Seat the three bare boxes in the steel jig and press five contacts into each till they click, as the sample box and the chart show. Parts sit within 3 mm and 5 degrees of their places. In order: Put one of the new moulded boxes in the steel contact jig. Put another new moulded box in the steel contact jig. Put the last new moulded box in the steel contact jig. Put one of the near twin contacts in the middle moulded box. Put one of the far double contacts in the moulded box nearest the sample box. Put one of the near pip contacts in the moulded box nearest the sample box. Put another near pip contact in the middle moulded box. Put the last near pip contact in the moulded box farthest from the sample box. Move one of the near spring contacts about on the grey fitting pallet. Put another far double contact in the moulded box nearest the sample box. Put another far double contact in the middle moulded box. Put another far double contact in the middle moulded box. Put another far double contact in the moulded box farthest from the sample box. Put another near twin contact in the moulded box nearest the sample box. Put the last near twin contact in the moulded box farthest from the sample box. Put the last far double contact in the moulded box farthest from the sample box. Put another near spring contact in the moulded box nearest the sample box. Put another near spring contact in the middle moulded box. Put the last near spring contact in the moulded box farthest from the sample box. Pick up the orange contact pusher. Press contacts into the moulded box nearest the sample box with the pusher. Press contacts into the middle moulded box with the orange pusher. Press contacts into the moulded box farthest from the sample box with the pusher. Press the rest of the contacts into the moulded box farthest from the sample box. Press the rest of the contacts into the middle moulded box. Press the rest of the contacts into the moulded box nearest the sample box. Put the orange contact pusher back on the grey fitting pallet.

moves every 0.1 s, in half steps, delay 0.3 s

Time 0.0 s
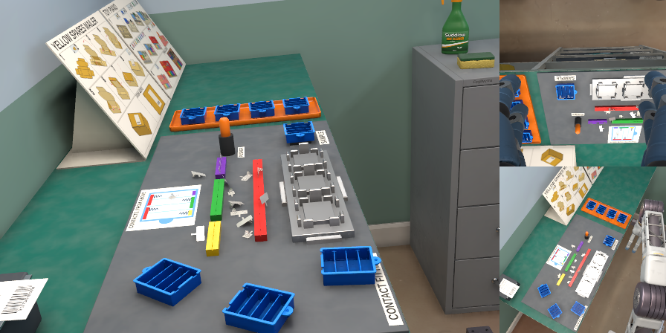C523 R551534514500600499501499400126t518426647i518574647m482574647r482426647e580461425

hold
B500497500
B500490500
B500479500
B500468500
B500458500
B500451500
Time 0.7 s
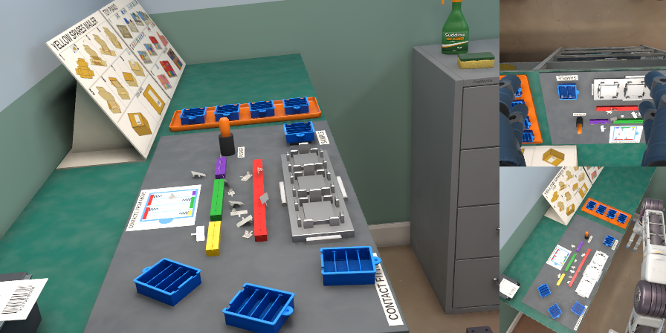C523 R551534516500600499501499400126t518426647i518574647m482574647r482426647e580461427

B500444501
B500439501
B500435500
B500434500
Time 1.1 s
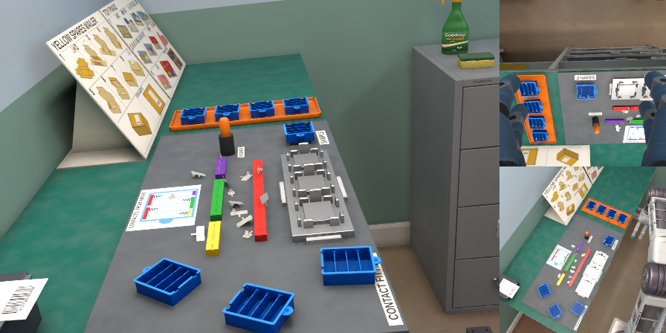C523 R551534535500600499501499400126t518426647i518574647m482574647r482426647e580461444

B500434500
B500435501
B500438501
B500443500
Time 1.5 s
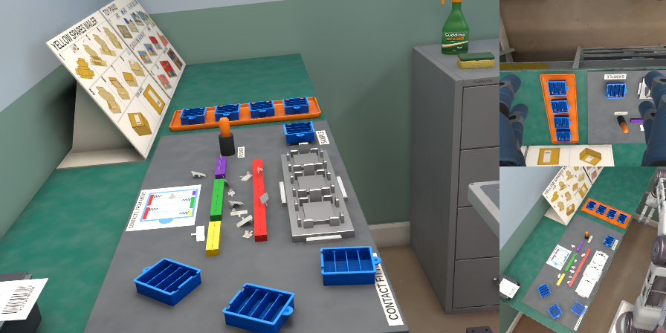C523 R550534564500600499501499400126t518426647i518574647m482574647r482426647e580461472

B500450500
B500458500
B500466500
B500476500
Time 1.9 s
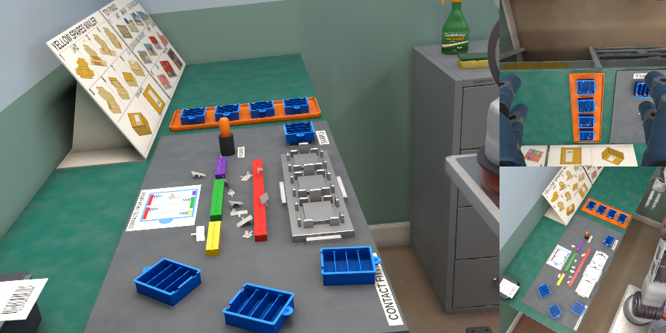C523 R550534590500600499501499400126t518426647i518574647m482574647r482426647e580461499

B500486500
hold
hold
hold
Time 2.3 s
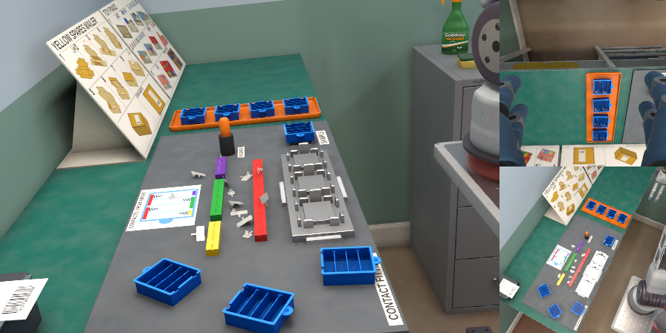C523 R550534604500600499501499400126t518426647i518574647m482574647r482426647e580461515

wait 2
Rt500503500i500498500m500498500r500502500
R499500498t500506500i500494500m500494500r500506500
R494500494500504500500t500509500i500491500m500491500r500509500
R489500488500506500500t500510500i500490500m500490500r500510500
R482500480503508501500t500509500i500490500m500490500r500510500
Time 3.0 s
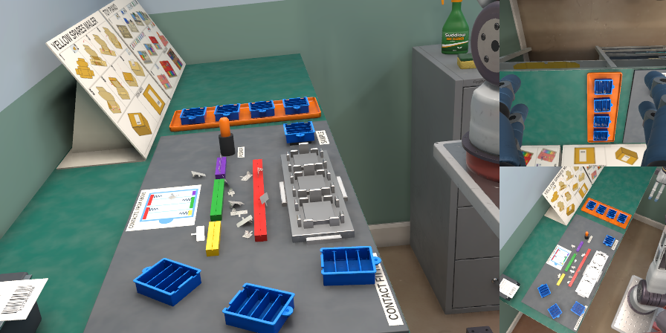C523 R550534604500600499501499400126t518427647i518573647m482573647r482427647e580461516

R475500473504512502500t500507500i500489500m500489500r500511500
R465500458504516502500t500505500i500489500m500489500r500511500
R453500446504518502500t500505500i500489500m500489500r500511500
R441498433505522504500t500506500i500496500m500496500r500504500
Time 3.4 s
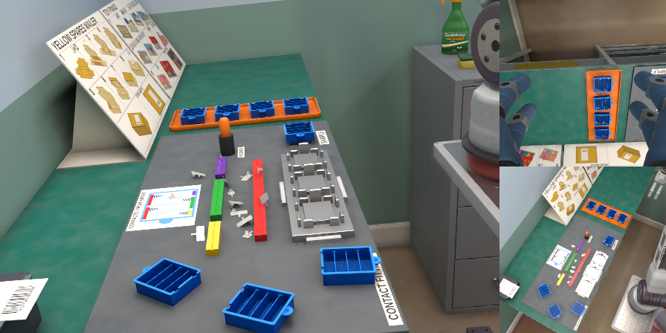C523 R547534602500600500497500400107t518439647i518561647m482561647r482439647e579460513

R429500421506522506500t500507500i500496500m500496500r500504500
R415500404506520506500i500500499m500500499r500500499
R406504388505518509500t500508501i500481499m500481499r500519499
R395508369503514510500t500498500i500499500m500499500r500501500
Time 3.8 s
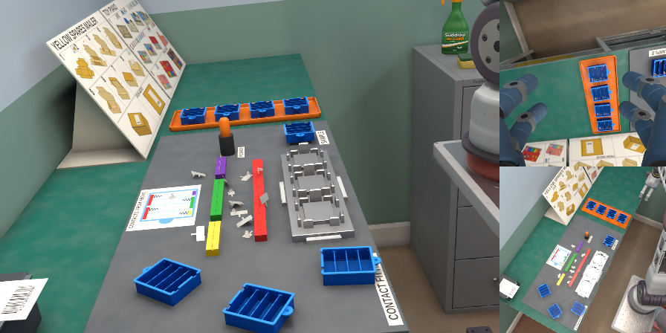C523 R538534590498600504483503402088t518446647i518550647m482550647r482450647e578455504

R389514349501510511500t500500499i500501500m500501500r500499500
R385526324499504510500t500503499i500499500m500499500r500501500
R389534301497498506500t500503500i500503500m500503500r500497500
R401544282494492506500
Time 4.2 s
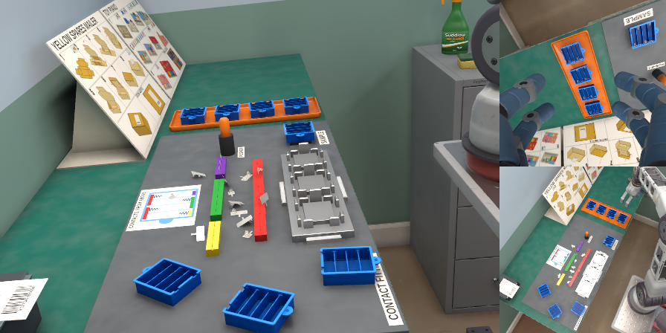C523 R517535566493599509469506405071t518453648i518540647m482540647r482460647e577450488

R417548271493488504500t500499500
R442552266491484500500
R465558262490480499500
R490560264492480498500
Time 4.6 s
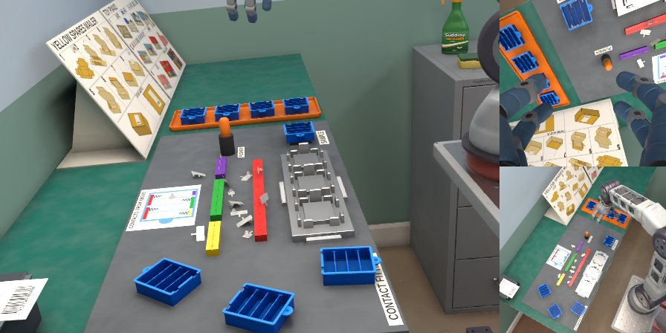C523 R494542524489599508469504405075t518454647i518545647m482545647r482455647e577447473

R519564271493480495500
R543566277493482495500
R564568293493484492500
R583572314495488491500
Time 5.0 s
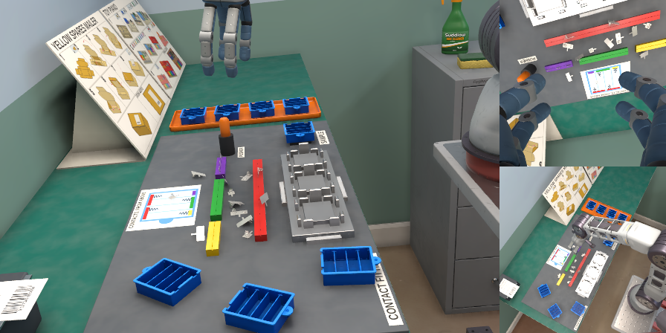C523 R486554472489599503481501402077t518453647i518546647m482546647r482454647e576447463

R588568351496494493500
R583560388498496492500
R569548424498500492500
R554540446499502494500
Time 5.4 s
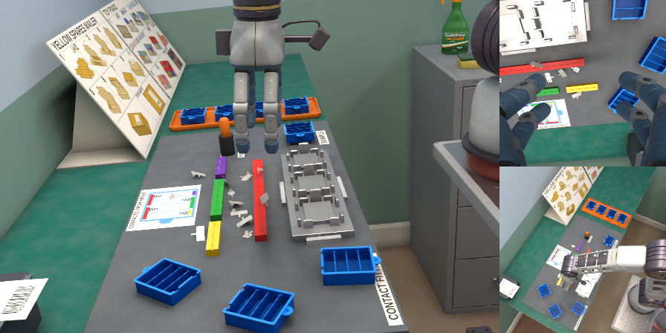C523 R500569428494600500492499400077t518453647i518546647m482546647r482454647e573448453

R537528467500502496500
R524520482
R513510490
R506504494499500498500
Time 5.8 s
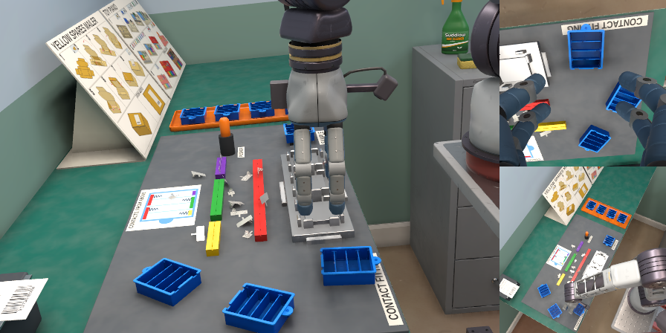C523 R515580409498600500492500400077t518453647i518546647m482546647r482454647e572449445

hold
hold
hold
R502518499
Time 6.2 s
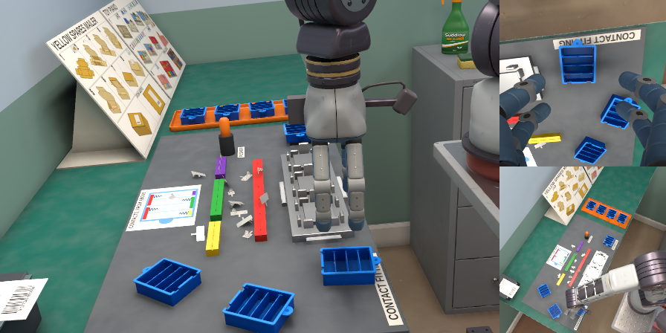C523 R519582407500600500492500400077t518453647i518546647m482546647r482454647e571450443

R504538502
R505554504
R507562505
R509564504
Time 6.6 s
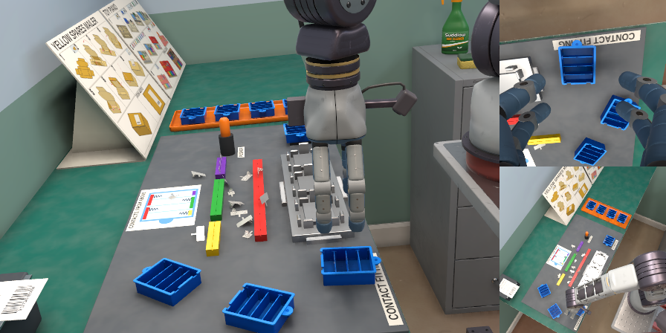C523 R519584406500600500492500400077t518453647i518546647m482546647r482454647e570450442

R510558506
R505544504
R501528502
R500518500
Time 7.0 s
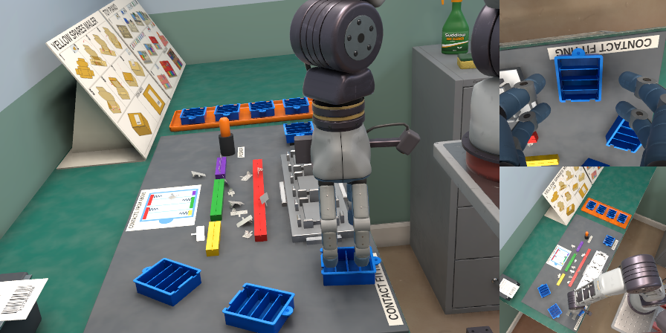C523 R521597407500600500492500400077t518453647i518546647m482546647r482454647e562454437

R500512500
hold
hold
hold
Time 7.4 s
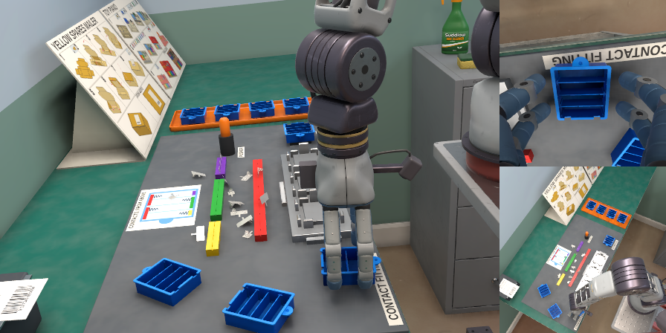C523 R521604408500600500492500400077t518453647i518546647m482546647r482454647e557457433

Rt500504500i500497500m500497500r500503500
Rt500507500i500494500m500494500r500506500
Rt500510500i500490500m500490500r500510500
Rt500502500i500497500m500497500r500503500
Rt500506499i500491499m500491499r500509499
Rt500502500i500498500m500498500r500502500
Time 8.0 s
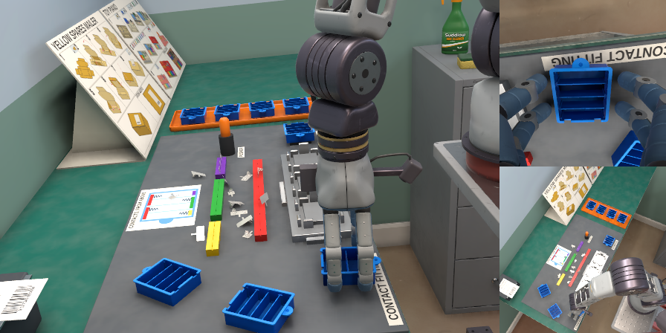C523 R521604408500600500492500400072t518456647i518544647m482544647r482456647e556457433

Rt500501500
Rt500505500i500493499m500493499r500507499
Rt500510498i500485497m500486497r500514497
Rt500513497i500482496m500482496r500518496
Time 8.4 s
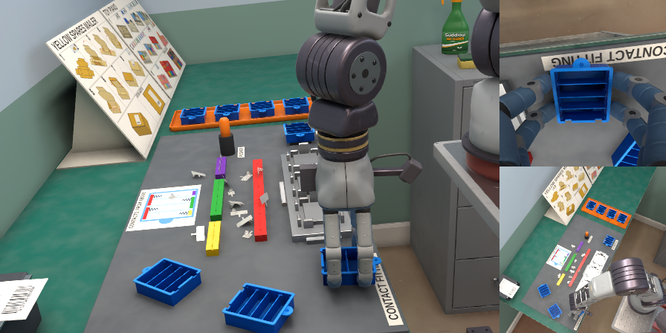C523 R521604408500600500492500400058t518463646i518537647m482536646r482464646e556457433

Rt500510498i500485497m500485497r500515497
Rt500506500i500490499m500490499r500510499
Rt500504500i500493500m500493500r500507500
Rt500502500i500495500m500495500r500504500
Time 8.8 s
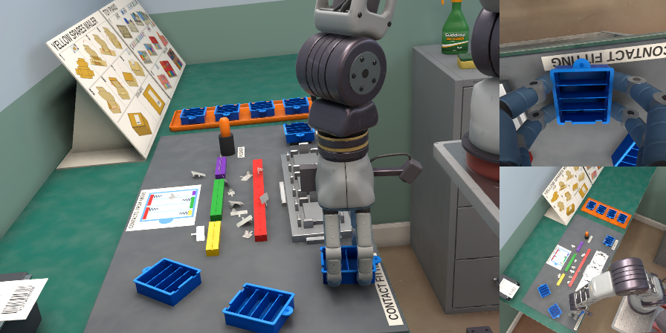C523 R521604408500600500492500400053t518465646i518534646m482534646r482466646e556457433

Ri500496500m500496500r500503500
R500498500t500501500i500498500m500498500r500502500
R500494500t500501500r500501500
R498492501i500499500m500499500
R498490504501502502500t500501500
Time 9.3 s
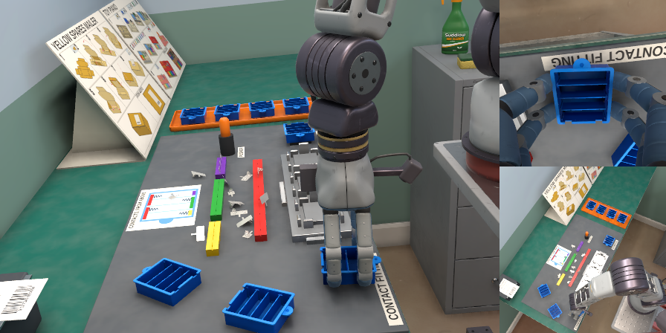C523 R521604408500600500492500400055t518464647i518535647m482535647r482465647e556457433

R491484517499510503500i500498499m500497499r500503499
R483472535496520505500t500503499i500496499m500495499r500504499
R472464560497532506500i500494499m500494499r500505499
R464462585497544506500t500504499i500494499m500494499r500506499
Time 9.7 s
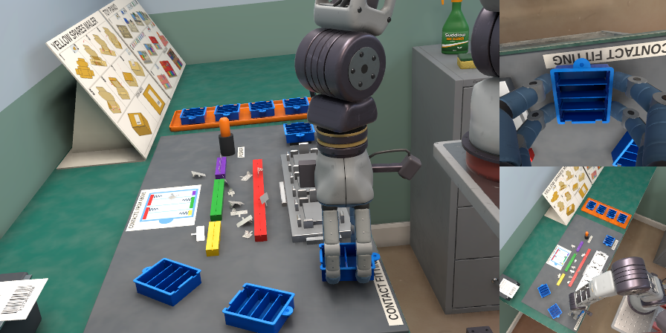C523 R521603408500600500491500400056t518464647i518536647m482536647r482464647e557457434

R459470609498556504500
R461482629498564501500
R468494641499568498500
R480498650501570497500i500495500r500505500
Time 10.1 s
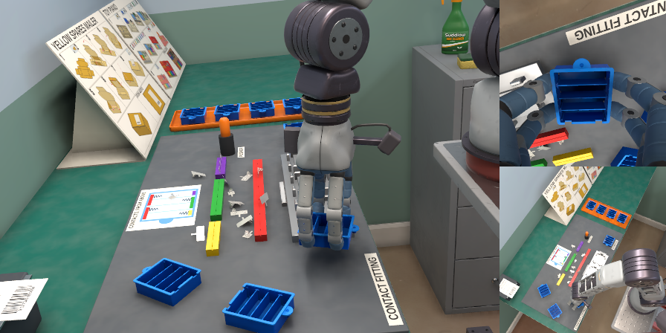C523 R515596421495600498468496405055t518464646i518535646m482535647r482465646e562452444

R492500652502570496500t500503500
R506500651501572497500i500496500m500495500
R518502644501570497500r500504500
R529502631502564496500t500502500m500496500
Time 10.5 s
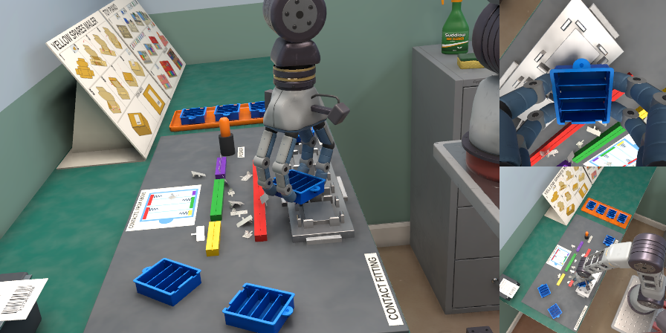C523 R508593450495600498426495432055t518464646i518535646m482535646r482465646e562451457

R530504605502552496500i500497500m500497500r500503500
R528508576501540497500t500501500i500498500m500498500r500502500
R518510547500526496500i500499500
R509506525501514497500m500498499
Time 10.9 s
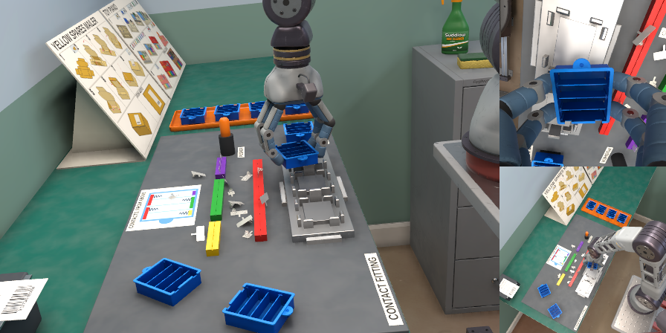C523 R511594481497600500403497478055t518464647i518535647m482535647r482465647e562451470

R503504510t500502499i500497499m500496499r500504499
R502502503502500499500t500503499i500495499m500495499r500505499
Rt500504499i500494499m500494499r500506499
Rt500505500i500493499m500492499r500507499
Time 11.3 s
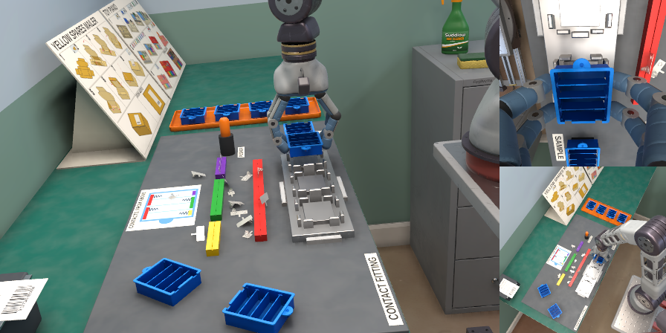C523 R516595492499600500400499499056t518464647i518536647m482535647r482464647e562452475

hold
R500498496t500504500i500494499m500494499r500506499
R500498491500502500500t500503499i500496499m500496499r500504499
R500502491t500501500i500498500m500498500r500502500
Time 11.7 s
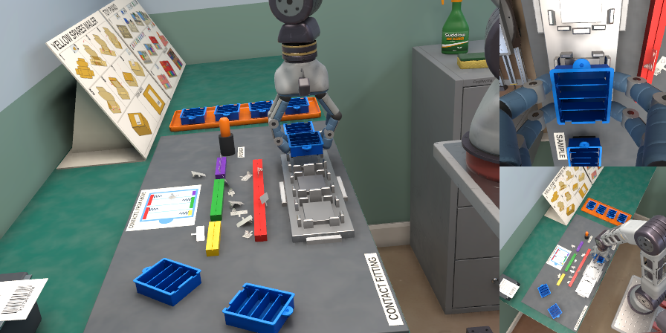C523 R516595493500600500400500499054t518465646i518535646m482535647r482465646e562452475

R501508497
R500510500t500502500i500497500m500496500r500503500
R500510500t500504499i500494499m500493499r500506499
R500508500t500505499i500493499r500507499
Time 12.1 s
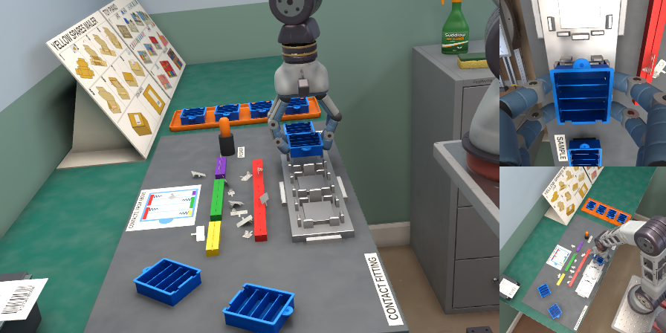C523 R516595491500600501400500500055t518464646i518535646m482535647r482465646e562452474

R501508502t500504499i500494499
R499508503t500503500i500495500m500495499r500505500
R500508500t500502500i500497500m500497499r500503500
R500508500t500501500i500498500r500502500
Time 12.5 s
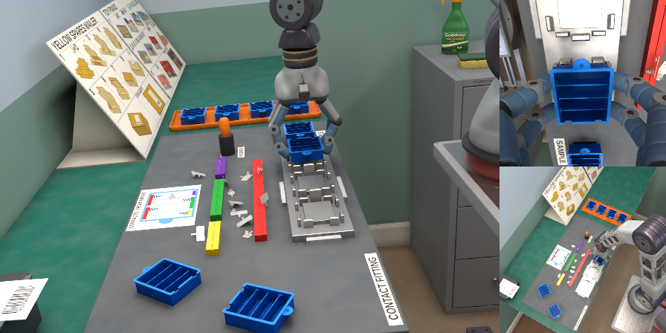C523 R516597492500600501400500500054t518465646i518535646m482535647r482465646e560453475

R500508500m500498500r500502500
R500506500m500497500
R500504500t500503499i500496499m500495499r500505499
Rt500504499i500495499m500494499r500506499
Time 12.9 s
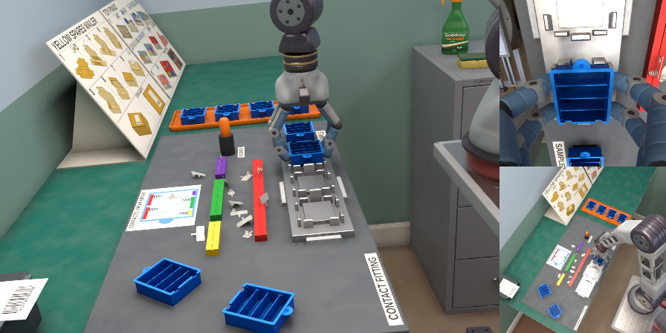C523 R516599492500600500400500500055t518464646i518535647m482535646r482465647e558453476

hold
Rt500503500
Ri500496500r500505500
Rt500501500i500498500m500498500r500502500
Rt500500499i500501500m500501500r500499500
Rt500499500
Ri500501500m500501500r500499500
Rt500499500i500501500m500501500r500499500
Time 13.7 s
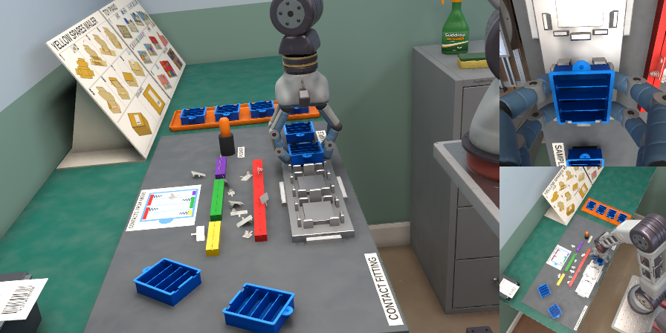C523 R516600492500600500400500500055t518464646i518535646m482535647r482465647e558454476

Rt500498500i500502500m500502500r500498500
Rt500495500i500506500m500505500r500494500
Rt500493500i500508500m500508500r500492500
hold
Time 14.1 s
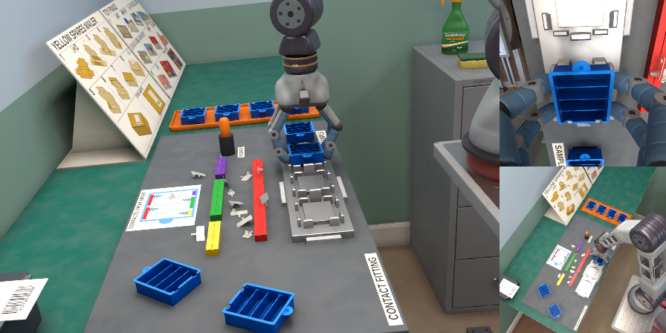C523 R516600492500600500400500500057t518463646i518536646m482537646r482463646e557454476

Rm500504500
hold
hold
hold
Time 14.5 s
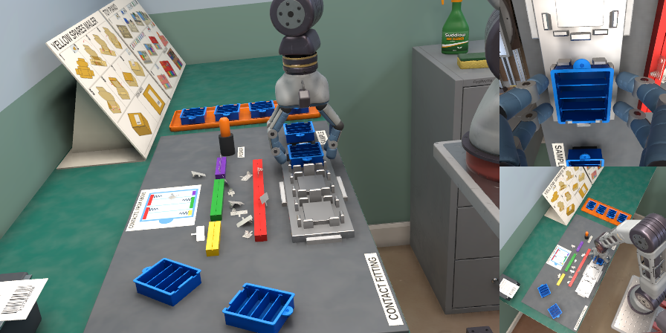C523 R516600492500600500400500500071t518456646i518544646m482544647r482456647e557454476

R500494500t500498500i500502500m500502500r500498500
R500488500
R500480500m500502500
R500476500
R500482496
R499490489500496500500
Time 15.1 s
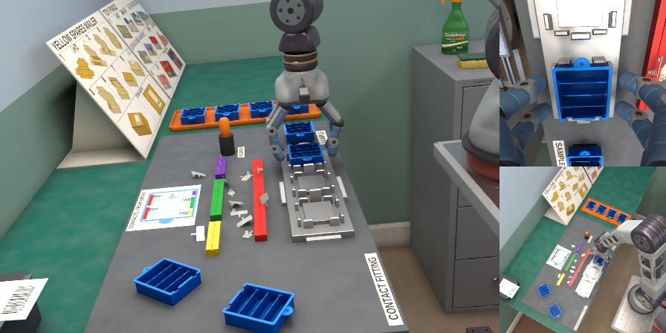C523 R516598492500600501400500500075t518454646i518546646m482545647r482454646e559453476

R493492472500488500500
R487492450500480500500
R481494419499470498500
R476498394498462497500
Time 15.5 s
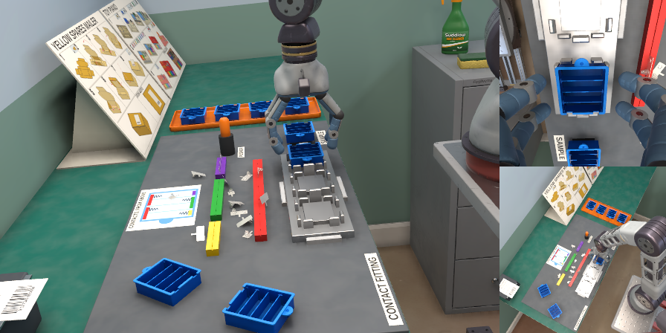C523 R515595490500600501400500498076t518454646i518546646m482546647r482454646e562452474

R469500373498454497500
R466500360498448497500
R467500353498448497500
R466500351499450498500
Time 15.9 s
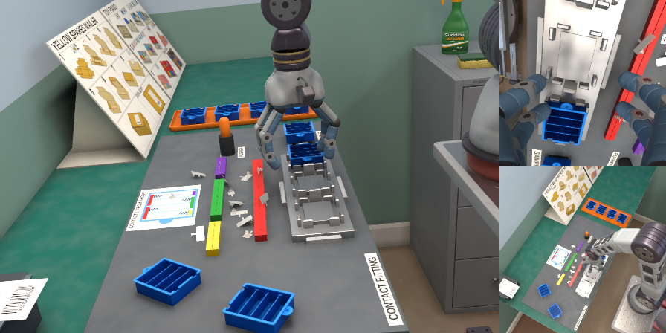C523 R511594471501600501404502473076t518454646i518546646m482546647r482454646e561451467

R465500350498454501500
R466500351497456502500
R468500352497458502500
R468502355497462502500
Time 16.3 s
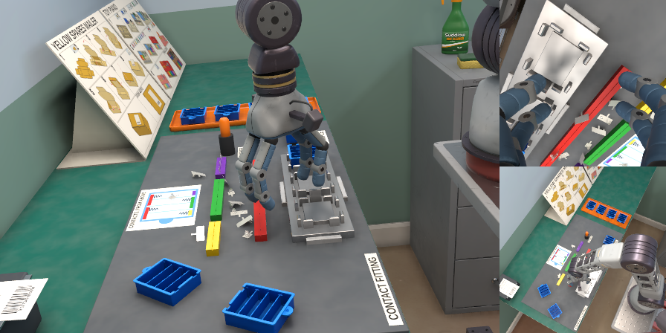C523 R504593439503600502421503439076t518454646i518546646m482546647r482454646e556454453

R469504366495468503500
R472508382495474503500
R478514409497480502500
R484518436498486501500
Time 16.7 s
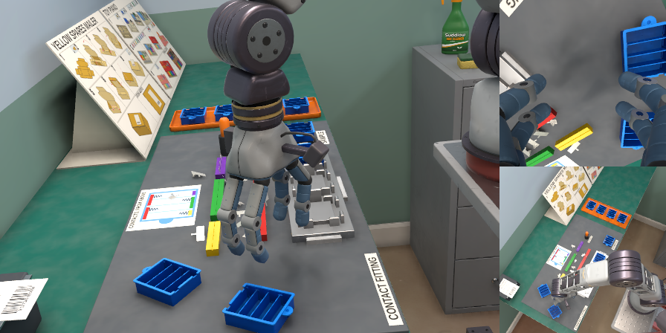C523 R497594408501600501442502418076t518454646i518546646m482546647r482454646e551458438

R491512464
R496506484500498500500
R500502496
R499502498
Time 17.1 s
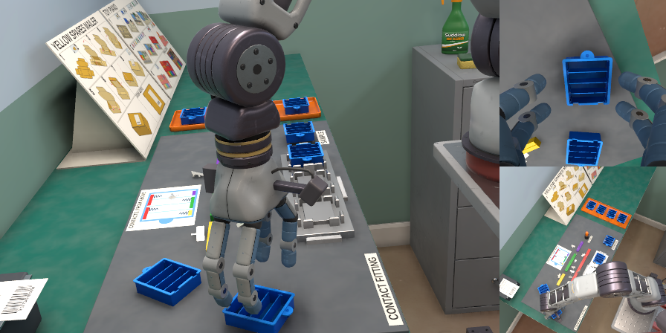C523 R493597390500600500454500411076t518454646i518546646m482546647r482454646e546464427

hold
hold
R501512502
R499526503
R499530503
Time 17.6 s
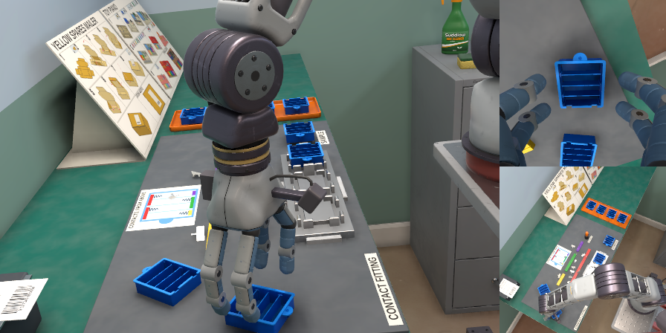C523 R492597389500600500454500411076t518454646i518546646m482546647r482454646e545466426

R501526502
R500518500
R500512500
hold
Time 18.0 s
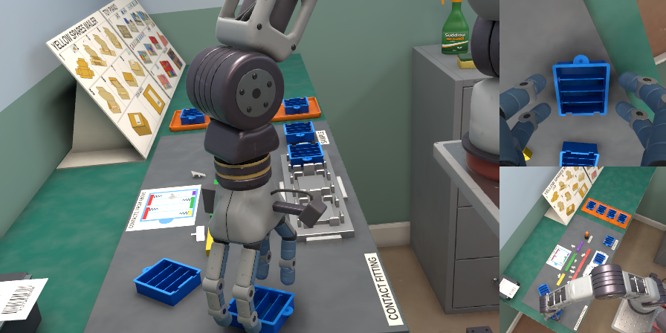C523 R492602389500600500454500411076t518454646i518546646m482546647r482454646e543468424

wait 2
Rt500504500i500496500m500496500r500504500
Rt500506500i500493500m500493500r500507500
Ri500495500m500490500r500510500
Rt500505500i500495500m500495500r500505500
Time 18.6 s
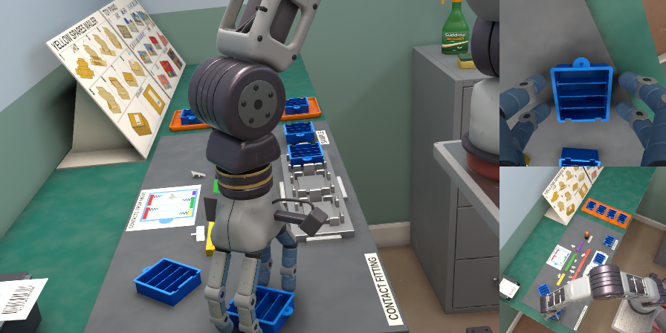C523 R492604389500600500454500411076t518454646i518546646m482546647r482454646e542469423

Rt500505500i500495500m500495500r500505500
Rt500501500i500499500m500499500r500501500
Rt500503500i500495500m500493499r500507499
Rt500507499i500489498m500487498r500513498
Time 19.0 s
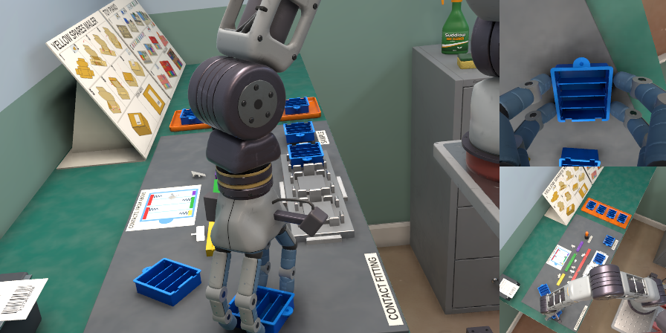C523 R492604389500600500454500411063t518461646i518540646m482538647r482462647e542469424

Rt500512498i500483497m500482496r500518496
Rm500484497r500516497
Rt500508499i500488498m500485497r500515497
Rt500505499i500491499m500489498r500511498
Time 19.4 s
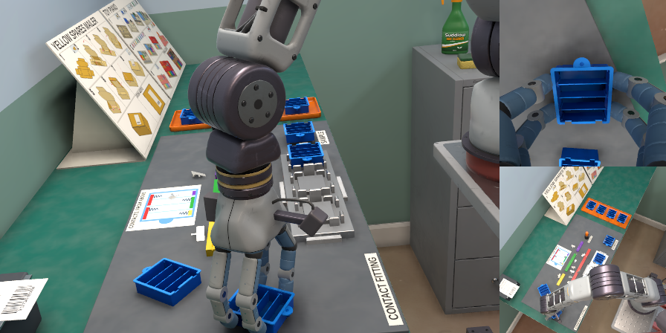C523 R492604389500600500454500411055t518464646i518535646m482535646r482465646e542469424

Rt500503500i500494500m500492499r500508499
Rt500502500i500496500m500494500r500506500
Rt500502500i500497500m500495500r500505500
R500498500i500495499m500493499r500507499
R500494500t500505499i500493499m500491498r500509498
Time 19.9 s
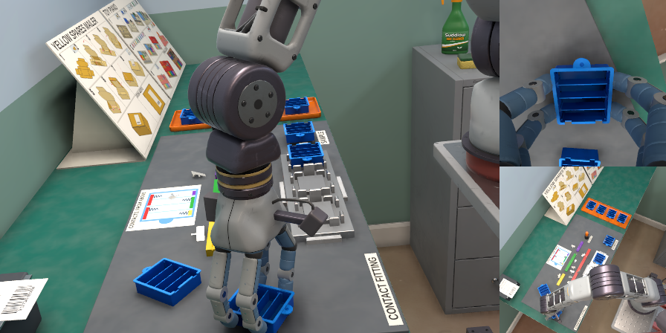C523 R492604389500600500454500411055t518464646i518535646m482535646r482466646e542469424

R501492502t500506499i500492499m500490498r500510498
R501492506498502501500
R506484519498506501500t500505500i500493499m500491499r500509499
R512472537498512501500t500504500i500494499m500492499r500508499
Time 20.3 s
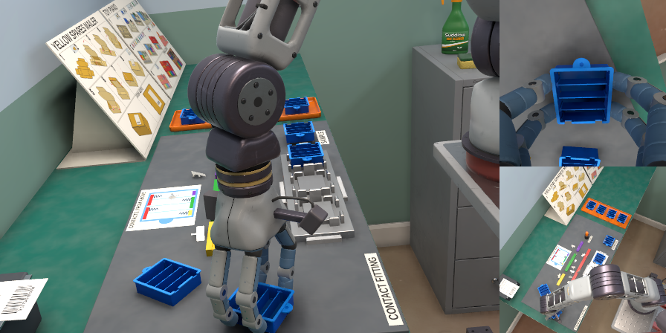C523 R492603389500600500454500411055t518464646i518535646m482534646r482465646e542468424

R520462563499520503500t500503500i500495499m500493499r500507499
R526462589499528503500t500502500i500497500m500495500r500505500
R531470607498536501500
R534484616499540498500t500502500i500497500
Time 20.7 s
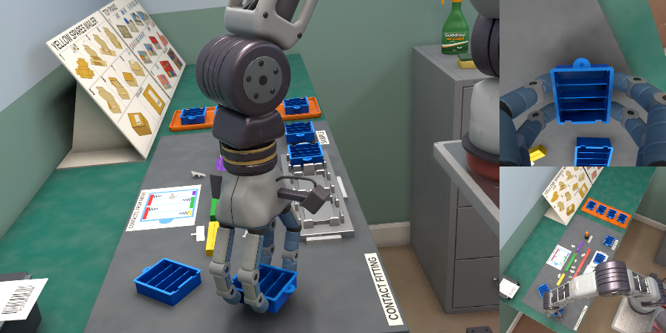C523 R494599395499600499448499414055t518464646i518535646m482535646r482465646e545465428

R537494622501544497500i500496500m500494499r500506499
R538498623502548496500
R537500624502550496500
R536500623502552499500
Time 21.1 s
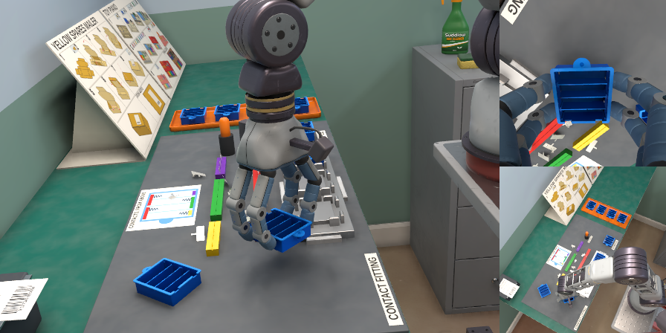C523 R501594419498600498427497432056t518464646i518536646m482535647r482465647e554456441

R536502620502552499500
R534502612502552499500
R528504597502546499500m500495499
R522506575502536499500
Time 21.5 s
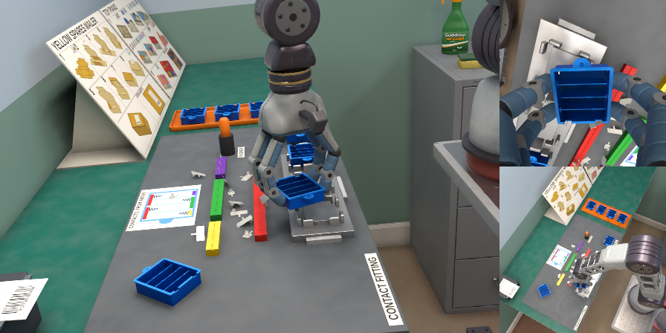C523 R509593446499600499406499465056t518464647i518535647m482535646r482465646e560452454

R514510549502524499500
R505508525502512499500m500494499
R500504509502504499500t500503499
hold
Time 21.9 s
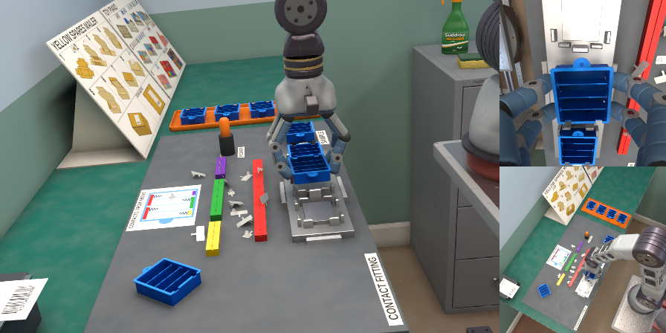C523 R515595465500600499400500496056t518464647i518535647m482535646r482465646e563450463

hold
R500500500i500495499m500493499r500507499
Rt500504500i500494499m500492499r500508499
R500502500
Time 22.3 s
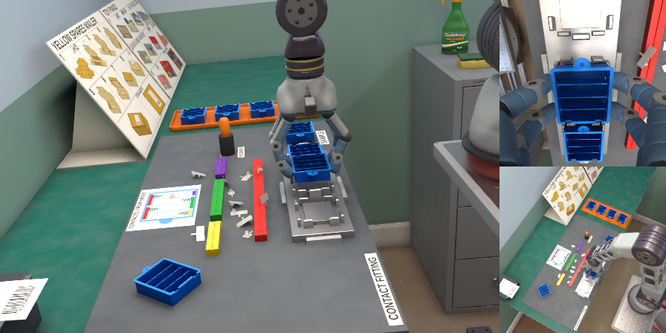C523 R516595467500600500400500499056t518464646i518535647m482535646r482465646e563451464

R501506502500502500500
R501510502t500503499i500496499m500494499r500506499
R499510503t500502499i500497499m500495499r500505499
R499510503t500501500i500498500m500496500r500504500
R501508502t500502500i500496500m500494499r500506499
R500508500t500506499i500491499m500490498r500511498
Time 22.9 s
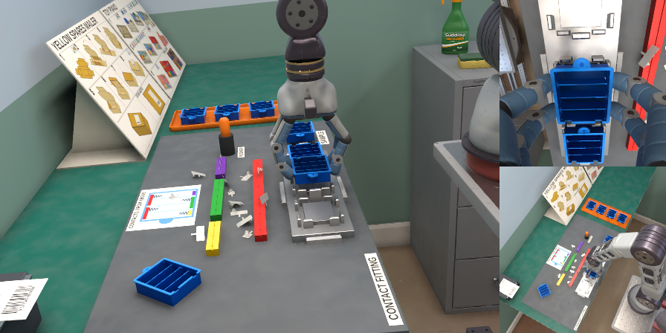C523 R516597467500600500400500500055t518464646i518535646m482535646r482465646e561451464

R500508500t500508498i500488498m500486497r500514497
R500508500t500507499i500490498m500488498r500512498
R500508500t500504500i500493499m500491499r500509499
R500500500t500501500i500497500m500495500r500505500
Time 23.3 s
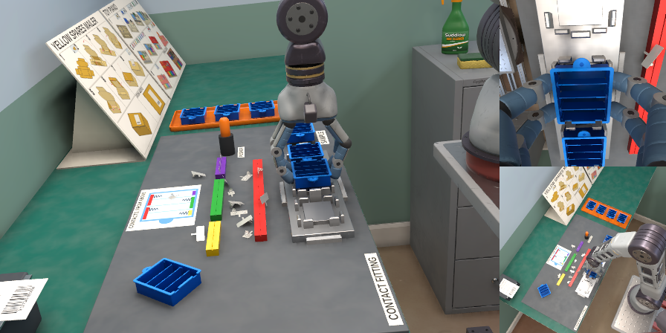C523 R516598467500600500400500500055t518464646i518535646m482535646r482465646e559452464

Rt500501500i500498500m500496500r500504500
hold
hold
hold
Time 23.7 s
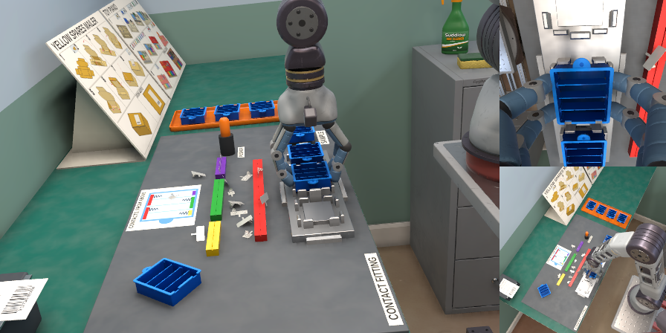C523 R516599467500600500400500500054t518464646i518535646m482535646r482465646e558452464

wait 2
Rt500501500i500499500m500498500r500502500
Rt500499500i500501500m500501500r500499500
hold
Rt500499500i500501500m500501500r500499500
Rt500499500i500501500m500501500r500499500
Rt500498500i500502500m500502500r500498500
Rt500494500i500506500m500506500r500494500
Rt500493500i500508500m500508500r500492500
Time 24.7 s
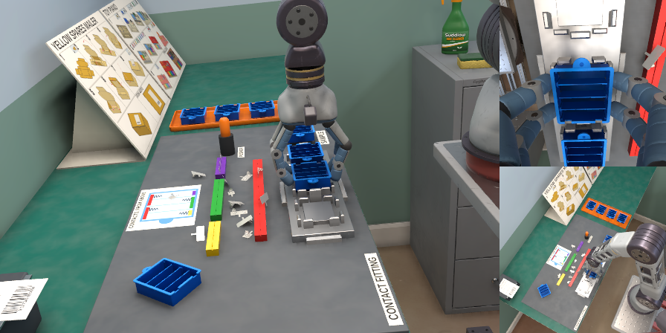C523 R516599467500600500400500500058t518463646i518536646m482536647r482464647e559452464

Rt500495500i500506500
hold
hold
hold
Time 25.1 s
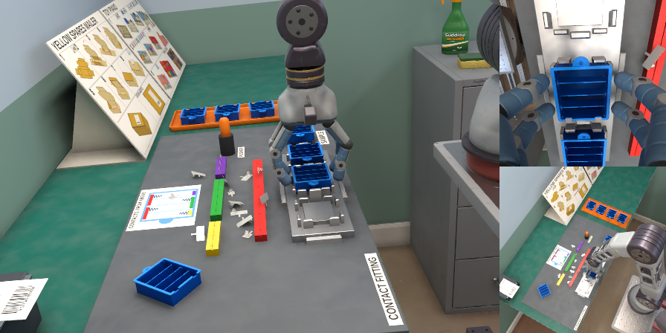C523 R516599467500600500400500500070t518457646i518542647m482542647r482458647e559452464

hold
R500494500t500498500i500503500m500502500r500498500
R500488500
R502480499
R499478498i500501500
R498484497500502500500
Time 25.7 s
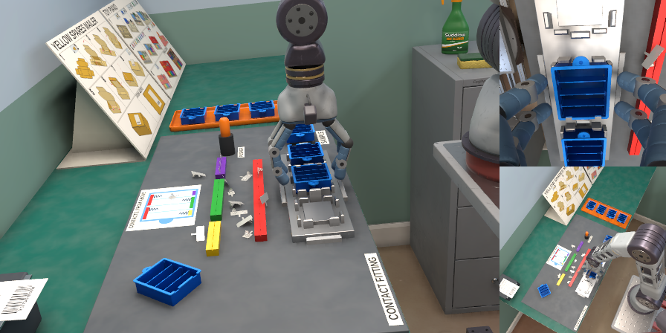C523 R516598467500600500400500500074t518455646i518545647m482545647r482455647e559452464

R494494494500506500500
R484500484499514498500
R473502469499526498500
R459500452499542498500
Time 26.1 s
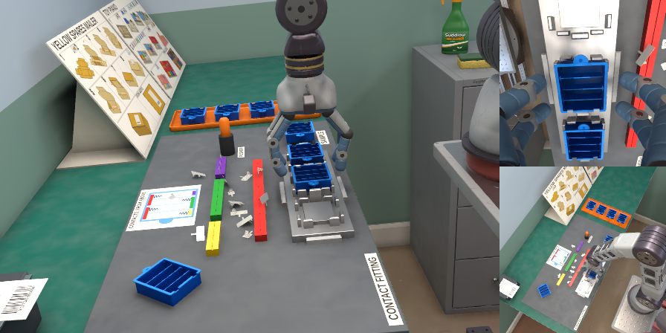C523 R516595467500600500400500501077t518454646i518546647m482546647r482454647e563450464

R445498439502558499500
R435502427501572497500
R427502417500580500500
R424502415500586500500
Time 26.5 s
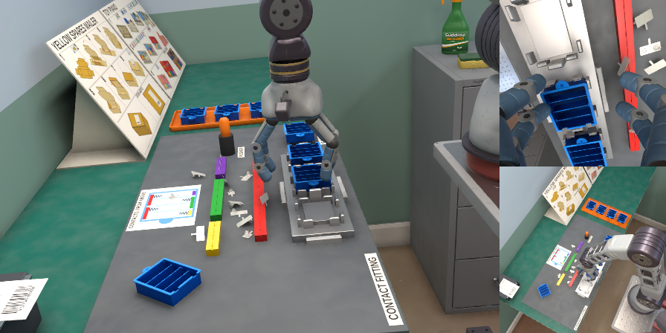C523 R508595459501600500403501526077t518454646i518546647m482546647r482454647e560452461

R425500414500590500500
R425502414500592500500
R424504415501592502500
R424508415501592502500
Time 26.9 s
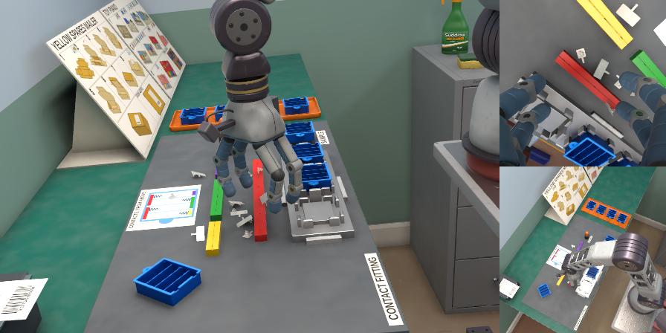C523 R493595441502600500436501577077t518454646i518546647m482546647r482454647e549457453

R427506417501592502500
R433506423499588503500
R441504433500578504500
R454504448499560503500
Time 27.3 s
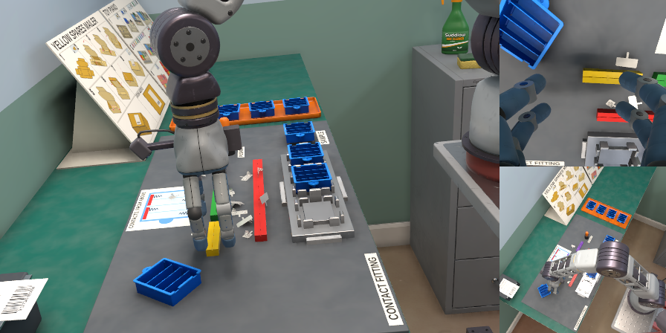C523 R476596422502600501500499600077t518454646i518546647m482546647r482454647e538464443

R467504463499542503500
R480502481499524503500
R492500491498512501500
hold
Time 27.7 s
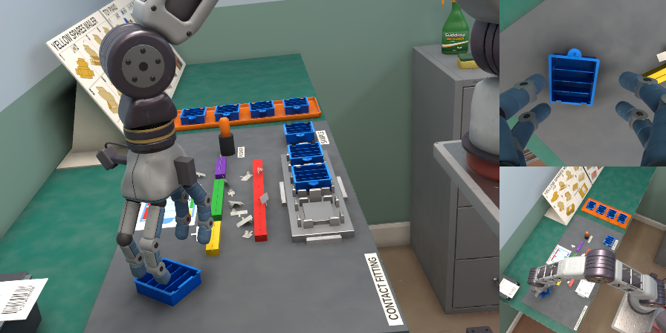C523 R464597409501600500550499587077t518454646i518546647m482546647r482454647e531472436

hold
R500500500
hold
R500502500
R502514503
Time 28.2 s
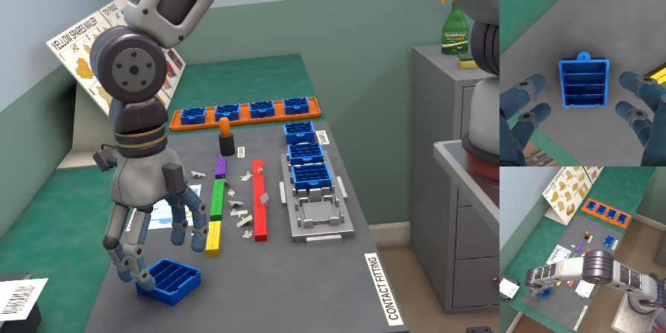C523 R462597407500600500557500582077t518454646i518546647m482546647r482454647e530474434

R503526505
R502530503
R500526500
R500518500
R500510500
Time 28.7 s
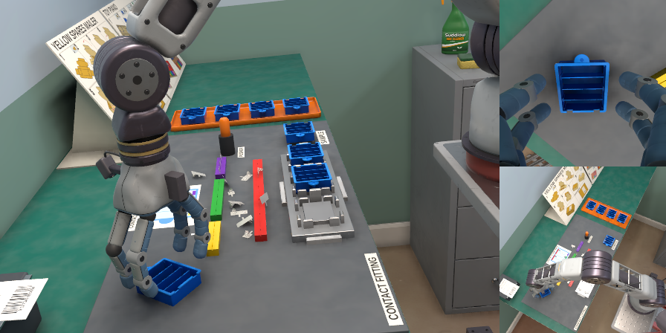C523 R463601408500600500557500582077t518454646i518546647m482546647r482454647e528475434

R500506500
hold
hold
hold
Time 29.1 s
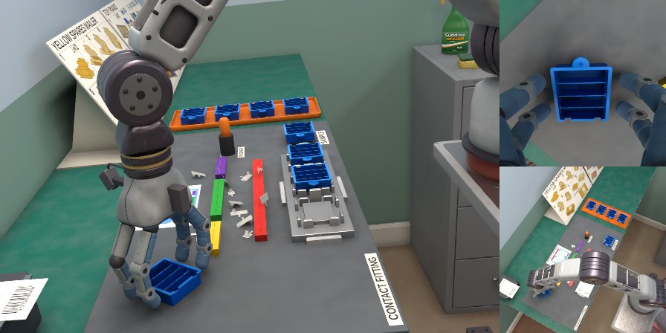C523 R463604408500600500557500582077t518454646i518546647m482546647r482454647e527477433

Rt500504500i500496500m500496500r500504500
Rt500507500i500493500m500493500r500507500
Ri500490500m500490500r500510500
Rt500505500i500495500m500495500r500505500
Rt500505500i500495500m500495500r500505500
Rt500503500i500496500m500496500r500504500
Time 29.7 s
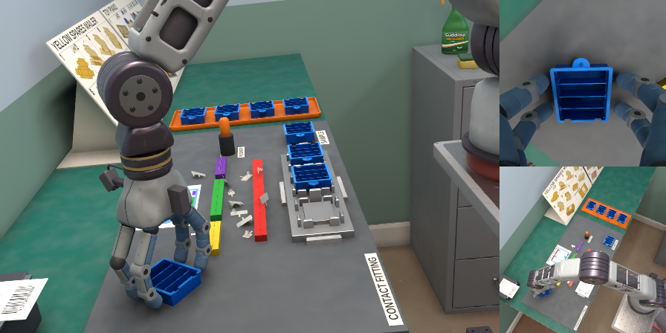C523 R463605408500600500557500582068t518459646i518542647m482542647r482458647e526477433

Rt500506500i500490499m500490499r500510499
Rt500510498i500484497m500484497r500516497
Rt500511498i500484497m500483497r500517497
Rt500509499i500487498m500487498r500513498
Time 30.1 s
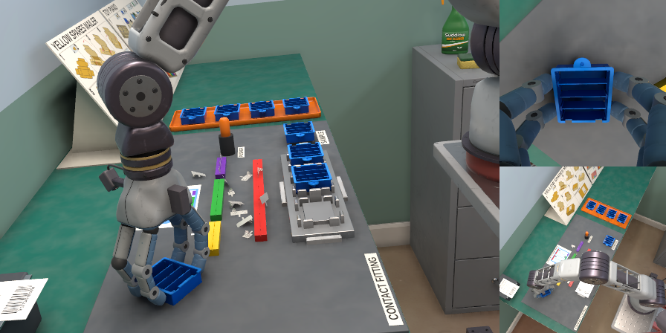C523 R463605408500600500557500582058t518463646i518537647m482536647r482464647e526477433

Rt500505500i500492499m500491499r500509499
Rt500503500i500495499m500494499r500506499
Rt500502500i500497500m500496500r500504500
R500498500t500501500i500499500m500498500r500502500
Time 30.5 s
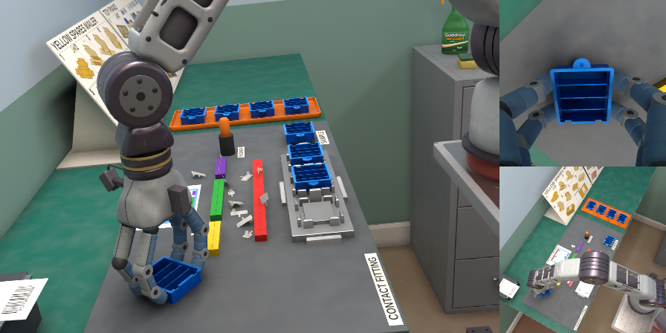C523 R463605408500600500557500582053t518465646i518534646m482534646r482466646e526477433

R500494500t500500499i500499500m500499500r500501500
R501492502500498500500i500499500r500501500
R504494502500496500500t500502499i500497499m500497499r500503499
R514496508500484500500t500505500i500492499m500492499r500508499
R526492517500468500500t500509499i500486497m500486497r500514497
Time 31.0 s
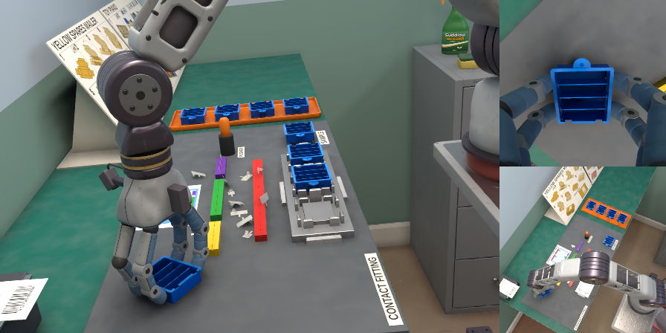C523 R463604408500600500557500582056t518464647i518536647m482535647r482465647e527477433

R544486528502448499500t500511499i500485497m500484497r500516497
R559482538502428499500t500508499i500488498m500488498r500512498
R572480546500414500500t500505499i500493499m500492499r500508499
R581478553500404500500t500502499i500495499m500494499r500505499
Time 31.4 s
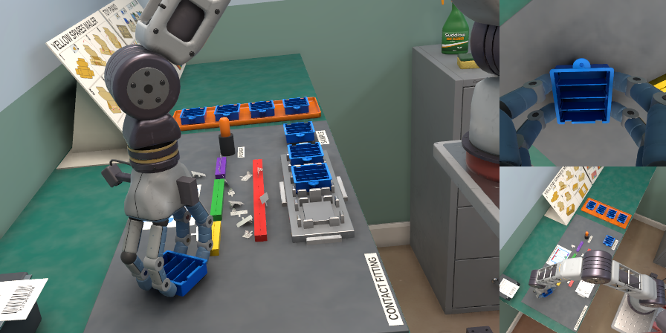C523 R466603410500600500546500589054t518465646i518534646m482535646r482465646e529474435

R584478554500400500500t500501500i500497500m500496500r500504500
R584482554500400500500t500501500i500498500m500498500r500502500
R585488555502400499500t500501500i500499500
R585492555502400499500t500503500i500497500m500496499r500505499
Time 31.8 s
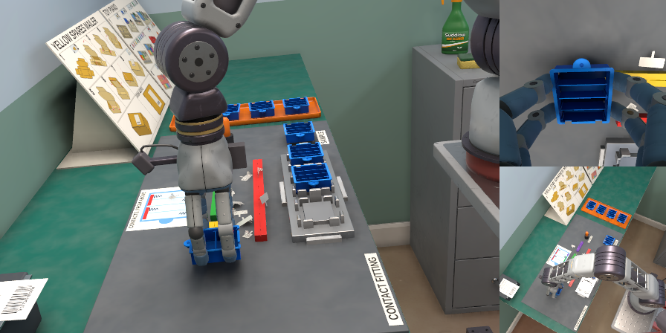C523 R481598419500600500485500599054t518465646i518535646m482535646r482465646e539464441

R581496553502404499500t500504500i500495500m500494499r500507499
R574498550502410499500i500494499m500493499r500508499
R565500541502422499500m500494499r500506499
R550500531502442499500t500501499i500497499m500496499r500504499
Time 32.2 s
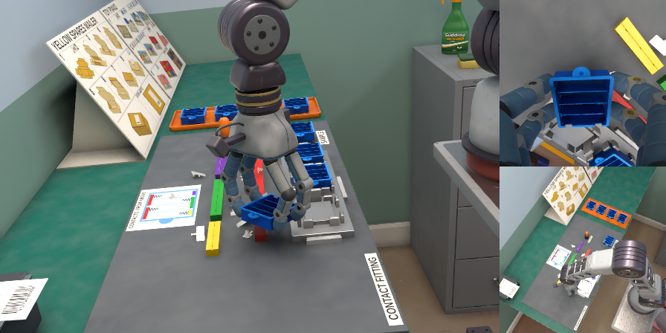C523 R500595431500600500421500562055t518464646i518535646m482535647r482465646e552456448

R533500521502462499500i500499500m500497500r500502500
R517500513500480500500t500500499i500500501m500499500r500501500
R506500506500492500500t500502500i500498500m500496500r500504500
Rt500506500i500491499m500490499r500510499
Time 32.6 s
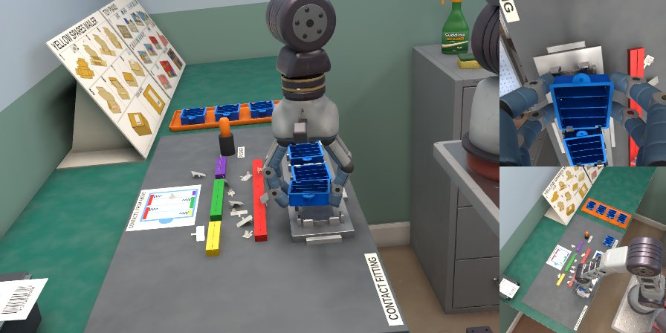C523 R514595440499600500400499509054t518464647i518534646m482535646r482465646e561451452

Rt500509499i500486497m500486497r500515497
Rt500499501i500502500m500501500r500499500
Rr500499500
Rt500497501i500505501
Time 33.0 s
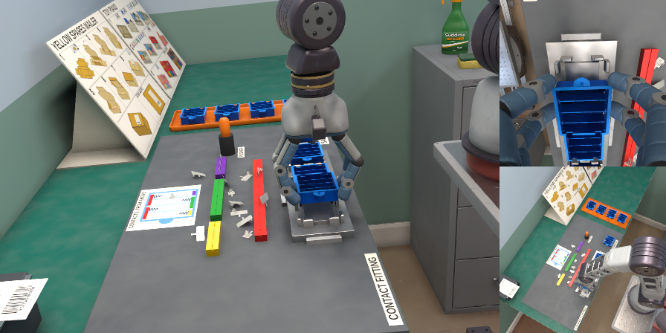C523 R516595442499600500400499500052t518466646i518534646m482535647r482465646e563451453

Rt500498500i500504500
Rt500499500i500501500
hold
R501500497t500501500i500499500r500501500
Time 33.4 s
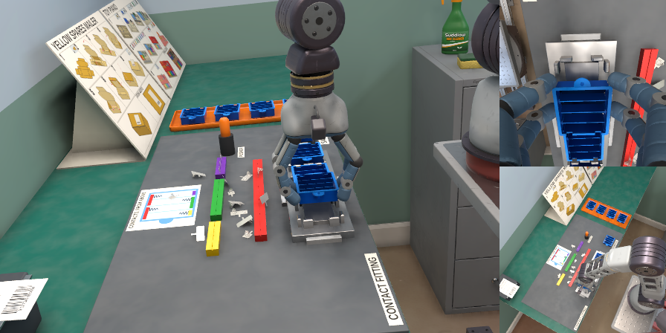C523 R516595442500600500400500500054t519465647i518535647m482536647r482464646e563451453

R500500496i500499500
R500500491499500498500m500499500
R499500487
R500502484
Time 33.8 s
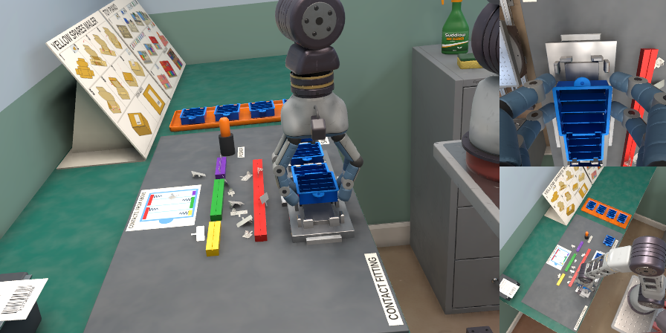C523 R516595442500600500400500500056t519464647i518536647m482536647r482464646e563451453

R501502486
R500502488r500502501
R500502491
Rm500498500r500502500
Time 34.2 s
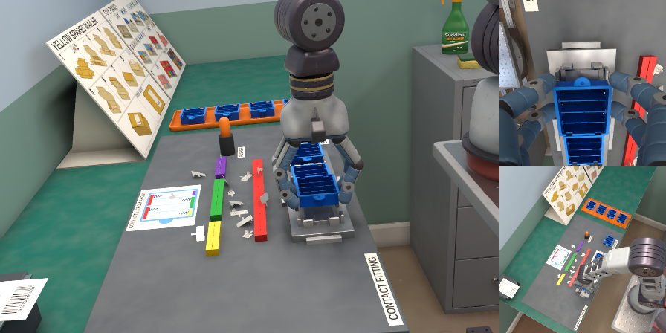C523 R516595439500600500400500500055t519465647i518536647m482536647r482464646e562451452

hold
hold
R500502500
R502506499
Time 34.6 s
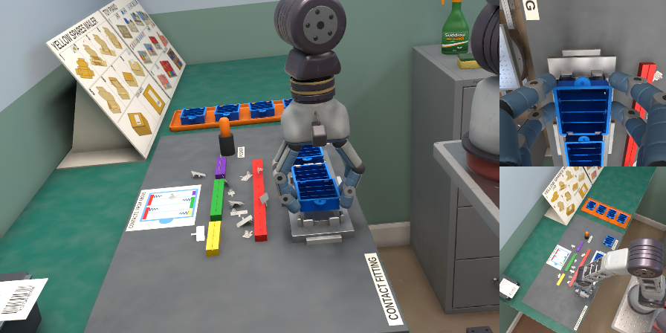C523 R516596438500600500400500500055t519465647i518536647m482536647r482464647e562452451

R503510501500498500500
R501510502
R499508503m500498500
R500508500r500502499
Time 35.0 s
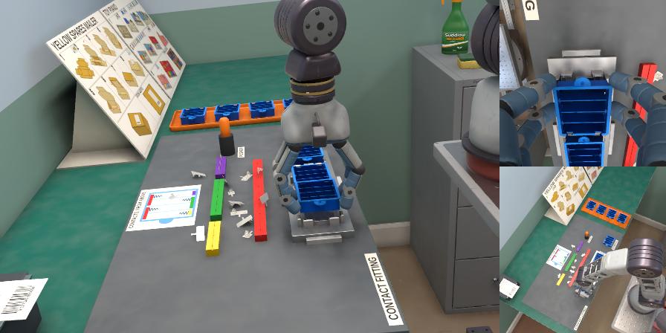C523 R516596437500600500400500500055t519465647i518536647m482536647r482464647e561452451

R500508500m500497500
R500508500
R500508500
R500506500
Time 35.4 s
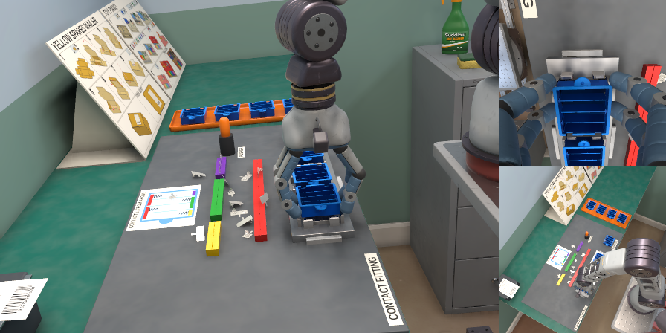C523 R516598438500600500400500499055t519465647i518536647m482536647r482465647e559452450

R500504500m500498499
Rr500502500
hold
hold
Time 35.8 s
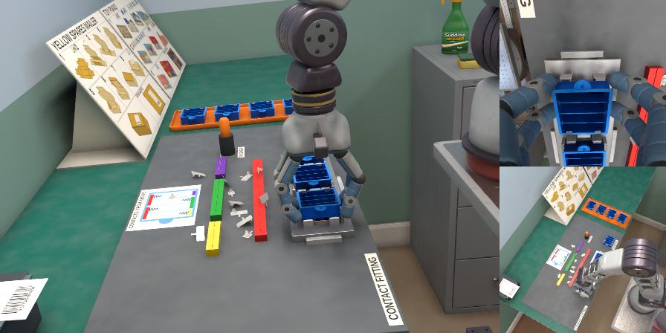C523 R516600438500600500400500499055t519465647i518536647m482535647r482464646e558453450

Rt500497500i500503500m500501500r500499500
Rt500493500i500506500m500506500r500494500
Ri500507500m500508500r500493500
hold
Ri500502500m500503500
hold
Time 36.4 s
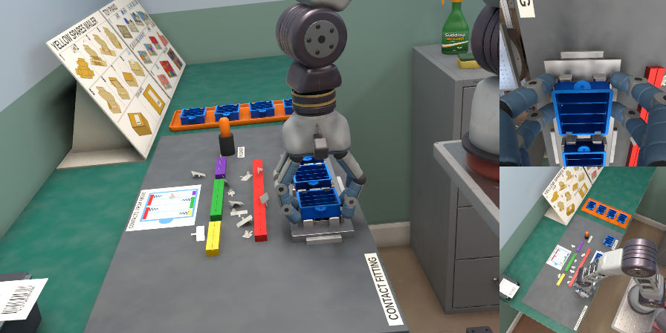C523 R516600438500600500400500499060t519462647i518538647m482537646r482463646e557453450

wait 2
Rt500498500i500502500m500501501r500499501
Rt500491502i500508502m500508502r500492502
Rt500481502i500519502m500519502r500481502
Rt500477501i500526500m500526500r500474500
Rt500480498i500523498m500523498r500476498
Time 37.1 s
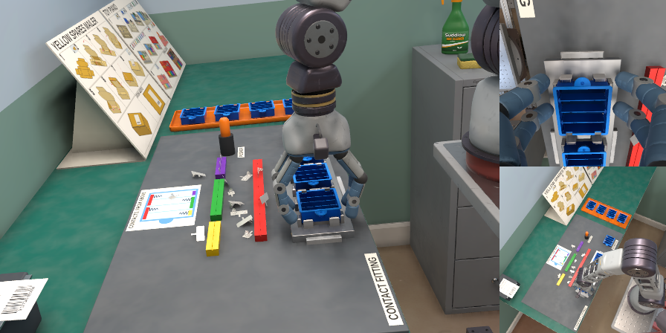C523 R516600438500600500400500499069t519458647i518542647m482543646r482457646e557453450

Rt500486498m500514498
Rt500492498
hold
Ri500501500
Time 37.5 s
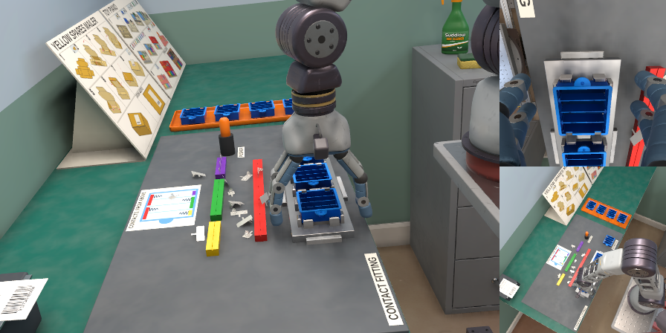C523 R516600438500600500400500499118t519434648i518567648m482568648r482432648e557453450

R500498500t500508500i500497500m500497500r500503500
R500492500t500512500i500493500m500493500r500507500
R500484500t500512500i500490500m500490500r500510500
R500478500t500509500i500490500m500490500r500511500
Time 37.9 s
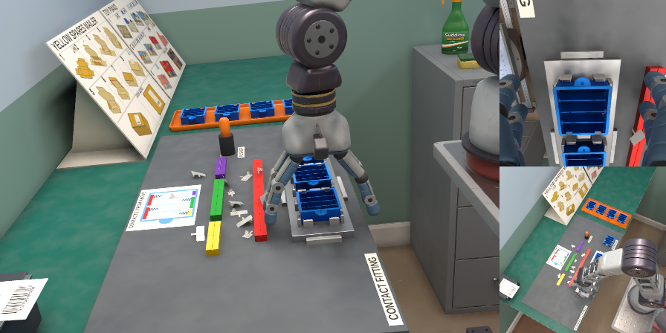C523 R516600438500600500400500499126t519426646i518573647m482574647r482426646e557453450

R500476500t500506500i500489500m500490500r500511500
R499480503500498500500t500505500i500489500m500489500r500511500
R494478506499490498500t500504500i500489500m500489500r500511500
R487462514499478494500t500505500i500489500m500489500r500511500
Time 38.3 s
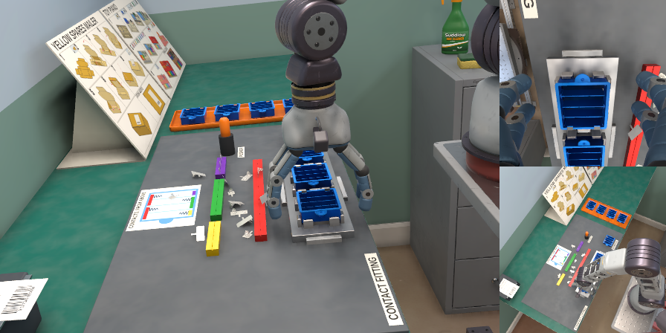C523 R516597438500600500400500499108t519439647i518563647m482563647r482436647e561452451

R481450523495468487500t500506500i500489497m500489498r500511498
R473454529491456475500t500507500i500489493m500489494r500511493
R466466533483448466500t500508500i500489489m500489490r500512489
R465484536474444459500t500508497i500490486m500489486r500511486
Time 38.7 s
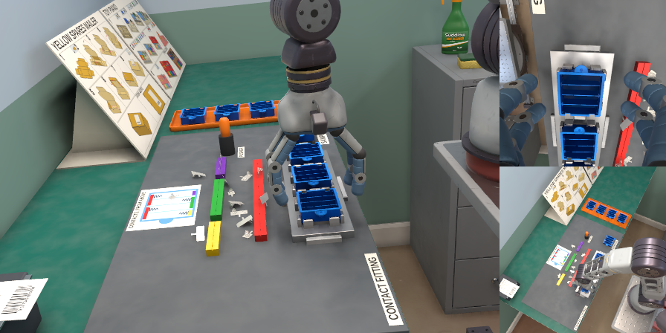C523 R515591439502600499400502491089t519446647i518550647m482551647r482450647e565450453

R465498539464442456500t500509493i500490490m500490489r500510490
R463506540452444456500t500508490i500490494m500490493r500510494
R466514540439448459500t500509488i500494499m500491498r500508498
R467528539430454462500t500509490i500496500m500497500r500503500
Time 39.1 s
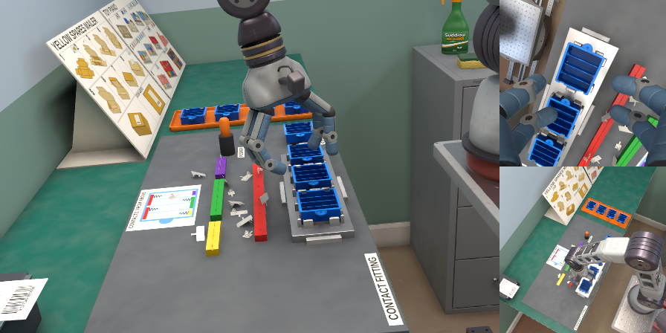C523 R509583446527596491413520454064t519455646i518535636m482536637r482465636e556453458

R470540533428462467500t500509494i500496500m500496500r500503500
R476548527437472474500t500508498r500502500
R486544520453482483500t500507499
R492528509473492490500t500495502i500497499m500497499r500503499
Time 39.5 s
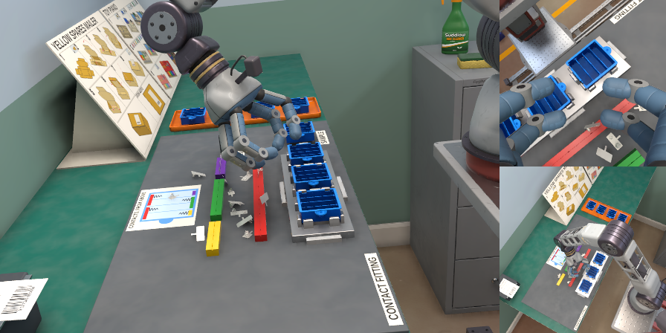C523 R502585454561574471445513417043t518467633i518526631m482525631r482475631e529470467

R498514504488496495500t500502500i500499500m500499500r500501500
hold
Ri500501500m500501500
Ri500501500m500501500
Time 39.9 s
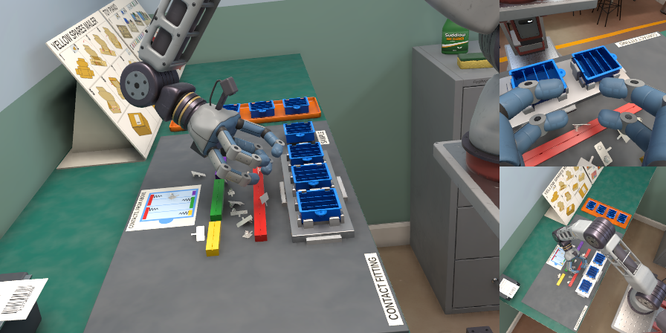C523 R499592458575551458458488410033t519474631i518523630m482523631r482477630e512489475

R500500500
R499510498
R498534497500502500500
R498544497
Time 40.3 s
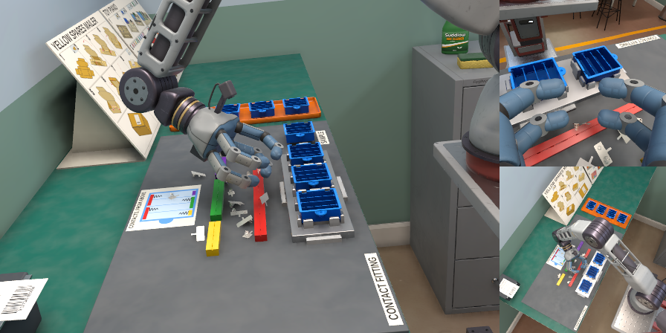C523 R499593458576549458458487410031t519476631i518523630m482523630r482477630e511490475

R499532498
R500516500
R500508500
hold
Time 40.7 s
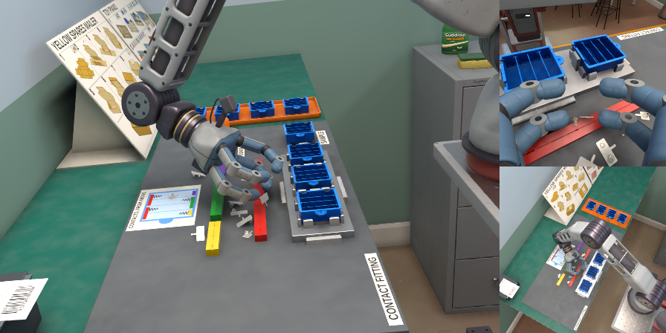C523 R498600457576549457458487410031t518476631i518523630m482523630r482477630e509494476

hold
Rt500502500i500499500m500499500r500501500
R498500501t500505500i500495500m500495500r500505500
R498498501
Rt500504500i500495500m500495500r500505500
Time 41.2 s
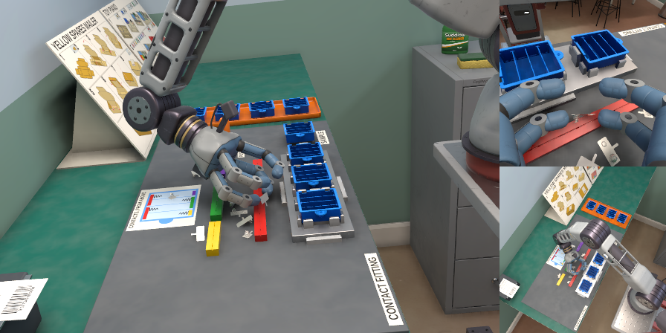C523 R498601457576549457458487410031t518476631i518523630m482523630r482477630e508496476

Rt500503500
Rt500500499i500497499m500497499r500503499
Rt500501498i500495498m500494497r500506497
hold
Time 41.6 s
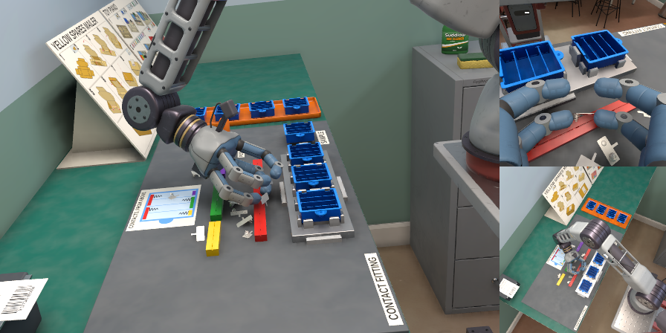C523 R498601457576549457458487410021t519482631i518518630m482519631r482482631e508495476

Ri500497498
hold
hold
R500496500
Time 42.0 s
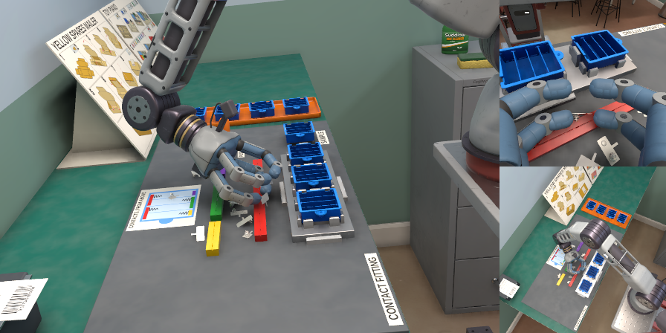C523 R498601457576549457458487410015t518483629i518514628m482519631r482482631e508495476

R500490500
R500486500
R503482501
R514476504503496505500
R527470507508488509500
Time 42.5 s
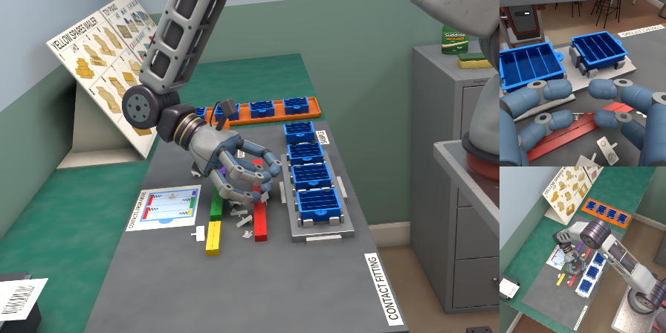C523 R498600457576549457458487410014t518483629i518513628m482519631r482482631e508495476

R555462515516476516500
R579460522521466520500
R590472525520460519500
R586494525517458513500
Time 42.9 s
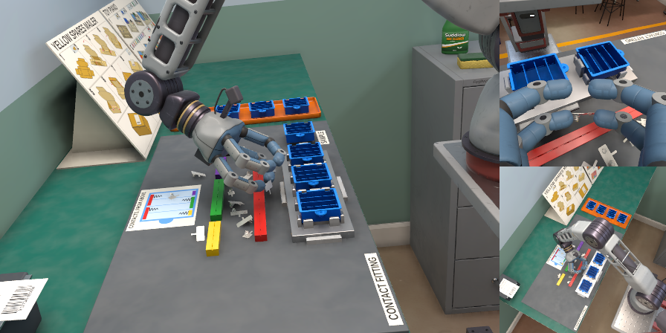C523 R501595458575553461462488408014t518483629i518513628m482519631r482482631e513488474

R564506519511466507500
R538508510506478503500
R516506504503488501500
R505502501
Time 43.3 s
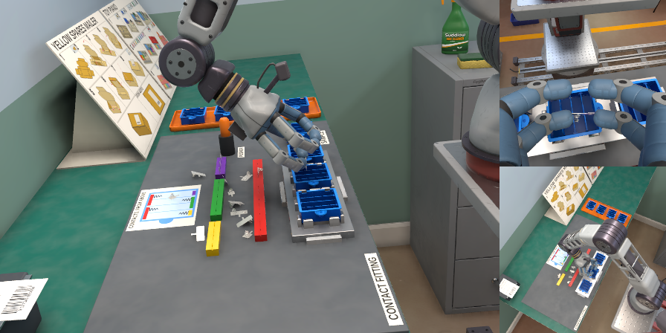C523 R519590464574567491490497401014t518483629i518513628m482519631r482482631e528471467

hold
hold
R498506501
R499510503
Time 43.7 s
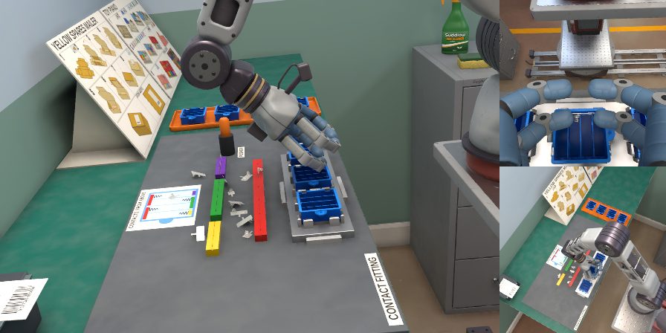C523 R525591466573568500501500400014t518483629i518513628m482519631r482482631e530469464

R501512502
R503510501
R504506500500498500500
R507502500
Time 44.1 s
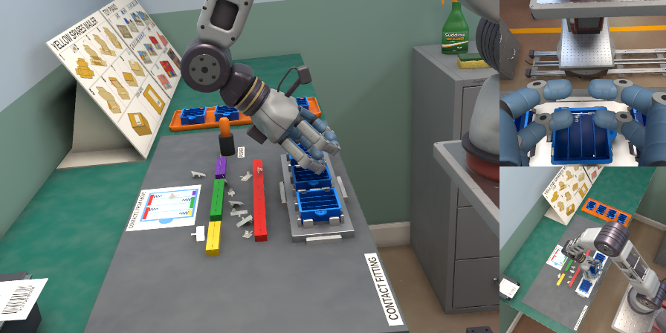C523 R525593466573568500501500400014t518483629i518513628m482519631r482482631e529470464

hold
R502500503
R500500504
R500500504
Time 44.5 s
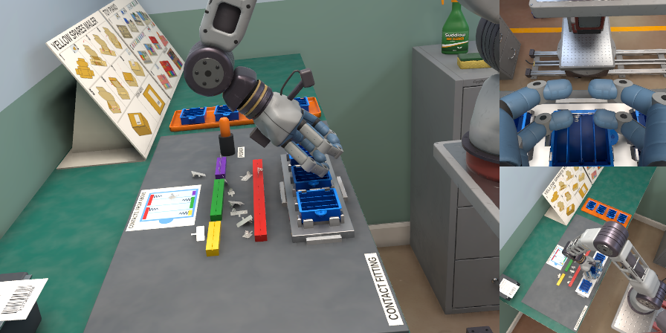C523 R526594466573568501501500400014t518483629i518513628m482519631r482482631e528470464

hold
hold
hold
R500502500
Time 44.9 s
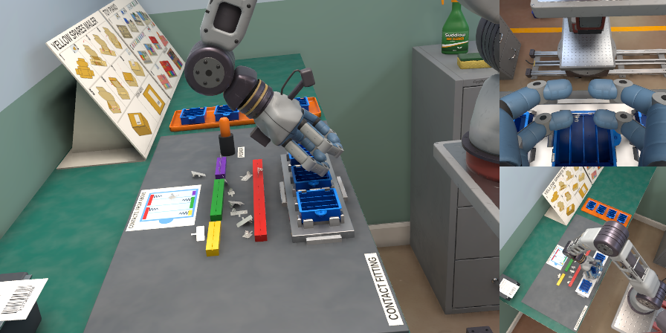C523 R526594467573568501501500400014t518483629i518513628m482519631r482482631e528470465

R500504500
R500506500
R500506500
R502504499
R502502499
R500504500
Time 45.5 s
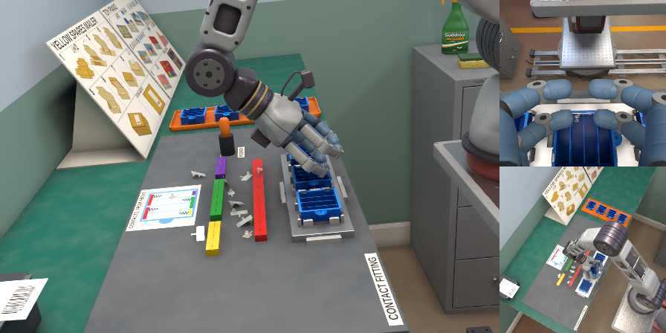C523 R526595467573568501501500400014t518483629i518513628m482519631r482482631e528471465

R500508500
hold
hold
hold
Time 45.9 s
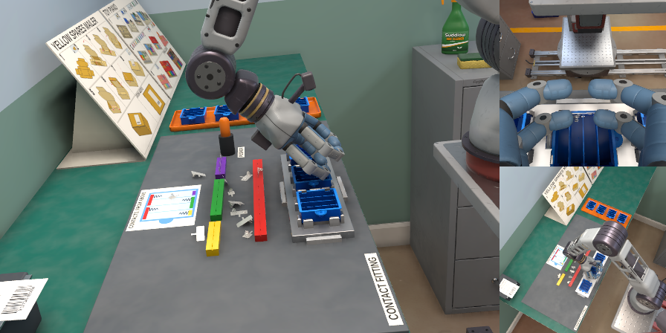C523 R526596467573568501501500400014t518483629i518513628m482519631r482482631e527471465

Ri500501500m500495497r500505497
Rt500497501i500505502m500499499r500501499
Rt500494502i500509503m500503500r500496500
Rt500494501i500510502m500505500r500495500
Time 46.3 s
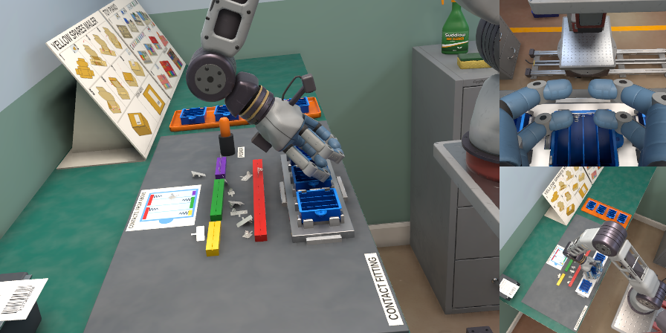C523 R526596467573568501501500400014t518483629i518513628m482519631r482482631e527472465

Ri500507501r500494500
Rt500498500r500497500
hold
hold
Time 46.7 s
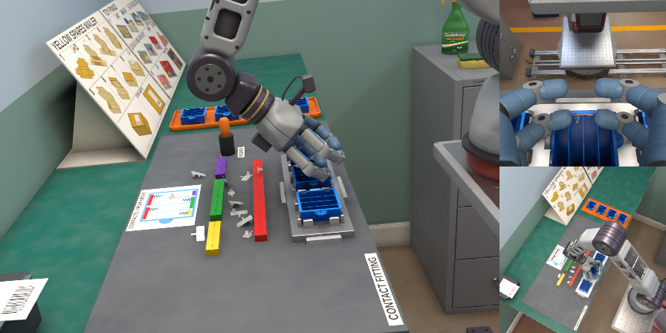C523 R526596467573568501501500400026t518478630i518520630m482521630r482479631e527472465

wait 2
R500496500
R500492500
R500486500
R500482500
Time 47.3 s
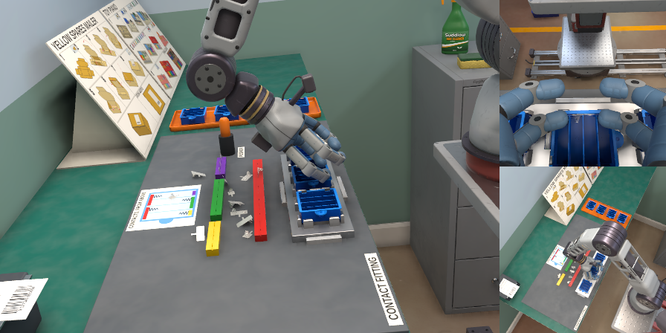C523 R526596467573568501501500400032t519476630i518524630m482524630r482476630e527472465

R500484500
hold
hold
hold
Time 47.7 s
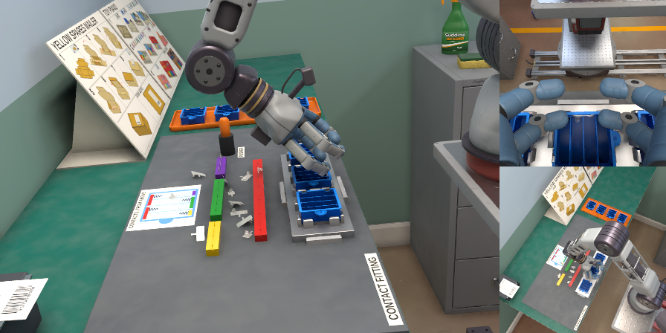C523 R526593467573568501501500400032t519476630i518524630m482524630r482476630e529470465

R492500507t500501500i500499500
R482500513499502503500
R460500527500502504500
R438500540500502504500
R425508550500502504500
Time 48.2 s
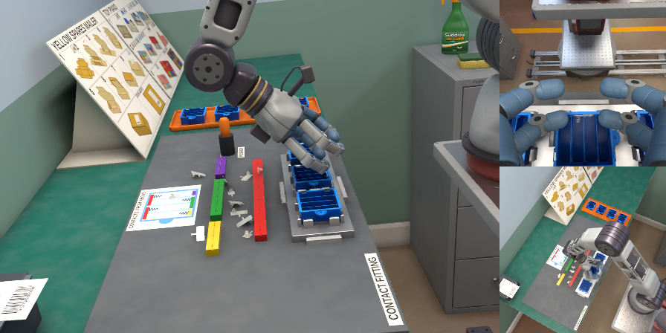C523 R525593468573568501501500400032t519476630i518524630m482524630r482476630e529470465

R421514552500500504500
R423520551
R432522546501500502500
R453516531
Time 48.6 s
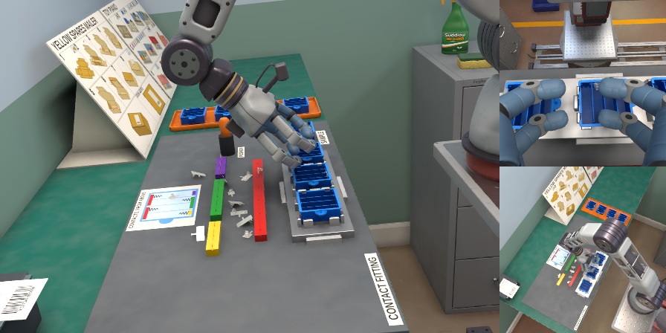C523 R513593476571571499500500400030t519477630i518523630m482524630r482476630e525474470

R475508517501498502500
R490504506
R497502502
hold
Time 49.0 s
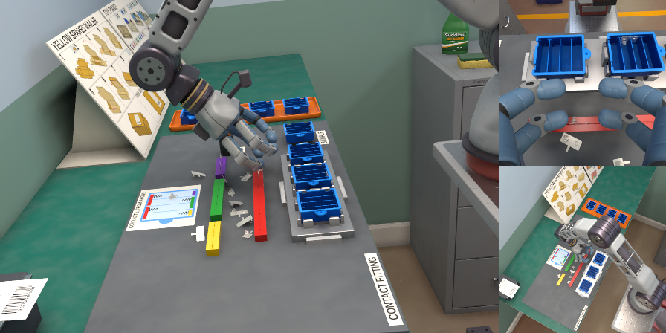C523 R499597485570571499500500400030t519477630i518523630m482524630r482476630e517483475

hold
R500510500
R499520498
R499522498
R501516497
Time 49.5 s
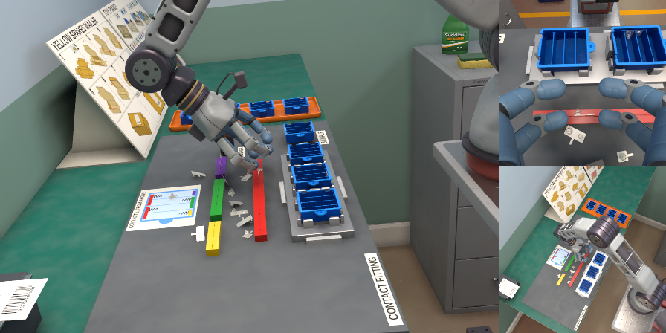C523 R497598486570572500501500400030t519477630i518523630m482524630r482476630e517483475

R500510500
R500504500
hold
hold
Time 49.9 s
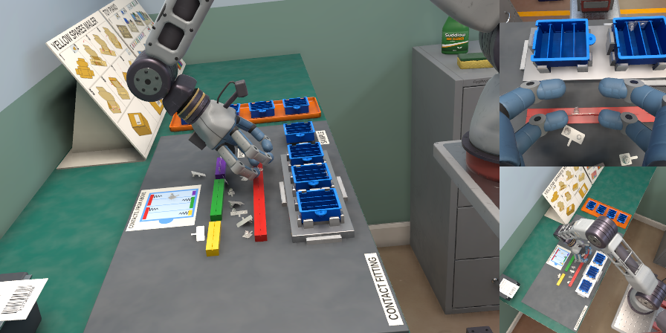C523 R497602486570572500500500400030t519477630i518523630m482524630r482476630e515486475

Rt500503500i500497500m500497500r500503500
Rt500505500i500495500m500495500r500505500
hold
Rt500503500i500496500m500495500r500505500
Rt500498500i500499500m500499500r500501500
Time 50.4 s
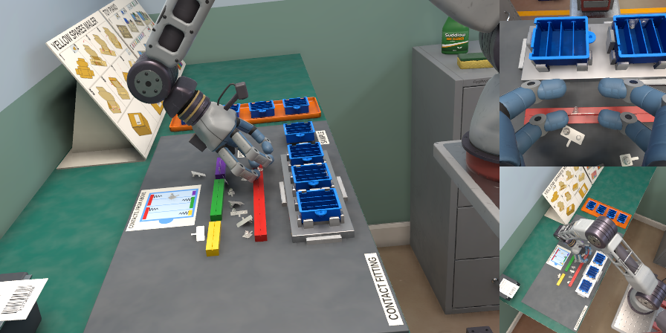C523 R497602485570572500500500400027t519478630i518522630m482523630r482478630e515486475

Rt500500499i500497499m500497499r500503499
Rt500501499i500496498m500495498r500505498
Rt500502499i500496498
Rt500503499i500495498m500493497r500507497
hold
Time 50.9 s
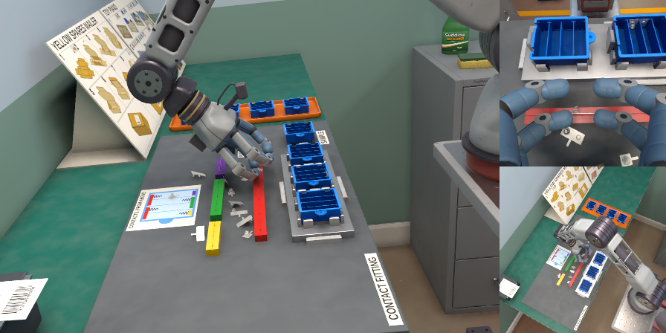C523 R497602485570572500500500400021t519481630i518518630m482519631r482481631e515486475

hold
Ri500499500
Rt500499502i500505503m500498500r500502500
hold
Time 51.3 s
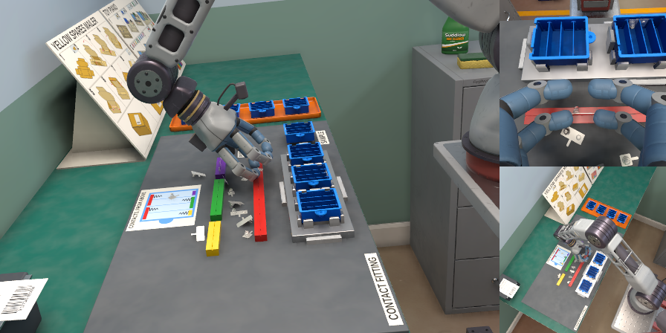C523 R497602485570572500500500400013t518484629i518512628m482519631r482482631e515486475

hold
R500496500m500497500r500503500
R502490499
R502486499r500503499
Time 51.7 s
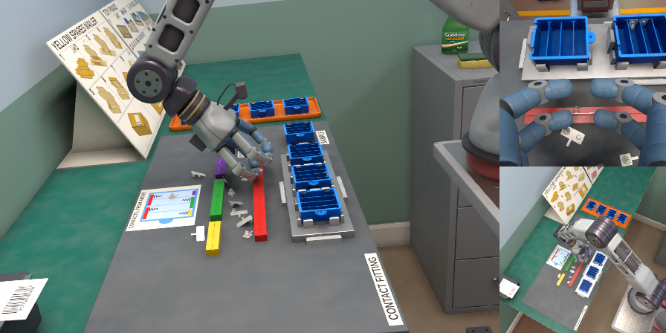C523 R497602486570572500500500400016t519483630i518515630m482519631r482481631e515486475

R503482501m500496499
R516476504499500503500m500496498r500504498
R533472506500500504500
R554466510501500506500
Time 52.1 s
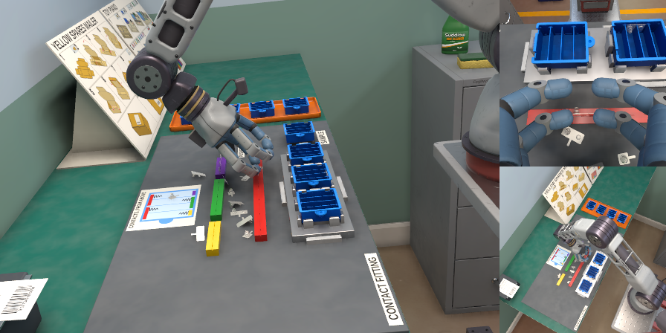C523 R497600485570572500500500400017t519483631i518516631m482518632r482482632e515485475

R568466514500500507500m500496497
R563478513m500495497r500505497
R543494510
R522500506500500500500m500495497
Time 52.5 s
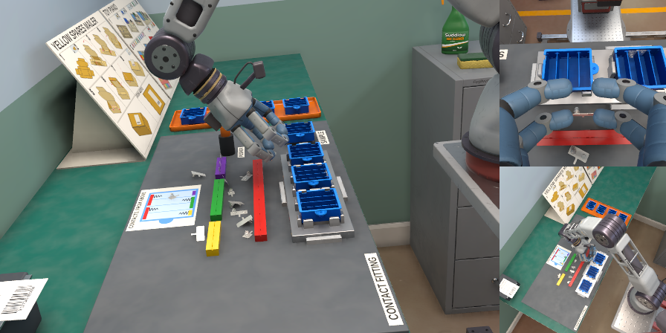C523 R506594487567574500500500400017t519483631i518516631m482518632r482482632e523477476

Rr500506497
Rm500494497
hold
hold
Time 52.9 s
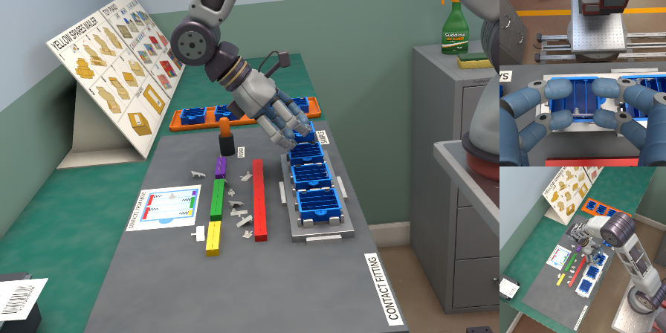C523 R514592489565576500500500400017t519483631i518516631m482518631r482482631e530470477

R499506498r500507497
R497512499m500493497r500507496
R498512501
R498508501
R496506500m500492496r500508496
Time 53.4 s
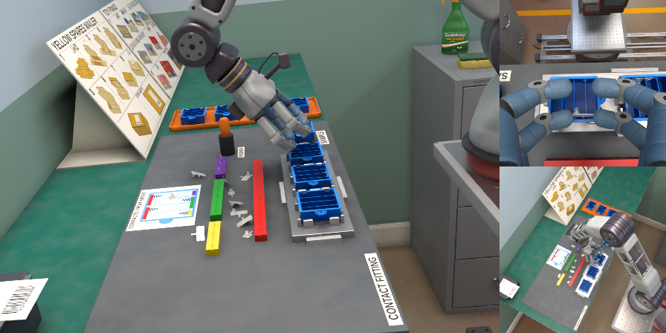C523 R514593489566575500500500400017t519483631i518516631m482518631r482482631e530471477

R493504500
R496500498
R498500497m500491496
R500500496r500509496
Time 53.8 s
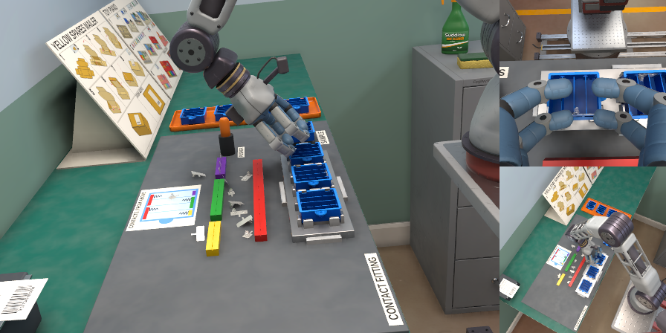C523 R513595489566575500500500400017t519483631i518516631m482519631r482482631e528472477

R500500496
hold
Rm500490496
Rr500510495
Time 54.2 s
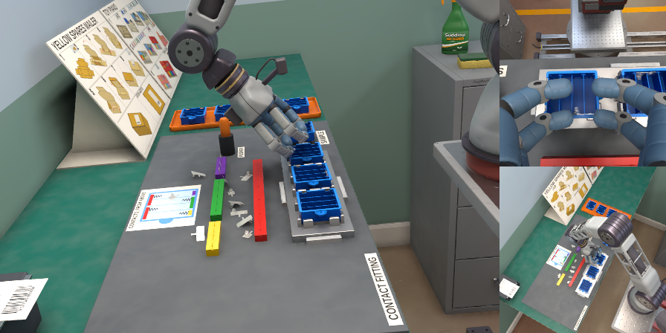C523 R513594488566575500500500400017t519483631i518516631m482518631r482482631e528472477

Rm500490495
hold
Rm500489495
R500504500498500501500r500511495
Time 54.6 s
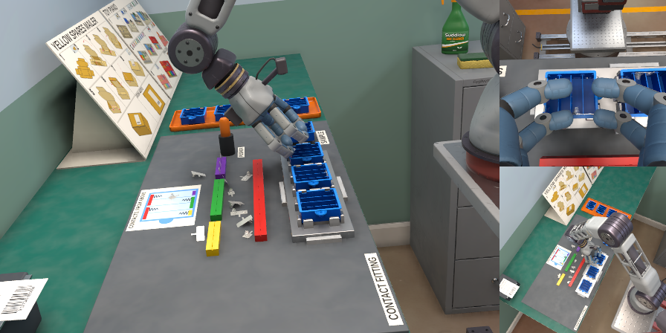C523 R513594488566575500500500400017t519483631i518516631m482518631r482482631e528472476

Rm500489494
R500504500
R499504498
R497504499m500488494
R498504501r500512494
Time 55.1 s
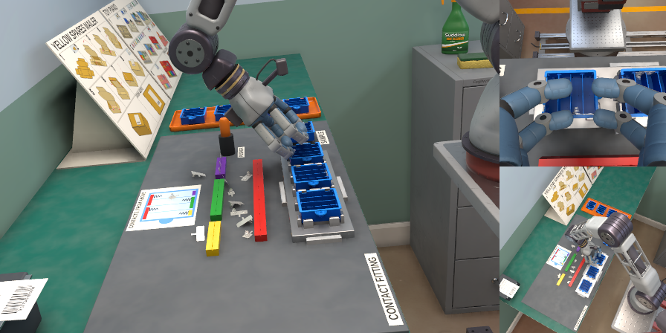C523 R513595488565576499500499400017t519483631i518516631m482518631r482482631e528472477

R500506500
Rm500488493
R500502500r500513494
Rm500487493
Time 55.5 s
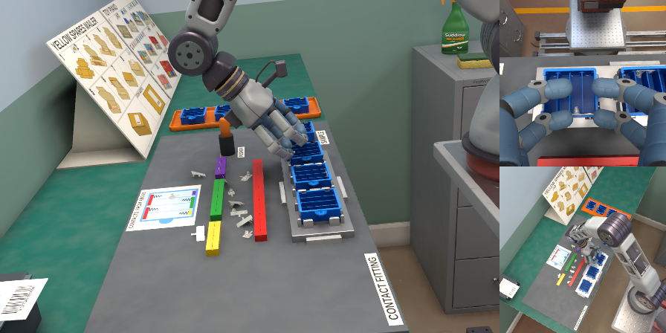C523 R513596488565576499500499400017t519483631i518516631m482518631r482482631e527473477

hold
Rr500513493
Rt500497500i500503500m500489493r500511494
Rt500494500i500507500m500493494r500507494
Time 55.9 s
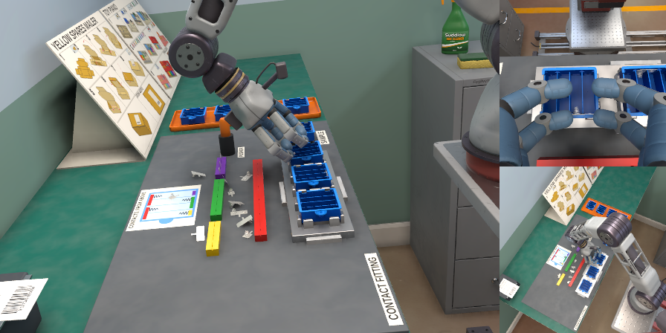C523 R513596488565576499500499400017t519483631i518516631m482518631r482482631e527473477

Rt500494500i500507500m500495494r500505494
Rm500496495r500504495
Rm500497496r500503496
Rm500498497
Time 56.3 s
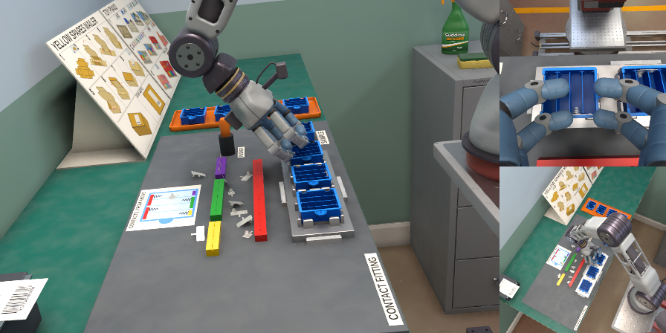C523 R513596488565576499500499400025t519479631i518520631m482519630r482481630e527473477

Rm500498498r500502498
Rm500499500r500501500
Rm500500501r500500501
Rm500501501r500499501
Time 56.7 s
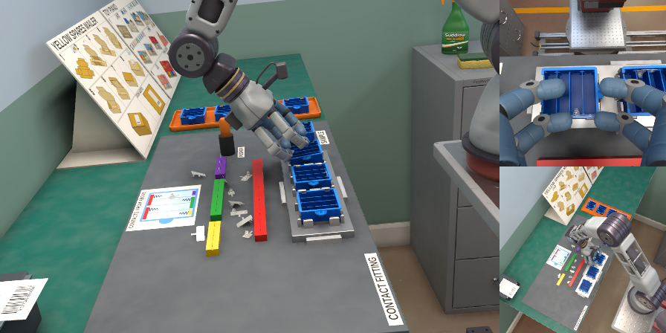C523 R513596488565576499500499400031t519477631i518524631m482519627r482481627e527473477

Rm500502502r500498502
Rm500504502r500496502
Rm500504502r500496502
hold
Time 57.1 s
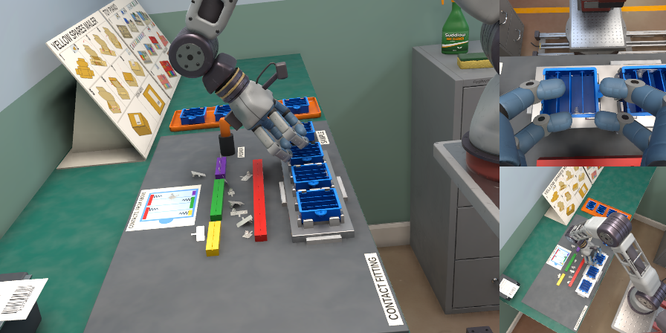C523 R513596488565576499500499400031t519476631i518524631m482520628r482481628e527473477

hold
hold
hold
R500498500
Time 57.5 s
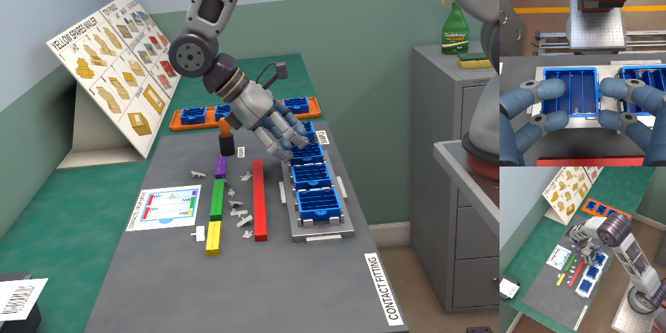C523 R513596488565576499500499400031t519476631i518524631m482523630r482477630e527473477

R500492500
R500488500
R500484500
R500484500
R500490500
R500496500
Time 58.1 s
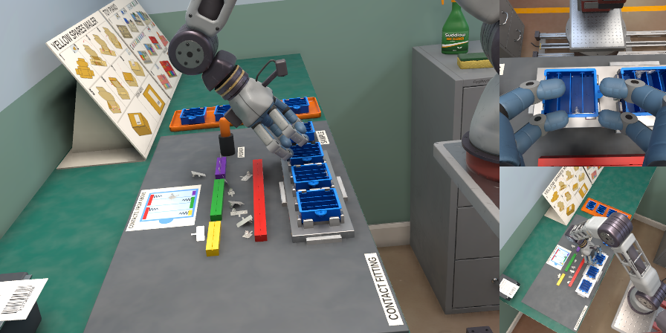C523 R513595488565576499500499400031t519476631i518524631m482524630r482477630e528472477

hold
hold
R491500500502500499500t500504500i500497500m500498501r500502501
R478502501502500496500t500506500i500495500m500496501r500505501
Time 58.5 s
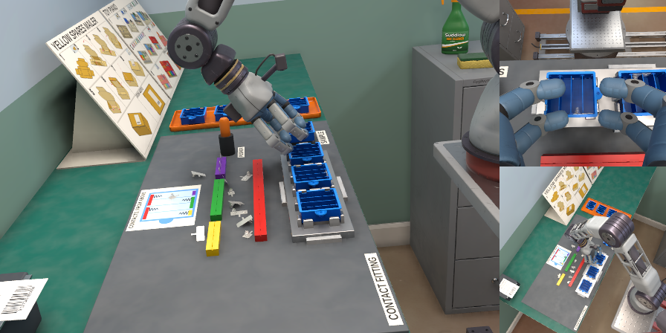C523 R513593488565576499500499400031t519476631i518524631m482524630r482477630e529471476

R450502505505498488500i500495500m500495500r500505500
R426502508507498480500t500503500i500495500m500495500r500506500
R410508508510500478500t500502500i500495500m500495500
R405514508510502478500t500502500m500496500r500503500
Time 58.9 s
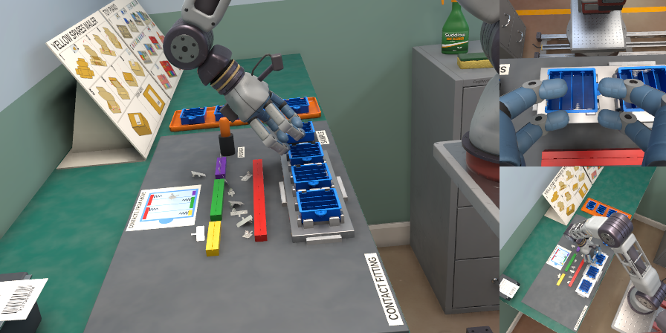C523 R510593488566575500500500400026t519480631i518522631m482522631r482478631e527473476

R407518507511502480500t500498499i500499499m500498499r500502499
R417518508511502482500t500501499i500495498m500495498r500506498
R443514505507502489500t500501500i500499500m500499500r500501500
R470510503504502495500t500502499i500497499m500497499r500502499
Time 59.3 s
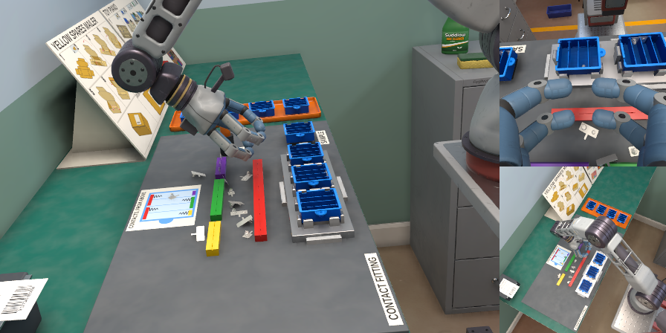C523 R492594490577564505501506400017t519483631i518516631m482517631r482484631e512490476

R488502500502500499500t500501501i500502501m500502501r500498501
hold
R500500500t500500501m500502501
hold
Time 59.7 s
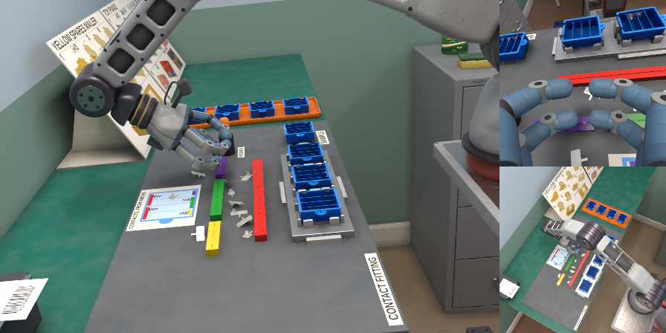C523 R479596491582556507500512401014t519484630i518514630m482514630r482487630e503505476

hold
hold
R500510500
R500520500
R498522501
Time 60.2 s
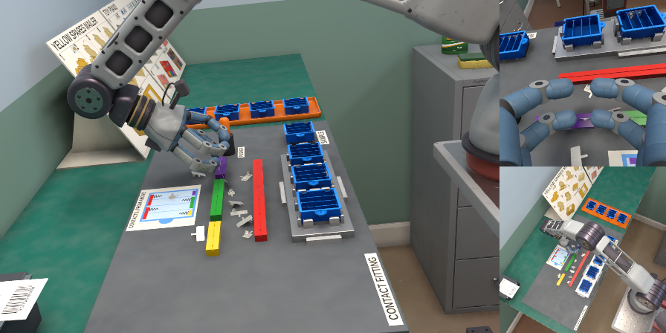C523 R479597491583556508501512401015t519484631i518515630m482515631r482485631e502506476

R500516500
R500510500
hold
hold
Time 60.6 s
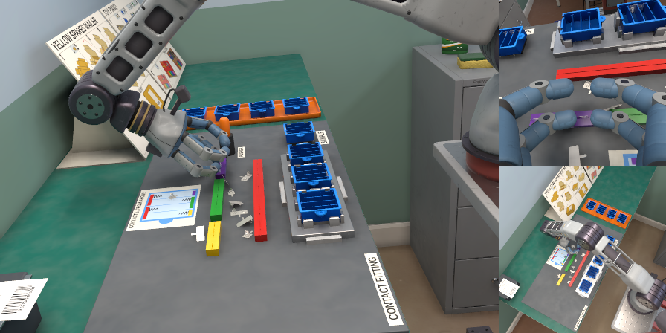C523 R478600491583556508501512401015t519484631i518515630m482515631r482485631e501508476

hold
Rt500504500i500497500m500496500r500504500
Rt500506500i500495500m500495500r500505500
Rm500495500r500505500
Rt500504500i500495500m500495500r500505500
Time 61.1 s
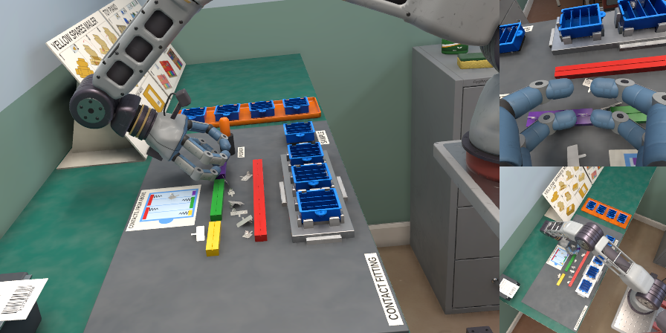C523 R478601491583556508501512401015t519484631i518515630m482515631r482485631e501509476

Rt500503500i500495500m500498500r500505500
Rt500504499i500495500m500500499r500500499
Rt500504500i500495500m500500499
Rt500500499i500499499m500497498r500504497
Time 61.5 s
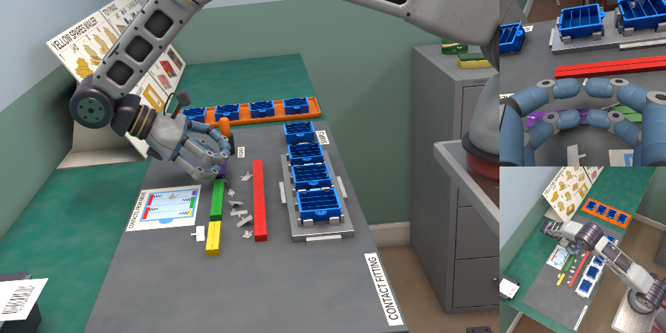C523 R478601491582556508501512401003t519491631i518510630m482511631r482489632e501509476

Rt500501498i500497497m500493497r500507497
Rt500500498i500498498m500495498r500506498
Rt500501499i500497498m500494497r500507497
Ri500499500m500495498r500506498
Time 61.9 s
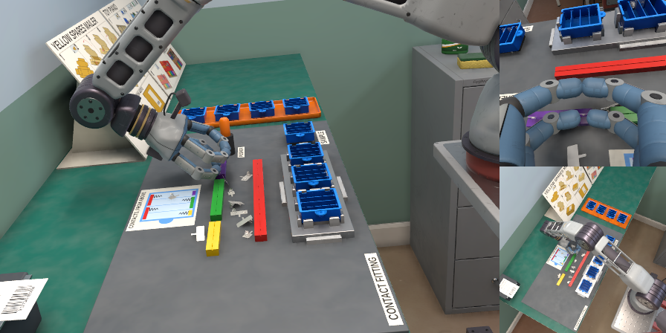C523 R478601491582556508501512401000t519493631i518507631m482511631r482490631e501509476

hold
R500498500i500499499
R500494500
R500488500r500505497
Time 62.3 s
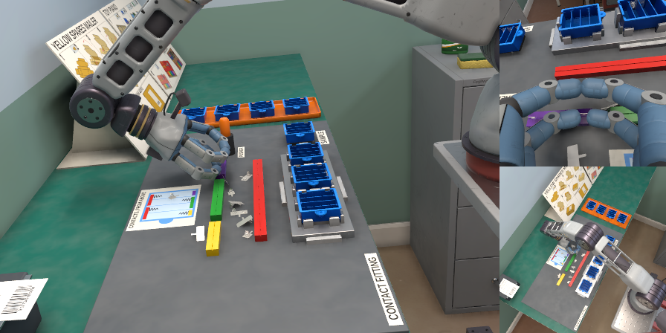C523 R478601491582556508501512401000t519493630i518506630m482511631r482490632e501509476

R500484500
R504484500501500497500
R512490500
R530490504499500498500
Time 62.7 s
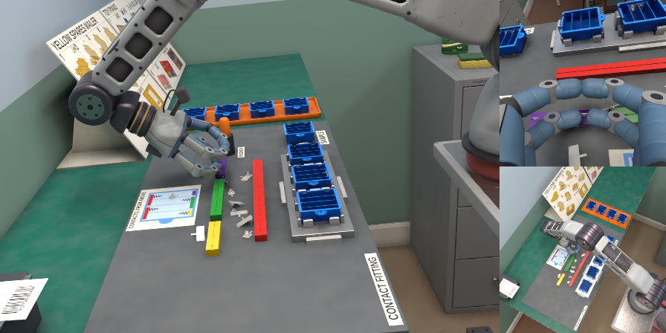C523 R478599491582556508501512401000t519493630i518506629m482512632r482490632e501508476

R558482508498500497500
R581474513497500495500
R597470513497502495500
R606474516497504495500
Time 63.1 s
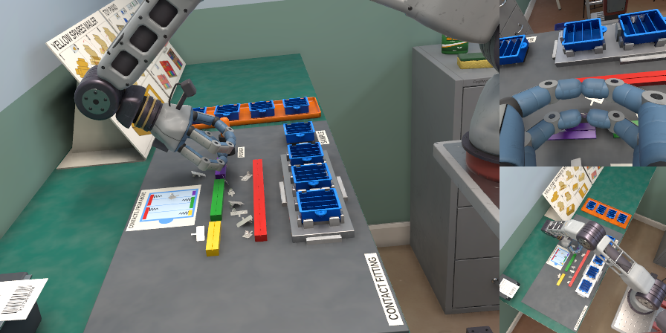C523 R483596492583555507501512401000t519493630i518506629m482512632r482490632e503504476

R606484516496504493500
R600492514496504493500
R590496513497504495500
R569500511498504497500
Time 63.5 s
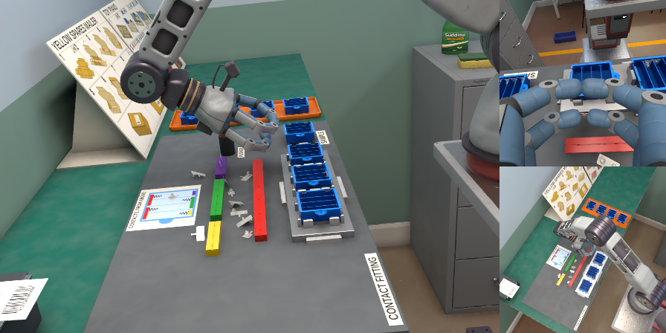C523 R505591495586551505500510400000t519493630i518506629m482512632r482490632e512490479

R541500507498502497500
R517500502
hold
R500500500
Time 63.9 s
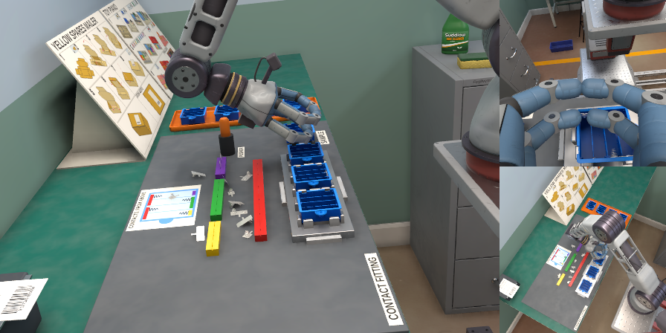C523 R523590497587548501497508400000t519493630i518506629m482512632r482490632e519482483

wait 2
R499506503494498501500
R499512503488498500500
R501514502491498500500
R503510501
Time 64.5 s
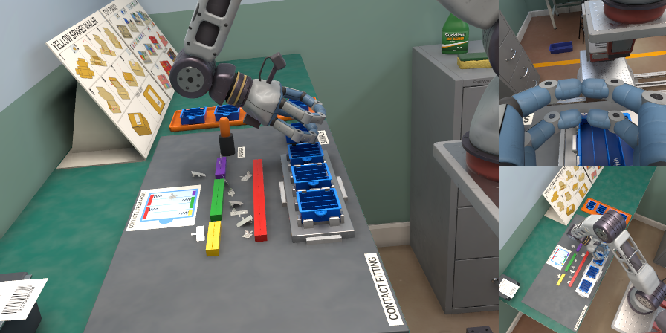C523 R524590498588548501498507400000t519493630i518506629m482512632r482490632e520482483

R503506501500500500500
R500506500
hold
hold
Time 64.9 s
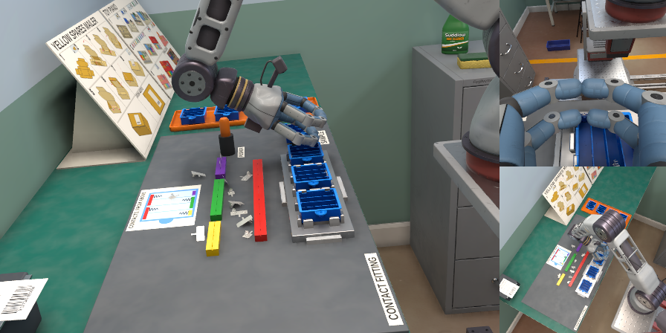C523 R524592498588548500499501400000t519493630i518506629m482512632r482490632e519483484

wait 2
R502502499
R503504501
R501504502
R500504500
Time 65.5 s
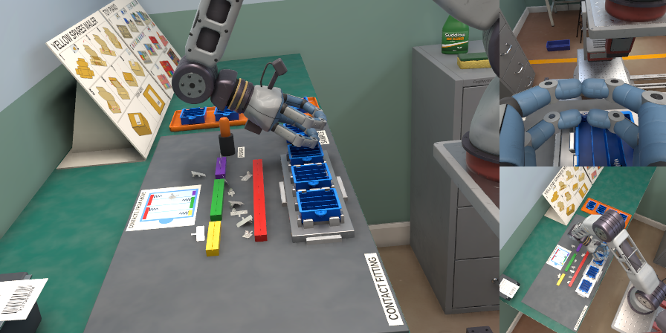C523 R524593498588548499498502400000t519493630i518506629m482512632r482490632e519484484

R502504499
R502506499
R500508500
hold
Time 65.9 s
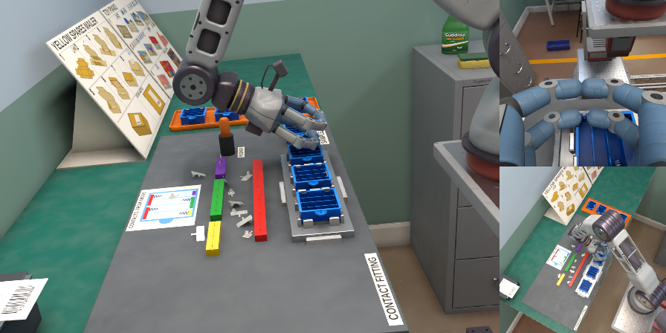C523 R525594498588548499498502400000t519493630i518506629m482512632r482490632e518484485

hold
R500500500
hold
hold
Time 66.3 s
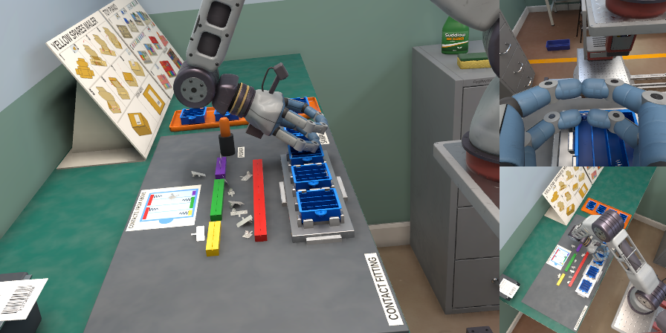C523 R525595498588548499498502400000t519493630i518506629m482512632r482490632e518485485

Rt500498500i500501500m500497498r500502498
Rt500494501i500506501m500501499r500497499
Rt500492501i500509501m500504499r500494499
Rm500505499r500494499
Rm500504500
Rr500498500
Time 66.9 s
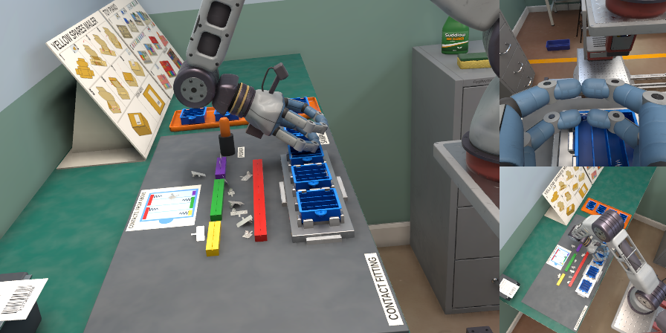C523 R525595498588548499498502400001t519491630i518508630m482512631r482490631e518485485

Ri500501500
hold
hold
R500498500
R500494500
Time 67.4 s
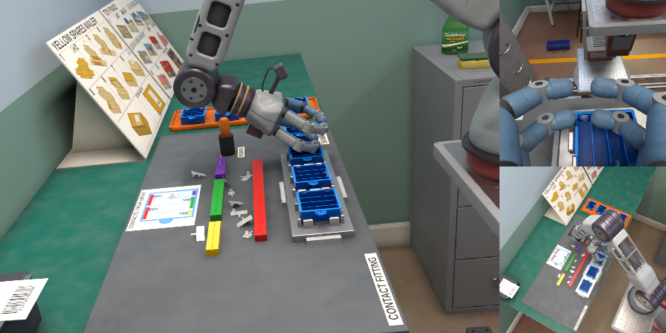C523 R525595498588548499498502400015t519484631i518516631m482516631r482484630e518485485

R500490500
R500484500
R500482500
R500488500
hold
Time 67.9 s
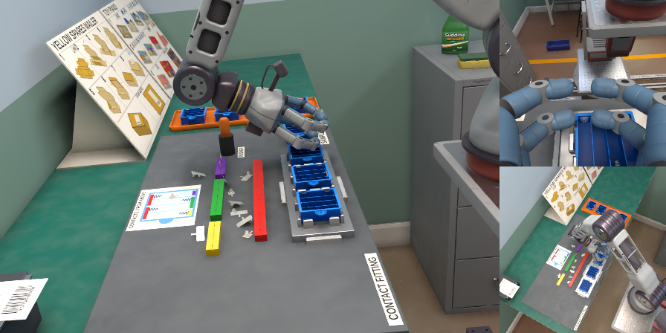C523 R525593498588548499498502400015t519484631i518516631m482516631r482484631e518484485

hold
R493500500m500499500r500501500
R481500499
R454500501504498502500
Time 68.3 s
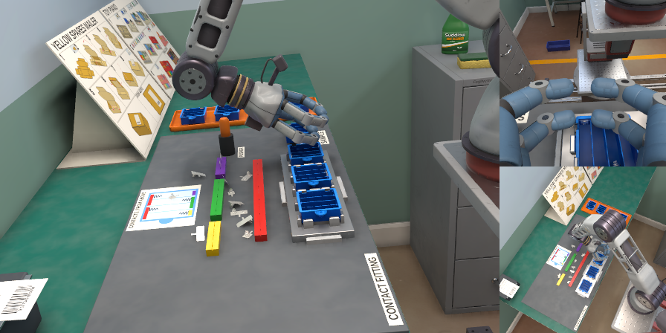C523 R525591498588548499498502400015t519484631i518516631m482516631r482484631e520482484

R428500502506496503500
R406502501507496505500
R397506501507498505500
R393512502507498505500
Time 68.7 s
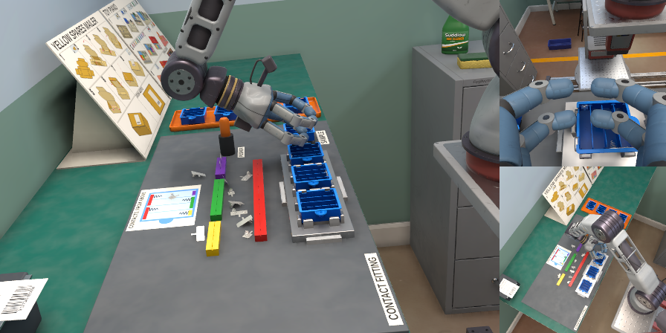C523 R517591498587549501499503400015t519484631i518516631m482515631r482485630e518484483

R393518502506498506500
R403520500506500506500
R418518501506500506500
R446512503503500505500
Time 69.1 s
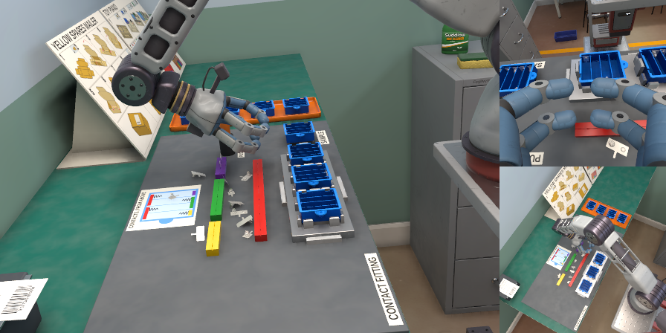C523 R494593498585552506501509400015t519484631i518516631m482515631r482485630e510494481

R473506501502500503500
R491502500
R497502499
hold
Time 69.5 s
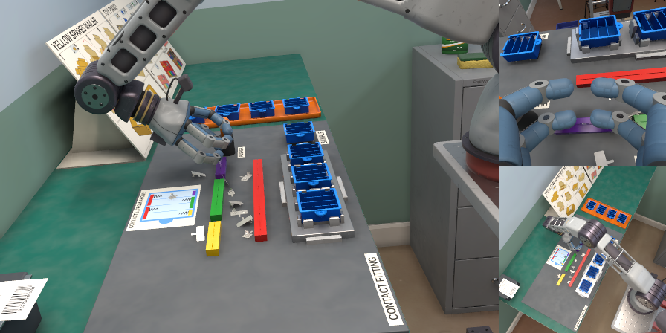C523 R479596499583555507501512401015t519484631i518516631m482515631r482485630e503507480

hold
R500510500
R500520500
R500522500
R500516500
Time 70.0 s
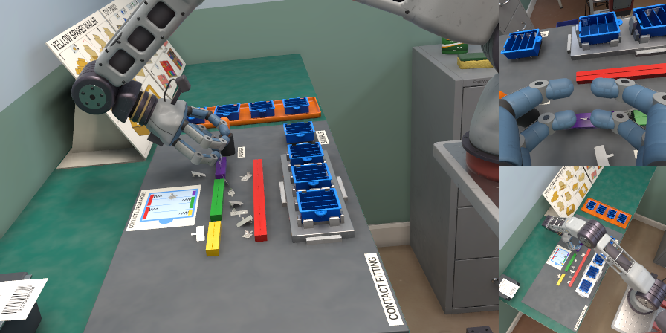C523 R478597499583555507501512401015t519484631i518516631m482515631r482485630e502508480

R500510500
hold
hold
Rt500502500i500498500m500498500r500502500
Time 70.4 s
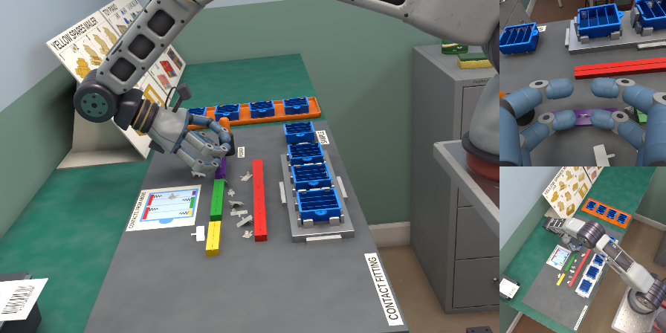C523 R478601499583555507501512401015t519484631i518516631m482515631r482485630e501510480

Rt500505500i500495500m500495500r500505500
hold
Rt500504500i500495500m500495500r500505500
Rt500504500i500495500m500495500r500505500
Ri500495500m500499500r500500499
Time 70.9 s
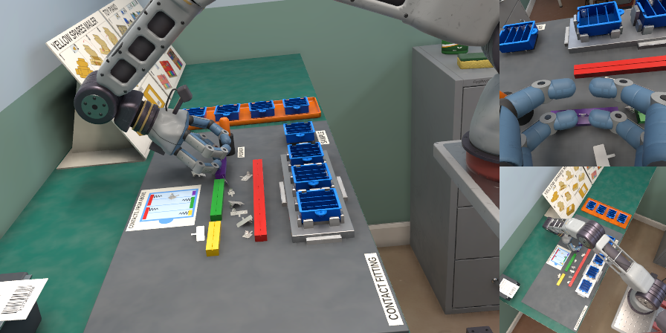C523 R478601499583555507501512401010t519487631i518513631m482513631r482488631e501510480

Rt500504500i500495500m500500499r500500499
Rt500504500i500496500
Rt500500499i500498499m500496498r500504499
Rt500500498i500498498m500495498r500505498
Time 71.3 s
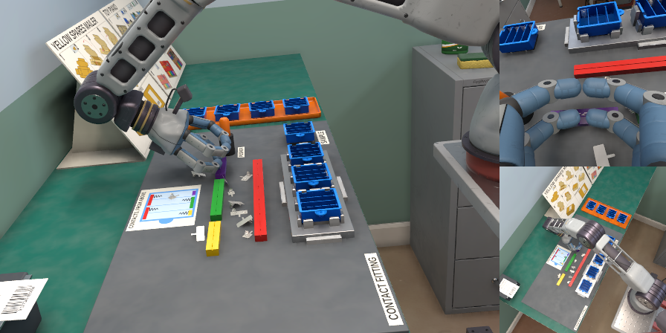C523 R478601499583555507501512401000t519492631i518507631m482511632r482489631e501510480

hold
Ri500498498
hold
hold
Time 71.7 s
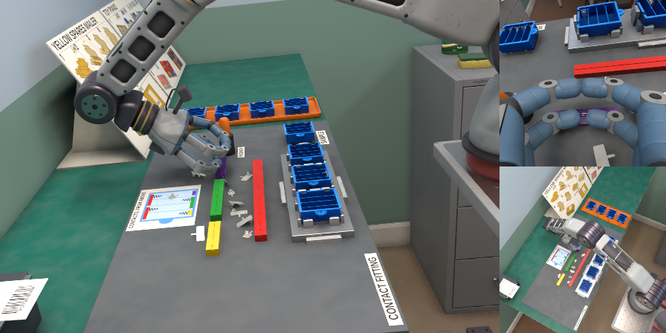C523 R478601499583555507501512401000t519492630i518506630m482511631r482489631e501510480

R500496500
R500490500
R500486500
R500484500
R503488498
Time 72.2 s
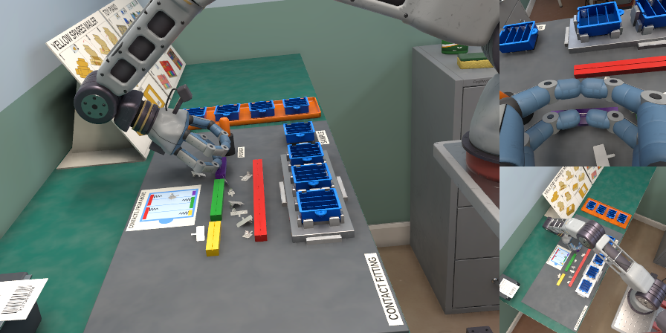C523 R478601499583555507501512401000t519492630i518506630m482511631r482489631e501510480

R512492493
R531490482498502497500
R552482470495502496500
R570476458495502496500
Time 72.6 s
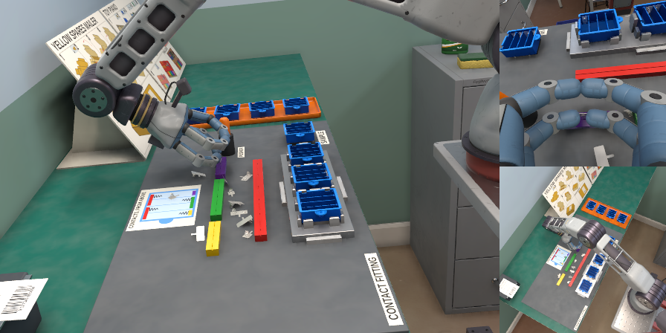C523 R479598498583555507501512401000t519492630i518506630m482511631r482489631e502508480

R584474450496502498500
R590478448496504498500
R592482447495504496500
R589490447497504495500
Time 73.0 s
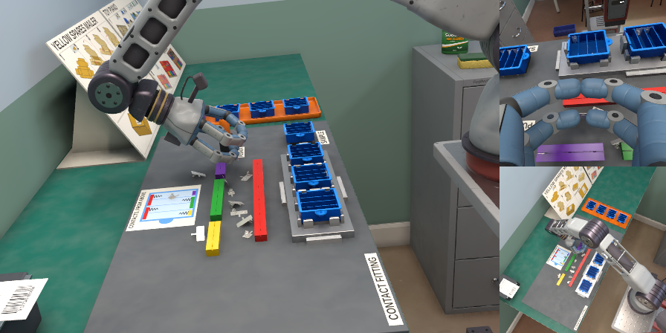C523 R490594492584554505500510400000t519492630i518506630m482511631r482489631e507498477

R588494448497504495500
R575498455497502495500
R560500464500502496500
R538502478
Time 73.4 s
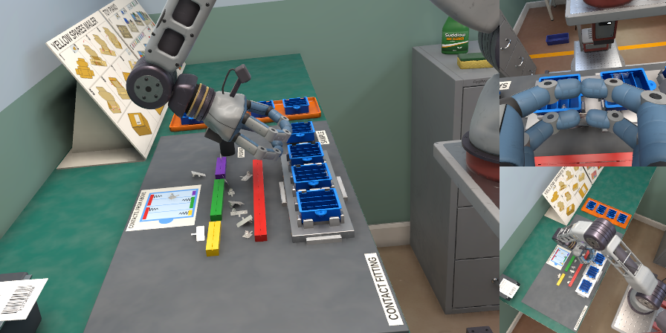C523 R510590481586551502498508400000t519492630i518506630m482511631r482489631e515485472

R519500489499500498500
hold
hold
R500500500
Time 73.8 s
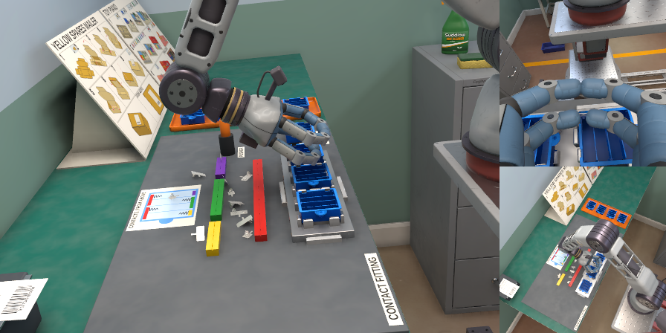C523 R523590473587549501497507400000t519492630i518506630m482511631r482489631e519480468

hold
hold
R499506503488494500500
R500510507478488499500
R501510506486490499500
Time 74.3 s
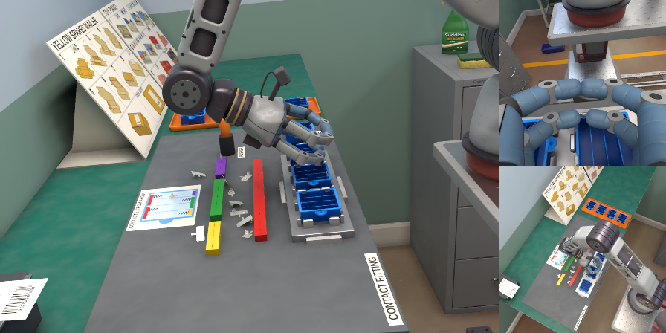C523 R524590472588548501497507400000t519492630i518506630m482511631r482489631e519480468

R501508502496496500500
R502508499
R500506500
hold
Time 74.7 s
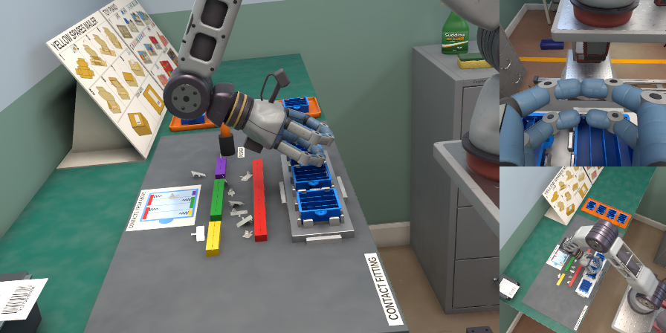C523 R524592473588548501503497400000t519492630i518506630m482511631r482489631e518481469

hold
hold
R502502499502502499500
R503504498503504501500
R503504498
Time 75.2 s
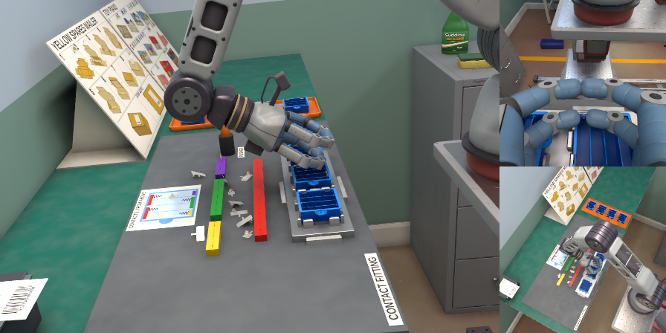C523 R524593473588548501503496400000t519492630i518506630m482511631r482489631e517482469

R502504499
R500504500
R500504500
R500506500
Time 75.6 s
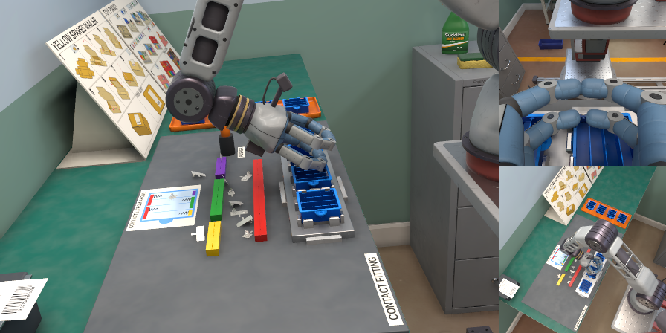C523 R525594473588548500501498400000t519492630i518506630m482511631r482489631e517482469

R500508500
hold
hold
hold
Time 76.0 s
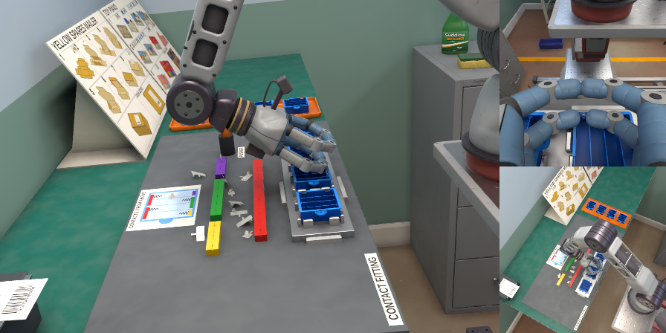C523 R525595473588548500501498400000t519492630i518506630m482511631r482489631e517482469

Rt500500499i500500499m500496498r500504498
Rt500497500i500504500m500500498r500500498
Rt500493501i500508501m500504499r500497499
Rt500493501i500509501m500505499r500495499
Ri500507501r500495501
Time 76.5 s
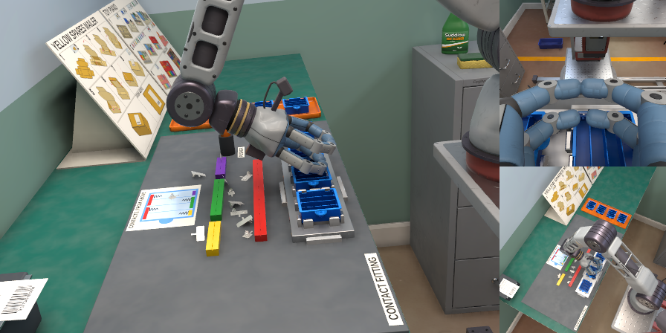C523 R525595473588548500501498400000t519492630i518506629m482511631r482489631e516483469

hold
hold
hold
hold
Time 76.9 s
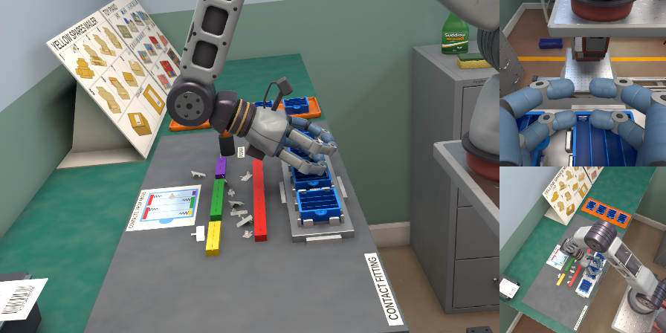C523 R525595473588548500501498400014t519485631i518515631m482515630r482485630e516483469

hold
R500496500
R500492500
R500486500
R500482500
R500486500
R500494500
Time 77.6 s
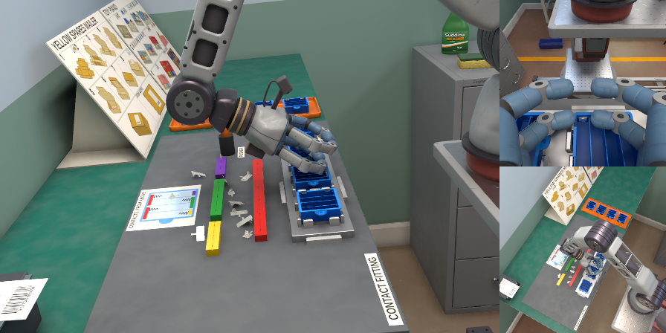C523 R525594473588548500501498400015t519484631i518516631m482516630r482484631e517482469

hold
hold
R496500505r500501500
R487498510
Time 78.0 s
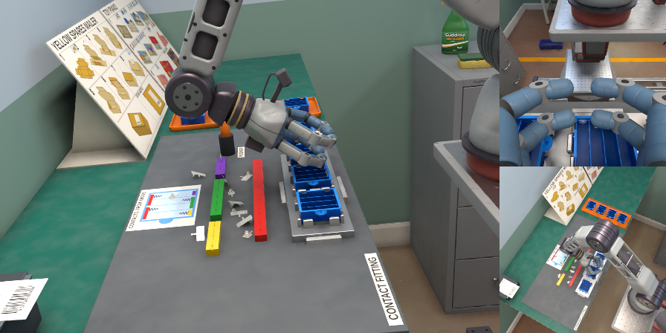C523 R525592473588548500502498400015t519484631i518516631m482516630r482484631e519480469

R467500523502500499500
R446500538
R427502553502502499500
R414502563504500500500
R409506566504500500500
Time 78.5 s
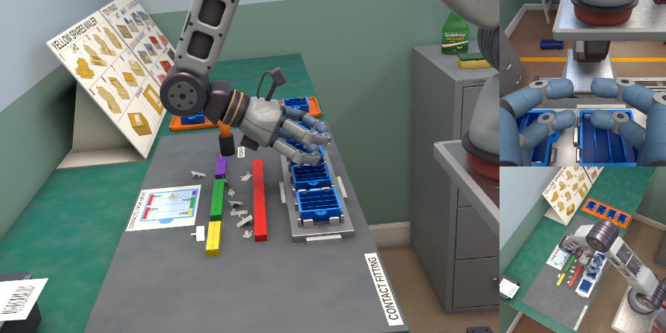C523 R521591475588548501502498400015t519484631i518516631m482516630r482485631e517482470

R407510567504500500500
R408514569507500500500
R410516565508498502500
R422516556506498503500
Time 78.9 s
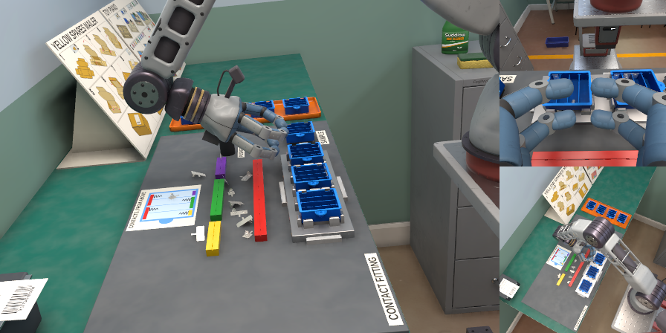C523 R503592488588548501501500400015t519484631i518516631m482516630r482485631e511492477

R438514545506500503500
R461508529
R480504514
R493502504
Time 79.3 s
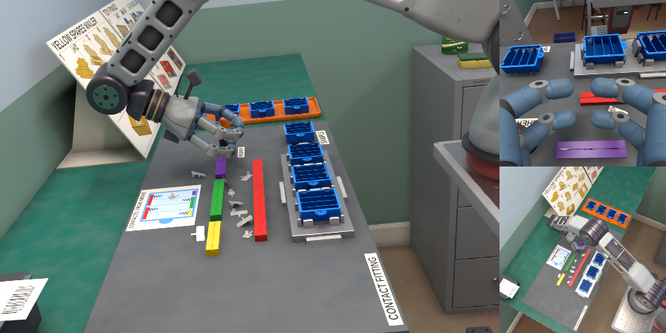C523 R484595502587549503501505400015t519484631i518516631m482516630r482485631e503508484

hold
R500500500
hold
R500502500
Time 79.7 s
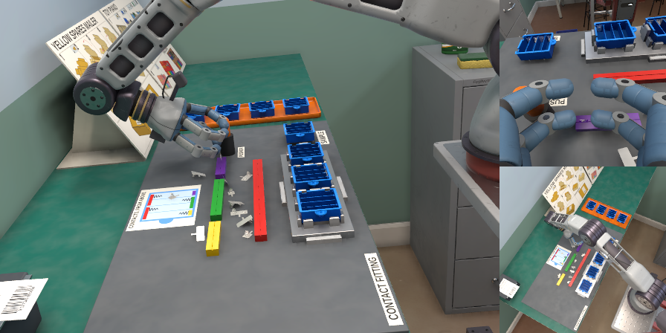C523 R478596506587550504501507400015t519484631i518516631m482516630r482485631e501514485

R500512500
R500520500
R498520501
R498514501
R500508500
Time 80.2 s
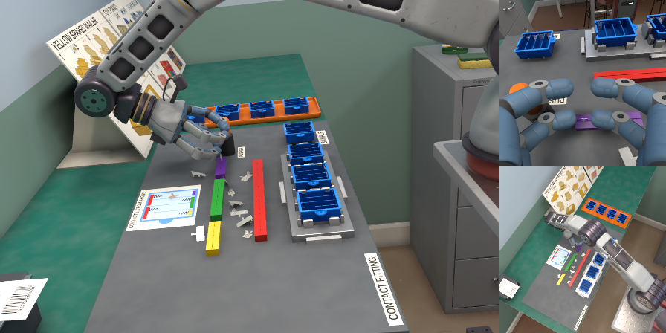C523 R478598506587549504501507400015t519484631i518516631m482516630r482485631e501515485

R502504499
hold
hold
hold
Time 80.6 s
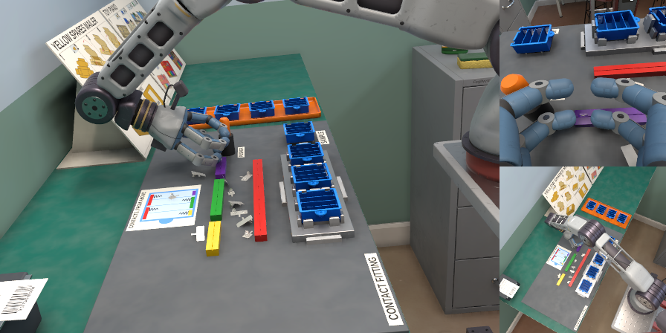C523 R478601506587549504501507400015t519484631i518516631m482516630r482485631e500517486

Rt500503500i500496500m500497501r500504500
R500502500t500505500i500495500m500496501r500505500
Ri500495500m500495500r500505500
Rt500504500i500495500m500495500r500505500
Rt500503500i500495500m500495500r500505500
Rt500503500i500495500m500499500r500501500
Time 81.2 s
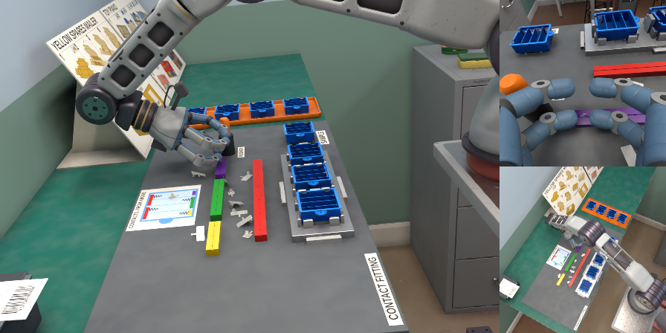C523 R478601506587550504501507400010t519487631i518513631m482514631r482487631e500517486

Rt500504500i500495500m500500499
R500500500t500504500
Rt500500499i500499499m500497498r500503498
Rt500500498i500497497m500495498r500505497
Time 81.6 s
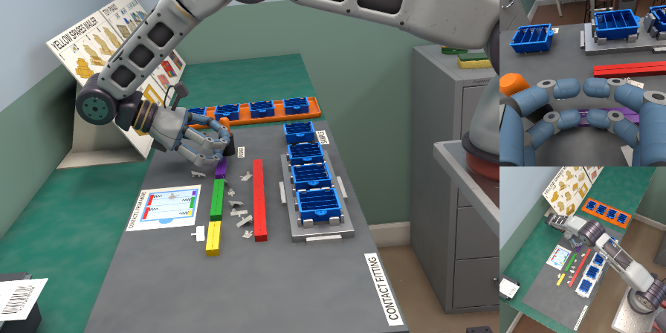C523 R478601506587550504501507400000t519491631i518507631m482511632r482490632e500517486

hold
Rt500501499
hold
hold
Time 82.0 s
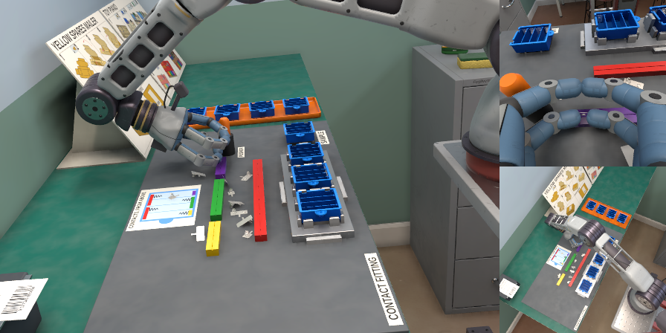C523 R478601506587550504501507400000t519492630i518506631m482511631r482490632e500517486

R500496500
R500490500
R500484500
R500484500
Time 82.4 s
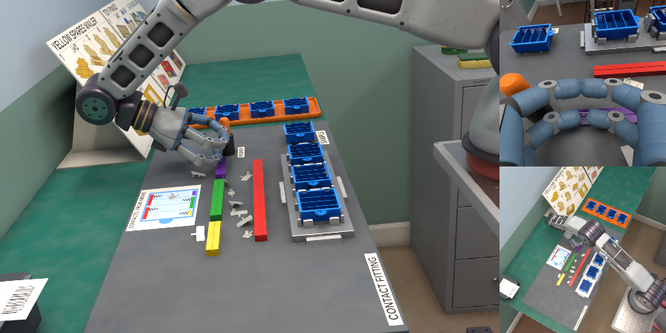C523 R478601506587550504501507400000t519492630i518505630m482511631r482490632e500517486

R502488496
R507494492
R516494479499500498500
R528492464498502497500
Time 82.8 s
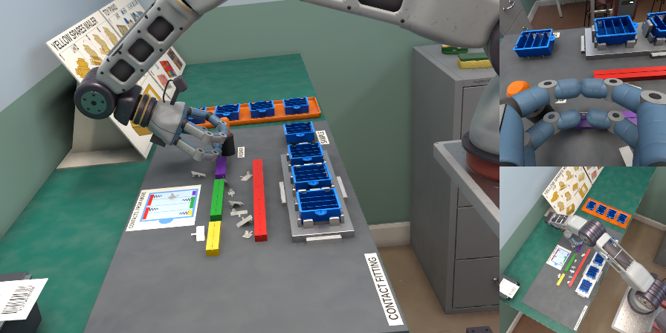C523 R478598506587550504501507400000t519492630i518505630m482511631r482490632e500515485

R543486443495502496500
R557482426495502496500
R564480415495504496500
R568480410
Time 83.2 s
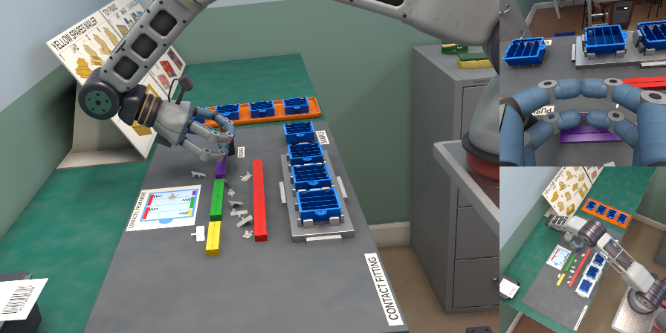C523 R483596500588548503500506400000t519492630i518505630m482511631r482490632e502511483

R572482408498504497500
R571484406498504497500
R571490406498502497500
R571496406500500496500
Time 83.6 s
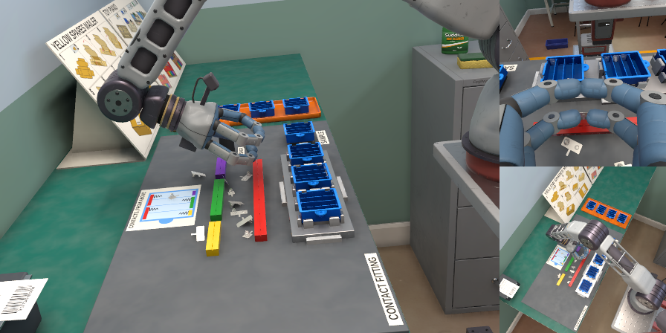C523 R498592481589546500499503400000t519492630i518505630m482511631r482490632e507497475

R568500413
R560500420501500497500
R548500435
R535500452502500499500
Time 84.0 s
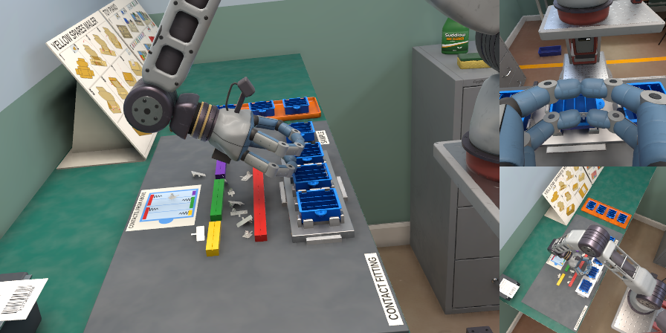C523 R514590461590543500498503400000t519492630i518505630m482511631r482490632e512488463

R521500472
R509500488
R502500496
hold
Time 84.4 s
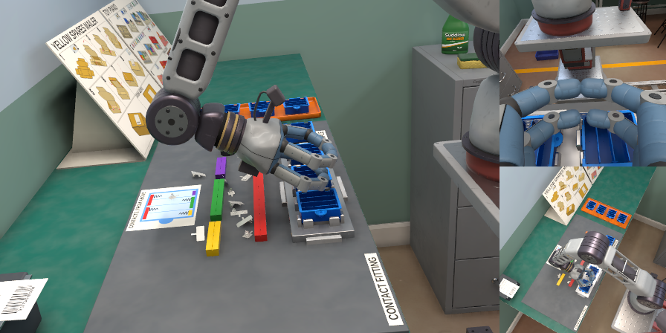C523 R523590449591542501499504400000t519492630i518505630m482511631r482490632e516483454

hold
hold
R499506503495498499500
R501512502490496499500
R501512502
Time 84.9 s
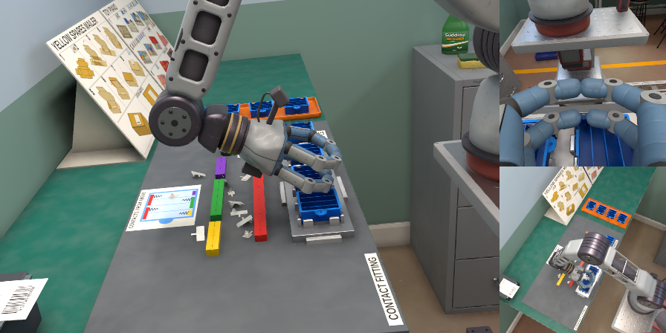C523 R524590448591542501499504400000t519492630i518505630m482511631r482490632e516483453

R503510501
R503508501
R502504499
R500502500
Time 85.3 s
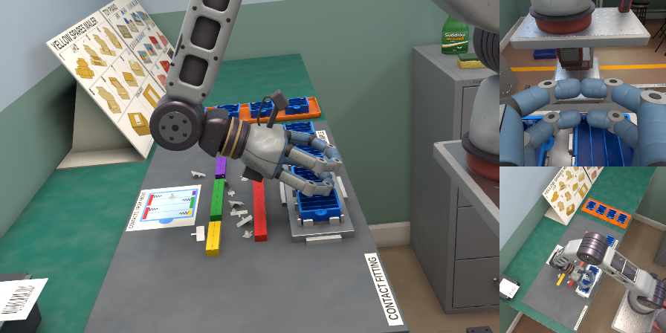C523 R524592448591542500500500400000t519492630i518505630m482511631r482490632e515484453

hold
hold
hold
R500502500498500501500
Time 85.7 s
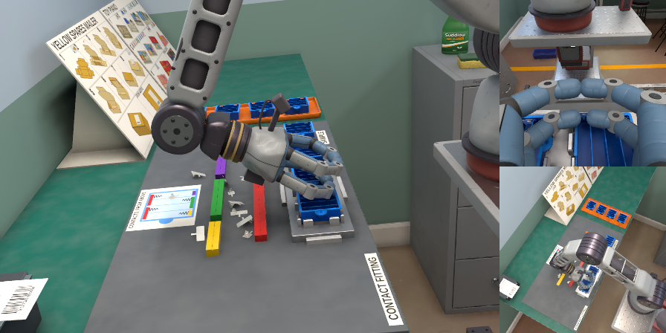C523 R525593448591542500500500400000t519492630i518505630m482511631r482490632e515485453

R502504499
hold
R501502502
R501504502
R502504499
R502506499
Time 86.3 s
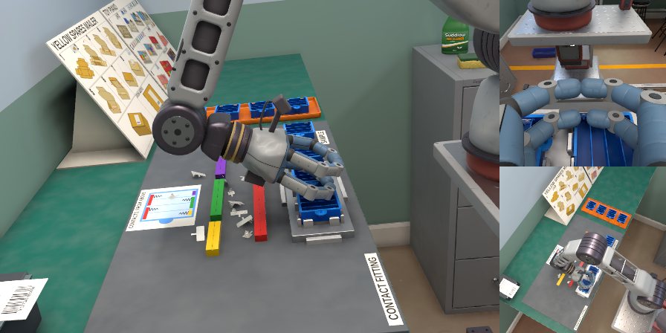C523 R525593448591542500500499400000t519492630i518505630m482511631r482490632e515485453

R500508500
hold
hold
R500500500
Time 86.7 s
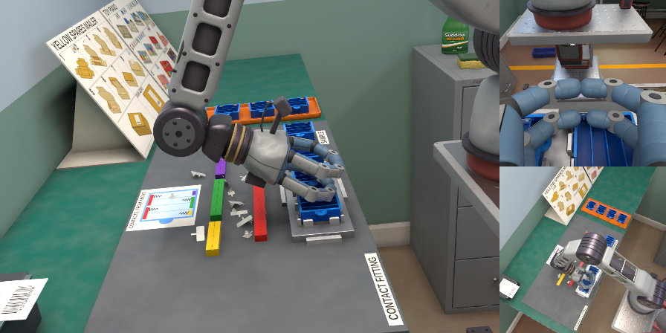C523 R525594448591542500500499400000t519492630i518505630m482511631r482490632e514486453

hold
Ri500498499
Rt500499500i500501500m500497498r500503498
Rt500495501i500506501m500501499r500498499
Rt500493501i500510501m500504499r500495499
Rt500494500m500505499r500494499
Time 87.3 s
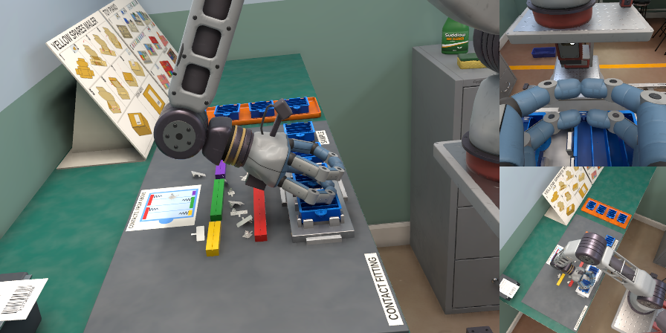C523 R525595448591542500500499400000t519492630i518505630m482511631r482490632e514486453

Rt500496500i500506500m500504500
Rr500498500
hold
hold
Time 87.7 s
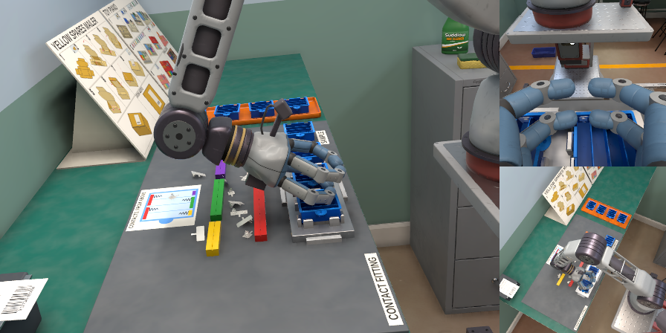C523 R525595448591542500500499400013t519485630i518514631m482515630r482485630e514486453

hold
R500498500
R500494500
R500488500
R500484500
R500482500
hold
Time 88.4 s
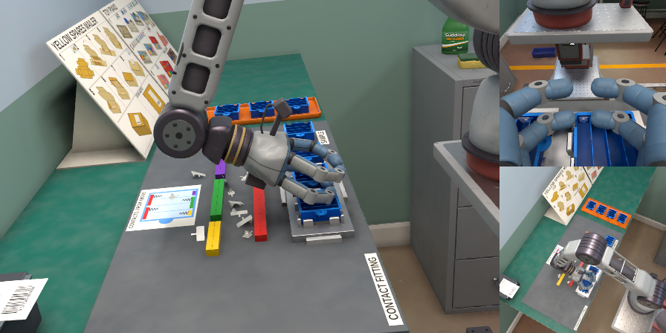C523 R525594448591542500500499400016t519484631i518516631m482516630r482484630e514486453

R500496500
hold
hold
R497500502498500501500t500502500i500498500m500498500r500501500
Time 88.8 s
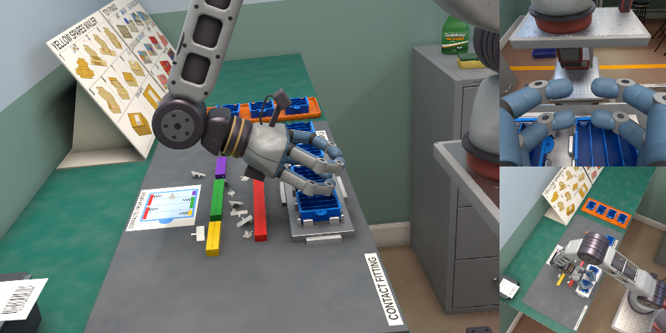C523 R525591448591542500500499400016t519484631i518516631m482516630r482484630e516484453

R491500505499498505500t500503499i500498499m500498499r500502499
R476498511495496515500t500504499i500495498m500495498r500505498
R460496518491494524500t499500500i500499500m500499500r500501500
R438496529487490537500t500501499i500497499m500497499r500502499
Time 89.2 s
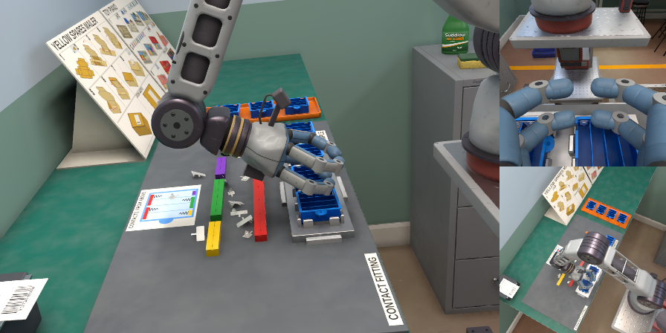C523 R524591449590543500500498400014t519485631i518515631m482515630r482485630e516484454

R420498537485486546500t500499500i500501501m500501501r500499501
R407498544484480548500t500500501m500501501r500499501
R402502547487476549500
R401508548488474548500
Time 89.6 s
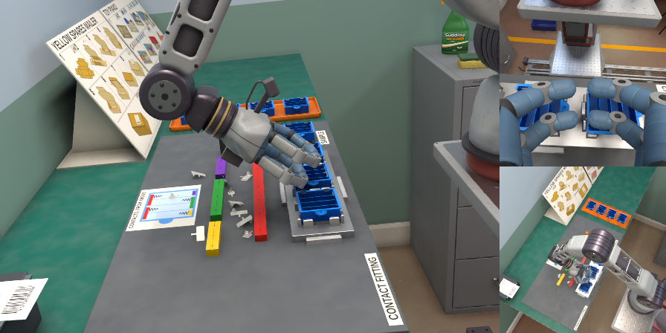C523 R513591453579562501508491401009t518487630i518512630m482512629r482487629e520479456

R400518546490472543500
R400526546494470538500
R400532546497468534500
R406534545497468532500
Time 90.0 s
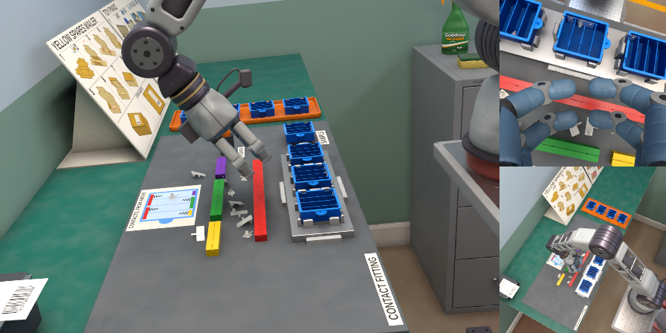C523 R491593464552585504529487405011t518486631i518513630m482513630r482486630e525473461

R414534540498470529500
R430528531500476523500
R449522524500482516500
R471512514500488509500
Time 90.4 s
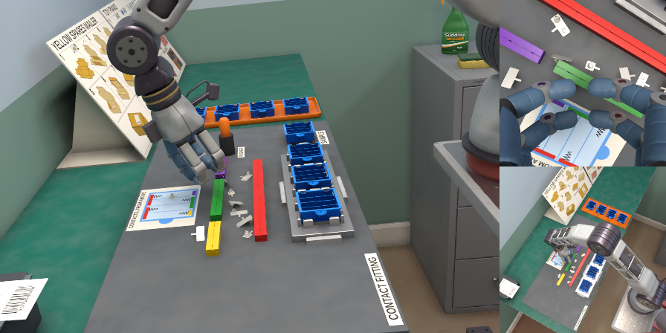C523 R469600473528595510553494415011t518486631i518513630m482513630r482486630e522476464

R487508505500494504500
hold
hold
hold
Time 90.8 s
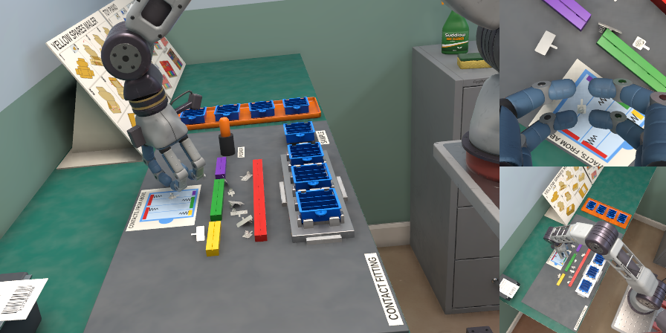C523 R459604478517598513563499422011t518486631i518513630m482513630r482486630e519480466

hold
R502514499500508500500
R504526500501514502500
R503524501501510502500
R500512500500504500500
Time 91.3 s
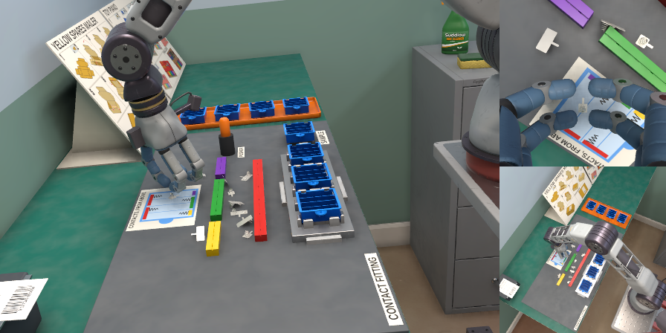C523 R459605478516598513563500422011t518486631i518513630m482513630r482486630e519480466

R500508500
R500506500
hold
hold
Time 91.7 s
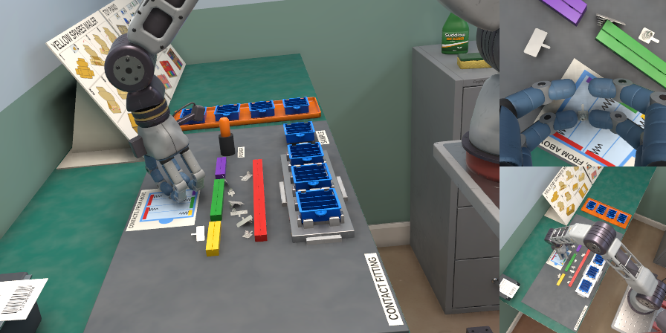C523 R459609478517598512557500418011t518486631i518513630m482513630r482486630e517482467

Rt500502500i500499500m500499501r500501501
Rt500505500i500495501m500496501r500504501
hold
Rt500504500i500495500m500496501r500504501
Rt500504499i500494499m500500501r500500501
Rt500504500m500501500r500499500
Rt500499499i500499499m500498499r500502499
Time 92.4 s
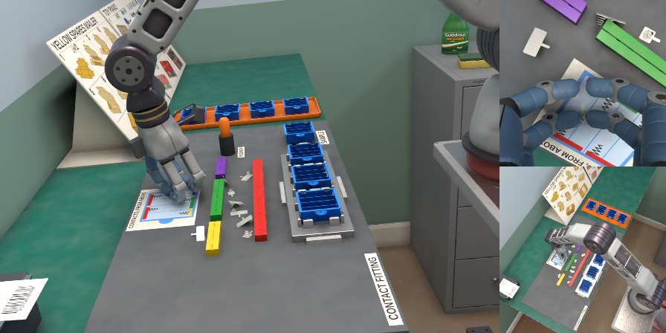C523 R459609478517598512557500418004t518490631i518510631m482511630r482489630e517482467

Rt500500499i500498498m500496498r500504498
hold
Rt500503498i500495497m500493497r500507497
Ri500495497
Rt500501499i500498499m500496498r500504498
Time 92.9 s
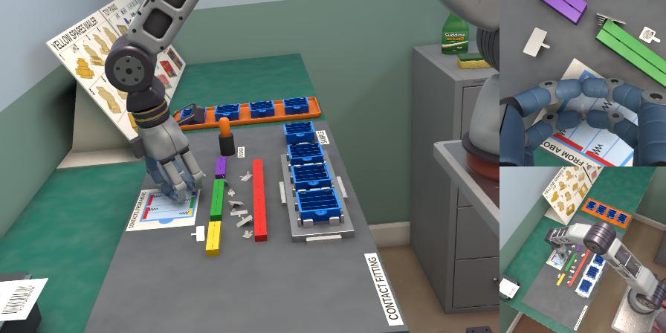C523 R459609478517598512557500418000t518493630i518506630m482511630r482489630e517482467

R502502499m500496499
hold
hold
R500500500
hold
R500500500
Rm500496498
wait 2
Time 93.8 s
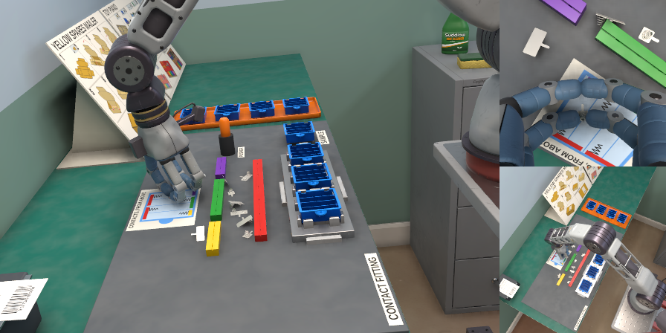C523 R459609478517598512557500418000t518492630i518506630m482511631r482489630e517482467

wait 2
R500498500
hold
R500494500
R500492500
R503494501500502500500
R508496502500508500500
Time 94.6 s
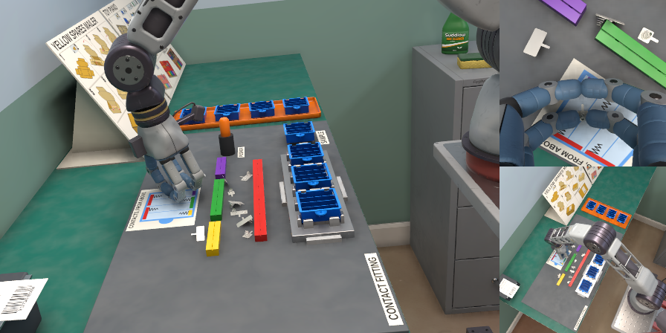C523 R459609478517598512557500418000t518492630i518506630m482511631r482489630e517482467

R521492509498520501500
R536486514497536502500
R553480520496556505500
R569474525494572506500
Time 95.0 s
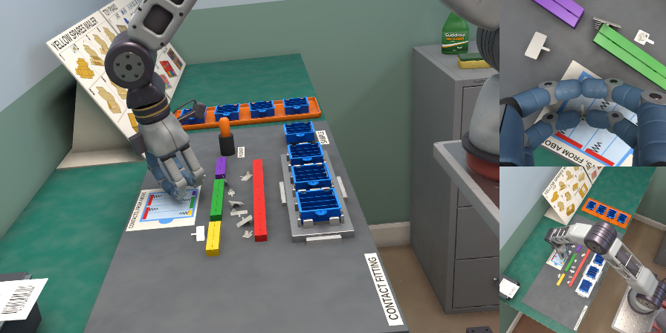C523 R460608478517598511555500417000t518492630i518506630m482511631r482489630e518481467

R581470529493586504500
R587472531494594501500
R590474532495596499500
R590478532494598497500
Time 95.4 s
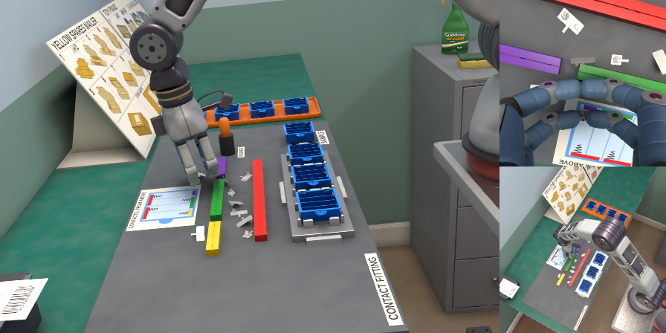C523 R471603482517599502519498402000t518492630i518506630m482511631r482489630e526473472

R590486532492600493500
R589494530492600491500
R586498529494596490500
R578500527494588490500
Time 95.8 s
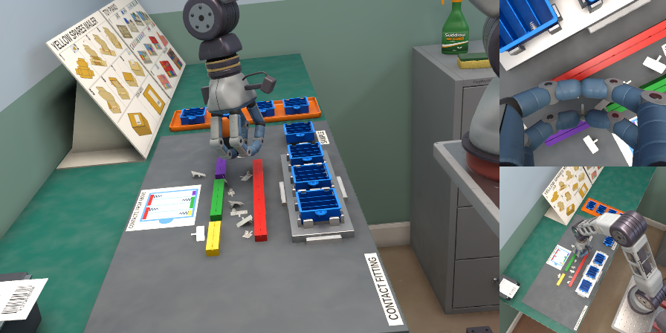C523 R491598488512598486448494415000t518492630i518506630m482511631r482489630e541463479

R560500521495572491500
R546500515496554493500
R528500509497532495500
R512500505498514497500
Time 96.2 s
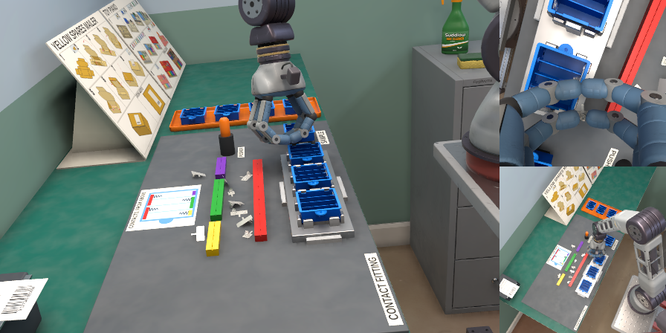C523 R509597494504597475404497471000t518492630i518506630m482511631r482489630e553458485

hold
hold
hold
R499500498509502500500
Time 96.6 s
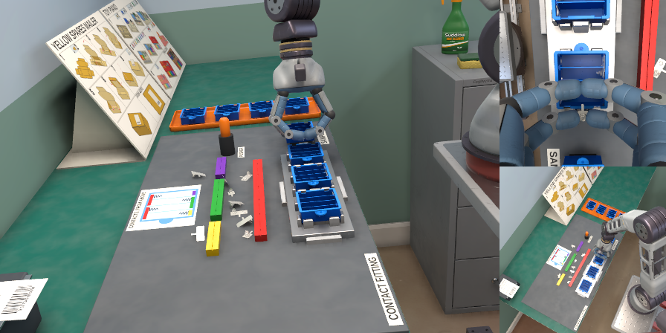C523 R515597496500596472400500499000t518492630i518506630m482511631r482489630e557456487

R499502498516502500500
R499504498
R500508500
R500508500
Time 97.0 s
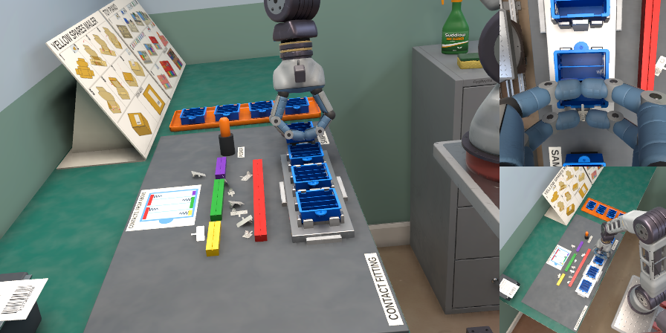C523 R515597496500597476400500500000t518492630i518506630m482511631r482489630e557456486

R500508500
R500508500500502500500
hold
R500502500
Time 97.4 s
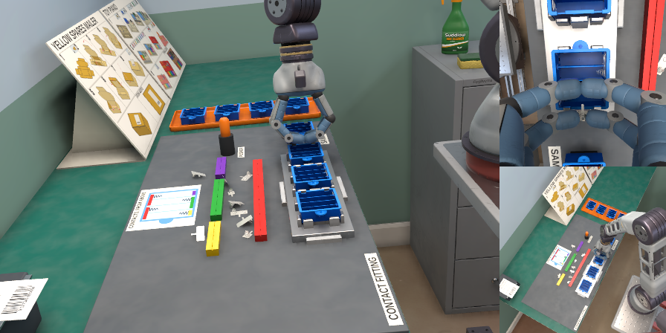C523 R515598496500598479400500500000t518492630i518506630m482511631r482489630e557456485

hold
hold
hold
Rt501500500i500500499m500497499r500504499
Rt500497500i500504500m500500499r500501499
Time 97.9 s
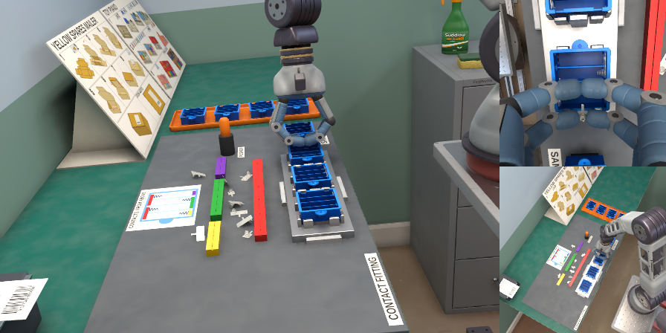C523 R515599496500598479400500501000t518492630i518506630m482511631r482489630e556456486

Rt500494501i500508501m500503500r500497500
Rt500493501i500509501m500505500r500496500
hold
hold
hold
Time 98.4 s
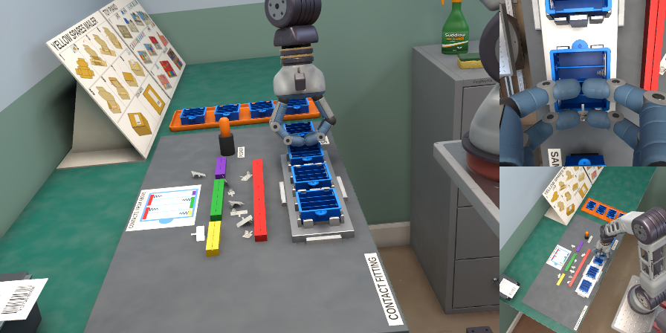C523 R515599496500598479400500501003t518490630i518509630m482511631r482489630e556456486

hold
hold
hold
R500496500
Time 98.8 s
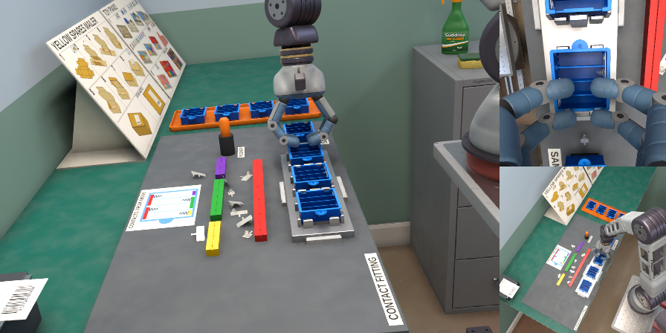C523 R515599496500598479400500501015t518485631i518515631m482516631r482485631e556456486

R500490500
R500486500
R500484500
R500488500
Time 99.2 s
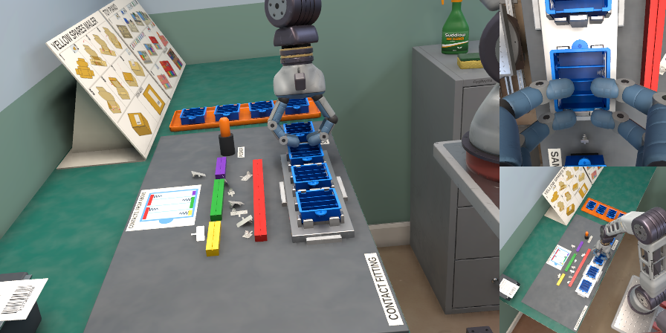C523 R515599496500598479400500501015t518485631i518516631m482516631r482485631e556456486

R500494500
hold
hold
hold
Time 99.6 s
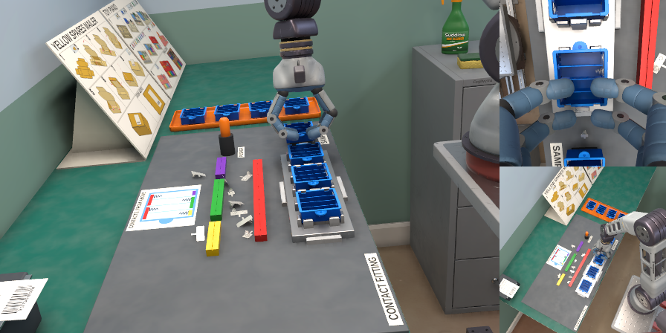C523 R515596496500598479400500501015t518485631i518516631m482516631r482485631e559455484

R500496507503500501500
R500492516506502503500
R500498532511506503500
R499510547514508504500
R499530554513508499500
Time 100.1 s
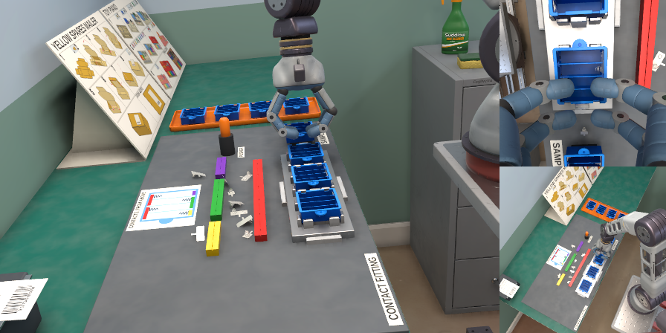C523 R515595497500598481400500501015t518485631i518516631m482516631r482485631e559455484

R499546551510508497500
R499542538507506496500
R500524523
R499510510502502499500
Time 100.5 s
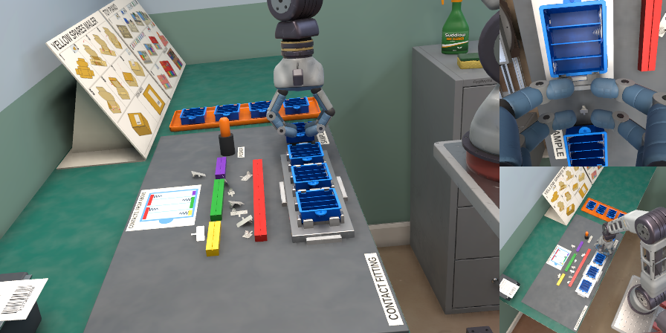C523 R515599507498599489400499506015t518485631i518516631m482516631r482485631e559455487

hold
R500500500
hold
R500502500500502500500
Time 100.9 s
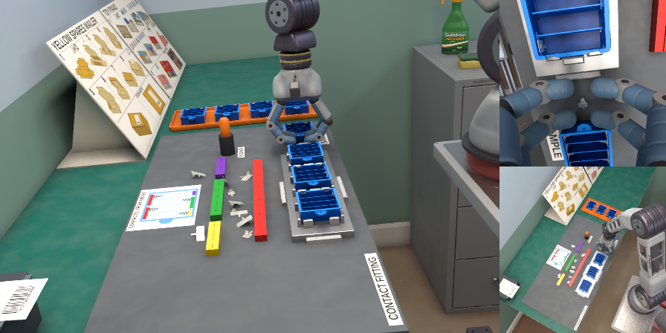C523 R515604512499600491400500509015t518485631i518516631m482516631r482485631e553459492

R497504502500514500500
R495508503500528500500
R494508501500536500500
R496510500500534500500
R498512501500520500500
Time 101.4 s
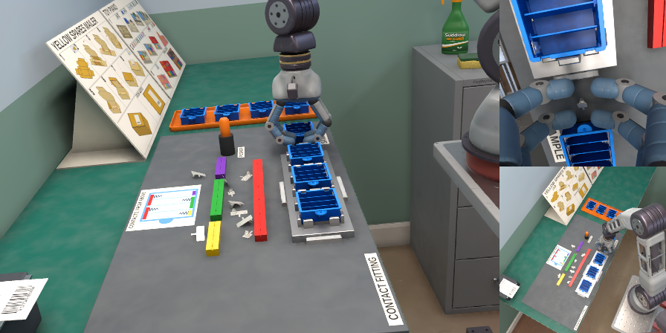C523 R514605512499600492401500516015t518485631i518516631m482516631r482485631e553459492

R500512500
R500508500
R500504500500500500500
hold
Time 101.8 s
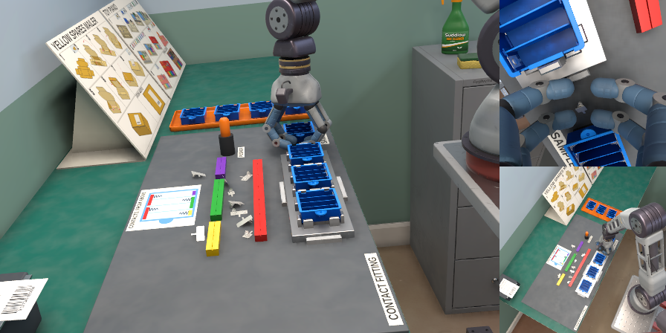C523 R513607513497600492406500535015t518485631i518516631m482516631r482485631e552461493

hold
R502500496t500505500i500497500m500496500r500504500
R506500494t500506500i500495500m500494500r500505500
R504500495t500506500r500505500
Rt500504500i500495500m500494500r500505500
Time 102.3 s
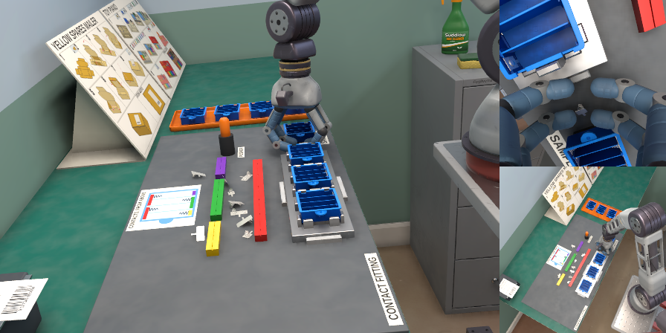C523 R514608512497600492406500535015t518485631i518516631m482516631r482485631e551461494

Rt500503500i500495500m500494500r500505500
Rt500503500i500495500m500499499r500500499
Rt500504500i500495500r500500499
Rt500500499i500498499m500494497r500504498
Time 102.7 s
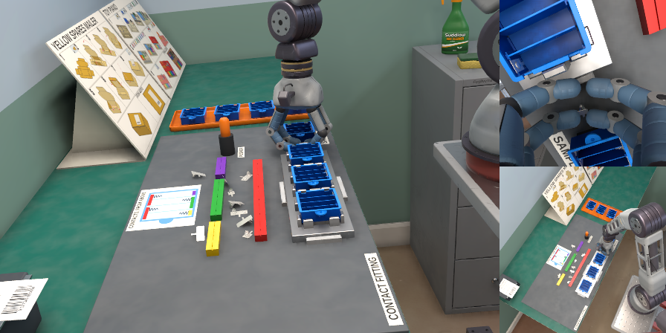C523 R514608512497600492406500535003t518491631i518511631m482511632r482490631e551461493

R500496500t500501497i500496496m500491495r500508496
R500488500t500500498i500498497m500494497r500505498
R500482500501500502500t500501499m500496498r500504499
R500476500503500505500i500499500
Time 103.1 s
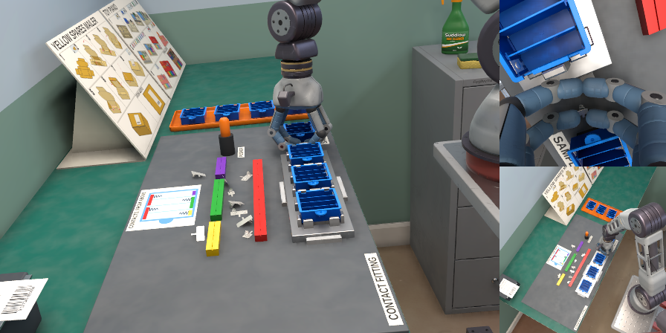C523 R514608512497600492406500535000t518494631i518507631m482511632r482489631e551461493

R500454500505500509500
R496436500502502512500
R485444502489502509500i500498499
R472464504472504507500
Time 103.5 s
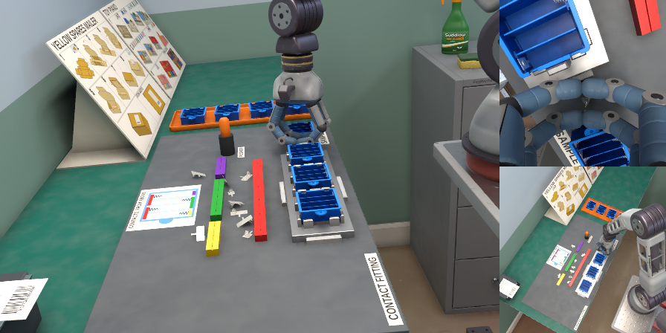C523 R514604512495600493406498535000t518493630i518507629m482506630r482493630e554459491

R462484506453504511500
R457498509440506516500
R453514511433508524500
R457526509433510532500
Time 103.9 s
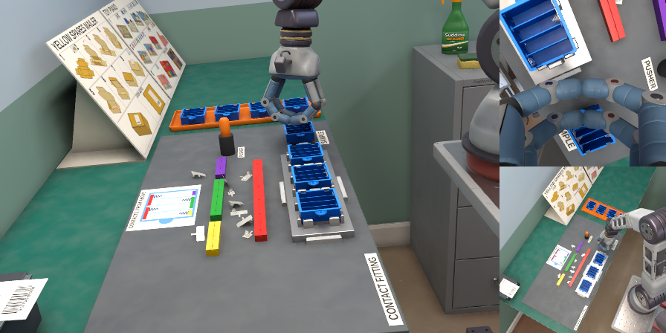C523 R511593512488598485407495538000t518493630i518507630m482506630r482493630e562455488

R464540509440512532500
R473550506452510525500
R487542501471506514500
R496526500489504504500
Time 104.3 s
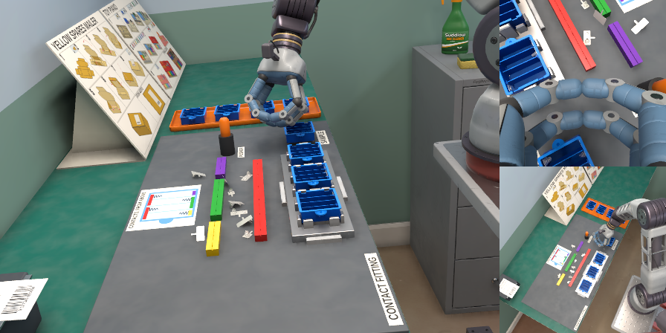C523 R500594512471578444410499544000t518493630i518507630m482506630r482493630e554467509

R500510500
hold
R502500499500500500500
hold
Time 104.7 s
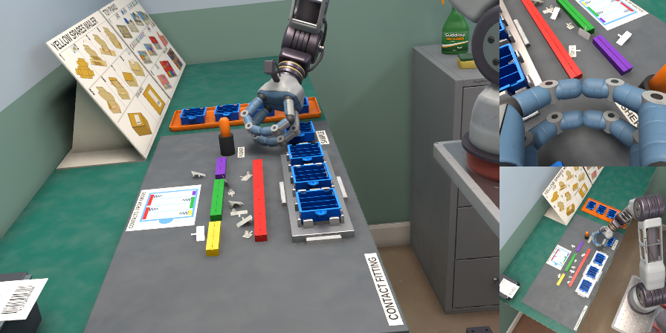C523 R496602512460558429413500549000t518493630i518507630m482506630r482493630e548481524

hold
R499504498
R499510498
R499510498498500501500
R499508498
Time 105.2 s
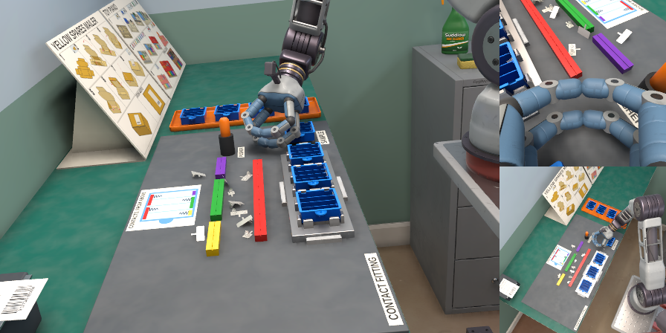C523 R496602512460558429413500550000t518493630i518507630m482506630r482493630e548481524

R500506500
R502504503
R503502505
R502502503
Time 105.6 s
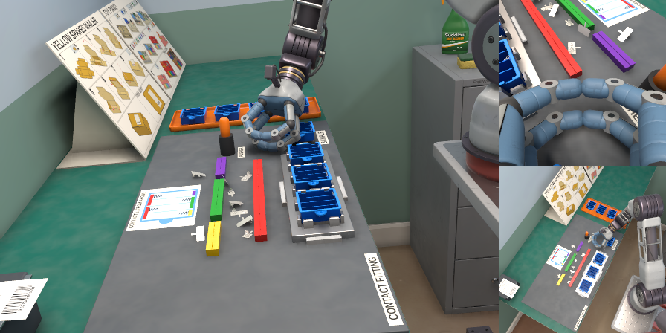C523 R496604512459558429413500550000t518493630i518507630m482506630r482493630e547483525

R501502502
R500502500
hold
hold
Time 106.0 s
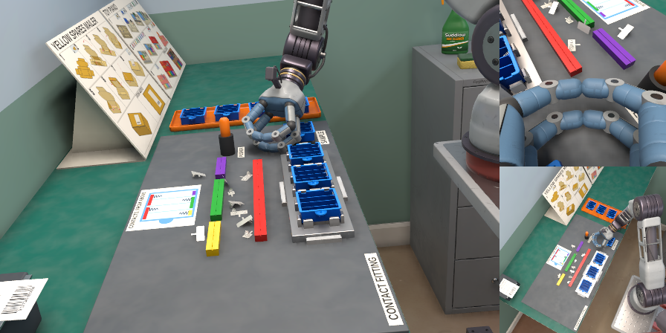C523 R496605513459558429413500550000t518493630i518507630m482506630r482493630e547483526

hold
Rt500499499i500500499m500500499r500500499
Rt500495500i500505500m500505500r500495500
Rt500491501i500509501m500509501r500491501
Rt500492501i500509501m500509501r500491501
hold
Rt500498500r500496500
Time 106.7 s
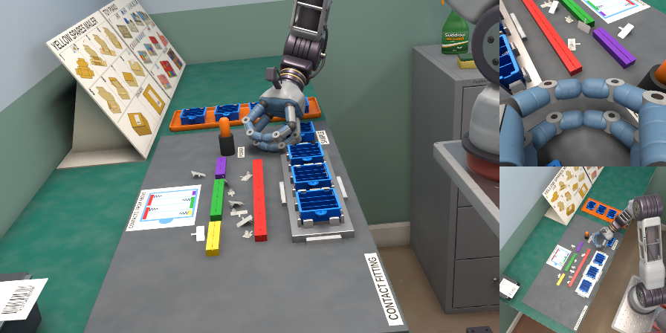C523 R496605513459558429413500550000t518491629i518507629m482507630r482492630e547483526

hold
Ri500501500m500501500r500498500
Rr500499500
hold
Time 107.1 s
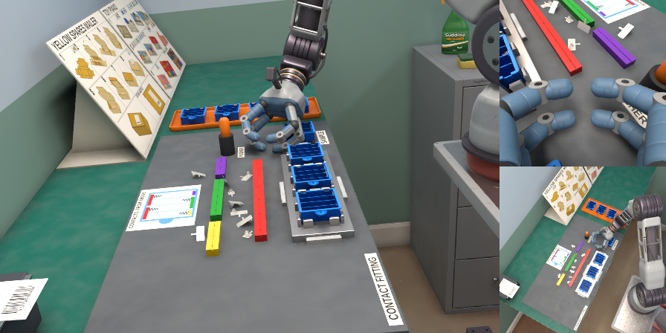C523 R496605513459558429413500550017t518484630i518516630m482516631r482484630e547483526

R500494500
R500490500
R500484500r500501500
R500480500
R502484499
hold
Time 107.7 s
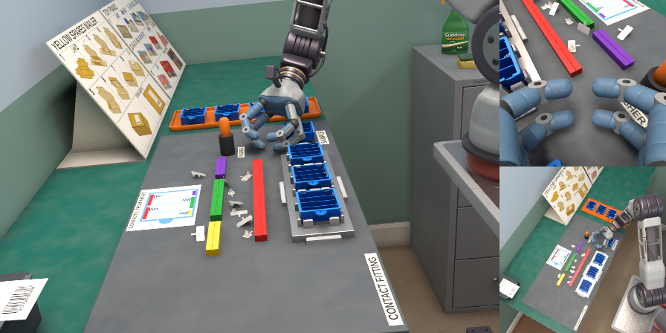C523 R496604513459558429413500550018t518483630i518517630m482517631r482483630e548483525

hold
hold
R506500499510492497500t500497500i500503500m500503500r500497500
R516498496523484492500t500494500i500506500m500506500r500493500
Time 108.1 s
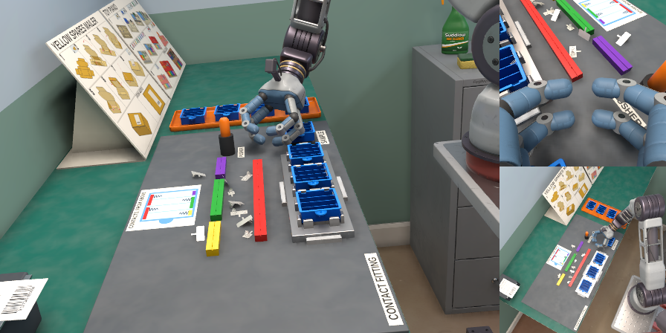C523 R497601513459558429413500550018t518483630i518517631m482517631r482484630e549480524

R531498489544470484500r500494500
R543500487560458480500
R549504486565452481500
R549510486562450483500
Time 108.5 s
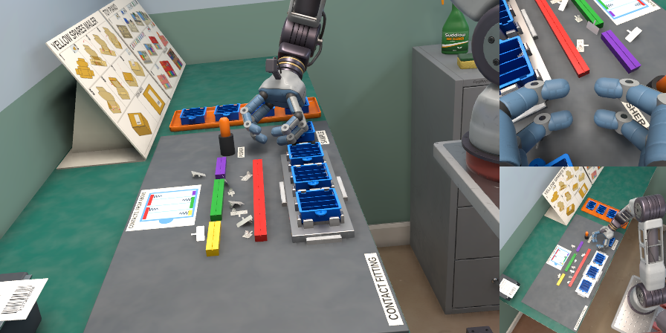C523 R500601512468568434409498542025t518479631i518520631m482520631r482480630e549478521

R537510488546462488500
R522508494527476494500
R511504499512488498500
hold
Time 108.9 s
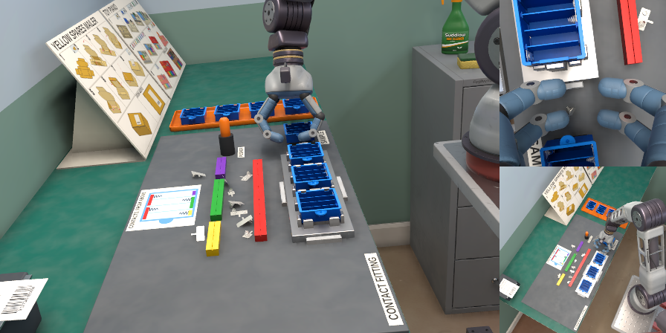C523 R511603510497593465400499507030t518477630i518523631m482523631r482477630e551465502

hold
hold
R501508497
R501516497
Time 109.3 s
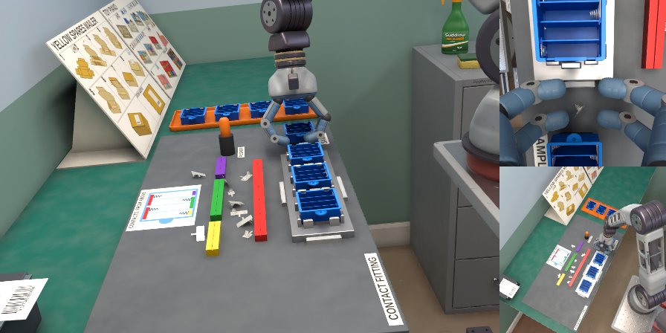C523 R513604510500596473400500499030t518477630i518523631m482523631r482477630e551463498

R501518497
R500514500
R500510500
R500506500
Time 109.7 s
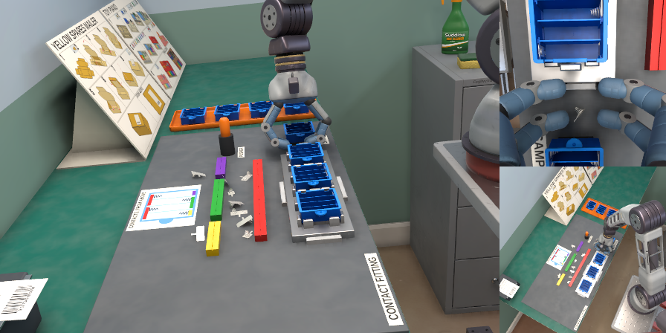C523 R513606509501596473400500499030t518477630i518523631m482523631r482477630e550464498

R497504499
R493502500
R488500500
R487500501
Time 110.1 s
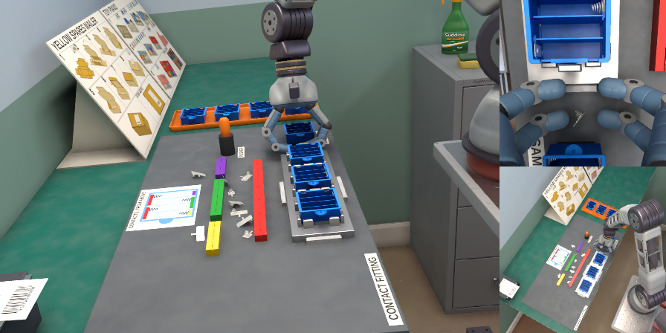C523 R513608509501596472400500499030t518477630i518523631m482523631r482477630e549465499

R484500500
R481500499
R478500499
R476500498
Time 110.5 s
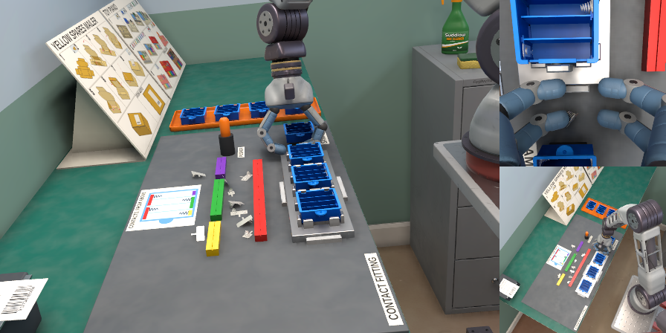C523 R510608509501596473400500499029t518477630i518522630m482523631r482477630e547465499

R471500498
R468500500
R469500499
R471500498
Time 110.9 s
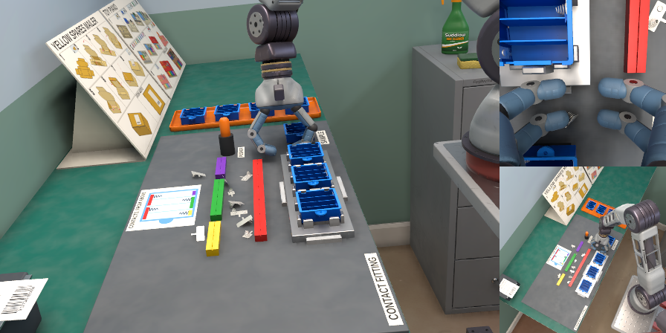C523 R505608509501596473400500499029t518477630i518522630m482523631r482477630e545467499

R474500499
R479500500
R484500500
R488500500
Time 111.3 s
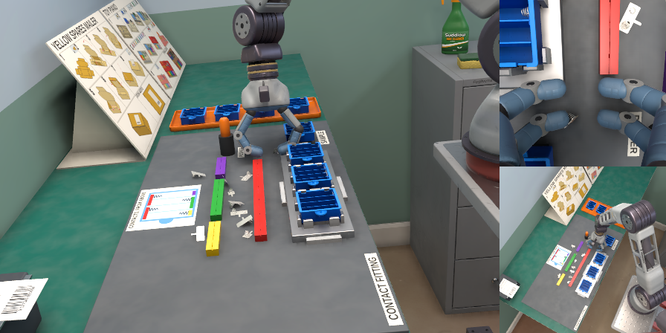C523 R499608509501596473400500499029t518477630i518522630m482523631r482477630e542468498

R496498500
R501494502
R505482501m500502500
R507476500
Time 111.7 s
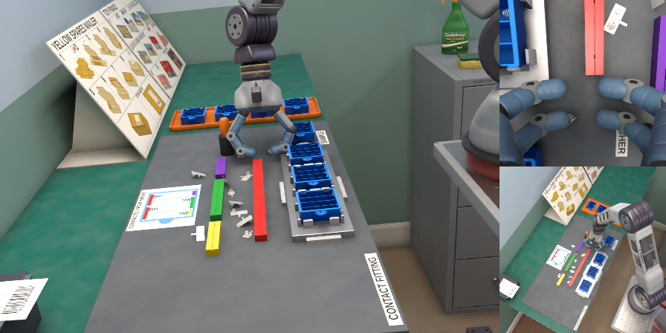C523 R496608509500596473400500499029t518477630i518522630m482522631r482477630e540469498

R504484500
hold
hold
R500490500t500502500i500499500m500498500r500502500
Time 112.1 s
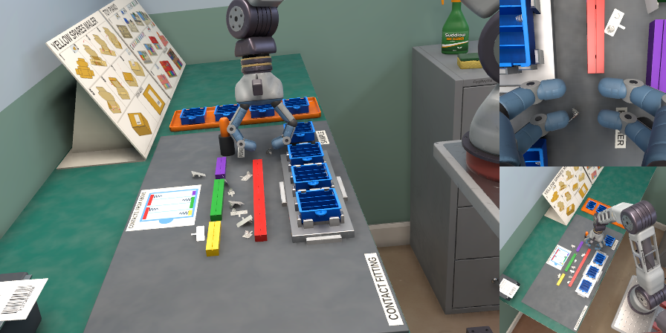C523 R497604509500596473400500499029t518477630i518522630m482523631r482477630e542467497

R500478500i500498499m500497499r500503499
R500470500t500504499i500494498m500494498r500506498
R500468500t500500499i500499500m500499500r500501500
R500466500t500499500r500499501
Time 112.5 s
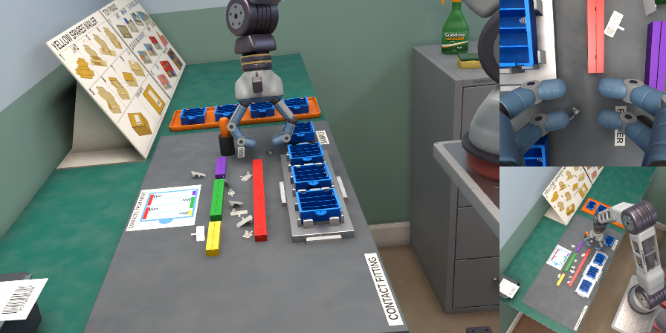C523 R497603509500596473400500499028t518478630i518522630m482523631r482478630e543467497

R502468499500502500500t500499501
R501478502500508500500
R499488503502520499500
R497494506502544496500
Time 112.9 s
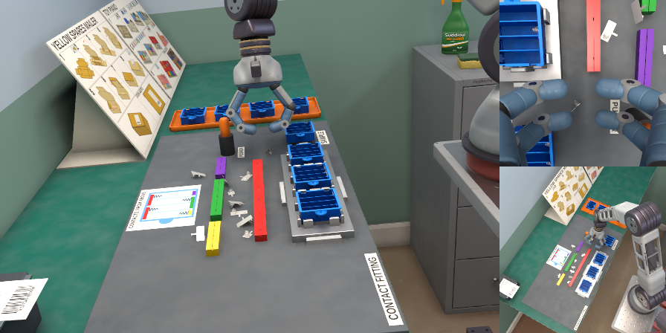C523 R497596509500596473400500499025t518479630i518520630m482520630r482480630e547463494

R494492510503566494500
R495494515502580492500
R495500515500584493500
R494510513498582492500
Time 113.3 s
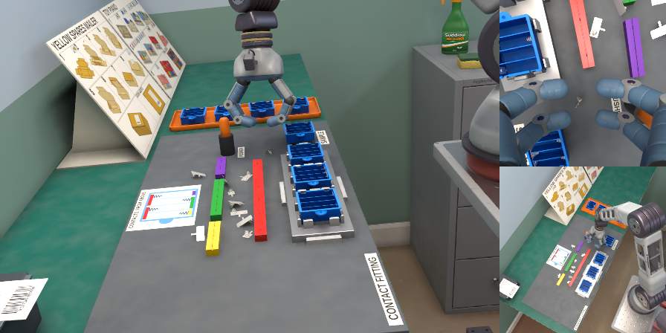C523 R496593510496597475403502524026t518479631i518521630m482521630r482479631e550461492

R493518511496576493500
R496520509496554493500
R499518505497528495500
R499522503499512498500
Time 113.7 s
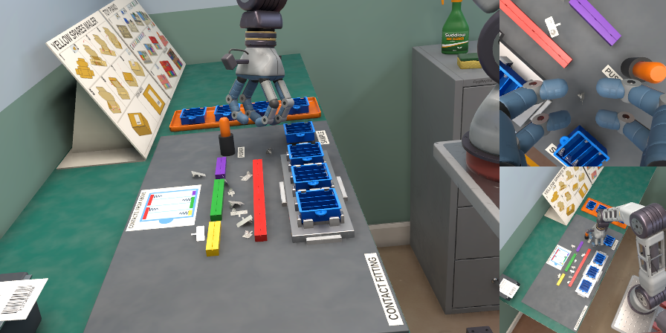C523 R495594513488597480435508575026t518479631i518521630m482521630r482479631e552460492

R500528500
R500530500
R500526500
R500518500
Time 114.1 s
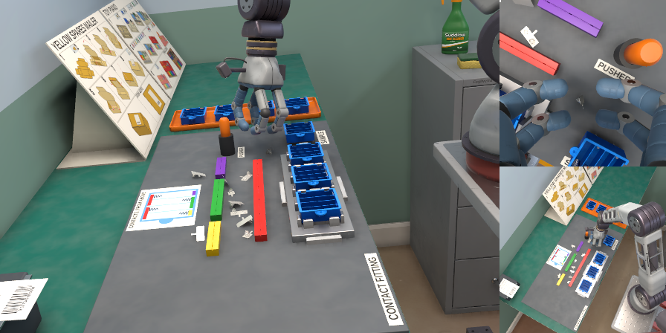C523 R494599514486597481452511587026t518479631i518521630m482521630r482479631e550462494

R500514500
hold
hold
hold
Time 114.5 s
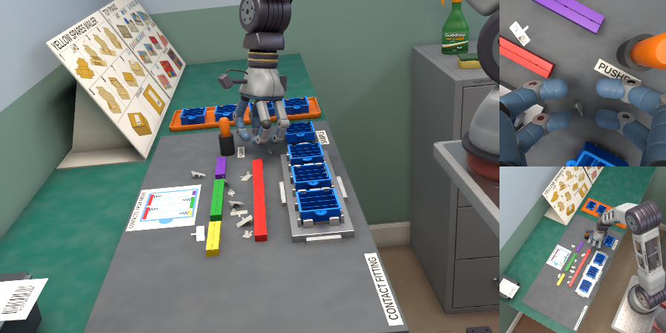C523 R494604514487597481452511587026t518479631i518521630m482521630r482479631e547464496

R502506499
R502514499
R502516499
R500512500
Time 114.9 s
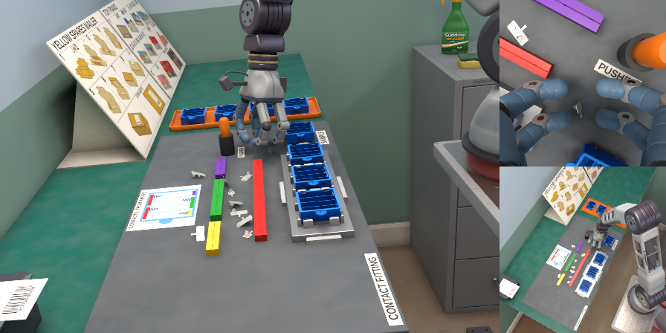C523 R494604514486597481452510587026t518479631i518521630m482521630r482479631e546465497

R496506505
R493502508
R493500508
R494500506
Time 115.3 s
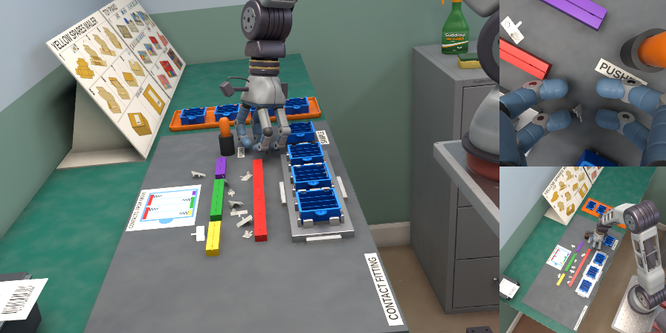C523 R494607514487597481452511587026t518479631i518521630m482521630r482479631e545466498

R494498506
R495498507
R495500507
R496502505
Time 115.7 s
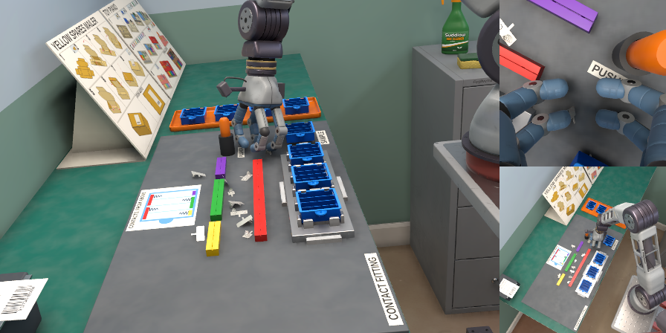C523 R493607516487597481452511587026t518479631i518521630m482521630r482479631e544467499

R499498503
R500492500
R501482497
R502476496
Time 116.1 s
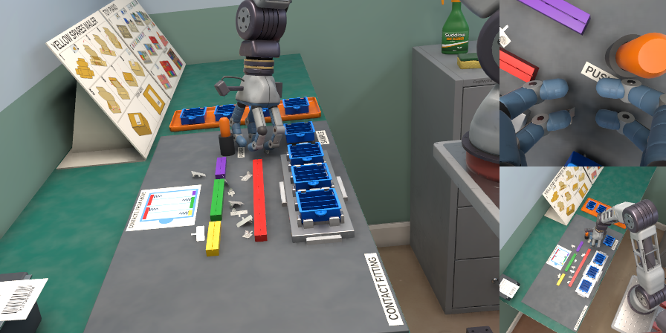C523 R492607517487597481452511587026t518479631i518521630m482521630r482479631e544468499

R502484496
R502496499
hold
hold
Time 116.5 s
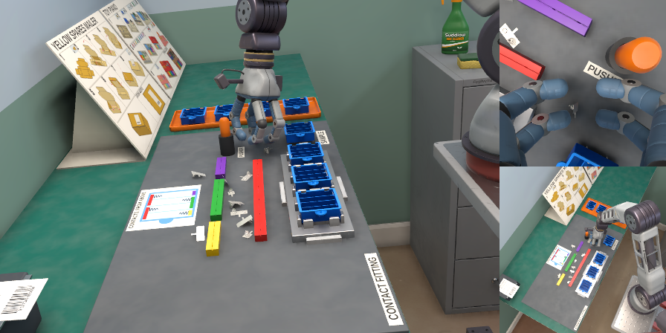C523 R492603517486597481452510587026t518479631i518521630m482521630r482479631e546466498

R522502490502494499500t500503500i500499501m500498500r500502500
R539502484503488501500t500506500i500496501m500495500r500505500
R527504491i500495500
R507508500t500504500i500495500m500495500r500505500
R501506502t500500499i500497498m500497499r500503499
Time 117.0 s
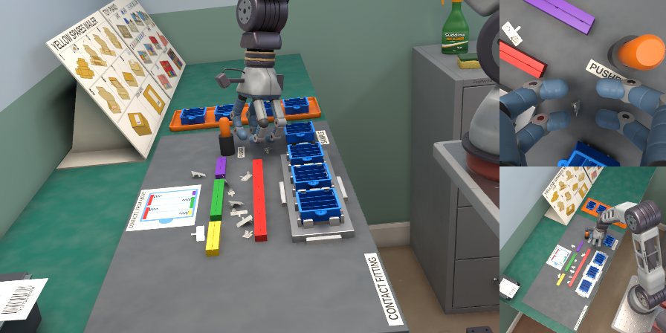C523 R494604516487597481450510586025t518480631i518521630m482521630r482479631e547465497

Rt500498500i500499500m500499500r500501500
Rt500498500i500499500
Rt500501499i500497499m500497499r500503499
R500502500t500502500i500499500m500499500r500501500
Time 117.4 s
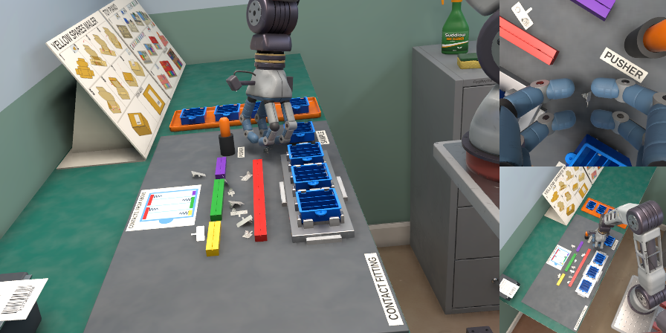C523 R498604515487597481447509584014t518485631i518516630m482515630r482485630e548464497

R500510500502498499500t500502499i500498499m500498499r500502499
R500520500t500501501i500501501m500501501r500499501
R499520498
R499512498
R501506497
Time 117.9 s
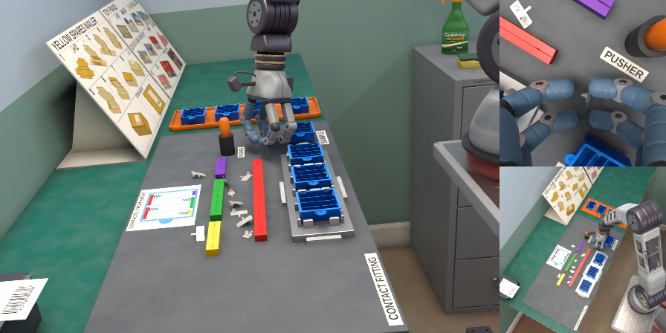C523 R498605515487597482447509584013t518485630i518514630m482513630r482487630e547465497

R503502494
R503500494
R503500494
hold
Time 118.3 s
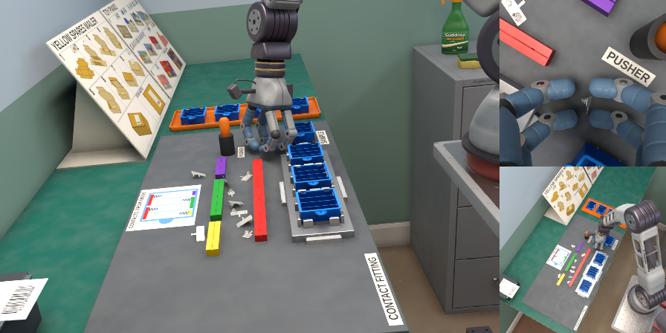C523 R498608515488598482446509584013t518486631i518514631m482514631r482486631e545466498

R501500497
R500498500
R499492503
R499482503
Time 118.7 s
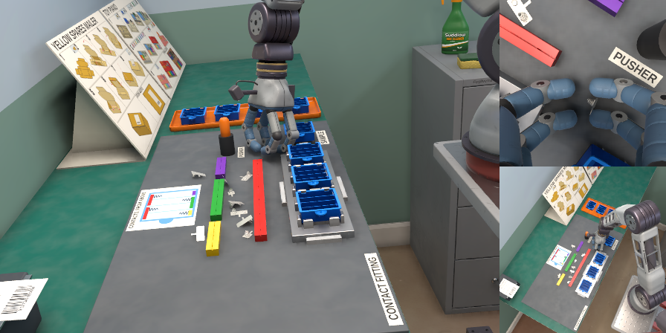C523 R499608513488598482446509584013t518486631i518514631m482514631r482486631e546466498

R498476501
R500484500
hold
hold
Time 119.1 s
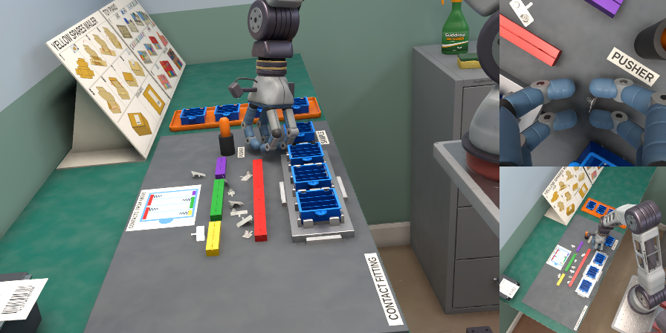C523 R499607513488598482446509584013t518486631i518514631m482514631r482486631e547465497

hold
R500500500501492502500t500497500i500503500m500503500r500497500
R500500500504480502500t500495500i500505500m500506500r500494500
R501500497510456501500i500505500m500505500r500495500
R501500497514432501500
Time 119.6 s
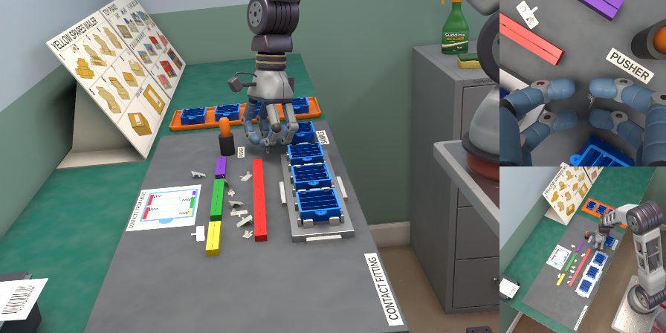C523 R499605513488598482446509584013t518486631i518514631m482514631r482486631e548464496

R500500496515416503500
R501502495514410501500
R501502495513412499500
R500502496511422499500
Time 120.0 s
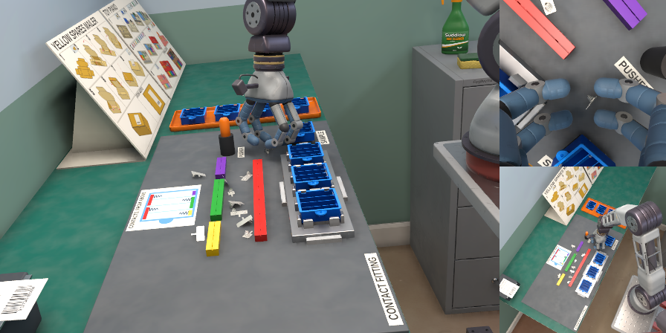C523 R499605513492598485422503563022t518481631i518519631m482519631r482481631e547464495

R501502497508446498500
R502502499504470500500
R502500499502486499500
hold
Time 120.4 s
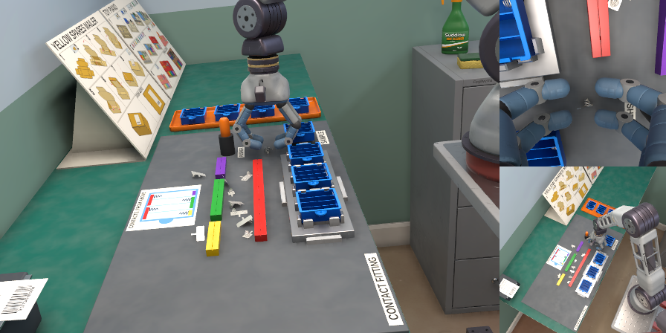C523 R499605512499600491400499503023t518481631i518520631m482520631r482480631e545464492

hold
hold
R500508500
R501516502
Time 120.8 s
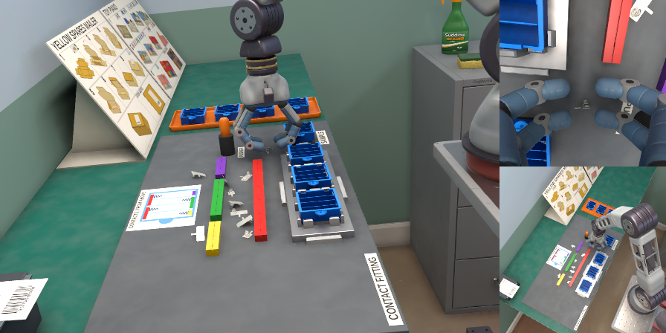C523 R499605512501600493401500488023t518481631i518520631m482520631r482480631e545464491

R501518502
R500514500
R500508500
R500504500
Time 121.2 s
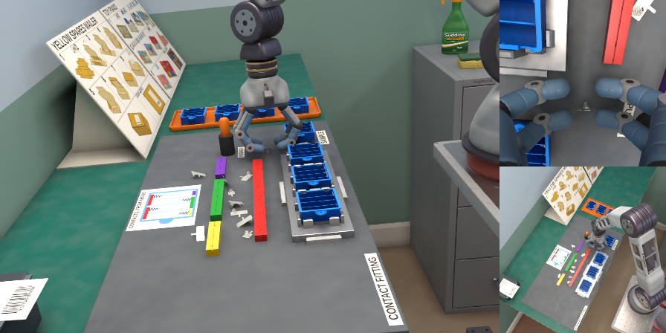C523 R500607512501600493401500489023t518481631i518520631m482520631r482480631e543465492

hold
hold
hold
Rt500505500i500496500m500496500r500504500
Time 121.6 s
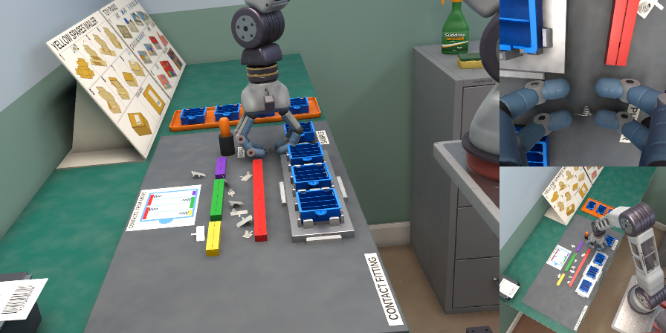C523 R500609512501600493401500489023t518481631i518520631m482520631r482480631e542466493

Rt500507500i500495500m500495500r500505500
Ri500495500m500495500r500505500
Ri500495500m500495500r500505500
Rt500502500i500495500m500495500r500505500
R500502500t500502500i500495500m500500499r500501500
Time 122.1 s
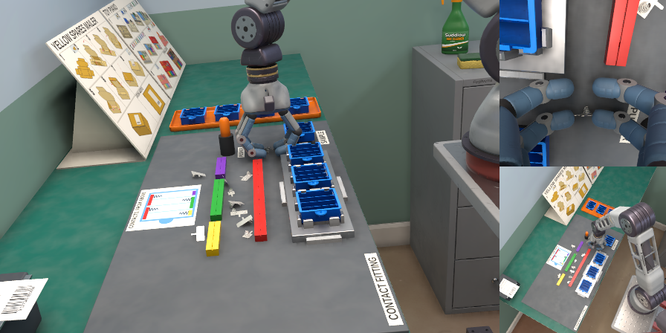C523 R499609512501600493401500489015t518486631i518516631m482516631r482484631e542466493

Rt500503500i500495500r500500499
Rt500504500i500495500
Rt500504500i500495500
Rt500504500i500495500
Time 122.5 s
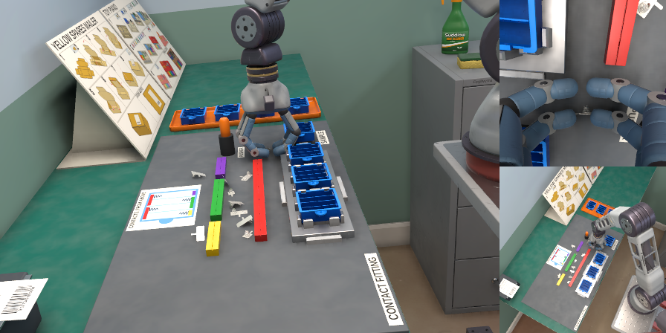C523 R499609512501600493401500489006t518489631i518511631m482515631r482485632e542466493

Rt500504500
Rt500500498i500498498m500498499r500503498
Rt500500498i500497497m500497499r500504498
hold
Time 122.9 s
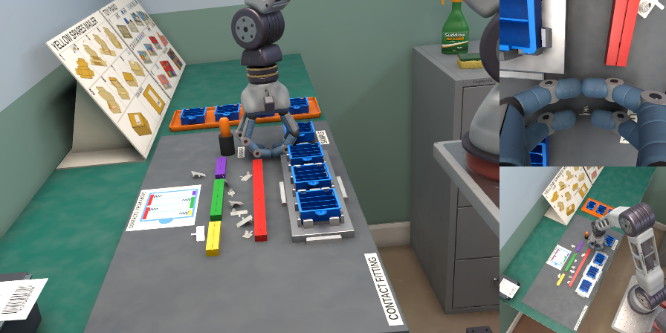C523 R499609512501600493401500489000t518493631i518506631m482516630r482485631e542466493

hold
hold
R500494500
R500488500500502500500
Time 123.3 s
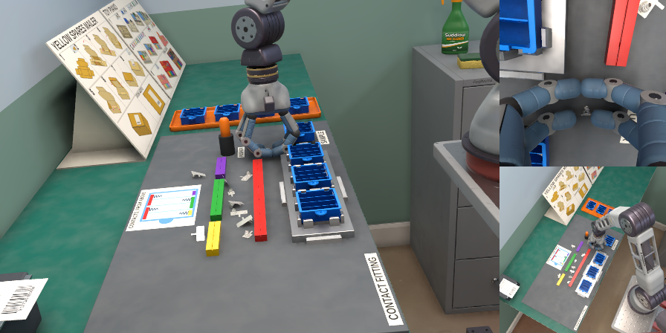C523 R499609512501600493401500489000t518492630i518505630m482516631r482485630e542466493

R500490500498504501500
R498496501494508501500
R495494503481520504500
R491490508469534506500
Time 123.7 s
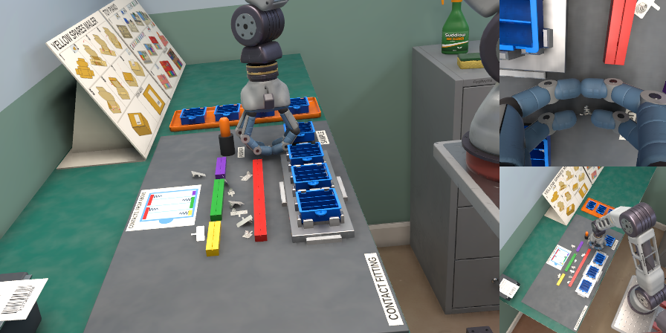C523 R499608512501600493401500490000t518492630i518505630m482516631r482485630e543465492

R488486511457546513500
R488486511446556519500
R486488512439560526500
R485492511437562531500
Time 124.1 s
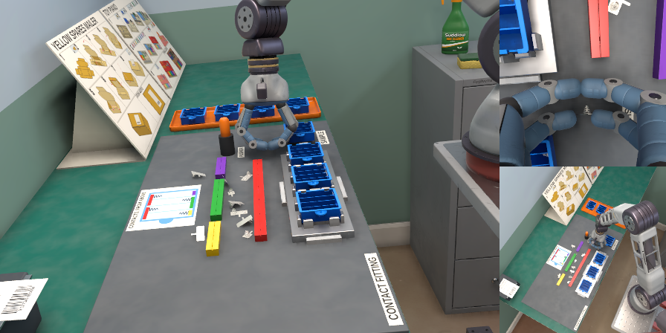C523 R498606513494597477401496510000t518492630i518505630m482516631r482485630e544466497

R485496511441564534500
R487500510446564535500
R490504506456558532500
R493504504468548525500
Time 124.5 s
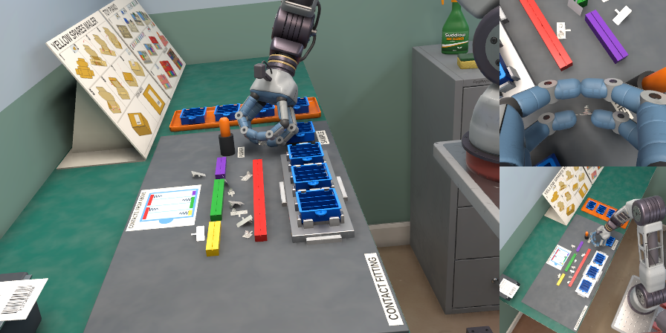C523 R494603514459575448417493555000t518492630i518505630m482516631r482485630e549471512

R497504502483530514500
R498502501492514507500
R497500499497506502500
hold
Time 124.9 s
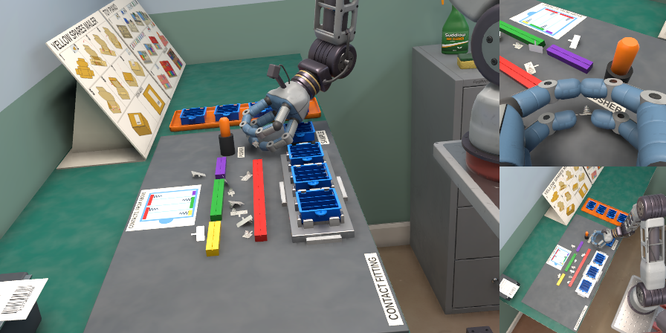C523 R490602516426548453446499584000t518492630i518505630m482516631r482485630e551480525

hold
hold
R502504499
R502508499
R499510498
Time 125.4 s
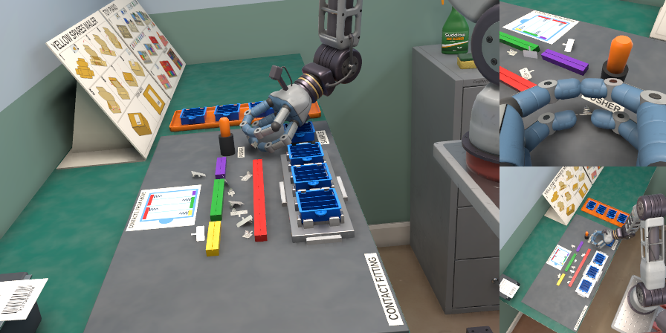C523 R490602516423546456450500587000t518492630i518505630m482516631r482485630e551481527

R499510498
R500508500
hold
R500500500
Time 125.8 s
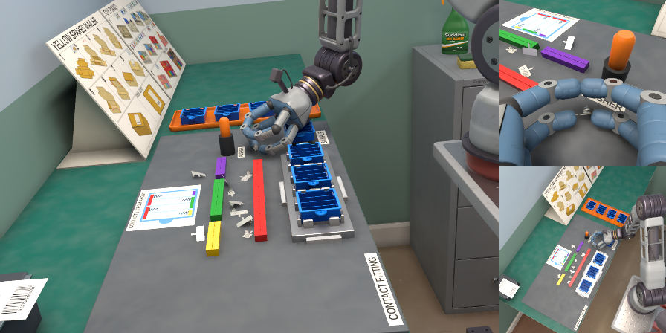C523 R490604516423546455450500587000t518492630i518505630m482516631r482485630e550483527

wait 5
Ri500498499r500503499
Rt500496500i500504500m500499499r500500499
Rt500490501i500511501m500503500r500496500
Rt500487501i500515501m500505500r500494500
hold
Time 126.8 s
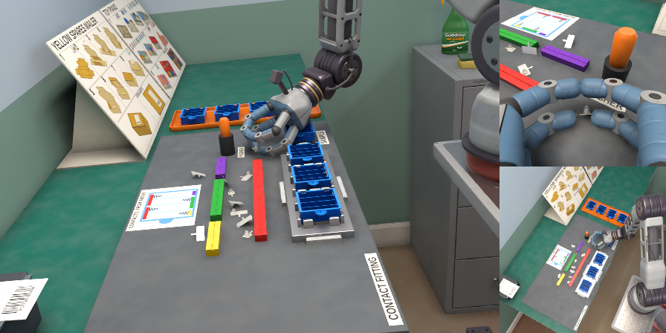C523 R490605516423546455450500586000t518492630i518505630m482516631r482485630e550483528

Rm500504500r500495501
hold
hold
hold
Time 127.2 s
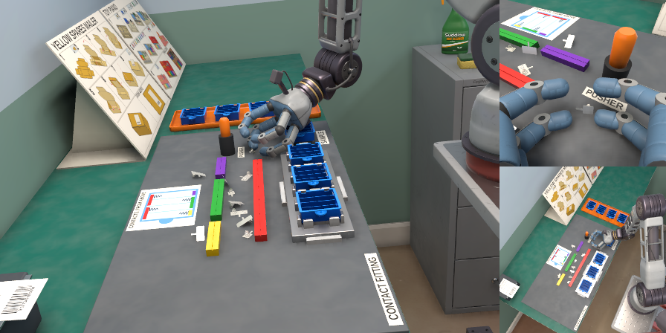C523 R490605516423546455450500586024t518479631i518519631m482520631r482480630e550483528

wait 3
R500498500
R500494500
R500488500
R500482500r500501500
R500480500
hold
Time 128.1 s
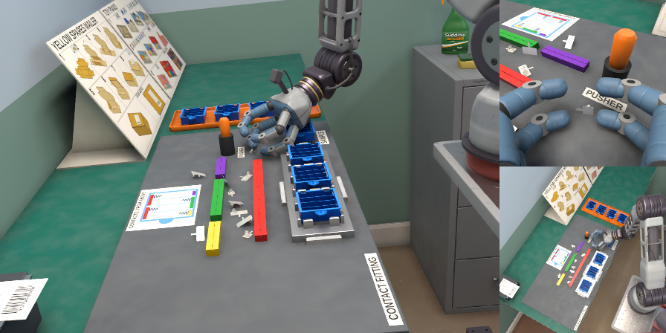C523 R490604516423546455450500586026t518478631i518521631m482522631r482478631e550483527

hold
hold
hold
R500496500503498501500i500499500
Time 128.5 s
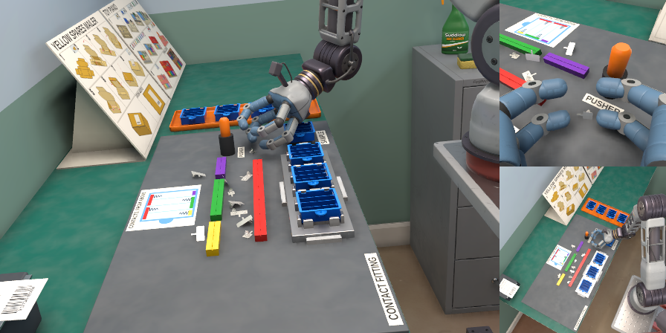C523 R490600516423546456450500587026t518478631i518521631m482522631r482479631e552480525

R500490500505496501500t500503498i500496498m500496498r500504498
R501478502512490505500t500502500i500499500m500499500r500501500
R501466502520480507500t500502499i500497499m500498499r500503499
R501460502530468508500t500500501i500501501m500500501r500499501
R502462503542458508500i500501500
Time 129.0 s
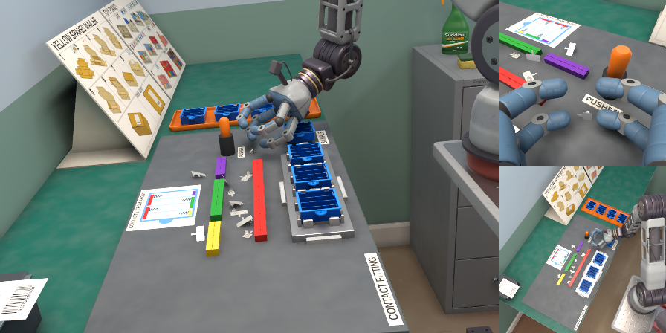C523 R490600516424547455449498586025t518479631i518520631m482521630r482479631e552479525

R504474502552444510500
R502486503556432509500
R502494503560424507500
R502494503563418505500
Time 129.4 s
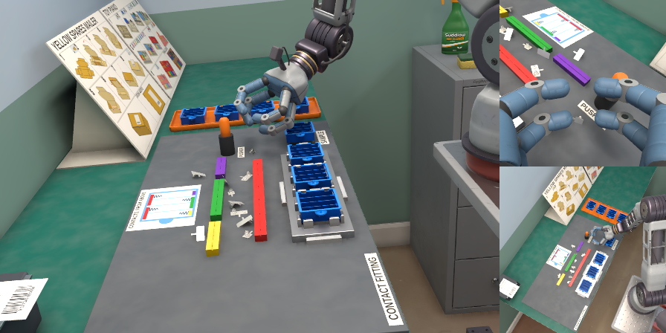C523 R491592516431553450432477569022t518480631i518519631m482520630r482481631e556472518

R502496503563416505500
R502498503560412505500
R503498501557410502500
R502498499554410501500
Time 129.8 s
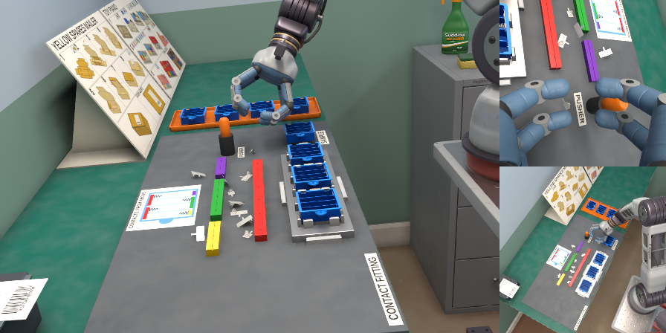C523 R492590517458573447412453506023t518480631i518520630m482520631r482480631e555467510

R503504498550408499500
R504510500545408495500
R504522500539410492500
R503534501533414490500
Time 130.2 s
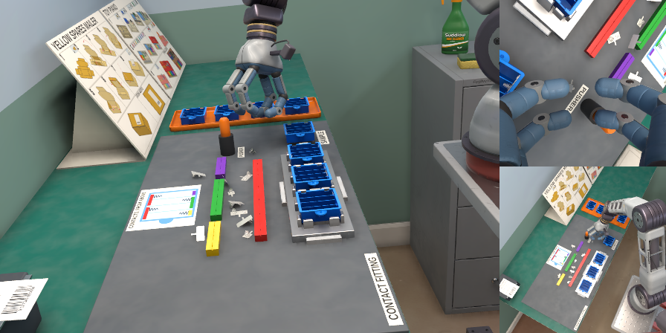C523 R493591518486592464436464432023t518480631i518520630m482520631r482480631e552463500

R503542501525424488500
R503542501518438487500
R502538499512454489500
R502530499508470491500
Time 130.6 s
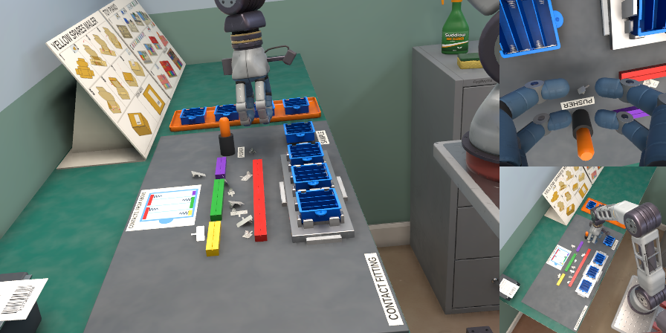C523 R495595518506599491495491400023t518480631i518520630m482520631r482480631e546463492

R502518499504484495500
R500508500502492499500
hold
R500502500
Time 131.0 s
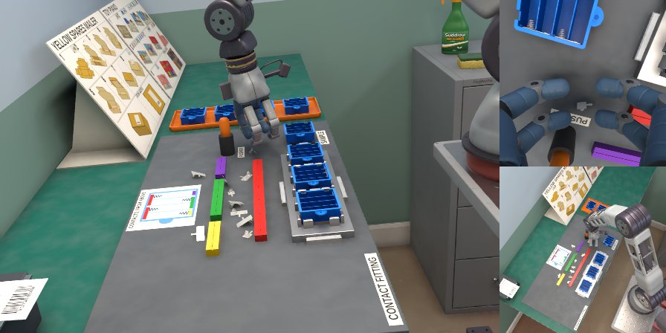C523 R496603519515599505532500405023t518480631i518520630m482520631r482480631e539467490

hold
hold
R502508499
R501518497
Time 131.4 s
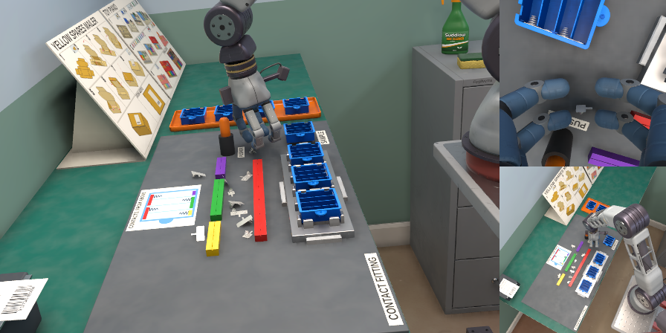C523 R496605519516599506535500406023t518480631i518520630m482520631r482480631e538468490

R499518498499500498500
R500514500
R500508500
R500504500
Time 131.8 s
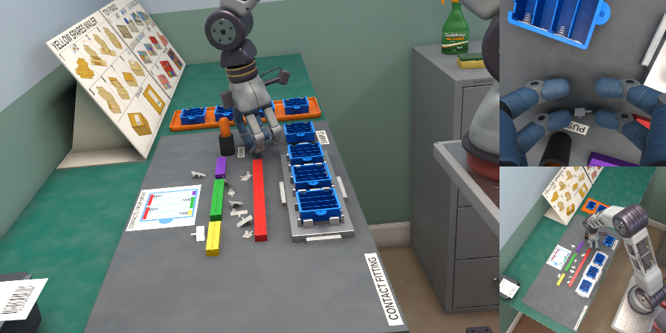C523 R496607518516599506535500406023t518480631i518520630m482520631r482480631e537469491

R500502500
hold
hold
Rt500502500i500498500m500498500r500502500
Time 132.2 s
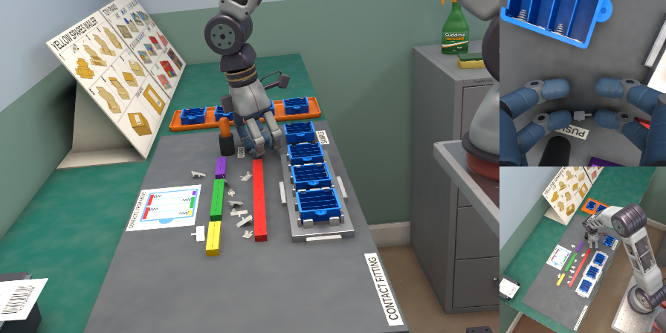C523 R496609519516599506535500406023t518480631i518520630m482520631r482480631e535470491

Rt500505500i500495500m500495500r500505500
Rr500505500
Rt500504500i500495500m500495500r500505500
Rt500503500i500495500m500495500r500505500
Rt500503500i500495500m500500499r500501500
Rt500503499i500495500m500500499r500500499
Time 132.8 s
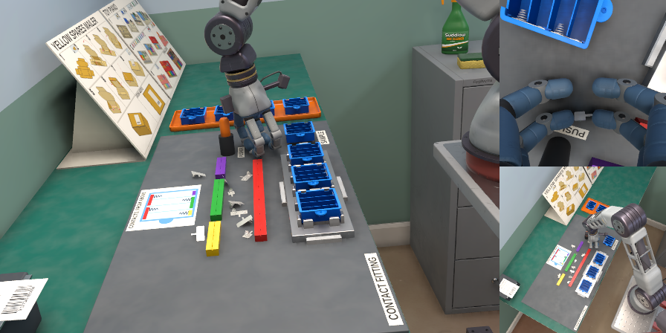C523 R496609519516599506535500406016t518484631i518516631m482516631r482484631e535470491

Rt500504499i500495500
Rt500504500i500495500
Ri500495500
Rt500503500
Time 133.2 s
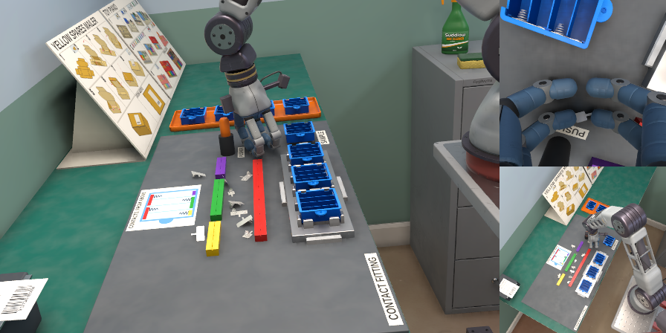C523 R496609519516599506535500406007t518488631i518511631m482516631r482485631e535470491

Rt500504500
hold
Rt500500499i500498498m500498499r500502499
Rt500500498i500496497m500496498r500503499
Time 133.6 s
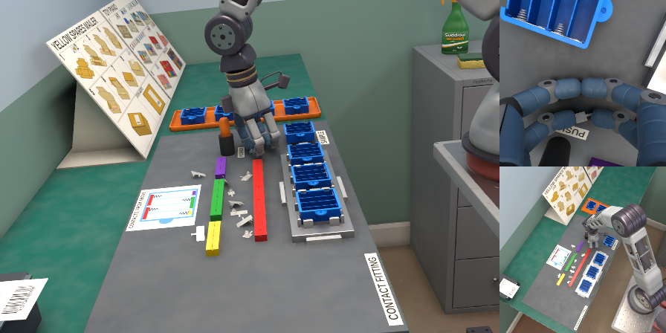C523 R496609519516599506535500406000t518492631i518506631m482516631r482485630e535470491

hold
Rt500502499i500495498r500504499
Rt500502499m500496498
hold
hold
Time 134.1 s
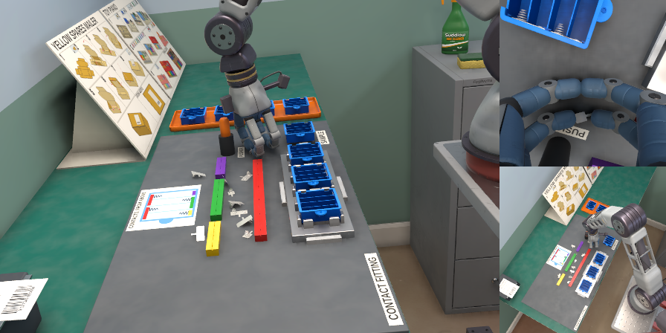C523 R496609519516599506535500406000t518492630i518505630m482516631r482485631e535470491

R500494500
R500490500r500504498
R500494500501504502500
R499498498501512502500t500501499i500497498
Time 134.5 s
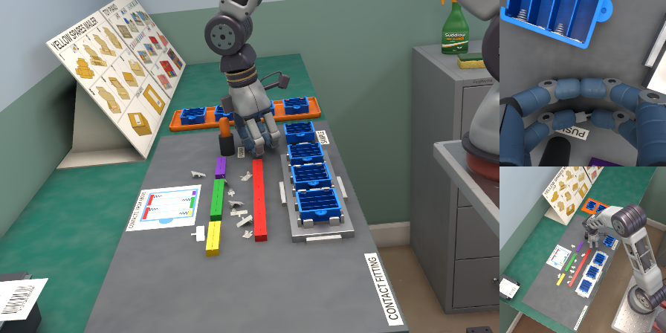C523 R496609519516599506535500406000t518492630i518504630m482516631r482485631e535470491

R500498491501528502500
R498498485500546504500
R496498477500568509500
R494496473500584509500
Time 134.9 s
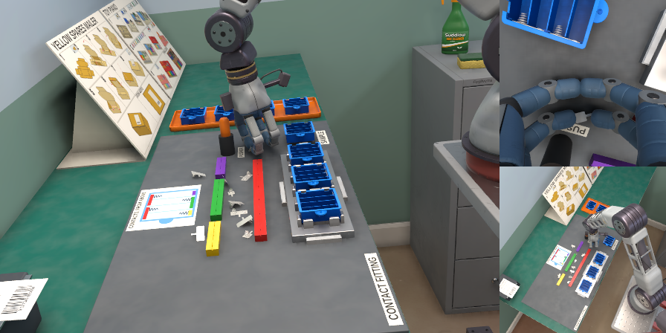C523 R496607518516599506531500405000t518492631i518504630m482516631r482485631e536469491

R495496471497594506500
R494498469496598505500
R494498469495598503500
R494500469496598500500i500498498
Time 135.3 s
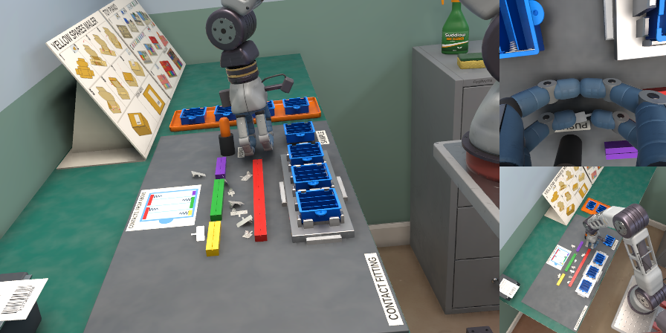C523 R495607514512599500484502401000t518492630i518504630m482516631r482485631e538468490

R497500470495596499500
R496500472492590498500
R496498477494576497500i500498499
R496500481495558496500
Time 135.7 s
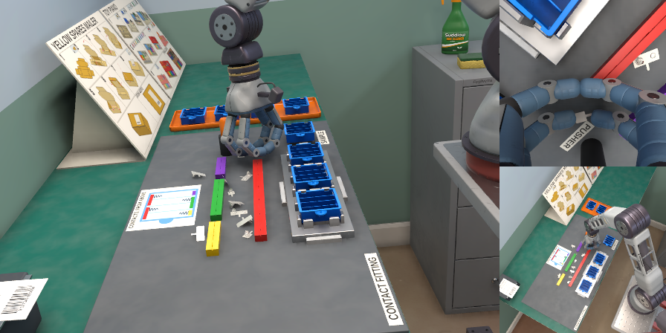C523 R493606507506599490421499439000t518492630i518504630m482516631r482485631e539467490

R499500489496534498500t500501499
R500500496497516499500
hold
R500500500500502500500
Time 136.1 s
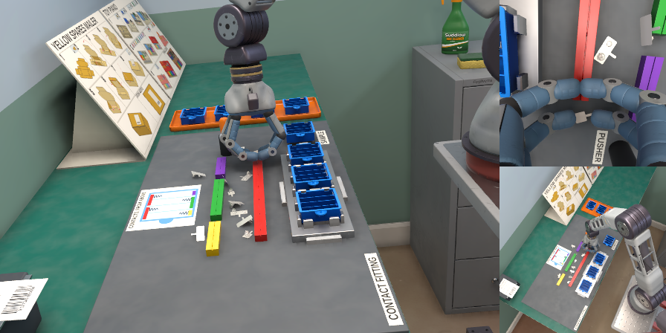C523 R492606501501599484400500492000t518492630i518505630m482516631r482485631e540466489

hold
hold
R500502496
R500502491
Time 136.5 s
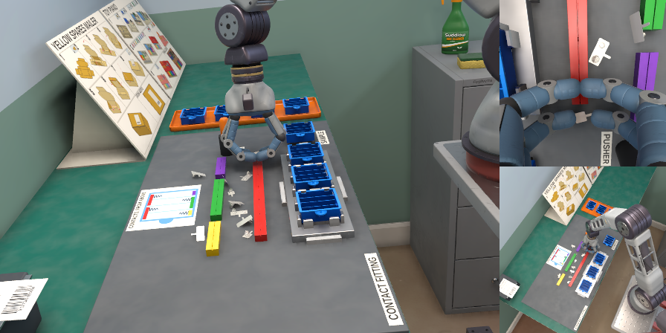C523 R492606501500599483400500500000t518491630i518505630m482516631r482485631e540466489

R500500491
R500500491
R500500491
R500500493
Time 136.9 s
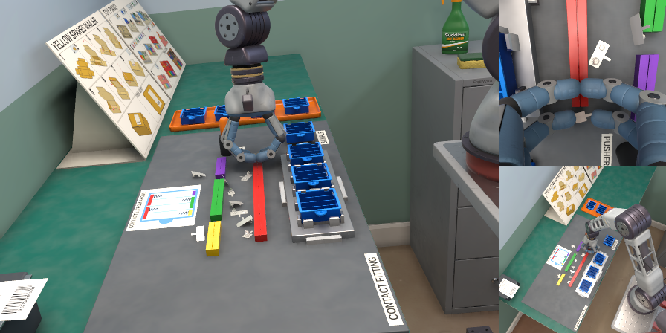C523 R492606500500599483400500500000t518491630i518505630m482516631r482485631e540466488

R501500495
R500502493
R500500493
R500500493i500497499m500499500
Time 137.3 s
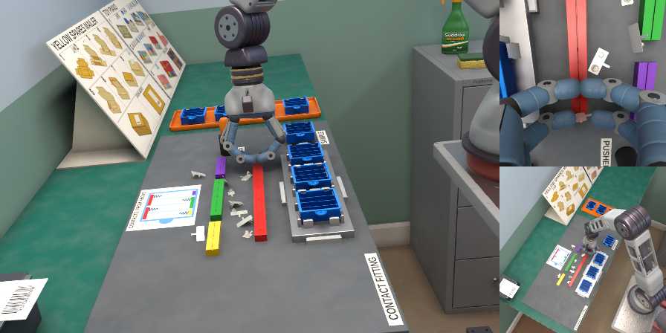C523 R492606498500599483400500500000t518491630i518505630m482516631r482485631e540466488

R500496496t500501501i500500501m500499502r500501502
R499494498t500503501m500497502r500503502
R499494498m500497501r500504501
Rt500504499m500495500r500505500
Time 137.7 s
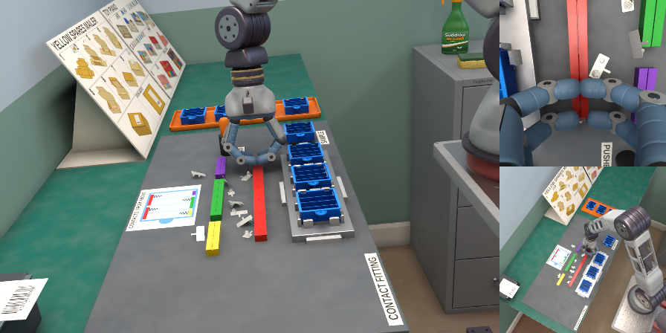C523 R492606496500599483400500500000t518491630i518505630m482512629r482488629e540466487

Rt500503499i500499499m500495500r500505500
Rm500495500r500504500
Rt500500498i500497498m500500499r500501499
R500496500t500499499i500499498m500501499r500499499
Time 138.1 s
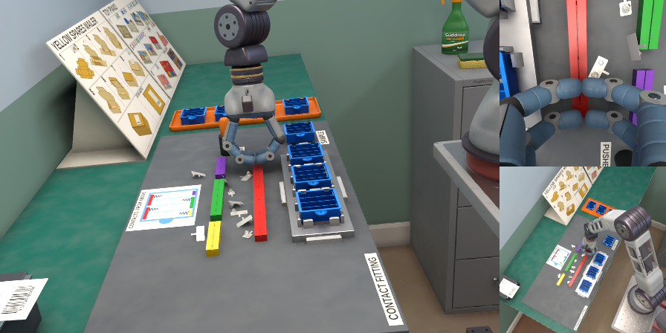C523 R492606496500599483400500500000t518493632i518506632m482509630r482492631e540465486

R500490500t500497499i500502499m500503499r500497499
R500484500t500496500i500505500m500503500r500496500
R500484500t500497500i500504500
R500490500
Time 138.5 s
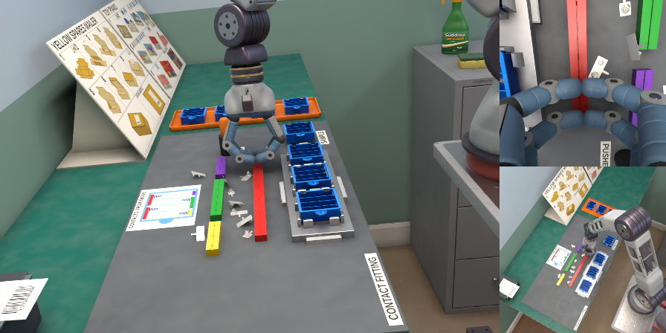C523 R492605496500599483400500500000t518492631i518506631m482508630r482493631e540465486

R500498500500502500500
R500500500498508501500
R499500498496512500500
R497498499495522499500
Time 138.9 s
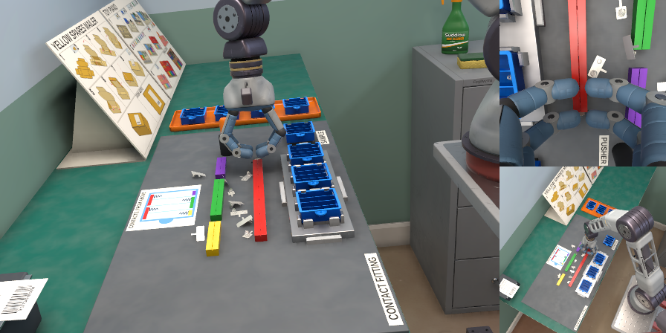C523 R492602496500599483400500500005t518489631i518510631m482510631r482490631e542463485

R496498498495532499500
R495498496492544498500
R493498495487554498500
R493496495484568496500
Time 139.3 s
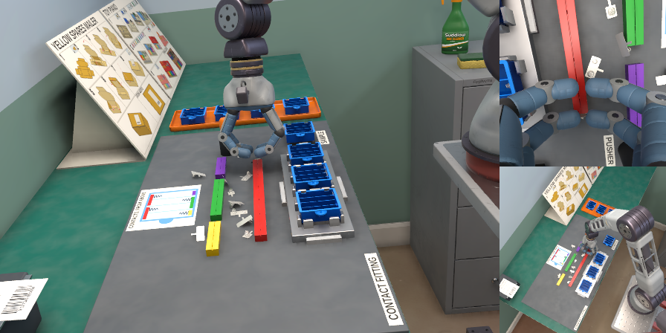C523 R492602496498598480401501513006t518489631i518511631m482511631r482489631e543464486

R492496493480578493500
R491496492477584492500
R488496491473590490500
R487494489471596486500
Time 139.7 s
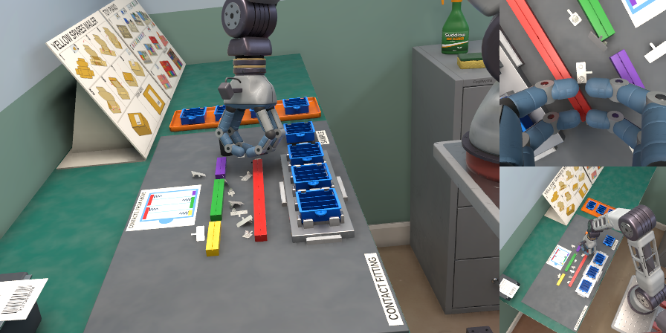C523 R490601494491596473417507555006t518489631i518511631m482511631r482489631e544463488

R488496491469596486500
R490496490466596485500
R487496489465594483500
R487496489464592481500
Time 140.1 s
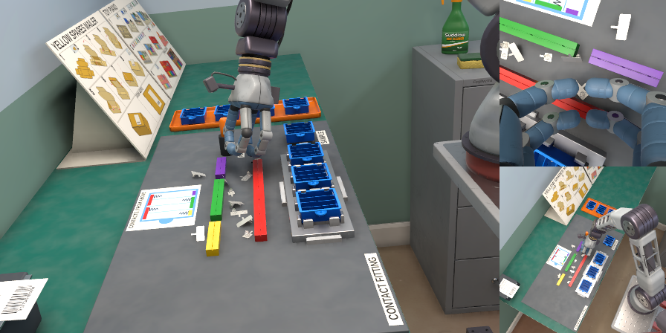C523 R487600492477591466473528592006t518489631i518511631m482511631r482489631e545463490

R487496489461590481500
R487496489461590481500
R487498489461588481500
R488498486459586480500
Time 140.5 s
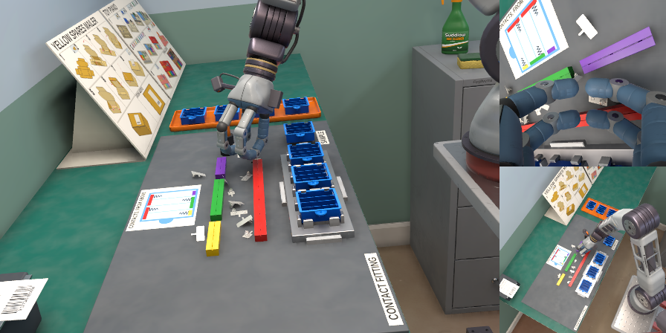C523 R484599489464586464542550576006t518489631i518511631m482511631r482489631e546463490

R486500487457586481500
R486500487457584481500
R486500487457582481500
R488500486456578484500
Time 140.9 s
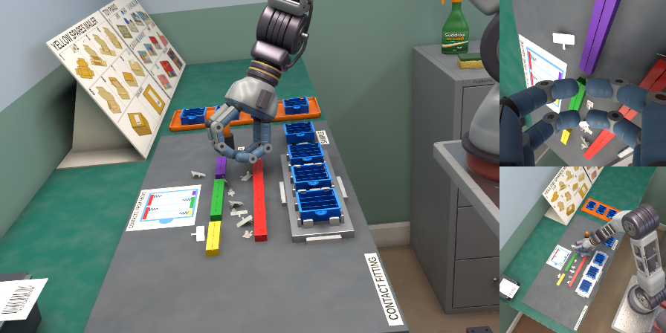C523 R481599487453581466583554515006t518489631i518511631m482511631r482489631e546462489

R489500488457574485500
R488500491462570485500
R490500490465562488500
R490500490469554490500
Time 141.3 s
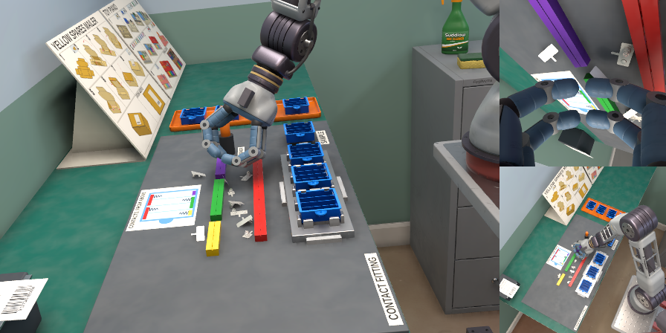C523 R478599484445578472578536448006t518489631i518511631m482511631r482489631e545462487

R491500492473546493500
R493500492479536496500
R495500496485526497500
R496498498489518497500
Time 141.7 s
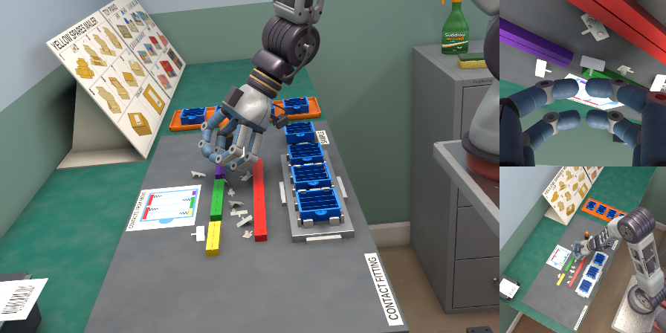C523 R475599482440577479547512413006t518489631i518511631m482511631r482489631e544462484

R497500499492512498500
hold
R500500500498502501500
hold
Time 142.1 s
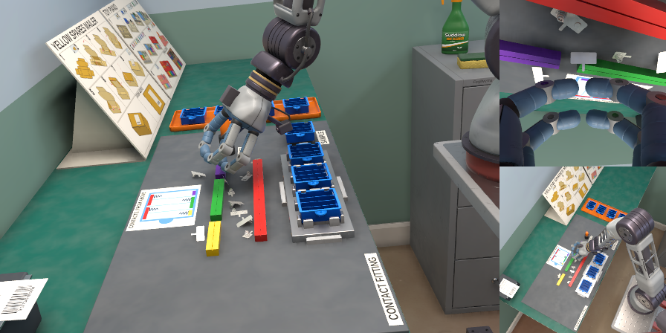C523 R474599482439577481530501405006t518489631i518511631m482511631r482489631e543462482

hold
R500512500
R500522500502500499500
R500522500
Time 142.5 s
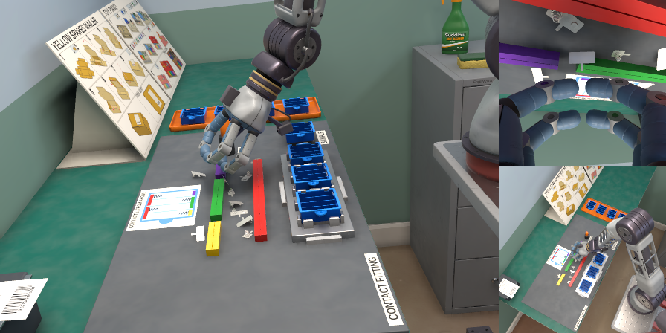C523 R474599482438576482528500404006t518489631i518511631m482511631r482489631e543462482

R500514500
R500510500
hold
hold
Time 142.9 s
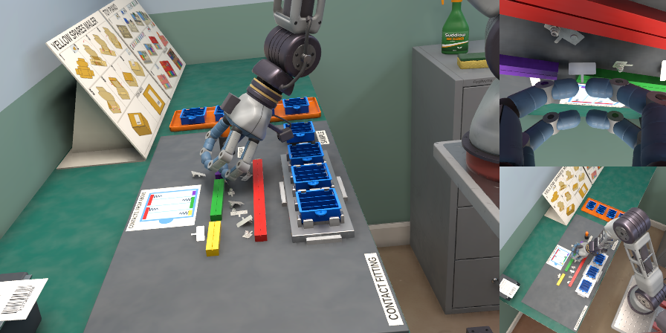C523 R474602482438577482528500404006t518489631i518511631m482511631r482489631e540464483

R500500500
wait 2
Rt500504500i500496500m500496500r500504500
Rt500506500i500495500m500495500r500505500
Ri500495500m500495500r500505500
Rt500500499i500499499m500499499r500502499
Rt500503498i500495497m500495497r500505497
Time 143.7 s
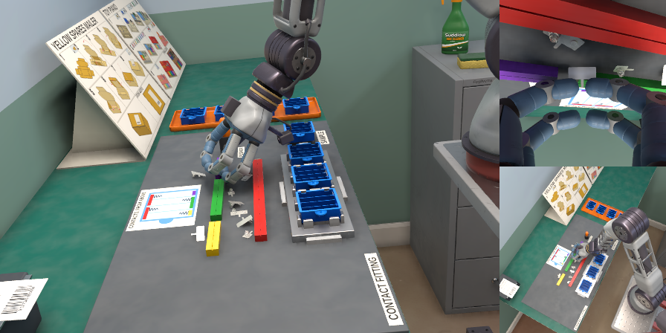C523 R474603482438577482528500404004t518490631i518510631m482510631r482490631e539465483

Rt500502499i500496498m500496498r500504498
Rt500504498i500493497m500493497r500506497
Ri500493496r500506496
Rt500504497
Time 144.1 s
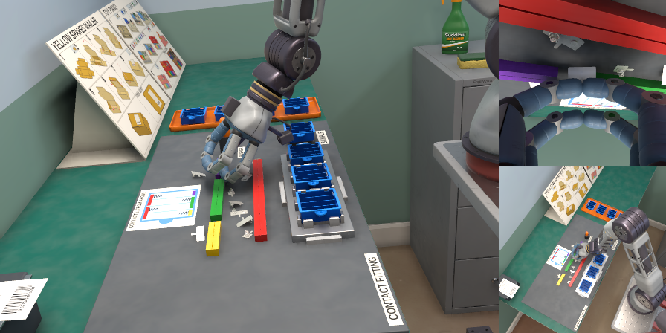C523 R474603482438577482528500404000t518493630i518507630m482507630r482493631e539465483

hold
Rr500506497
R500496500
R500492500
R500488500
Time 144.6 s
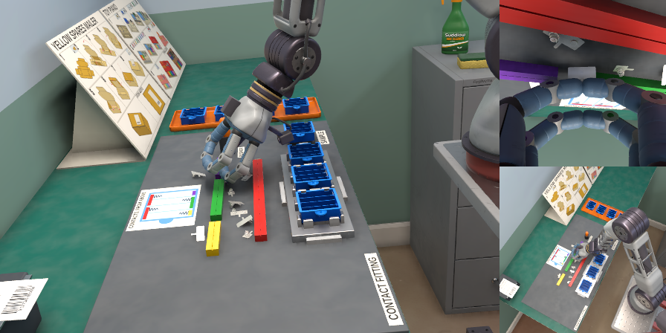C523 R474603482439577482528500404000t518494631i518507631m482506630r482494630e539465483

R500486500
R500486500
R500490500
R499494498
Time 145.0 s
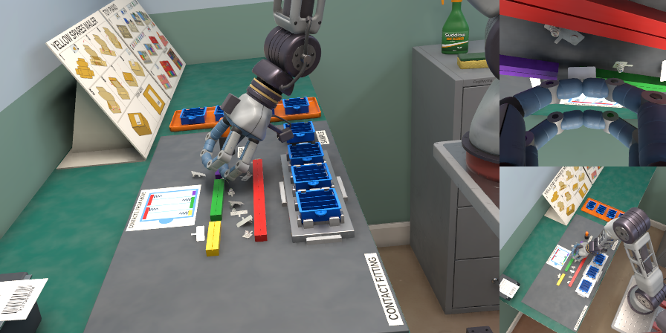C523 R474602482438577482528500404000t518494631i518507631m482506630r482494630e541464483

hold
R500500500
hold
hold
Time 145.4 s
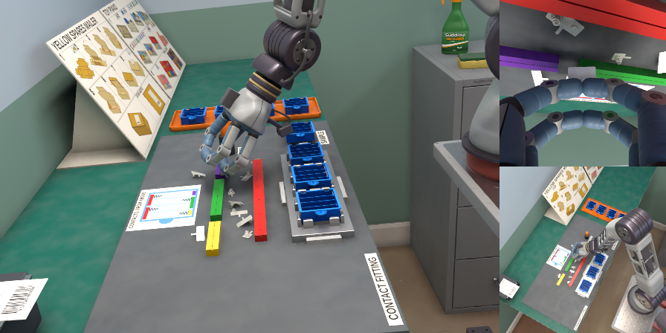C523 R474600482438577482528500404000t518494631i518507631m482506630r482494630e543462482

hold
R500500500501496502500
R501500502505490501500
R502500503510482501500
R504500502515468503500
R505500504522456501500
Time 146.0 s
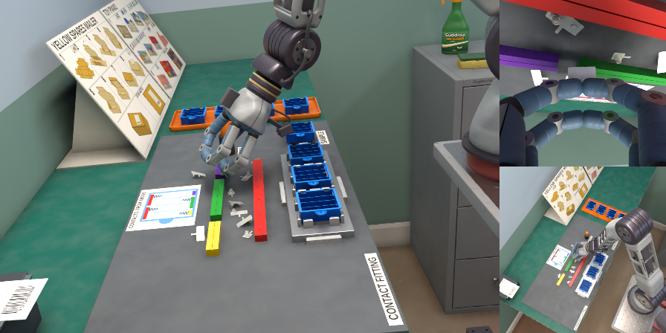C523 R474599481438577482530501404000t518494631i518507631m482506630r482494630e543463482

R505500504529442502500
R506498506534432503500
R507500508540424505500
R506500506542418506500
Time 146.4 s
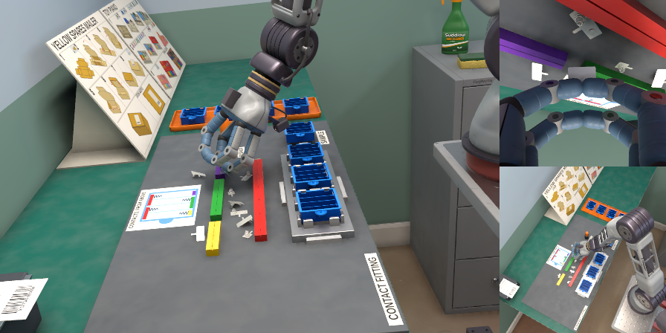C523 R475600482442578477550512414000t518494631i518507631m482506630r482494630e543463484

R506502506544414505500
R507502505544412505500
R507504505543410503500
R506506503545408502500
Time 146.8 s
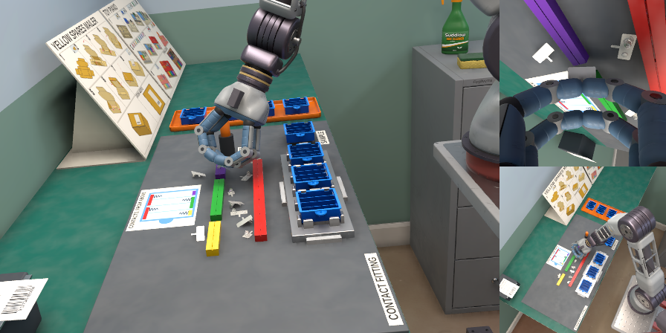C523 R476600483454584470586533461000t518494631i518507631m482506630r482494630e544462485

R505508504545406502500
R506508503544406500500
R507508505541408499500
R506506503538412499500
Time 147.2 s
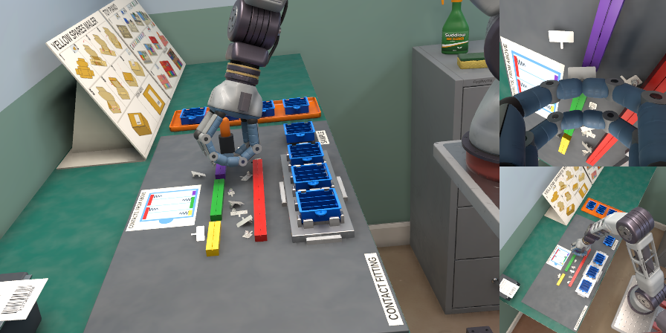C523 R478601485471592474586537535000t518494631i518507631m482506630r482494630e543463483

R505506501533424497500
R505506501527438499500
R504506502520454498500
R503504501512468498500
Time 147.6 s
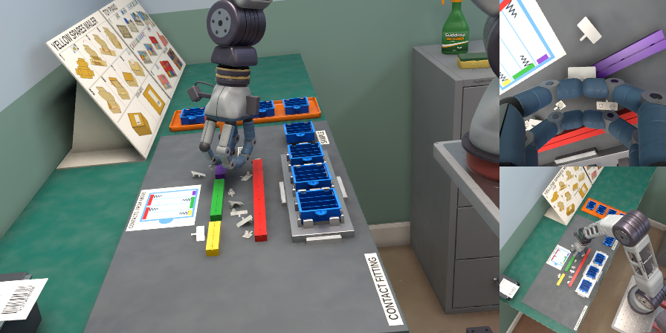C523 R480602486485598488539517590000t518494631i518507631m482506630r482494630e541463478

R502502499506482499500
R501500502504492500500
hold
R500500500500500500500
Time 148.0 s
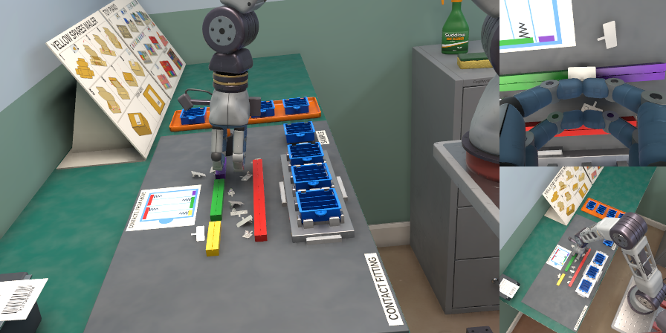C523 R481603486488599499503502600000t518494631i518507631m482506630r482494630e540463475

hold
hold
R502502499503504498500
R504506500507506496500
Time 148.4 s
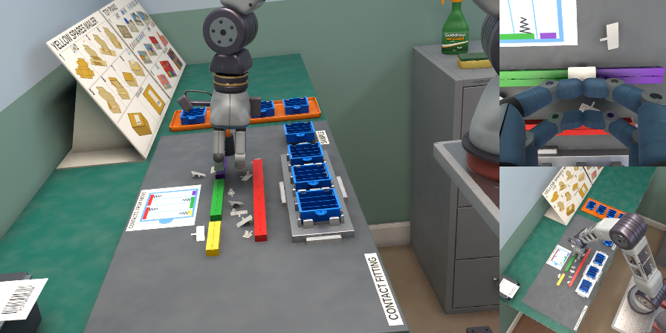C523 R481603487488599500499500600000t518494631i518507631m482506630r482494630e540463475

R502508499505504497500
R500508500
hold
hold
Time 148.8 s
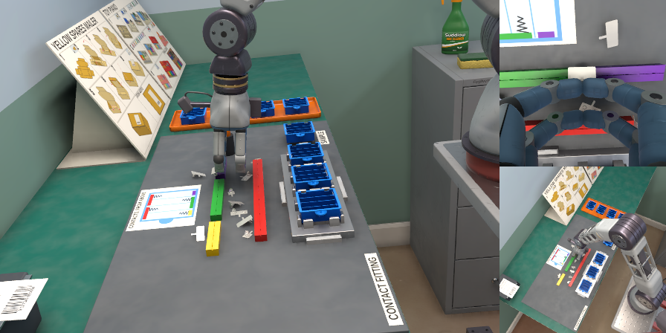C523 R481604487490599503502498600000t518494631i518507631m482506630r482494630e539463474

hold
R500504500500498496500
R498506501498494492500
R497508499
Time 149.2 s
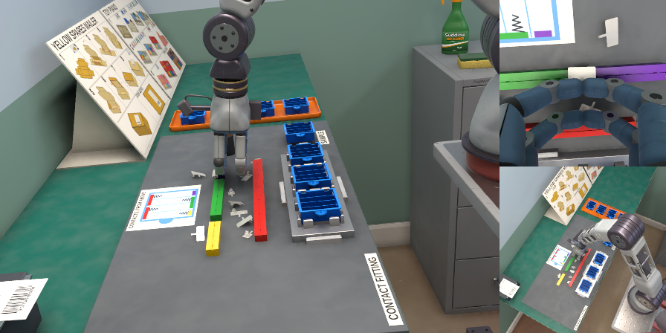C523 R481605487490599503502497600000t518494631i518507631m482506630r482494630e538464474

R500506500
R502504499
R500504500
R500504500
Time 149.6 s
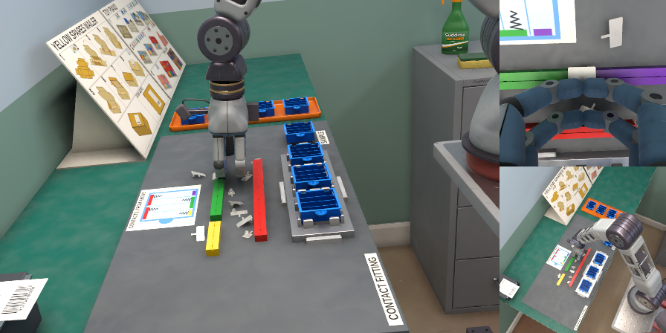C523 R481606487494600502500498600000t518494631i518507631m482506630r482494630e536465475

hold
hold
R500502500
hold
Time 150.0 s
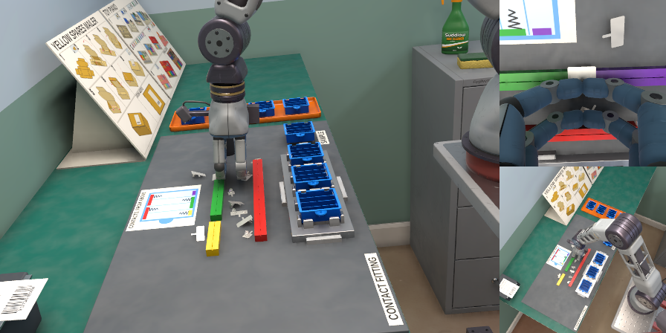C523 R481607487494600502500498600000t518494631i518507631m482506630r482494630e536466475

hold
Rt500503498i500495497m500496498r500504498
Rt500501499i500498499m500499499r500501499
Rt500498500i500502500m500502500r500498500
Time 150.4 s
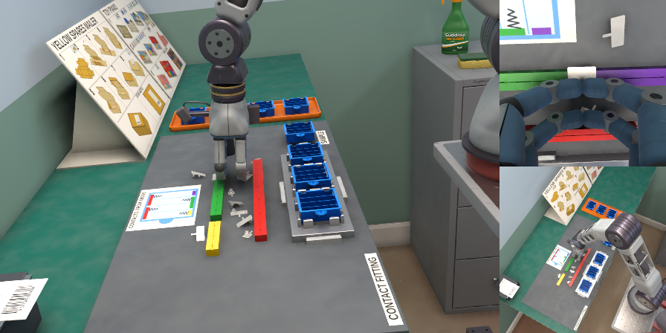C523 R481607487494600502500498600000t518494631i518507631m482506630r482494630e536466475

Rt500495500i500505500m500506500r500495500
Rt500491500i500508500m500509500r500492500
Rt500489500i500511500m500511500r500489500
Rt500489501i500512500m500512500r500488500
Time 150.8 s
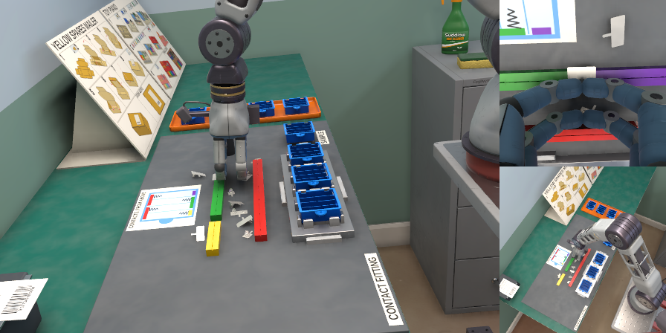C523 R481607487494600502500498600000t518492631i518507631m482507630r482492631e536466475

Rt500492501i500510500m500509500r500490500
Rt500495500i500506500r500494500
hold
Rt500498500
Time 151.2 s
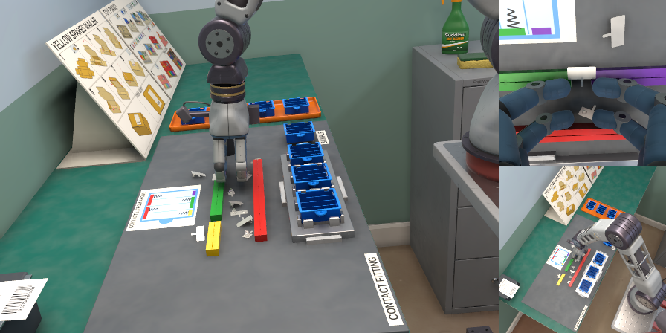C523 R481607487494600502500498600023t518480631i518519631m482519630r482481630e536466475

hold
Rt500501500
Rt500501500
R500498500
R500494500
R500488500
R500484500
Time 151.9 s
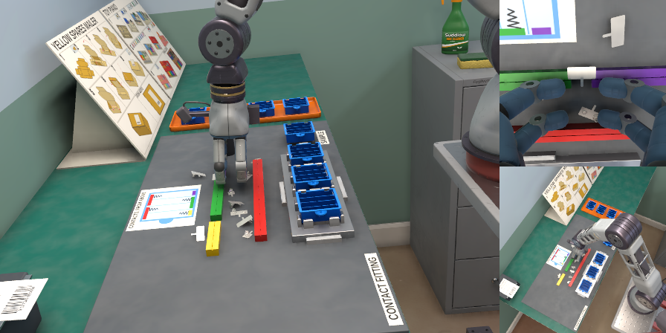C523 R481607487494600502500498600031t518477631i518523631m482523630r482477631e536466475

R500484500
R500490500
hold
hold
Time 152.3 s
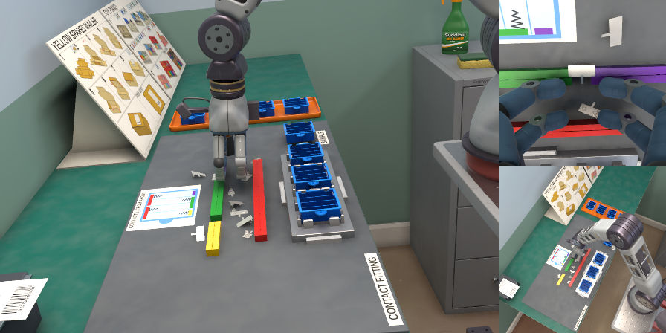C523 R481605487494600502500498600031t518477631i518523631m482523630r482477631e537464474

R497500499500500496500
R496498500500500491500
R493496500497498479500
R487494501496498465500
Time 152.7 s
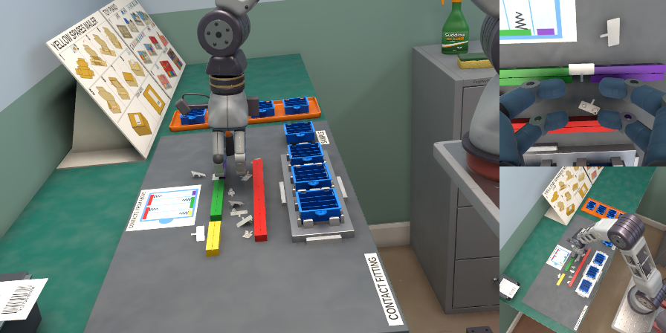C523 R481604487494600502500498600031t518477631i518523631m482523630r482477631e538464474

R482494501497500454500
R479494500499500445500
R479498500498500441500
R481500499500500440500
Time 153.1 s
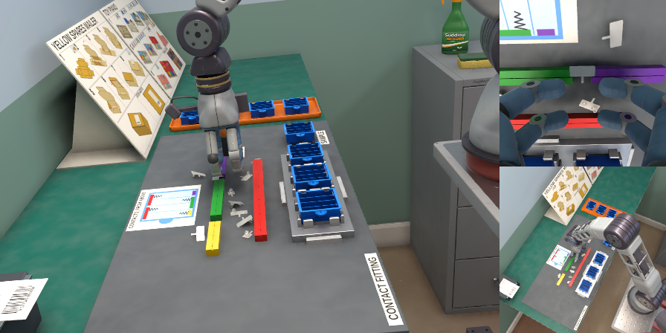C523 R480603486510600500499500600031t518477631i518523631m482523630r482477631e533468475

R484502500500502444500
R486504499503502452500
R491504500502500467500
R495504499501500481500
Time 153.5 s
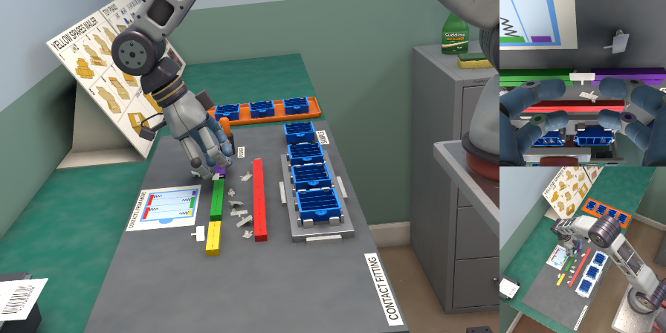C523 R477602487550587500499501600031t518477631i518523631m482523630r482477631e516485475

hold
hold
hold
R504506500
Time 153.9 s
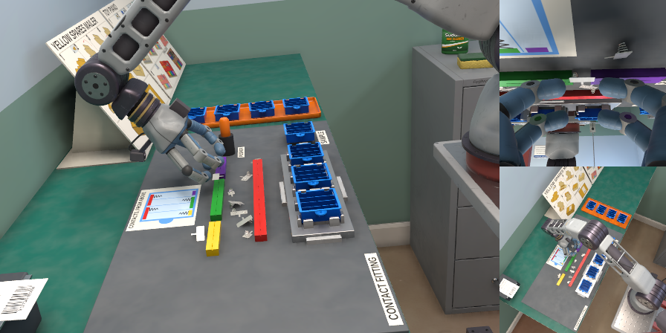C523 R475602487570571500500500600031t518477631i518523631m482523630r482477631e505500476

R509510500
R509510500
R505508501
R503506501
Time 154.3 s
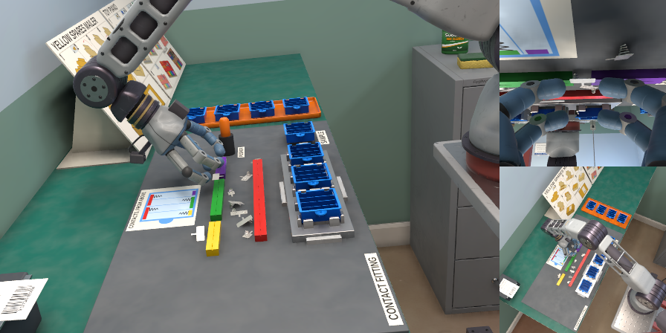C523 R475602486571571500500500600031t518477631i518523631m482523630r482477631e505500476

hold
R502502499
hold
hold
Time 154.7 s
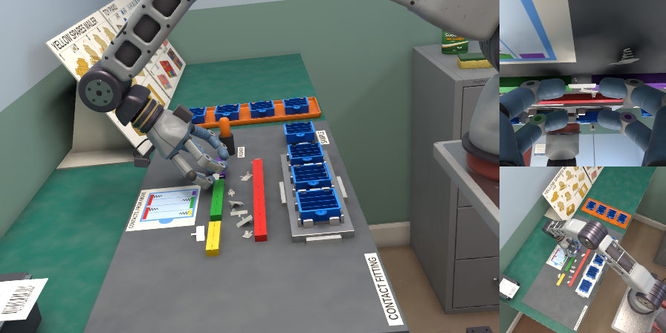C523 R477604487571571500500500600030t518477631i518523631m482523630r482477631e505500476

R501500502t500503500i500497500m500497500r500503500
Rt500505500i500495500m500495500r500505500
hold
R500500500t500503500i500495500m500496500r500505500
Rt500498500i500499500m500499500r500501500
Rt500500499i500497499m500497499r500503499
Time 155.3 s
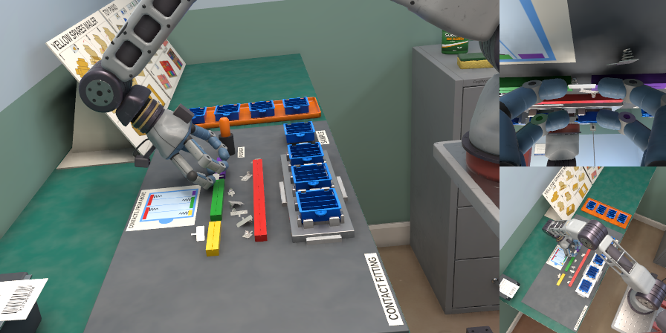C523 R477604487571571500500500600026t518479631i518521630m482521630r482479631e505500476

Rt500502498i500495497m500495497r500505497
Rt500504498i500493497m500494497r500506497
Rt500505498m500495498r500505498
hold
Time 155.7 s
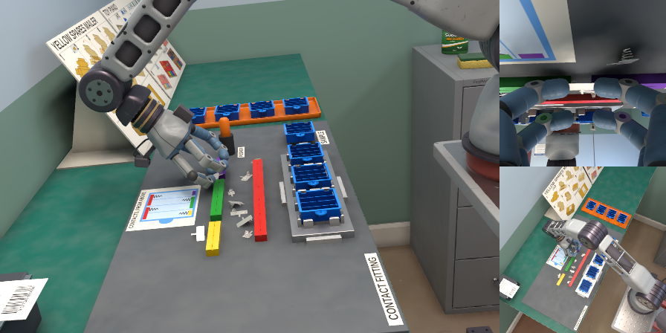C523 R477604487571571500500500600022t518480630i518518630m482517630r482483630e505500476

Rm500498500
R498500501
R499498503
R501496502t500504498i500494498m500501501r500500501
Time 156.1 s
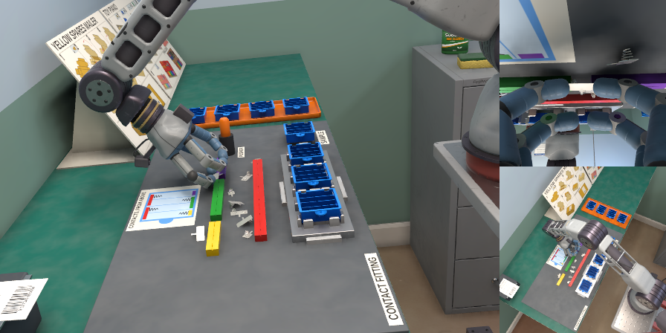C523 R477604487571571500500500600021t518481630i518518630m482512627r482488628e505500476

R501492502t500503498i500495498m500502501r500498501
R498488501t500503499i500496499m500503502r500497502
R500486500t500502499i500497499m500503501
R500488500r500498501
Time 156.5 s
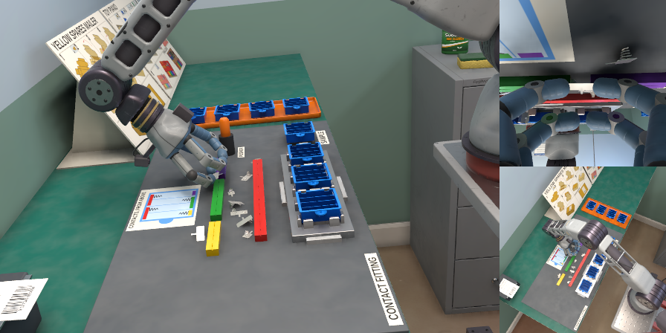C523 R477604487571571500500500600021t518481631i518518630m482511628r482489628e505500476

R503488501497498499500i500498499m500502501r500498501
R505482501491490500500t500501500
R508476502485484502500
R511480503475474501500i500497499
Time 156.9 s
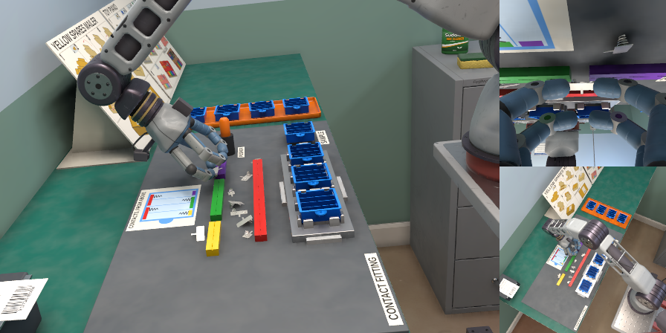C523 R477601487571571500500500600021t518481631i518518631m482514629r482486629e506499476

R516490504465464499500t500502499r500501500
R524496505454452496500t500504498i500495498m500498499r500502499
R529498506446444494500
R530500508438438492500r500502499
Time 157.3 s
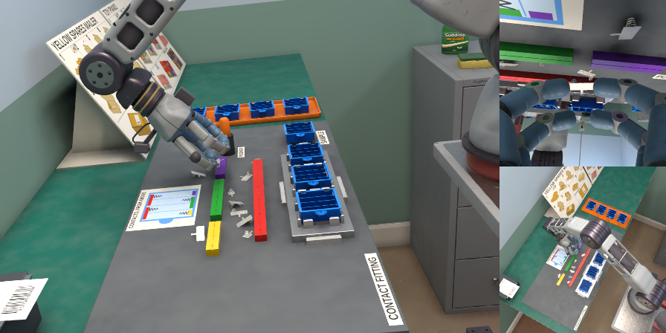C523 R478597488570571500487512598021t518481631i518518631m482515630r482485630e509495476

R533502509431434491500r500501500
R533502509427432493500i500496498
R534500508427432493500t500503499i500496499m500501501r500499501
R534500508426434492500i500497499
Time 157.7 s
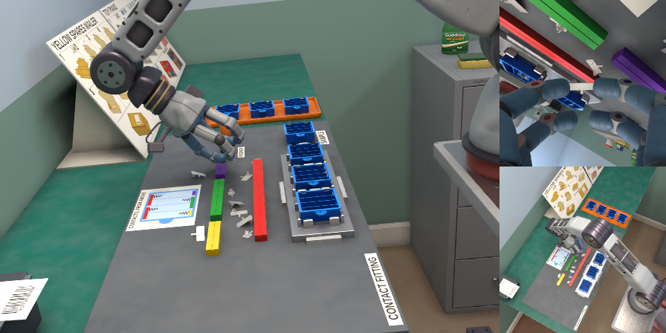C523 R484596489573569501453549573021t518481631i518518631m482513629r482487629e510492476

R534500508426434492500
R534500508423436491500t500502499r500499500
R533500506423436491500
R533502509422438492500
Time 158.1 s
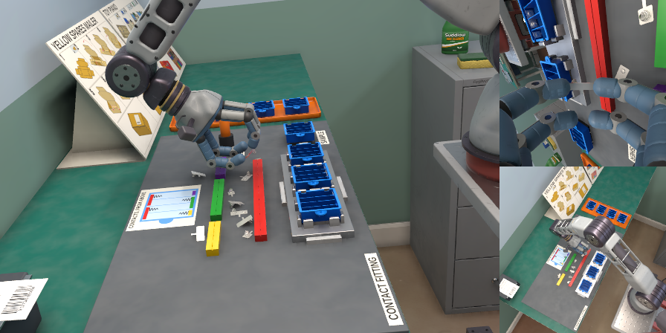C523 R492596491576565501435576507021t518481631i518518631m482514630r482487630e512490478

R533500509422440492500m500501500
R530502508427444493500
R529500506433448495500
R525500507441456494500
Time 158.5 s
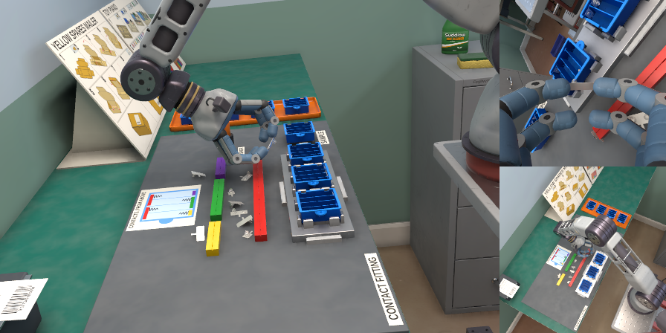C523 R500596492579561502453562437021t518481631i518518631m482514630r482486630e513489479

R519502505450466494500
R515508503465476495500
R510510501477484497500
R504506502487490498500
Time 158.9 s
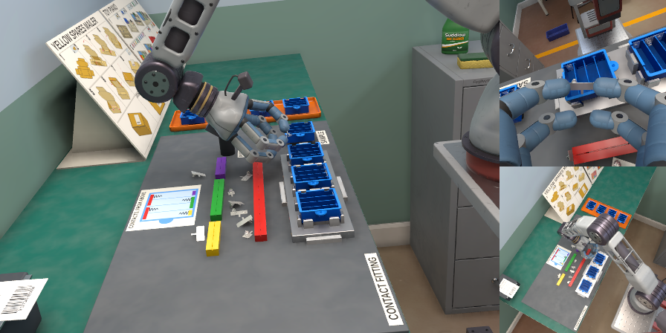C523 R506596494581558502487521403021t518481631i518518631m482515630r482486630e514487480

R501504502495496499500
hold
hold
R500500500500500500500
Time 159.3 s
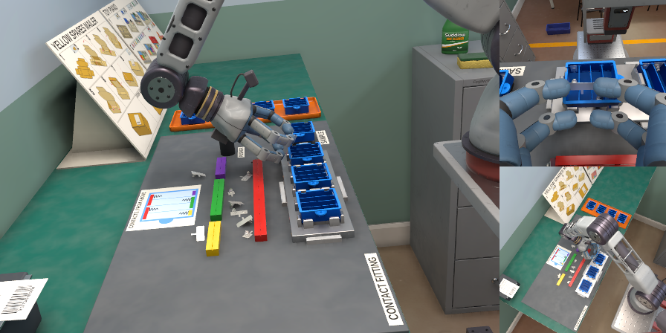C523 R508598495583556501501501400021t518481631i518518631m482515630r482486630e514489481

hold
hold
R500506500498502501500
R498512501
R498512501498502501500
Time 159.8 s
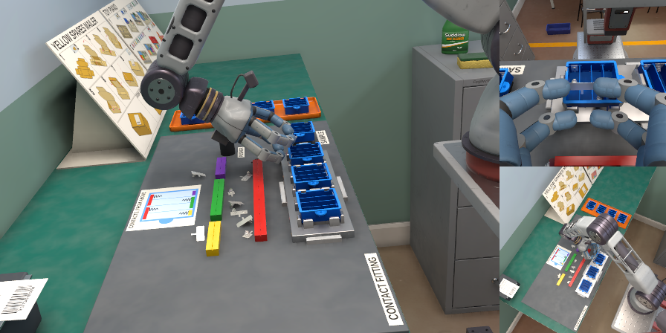C523 R508598495583556501501500400021t518481631i518518631m482515630r482486630e514489481

R497510499
R496506500
R493504500
R496502500
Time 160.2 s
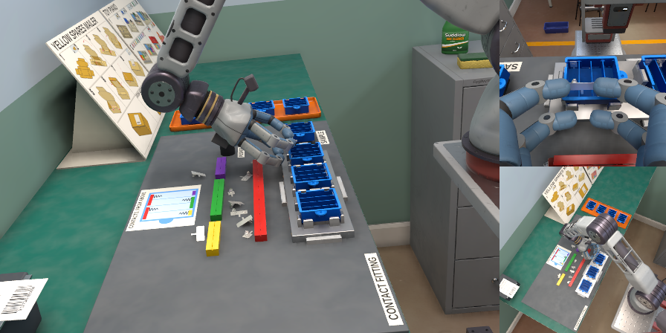C523 R508600495583556499500499400021t518481631i518518631m482515630r482486630e513490482

R498500504
hold
R500500504
hold
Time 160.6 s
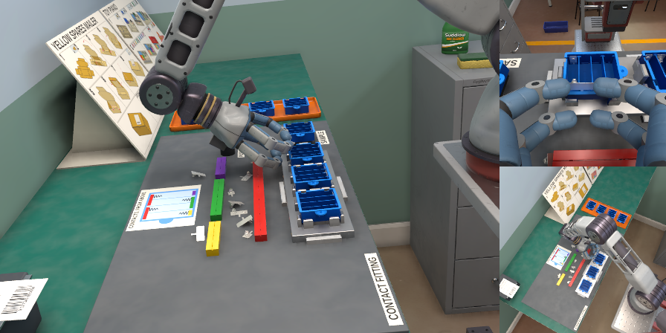C523 R507601495583556499500499400021t518481631i518518631m482515630r482486630e512491482

hold
hold
R500502500
R499504498500498500500
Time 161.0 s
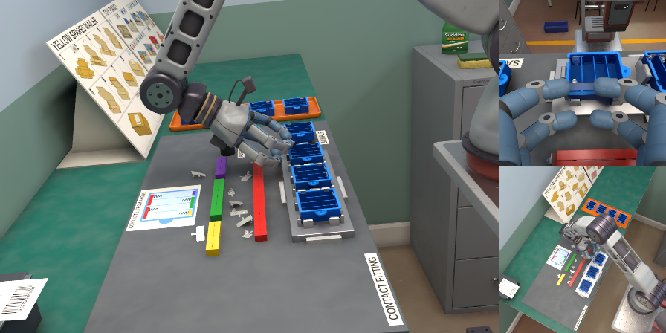C523 R507601496583556499500499400021t518481631i518518631m482515630r482486630e512491483

R499506498
hold
R498504501
R498504501
R500506500
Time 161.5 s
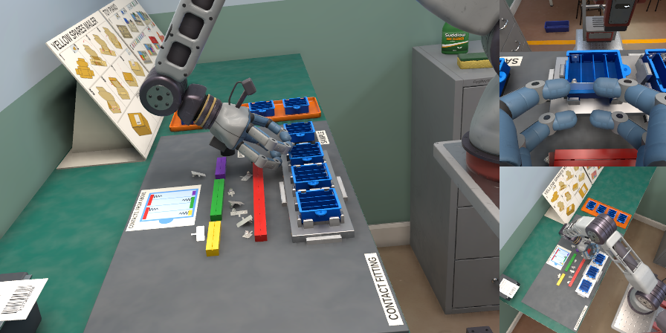C523 R507602495583556500501499400021t518481631i518518631m482515630r482486630e512492482

hold
R500504500
hold
hold
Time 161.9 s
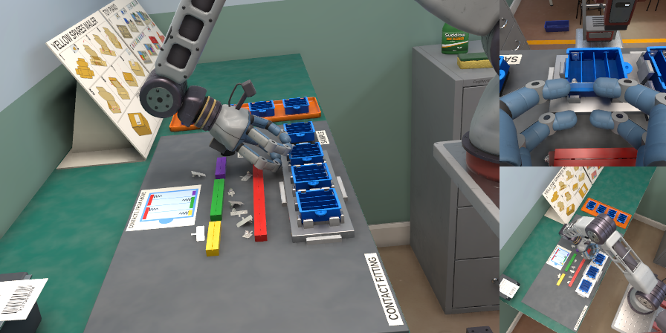C523 R507603496583556500501499400021t518481631i518518631m482515630r482486630e511492482

hold
Rt500501500i500498499
Rt500500501i500499500
Rt500499500i500501500m500501500r500499500
hold
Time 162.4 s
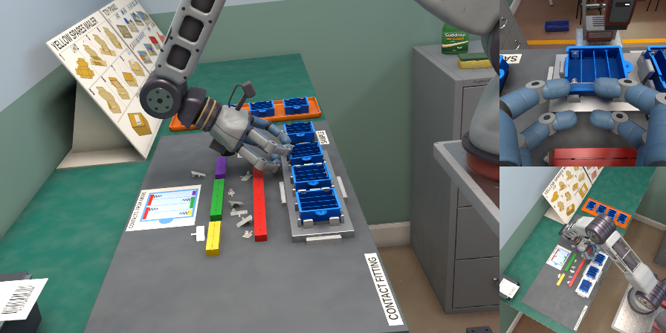C523 R507603496583556500501499400021t518481631i518518631m482515630r482486630e511493482

Rt500498500i500502500m500502500r500498500
Rt500498500i500503500m500502500r500498500
Rt500494500i500506500m500506500r500494500
Rt500493500m500507500r500493500
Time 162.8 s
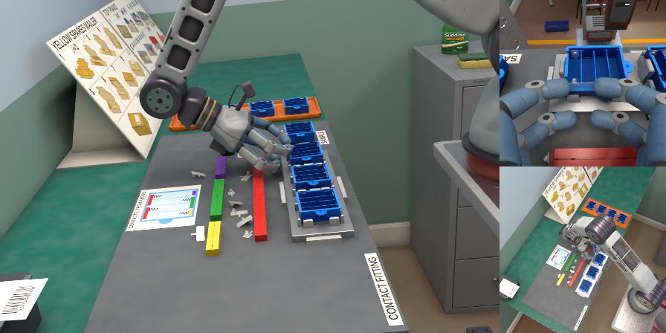C523 R507603496583556500501499400022t519481631i518518631m482515630r482485630e511493482

Rt500494499r500494500
Rt500499499
Rt500502500
Rt500503500i500500499r500499500
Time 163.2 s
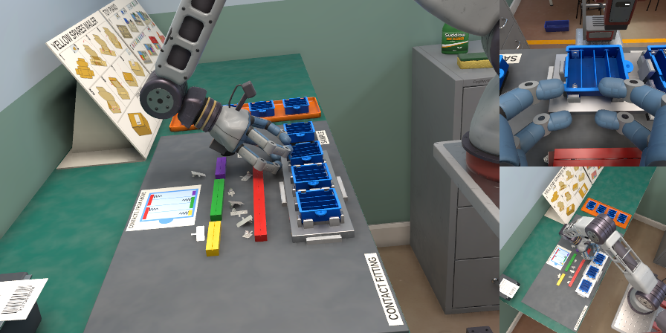C523 R507603496583556500501499400033t518474631i518524631m482521630r482479630e511493482

hold
R500498500t500501500
R500496500
R500492500
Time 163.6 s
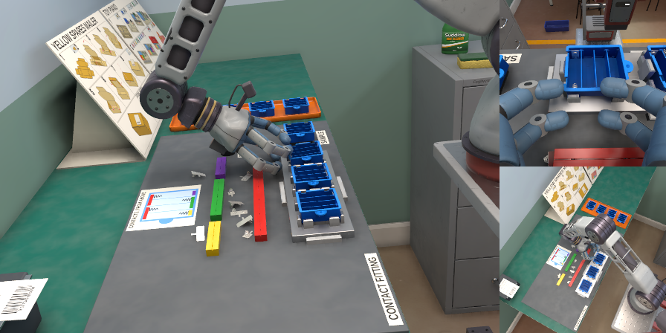C523 R507603496583556500501499400033t518476630i518524631m482523630r482477630e511493482

R500486500
R500482500
R500484500
hold
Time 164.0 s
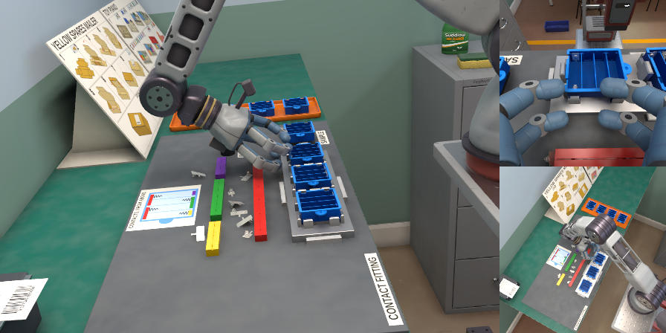C523 R507602496583556500501499400032t518476630i518524630m482523630r482477630e512492482

hold
hold
Rt500503500i500497500m500497500r500503500
R498500501503504501500t500507500i500493500m500495500r500504500
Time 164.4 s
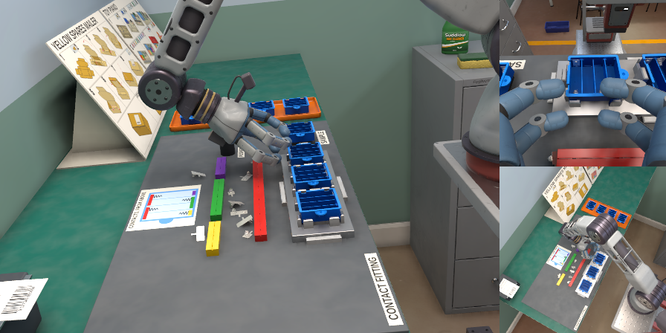C523 R507599496582557500501499400032t518476630i518524630m482523630r482477630e513490482

R494500501508510507500t500505500i500490500r500504500
R488498500511514512500t500503500i500495500m500495500r500504500
R481498499518524520500t500502500i500495500m500495500r500504500
R475498501527538526500r500504500
R468496500534552531500t500503500r500504500
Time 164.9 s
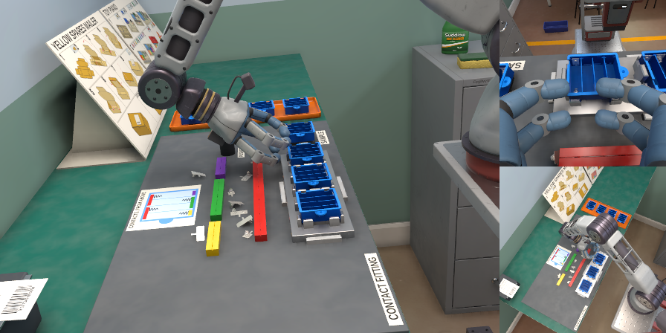C523 R506599496581558499497502400021t519481630i518519630m482519630r482480630e513490482

R461496500538562534500t500499500r500501500
R454496501540574534500t500502499i500496499m500496499r500503499
R452498500538582534500t500501500i500500501m500499500r500501500
R452498500534588531500t500501500i500499500m500499500
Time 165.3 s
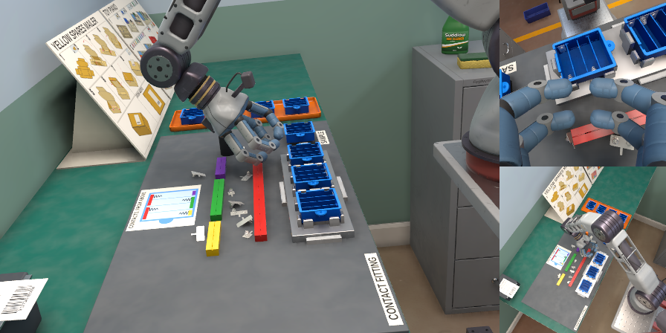C523 R500599495568573491469518407015t518484631i518514630m482515630r482484630e519483484

R452498500530592529500t500503499i500497499m500497499r500504499
R451500498526594525500t500501500i500501500m500501501r500500501
R451502498520594523500
R451504498515594522500
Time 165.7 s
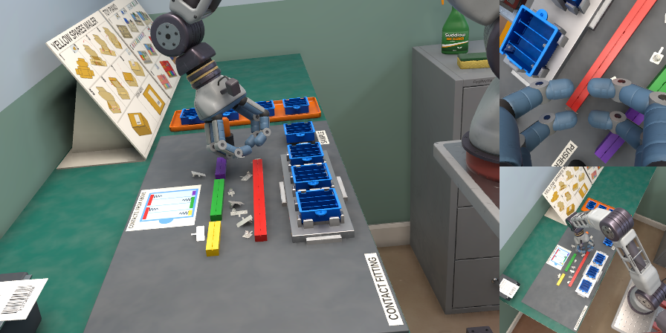C523 R489599495539590483418526449012t518485630i518513631m482513630r482486630e527475485

R451504498511594519500
R451506496506594519500
R451504496504594519500
R454504496500588516500
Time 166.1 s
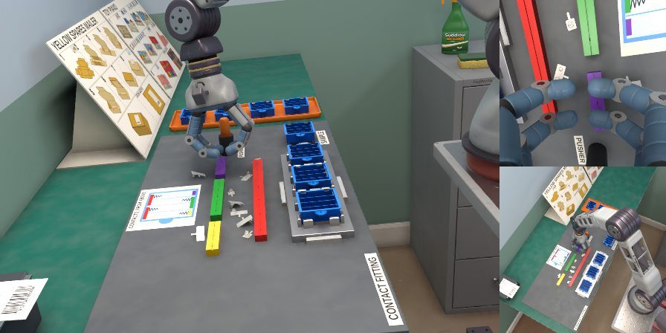C523 R477600494509598481403513520011t518486630i518513630m482513631r482486631e533470485

R459506496497580515500
R464504498495568515500
R471504498495554512500
R478504499496538509500
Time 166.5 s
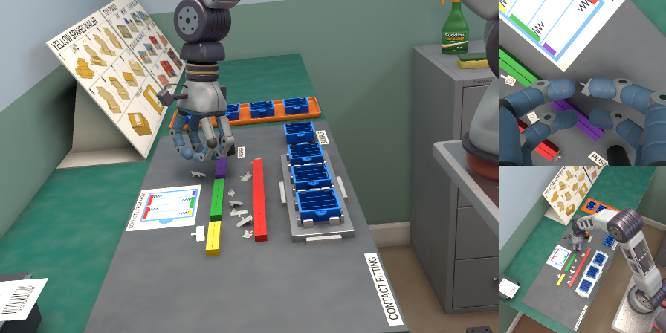C523 R466601494485598487438501578012t518486630i518513630m482514631r482486631e534468483

R485502497497524506500
R493500500498514504500
R497500499499506503500
R498500501501502502500
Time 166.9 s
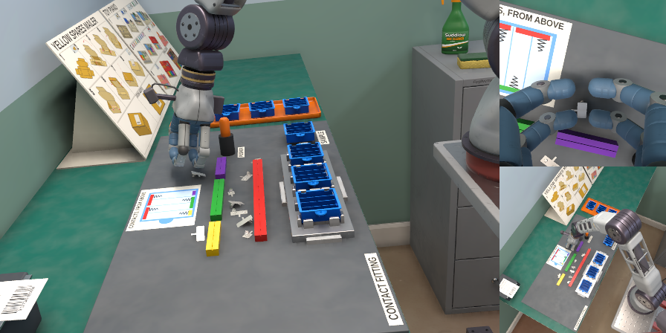C523 R459602494472596493475500597012t518486630i518513630m482514631r482486631e533469481

hold
hold
R502510499500498500500
R503520498500496500500
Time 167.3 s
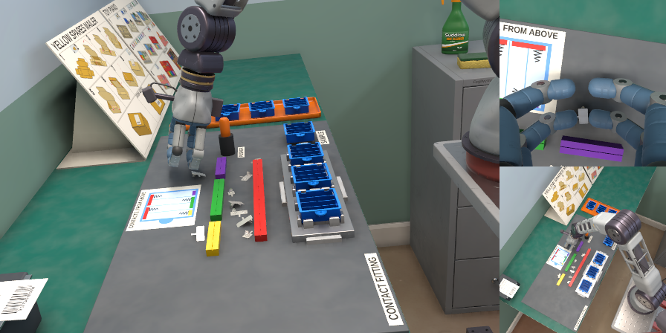C523 R458602494470595494482500598012t518486630i518513630m482514631r482486631e533469481

R502522499500496500500
R500514500
R500510500
hold
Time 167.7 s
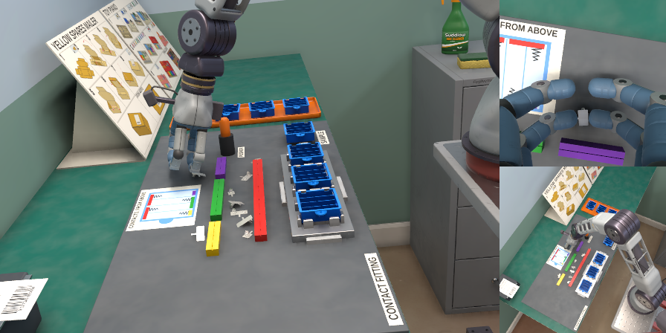C523 R458604493470595494481500598012t518486630i518513630m482514631r482486631e532470481

hold
hold
Rt500503500i500497500m500496500r500504500
Rt500505500i500495500m500495500r500505500
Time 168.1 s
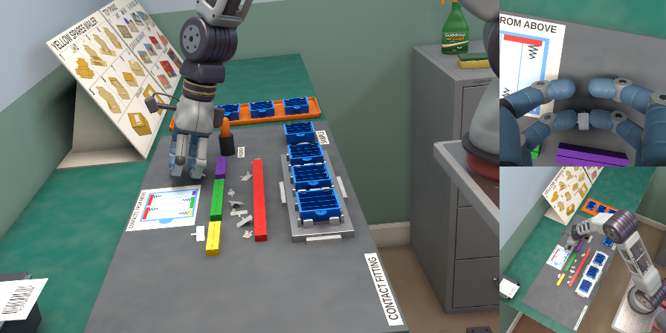C523 R458607493470595494480500598012t518486630i518513630m482514631r482486631e531471482

Rm500495500r500505500
Rt500504500i500495500m500495500r500505500
Rt500503500i500495500m500500499r500500499
Rt500503500i500495500m500500499r500500499
Rt500504500
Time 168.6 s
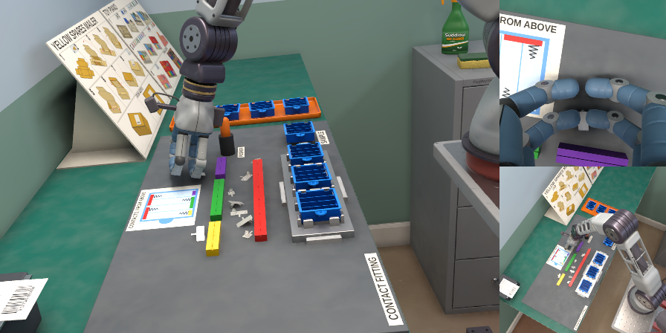C523 R458607493470595494480500598004t519490630i518510630m482510631r482490631e531471482

Rt500500499i500498499m500497499r500503499
Rt500501499i500497498m500495499r500505499
Ri500496497m500495498
Rm500495498r500505498
Ri500497498
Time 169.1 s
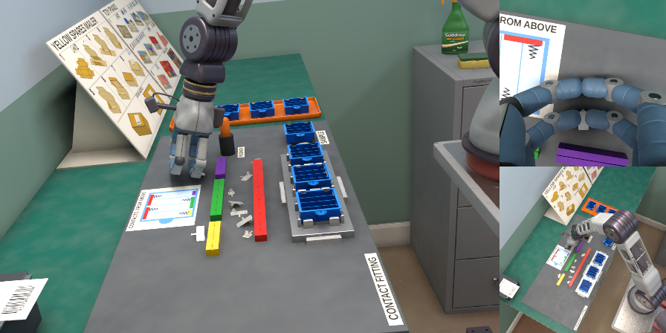C523 R458607493470595494480500598000t519493631i518506631m482510631r482490631e531471482

hold
R500498500
R500494500
R502490499500496500500
R502490496502490499500
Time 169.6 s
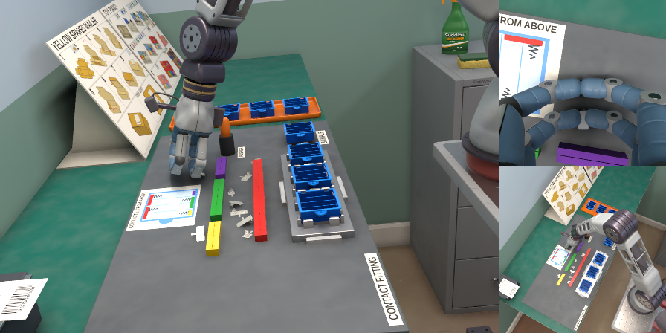C523 R458606493470595494480500598000t519492630i518505630m482509631r482490631e531471482

R508488491508476498500
R520484482513452495500
R529484474517432493500
R531490470519418489500
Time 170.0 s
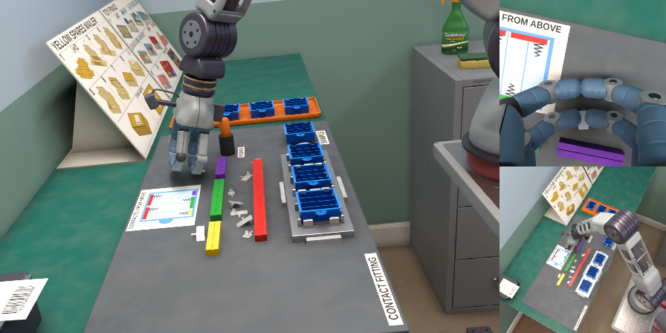C523 R459605493470595493474499597000t519492630i518505630m482509631r482490631e532470481

R534496467521410484500
R535500468521408484500
R533502469518412483500
R530506471515420482500
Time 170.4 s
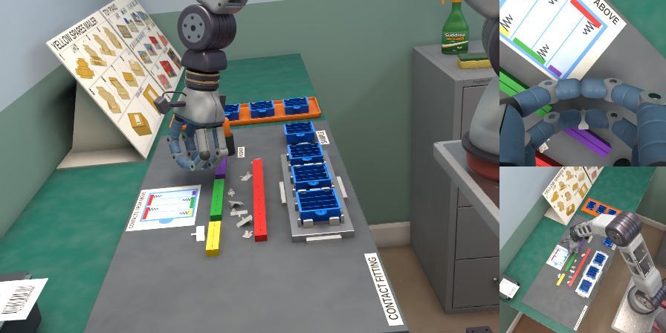C523 R465602487481598493428491569000t519492630i518505630m482509631r482490631e535467478

R522508478512438484500
R513508486507464489500
R506504494504484495500
hold
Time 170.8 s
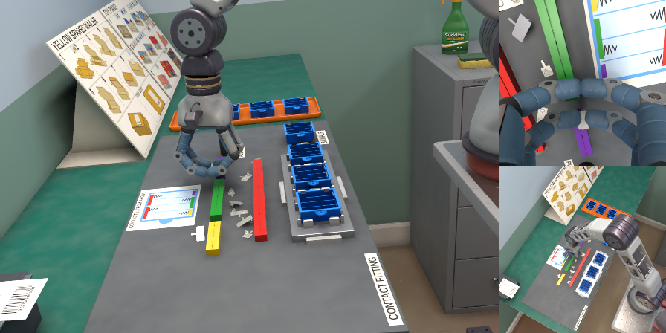C523 R473603481497600498401497511000t519492630i518505630m482509631r482490631e534467473

R500500500
hold
hold
R499504503497498499500
R500510504495498499500
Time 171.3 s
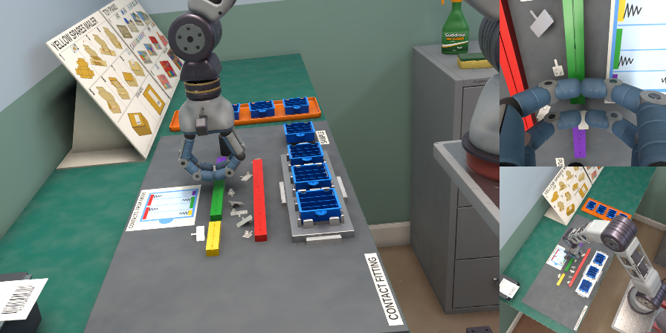C523 R474604480500600501400500499000t519492630i518505630m482509631r482490631e533467471

R501512502
R500510500
R499508498t500501499
R501508497
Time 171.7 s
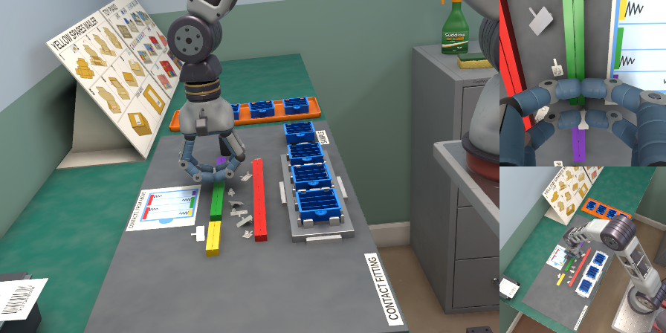C523 R474605480501600498400501498000t519492630i518505630m482509631r482490631e532468472

R501506497
R500506500
R500502500
hold
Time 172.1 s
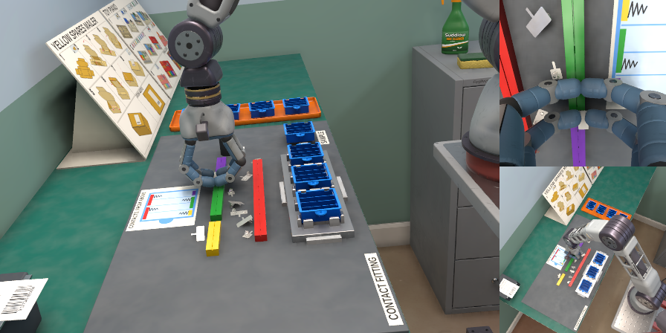C523 R474607480501600498400501498000t519492630i518505630m482509631r482490631e531469472

hold
hold
Ri500498499
Rt500500499i500500499m500497498r500503498
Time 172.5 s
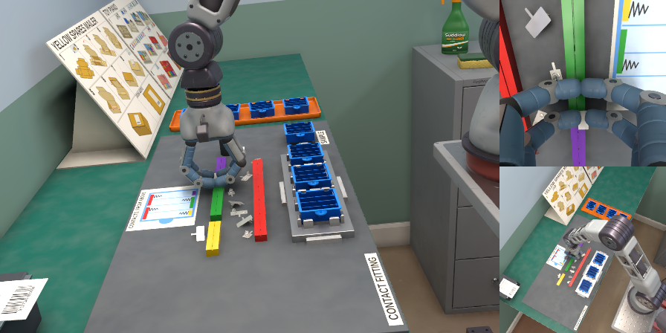C523 R474607480501600498400501499000t519492630i518505630m482509631r482490631e530469472

Rt500497500i500504500m500500499r500500499
Rt500496500i500506500m500502499r500498499
Rt500497501m500503500r500497500
Rm500503500
Ri500502500
Rm500501500
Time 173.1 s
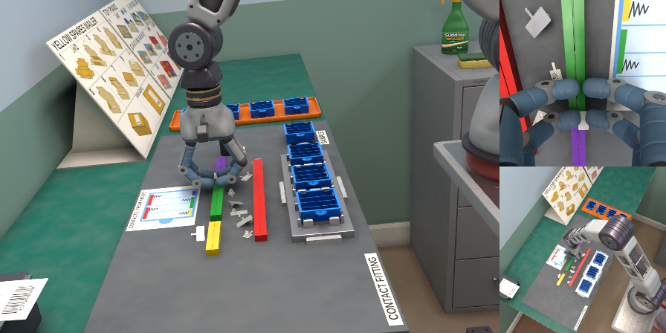C523 R474607480501600498400501498004t519489630i518509630m482510630r482490630e530469472

Rm500499500
R501500497m500499500
R500500496
R500500496
R499500494
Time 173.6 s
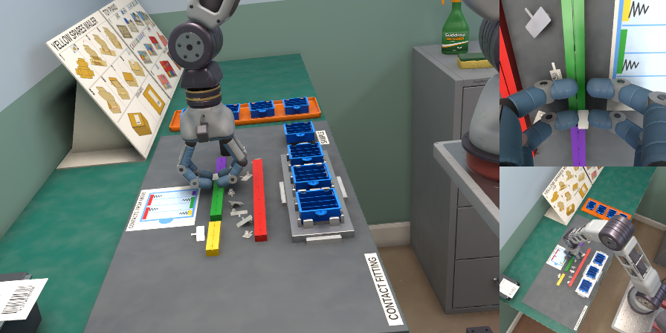C523 R474607480501600498400501499008t519488631i518512630m482512631r482488631e530469472

R500500493
R500500493
R500500496
hold
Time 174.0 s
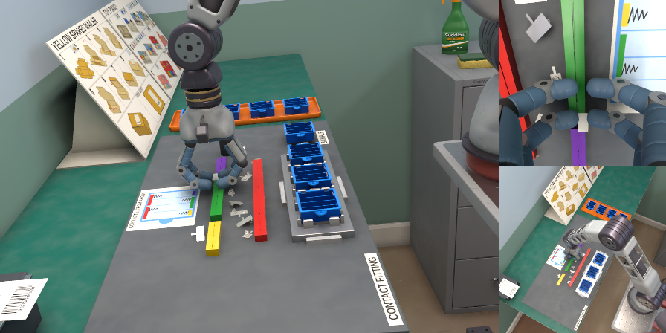C523 R474607478501600498400501499008t519488631i518512630m482512631r482488631e530469472

hold
R500498500t500498500i500502500m500502500r500499500
R500494500t500495500i500505500m500505500r500495500
R500488500t500491500i500508500m500509500r500492500
R500486500t500490500i500510500m500510500r500490500
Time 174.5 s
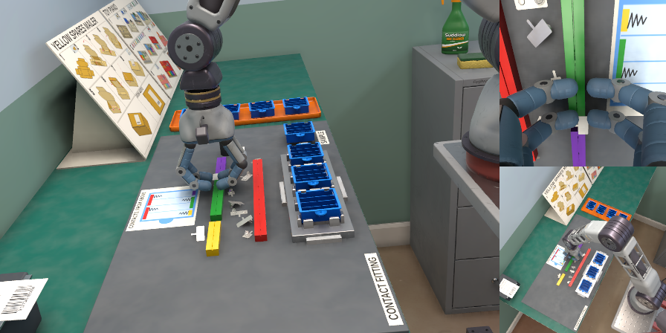C523 R474607478501600498400501499008t519488631i518512630m482512631r482488631e530469471

R500486500
R500490500
R500494500t500499500
hold
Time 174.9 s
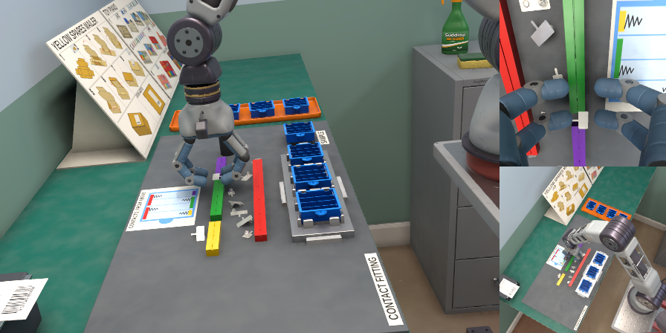C523 R474605478501600498400501499026t518479631i518520630m482521631r482479631e532468471

hold
hold
R501500502500502500500
R501500502500508496500
R500498504500522488500
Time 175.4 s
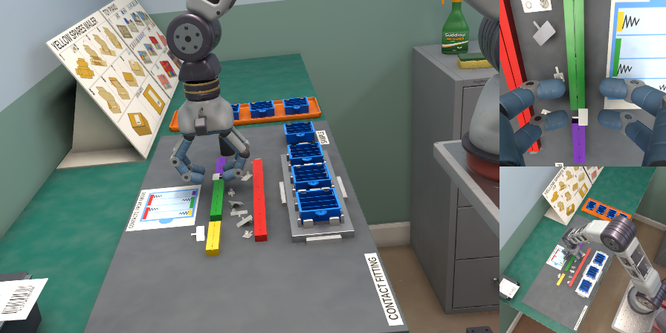C523 R474603478501600498400501499031t518476631i518523630m482523631r482477631e533467471

R498496508502538483500
R498496513506556474500
R498496513511568466500
R497496515516574463500
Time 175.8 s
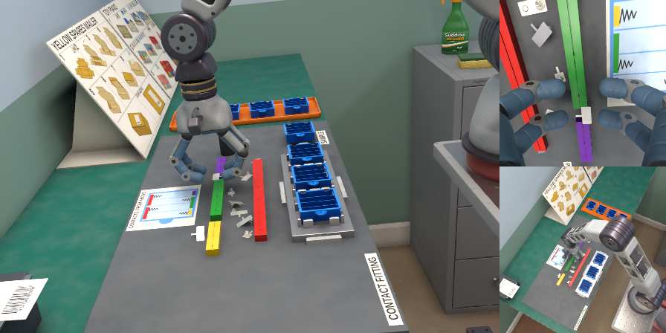C523 R474603478506600498401506510031t518477631i518523630m482523631r482477631e532468471

R497496515521576460500
R497500515529576458500
R499502514536574459500
R499502514542570460500
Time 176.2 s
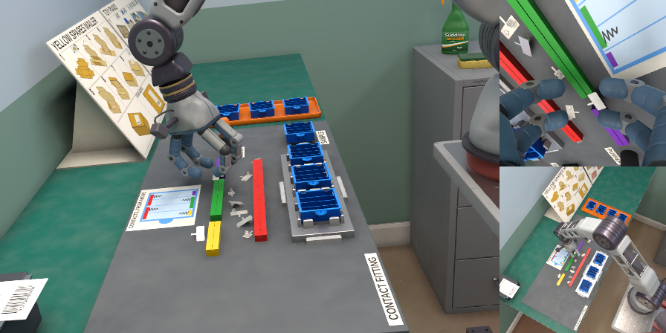C523 R475602482530595498423525559031t518477631i518523630m482523631r482477631e524475473

R499502514544564461500
R500502512540552466500
R500502509531538473500
R500502504521522484500
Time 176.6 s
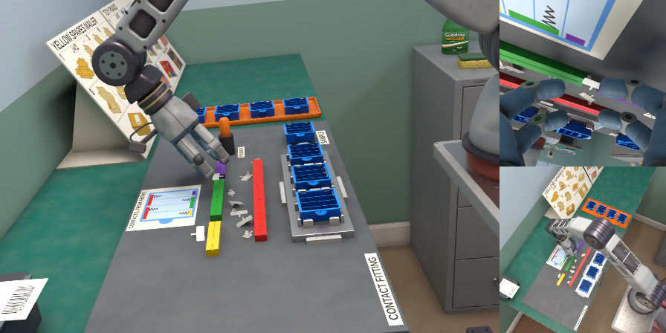C523 R475601485557582499474519595031t518477631i518523630m482523631r482477631e513488475

R499502503509510492500
R500500500503504498500
hold
hold
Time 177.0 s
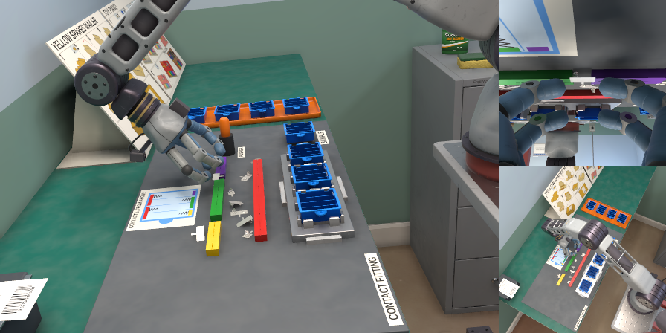C523 R475601486570571499500501600031t518477631i518523630m482523631r482477631e506500476

hold
R504506500
R507512500
R507512500
R504508500
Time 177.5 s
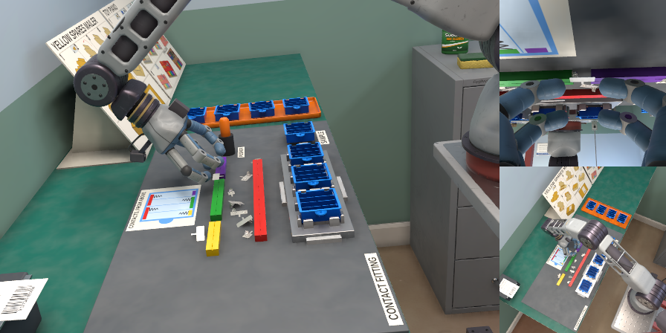C523 R475602486571571499501500600031t518477631i518523630m482523631r482477631e505500476

R502506499
R502504499
hold
hold
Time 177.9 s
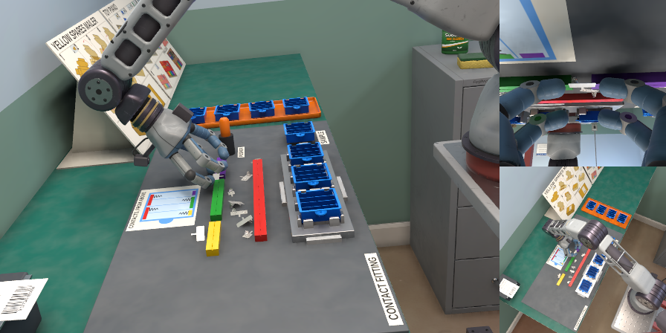C523 R477604486571571499501500600031t518477631i518523630m482523631r482477631e505500476

hold
R501500502t500505500i500497501m500496500r500504500
Rt500506500i500496501m500495500r500505500
Ri500495501m500495500r500505500
R500500500t500503500i500495500m500496500r500504500
Rt500500499i500498499m500498499r500502499
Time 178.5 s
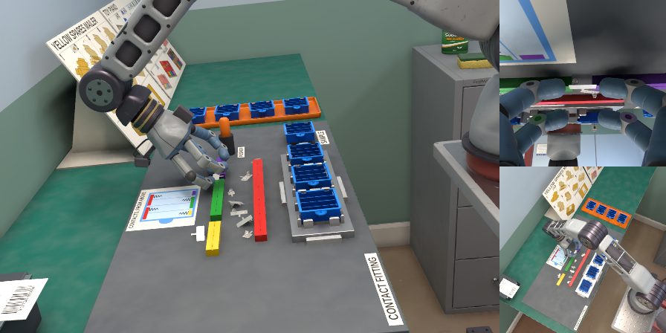C523 R477604486570571499501500600030t518477631i518523630m482523631r482477631e505500476

Rt500502498i500496497m500496497r500505497
Rm500496497
Rt500504498i500494498m500495498r500506498
Rt500505498m500496499
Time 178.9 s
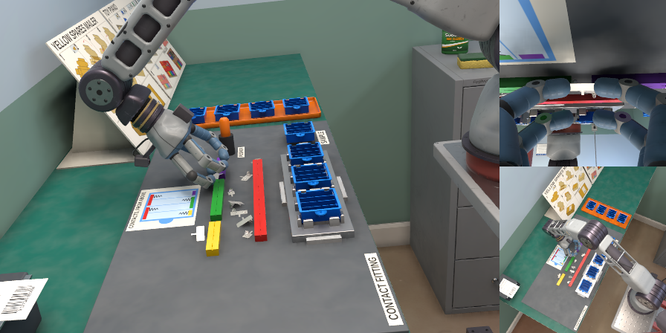C523 R477604487570571499501500600021t519481631i518519631m482518631r482482631e505500476

hold
Ri500493498m500498500
Ri500494498
R499498503m500500501r500499501
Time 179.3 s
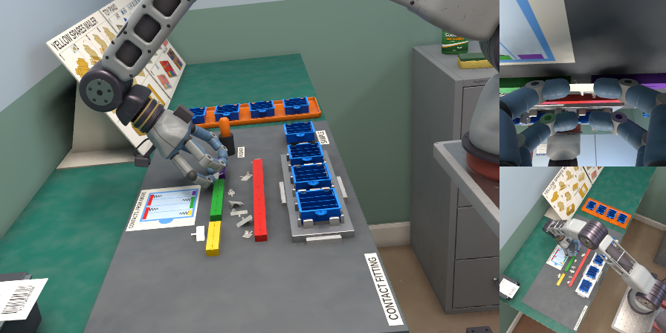C523 R477604487571571499501500600021t519481631i518518630m482513628r482488628e505500476

R499496503t500503498i500496498m500502501r500498501
R501492502t500501499i500499499m500505502r500495502
R501488502m500505502
R500486500
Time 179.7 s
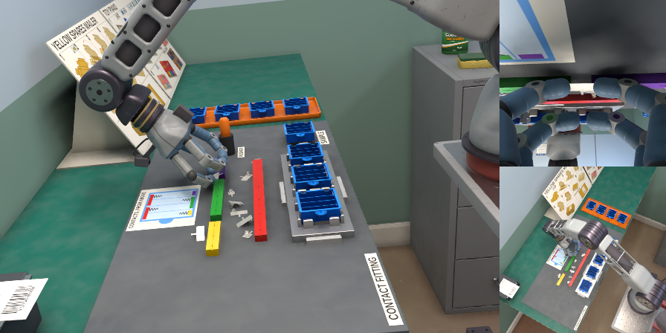C523 R477604487571571499501500600021t519481631i518518631m482511628r482489628e505500476

R500488500500498500500
R502488499497496499500t500503499i500497499m500498500r500502500
R505482497491490500500t500504499i500495498m500496499r500504499
R507476496485484502500t500504498i500494497m500496498r500504498
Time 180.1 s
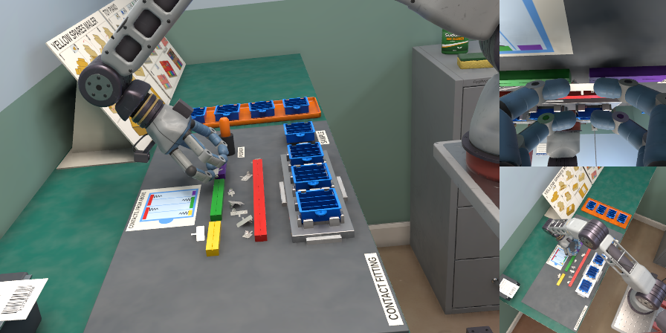C523 R477602487571571499501500600021t519481631i518518631m482516630r482485630e506499476

R512480493475474501500t500504498
R517488490465464499500t500503498i500495498m500500499r500500499
R523494487454454496500i500496499m500502501r500498501
R528498484444444495500t500502499i500497499
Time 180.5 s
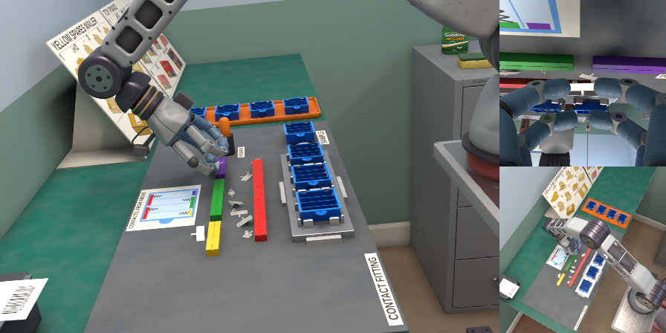C523 R478598487570571500494506600021t519481631i518518631m482513629r482487629e508496476

R531502482436438493500m500502501r500498501
R534500483432434493500t500501500m500502501r500498501
R534500483427432493500i500498499
R533500481425432494500
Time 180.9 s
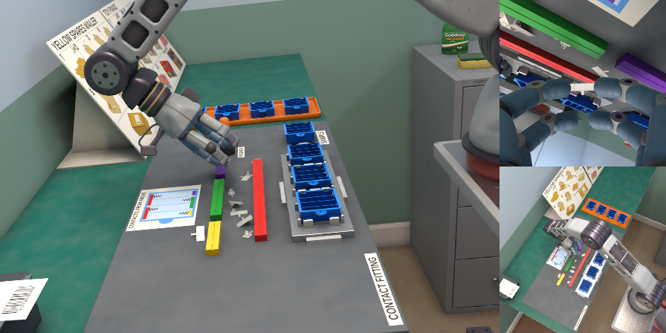C523 R483596484572570500462539584021t519482631i518519631m482514629r482487629e510492474

R533502481425434494500
R535500480424434493500t500502499i500497499m500499500
R535500480424434493500t500503499i500496499m500498500r500502500
R533500481424436493500i500496498
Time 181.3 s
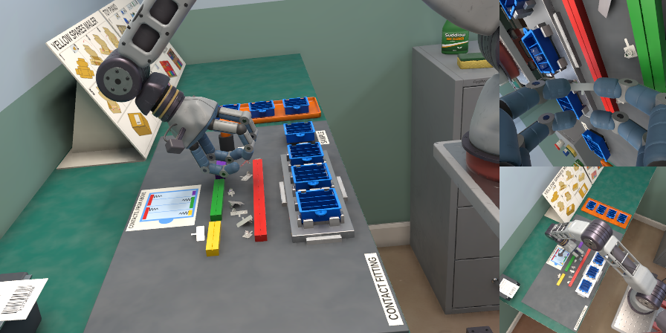C523 R490596480575566500436572526021t519481631i518518631m482515630r482485630e511490472

R533500481424438493500
R533502481423438491500
R533502481426442492500m500501500r500499500
R530502483432448493500t500502499i500497499
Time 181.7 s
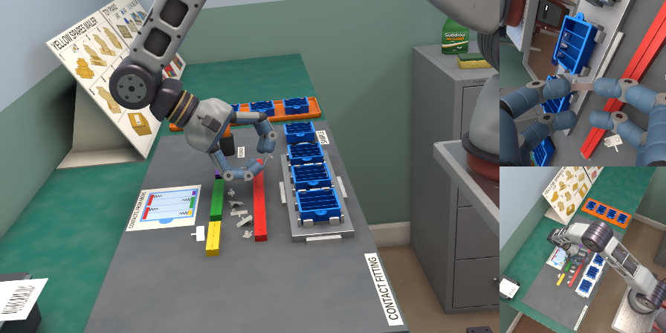C523 R498596476578563501445569452021t519482631i518518631m482514630r482486630e513487470

R524500486441456494500
R519502489453464495500
R514506492466474497500
R509508495477482497500
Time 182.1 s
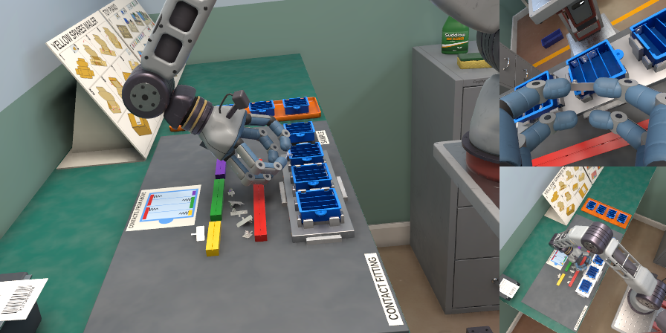C523 R505596472581559502480530407021t519481632i518518631m482514630r482486630e514486467

R505508497488490495500
R502506499494496497500
hold
hold
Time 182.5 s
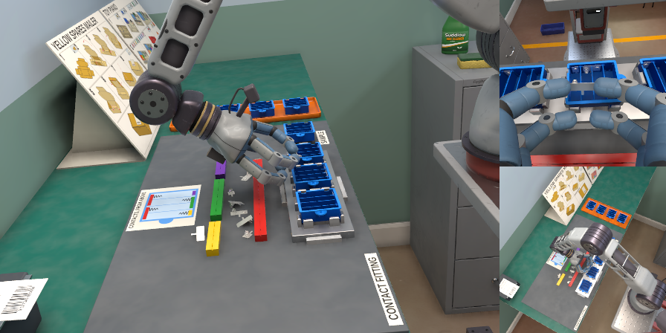C523 R508597470582557503501504400021t519482632i518518631m482514630r482486630e513486466

hold
R500506500m500501500
R500512500r500499500
R500514500
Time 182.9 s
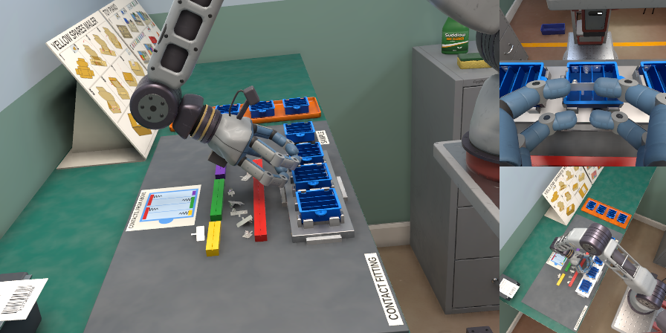C523 R509598470583556503503501400021t519482632i518518631m482514630r482486630e513487466

R498510501
R496506500
R494502501
R493500500
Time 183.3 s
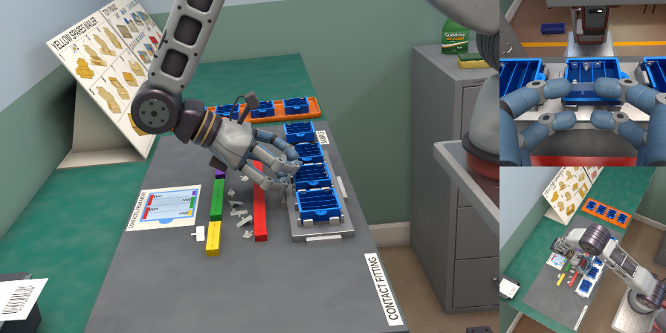C523 R509600470583556503503501400021t519482631i518518631m482515630r482485630e512488466

R496500500
R498500501
R499500505
hold
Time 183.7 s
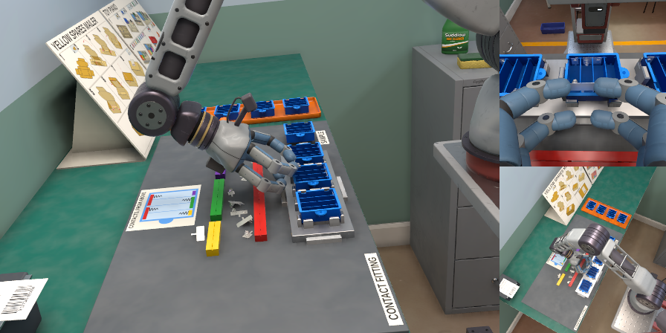C523 R507601470583556503503501400021t519482631i518518631m482515630r482485630e511489466

R499500503
R501500502
hold
hold
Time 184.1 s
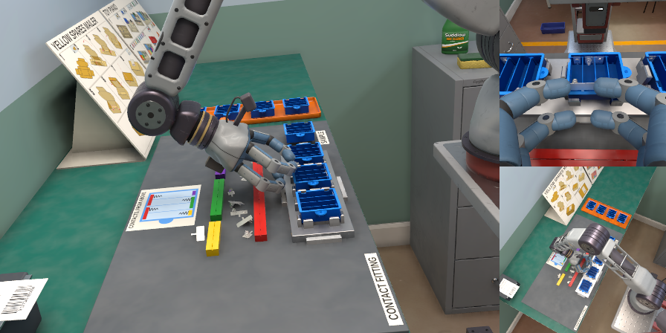C523 R507601471583556503503501400021t519482631i518518631m482515630r482485630e511490466

hold
R500504500
R499506498500502500500
R499506498
R500504500
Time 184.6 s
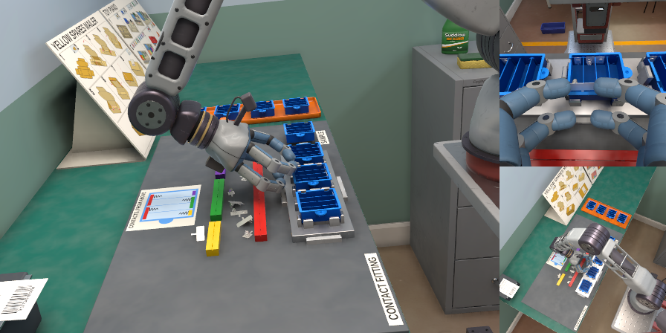C523 R507601471583556503503501400021t519482631i518518631m482515630r482485630e511490466

R498504501
hold
R500504500
R500506500
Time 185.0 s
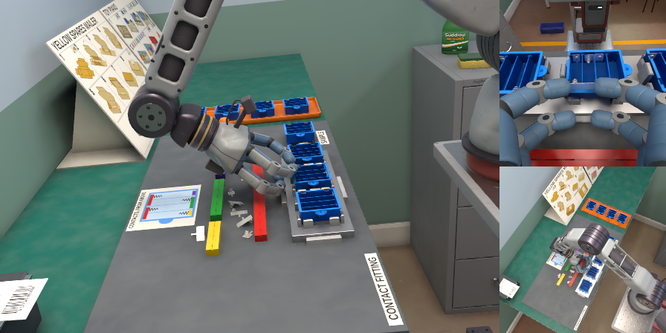C523 R507602471583556502502501400021t519482631i518518631m482515630r482485630e510490467

hold
hold
Rm500499500
Rr500501500
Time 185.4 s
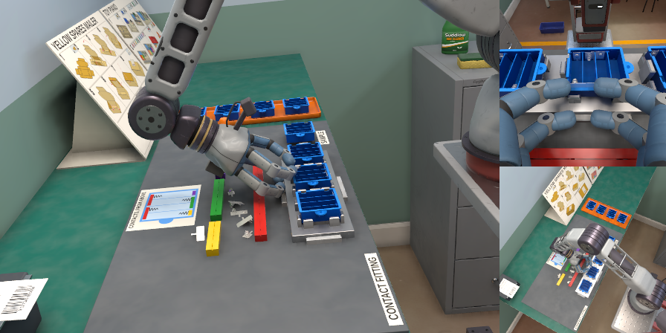C523 R507603471583556502502501400021t519482631i518518631m482515630r482485630e510491467

Ri500498499
Rt500501500i500499500m500501500r500501500
Rt500499500i500501500r500499500
Rm500502500r500498500
Rt500498500i500502500m500502500
Rt500498500i500502500m500502500r500498500
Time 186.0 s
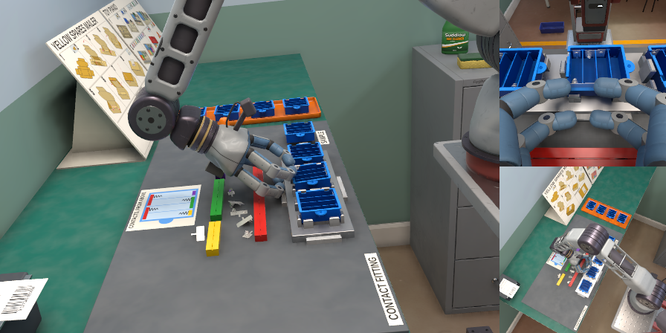C523 R507603471583556502502501400021t519482631i518518631m482515630r482486630e510491467

Rt500496500i500504500m500504500r500496500
Rt500495499i500507500m500508500r500493500
Ri500507500m500508501
Rt500499500i500506500m500507501
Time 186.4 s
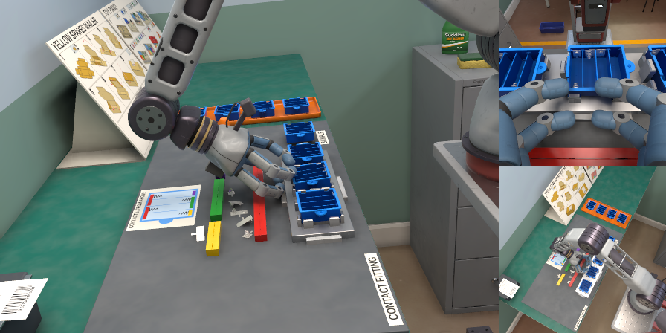C523 R507603471583556502502501400024t519480632i518520631m482517630r482484630e510491467

Rm500505501r500498501
Rt500501500
Ri500500499
Ri500498499m500502501
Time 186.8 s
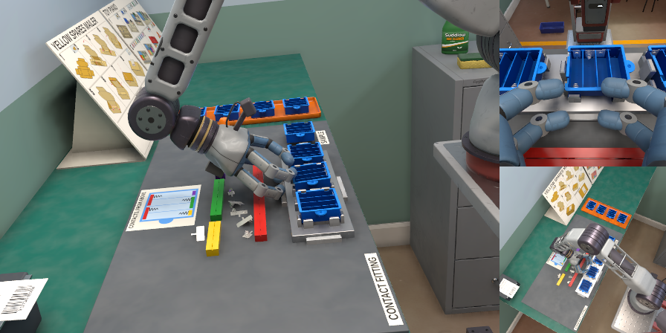C523 R507603471583556502502501400035t519475631i518526631m482523630r482477630e510491467

R502500499i500497500
R502494499m500501501r500499500
R500490500
R500484500i500498500m500498500
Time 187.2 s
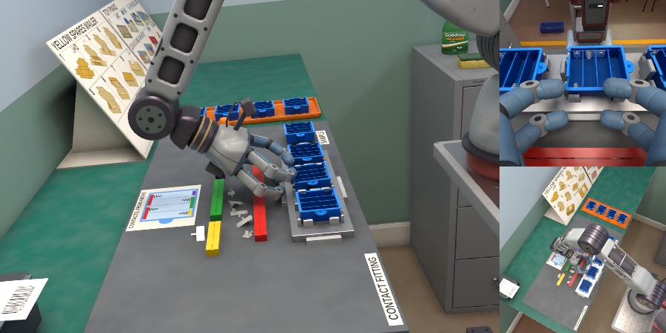C523 R507603471583556502502501400035t519476631i518527630m482526630r482477631e510491467

R500482500
R500488500i500499500
hold
Rm500499500
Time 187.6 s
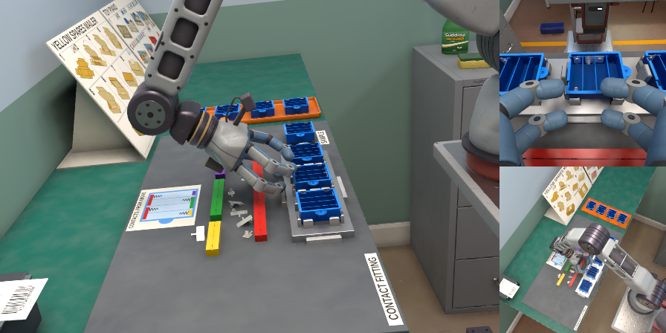C523 R507600471583556502502501400032t519476631i518524631m482526631r482476631e511490467

hold
Rt500501500i500498500m500498500r500502500
R500500500501502502500t500504500i500495500m500495500r500505500
R497500499502506503500t500508500m500495500r500505500
R495498499500516509500t500504500i500495500m500495500r500505500
R489498497503528517500t500502500i500495500m500495500r500505500
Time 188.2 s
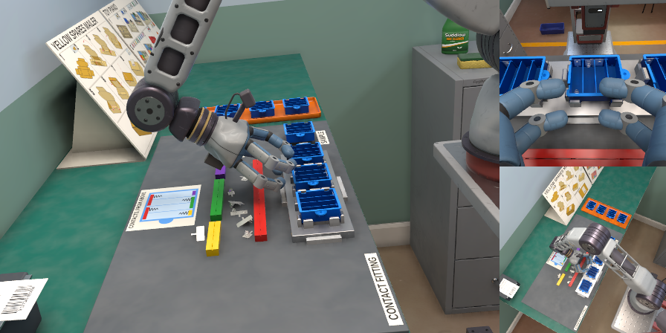C523 R507599471583556502502501400030t519477631i518523631m482523631r482477631e511489467

R485498497505548525500t500501500i500495500m500495500r500505500
R480498493507566528500t500502500m500496500r500504500
R475496493510584529500t500503500
R471498489510596526500t500500499i500498499m500498499r500502499
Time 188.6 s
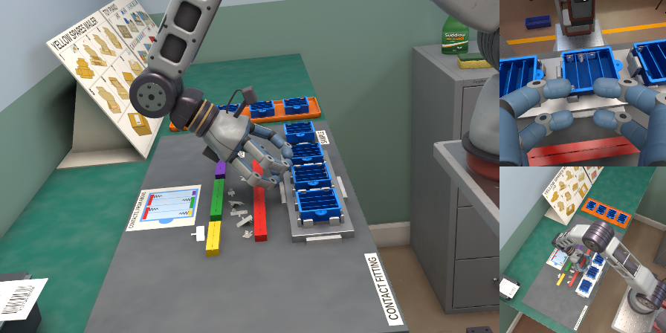C523 R505599470577563490485503401019t519482631i518517631m482517631r482483631e514486469

R468498488512600521500t500502498i500494497m500494497r500506497
R469498486513602515500t500502500i500500501m500499500r500501500
R469500486512602509500t500502500i500498500m500498500r500502500
R468502484511598503500t500501501i500503502m500503502r500497502
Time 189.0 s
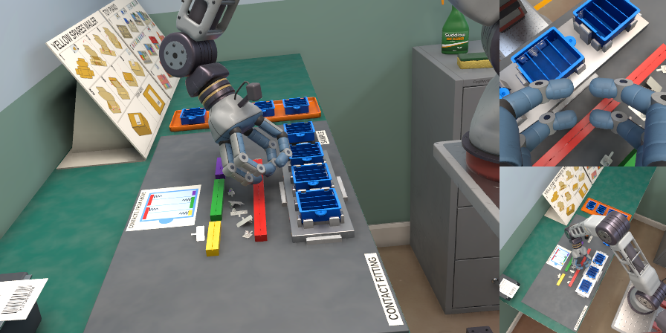C523 R498599466544578456428501431014t519484630i518514630m482514630r482486630e524476479

R467502482512594500500m500502501r500498501
R467502479512592498500
R467504479511586496500i500501500
R467504479509580495500
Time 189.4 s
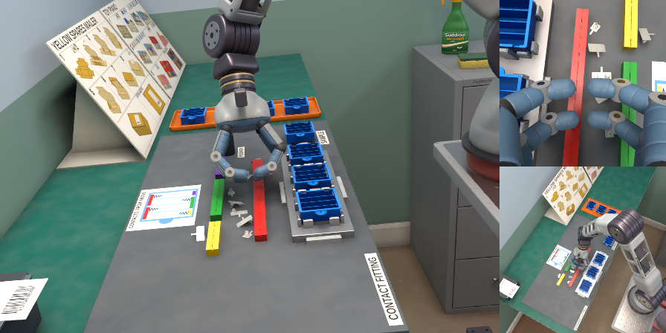C523 R490600463501585447400501499011t519486630i518513630m482513630r482487630e535467482

R470502480509570495500
R475504484508558498500
R481502488506542499500
R486500492504528500500
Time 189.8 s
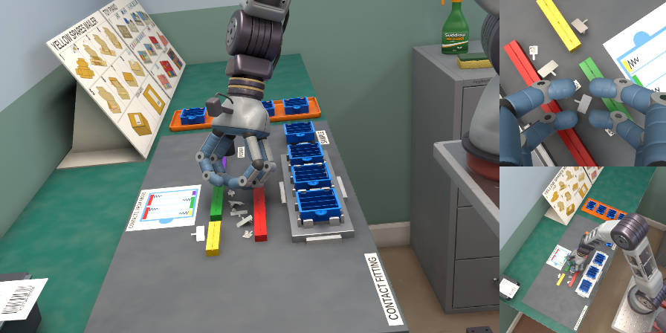C523 R482601459475590463419502559012t519486631i518514631m482514631r482486631e541462474

R492500493503516501500
R496500498500506500500
R499500498500502500500
R500500500
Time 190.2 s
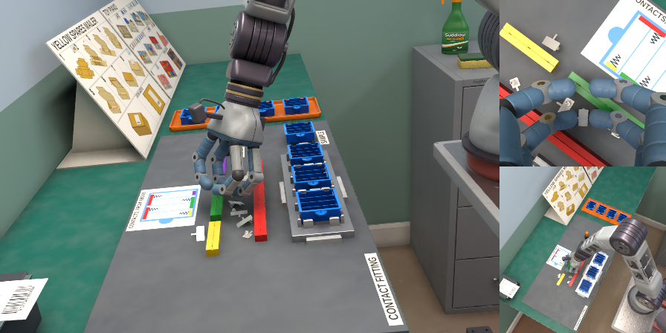C523 R478601457467591475439500580012t519486631i518514631m482514631r482486631e542461468

hold
hold
R502512503500502500500
R503522505498504501500
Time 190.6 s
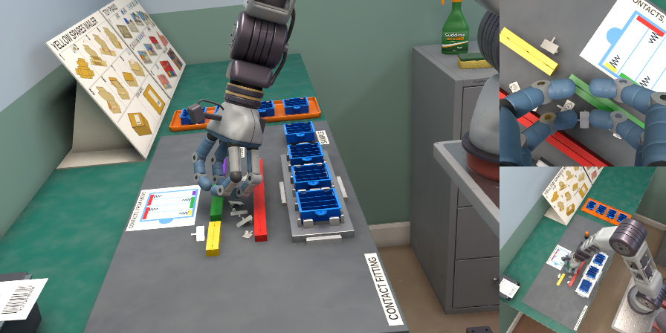C523 R478601457467591476441500581012t519486631i518514631m482514631r482486631e542461467

R502522503
R501514502
R500510500
hold
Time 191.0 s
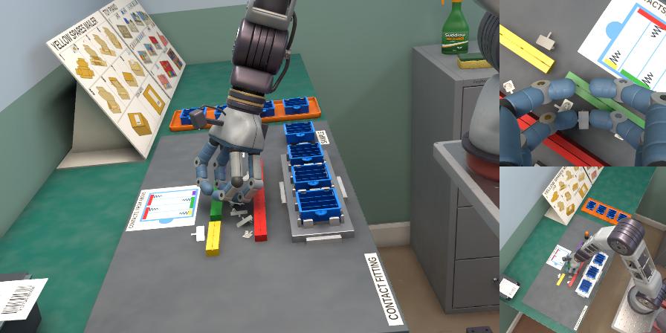C523 R478604458466591476442500582012t519486631i518514631m482514631r482486631e540462468

hold
hold
Rt500504500i500496500m500496500r500503500
R497500499t500505500i500495500m500495500r500505500
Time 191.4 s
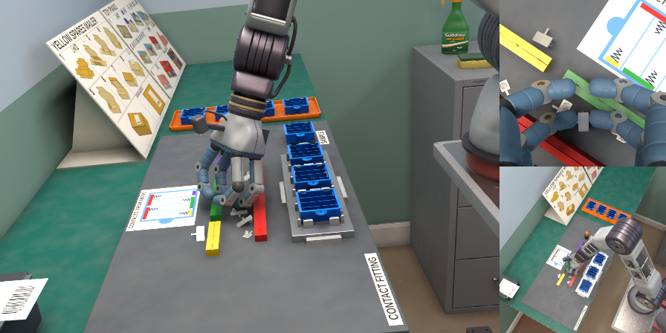C523 R478606458466591476442500582012t519486631i518514631m482514631r482486631e538463469

Rt500505500i500495500m500495500r500505500
Rt500504500i500495500m500495500r500505500
Rt500504500i500495500m500500499r500500499
Rt500504500i500495500m500500499r500500499
Rt500499500i500499499m500497499r500503499
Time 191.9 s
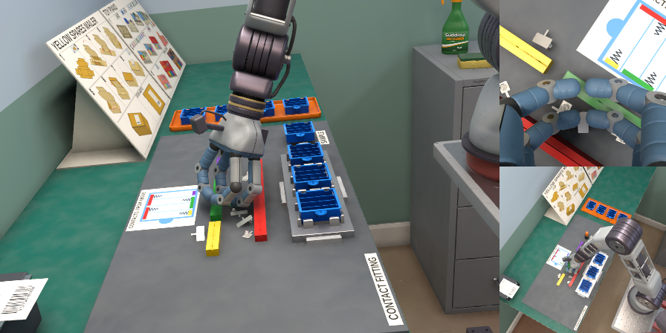C523 R478606458466591476442500582002t519491631i518509631m482510631r482489631e538463468

Rt500500498i500498497m500495498r500505498
Rt500500498
Rt500502498i500496497m500494497r500506497
R500500500t500501499i500498499m500495498r500505498
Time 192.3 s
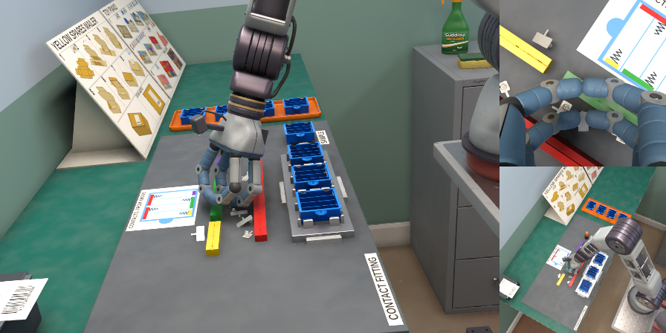C523 R478606458466591476442500582000t519493631i518507631m482510631r482490630e538463468

R500494500
R500490500t500501500
R500488500
R500488500
R500486500
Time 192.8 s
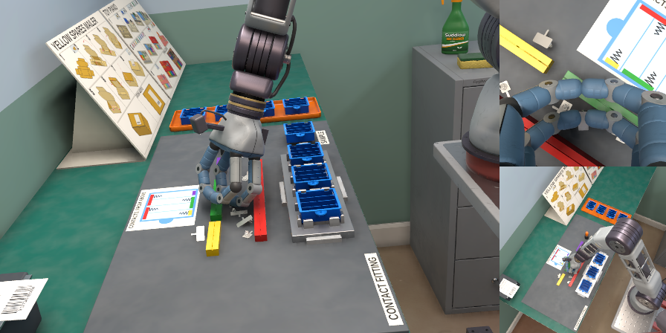C523 R478606458466591476442500582000t519493629i518506629m482509631r482490631e539463468

R500488500
R499494503502498499500
R498500508502492499500
R497500518504482500500
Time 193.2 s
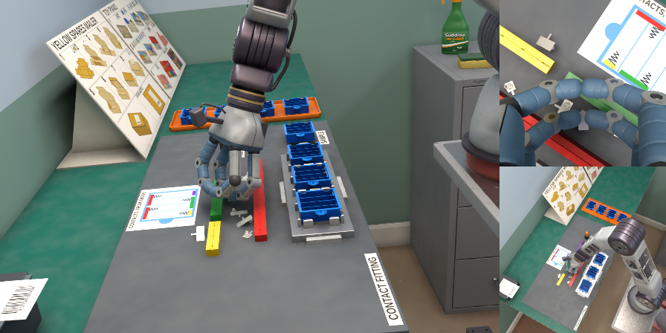C523 R478603458466591476442500582000t519493630i518506630m482509631r482490631e541461468

R495500528506470499500
R493500536510460497500
R492502542515452494500
R492502546521446493500
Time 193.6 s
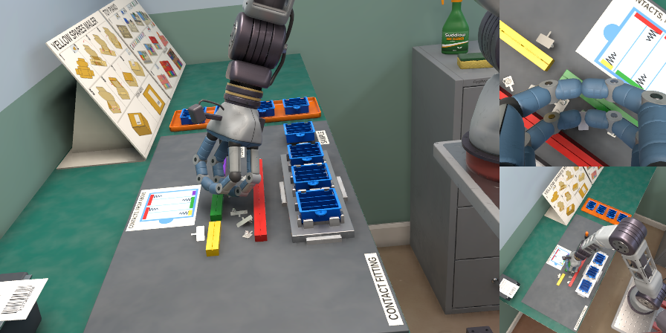C523 R478602460468592476437499577000t519493630i518506630m482509631r482490631e541461469

R490504547526444490500
R491506544530442488500
R491508540532444487500
R492504534530452488500
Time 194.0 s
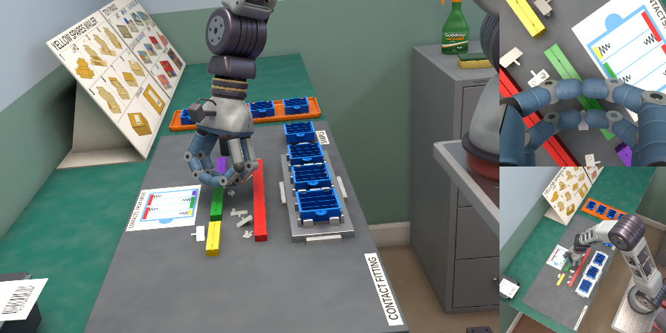C523 R476602468480595476414495550000t519493630i518506630m482509631r482490631e539463473

R493502527525462488500
R496504516517476493500
R499502505508490498500
R500500500
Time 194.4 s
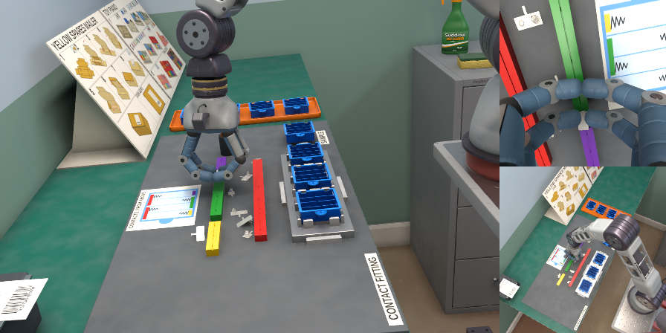C523 R475603478496600492401497511000t519493630i518506630m482509631r482490631e534466473

R500500500502500499500
hold
hold
hold
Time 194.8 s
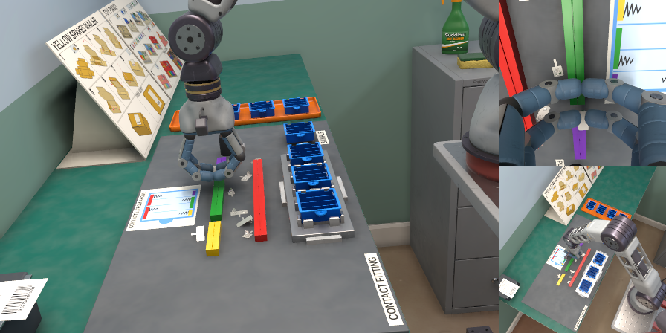C523 R474604480500600500400500500000t519493630i518506630m482509631r482490631e533467471

R498504501497498502500
R499506503494498501500
R501508502494500501500
R500508500
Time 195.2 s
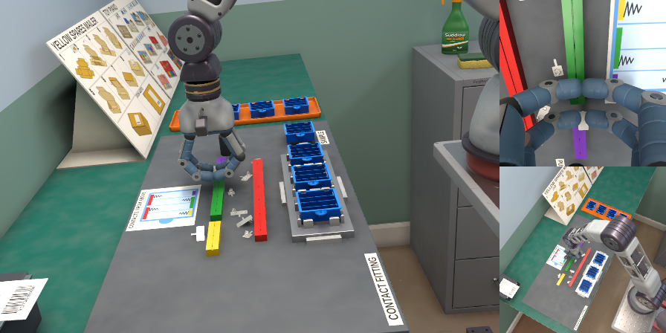C523 R474604480500600500400500500000t519493630i518506630m482509631r482490631e533468471

R501510497
R501508497
R499506498
R499504498
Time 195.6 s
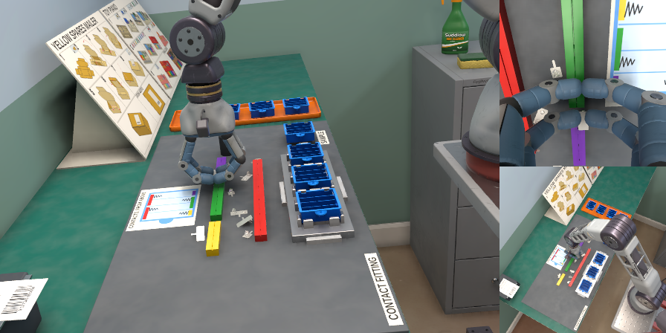C523 R474606480499600497400499499000t519493630i518506630m482509631r482490631e532468473

hold
R500502500
hold
hold
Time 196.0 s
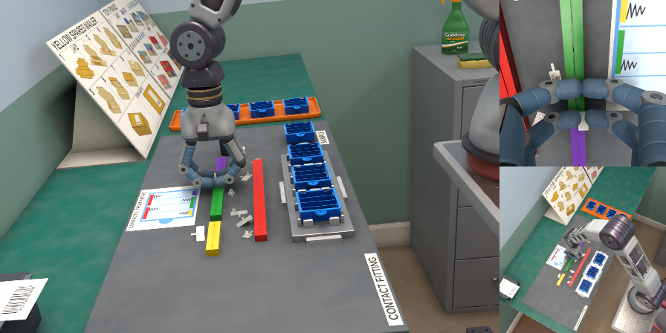C523 R474607480499600497400499499000t519493630i518506630m482509631r482490631e531469473

Rr500504498
Rt500499500i500499500m500497498r500503498
Rt500497500i500503500m500500499r500500499
Rt500496501i500505501m500502500r500498500
Rt500496501i500505501m500503500
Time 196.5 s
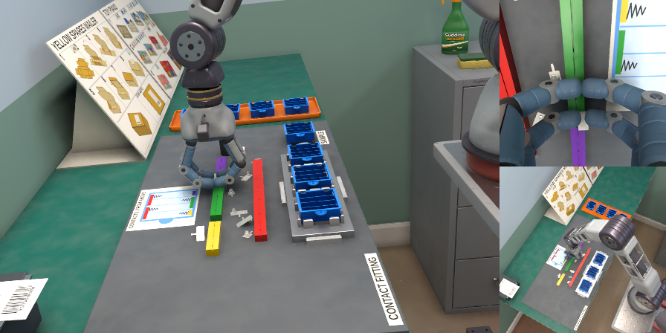C523 R474607480499600497400499499000t519493630i518506630m482509631r482490631e531469473

Ri500504501m500503500r500498500
Rt500499500r500498500
hold
hold
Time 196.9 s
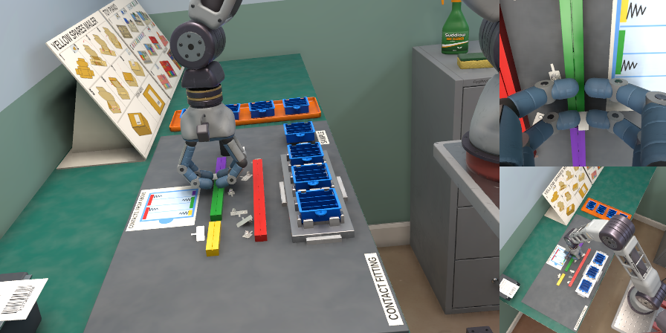C523 R474607480499600497400499499006t519489631i518511630m482511631r482489631e531469473

R501500497
Rm500499500
R500500496r500501500
R499500494
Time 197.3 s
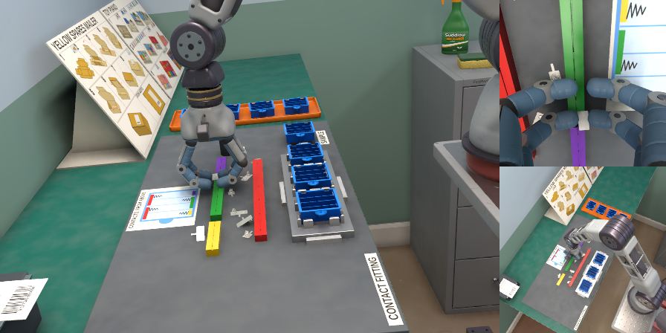C523 R474607480499600497400499499008t519488631i518512631m482513631r482488631e531469473

R500500491
R500500493
hold
Rr500499500
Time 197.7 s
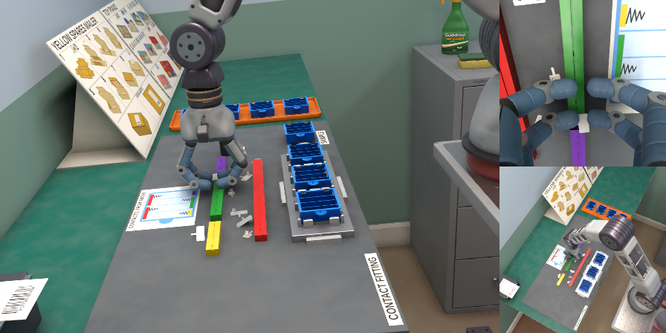C523 R474607478499600497400499499008t519488631i518512631m482512631r482488630e531469472

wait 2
R500496500t500497500i500503500m500504500r500497500
R500494500t500493500i500507500m500507500r500493500
R500490500t500490500i500510500m500510500r500490500
R499486498t500492500i500509500m500509500r500491500
R500486500t500495500
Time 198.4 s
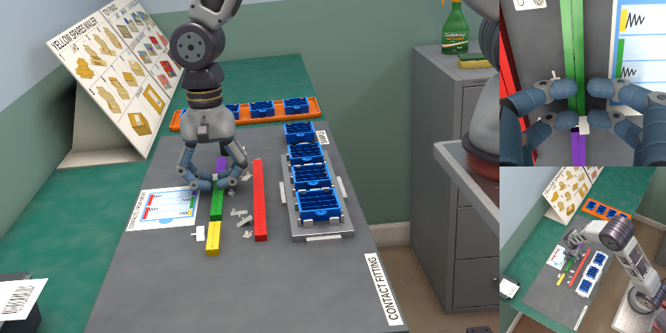C523 R474607478499600497400499499009t519488631i518512631m482512631r482487630e531469472

R500488500
hold
hold
hold
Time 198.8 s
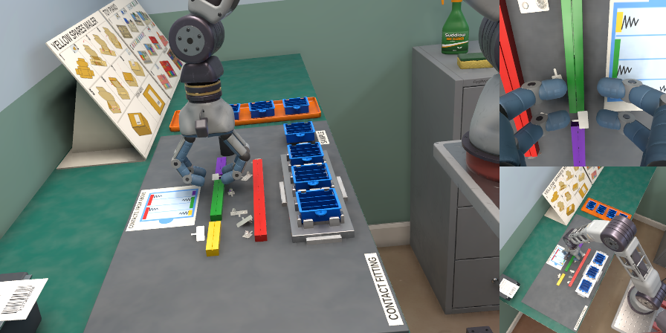C523 R474604478499600497400499499029t519478631i518522631m482522631r482478630e533468471

hold
R500500500501502497500
R501498502500508496500
R500498504500522488500
R500498509501536481500
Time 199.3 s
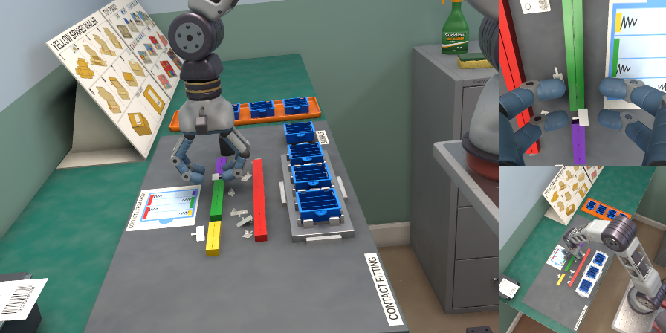C523 R474603478499600497400499499031t519477631i518523631m482523631r482477630e533467471

R497498511506552474500
R498496513511564466500
R497496515517570461500
R497496515523574459500
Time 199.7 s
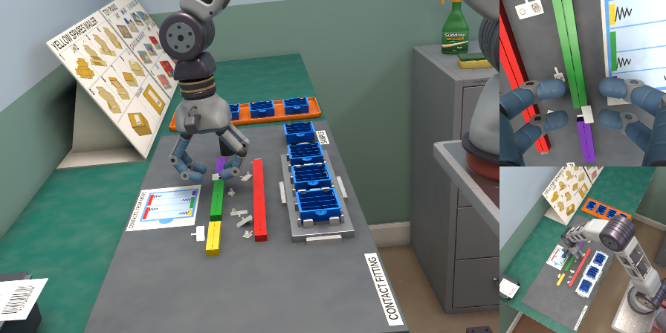C523 R474603479507600497401508515031t519477631i518523631m482523631r482477630e531469472

R497498515530572460500
R499500514536570459500
R499502514543566459500
R499504514546560460500
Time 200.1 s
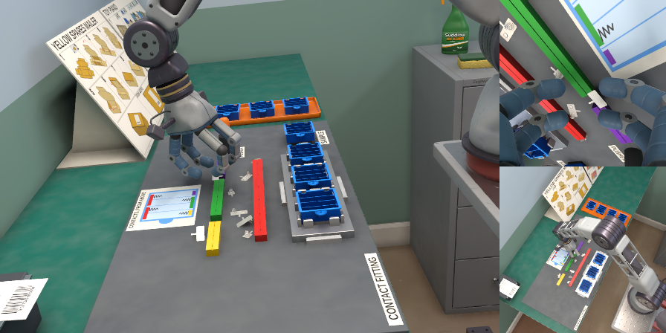C523 R474602482533594498427527563031t519477631i518523631m482523631r482477630e521478473

R500504512543548466500
R500502509534536476500
R500500504522520485500
R499502503512510493500
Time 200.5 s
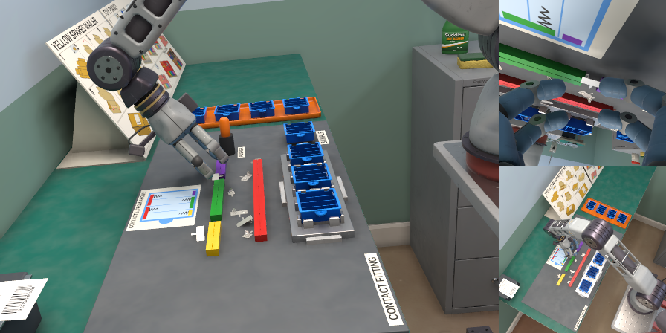C523 R475601485560580502475516595031t519477631i518523631m482523631r482477630e510492474

hold
hold
hold
R504506500
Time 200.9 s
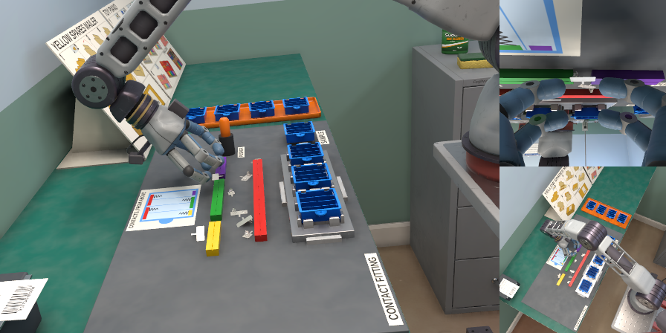C523 R475602486571571504494500600031t519477631i518523631m482523631r482477630e505500474

R507512500
R507512500499500498500
R505508501
R503506501
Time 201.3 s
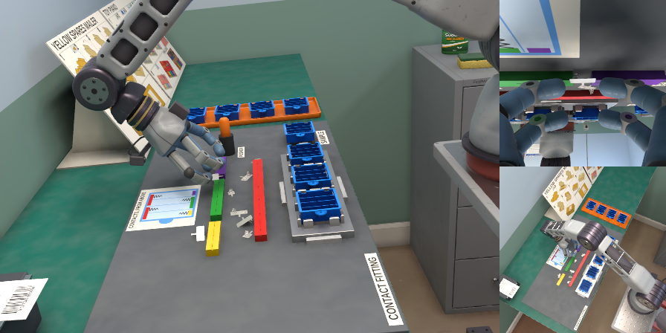C523 R476602486571571504494500600031t519477631i518523631m482523631r482477630e505500474

hold
hold
hold
Rt500505500i500496500m500496500r500503500
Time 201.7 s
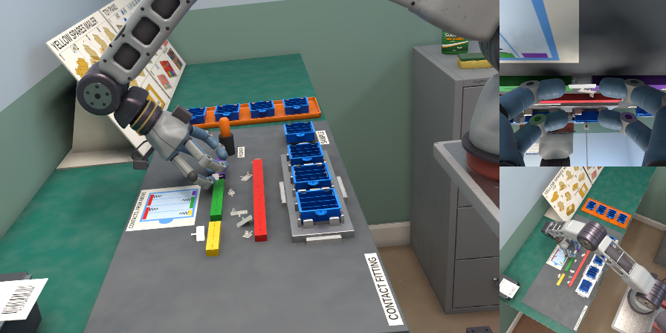C523 R476604487571570504494500600031t519477631i518523631m482523631r482477630e505501474

R501500502t500506500i500495500m500495500r500505500
R501500502501500502500i500495500m500495500
Rt500503500i500496500m500496500r500505500
Rt500500499i500498499m500498499r500502499
Rt500501498i500495496m500496497r500504497
Rt500502498i500494496m500496497
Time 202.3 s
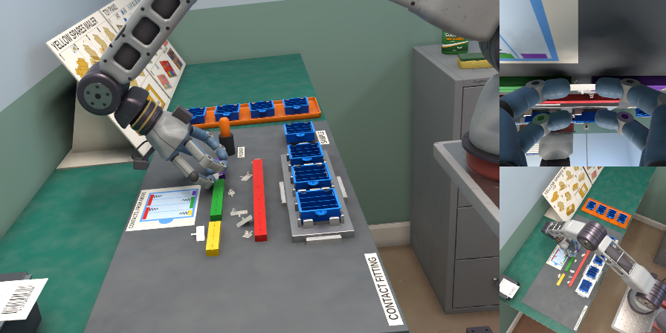C523 R476604487571571504494500600022t519481631i518519631m482519631r482480630e505500474

Rt500504498i500493497m500495498r500504498
Rt500505498i500494498
hold
Ri500494498
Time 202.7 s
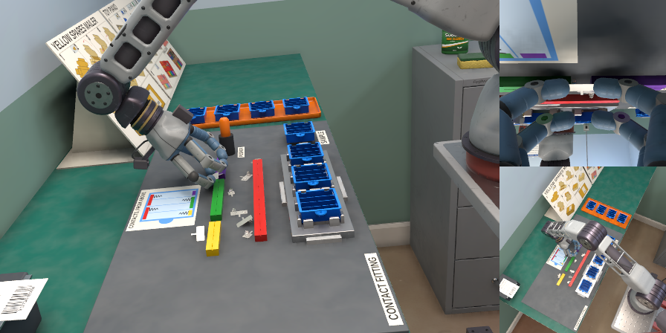C523 R477604487571571504494500600021t519480630i518518630m482515628r482484628e505500474

hold
R501498502
R499494503
R499492503
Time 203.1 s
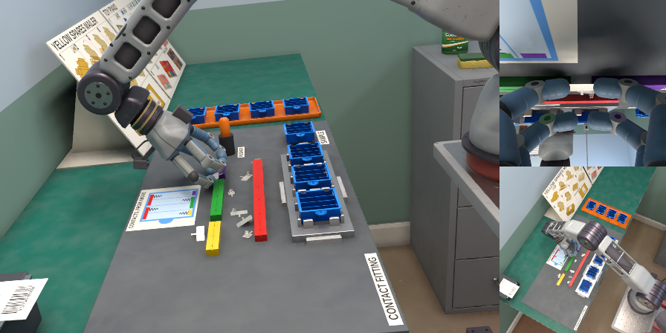C523 R477604487571571504494500600021t519481630i518518630m482512628r482487627e505500474

R500488500
R500486500
R500488500498498501500
R502488499496496500500
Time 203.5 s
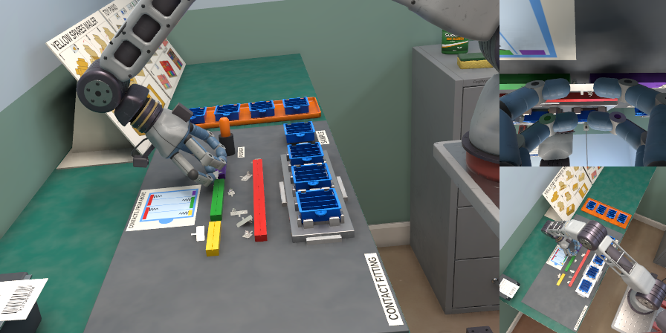C523 R476603487570571504494500600021t519481630i518518631m482512628r482487627e505500475

R505482497491492500500
R508476493485486502500
R513480490474474499500
R518488487465464495500
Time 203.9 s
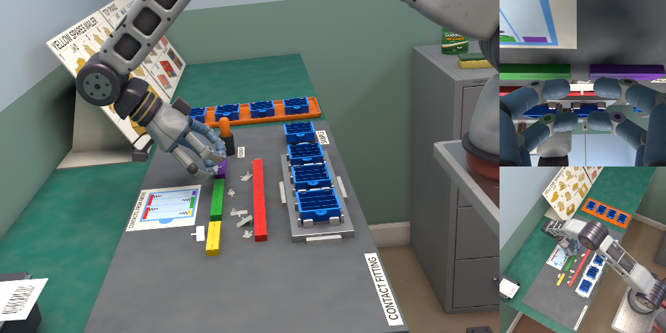C523 R477600487570571504493501600021t519481630i518518631m482512628r482487627e506498474

R522494483453454495500
R528498480443446493500
R533502477437440490500
R533502474431436491500
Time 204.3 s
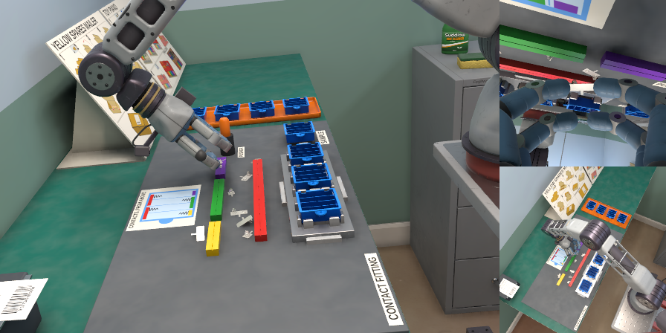C523 R479596485570571504475520595021t519481630i518518631m482512628r482487627e509493473

R533500474426434492500
R534500476426434492500
R533500474426436492500
R533500474425436490500
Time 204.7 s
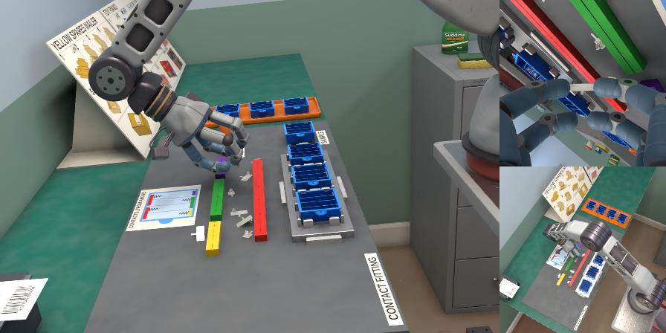C523 R486596480573568503443559556021t519481630i518518631m482512628r482487627e511491471

R533502474423436491500
R533502474422438492500
R534500476423438494500
R534500476424440493500
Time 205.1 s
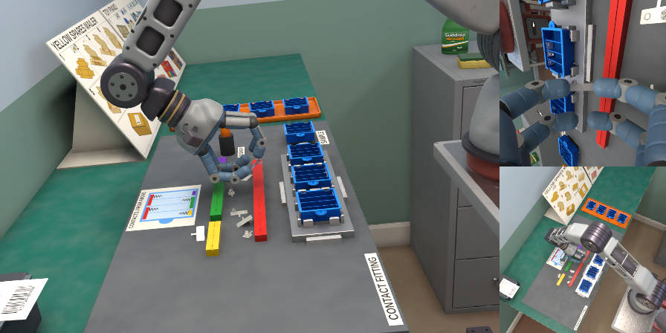C523 R494596474576564502436576485021t519481630i518518631m482512628r482487627e512488469

R532500475427444493500
R528502477432448493500
R524500482441456494500
R520502486453466495500
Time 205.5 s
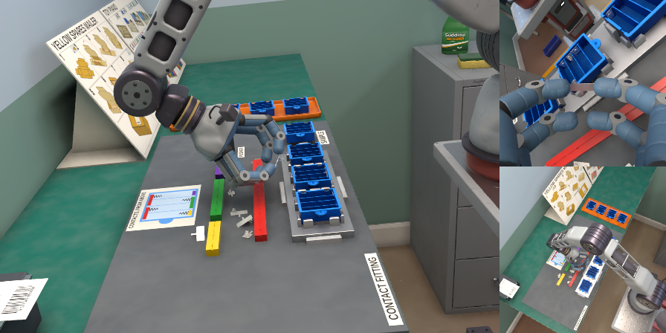C523 R502596469579561501463550422021t519481630i518518631m482512628r482487627e513486466

R515506489467476494500
R509510492476484495500
R504508495487492498500
R502504499495496499500
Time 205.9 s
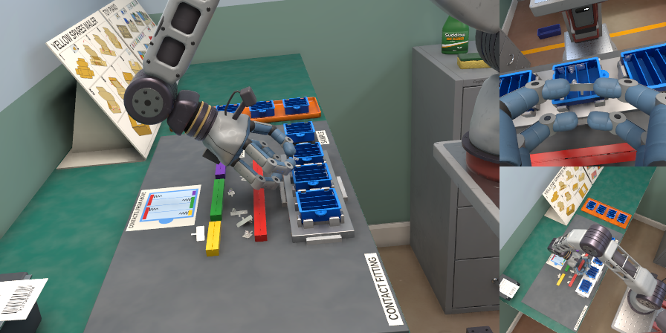C523 R507596465582558502495511401021t519481630i518518631m482512628r482487627e514485463

hold
hold
hold
R500506500500502500500
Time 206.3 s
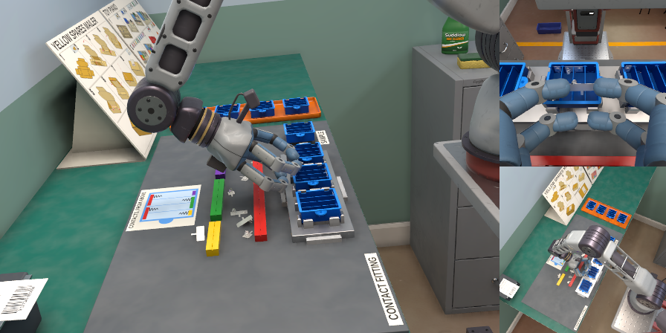C523 R509598464583556502503499400021t519481630i518518631m482512628r482487627e513487462

R500512500501504502500
R498514501
R498510501500502500500
R496506500
R493502500
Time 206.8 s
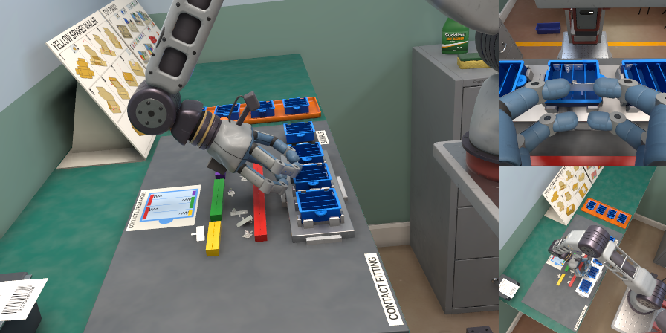C523 R509599464583556501502499400021t519481630i518518631m482512628r482487627e512488463

R495500499
R498500497
R500500496
R500500496
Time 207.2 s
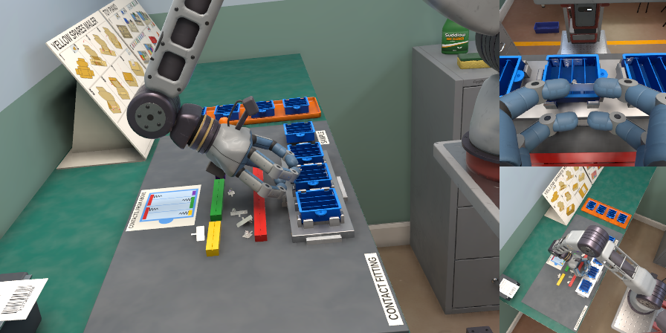C523 R508600464583556500501499400021t519481630i518518631m482512628r482487627e511489463

hold
hold
hold
R500502500
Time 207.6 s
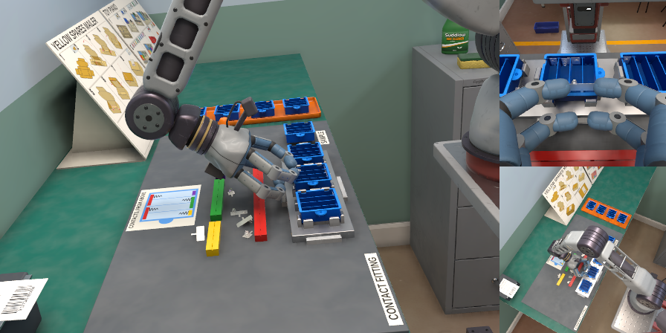C523 R507600463583556500501499400021t519481630i518518631m482512628r482487627e511489463

R500504500
R500506500
hold
R498504501
R498504501
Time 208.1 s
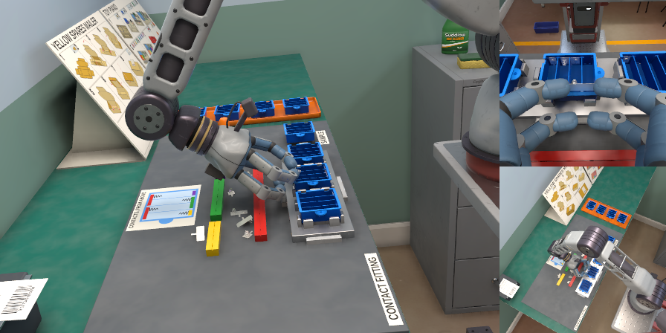C523 R507601463583556500501499400021t519481630i518518631m482512628r482487627e511489463

R500506500
R500508500
hold
hold
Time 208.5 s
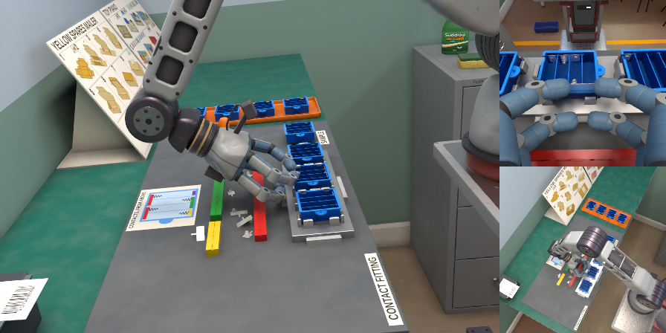C523 R507602463583556500501499400021t519481630i518518631m482512628r482487627e510490463

hold
Rt500504498
Rt500502499i500497499
Rt500499500i500501500
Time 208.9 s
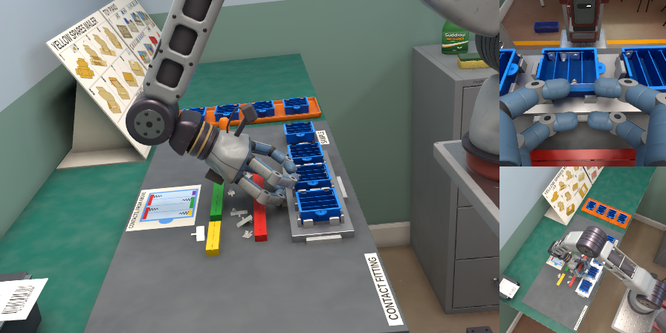C523 R507603463583556500501499400021t519481630i518518631m482512628r482487627e510491463

Rm500501500r500499500
hold
Rt500498500i500502500m500502500r500498500
Rt500497500i500503500m500503500r500497500
Rt500495500i500506500m500507501r500493501
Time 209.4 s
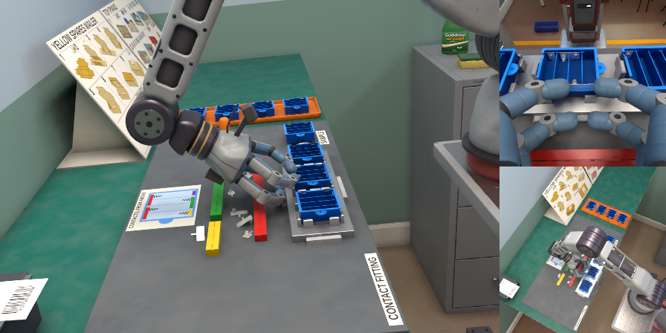C523 R507603463583556500501499400022t519481630i518518631m482512628r482487627e510491463

Rm500508502r500493502
Ri500503500m500507502r500494502
Rm500505502r500496502
Ri500499500
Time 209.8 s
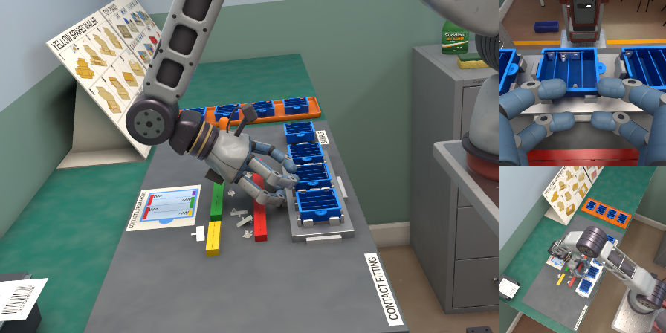C523 R507603463583556500501499400030t519477630i518523631m482517628r482482628e510491463

Rm500502501r500498501
hold
Rt500501500
R500496500
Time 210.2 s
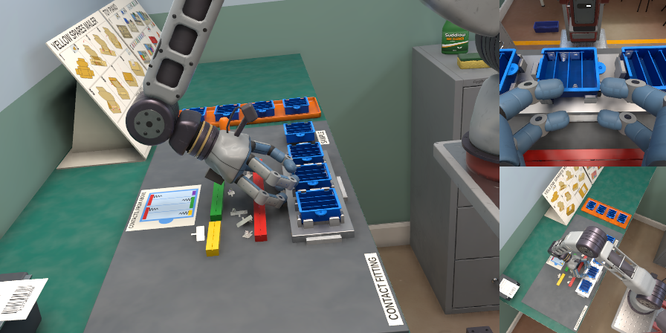C523 R507603463583556500501499400033t519475630i518524631m482523630r482478630e510491463

R500490500r500498501
R500484500r500499500
R500482500
R502486499
hold
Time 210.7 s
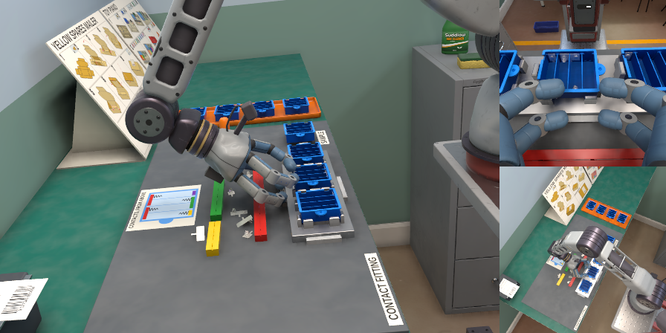C523 R507602463583556500501499400032t519476630i518524631m482523631r482476631e511490463

hold
R493500492501498506500t500501500i500499500m500499500
R485498481502498515500t500504500i500496500m500496500r500504500
R474496462500496528500t500505500i500495500m500495500r500507500
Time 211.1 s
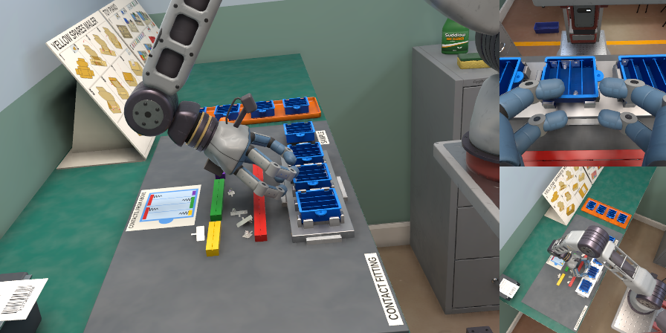C523 R507599463583556500501499400032t519476630i518524631m482523631r482476630e512488463

R463498447500494539500i500495500m500495500r500505500
R457502441500496544500t500503500i500495500m500495500r500505500
R458506443499496542500t500502500i500495500m500495500r500505500
R469504458497498532500t500503500
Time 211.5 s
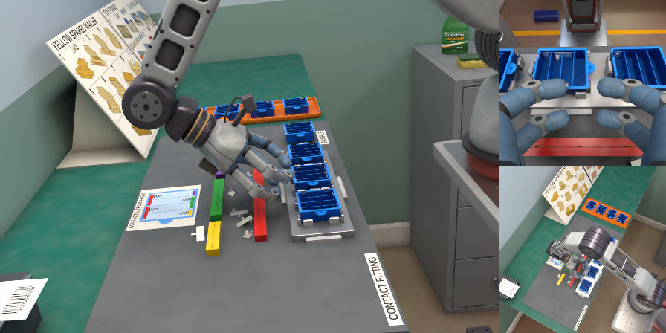C523 R504599459576565502503500400026t519479630i518521631m482521631r482479630e515484459

R481502474498500520500t500503500m500498500
Rt500500499i500498499m500498499
R498500497t500502499i500495498m500495498r500505498
Rt500502500i500501500m500500501r500500501
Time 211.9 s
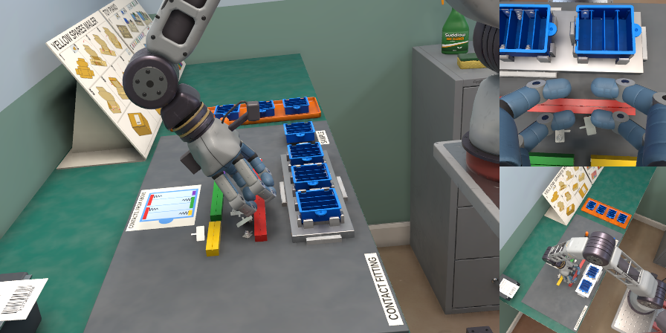C523 R495600447554584503506500400017t519482630i518515631m482515631r482485630e523476453

Rt500502500i500498499m500498499r500502499
R501502502t500501501i500502501m500503501r500498501
R501510502500498500500
R501520502i500502501m500502501
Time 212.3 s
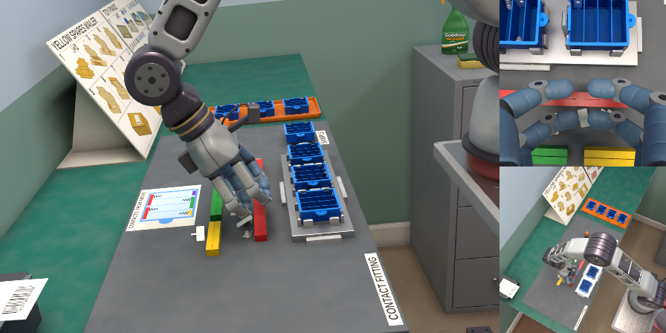C523 R494601446551586503505500400011t519485630i518512630m482512630r482488630e523475452

R501522502
R501516502
R500508500
R500504500
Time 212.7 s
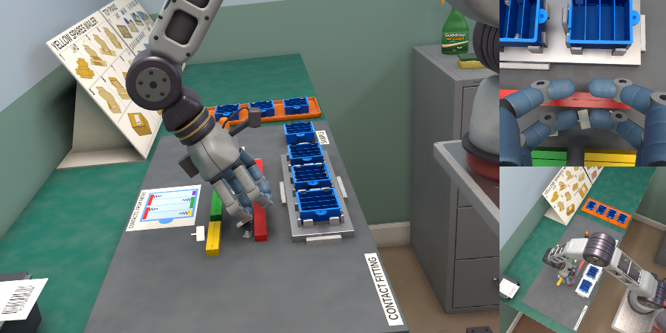C523 R494603446551586503506500400012t519486631i518514630m482514630r482486630e522477452

hold
hold
hold
Rt500504500i500497500m500496500r500503500
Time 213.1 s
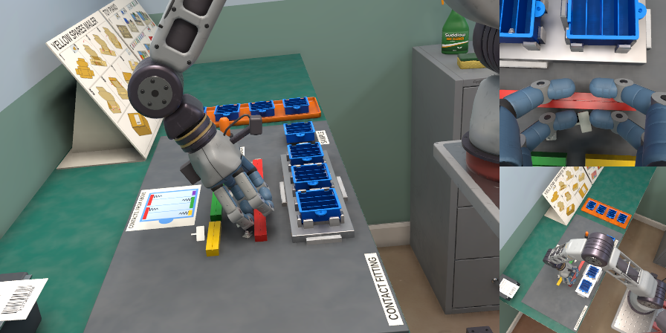C523 R494605446551586503506500400013t519486631i518514631m482514631r482486631e521478452

Rt500505500i500495500m500495500r500505500
Rt500505500m500495500
Rt500504500i500495500m500495500r500505500
Rt500504500i500495500m500499500r500500499
Ri500495500m500500499r500500499
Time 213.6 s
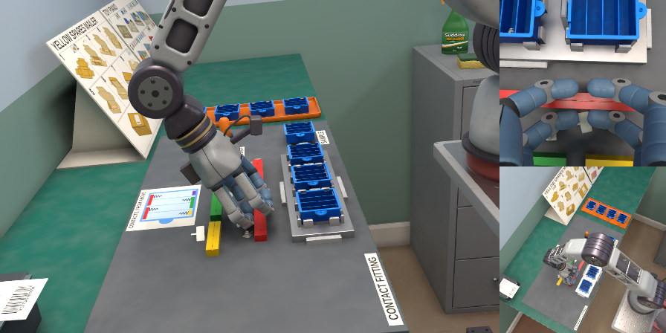C523 R494605446551586503506500400006t519490631i518511631m482511631r482489631e521478452

Rt500499500i500499500m500498499r500502499
Rt500500498i500497497m500495497r500505498
Ri500498498m500495498
Rt500503498i500496497m500493497r500507497
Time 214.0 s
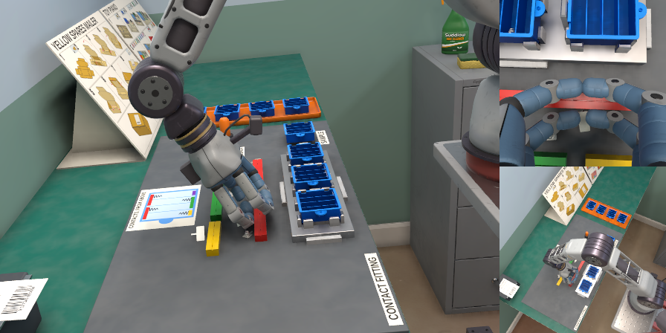C523 R494605446551586503506500400000t519493631i518507631m482510631r482489630e521478452

Rt500501500i500499499m500495498r500504498
hold
R500498500
R497492499
R497488499m500496498
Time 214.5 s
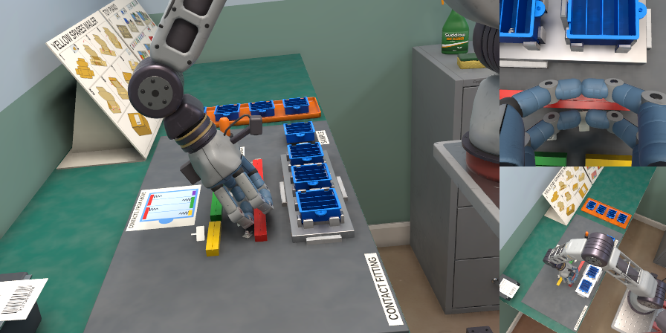C523 R494605446551586503506500400000t519493630i518506629m482510631r482490631e521478452

R497488499m500496498r500504498
R500488500
R500488500
R499490503501502502500
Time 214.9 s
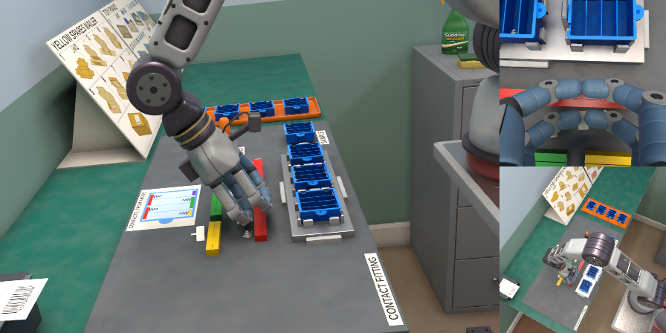C523 R494604446551586503506500400000t519493630i518506630m482509631r482490631e522477452

R497496506502506503500
R493498516507520508500
R484500532511542515500
R475498549515562519500
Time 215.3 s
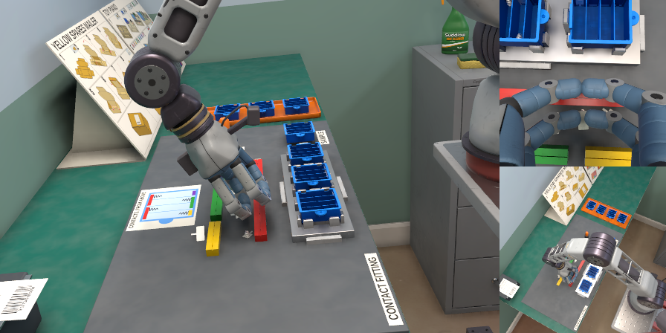C523 R493601446550586503506500400000t519493630i518506630m482509631r482490631e523476452

R469500562520580523500
R465500568519590526500
R465502571518594524500
R464504569517594522500
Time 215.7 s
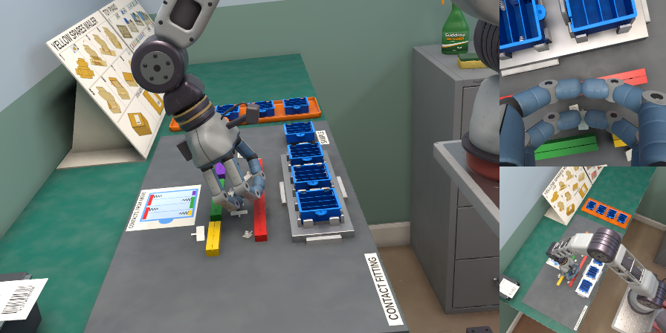C523 R490601453542591497476507403000t519493630i518506630m482509631r482490631e525473458

R465506568514592520500
R467504563511584519500
R473506554507572517500
R481504539504552511500
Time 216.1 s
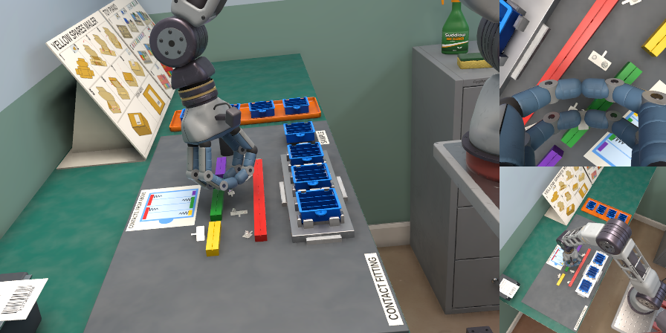C523 R481602467519598489418510443000t519493630i518506630m482509631r482490631e530469468

R489502520503528505500
R495502507502512503500
hold
R500500500500500500500
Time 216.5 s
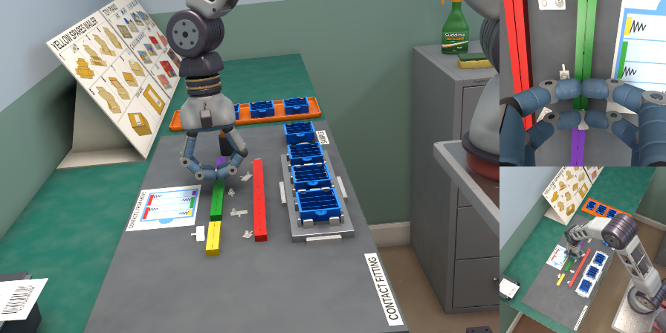C523 R475603479502599489400501494000t519493630i518506630m482509631r482490631e533468475

hold
R500500500
hold
R500504500505500501500
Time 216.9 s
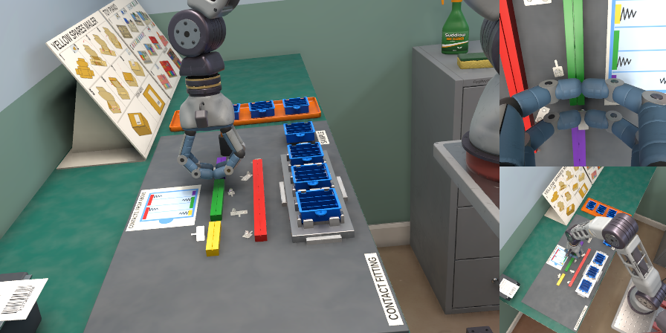C523 R474603480500599490400500499000t519493630i518506630m482509631r482490631e533468475

R500508500514502501500
R499510498512502500500
R499510498
R500510500503500501500
R502508499
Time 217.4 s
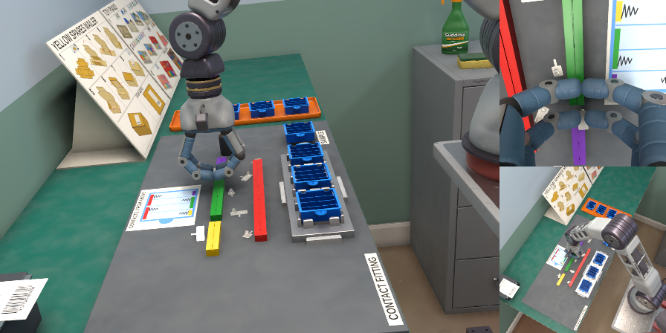C523 R474604480499600495400499500000t519493630i518506630m482509631r482490631e532468473

R501506497
R499506498
hold
hold
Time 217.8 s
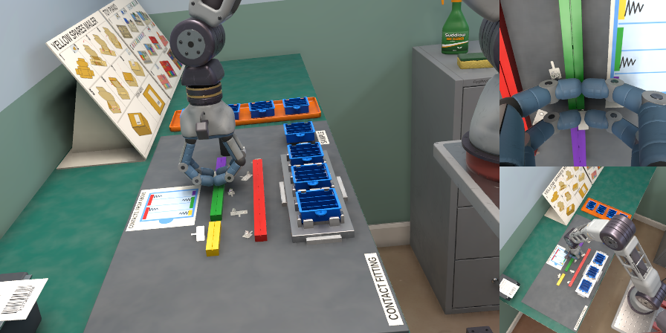C523 R474606480499600497400499500000t519493630i518506630m482509631r482490631e531469473

hold
hold
Rt500499500i500501500m500498499r500502499
Rt500497501i500504501m500501500r500499500
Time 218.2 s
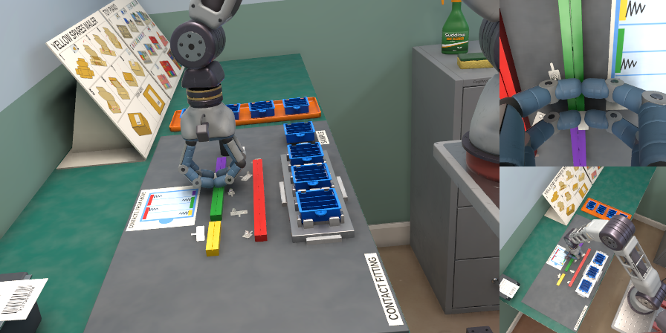C523 R474607480499600497400499500000t519493630i518506630m482509631r482490631e531469473

Rt500496501i500505501m500503500r500498500
Rt500496500
Rm500503500r500498500
hold
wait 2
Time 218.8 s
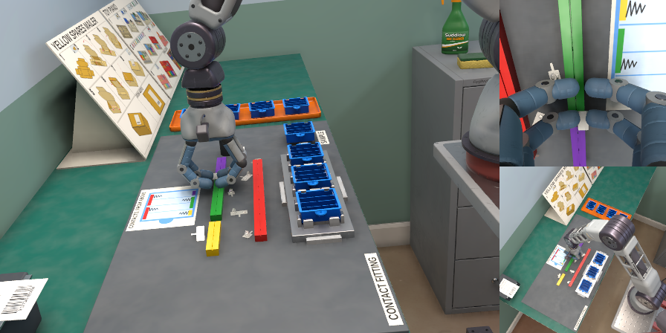C523 R474607480499600497400499500006t519489631i518511631m482511631r482489631e531469473

R501500497
R500500496m500499500
R499500494
R500500493
R500500491
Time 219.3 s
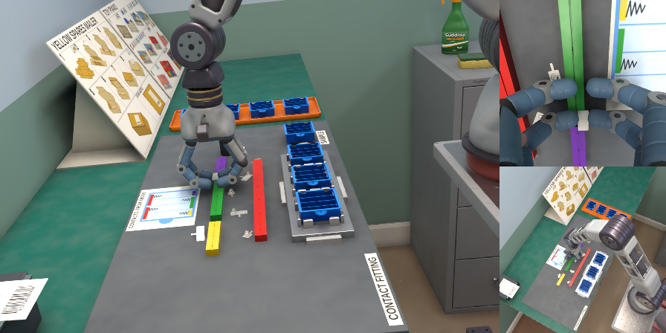C523 R474607480499600497400499500008t519488630i518512631m482513631r482488631e531469472

R500500493
R500500496
hold
hold
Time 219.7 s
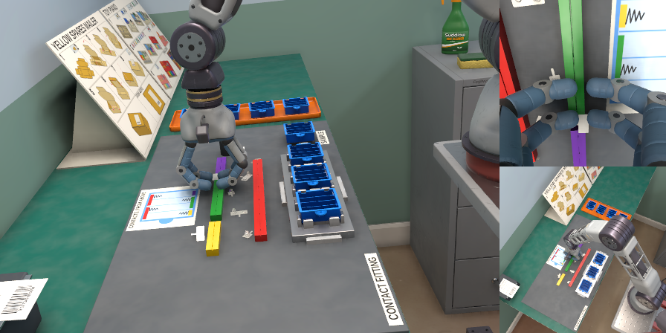C523 R474607478499600497400499500008t519488630i518512631m482512631r482488630e531469472

R500498500i500501500m500501500
R500494500t500496500i500505500m500505500r500496500
R500488500t500493500i500508500m500508500r500492500
R500486500t500490501i500511500m500510500r500490500
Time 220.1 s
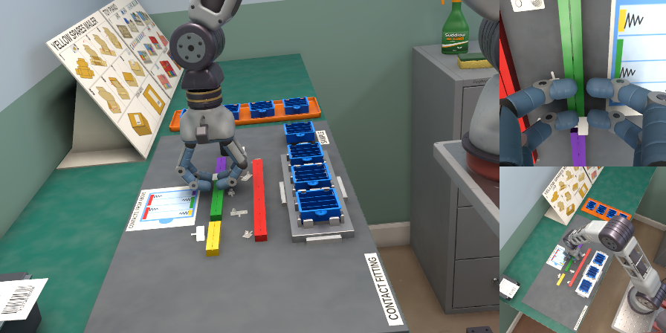C523 R474607478499600497400499500008t519488630i518512631m482512631r482488630e531469471

R500486500t500493500i500508500m500508500
R500488500
Rr500498500
Rt500499500
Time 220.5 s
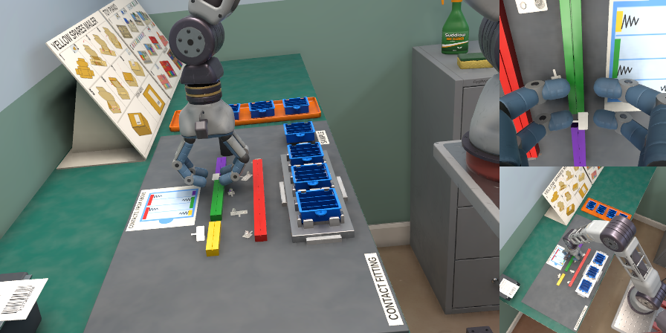C523 R474605478499600497400499500025t519479631i518520631m482520631r482480630e532468471

hold
hold
R501500502499504498500
R499498503500510496500
R499498505500522488500
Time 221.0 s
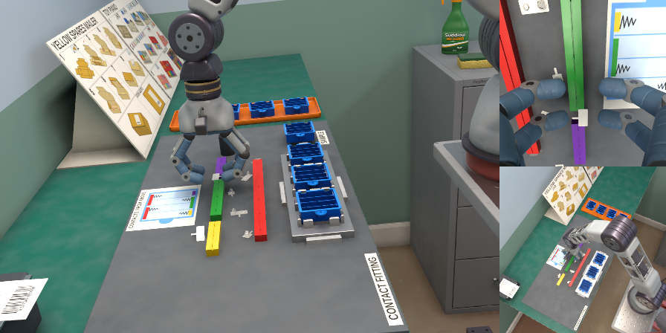C523 R474603478499600497400499500031t519477630i518523631m482523631r482477631e533467471

R500498507501536481500
R500498512503554473500
R498496513508568466500
R497496515514576460500
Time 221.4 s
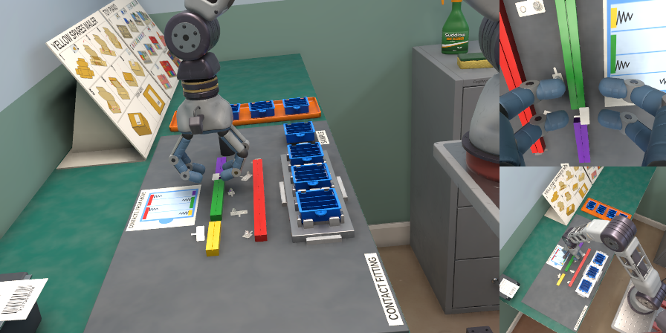C523 R474603478503600497400503509031t519476630i518523631m482523631r482477631e532468471

R498496517522576458500
R500498516528574456500
R499500514535574457500
R499502514541570456500
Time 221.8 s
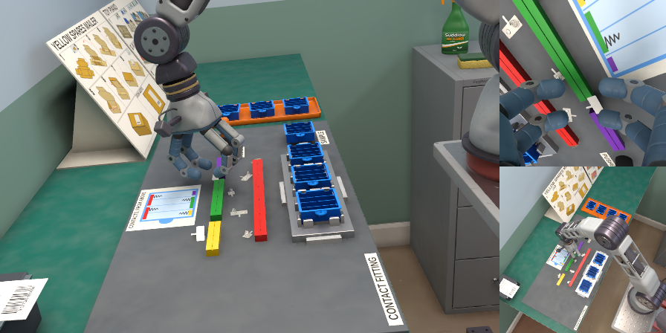C523 R474602481526597496419524554031t519476630i518523631m482523631r482477631e524475473

R499504514542562457500
R500504512540550466500
R500502509533536474500
R500502504522522483500
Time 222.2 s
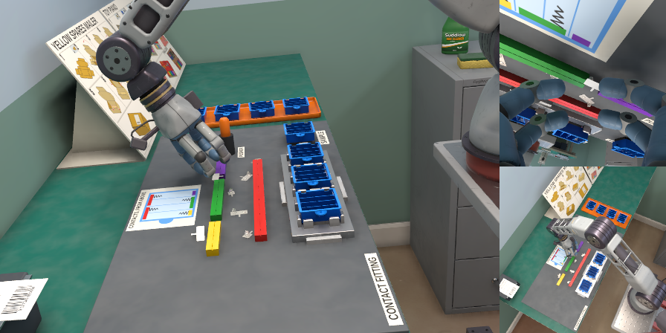C523 R475601484554584497470523593031t519476630i518523631m482523631r482477631e513489475

R499502503511510491500
hold
hold
hold
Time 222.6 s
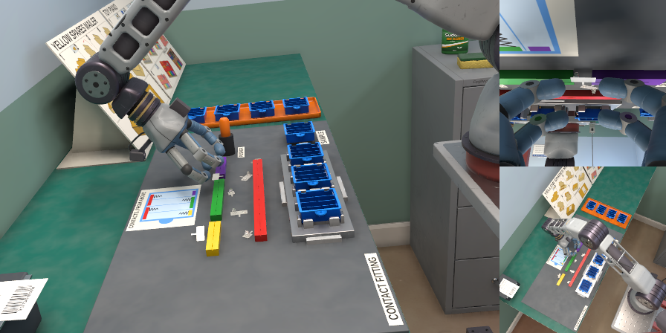C523 R475602486570571499500502600031t519476630i518523631m482523631r482477631e506500476

R503506498500502500500
R508512498
R507512500
R504508500
R504506500
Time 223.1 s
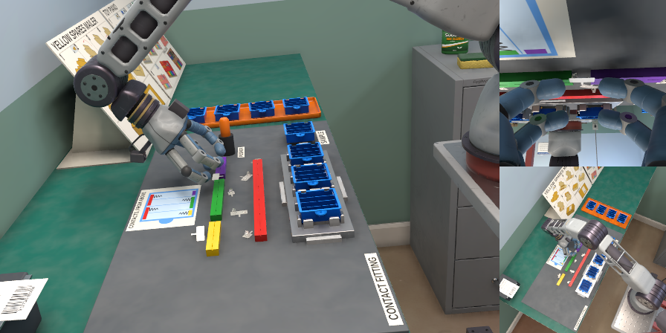C523 R475602486571571499502500600031t519476630i518523631m482523631r482477631e505501476

hold
hold
Rt500502500i500499500m500498500r500502500
Rt500506500i500495500m500495500r500505500
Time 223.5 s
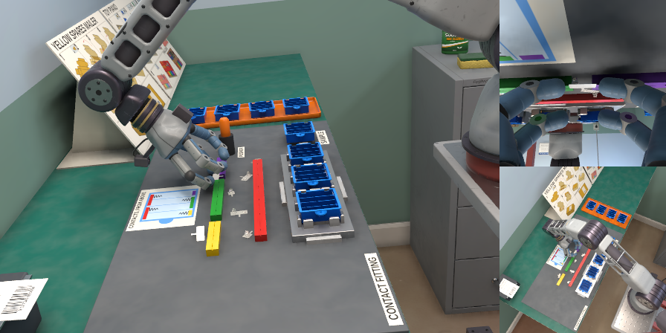C523 R477604486571571498503500600031t519476630i518523630m482523631r482477631e505501476

R500500500
Rm500495500r500505500
Rt500499500i500499500m500499500r500501500
Rt500499499i500498499m500497499r500502499
Rt500503498i500493497m500494497r500506497
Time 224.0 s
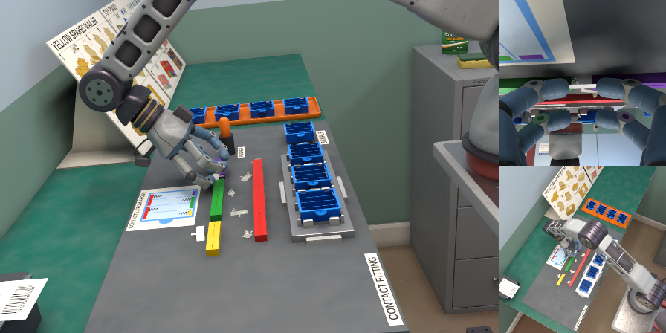C523 R477604486571571498502500600023t519481630i518520630m482520631r482480631e505501476

Rm500493497
Ri500493498r500505498
Rt500505498r500503499
Rr500502500
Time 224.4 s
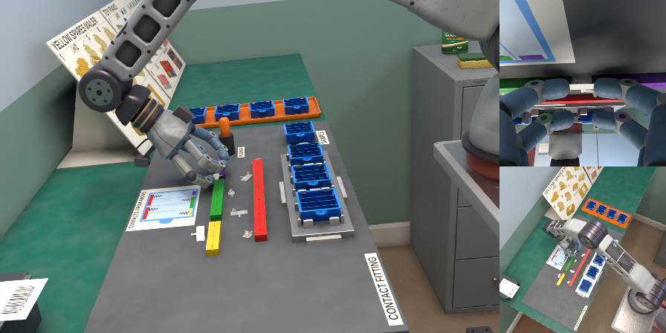C523 R477604486571571498503500600022t519481630i518518630m482516630r482484630e505501476

Ri500493497
Rt500504498
Rt500503499i500495498m500501501r500498501
Ri500496498m500502501r500497501
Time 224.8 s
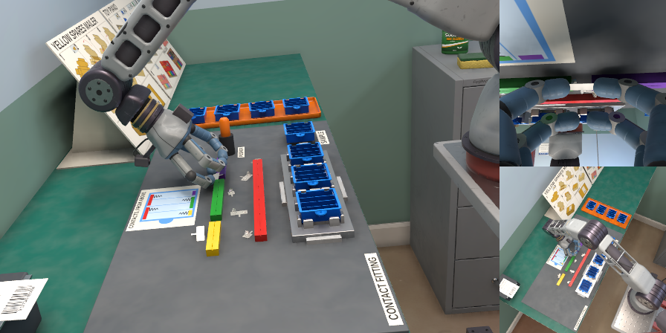C523 R477604486571571498503500600021t519481630i518518631m482511628r482489628e505501476

Rt500502499m500503502r500497502
Ri500497499r500497501
Rt500501499m500503501r500498501
Ri500498499
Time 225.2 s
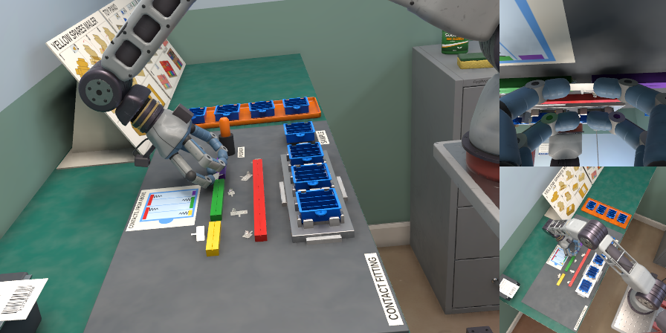C523 R477604486571571498503500600021t519481631i518518631m482512628r482488628e505501476

hold
R501500502i500496499m500499500
R499500503t500504499i500494498m500496499r500503499
R499496503t500505498i500493497m500495498r500504498
R501492502
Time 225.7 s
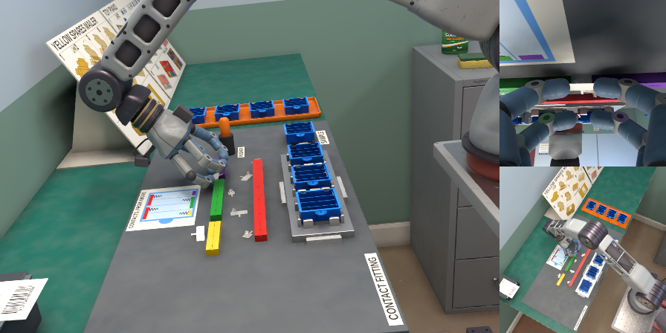C523 R477604486571571498503500600021t519481630i518518631m482515630r482485630e505501476

R501488502t500504498i500495497m500499499r500501499
R500486500i500496498m500502501r500499501
R500486500498498501500t500503498i500497498m500503501r500497501
R501488497496496500500t500502499i500497499
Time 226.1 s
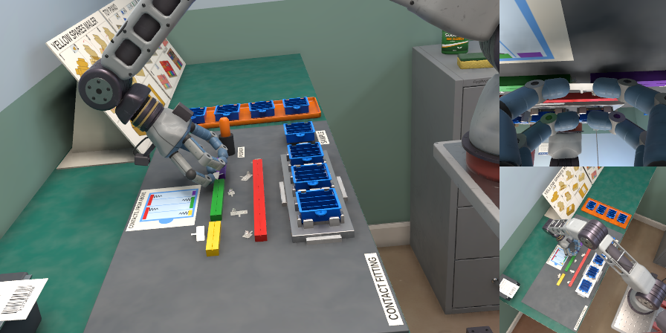C523 R477603487571571498502500600021t519481631i518518631m482511628r482488628e505500477

R503482494491492500500i500497499m500503501r500497501
R507476489485484502500
R513478483475474501500i500498499
R518488476465464499500
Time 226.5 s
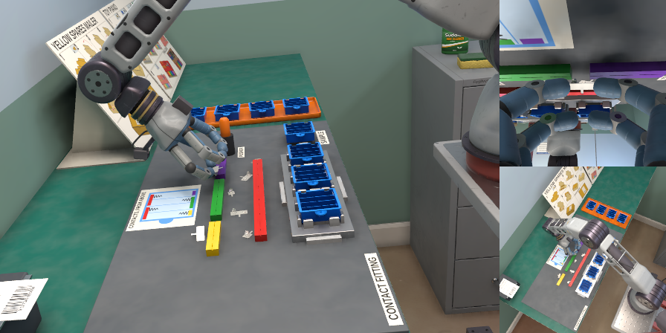C523 R477600487571571498501502600021t519481631i518518631m482513629r482487629e506498476

R522496469452454497500i500496498m500499500r500501500
R528498464442446496500t500503498i500495497m500498499r500502499
R530500460435440496500t500504498i500494497m500496499r500504499
R531500454431436496500i500493497
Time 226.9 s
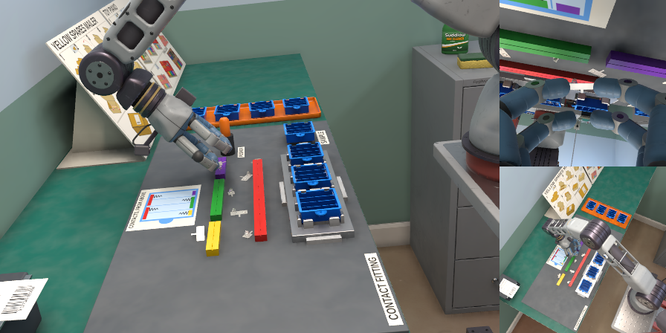C523 R480596483571571498482520596021t519481631i518518631m482515630r482485629e509494474

R533502453426434496500t499505498i500492497m500497499r500503499
R533500453425432494500i500493498m500499500r500501500
R533500453425434494500t500504498i500495498m500501500r500499500
R533500453424436495500t500503499m500502501r500498501
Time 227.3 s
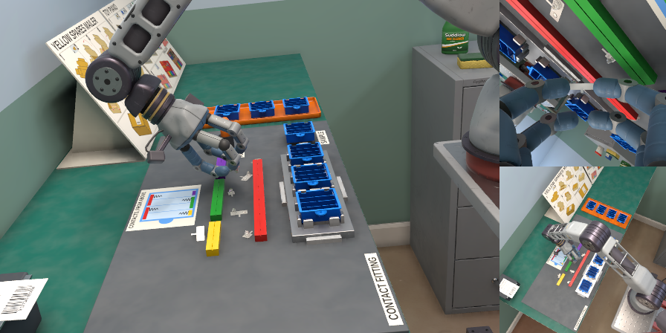C523 R486596474574568497447560561021t519481631i518518630m482512629r482488629e510491470

R534500455424436495500i500496498
R533502453424436495500m500502501r500498501
R533500453422436496500t500502499i500497499m500502501r500498501
R533500453424438495500
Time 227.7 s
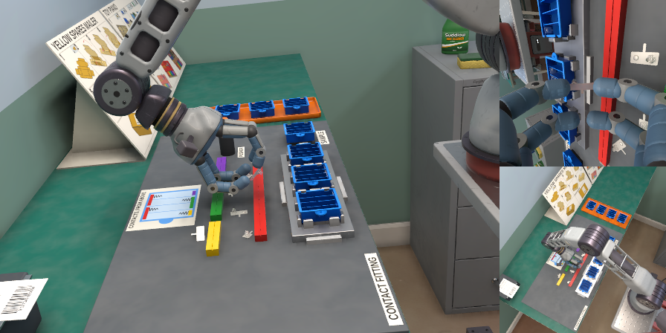C523 R494596464577563498437577489021t518481631i518518631m482512629r482488629e511489464

R532500456427442493500
R528502461433448495500
R525500467442456496500m500501500
R519502473453464495500r500499500
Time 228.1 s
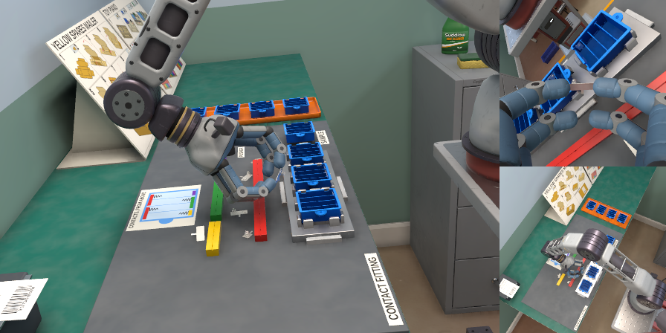C523 R501596454580560500461552424021t518481631i518518631m482514630r482486630e513487457

R513506479466474497500
R508508486477484497500
R506506494487490498500
R502506496495496499500
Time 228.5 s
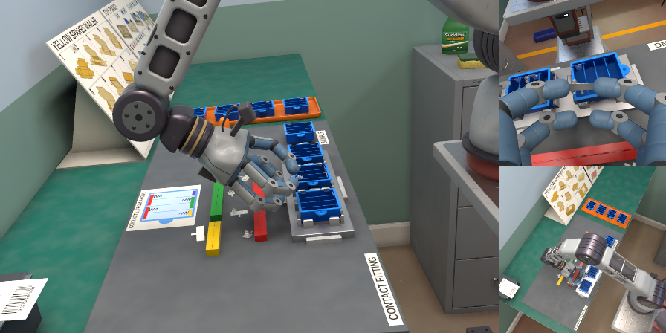C523 R507596447582557502493513401021t518481631i518518631m482515630r482486630e514486452

hold
R500502500
hold
hold
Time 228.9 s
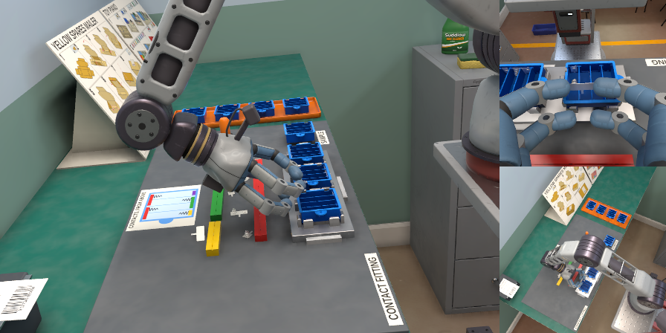C523 R508597445583556502502502400021t518481631i518518631m482515630r482485630e513487451

R499506503499500505500
R498510504499502510500
R499510503500502507500
R498510501
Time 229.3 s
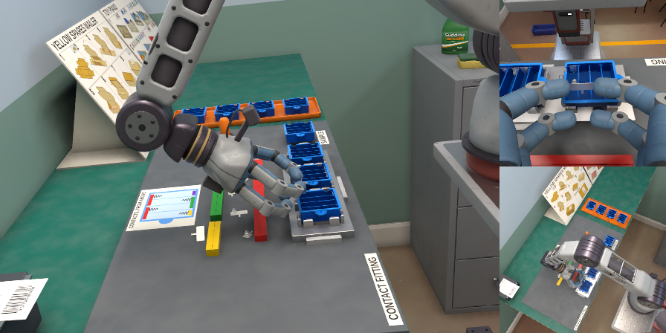C523 R508598445583556502502502400021t518481631i518518631m482515630r482485630e513487451

R496506500
R493502500
R495500503
hold
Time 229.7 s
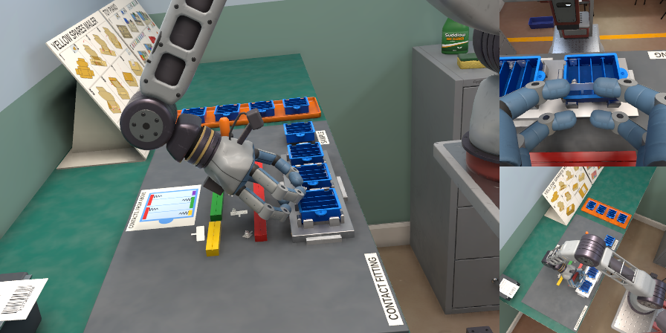C523 R508600445580560501501501400021t518481631i518518631m482515630r482485630e513487451

R500500504
hold
hold
hold
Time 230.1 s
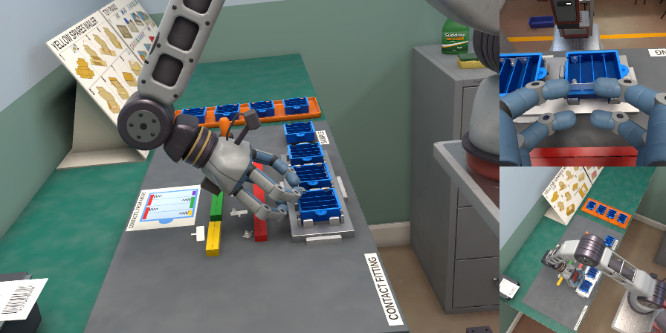C523 R507600445580560501501501400021t518481631i518518631m482515630r482485630e513487452

R501504502
R500506500
R500506500
R500504500
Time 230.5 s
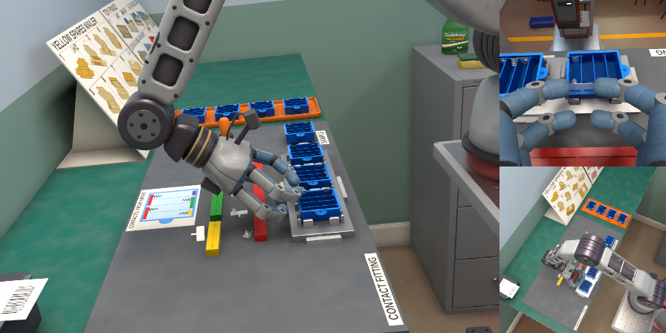C523 R507600446580560501501501400021t518481631i518518631m482515630r482485630e513487452

R498504501
hold
R500506500
R500508500
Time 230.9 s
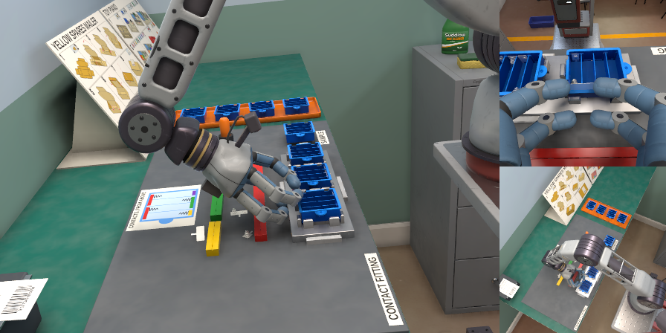C523 R507601446580560501501501400021t518481631i518518631m482515630r482485630e512488452

hold
hold
hold
Rt500501499i500498499
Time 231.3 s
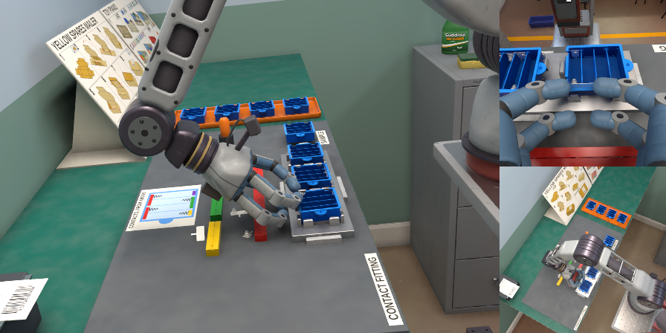C523 R507603446580560501501501400021t518481631i518518631m482515630r482485630e512489452

Rt500500501i500499500
Rt500499500i500501500m500501500r500499500
Rt500499500
Rt500498500i500502500m500502500r500498500
Rt500498500i500503500m500502500r500498500
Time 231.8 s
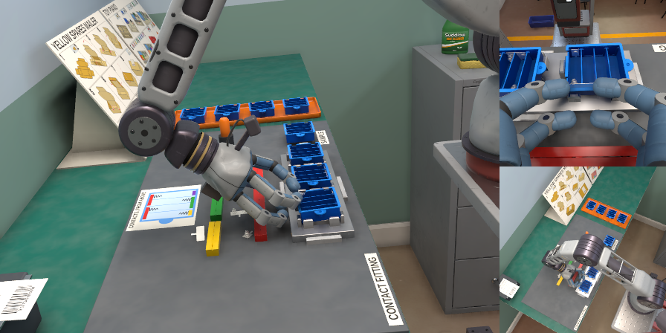C523 R507603446580560501501501400021t518481631i518518631m482515630r482485630e512489452

Rt500495500i500507500m500506500r500494500
Ri500508500m500507500r500493500
Ri500507500
Rt500500499i500505500
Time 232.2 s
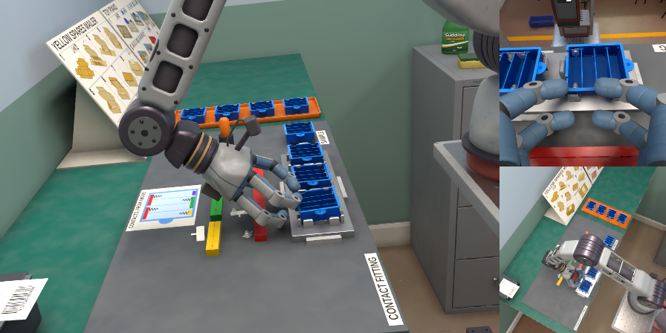C523 R507603446580560501501501400025t518479631i518519631m482517630r482483630e512489452

hold
hold
Ri500500501
Ri500499500
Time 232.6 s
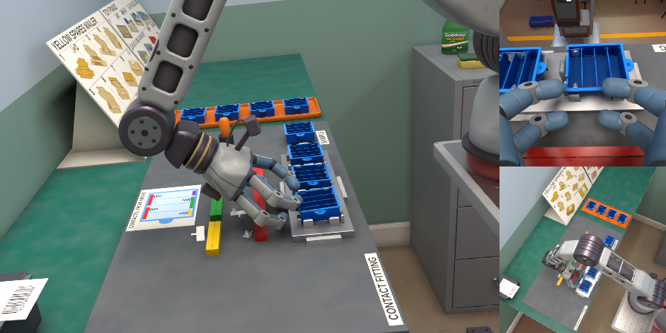C523 R507603446580560501501501400035t518476630i518527630m482523630r482477630e512489452

R500496500
R500492500i500499500
R500486500i500498500
R500482500i500497500
R502484499i500498500
hold
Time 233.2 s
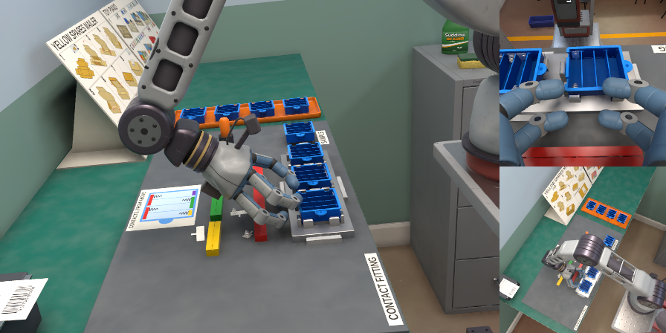C523 R507602446580560501501501400035t518476630i518526630m482523630r482477630e512488452

hold
hold
R485498511499498519500t500503500i500497500m500497500r500503500
R471498521497496539500t500507500i500493500m500494500r500506500
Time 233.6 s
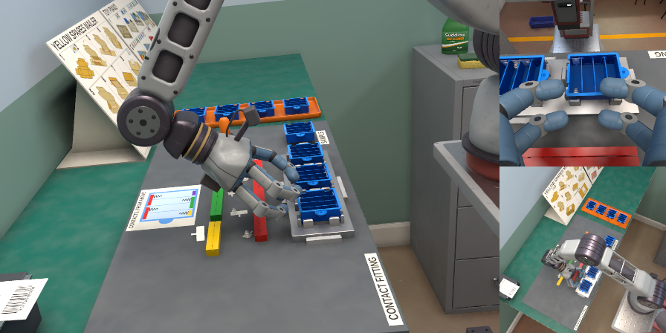C523 R507599446580560501501501400032t518476630i518524630m482523630r482477630e514486452

R454502533496492558500t500510500i500495500m500496500r500504500
R444514539496488569500t500503500i500495500m500496500r500504500
R451514535497488559500t500501500i500495500m500496500r500504500
R464514525500490539500t500501500m500496500
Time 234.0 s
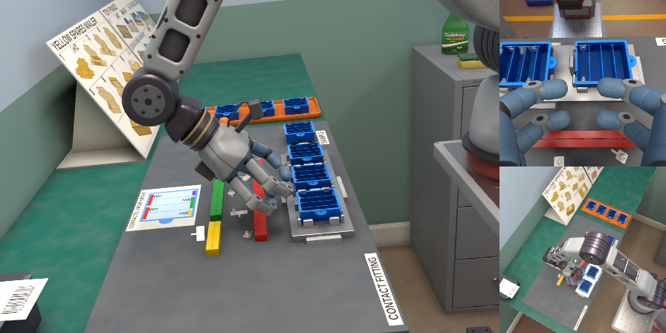C523 R502600449567574502503500400024t518480630i518520630m482520630r482480630e518481454

R482510513500494521500m500496500r500504500
R493502504500498507500t500499500m500499500r500501500
Rt500501499i500495498m500496499r500504499
Rt500502500i500499500m500499500r500501500
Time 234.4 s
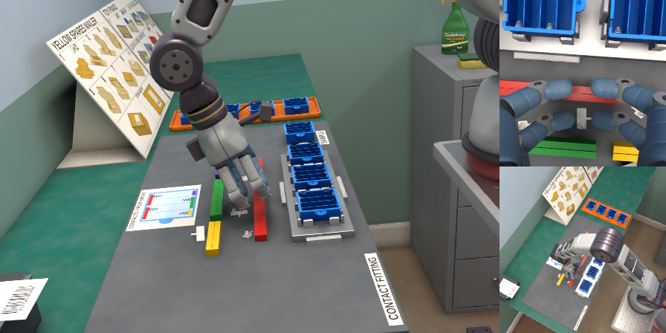C523 R492603456535594504511500401015t518484630i518515630m482516630r482484630e528471457

Rt500502499i500498499m500498499r500502499
Rt500499501i500501501m500501501r500499501
Rt500500501i500502501
hold
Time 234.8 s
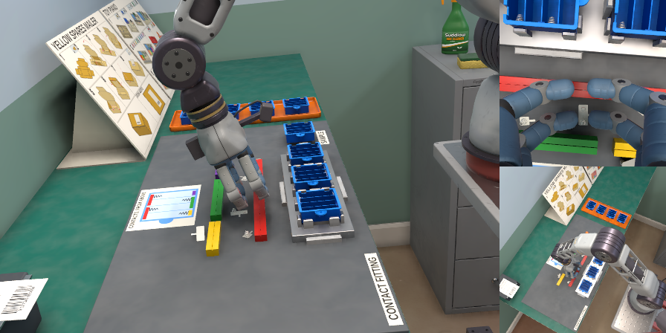C523 R492603456534594504511500401011t518485630i518512630m482513630r482487630e529470457

Rt500501500
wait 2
R503516501500504500500
R504528500500506500500
R503524501
R500512500
R500508500
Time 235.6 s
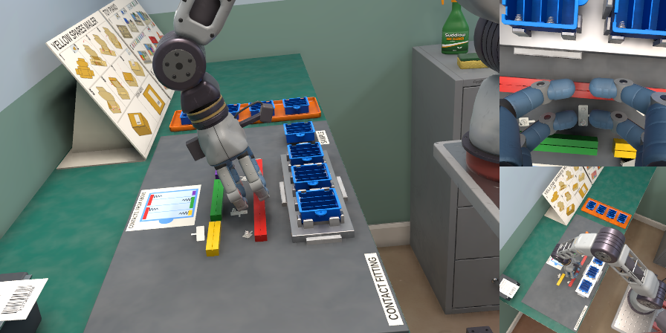C523 R492605456534594504510500400013t518486631i518514631m482514631r482486630e528471457

R500506500
hold
hold
Rt500502500i500498500m500499501r500501501
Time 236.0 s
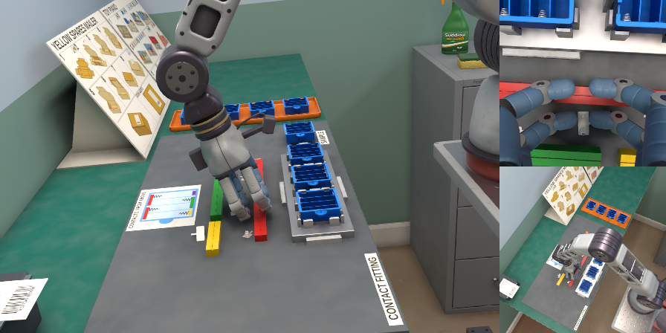C523 R492608456534594503508500400013t518486631i518514631m482514630r482486630e526473457

Rt500505500i500495500m500496501r500504501
Rt500505500
Rt500504500i500495500m500496501r500504501
Rt500504500i500495500m500500501r500500501
Ri500495500
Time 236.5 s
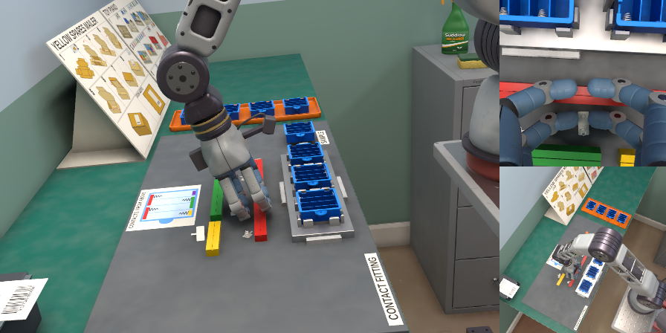C523 R492608456534594503508500400007t518489631i518512631m482512630r482488630e526473457

Rt500504500i500496500
Rt500500499i500498499m500498499r500502499
Rt500500498i500497497m500496498r500504498
Rt500501498i500496497m500495498r500505498
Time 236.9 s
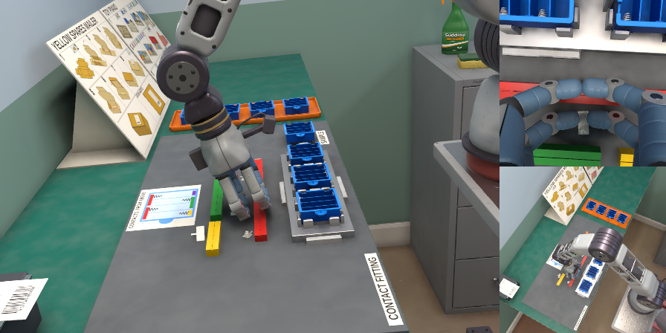C523 R492608456534594503508500400000t518493631i518507631m482511630r482489631e526473457

Rt500503498i500495496m500493497r500507497
hold
hold
hold
R500502500
Rt500501499i500498499m500496498r500504498
Ri500499500m500496499r500504499
hold
Rt500501500
Ri500498499
hold
R500500500
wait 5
R502500499
R502498499
R500496500
R501492502
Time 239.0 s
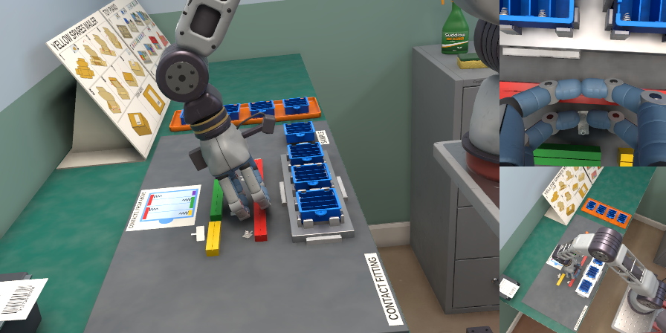C523 R492608456534594503508500400000t518493630i518506630m482511631r482489631e526473457

R503486505
R510478513499500503500
R521462532499500505500
R537446553497500506500
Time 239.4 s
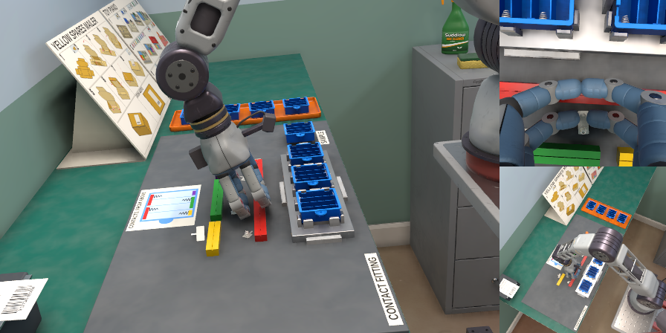C523 R492607456534594503508500400000t518493630i518506630m482511631r482489631e527472457

R550450571
R559466584498500501500
R562486592496502498500
R563496593497504495500
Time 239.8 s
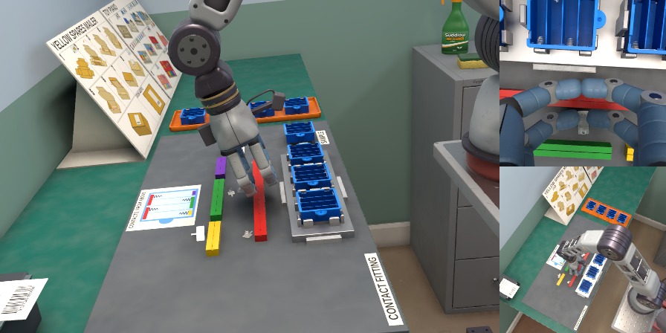C523 R497599463531595502508499400000t518493630i518506630m482511631r482489631e535465462

R563502593497506495500
R562502589498506497500
R554506578498506497500
R544508560498506497500
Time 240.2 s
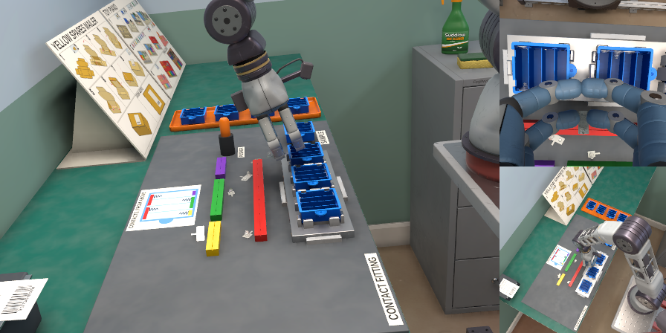C523 R510595482532595498506496400000t518493630i518506630m482511631r482489631e545459472

R526508538498504497500
R512504521
R504502507
hold
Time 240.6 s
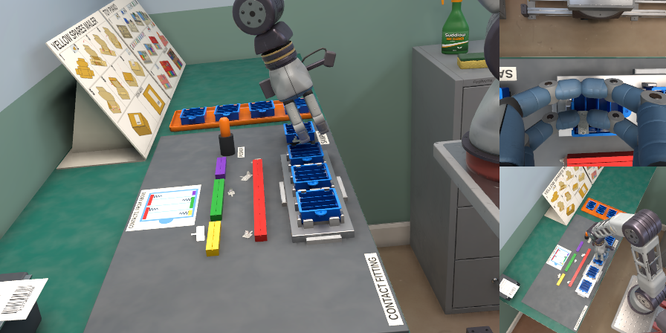C523 R522596498533594494501493400000t518493630i518506630m482511631r482489631e550458482

R500502500500500500500
hold
hold
hold
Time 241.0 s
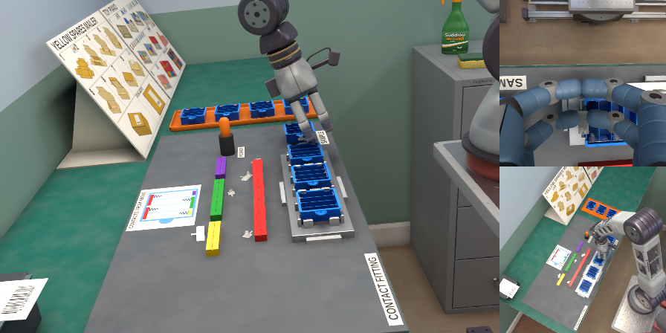C523 R524596501534594493501493400000t518493630i518506630m482511631r482489631e550459483

R497502499
R496504498501500502500
R496506498
R499506498
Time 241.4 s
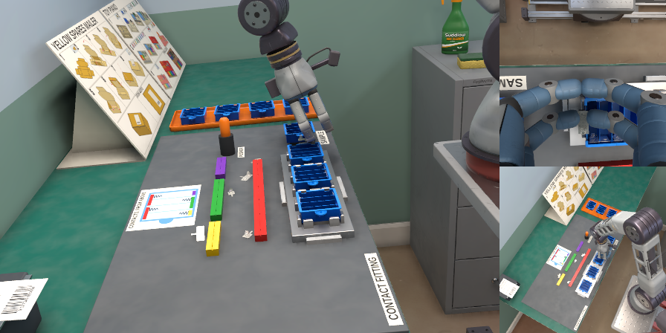C523 R524597501534594493501493400000t518493630i518506630m482511631r482489631e549459484

R500506500
R501504502
hold
R500502500
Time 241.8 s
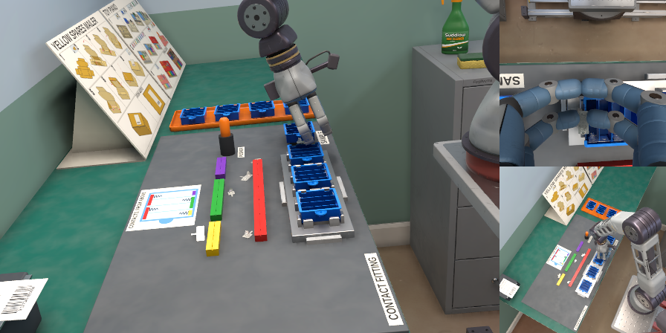C523 R523598500533594494501493400000t518493630i518506630m482511631r482489631e549459484

hold
hold
Rt500501499m500497498
Rt500497500i500503500m500500499r500500499
Rt500490501i500511501m500507500r500493500
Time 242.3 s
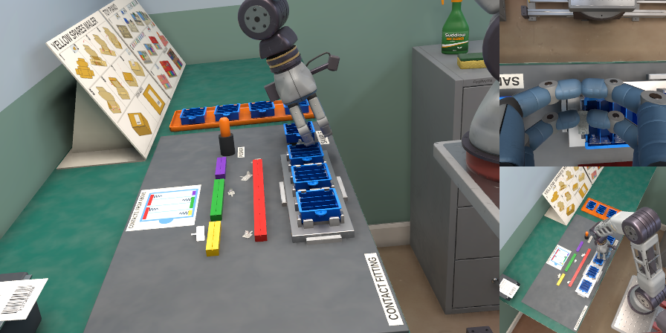C523 R523598501533594494501493400000t518493630i518506630m482511631r482489631e548460484

Rt500485501i500516501m500511500r500489500
Ri500515500m500511500r500489500
Ri500509500
hold
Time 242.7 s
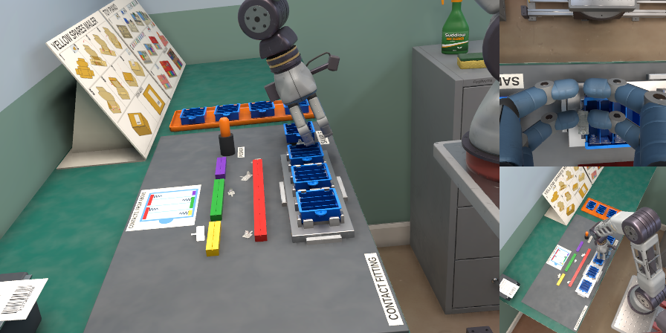C523 R523599501533594494501493400009t518486631i518511630m482514631r482486631e548460484

hold
hold
hold
hold
R500498500
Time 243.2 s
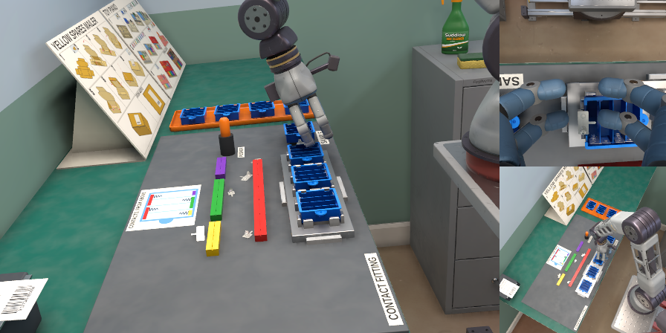C523 R523599501533594494501493400030t518477631i518523631m482523630r482477631e548460484

hold
R500494500
R500490500
R500484500
R500484500
R500490500
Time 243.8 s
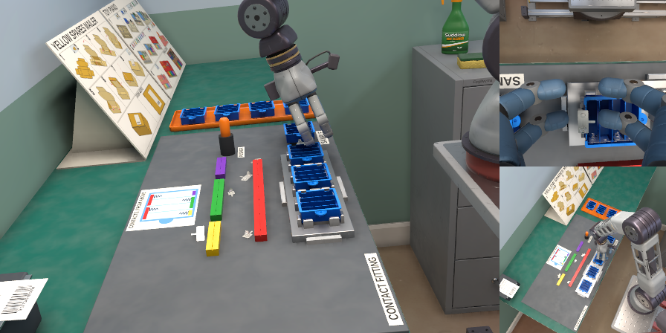C523 R523598501533594494501493400030t518477631i518523631m482523630r482477631e549459484

hold
hold
R500498500
R500494500501502502500
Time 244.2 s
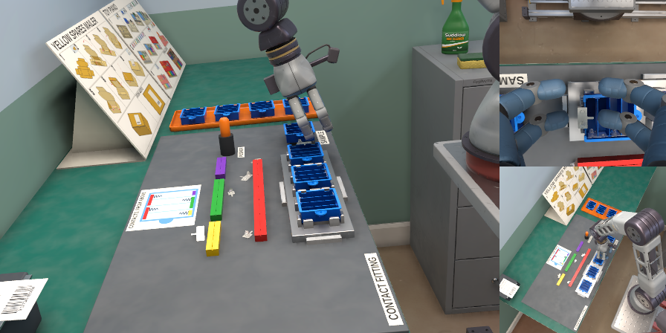C523 R523595501533594494501493400030t518477631i518523631m482523630r482477631e551458483

R500492500503508501500
R500492500503512501500
R498494501504522500500
R499496503506532499500
R498500501508544498500
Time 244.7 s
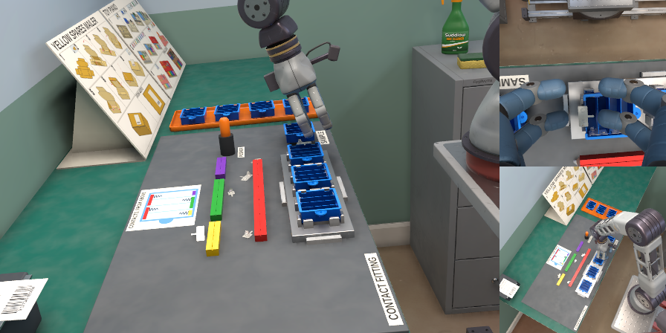C523 R523594501533594494497494400030t518477631i518523631m482523630r482477631e552457482

R497502502510554494500
R496502505512566493500
R496500505513578490500
R498498504514588488500
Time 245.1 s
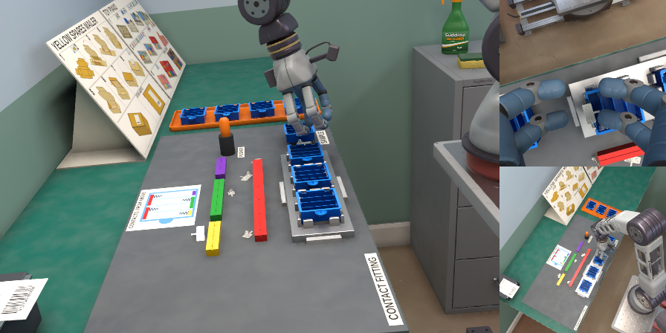C523 R523593501532594490469500405030t518477631i518523631m482523630r482477631e553457483

R496500505514594485500
R495500507515598482500
R495502507516600479500
R496502505514602476500
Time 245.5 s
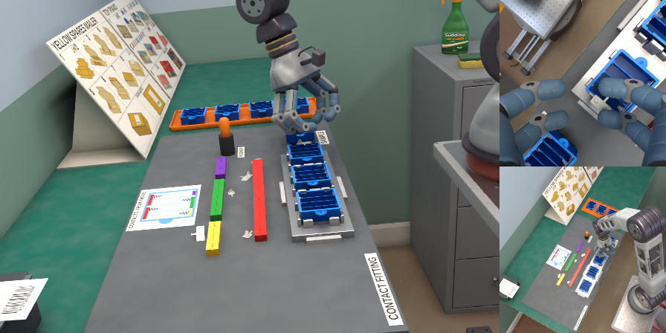C523 R522593501531593480421513440030t518477631i518523631m482523630r482477631e552459486

R496500505513602474500
R497500506511600471500
R497500506510600469500
R494502506510600465500
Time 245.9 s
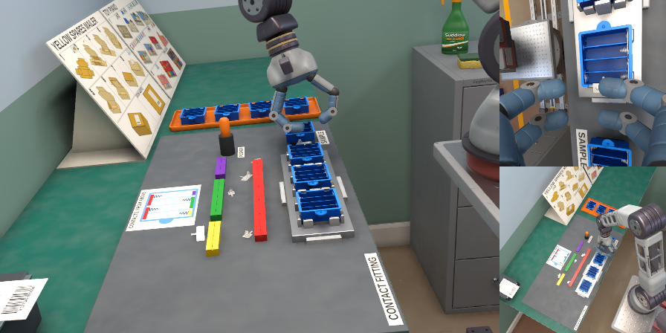C523 R520593502527591469406532513030t518477631i518523631m482523630r482477631e551460491

R494500506507598464500
R496502505506598462500
R499500505504596459500
R497500506500594456500
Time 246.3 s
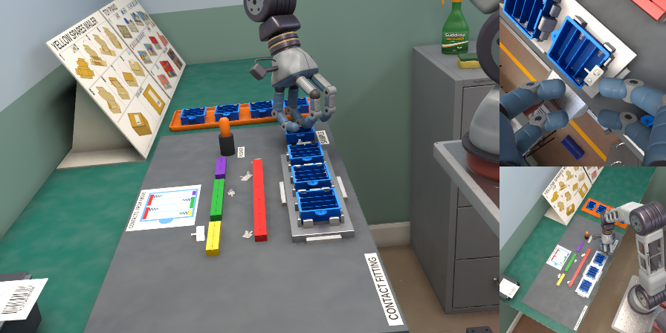C523 R519593503521588457451547573030t518477631i518523631m482523630r482477631e551462496

R497500506499594454500
R496502505498592453500
R496502505497586454500
R496502505493580456500
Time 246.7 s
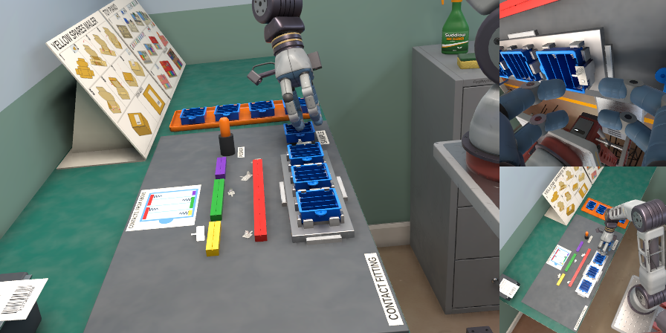C523 R518593504514583446527549583030t518477631i518523631m482523630r482477631e551464501

R498502504492572458500
R498504504492560461500
R499508503492550466500
R498518504492540470500
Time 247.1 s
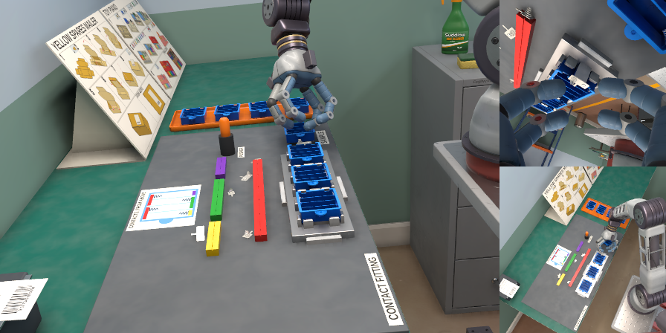C523 R517593505505578437584531544030t518477631i518523631m482523630r482477631e552466506

R498526501491530475500
R498530501492522482500
R500526500495514487500
R500518500496506493500
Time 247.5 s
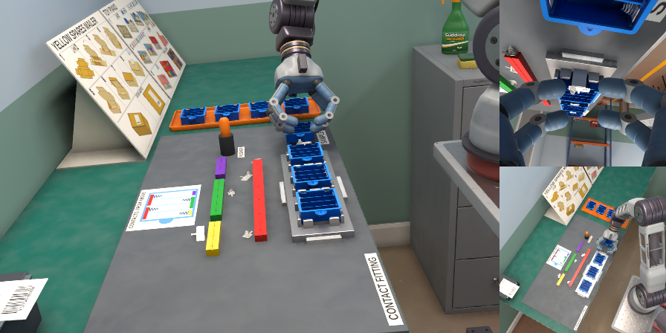C523 R516596505501573432599509510030t518477631i518523631m482523630r482477631e551469511

R500508500498502497500
hold
R500502500
hold
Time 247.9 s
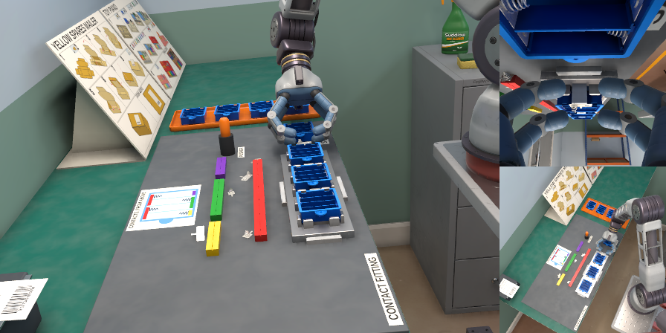C523 R516601505501570429600500501030t518477631i518523631m482523630r482477631e548474516

hold
R498504497
R496508493
R498510492
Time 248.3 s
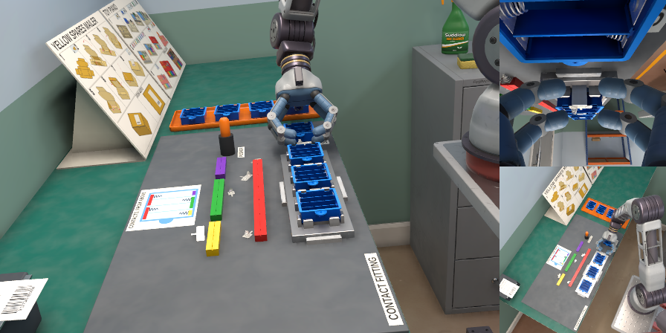C523 R516601505501570429600500501030t518477631i518523631m482523630r482477631e548475516

R499508494
hold
R499502498
hold
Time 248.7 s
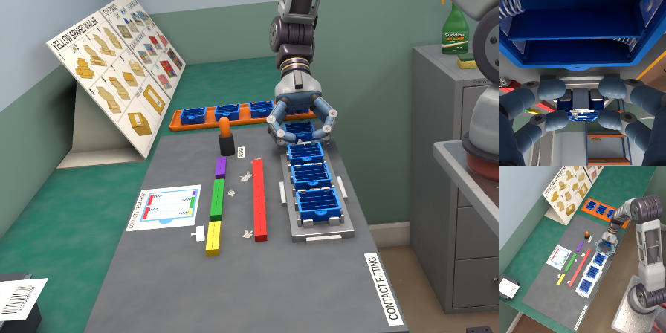C523 R516603504501570429600500501030t518477631i518523631m482523630r482477631e547476516

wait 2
Rt500506500i500496500m500497500r500503500
Rt500507500i500495500m500495500r500505500
Ri500495500r500505500
Rt500499500i500499500m500499500r500501500
Rt500500498i500497498m500497498r500503498
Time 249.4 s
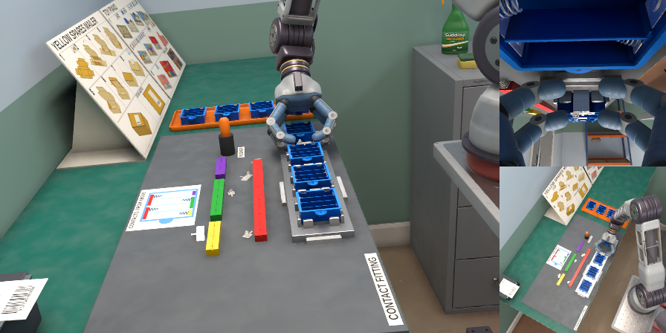C523 R516603504501570429600500501028t518478631i518522631m482523630r482477631e546476516

Rt500498500i500499500m500499500r500501500
Rt500499500i500499500
Rt500501499i500497499m500496499r500504499
Rt500503498i500494497m500494497r500506497
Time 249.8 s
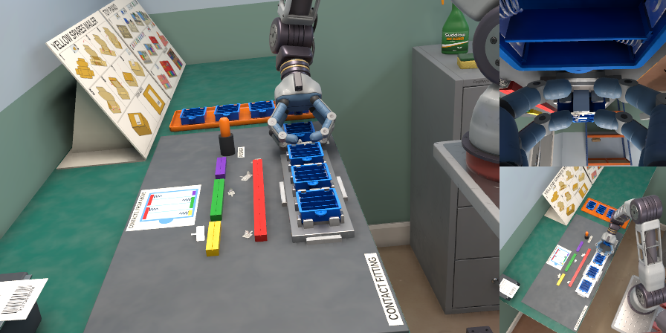C523 R516603504501570429600500501020t518482631i518518630m482519630r482481630e546476516

hold
Ri500497499
hold
R500496500
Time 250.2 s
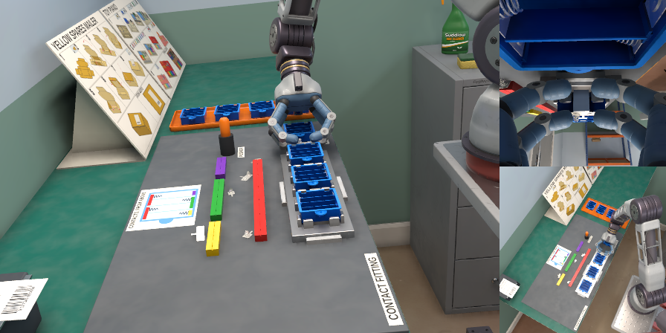C523 R516603504501570429600500501016t518483629i518515629m482519630r482482631e546476516

R500492500
R502492499
R502490499500500504500
R500478500502496508500
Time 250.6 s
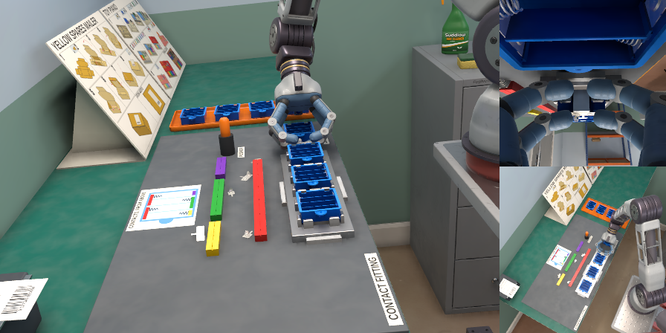C523 R516603504501570429600500501012t518484629i518512628m482519630r482481630e546476516

R500464500506490510500t500499502i500505503m500498500r500502500
R501456497507482517500
R502454496508474523500i500504502m500497500r500503500
R503464494507462528500
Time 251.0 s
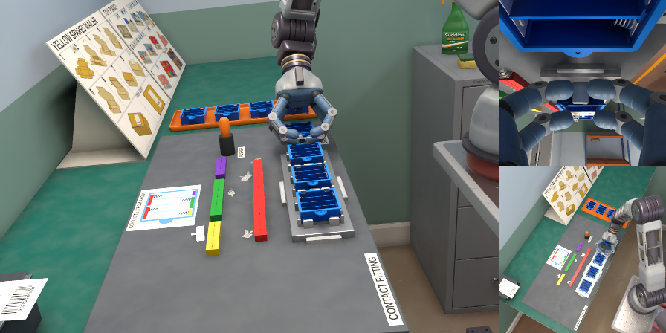C523 R516600504499571429600503502012t518484629i518512628m482519630r482481630e548473514

R503474494503452530500
R501488495500444532500m500496499r500504499
R503496494499434535500
R504500491497426539500
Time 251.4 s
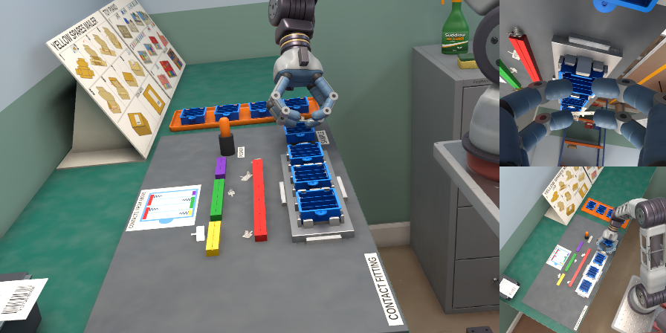C523 R516591503501575434596519522017t518483630i518516631m482518631r482482631e553466507

R503500489493418541500m500495498r500505498
R501500490489414541500
R503500489484412541500r500505497
R505500488482410540500m500494498r500506497
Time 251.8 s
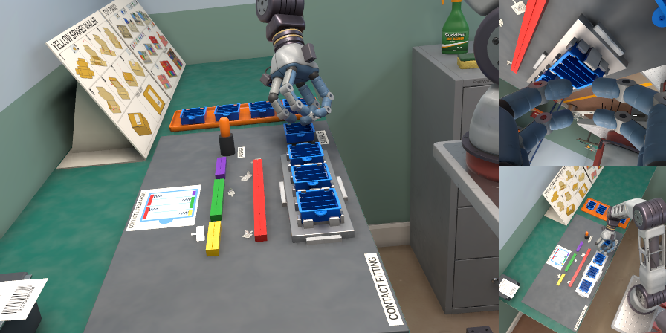C523 R517589501512576436566542563017t518483631i518517631m482518632r482482632e551465504

R503500489478410538500m500494497
R503500489474410535500r500506497
R503502489473410534500
R505502488469410531500m500493496r500507496
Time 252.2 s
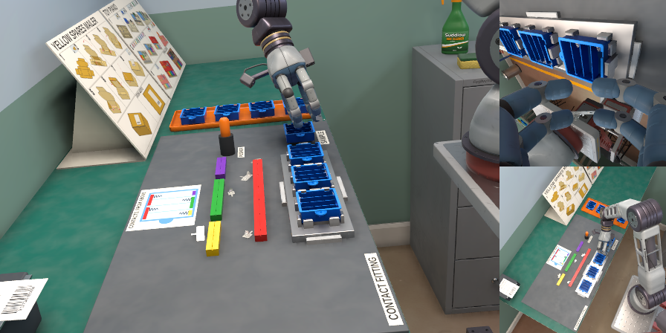C523 R519589499530576442499561579017t518483631i518517631m482518632r482482632e546467501

R505500488466410529500
R505500488461412525500m500492496
R504500486459412521500
R502502487457412518500m500492496r500508496
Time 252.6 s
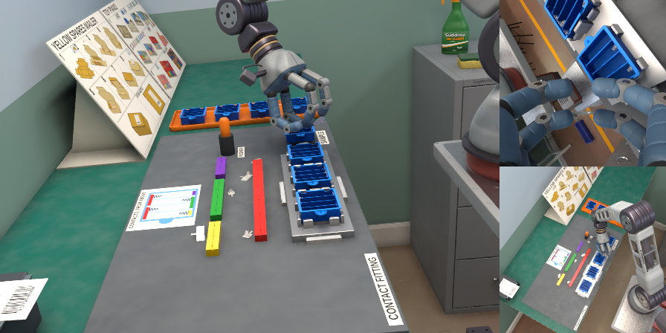C523 R520589497546575453438566543017t518483631i518517631m482518632r482482632e541468497

R503500489455412514500m500491495
R505502488452416509500r500508495
R504500486453420506500r500509495
R503502489454426503500m500491495
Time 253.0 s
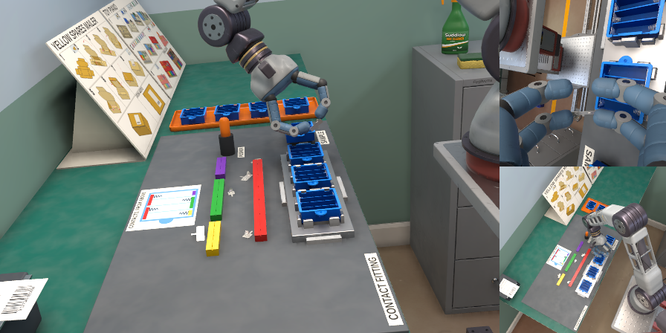C523 R521589495562571467421556474017t518483631i518517631m482518632r482482631e535470491

R506500490456432500500
R504502491461442497500m500490495r500510495
R502502492468452496500
R501502495474462494500m500490494
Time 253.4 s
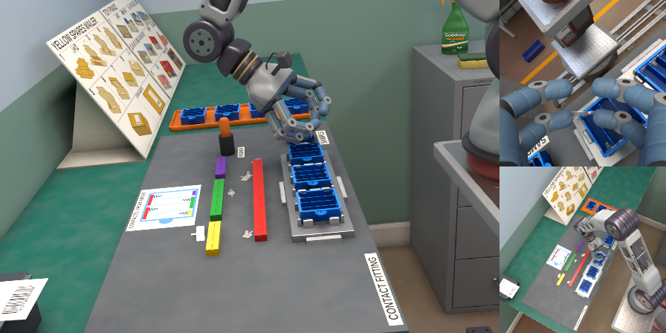C523 R523589493573566483453531417017t518483631i518517631m482518631r482481631e530472485

R501502495478470494500m500489494r500511494
R501506497485480495500
R501508497491488496500r500512494
R501508497495494499500
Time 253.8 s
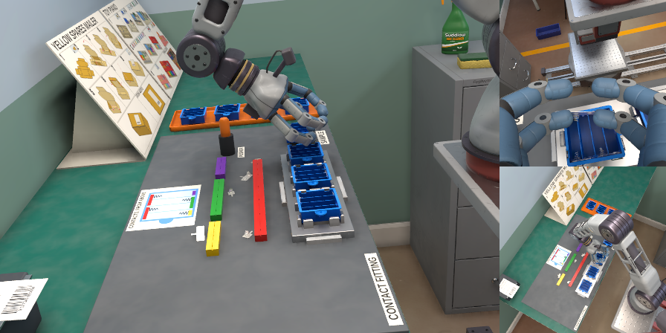C523 R523589492579561496489508401017t518483631i518517631m482518631r482481631e527474481

R500504500497498499500m500488494
R500502500
Rr500513494
Rr500513493
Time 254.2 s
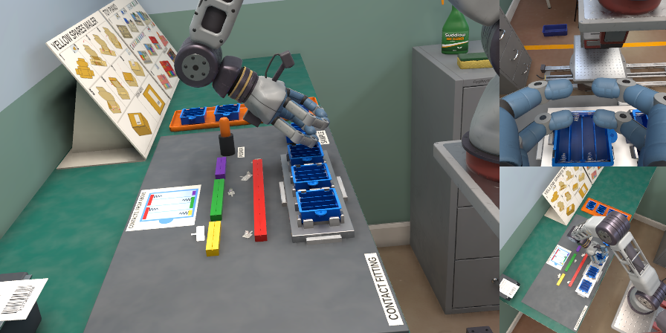C523 R524591491581558500500500400017t518483631i518517631m482518631r482481631e524476479

Rm500487493
Rr500514493
R500506500
R499512498
R499514498m500486493r500515493
R502510499r500515492
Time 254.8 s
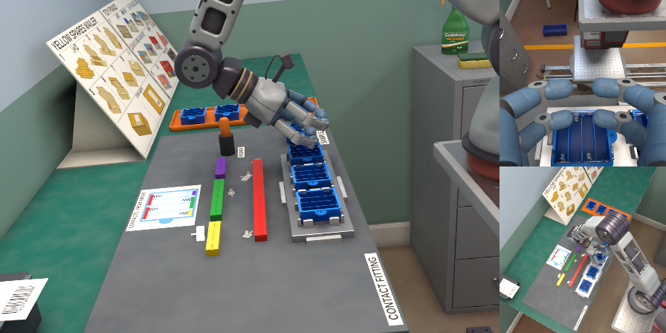C523 R524591491581558500500499400017t518483631i518517631m482518631r482481631e524476479

R504506500
R507502500m500485492r500516492
R505500501
R502500503r500516491
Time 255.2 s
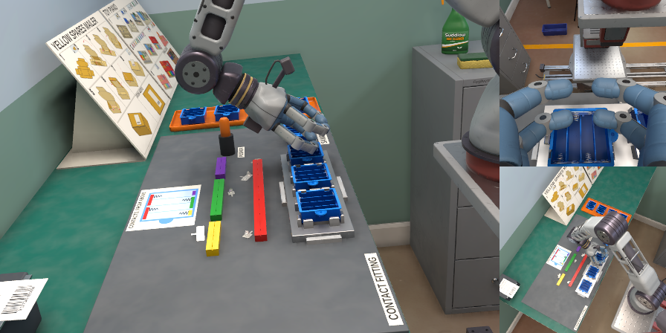C523 R524593491581558500500499400017t518483631i518517631m482518631r482482631e523478480

R500500504
R500500504m500484492r500517491
hold
Rm500484491
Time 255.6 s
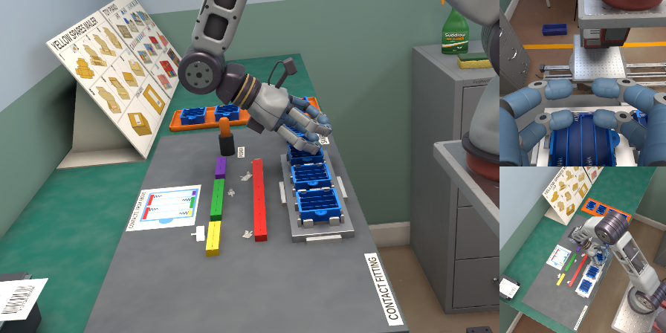C523 R525594491581558500500499400017t518483631i518517631m482518631r482482631e523478480

Rr500517490
Rm500483491
Rr500518490
R500502500m500483490
R500506500m500482490
R500506500r500518489
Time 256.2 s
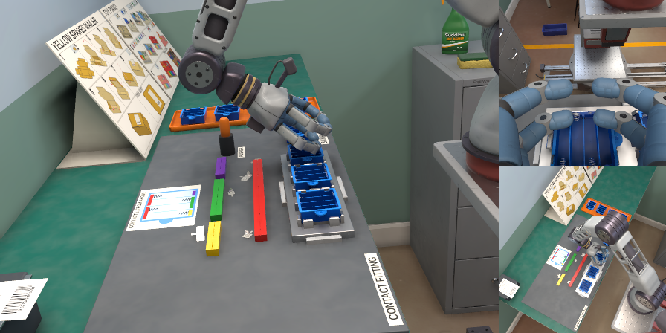C523 R525594492581558500500499400017t518483631i518517631m482518631r482482631e523478480

R500504500
R500504500r500519489
R500504500m500481489
R500506500
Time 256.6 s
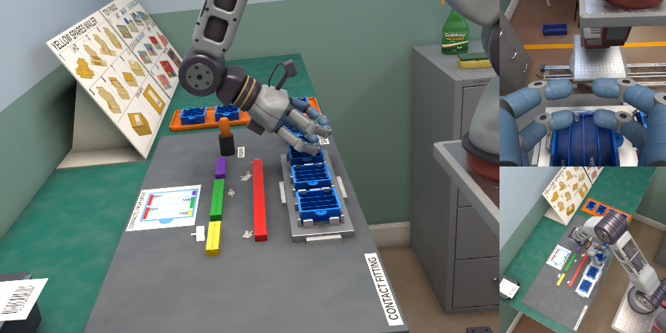C523 R525595492581558500500499400017t518483631i518517631m482518631r482482631e523478480

R500508500r500519488
hold
Rm500480488r500520488
hold
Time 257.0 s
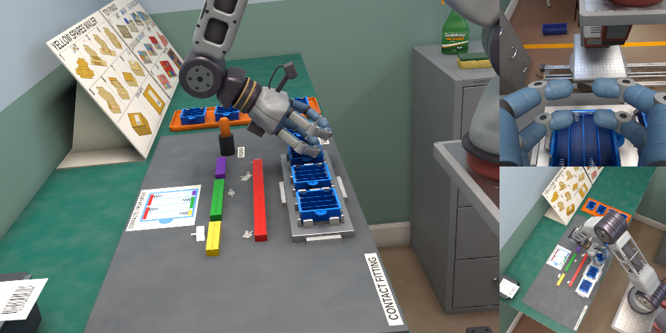C523 R525596492581558500500499400017t518483631i518517631m482518631r482482631e522479480

hold
Rt500496500i500504500m500484489r500516489
Rt500493500i500507500m500487489r500513489
Rm500488490r500512490
Rm500489491r500511491
Rm500490492r500510492
Rm500491493r500509493
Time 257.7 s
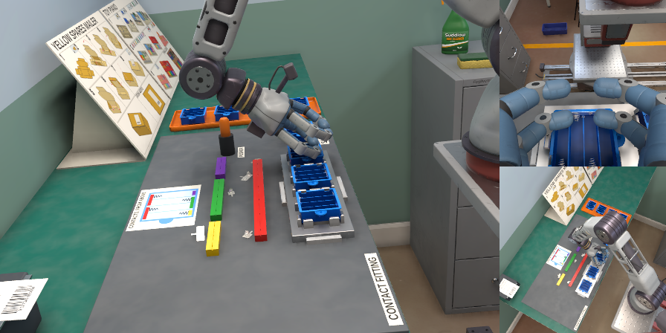C523 R525596492581558500500499400024t518480631i518519631m482519630r482482630e522479481

Rr500508494
Rm500492495r500507495
Rm500493496r500507496
Rm500494497r500506497
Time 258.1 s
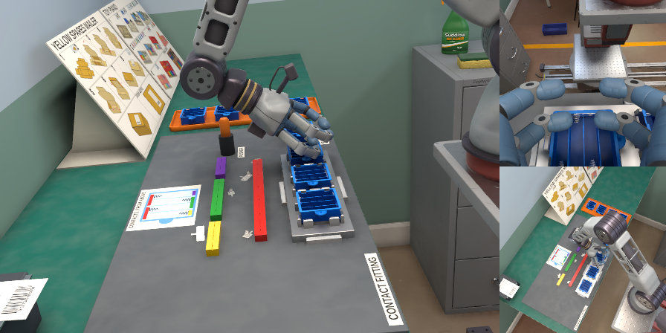C523 R525596492581558500500499400031t518476631i518523631m482519628r482481628e522479481

Rm500495497r500505497
Rm500496498r500504498
Rm500503503r500497503
Rm500508505r500492505
Rm500508504
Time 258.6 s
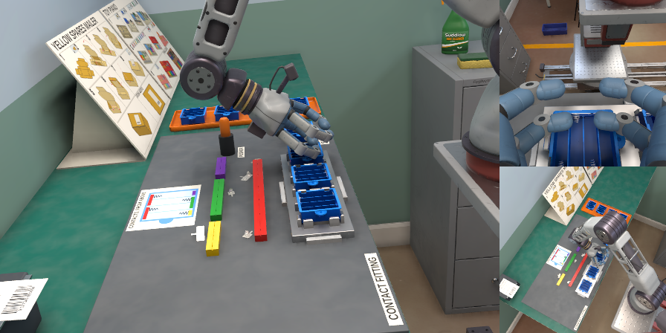C523 R525596492581558500500500400031t518476631i518523631m482516626r482484626e522479481

Rr500494502
Rm500503501r500496502
R500498500r500496502
R500492500
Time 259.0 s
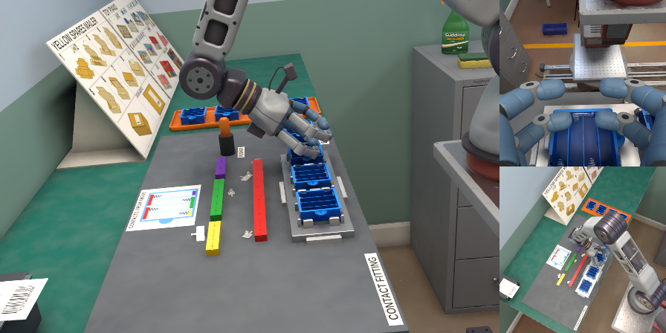C523 R525596492581558500500499400031t518476631i518523631m482521630r482480629e522479481

R500486500
R500482500r500500499
R500484500r500501499
hold
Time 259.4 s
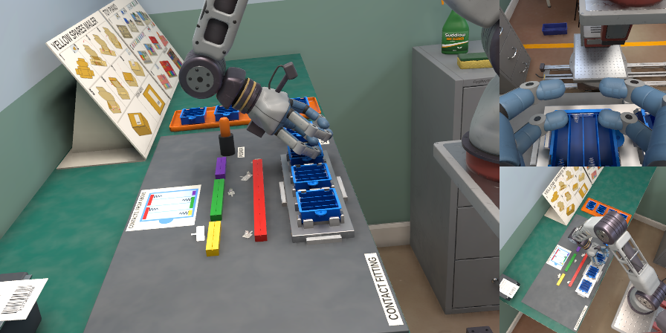C523 R525595492581558500500499400031t518476631i518523631m482524630r482476631e522479480

hold
hold
R493500500500500504500t500503500i500496500m500497500r500503500
R481498499501500513500t500507500i500493500m500493500r500507500
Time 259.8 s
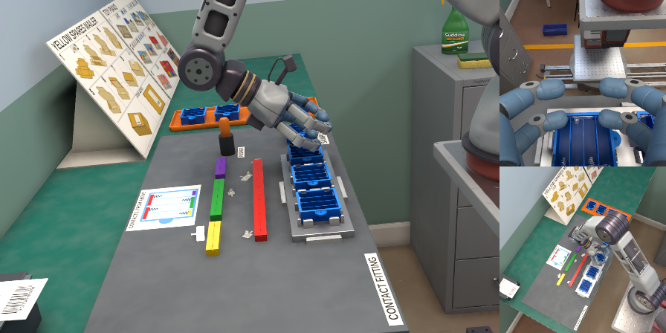C523 R525592492581558500500499400031t518476631i518523631m482524630r482476630e524477480

R458496499501500530500t500510500i500490500m500490500r500510500
R436500497501500546500t500508500i500495500m500495500r500505500
R422510496501498550500t500501500i500495500m500495500r500505500
R417522497500498548500t501500500m500497500r500504500
R420534497500500544500t500501500m500497500
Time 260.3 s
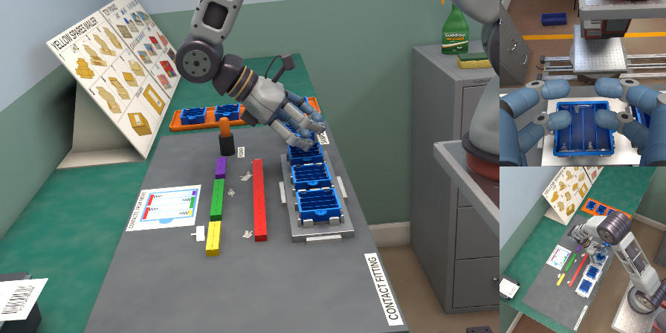C523 R520592492574567500500500400019t518483631i518518631m482518631r482481630e527474479

R427536498499500538500t500500499i500497499m500498499r500502499
R448528498499500526500t500503498i500494497m500494497r500505497
R472516500501500513500t500499500i500499500m500500501r500500501
R488508500501500506500t500501500i500498499m500498499r500502499
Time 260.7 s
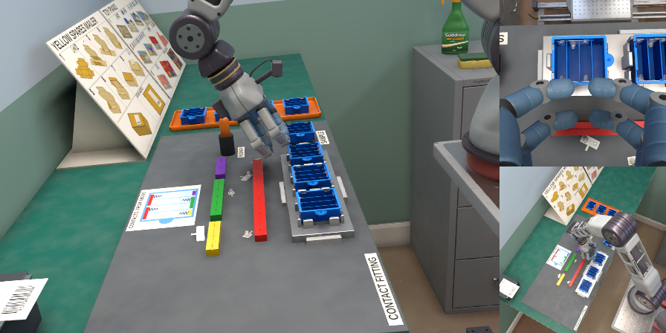C523 R502598491546589501501500400012t519486631i518513631m482513631r482487630e531469477

Rt500501501i500503501m500502501r500498501
Rt500501501r500499501
Rm500502501
R501502502i500501501m500501501r500499501
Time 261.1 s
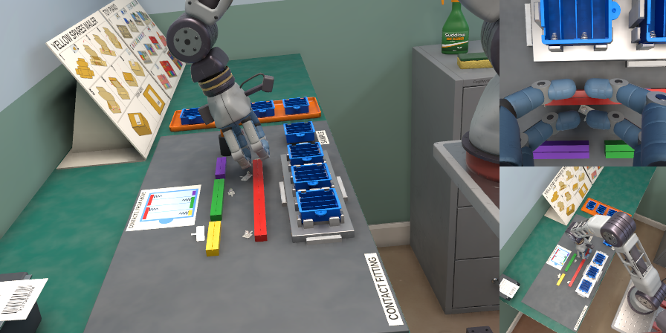C523 R494602491535594500501500400008t518486630i518510630m482511630r482489630e530470477

R502510499
R502520499
R502520499
R500514500
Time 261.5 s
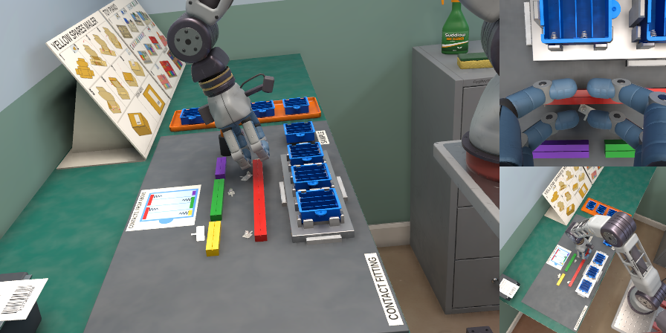C523 R494602491535594501501500400009t518487631i518512630m482512630r482488631e530470477

R500508500
R500506500
hold
hold
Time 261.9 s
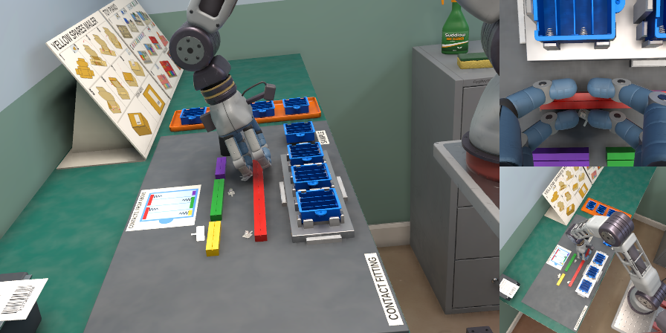C523 R494606490535594500501500400009t518487631i518512631m482512631r482488631e528472478

hold
Rt500504500i500496500m500496500r500504500
R500498500t500506500i500495500m500495500r500505500
Ri500495500m500495500r500505500
Rt500504500i500495500m500495500r500505500
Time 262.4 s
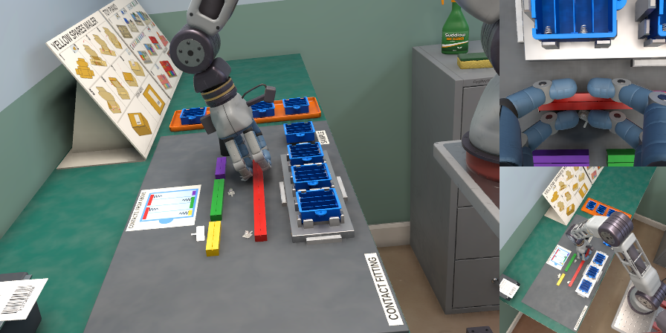C523 R494607490535594501501500400009t518487631i518512631m482512631r482488631e528473478

Rt500500499i500499499m500499499r500501499
Rt500501498i500496497m500496497r500504497
Rt500503497i500494496m500494496r500506496
hold
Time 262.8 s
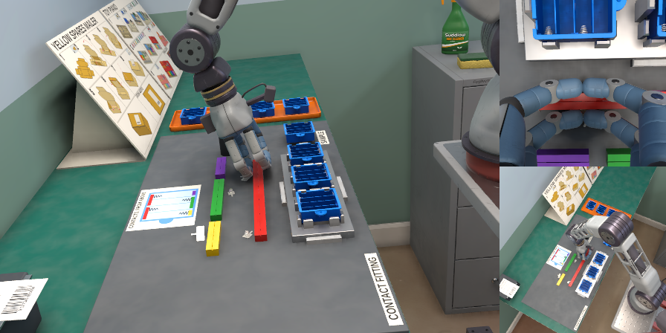C523 R494606490535594501501500400000t519493631i518507631m482508631r482492631e528472478

Rt500501500i500498499m500496498r500504498
Rm500497498r500503498
hold
R500500504i500499499
R500500512
R501500518
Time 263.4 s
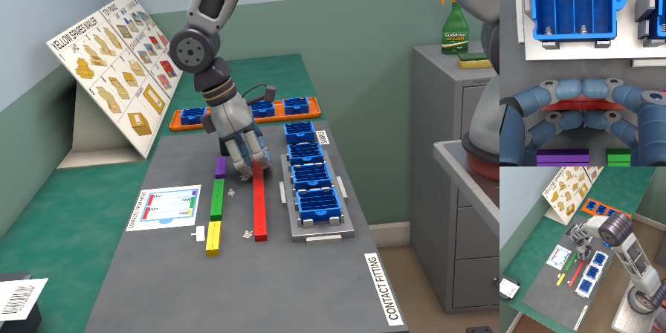C523 R494606490535594501501500400000t518493630i518506630m482508631r482492631e528472478

R500500523500502500500i500498499
R499500531
R500500537
R501500541
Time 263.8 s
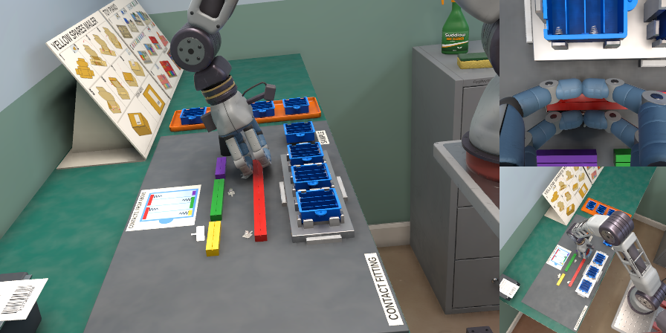C523 R494606493535594500501500400000t518493630i518507630m482508630r482492631e528473479

R502500543
R500500544
R499500542
R501500541
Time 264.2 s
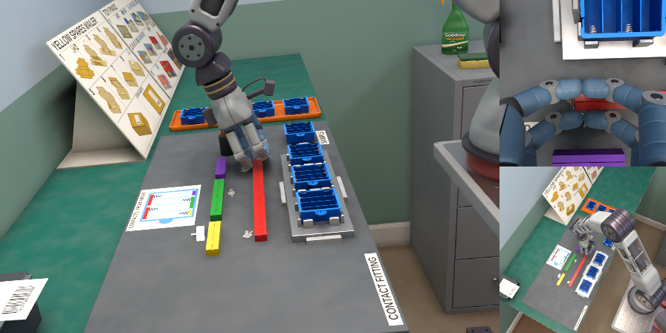C523 R494606501535594500500500400000t518493630i518506630m482508630r482492631e528474483

R502500543
R500500544
R499500542
R501500541
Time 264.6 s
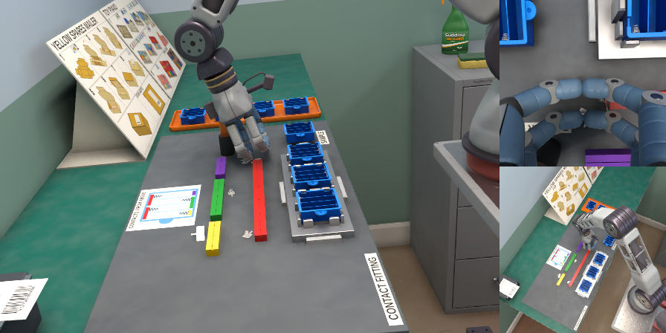C523 R494606511535594500500500400000t518493630i518506630m482508630r482492631e529475488

R502500543
R502500543
R499500542
R499500538
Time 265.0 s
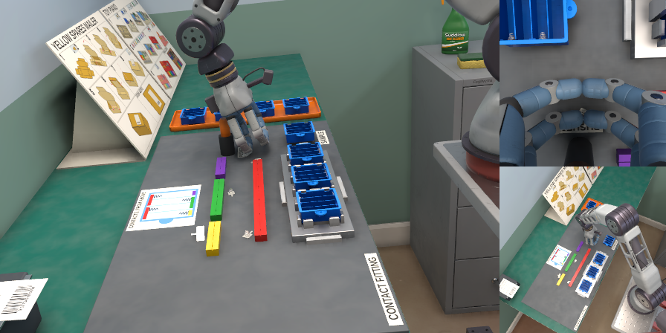C523 R494606520535594500500500400000t518493630i518506630m482508630r482492631e529477493

R500500532
R501500527
R500500521
R501500513
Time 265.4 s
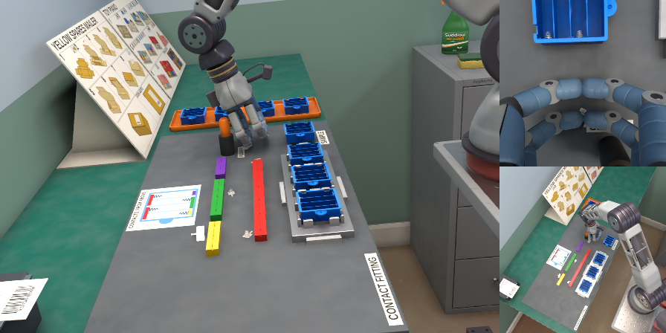C523 R494606529534594500500500400000t518493630i518506630m482508630r482492631e529479498

R501500506
hold
hold
hold
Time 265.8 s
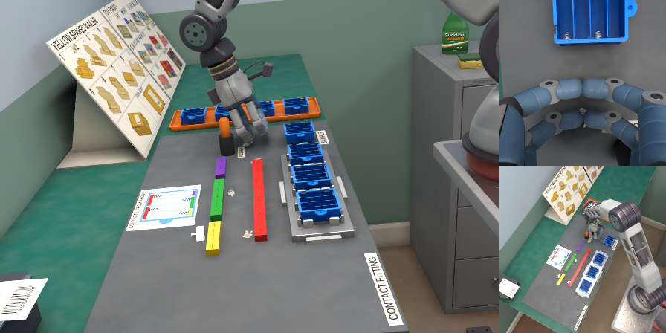C523 R494606533534594500500500400000t518493630i518506630m482508630r482492631e529480501

Rt500499500i500501500m500499499r500501499
Rt500495501i500505501m500503500r500497500
Rt500493500i500507501m500506500r500494500
Rt500494500i500507500r500494500
Ri500504500
Ri500502500m500502500
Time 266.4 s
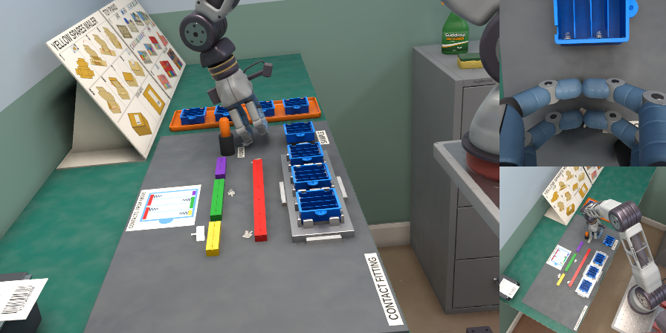C523 R494606533534594500500500400000t518492630i518508630m482508630r482492630e529480501

hold
hold
R498494501
R500488500
R500480500
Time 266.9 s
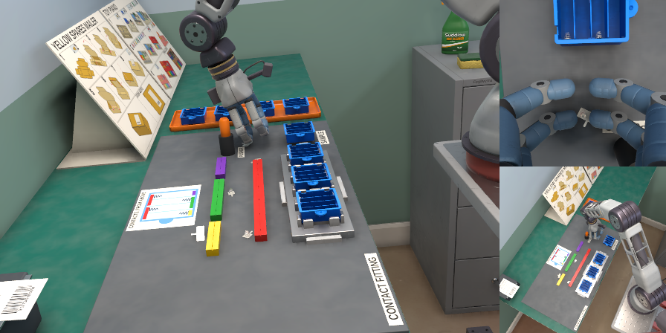C523 R494606533534594500500500400013t518486630i518514630m482514630r482486630e529480501

R500478500
R500484500
hold
hold
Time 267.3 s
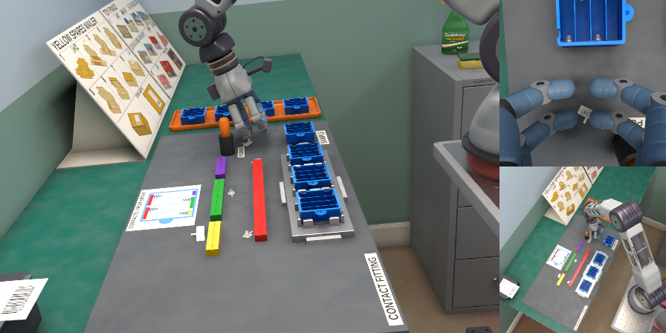C523 R494603533534594500500500400013t518486630i518514630m482514630r482486630e530478500

hold
R499500503498492501500
R499500503498480504500
R499500505496456509500
R496500509494432513500
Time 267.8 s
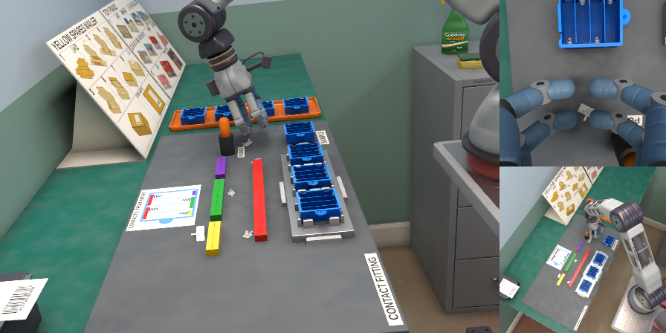C523 R494602533534594500500500400013t518486630i518514630m482514630r482486630e531477500

R495502512494418513500
R495506512495414512500
R495508512498416508500
R497510511499424505500
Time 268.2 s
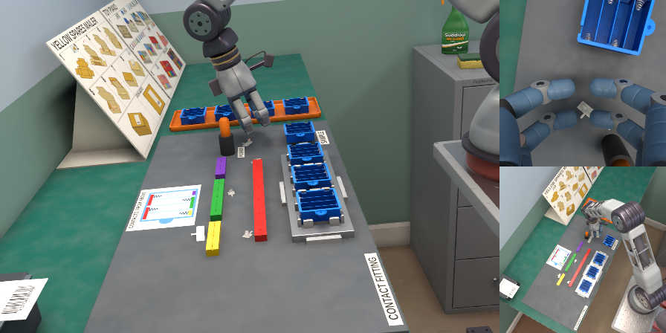C523 R493602534528596507532497405013t518486630i518514630m482514630r482486630e533475498

R497508506500446504500
R499504503499470503500
R498502501500486500500
R501500502
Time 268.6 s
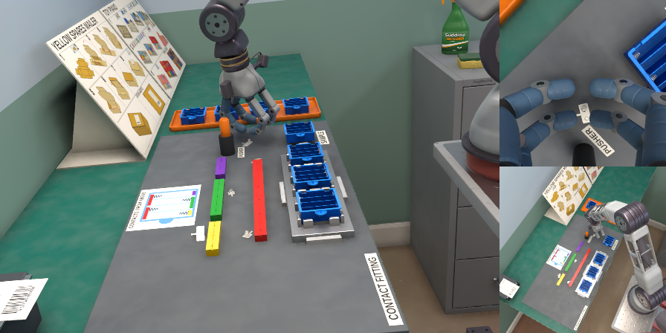C523 R492604537514598516581499442013t518486630i518514630m482514630r482486630e537471497

hold
hold
R499512498
R499522498501502502500
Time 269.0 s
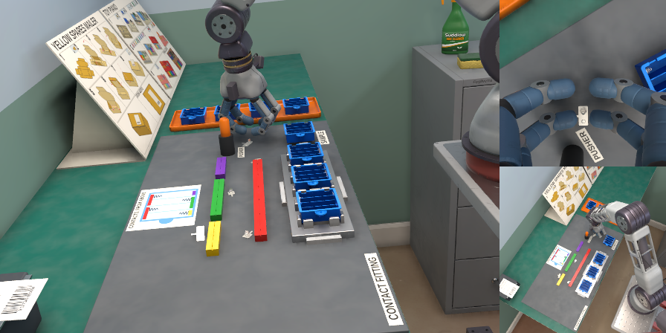C523 R492605538510598518589499454013t518486630i518514630m482514630r482486630e538471496

R499522498
R500512500
R500508500
R500504500
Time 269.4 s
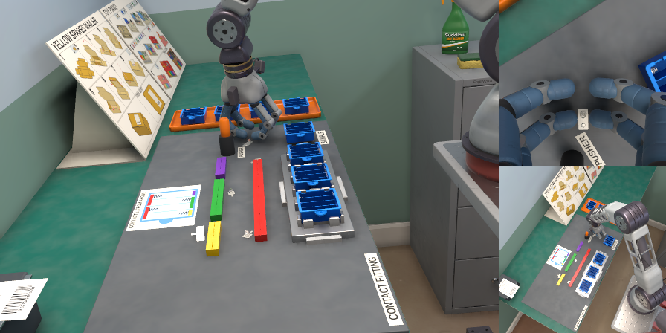C523 R491607538510598519588500453013t518486630i518514630m482514630r482486630e536472497

R500504500
hold
R500500500
hold
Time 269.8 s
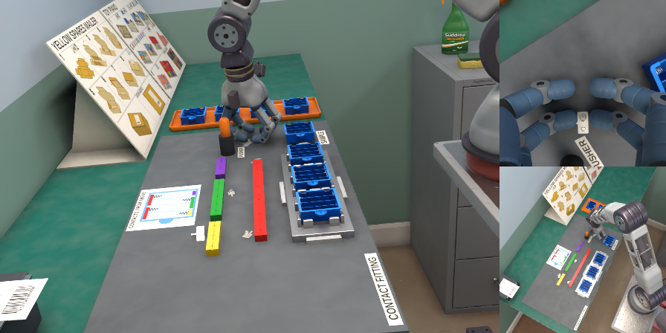C523 R491609538510598519588500453013t518486630i518514630m482514630r482486630e535473497

hold
hold
R500502500
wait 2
Rt500502500i500499500m500499501r500501501
Rt500506500i500495500m500496500r500504500
hold
Ri500495500m500496500r500505500
Rt500503500i500495500m500500501r500500501
Rt500503500i500495500
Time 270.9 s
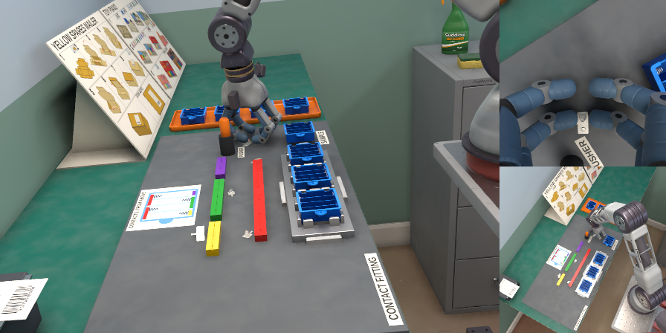C523 R492609537509598518588500453009t518488630i518513630m482513630r482487630e535473498

Rt500504500i500496500
Rt500499499i500499499m500499499r500502499
Rt500500499i500498498m500497499r500504499
hold
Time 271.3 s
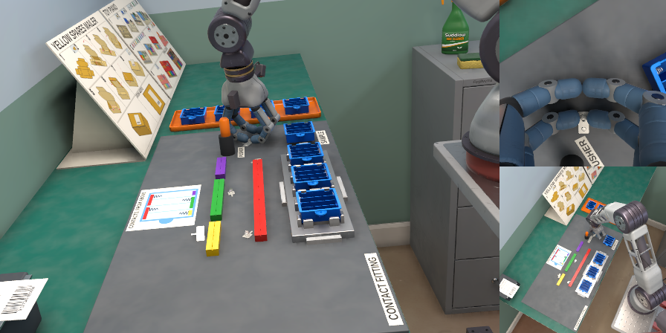C523 R491609537509598518588500453000t519493631i518507631m482512631r482489631e535473498

Rt500502499i500497498m500495498r500505498
Rt500503498i500495497m500493497r500507497
Rt500501499i500498499m500496498r500503498
hold
hold
R500500500
Rm500497499
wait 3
R500498500
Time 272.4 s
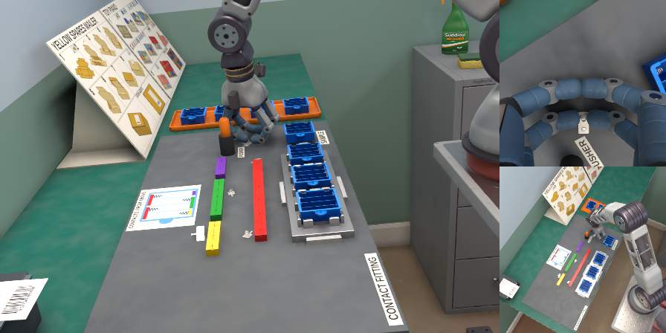C523 R492609537510598519588500453000t518492630i518506630m482512630r482489630e535473498

hold
hold
hold
hold
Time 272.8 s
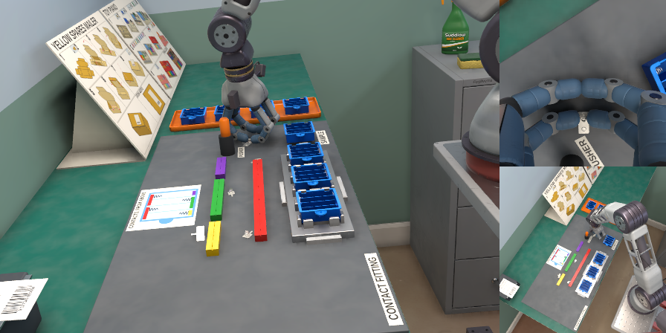C523 R491609537510598519588500453000t518492630i518506630m482512631r482489630e535473497

R500498500
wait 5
R500498500
hold
R500494500
R500492500
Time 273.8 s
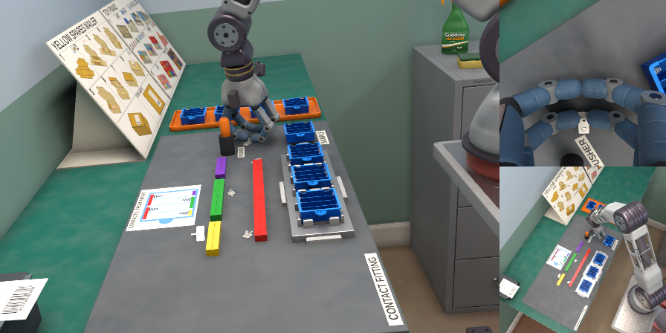C523 R492609537510598519588500453000t518492630i518506630m482512631r482489630e536472497

hold
R500498500500502500500
R502498499499508503500
R502498496499514503500
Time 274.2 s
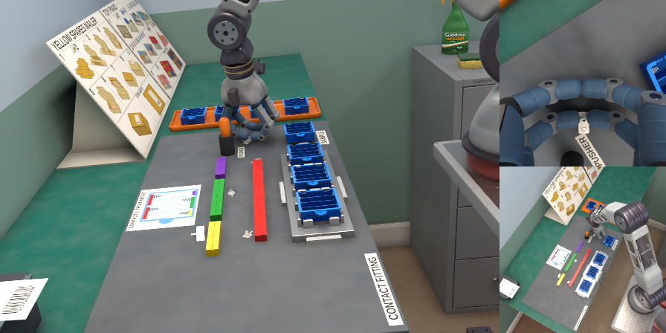C523 R492607537510598519588500453000t518492630i518506630m482512631r482489630e536472497

R503496494499524505500
R503494489499534510500
R508492486498546513500
R511492482496558514500
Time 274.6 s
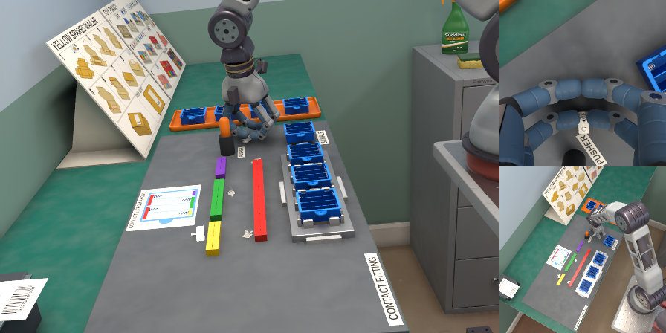C523 R492607537509598518585501448000t518492630i518506630m482512631r482489630e537471497

R511488480497570515500
R511486475496580516500
R513486474494588517500
R515486473491596517500
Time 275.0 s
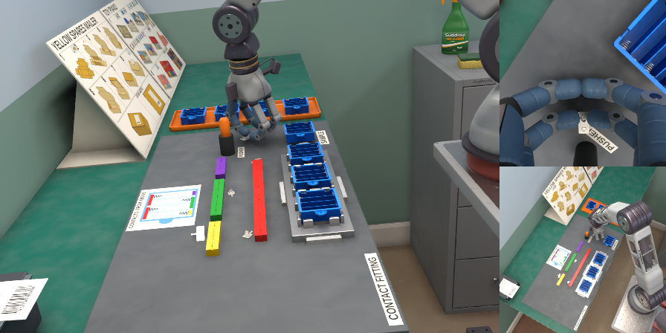C523 R493605534506599514563507422000t518492630i518506630m482512631r482489630e539469496

R515484470491600517500
R515484470490602515500
R515486470489602513500
R515488470486602512500
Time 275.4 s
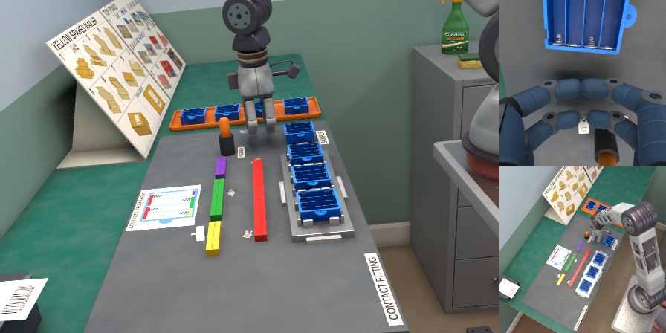C523 R496602528501600507501507400000t518492630i518506630m482512631r482489630e545465494

R514488469485602511500
R514490469484602509500
R514492469483600507500
R515494470482600505500
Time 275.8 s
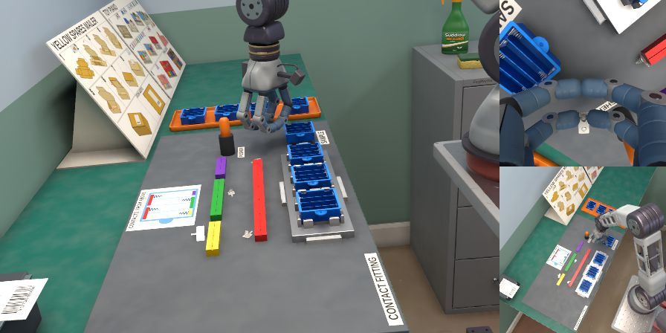C523 R499599521494600502430497429000t518492630i518506630m482512631r482489630e550460491

R515496470481602504500
R515498470480600502500
R514498469480598502500
R513500470480596502500
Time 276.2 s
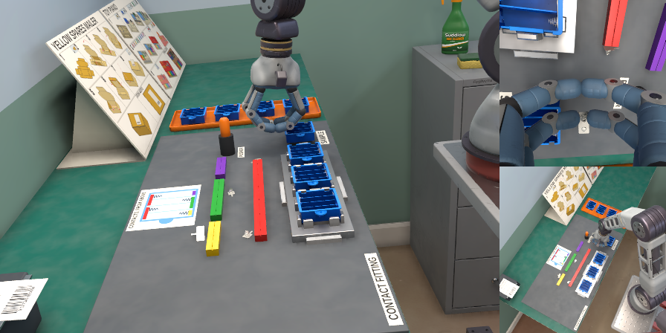C523 R502597515488599497401488498000t518492630i518506630m482512631r482489630e555457488

R514500471481592499500
R513500474481584499500
R510500478484572500500
R510500481486562499500
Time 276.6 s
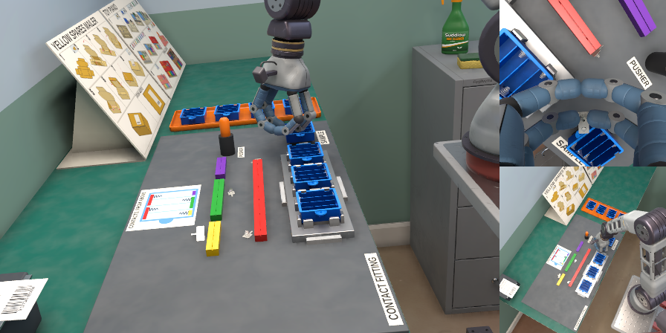C523 R505597508483598494427491568000t518492630i518506630m482512631r482489630e559455485

R507500484487550498500
R505500488492538498500
R503500494495526499500
R504498495496516500500
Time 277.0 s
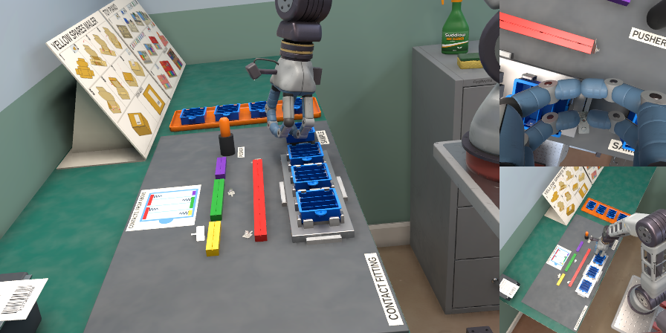C523 R508597503480598493475502597000t518492630i518506630m482512631r482489630e561454483

R502500496497510499500
hold
hold
hold
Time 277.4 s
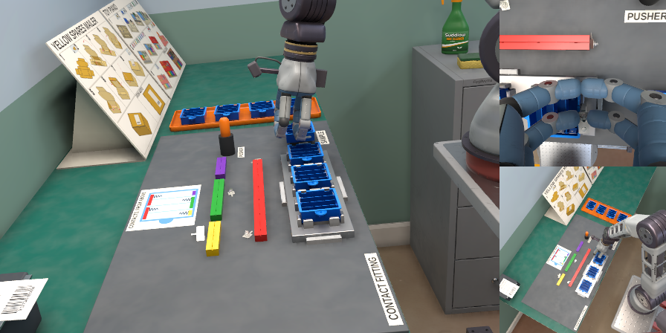C523 R509597501479598492497507600000t518492630i518506630m482512631r482489630e562453483

R500504500499500503500
R500508500499500505500
R502508499499500505500
R500506500
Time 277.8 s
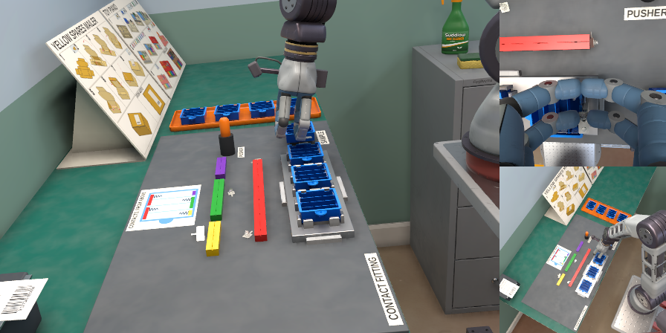C523 R509597501480598492499508600000t518492630i518506630m482512631r482489630e562453482

R500506500
R500506500
hold
hold
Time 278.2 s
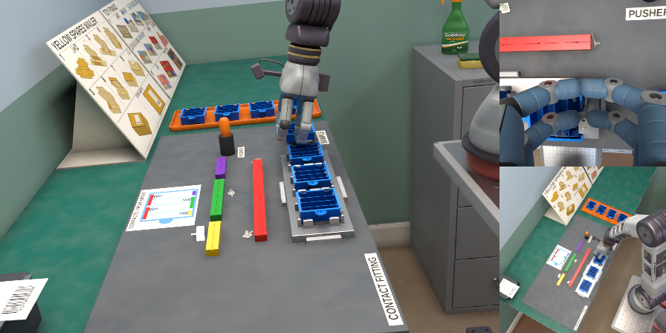C523 R509598500477597492499508600000t518492630i518506630m482512631r482489630e561454484

hold
hold
Rt500498500i500501500m500499499r500501499
Rt500492501i500509501m500505500r500495500
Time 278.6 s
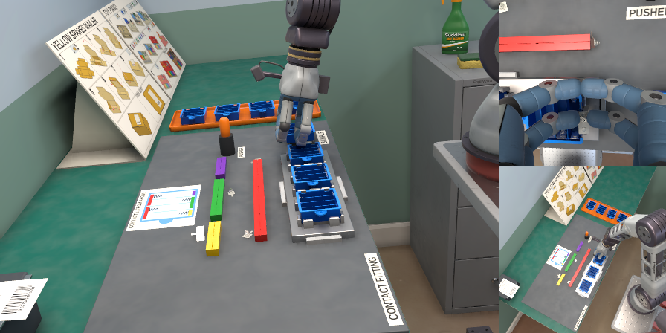C523 R509599500477597492499508600000t518492630i518506630m482512631r482489630e560454484

Rt500486501i500516501m500510500r500489500
Rt500487502i500516501m500511501r500488501
Rt500492500m500508500
Ri500505500
hold
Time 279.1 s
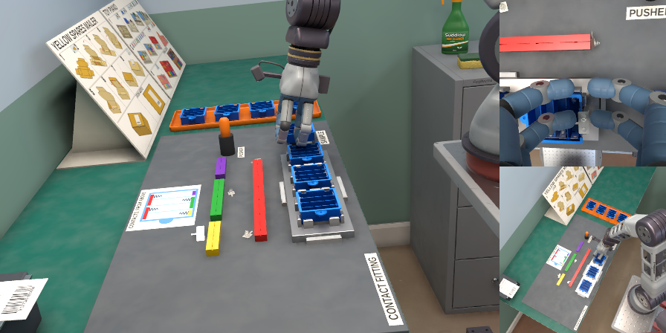C523 R509599500477597492499508600018t518482631i518516631m482517630r482483630e560454484

hold
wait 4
R500496500
R500490500
R500486500
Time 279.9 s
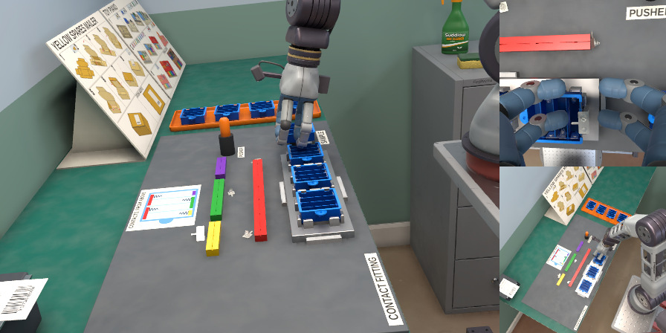C523 R509599500477597492499508600030t518477631i518523631m482523630r482477631e560454484

R500482500
R500486500
hold
hold
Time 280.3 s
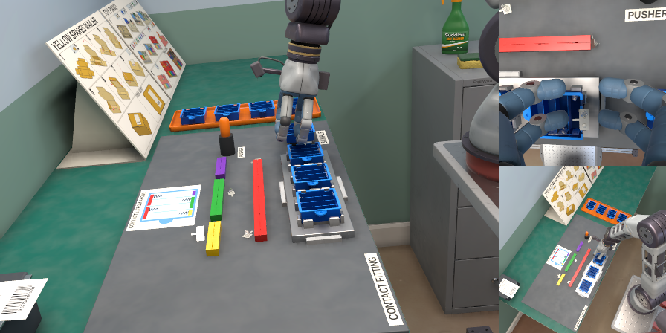C523 R509597500477597492499508600030t518477631i518523631m482523630r482477631e562453483

R500500500497502499500
R501500502494508497500
R503500505487522494500
R506500506478536490500
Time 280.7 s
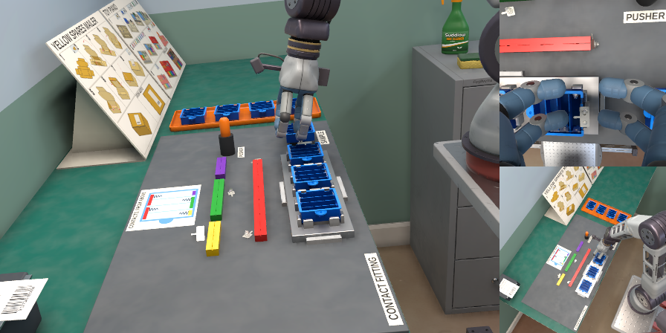C523 R509596500477597491499509600030t518477631i518523631m482523630r482477631e563453482

R508502509468552484500
R510502510459564477500
R511504512454570469500
R511506512453570462500
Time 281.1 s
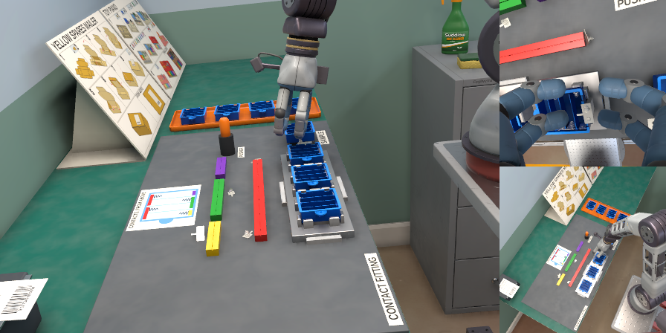C523 R510596501480597483521521596030t518477631i518523631m482523630r482477631e563453484

R511512512453568458500
R511514512454566452500
R510516513457560449500
R511518512460554447500
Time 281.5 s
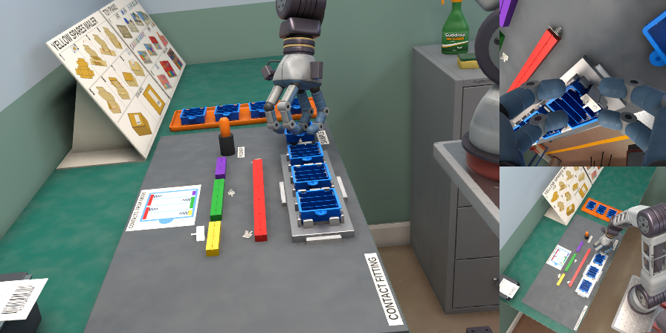C523 R512596503489591459571536561030t518477631i518523631m482523630r482477631e558458495

R510516510469542453500
R506512506476530463500
R504506502484518477500
R501504502491508489500
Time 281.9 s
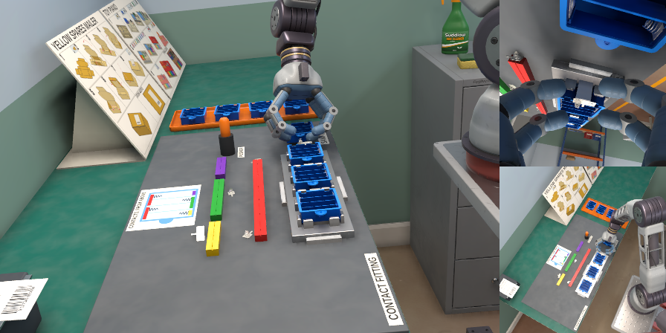C523 R515600505498577436598514514030t518477631i518523631m482523630r482477631e551469509

hold
hold
hold
R501506497502502499500
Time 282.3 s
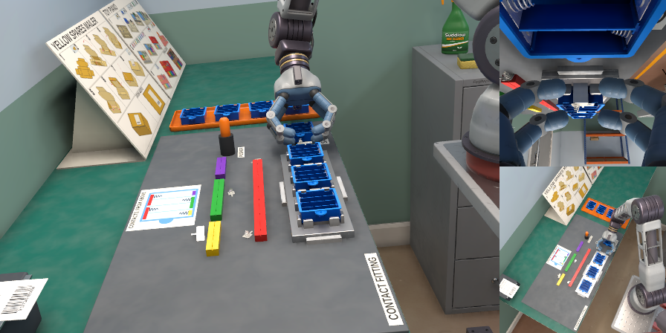C523 R516600505501570428600500502030t518477631i518523631m482523630r482477631e547475516

R500512493
R500510493500500500500
R501508495
hold
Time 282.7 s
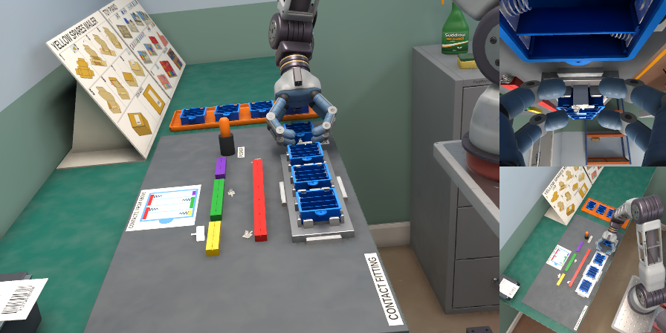C523 R516601505501570429600499501030t518477631i518523631m482523630r482477631e547475516

R499504498
hold
hold
hold
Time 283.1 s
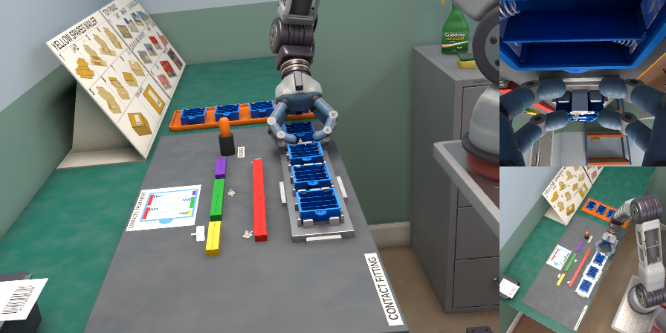C523 R516603504501570429600500501030t518477631i518523631m482523630r482477631e546476516

Rt500504500i500496500m500497500r500504500
R502500499t500506500i500495500m500495500r500505500
Ri500495500r500505500
Rt500501500i500499500m500498500r500502500
Rt500500499i500497498m500497499r500503498
Rt500498500i500498500m500499500r500502500
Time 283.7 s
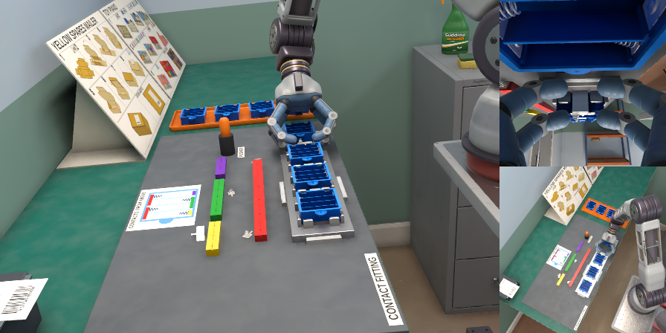C523 R516603504501570429600500501025t518480631i518521631m482521630r482479631e546476516

Rt500499500i500499500m500499500r500501500
Rt500501500i500498500m500496499r500504499
Rt500504498i500495497m500493497r500507497
hold
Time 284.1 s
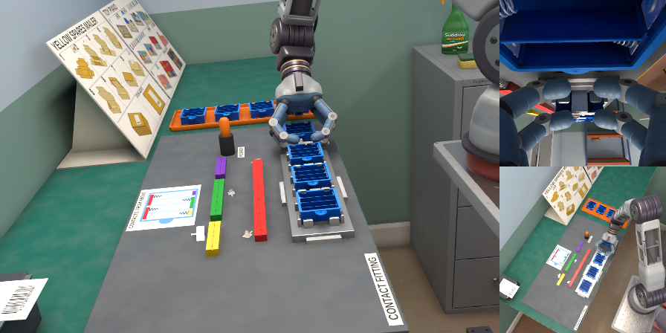C523 R516603504501570429600500501020t518482630i518517630m482519630r482482630e546476516

Ri500496498
R500496500
R499492498
R499490498501500502500t500499502i500504503m500498500r500502500
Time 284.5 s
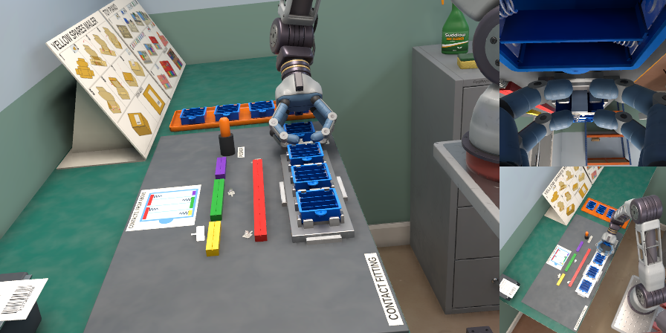C523 R516603504501570429600500501013t518484629i518514628m482519631r482482631e546476516

R499490498502498503500i500505503m500497500
R501478497502494508500
R500466493504488511500r500503499
R502456487505480518500m500496498
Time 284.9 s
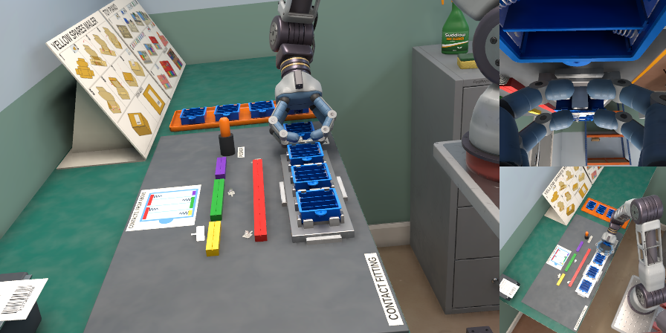C523 R516602503501570429600500501012t518485629i518512628m482519631r482482631e547475515

R502454480505470525500
R504462475502460529500r500504498
R504476470499450531500
R502488464495440535500m500495498
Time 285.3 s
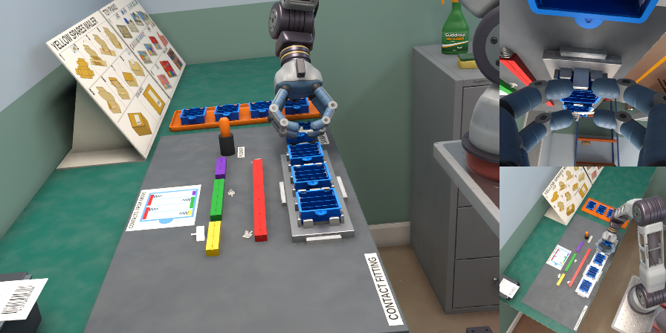C523 R516595502501572431599509511017t518484631i518517631m482518632r482482632e550469510

R501496458492430539500r500505497
R503500452487422542500
R503500450484416544500m500494498r500506497
R503500450479414544500m500494497
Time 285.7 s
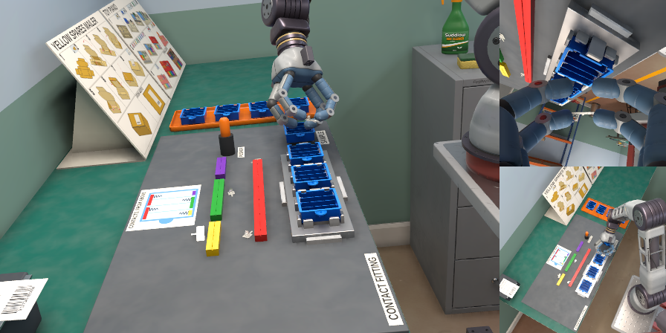C523 R517589496508573432583532545017t518484631i518517631m482518631r482482632e551465503

R504500447475412544500r500506497
R502502448472410544500m500493497
R503502445468410541500r500507497
R503502445463412540500m500493496r500507496
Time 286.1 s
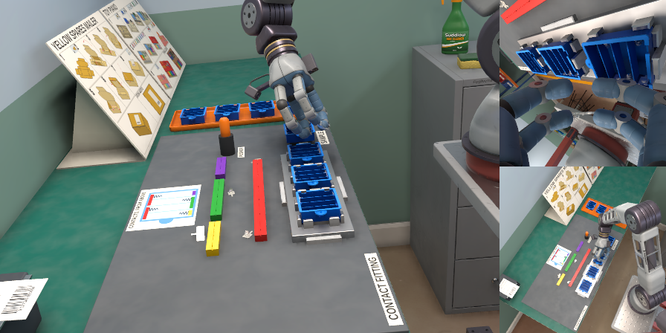C523 R518589485526571435529559576017t518484631i518517631m482518632r482482631e545466497

R503500445460412539500
R504500447458410535500m500492496r500508496
R503500445454410533500
R503502445450410529500
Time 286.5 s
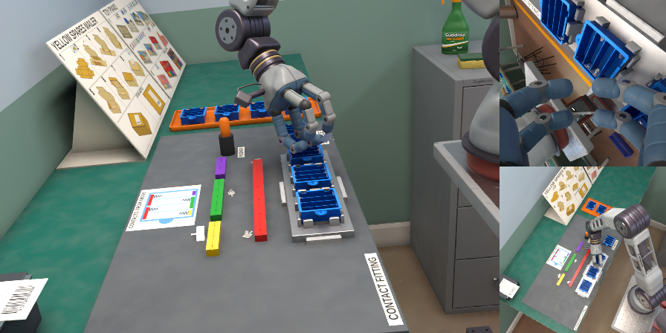C523 R520589473546567443460574554017t518484631i518517631m482518631r482482631e538468489

R505502444449412527500m500491496r500509496
R503500445448412523500
R504500447446414519500m500491495
R505502449447420512500m500490495r500510495
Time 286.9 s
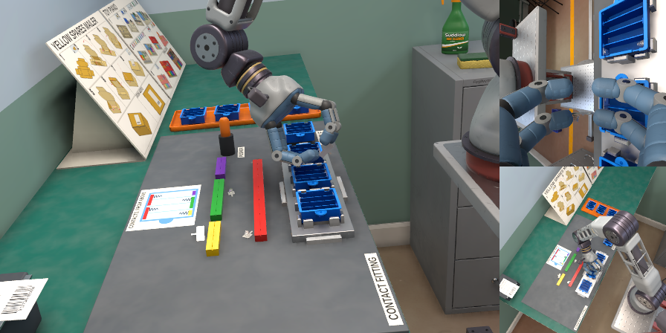C523 R521589462564564458426566487017t518484631i518517631m482518631r482482631e531470477

R504500451449426508500
R504500459456434507500
R505500465463444503500r500511495
R502502471470456501500m500489494
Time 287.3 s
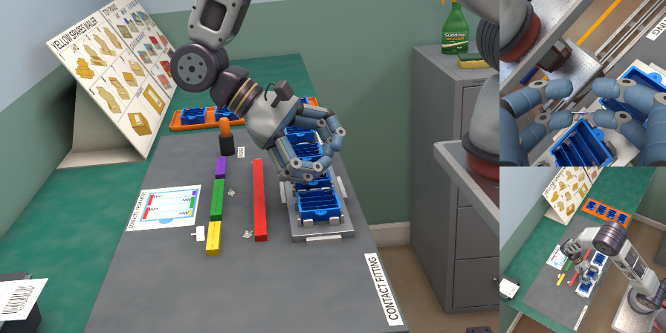C523 R523589451576561479448537423017t518484631i518517631m482518631r482482631e527472463

R500502477477466500500
R501504486483478498500r500512495
R501510490489486497500m500488494
R501508495494492497500r500512494
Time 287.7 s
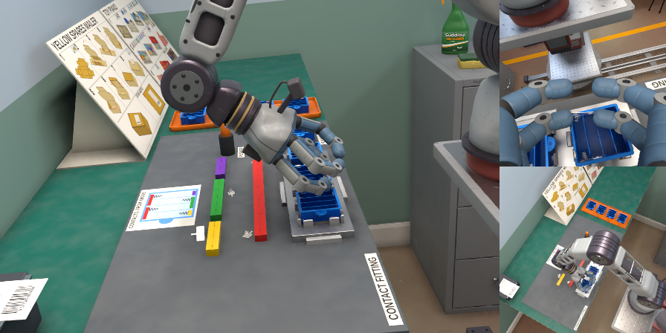C523 R524589443580560495487510401017t518484631i518517631m482518631r482482631e526473453

R501504497r500513494
R500502500r500513493
Rm500487493
hold
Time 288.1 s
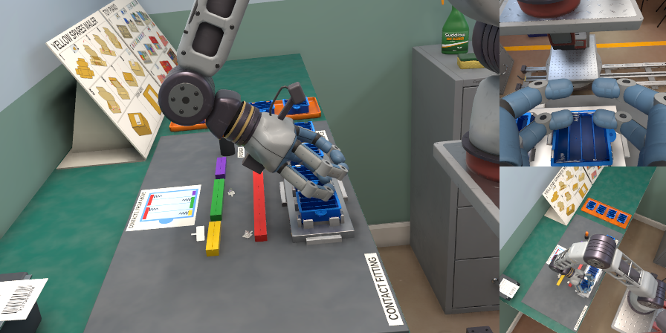C523 R524591441581558500500500400017t518484631i518517631m482518631r482482632e524475450

Rr500514493
R500502500r500514492
R500506500m500486493
R501510502498498501500
R501512502r500515492
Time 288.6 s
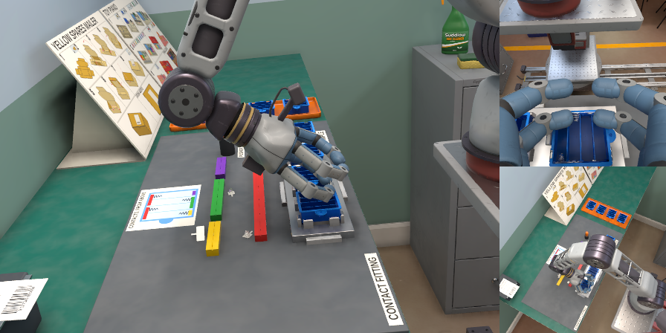C523 R524591441582558500500500400017t518484631i518517631m482518631r482482632e524475450

R503510501
R504506500m500485492r500515491
R507502500
Rr500516491
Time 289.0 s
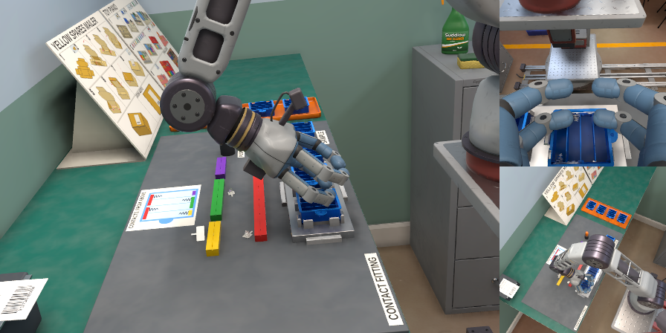C523 R524593441581558500501499400017t518484631i518517631m482518631r482482631e523476450

R502500503m500484492
R500500504r500516490
R500500504m500484491
R499500503r500517490
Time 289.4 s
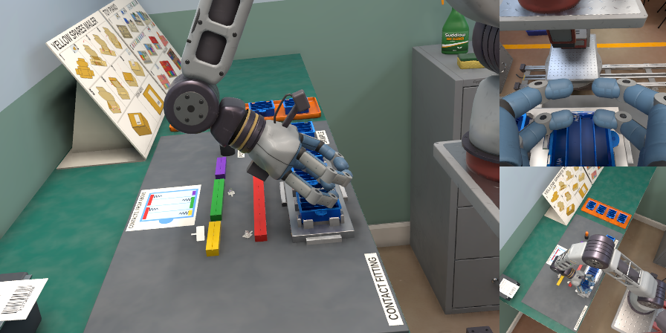C523 R525594442581558500501499400017t518484631i518517631m482518631r482482631e523476450

Rm500483491
Rr500517490
Rm500483490
Rm500482490
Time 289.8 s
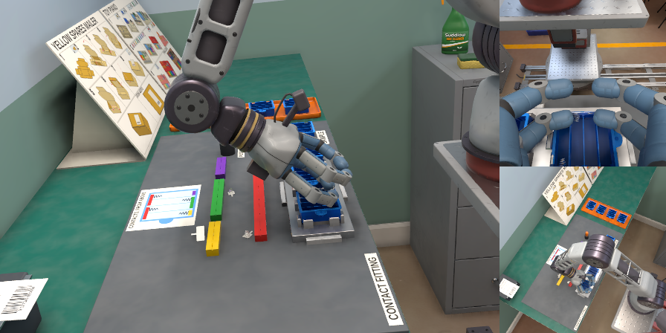C523 R525594442581558500501499400017t518484631i518517631m482519631r482482631e523476450

R500502500
R500504500r500518489
R500506500m500482489
Rm500481489
R500504500
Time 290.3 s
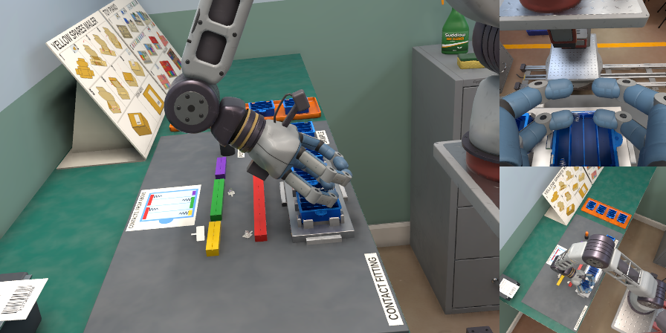C523 R525594442581558500501499400017t518484631i518517631m482519631r482482631e523476450

R503504501r500519489
R502506499m500480488
R500506500r500519488
hold
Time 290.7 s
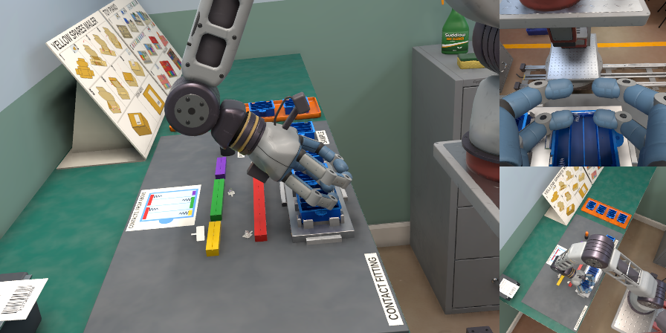C523 R525595442581558500501499400017t518484631i518517631m482519631r482482631e522477450

R500502500
Rm500479487r500520488
hold
Rt500498500i500502500m500481487r500518488
Rt500494500i500506500m500485488r500514489
Rt500493500i500507500m500487489r500512490
Rm500488490r500511490
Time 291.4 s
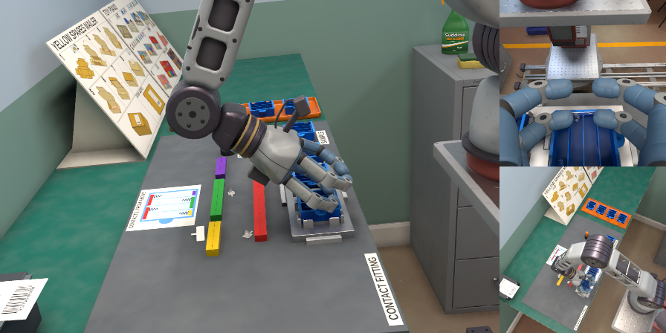C523 R526596442581558500501499400017t518484631i518517631m482519631r482482631e521478450

Rm500489491r500511491
Rm500490492r500510492
Rm500491494r500510494
Rm500492495r500509495
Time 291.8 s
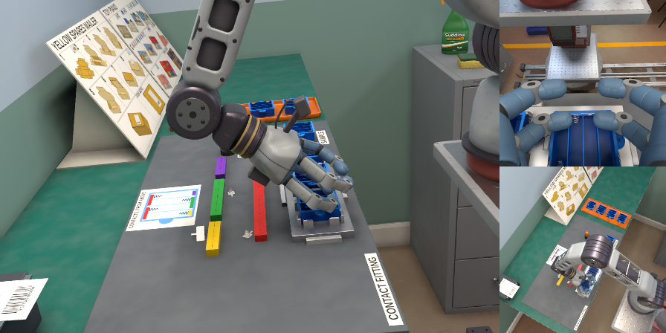C523 R526596442581558500501499400030t518477631i518523631m482518628r482481629e521478450

Rm500493496r500508496
Rm500494497r500507496
Rr500507497
Rm500495498r500506498
Rm500496499r500505498
Rm500497500r500504499
Rm500498500r500503499
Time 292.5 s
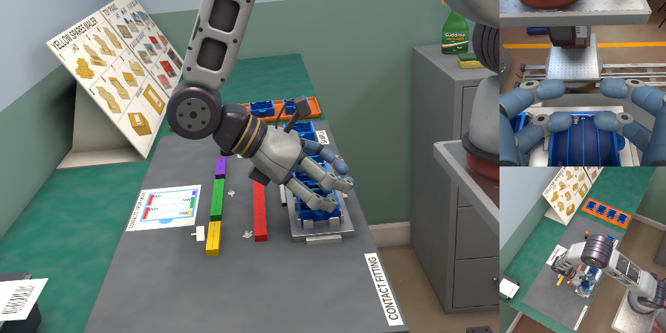C523 R526596442581558500501499400031t518476631i518524631m482519627r482481628e521478450

Rm500499500r500502500
Rm500500501r500501500
Rm500501501r500500501
Rm500502501r500499501
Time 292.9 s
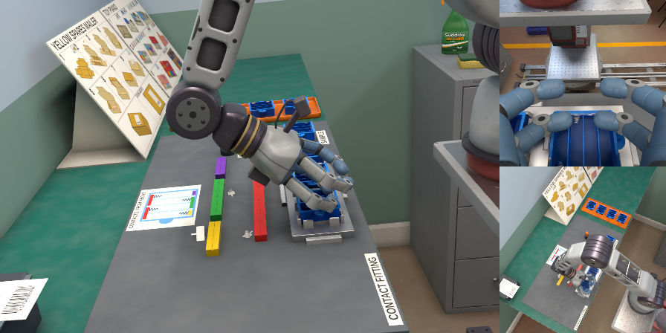C523 R526596442581558500501499400031t518476631i518524631m482519628r482481628e521478450

Rm500503501r500496502
Rm500504501r500496501
Rr500496501
Rr500497501
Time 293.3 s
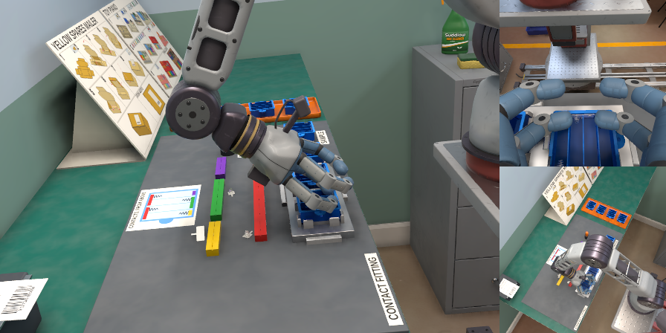C523 R525596442581558500501499400031t518476631i518524631m482520629r482481629e521478450

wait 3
R500498500
R500494500
R500488500
R500484500
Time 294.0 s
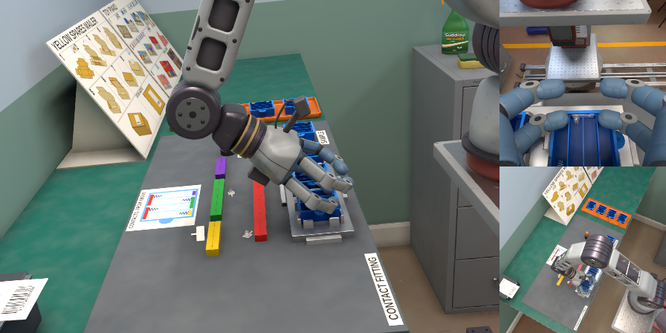C523 R526596442581558500501499400031t518476631i518524631m482523630r482477631e521478450

R500482500
R500488500
hold
hold
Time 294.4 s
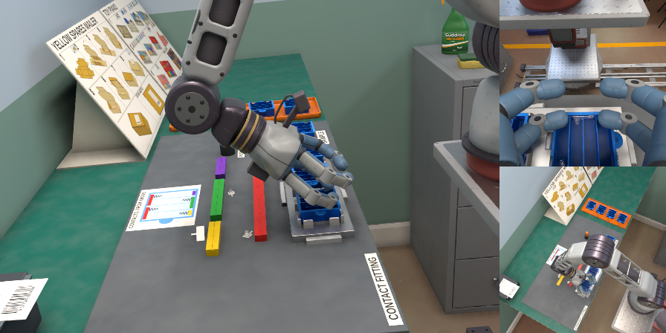C523 R526594442581558500501499400031t518476631i518524631m482523630r482476631e523476450

R493500500499500503500t500501500
R478500499500500507500i500499500m500499500r500501500
R452498497500500521500
R425498494500500532500
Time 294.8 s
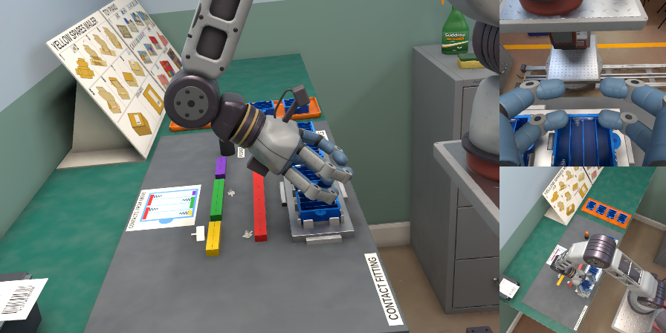C523 R525592442581558500501499400031t518476631i518524631m482523630r482476631e524475450

R404502493500500539500
R389510492501500541500
R385522492501500538500
R387534491501500534500
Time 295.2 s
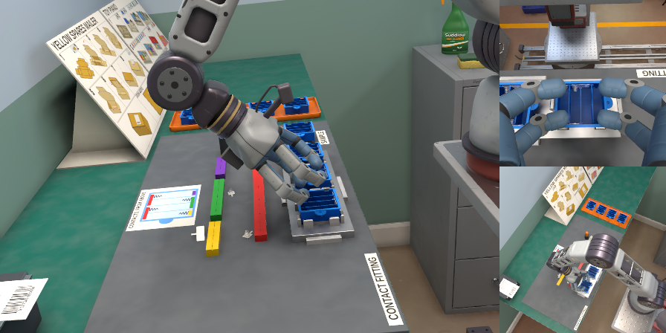C523 R512592441570572500501499400030t518477631i518523631m482523630r482477631e526473451

R397538492501500530500
R414536494501500525500
R442526496498500517500
R470514496499500510500
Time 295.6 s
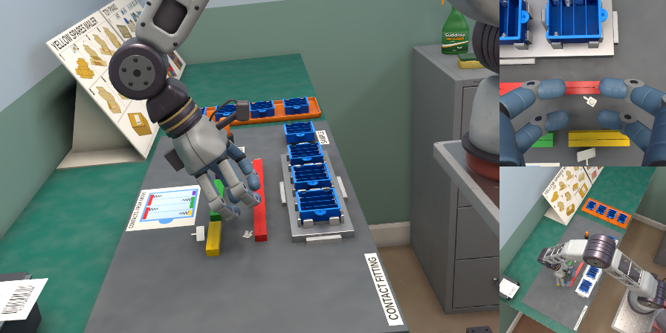C523 R487598439548588500501500400030t518477631i518523631m482523630r482477631e524475450

R490506499
R497502499
hold
hold
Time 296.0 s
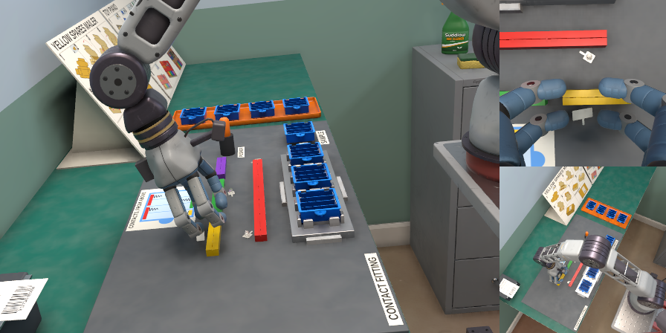C523 R476603439538592500501500400030t518477631i518523631m482523630r482477631e519480449

R501510502500496500500
R501518502501492502500
R501520502
R501514502500498500500
R500510500
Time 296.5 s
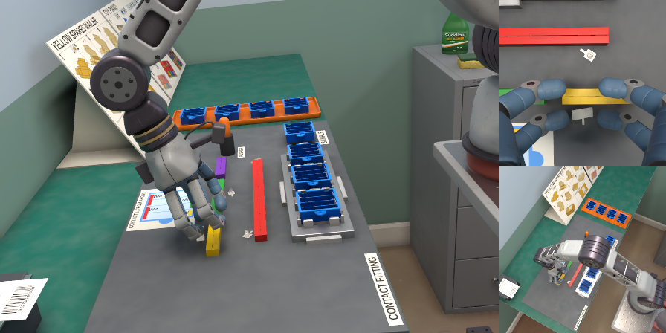C523 R476605439538593501503500400030t518477631i518523631m482523630r482477631e519480449

R500506500
hold
hold
hold
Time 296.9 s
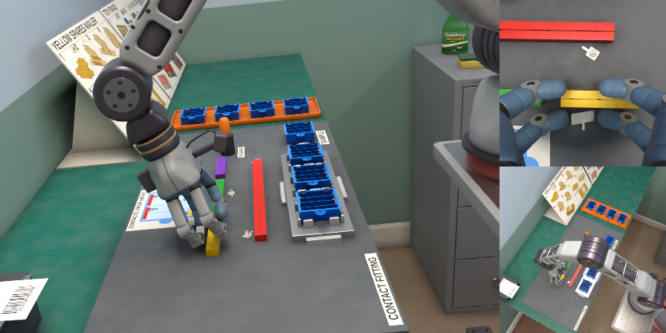C523 R476607439538593502505500400030t518477631i518523631m482523630r482477631e518482449

Rt500503500i500497500m500497500r500504500
Rt500506500i500493500m500494500r500507500
Rt500509500i500490500m500490500r500510500
Rt500505500i500495500m500496500r500505500
Ri500495500m500495500
Rt500501500i500497500m500496500r500500499
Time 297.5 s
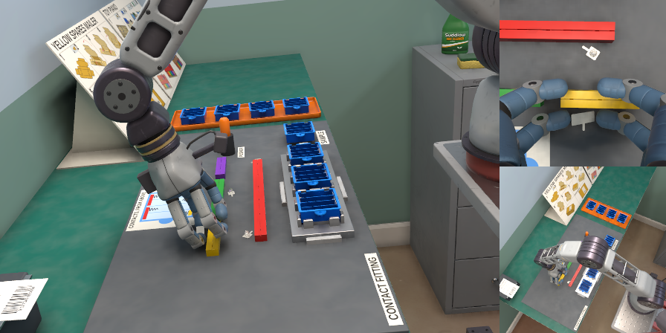C523 R476608439538593502505500400025t518480631i518521631m482520630r482480631e517482449

Rt500502500
Rt500499499i500499499m500499500r500504498
Rt500501498i500496497m500496498r500508497
Rt500503497i500493495m500493496r500511495
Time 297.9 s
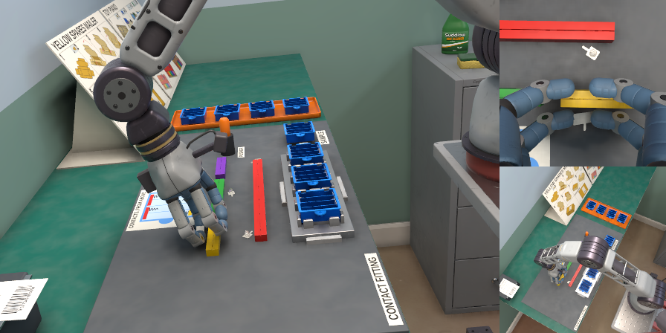C523 R476607439538593502505500400012t518485631i518513631m482515630r482483631e518482449

Rt500504497i500492495m500491495r500512494
Rt500505498i500493497m500491496r500512494
Ri500495499r500512494
Rt500503500m500495501r500510495
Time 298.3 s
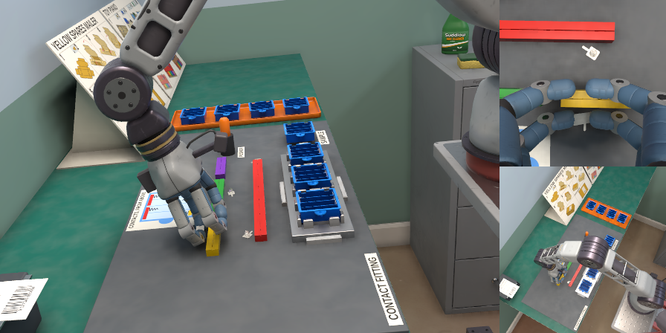C523 R476607439537593502505500400007t518487629i518509628m482513629r482485631e518482449

Rt500497503i500508505m500506506r500495504
Rt500497503
Rm500508506r500495503
Rm500507505
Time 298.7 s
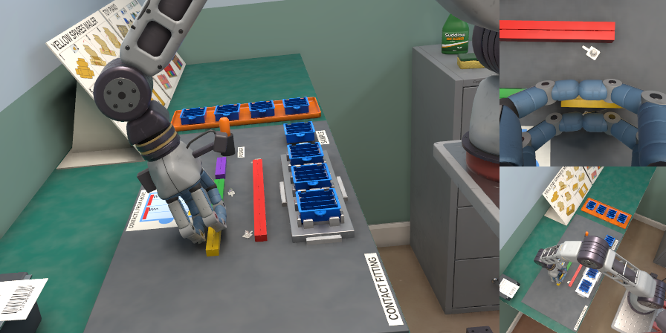C523 R476608439537593502505500400000t518491628i518504626m482506625r482493627e518482449

hold
Rm500505504
R500502500m500505505
R496502500
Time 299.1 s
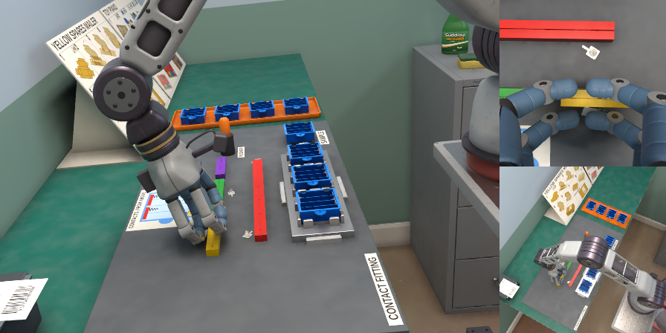C523 R476607439537593502505500400008t518488630i518511630m482510628r482488631e518482449

R491504500m500505505
R488504500
R488502500
R488502500
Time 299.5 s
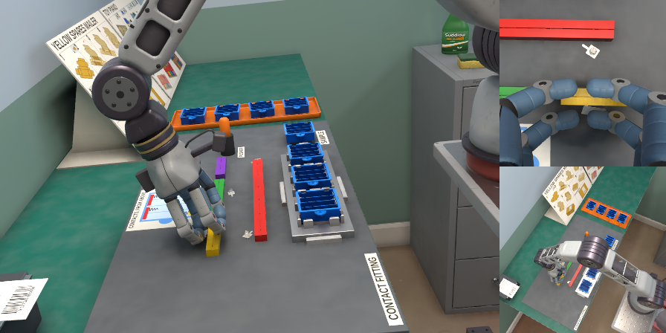C523 R475607439537593502505500400008t518488631i518512631m482512630r482488631e517482449

Rm500501501
hold
hold
Rm500500499
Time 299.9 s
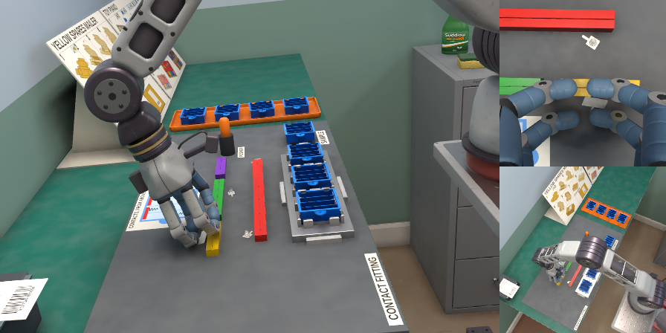C523 R473607439538593502505500400008t518488631i518512631m482514633r482488631e516484449

Rt500498500i500503500m500503499r500497500
Rt500494500i500507500m500507499r500494500
Rt500491500i500510500m500510499r500491500
Rt500492500m500507499r500492500
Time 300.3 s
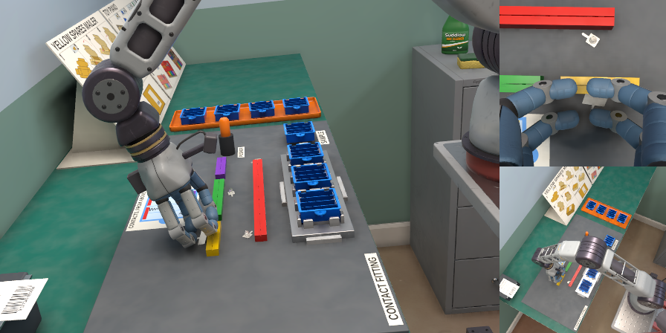C523 R472607439538593502505500400008t518488631i518512631m482514633r482488631e516484449

Rm500503499r500494500
hold
Ri500501500
hold
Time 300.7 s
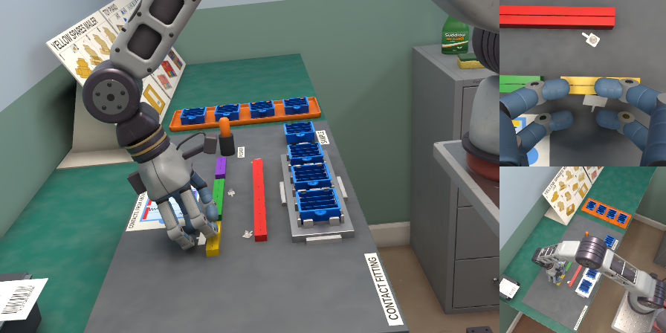C523 R472608439538593502505500400025t518479631i518520631m482522631r482480631e516484449

R500498500
R500492500
R500484500
R500478500
R500478500
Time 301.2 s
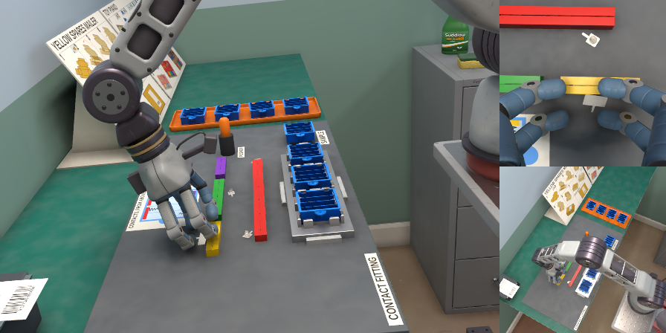C523 R472608439538593502505500400029t518477631i518522631m482523630r482477631e516484449

hold
hold
hold
hold
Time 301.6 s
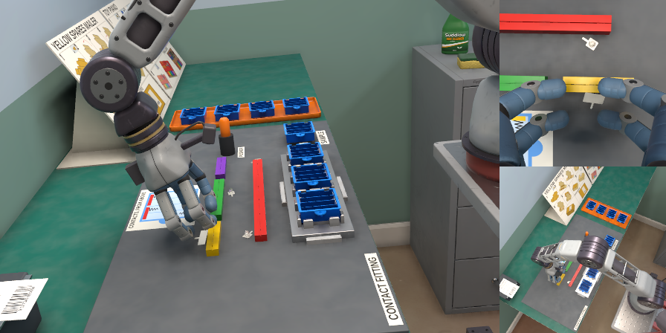C523 R472603439538593502505500400029t518477631i518522631m482523630r482477631e518482449

R504490500500502507500t500497500i500503500m500502500r500498500
R509482500499504514500t500495500i500506500m500505500r500495500
R511480499500504516500t500495500
R509488500501504513500
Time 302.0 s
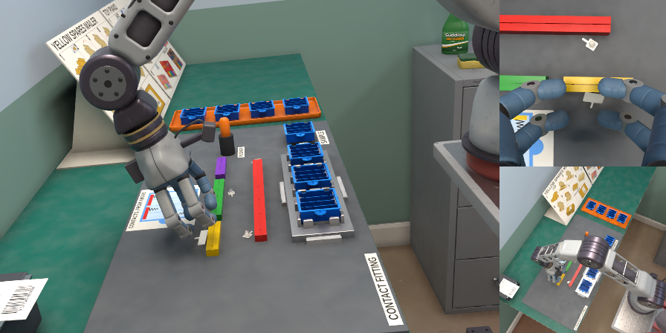C523 R472603439537593502505500400029t518477631i518522631m482523630r482477631e518482449

R506494499500504509500
hold
hold
hold
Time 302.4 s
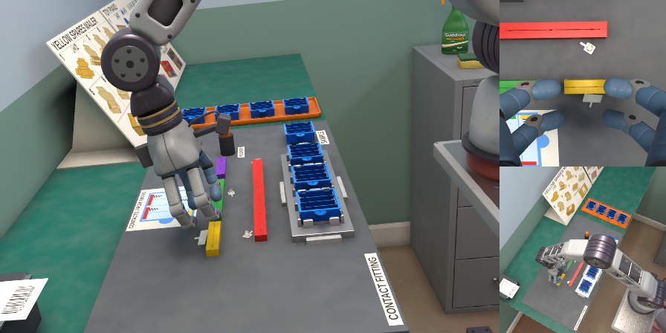C523 R474600439527596501501500400040t518472631i518528631m482527631r482473631e524475450

R501500497499500494500t500504500i500496500m500497500r500503500
R503500494500500484500t500504499i500497499m500497499r500503499
R503506489500500472500t500506499i500494498m500494498r500506498
R503512485501500465500t500501500i500498500m500498500r500502500
R502514487500500468500i500497500m500498500r500503500
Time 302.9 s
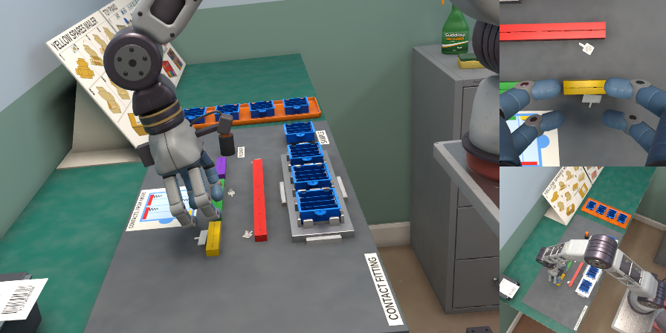C523 R474600438528596500501500400039t518473631i518528631m482527631r482473631e525475450

R502512492499500478500t500498501i500501501m500501501r500499501
R501506497500500488500
hold
hold
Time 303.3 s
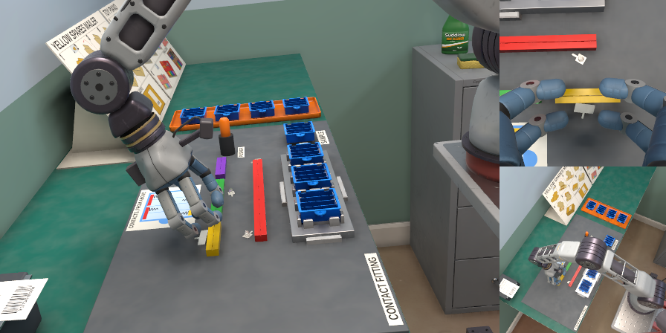C523 R476601436549587501501500400031t518476630i518523630m482523630r482477630e516485448

hold
R500512500
R500520500500502500500
R500522500
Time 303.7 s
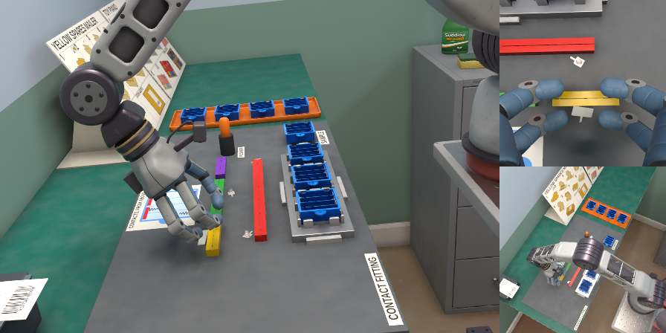C523 R476602435553585501501500400033t518475631i518524630m482524630r482476630e513488447

R500516500
R500510500
R500504500
hold
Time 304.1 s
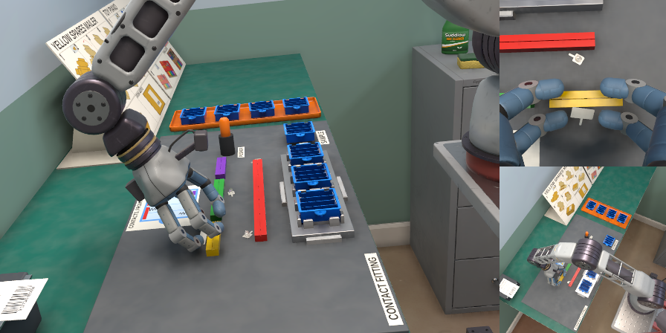C523 R476606435553585500500500400033t518475631i518524630m482524630r482476630e512489447

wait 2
Rt500505499i500497500m500497500r500503500
Rt500508499i500493500m500493500r500507500
Rt500505500i500490500m500490500r500510500
Rt500503500i500495500m500495500r500505500
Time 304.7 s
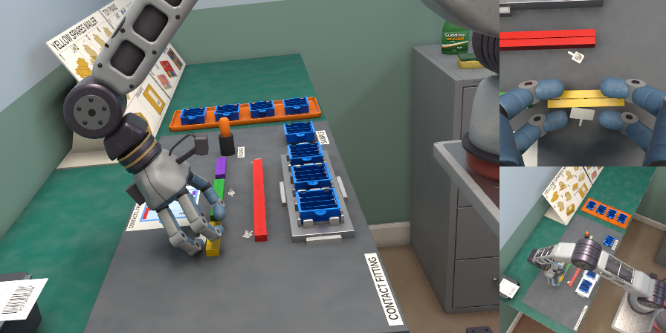C523 R476607435553585500500500400033t518475631i518524630m482524630r482476630e512490447

Ri500495500m500495500r500505500
Rt500502500m500501500
Rt500503500r500501500
Rt500501500i500499500m500500501
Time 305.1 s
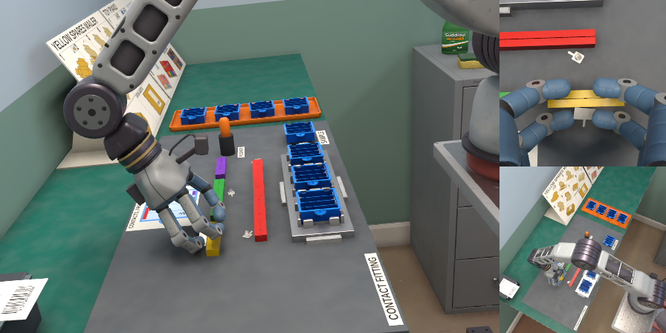C523 R476607435553585500500500400019t518482630i518516631m482516630r482484631e512490447

Rt500501499i500496498m500495498r500504498
Rt500502498i500494497m500492497r500506497
Rt500503498i500494497r500507497
Rt500504499i500495498m500494498r500505498
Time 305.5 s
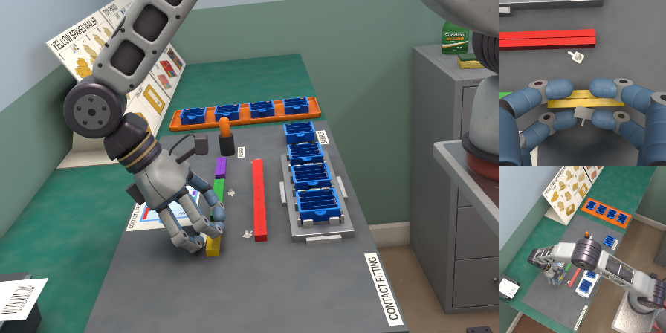C523 R476607435553585500500500400014t518484630i518514631m482516630r482485631e512490447

Rt500499501i500504502m500503502r500496502
Rt500499502m500505503
Rt500499502
hold
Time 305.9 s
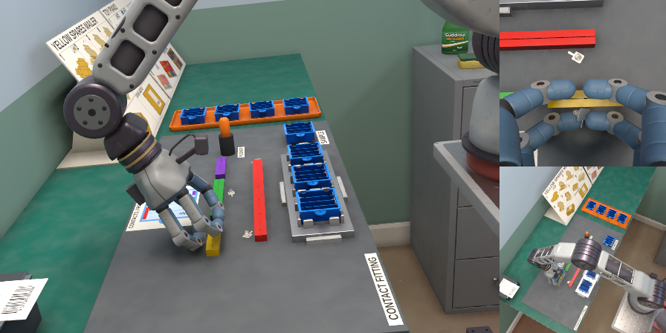C523 R476607435553585500500500400005t518487629i518508628m482509628r482492628e512490447

hold
Ri500501501
R496500500
R491500500
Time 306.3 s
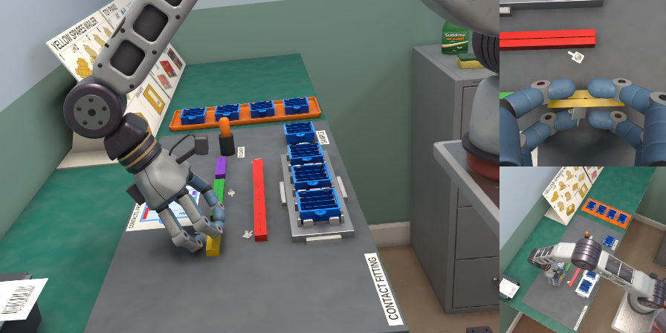C523 R476607435553585500500500400011t518486631i518513630m482513631r482487630e512490447

R484500500
R479500500
R482500501
R488500500
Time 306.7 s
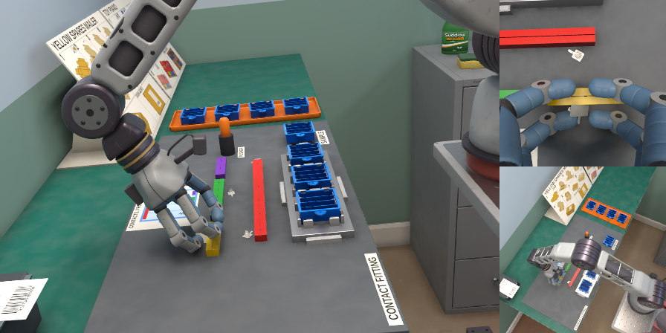C523 R475607435553585500500500400011t518486631i518514631m482514631r482487630e511491447

hold
R497500499
hold
hold
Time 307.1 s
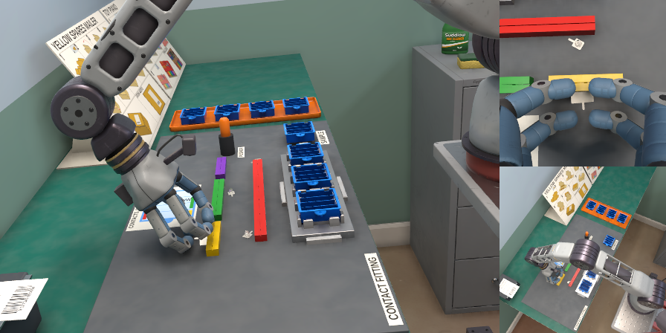C523 R471607435553585500500500400011t518486631i518514631m482514631r482487630e510493447

Rt500499500i500502500m500502500r500498501
Rt500495500i500505500m500505500r500495501
Rt500492500i500508500m500508500r500491500
Rt500491500i500509500m500509500r500491500
hold
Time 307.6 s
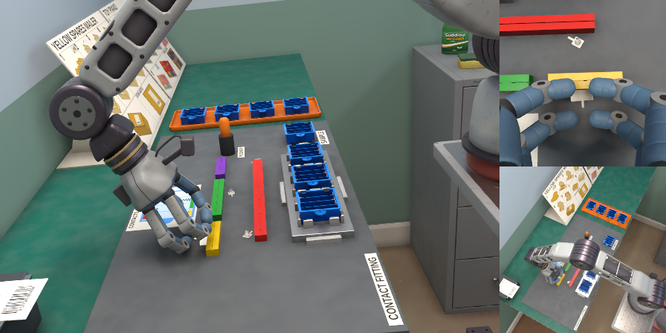C523 R471607435553585500500500400013t518486631i518514631m482515631r482486631e509493447

hold
hold
hold
hold
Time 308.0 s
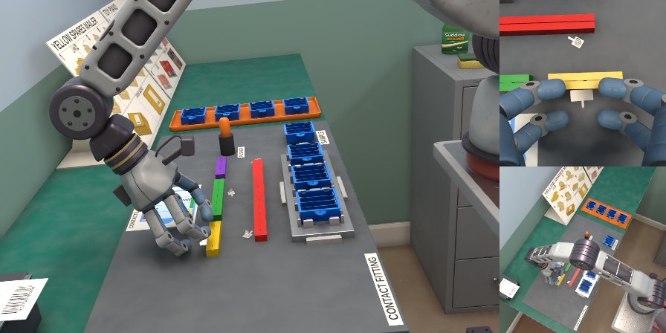C523 R471607435553585500500500400031t518476631i518523631m482523631r482477631e509493447

R500494500
R500488500
R500480500
R500478500
R500484500
hold
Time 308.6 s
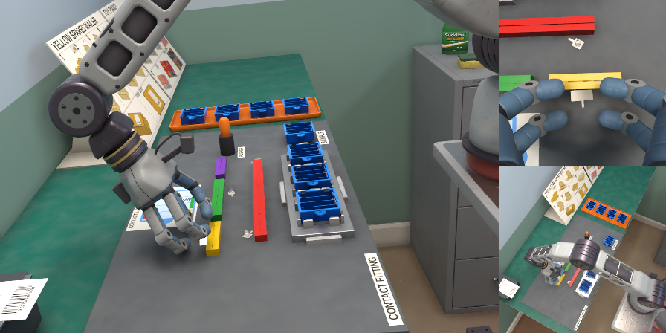C523 R471605435553585500500500400032t518476631i518524631m482524631r482476631e510492447

hold
hold
R504494500500500507500t500498500i500502500m500502500r500498500
R510490501499500519500t500496500i500504500m500504500r500496500
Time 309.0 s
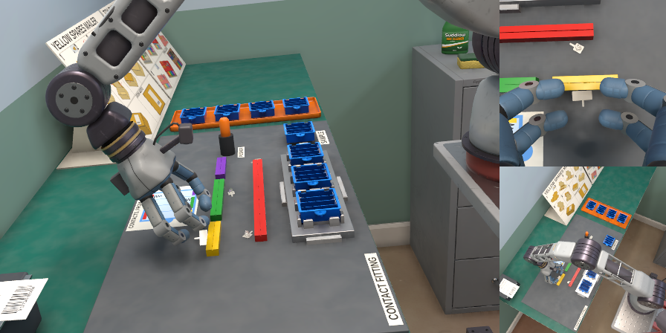C523 R471602435553585500500500400032t518476631i518524631m482524631r482476631e511491448

R516486500498500529500
R521488500499500535500
R519490501501498530500
R512494500500498521500
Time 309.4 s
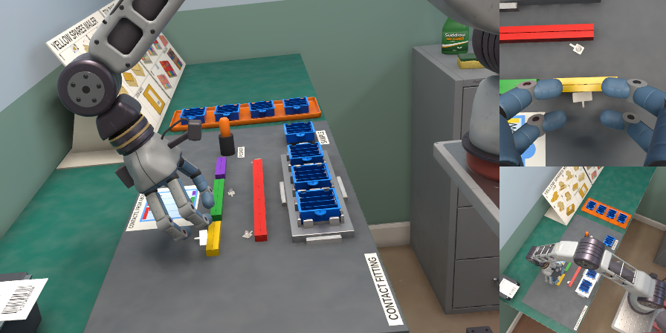C523 R472601435545589500500500400037t518473631i518526631m482527631r482474631e514486448

R504500500500500512500
hold
hold
R500498500
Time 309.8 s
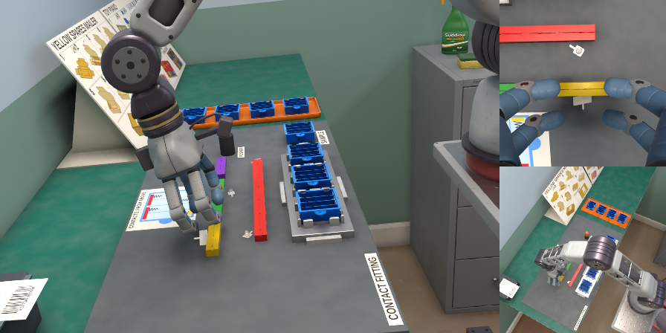C523 R475599435527596500501500400040t518472631i518528631m482528631r482472631e525475448

Rt500505500i500498500m500498500r500502500
R500500500500500493500i500495500m500495500r500505500
R500502500500500484500t500504499i500496499m500496499r500504499
R500508500500500472500t500500499i500499500m500499500r500501500
R503512501501500465500t500498500i500499500m500499500r500501500
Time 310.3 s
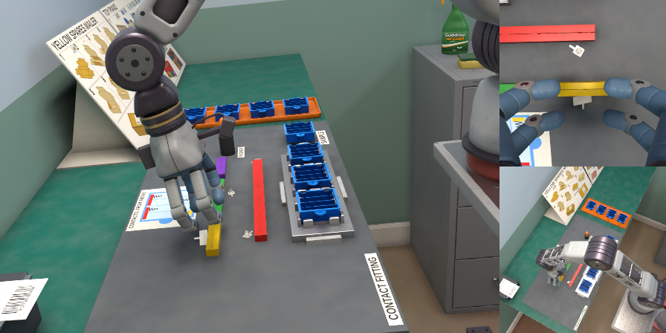C523 R475600435526597500501500400039t518473631i518528631m482528631r482472631e526474448

R503516501500500468500t500500499i500495498m500495498r500505498
R502512499500500477500t500500501i500499500m500499500r500501500
R500508500500500488500t500501500i500499500m500499500r500501500
Rt500504499i500496499m500496499r500504499
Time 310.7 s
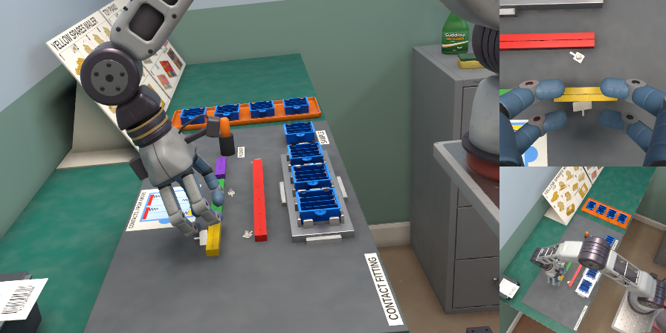C523 R476601435543590500501500400033t518476630i518524631m482525631r482476631e518482448

Rt500501500i500501500m500500501r500499500
hold
R500502500t500499501
R500510500i500501501r500499501
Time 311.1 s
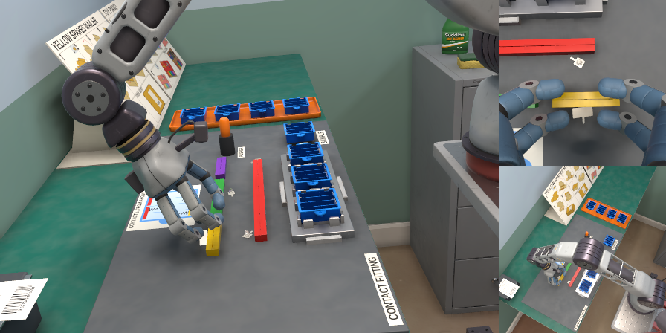C523 R476602435553585500501500400029t518477630i518522630m482522630r482478630e514487448

R500518500m500501500
R500520500
R500516500
R500510500
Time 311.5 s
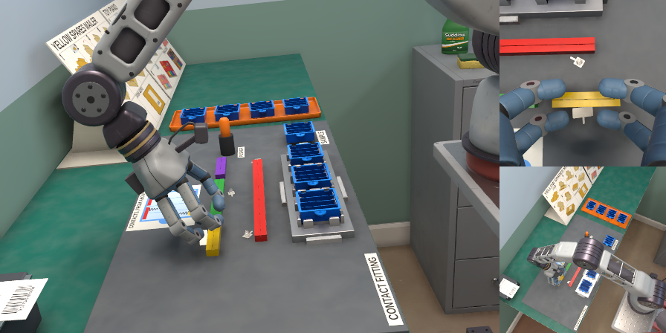C523 R476603435553585500501500400030t518477631i518523630m482522631r482477630e513488447

hold
hold
hold
Rt500504500i500496500m500496500r500504500
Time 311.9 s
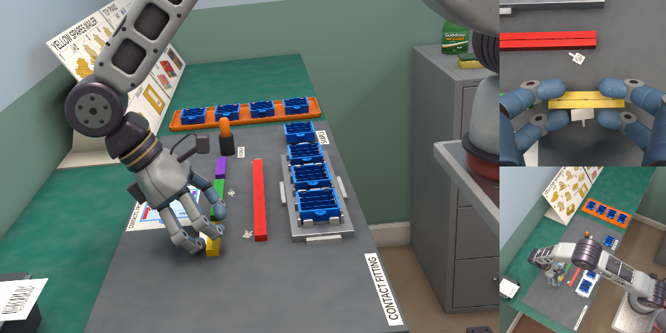C523 R476607435553585500501500400030t518477631i518523631m482523631r482477631e512490447

Rt500507500i500493500m500493500r500507500
Rt500510500i500495500m500495500r500505500
Rt500503500i500495500m500495500r500505500
Rt500501500i500495500m500495500r500505500
Rt500501500i500495500m500498500
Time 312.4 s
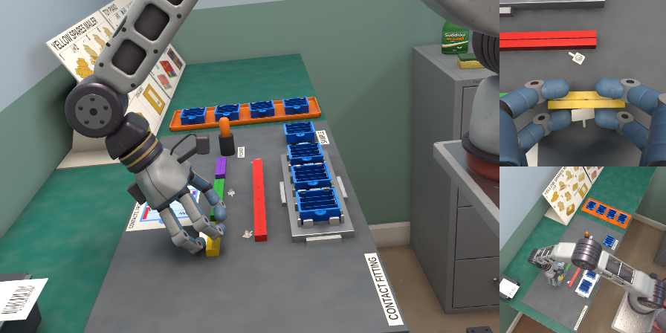C523 R476607435553585500501500400021t518482631i518519631m482519631r482481631e512490447

Rm500500499r500500499
Rt500499499i500499499m500497499r500503498
Rt500500498i500496497m500494497r500506496
Rr500506497
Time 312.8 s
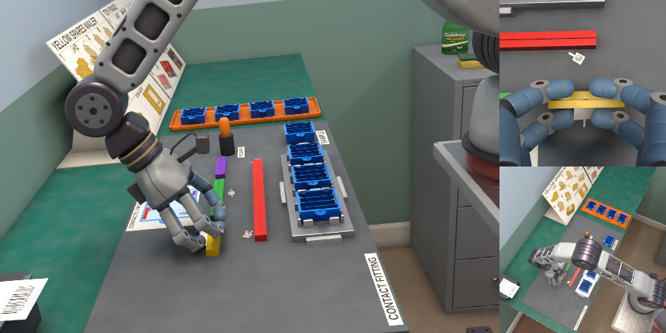C523 R476606435553585500501500400012t518485631i518513631m482516631r482484632e512490447

Rt500503499i500496498m500494498r500506498
Rr500503500
Rt500503500i500497500m500497500r500503500
Rt500503499i500496499m500496499r500504499
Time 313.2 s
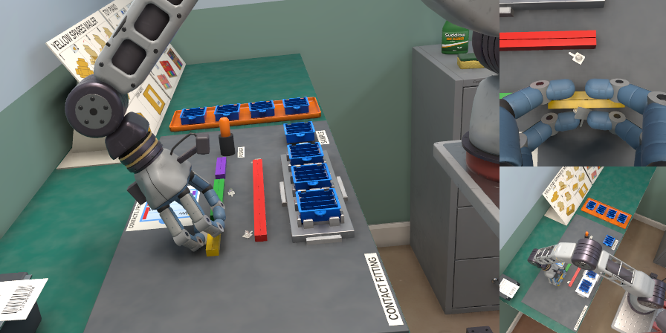C523 R476607435553585500501500400008t518486629i518510628m482511628r482489628e512490447

Rt500500502i500504503m500504503r500496503
Rr500495503
hold
Rm500502501
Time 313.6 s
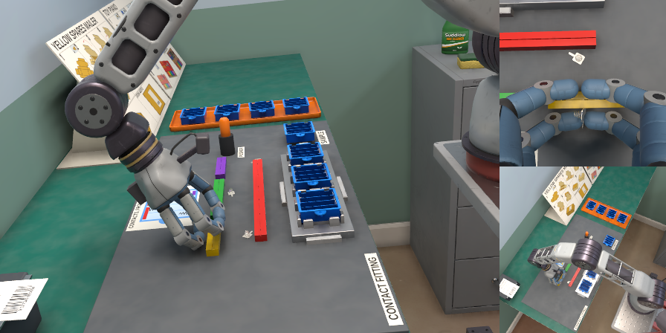C523 R476607435553585500501500400001t518489629i518506628m482508628r482493628e512490447

hold
hold
R497500499
R493500500
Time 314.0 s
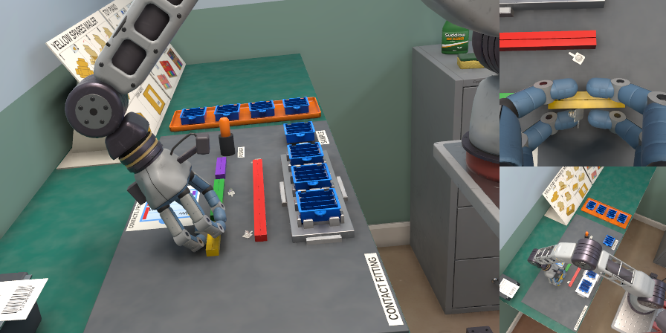C523 R476607435553585500501500400008t519488631i518512631m482513631r482487631e512490447

R487500501
R482500501
R481500499
R484500500
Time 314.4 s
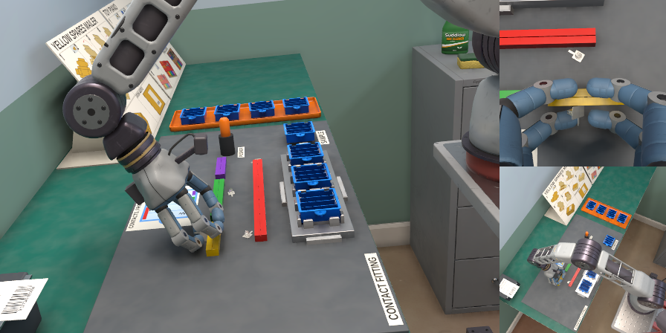C523 R475607435553585500501500400008t519488631i518512631m482513631r482487631e512490447

R491500500
hold
hold
Rt500498500i500502500m500501500r500499500
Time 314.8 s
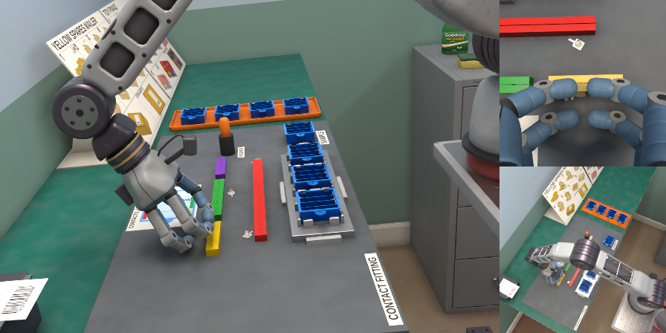C523 R471607435553585500501500400008t519488631i518512631m482513631r482487631e510493447

Rt500495500i500505500m500505500r500495500
Rt500492500i500509500m500508500r500492500
Rt500491500i500509500m500509500r500491500
Ri500507500
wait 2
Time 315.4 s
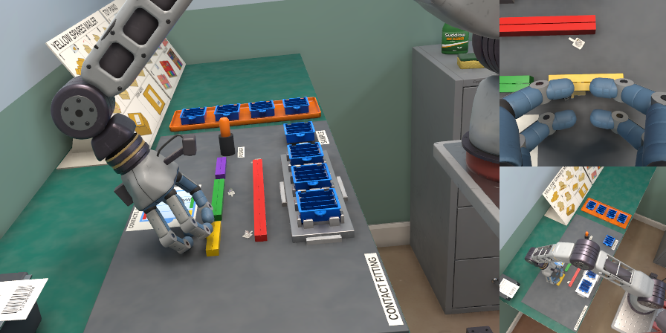C523 R471607435553585500501500400017t518483631i518516631m482516631r482484631e510493447

hold
R498498501
R498494501
R500488500
R500480500
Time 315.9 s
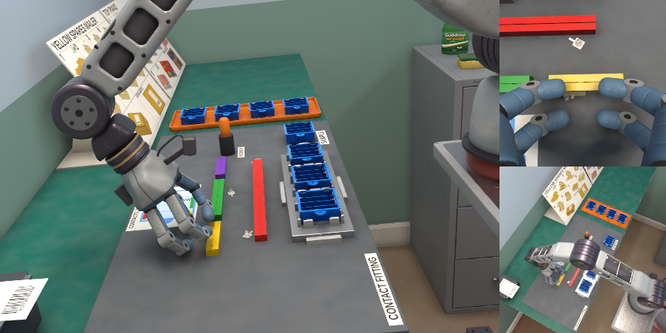C523 R471607435553585500501500400030t518477631i518523631m482523631r482477631e510493447

R500476500
hold
R500496500
hold
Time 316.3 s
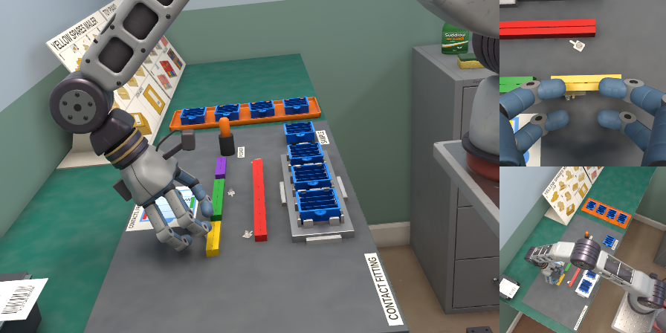C523 R471604436553585500501500400030t518477631i518523631m482523631r482477631e511491448

hold
R504496500500502507500i500501500r500499500
R509490500500502516500t500496500i500504500m500504500r500496500
R515486498500500528500t500495500i500505500m500505500r500495500
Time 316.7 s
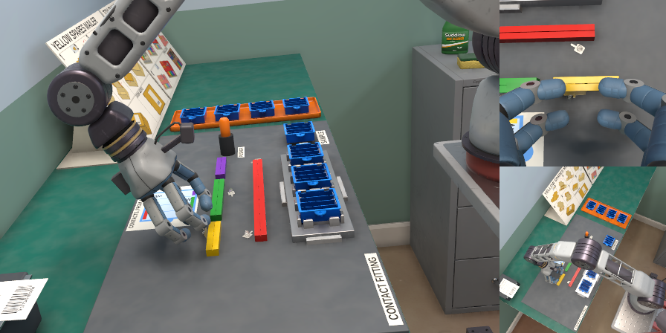C523 R471602436553585500501500400030t518477631i518523631m482523631r482477631e511490448

R520488498501500534500
R518490499501500530500
R512496500499500522500
R505498501500500512500
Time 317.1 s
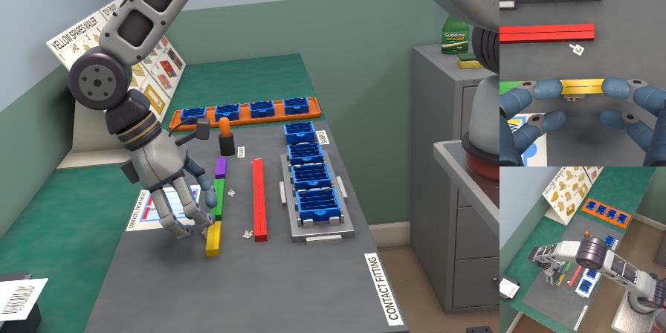C523 R473600435539592500500500400037t518473631i518527631m482526631r482474631e517483448

R503498501
hold
R500500500
hold
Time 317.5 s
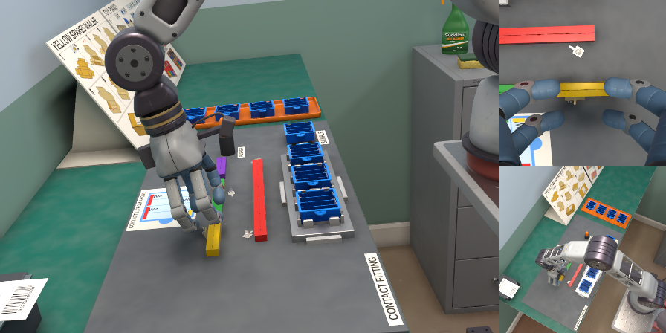C523 R475600435526596500500500400040t519472631i518528631m482528631r482472631e526474448

R500500500500502500500
R500500500501506502500
R497500499502516503500
R495500499503528505500
R495500499507544508500
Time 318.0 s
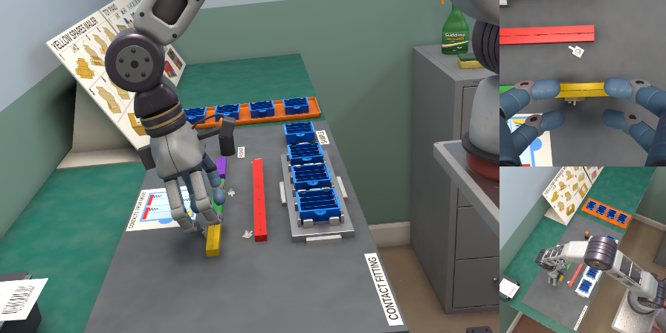C523 R475600435526596500499500400040t519472631i518528631m482528631r482472631e526474448

R495500499508562509500
R492500498507578512500
R489500497507588512500
R489498497504594511500
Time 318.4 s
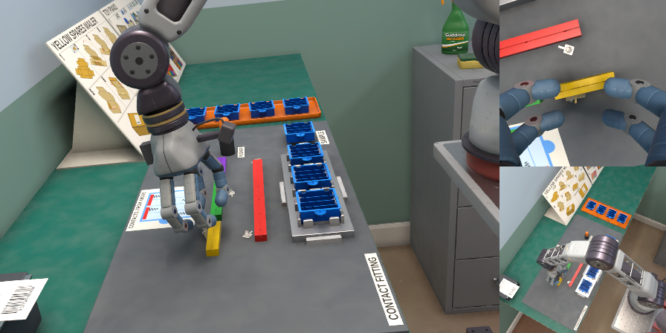C523 R474600435521598497472503404040t519472631i518528631m482528631r482472631e527473449

R489500497501598511500
R489500497499598510500
R488500495498598508500
R488500495495598507500
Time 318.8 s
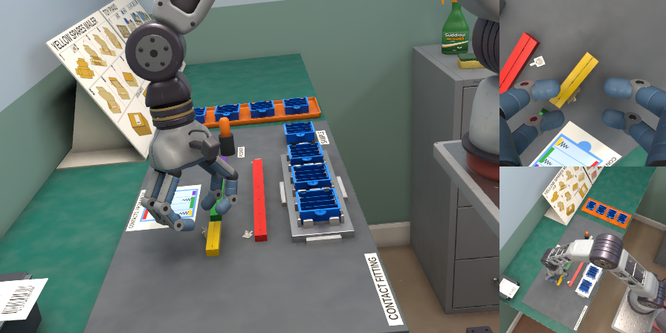C523 R472600434509599491418502443040t519472631i518528631m482528631r482472631e530470450

R490500494492598507500
R489498497490596506500
R489500497487592505500
R491502496487582505500
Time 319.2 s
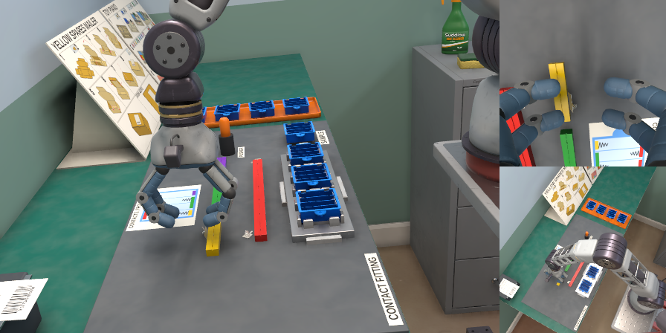C523 R469600433495599488401496514040t519472631i518528631m482528631r482472631e533467451

R494500497489568504500
R495500499490552503500
R495500499492536502500
R496500498494520501500
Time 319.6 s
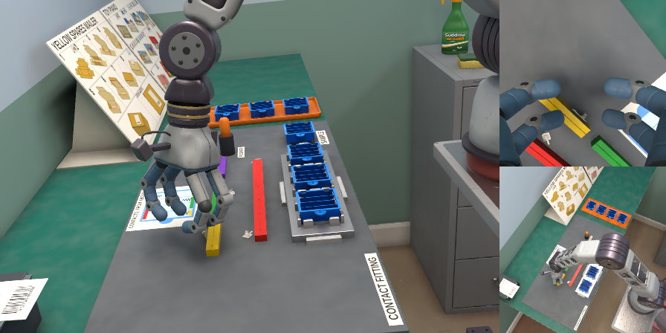C523 R466600432482598487430497572040t519472631i518528631m482528631r482472631e535466451

R500500500498508501500
hold
R500500500500500500500
hold
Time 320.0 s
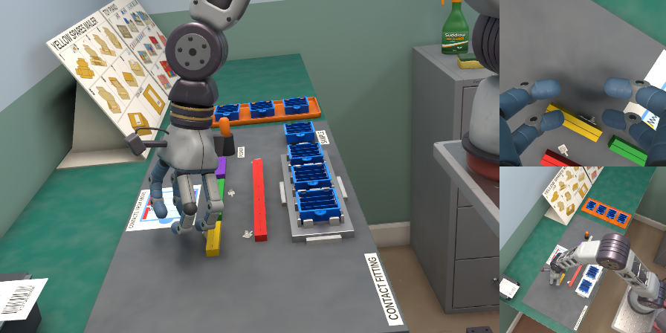C523 R465600432478597487449500586040t519472631i518528631m482528631r482472631e536465451

hold
Rt500505500i500496500m500496500r500504500
R500500500500498500500t500509500i500493500m500492500r500508500
R500500500504492500500t500512500i500490500m500489500r500511500
R500500500508486502500t500510500i500489500m500488500r500512500
R501498502514476504500i500489499m500494499r500506499
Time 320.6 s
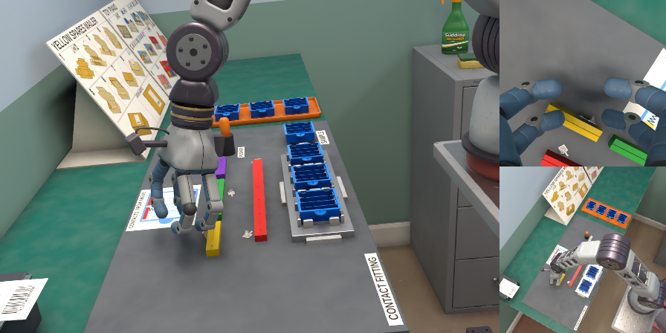C523 R465600432478597487449500586036t519474631i518526631m482526631r482474631e536465451

R501498502521466504500t500505499i500494499m500494499r500506499
R503498501528454505500t500498499i500499499m500498499r500502499
R503498501534446503500t500497499i500496499m500494498r500506498
R504498502540438505500t500498500i500499500m500499500r500501500
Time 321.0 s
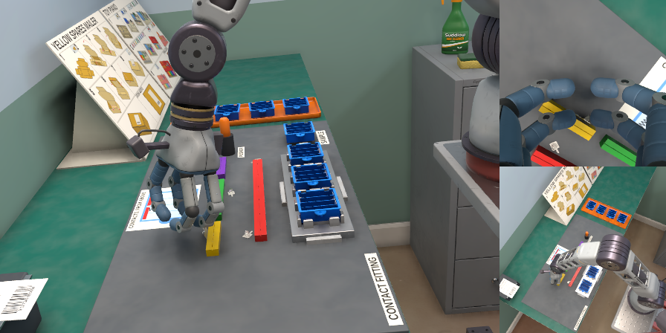C523 R465600433478597492438492578012t519486631i518514631m482515631r482485631e536465450

R504498502542430506500t500504501i500498501m500498501r500502501
R504498502544428505500t500503500i500499500m500498500r500502500
R502498503545428506500t500505498i500494497m500493497r500507497
R502498503545426506500t500502500i500499500m500501500r500499500
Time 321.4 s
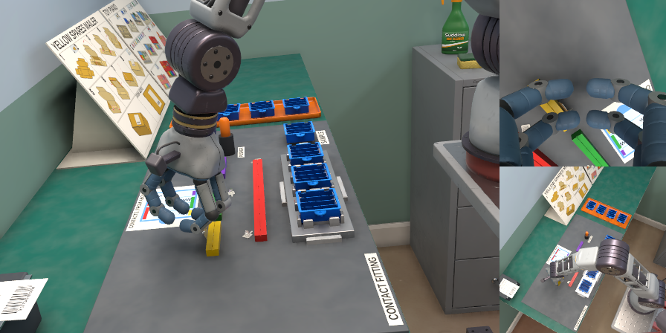C523 R466599433474596507412474539011t518484630i518512630m482511630r482489630e538465446

R505498504542426506500i500501501m500502501r500498501
R505500504540428505500
R505500504540430505500
R503500505537432504500
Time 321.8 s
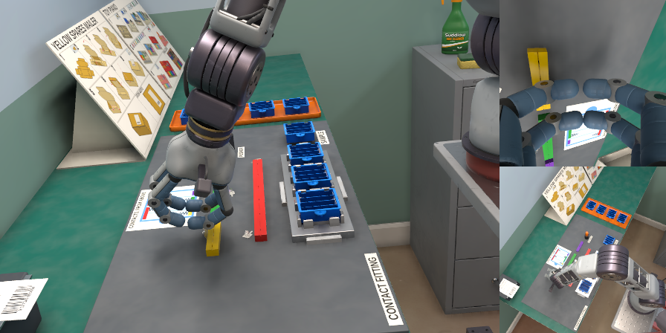C523 R466599435462590521408467477004t519489630i518509629m482509629r482491629e540464441

R503500505534432503500
R502500508530434504500
R502500508527438503500
R504500507523444503500
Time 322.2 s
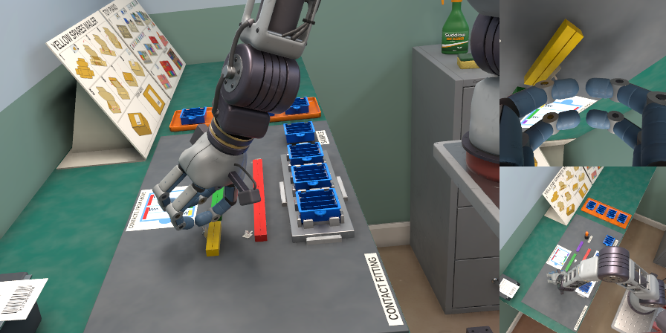C523 R467599436448583521436478427006t519489631i518511631m482511631r482489631e541464439

R503500505517450502500
R502500503513460502500
R502500503509468504500
R499500503506476503500
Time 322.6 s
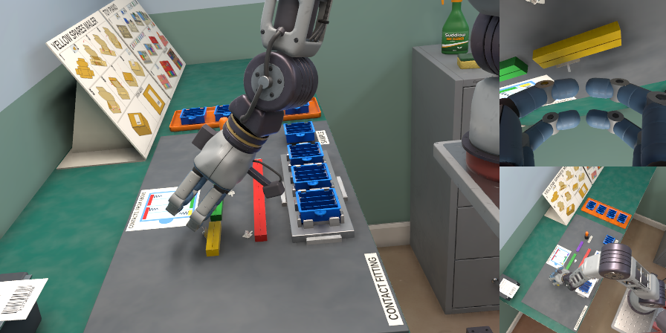C523 R468599437439579510475493403006t519489631i518511631m482511631r482489631e541463442

R501500502503484501500
R500500500501492502500
hold
hold
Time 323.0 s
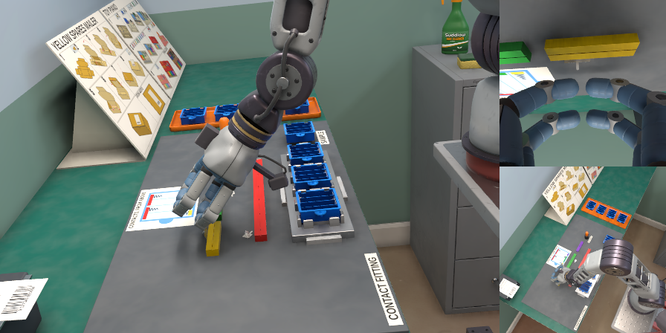C523 R468599437436577501497499400006t519489631i518511631m482511631r482489631e541462446

R500500500
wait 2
R502512503502498499500
R504522507
R503522505
R501516502
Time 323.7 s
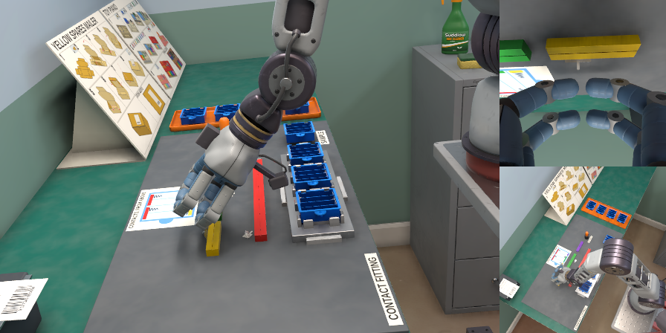C523 R468599438436577500499499400006t519489631i518511631m482511631r482489631e541463446

R500510500
R500504500
hold
hold
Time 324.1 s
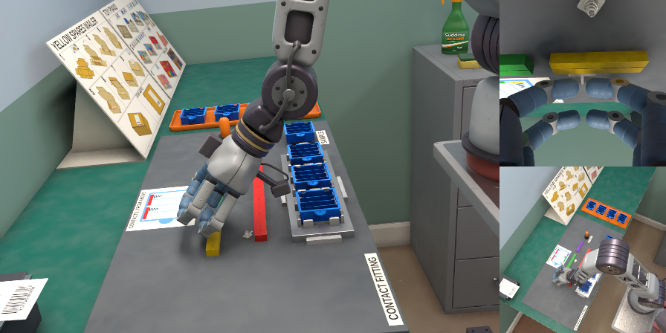C523 R468603438436577500500500400006t519489631i518511631m482511631r482489631e537465446

hold
Rt500504500i500497500m500496500r500503500
Rt500505500i500495500m500495500r500505500
Rt500505500m500495500r500505500
Rt500504500i500495500m500496500r500505500
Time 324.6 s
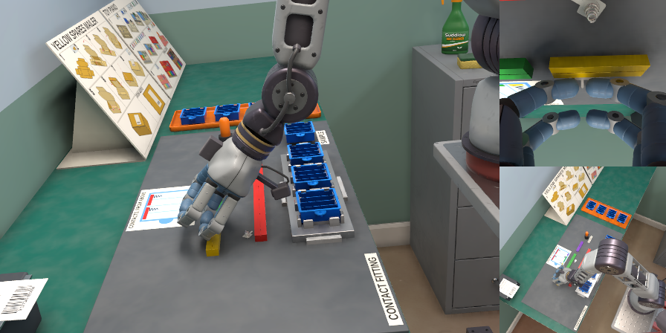C523 R468604438436577500500500400006t519489631i518511631m482511631r482489631e536465446

Rt500501499i500497498m500496498r500503498
Rt500502498i500496497r500504497
Rt500504497i500493496m500493496r500506496
Ri500493496m500493496
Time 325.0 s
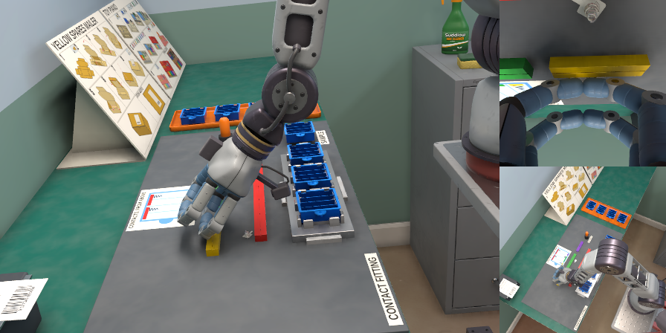C523 R468604438436577500500500400000t519494631i518507631m482507631r482493631e536465446

hold
R497498499
hold
R500496500
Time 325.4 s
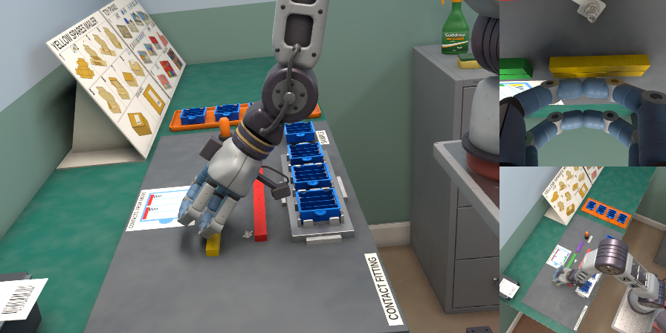C523 R468604438436577500500500400000t519494631i518507631m482505630r482494630e536465446

R500492500
R500488500
R500486500
R502486499
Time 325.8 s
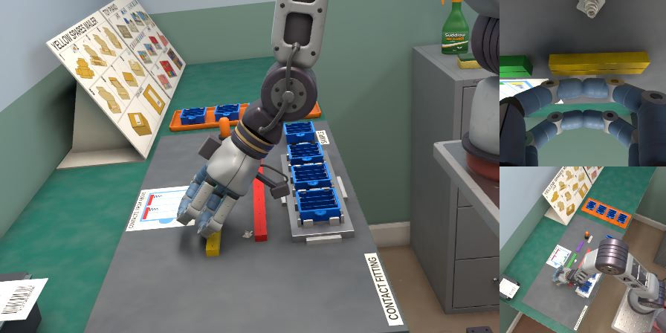C523 R468603438436577500500500400000t519494631i518507631m482505630r482494630e537465446

R500490500
R500494500
hold
hold
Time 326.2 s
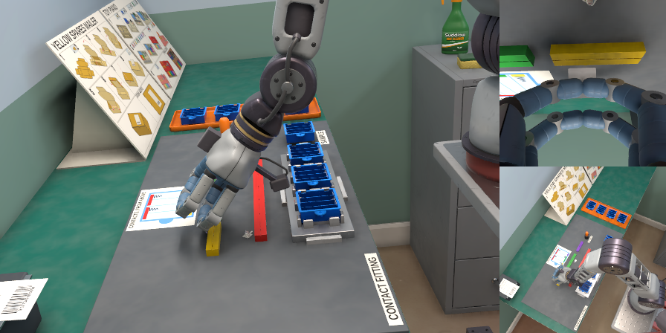C523 R468600438436577500500500400000t519494631i518507631m482505630r482494630e539463447

hold
R501498502
R501494502498502501500
R501492506497510502500
R502492512494518501500
R505494518491528500500
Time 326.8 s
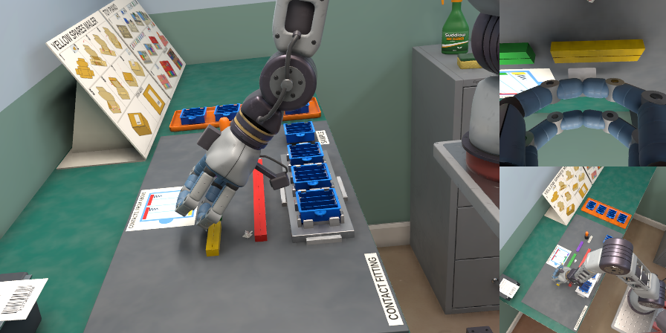C523 R468599438436577500500500400000t519494631i518507631m482505630r482494630e540463447

R508498526489538501500
R510500533485550502500
R511500540481562499500
R511500544477574500500
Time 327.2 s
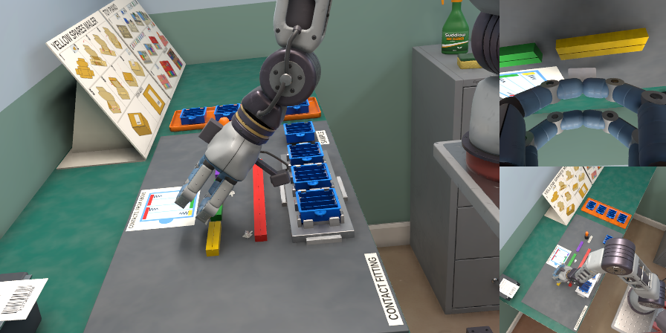C523 R469598441436576505487496401000t519494631i518507631m482505630r482494630e542462447

R512500549475580501500
R511500551473584501500
R512500553470588501500
R512500553469592502500
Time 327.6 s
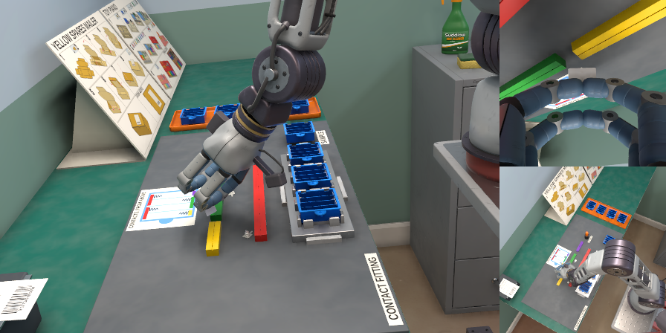C523 R471598450442578523445483418000t519494631i518507631m482505630r482494630e543461446

R512500553465594504500
R513500555464596505500
R513500555462598506500
R513500555460602507500
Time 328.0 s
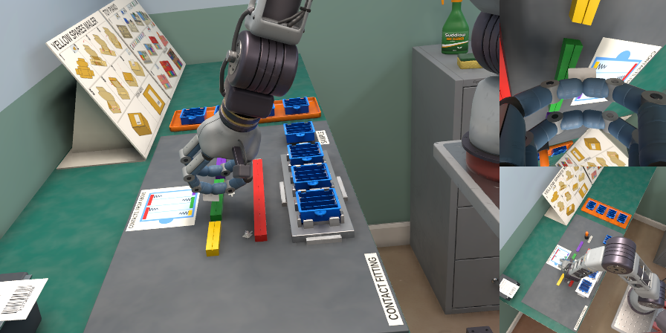C523 R474598462462584537408469475000t519494631i518507631m482505630r482494630e542461449

R513500555457602506500
R512500553457596506500
R512502549462588506500
R509508541468576504500
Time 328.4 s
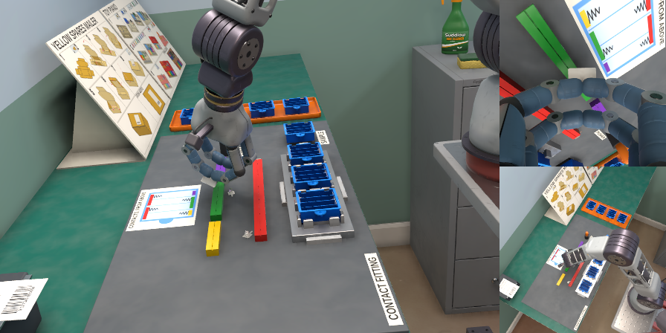C523 R477598473485594532420469552000t519494631i518507631m482505630r482494630e541461458

R509514532473564501500
R506520522479546500500
R504522516486530499500
R503516510492516498500
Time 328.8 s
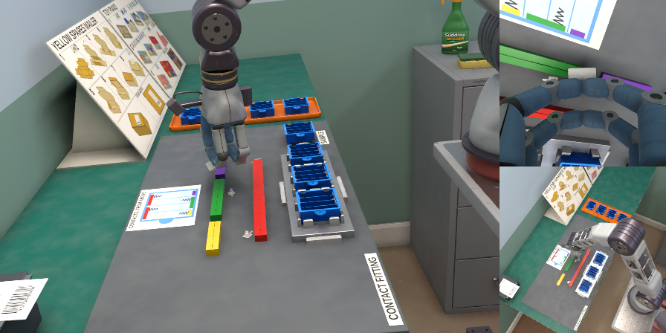C523 R480599483495599510473489596000t519494631i518507631m482505630r482494630e540462469

R500508504497508499500
R500504500
R500502500500500500500
hold
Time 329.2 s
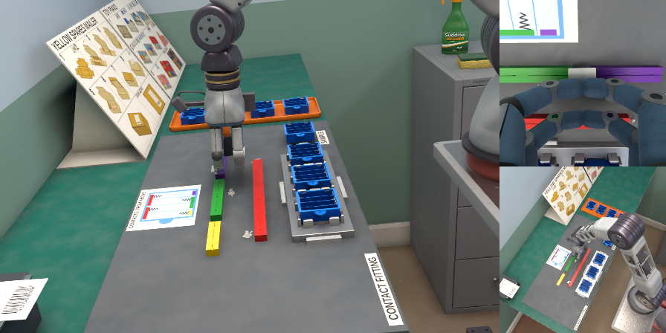C523 R481602487497600499498500600000t519494631i518507631m482505630r482494630e538464475

hold
R500502500502500492500
R500504500503500485500
R499508498
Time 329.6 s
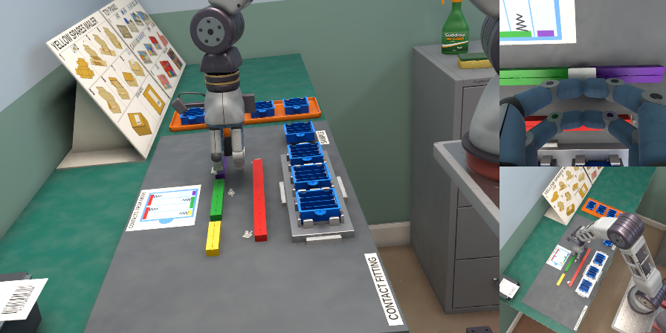C523 R481603487497600499499501600000t519494631i518507631m482505630r482494630e537464475

R500508500
R500506500
hold
hold
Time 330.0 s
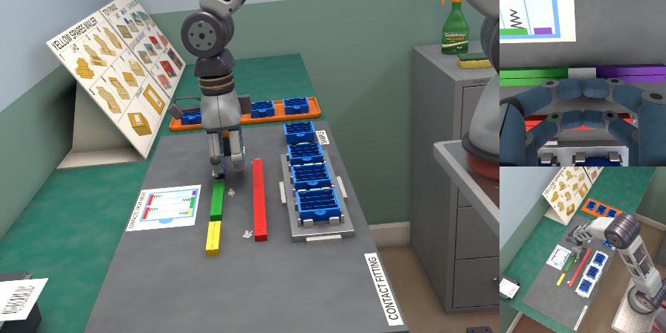C523 R481604487504600500499500600000t519494631i518507631m482505630r482494630e535466475

hold
R499502498501500497500
R499506498
R499506498
R502506499
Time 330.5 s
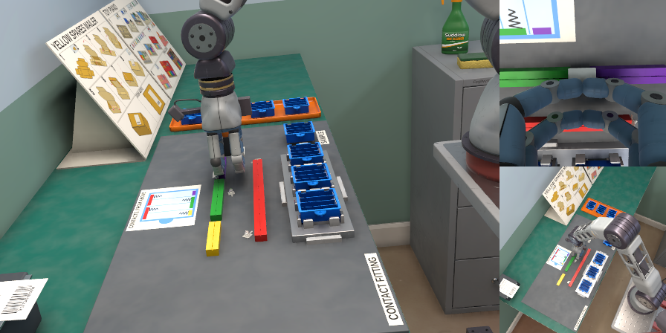C523 R481605487504600501499499600000t519494631i518507631m482505630r482494630e534467475

hold
R500504500
R500504500
hold
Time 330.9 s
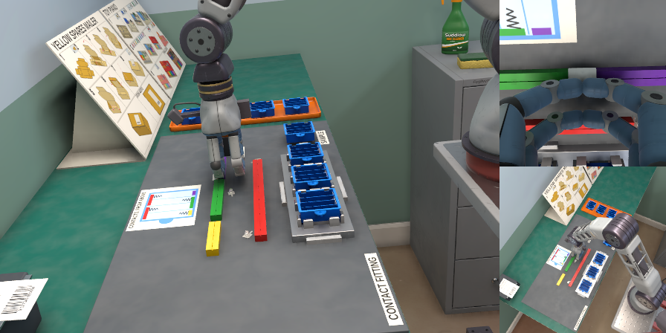C523 R481606486505600501499499600000t519494631i518507631m482505630r482494630e533468475

hold
hold
Rt500502499i500496498m500498499r500503499
Rt500499500i500499500m500501500r500500501
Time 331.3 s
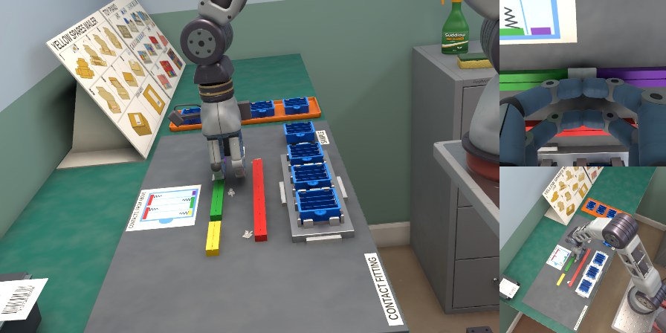C523 R481607486505600501499499600000t519494631i518507631m482505630r482494630e533468475

Rt500498500i500502500m500503500r500498500
Rt500494500i500506500m500506500r500494500
Rt500492500i500509500m500508500r500491500
Rt500489500i500511500m500511500r500489500
Rt500489500i500511500m500512500r500488500
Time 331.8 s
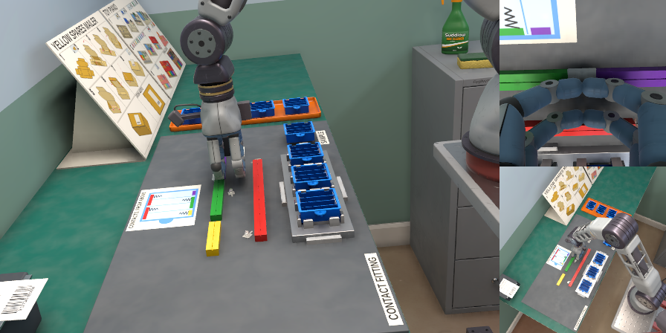C523 R481607486505600501499499600000t519493631i518507631m482507631r482493631e533468475

Ri500509500
hold
Rt500498500
hold
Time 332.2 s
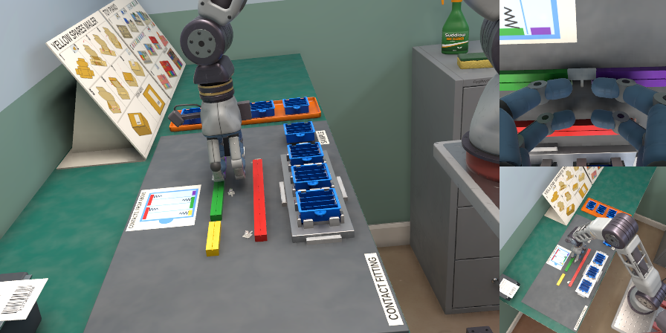C523 R481607486505600501499499600021t519481631i518518631m482518631r482482631e533468475

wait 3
R500498500
R500492500
R500486500
R500484500
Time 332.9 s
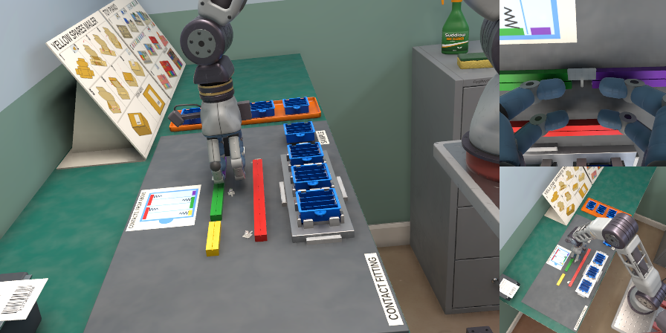C523 R481607486505600501499499600031t519476631i518524631m482523631r482477631e533468475

R500486500
hold
hold
hold
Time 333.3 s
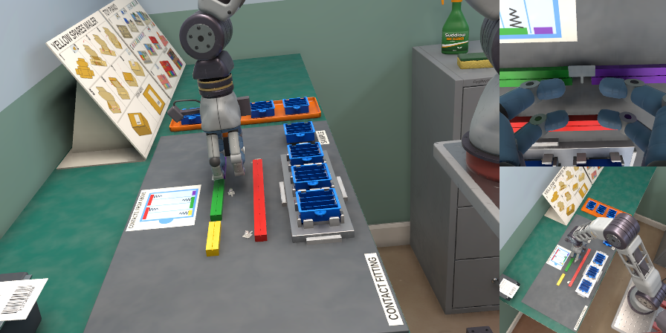C523 R481604486505600501499499600031t519476631i518524631m482523631r482477631e534467475

R500498500500500496500
R496498500499500489500
R488498500498498471500
R482494501498498455500
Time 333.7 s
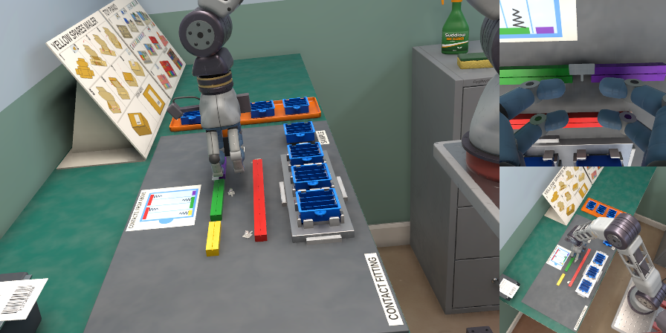C523 R481603486505600501499499600031t519476631i518524631m482523631r482477631e535466475

R479496500499500445500
R478498499500500440500
R478502499500500440500
R481502499503502445500
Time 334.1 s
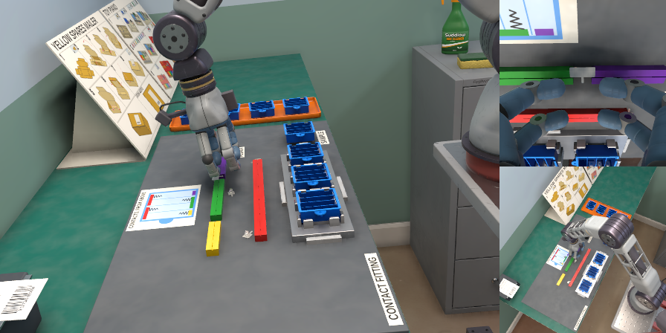C523 R479602486525597499498501600031t519476631i518524631m482523631r482477631e527473475

R487504501503502461500
R493504500500500477500
hold
R499502498501500497500
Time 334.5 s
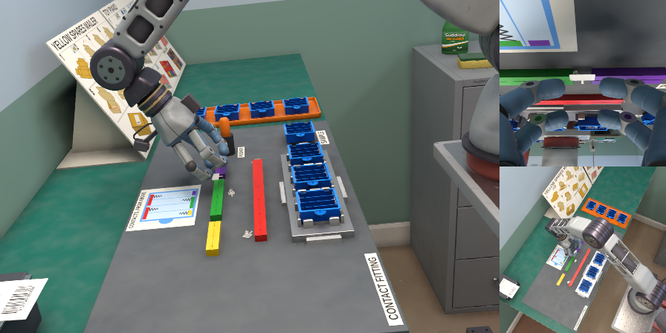C523 R476601486563578500499501600031t519476631i518524631m482523631r482477631e509494476

hold
hold
R505506501
R507514500
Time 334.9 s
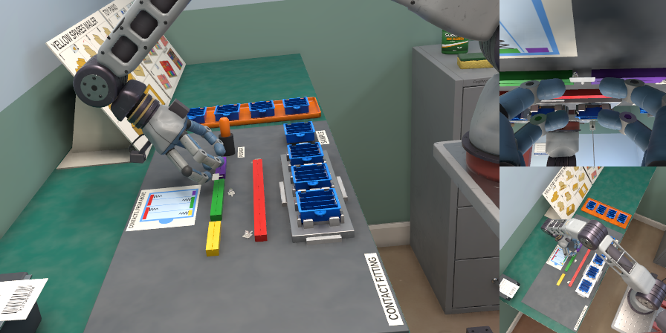C523 R475601486571571500500500600031t519476631i518524631m482523631r482477631e505500476

R507512500
R506510499
R504506500
hold
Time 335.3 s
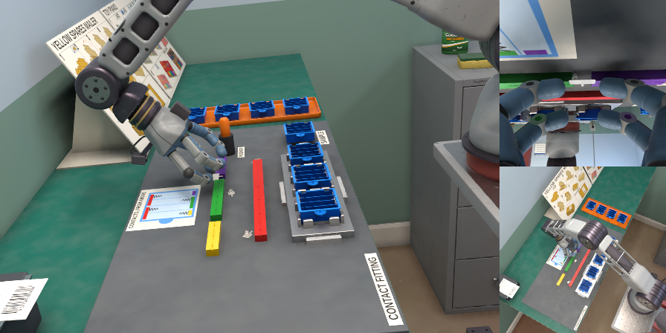C523 R476603486571571500500500600031t519476631i518524631m482523631r482477631e505500476

hold
R501500502t500505500i500497500m500496500r500504500
Rt500506500i500495500m500495500r500505500
Rm500495500r500505500
R498500501t500503500i500495500m500496500r500504500
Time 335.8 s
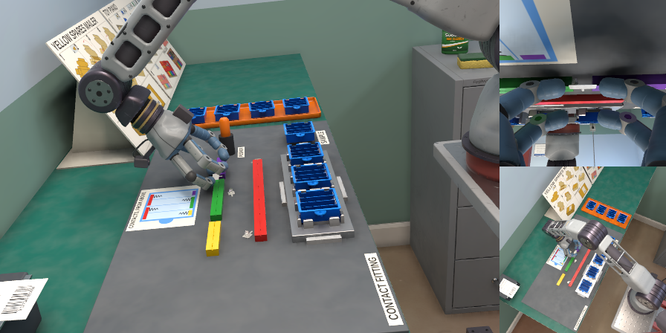C523 R477604486570571500500500600031t519477631i518523631m482523631r482477631e505500476

Rt500500499i500498499m500498498r500502498
R500500500t500502498i500496497m500495497r500505497
Ri500496497
Rt500504498i500494498m500495498r500505498
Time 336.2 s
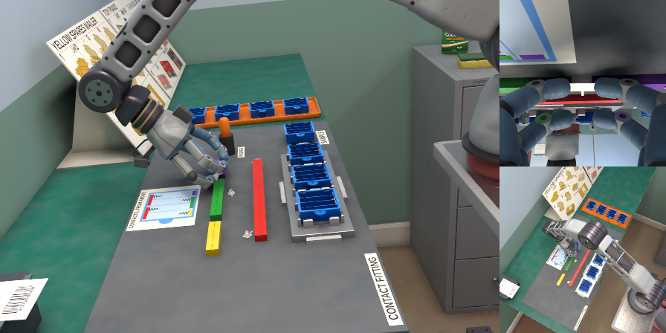C523 R476604487571571500500500600021t519481631i518519631m482517631r482482631e505501476

Rt500505498
Rm500497500r500503500
Rt500506498i500493497
R499500503t500505498
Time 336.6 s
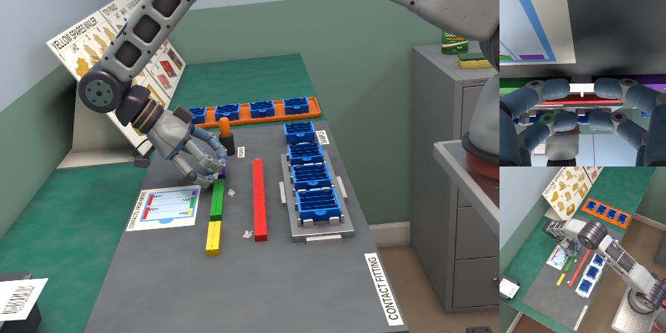C523 R477604487571571500500500600021t519481630i518518630m482513628r482487628e505501476

R499498503i500494498m500501501r500500501
R501496502t500504498i500495498m500502501r500498501
R501492502t500503498i500497499m500503501r500497501
R499488503m500503501r500497501
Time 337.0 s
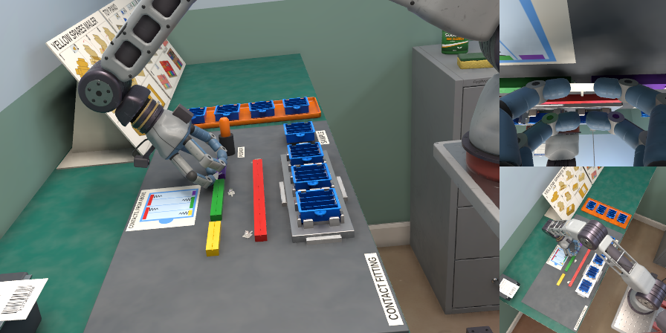C523 R476604487571571500500500600021t519481631i518518631m482510628r482489628e505501476

R500486500t500502499i500497499
R502486499i500497499r500498501
R501488497496496500500m500501501
R503484494491490500500i500498499m500501501
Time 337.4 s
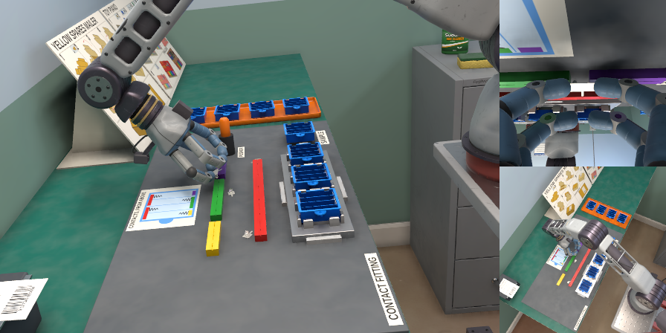C523 R477602487571571500500500600021t519482631i518519631m482513629r482487629e506500476

R507476489485484502500
R514478480475476501500t500501499
R519488473464466498500m500501500
R523496464451454496500
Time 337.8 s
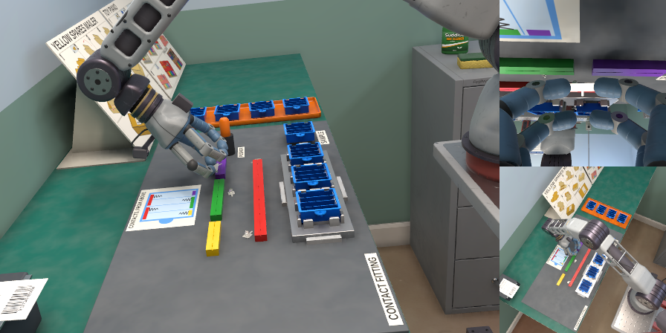C523 R477599486570571500495505600021t519482631i518519631m482514630r482485630e507497475

R526498457441446494500i500497499
R530502453434440494500t500503499i500495498m500498499r500502499
R534502451430436494500i500494497m500496498r500503498
R535500448428434495500t500504498
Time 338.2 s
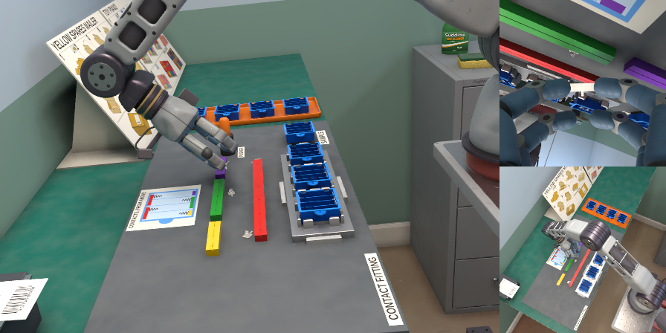C523 R482596479572570499467535588021t519481631i518519631m482515630r482485630e509493472

R535500448425434494500r500502499
R536500447425434494500t500504499i500495498m500500501r500500501
R536500447424436495500t500503499i500496498m500501501r500499501
R534500446423436494500m500502501
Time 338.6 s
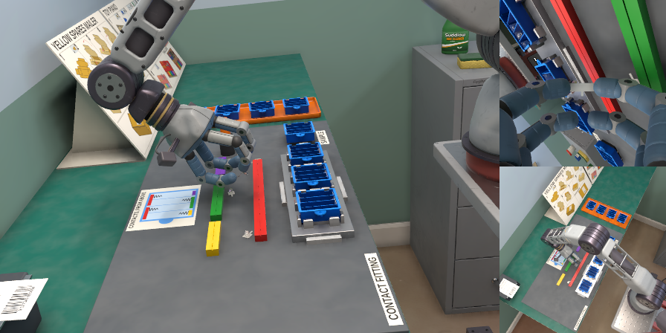C523 R489596468575566499438571534021t519481631i518518631m482512628r482488628e511490467

R532502447423436494500i500497499r500498501
R535502448423438494500t500502499
R535500448424440495500m500501501
R534500451428442495500
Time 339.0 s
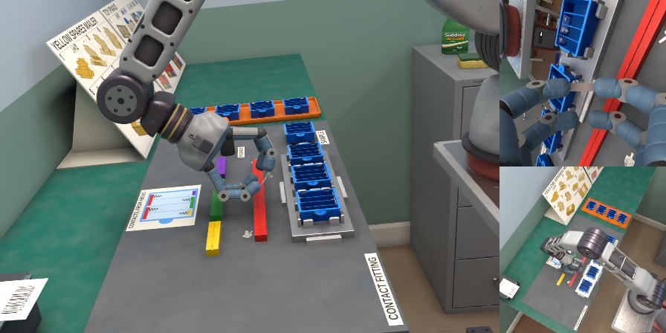C523 R497596457579562499443572460021t519481631i518518631m482513629r482487629e512488460

R531500454433446495500
R524502461441456494500m500501500
R520502470453464495500i500498499
R515506478468474496500
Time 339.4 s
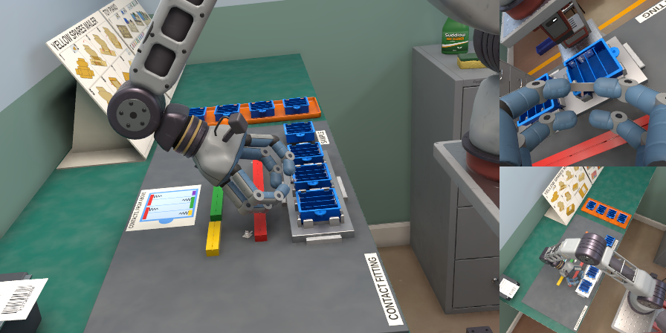C523 R505596446581559501476536410021t519481631i518518631m482514630r482486630e514486453

R510508485477484497500
R504508491487490498500r500499500
R502504496495496499500
hold
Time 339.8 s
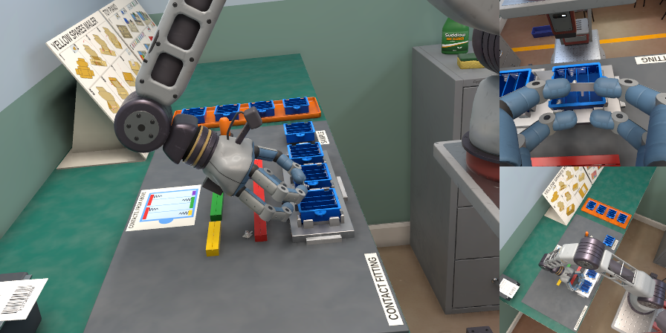C523 R509597440582556503500506400021t519482631i518518631m482515630r482486630e514486448

hold
hold
R499508503498502501500
R498514504497504499500
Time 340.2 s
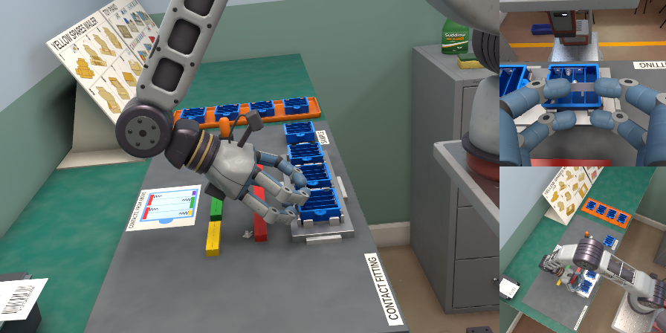C523 R510598439583556503503501400021t519482631i518519631m482515630r482485630e514487447

R497514502
R497510499
R496506500
R494502501
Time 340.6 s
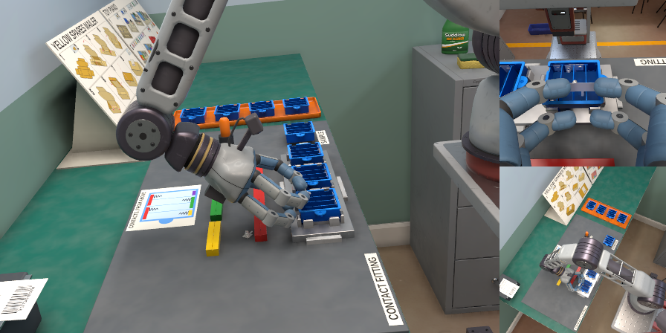C523 R509600439583555501501500400021t519482631i518519631m482515630r482485630e513488448

R493500500
R493500500
R495500499
R498500497
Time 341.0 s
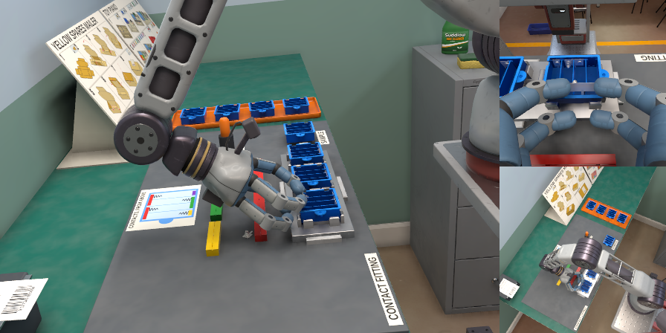C523 R508601439583556501501500400021t519482631i518519631m482515630r482485630e512490448

R500500496
R500500496
hold
hold
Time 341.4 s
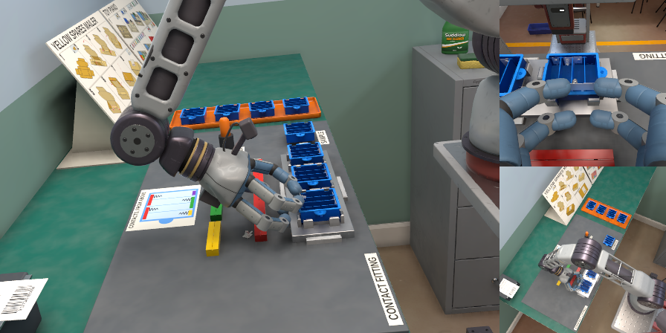C523 R507601439583556501501500400021t519482631i518519631m482515630r482485630e511490448

hold
R500502500
R500504500498500501500
R499506498
R500506500
R500504500
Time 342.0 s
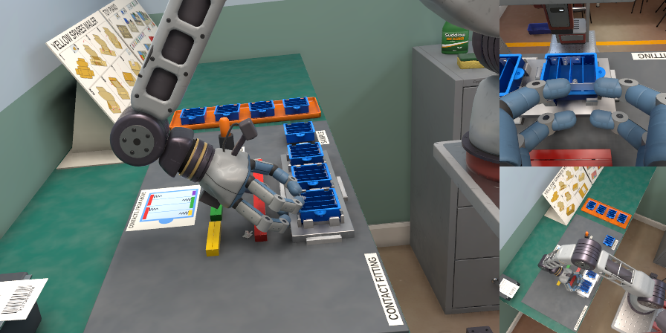C523 R507601438583556501501500400021t519482631i518519631m482515630r482485630e511491448

R500502500
R499504498
R500506500
R500504500
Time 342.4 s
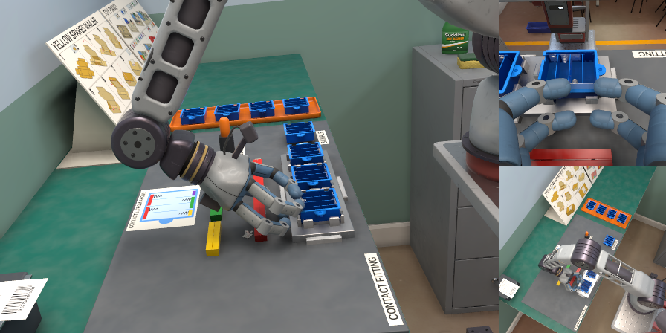C523 R507602438583556500501499400021t519482631i518519631m482515630r482485630e511491448

R500502500
Ri500496498m500499500r500501500
Rt500502499
hold
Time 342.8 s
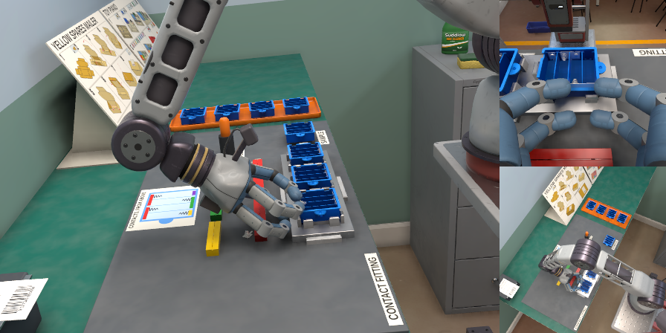C523 R507603438583556501501499400021t519482631i518519631m482515630r482485630e510492447

Rt500501500i500499500
Rt500499500i500501500m500501500r500499500
Rm500502500r500498500
Rt500498500i500502500
Ri500502500m500503500r500497500
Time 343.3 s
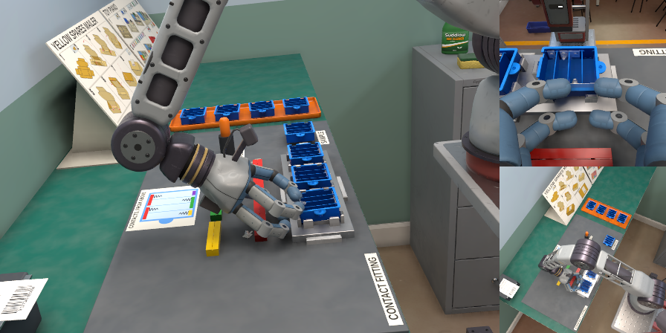C523 R507603438583556501501499400021t519482631i518519631m482514630r482486630e510492447

Rt500496500i500504500m500504500r500496500
Rt500493500i500505500m500507500r500493500
Rt500493500m500506500
Ri500501500r500496501
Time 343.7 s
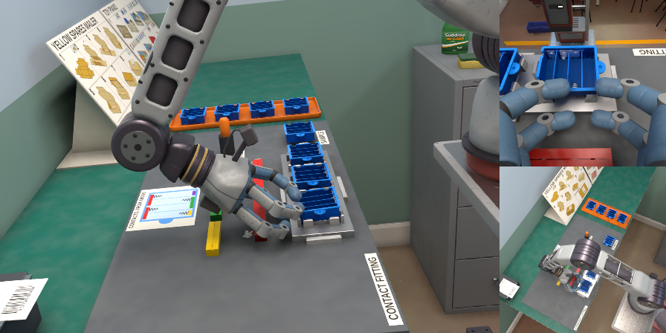C523 R507603438583556501501499400024t519481631i518520631m482516630r482484630e510492447

Rr500498501
hold
Rm500501500r500499500
Rt500500501
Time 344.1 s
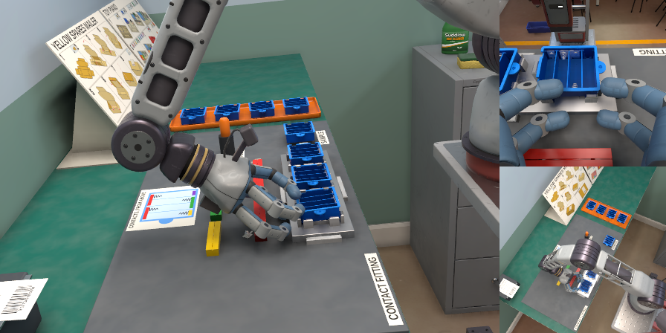C523 R507603438583556501501499400034t519474630i518524631m482522630r482478630e510492447

R500498500t500501501
R500494500
R500490500t500502500
R500484500
R500482500
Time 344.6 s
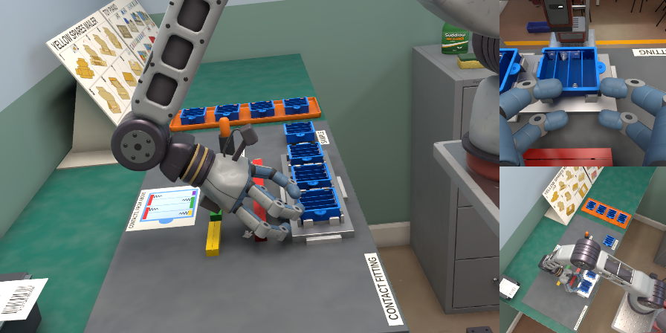C523 R507603438583556501501499400034t519474631i518524631m482524630r482476631e510492447

R500488500
Rt500501500
hold
hold
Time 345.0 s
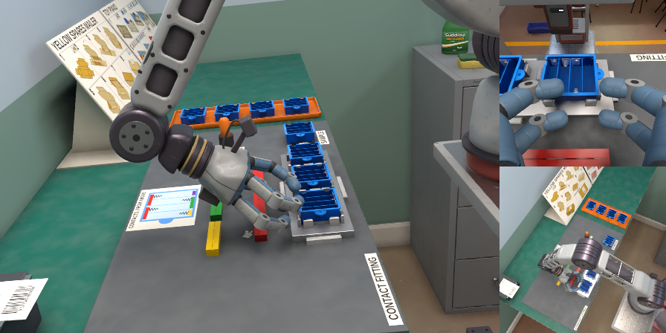C523 R507599438583556500501499400033t519475631i518524631m482524630r482476631e512490448

R487500498501500506500t500503500i500496500m500497501r500503500
R472500495502500515500t500505499i500495499m500495500r500505500
R453502495501500525500t500505500i500495500
R443506493501502530500m500496500r500504500
R450508494501502525500t500498499i500498499m500498499r500501499
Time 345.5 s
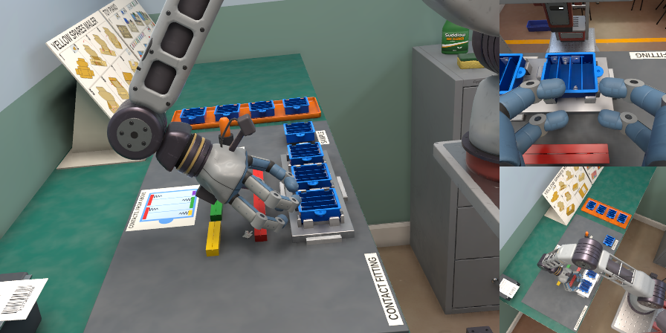C523 R505599438581559501501500400029t519477631i518522631m482523631r482477631e512489448

R465510495500500516500t500501499i500495498m500495498r500505498
R483506498500500509500t500501500i500499500m500499500r500501500
Rt500501500i500498500m500498500r500502500
Rt500503499i500496499m500496499r500504499
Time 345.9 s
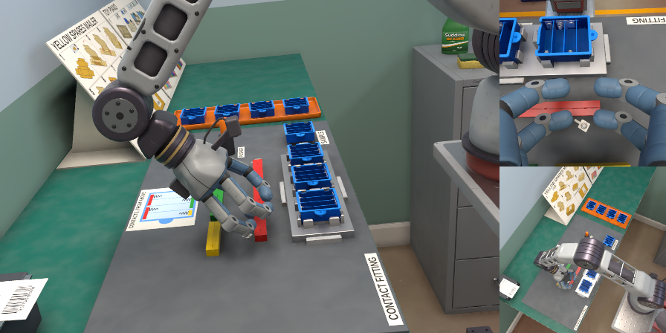C523 R494601437569573500500500400022t519480630i518518630m482518630r482482630e514486448

R500500500t500501501i500501501m500501501r500499501
R500502500t500500501i500502501
R500512500500496500500
R501522502498494501500
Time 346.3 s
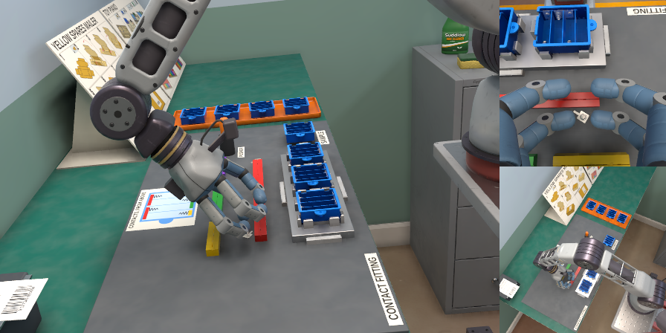C523 R493602436567574501500500400016t519483630i518515630m482515629r482485629e514486447

R501522502
R498514501
R500508500
R500506500
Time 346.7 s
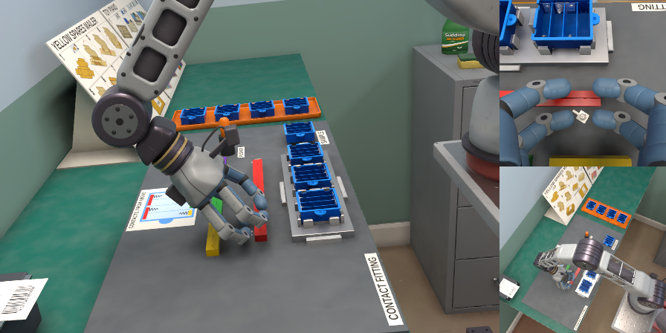C523 R493605437567574502503500400019t519482631i518517631m482517631r482483631e513488447

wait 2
Rt500504500i500496500m500497501r500503501
Rt500506500i500495500m500495501r500504501
Ri500495500r500504501
Rt500504500i500495500m500495501r500505501
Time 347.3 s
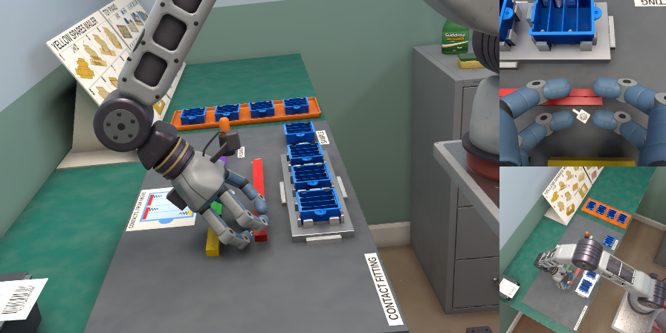C523 R493606437566575502503500400019t519482631i518517631m482517630r482483630e513489447

Rt500503500i500495500m500495500r500505500
Rt500503500i500495500m500495501
Rt500504500i500495500m500495501r500505501
Rt500504500i500495500m500496501r500504501
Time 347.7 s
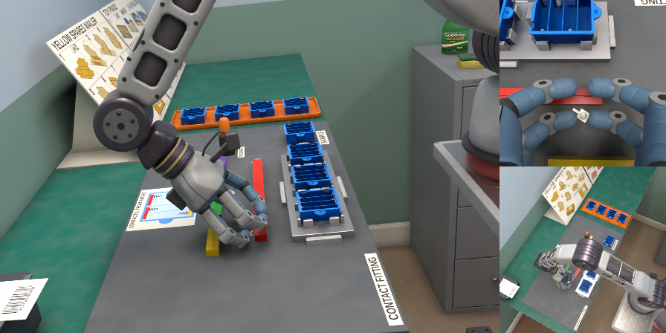C523 R493606437566575502503500400008t519488631i518512631m482513630r482487630e513489447

Rt500504500m500496501r500504501
R503504501501500497500t500500499i500499499m500499499r500501499
Rt500501498i500497497m500497498r500503498
hold
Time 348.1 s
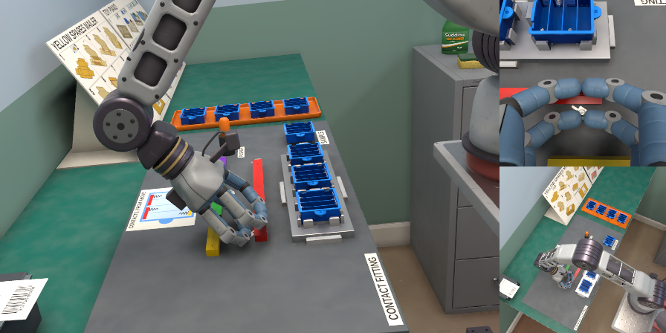C523 R492606437566575502503500400000t519492631i518507631m482508631r482491631e513489447

Ri500496498m500496499
Ri500497499
hold
Rm500497499
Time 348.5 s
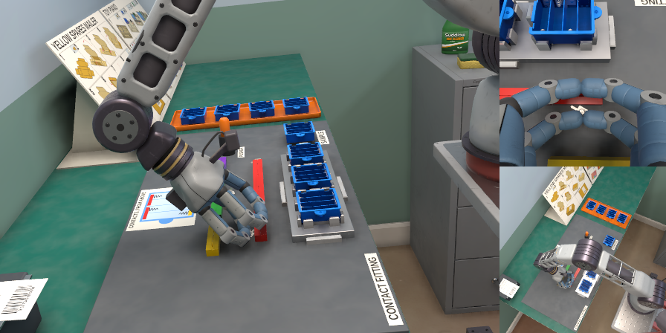C523 R493606437567574502503500400000t519492630i518505630m482507630r482492630e512489447

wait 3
R502502496500496500500
R503500489500490500500
R503500482502480499500
R505500476502474499500
R503500473500472500500
R504502475500472500500
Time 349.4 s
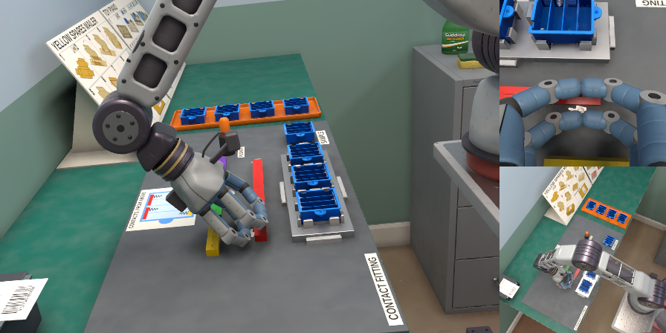C523 R493606436566575504507500400000t519492630i518505630m482506630r482493630e513489445

R504502479500476500500
R504500486500484500500
hold
hold
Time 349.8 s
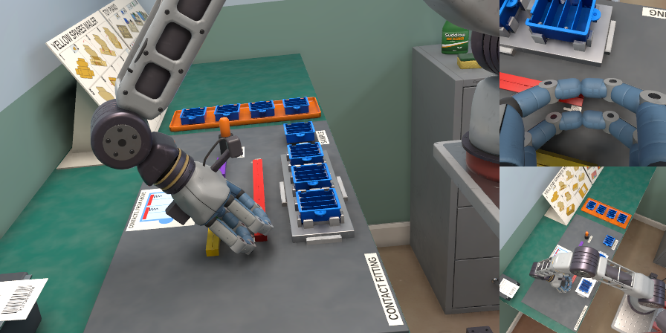C523 R493606431564574518527500404000t519492630i518505630m482506630r482493630e514490438

hold
Ri500499499m500499500r500501500
Rt500496500i500504500m500504500r500497500
Rt500492501i500510500m500510501r500492501
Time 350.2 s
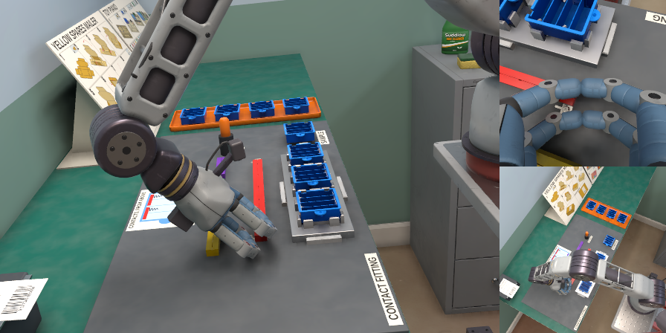C523 R494606429563575522534500406000t519492630i518505630m482506630r482493630e515490435

Rt500491501i500512501m500511501r500490501
Ri500509500m500509501
Rt500497500i500505500m500507501r500494501
Rm500505501r500496501
hold
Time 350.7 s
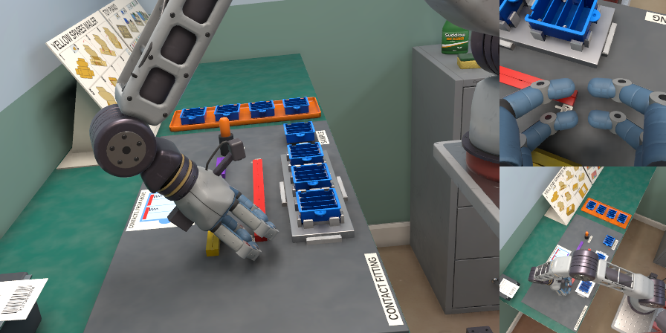C523 R494606429563575522533500406014t519484631i518515631m482514630r482486630e515490435

R500502500r500497500
hold
R500500500m500502501r500498501
R500494500r500499501
R500484500r500501500
R500476500m500499500r500502500
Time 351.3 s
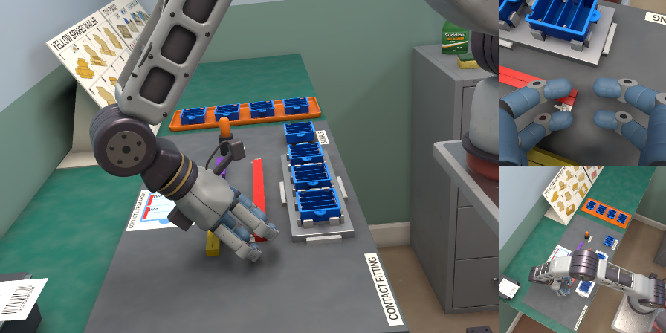C523 R494606429563575522533500406019t519482631i518518630m482518630r482481630e515490435

R500480500
R500490500m500498500
hold
hold
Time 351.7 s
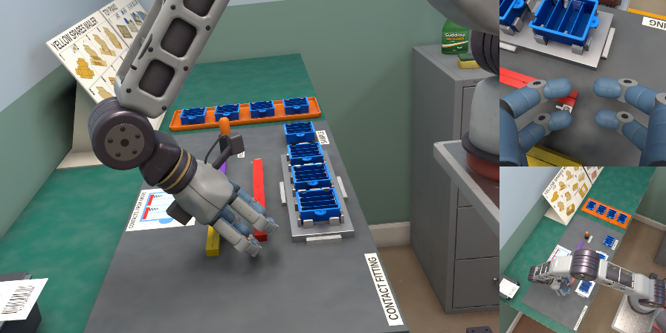C523 R494603429563575522533500406019t519482631i518518630m482520631r482481631e516488436

hold
R499500503494490506500t500496500i500504500m500503500r500497500
R500498507489478513500t500493500i500507500m500507500r500493500
R499494514480460525500t500490500i500510500m500510500r500491500
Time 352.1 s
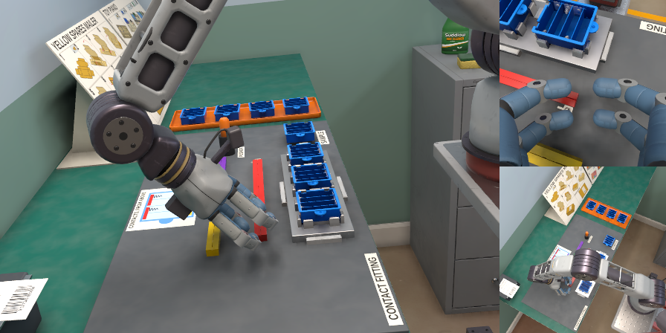C523 R494602429563575522533500406019t519482631i518518630m482518631r482482631e517487436

R497494523471442535500
R499492526471432537500
R498496524474432535500
R497496518482448524500
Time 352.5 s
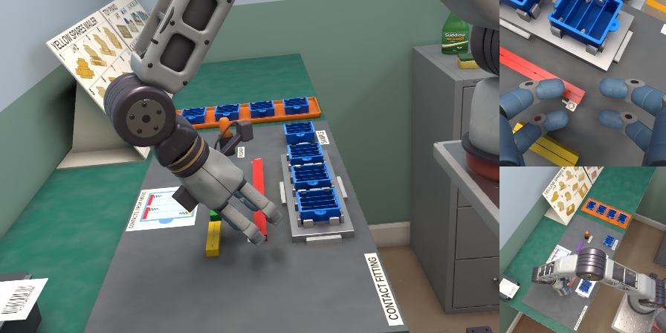C523 R493602432546585525554495416035t519474631i518525631m482525631r482475631e522481436

R498498513490468515500
R499500505495486507500
hold
hold
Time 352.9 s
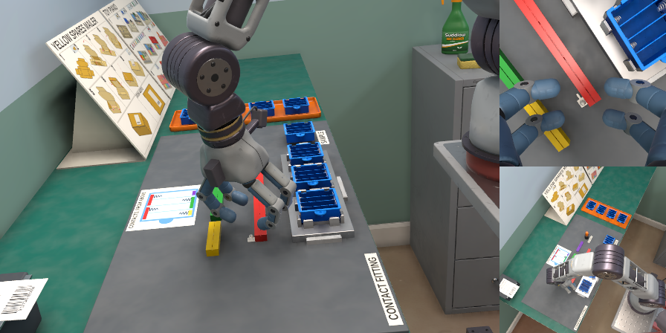C523 R492601437516596523585498448041t519472631i518528631m482528631r482473631e536467441

hold
R500500500501508497500t500505499i500497500m500496499r500504499
R501500497503520494500t500507499i500495500m500494499r500505499
R501502497508544486500t500506500r500505500
R501502495511568480500i500495500m500495500r500505500
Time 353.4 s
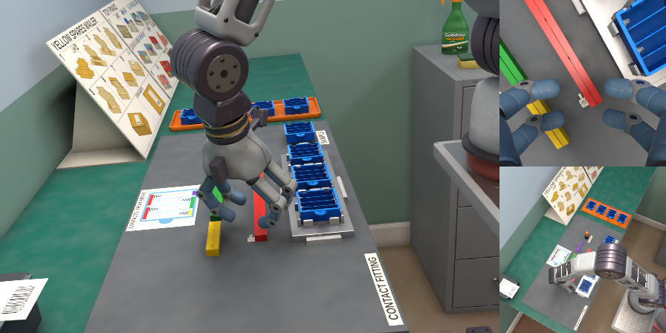C523 R492601437513597522587500451041t519472631i518528631m482528631r482473631e538465442

R500504493515580473500i500495500m500496500
R501504495518584467500t500501500r500503500
R500506496518580462500t500499500i500499500m500499500r500501500
R501506497516570463500t500500499i500497499m500496499r500504499
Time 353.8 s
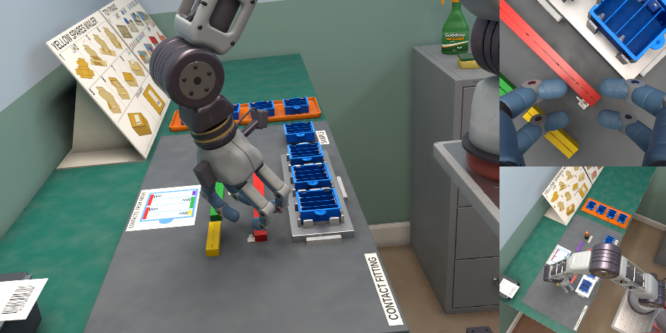C523 R492601436529593521567496426029t519478631i518523631m482523630r482478631e532470441

R501504497511548471500t499500500i500499500m500499500r500501500
R502502499506526483500t500501499i500498499m500498499r500502499
R502502499503510494500t500502500i500500501m500501500r500499500
hold
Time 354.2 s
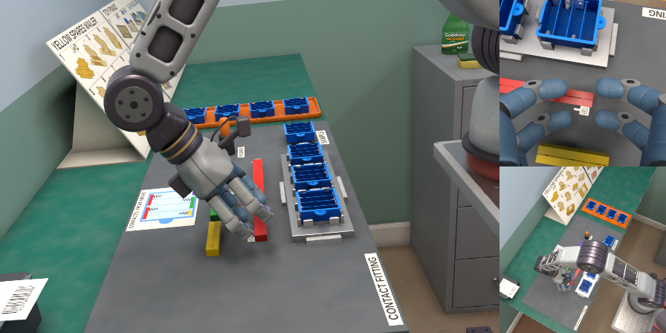C523 R493602435560579506513498401026t519478631i518520630m482520630r482481630e518482445

Rm500501501
Rr500499501
hold
R501512502
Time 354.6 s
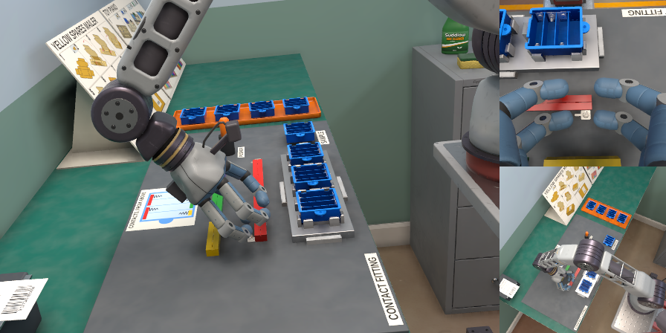C523 R494602434567574501501500400023t518480630i518519631m482519630r482481630e515486446

R501522502
R500522500499500498500
R500514500
R500510500
R500506500
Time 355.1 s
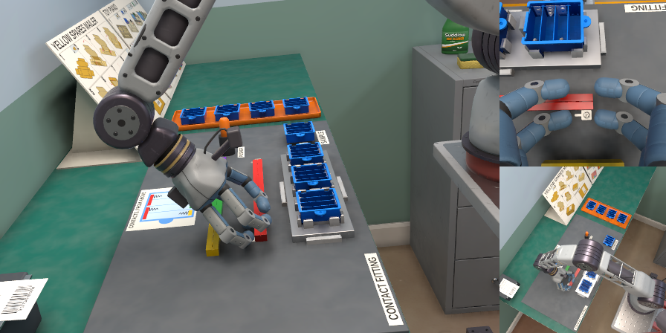C523 R494605434567574501501500400023t518480630i518519631m482519631r482481631e514487446

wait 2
Rt500504500i500496499m500497500r500503500
Rt500505500i500494499m500495500r500505500
hold
Rt500503500i500495500m500496501r500504501
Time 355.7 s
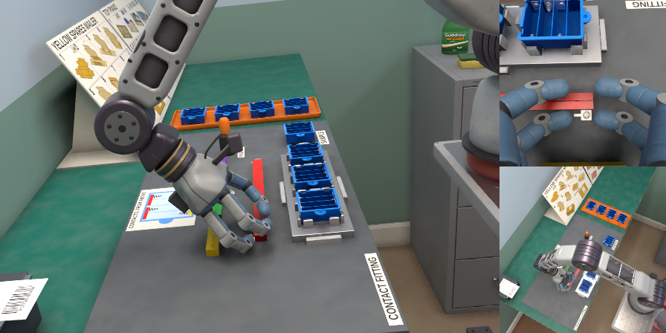C523 R494606434567574500501500400023t518480630i518519631m482519630r482481630e513489446

Rt500503500i500496500m500496501r500504501
Ri500496500m500496501r500504501
Rt500503500i500495500m500496501r500504501
Rt500503500i500495500m500496501r500504501
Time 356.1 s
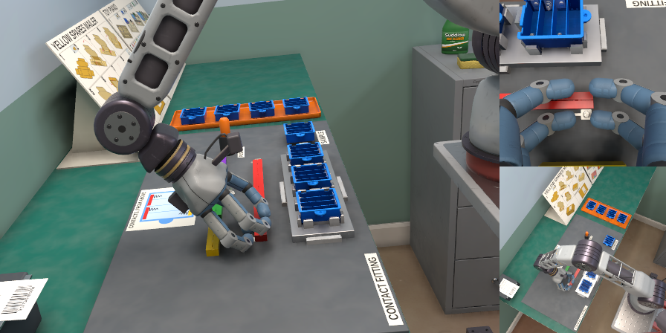C523 R494606434567574500501500400012t518485630i518513630m482515630r482485630e513489446

Rt500504500i500495500m500496501r500501501
Rt500504500i500496500m500501500r500499500
Rt500504500m500501500
Rt500504500
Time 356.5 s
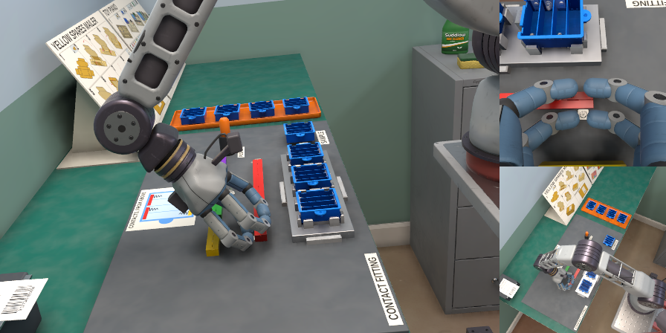C523 R494606434567574500501500400003t518489630i518508630m482511630r482489630e513489446

Rt500500499i500498499m500499500r500501500
Rt500500498i500496497m500497499r500503499
hold
Rt500502499i500496498m500496499
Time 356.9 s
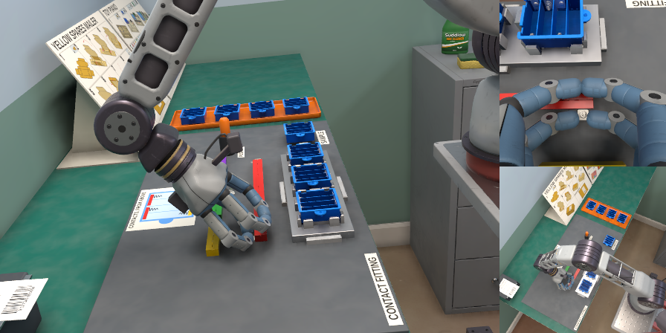C523 R494606434567574500501500400000t518492631i518506631m482511630r482488630e513489446

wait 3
R501502502
hold
hold
R501502495
R501502490
R502502483r500504499
R501502478m500497499
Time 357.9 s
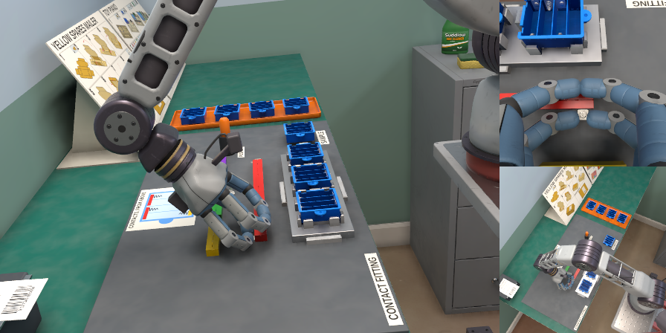C523 R494606434567574500501500400000t518492630i518505630m482511630r482488630e513489446

R501502481
R501502486t500501499i500498499
hold
hold
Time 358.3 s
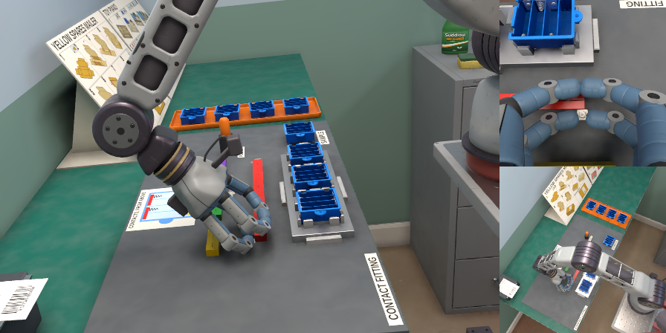C523 R494606431567574501501500400000t518492630i518505630m482511630r482488630e513489444

hold
R500500500
hold
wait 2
Rt500501499i500499499m500497499r500503499
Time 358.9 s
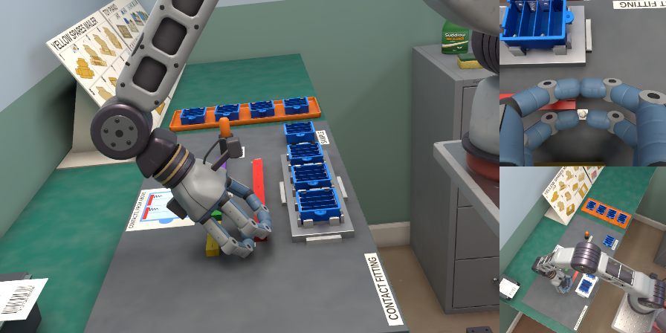C523 R494606430567574500501500400000t518492630i518505630m482511630r482488630e513489443

Rt500497500i500504500m500501500r500500499
Rt500491501i500512500m500506500r500495500
Rt500490500i500514500m500508500r500493500
Rt500492500m500509500
Rm500507501r500495501
Rm500505501r500496501
Rm500504501
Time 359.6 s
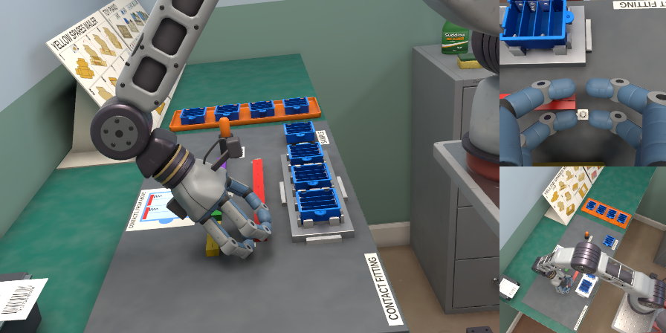C523 R494606430567574500501500400013t518484631i518513630m482515630r482485630e513489443

R500500500r500497501
R500496500m500502501
R500488500
R500480500m500498500r500501500
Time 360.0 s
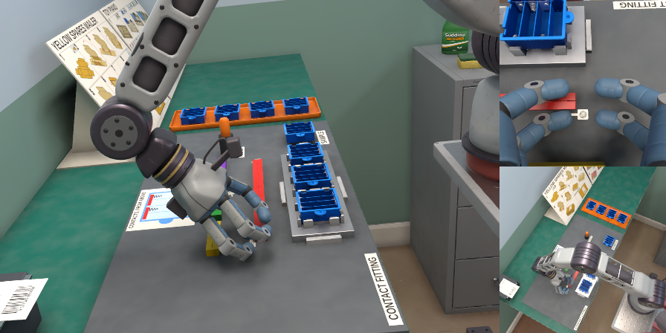C523 R494606430567574500501500400023t518480630i518519630m482521630r482480630e513489443

R500478500
Rm500497499
hold
R500500500m500499500
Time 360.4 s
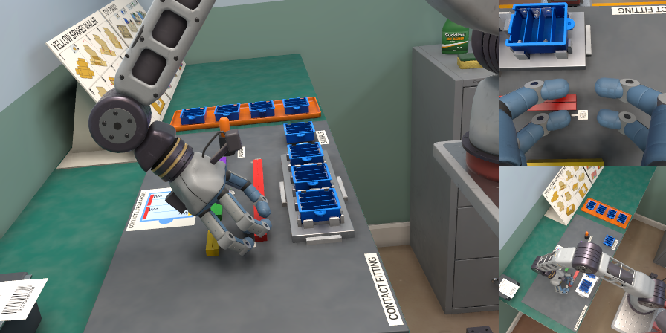C523 R494603429567574500501500400023t518480630i518519630m482522631r482479631e514488443

hold
Rt500502500i500498500m500498500r500503500
R500500500499496503500t500505500i500495500m500495500r500505500
R500500500496484509500m500495500r500505500
R498498501494464517500t500504500i500496500m500496500r500504500
R497498502491444524500t500500499i500498499m500498499r500503498
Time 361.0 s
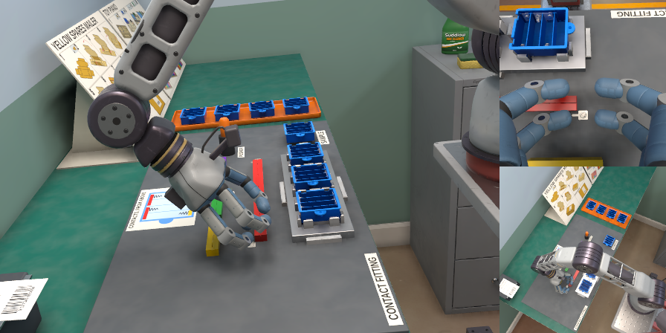C523 R494602429567574500501500400023t518481630i518519630m482519631r482480631e515487443

R498498504488428528500t500498500i500500501m500499500r500501500
R498498504487414526500t500498500i500500501
R496500505488408523500t500502500i500496499m500496499r500504499
R495502507489408518500t500501500i500499500m500499500r500501500
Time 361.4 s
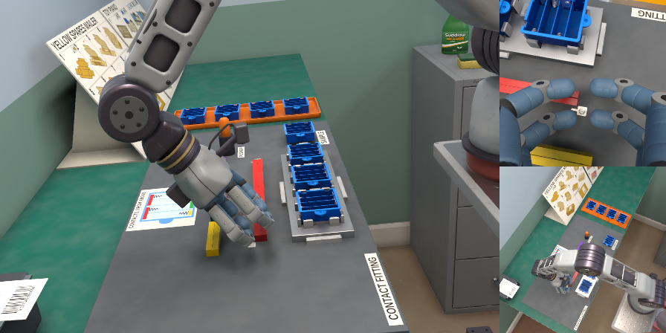C523 R493602430556582512526496404013t518486630i518514630m482515630r482486631e520482440

R498504508491408512500t500501500i500498499m500499500r500501500
R497506506492412509500t500501501i500501501m500501501r500498501
R497504506492426507500i500501500
R499502505495446503500t500501500
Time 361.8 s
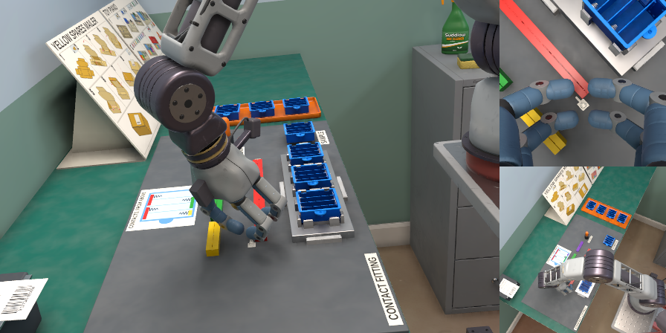C523 R492602432526591532581497442011t518485630i518512630m482512630r482488630e531473435

R499502503498468501500i500501500
R499502503499486503500
hold
R500500500500500500500
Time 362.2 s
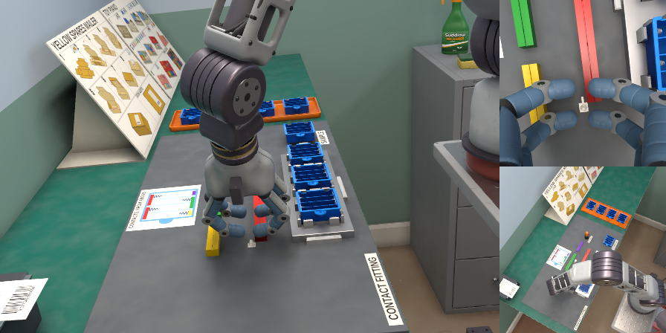C523 R490604434503594534600499494011t518486631i518513630m482513631r482486631e538467435

hold
R500500500
R501504502
R501516502
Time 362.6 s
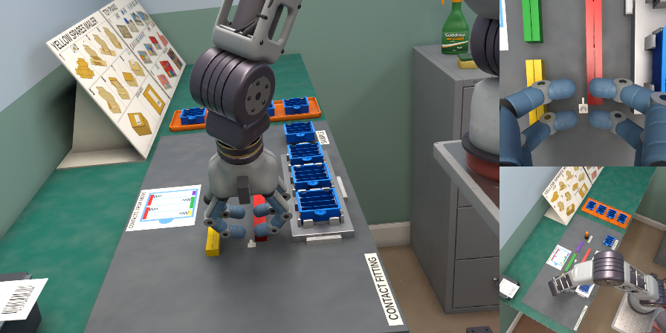C523 R490604434500594534600500501011t518486630i518514630m482513631r482486631e539467435

R500524500
R500520500
R500512500
R500508500
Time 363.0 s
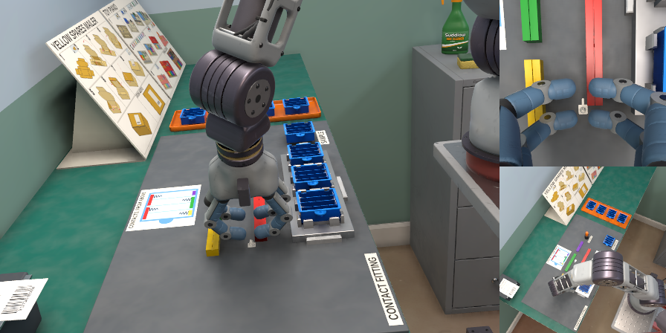C523 R490605434500594534600500500011t518486630i518514630m482513631r482486631e538468434

hold
R500504500
hold
Rm500501501
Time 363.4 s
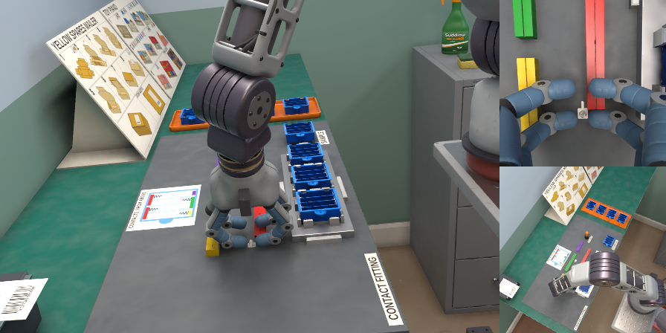C523 R490608434500594534600500500011t518486630i518514630m482513630r482486630e536469434

hold
Rt500503500i500497500m500498501r500502501
Rt500505500i500495500m500496500r500504500
Rr500504500
Rt500504500i500495500m500496500r500504500
Rt500504500i500495500m500501501r500500501
Ri500495500
Rt500499500i500499500m500499500r500501500
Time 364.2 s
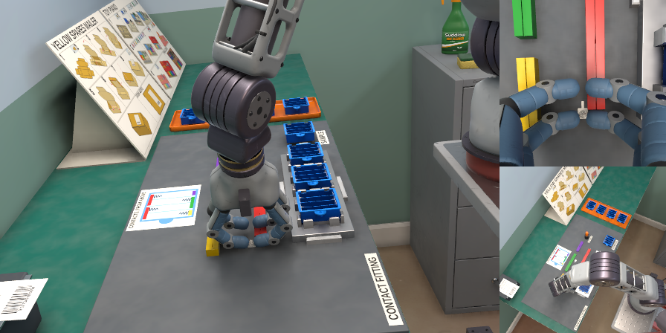C523 R490608434500594534600500500003t518491630i518510631m482511630r482489630e536469434

Rt500500499i500498498m500497499r500503499
hold
Rt500503498i500496497m500494498r500505498
Rm500495498
Rt500501499i500498499m500497499r500503499
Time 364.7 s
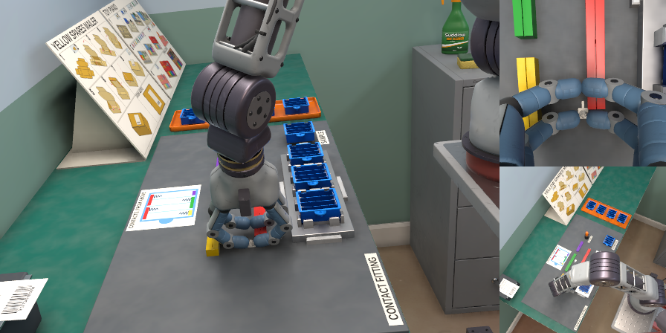C523 R490608434500594534600500500000t518493630i518506630m482511630r482489630e536469434

hold
hold
hold
R500502500
hold
hold
hold
R501500502
hold
R500500500
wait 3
R499500498
hold
R499498498
R500494500
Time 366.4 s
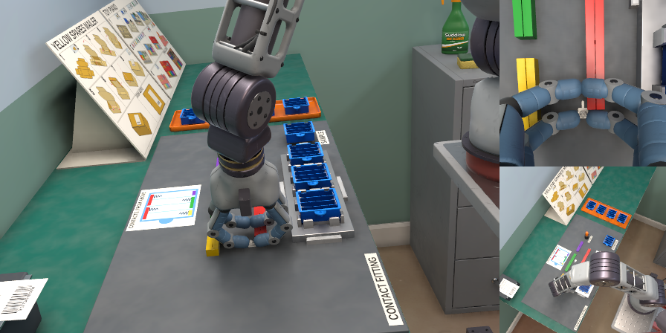C523 R490608434500594534600500500000t518493630i518506630m482511630r482489630e536469434

R502492499
R502490499
R500488500
R500486500
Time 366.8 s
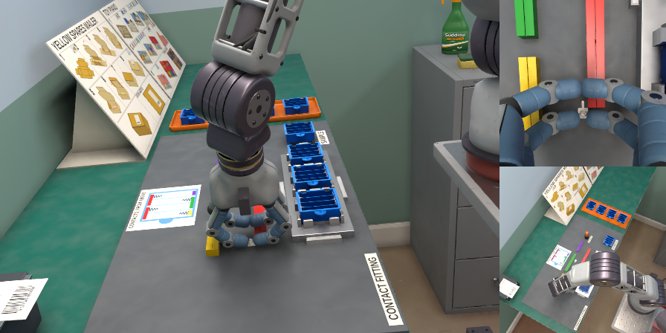C523 R490607434500594534600500500000t518493630i518506630m482511630r482489630e536469434

R500488500
hold
R499498503500504500500
R503498510498512501500
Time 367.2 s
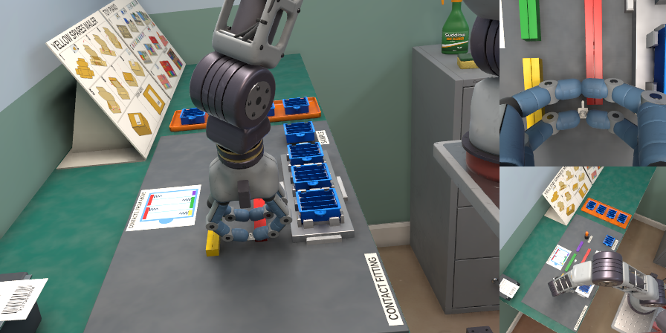C523 R490605434500594534600500500000t518493630i518506630m482511630r482489630e538467434

R507496517497520502500
R510492526495532503500
R512492537495546503500
R516488548493560504500
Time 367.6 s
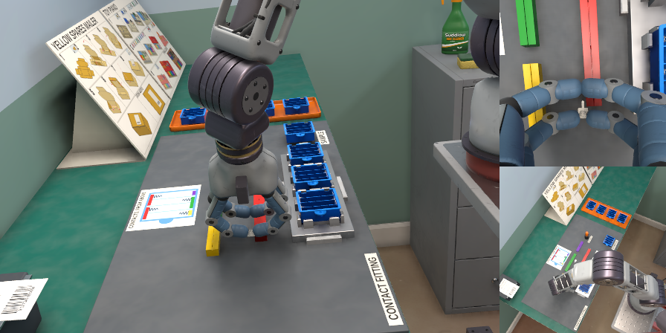C523 R491604435501594533600501494000t518493630i518506630m482511630r482489630e538467435

R519486558491572505500
R523484565491584505500
R525484568493592504500
R527484572493596504500
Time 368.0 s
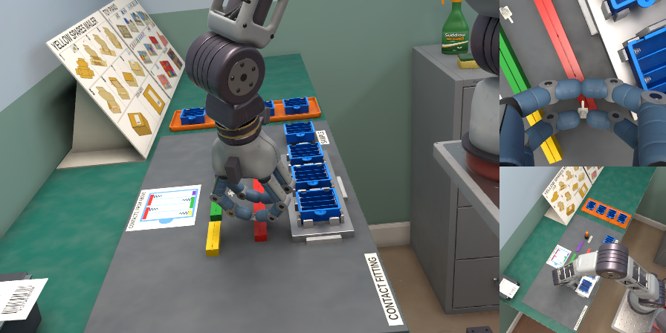C523 R494602444510596526590502457000t518493630i518506630m482511630r482489630e539465442

R527486572494596501500
R526486573493598500500
R527490575492600498500
R528492574493600495500
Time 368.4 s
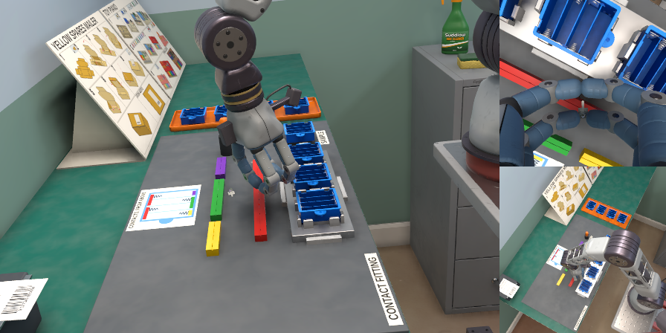C523 R500598458520598510541501409000t518493630i518506630m482511630r482489630e542461455

R529494571493600492500
R530498573492600491500
R530500573491600492500
R527500567490596490500
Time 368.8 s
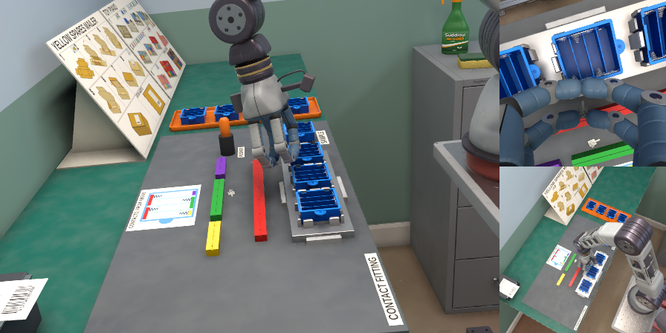C523 R506596473521597488466495406000t518493630i518506630m482511630r482489630e546459470

R526500561491588489500
R523502552492572491500
R519500542493558492500
R512500530494542494500
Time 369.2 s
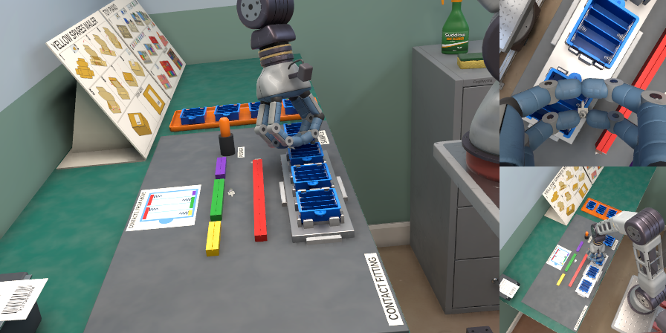C523 R512596488511594467411495455000t518493630i518506630m482511630r482489630e551458483

R509500520495528496500
R504502511496516498500
hold
R501500502500502500500
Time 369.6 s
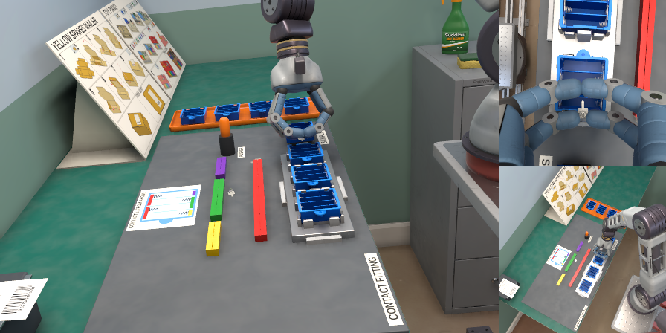C523 R515596496502592460400499494000t518493630i518506630m482511630r482489630e555458491

hold
R500500500
hold
hold
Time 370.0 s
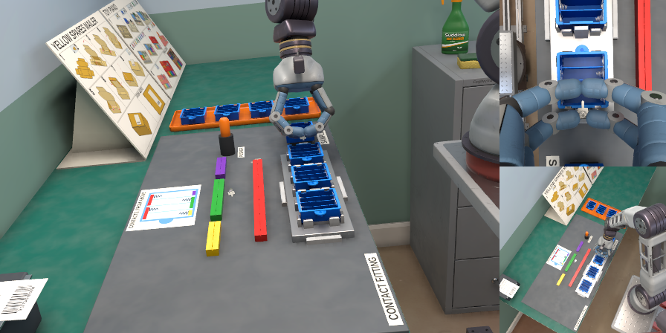C523 R515596497500591459400500500000t518493630i518506630m482511630r482489630e556459493

R500504500
R500506500497498499500
R499508498
R498508501
R498506501
R500504500
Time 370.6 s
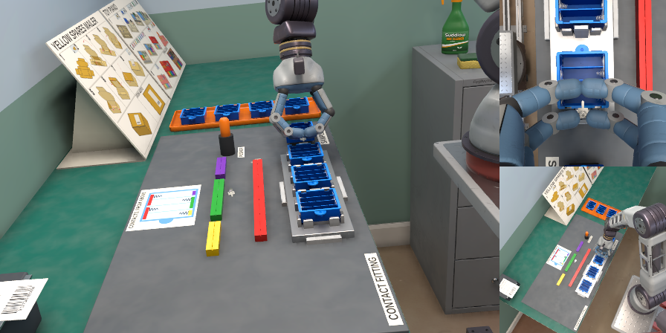C523 R515597497501591458400500499000t518493630i518506630m482511630r482489630e555459494

hold
hold
hold
Rt500500499i500500499
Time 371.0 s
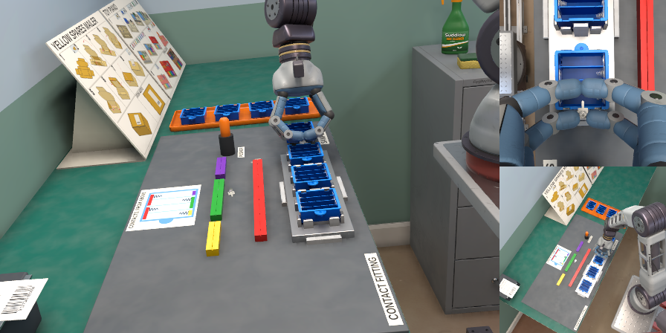C523 R515598497501591458400500499000t518493630i518506630m482511630r482489630e554460494

Rt500497500i500504500m500500499r500500499
Rt500493501i500508501m500503500r500497500
Rt500493501i500509501m500504500r500496500
Rm500504501
Ri500503500
hold
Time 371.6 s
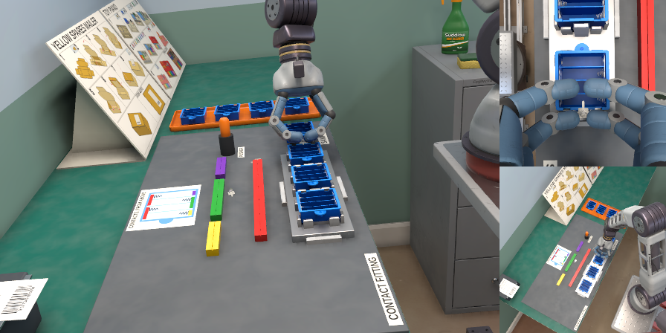C523 R515598497501591458400500499007t518488630i518511630m482512630r482488630e554460494

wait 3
R500496500
R500492500
R500486500
R500484500
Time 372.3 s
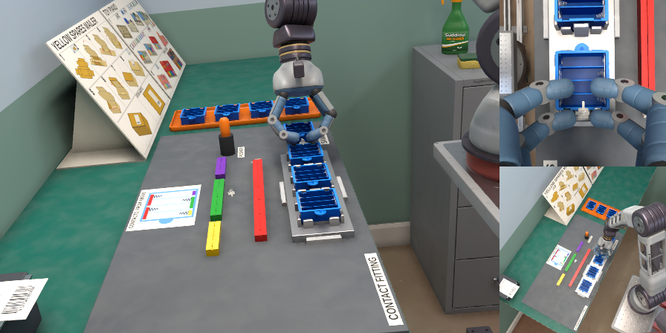C523 R515598497501591458400500499014t518485630i518515630m482515631r482485631e554460494

R500486500
hold
hold
hold
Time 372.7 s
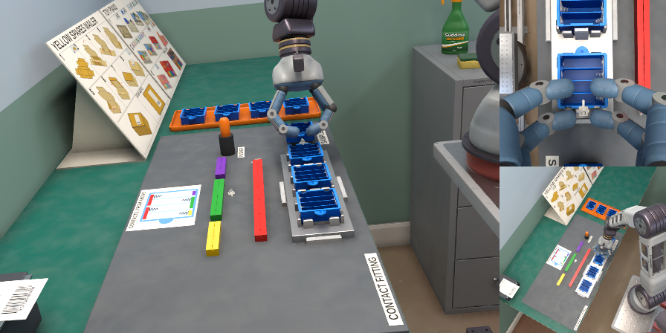C523 R515595497501591458400500499014t518485630i518515630m482515631r482485631e556459493

R500500500500502500500
R500500500499504498500
R501500502500512496500
R499500503500520491500
R500500504496532484500
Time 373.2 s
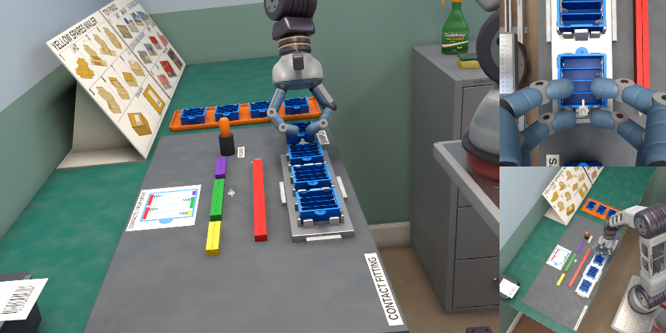C523 R515595497501591458400500499014t518485630i518515630m482515631r482485631e556458493

R500500507494546478500
R500500507494560469500
R500502507493570463500
R501502511492578458500
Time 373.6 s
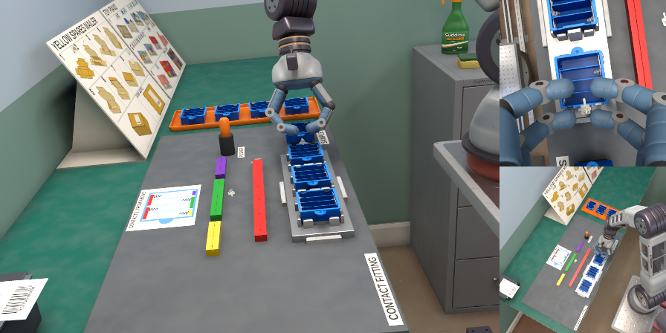C523 R515594497501590456401508514014t518485630i518515630m482515631r482485631e556459494

R500500512490584455500
R499502510490586450500
R500504512489586449500
R500506512490584446500
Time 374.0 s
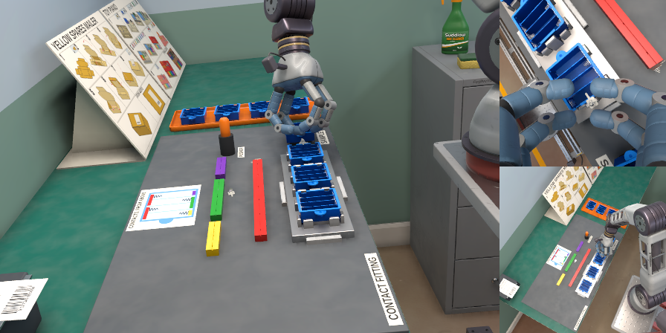C523 R515595499501588452427533559014t518485630i518515630m482515631r482485631e555461497

R501510511489582444500
R500510512488582442500
R500512512488582442500
R499512510489580440500
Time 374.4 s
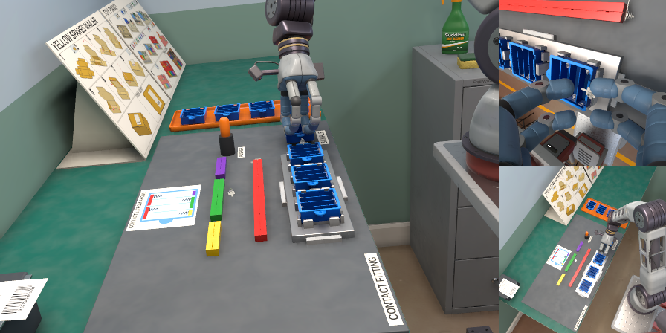C523 R515595501501583444493555583014t518485630i518515630m482515631r482485631e553464502

R501512511488576438500
R501514511489570440500
R499512510491564443500
R500510507491554452500
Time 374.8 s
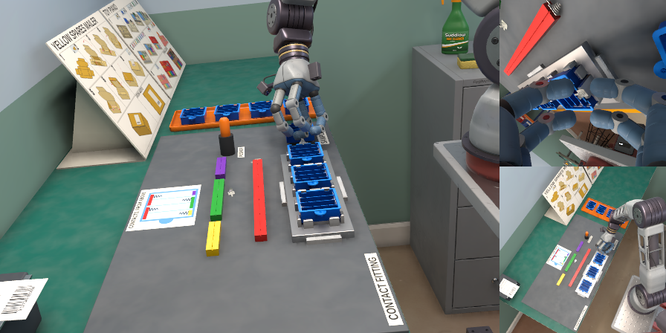C523 R515597503500578437564549560014t518485630i518515630m482515631r482485631e550468508

R501508506492544461500
R500506504495530471500
R499504503496520481500
R500502500499512489500
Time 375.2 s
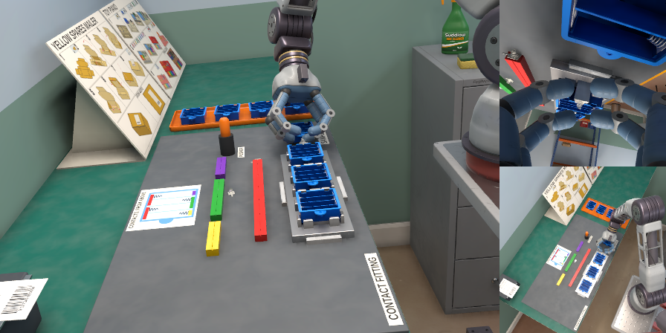C523 R515600505500572431597517517014t518485630i518515630m482515631r482485631e548473514

hold
R500500500499500498500
hold
R500500500500500500500
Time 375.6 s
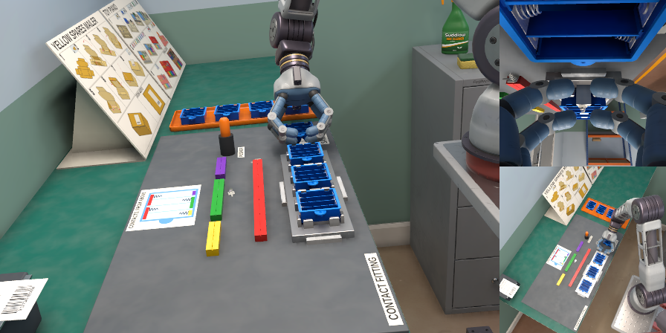C523 R515601506499570429600501500014t518485630i518515630m482515631r482485631e548475516

hold
R500502500
R501506497
R500510496
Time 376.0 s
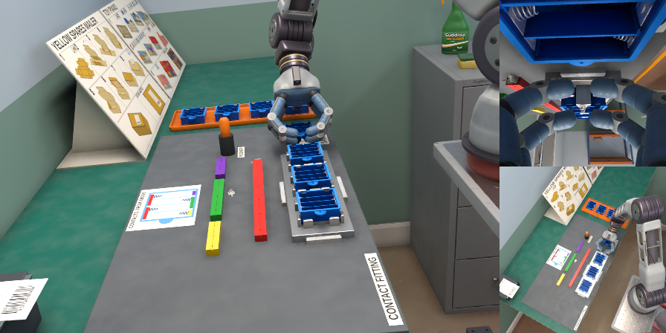C523 R515601506500570429600500500014t518485630i518515630m482515631r482485631e547475516

R499510494
R500508496
R501506497
hold
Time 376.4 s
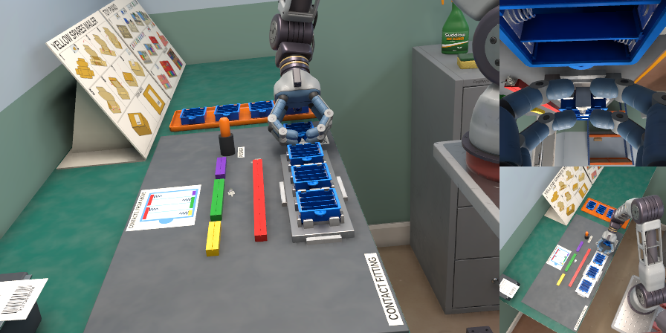C523 R515602505500570429600500500014t518485630i518515630m482515631r482485631e547476516

hold
hold
R499502498t500505500i500497500m500496500r500503500
Rt500506500i500495500m500495500r500505500
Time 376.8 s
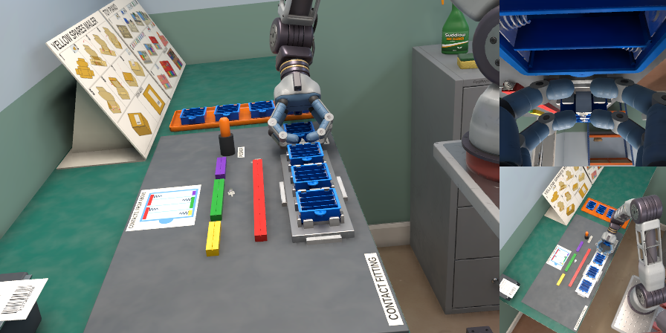C523 R515603505500570429600500500014t518485630i518515630m482515631r482485631e546476517

Rm500495500
R502500499t500504500i500495500m500495500r500505500
Rt500503500i500495500m500495500r500505500
Rt500503500i500495500m500500499r500500499
Rt500504500i500495500m500500499
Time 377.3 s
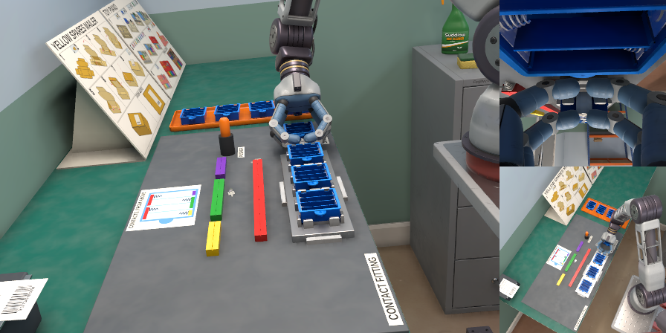C523 R515603504500570429600500500004t518490630i518511631m482511631r482489631e546476517

Rt500500499i500499499m500496498r500504498
R500496500t500501498i500496497m500493497r500507497
R500492500t500500498i500498497m500495498r500505498
R500492500501500502500
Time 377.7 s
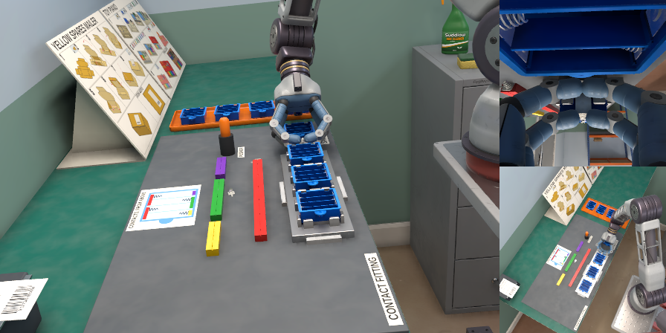C523 R515603504500570429600500500000t518494631i518507631m482511631r482489631e546476517

R500490500i500499499
R500478500504494507500
R501466497507490512500
R502456496507482517500
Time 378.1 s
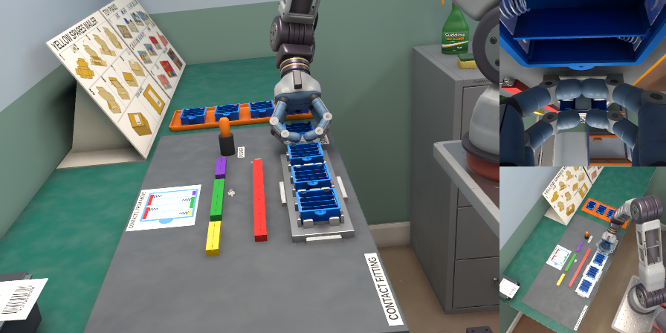C523 R515602504499570429600501500000t518493630i518506629m482510631r482489631e547475516

R501452495507474521500
R500460493506464527500
R502472492505454529500
R504486491501442534500
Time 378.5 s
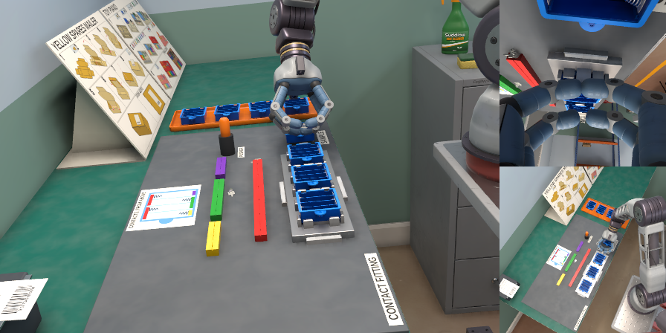C523 R515594504499573432599511510000t518493630i518506629m482510631r482489631e551470511

R505494488498434536500
R502500487496426537500
R504500486493418541500
R504500486490414543500
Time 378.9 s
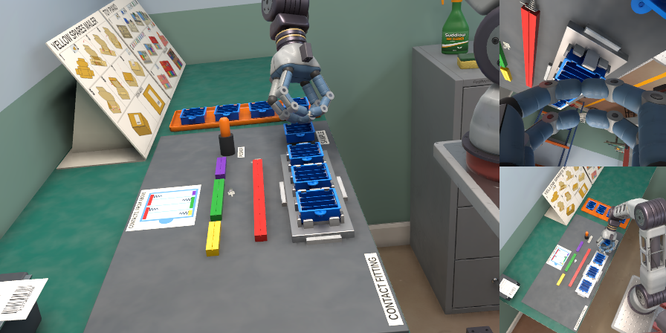C523 R516589502506576435582533546000t518493630i518506629m482510631r482489631e553465505

R504500484484412541500
R504500484481410539500
R503500485478410538500
R504500484475410537500
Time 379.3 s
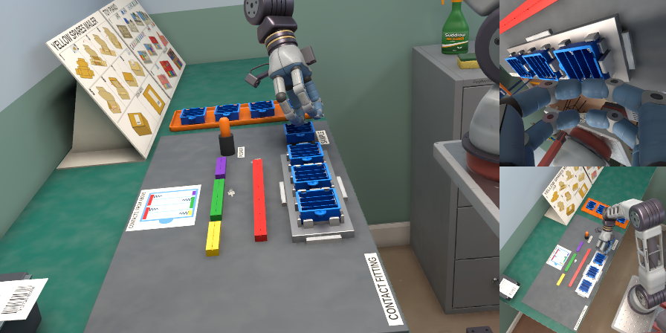C523 R518589499522576439528555579000t518493630i518506629m482510631r482489631e549466502

R504502484471410535500
R504500484469410531500
R504500484466412529500
R504500484461412525500
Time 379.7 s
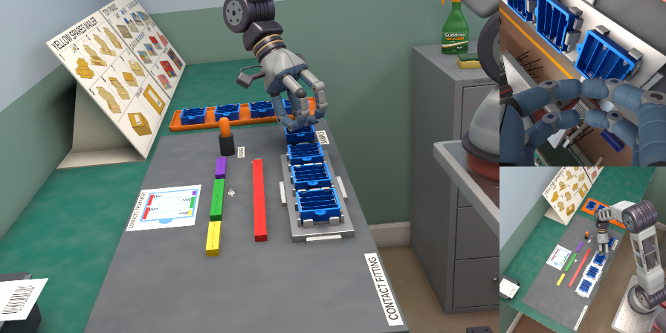C523 R519589496540575447459566562000t518493630i518506629m482510631r482489631e543467498

R504502484459412521500
R503502482455412519500
R503500482453412515500
R504502484453414511500
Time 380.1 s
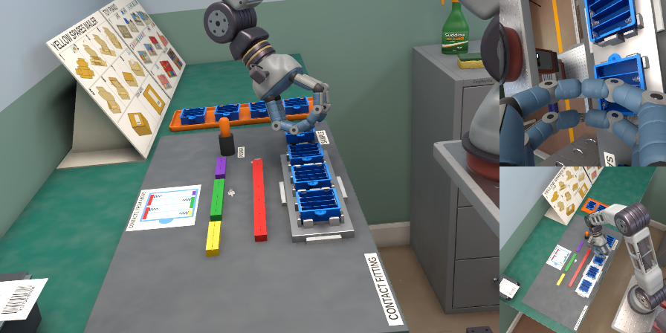C523 R521589493556572460422562502000t518493630i518506629m482510631r482489631e538469493

R504502484453420506500
R504502484453426502500
R504500484456432500500
R502500487461442497500
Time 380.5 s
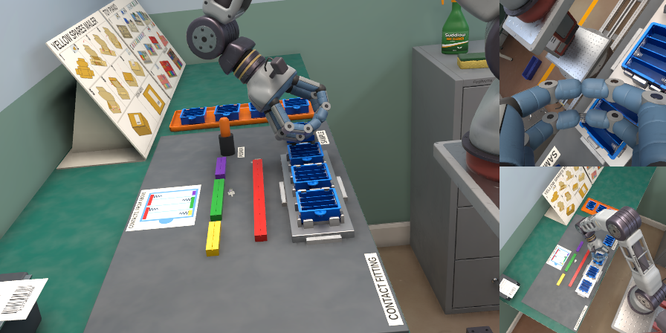C523 R522589490570567477438542434000t518493630i518506629m482510631r482489631e532471486

R504500491468452496500
R503502494472462495500
R502502492479470496500
R500506496485480495500
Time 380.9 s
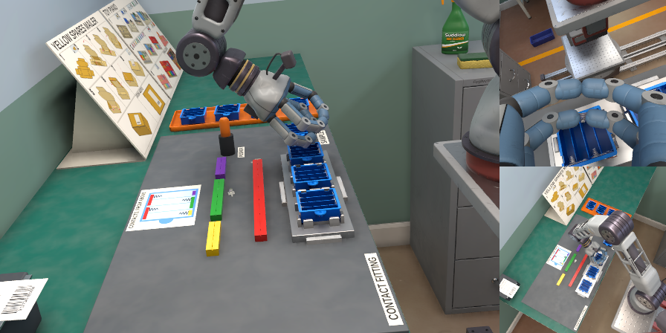C523 R523589487578562493478516404000t518493630i518506629m482510631r482489631e528473480

R501508497490488494500
R500510500494494497500
hold
R500502500
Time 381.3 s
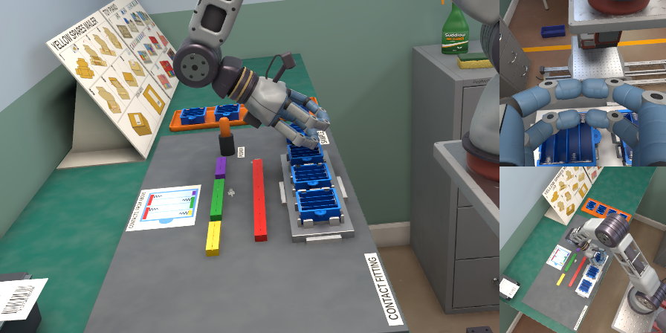C523 R524590486581558500498502400000t518493630i518506629m482510631r482489631e525475476

hold
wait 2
R497506499501500474500
R492512498501498453500
R492516498500498463500
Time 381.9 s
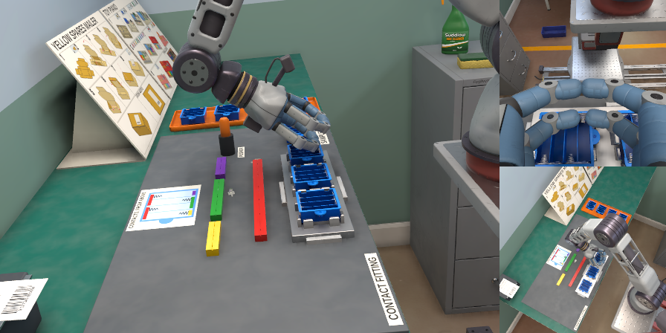C523 R524591486582557500500500400000t518493630i518506629m482510631r482489631e524476476

R502508499
R507506500
R507504500
hold
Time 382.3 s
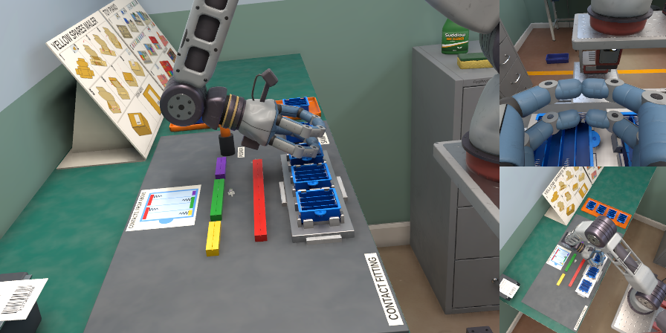C523 R523592486593537501501500400000t518493630i518506629m482510631r482489631e514488477

hold
hold
hold
hold
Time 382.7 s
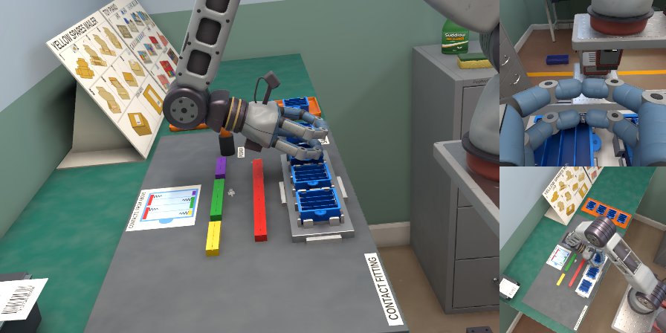C523 R524593486593537501501500400000t518493630i518506629m482510631r482489631e513489477

hold
R501502502
R501504502
hold
R502504499
R502504499
R500506500
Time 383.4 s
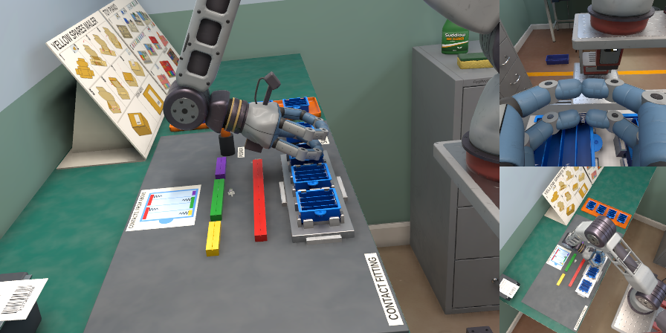C523 R524593486593537501501500400000t518493630i518506629m482510631r482489631e513489477

R500506500
R500504500
hold
hold
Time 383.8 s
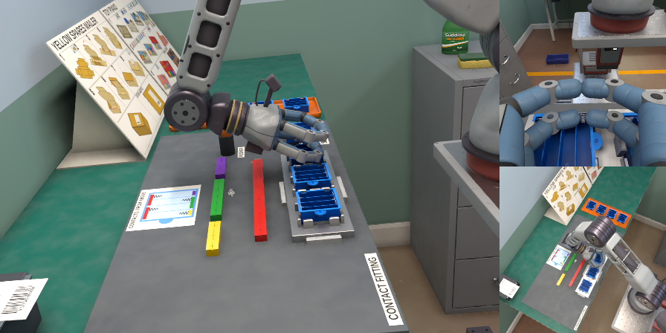C523 R524594486593537501501500400000t518493630i518506629m482510631r482489631e512489477

hold
Rt500499500i500500499m500496498r500504498
Rt500496501i500504501m500500499r500500499
Rt500493501i500508501m500504499r500497499
Rt500493501i500509501m500505499r500495499
Rm500506500
Rm500503500
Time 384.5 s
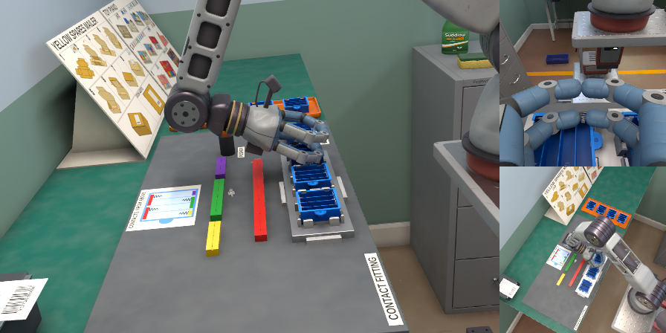C523 R524595486593537501501500400000t518491630i518507629m482510631r482489631e512490477

hold
hold
hold
hold
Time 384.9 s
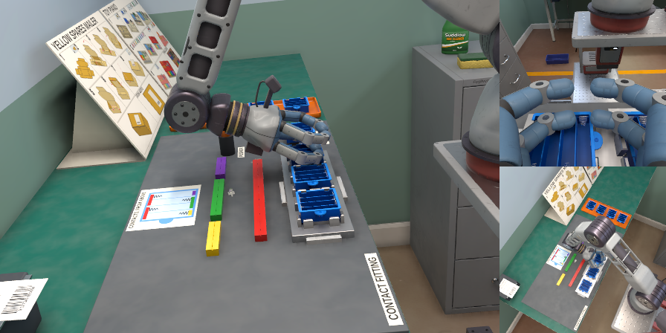C523 R524595486593537501501500400016t518484631i518516630m482516631r482484630e512490477

R500496500
R500490500
R500486500
R500482500
R500486500
R500494500
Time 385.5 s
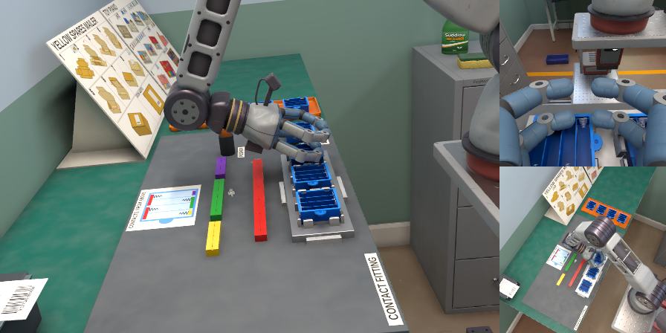C523 R524593486593537501501500400016t518484631i518516630m482516630r482484630e513489477

hold
hold
R489498497500500507500t500498500i500501500m500502500r500499500
R474498492500500521500t500496500i500504500m500504500r500496500
R448496481502498543500
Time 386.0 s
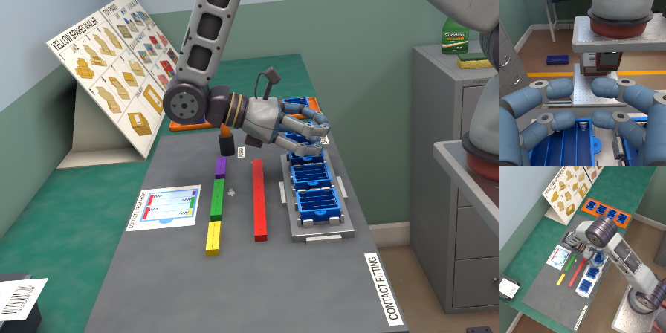C523 R524591486593537501501500400016t518484631i518516630m482516630r482484630e514487477

R422498473503498561500
R407510466499498567500r500499500
R399526464498500565500
R401542464499502558500
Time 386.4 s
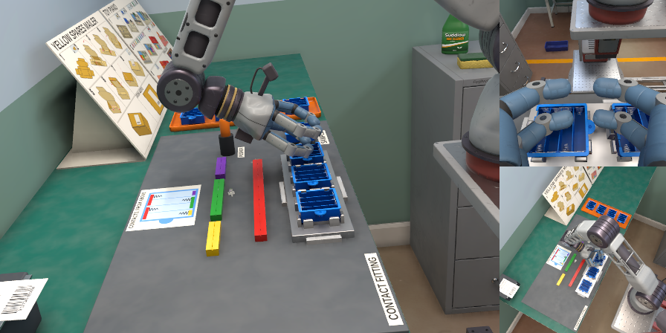C523 R518591484585552502502501400021t518481631i518519630m482519631r482481630e518482475

R410548468497502548500
R437538478498502533500
R466522489498502520500
R486510496
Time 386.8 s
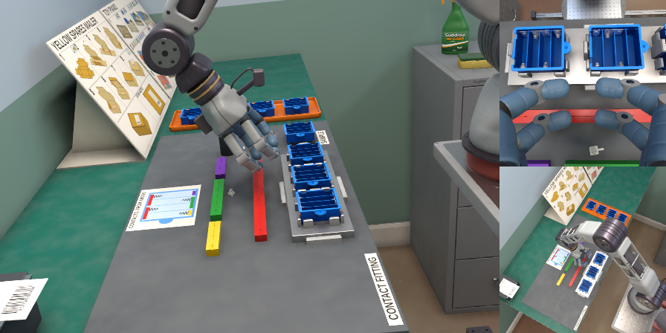C523 R496597476552585502501501400024t518480631i518520631m482520631r482480630e525473469

R497504499
hold
hold
R500514500500496500500
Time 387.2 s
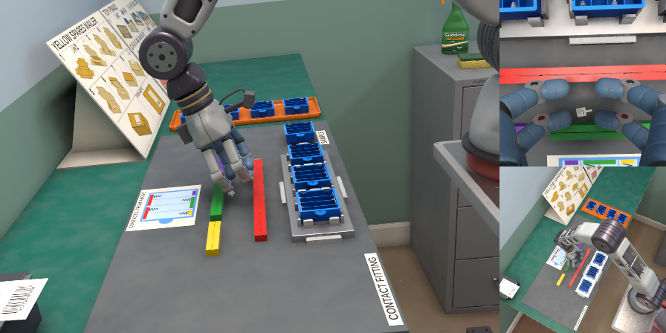C523 R486603473538593500500500400024t518480631i518520631m482520631r482480630e525474468

R500526500500494500500
R500524500500496500500
R500514500
R500508500
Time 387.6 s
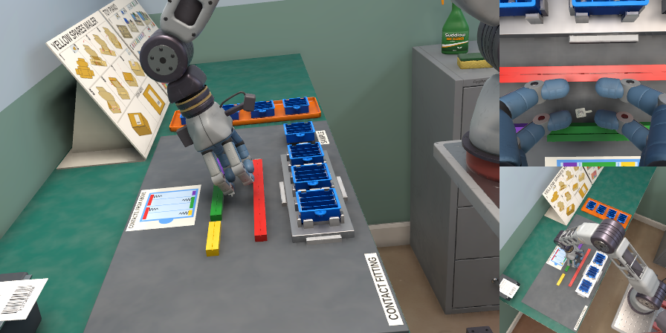C523 R486605473538593500502500400024t518480631i518520631m482520631r482480630e524475468

R500506500
hold
Rr500500501
hold
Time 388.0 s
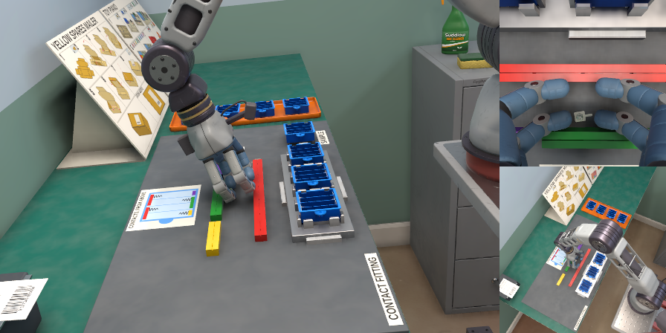C523 R486608473538593501503500400024t518480631i518520631m482519630r482480630e522477468

Rm500501501
Rt500502500i500498500m500499501r500501501
Rt500505500i500495500m500496501r500504501
Rt500505500
Rt500504500i500495500m500496501r500504501
Rt500503500i500495500m500496501r500504501
Rt500503500i500495500m500496501r500504501
Rt500503500i500495500m500496501r500504501
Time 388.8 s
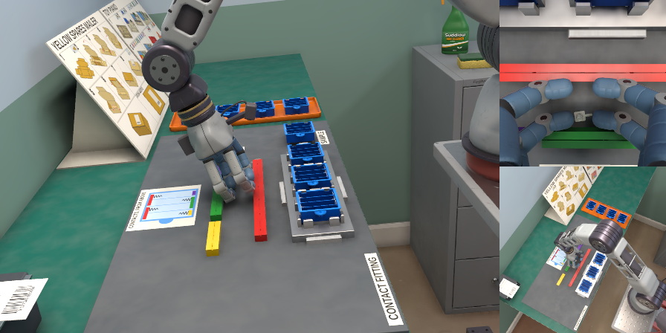C523 R486608473537593501503500400016t518484631i518516631m482517630r482483630e522476468

Rt500503500i500495500m500496501r500504501
Rt500504500i500495500m500496501r500504501
Rt500504500i500495500m500500501r500500501
Rt500504500i500496500
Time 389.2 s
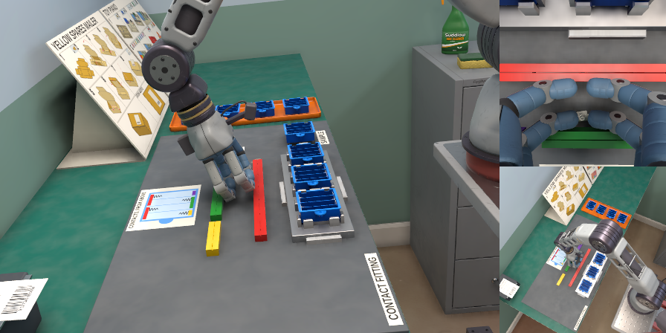C523 R486608473537593501503500400007t518488631i518511631m482512630r482488630e522476468

Rt500504500
Rt500501499i500498499m500497499r500503499
Rt500500498i500497497m500496498r500504498
Rt500500498
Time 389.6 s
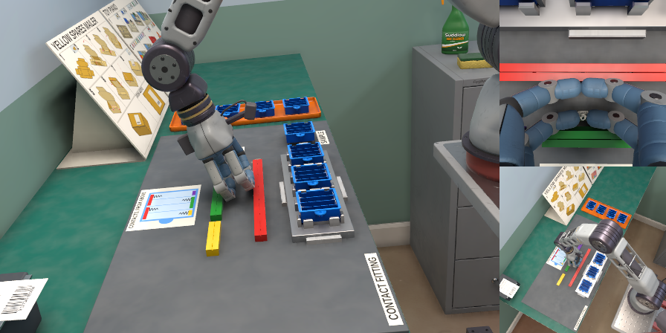C523 R486608473537593501503500400000t518492631i518506631m482511631r482489631e522476468

Ri500497498
Rm500496499r500504499
hold
hold
R502502499
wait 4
R501502495
R501502490
R500502484
R500502479
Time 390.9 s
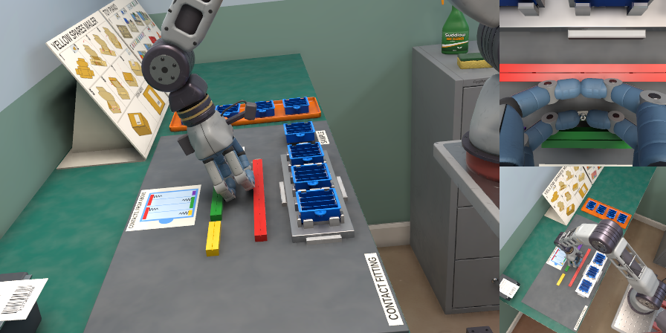C523 R486608473537593501503500400000t518492630i518505630m482511630r482488630e522476468

R500502472
R501502465
R500504461
R501504458500500500500
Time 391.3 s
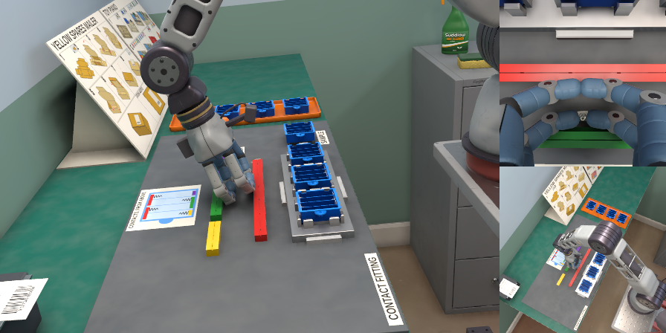C523 R486608469537593501503500400000t518492630i518505630m482511631r482488631e522476466

R502502455
R500502456
R499502454
R499502454
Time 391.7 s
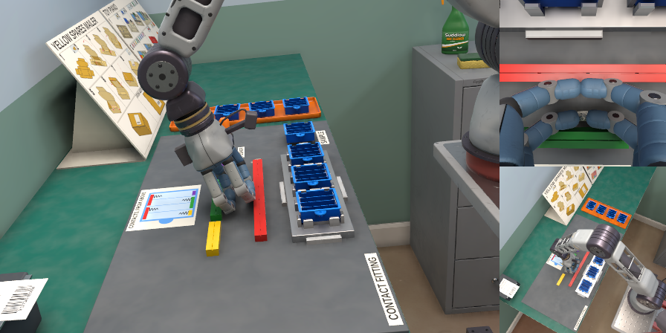C523 R487608461537593501503500400000t518492630i518505630m482511630r482488631e522476462

R500504456
R500504456
R500502456
R501502453
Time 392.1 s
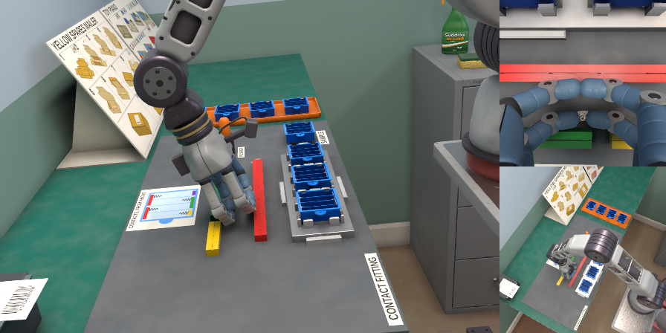C523 R487608451537593501503500400000t518492630i518505630m482511631r482488631e522476456

R502504455
R500504456
R500502456
R501502453
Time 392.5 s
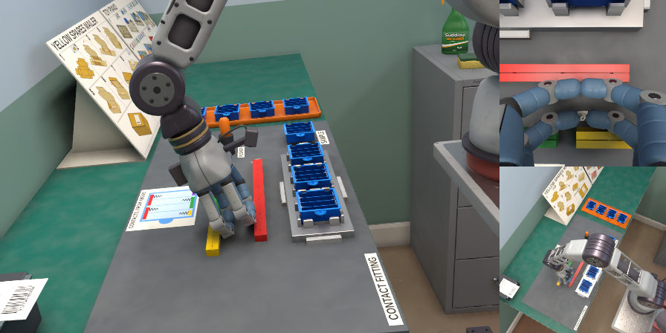C523 R487608442537593501503500400000t518492630i518505630m482511631r482488631e522477451

R502504455
R500504456
R499502459
R500502463
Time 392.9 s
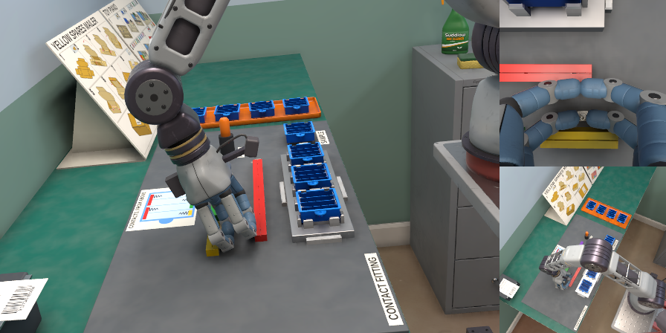C523 R487608433537593501503500400000t518492630i518505630m482511631r482488631e523477446

R501504469
R501504474
R501502481
R499502487
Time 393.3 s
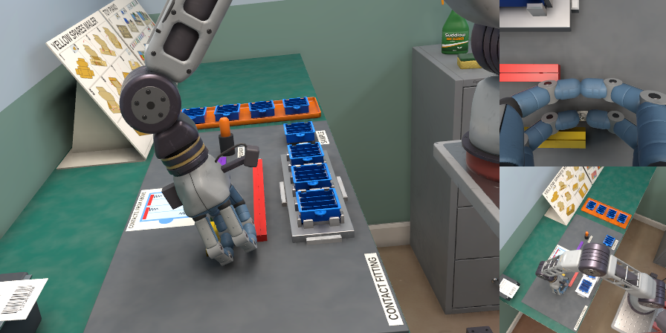C523 R487608424537593502503500400000t518492630i518505630m482511631r482488631e523478441

R500504493
hold
hold
R500500500500500500500
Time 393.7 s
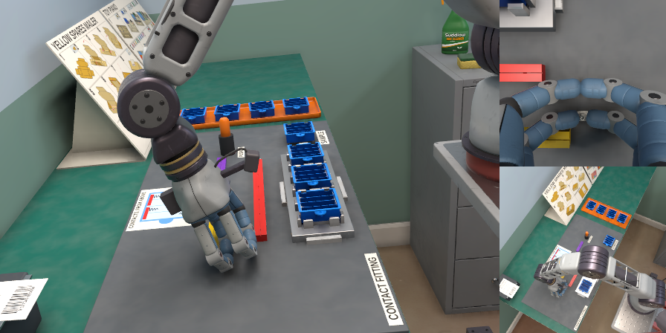C523 R487608421537593501503500400000t518492630i518505630m482511631r482488631e523479439

hold
hold
hold
hold
Rt500499499i500501499m500498498r500502498
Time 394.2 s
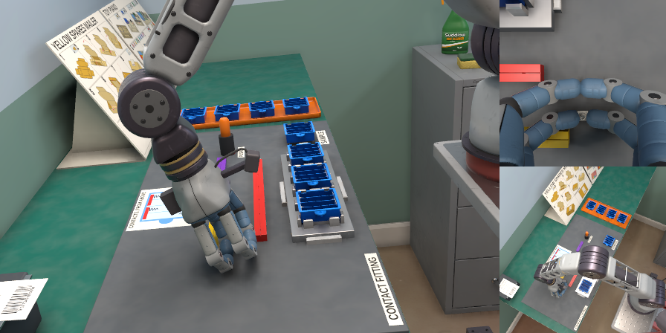C523 R487608421537593501503500400000t518492630i518505630m482511631r482488631e523479439

Rt500494500i500508500m500504499r500497499
Rt500490501i500513501m500508500r500493500
Rt500490501i500513501m500508500r500492500
hold
Rm500504500r500496500
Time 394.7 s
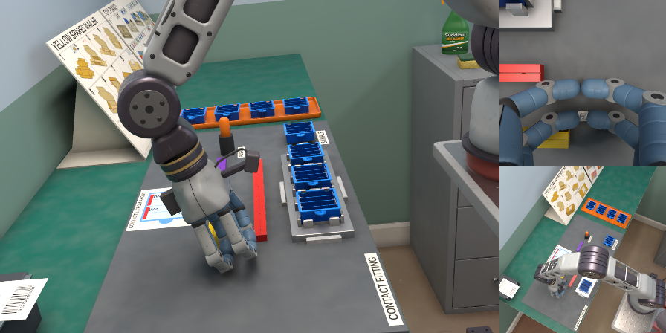C523 R487608421537593501503500400004t518489630i518509630m482512630r482488630e523479439

Rm500502501
hold
hold
hold
R500498500
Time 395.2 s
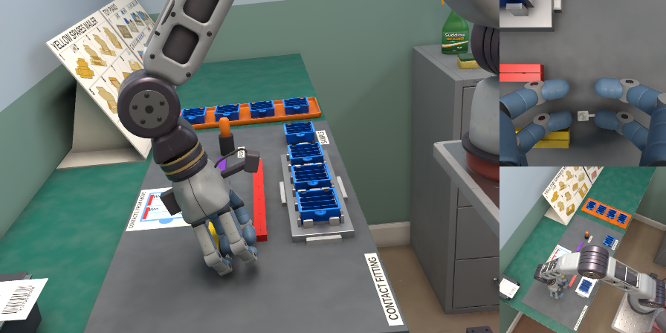C523 R487608421537593501503500400024t518480631i518520631m482520630r482480630e523479439

R502492499
R502484499
R500476500
R500482500
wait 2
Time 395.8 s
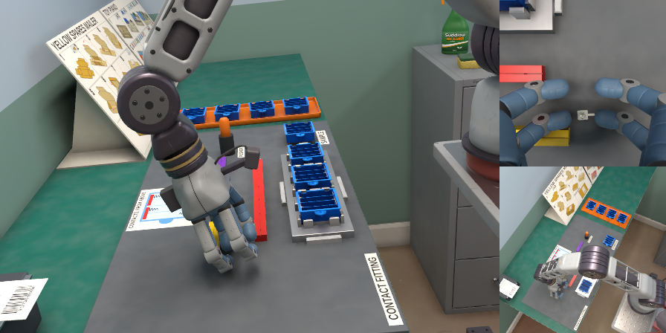C523 R487606421537593501503500400024t518480631i518520631m482520631r482480630e524478439

R499500498500504500500t500502500i500499500m500498500r500501501
R497500499501512502500t500506500i500495500m500495500r500504501
R496500498504530507500m500494500r500505500
R496500493506550510500i500495500r500505500
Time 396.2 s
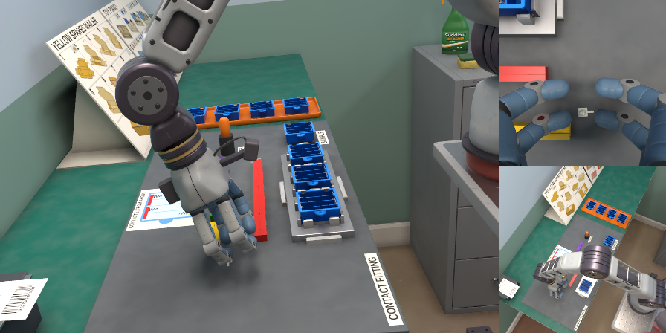C523 R487604421537593501503500400024t518480631i518520631m482520631r482480630e525477439

R495498491507568512500t500500499i500497499m500497498r500503498
R492500491507582512500t500499500i500499500m500499500r500501500
R492500491507588512500i500499500m500499500r500501500
R492500491506590510500t500502499i500495498m500495498r500505498
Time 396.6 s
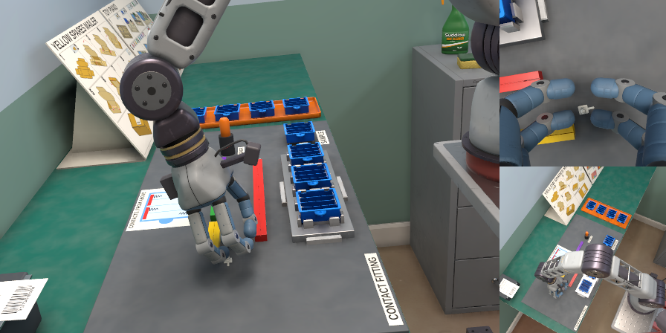C523 R486604420533594496481503402013t518486631i518515631m482515631r482484631e526475440

R492500491504590507500t500501500i500500501m500499500r500501500
R492502491501588506500t500501500i500501500m500501500
R494502490500576504500i500502501
R495502491499560503500
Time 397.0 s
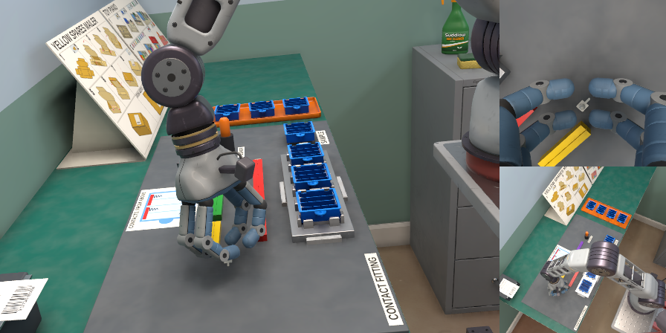C523 R484604417518597485425504434012t518485630i518513630m482513630r482486630e531470443

R497502495499538503500
R499500498499520503500
R499500498
hold
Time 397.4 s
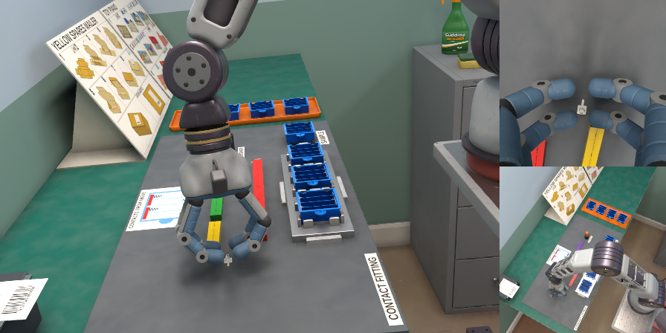C523 R482605415504598480401501485011t518486630i518513630m482514630r482487630e534468444

hold
hold
R501512502
R500522504
R500522504
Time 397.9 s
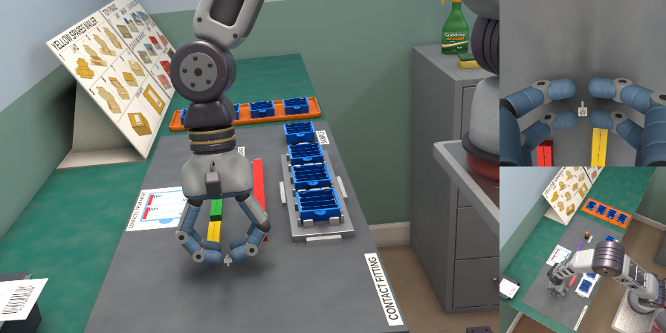C523 R482605415501598479400500494011t518486630i518513630m482514630r482486630e535467443

R501514502
R500508500
R500504500
R500502500
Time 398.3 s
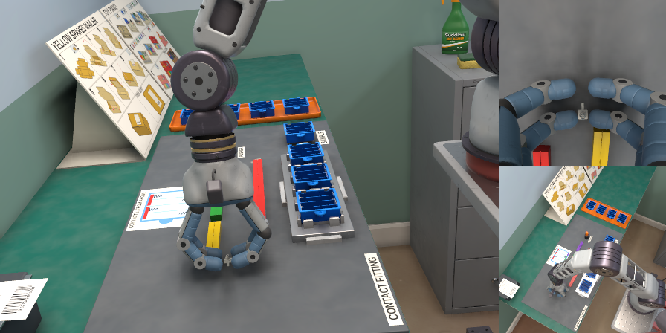C523 R482608415501598479400500494011t518486630i518513630m482514630r482486630e533469443

hold
Rm500500501
R500502500
Rt500502500i500498500m500499501r500501501
Rt500505500i500495500m500495500r500504500
hold
Rt500504500i500495500m500495500r500504500
Rt500504500i500495500m500500501r500500501
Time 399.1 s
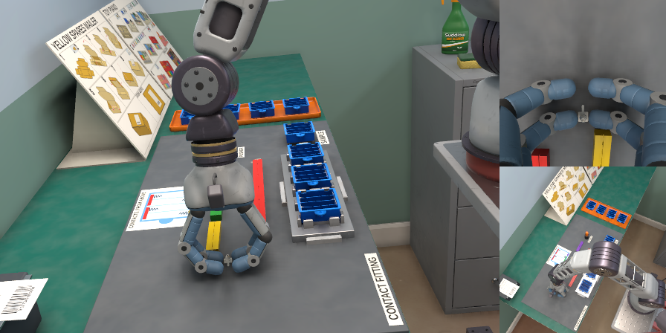C523 R482609415501598479400500494011t518487630i518513631m482513630r482487630e532469443

Ri500495500
Rt500504500
Rt500500499i500498498m500497499r500503499
Ri500498497m500496498
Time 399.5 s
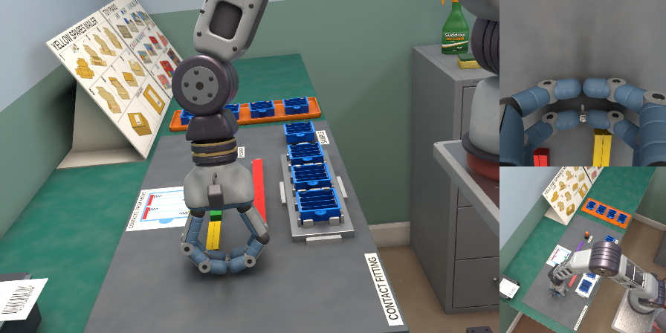C523 R482609415501598480400500494000t518492630i518507631m482511631r482489631e532469443

hold
hold
R500502500i500498499
hold
R500500500
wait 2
Rr500504498
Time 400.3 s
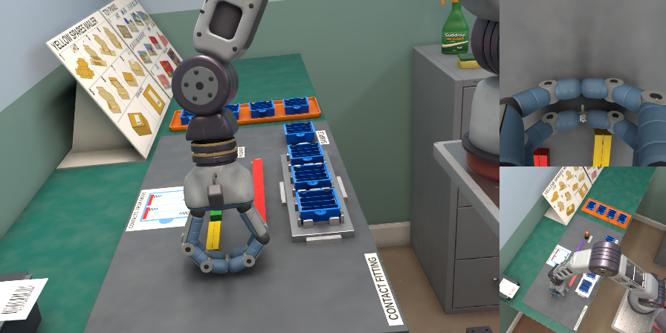C523 R482609415501598480400500494000t518492630i518506630m482511631r482489630e532469443

hold
R500500500
R500498500
R500496500
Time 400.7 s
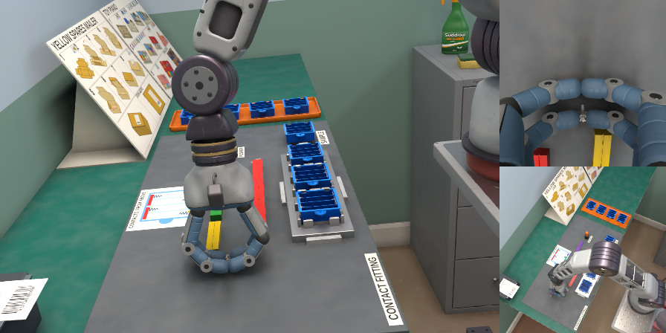C523 R482609415501598479400500494000t518492630i518506630m482511631r482489631e532469443

R500492500
R502490503
R505490509
R508480523498498501500
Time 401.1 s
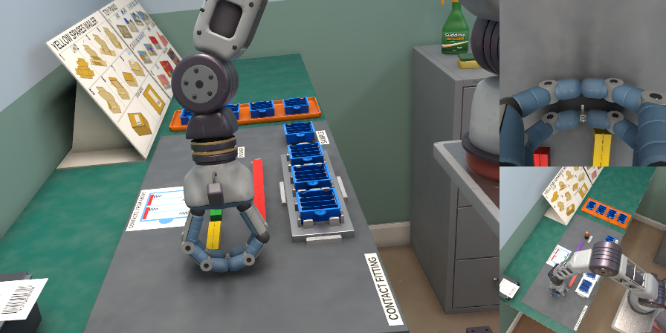C523 R482608415501598479400500494000t518492630i518506630m482511631r482489631e532469443

R516466539499496503500
R526456561499496503500
R535456581499496503500
R540464599
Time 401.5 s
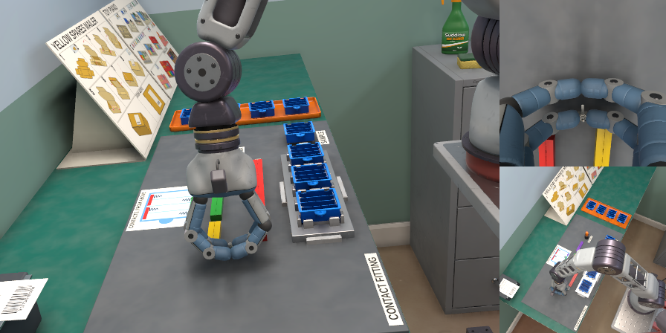C523 R484605419501598479400499493000t518492630i518506630m482511631r482489631e535467445

R545474610502498499500
R547488614500498496500
R548496616499500494500
R546502617500502496500
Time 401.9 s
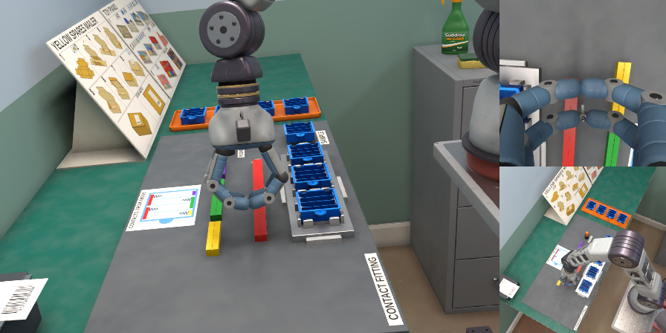C523 R491596438499598478401497490000t518492630i518506630m482511631r482489631e545459455

R548500616498504497500
R548502616498506497500
R547502614497508499500
R542502605498508501500
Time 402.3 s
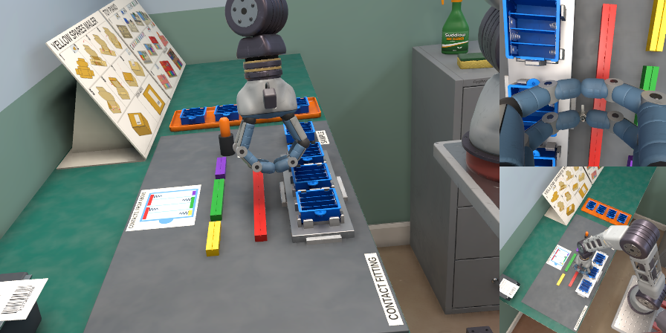C523 R502595463502597476400500491000t518492630i518506630m482511631r482489631e552455468

R539504593497506499500
R531506570499506498500
R520510551
R510508529499502498500
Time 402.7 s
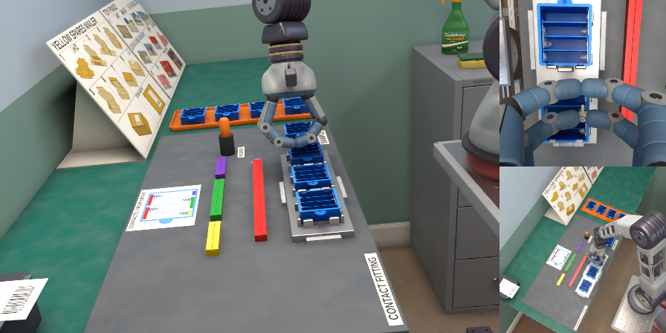C523 R511595486500596473400499497000t518492630i518506630m482511631r482489631e556455480

R503506514
hold
hold
R500500500
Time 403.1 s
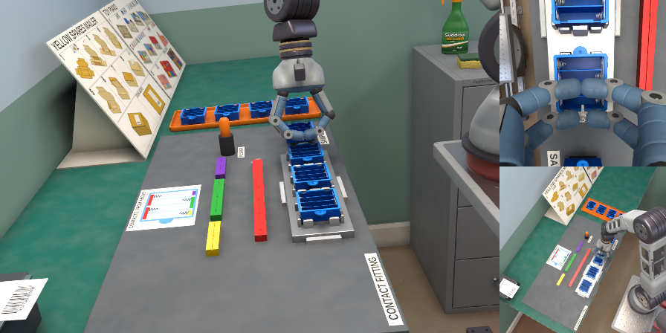C523 R515597495500596471400500499000t518492630i518506630m482511631r482489631e557456487

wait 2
R500504500503502501500
R500508500505502501500
R499508498
R499508498
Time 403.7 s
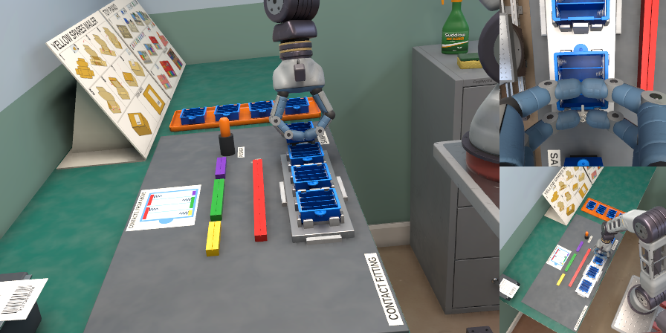C523 R515597496501596472400500499000t518492630i518506630m482511631r482489631e557456487

R500506500
R500504500
hold
R500502500
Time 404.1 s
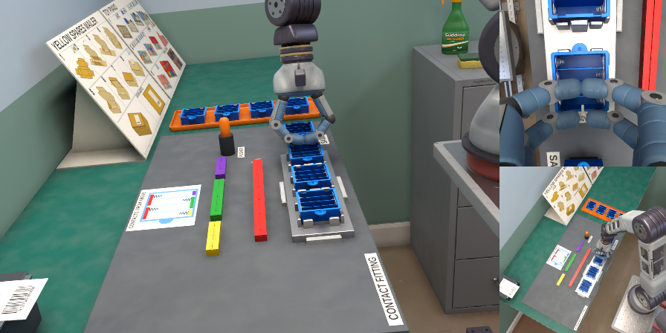C523 R515599496500597474400500500000t518492630i518506630m482511631r482489631e556457487

hold
hold
hold
hold
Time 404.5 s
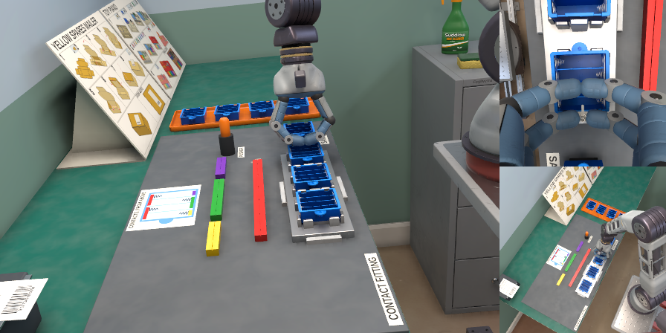C523 R515599496500597474400500500000t518492630i518506630m482511631r482489631e556457487

R502500499
hold
R502500499
hold
hold
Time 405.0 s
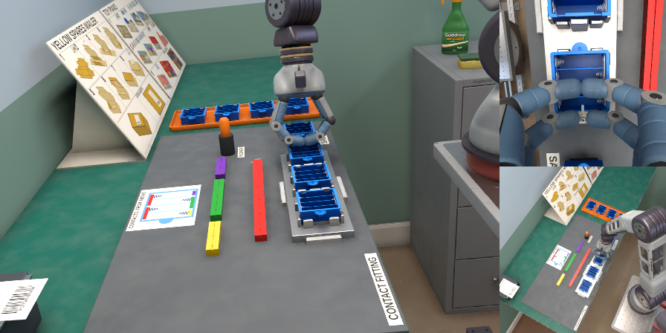C523 R515599496500597474400500500000t518492630i518506630m482511631r482489631e556457487

hold
hold
Ri500499500m500497499r500503499
Rt500497500i500504500m500501499r500500499
Rt500493501i500508501m500504500r500497500
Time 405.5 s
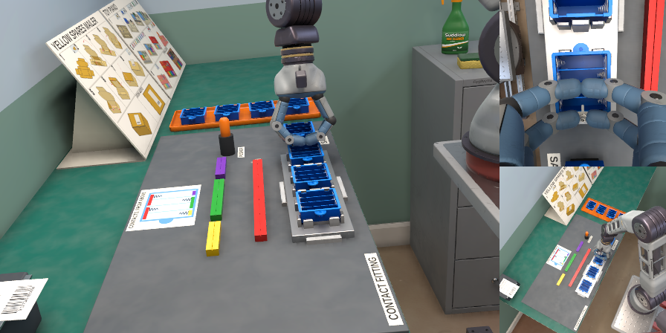C523 R516599495500597474400500500000t518492630i518506630m482511631r482489631e556457487

Ri500509500m500505500r500496500
Rt500495500
Rm500502500
hold
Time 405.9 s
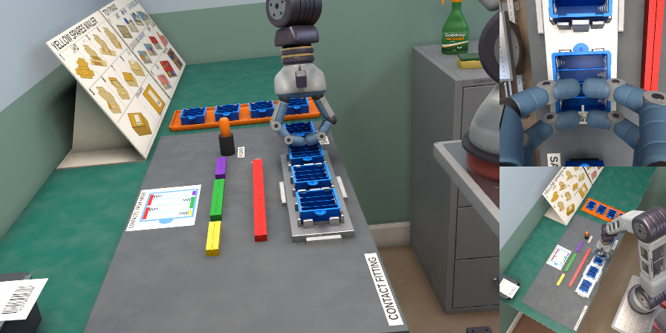C523 R516599495500597474400500500003t518489630i518509630m482511630r482488630e556457487

hold
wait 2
R500496500
R500490500
R500486500
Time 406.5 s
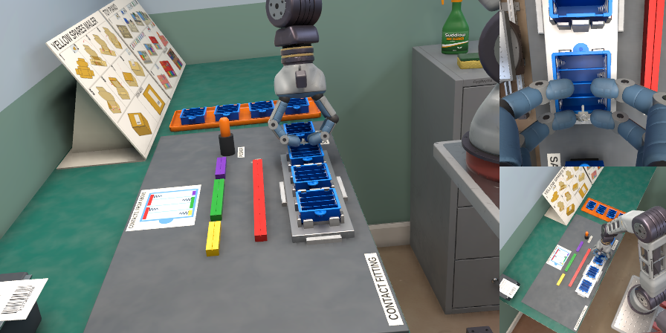C523 R516599495500597474400500500015t518485630i518515630m482515631r482485631e556457487

R500484500
R500486500
hold
hold
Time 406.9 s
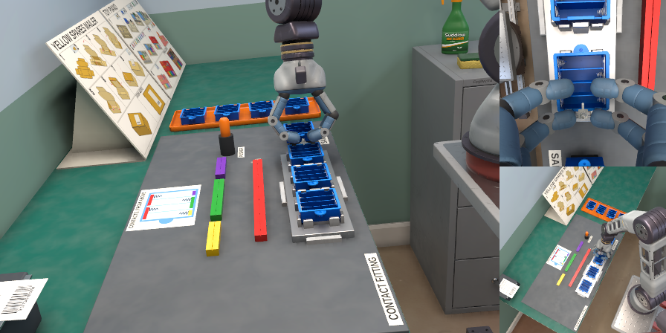C523 R516597495500597474400500500015t518485630i518515630m482515631r482485631e557456486

hold
R500498500500502500500
R500494500500504500500
R501492502499512498500
R499492503498522497500
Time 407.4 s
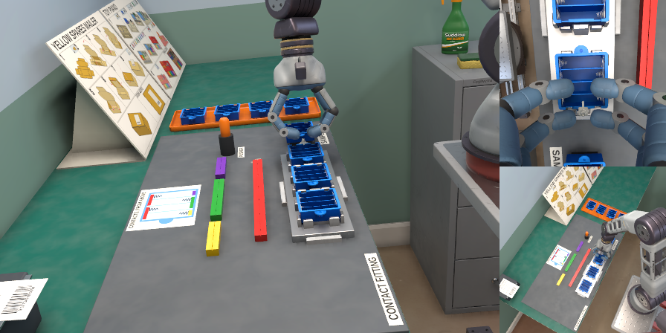C523 R516596495500597474400500500015t518485630i518515630m482515631r482485631e559455486

R499494505497534490500
R500498507493548483500
R500502509490564478500
R501500511488574475500
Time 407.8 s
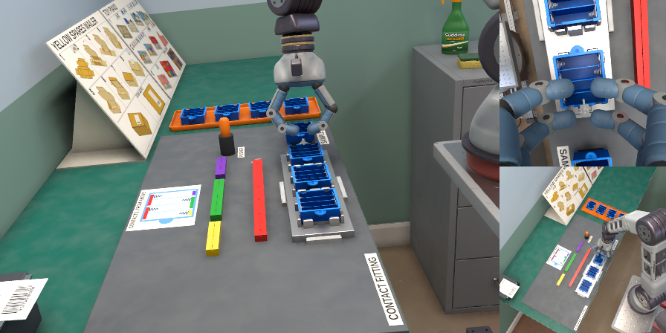C523 R515594496499596473401502513015t518485630i518515630m482515631r482485631e560455485

R500500512487582468500
R498502513486588464500
R500502512487592461500
R501500513486592460500
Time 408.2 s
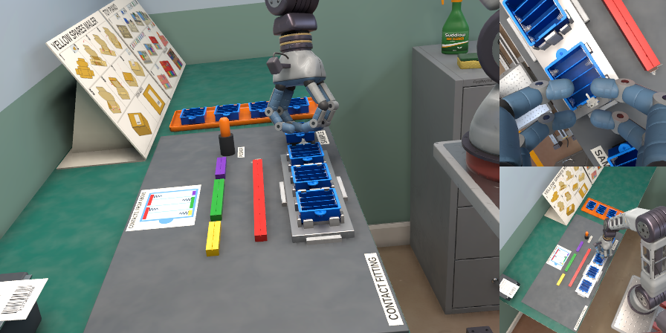C523 R516594498500594466421521558015t518485630i518515630m482515631r482485631e559456488

R501500513485590458500
R501502513484588456500
R500502512484586452500
R501502513485584449500
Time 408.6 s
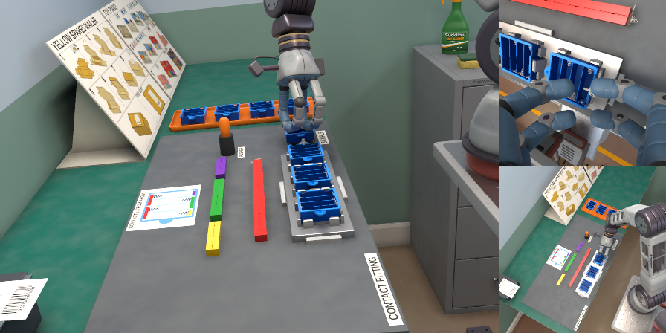C523 R515594500501590456484544588015t518485630i518515630m482515631r482485631e556459494

R501502513485582449500
R501502513484582447500
R500504512484576447500
R500508512484568452500
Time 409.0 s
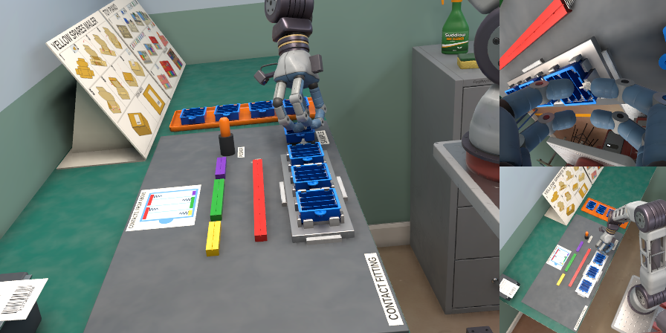C523 R515594503501583445555545570015t518485630i518515630m482515631r482485631e554463501

R500516509484556456500
R500524507484544461500
R499528505488530470500
R499526503492520477500
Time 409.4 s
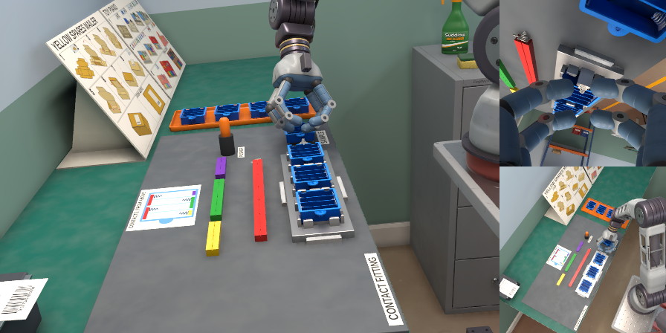C523 R515595505498576435595521523015t518485630i518515630m482515631r482485631e552467508

R501518502495512487500
R501508502497506495500
R500502500
hold
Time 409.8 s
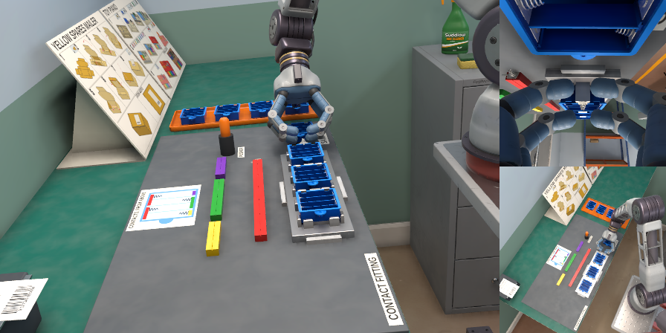C523 R515600506500570429600501501015t518485630i518515630m482515631r482485631e548474515

R500500500
hold
R500502500
R501506497
R499510494
R499510494
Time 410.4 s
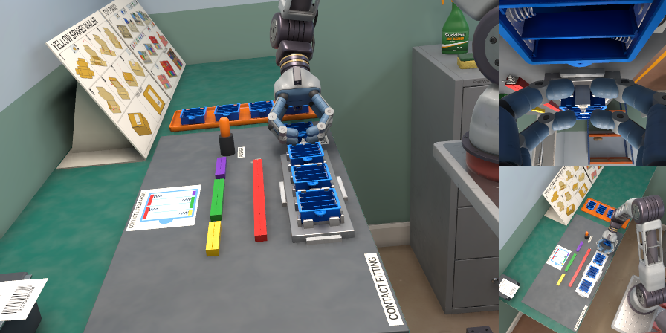C523 R515601506499570428600500499015t518485630i518515630m482515631r482485631e547475516

R500508496
R501504497
R501502497
hold
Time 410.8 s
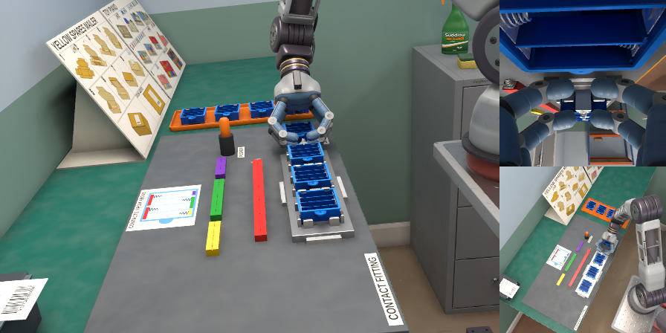C523 R515603505499570428600500499015t518485630i518515630m482515631r482485631e547476517

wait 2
Rt500504500i500497500m500497500r500504500
R501502502500498500500t500506500i500495500m500495500r500505500
Rr500505500
R500500500t500504500i500495500m500495500r500505500
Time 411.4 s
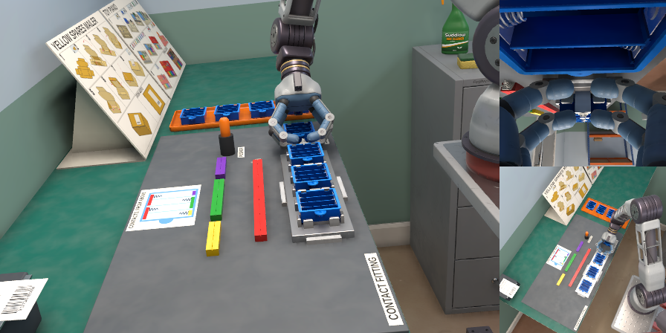C523 R515603504499570428600500499015t518485630i518515630m482515631r482485631e546476517

Rt500503500i500495500m500495500r500505500
Rt500503500i500495500m500500499r500500499
Rt500503500i500495500m500500499r500500499
Rt500501500i500499500m500498498r500502498
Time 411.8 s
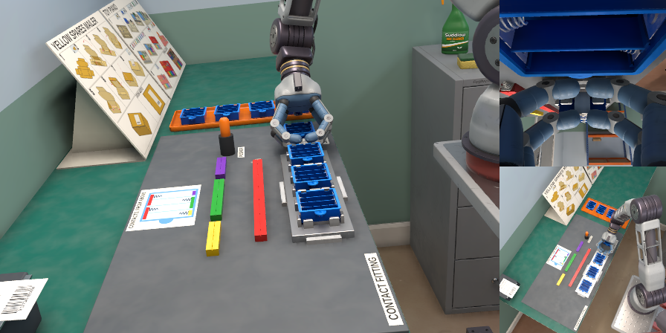C523 R515603505500570428600500500004t518491630i518511630m482511631r482489631e546476517

R500496500t500500499i500498498m500494498r500506498
R500492500m500495498
R500492500t500501498i500497497m500493497r500507497
R499490498501498502500t500503498i500495497m500492496r500509495
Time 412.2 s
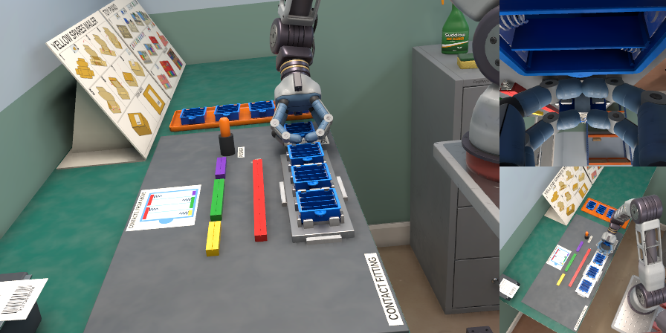C523 R515603504500570428600500500000t518493631i518507631m482511631r482489631e546476517

R501478497504494507500t500501500i500499500m500495498r500505497
R501466495505488513500i500499500
R501456490506480519500
R501452486507470524500m500495497
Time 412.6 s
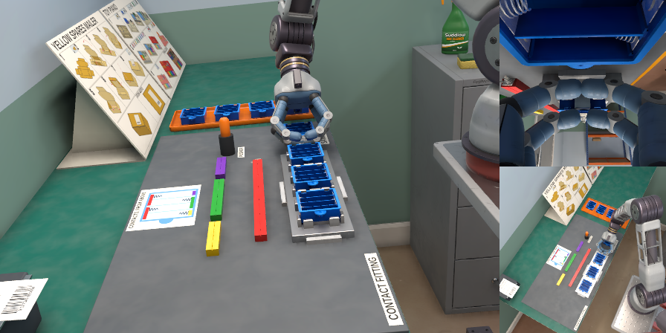C523 R515601504500570429600501501000t518493629i518506629m482511631r482490632e547475516

R503460482505458529500
R502474480503448533500
R502486476498438536500
R504494470494428538500
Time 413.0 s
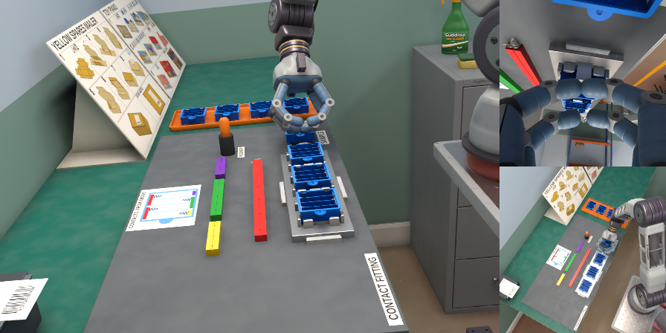C523 R516593502500574432598514516000t518493630i518506630m482511632r482490632e552468508

R504500468489420541500
R503500466486414545500
R502502464482412545500
R506500462479410544500
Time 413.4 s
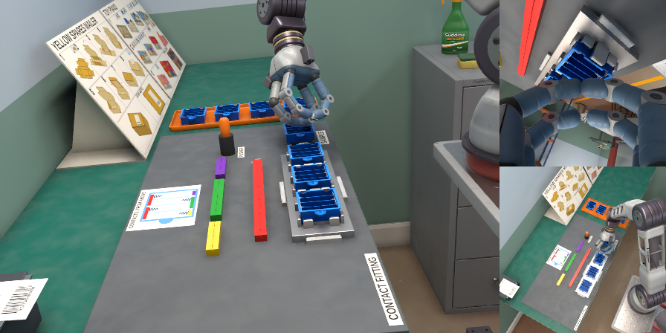C523 R517589497511574434573539556000t518493630i518506630m482511632r482490632e551465503

R504502463474408543500
R504500463470408540500
R504502463467408539500
R505498460464408537500
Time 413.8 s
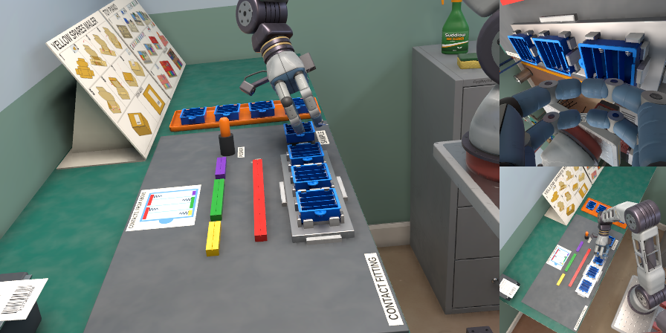C523 R518589490529573438508562578000t518493630i518506630m482511632r482490632e545466498

R503500461459408533500
R505502460455408530500
R505502460453408527500
R505500460451410523500
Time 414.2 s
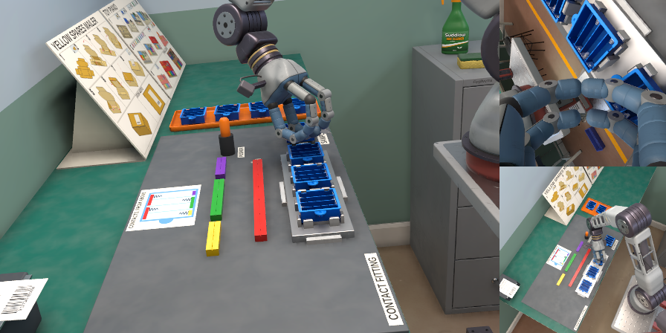C523 R520589481549570448443571542000t518493630i518506630m482511632r482490632e539468491

R504500463449410520500
R504500463447412516500
R504502463448418509500
R505502465450424505500
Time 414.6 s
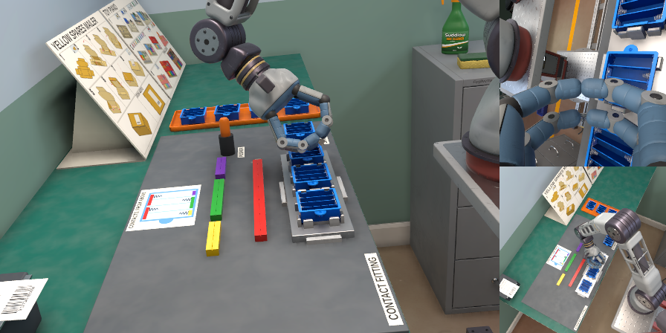C523 R522589473566566464425558469000t518493630i518506630m482511632r482490632e532470481

R505500469455434502500
R504500475462444499500
R502502480470456496500
R503504485476466498500
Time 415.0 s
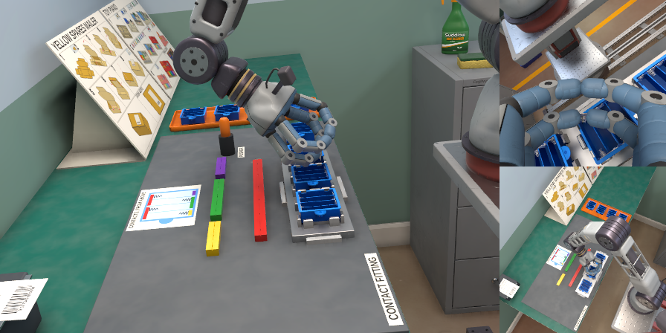C523 R523589466577562484459528413000t518493630i518506630m482511632r482490632e527472470

R503506489483476498500
R500508493489484497500
R500508496494492497500
hold
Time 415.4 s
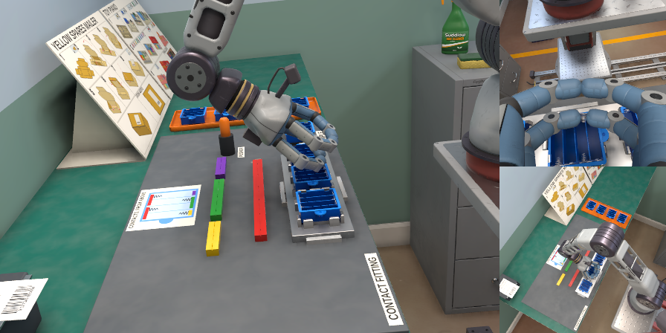C523 R524589462581559497493505400000t518493630i518506630m482511632r482490632e525473463

R500502500
hold
hold
hold
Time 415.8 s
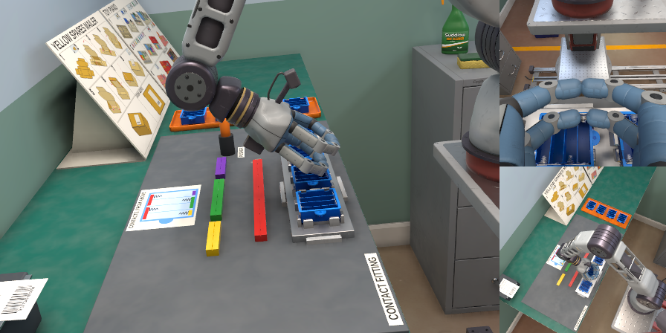C523 R524591461582557500501500400000t518493630i518506630m482511632r482490632e523475461

R496506500500500477500
R493512500502500455500
R495516499501500465500
R502508499
R505504501
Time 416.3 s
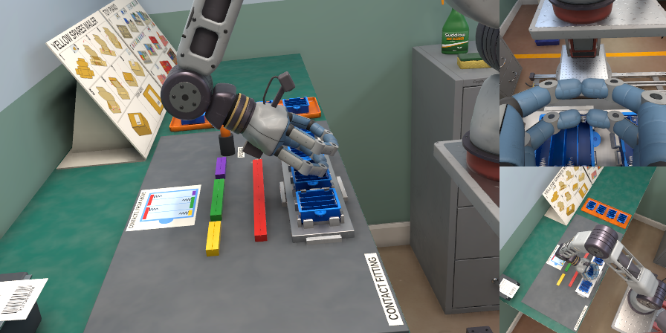C523 R524591461588547500501500400000t518493630i518506630m482511632r482490632e520478461

R507504500
hold
R502500499
hold
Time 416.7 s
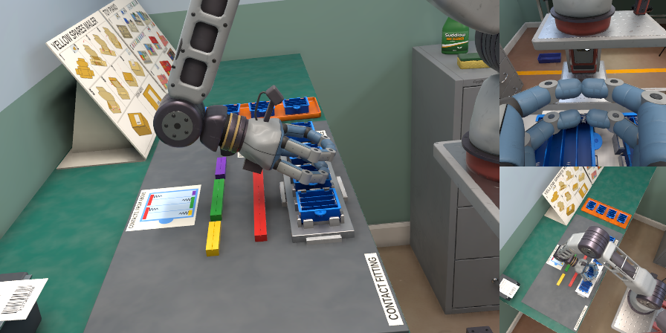C523 R524593461592538501501500400000t518493630i518506630m482511632r482490632e513487461

hold
hold
R501502502
hold
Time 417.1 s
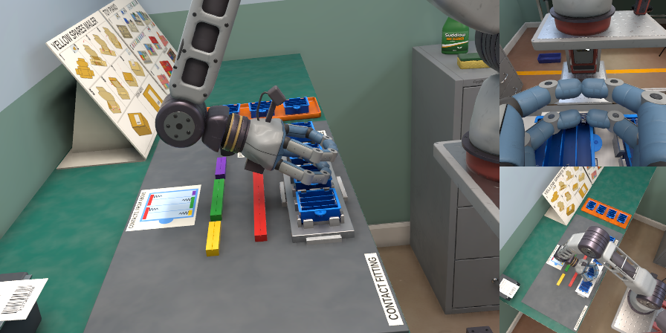C523 R525593461592538501501500400000t518493630i518506630m482511632r482490632e513487461

R500504500501500497500
R500504500
R500504500
R503504501
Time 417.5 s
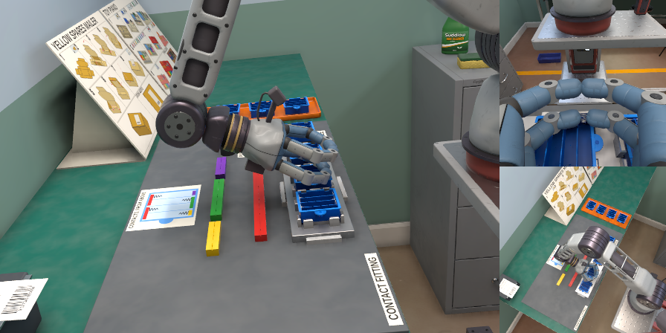C523 R525593461592538501501500400000t518493630i518506630m482511632r482490632e513487462

R500506500
R500506500
R500506500
R500502500
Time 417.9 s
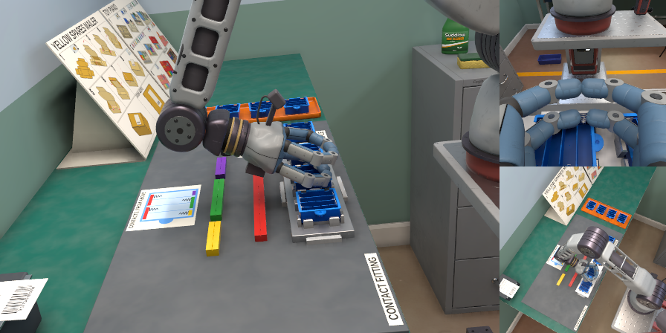C523 R525594461593537501501500400000t518493630i518506630m482511632r482490632e512488461

hold
hold
hold
Rt500498500i500501500m500497498r500503498
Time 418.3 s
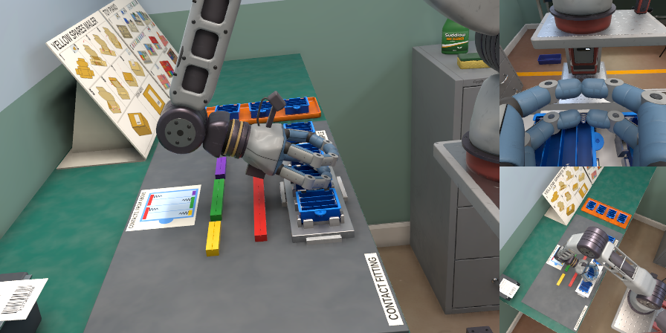C523 R525595461593537501501500400000t518493630i518506630m482511631r482490632e512488461

Rt500495500i500506500m500501498r500498498
Rt500492500i500509501m500504499r500495499
Rm500505500r500494500
Ri500505501m500505501
Rm500504501r500498500
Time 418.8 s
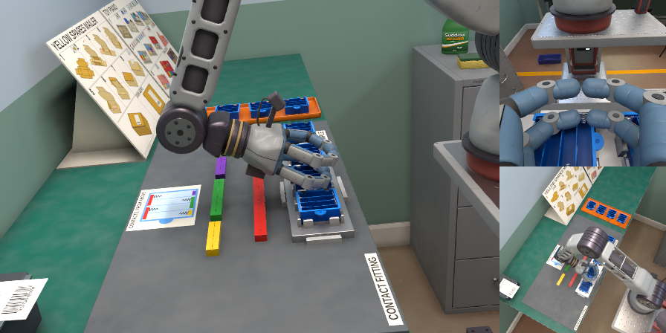C523 R525595461593537501501500400004t518489630i518509630m482511630r482489630e512488461

Rm500504501
hold
Rm500501500
R500498500m500499500
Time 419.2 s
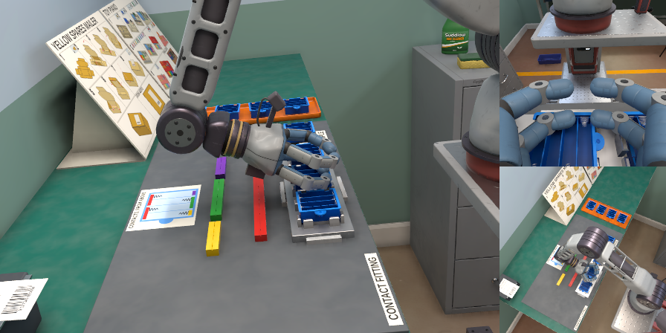C523 R525595461593537501501500400015t518484630i518515631m482516630r482484631e512489461

R500494500m500498500
R500488500
R500484500
R500482500
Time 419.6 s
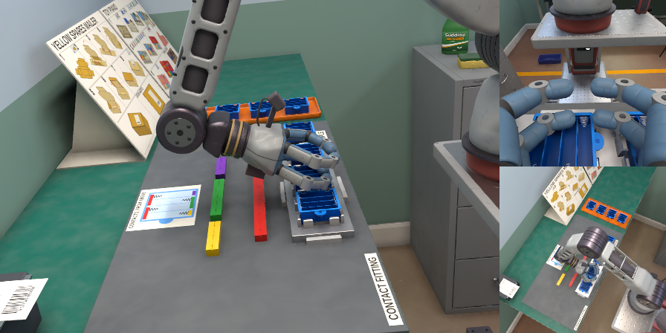C523 R525595461593537501501500400015t518484630i518515631m482517631r482484631e512488461

hold
R500496500
hold
hold
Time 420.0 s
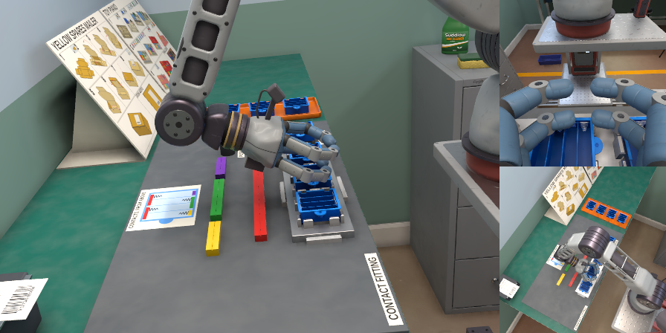C523 R525591461593537501501500400015t518484630i518515631m482516631r482484631e513486461

R500498500501500502500t500498500i500502500m500502500r500498500
R500494500502500503500t500496500i500504500m500504500r500496500
R499492503505502504500
R498492504508506507500
R495494507516510507500
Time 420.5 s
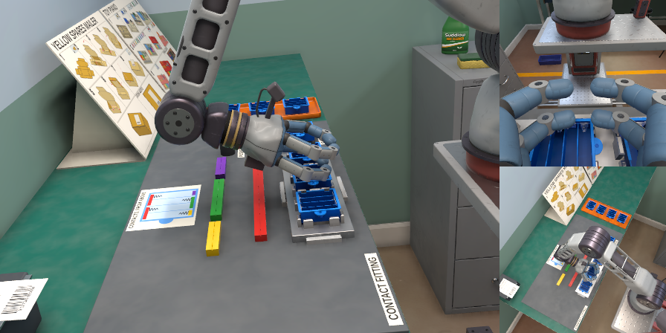C523 R525591461593538501501501400016t518484630i518516631m482516631r482484631e514486461

R494496510522516510500
R490498515530522513500
R490498519538530515500
R485498522549538518500
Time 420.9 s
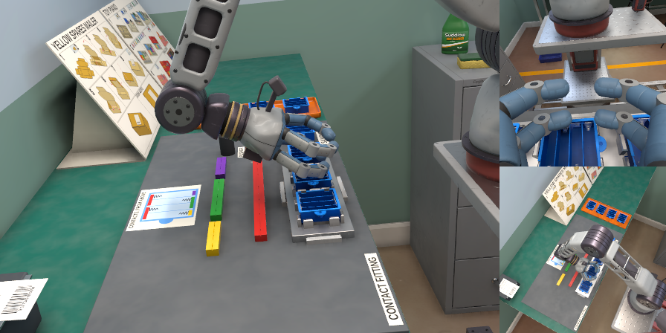C523 R524589462591542500496508400023t518480630i518519631m482520631r482480631e516483462

R485496527556546521500
R482496529560554521500
R481496532565562521500
R480498534566570520500
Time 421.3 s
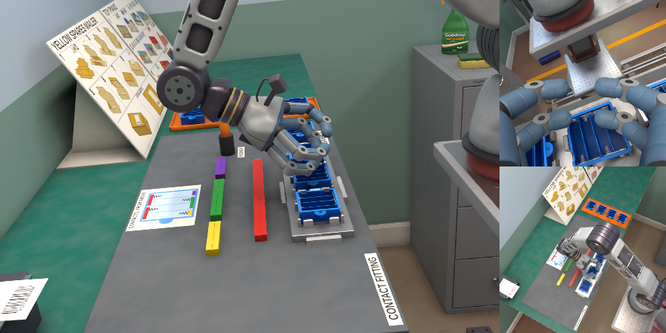C523 R522589466585553494473534410023t518480630i518519631m482520631r482480631e521478467

R479498535566574520500
R477498536564580519500
R479496535560584516500
R480496537557586516500
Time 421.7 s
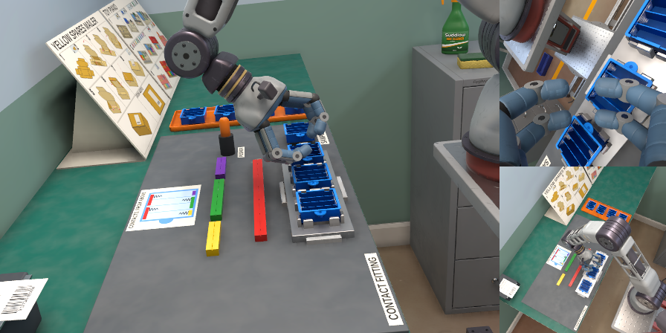C523 R517589472571570488433560456023t518480630i518519631m482520631r482480631e529470472

R479498535554588513500
R479498535549590513500
R479498535545592514500
R480498534542594513500
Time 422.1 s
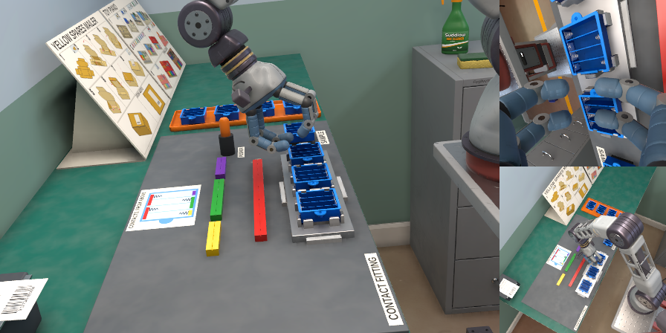C523 R512589480552584485422554532023t518480630i518519631m482520631r482480631e538464476

R478498533537596513500
R478498533533598513500
R480498534529598514500
R480500534526598513500
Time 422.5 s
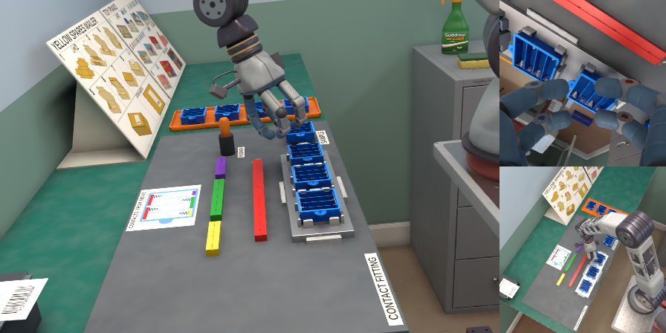C523 R506589488533593486463526589023t518480630i518519631m482520631r482480631e545460478

R478500533521596513500
R479502533517594513500
R481506532514590513500
R482514529510582510500
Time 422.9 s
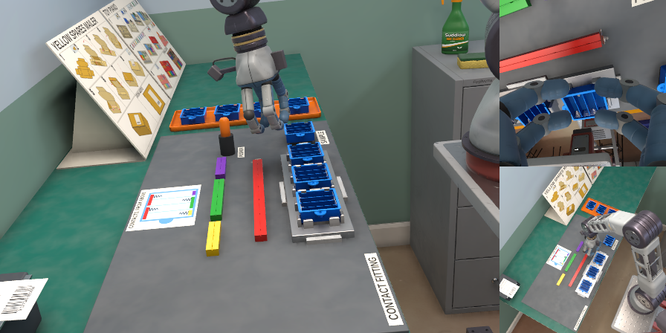C523 R501589496515598490534504594023t518480630i518519631m482520631r482480631e551457479

R483524526506574506500
R485534522502564503500
R488542519501554502500
R490544515500542500500
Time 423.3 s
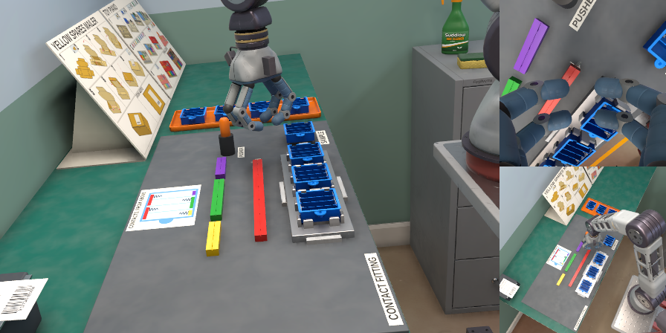C523 R496591503501600496585501553023t518480630i518519631m482520631r482480631e552457481

R491542512499532498500
R493536508499522498500
R498528504499514498500
R498514501502508499500
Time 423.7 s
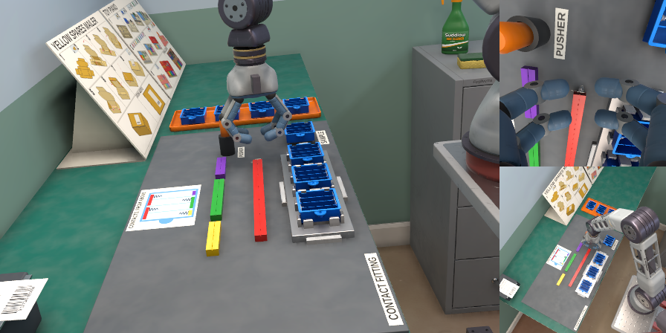C523 R493599507499600497599502514023t518480630i518519631m482520631r482480631e546461485

R498506501
R500502500500500500500
hold
hold
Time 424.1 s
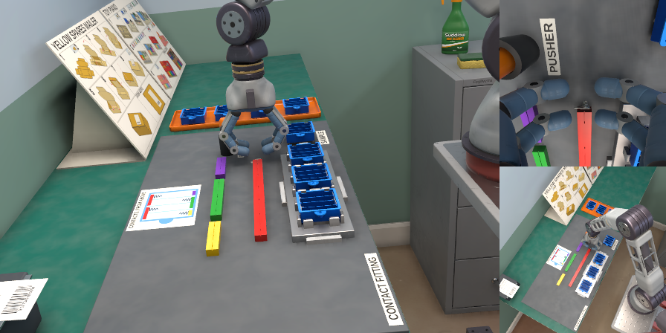C523 R493605508500600497600500501023t518480630i518519631m482520631r482480631e541465488

hold
R499508498500490500500
R498516497500482500500
R499518498500488500500
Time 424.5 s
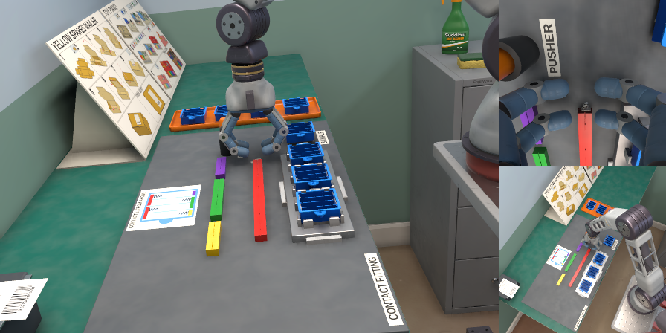C523 R493606508500600497600500501023t518480630i518519631m482520631r482480631e541465488

R502514499
R502510499
hold
R500504500
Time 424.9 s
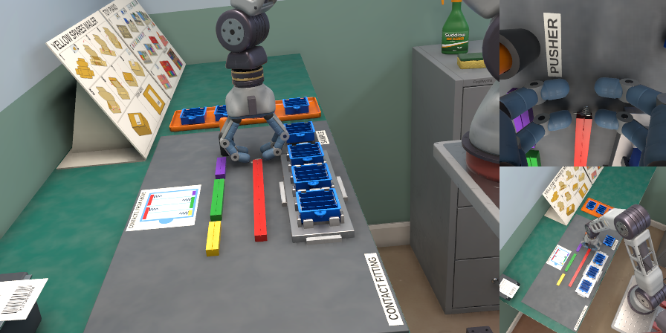C523 R492609508500600497600500509023t518480630i518519631m482520631r482480631e539467489

hold
R500502500
Rm500502501
Rt500503501i500498500m500499501r500502500
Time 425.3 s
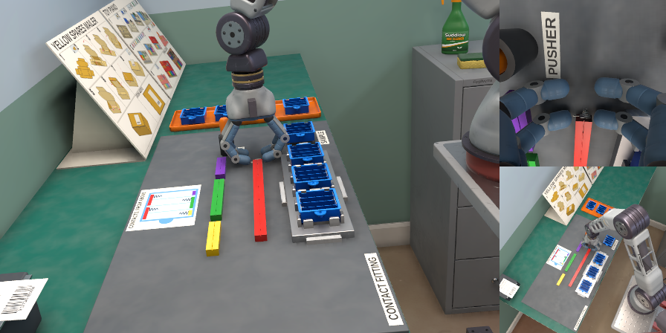C523 R492609508500600497600500509023t518480630i518519631m482519630r482480631e538467489

Rt500506500i500494499m500496500r500505500
hold
Rt500504500i500495500m500495500r500505500
Rt500503500i500495500m500495500r500505500
Ri500495500m500501500r500501500
Rt500503500i500495500m500501500r500500499
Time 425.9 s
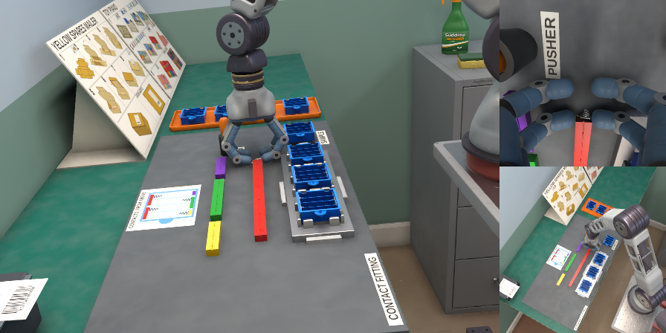C523 R492610508500600497600500509014t518485630i518515630m482516630r482484631e538467489

R500500500t500503500i500495500
Rt500504500i500495500
Rt500504500i500496500
Rt500504500i500497500
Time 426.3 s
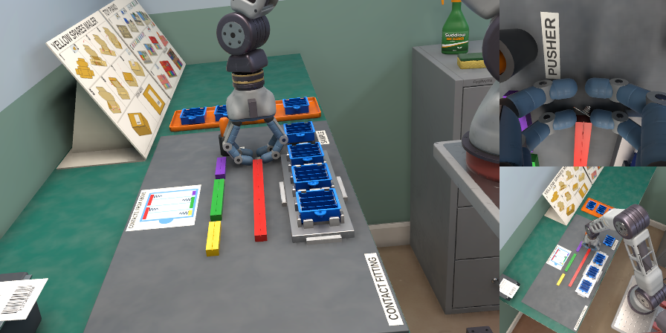C523 R492610508500600497600500509006t518488631i518510630m482516631r482485631e538467489

Rt500504500
Rt500499499m500499499r500501500
Rt500500498i500496497m500496498r500503498
hold
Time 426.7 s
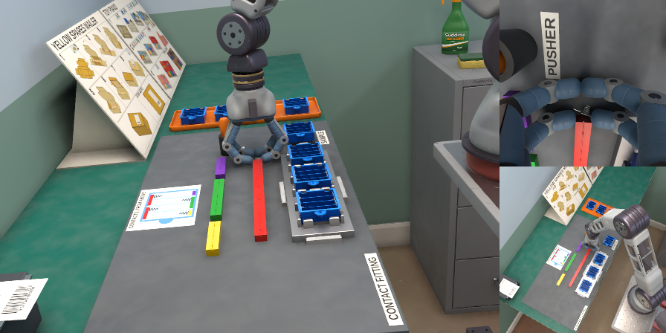C523 R492610508500600497600500509000t518492631i518506631m482516631r482485631e538467489

Rt500502499i500496498r500503499
Rr500503499
hold
hold
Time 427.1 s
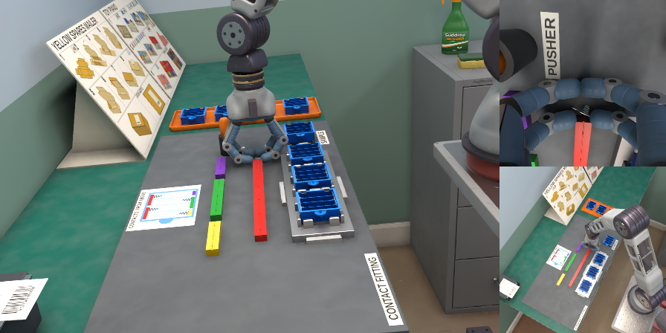C523 R492610508500600497600500509000t518492630i518505630m482515630r482485630e538467489

Rt500501499i500499498r500502499
R500498500t500496500i500505500m500501500r500499500
Rt500491500i500512500m500504500r500496500
Rt500489501i500514500m500505500r500495500
Rt500492500
Ri500506500
Rt500499500
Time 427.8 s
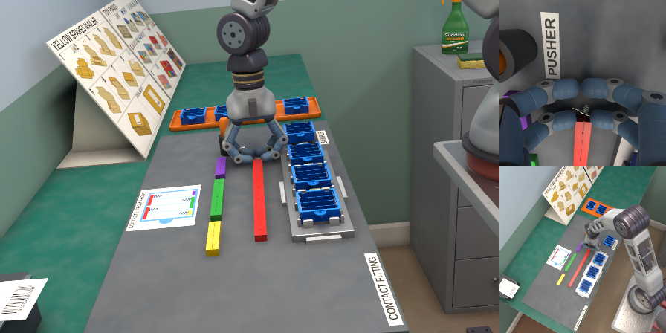C523 R492609508500600497600500509005t518488630i518509630m482516630r482484630e538467489

Rm500502501
hold
R500498500
R500496500m500502501
R500492500m500502501
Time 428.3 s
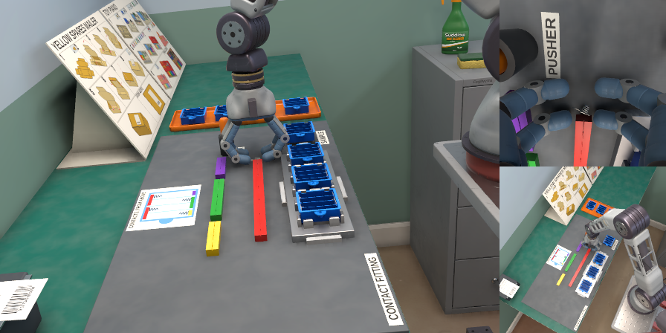C523 R492609508500600497600500509023t518480631i518519630m482518630r482481630e538467489

Rm500501500
R500496500m500499499
hold
Rm500499500
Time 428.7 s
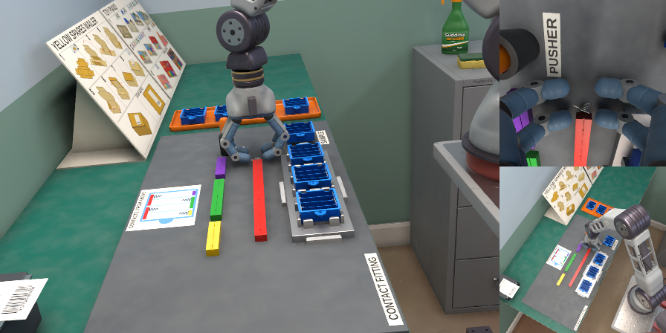C523 R492608508500600497600500509023t518480631i518519630m482520631r482481630e539467489

hold
R502500503500506500500
R504496507500520500500
R505494509500532500500
R504498507500534500500
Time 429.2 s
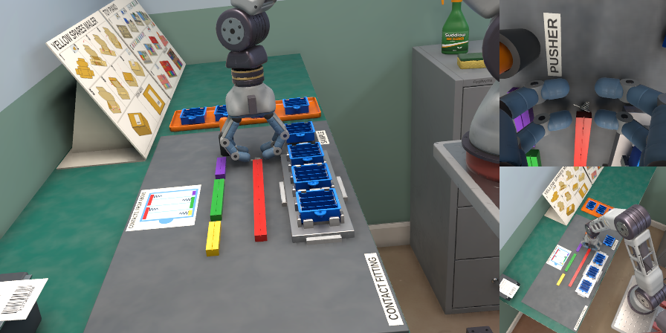C523 R492608508500600497600500509023t518480631i518519630m482519631r482481630e539466488

R502504503500526500500
R501508502500514500500
R498510501
R498510501
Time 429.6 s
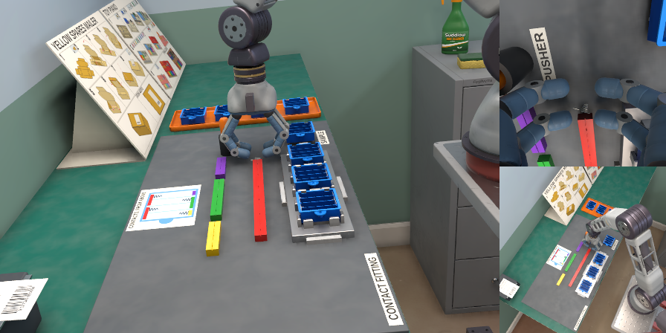C523 R493607509499600497599500489023t518480631i518519630m482519631r482481630e540466489

R498510501t500499500
hold
hold
hold
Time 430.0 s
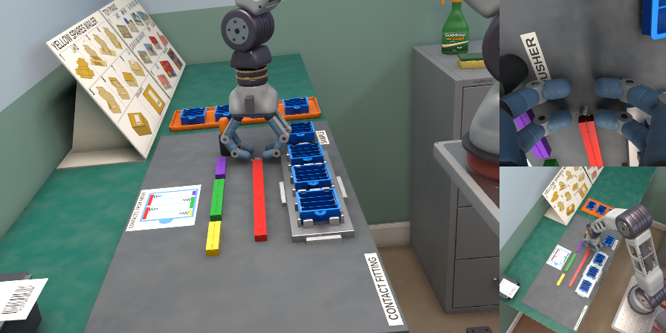C523 R494608509498600498599501483022t518481631i518519630m482519631r482481630e540466489

hold
R500498500t500498500
R503494498498496497500
R503490498498488497500
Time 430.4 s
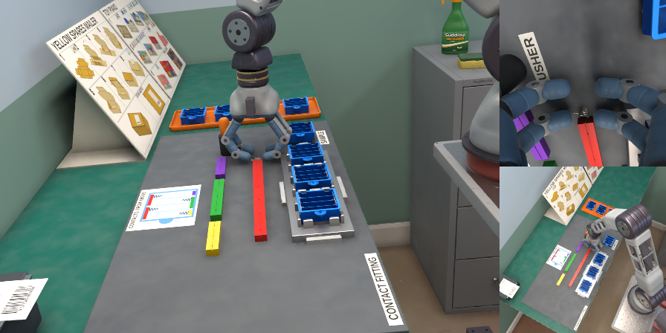C523 R494609509498600498599502483022t518481630i518519630m482519631r482481630e540466489

R502488499499480498500t500501500
R502492499499484498500t500501500
hold
hold
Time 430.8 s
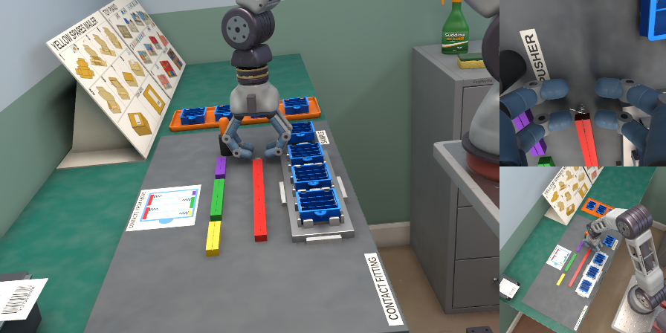C523 R494607509499600497599500489024t518479630i518519630m482519631r482481630e541465489

hold
R499498505501484502500
R498498513503470501500
R498500517503464501500
R500502516503464501500
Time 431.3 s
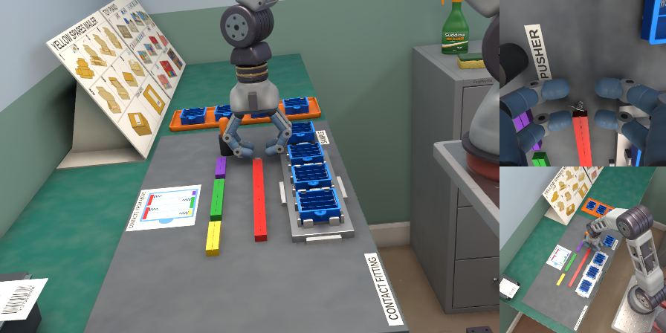C523 R494607509500600497600500494023t518480630i518519630m482519631r482481630e541465489

R501502513503466501500
R500506512504470500500
R500510507503482501500
R499514503
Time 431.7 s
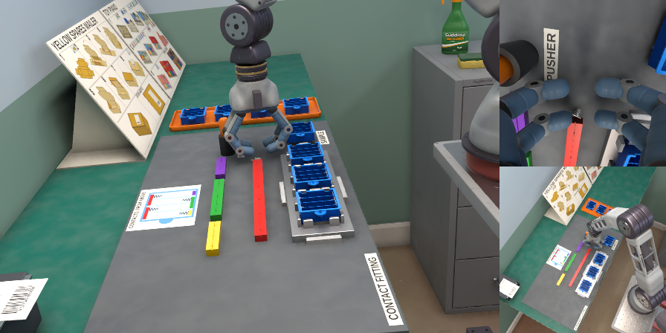C523 R494607512500600498598500519023t518480630i518519630m482519631r482481630e541465490

R500514500
R501510497
R500504496
R499502494
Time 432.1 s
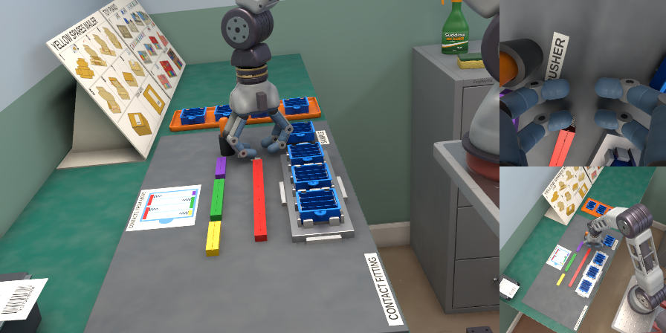C523 R494608513500600500594500533023t518480630i518519630m482519631r482481630e540467491

R496500493
R496500493
R497500495
R500500496
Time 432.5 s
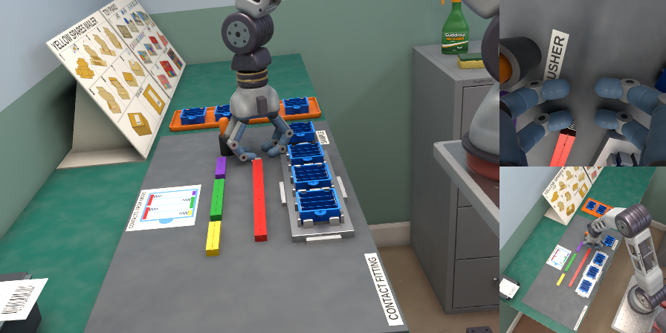C523 R494610513500600500594500533023t518480630i518519630m482519631r482481630e539467491

hold
R499498498
R497496502
R497492502
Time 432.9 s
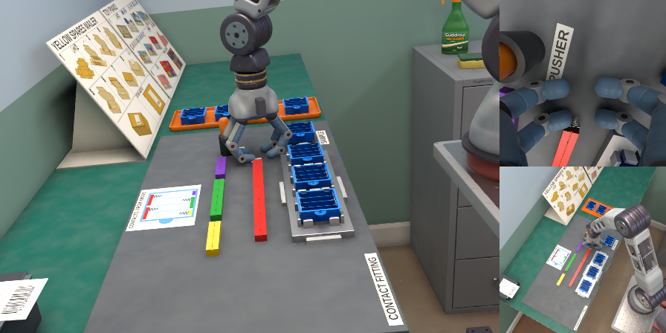C523 R493610511500600500594500533023t518480630i518519630m482519631r482481630e539467490

R496490498497508499500
R496488489496518498500
R494492485496524498500
R494496485496526500500
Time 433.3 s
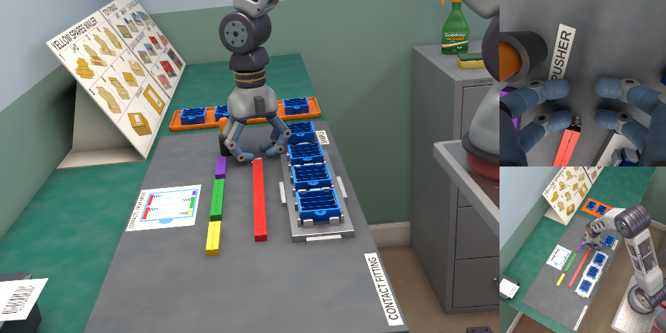C523 R493609511500600500594500533023t518480630i518519630m482519631r482481630e539467490

R497500490
R500500496500504500500
hold
hold
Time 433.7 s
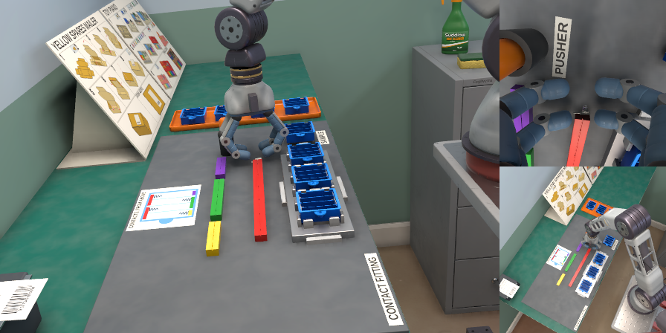C523 R492607509500600497599500517023t518480630i518519630m482519631r482481630e540466489

R500504500497494499500
R500506500497488499500
R498508501500492500500
R498508501
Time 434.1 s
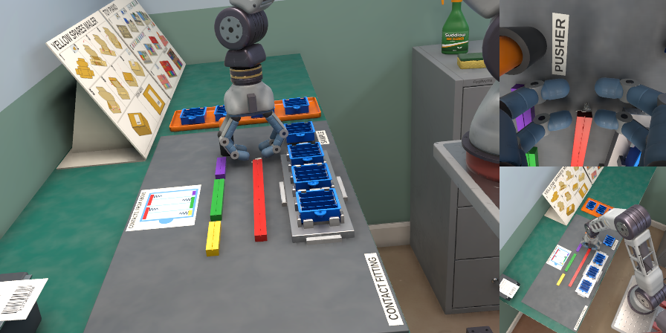C523 R492607508500600497599500515023t518480630i518519630m482519631r482481630e540466488

R500506500
hold
R500502500
hold
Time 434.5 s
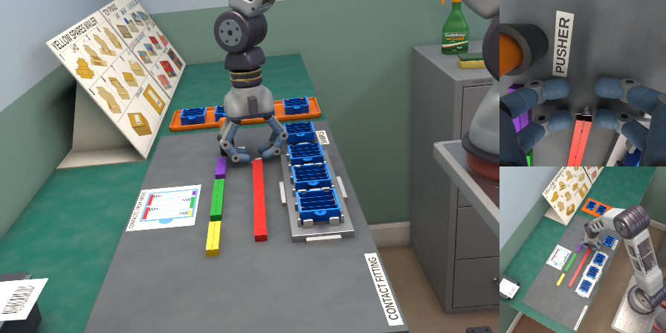C523 R492609508501600496598500520023t518480630i518519630m482519631r482481630e538467489

hold
hold
Rt500503500i500497500m500496500r500503500
R500498500t500505500i500495500m500495500r500505500
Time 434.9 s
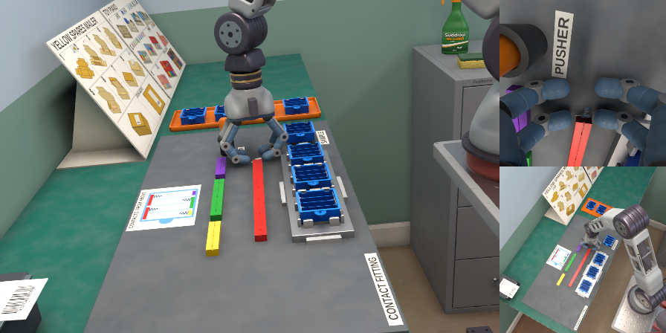C523 R492609508501600496598500520023t518480630i518519630m482519631r482481630e538468489

Rm500495500
Rt500503500i500495500m500495500r500505500
Rt500503500i500495500m500495500r500505500
Rt500503500i500495500m500495500r500505500
Rt500503500i500495500m500495500r500499500
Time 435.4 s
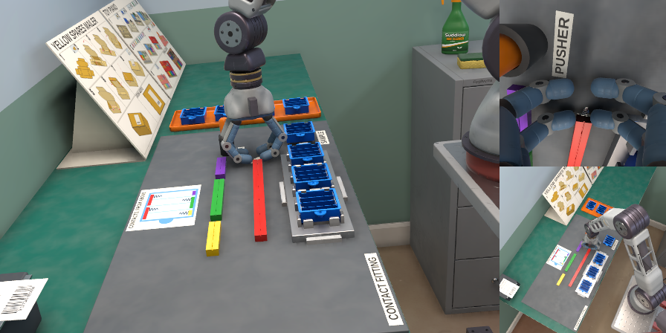C523 R492609508501600496598500520014t518485630i518515630m482515631r482485630e538467489

Rt500504500i500495500m500499500r500499500
Rt500504500i500495500
Rt500504500i500495500
Rt500496500i500506500m500504499
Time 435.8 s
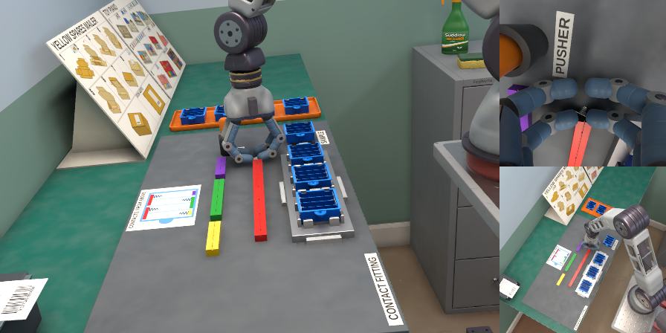C523 R492609508501600496598500520005t518488631i518510630m482510631r482487631e538467489

Rt500491500i500511500m500507500r500496500
Rt500490500i500513500m500509500r500493500
Rt500493500
Rr500497500
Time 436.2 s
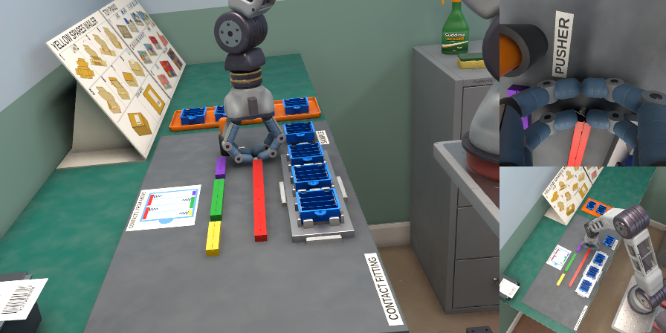C523 R492609508501600496598500520003t518489631i518508631m482512631r482486631e538467489

hold
hold
hold
R500498500
R500494500
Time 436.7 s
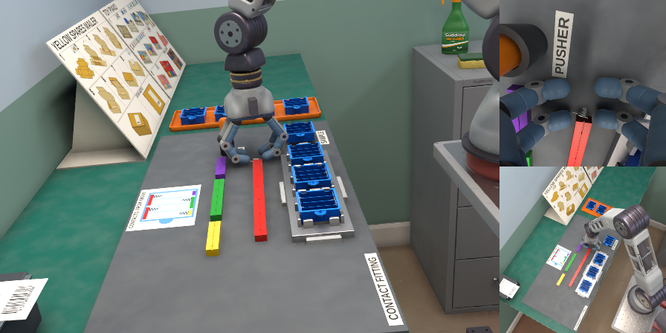C523 R492609508501600496598500520023t518480631i518519631m482520631r482480631e538467489

R500490500
R500488500
R502490503502496499500
R502494512503490501500
R504498519504484502500
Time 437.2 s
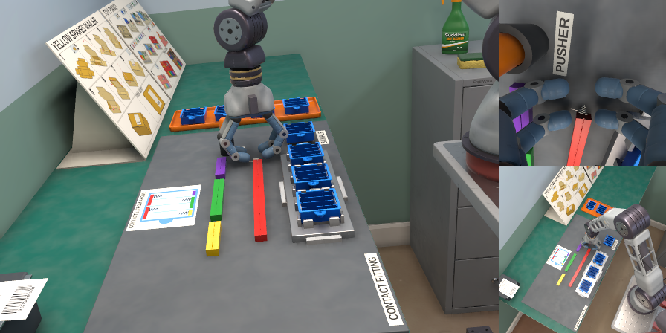C523 R492608508501600496598500520023t518480631i518519631m482520631r482480631e539467489

R506500522505482501500
R505500518504486500500
R503500510502492499500
hold
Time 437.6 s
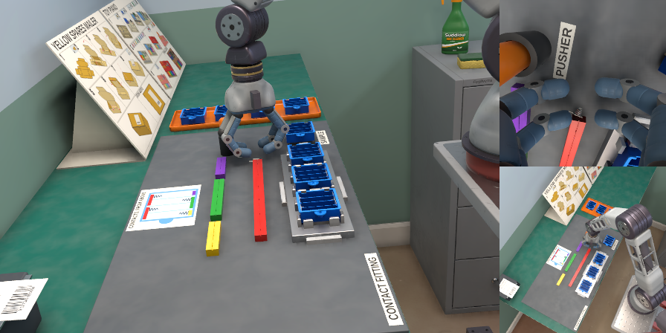C523 R492606511500600498596500528023t518480631i518519631m482520631r482480631e540466489

hold
R500490500t500502500i500499500m500499500r500501500
R500480500t500505500i500495500m500495500r500505500
R500472500
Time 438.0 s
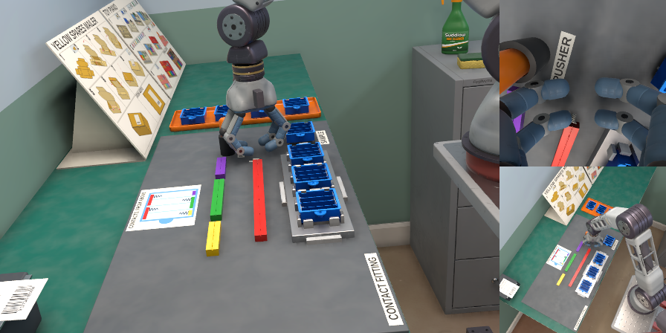C523 R493606513500600500594500534023t518480631i518519631m482520631r482480631e541466490

R500468500t500501499i500498499m500498499r500502499
R500464500t500502498i500495497m500495497r500504497
R500466500t500501500i500499500m500499500r500501500
R500476500501500502500t500499500i500498500m500497500r500502500
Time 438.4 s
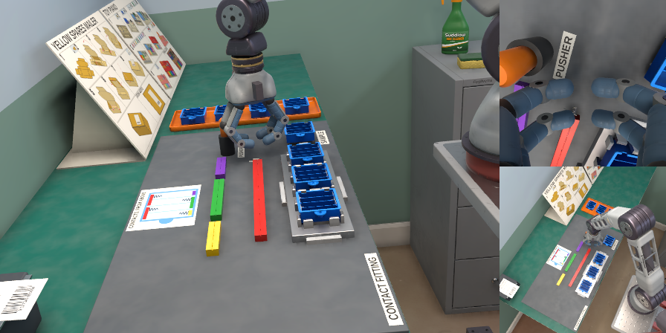C523 R493602513500600500594500533015t518485631i518516631m482516631r482484631e543464489

R500486500501496502500t500502500i500495499m500495499r500505499
R501480497499490503500t500500501i500500501m500500501r500500501
R501474497498482504500i500502501m500502501
R500474496497468502500
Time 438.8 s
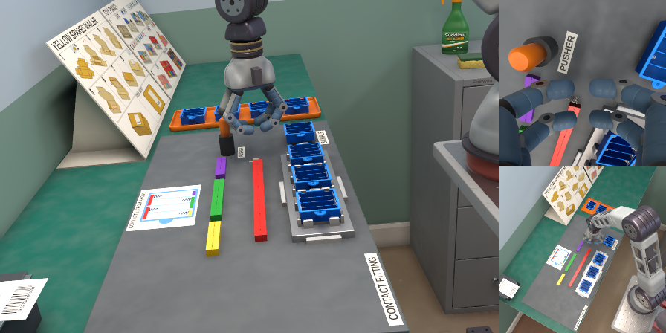C523 R493596513499600500594500534013t518485630i518514630m482513630r482486630e547461486

R499482494494456501500
R500492491489444501500
R500498491485432502500
R499500489481424504500
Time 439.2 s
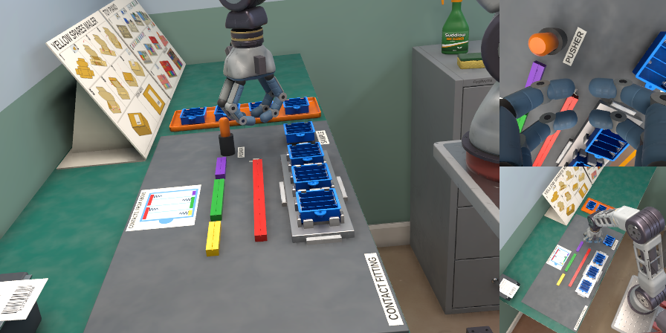C523 R493591512498600498586503551013t518485631i518514631m482514631r482486630e551459485

R499500489480420509500
R499502489478418515500
R499502489476416518500
R499502489476418523500
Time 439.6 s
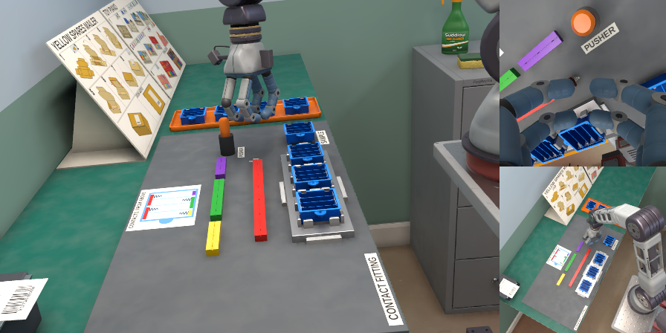C523 R493590509500599485549513586013t518485631i518515631m482514631r482486631e550459487

R499500489476420530500
R499500489474420535500
R500502488476422539500
R500502488476426543500
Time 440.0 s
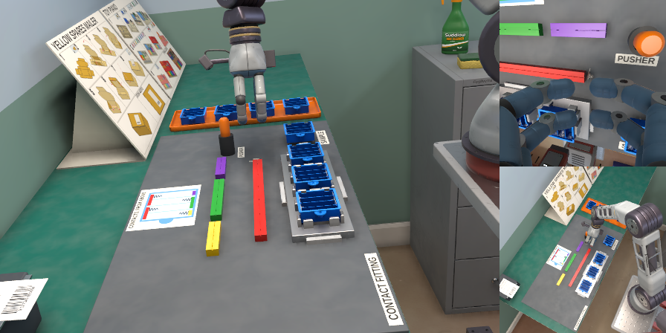C523 R492590506499595467488532594013t518485631i518515631m482514631r482486631e548462492

R499502489477430548500
R500504491479436551500
R501504490480444550500
R500506493484454544500
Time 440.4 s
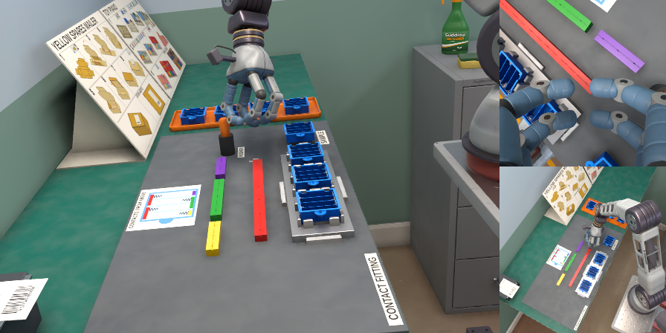C523 R492590503495586449430534563013t518485631i518515631m482514631r482486631e546465498

R499510494487464537500
R500514496490474527500
R501518497491484517500
R501514497494492510500
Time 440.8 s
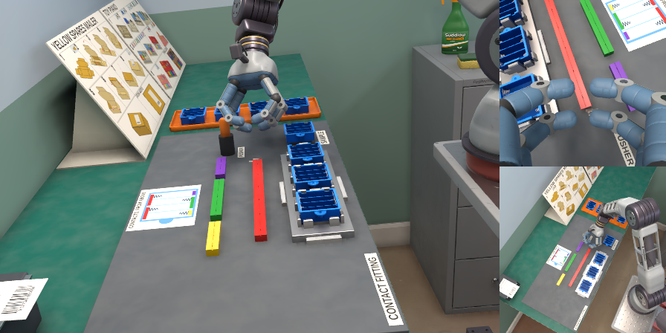C523 R491591501489575434404510527013t518485631i518515631m482514631r482486631e545470504

R500512500
R500516500
R500526500500500500500
R500528500
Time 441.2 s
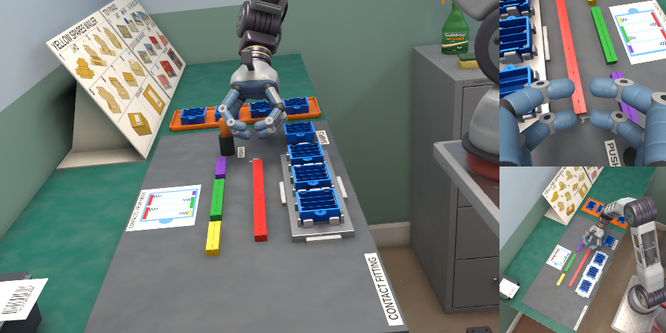C523 R492594500488570429401500517013t518485631i518515631m482514631r482486631e542474509

R500526500
R500520500
R500514500
R500506500
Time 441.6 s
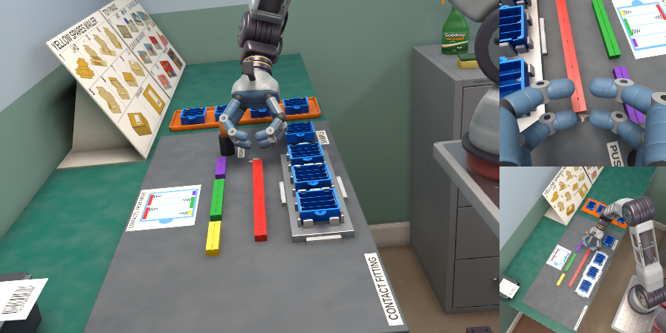C523 R491599500488570429401500516013t518485631i518515631m482514631r482486631e540477511

hold
hold
R501510502500498500500
R501518502
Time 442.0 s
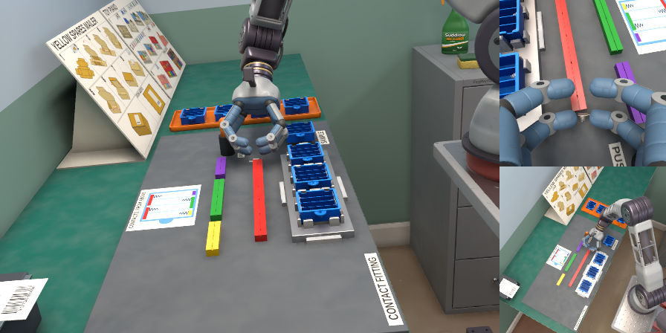C523 R491601500488570429401500517013t518485631i518515631m482514631r482486631e538478512

R500516500
R500510500
R500506500
R500504500
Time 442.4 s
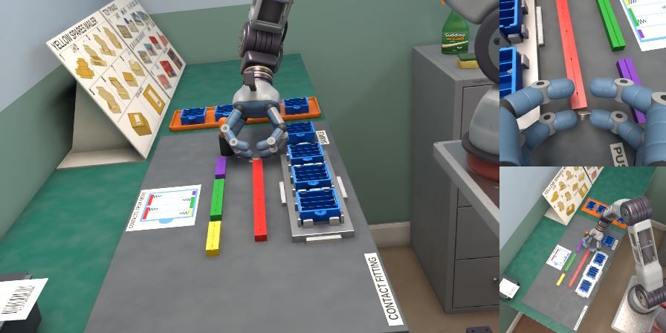C523 R492604500489570429401500516013t518485631i518515631m482514631r482486631e537480513

hold
hold
hold
Rt500504500i500496500m500496500r500503500
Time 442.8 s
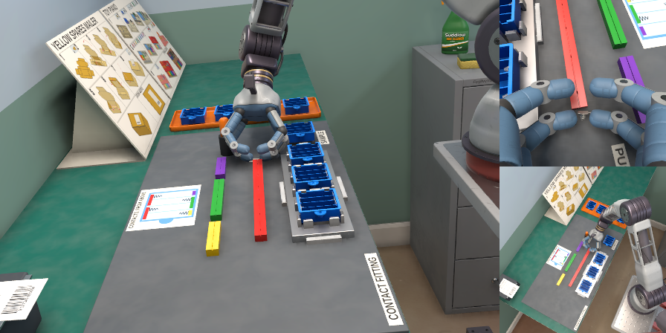C523 R492605500489570429401500516013t518485631i518515631m482514631r482486631e537481513

Rt500506500i500495500m500495500r500505500
Ri500495500m500495500
Rt500504500i500495500m500495500r500505500
Rt500504500i500495500m500500499r500500499
Ri500495500m500500499r500500499
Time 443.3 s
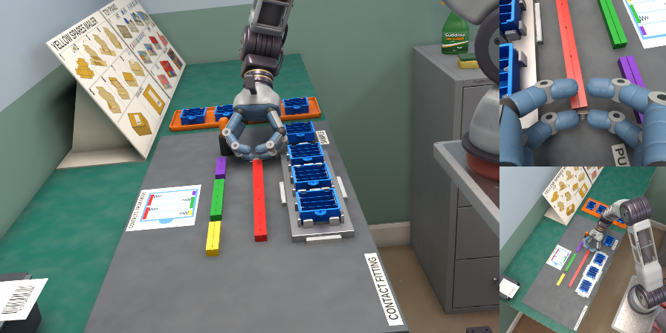C523 R492605500489570429401500516006t518490631i518511631m482511631r482489631e537481513

Rt500499499i500499499m500497498r500503498
Rt500500498i500497497m500494497r500506497
Ri500498498m500495498r500505498
Rt500503498i500495497m500492496r500508496
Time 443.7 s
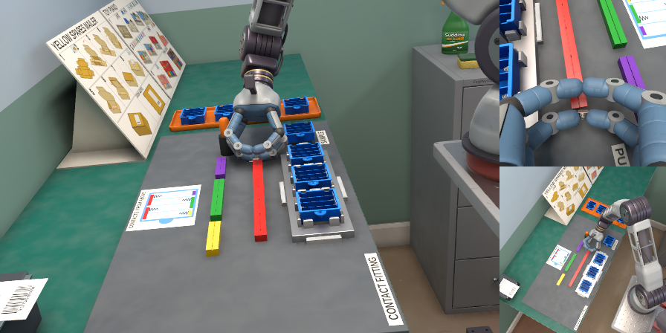C523 R492605500488570429401500516000t518493631i518507631m482511631r482488631e537481513

Rt500501500i500498499m500494498r500506498
R500498500m500495498r500505498
R500496500
R500492500i500499499
R500488500
R500488500
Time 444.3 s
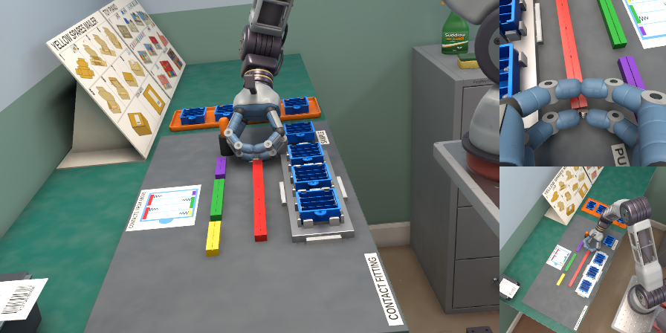C523 R492605500488570429401500516000t518492630i518506630m482511632r482489632e537481513

hold
hold
hold
R500490504509496500500
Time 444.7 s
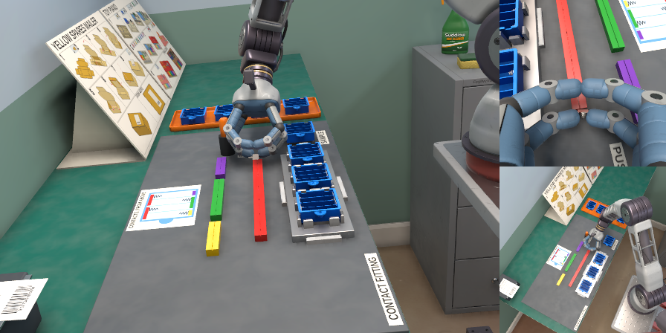C523 R492603500488570429401500516000t518493630i518506630m482511632r482489632e538479512

R502478508522490501500
R504468516546476504500
R504468523566466503500
R505484529574460504500
R505508534572458505500
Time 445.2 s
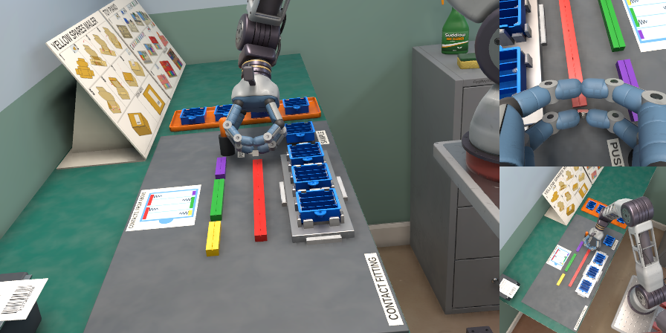C523 R492601501491575434401498512000t518493630i518506630m482511632r482489632e540476509

R505534534560460505500
R504546532549466504500
R503542521532476503500
R503526510515486503500
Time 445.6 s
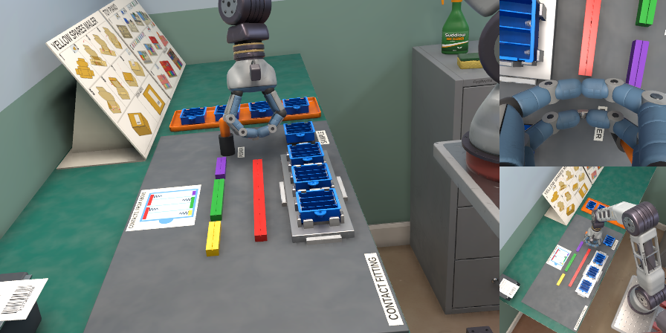C523 R494599509500598478402496482000t518493630i518506630m482511632r482489632e545464493

R503514505505494501500
R501504502503498501500
hold
hold
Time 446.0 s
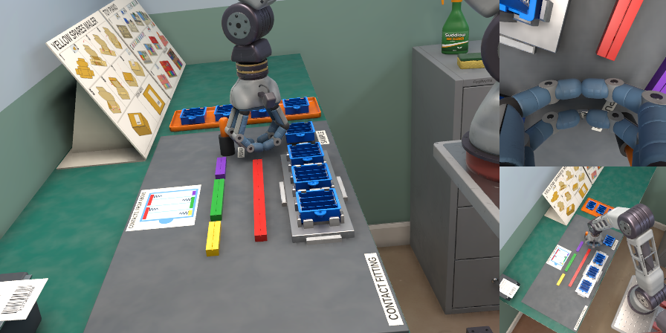C523 R494607515499600502407500463000t518493630i518506630m482511632r482489632e542465490

R500504500
R499508498
R501508497
R501504497
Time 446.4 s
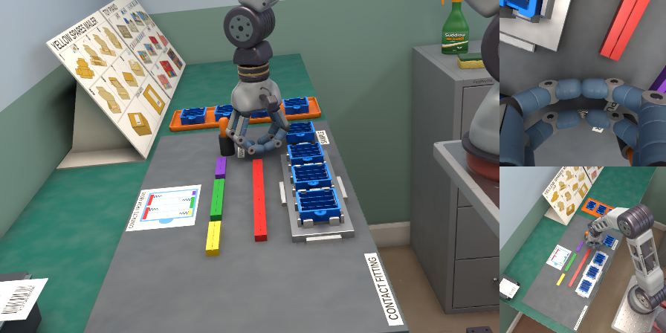C523 R495607515499600503408500462000t518493630i518506630m482511632r482489632e542465490

R501502497
R502502496
R502502496
R501502497
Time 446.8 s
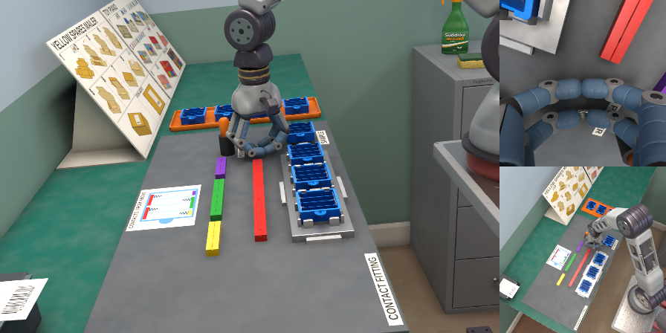C523 R495608514499600503408500462000t518493630i518506630m482511632r482489632e541466490

R501502497
R501502497
hold
hold
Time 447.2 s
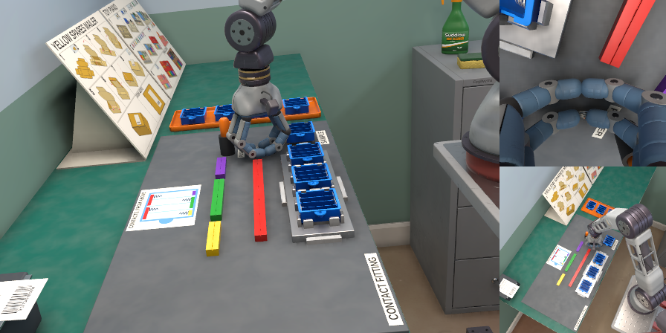C523 R495609514499600503408500462000t518493630i518506630m482511632r482489632e541466490

hold
R502502499
hold
R499502498
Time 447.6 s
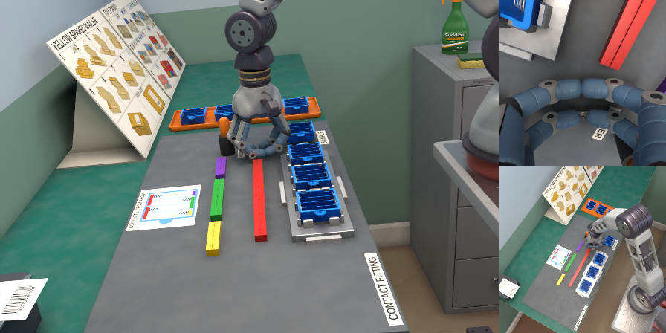C523 R495609513499600503408500462000t518493630i518506630m482511632r482489632e540466490

hold
hold
hold
hold
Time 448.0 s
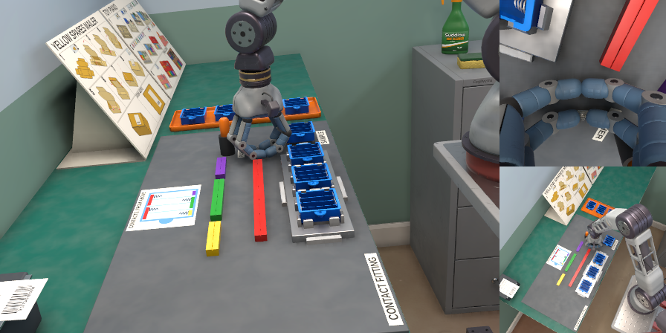C523 R495609513499600503408500462000t518493630i518506630m482511632r482489632e540466490

Rt500500499i500500499m500496498r500504498
Rt500496500i500504500m500500498r500500498
Rt500493501i500508501m500504499r500496499
Rt500492501i500509501m500505499r500495499
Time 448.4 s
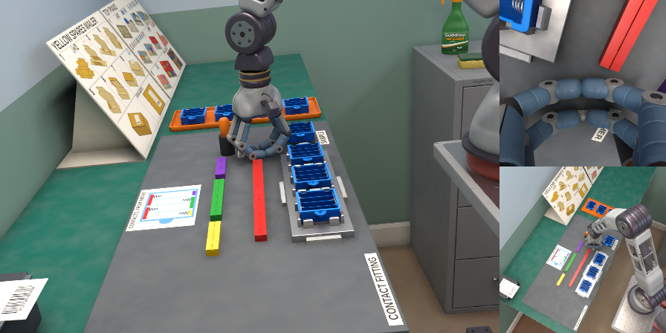C523 R495609513499600503408500462000t518493630i518506630m482511632r482489632e540466490

Rm500505500
hold
Rm500501500
hold
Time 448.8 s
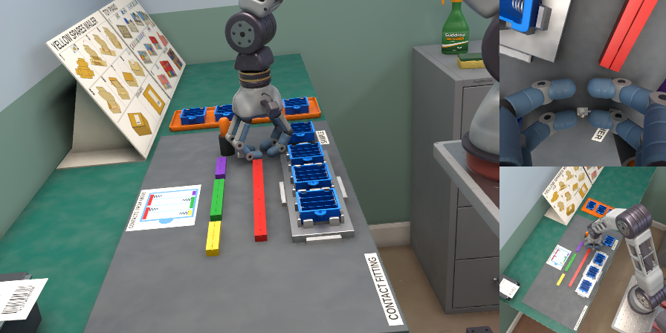C523 R495609513499600503408500462013t518485631i518514630m482514630r482485630e540466490

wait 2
R500496500
R500490500
R500486500
R502482499
R502484499
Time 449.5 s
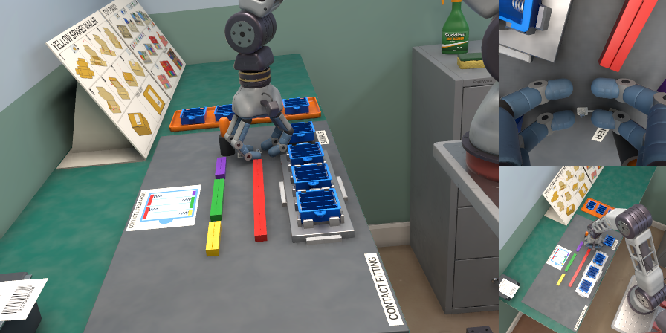C523 R495609513499600503408500462016t518484631i518516630m482516631r482484630e540466490

R500492500
hold
hold
R501492502500506500500t500503500i500498500m500498500r500502500
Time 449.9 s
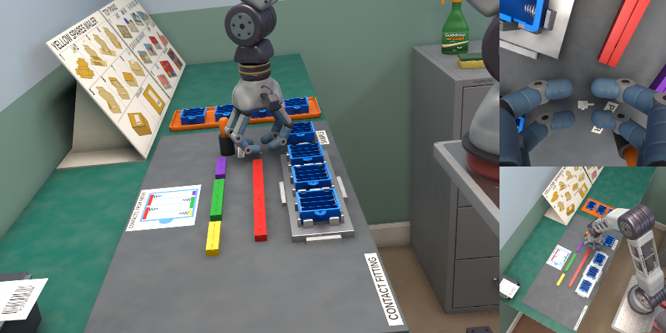C523 R495606513499600503408500462016t518484631i518516630m482516631r482484630e543464488

R502482503501514502500t500502499i500498499m500498499r500502499
R503464505502530503500t500504498i500495498m500495498r500505498
R504452507503550505500t500499500i500500501m500500501r500500501
R505456509504572502500t500501499i500498499m500498499r500502499
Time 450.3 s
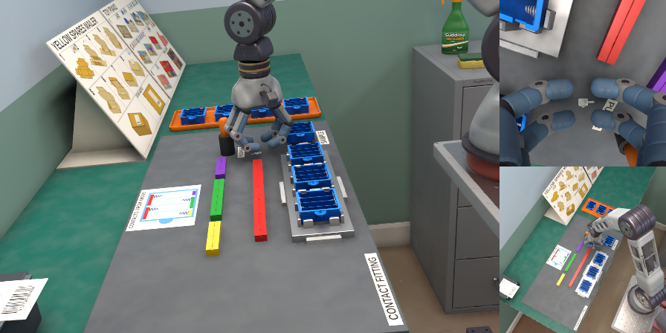C523 R495604513499600503406500465014t518485631i518515630m482515630r482484630e543464488

R506472510503586498500t500499501i500501501m500501501r500499501
R504486511503592498500t500500501
R505496513505592497500t500500501
R505510513506592494500
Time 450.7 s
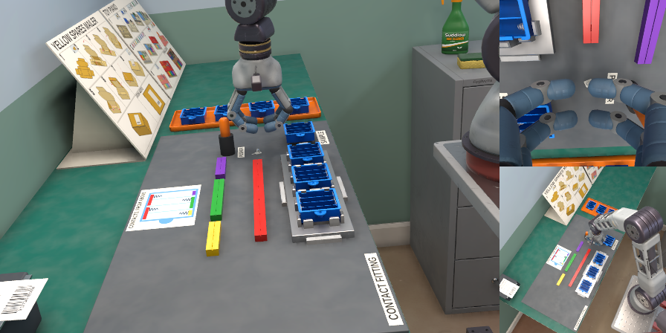C523 R496596515499600507400498508011t518486630i518513630m482513630r482487630e549459485

R507522512507590492500
R504536511507578489500
R502546508507562489500
R500538504505540493500
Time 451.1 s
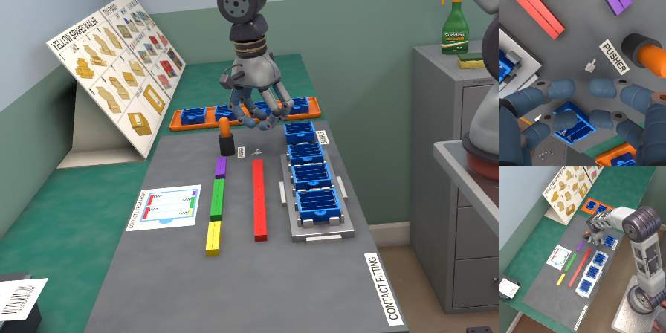C523 R498596518508599509428500570011t518486631i518513630m482514630r482486630e548460486

R502522503502520496500
R501510502501508497500
hold
hold
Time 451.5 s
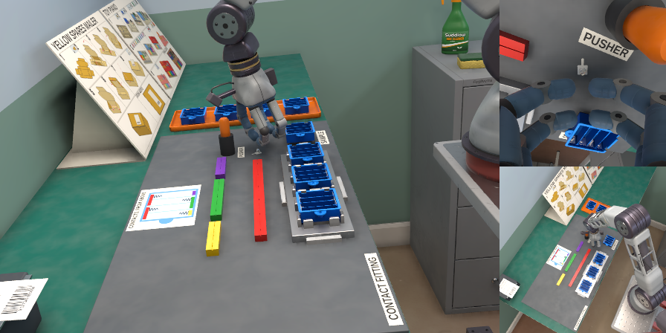C523 R498604519518598508461500592011t518486631i518514630m482514630r482486630e539467490

hold
R499512498
R499522498
R499522498500498500500
R500512500
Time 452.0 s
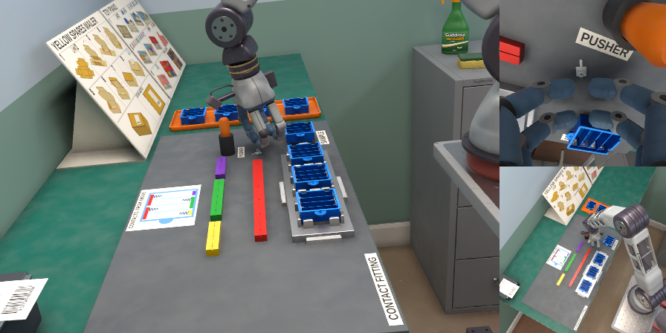C523 R499605519520598508463500593011t518486631i518514630m482514630r482486630e538468490

R500508500
R500506500
hold
hold
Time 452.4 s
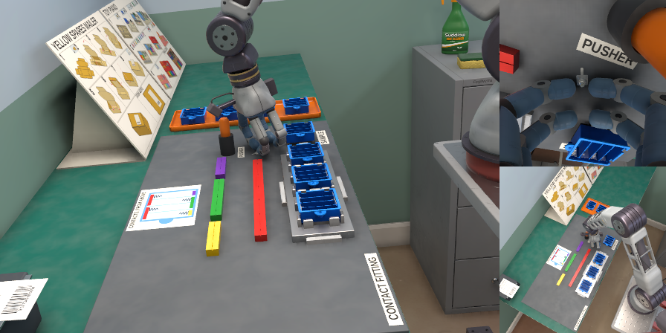C523 R498609519520598508462500593011t518486631i518514630m482514630r482486630e535470491

Rt500501500i500499500m500499500r500501500
Rt500504500i500496500m500495500r500505500
hold
Rt500504501i500496501m500495500r500505500
Rt500498501i500501501m500495500r500505500
Rm500495500r500505500
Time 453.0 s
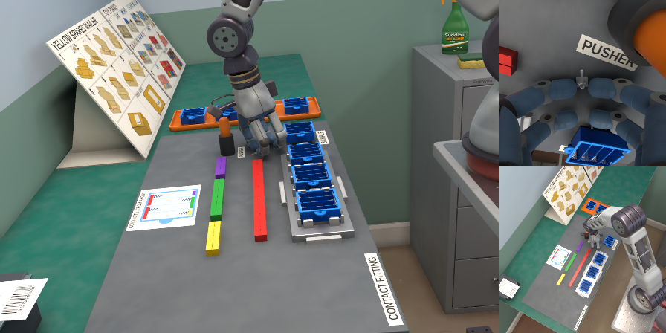C523 R498609519519598508462500593009t518488630i518512630m482513630r482487630e535470491

Rt500500499i500498499m500499499r500501499
Rt500503499i500495498m500497498r500503498
Rm500497497
Rr500503498
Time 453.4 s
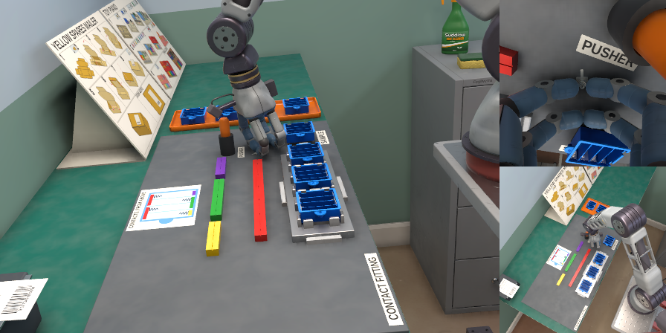C523 R498609519519598508462500593007t518489630i518511630m482507631r482493631e535470491

hold
hold
R500500500
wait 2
R500500500
hold
R500498500
hold
R500496500
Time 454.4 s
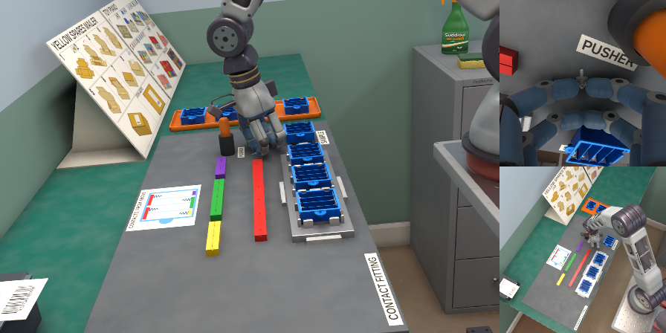C523 R498609519519598508462500593006t518489630i518511631m482506629r482494630e535470491

R500492500
R503490498500496500500
R508490493499486503500
R517482486498466504500
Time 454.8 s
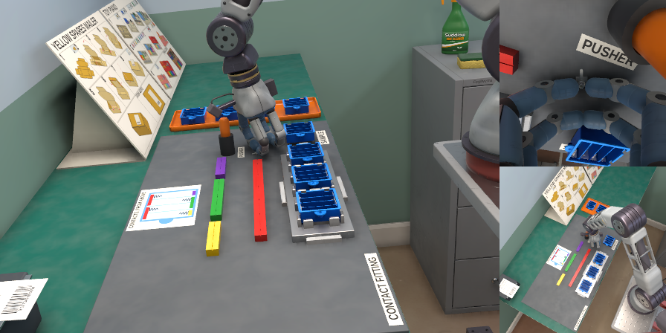C523 R498608519519598508462500593006t518489631i518511631m482506629r482494630e536470491

R528470480496446505500
R536464475496432505500
R541462472497422506500
R542472469498418504500
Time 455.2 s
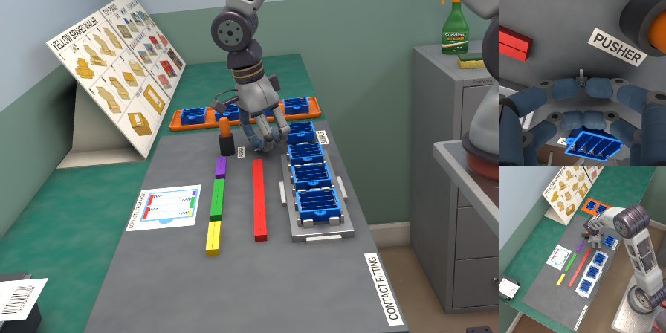C523 R500606518517598509451500587006t518489631i518511631m482506629r482494630e539467489

R542484469498420501500
R537494472497428499500
R533498477499438498500
R522500485499458498500
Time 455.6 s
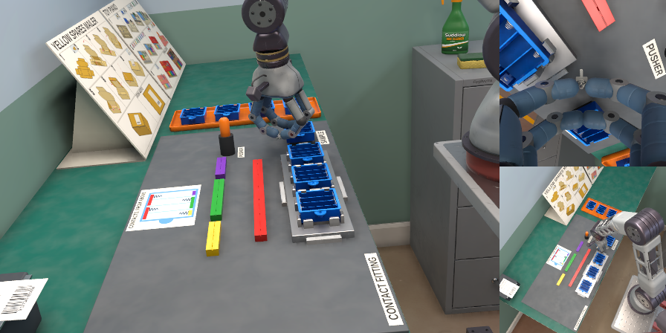C523 R509598512506599513412499547006t518489631i518511631m482506629r482494630e552457482

R512500493500478500500
R503500498500492500500
hold
hold
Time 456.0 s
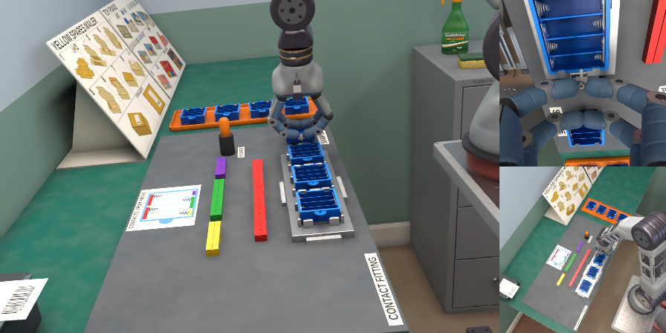C523 R515597507500599514400500503006t518489631i518511631m482506629r482494630e559454479

hold
R498502501497500499500
R497504499496500500500
R497508499
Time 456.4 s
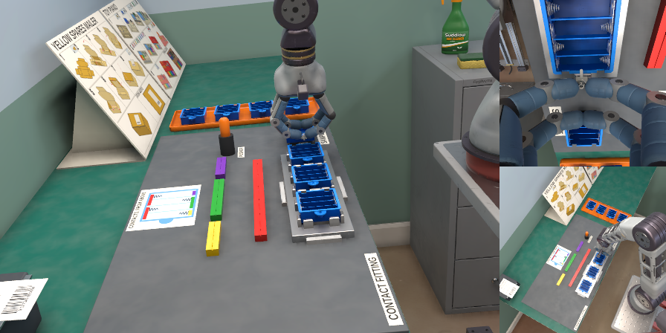C523 R516597506500599514400500499006t518489631i518511631m482506629r482494630e559454479

R500510500
R500510500499500498500
R500508500
R500506500
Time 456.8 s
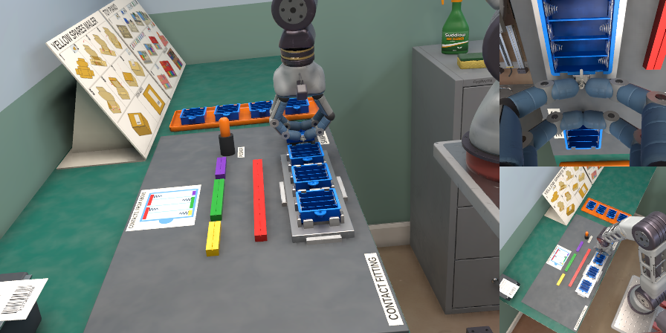C523 R515598506500599512400500499006t518489631i518511631m482506629r482494630e558454480

R500504500
hold
hold
R502500499
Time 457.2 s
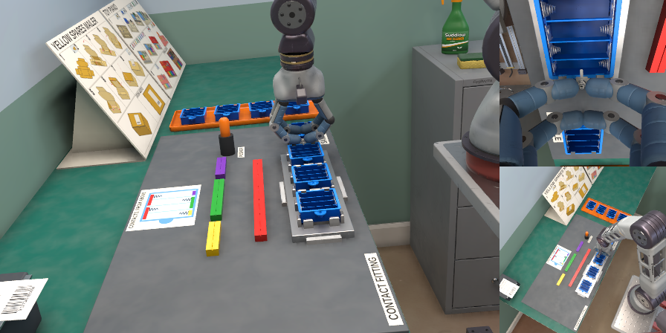C523 R515600506500599511400500499006t518489630i518511631m482506629r482494630e556455480

R501498497
Ri500496498m500498499r500502499
Rm500499499r500501499
hold
hold
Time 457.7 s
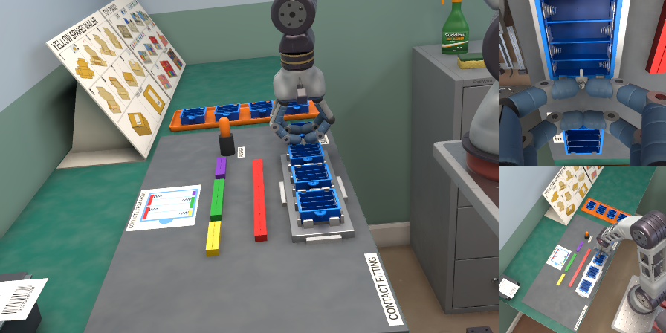C523 R515600506500599511400500499006t518489631i518511631m482506629r482494630e557455480

Rt500501499i500498499m500499500r500501500
Rt500500499i500499500m500499500r500501500
Rt500499500i500501500m500501500r500499500
Rt500499500
Rt500498501i500502500m500501500r500499500
Rt500496500i500505500m500507500r500494500
Ri500504500m500507501r500493501
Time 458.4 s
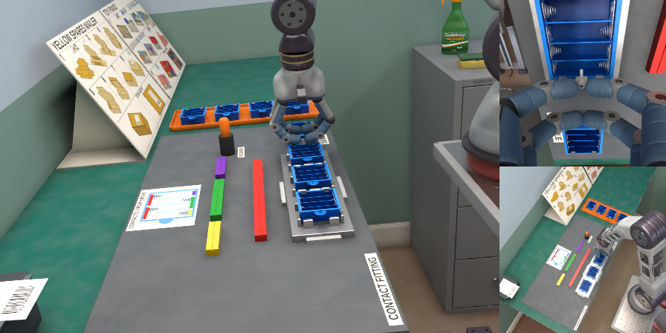C523 R515600506500599511400500499006t518489630i518511631m482507630r482493630e557455480

hold
Rm500503501
Rr500498500
Rm500501500
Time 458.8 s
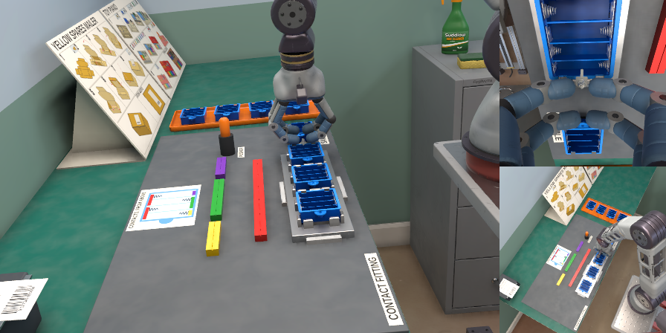C523 R515600506500599511400500499013t518485631i518514631m482512630r482488630e557455480

hold
R500496500
R500492500
R500488500
R500484500
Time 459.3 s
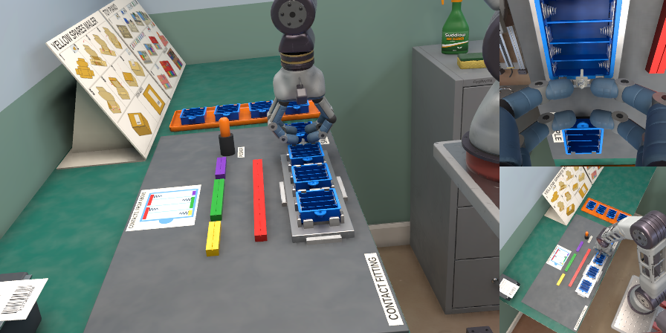C523 R515600506500599511400500499015t518484630i518515631m482515631r482485630e557455480

R500486500
hold
R500498500
hold
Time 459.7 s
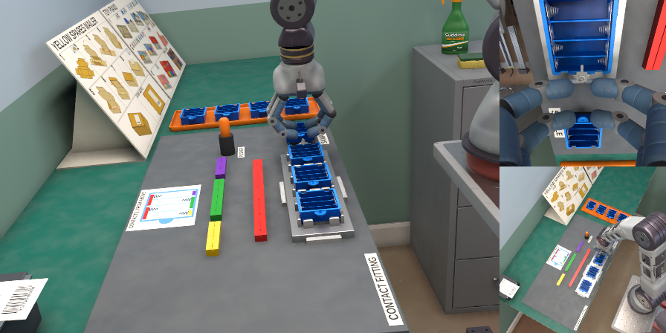C523 R515597506500599511400500499015t518484630i518515631m482515631r482485630e559454479

R500500500
R500500500500502500500
hold
R500500500498508501500
R500500500497516499500
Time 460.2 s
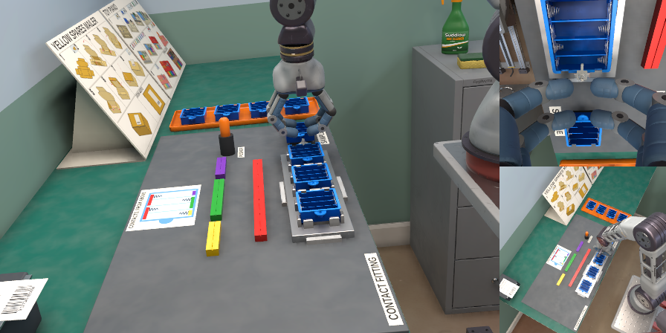C523 R515596506500599511400500499015t518484630i518515631m482515631r482485630e560453479

R498500501496528498500
R498500501495542499500
R500500500494556497500
R500502500493572495500
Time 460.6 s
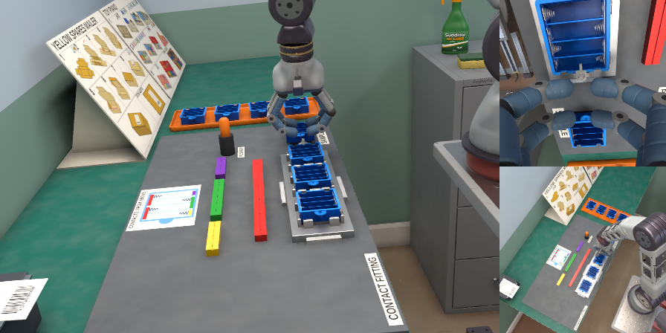C523 R516596506502599510400501509015t518484630i518515631m482515631r482485630e560453479

R499502503489584493500
R499500503488592491500
R499500503489596488500
R499502503487598485500
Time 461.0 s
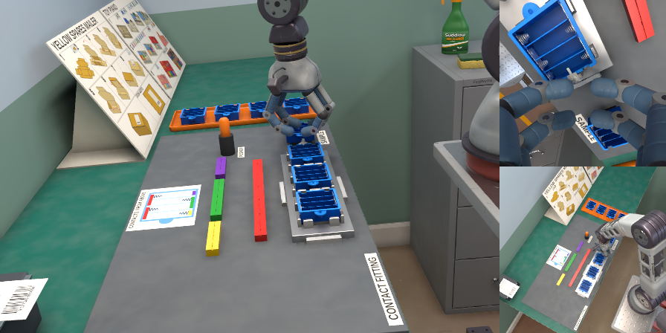C523 R515597506508600502415505553015t518484630i518515631m482515631r482485630e557455481

R499504503486600483500
R500506504485600478500
R500508504483598475500
R499510503481598471500
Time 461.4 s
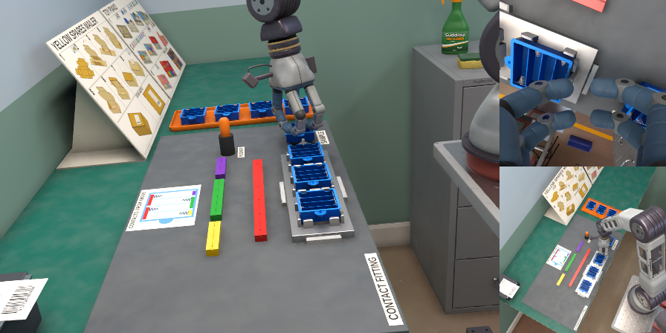C523 R515597506514598485474519595015t518484630i518515631m482515631r482485630e554457487

R502510503479596468500
R502510503476594466500
R502510503475590464500
R502510503474582462500
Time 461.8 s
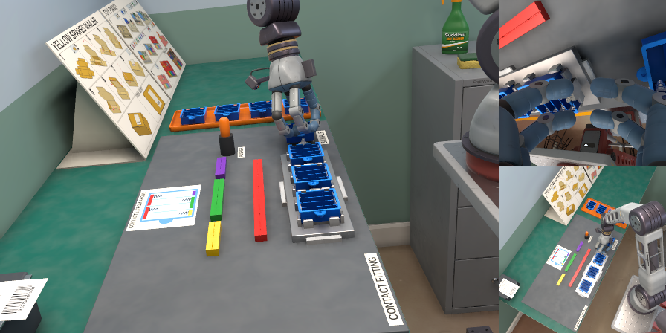C523 R515598506513592462549527583015t518484630i518515631m482515631r482485630e551462496

R502510503475572464500
R503510501478558469500
R503506501482544476500
R501504502486530483500
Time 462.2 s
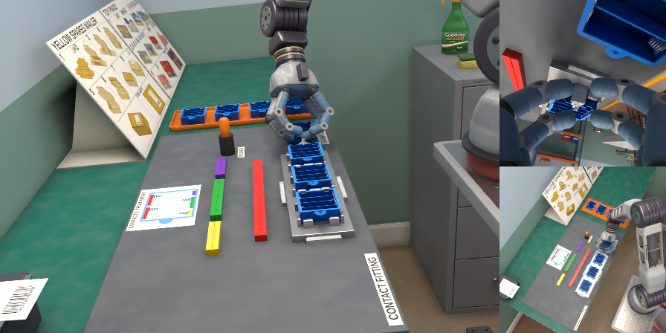C523 R515600506504579439594517529015t518484630i518515631m482515631r482485630e549469508

R500502500491518489500
R500502500495510496500
R500500500499504498500
R500500500
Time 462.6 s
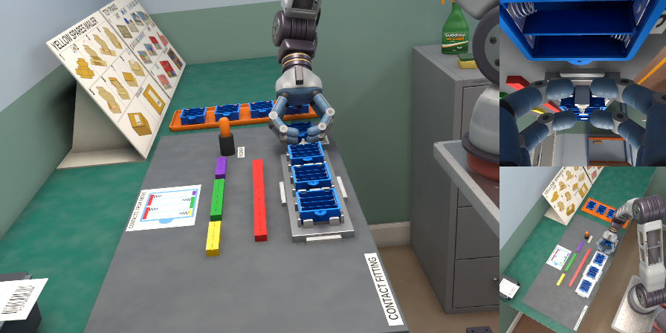C523 R515601506497571429600502498015t518484630i518515631m482515631r482485630e548474516

hold
hold
R500506496
R499512494
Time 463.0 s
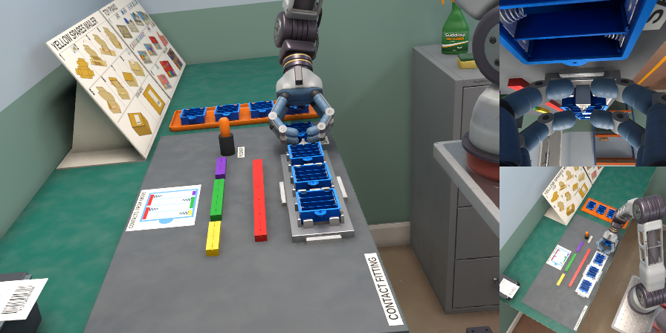C523 R515601506496570429600500495015t518484630i518515631m482515631r482485630e549474516

R499512494
R500508496
R501504497
R501502497
hold
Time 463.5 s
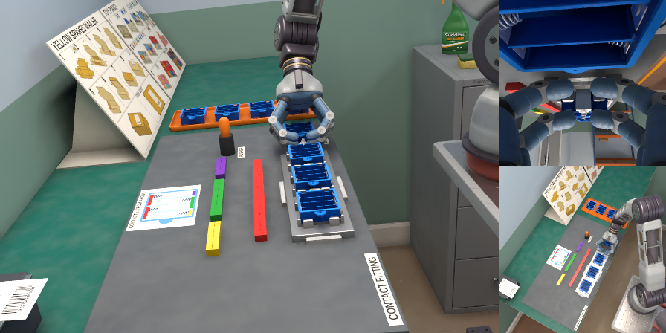C523 R515603505496570429600500495015t518484630i518515631m482515631r482485630e548475517

hold
hold
R501502502t500504500i500496500m500497500r500503500
Rt500505500i500495500m500495500r500505500
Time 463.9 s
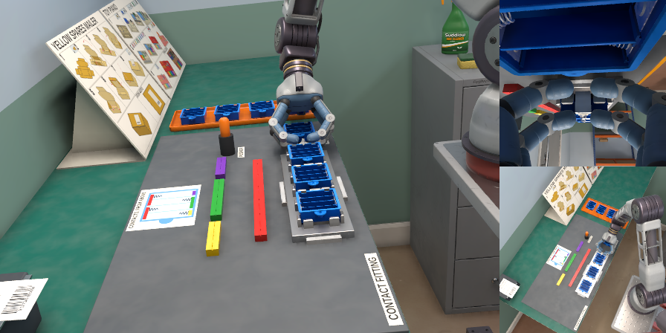C523 R515603504496570429600500495015t518484630i518515631m482515631r482485630e547476517

Rt500505500i500495500m500495500
Rt500504500i500495500m500495500r500505500
Rt500503500i500495500m500495500r500505500
Rt500503500i500495500m500500499r500500499
Rt500504500i500495500m500500499r500500499
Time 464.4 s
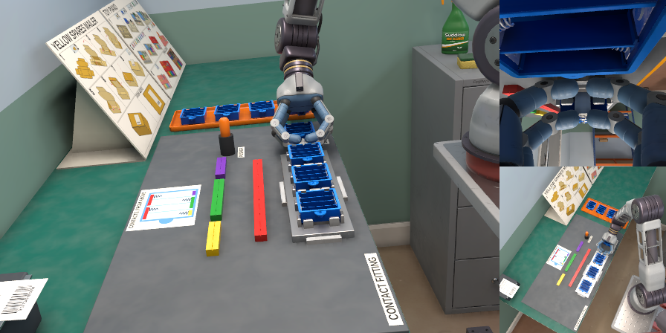C523 R515604504496570429600500495005t518489630i518511631m482511631r482489630e547476517

Rt500504500
Rt500500499i500498498m500497499r500503499
Rt500500498i500497497m500496498r500504498
Rt500501498i500496497m500495498r500505498
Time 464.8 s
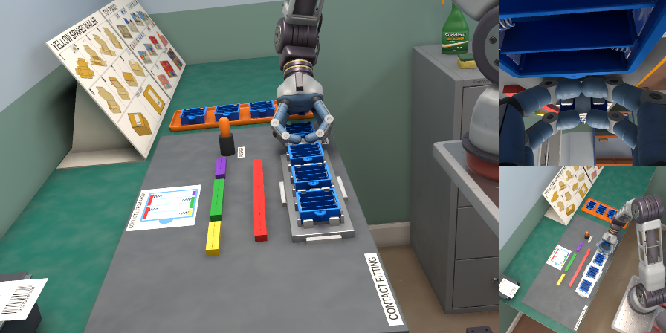C523 R515604504496570429600500495000t518493631i518506631m482511631r482489631e547476517

hold
R500496500
R500492500
R500492500498498501500m500495498
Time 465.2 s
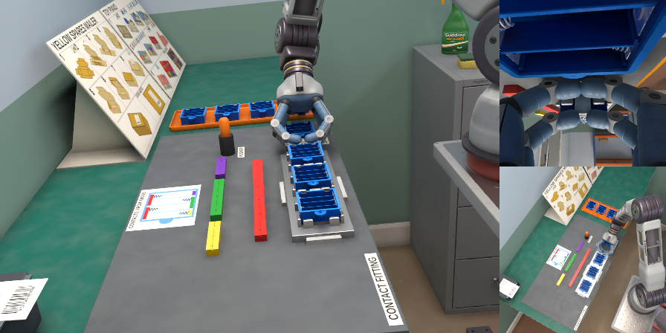C523 R515604504496570429600500495000t518492630i518505630m482511631r482489631e547476517

R499490498499498503500
R500478496503494505500
R500464493506490510500
R502456487507484517500
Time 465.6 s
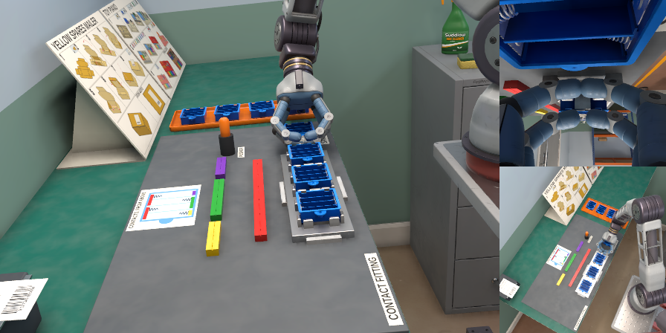C523 R515602504497570428600501496000t518493630i518505630m482511631r482489631e548475517

R502454483506476522500
R503460477505464525500
R502472471502456529500
R502484464498446533500
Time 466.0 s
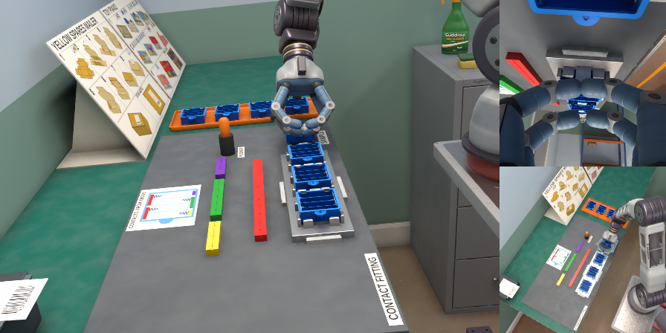C523 R516594502496573431599511506000t518493630i518505630m482511631r482489631e551469511

R502494460495438535500
R505500456491430537500
R504502451488424539500
R502500448484418544500
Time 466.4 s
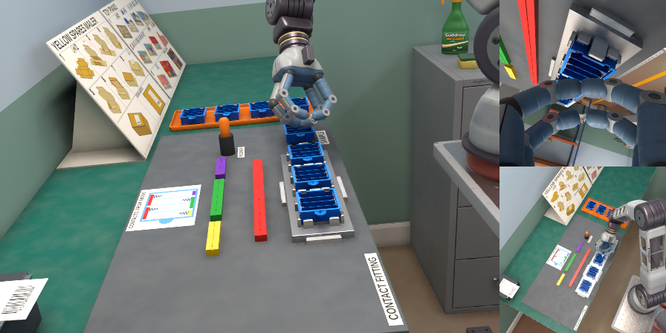C523 R516589495504573432586533540000t518493630i518505630m482511631r482489631e553464504

R503500445480416546500t500501500
R504500447476416543500
R504500447474416543500i500498499
R503502445470416540500t500501499
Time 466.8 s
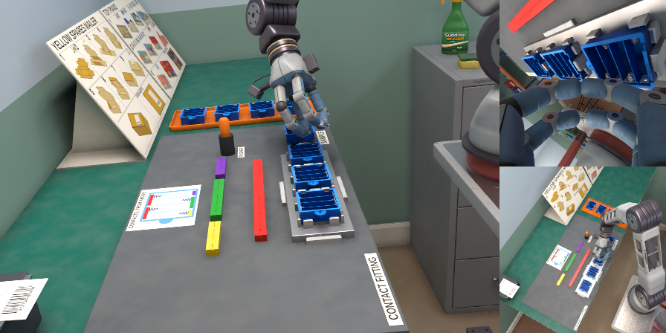C523 R518589485522570432536559572000t518493630i518505630m482511631r482489631e547465499

R504502442467414539500
R505500444464414537500
R505498444461414536500
R503502445457416534500
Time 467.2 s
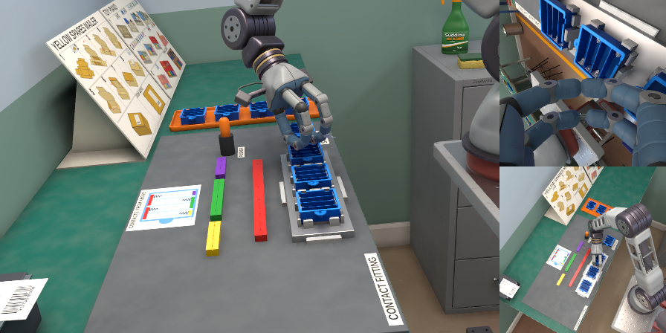C523 R519589473542567439469574560000t518492630i518505630m482511631r482489631e540467491

R504502442455416530500
R504500442452414525500
R504498442449414524500
R503502445449418520500
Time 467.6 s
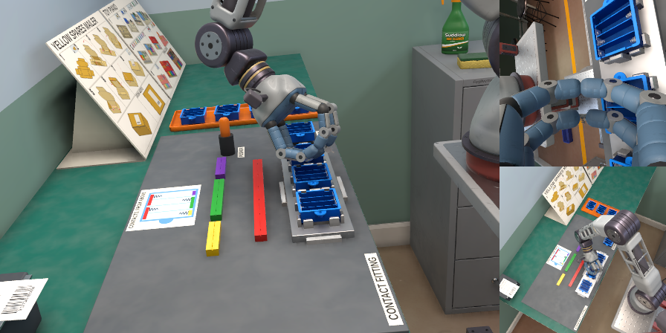C523 R521589461561564453428570501000t518492630i518505630m482511631r482489631e533469480

R506500446449422515500
R505500449450426510500
R506500455454432508500
R505502460461442504500
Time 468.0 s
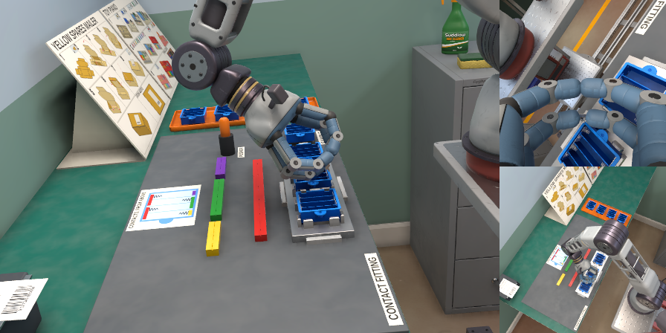C523 R523589450575561473440545434000t518492630i518505630m482511631r482489631e528471466

R504500468467452503500
R503500473473462501500i500497499
R501502478479470500500t500502500
R501506486485480497500
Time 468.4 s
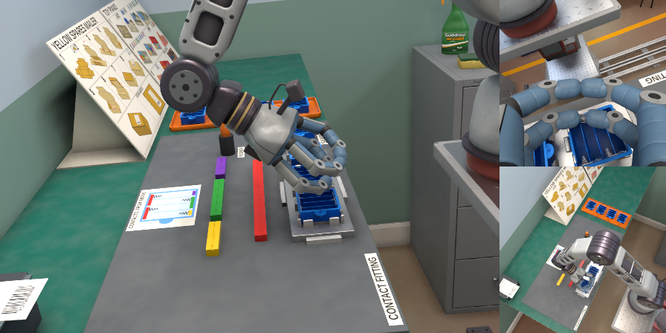C523 R524589441581559492479516404000t518492630i518505630m482511631r482489631e526473454

R502508492491488496500t500502499i500497498
R500508496496494498500t500501499
hold
R500502500
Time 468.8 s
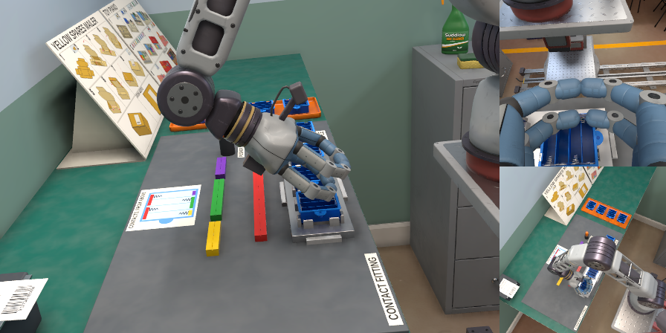C523 R525589437582557500499501400000t518492631i518505631m482511631r482489631e525475448

R500502500500500500500
hold
hold
R497504499499500478500
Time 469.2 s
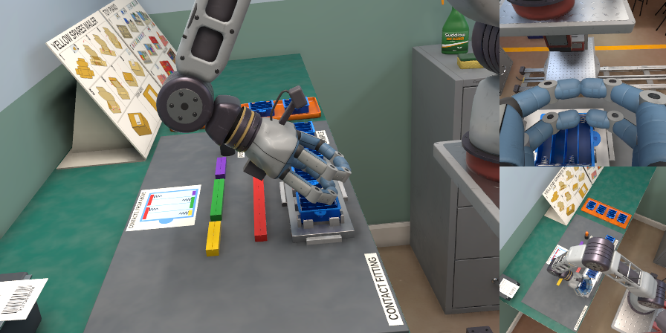C523 R525590437582557501501500400000t518492630i518505630m482511631r482489631e524476447

R493510500499500459500i500498499
R493514500500502468500
R502508499
R506506499i500498498
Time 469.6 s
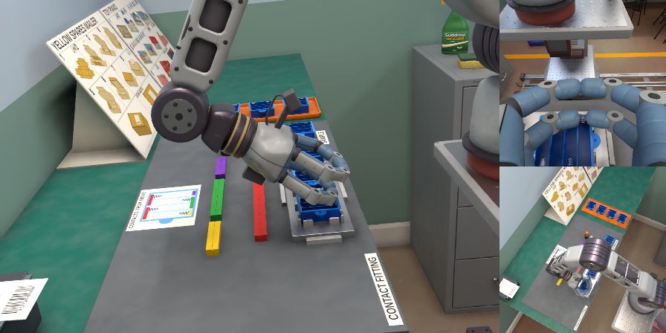C523 R524591436588548501501500400000t518492630i518505630m482511631r482489631e521479446

R507504500
R505502501
hold
hold
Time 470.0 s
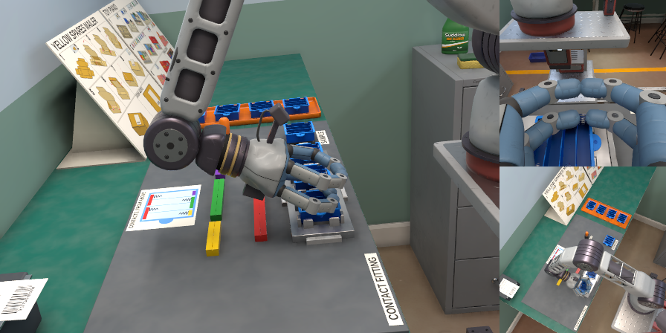C523 R525592436592539500500500400000t518492630i518505630m482511631r482489631e514487446

hold
hold
R500502500500498500500
R502504499
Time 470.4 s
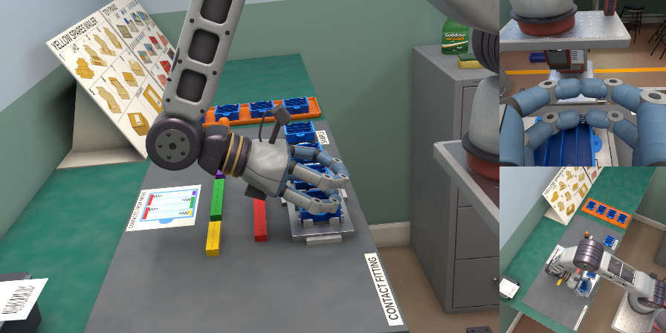C523 R525592436592539500500500400000t518492630i518505630m482511631r482489631e514487446

R502504499
R500504500
R500504500
R500504500
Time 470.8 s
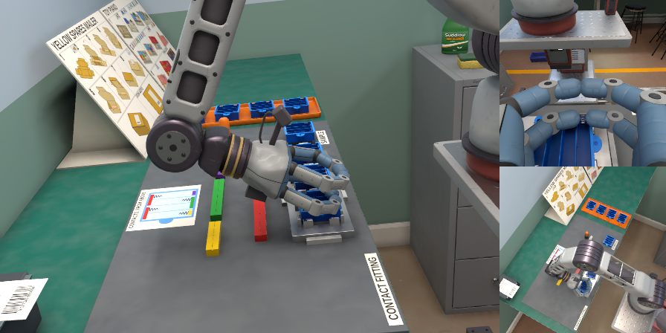C523 R525593436592539501501500400000t518492630i518505630m482511631r482489631e514487445

R500506500
R500508500
R500506500
hold
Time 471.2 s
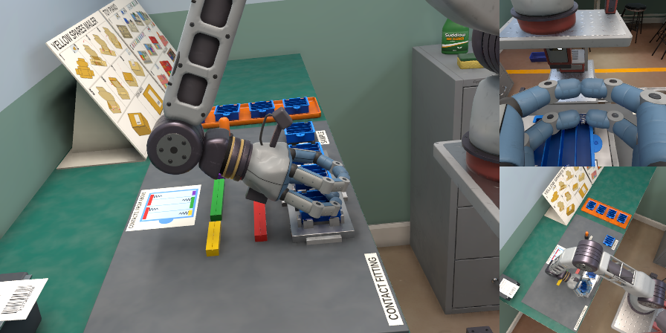C523 R525594436592539501501500400000t518492630i518505630m482511631r482489631e514487445

hold
Rt500500499i500499499m500496498r500504498
Rt500497500i500504500m500500499r500501499
Rt500493500i500509500m500504499r500497499
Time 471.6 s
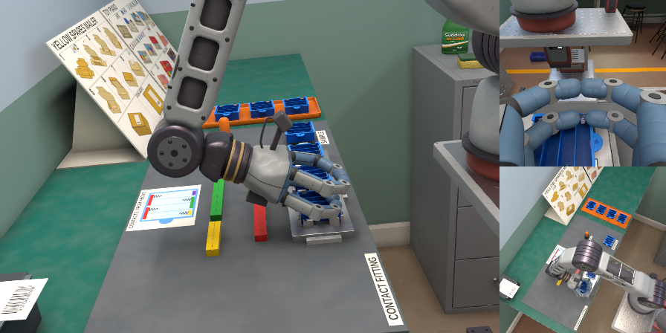C523 R525595436592539501501500400000t518492630i518505630m482511631r482489631e513488445

Rt500493501i500510501m500505500r500495500
Rm500505500r500495500
hold
Rm500502500r500499500
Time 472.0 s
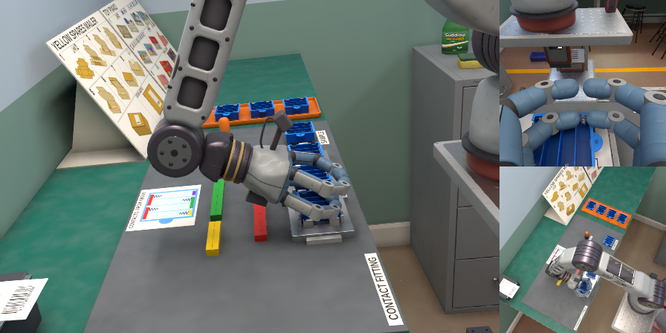C523 R525595436592539501501500400007t518488630i518510630m482512630r482488630e513488445

hold
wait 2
R500496500
R500490500
R500484500
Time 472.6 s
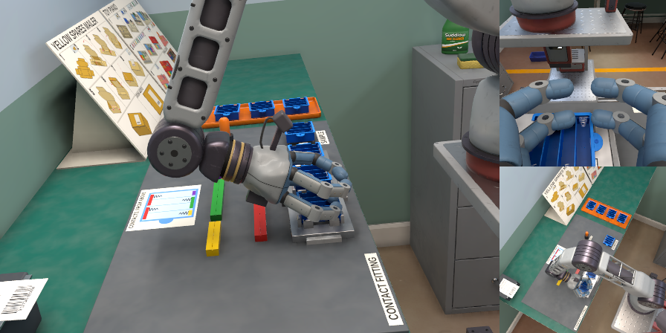C523 R525595436592539501501500400016t518484631i518516631m482516631r482484631e513488445

R500480500
R500478500
R500476500
R500482500
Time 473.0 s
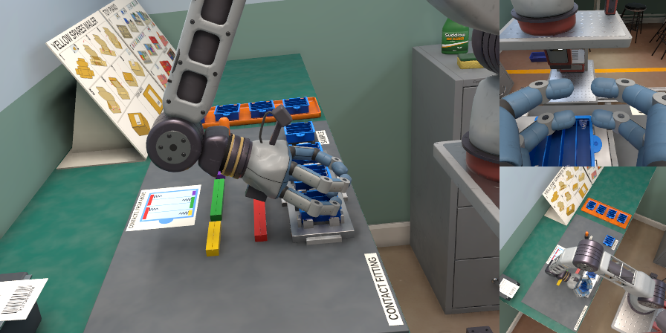C523 R525592436592539501501500400016t518484631i518516631m482516631r482484631e514487445

R502492499
hold
R500500500
hold
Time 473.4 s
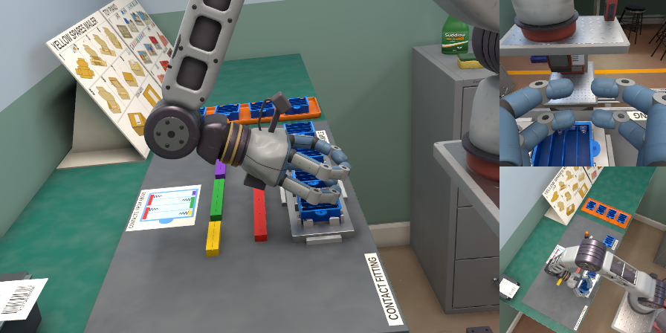C523 R525588436592539501501500400016t518484631i518516631m482516631r482484631e517484446

Rt500498502i500502502m500502502r500498502
Rt500486511i500514511m500514511r500486511
Rt500465518i500535518m500535518r500465518
Rt500453514i500548514m500547514r500452514
Rt500461505i500543505m500543505r500457505
Rt500474498i500527498m500527498r500473498
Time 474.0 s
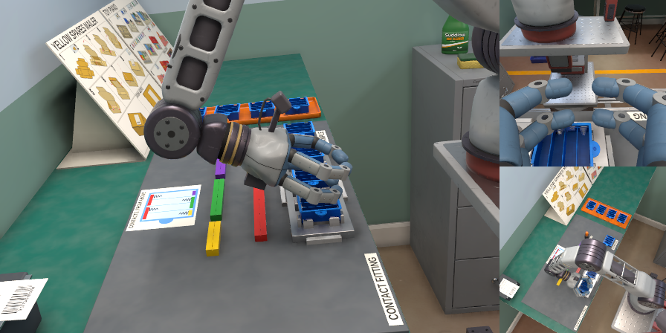C523 R525588436592539501501500400022t518481635i518519634m482519634r482481634e517484446

hold
hold
hold
R500496500t500508500i500497500m500497500r500504500
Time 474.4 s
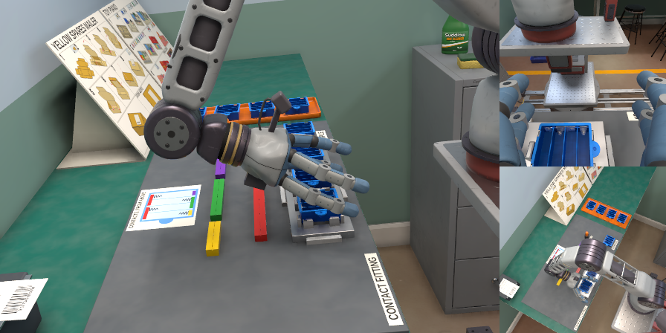C523 R525588436592539501501500400122t518432648i518569648m482570648r482431648e517484446

R499490503t500512500i500493500m500493500r500507500
R495478507499500505500t500512500i500490500m500490500r500510500
R490466515496502509500t500508500i500490500m500489500r500510500
R481454532496504514500t500506500i500490500m500489500r500511500
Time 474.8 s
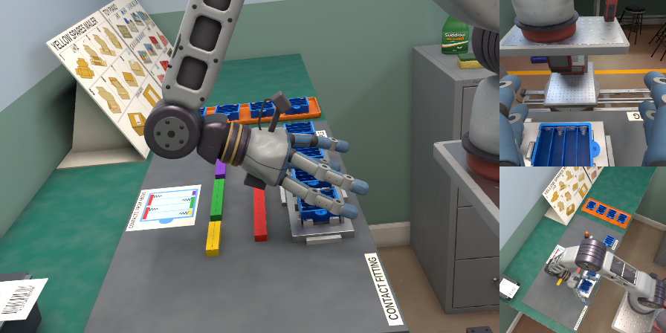C523 R525588436592539501501500400126t518428647i518573647m482573647r482428647e517483446

R470448549497504515500i500490500m500489500r500511500
R459452569497504515500t500504500i500490500m500489500r500511500
R447464585496504514500t500505500i500490500m500489500r500511500
R438478598497504511500t500506500i500489500m500489500r500512500
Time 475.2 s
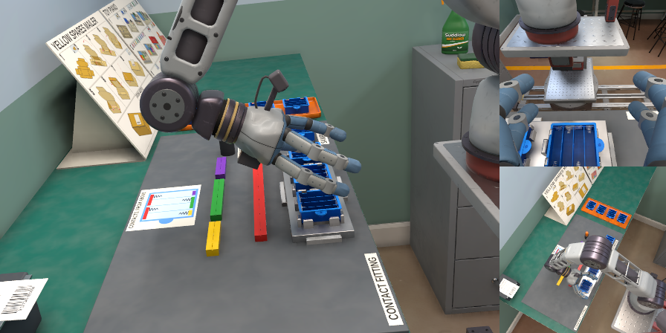C523 R523581440589545498499498400103t518442647i518560647m482560647r482440647e522477450

R437492603499504510500t500507500i500489500m500489500r500512500
R433500605500502509500t500508500i500489500m500488500r500512500
R433498605501500511500t500508500i500489500m500488500r500511500
R433500608503500510500t500509500i500489500m500488500r500511500
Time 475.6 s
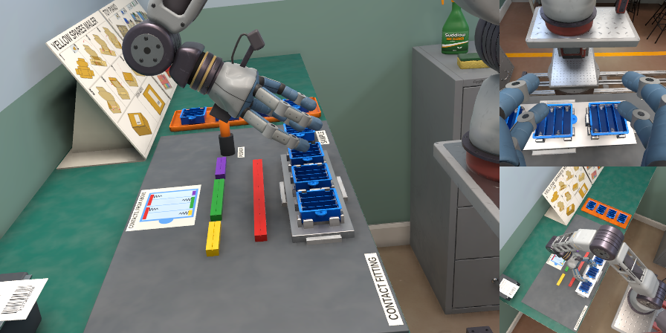C523 R512573457584554494496495400085t518447647i518548647m482547647r482454647e526473462

R434500607503498510500t500508500i500494500m500495500r500505500
R432504606506496510500t500509500i500495500m500496500r500504500
R433506605506496510500t500510500i500496500m500498500r500502500
R436518601507494508500t500501499i500496499m500496499r500503499
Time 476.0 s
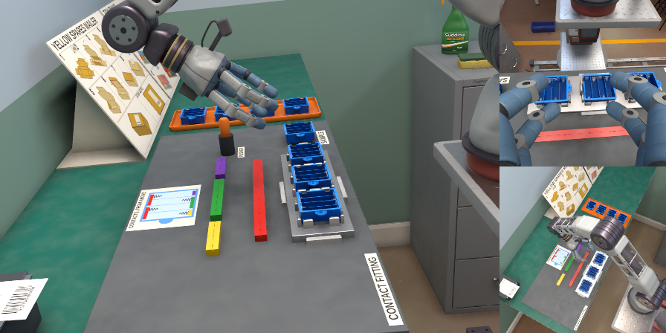C523 R497573481579560493495495400062t518457647i518535647m482533647r482467647e521478474

R441530594506494506500t500505499i500490498m500491498r500509498
R448548578506496503500i500499500m500499500r500501500
R458562563504496500500t500503500i500498500m500498500r500502500
R470570545502496496500t500503500i500503501m500504501r500496501
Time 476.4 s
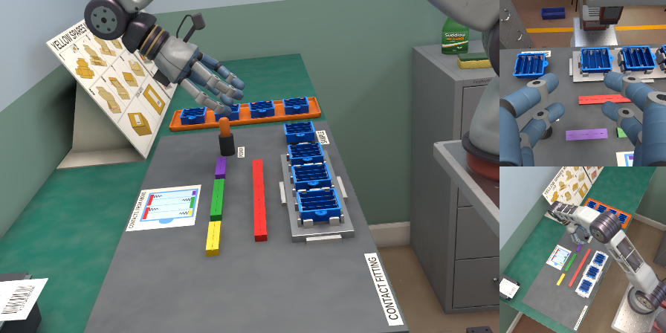C523 R482575504575566497498498400046t518467647i518530647m482529647r482471647e515488484

R480568530i500502500
R489558513500498496500
R496544505
R500526500499500498500
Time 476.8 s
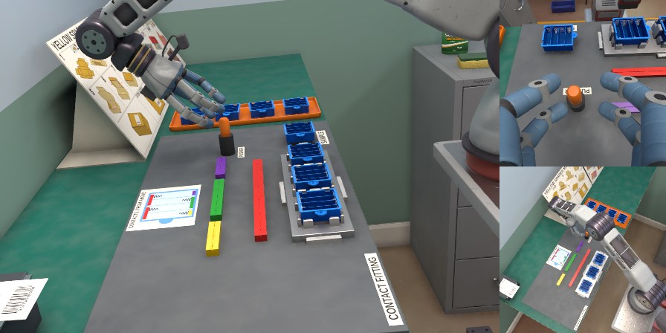C523 R473587518575566500500500400040t518470646i518526647m482526646r482474646e507505492

R500510500
hold
R500502500
hold
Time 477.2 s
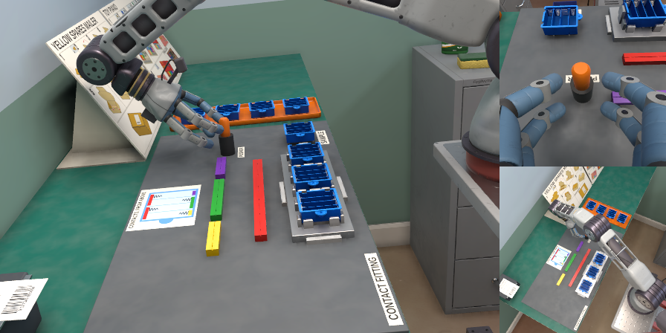C523 R471596520577564500501500400040t518472646i518528647m482528647r482472647e503514493

hold
R504508500
R512516500
R512516500
R507510500
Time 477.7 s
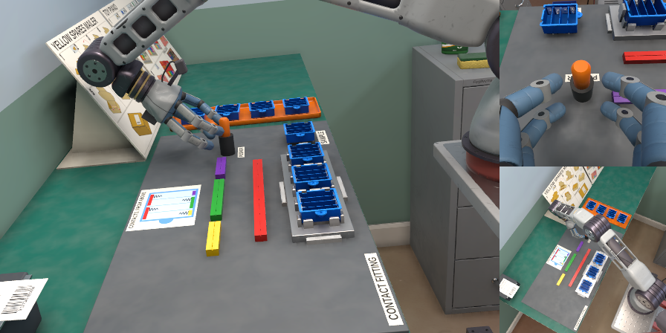C523 R471597520577564500501500400041t518472646i518528647m482528647r482472647e503514494

R503506501
hold
hold
Rt500501500i500498500m500498500r500502500
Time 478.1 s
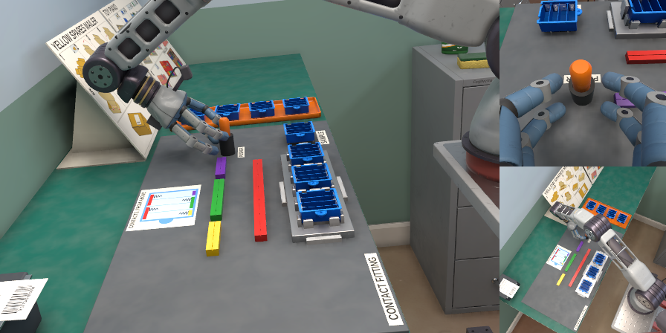C523 R473600520577564500501500400041t518472646i518528647m482528647r482472647e503514494

Rt500505500i500495500m500495500r500505500
Rm500495500
Rt500504500i500495500m500495500r500505500
Rt500504500i500495500m500495500r500505500
Rt500504500i500495500m500495500r500505500
Rt500504500i500495500m500495500r500505500
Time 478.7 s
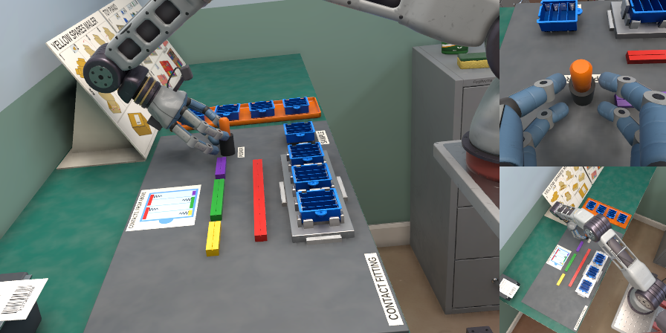C523 R473600520577564500501500400032t518476646i518524647m482524647r482476647e503514494

Rt500504500i500495500m500495500r500505500
Rt500504500i500495500m500495500r500505500
Rt500504500i500495500m500495500r500505500
Rt500499500i500499500m500495500r500505500
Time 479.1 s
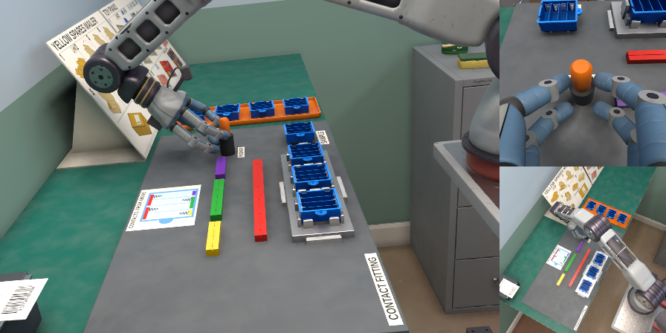C523 R473600520577564500501500400022t518481646i518519647m482518647r482481647e503514494

Rt500499500m500495500r500505500
Rm500495500r500505500
Rm500495500r500505500
Rm500495500r500505500
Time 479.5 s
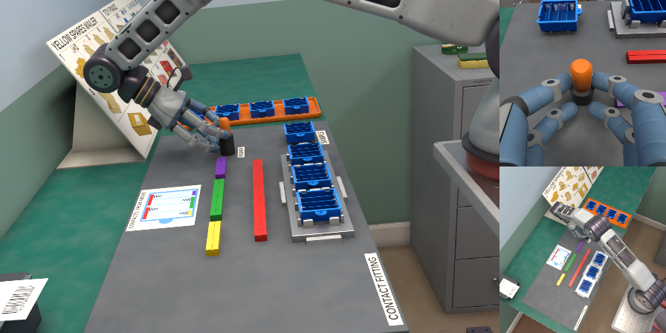C523 R473600520577564500501500400018t518482647i518516647m482513647r482487647e503514494

Rm500495500r500505500
Rt500509497i500487495m500488494r500511494
Rt500525488i500465480m500468478r500532478
Rt500538476i500450461m500454457r500546457
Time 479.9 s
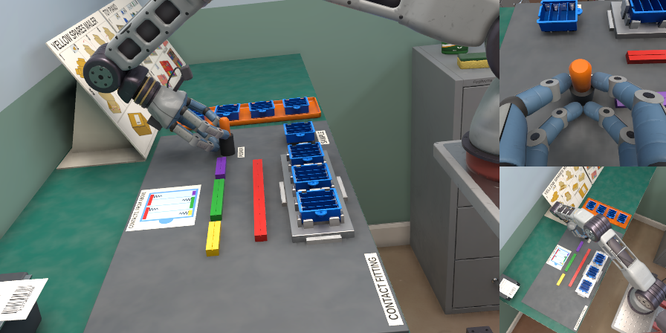C523 R473600520577564500501500400019t518482647i518516647m482507647r482492647e503514494

Rt500539472i500447453m500452451r500548452
Rt500538473m500453452
Rt500537475m500453453r500547454
Ri500446452
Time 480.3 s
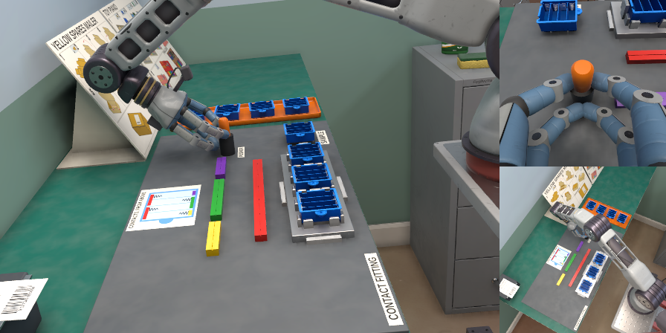C523 R473600520577564500501500400013t519486645i518515646m482504645r482495645e503514494

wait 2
Rm500482489r500518489
Rm500515502r500484502
Rm500515502
Rm500517503r500483503
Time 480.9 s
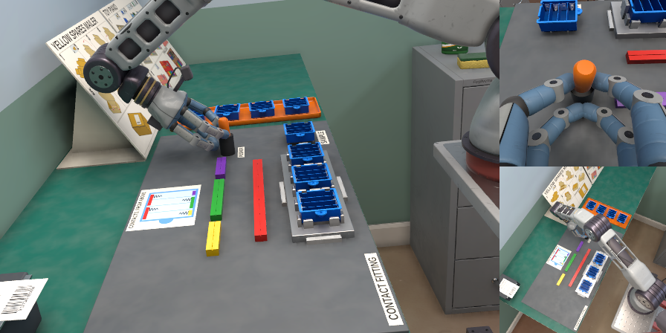C523 R473600520577564500500500400012t519487644i518515646m482504645r482495645e503514494

Rm500518502r500481502
Rm500518501r500481501
Rm500518500r500482500
Rm500517499r500484499
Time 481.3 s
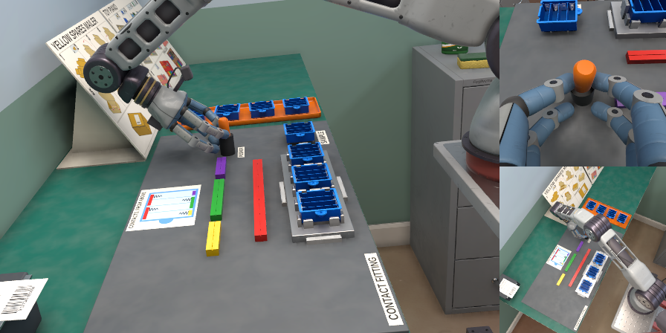C523 R473600520577564500500500400012t519487644i518515646m482519647r482480647e503514494

hold
hold
hold
hold
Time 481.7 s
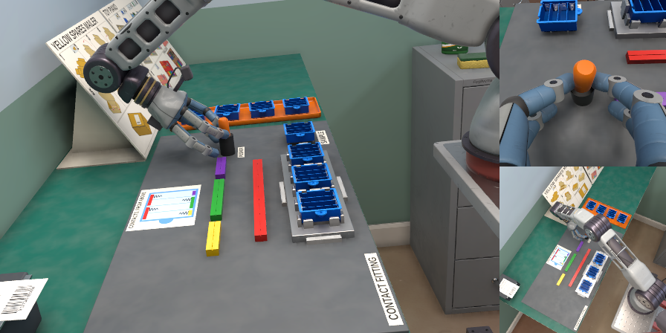C523 R473600520577564500500500400012t519487644i518515646m482539647r482459647e503514494

hold
R500498500
R499490498
R499482498
R498476501
R500472500
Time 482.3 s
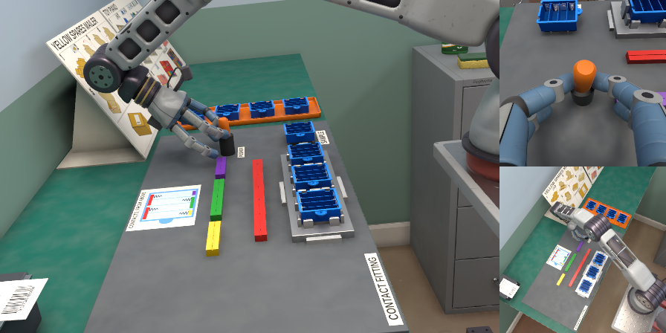C523 R473600520577564500500500400012t519487644i518515646m482544647r482455647e504514494

R500468500
R500470500
R502478499500502500500
R508486498499506503500
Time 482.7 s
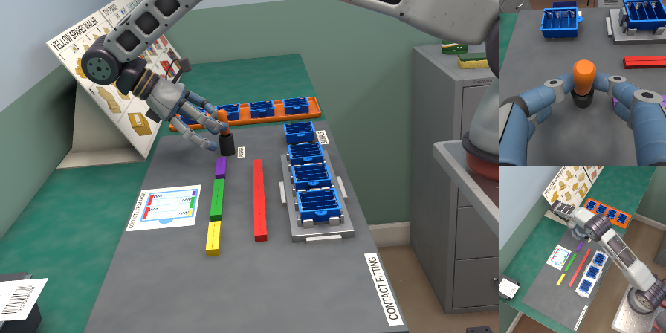C523 R473595520577564500501500400012t519487644i518515646m482544647r482455647e505511493

R520486491493516508500
R535482485490530515500
R550484478488546519500
R561492474485562518500
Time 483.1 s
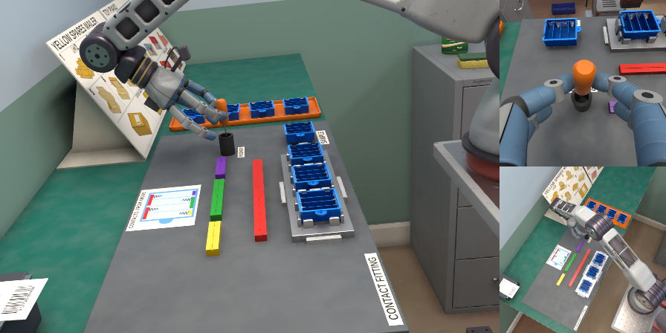C523 R474590520576565499499500400012t519487644i518515646m482544647r482455647e506507493

R568498470484574516500
R572498468484582512500
R574500469484590504500
R576500468483594498500
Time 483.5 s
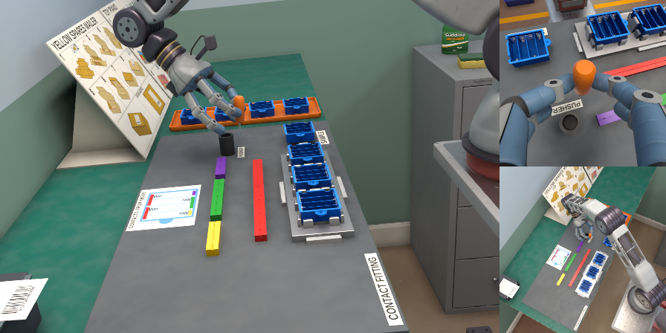C523 R484588514562572470467489406012t519487644i518515646m482544647r482455647e517492500

R573502467484596493500
R569504467486592487500
R559506473487578485500
R545508479488560484500
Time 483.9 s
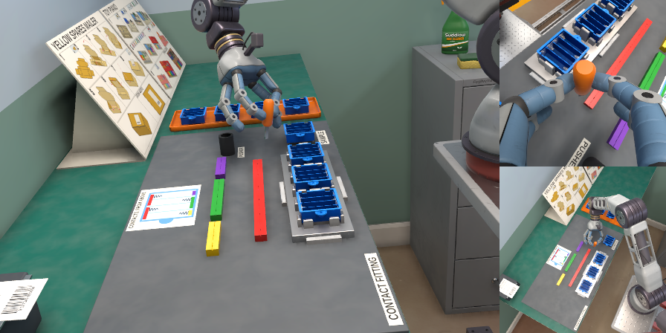C523 R499587506525569432418478448012t519487644i518515646m482544647r482455647e536478508

R527508487491536489500
R513506495496516493500
R503502498
R500500500500500500500
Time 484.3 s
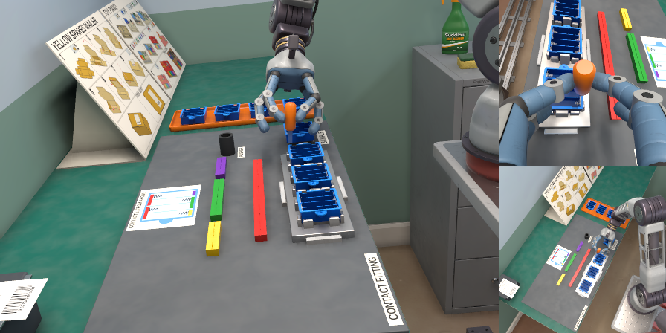C523 R510588499488561422401487505012t519487644i518515646m482544647r482455647e552470512

R500500500
hold
R500500500500502500500
R496504498503508498500
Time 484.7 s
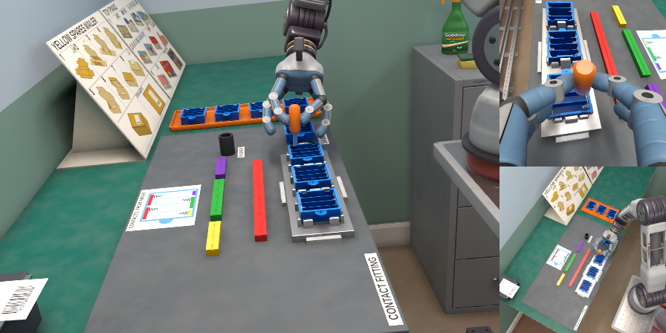C523 R512589499483560422401490513012t519487644i518515646m482544647r482455647e553469513

R493510495507514496500
R493510495505510497500
R496506498
R497504499
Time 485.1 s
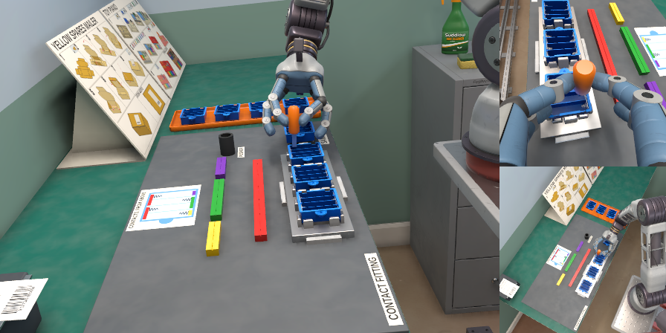C523 R511590498481561423402490517012t519487644i518515646m482544647r482455647e553469513

R496504500
R497506502
R498508501
R498510501
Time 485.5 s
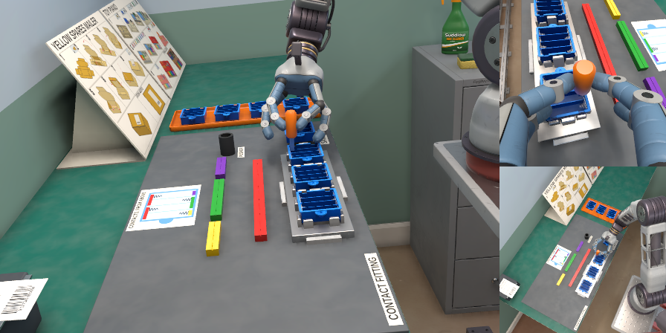C523 R510591498479563425402491520012t519487644i518515646m482544647r482455647e553469512

R497510499
R497510499
R499510498
Rr500500501
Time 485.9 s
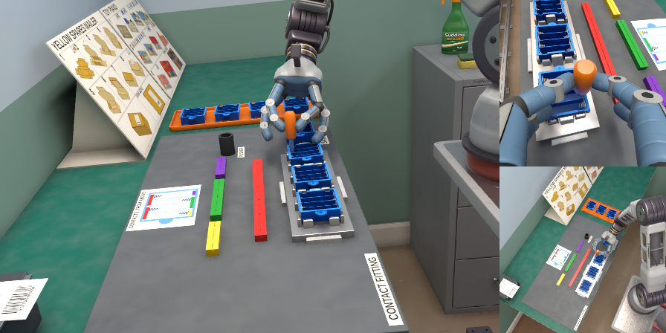C523 R510592498479562425402491519012t520487644i518515646m482544647r482456646e553469513

hold
Rr500499501
R499512498
R499514498
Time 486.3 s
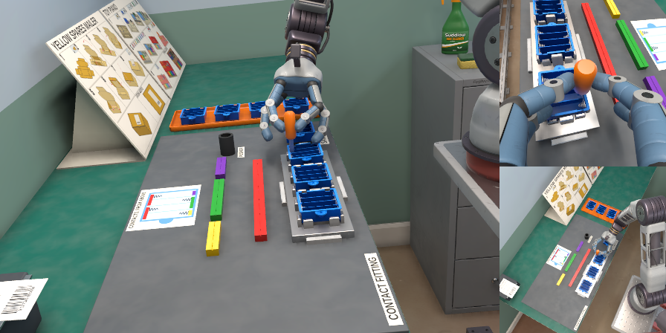C523 R510592498479562424402491519012t520487644i518515646m482544647r482456647e552470513

hold
hold
R501504497
R503496498
R505488497r500499499
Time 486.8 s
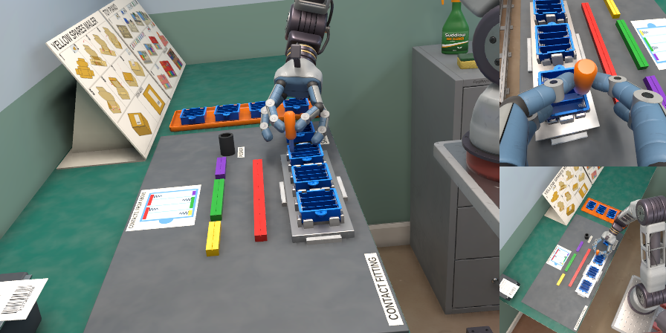C523 R510592498479562424402491519012t520487644i518515646m482544647r482456647e552470513

R507482496
R505482485500502500500
R503486473500504500500
R502496467500506500500
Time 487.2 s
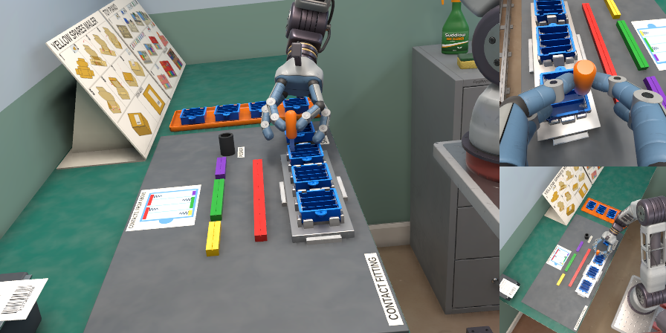C523 R511591498479563425402491519012t519487644i518515646m482544647r482456647e553469512

R500506468
R501508481500502500500
hold
R500500500
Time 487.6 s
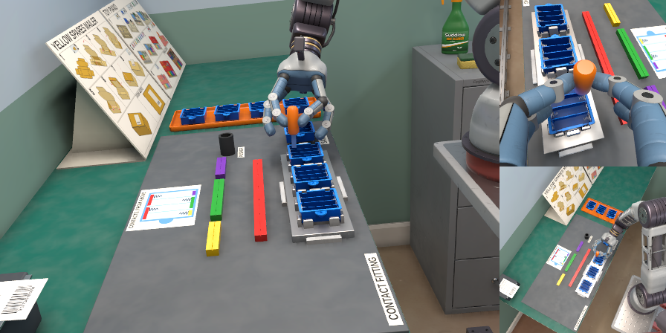C523 R511588493477563426403491522012t519487644i518515646m482544647r482456646e555465508

hold
hold
R496504500500496500500
R493508500499494498500
R495510499
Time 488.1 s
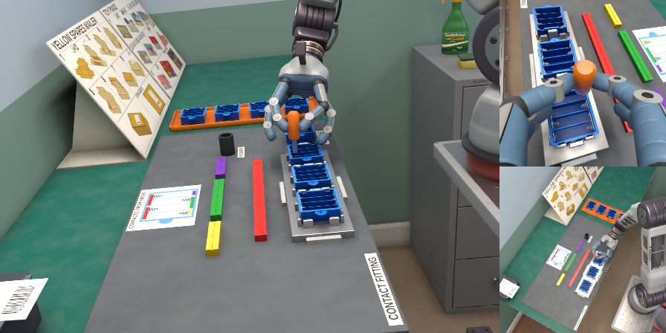C523 R511589491476563426403491523012t519487644i518515646m482544647r482455646e555465507

R497508499500498500500
R496504500
R496502500
R496506500
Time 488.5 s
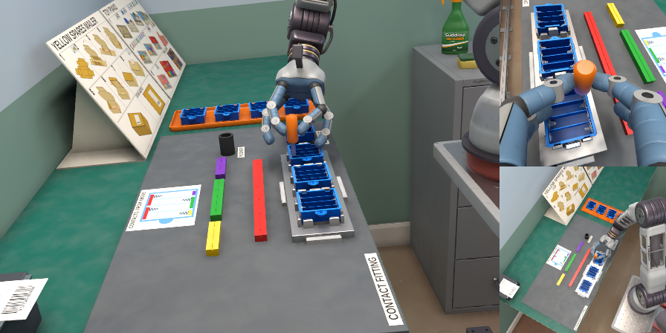C523 R511591490479563425402492520012t519487644i518515646m482544647r482455646e553467508

R496510500
R498512501
R497516499
R497514499r500500501
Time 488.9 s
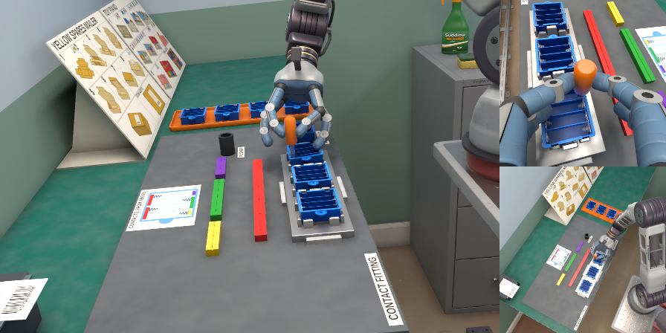C523 R510592490479563425402492520012t520487644i518515646m482544647r482456646e552467508

Rr500499501
Rr500497501
Rr500496500
Rr500494500
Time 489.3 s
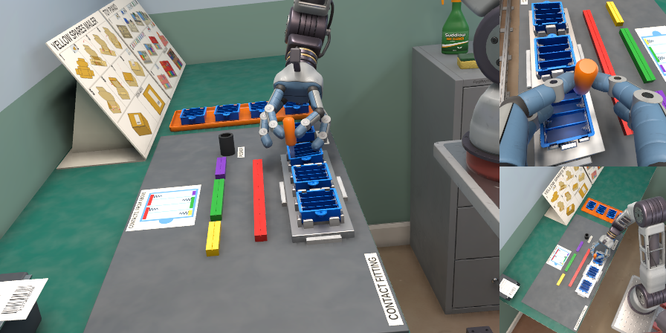C523 R510592491479562424402492520012t520487644i518515646m482544647r482457647e551468509

R501504497
R505496497
R508488498
R507482496r500499499
R503482482502504499500
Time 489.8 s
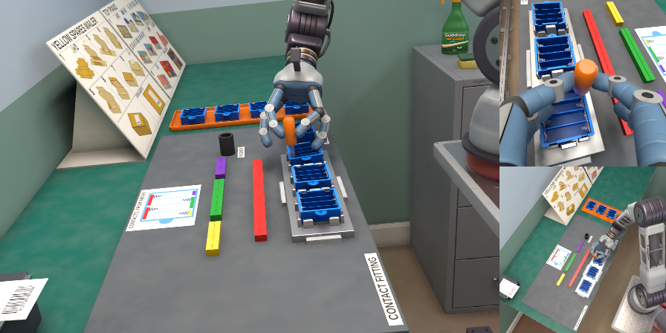C523 R510592491479562425402492520012t520487644i518515646m482544647r482457647e551468509

R504488463500506500500
R505492444501510502500
R503498434501512502500
R504504438499510503500
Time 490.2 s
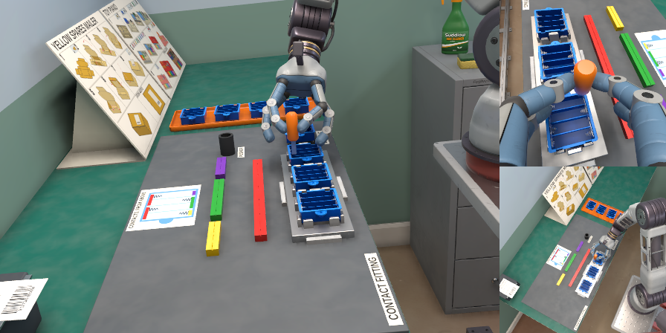C523 R511589488478563426403492522012t519487644i518515646m482544647r482455646e554465506

R504508454499508503500
R502506476
hold
hold
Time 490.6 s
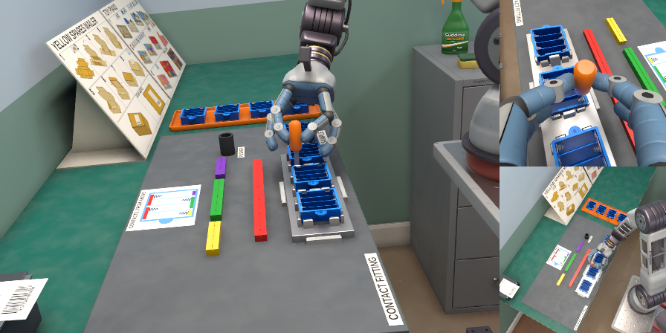C523 R512589475472563428405490529012t519487644i518515646m482544647r482456646e555461499

hold
R498504501500496500500
R496508500500494500500
R496510500
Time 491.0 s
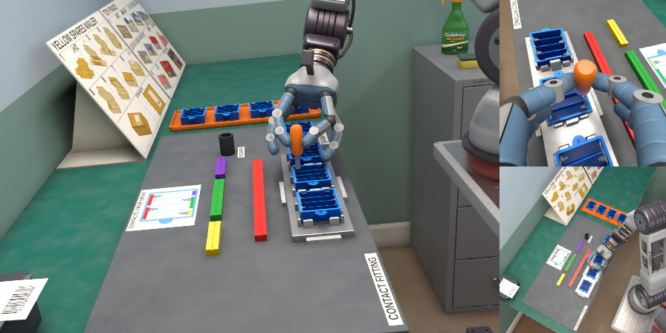C523 R512590473471563428405490530012t519487644i518515646m482544647r482456646e555461498

R496506500500498500500
R496504500
R496504500
R497506502
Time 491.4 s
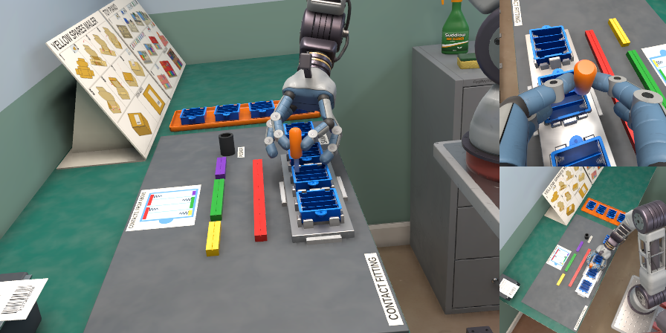C523 R511591473472563427404490527012t519487644i518515646m482544647r482456646e553462499

R498510501
R497512499
R497514499
R497514499r500499501
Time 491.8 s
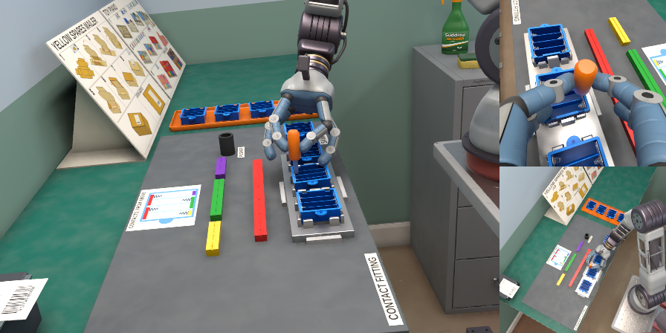C523 R511592473473563427404490527012t520487644i518515646m482544647r482456646e551463499

Rr500498501
Rr500497502
hold
Rr500496500
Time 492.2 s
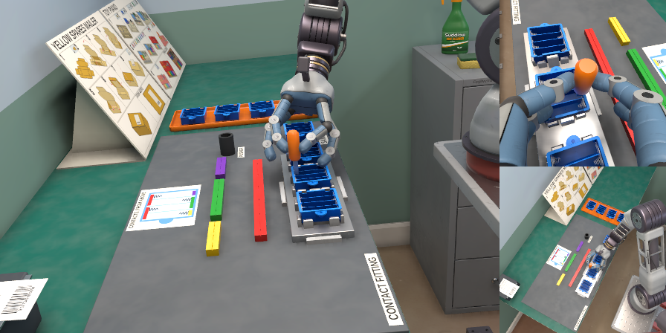C523 R510592473473562426404490527012t520487644i518515646m482544647r482456647e551464500

R501504497
R503496498
R505490497r500500499
R506484494r500502499
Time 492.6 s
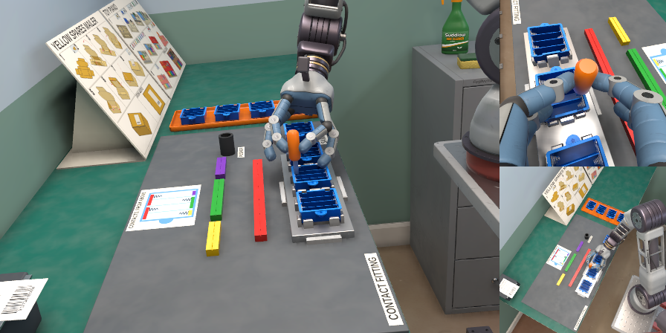C523 R510592473473562426404490527012t520487644i518515646m482544647r482456648e551464500

R503480485
R500484472
R501496465499500498500
R500508468
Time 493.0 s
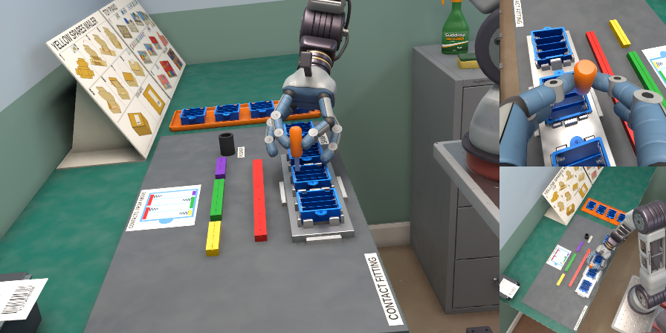C523 R512590472473563427404490527012t519487644i518515646m482544647r482456647e553462498

R500508479
hold
R500500500
hold
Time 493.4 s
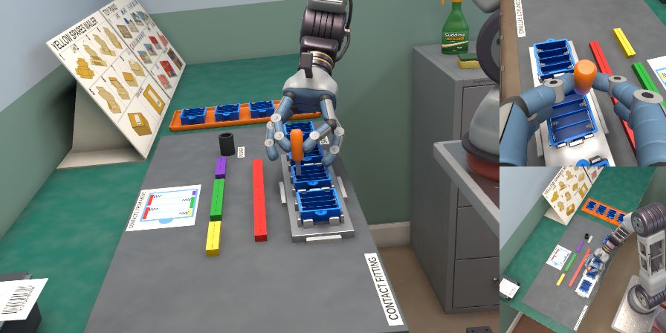C523 R512589466473563427404491527012t519487644i518515646m482544647r482456646e553460494

hold
R498506501
R497510502
R497508502
R497506499
R497504499
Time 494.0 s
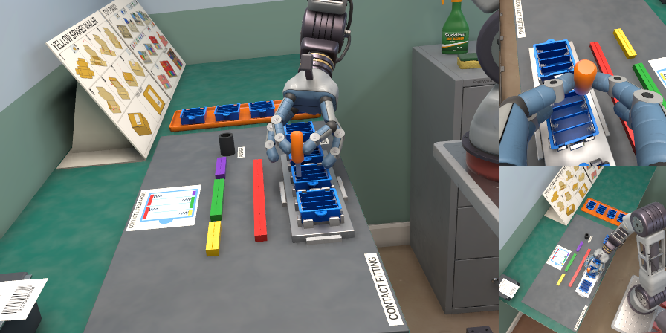C523 R511590465473563427404491527012t519487644i518515646m482544647r482456646e552461494

R496504500
R496506500
R496510500
R498512501r500499500
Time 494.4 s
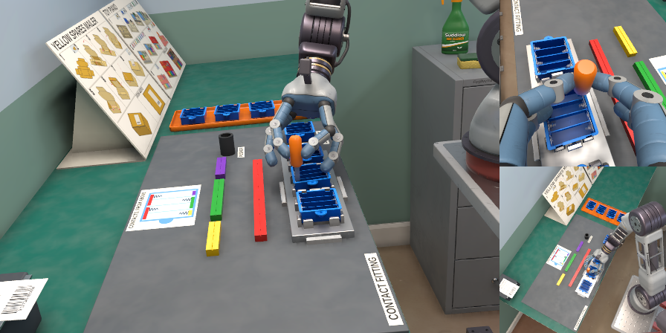C523 R511591466473563427404491527012t519487644i518515646m482544647r482456646e551462495

R498516501
Rr500497501
hold
Rr500496501
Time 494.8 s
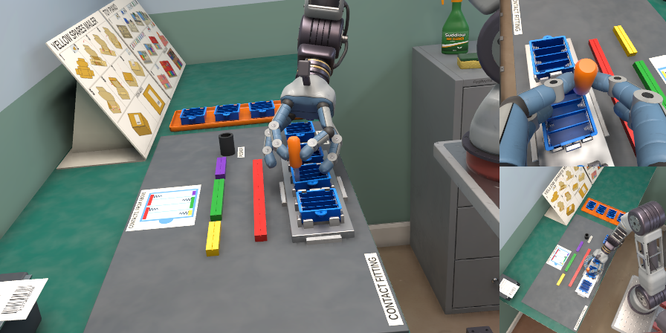C523 R510592466474562426404491527012t520487644i518515646m482544647r482457646e550463496

R496512498r500495501
hold
R499504498
R503496498
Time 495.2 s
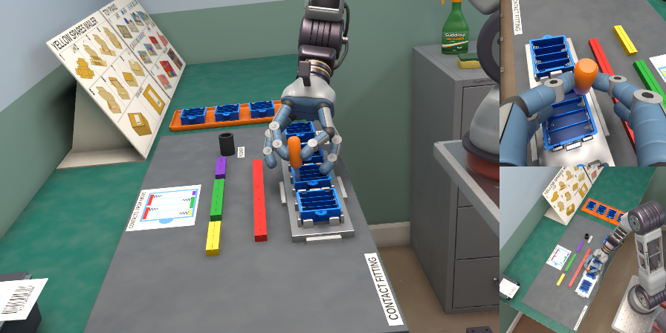C523 R511592466473562426404491527012t520487644i518515646m482544647r482456647e549463497

R505490497r500500499
R504484495r500503498
R503482482
R502486464r500501500
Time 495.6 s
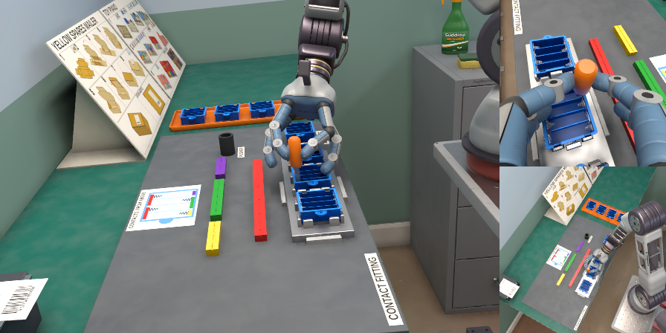C523 R511592466474562427404491527012t520487644i518515646m482544647r482454648e550462496

R500492444
R501498433
R500504440
R498508455
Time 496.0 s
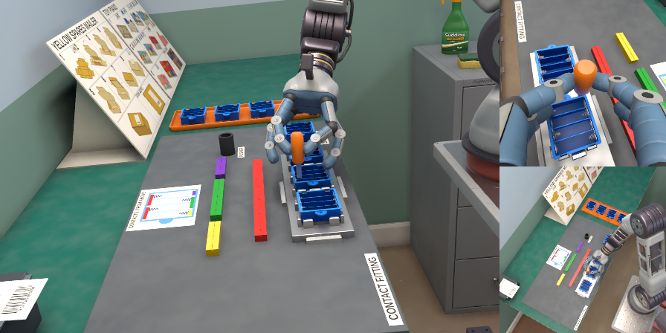C523 R512589462473563427404491527012t519487644i518515646m482544647r482457646e553459491

R496506477
hold
hold
R500500500500498500500
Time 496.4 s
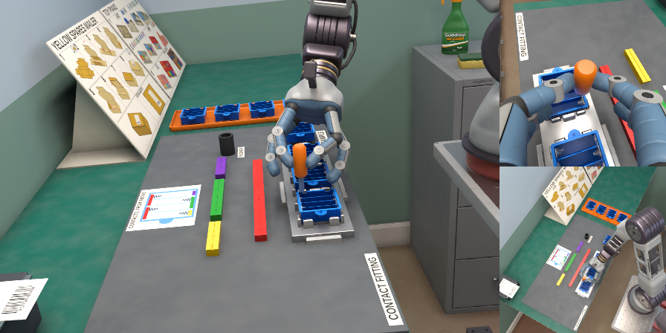C523 R511589449473563427404491527012t519487644i518515646m482544647r482456647e551459484

hold
R500502500
R501506502
R501510502498500501500
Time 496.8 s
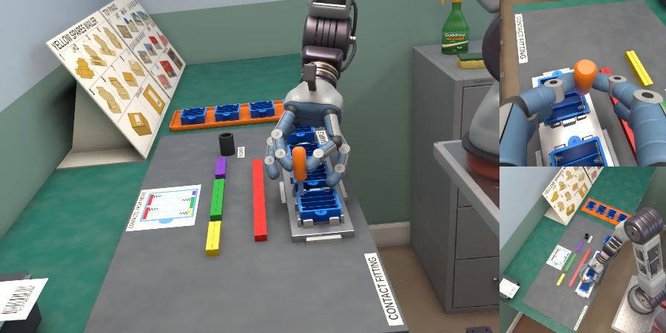C523 R511589448474563427404491526012t519487644i518515646m482544647r482456647e550459484

R500508500
R498506501
R497504499
R497504499
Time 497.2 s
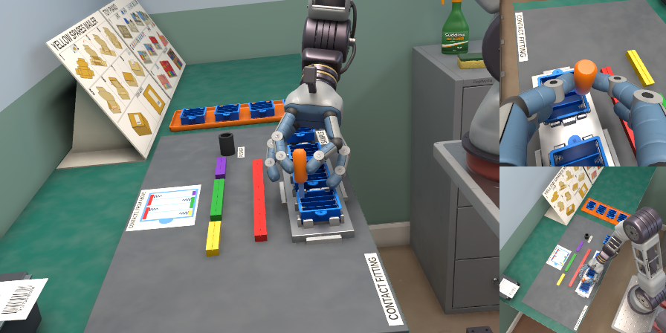C523 R511591448474563427404491526012t519487644i518515646m482544647r482456647e548460485

R499508498
R500512500
R498514501
R497514499502502499500r500499500
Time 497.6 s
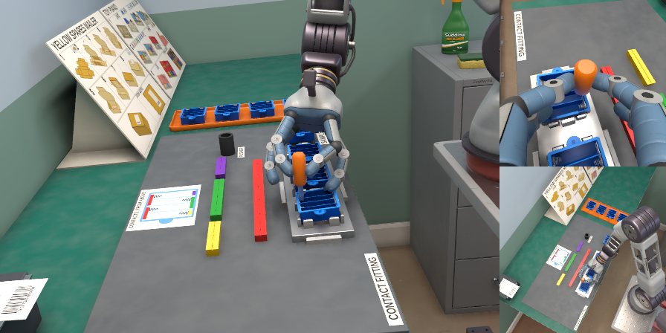C523 R511592448474562426404491526012t519487644i518515646m482544647r482456647e547461485

Rr500498499
Rr500497499
Rr500496499
Rr500495500
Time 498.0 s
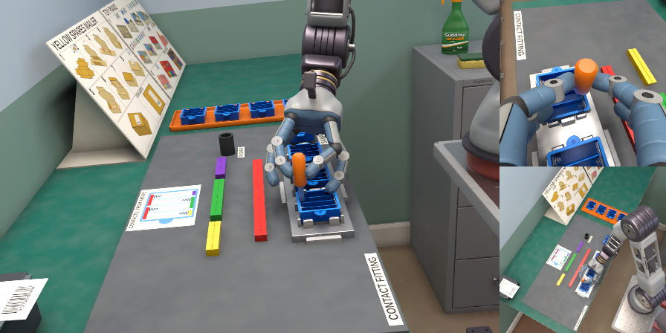C523 R511592448474562426404491526012t520487644i518515646m482544647r482457647e546461486

R500508500
R502500499
R502496499
Rr500502501
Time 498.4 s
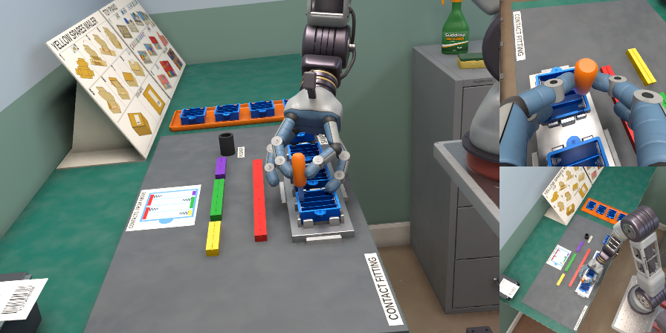C523 R511592448473562426404491527012t520487644i518515646m482544647r482456646e546462486

Rr500504501
Rr500503500
hold
hold
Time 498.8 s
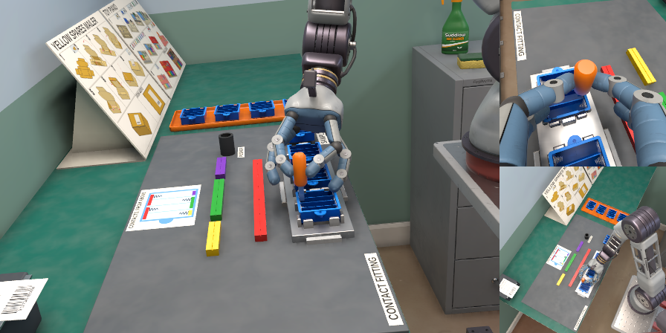C523 R511592448473563427404491527012t519487644i518515646m482544647r482453646e547461486

R498496501500494500500
R498494501500486500500
R498490501500482500500
R496488498500480500500
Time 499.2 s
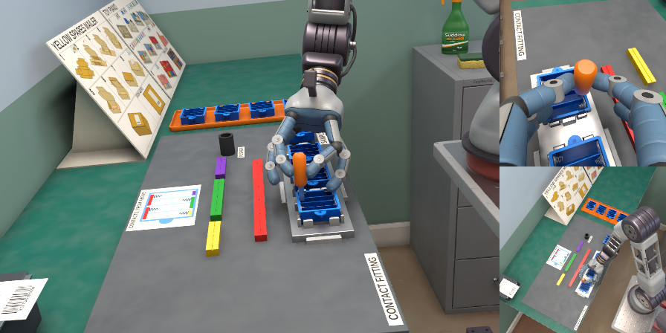C523 R511592448474563427404491526012t519487644i518515646m482544647r482456646e547461485

R498486485
R502488471499496503500
R503496466
R502508467501500502500
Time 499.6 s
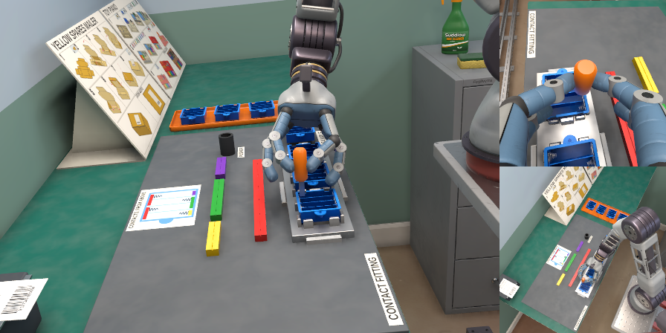C523 R511589448484563424401491514012t519487644i518515646m482544647r482456646e547460485

R501510478501500502500
hold
hold
hold
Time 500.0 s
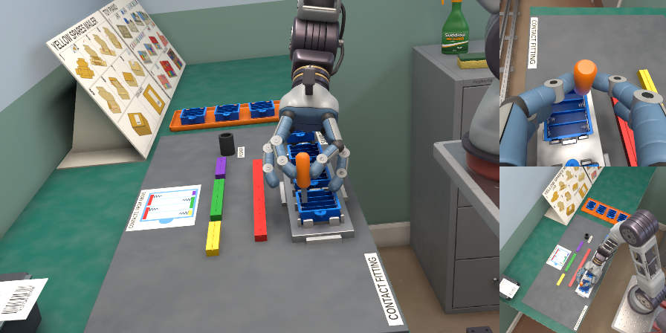C523 R512589441483563424401489513012t519487644i518515646m482544647r482456646e547459480

R498504501
R497506502498500501500
R497508502
R497506502
R496504500
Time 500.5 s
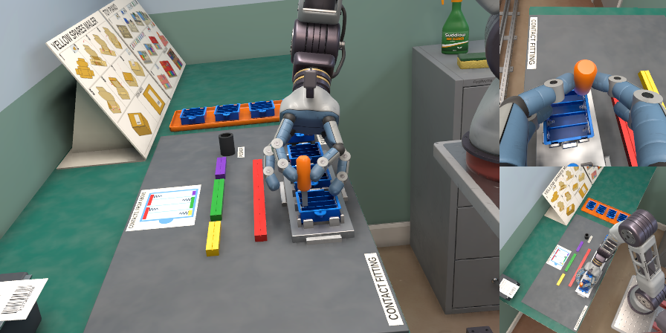C523 R511590441483562424401489513012t519487644i518515646m482544647r482456646e546460480

R496502500
R496506500
R497510499
R497512499
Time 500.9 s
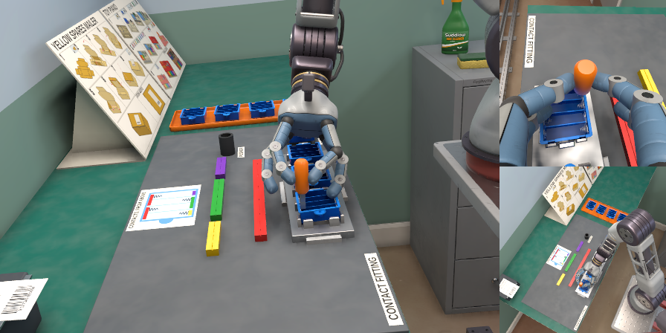C523 R511591441483562423401488513012t519487644i518515646m482544647r482456646e544461481

R497514499
Rr500498501
R497512499r500497501
hold
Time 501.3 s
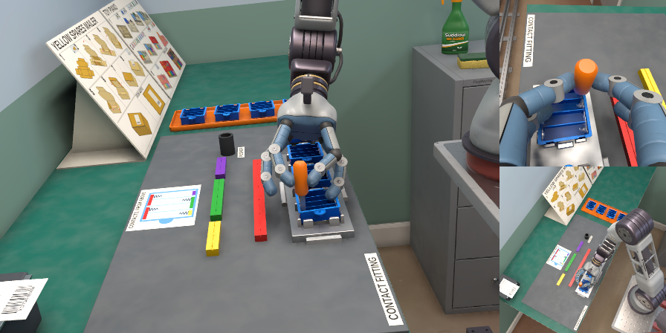C523 R510592441483561423401489513012t520487644i518515646m482544647r482457646e543462481

Rr500497501
R499510498
R502504499
R503496498
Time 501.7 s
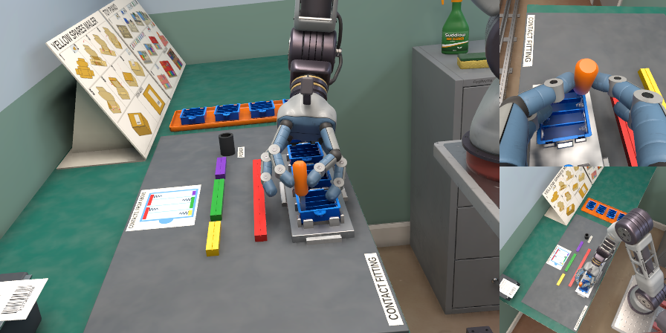C523 R510592441483561423401489513012t520487644i518515646m482544647r482456647e542463482

R505488497
R506482499r500500499
R511482499500496496500
R516486500500490488500
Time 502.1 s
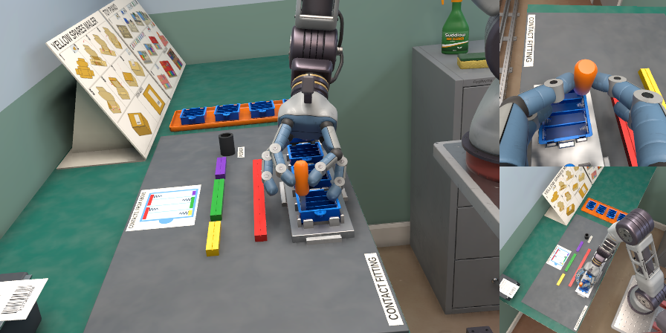C523 R511592441483562423401489513012t519487644i518515646m482544647r482455648e543462481

R522492499500484484500
R527500499499480482500
R526506497499482482500
R520508498501486486500
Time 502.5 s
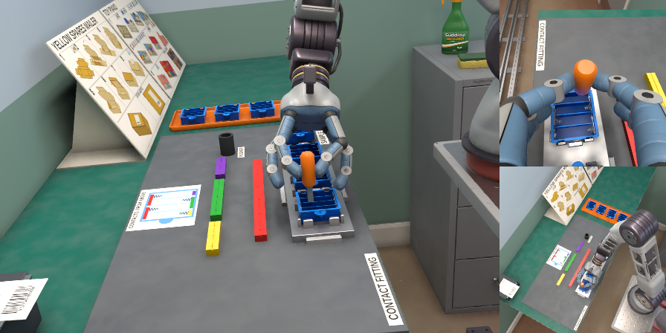C523 R514588441490563423400494508012t519487644i518515646m482544647r482456647e547459480

R511508499
R502504499499498498500
hold
hold
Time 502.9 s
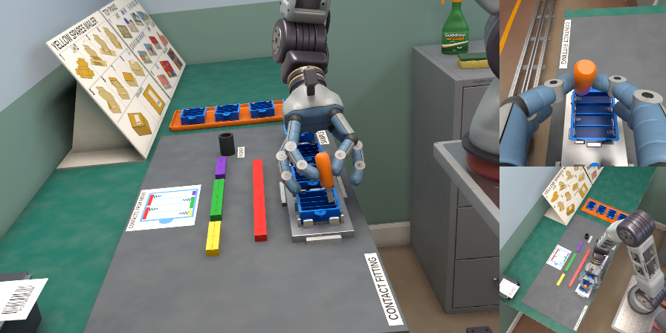C523 R519589440506563422400505496012t519487644i518515646m482544647r482456647e545461479

R501504502
R502508503499500498500
R503508501
R503506501
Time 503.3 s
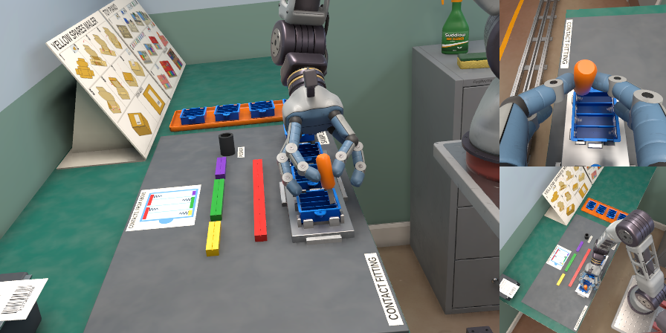C523 R519590440507562422400505496012t519487644i518515646m482544647r482456647e544461480

R504504500
R504504500
R503506498
R502510499
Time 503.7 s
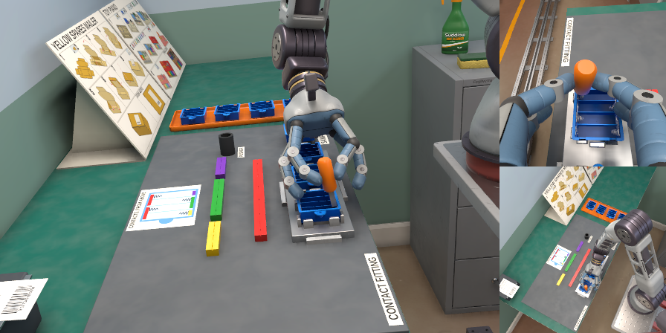C523 R520591441507562422400506496012t519487644i518515646m482544647r482456647e542462480

R503512501
R503514501
R502512499m500502500
Rm500503500
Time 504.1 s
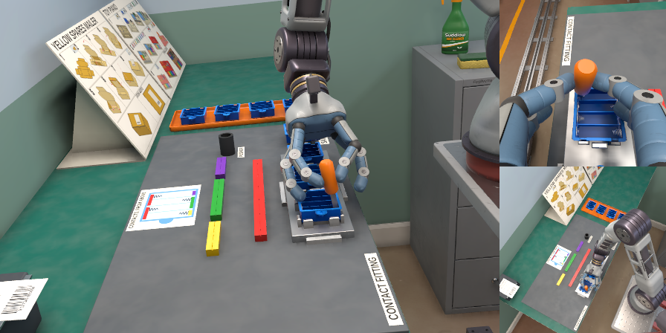C523 R520592440507562422400506496012t520487644i518515646m482543647r482456647e541463481

Rm500505500
Rm500506500
Rm500508500
R499502498m500509500
R496494498
R494488497
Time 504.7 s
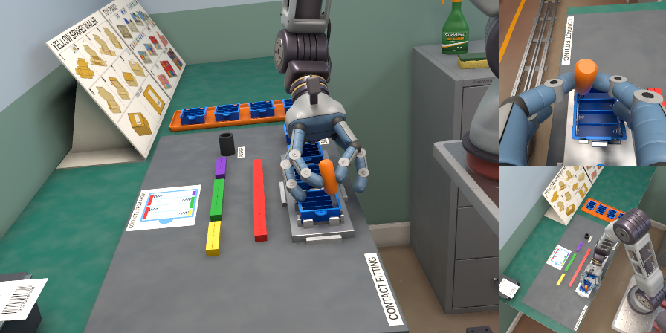C523 R520592441507561421400506496012t520487644i518515646m482543647r482456647e541464482

R494482501m500495500
R495482507502496499500
R497484515502492499500m500494500
R499496519500490500500
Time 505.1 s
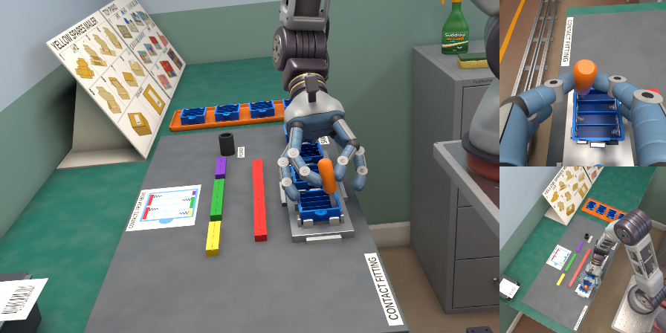C523 R520591440507562422400506496012t519487644i518515646m482551647r482456647e542462480

R499508519500492500500
R497510511500496500500
hold
hold
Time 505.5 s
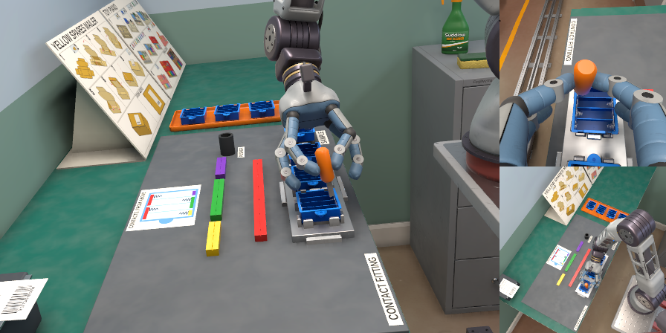C523 R519588443511562423401506491012t519487644i518515646m482545647r482456647e544461481

hold
R504504500503510501500
R509508500504520500500
R509508500503516501500
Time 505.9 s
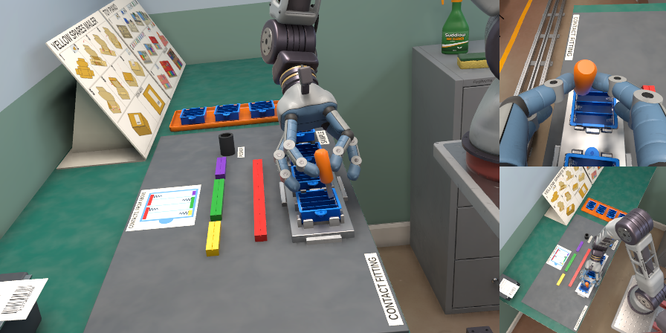C523 R519590445512562423401506489012t519487644i518515646m482545647r482456647e543462482

R504506500
R503504501500500500500
R503504501
R503506501
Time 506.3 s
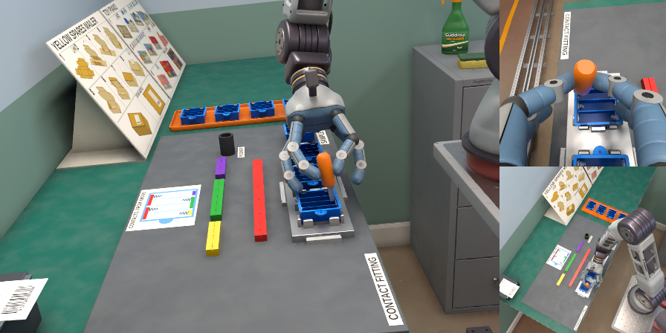C523 R520591445504564423400506499012t519487644i518515646m482545647r482456647e545461482

R503510501
R503512501
R502514499
R503514498m500502500
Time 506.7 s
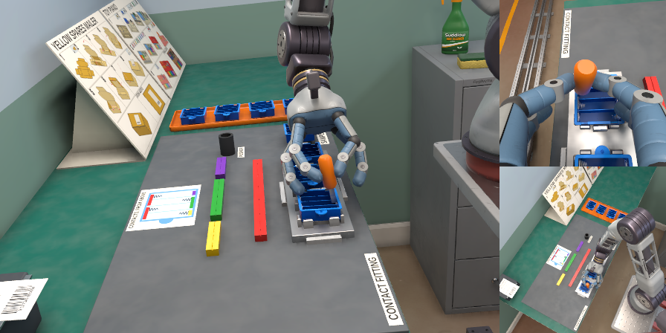C523 R521592445505564423400506499012t519487644i518515646m482544647r482456647e544462483

hold
Rm500504500
Rm500505501
R502510496m500506501
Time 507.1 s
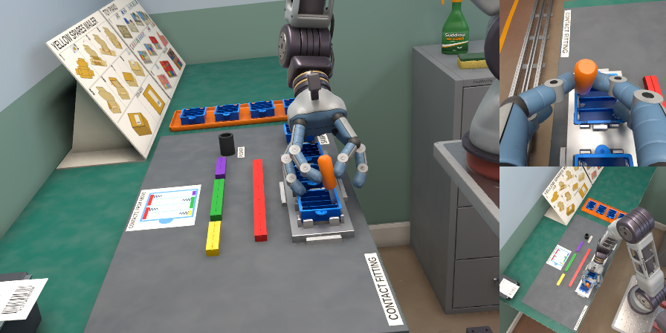C523 R521592445504563422400506499012t520487644i518515646m482543646r482456647e543462484

R499504498
R496496498
R496488498
R495482499502498499500m500498499
R494484506502492499500
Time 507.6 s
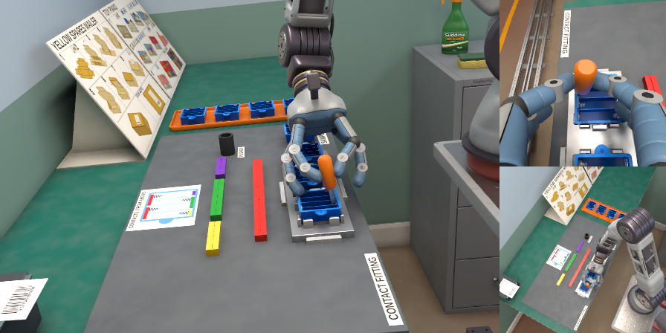C523 R520592445504563423400506499012t520487644i518515646m482545647r482456647e543462483

R494488513500484500500
R495492519500474500500
R494498522500468500500
R493506520499472498500
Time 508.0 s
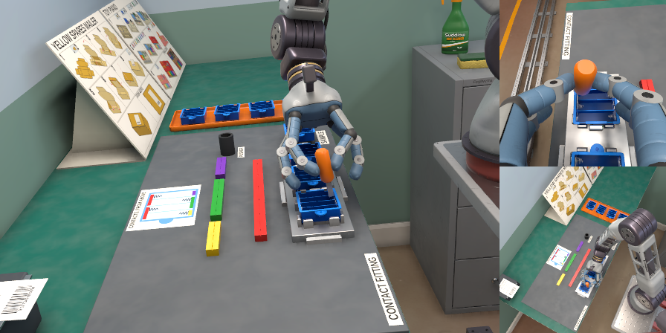C523 R519589445508564424400507495012t519487644i518515646m482545647r482456647e546460482

R494510517499480498500
R496506509500488500500
R499502503
hold
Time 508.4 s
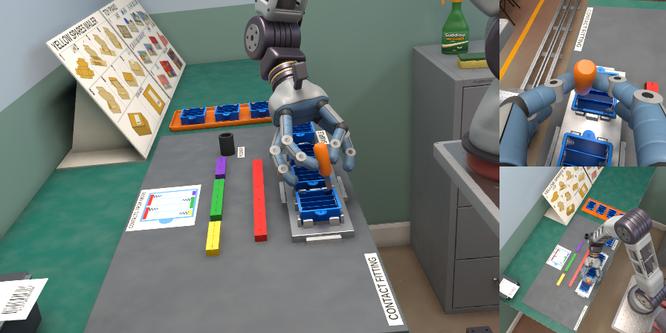C523 R518589450524563426403507475012t519487644i518515646m482545647r482456647e542463482

hold
R503504501498502501500
R504508502497502502500
R504508502
R503506501
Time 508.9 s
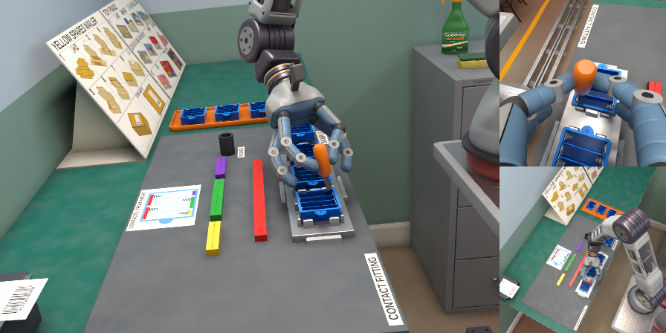C523 R518590451526564427404507471012t519487644i518515646m482545647r482456647e540464483

R503504501
R504504500
R504506500
R502510499
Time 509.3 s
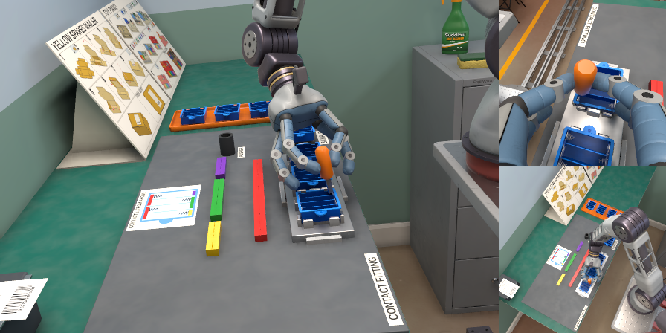C523 R519591451525563426404505472012t519487644i518515646m482545647r482456647e539465484

R502512499
R503514501
R503514501
Rm500499501
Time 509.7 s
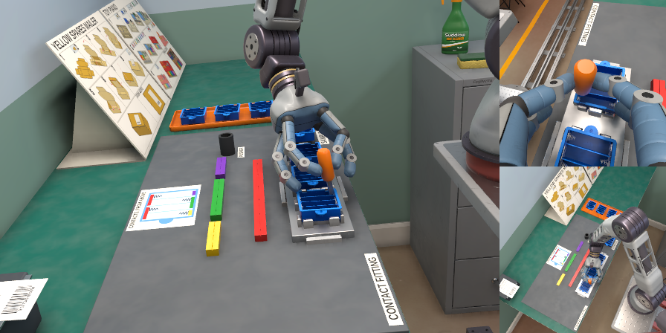C523 R520592451525563426404505472012t519487644i518515646m482545646r482456647e538466484

Rm500498501
hold
hold
R501504497
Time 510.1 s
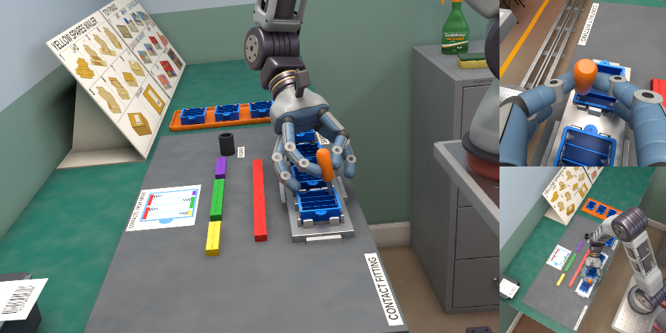C523 R519592451524562425404505472012t520487644i518515646m482544647r482456647e538466485

R498496497
R496488498m500501499
R494482501
R497484515502506499500
R501488530502512499500
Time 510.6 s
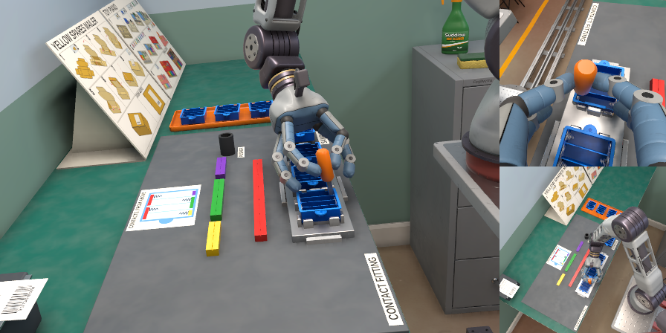C523 R519592451525562426404505472012t519487644i518515646m482543647r482456647e538466485

R504492544502518499500
R505498553502522499500
R504504551502522499500
R503508537502516499500
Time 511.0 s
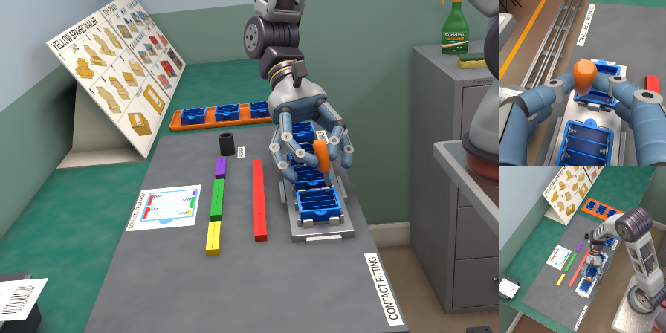C523 R519589454522563426403506476012t519487644i518515646m482545646r482456647e542464485

R502506520500508500500
hold
hold
hold
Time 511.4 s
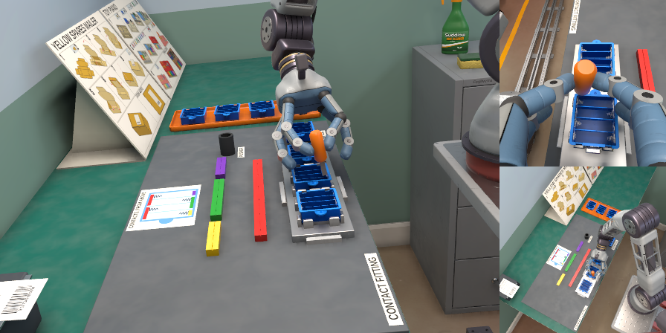C523 R519589464511564424401507491012t519487644i518515646m482545646r482456647e546463492

R502506499
R502510499502500499500
R502510499
R504506500
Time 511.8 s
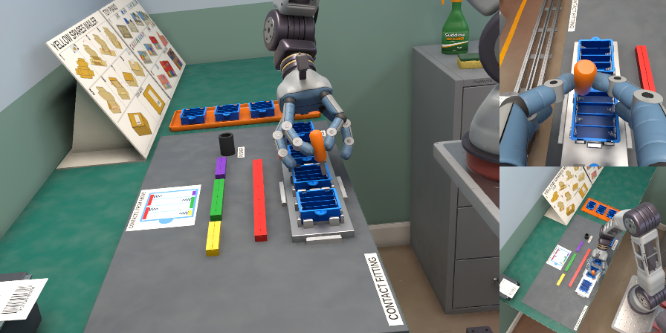C523 R519590465510564424401506492012t519487644i518515646m482545646r482456647e546464493

R504504500
R503504501
R503508501
R503510501
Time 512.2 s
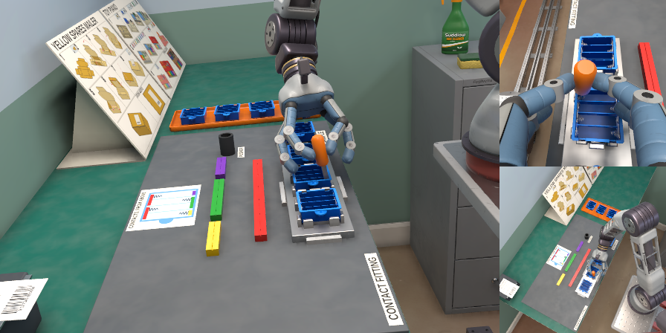C523 R520591465510564424401507492012t519487644i518515646m482545646r482456647e545464493

R503514501
R502516499m500500501
R502516499
R503514498m500502502
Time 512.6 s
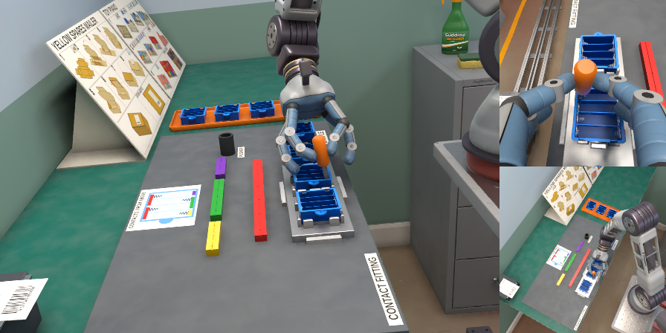C523 R520592465510564424401507492012t520487644i518515646m482544646r482456647e545465494

Rm500503502
Rm500505501
R502512496m500506500
R500506496
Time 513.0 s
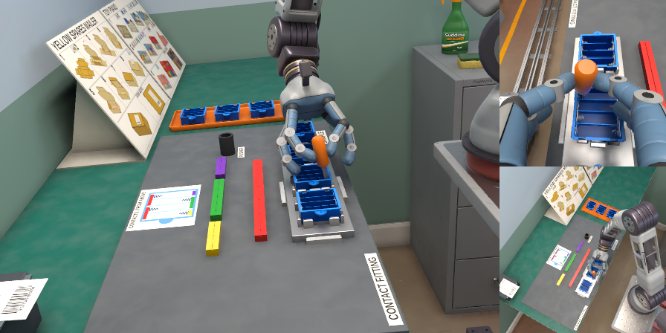C523 R520592465510563423400506493012t520488644i518516646m482543647r482456647e544465495

R498498497
R496490498m500502498
R493484500
R495482507500498500500
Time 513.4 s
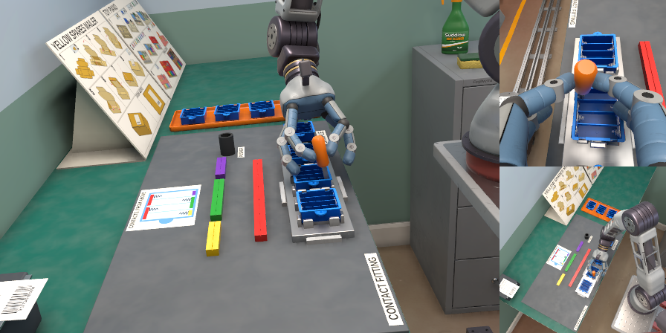C523 R520592465510564423400507493012t520487644i518515646m482544648r482456647e545465495

R498484517497496499500m500499500
R500496521497496499500
R499508519497496499500
R500510512
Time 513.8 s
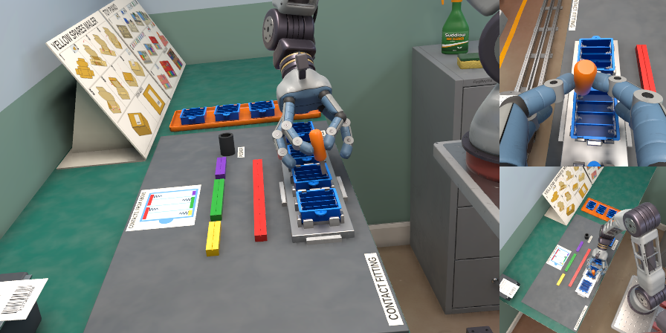C523 R519589466511564424401507491012t519487644i518515646m482545646r482456647e546464493

hold
hold
hold
R503504501501508502500
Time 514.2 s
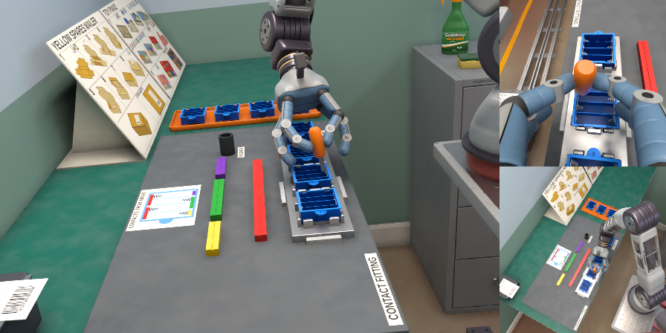C523 R519590469513562423401507489012t519487644i518515646m482545646r482456647e545465496

R504510502499514503500
R505508501
R503508501
R504504500
R504504500
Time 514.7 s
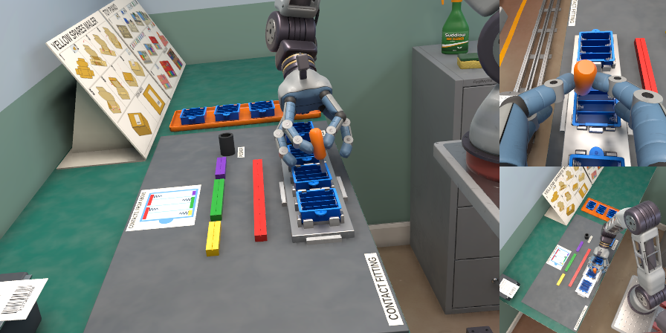C523 R519591469508563422400506494012t519487644i518515646m482545646r482456647e546465497

R504506500
R502510499
R502514499
R502516499m500500501
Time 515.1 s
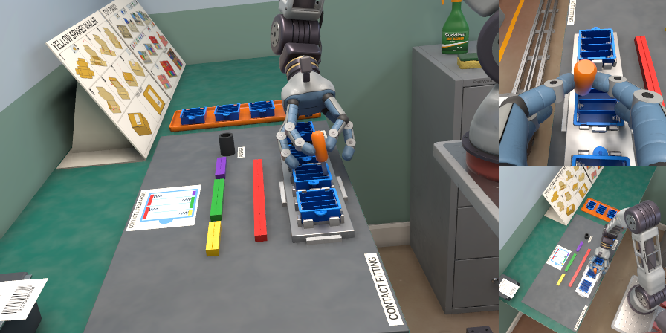C523 R520592469507562422400506495012t519487644i518515646m482545646r482456647e546466498

R502512499m500502501
Rm500505502
Rm500508502
Rm500511501
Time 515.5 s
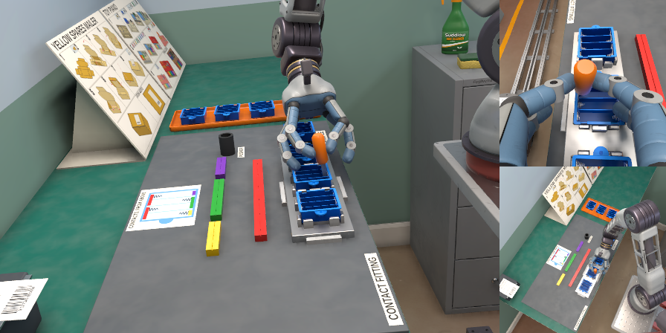C523 R520593470507562422400505495012t519487644i518515646m482542646r482456647e545467499

Rm500514500
R502512496
R501514497
R501514497
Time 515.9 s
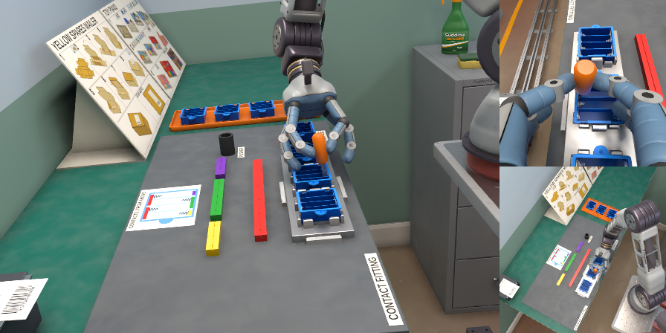C523 R520593470506562422400504496012t519487644i518515646m482541647r482456647e545467499

R501514497502500496500
hold
hold
R501516497
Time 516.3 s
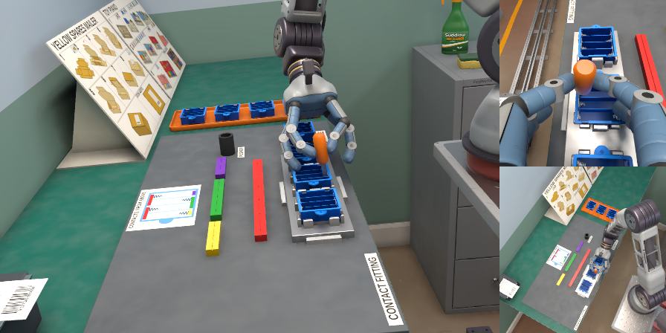C523 R521593470506562422400504496012t519487644i518515646m482542647r482456647e545467499

R501518497
hold
Rm500502499
Rm500503499
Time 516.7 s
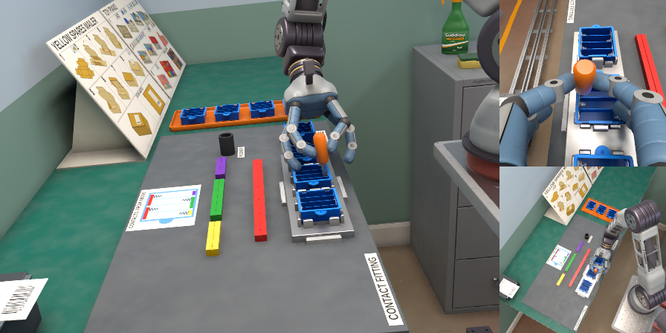C523 R521593470506562422400504496012t519487644i518515646m482543647r482456647e545466499

Rm500505498
Rm500508498
R498504497m500511499
R494492497m500513500
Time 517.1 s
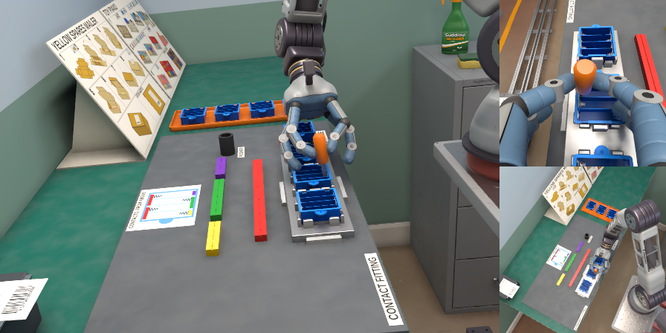C523 R521593470506562422400504496012t519487644i518516646m482541646r482456647e545467499

R494484497m500513501
R495482499m500498502
R496484505502492499500m500492501
R495486512502484499500
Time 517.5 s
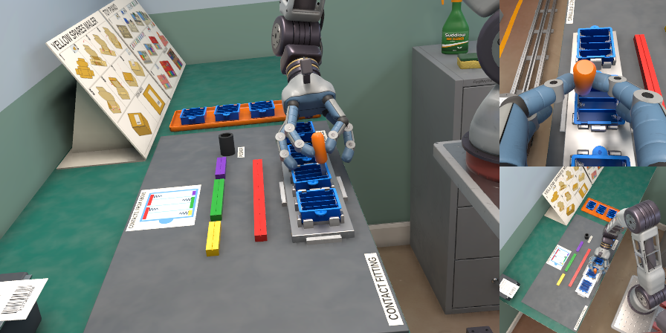C523 R520592470507562422400505496012t519487644i518515646m482550646r482456647e545466498

R492490518503478498500
R492496523503474498500
R495504519503476498500
R496508514503482498500
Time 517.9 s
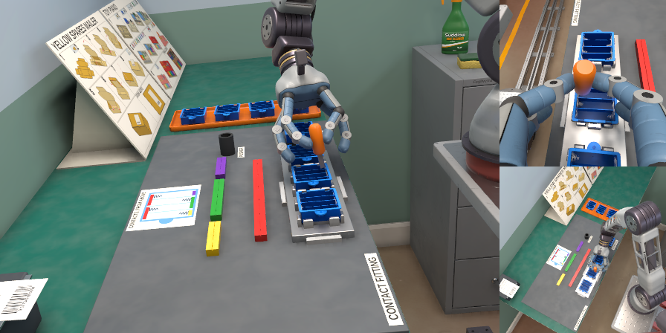C523 R519589471513563424401506488012t519487644i518515646m482545647r482456647e546465496

R497506506502490499500
hold
hold
R504504502498500501500
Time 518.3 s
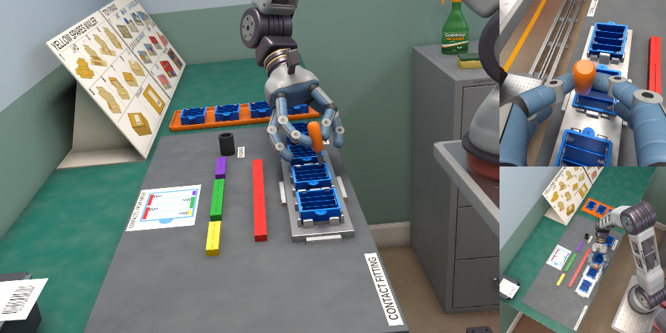C523 R518590475526565429404508473012t519487644i518515646m482544647r482456647e543467496

R505508504496500500500
R504508502496500500500
R503506501
R504504500
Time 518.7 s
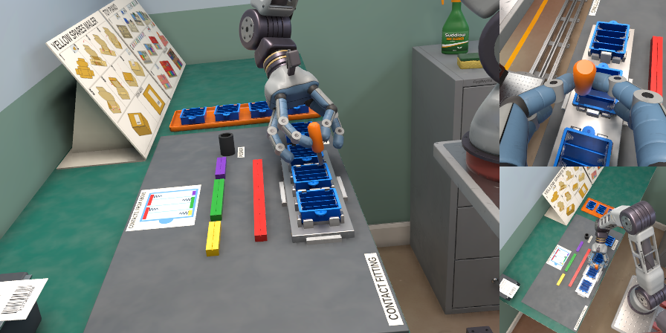C523 R519590476526564428404507472012t519487644i518515646m482544647r482456647e542467496

R504504500
R502506499
R502510499
R503512501
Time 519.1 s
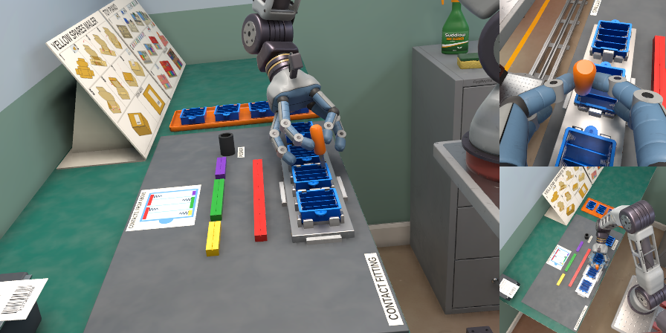C523 R519591476526563427404507472012t519487644i518515646m482544647r482456647e541469498

R503514501
R502514499
hold
hold
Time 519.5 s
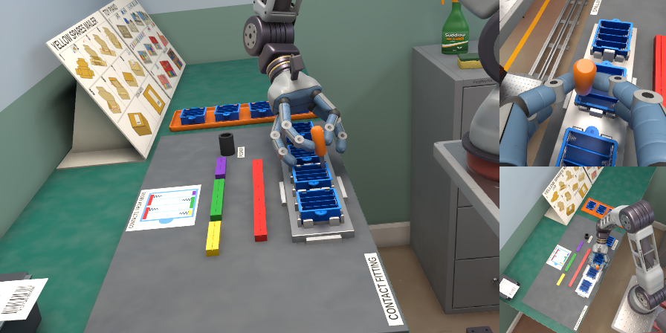C523 R519592476526563427404506472012t519487644i518515646m482544646r482456647e541469498

R500504500m500500501
R497496499
R495488499
R494482501
R497484515502504499500
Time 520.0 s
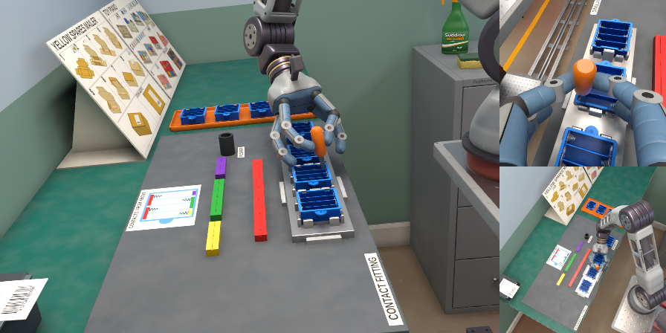C523 R519592476525563426404506472012t519487644i518515646m482544647r482456647e541469498

R501488530500510500500
R503492546500516500500
R504498555500520500500
R504506551500518500500
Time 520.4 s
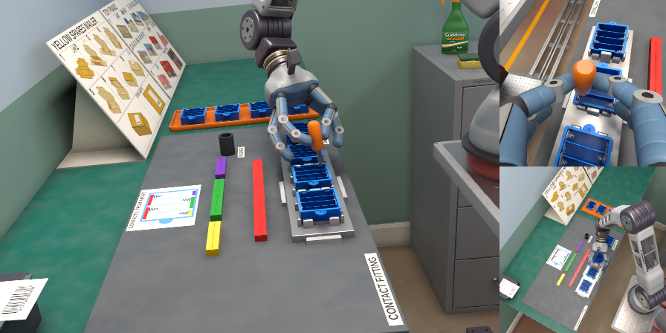C523 R518589477525564427404507473012t519487644i518515646m482544647r482456647e542468497

R503510537500512500500
R502506520500506500500
R501502506
hold
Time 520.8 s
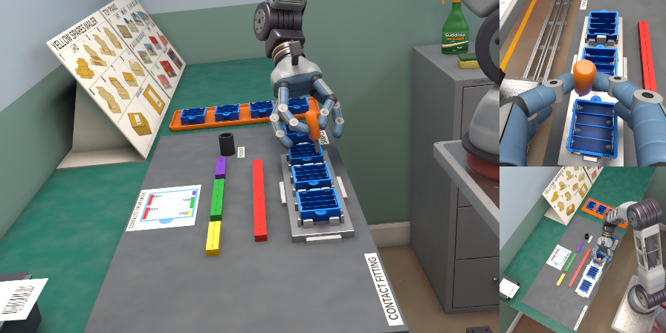C523 R519589487515563424401507486012t519487644i518515646m482544647r482456647e547468504

hold
R501504497
R501508497
R502510499
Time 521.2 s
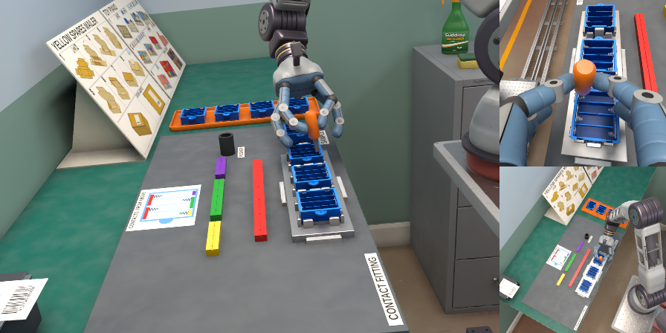C523 R519590490513563424401507488012t519487644i518515646m482544647r482456647e547469506

R503508501502502499500
R504504500
R504502500500500500500
R503506501
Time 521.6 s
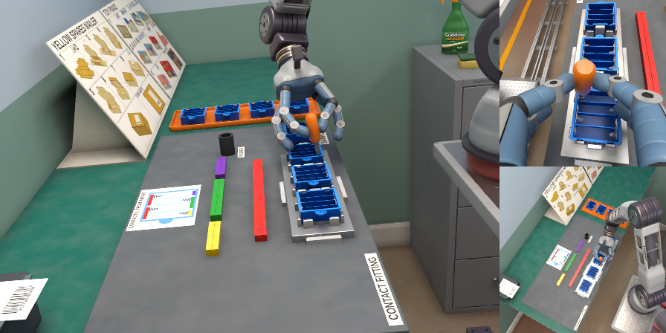C523 R519591490513563424401507489012t519487644i518515646m482544647r482456647e546470507

R503510501
R502512499m500500499
R502516499m500501499
Rm500502498
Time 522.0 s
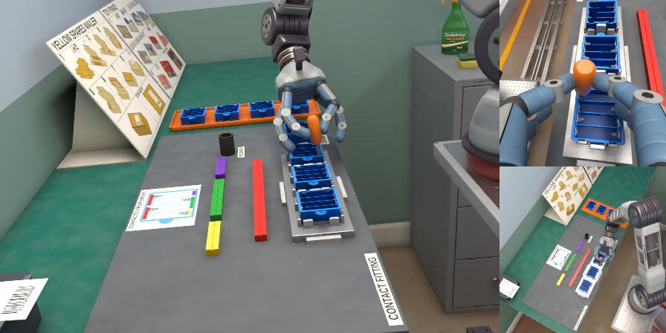C523 R520592490513564424401507489012t519487644i518515646m482544647r482456647e547470507

Rm500504499
Rm500506499
Rm500508501
Rm500510502
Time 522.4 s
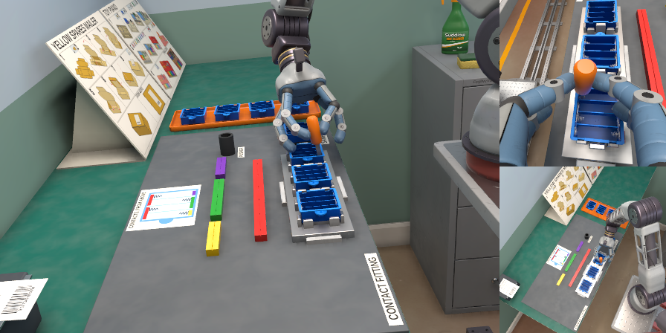C523 R520592490513563423401507489012t520487644i518515646m482542646r482456647e546470508

R499504498
R496496498
R496490498
R496484500m500496499
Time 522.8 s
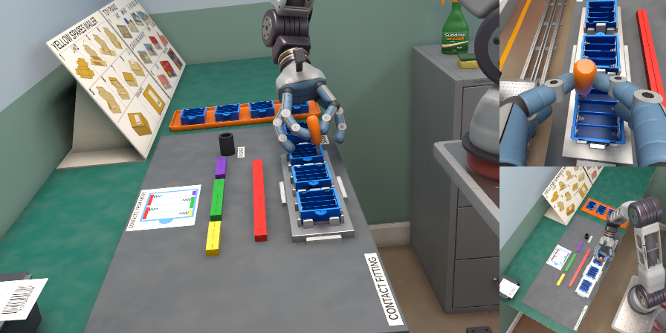C523 R520592490513563423401507489012t520487644i518515646m482545647r482456647e546470508

R495482507500494500500
R496484516500488500500
R498496520501486497500
R497508518501488497500
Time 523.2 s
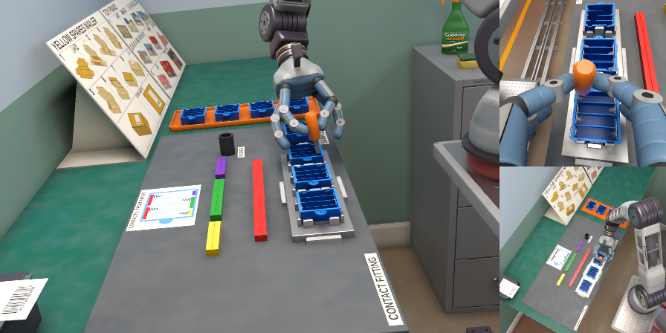C523 R519590490513564424401507489012t519487644i518515646m482548647r482456647e547469506

R497510511500492500500
hold
hold
hold
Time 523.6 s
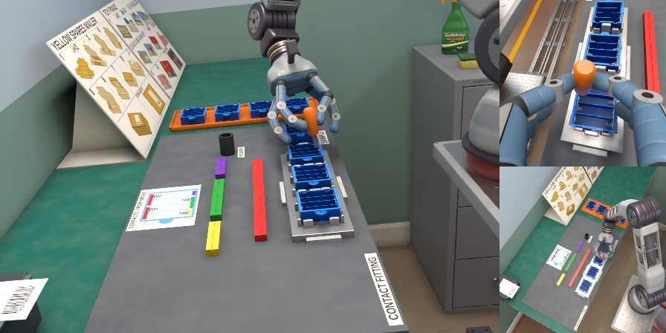C523 R518589494521564426402508479012t519487644i518515646m482544647r482456647e545470507

R505504501497512502500
R508508502495522503500
R508508502497516502500
R503508501
R503506501
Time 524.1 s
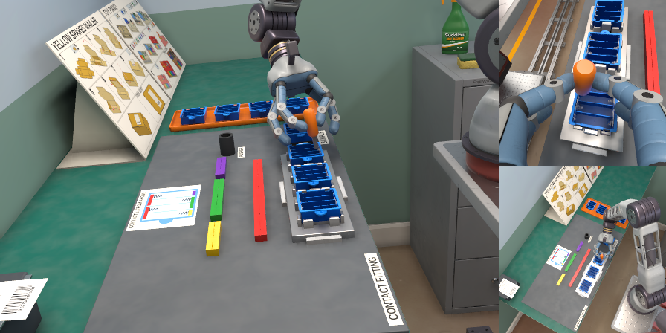C523 R519590494518563425402507482012t519487644i518515646m482544647r482456647e545471508

R504504500
R504506500
R502510499
R502512499
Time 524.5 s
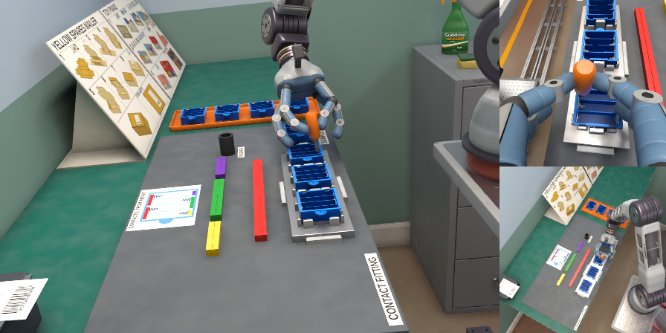C523 R520592494512562423401506489012t519487644i518515646m482544647r482456647e547471510

R503516501m500501500
hold
R503514498m500503501
Rm500504501
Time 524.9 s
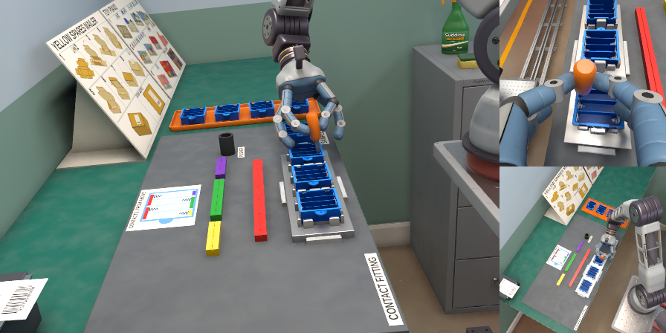C523 R520592494512562422401506489012t519487644i518515646m482544646r482456647e547472511

Rm500506501
R502512496m500507501
R501504497
R498496497
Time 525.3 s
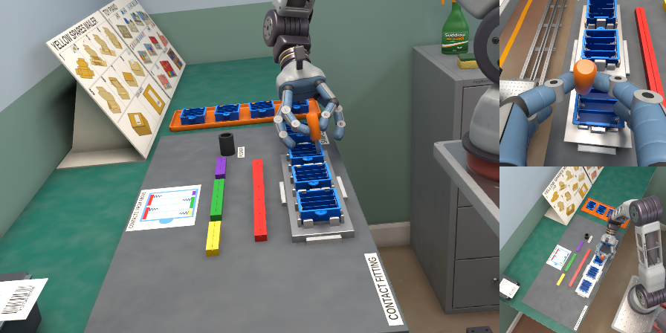C523 R520592495512561422401505489012t520487644i518515646m482543647r482456647e546472511

R495490496
R494484501502498499500m500497498
R494482513503490498500m500495499
R494484522503482498500
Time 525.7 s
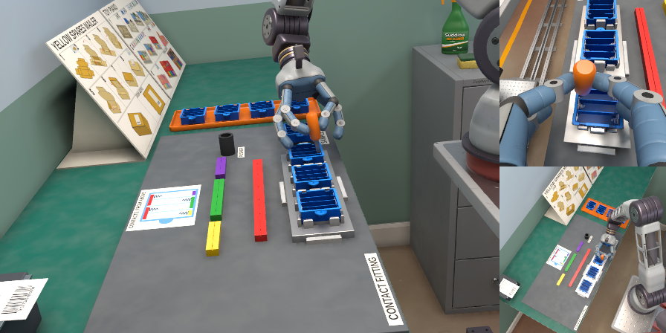C523 R520592494512562422401506489012t519487644i518515646m482548648r482456647e547472510

R493496527504478500500
R494506526504478500500
R497508515503486498500
hold
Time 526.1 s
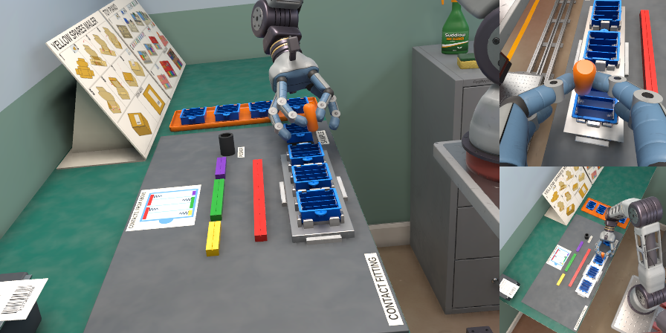C523 R518588497520563425402507480012t519487644i518515646m482544647r482456647e546471509

R500500500
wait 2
R501506502495500503500
R504510502492500502500
R504510502494500501500
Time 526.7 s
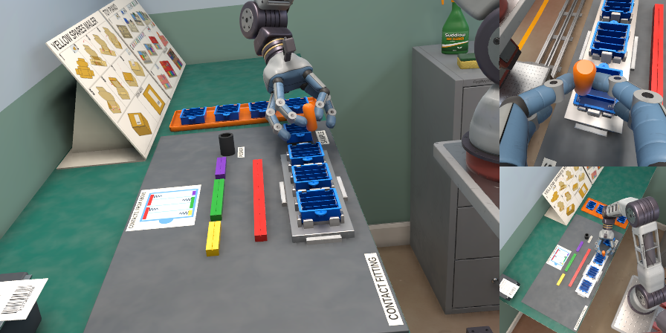C523 R518590500526565428404508472012t519487644i518515646m482544647r482456647e544473509

R503506501
R503504501
R504504500
R504506500
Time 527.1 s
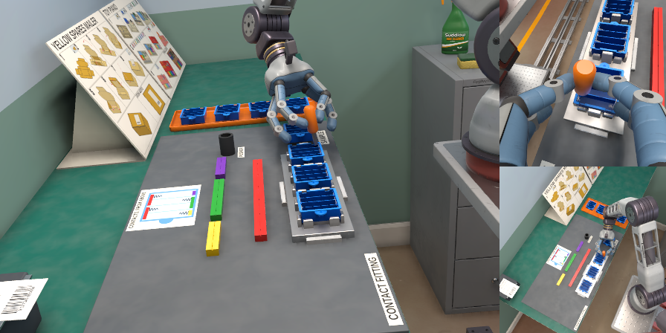C523 R519591501526562426404506472012t519487644i518515646m482544647r482456647e543475511

R503510501
R503512501
R502516499m500501500
Rm500502500
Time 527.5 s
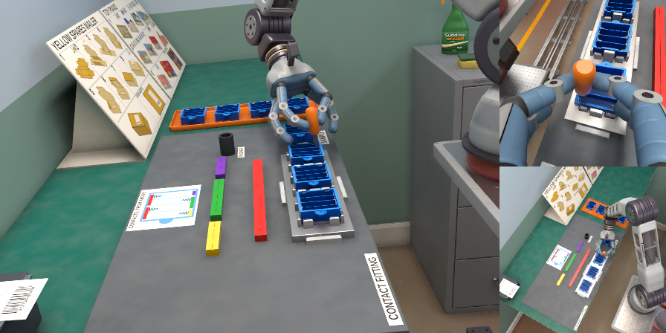C523 R519592501525562426404505472012t519487644i518515646m482544647r482456647e543475512

Rm500503500
Rm500505499
Rm500506499
Rm500507499
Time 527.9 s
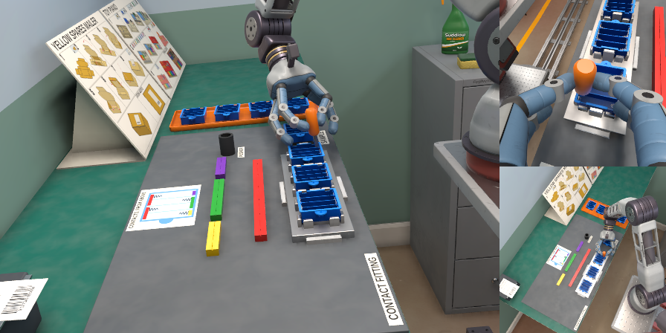C523 R519592501525561425404505472012t519487644i518515646m482543647r482456647e543476512

R500504500
R497496499
R496488498m500498501
R495482499
R488486502501494502500m500496501
R479488507501484506500
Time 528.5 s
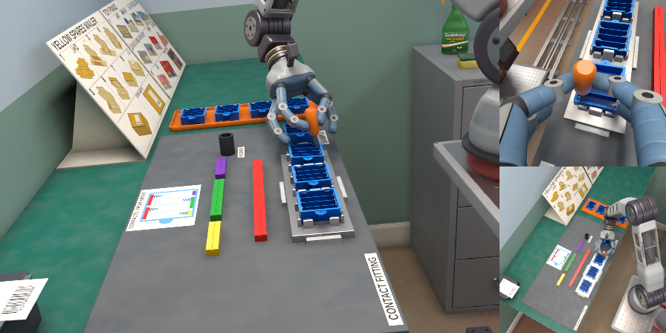C523 R519592501525562425404505472012t519487644i518515646m482548646r482456647e543475512

R453486518501460511500
R426484528500438516500
R405490536499424514500
R397492541497418511500
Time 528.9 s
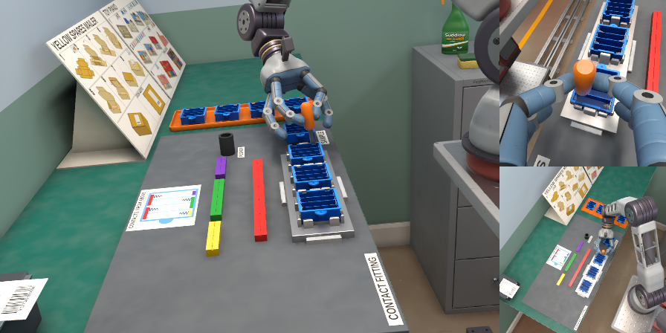C523 R516589502528563428406504467012t519487644i518515646m482545647r482456647e542474510

R390500542498420504500
R394502540498426501500
R404506537499436498500
R419508532501450495500
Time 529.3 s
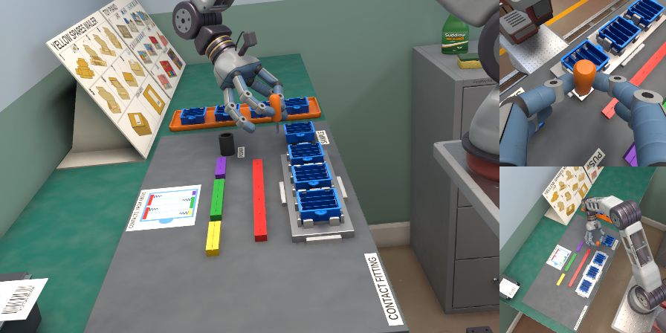C523 R498586510555567450437494423012t519487644i518515646m482545647r482456647e526485504

R446510522502468496500
R472508511501484497500
hold
hold
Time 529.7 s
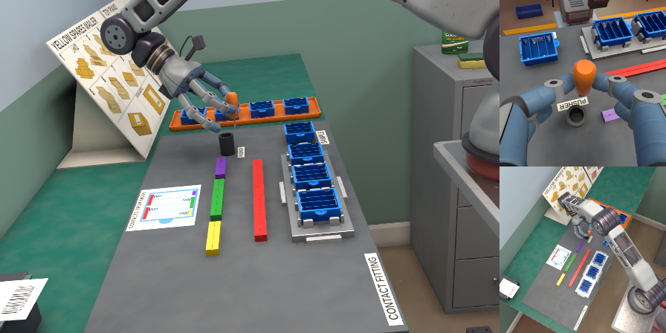C523 R477587519573565480479494402012t519487644i518515646m482545647r482456647e510504499

R500498500501500502500
hold
R500502500
R500512500
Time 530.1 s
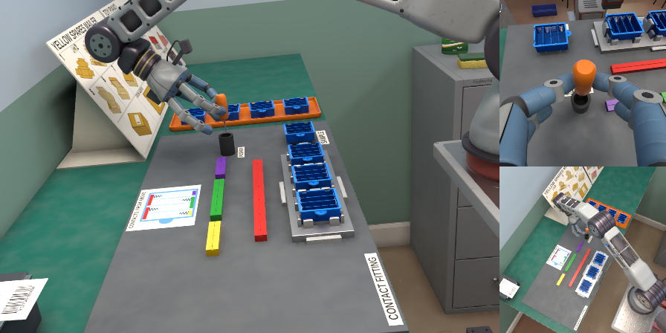C523 R474588521575564486486494401012t519487644i518515646m482545647r482456647e507509498

R500520500
R498530501
R498538501
R500538500
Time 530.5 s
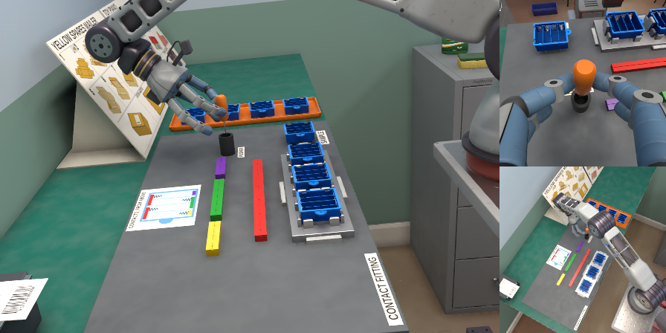C523 R474589521575565486487495401012t519487644i518515646m482545647r482456647e507509498

R501530502
R500520500
R500510500
R500504500
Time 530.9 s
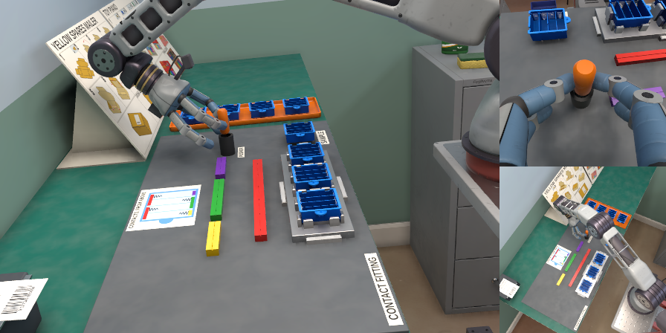C523 R473596521575565486487495401012t519487644i518515646m482545647r482456647e505514499

R500504500
hold
hold
hold
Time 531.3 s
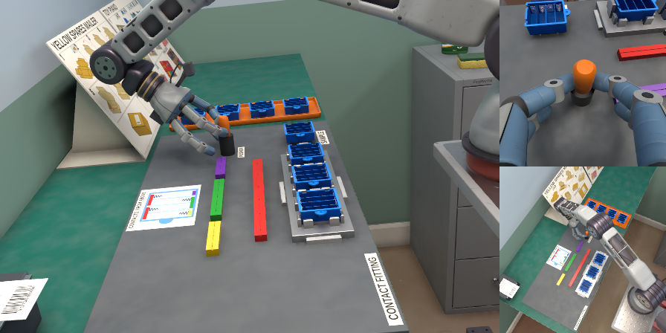C523 R474599521575565486487495401012t519487644i518515646m482545647r482456647e505515499

R500500500t500520490i500466481
Rt500501500i500499500
Rt500499500i500500501m500501500r500499500
Ri500501500
Rt500500499m500502500r500498500
Rt500500499i500500499m500502500r500498500
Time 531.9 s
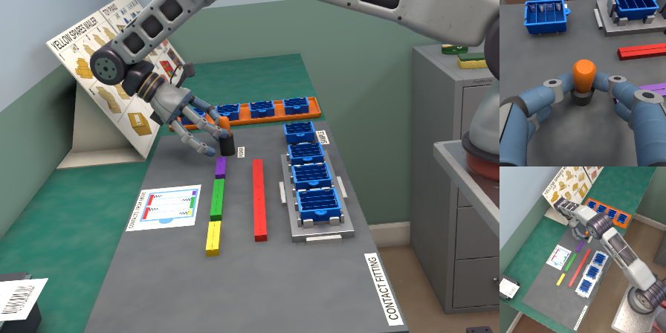C523 R474600521575565486487495401015t519485645i518517647m482545647r482456647e505515499

Rt500495500i500503499m500506500r500494500
Rt500487501i500509499
Rt500483502i500513500m500503500r500497500
Ri500513500
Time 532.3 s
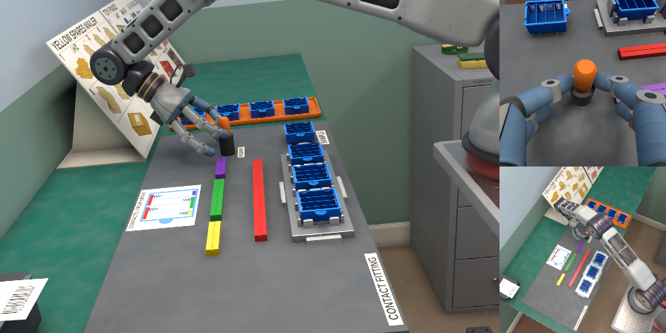C523 R474600521575565486487495401018t519484644i518518647m482546647r482454647e505515499

Ri500509500m500498500r500501500
Rt499498500i500505500r500502500
Rm500497500r500503500
Rm500497500r500504500
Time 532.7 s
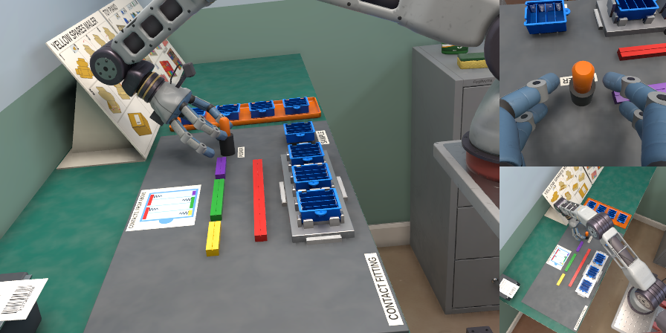C523 R474600521575565486487495401047t519467646i518531646m482550647r482450647e505515499

Rm500497500
Rm500497500r500503500
R500498500m500497500r500503500
R498494501m500496500r500503500
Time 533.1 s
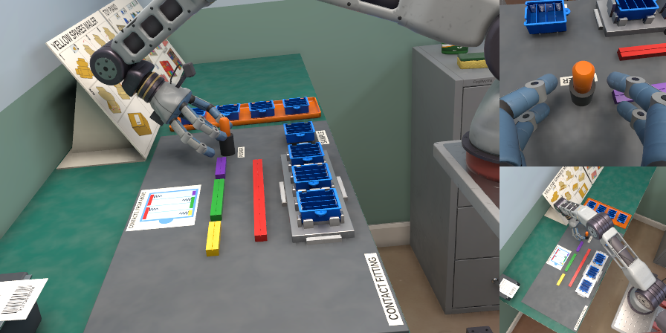C523 R474600521575565486487495401051t518466646i518534646m482547647r482453647e505515499

R494482501500500504500r500503500
R492470502501500513500m500496500r500503500
R492458502503500521500r500504500
R492448502504502528500m500497500
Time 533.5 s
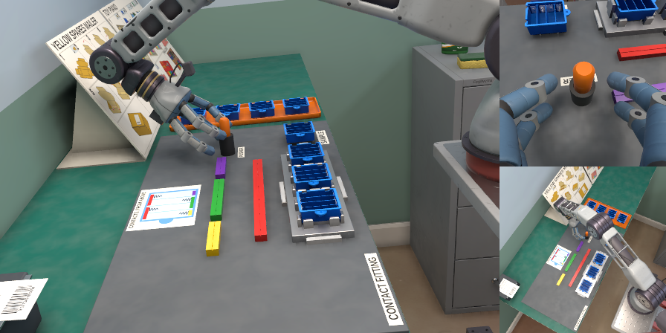C523 R473599521574565486487495401051t518466646i518534646m482544647r482456647e505515499

R492442502504502532500m500497500r500504500
R492442502504502532500m500497500r500503500
R496456500503502526500m500496500r500503500
R498470501502502520500r500503500
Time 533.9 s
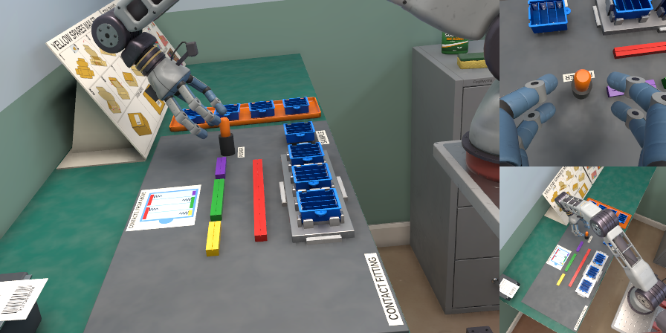C523 R471589521562577487487494401051t518466646i518534646m482540647r482460647e510503498

R498484501501500511500m500496500r500503500
Rr500503500
hold
hold
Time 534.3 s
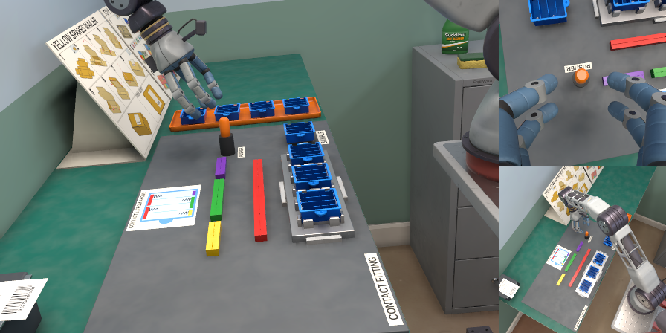C523 R470581522547588488487494401051t518466646i518534646m482537647r482463647e519488495

hold
hold
hold
hold
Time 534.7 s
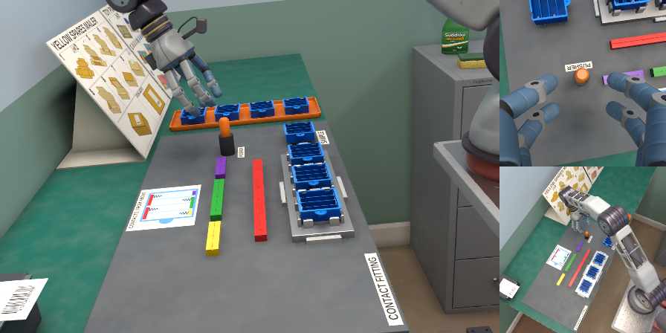C523 R470581522547588489487494401051t518466646i518534646m482535647r482465647e520487495

hold
hold
hold
hold
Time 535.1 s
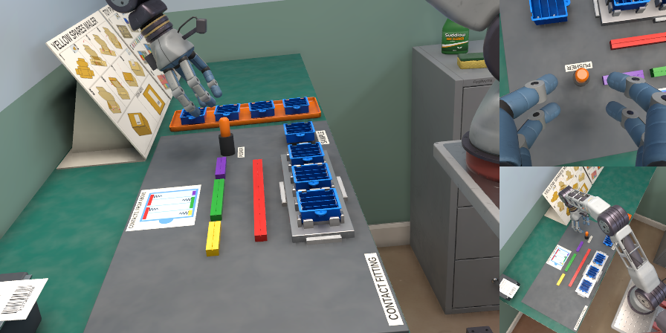C523 R470581522547588489487494401051t518466646i518534646m482535647r482465647e520487495

done
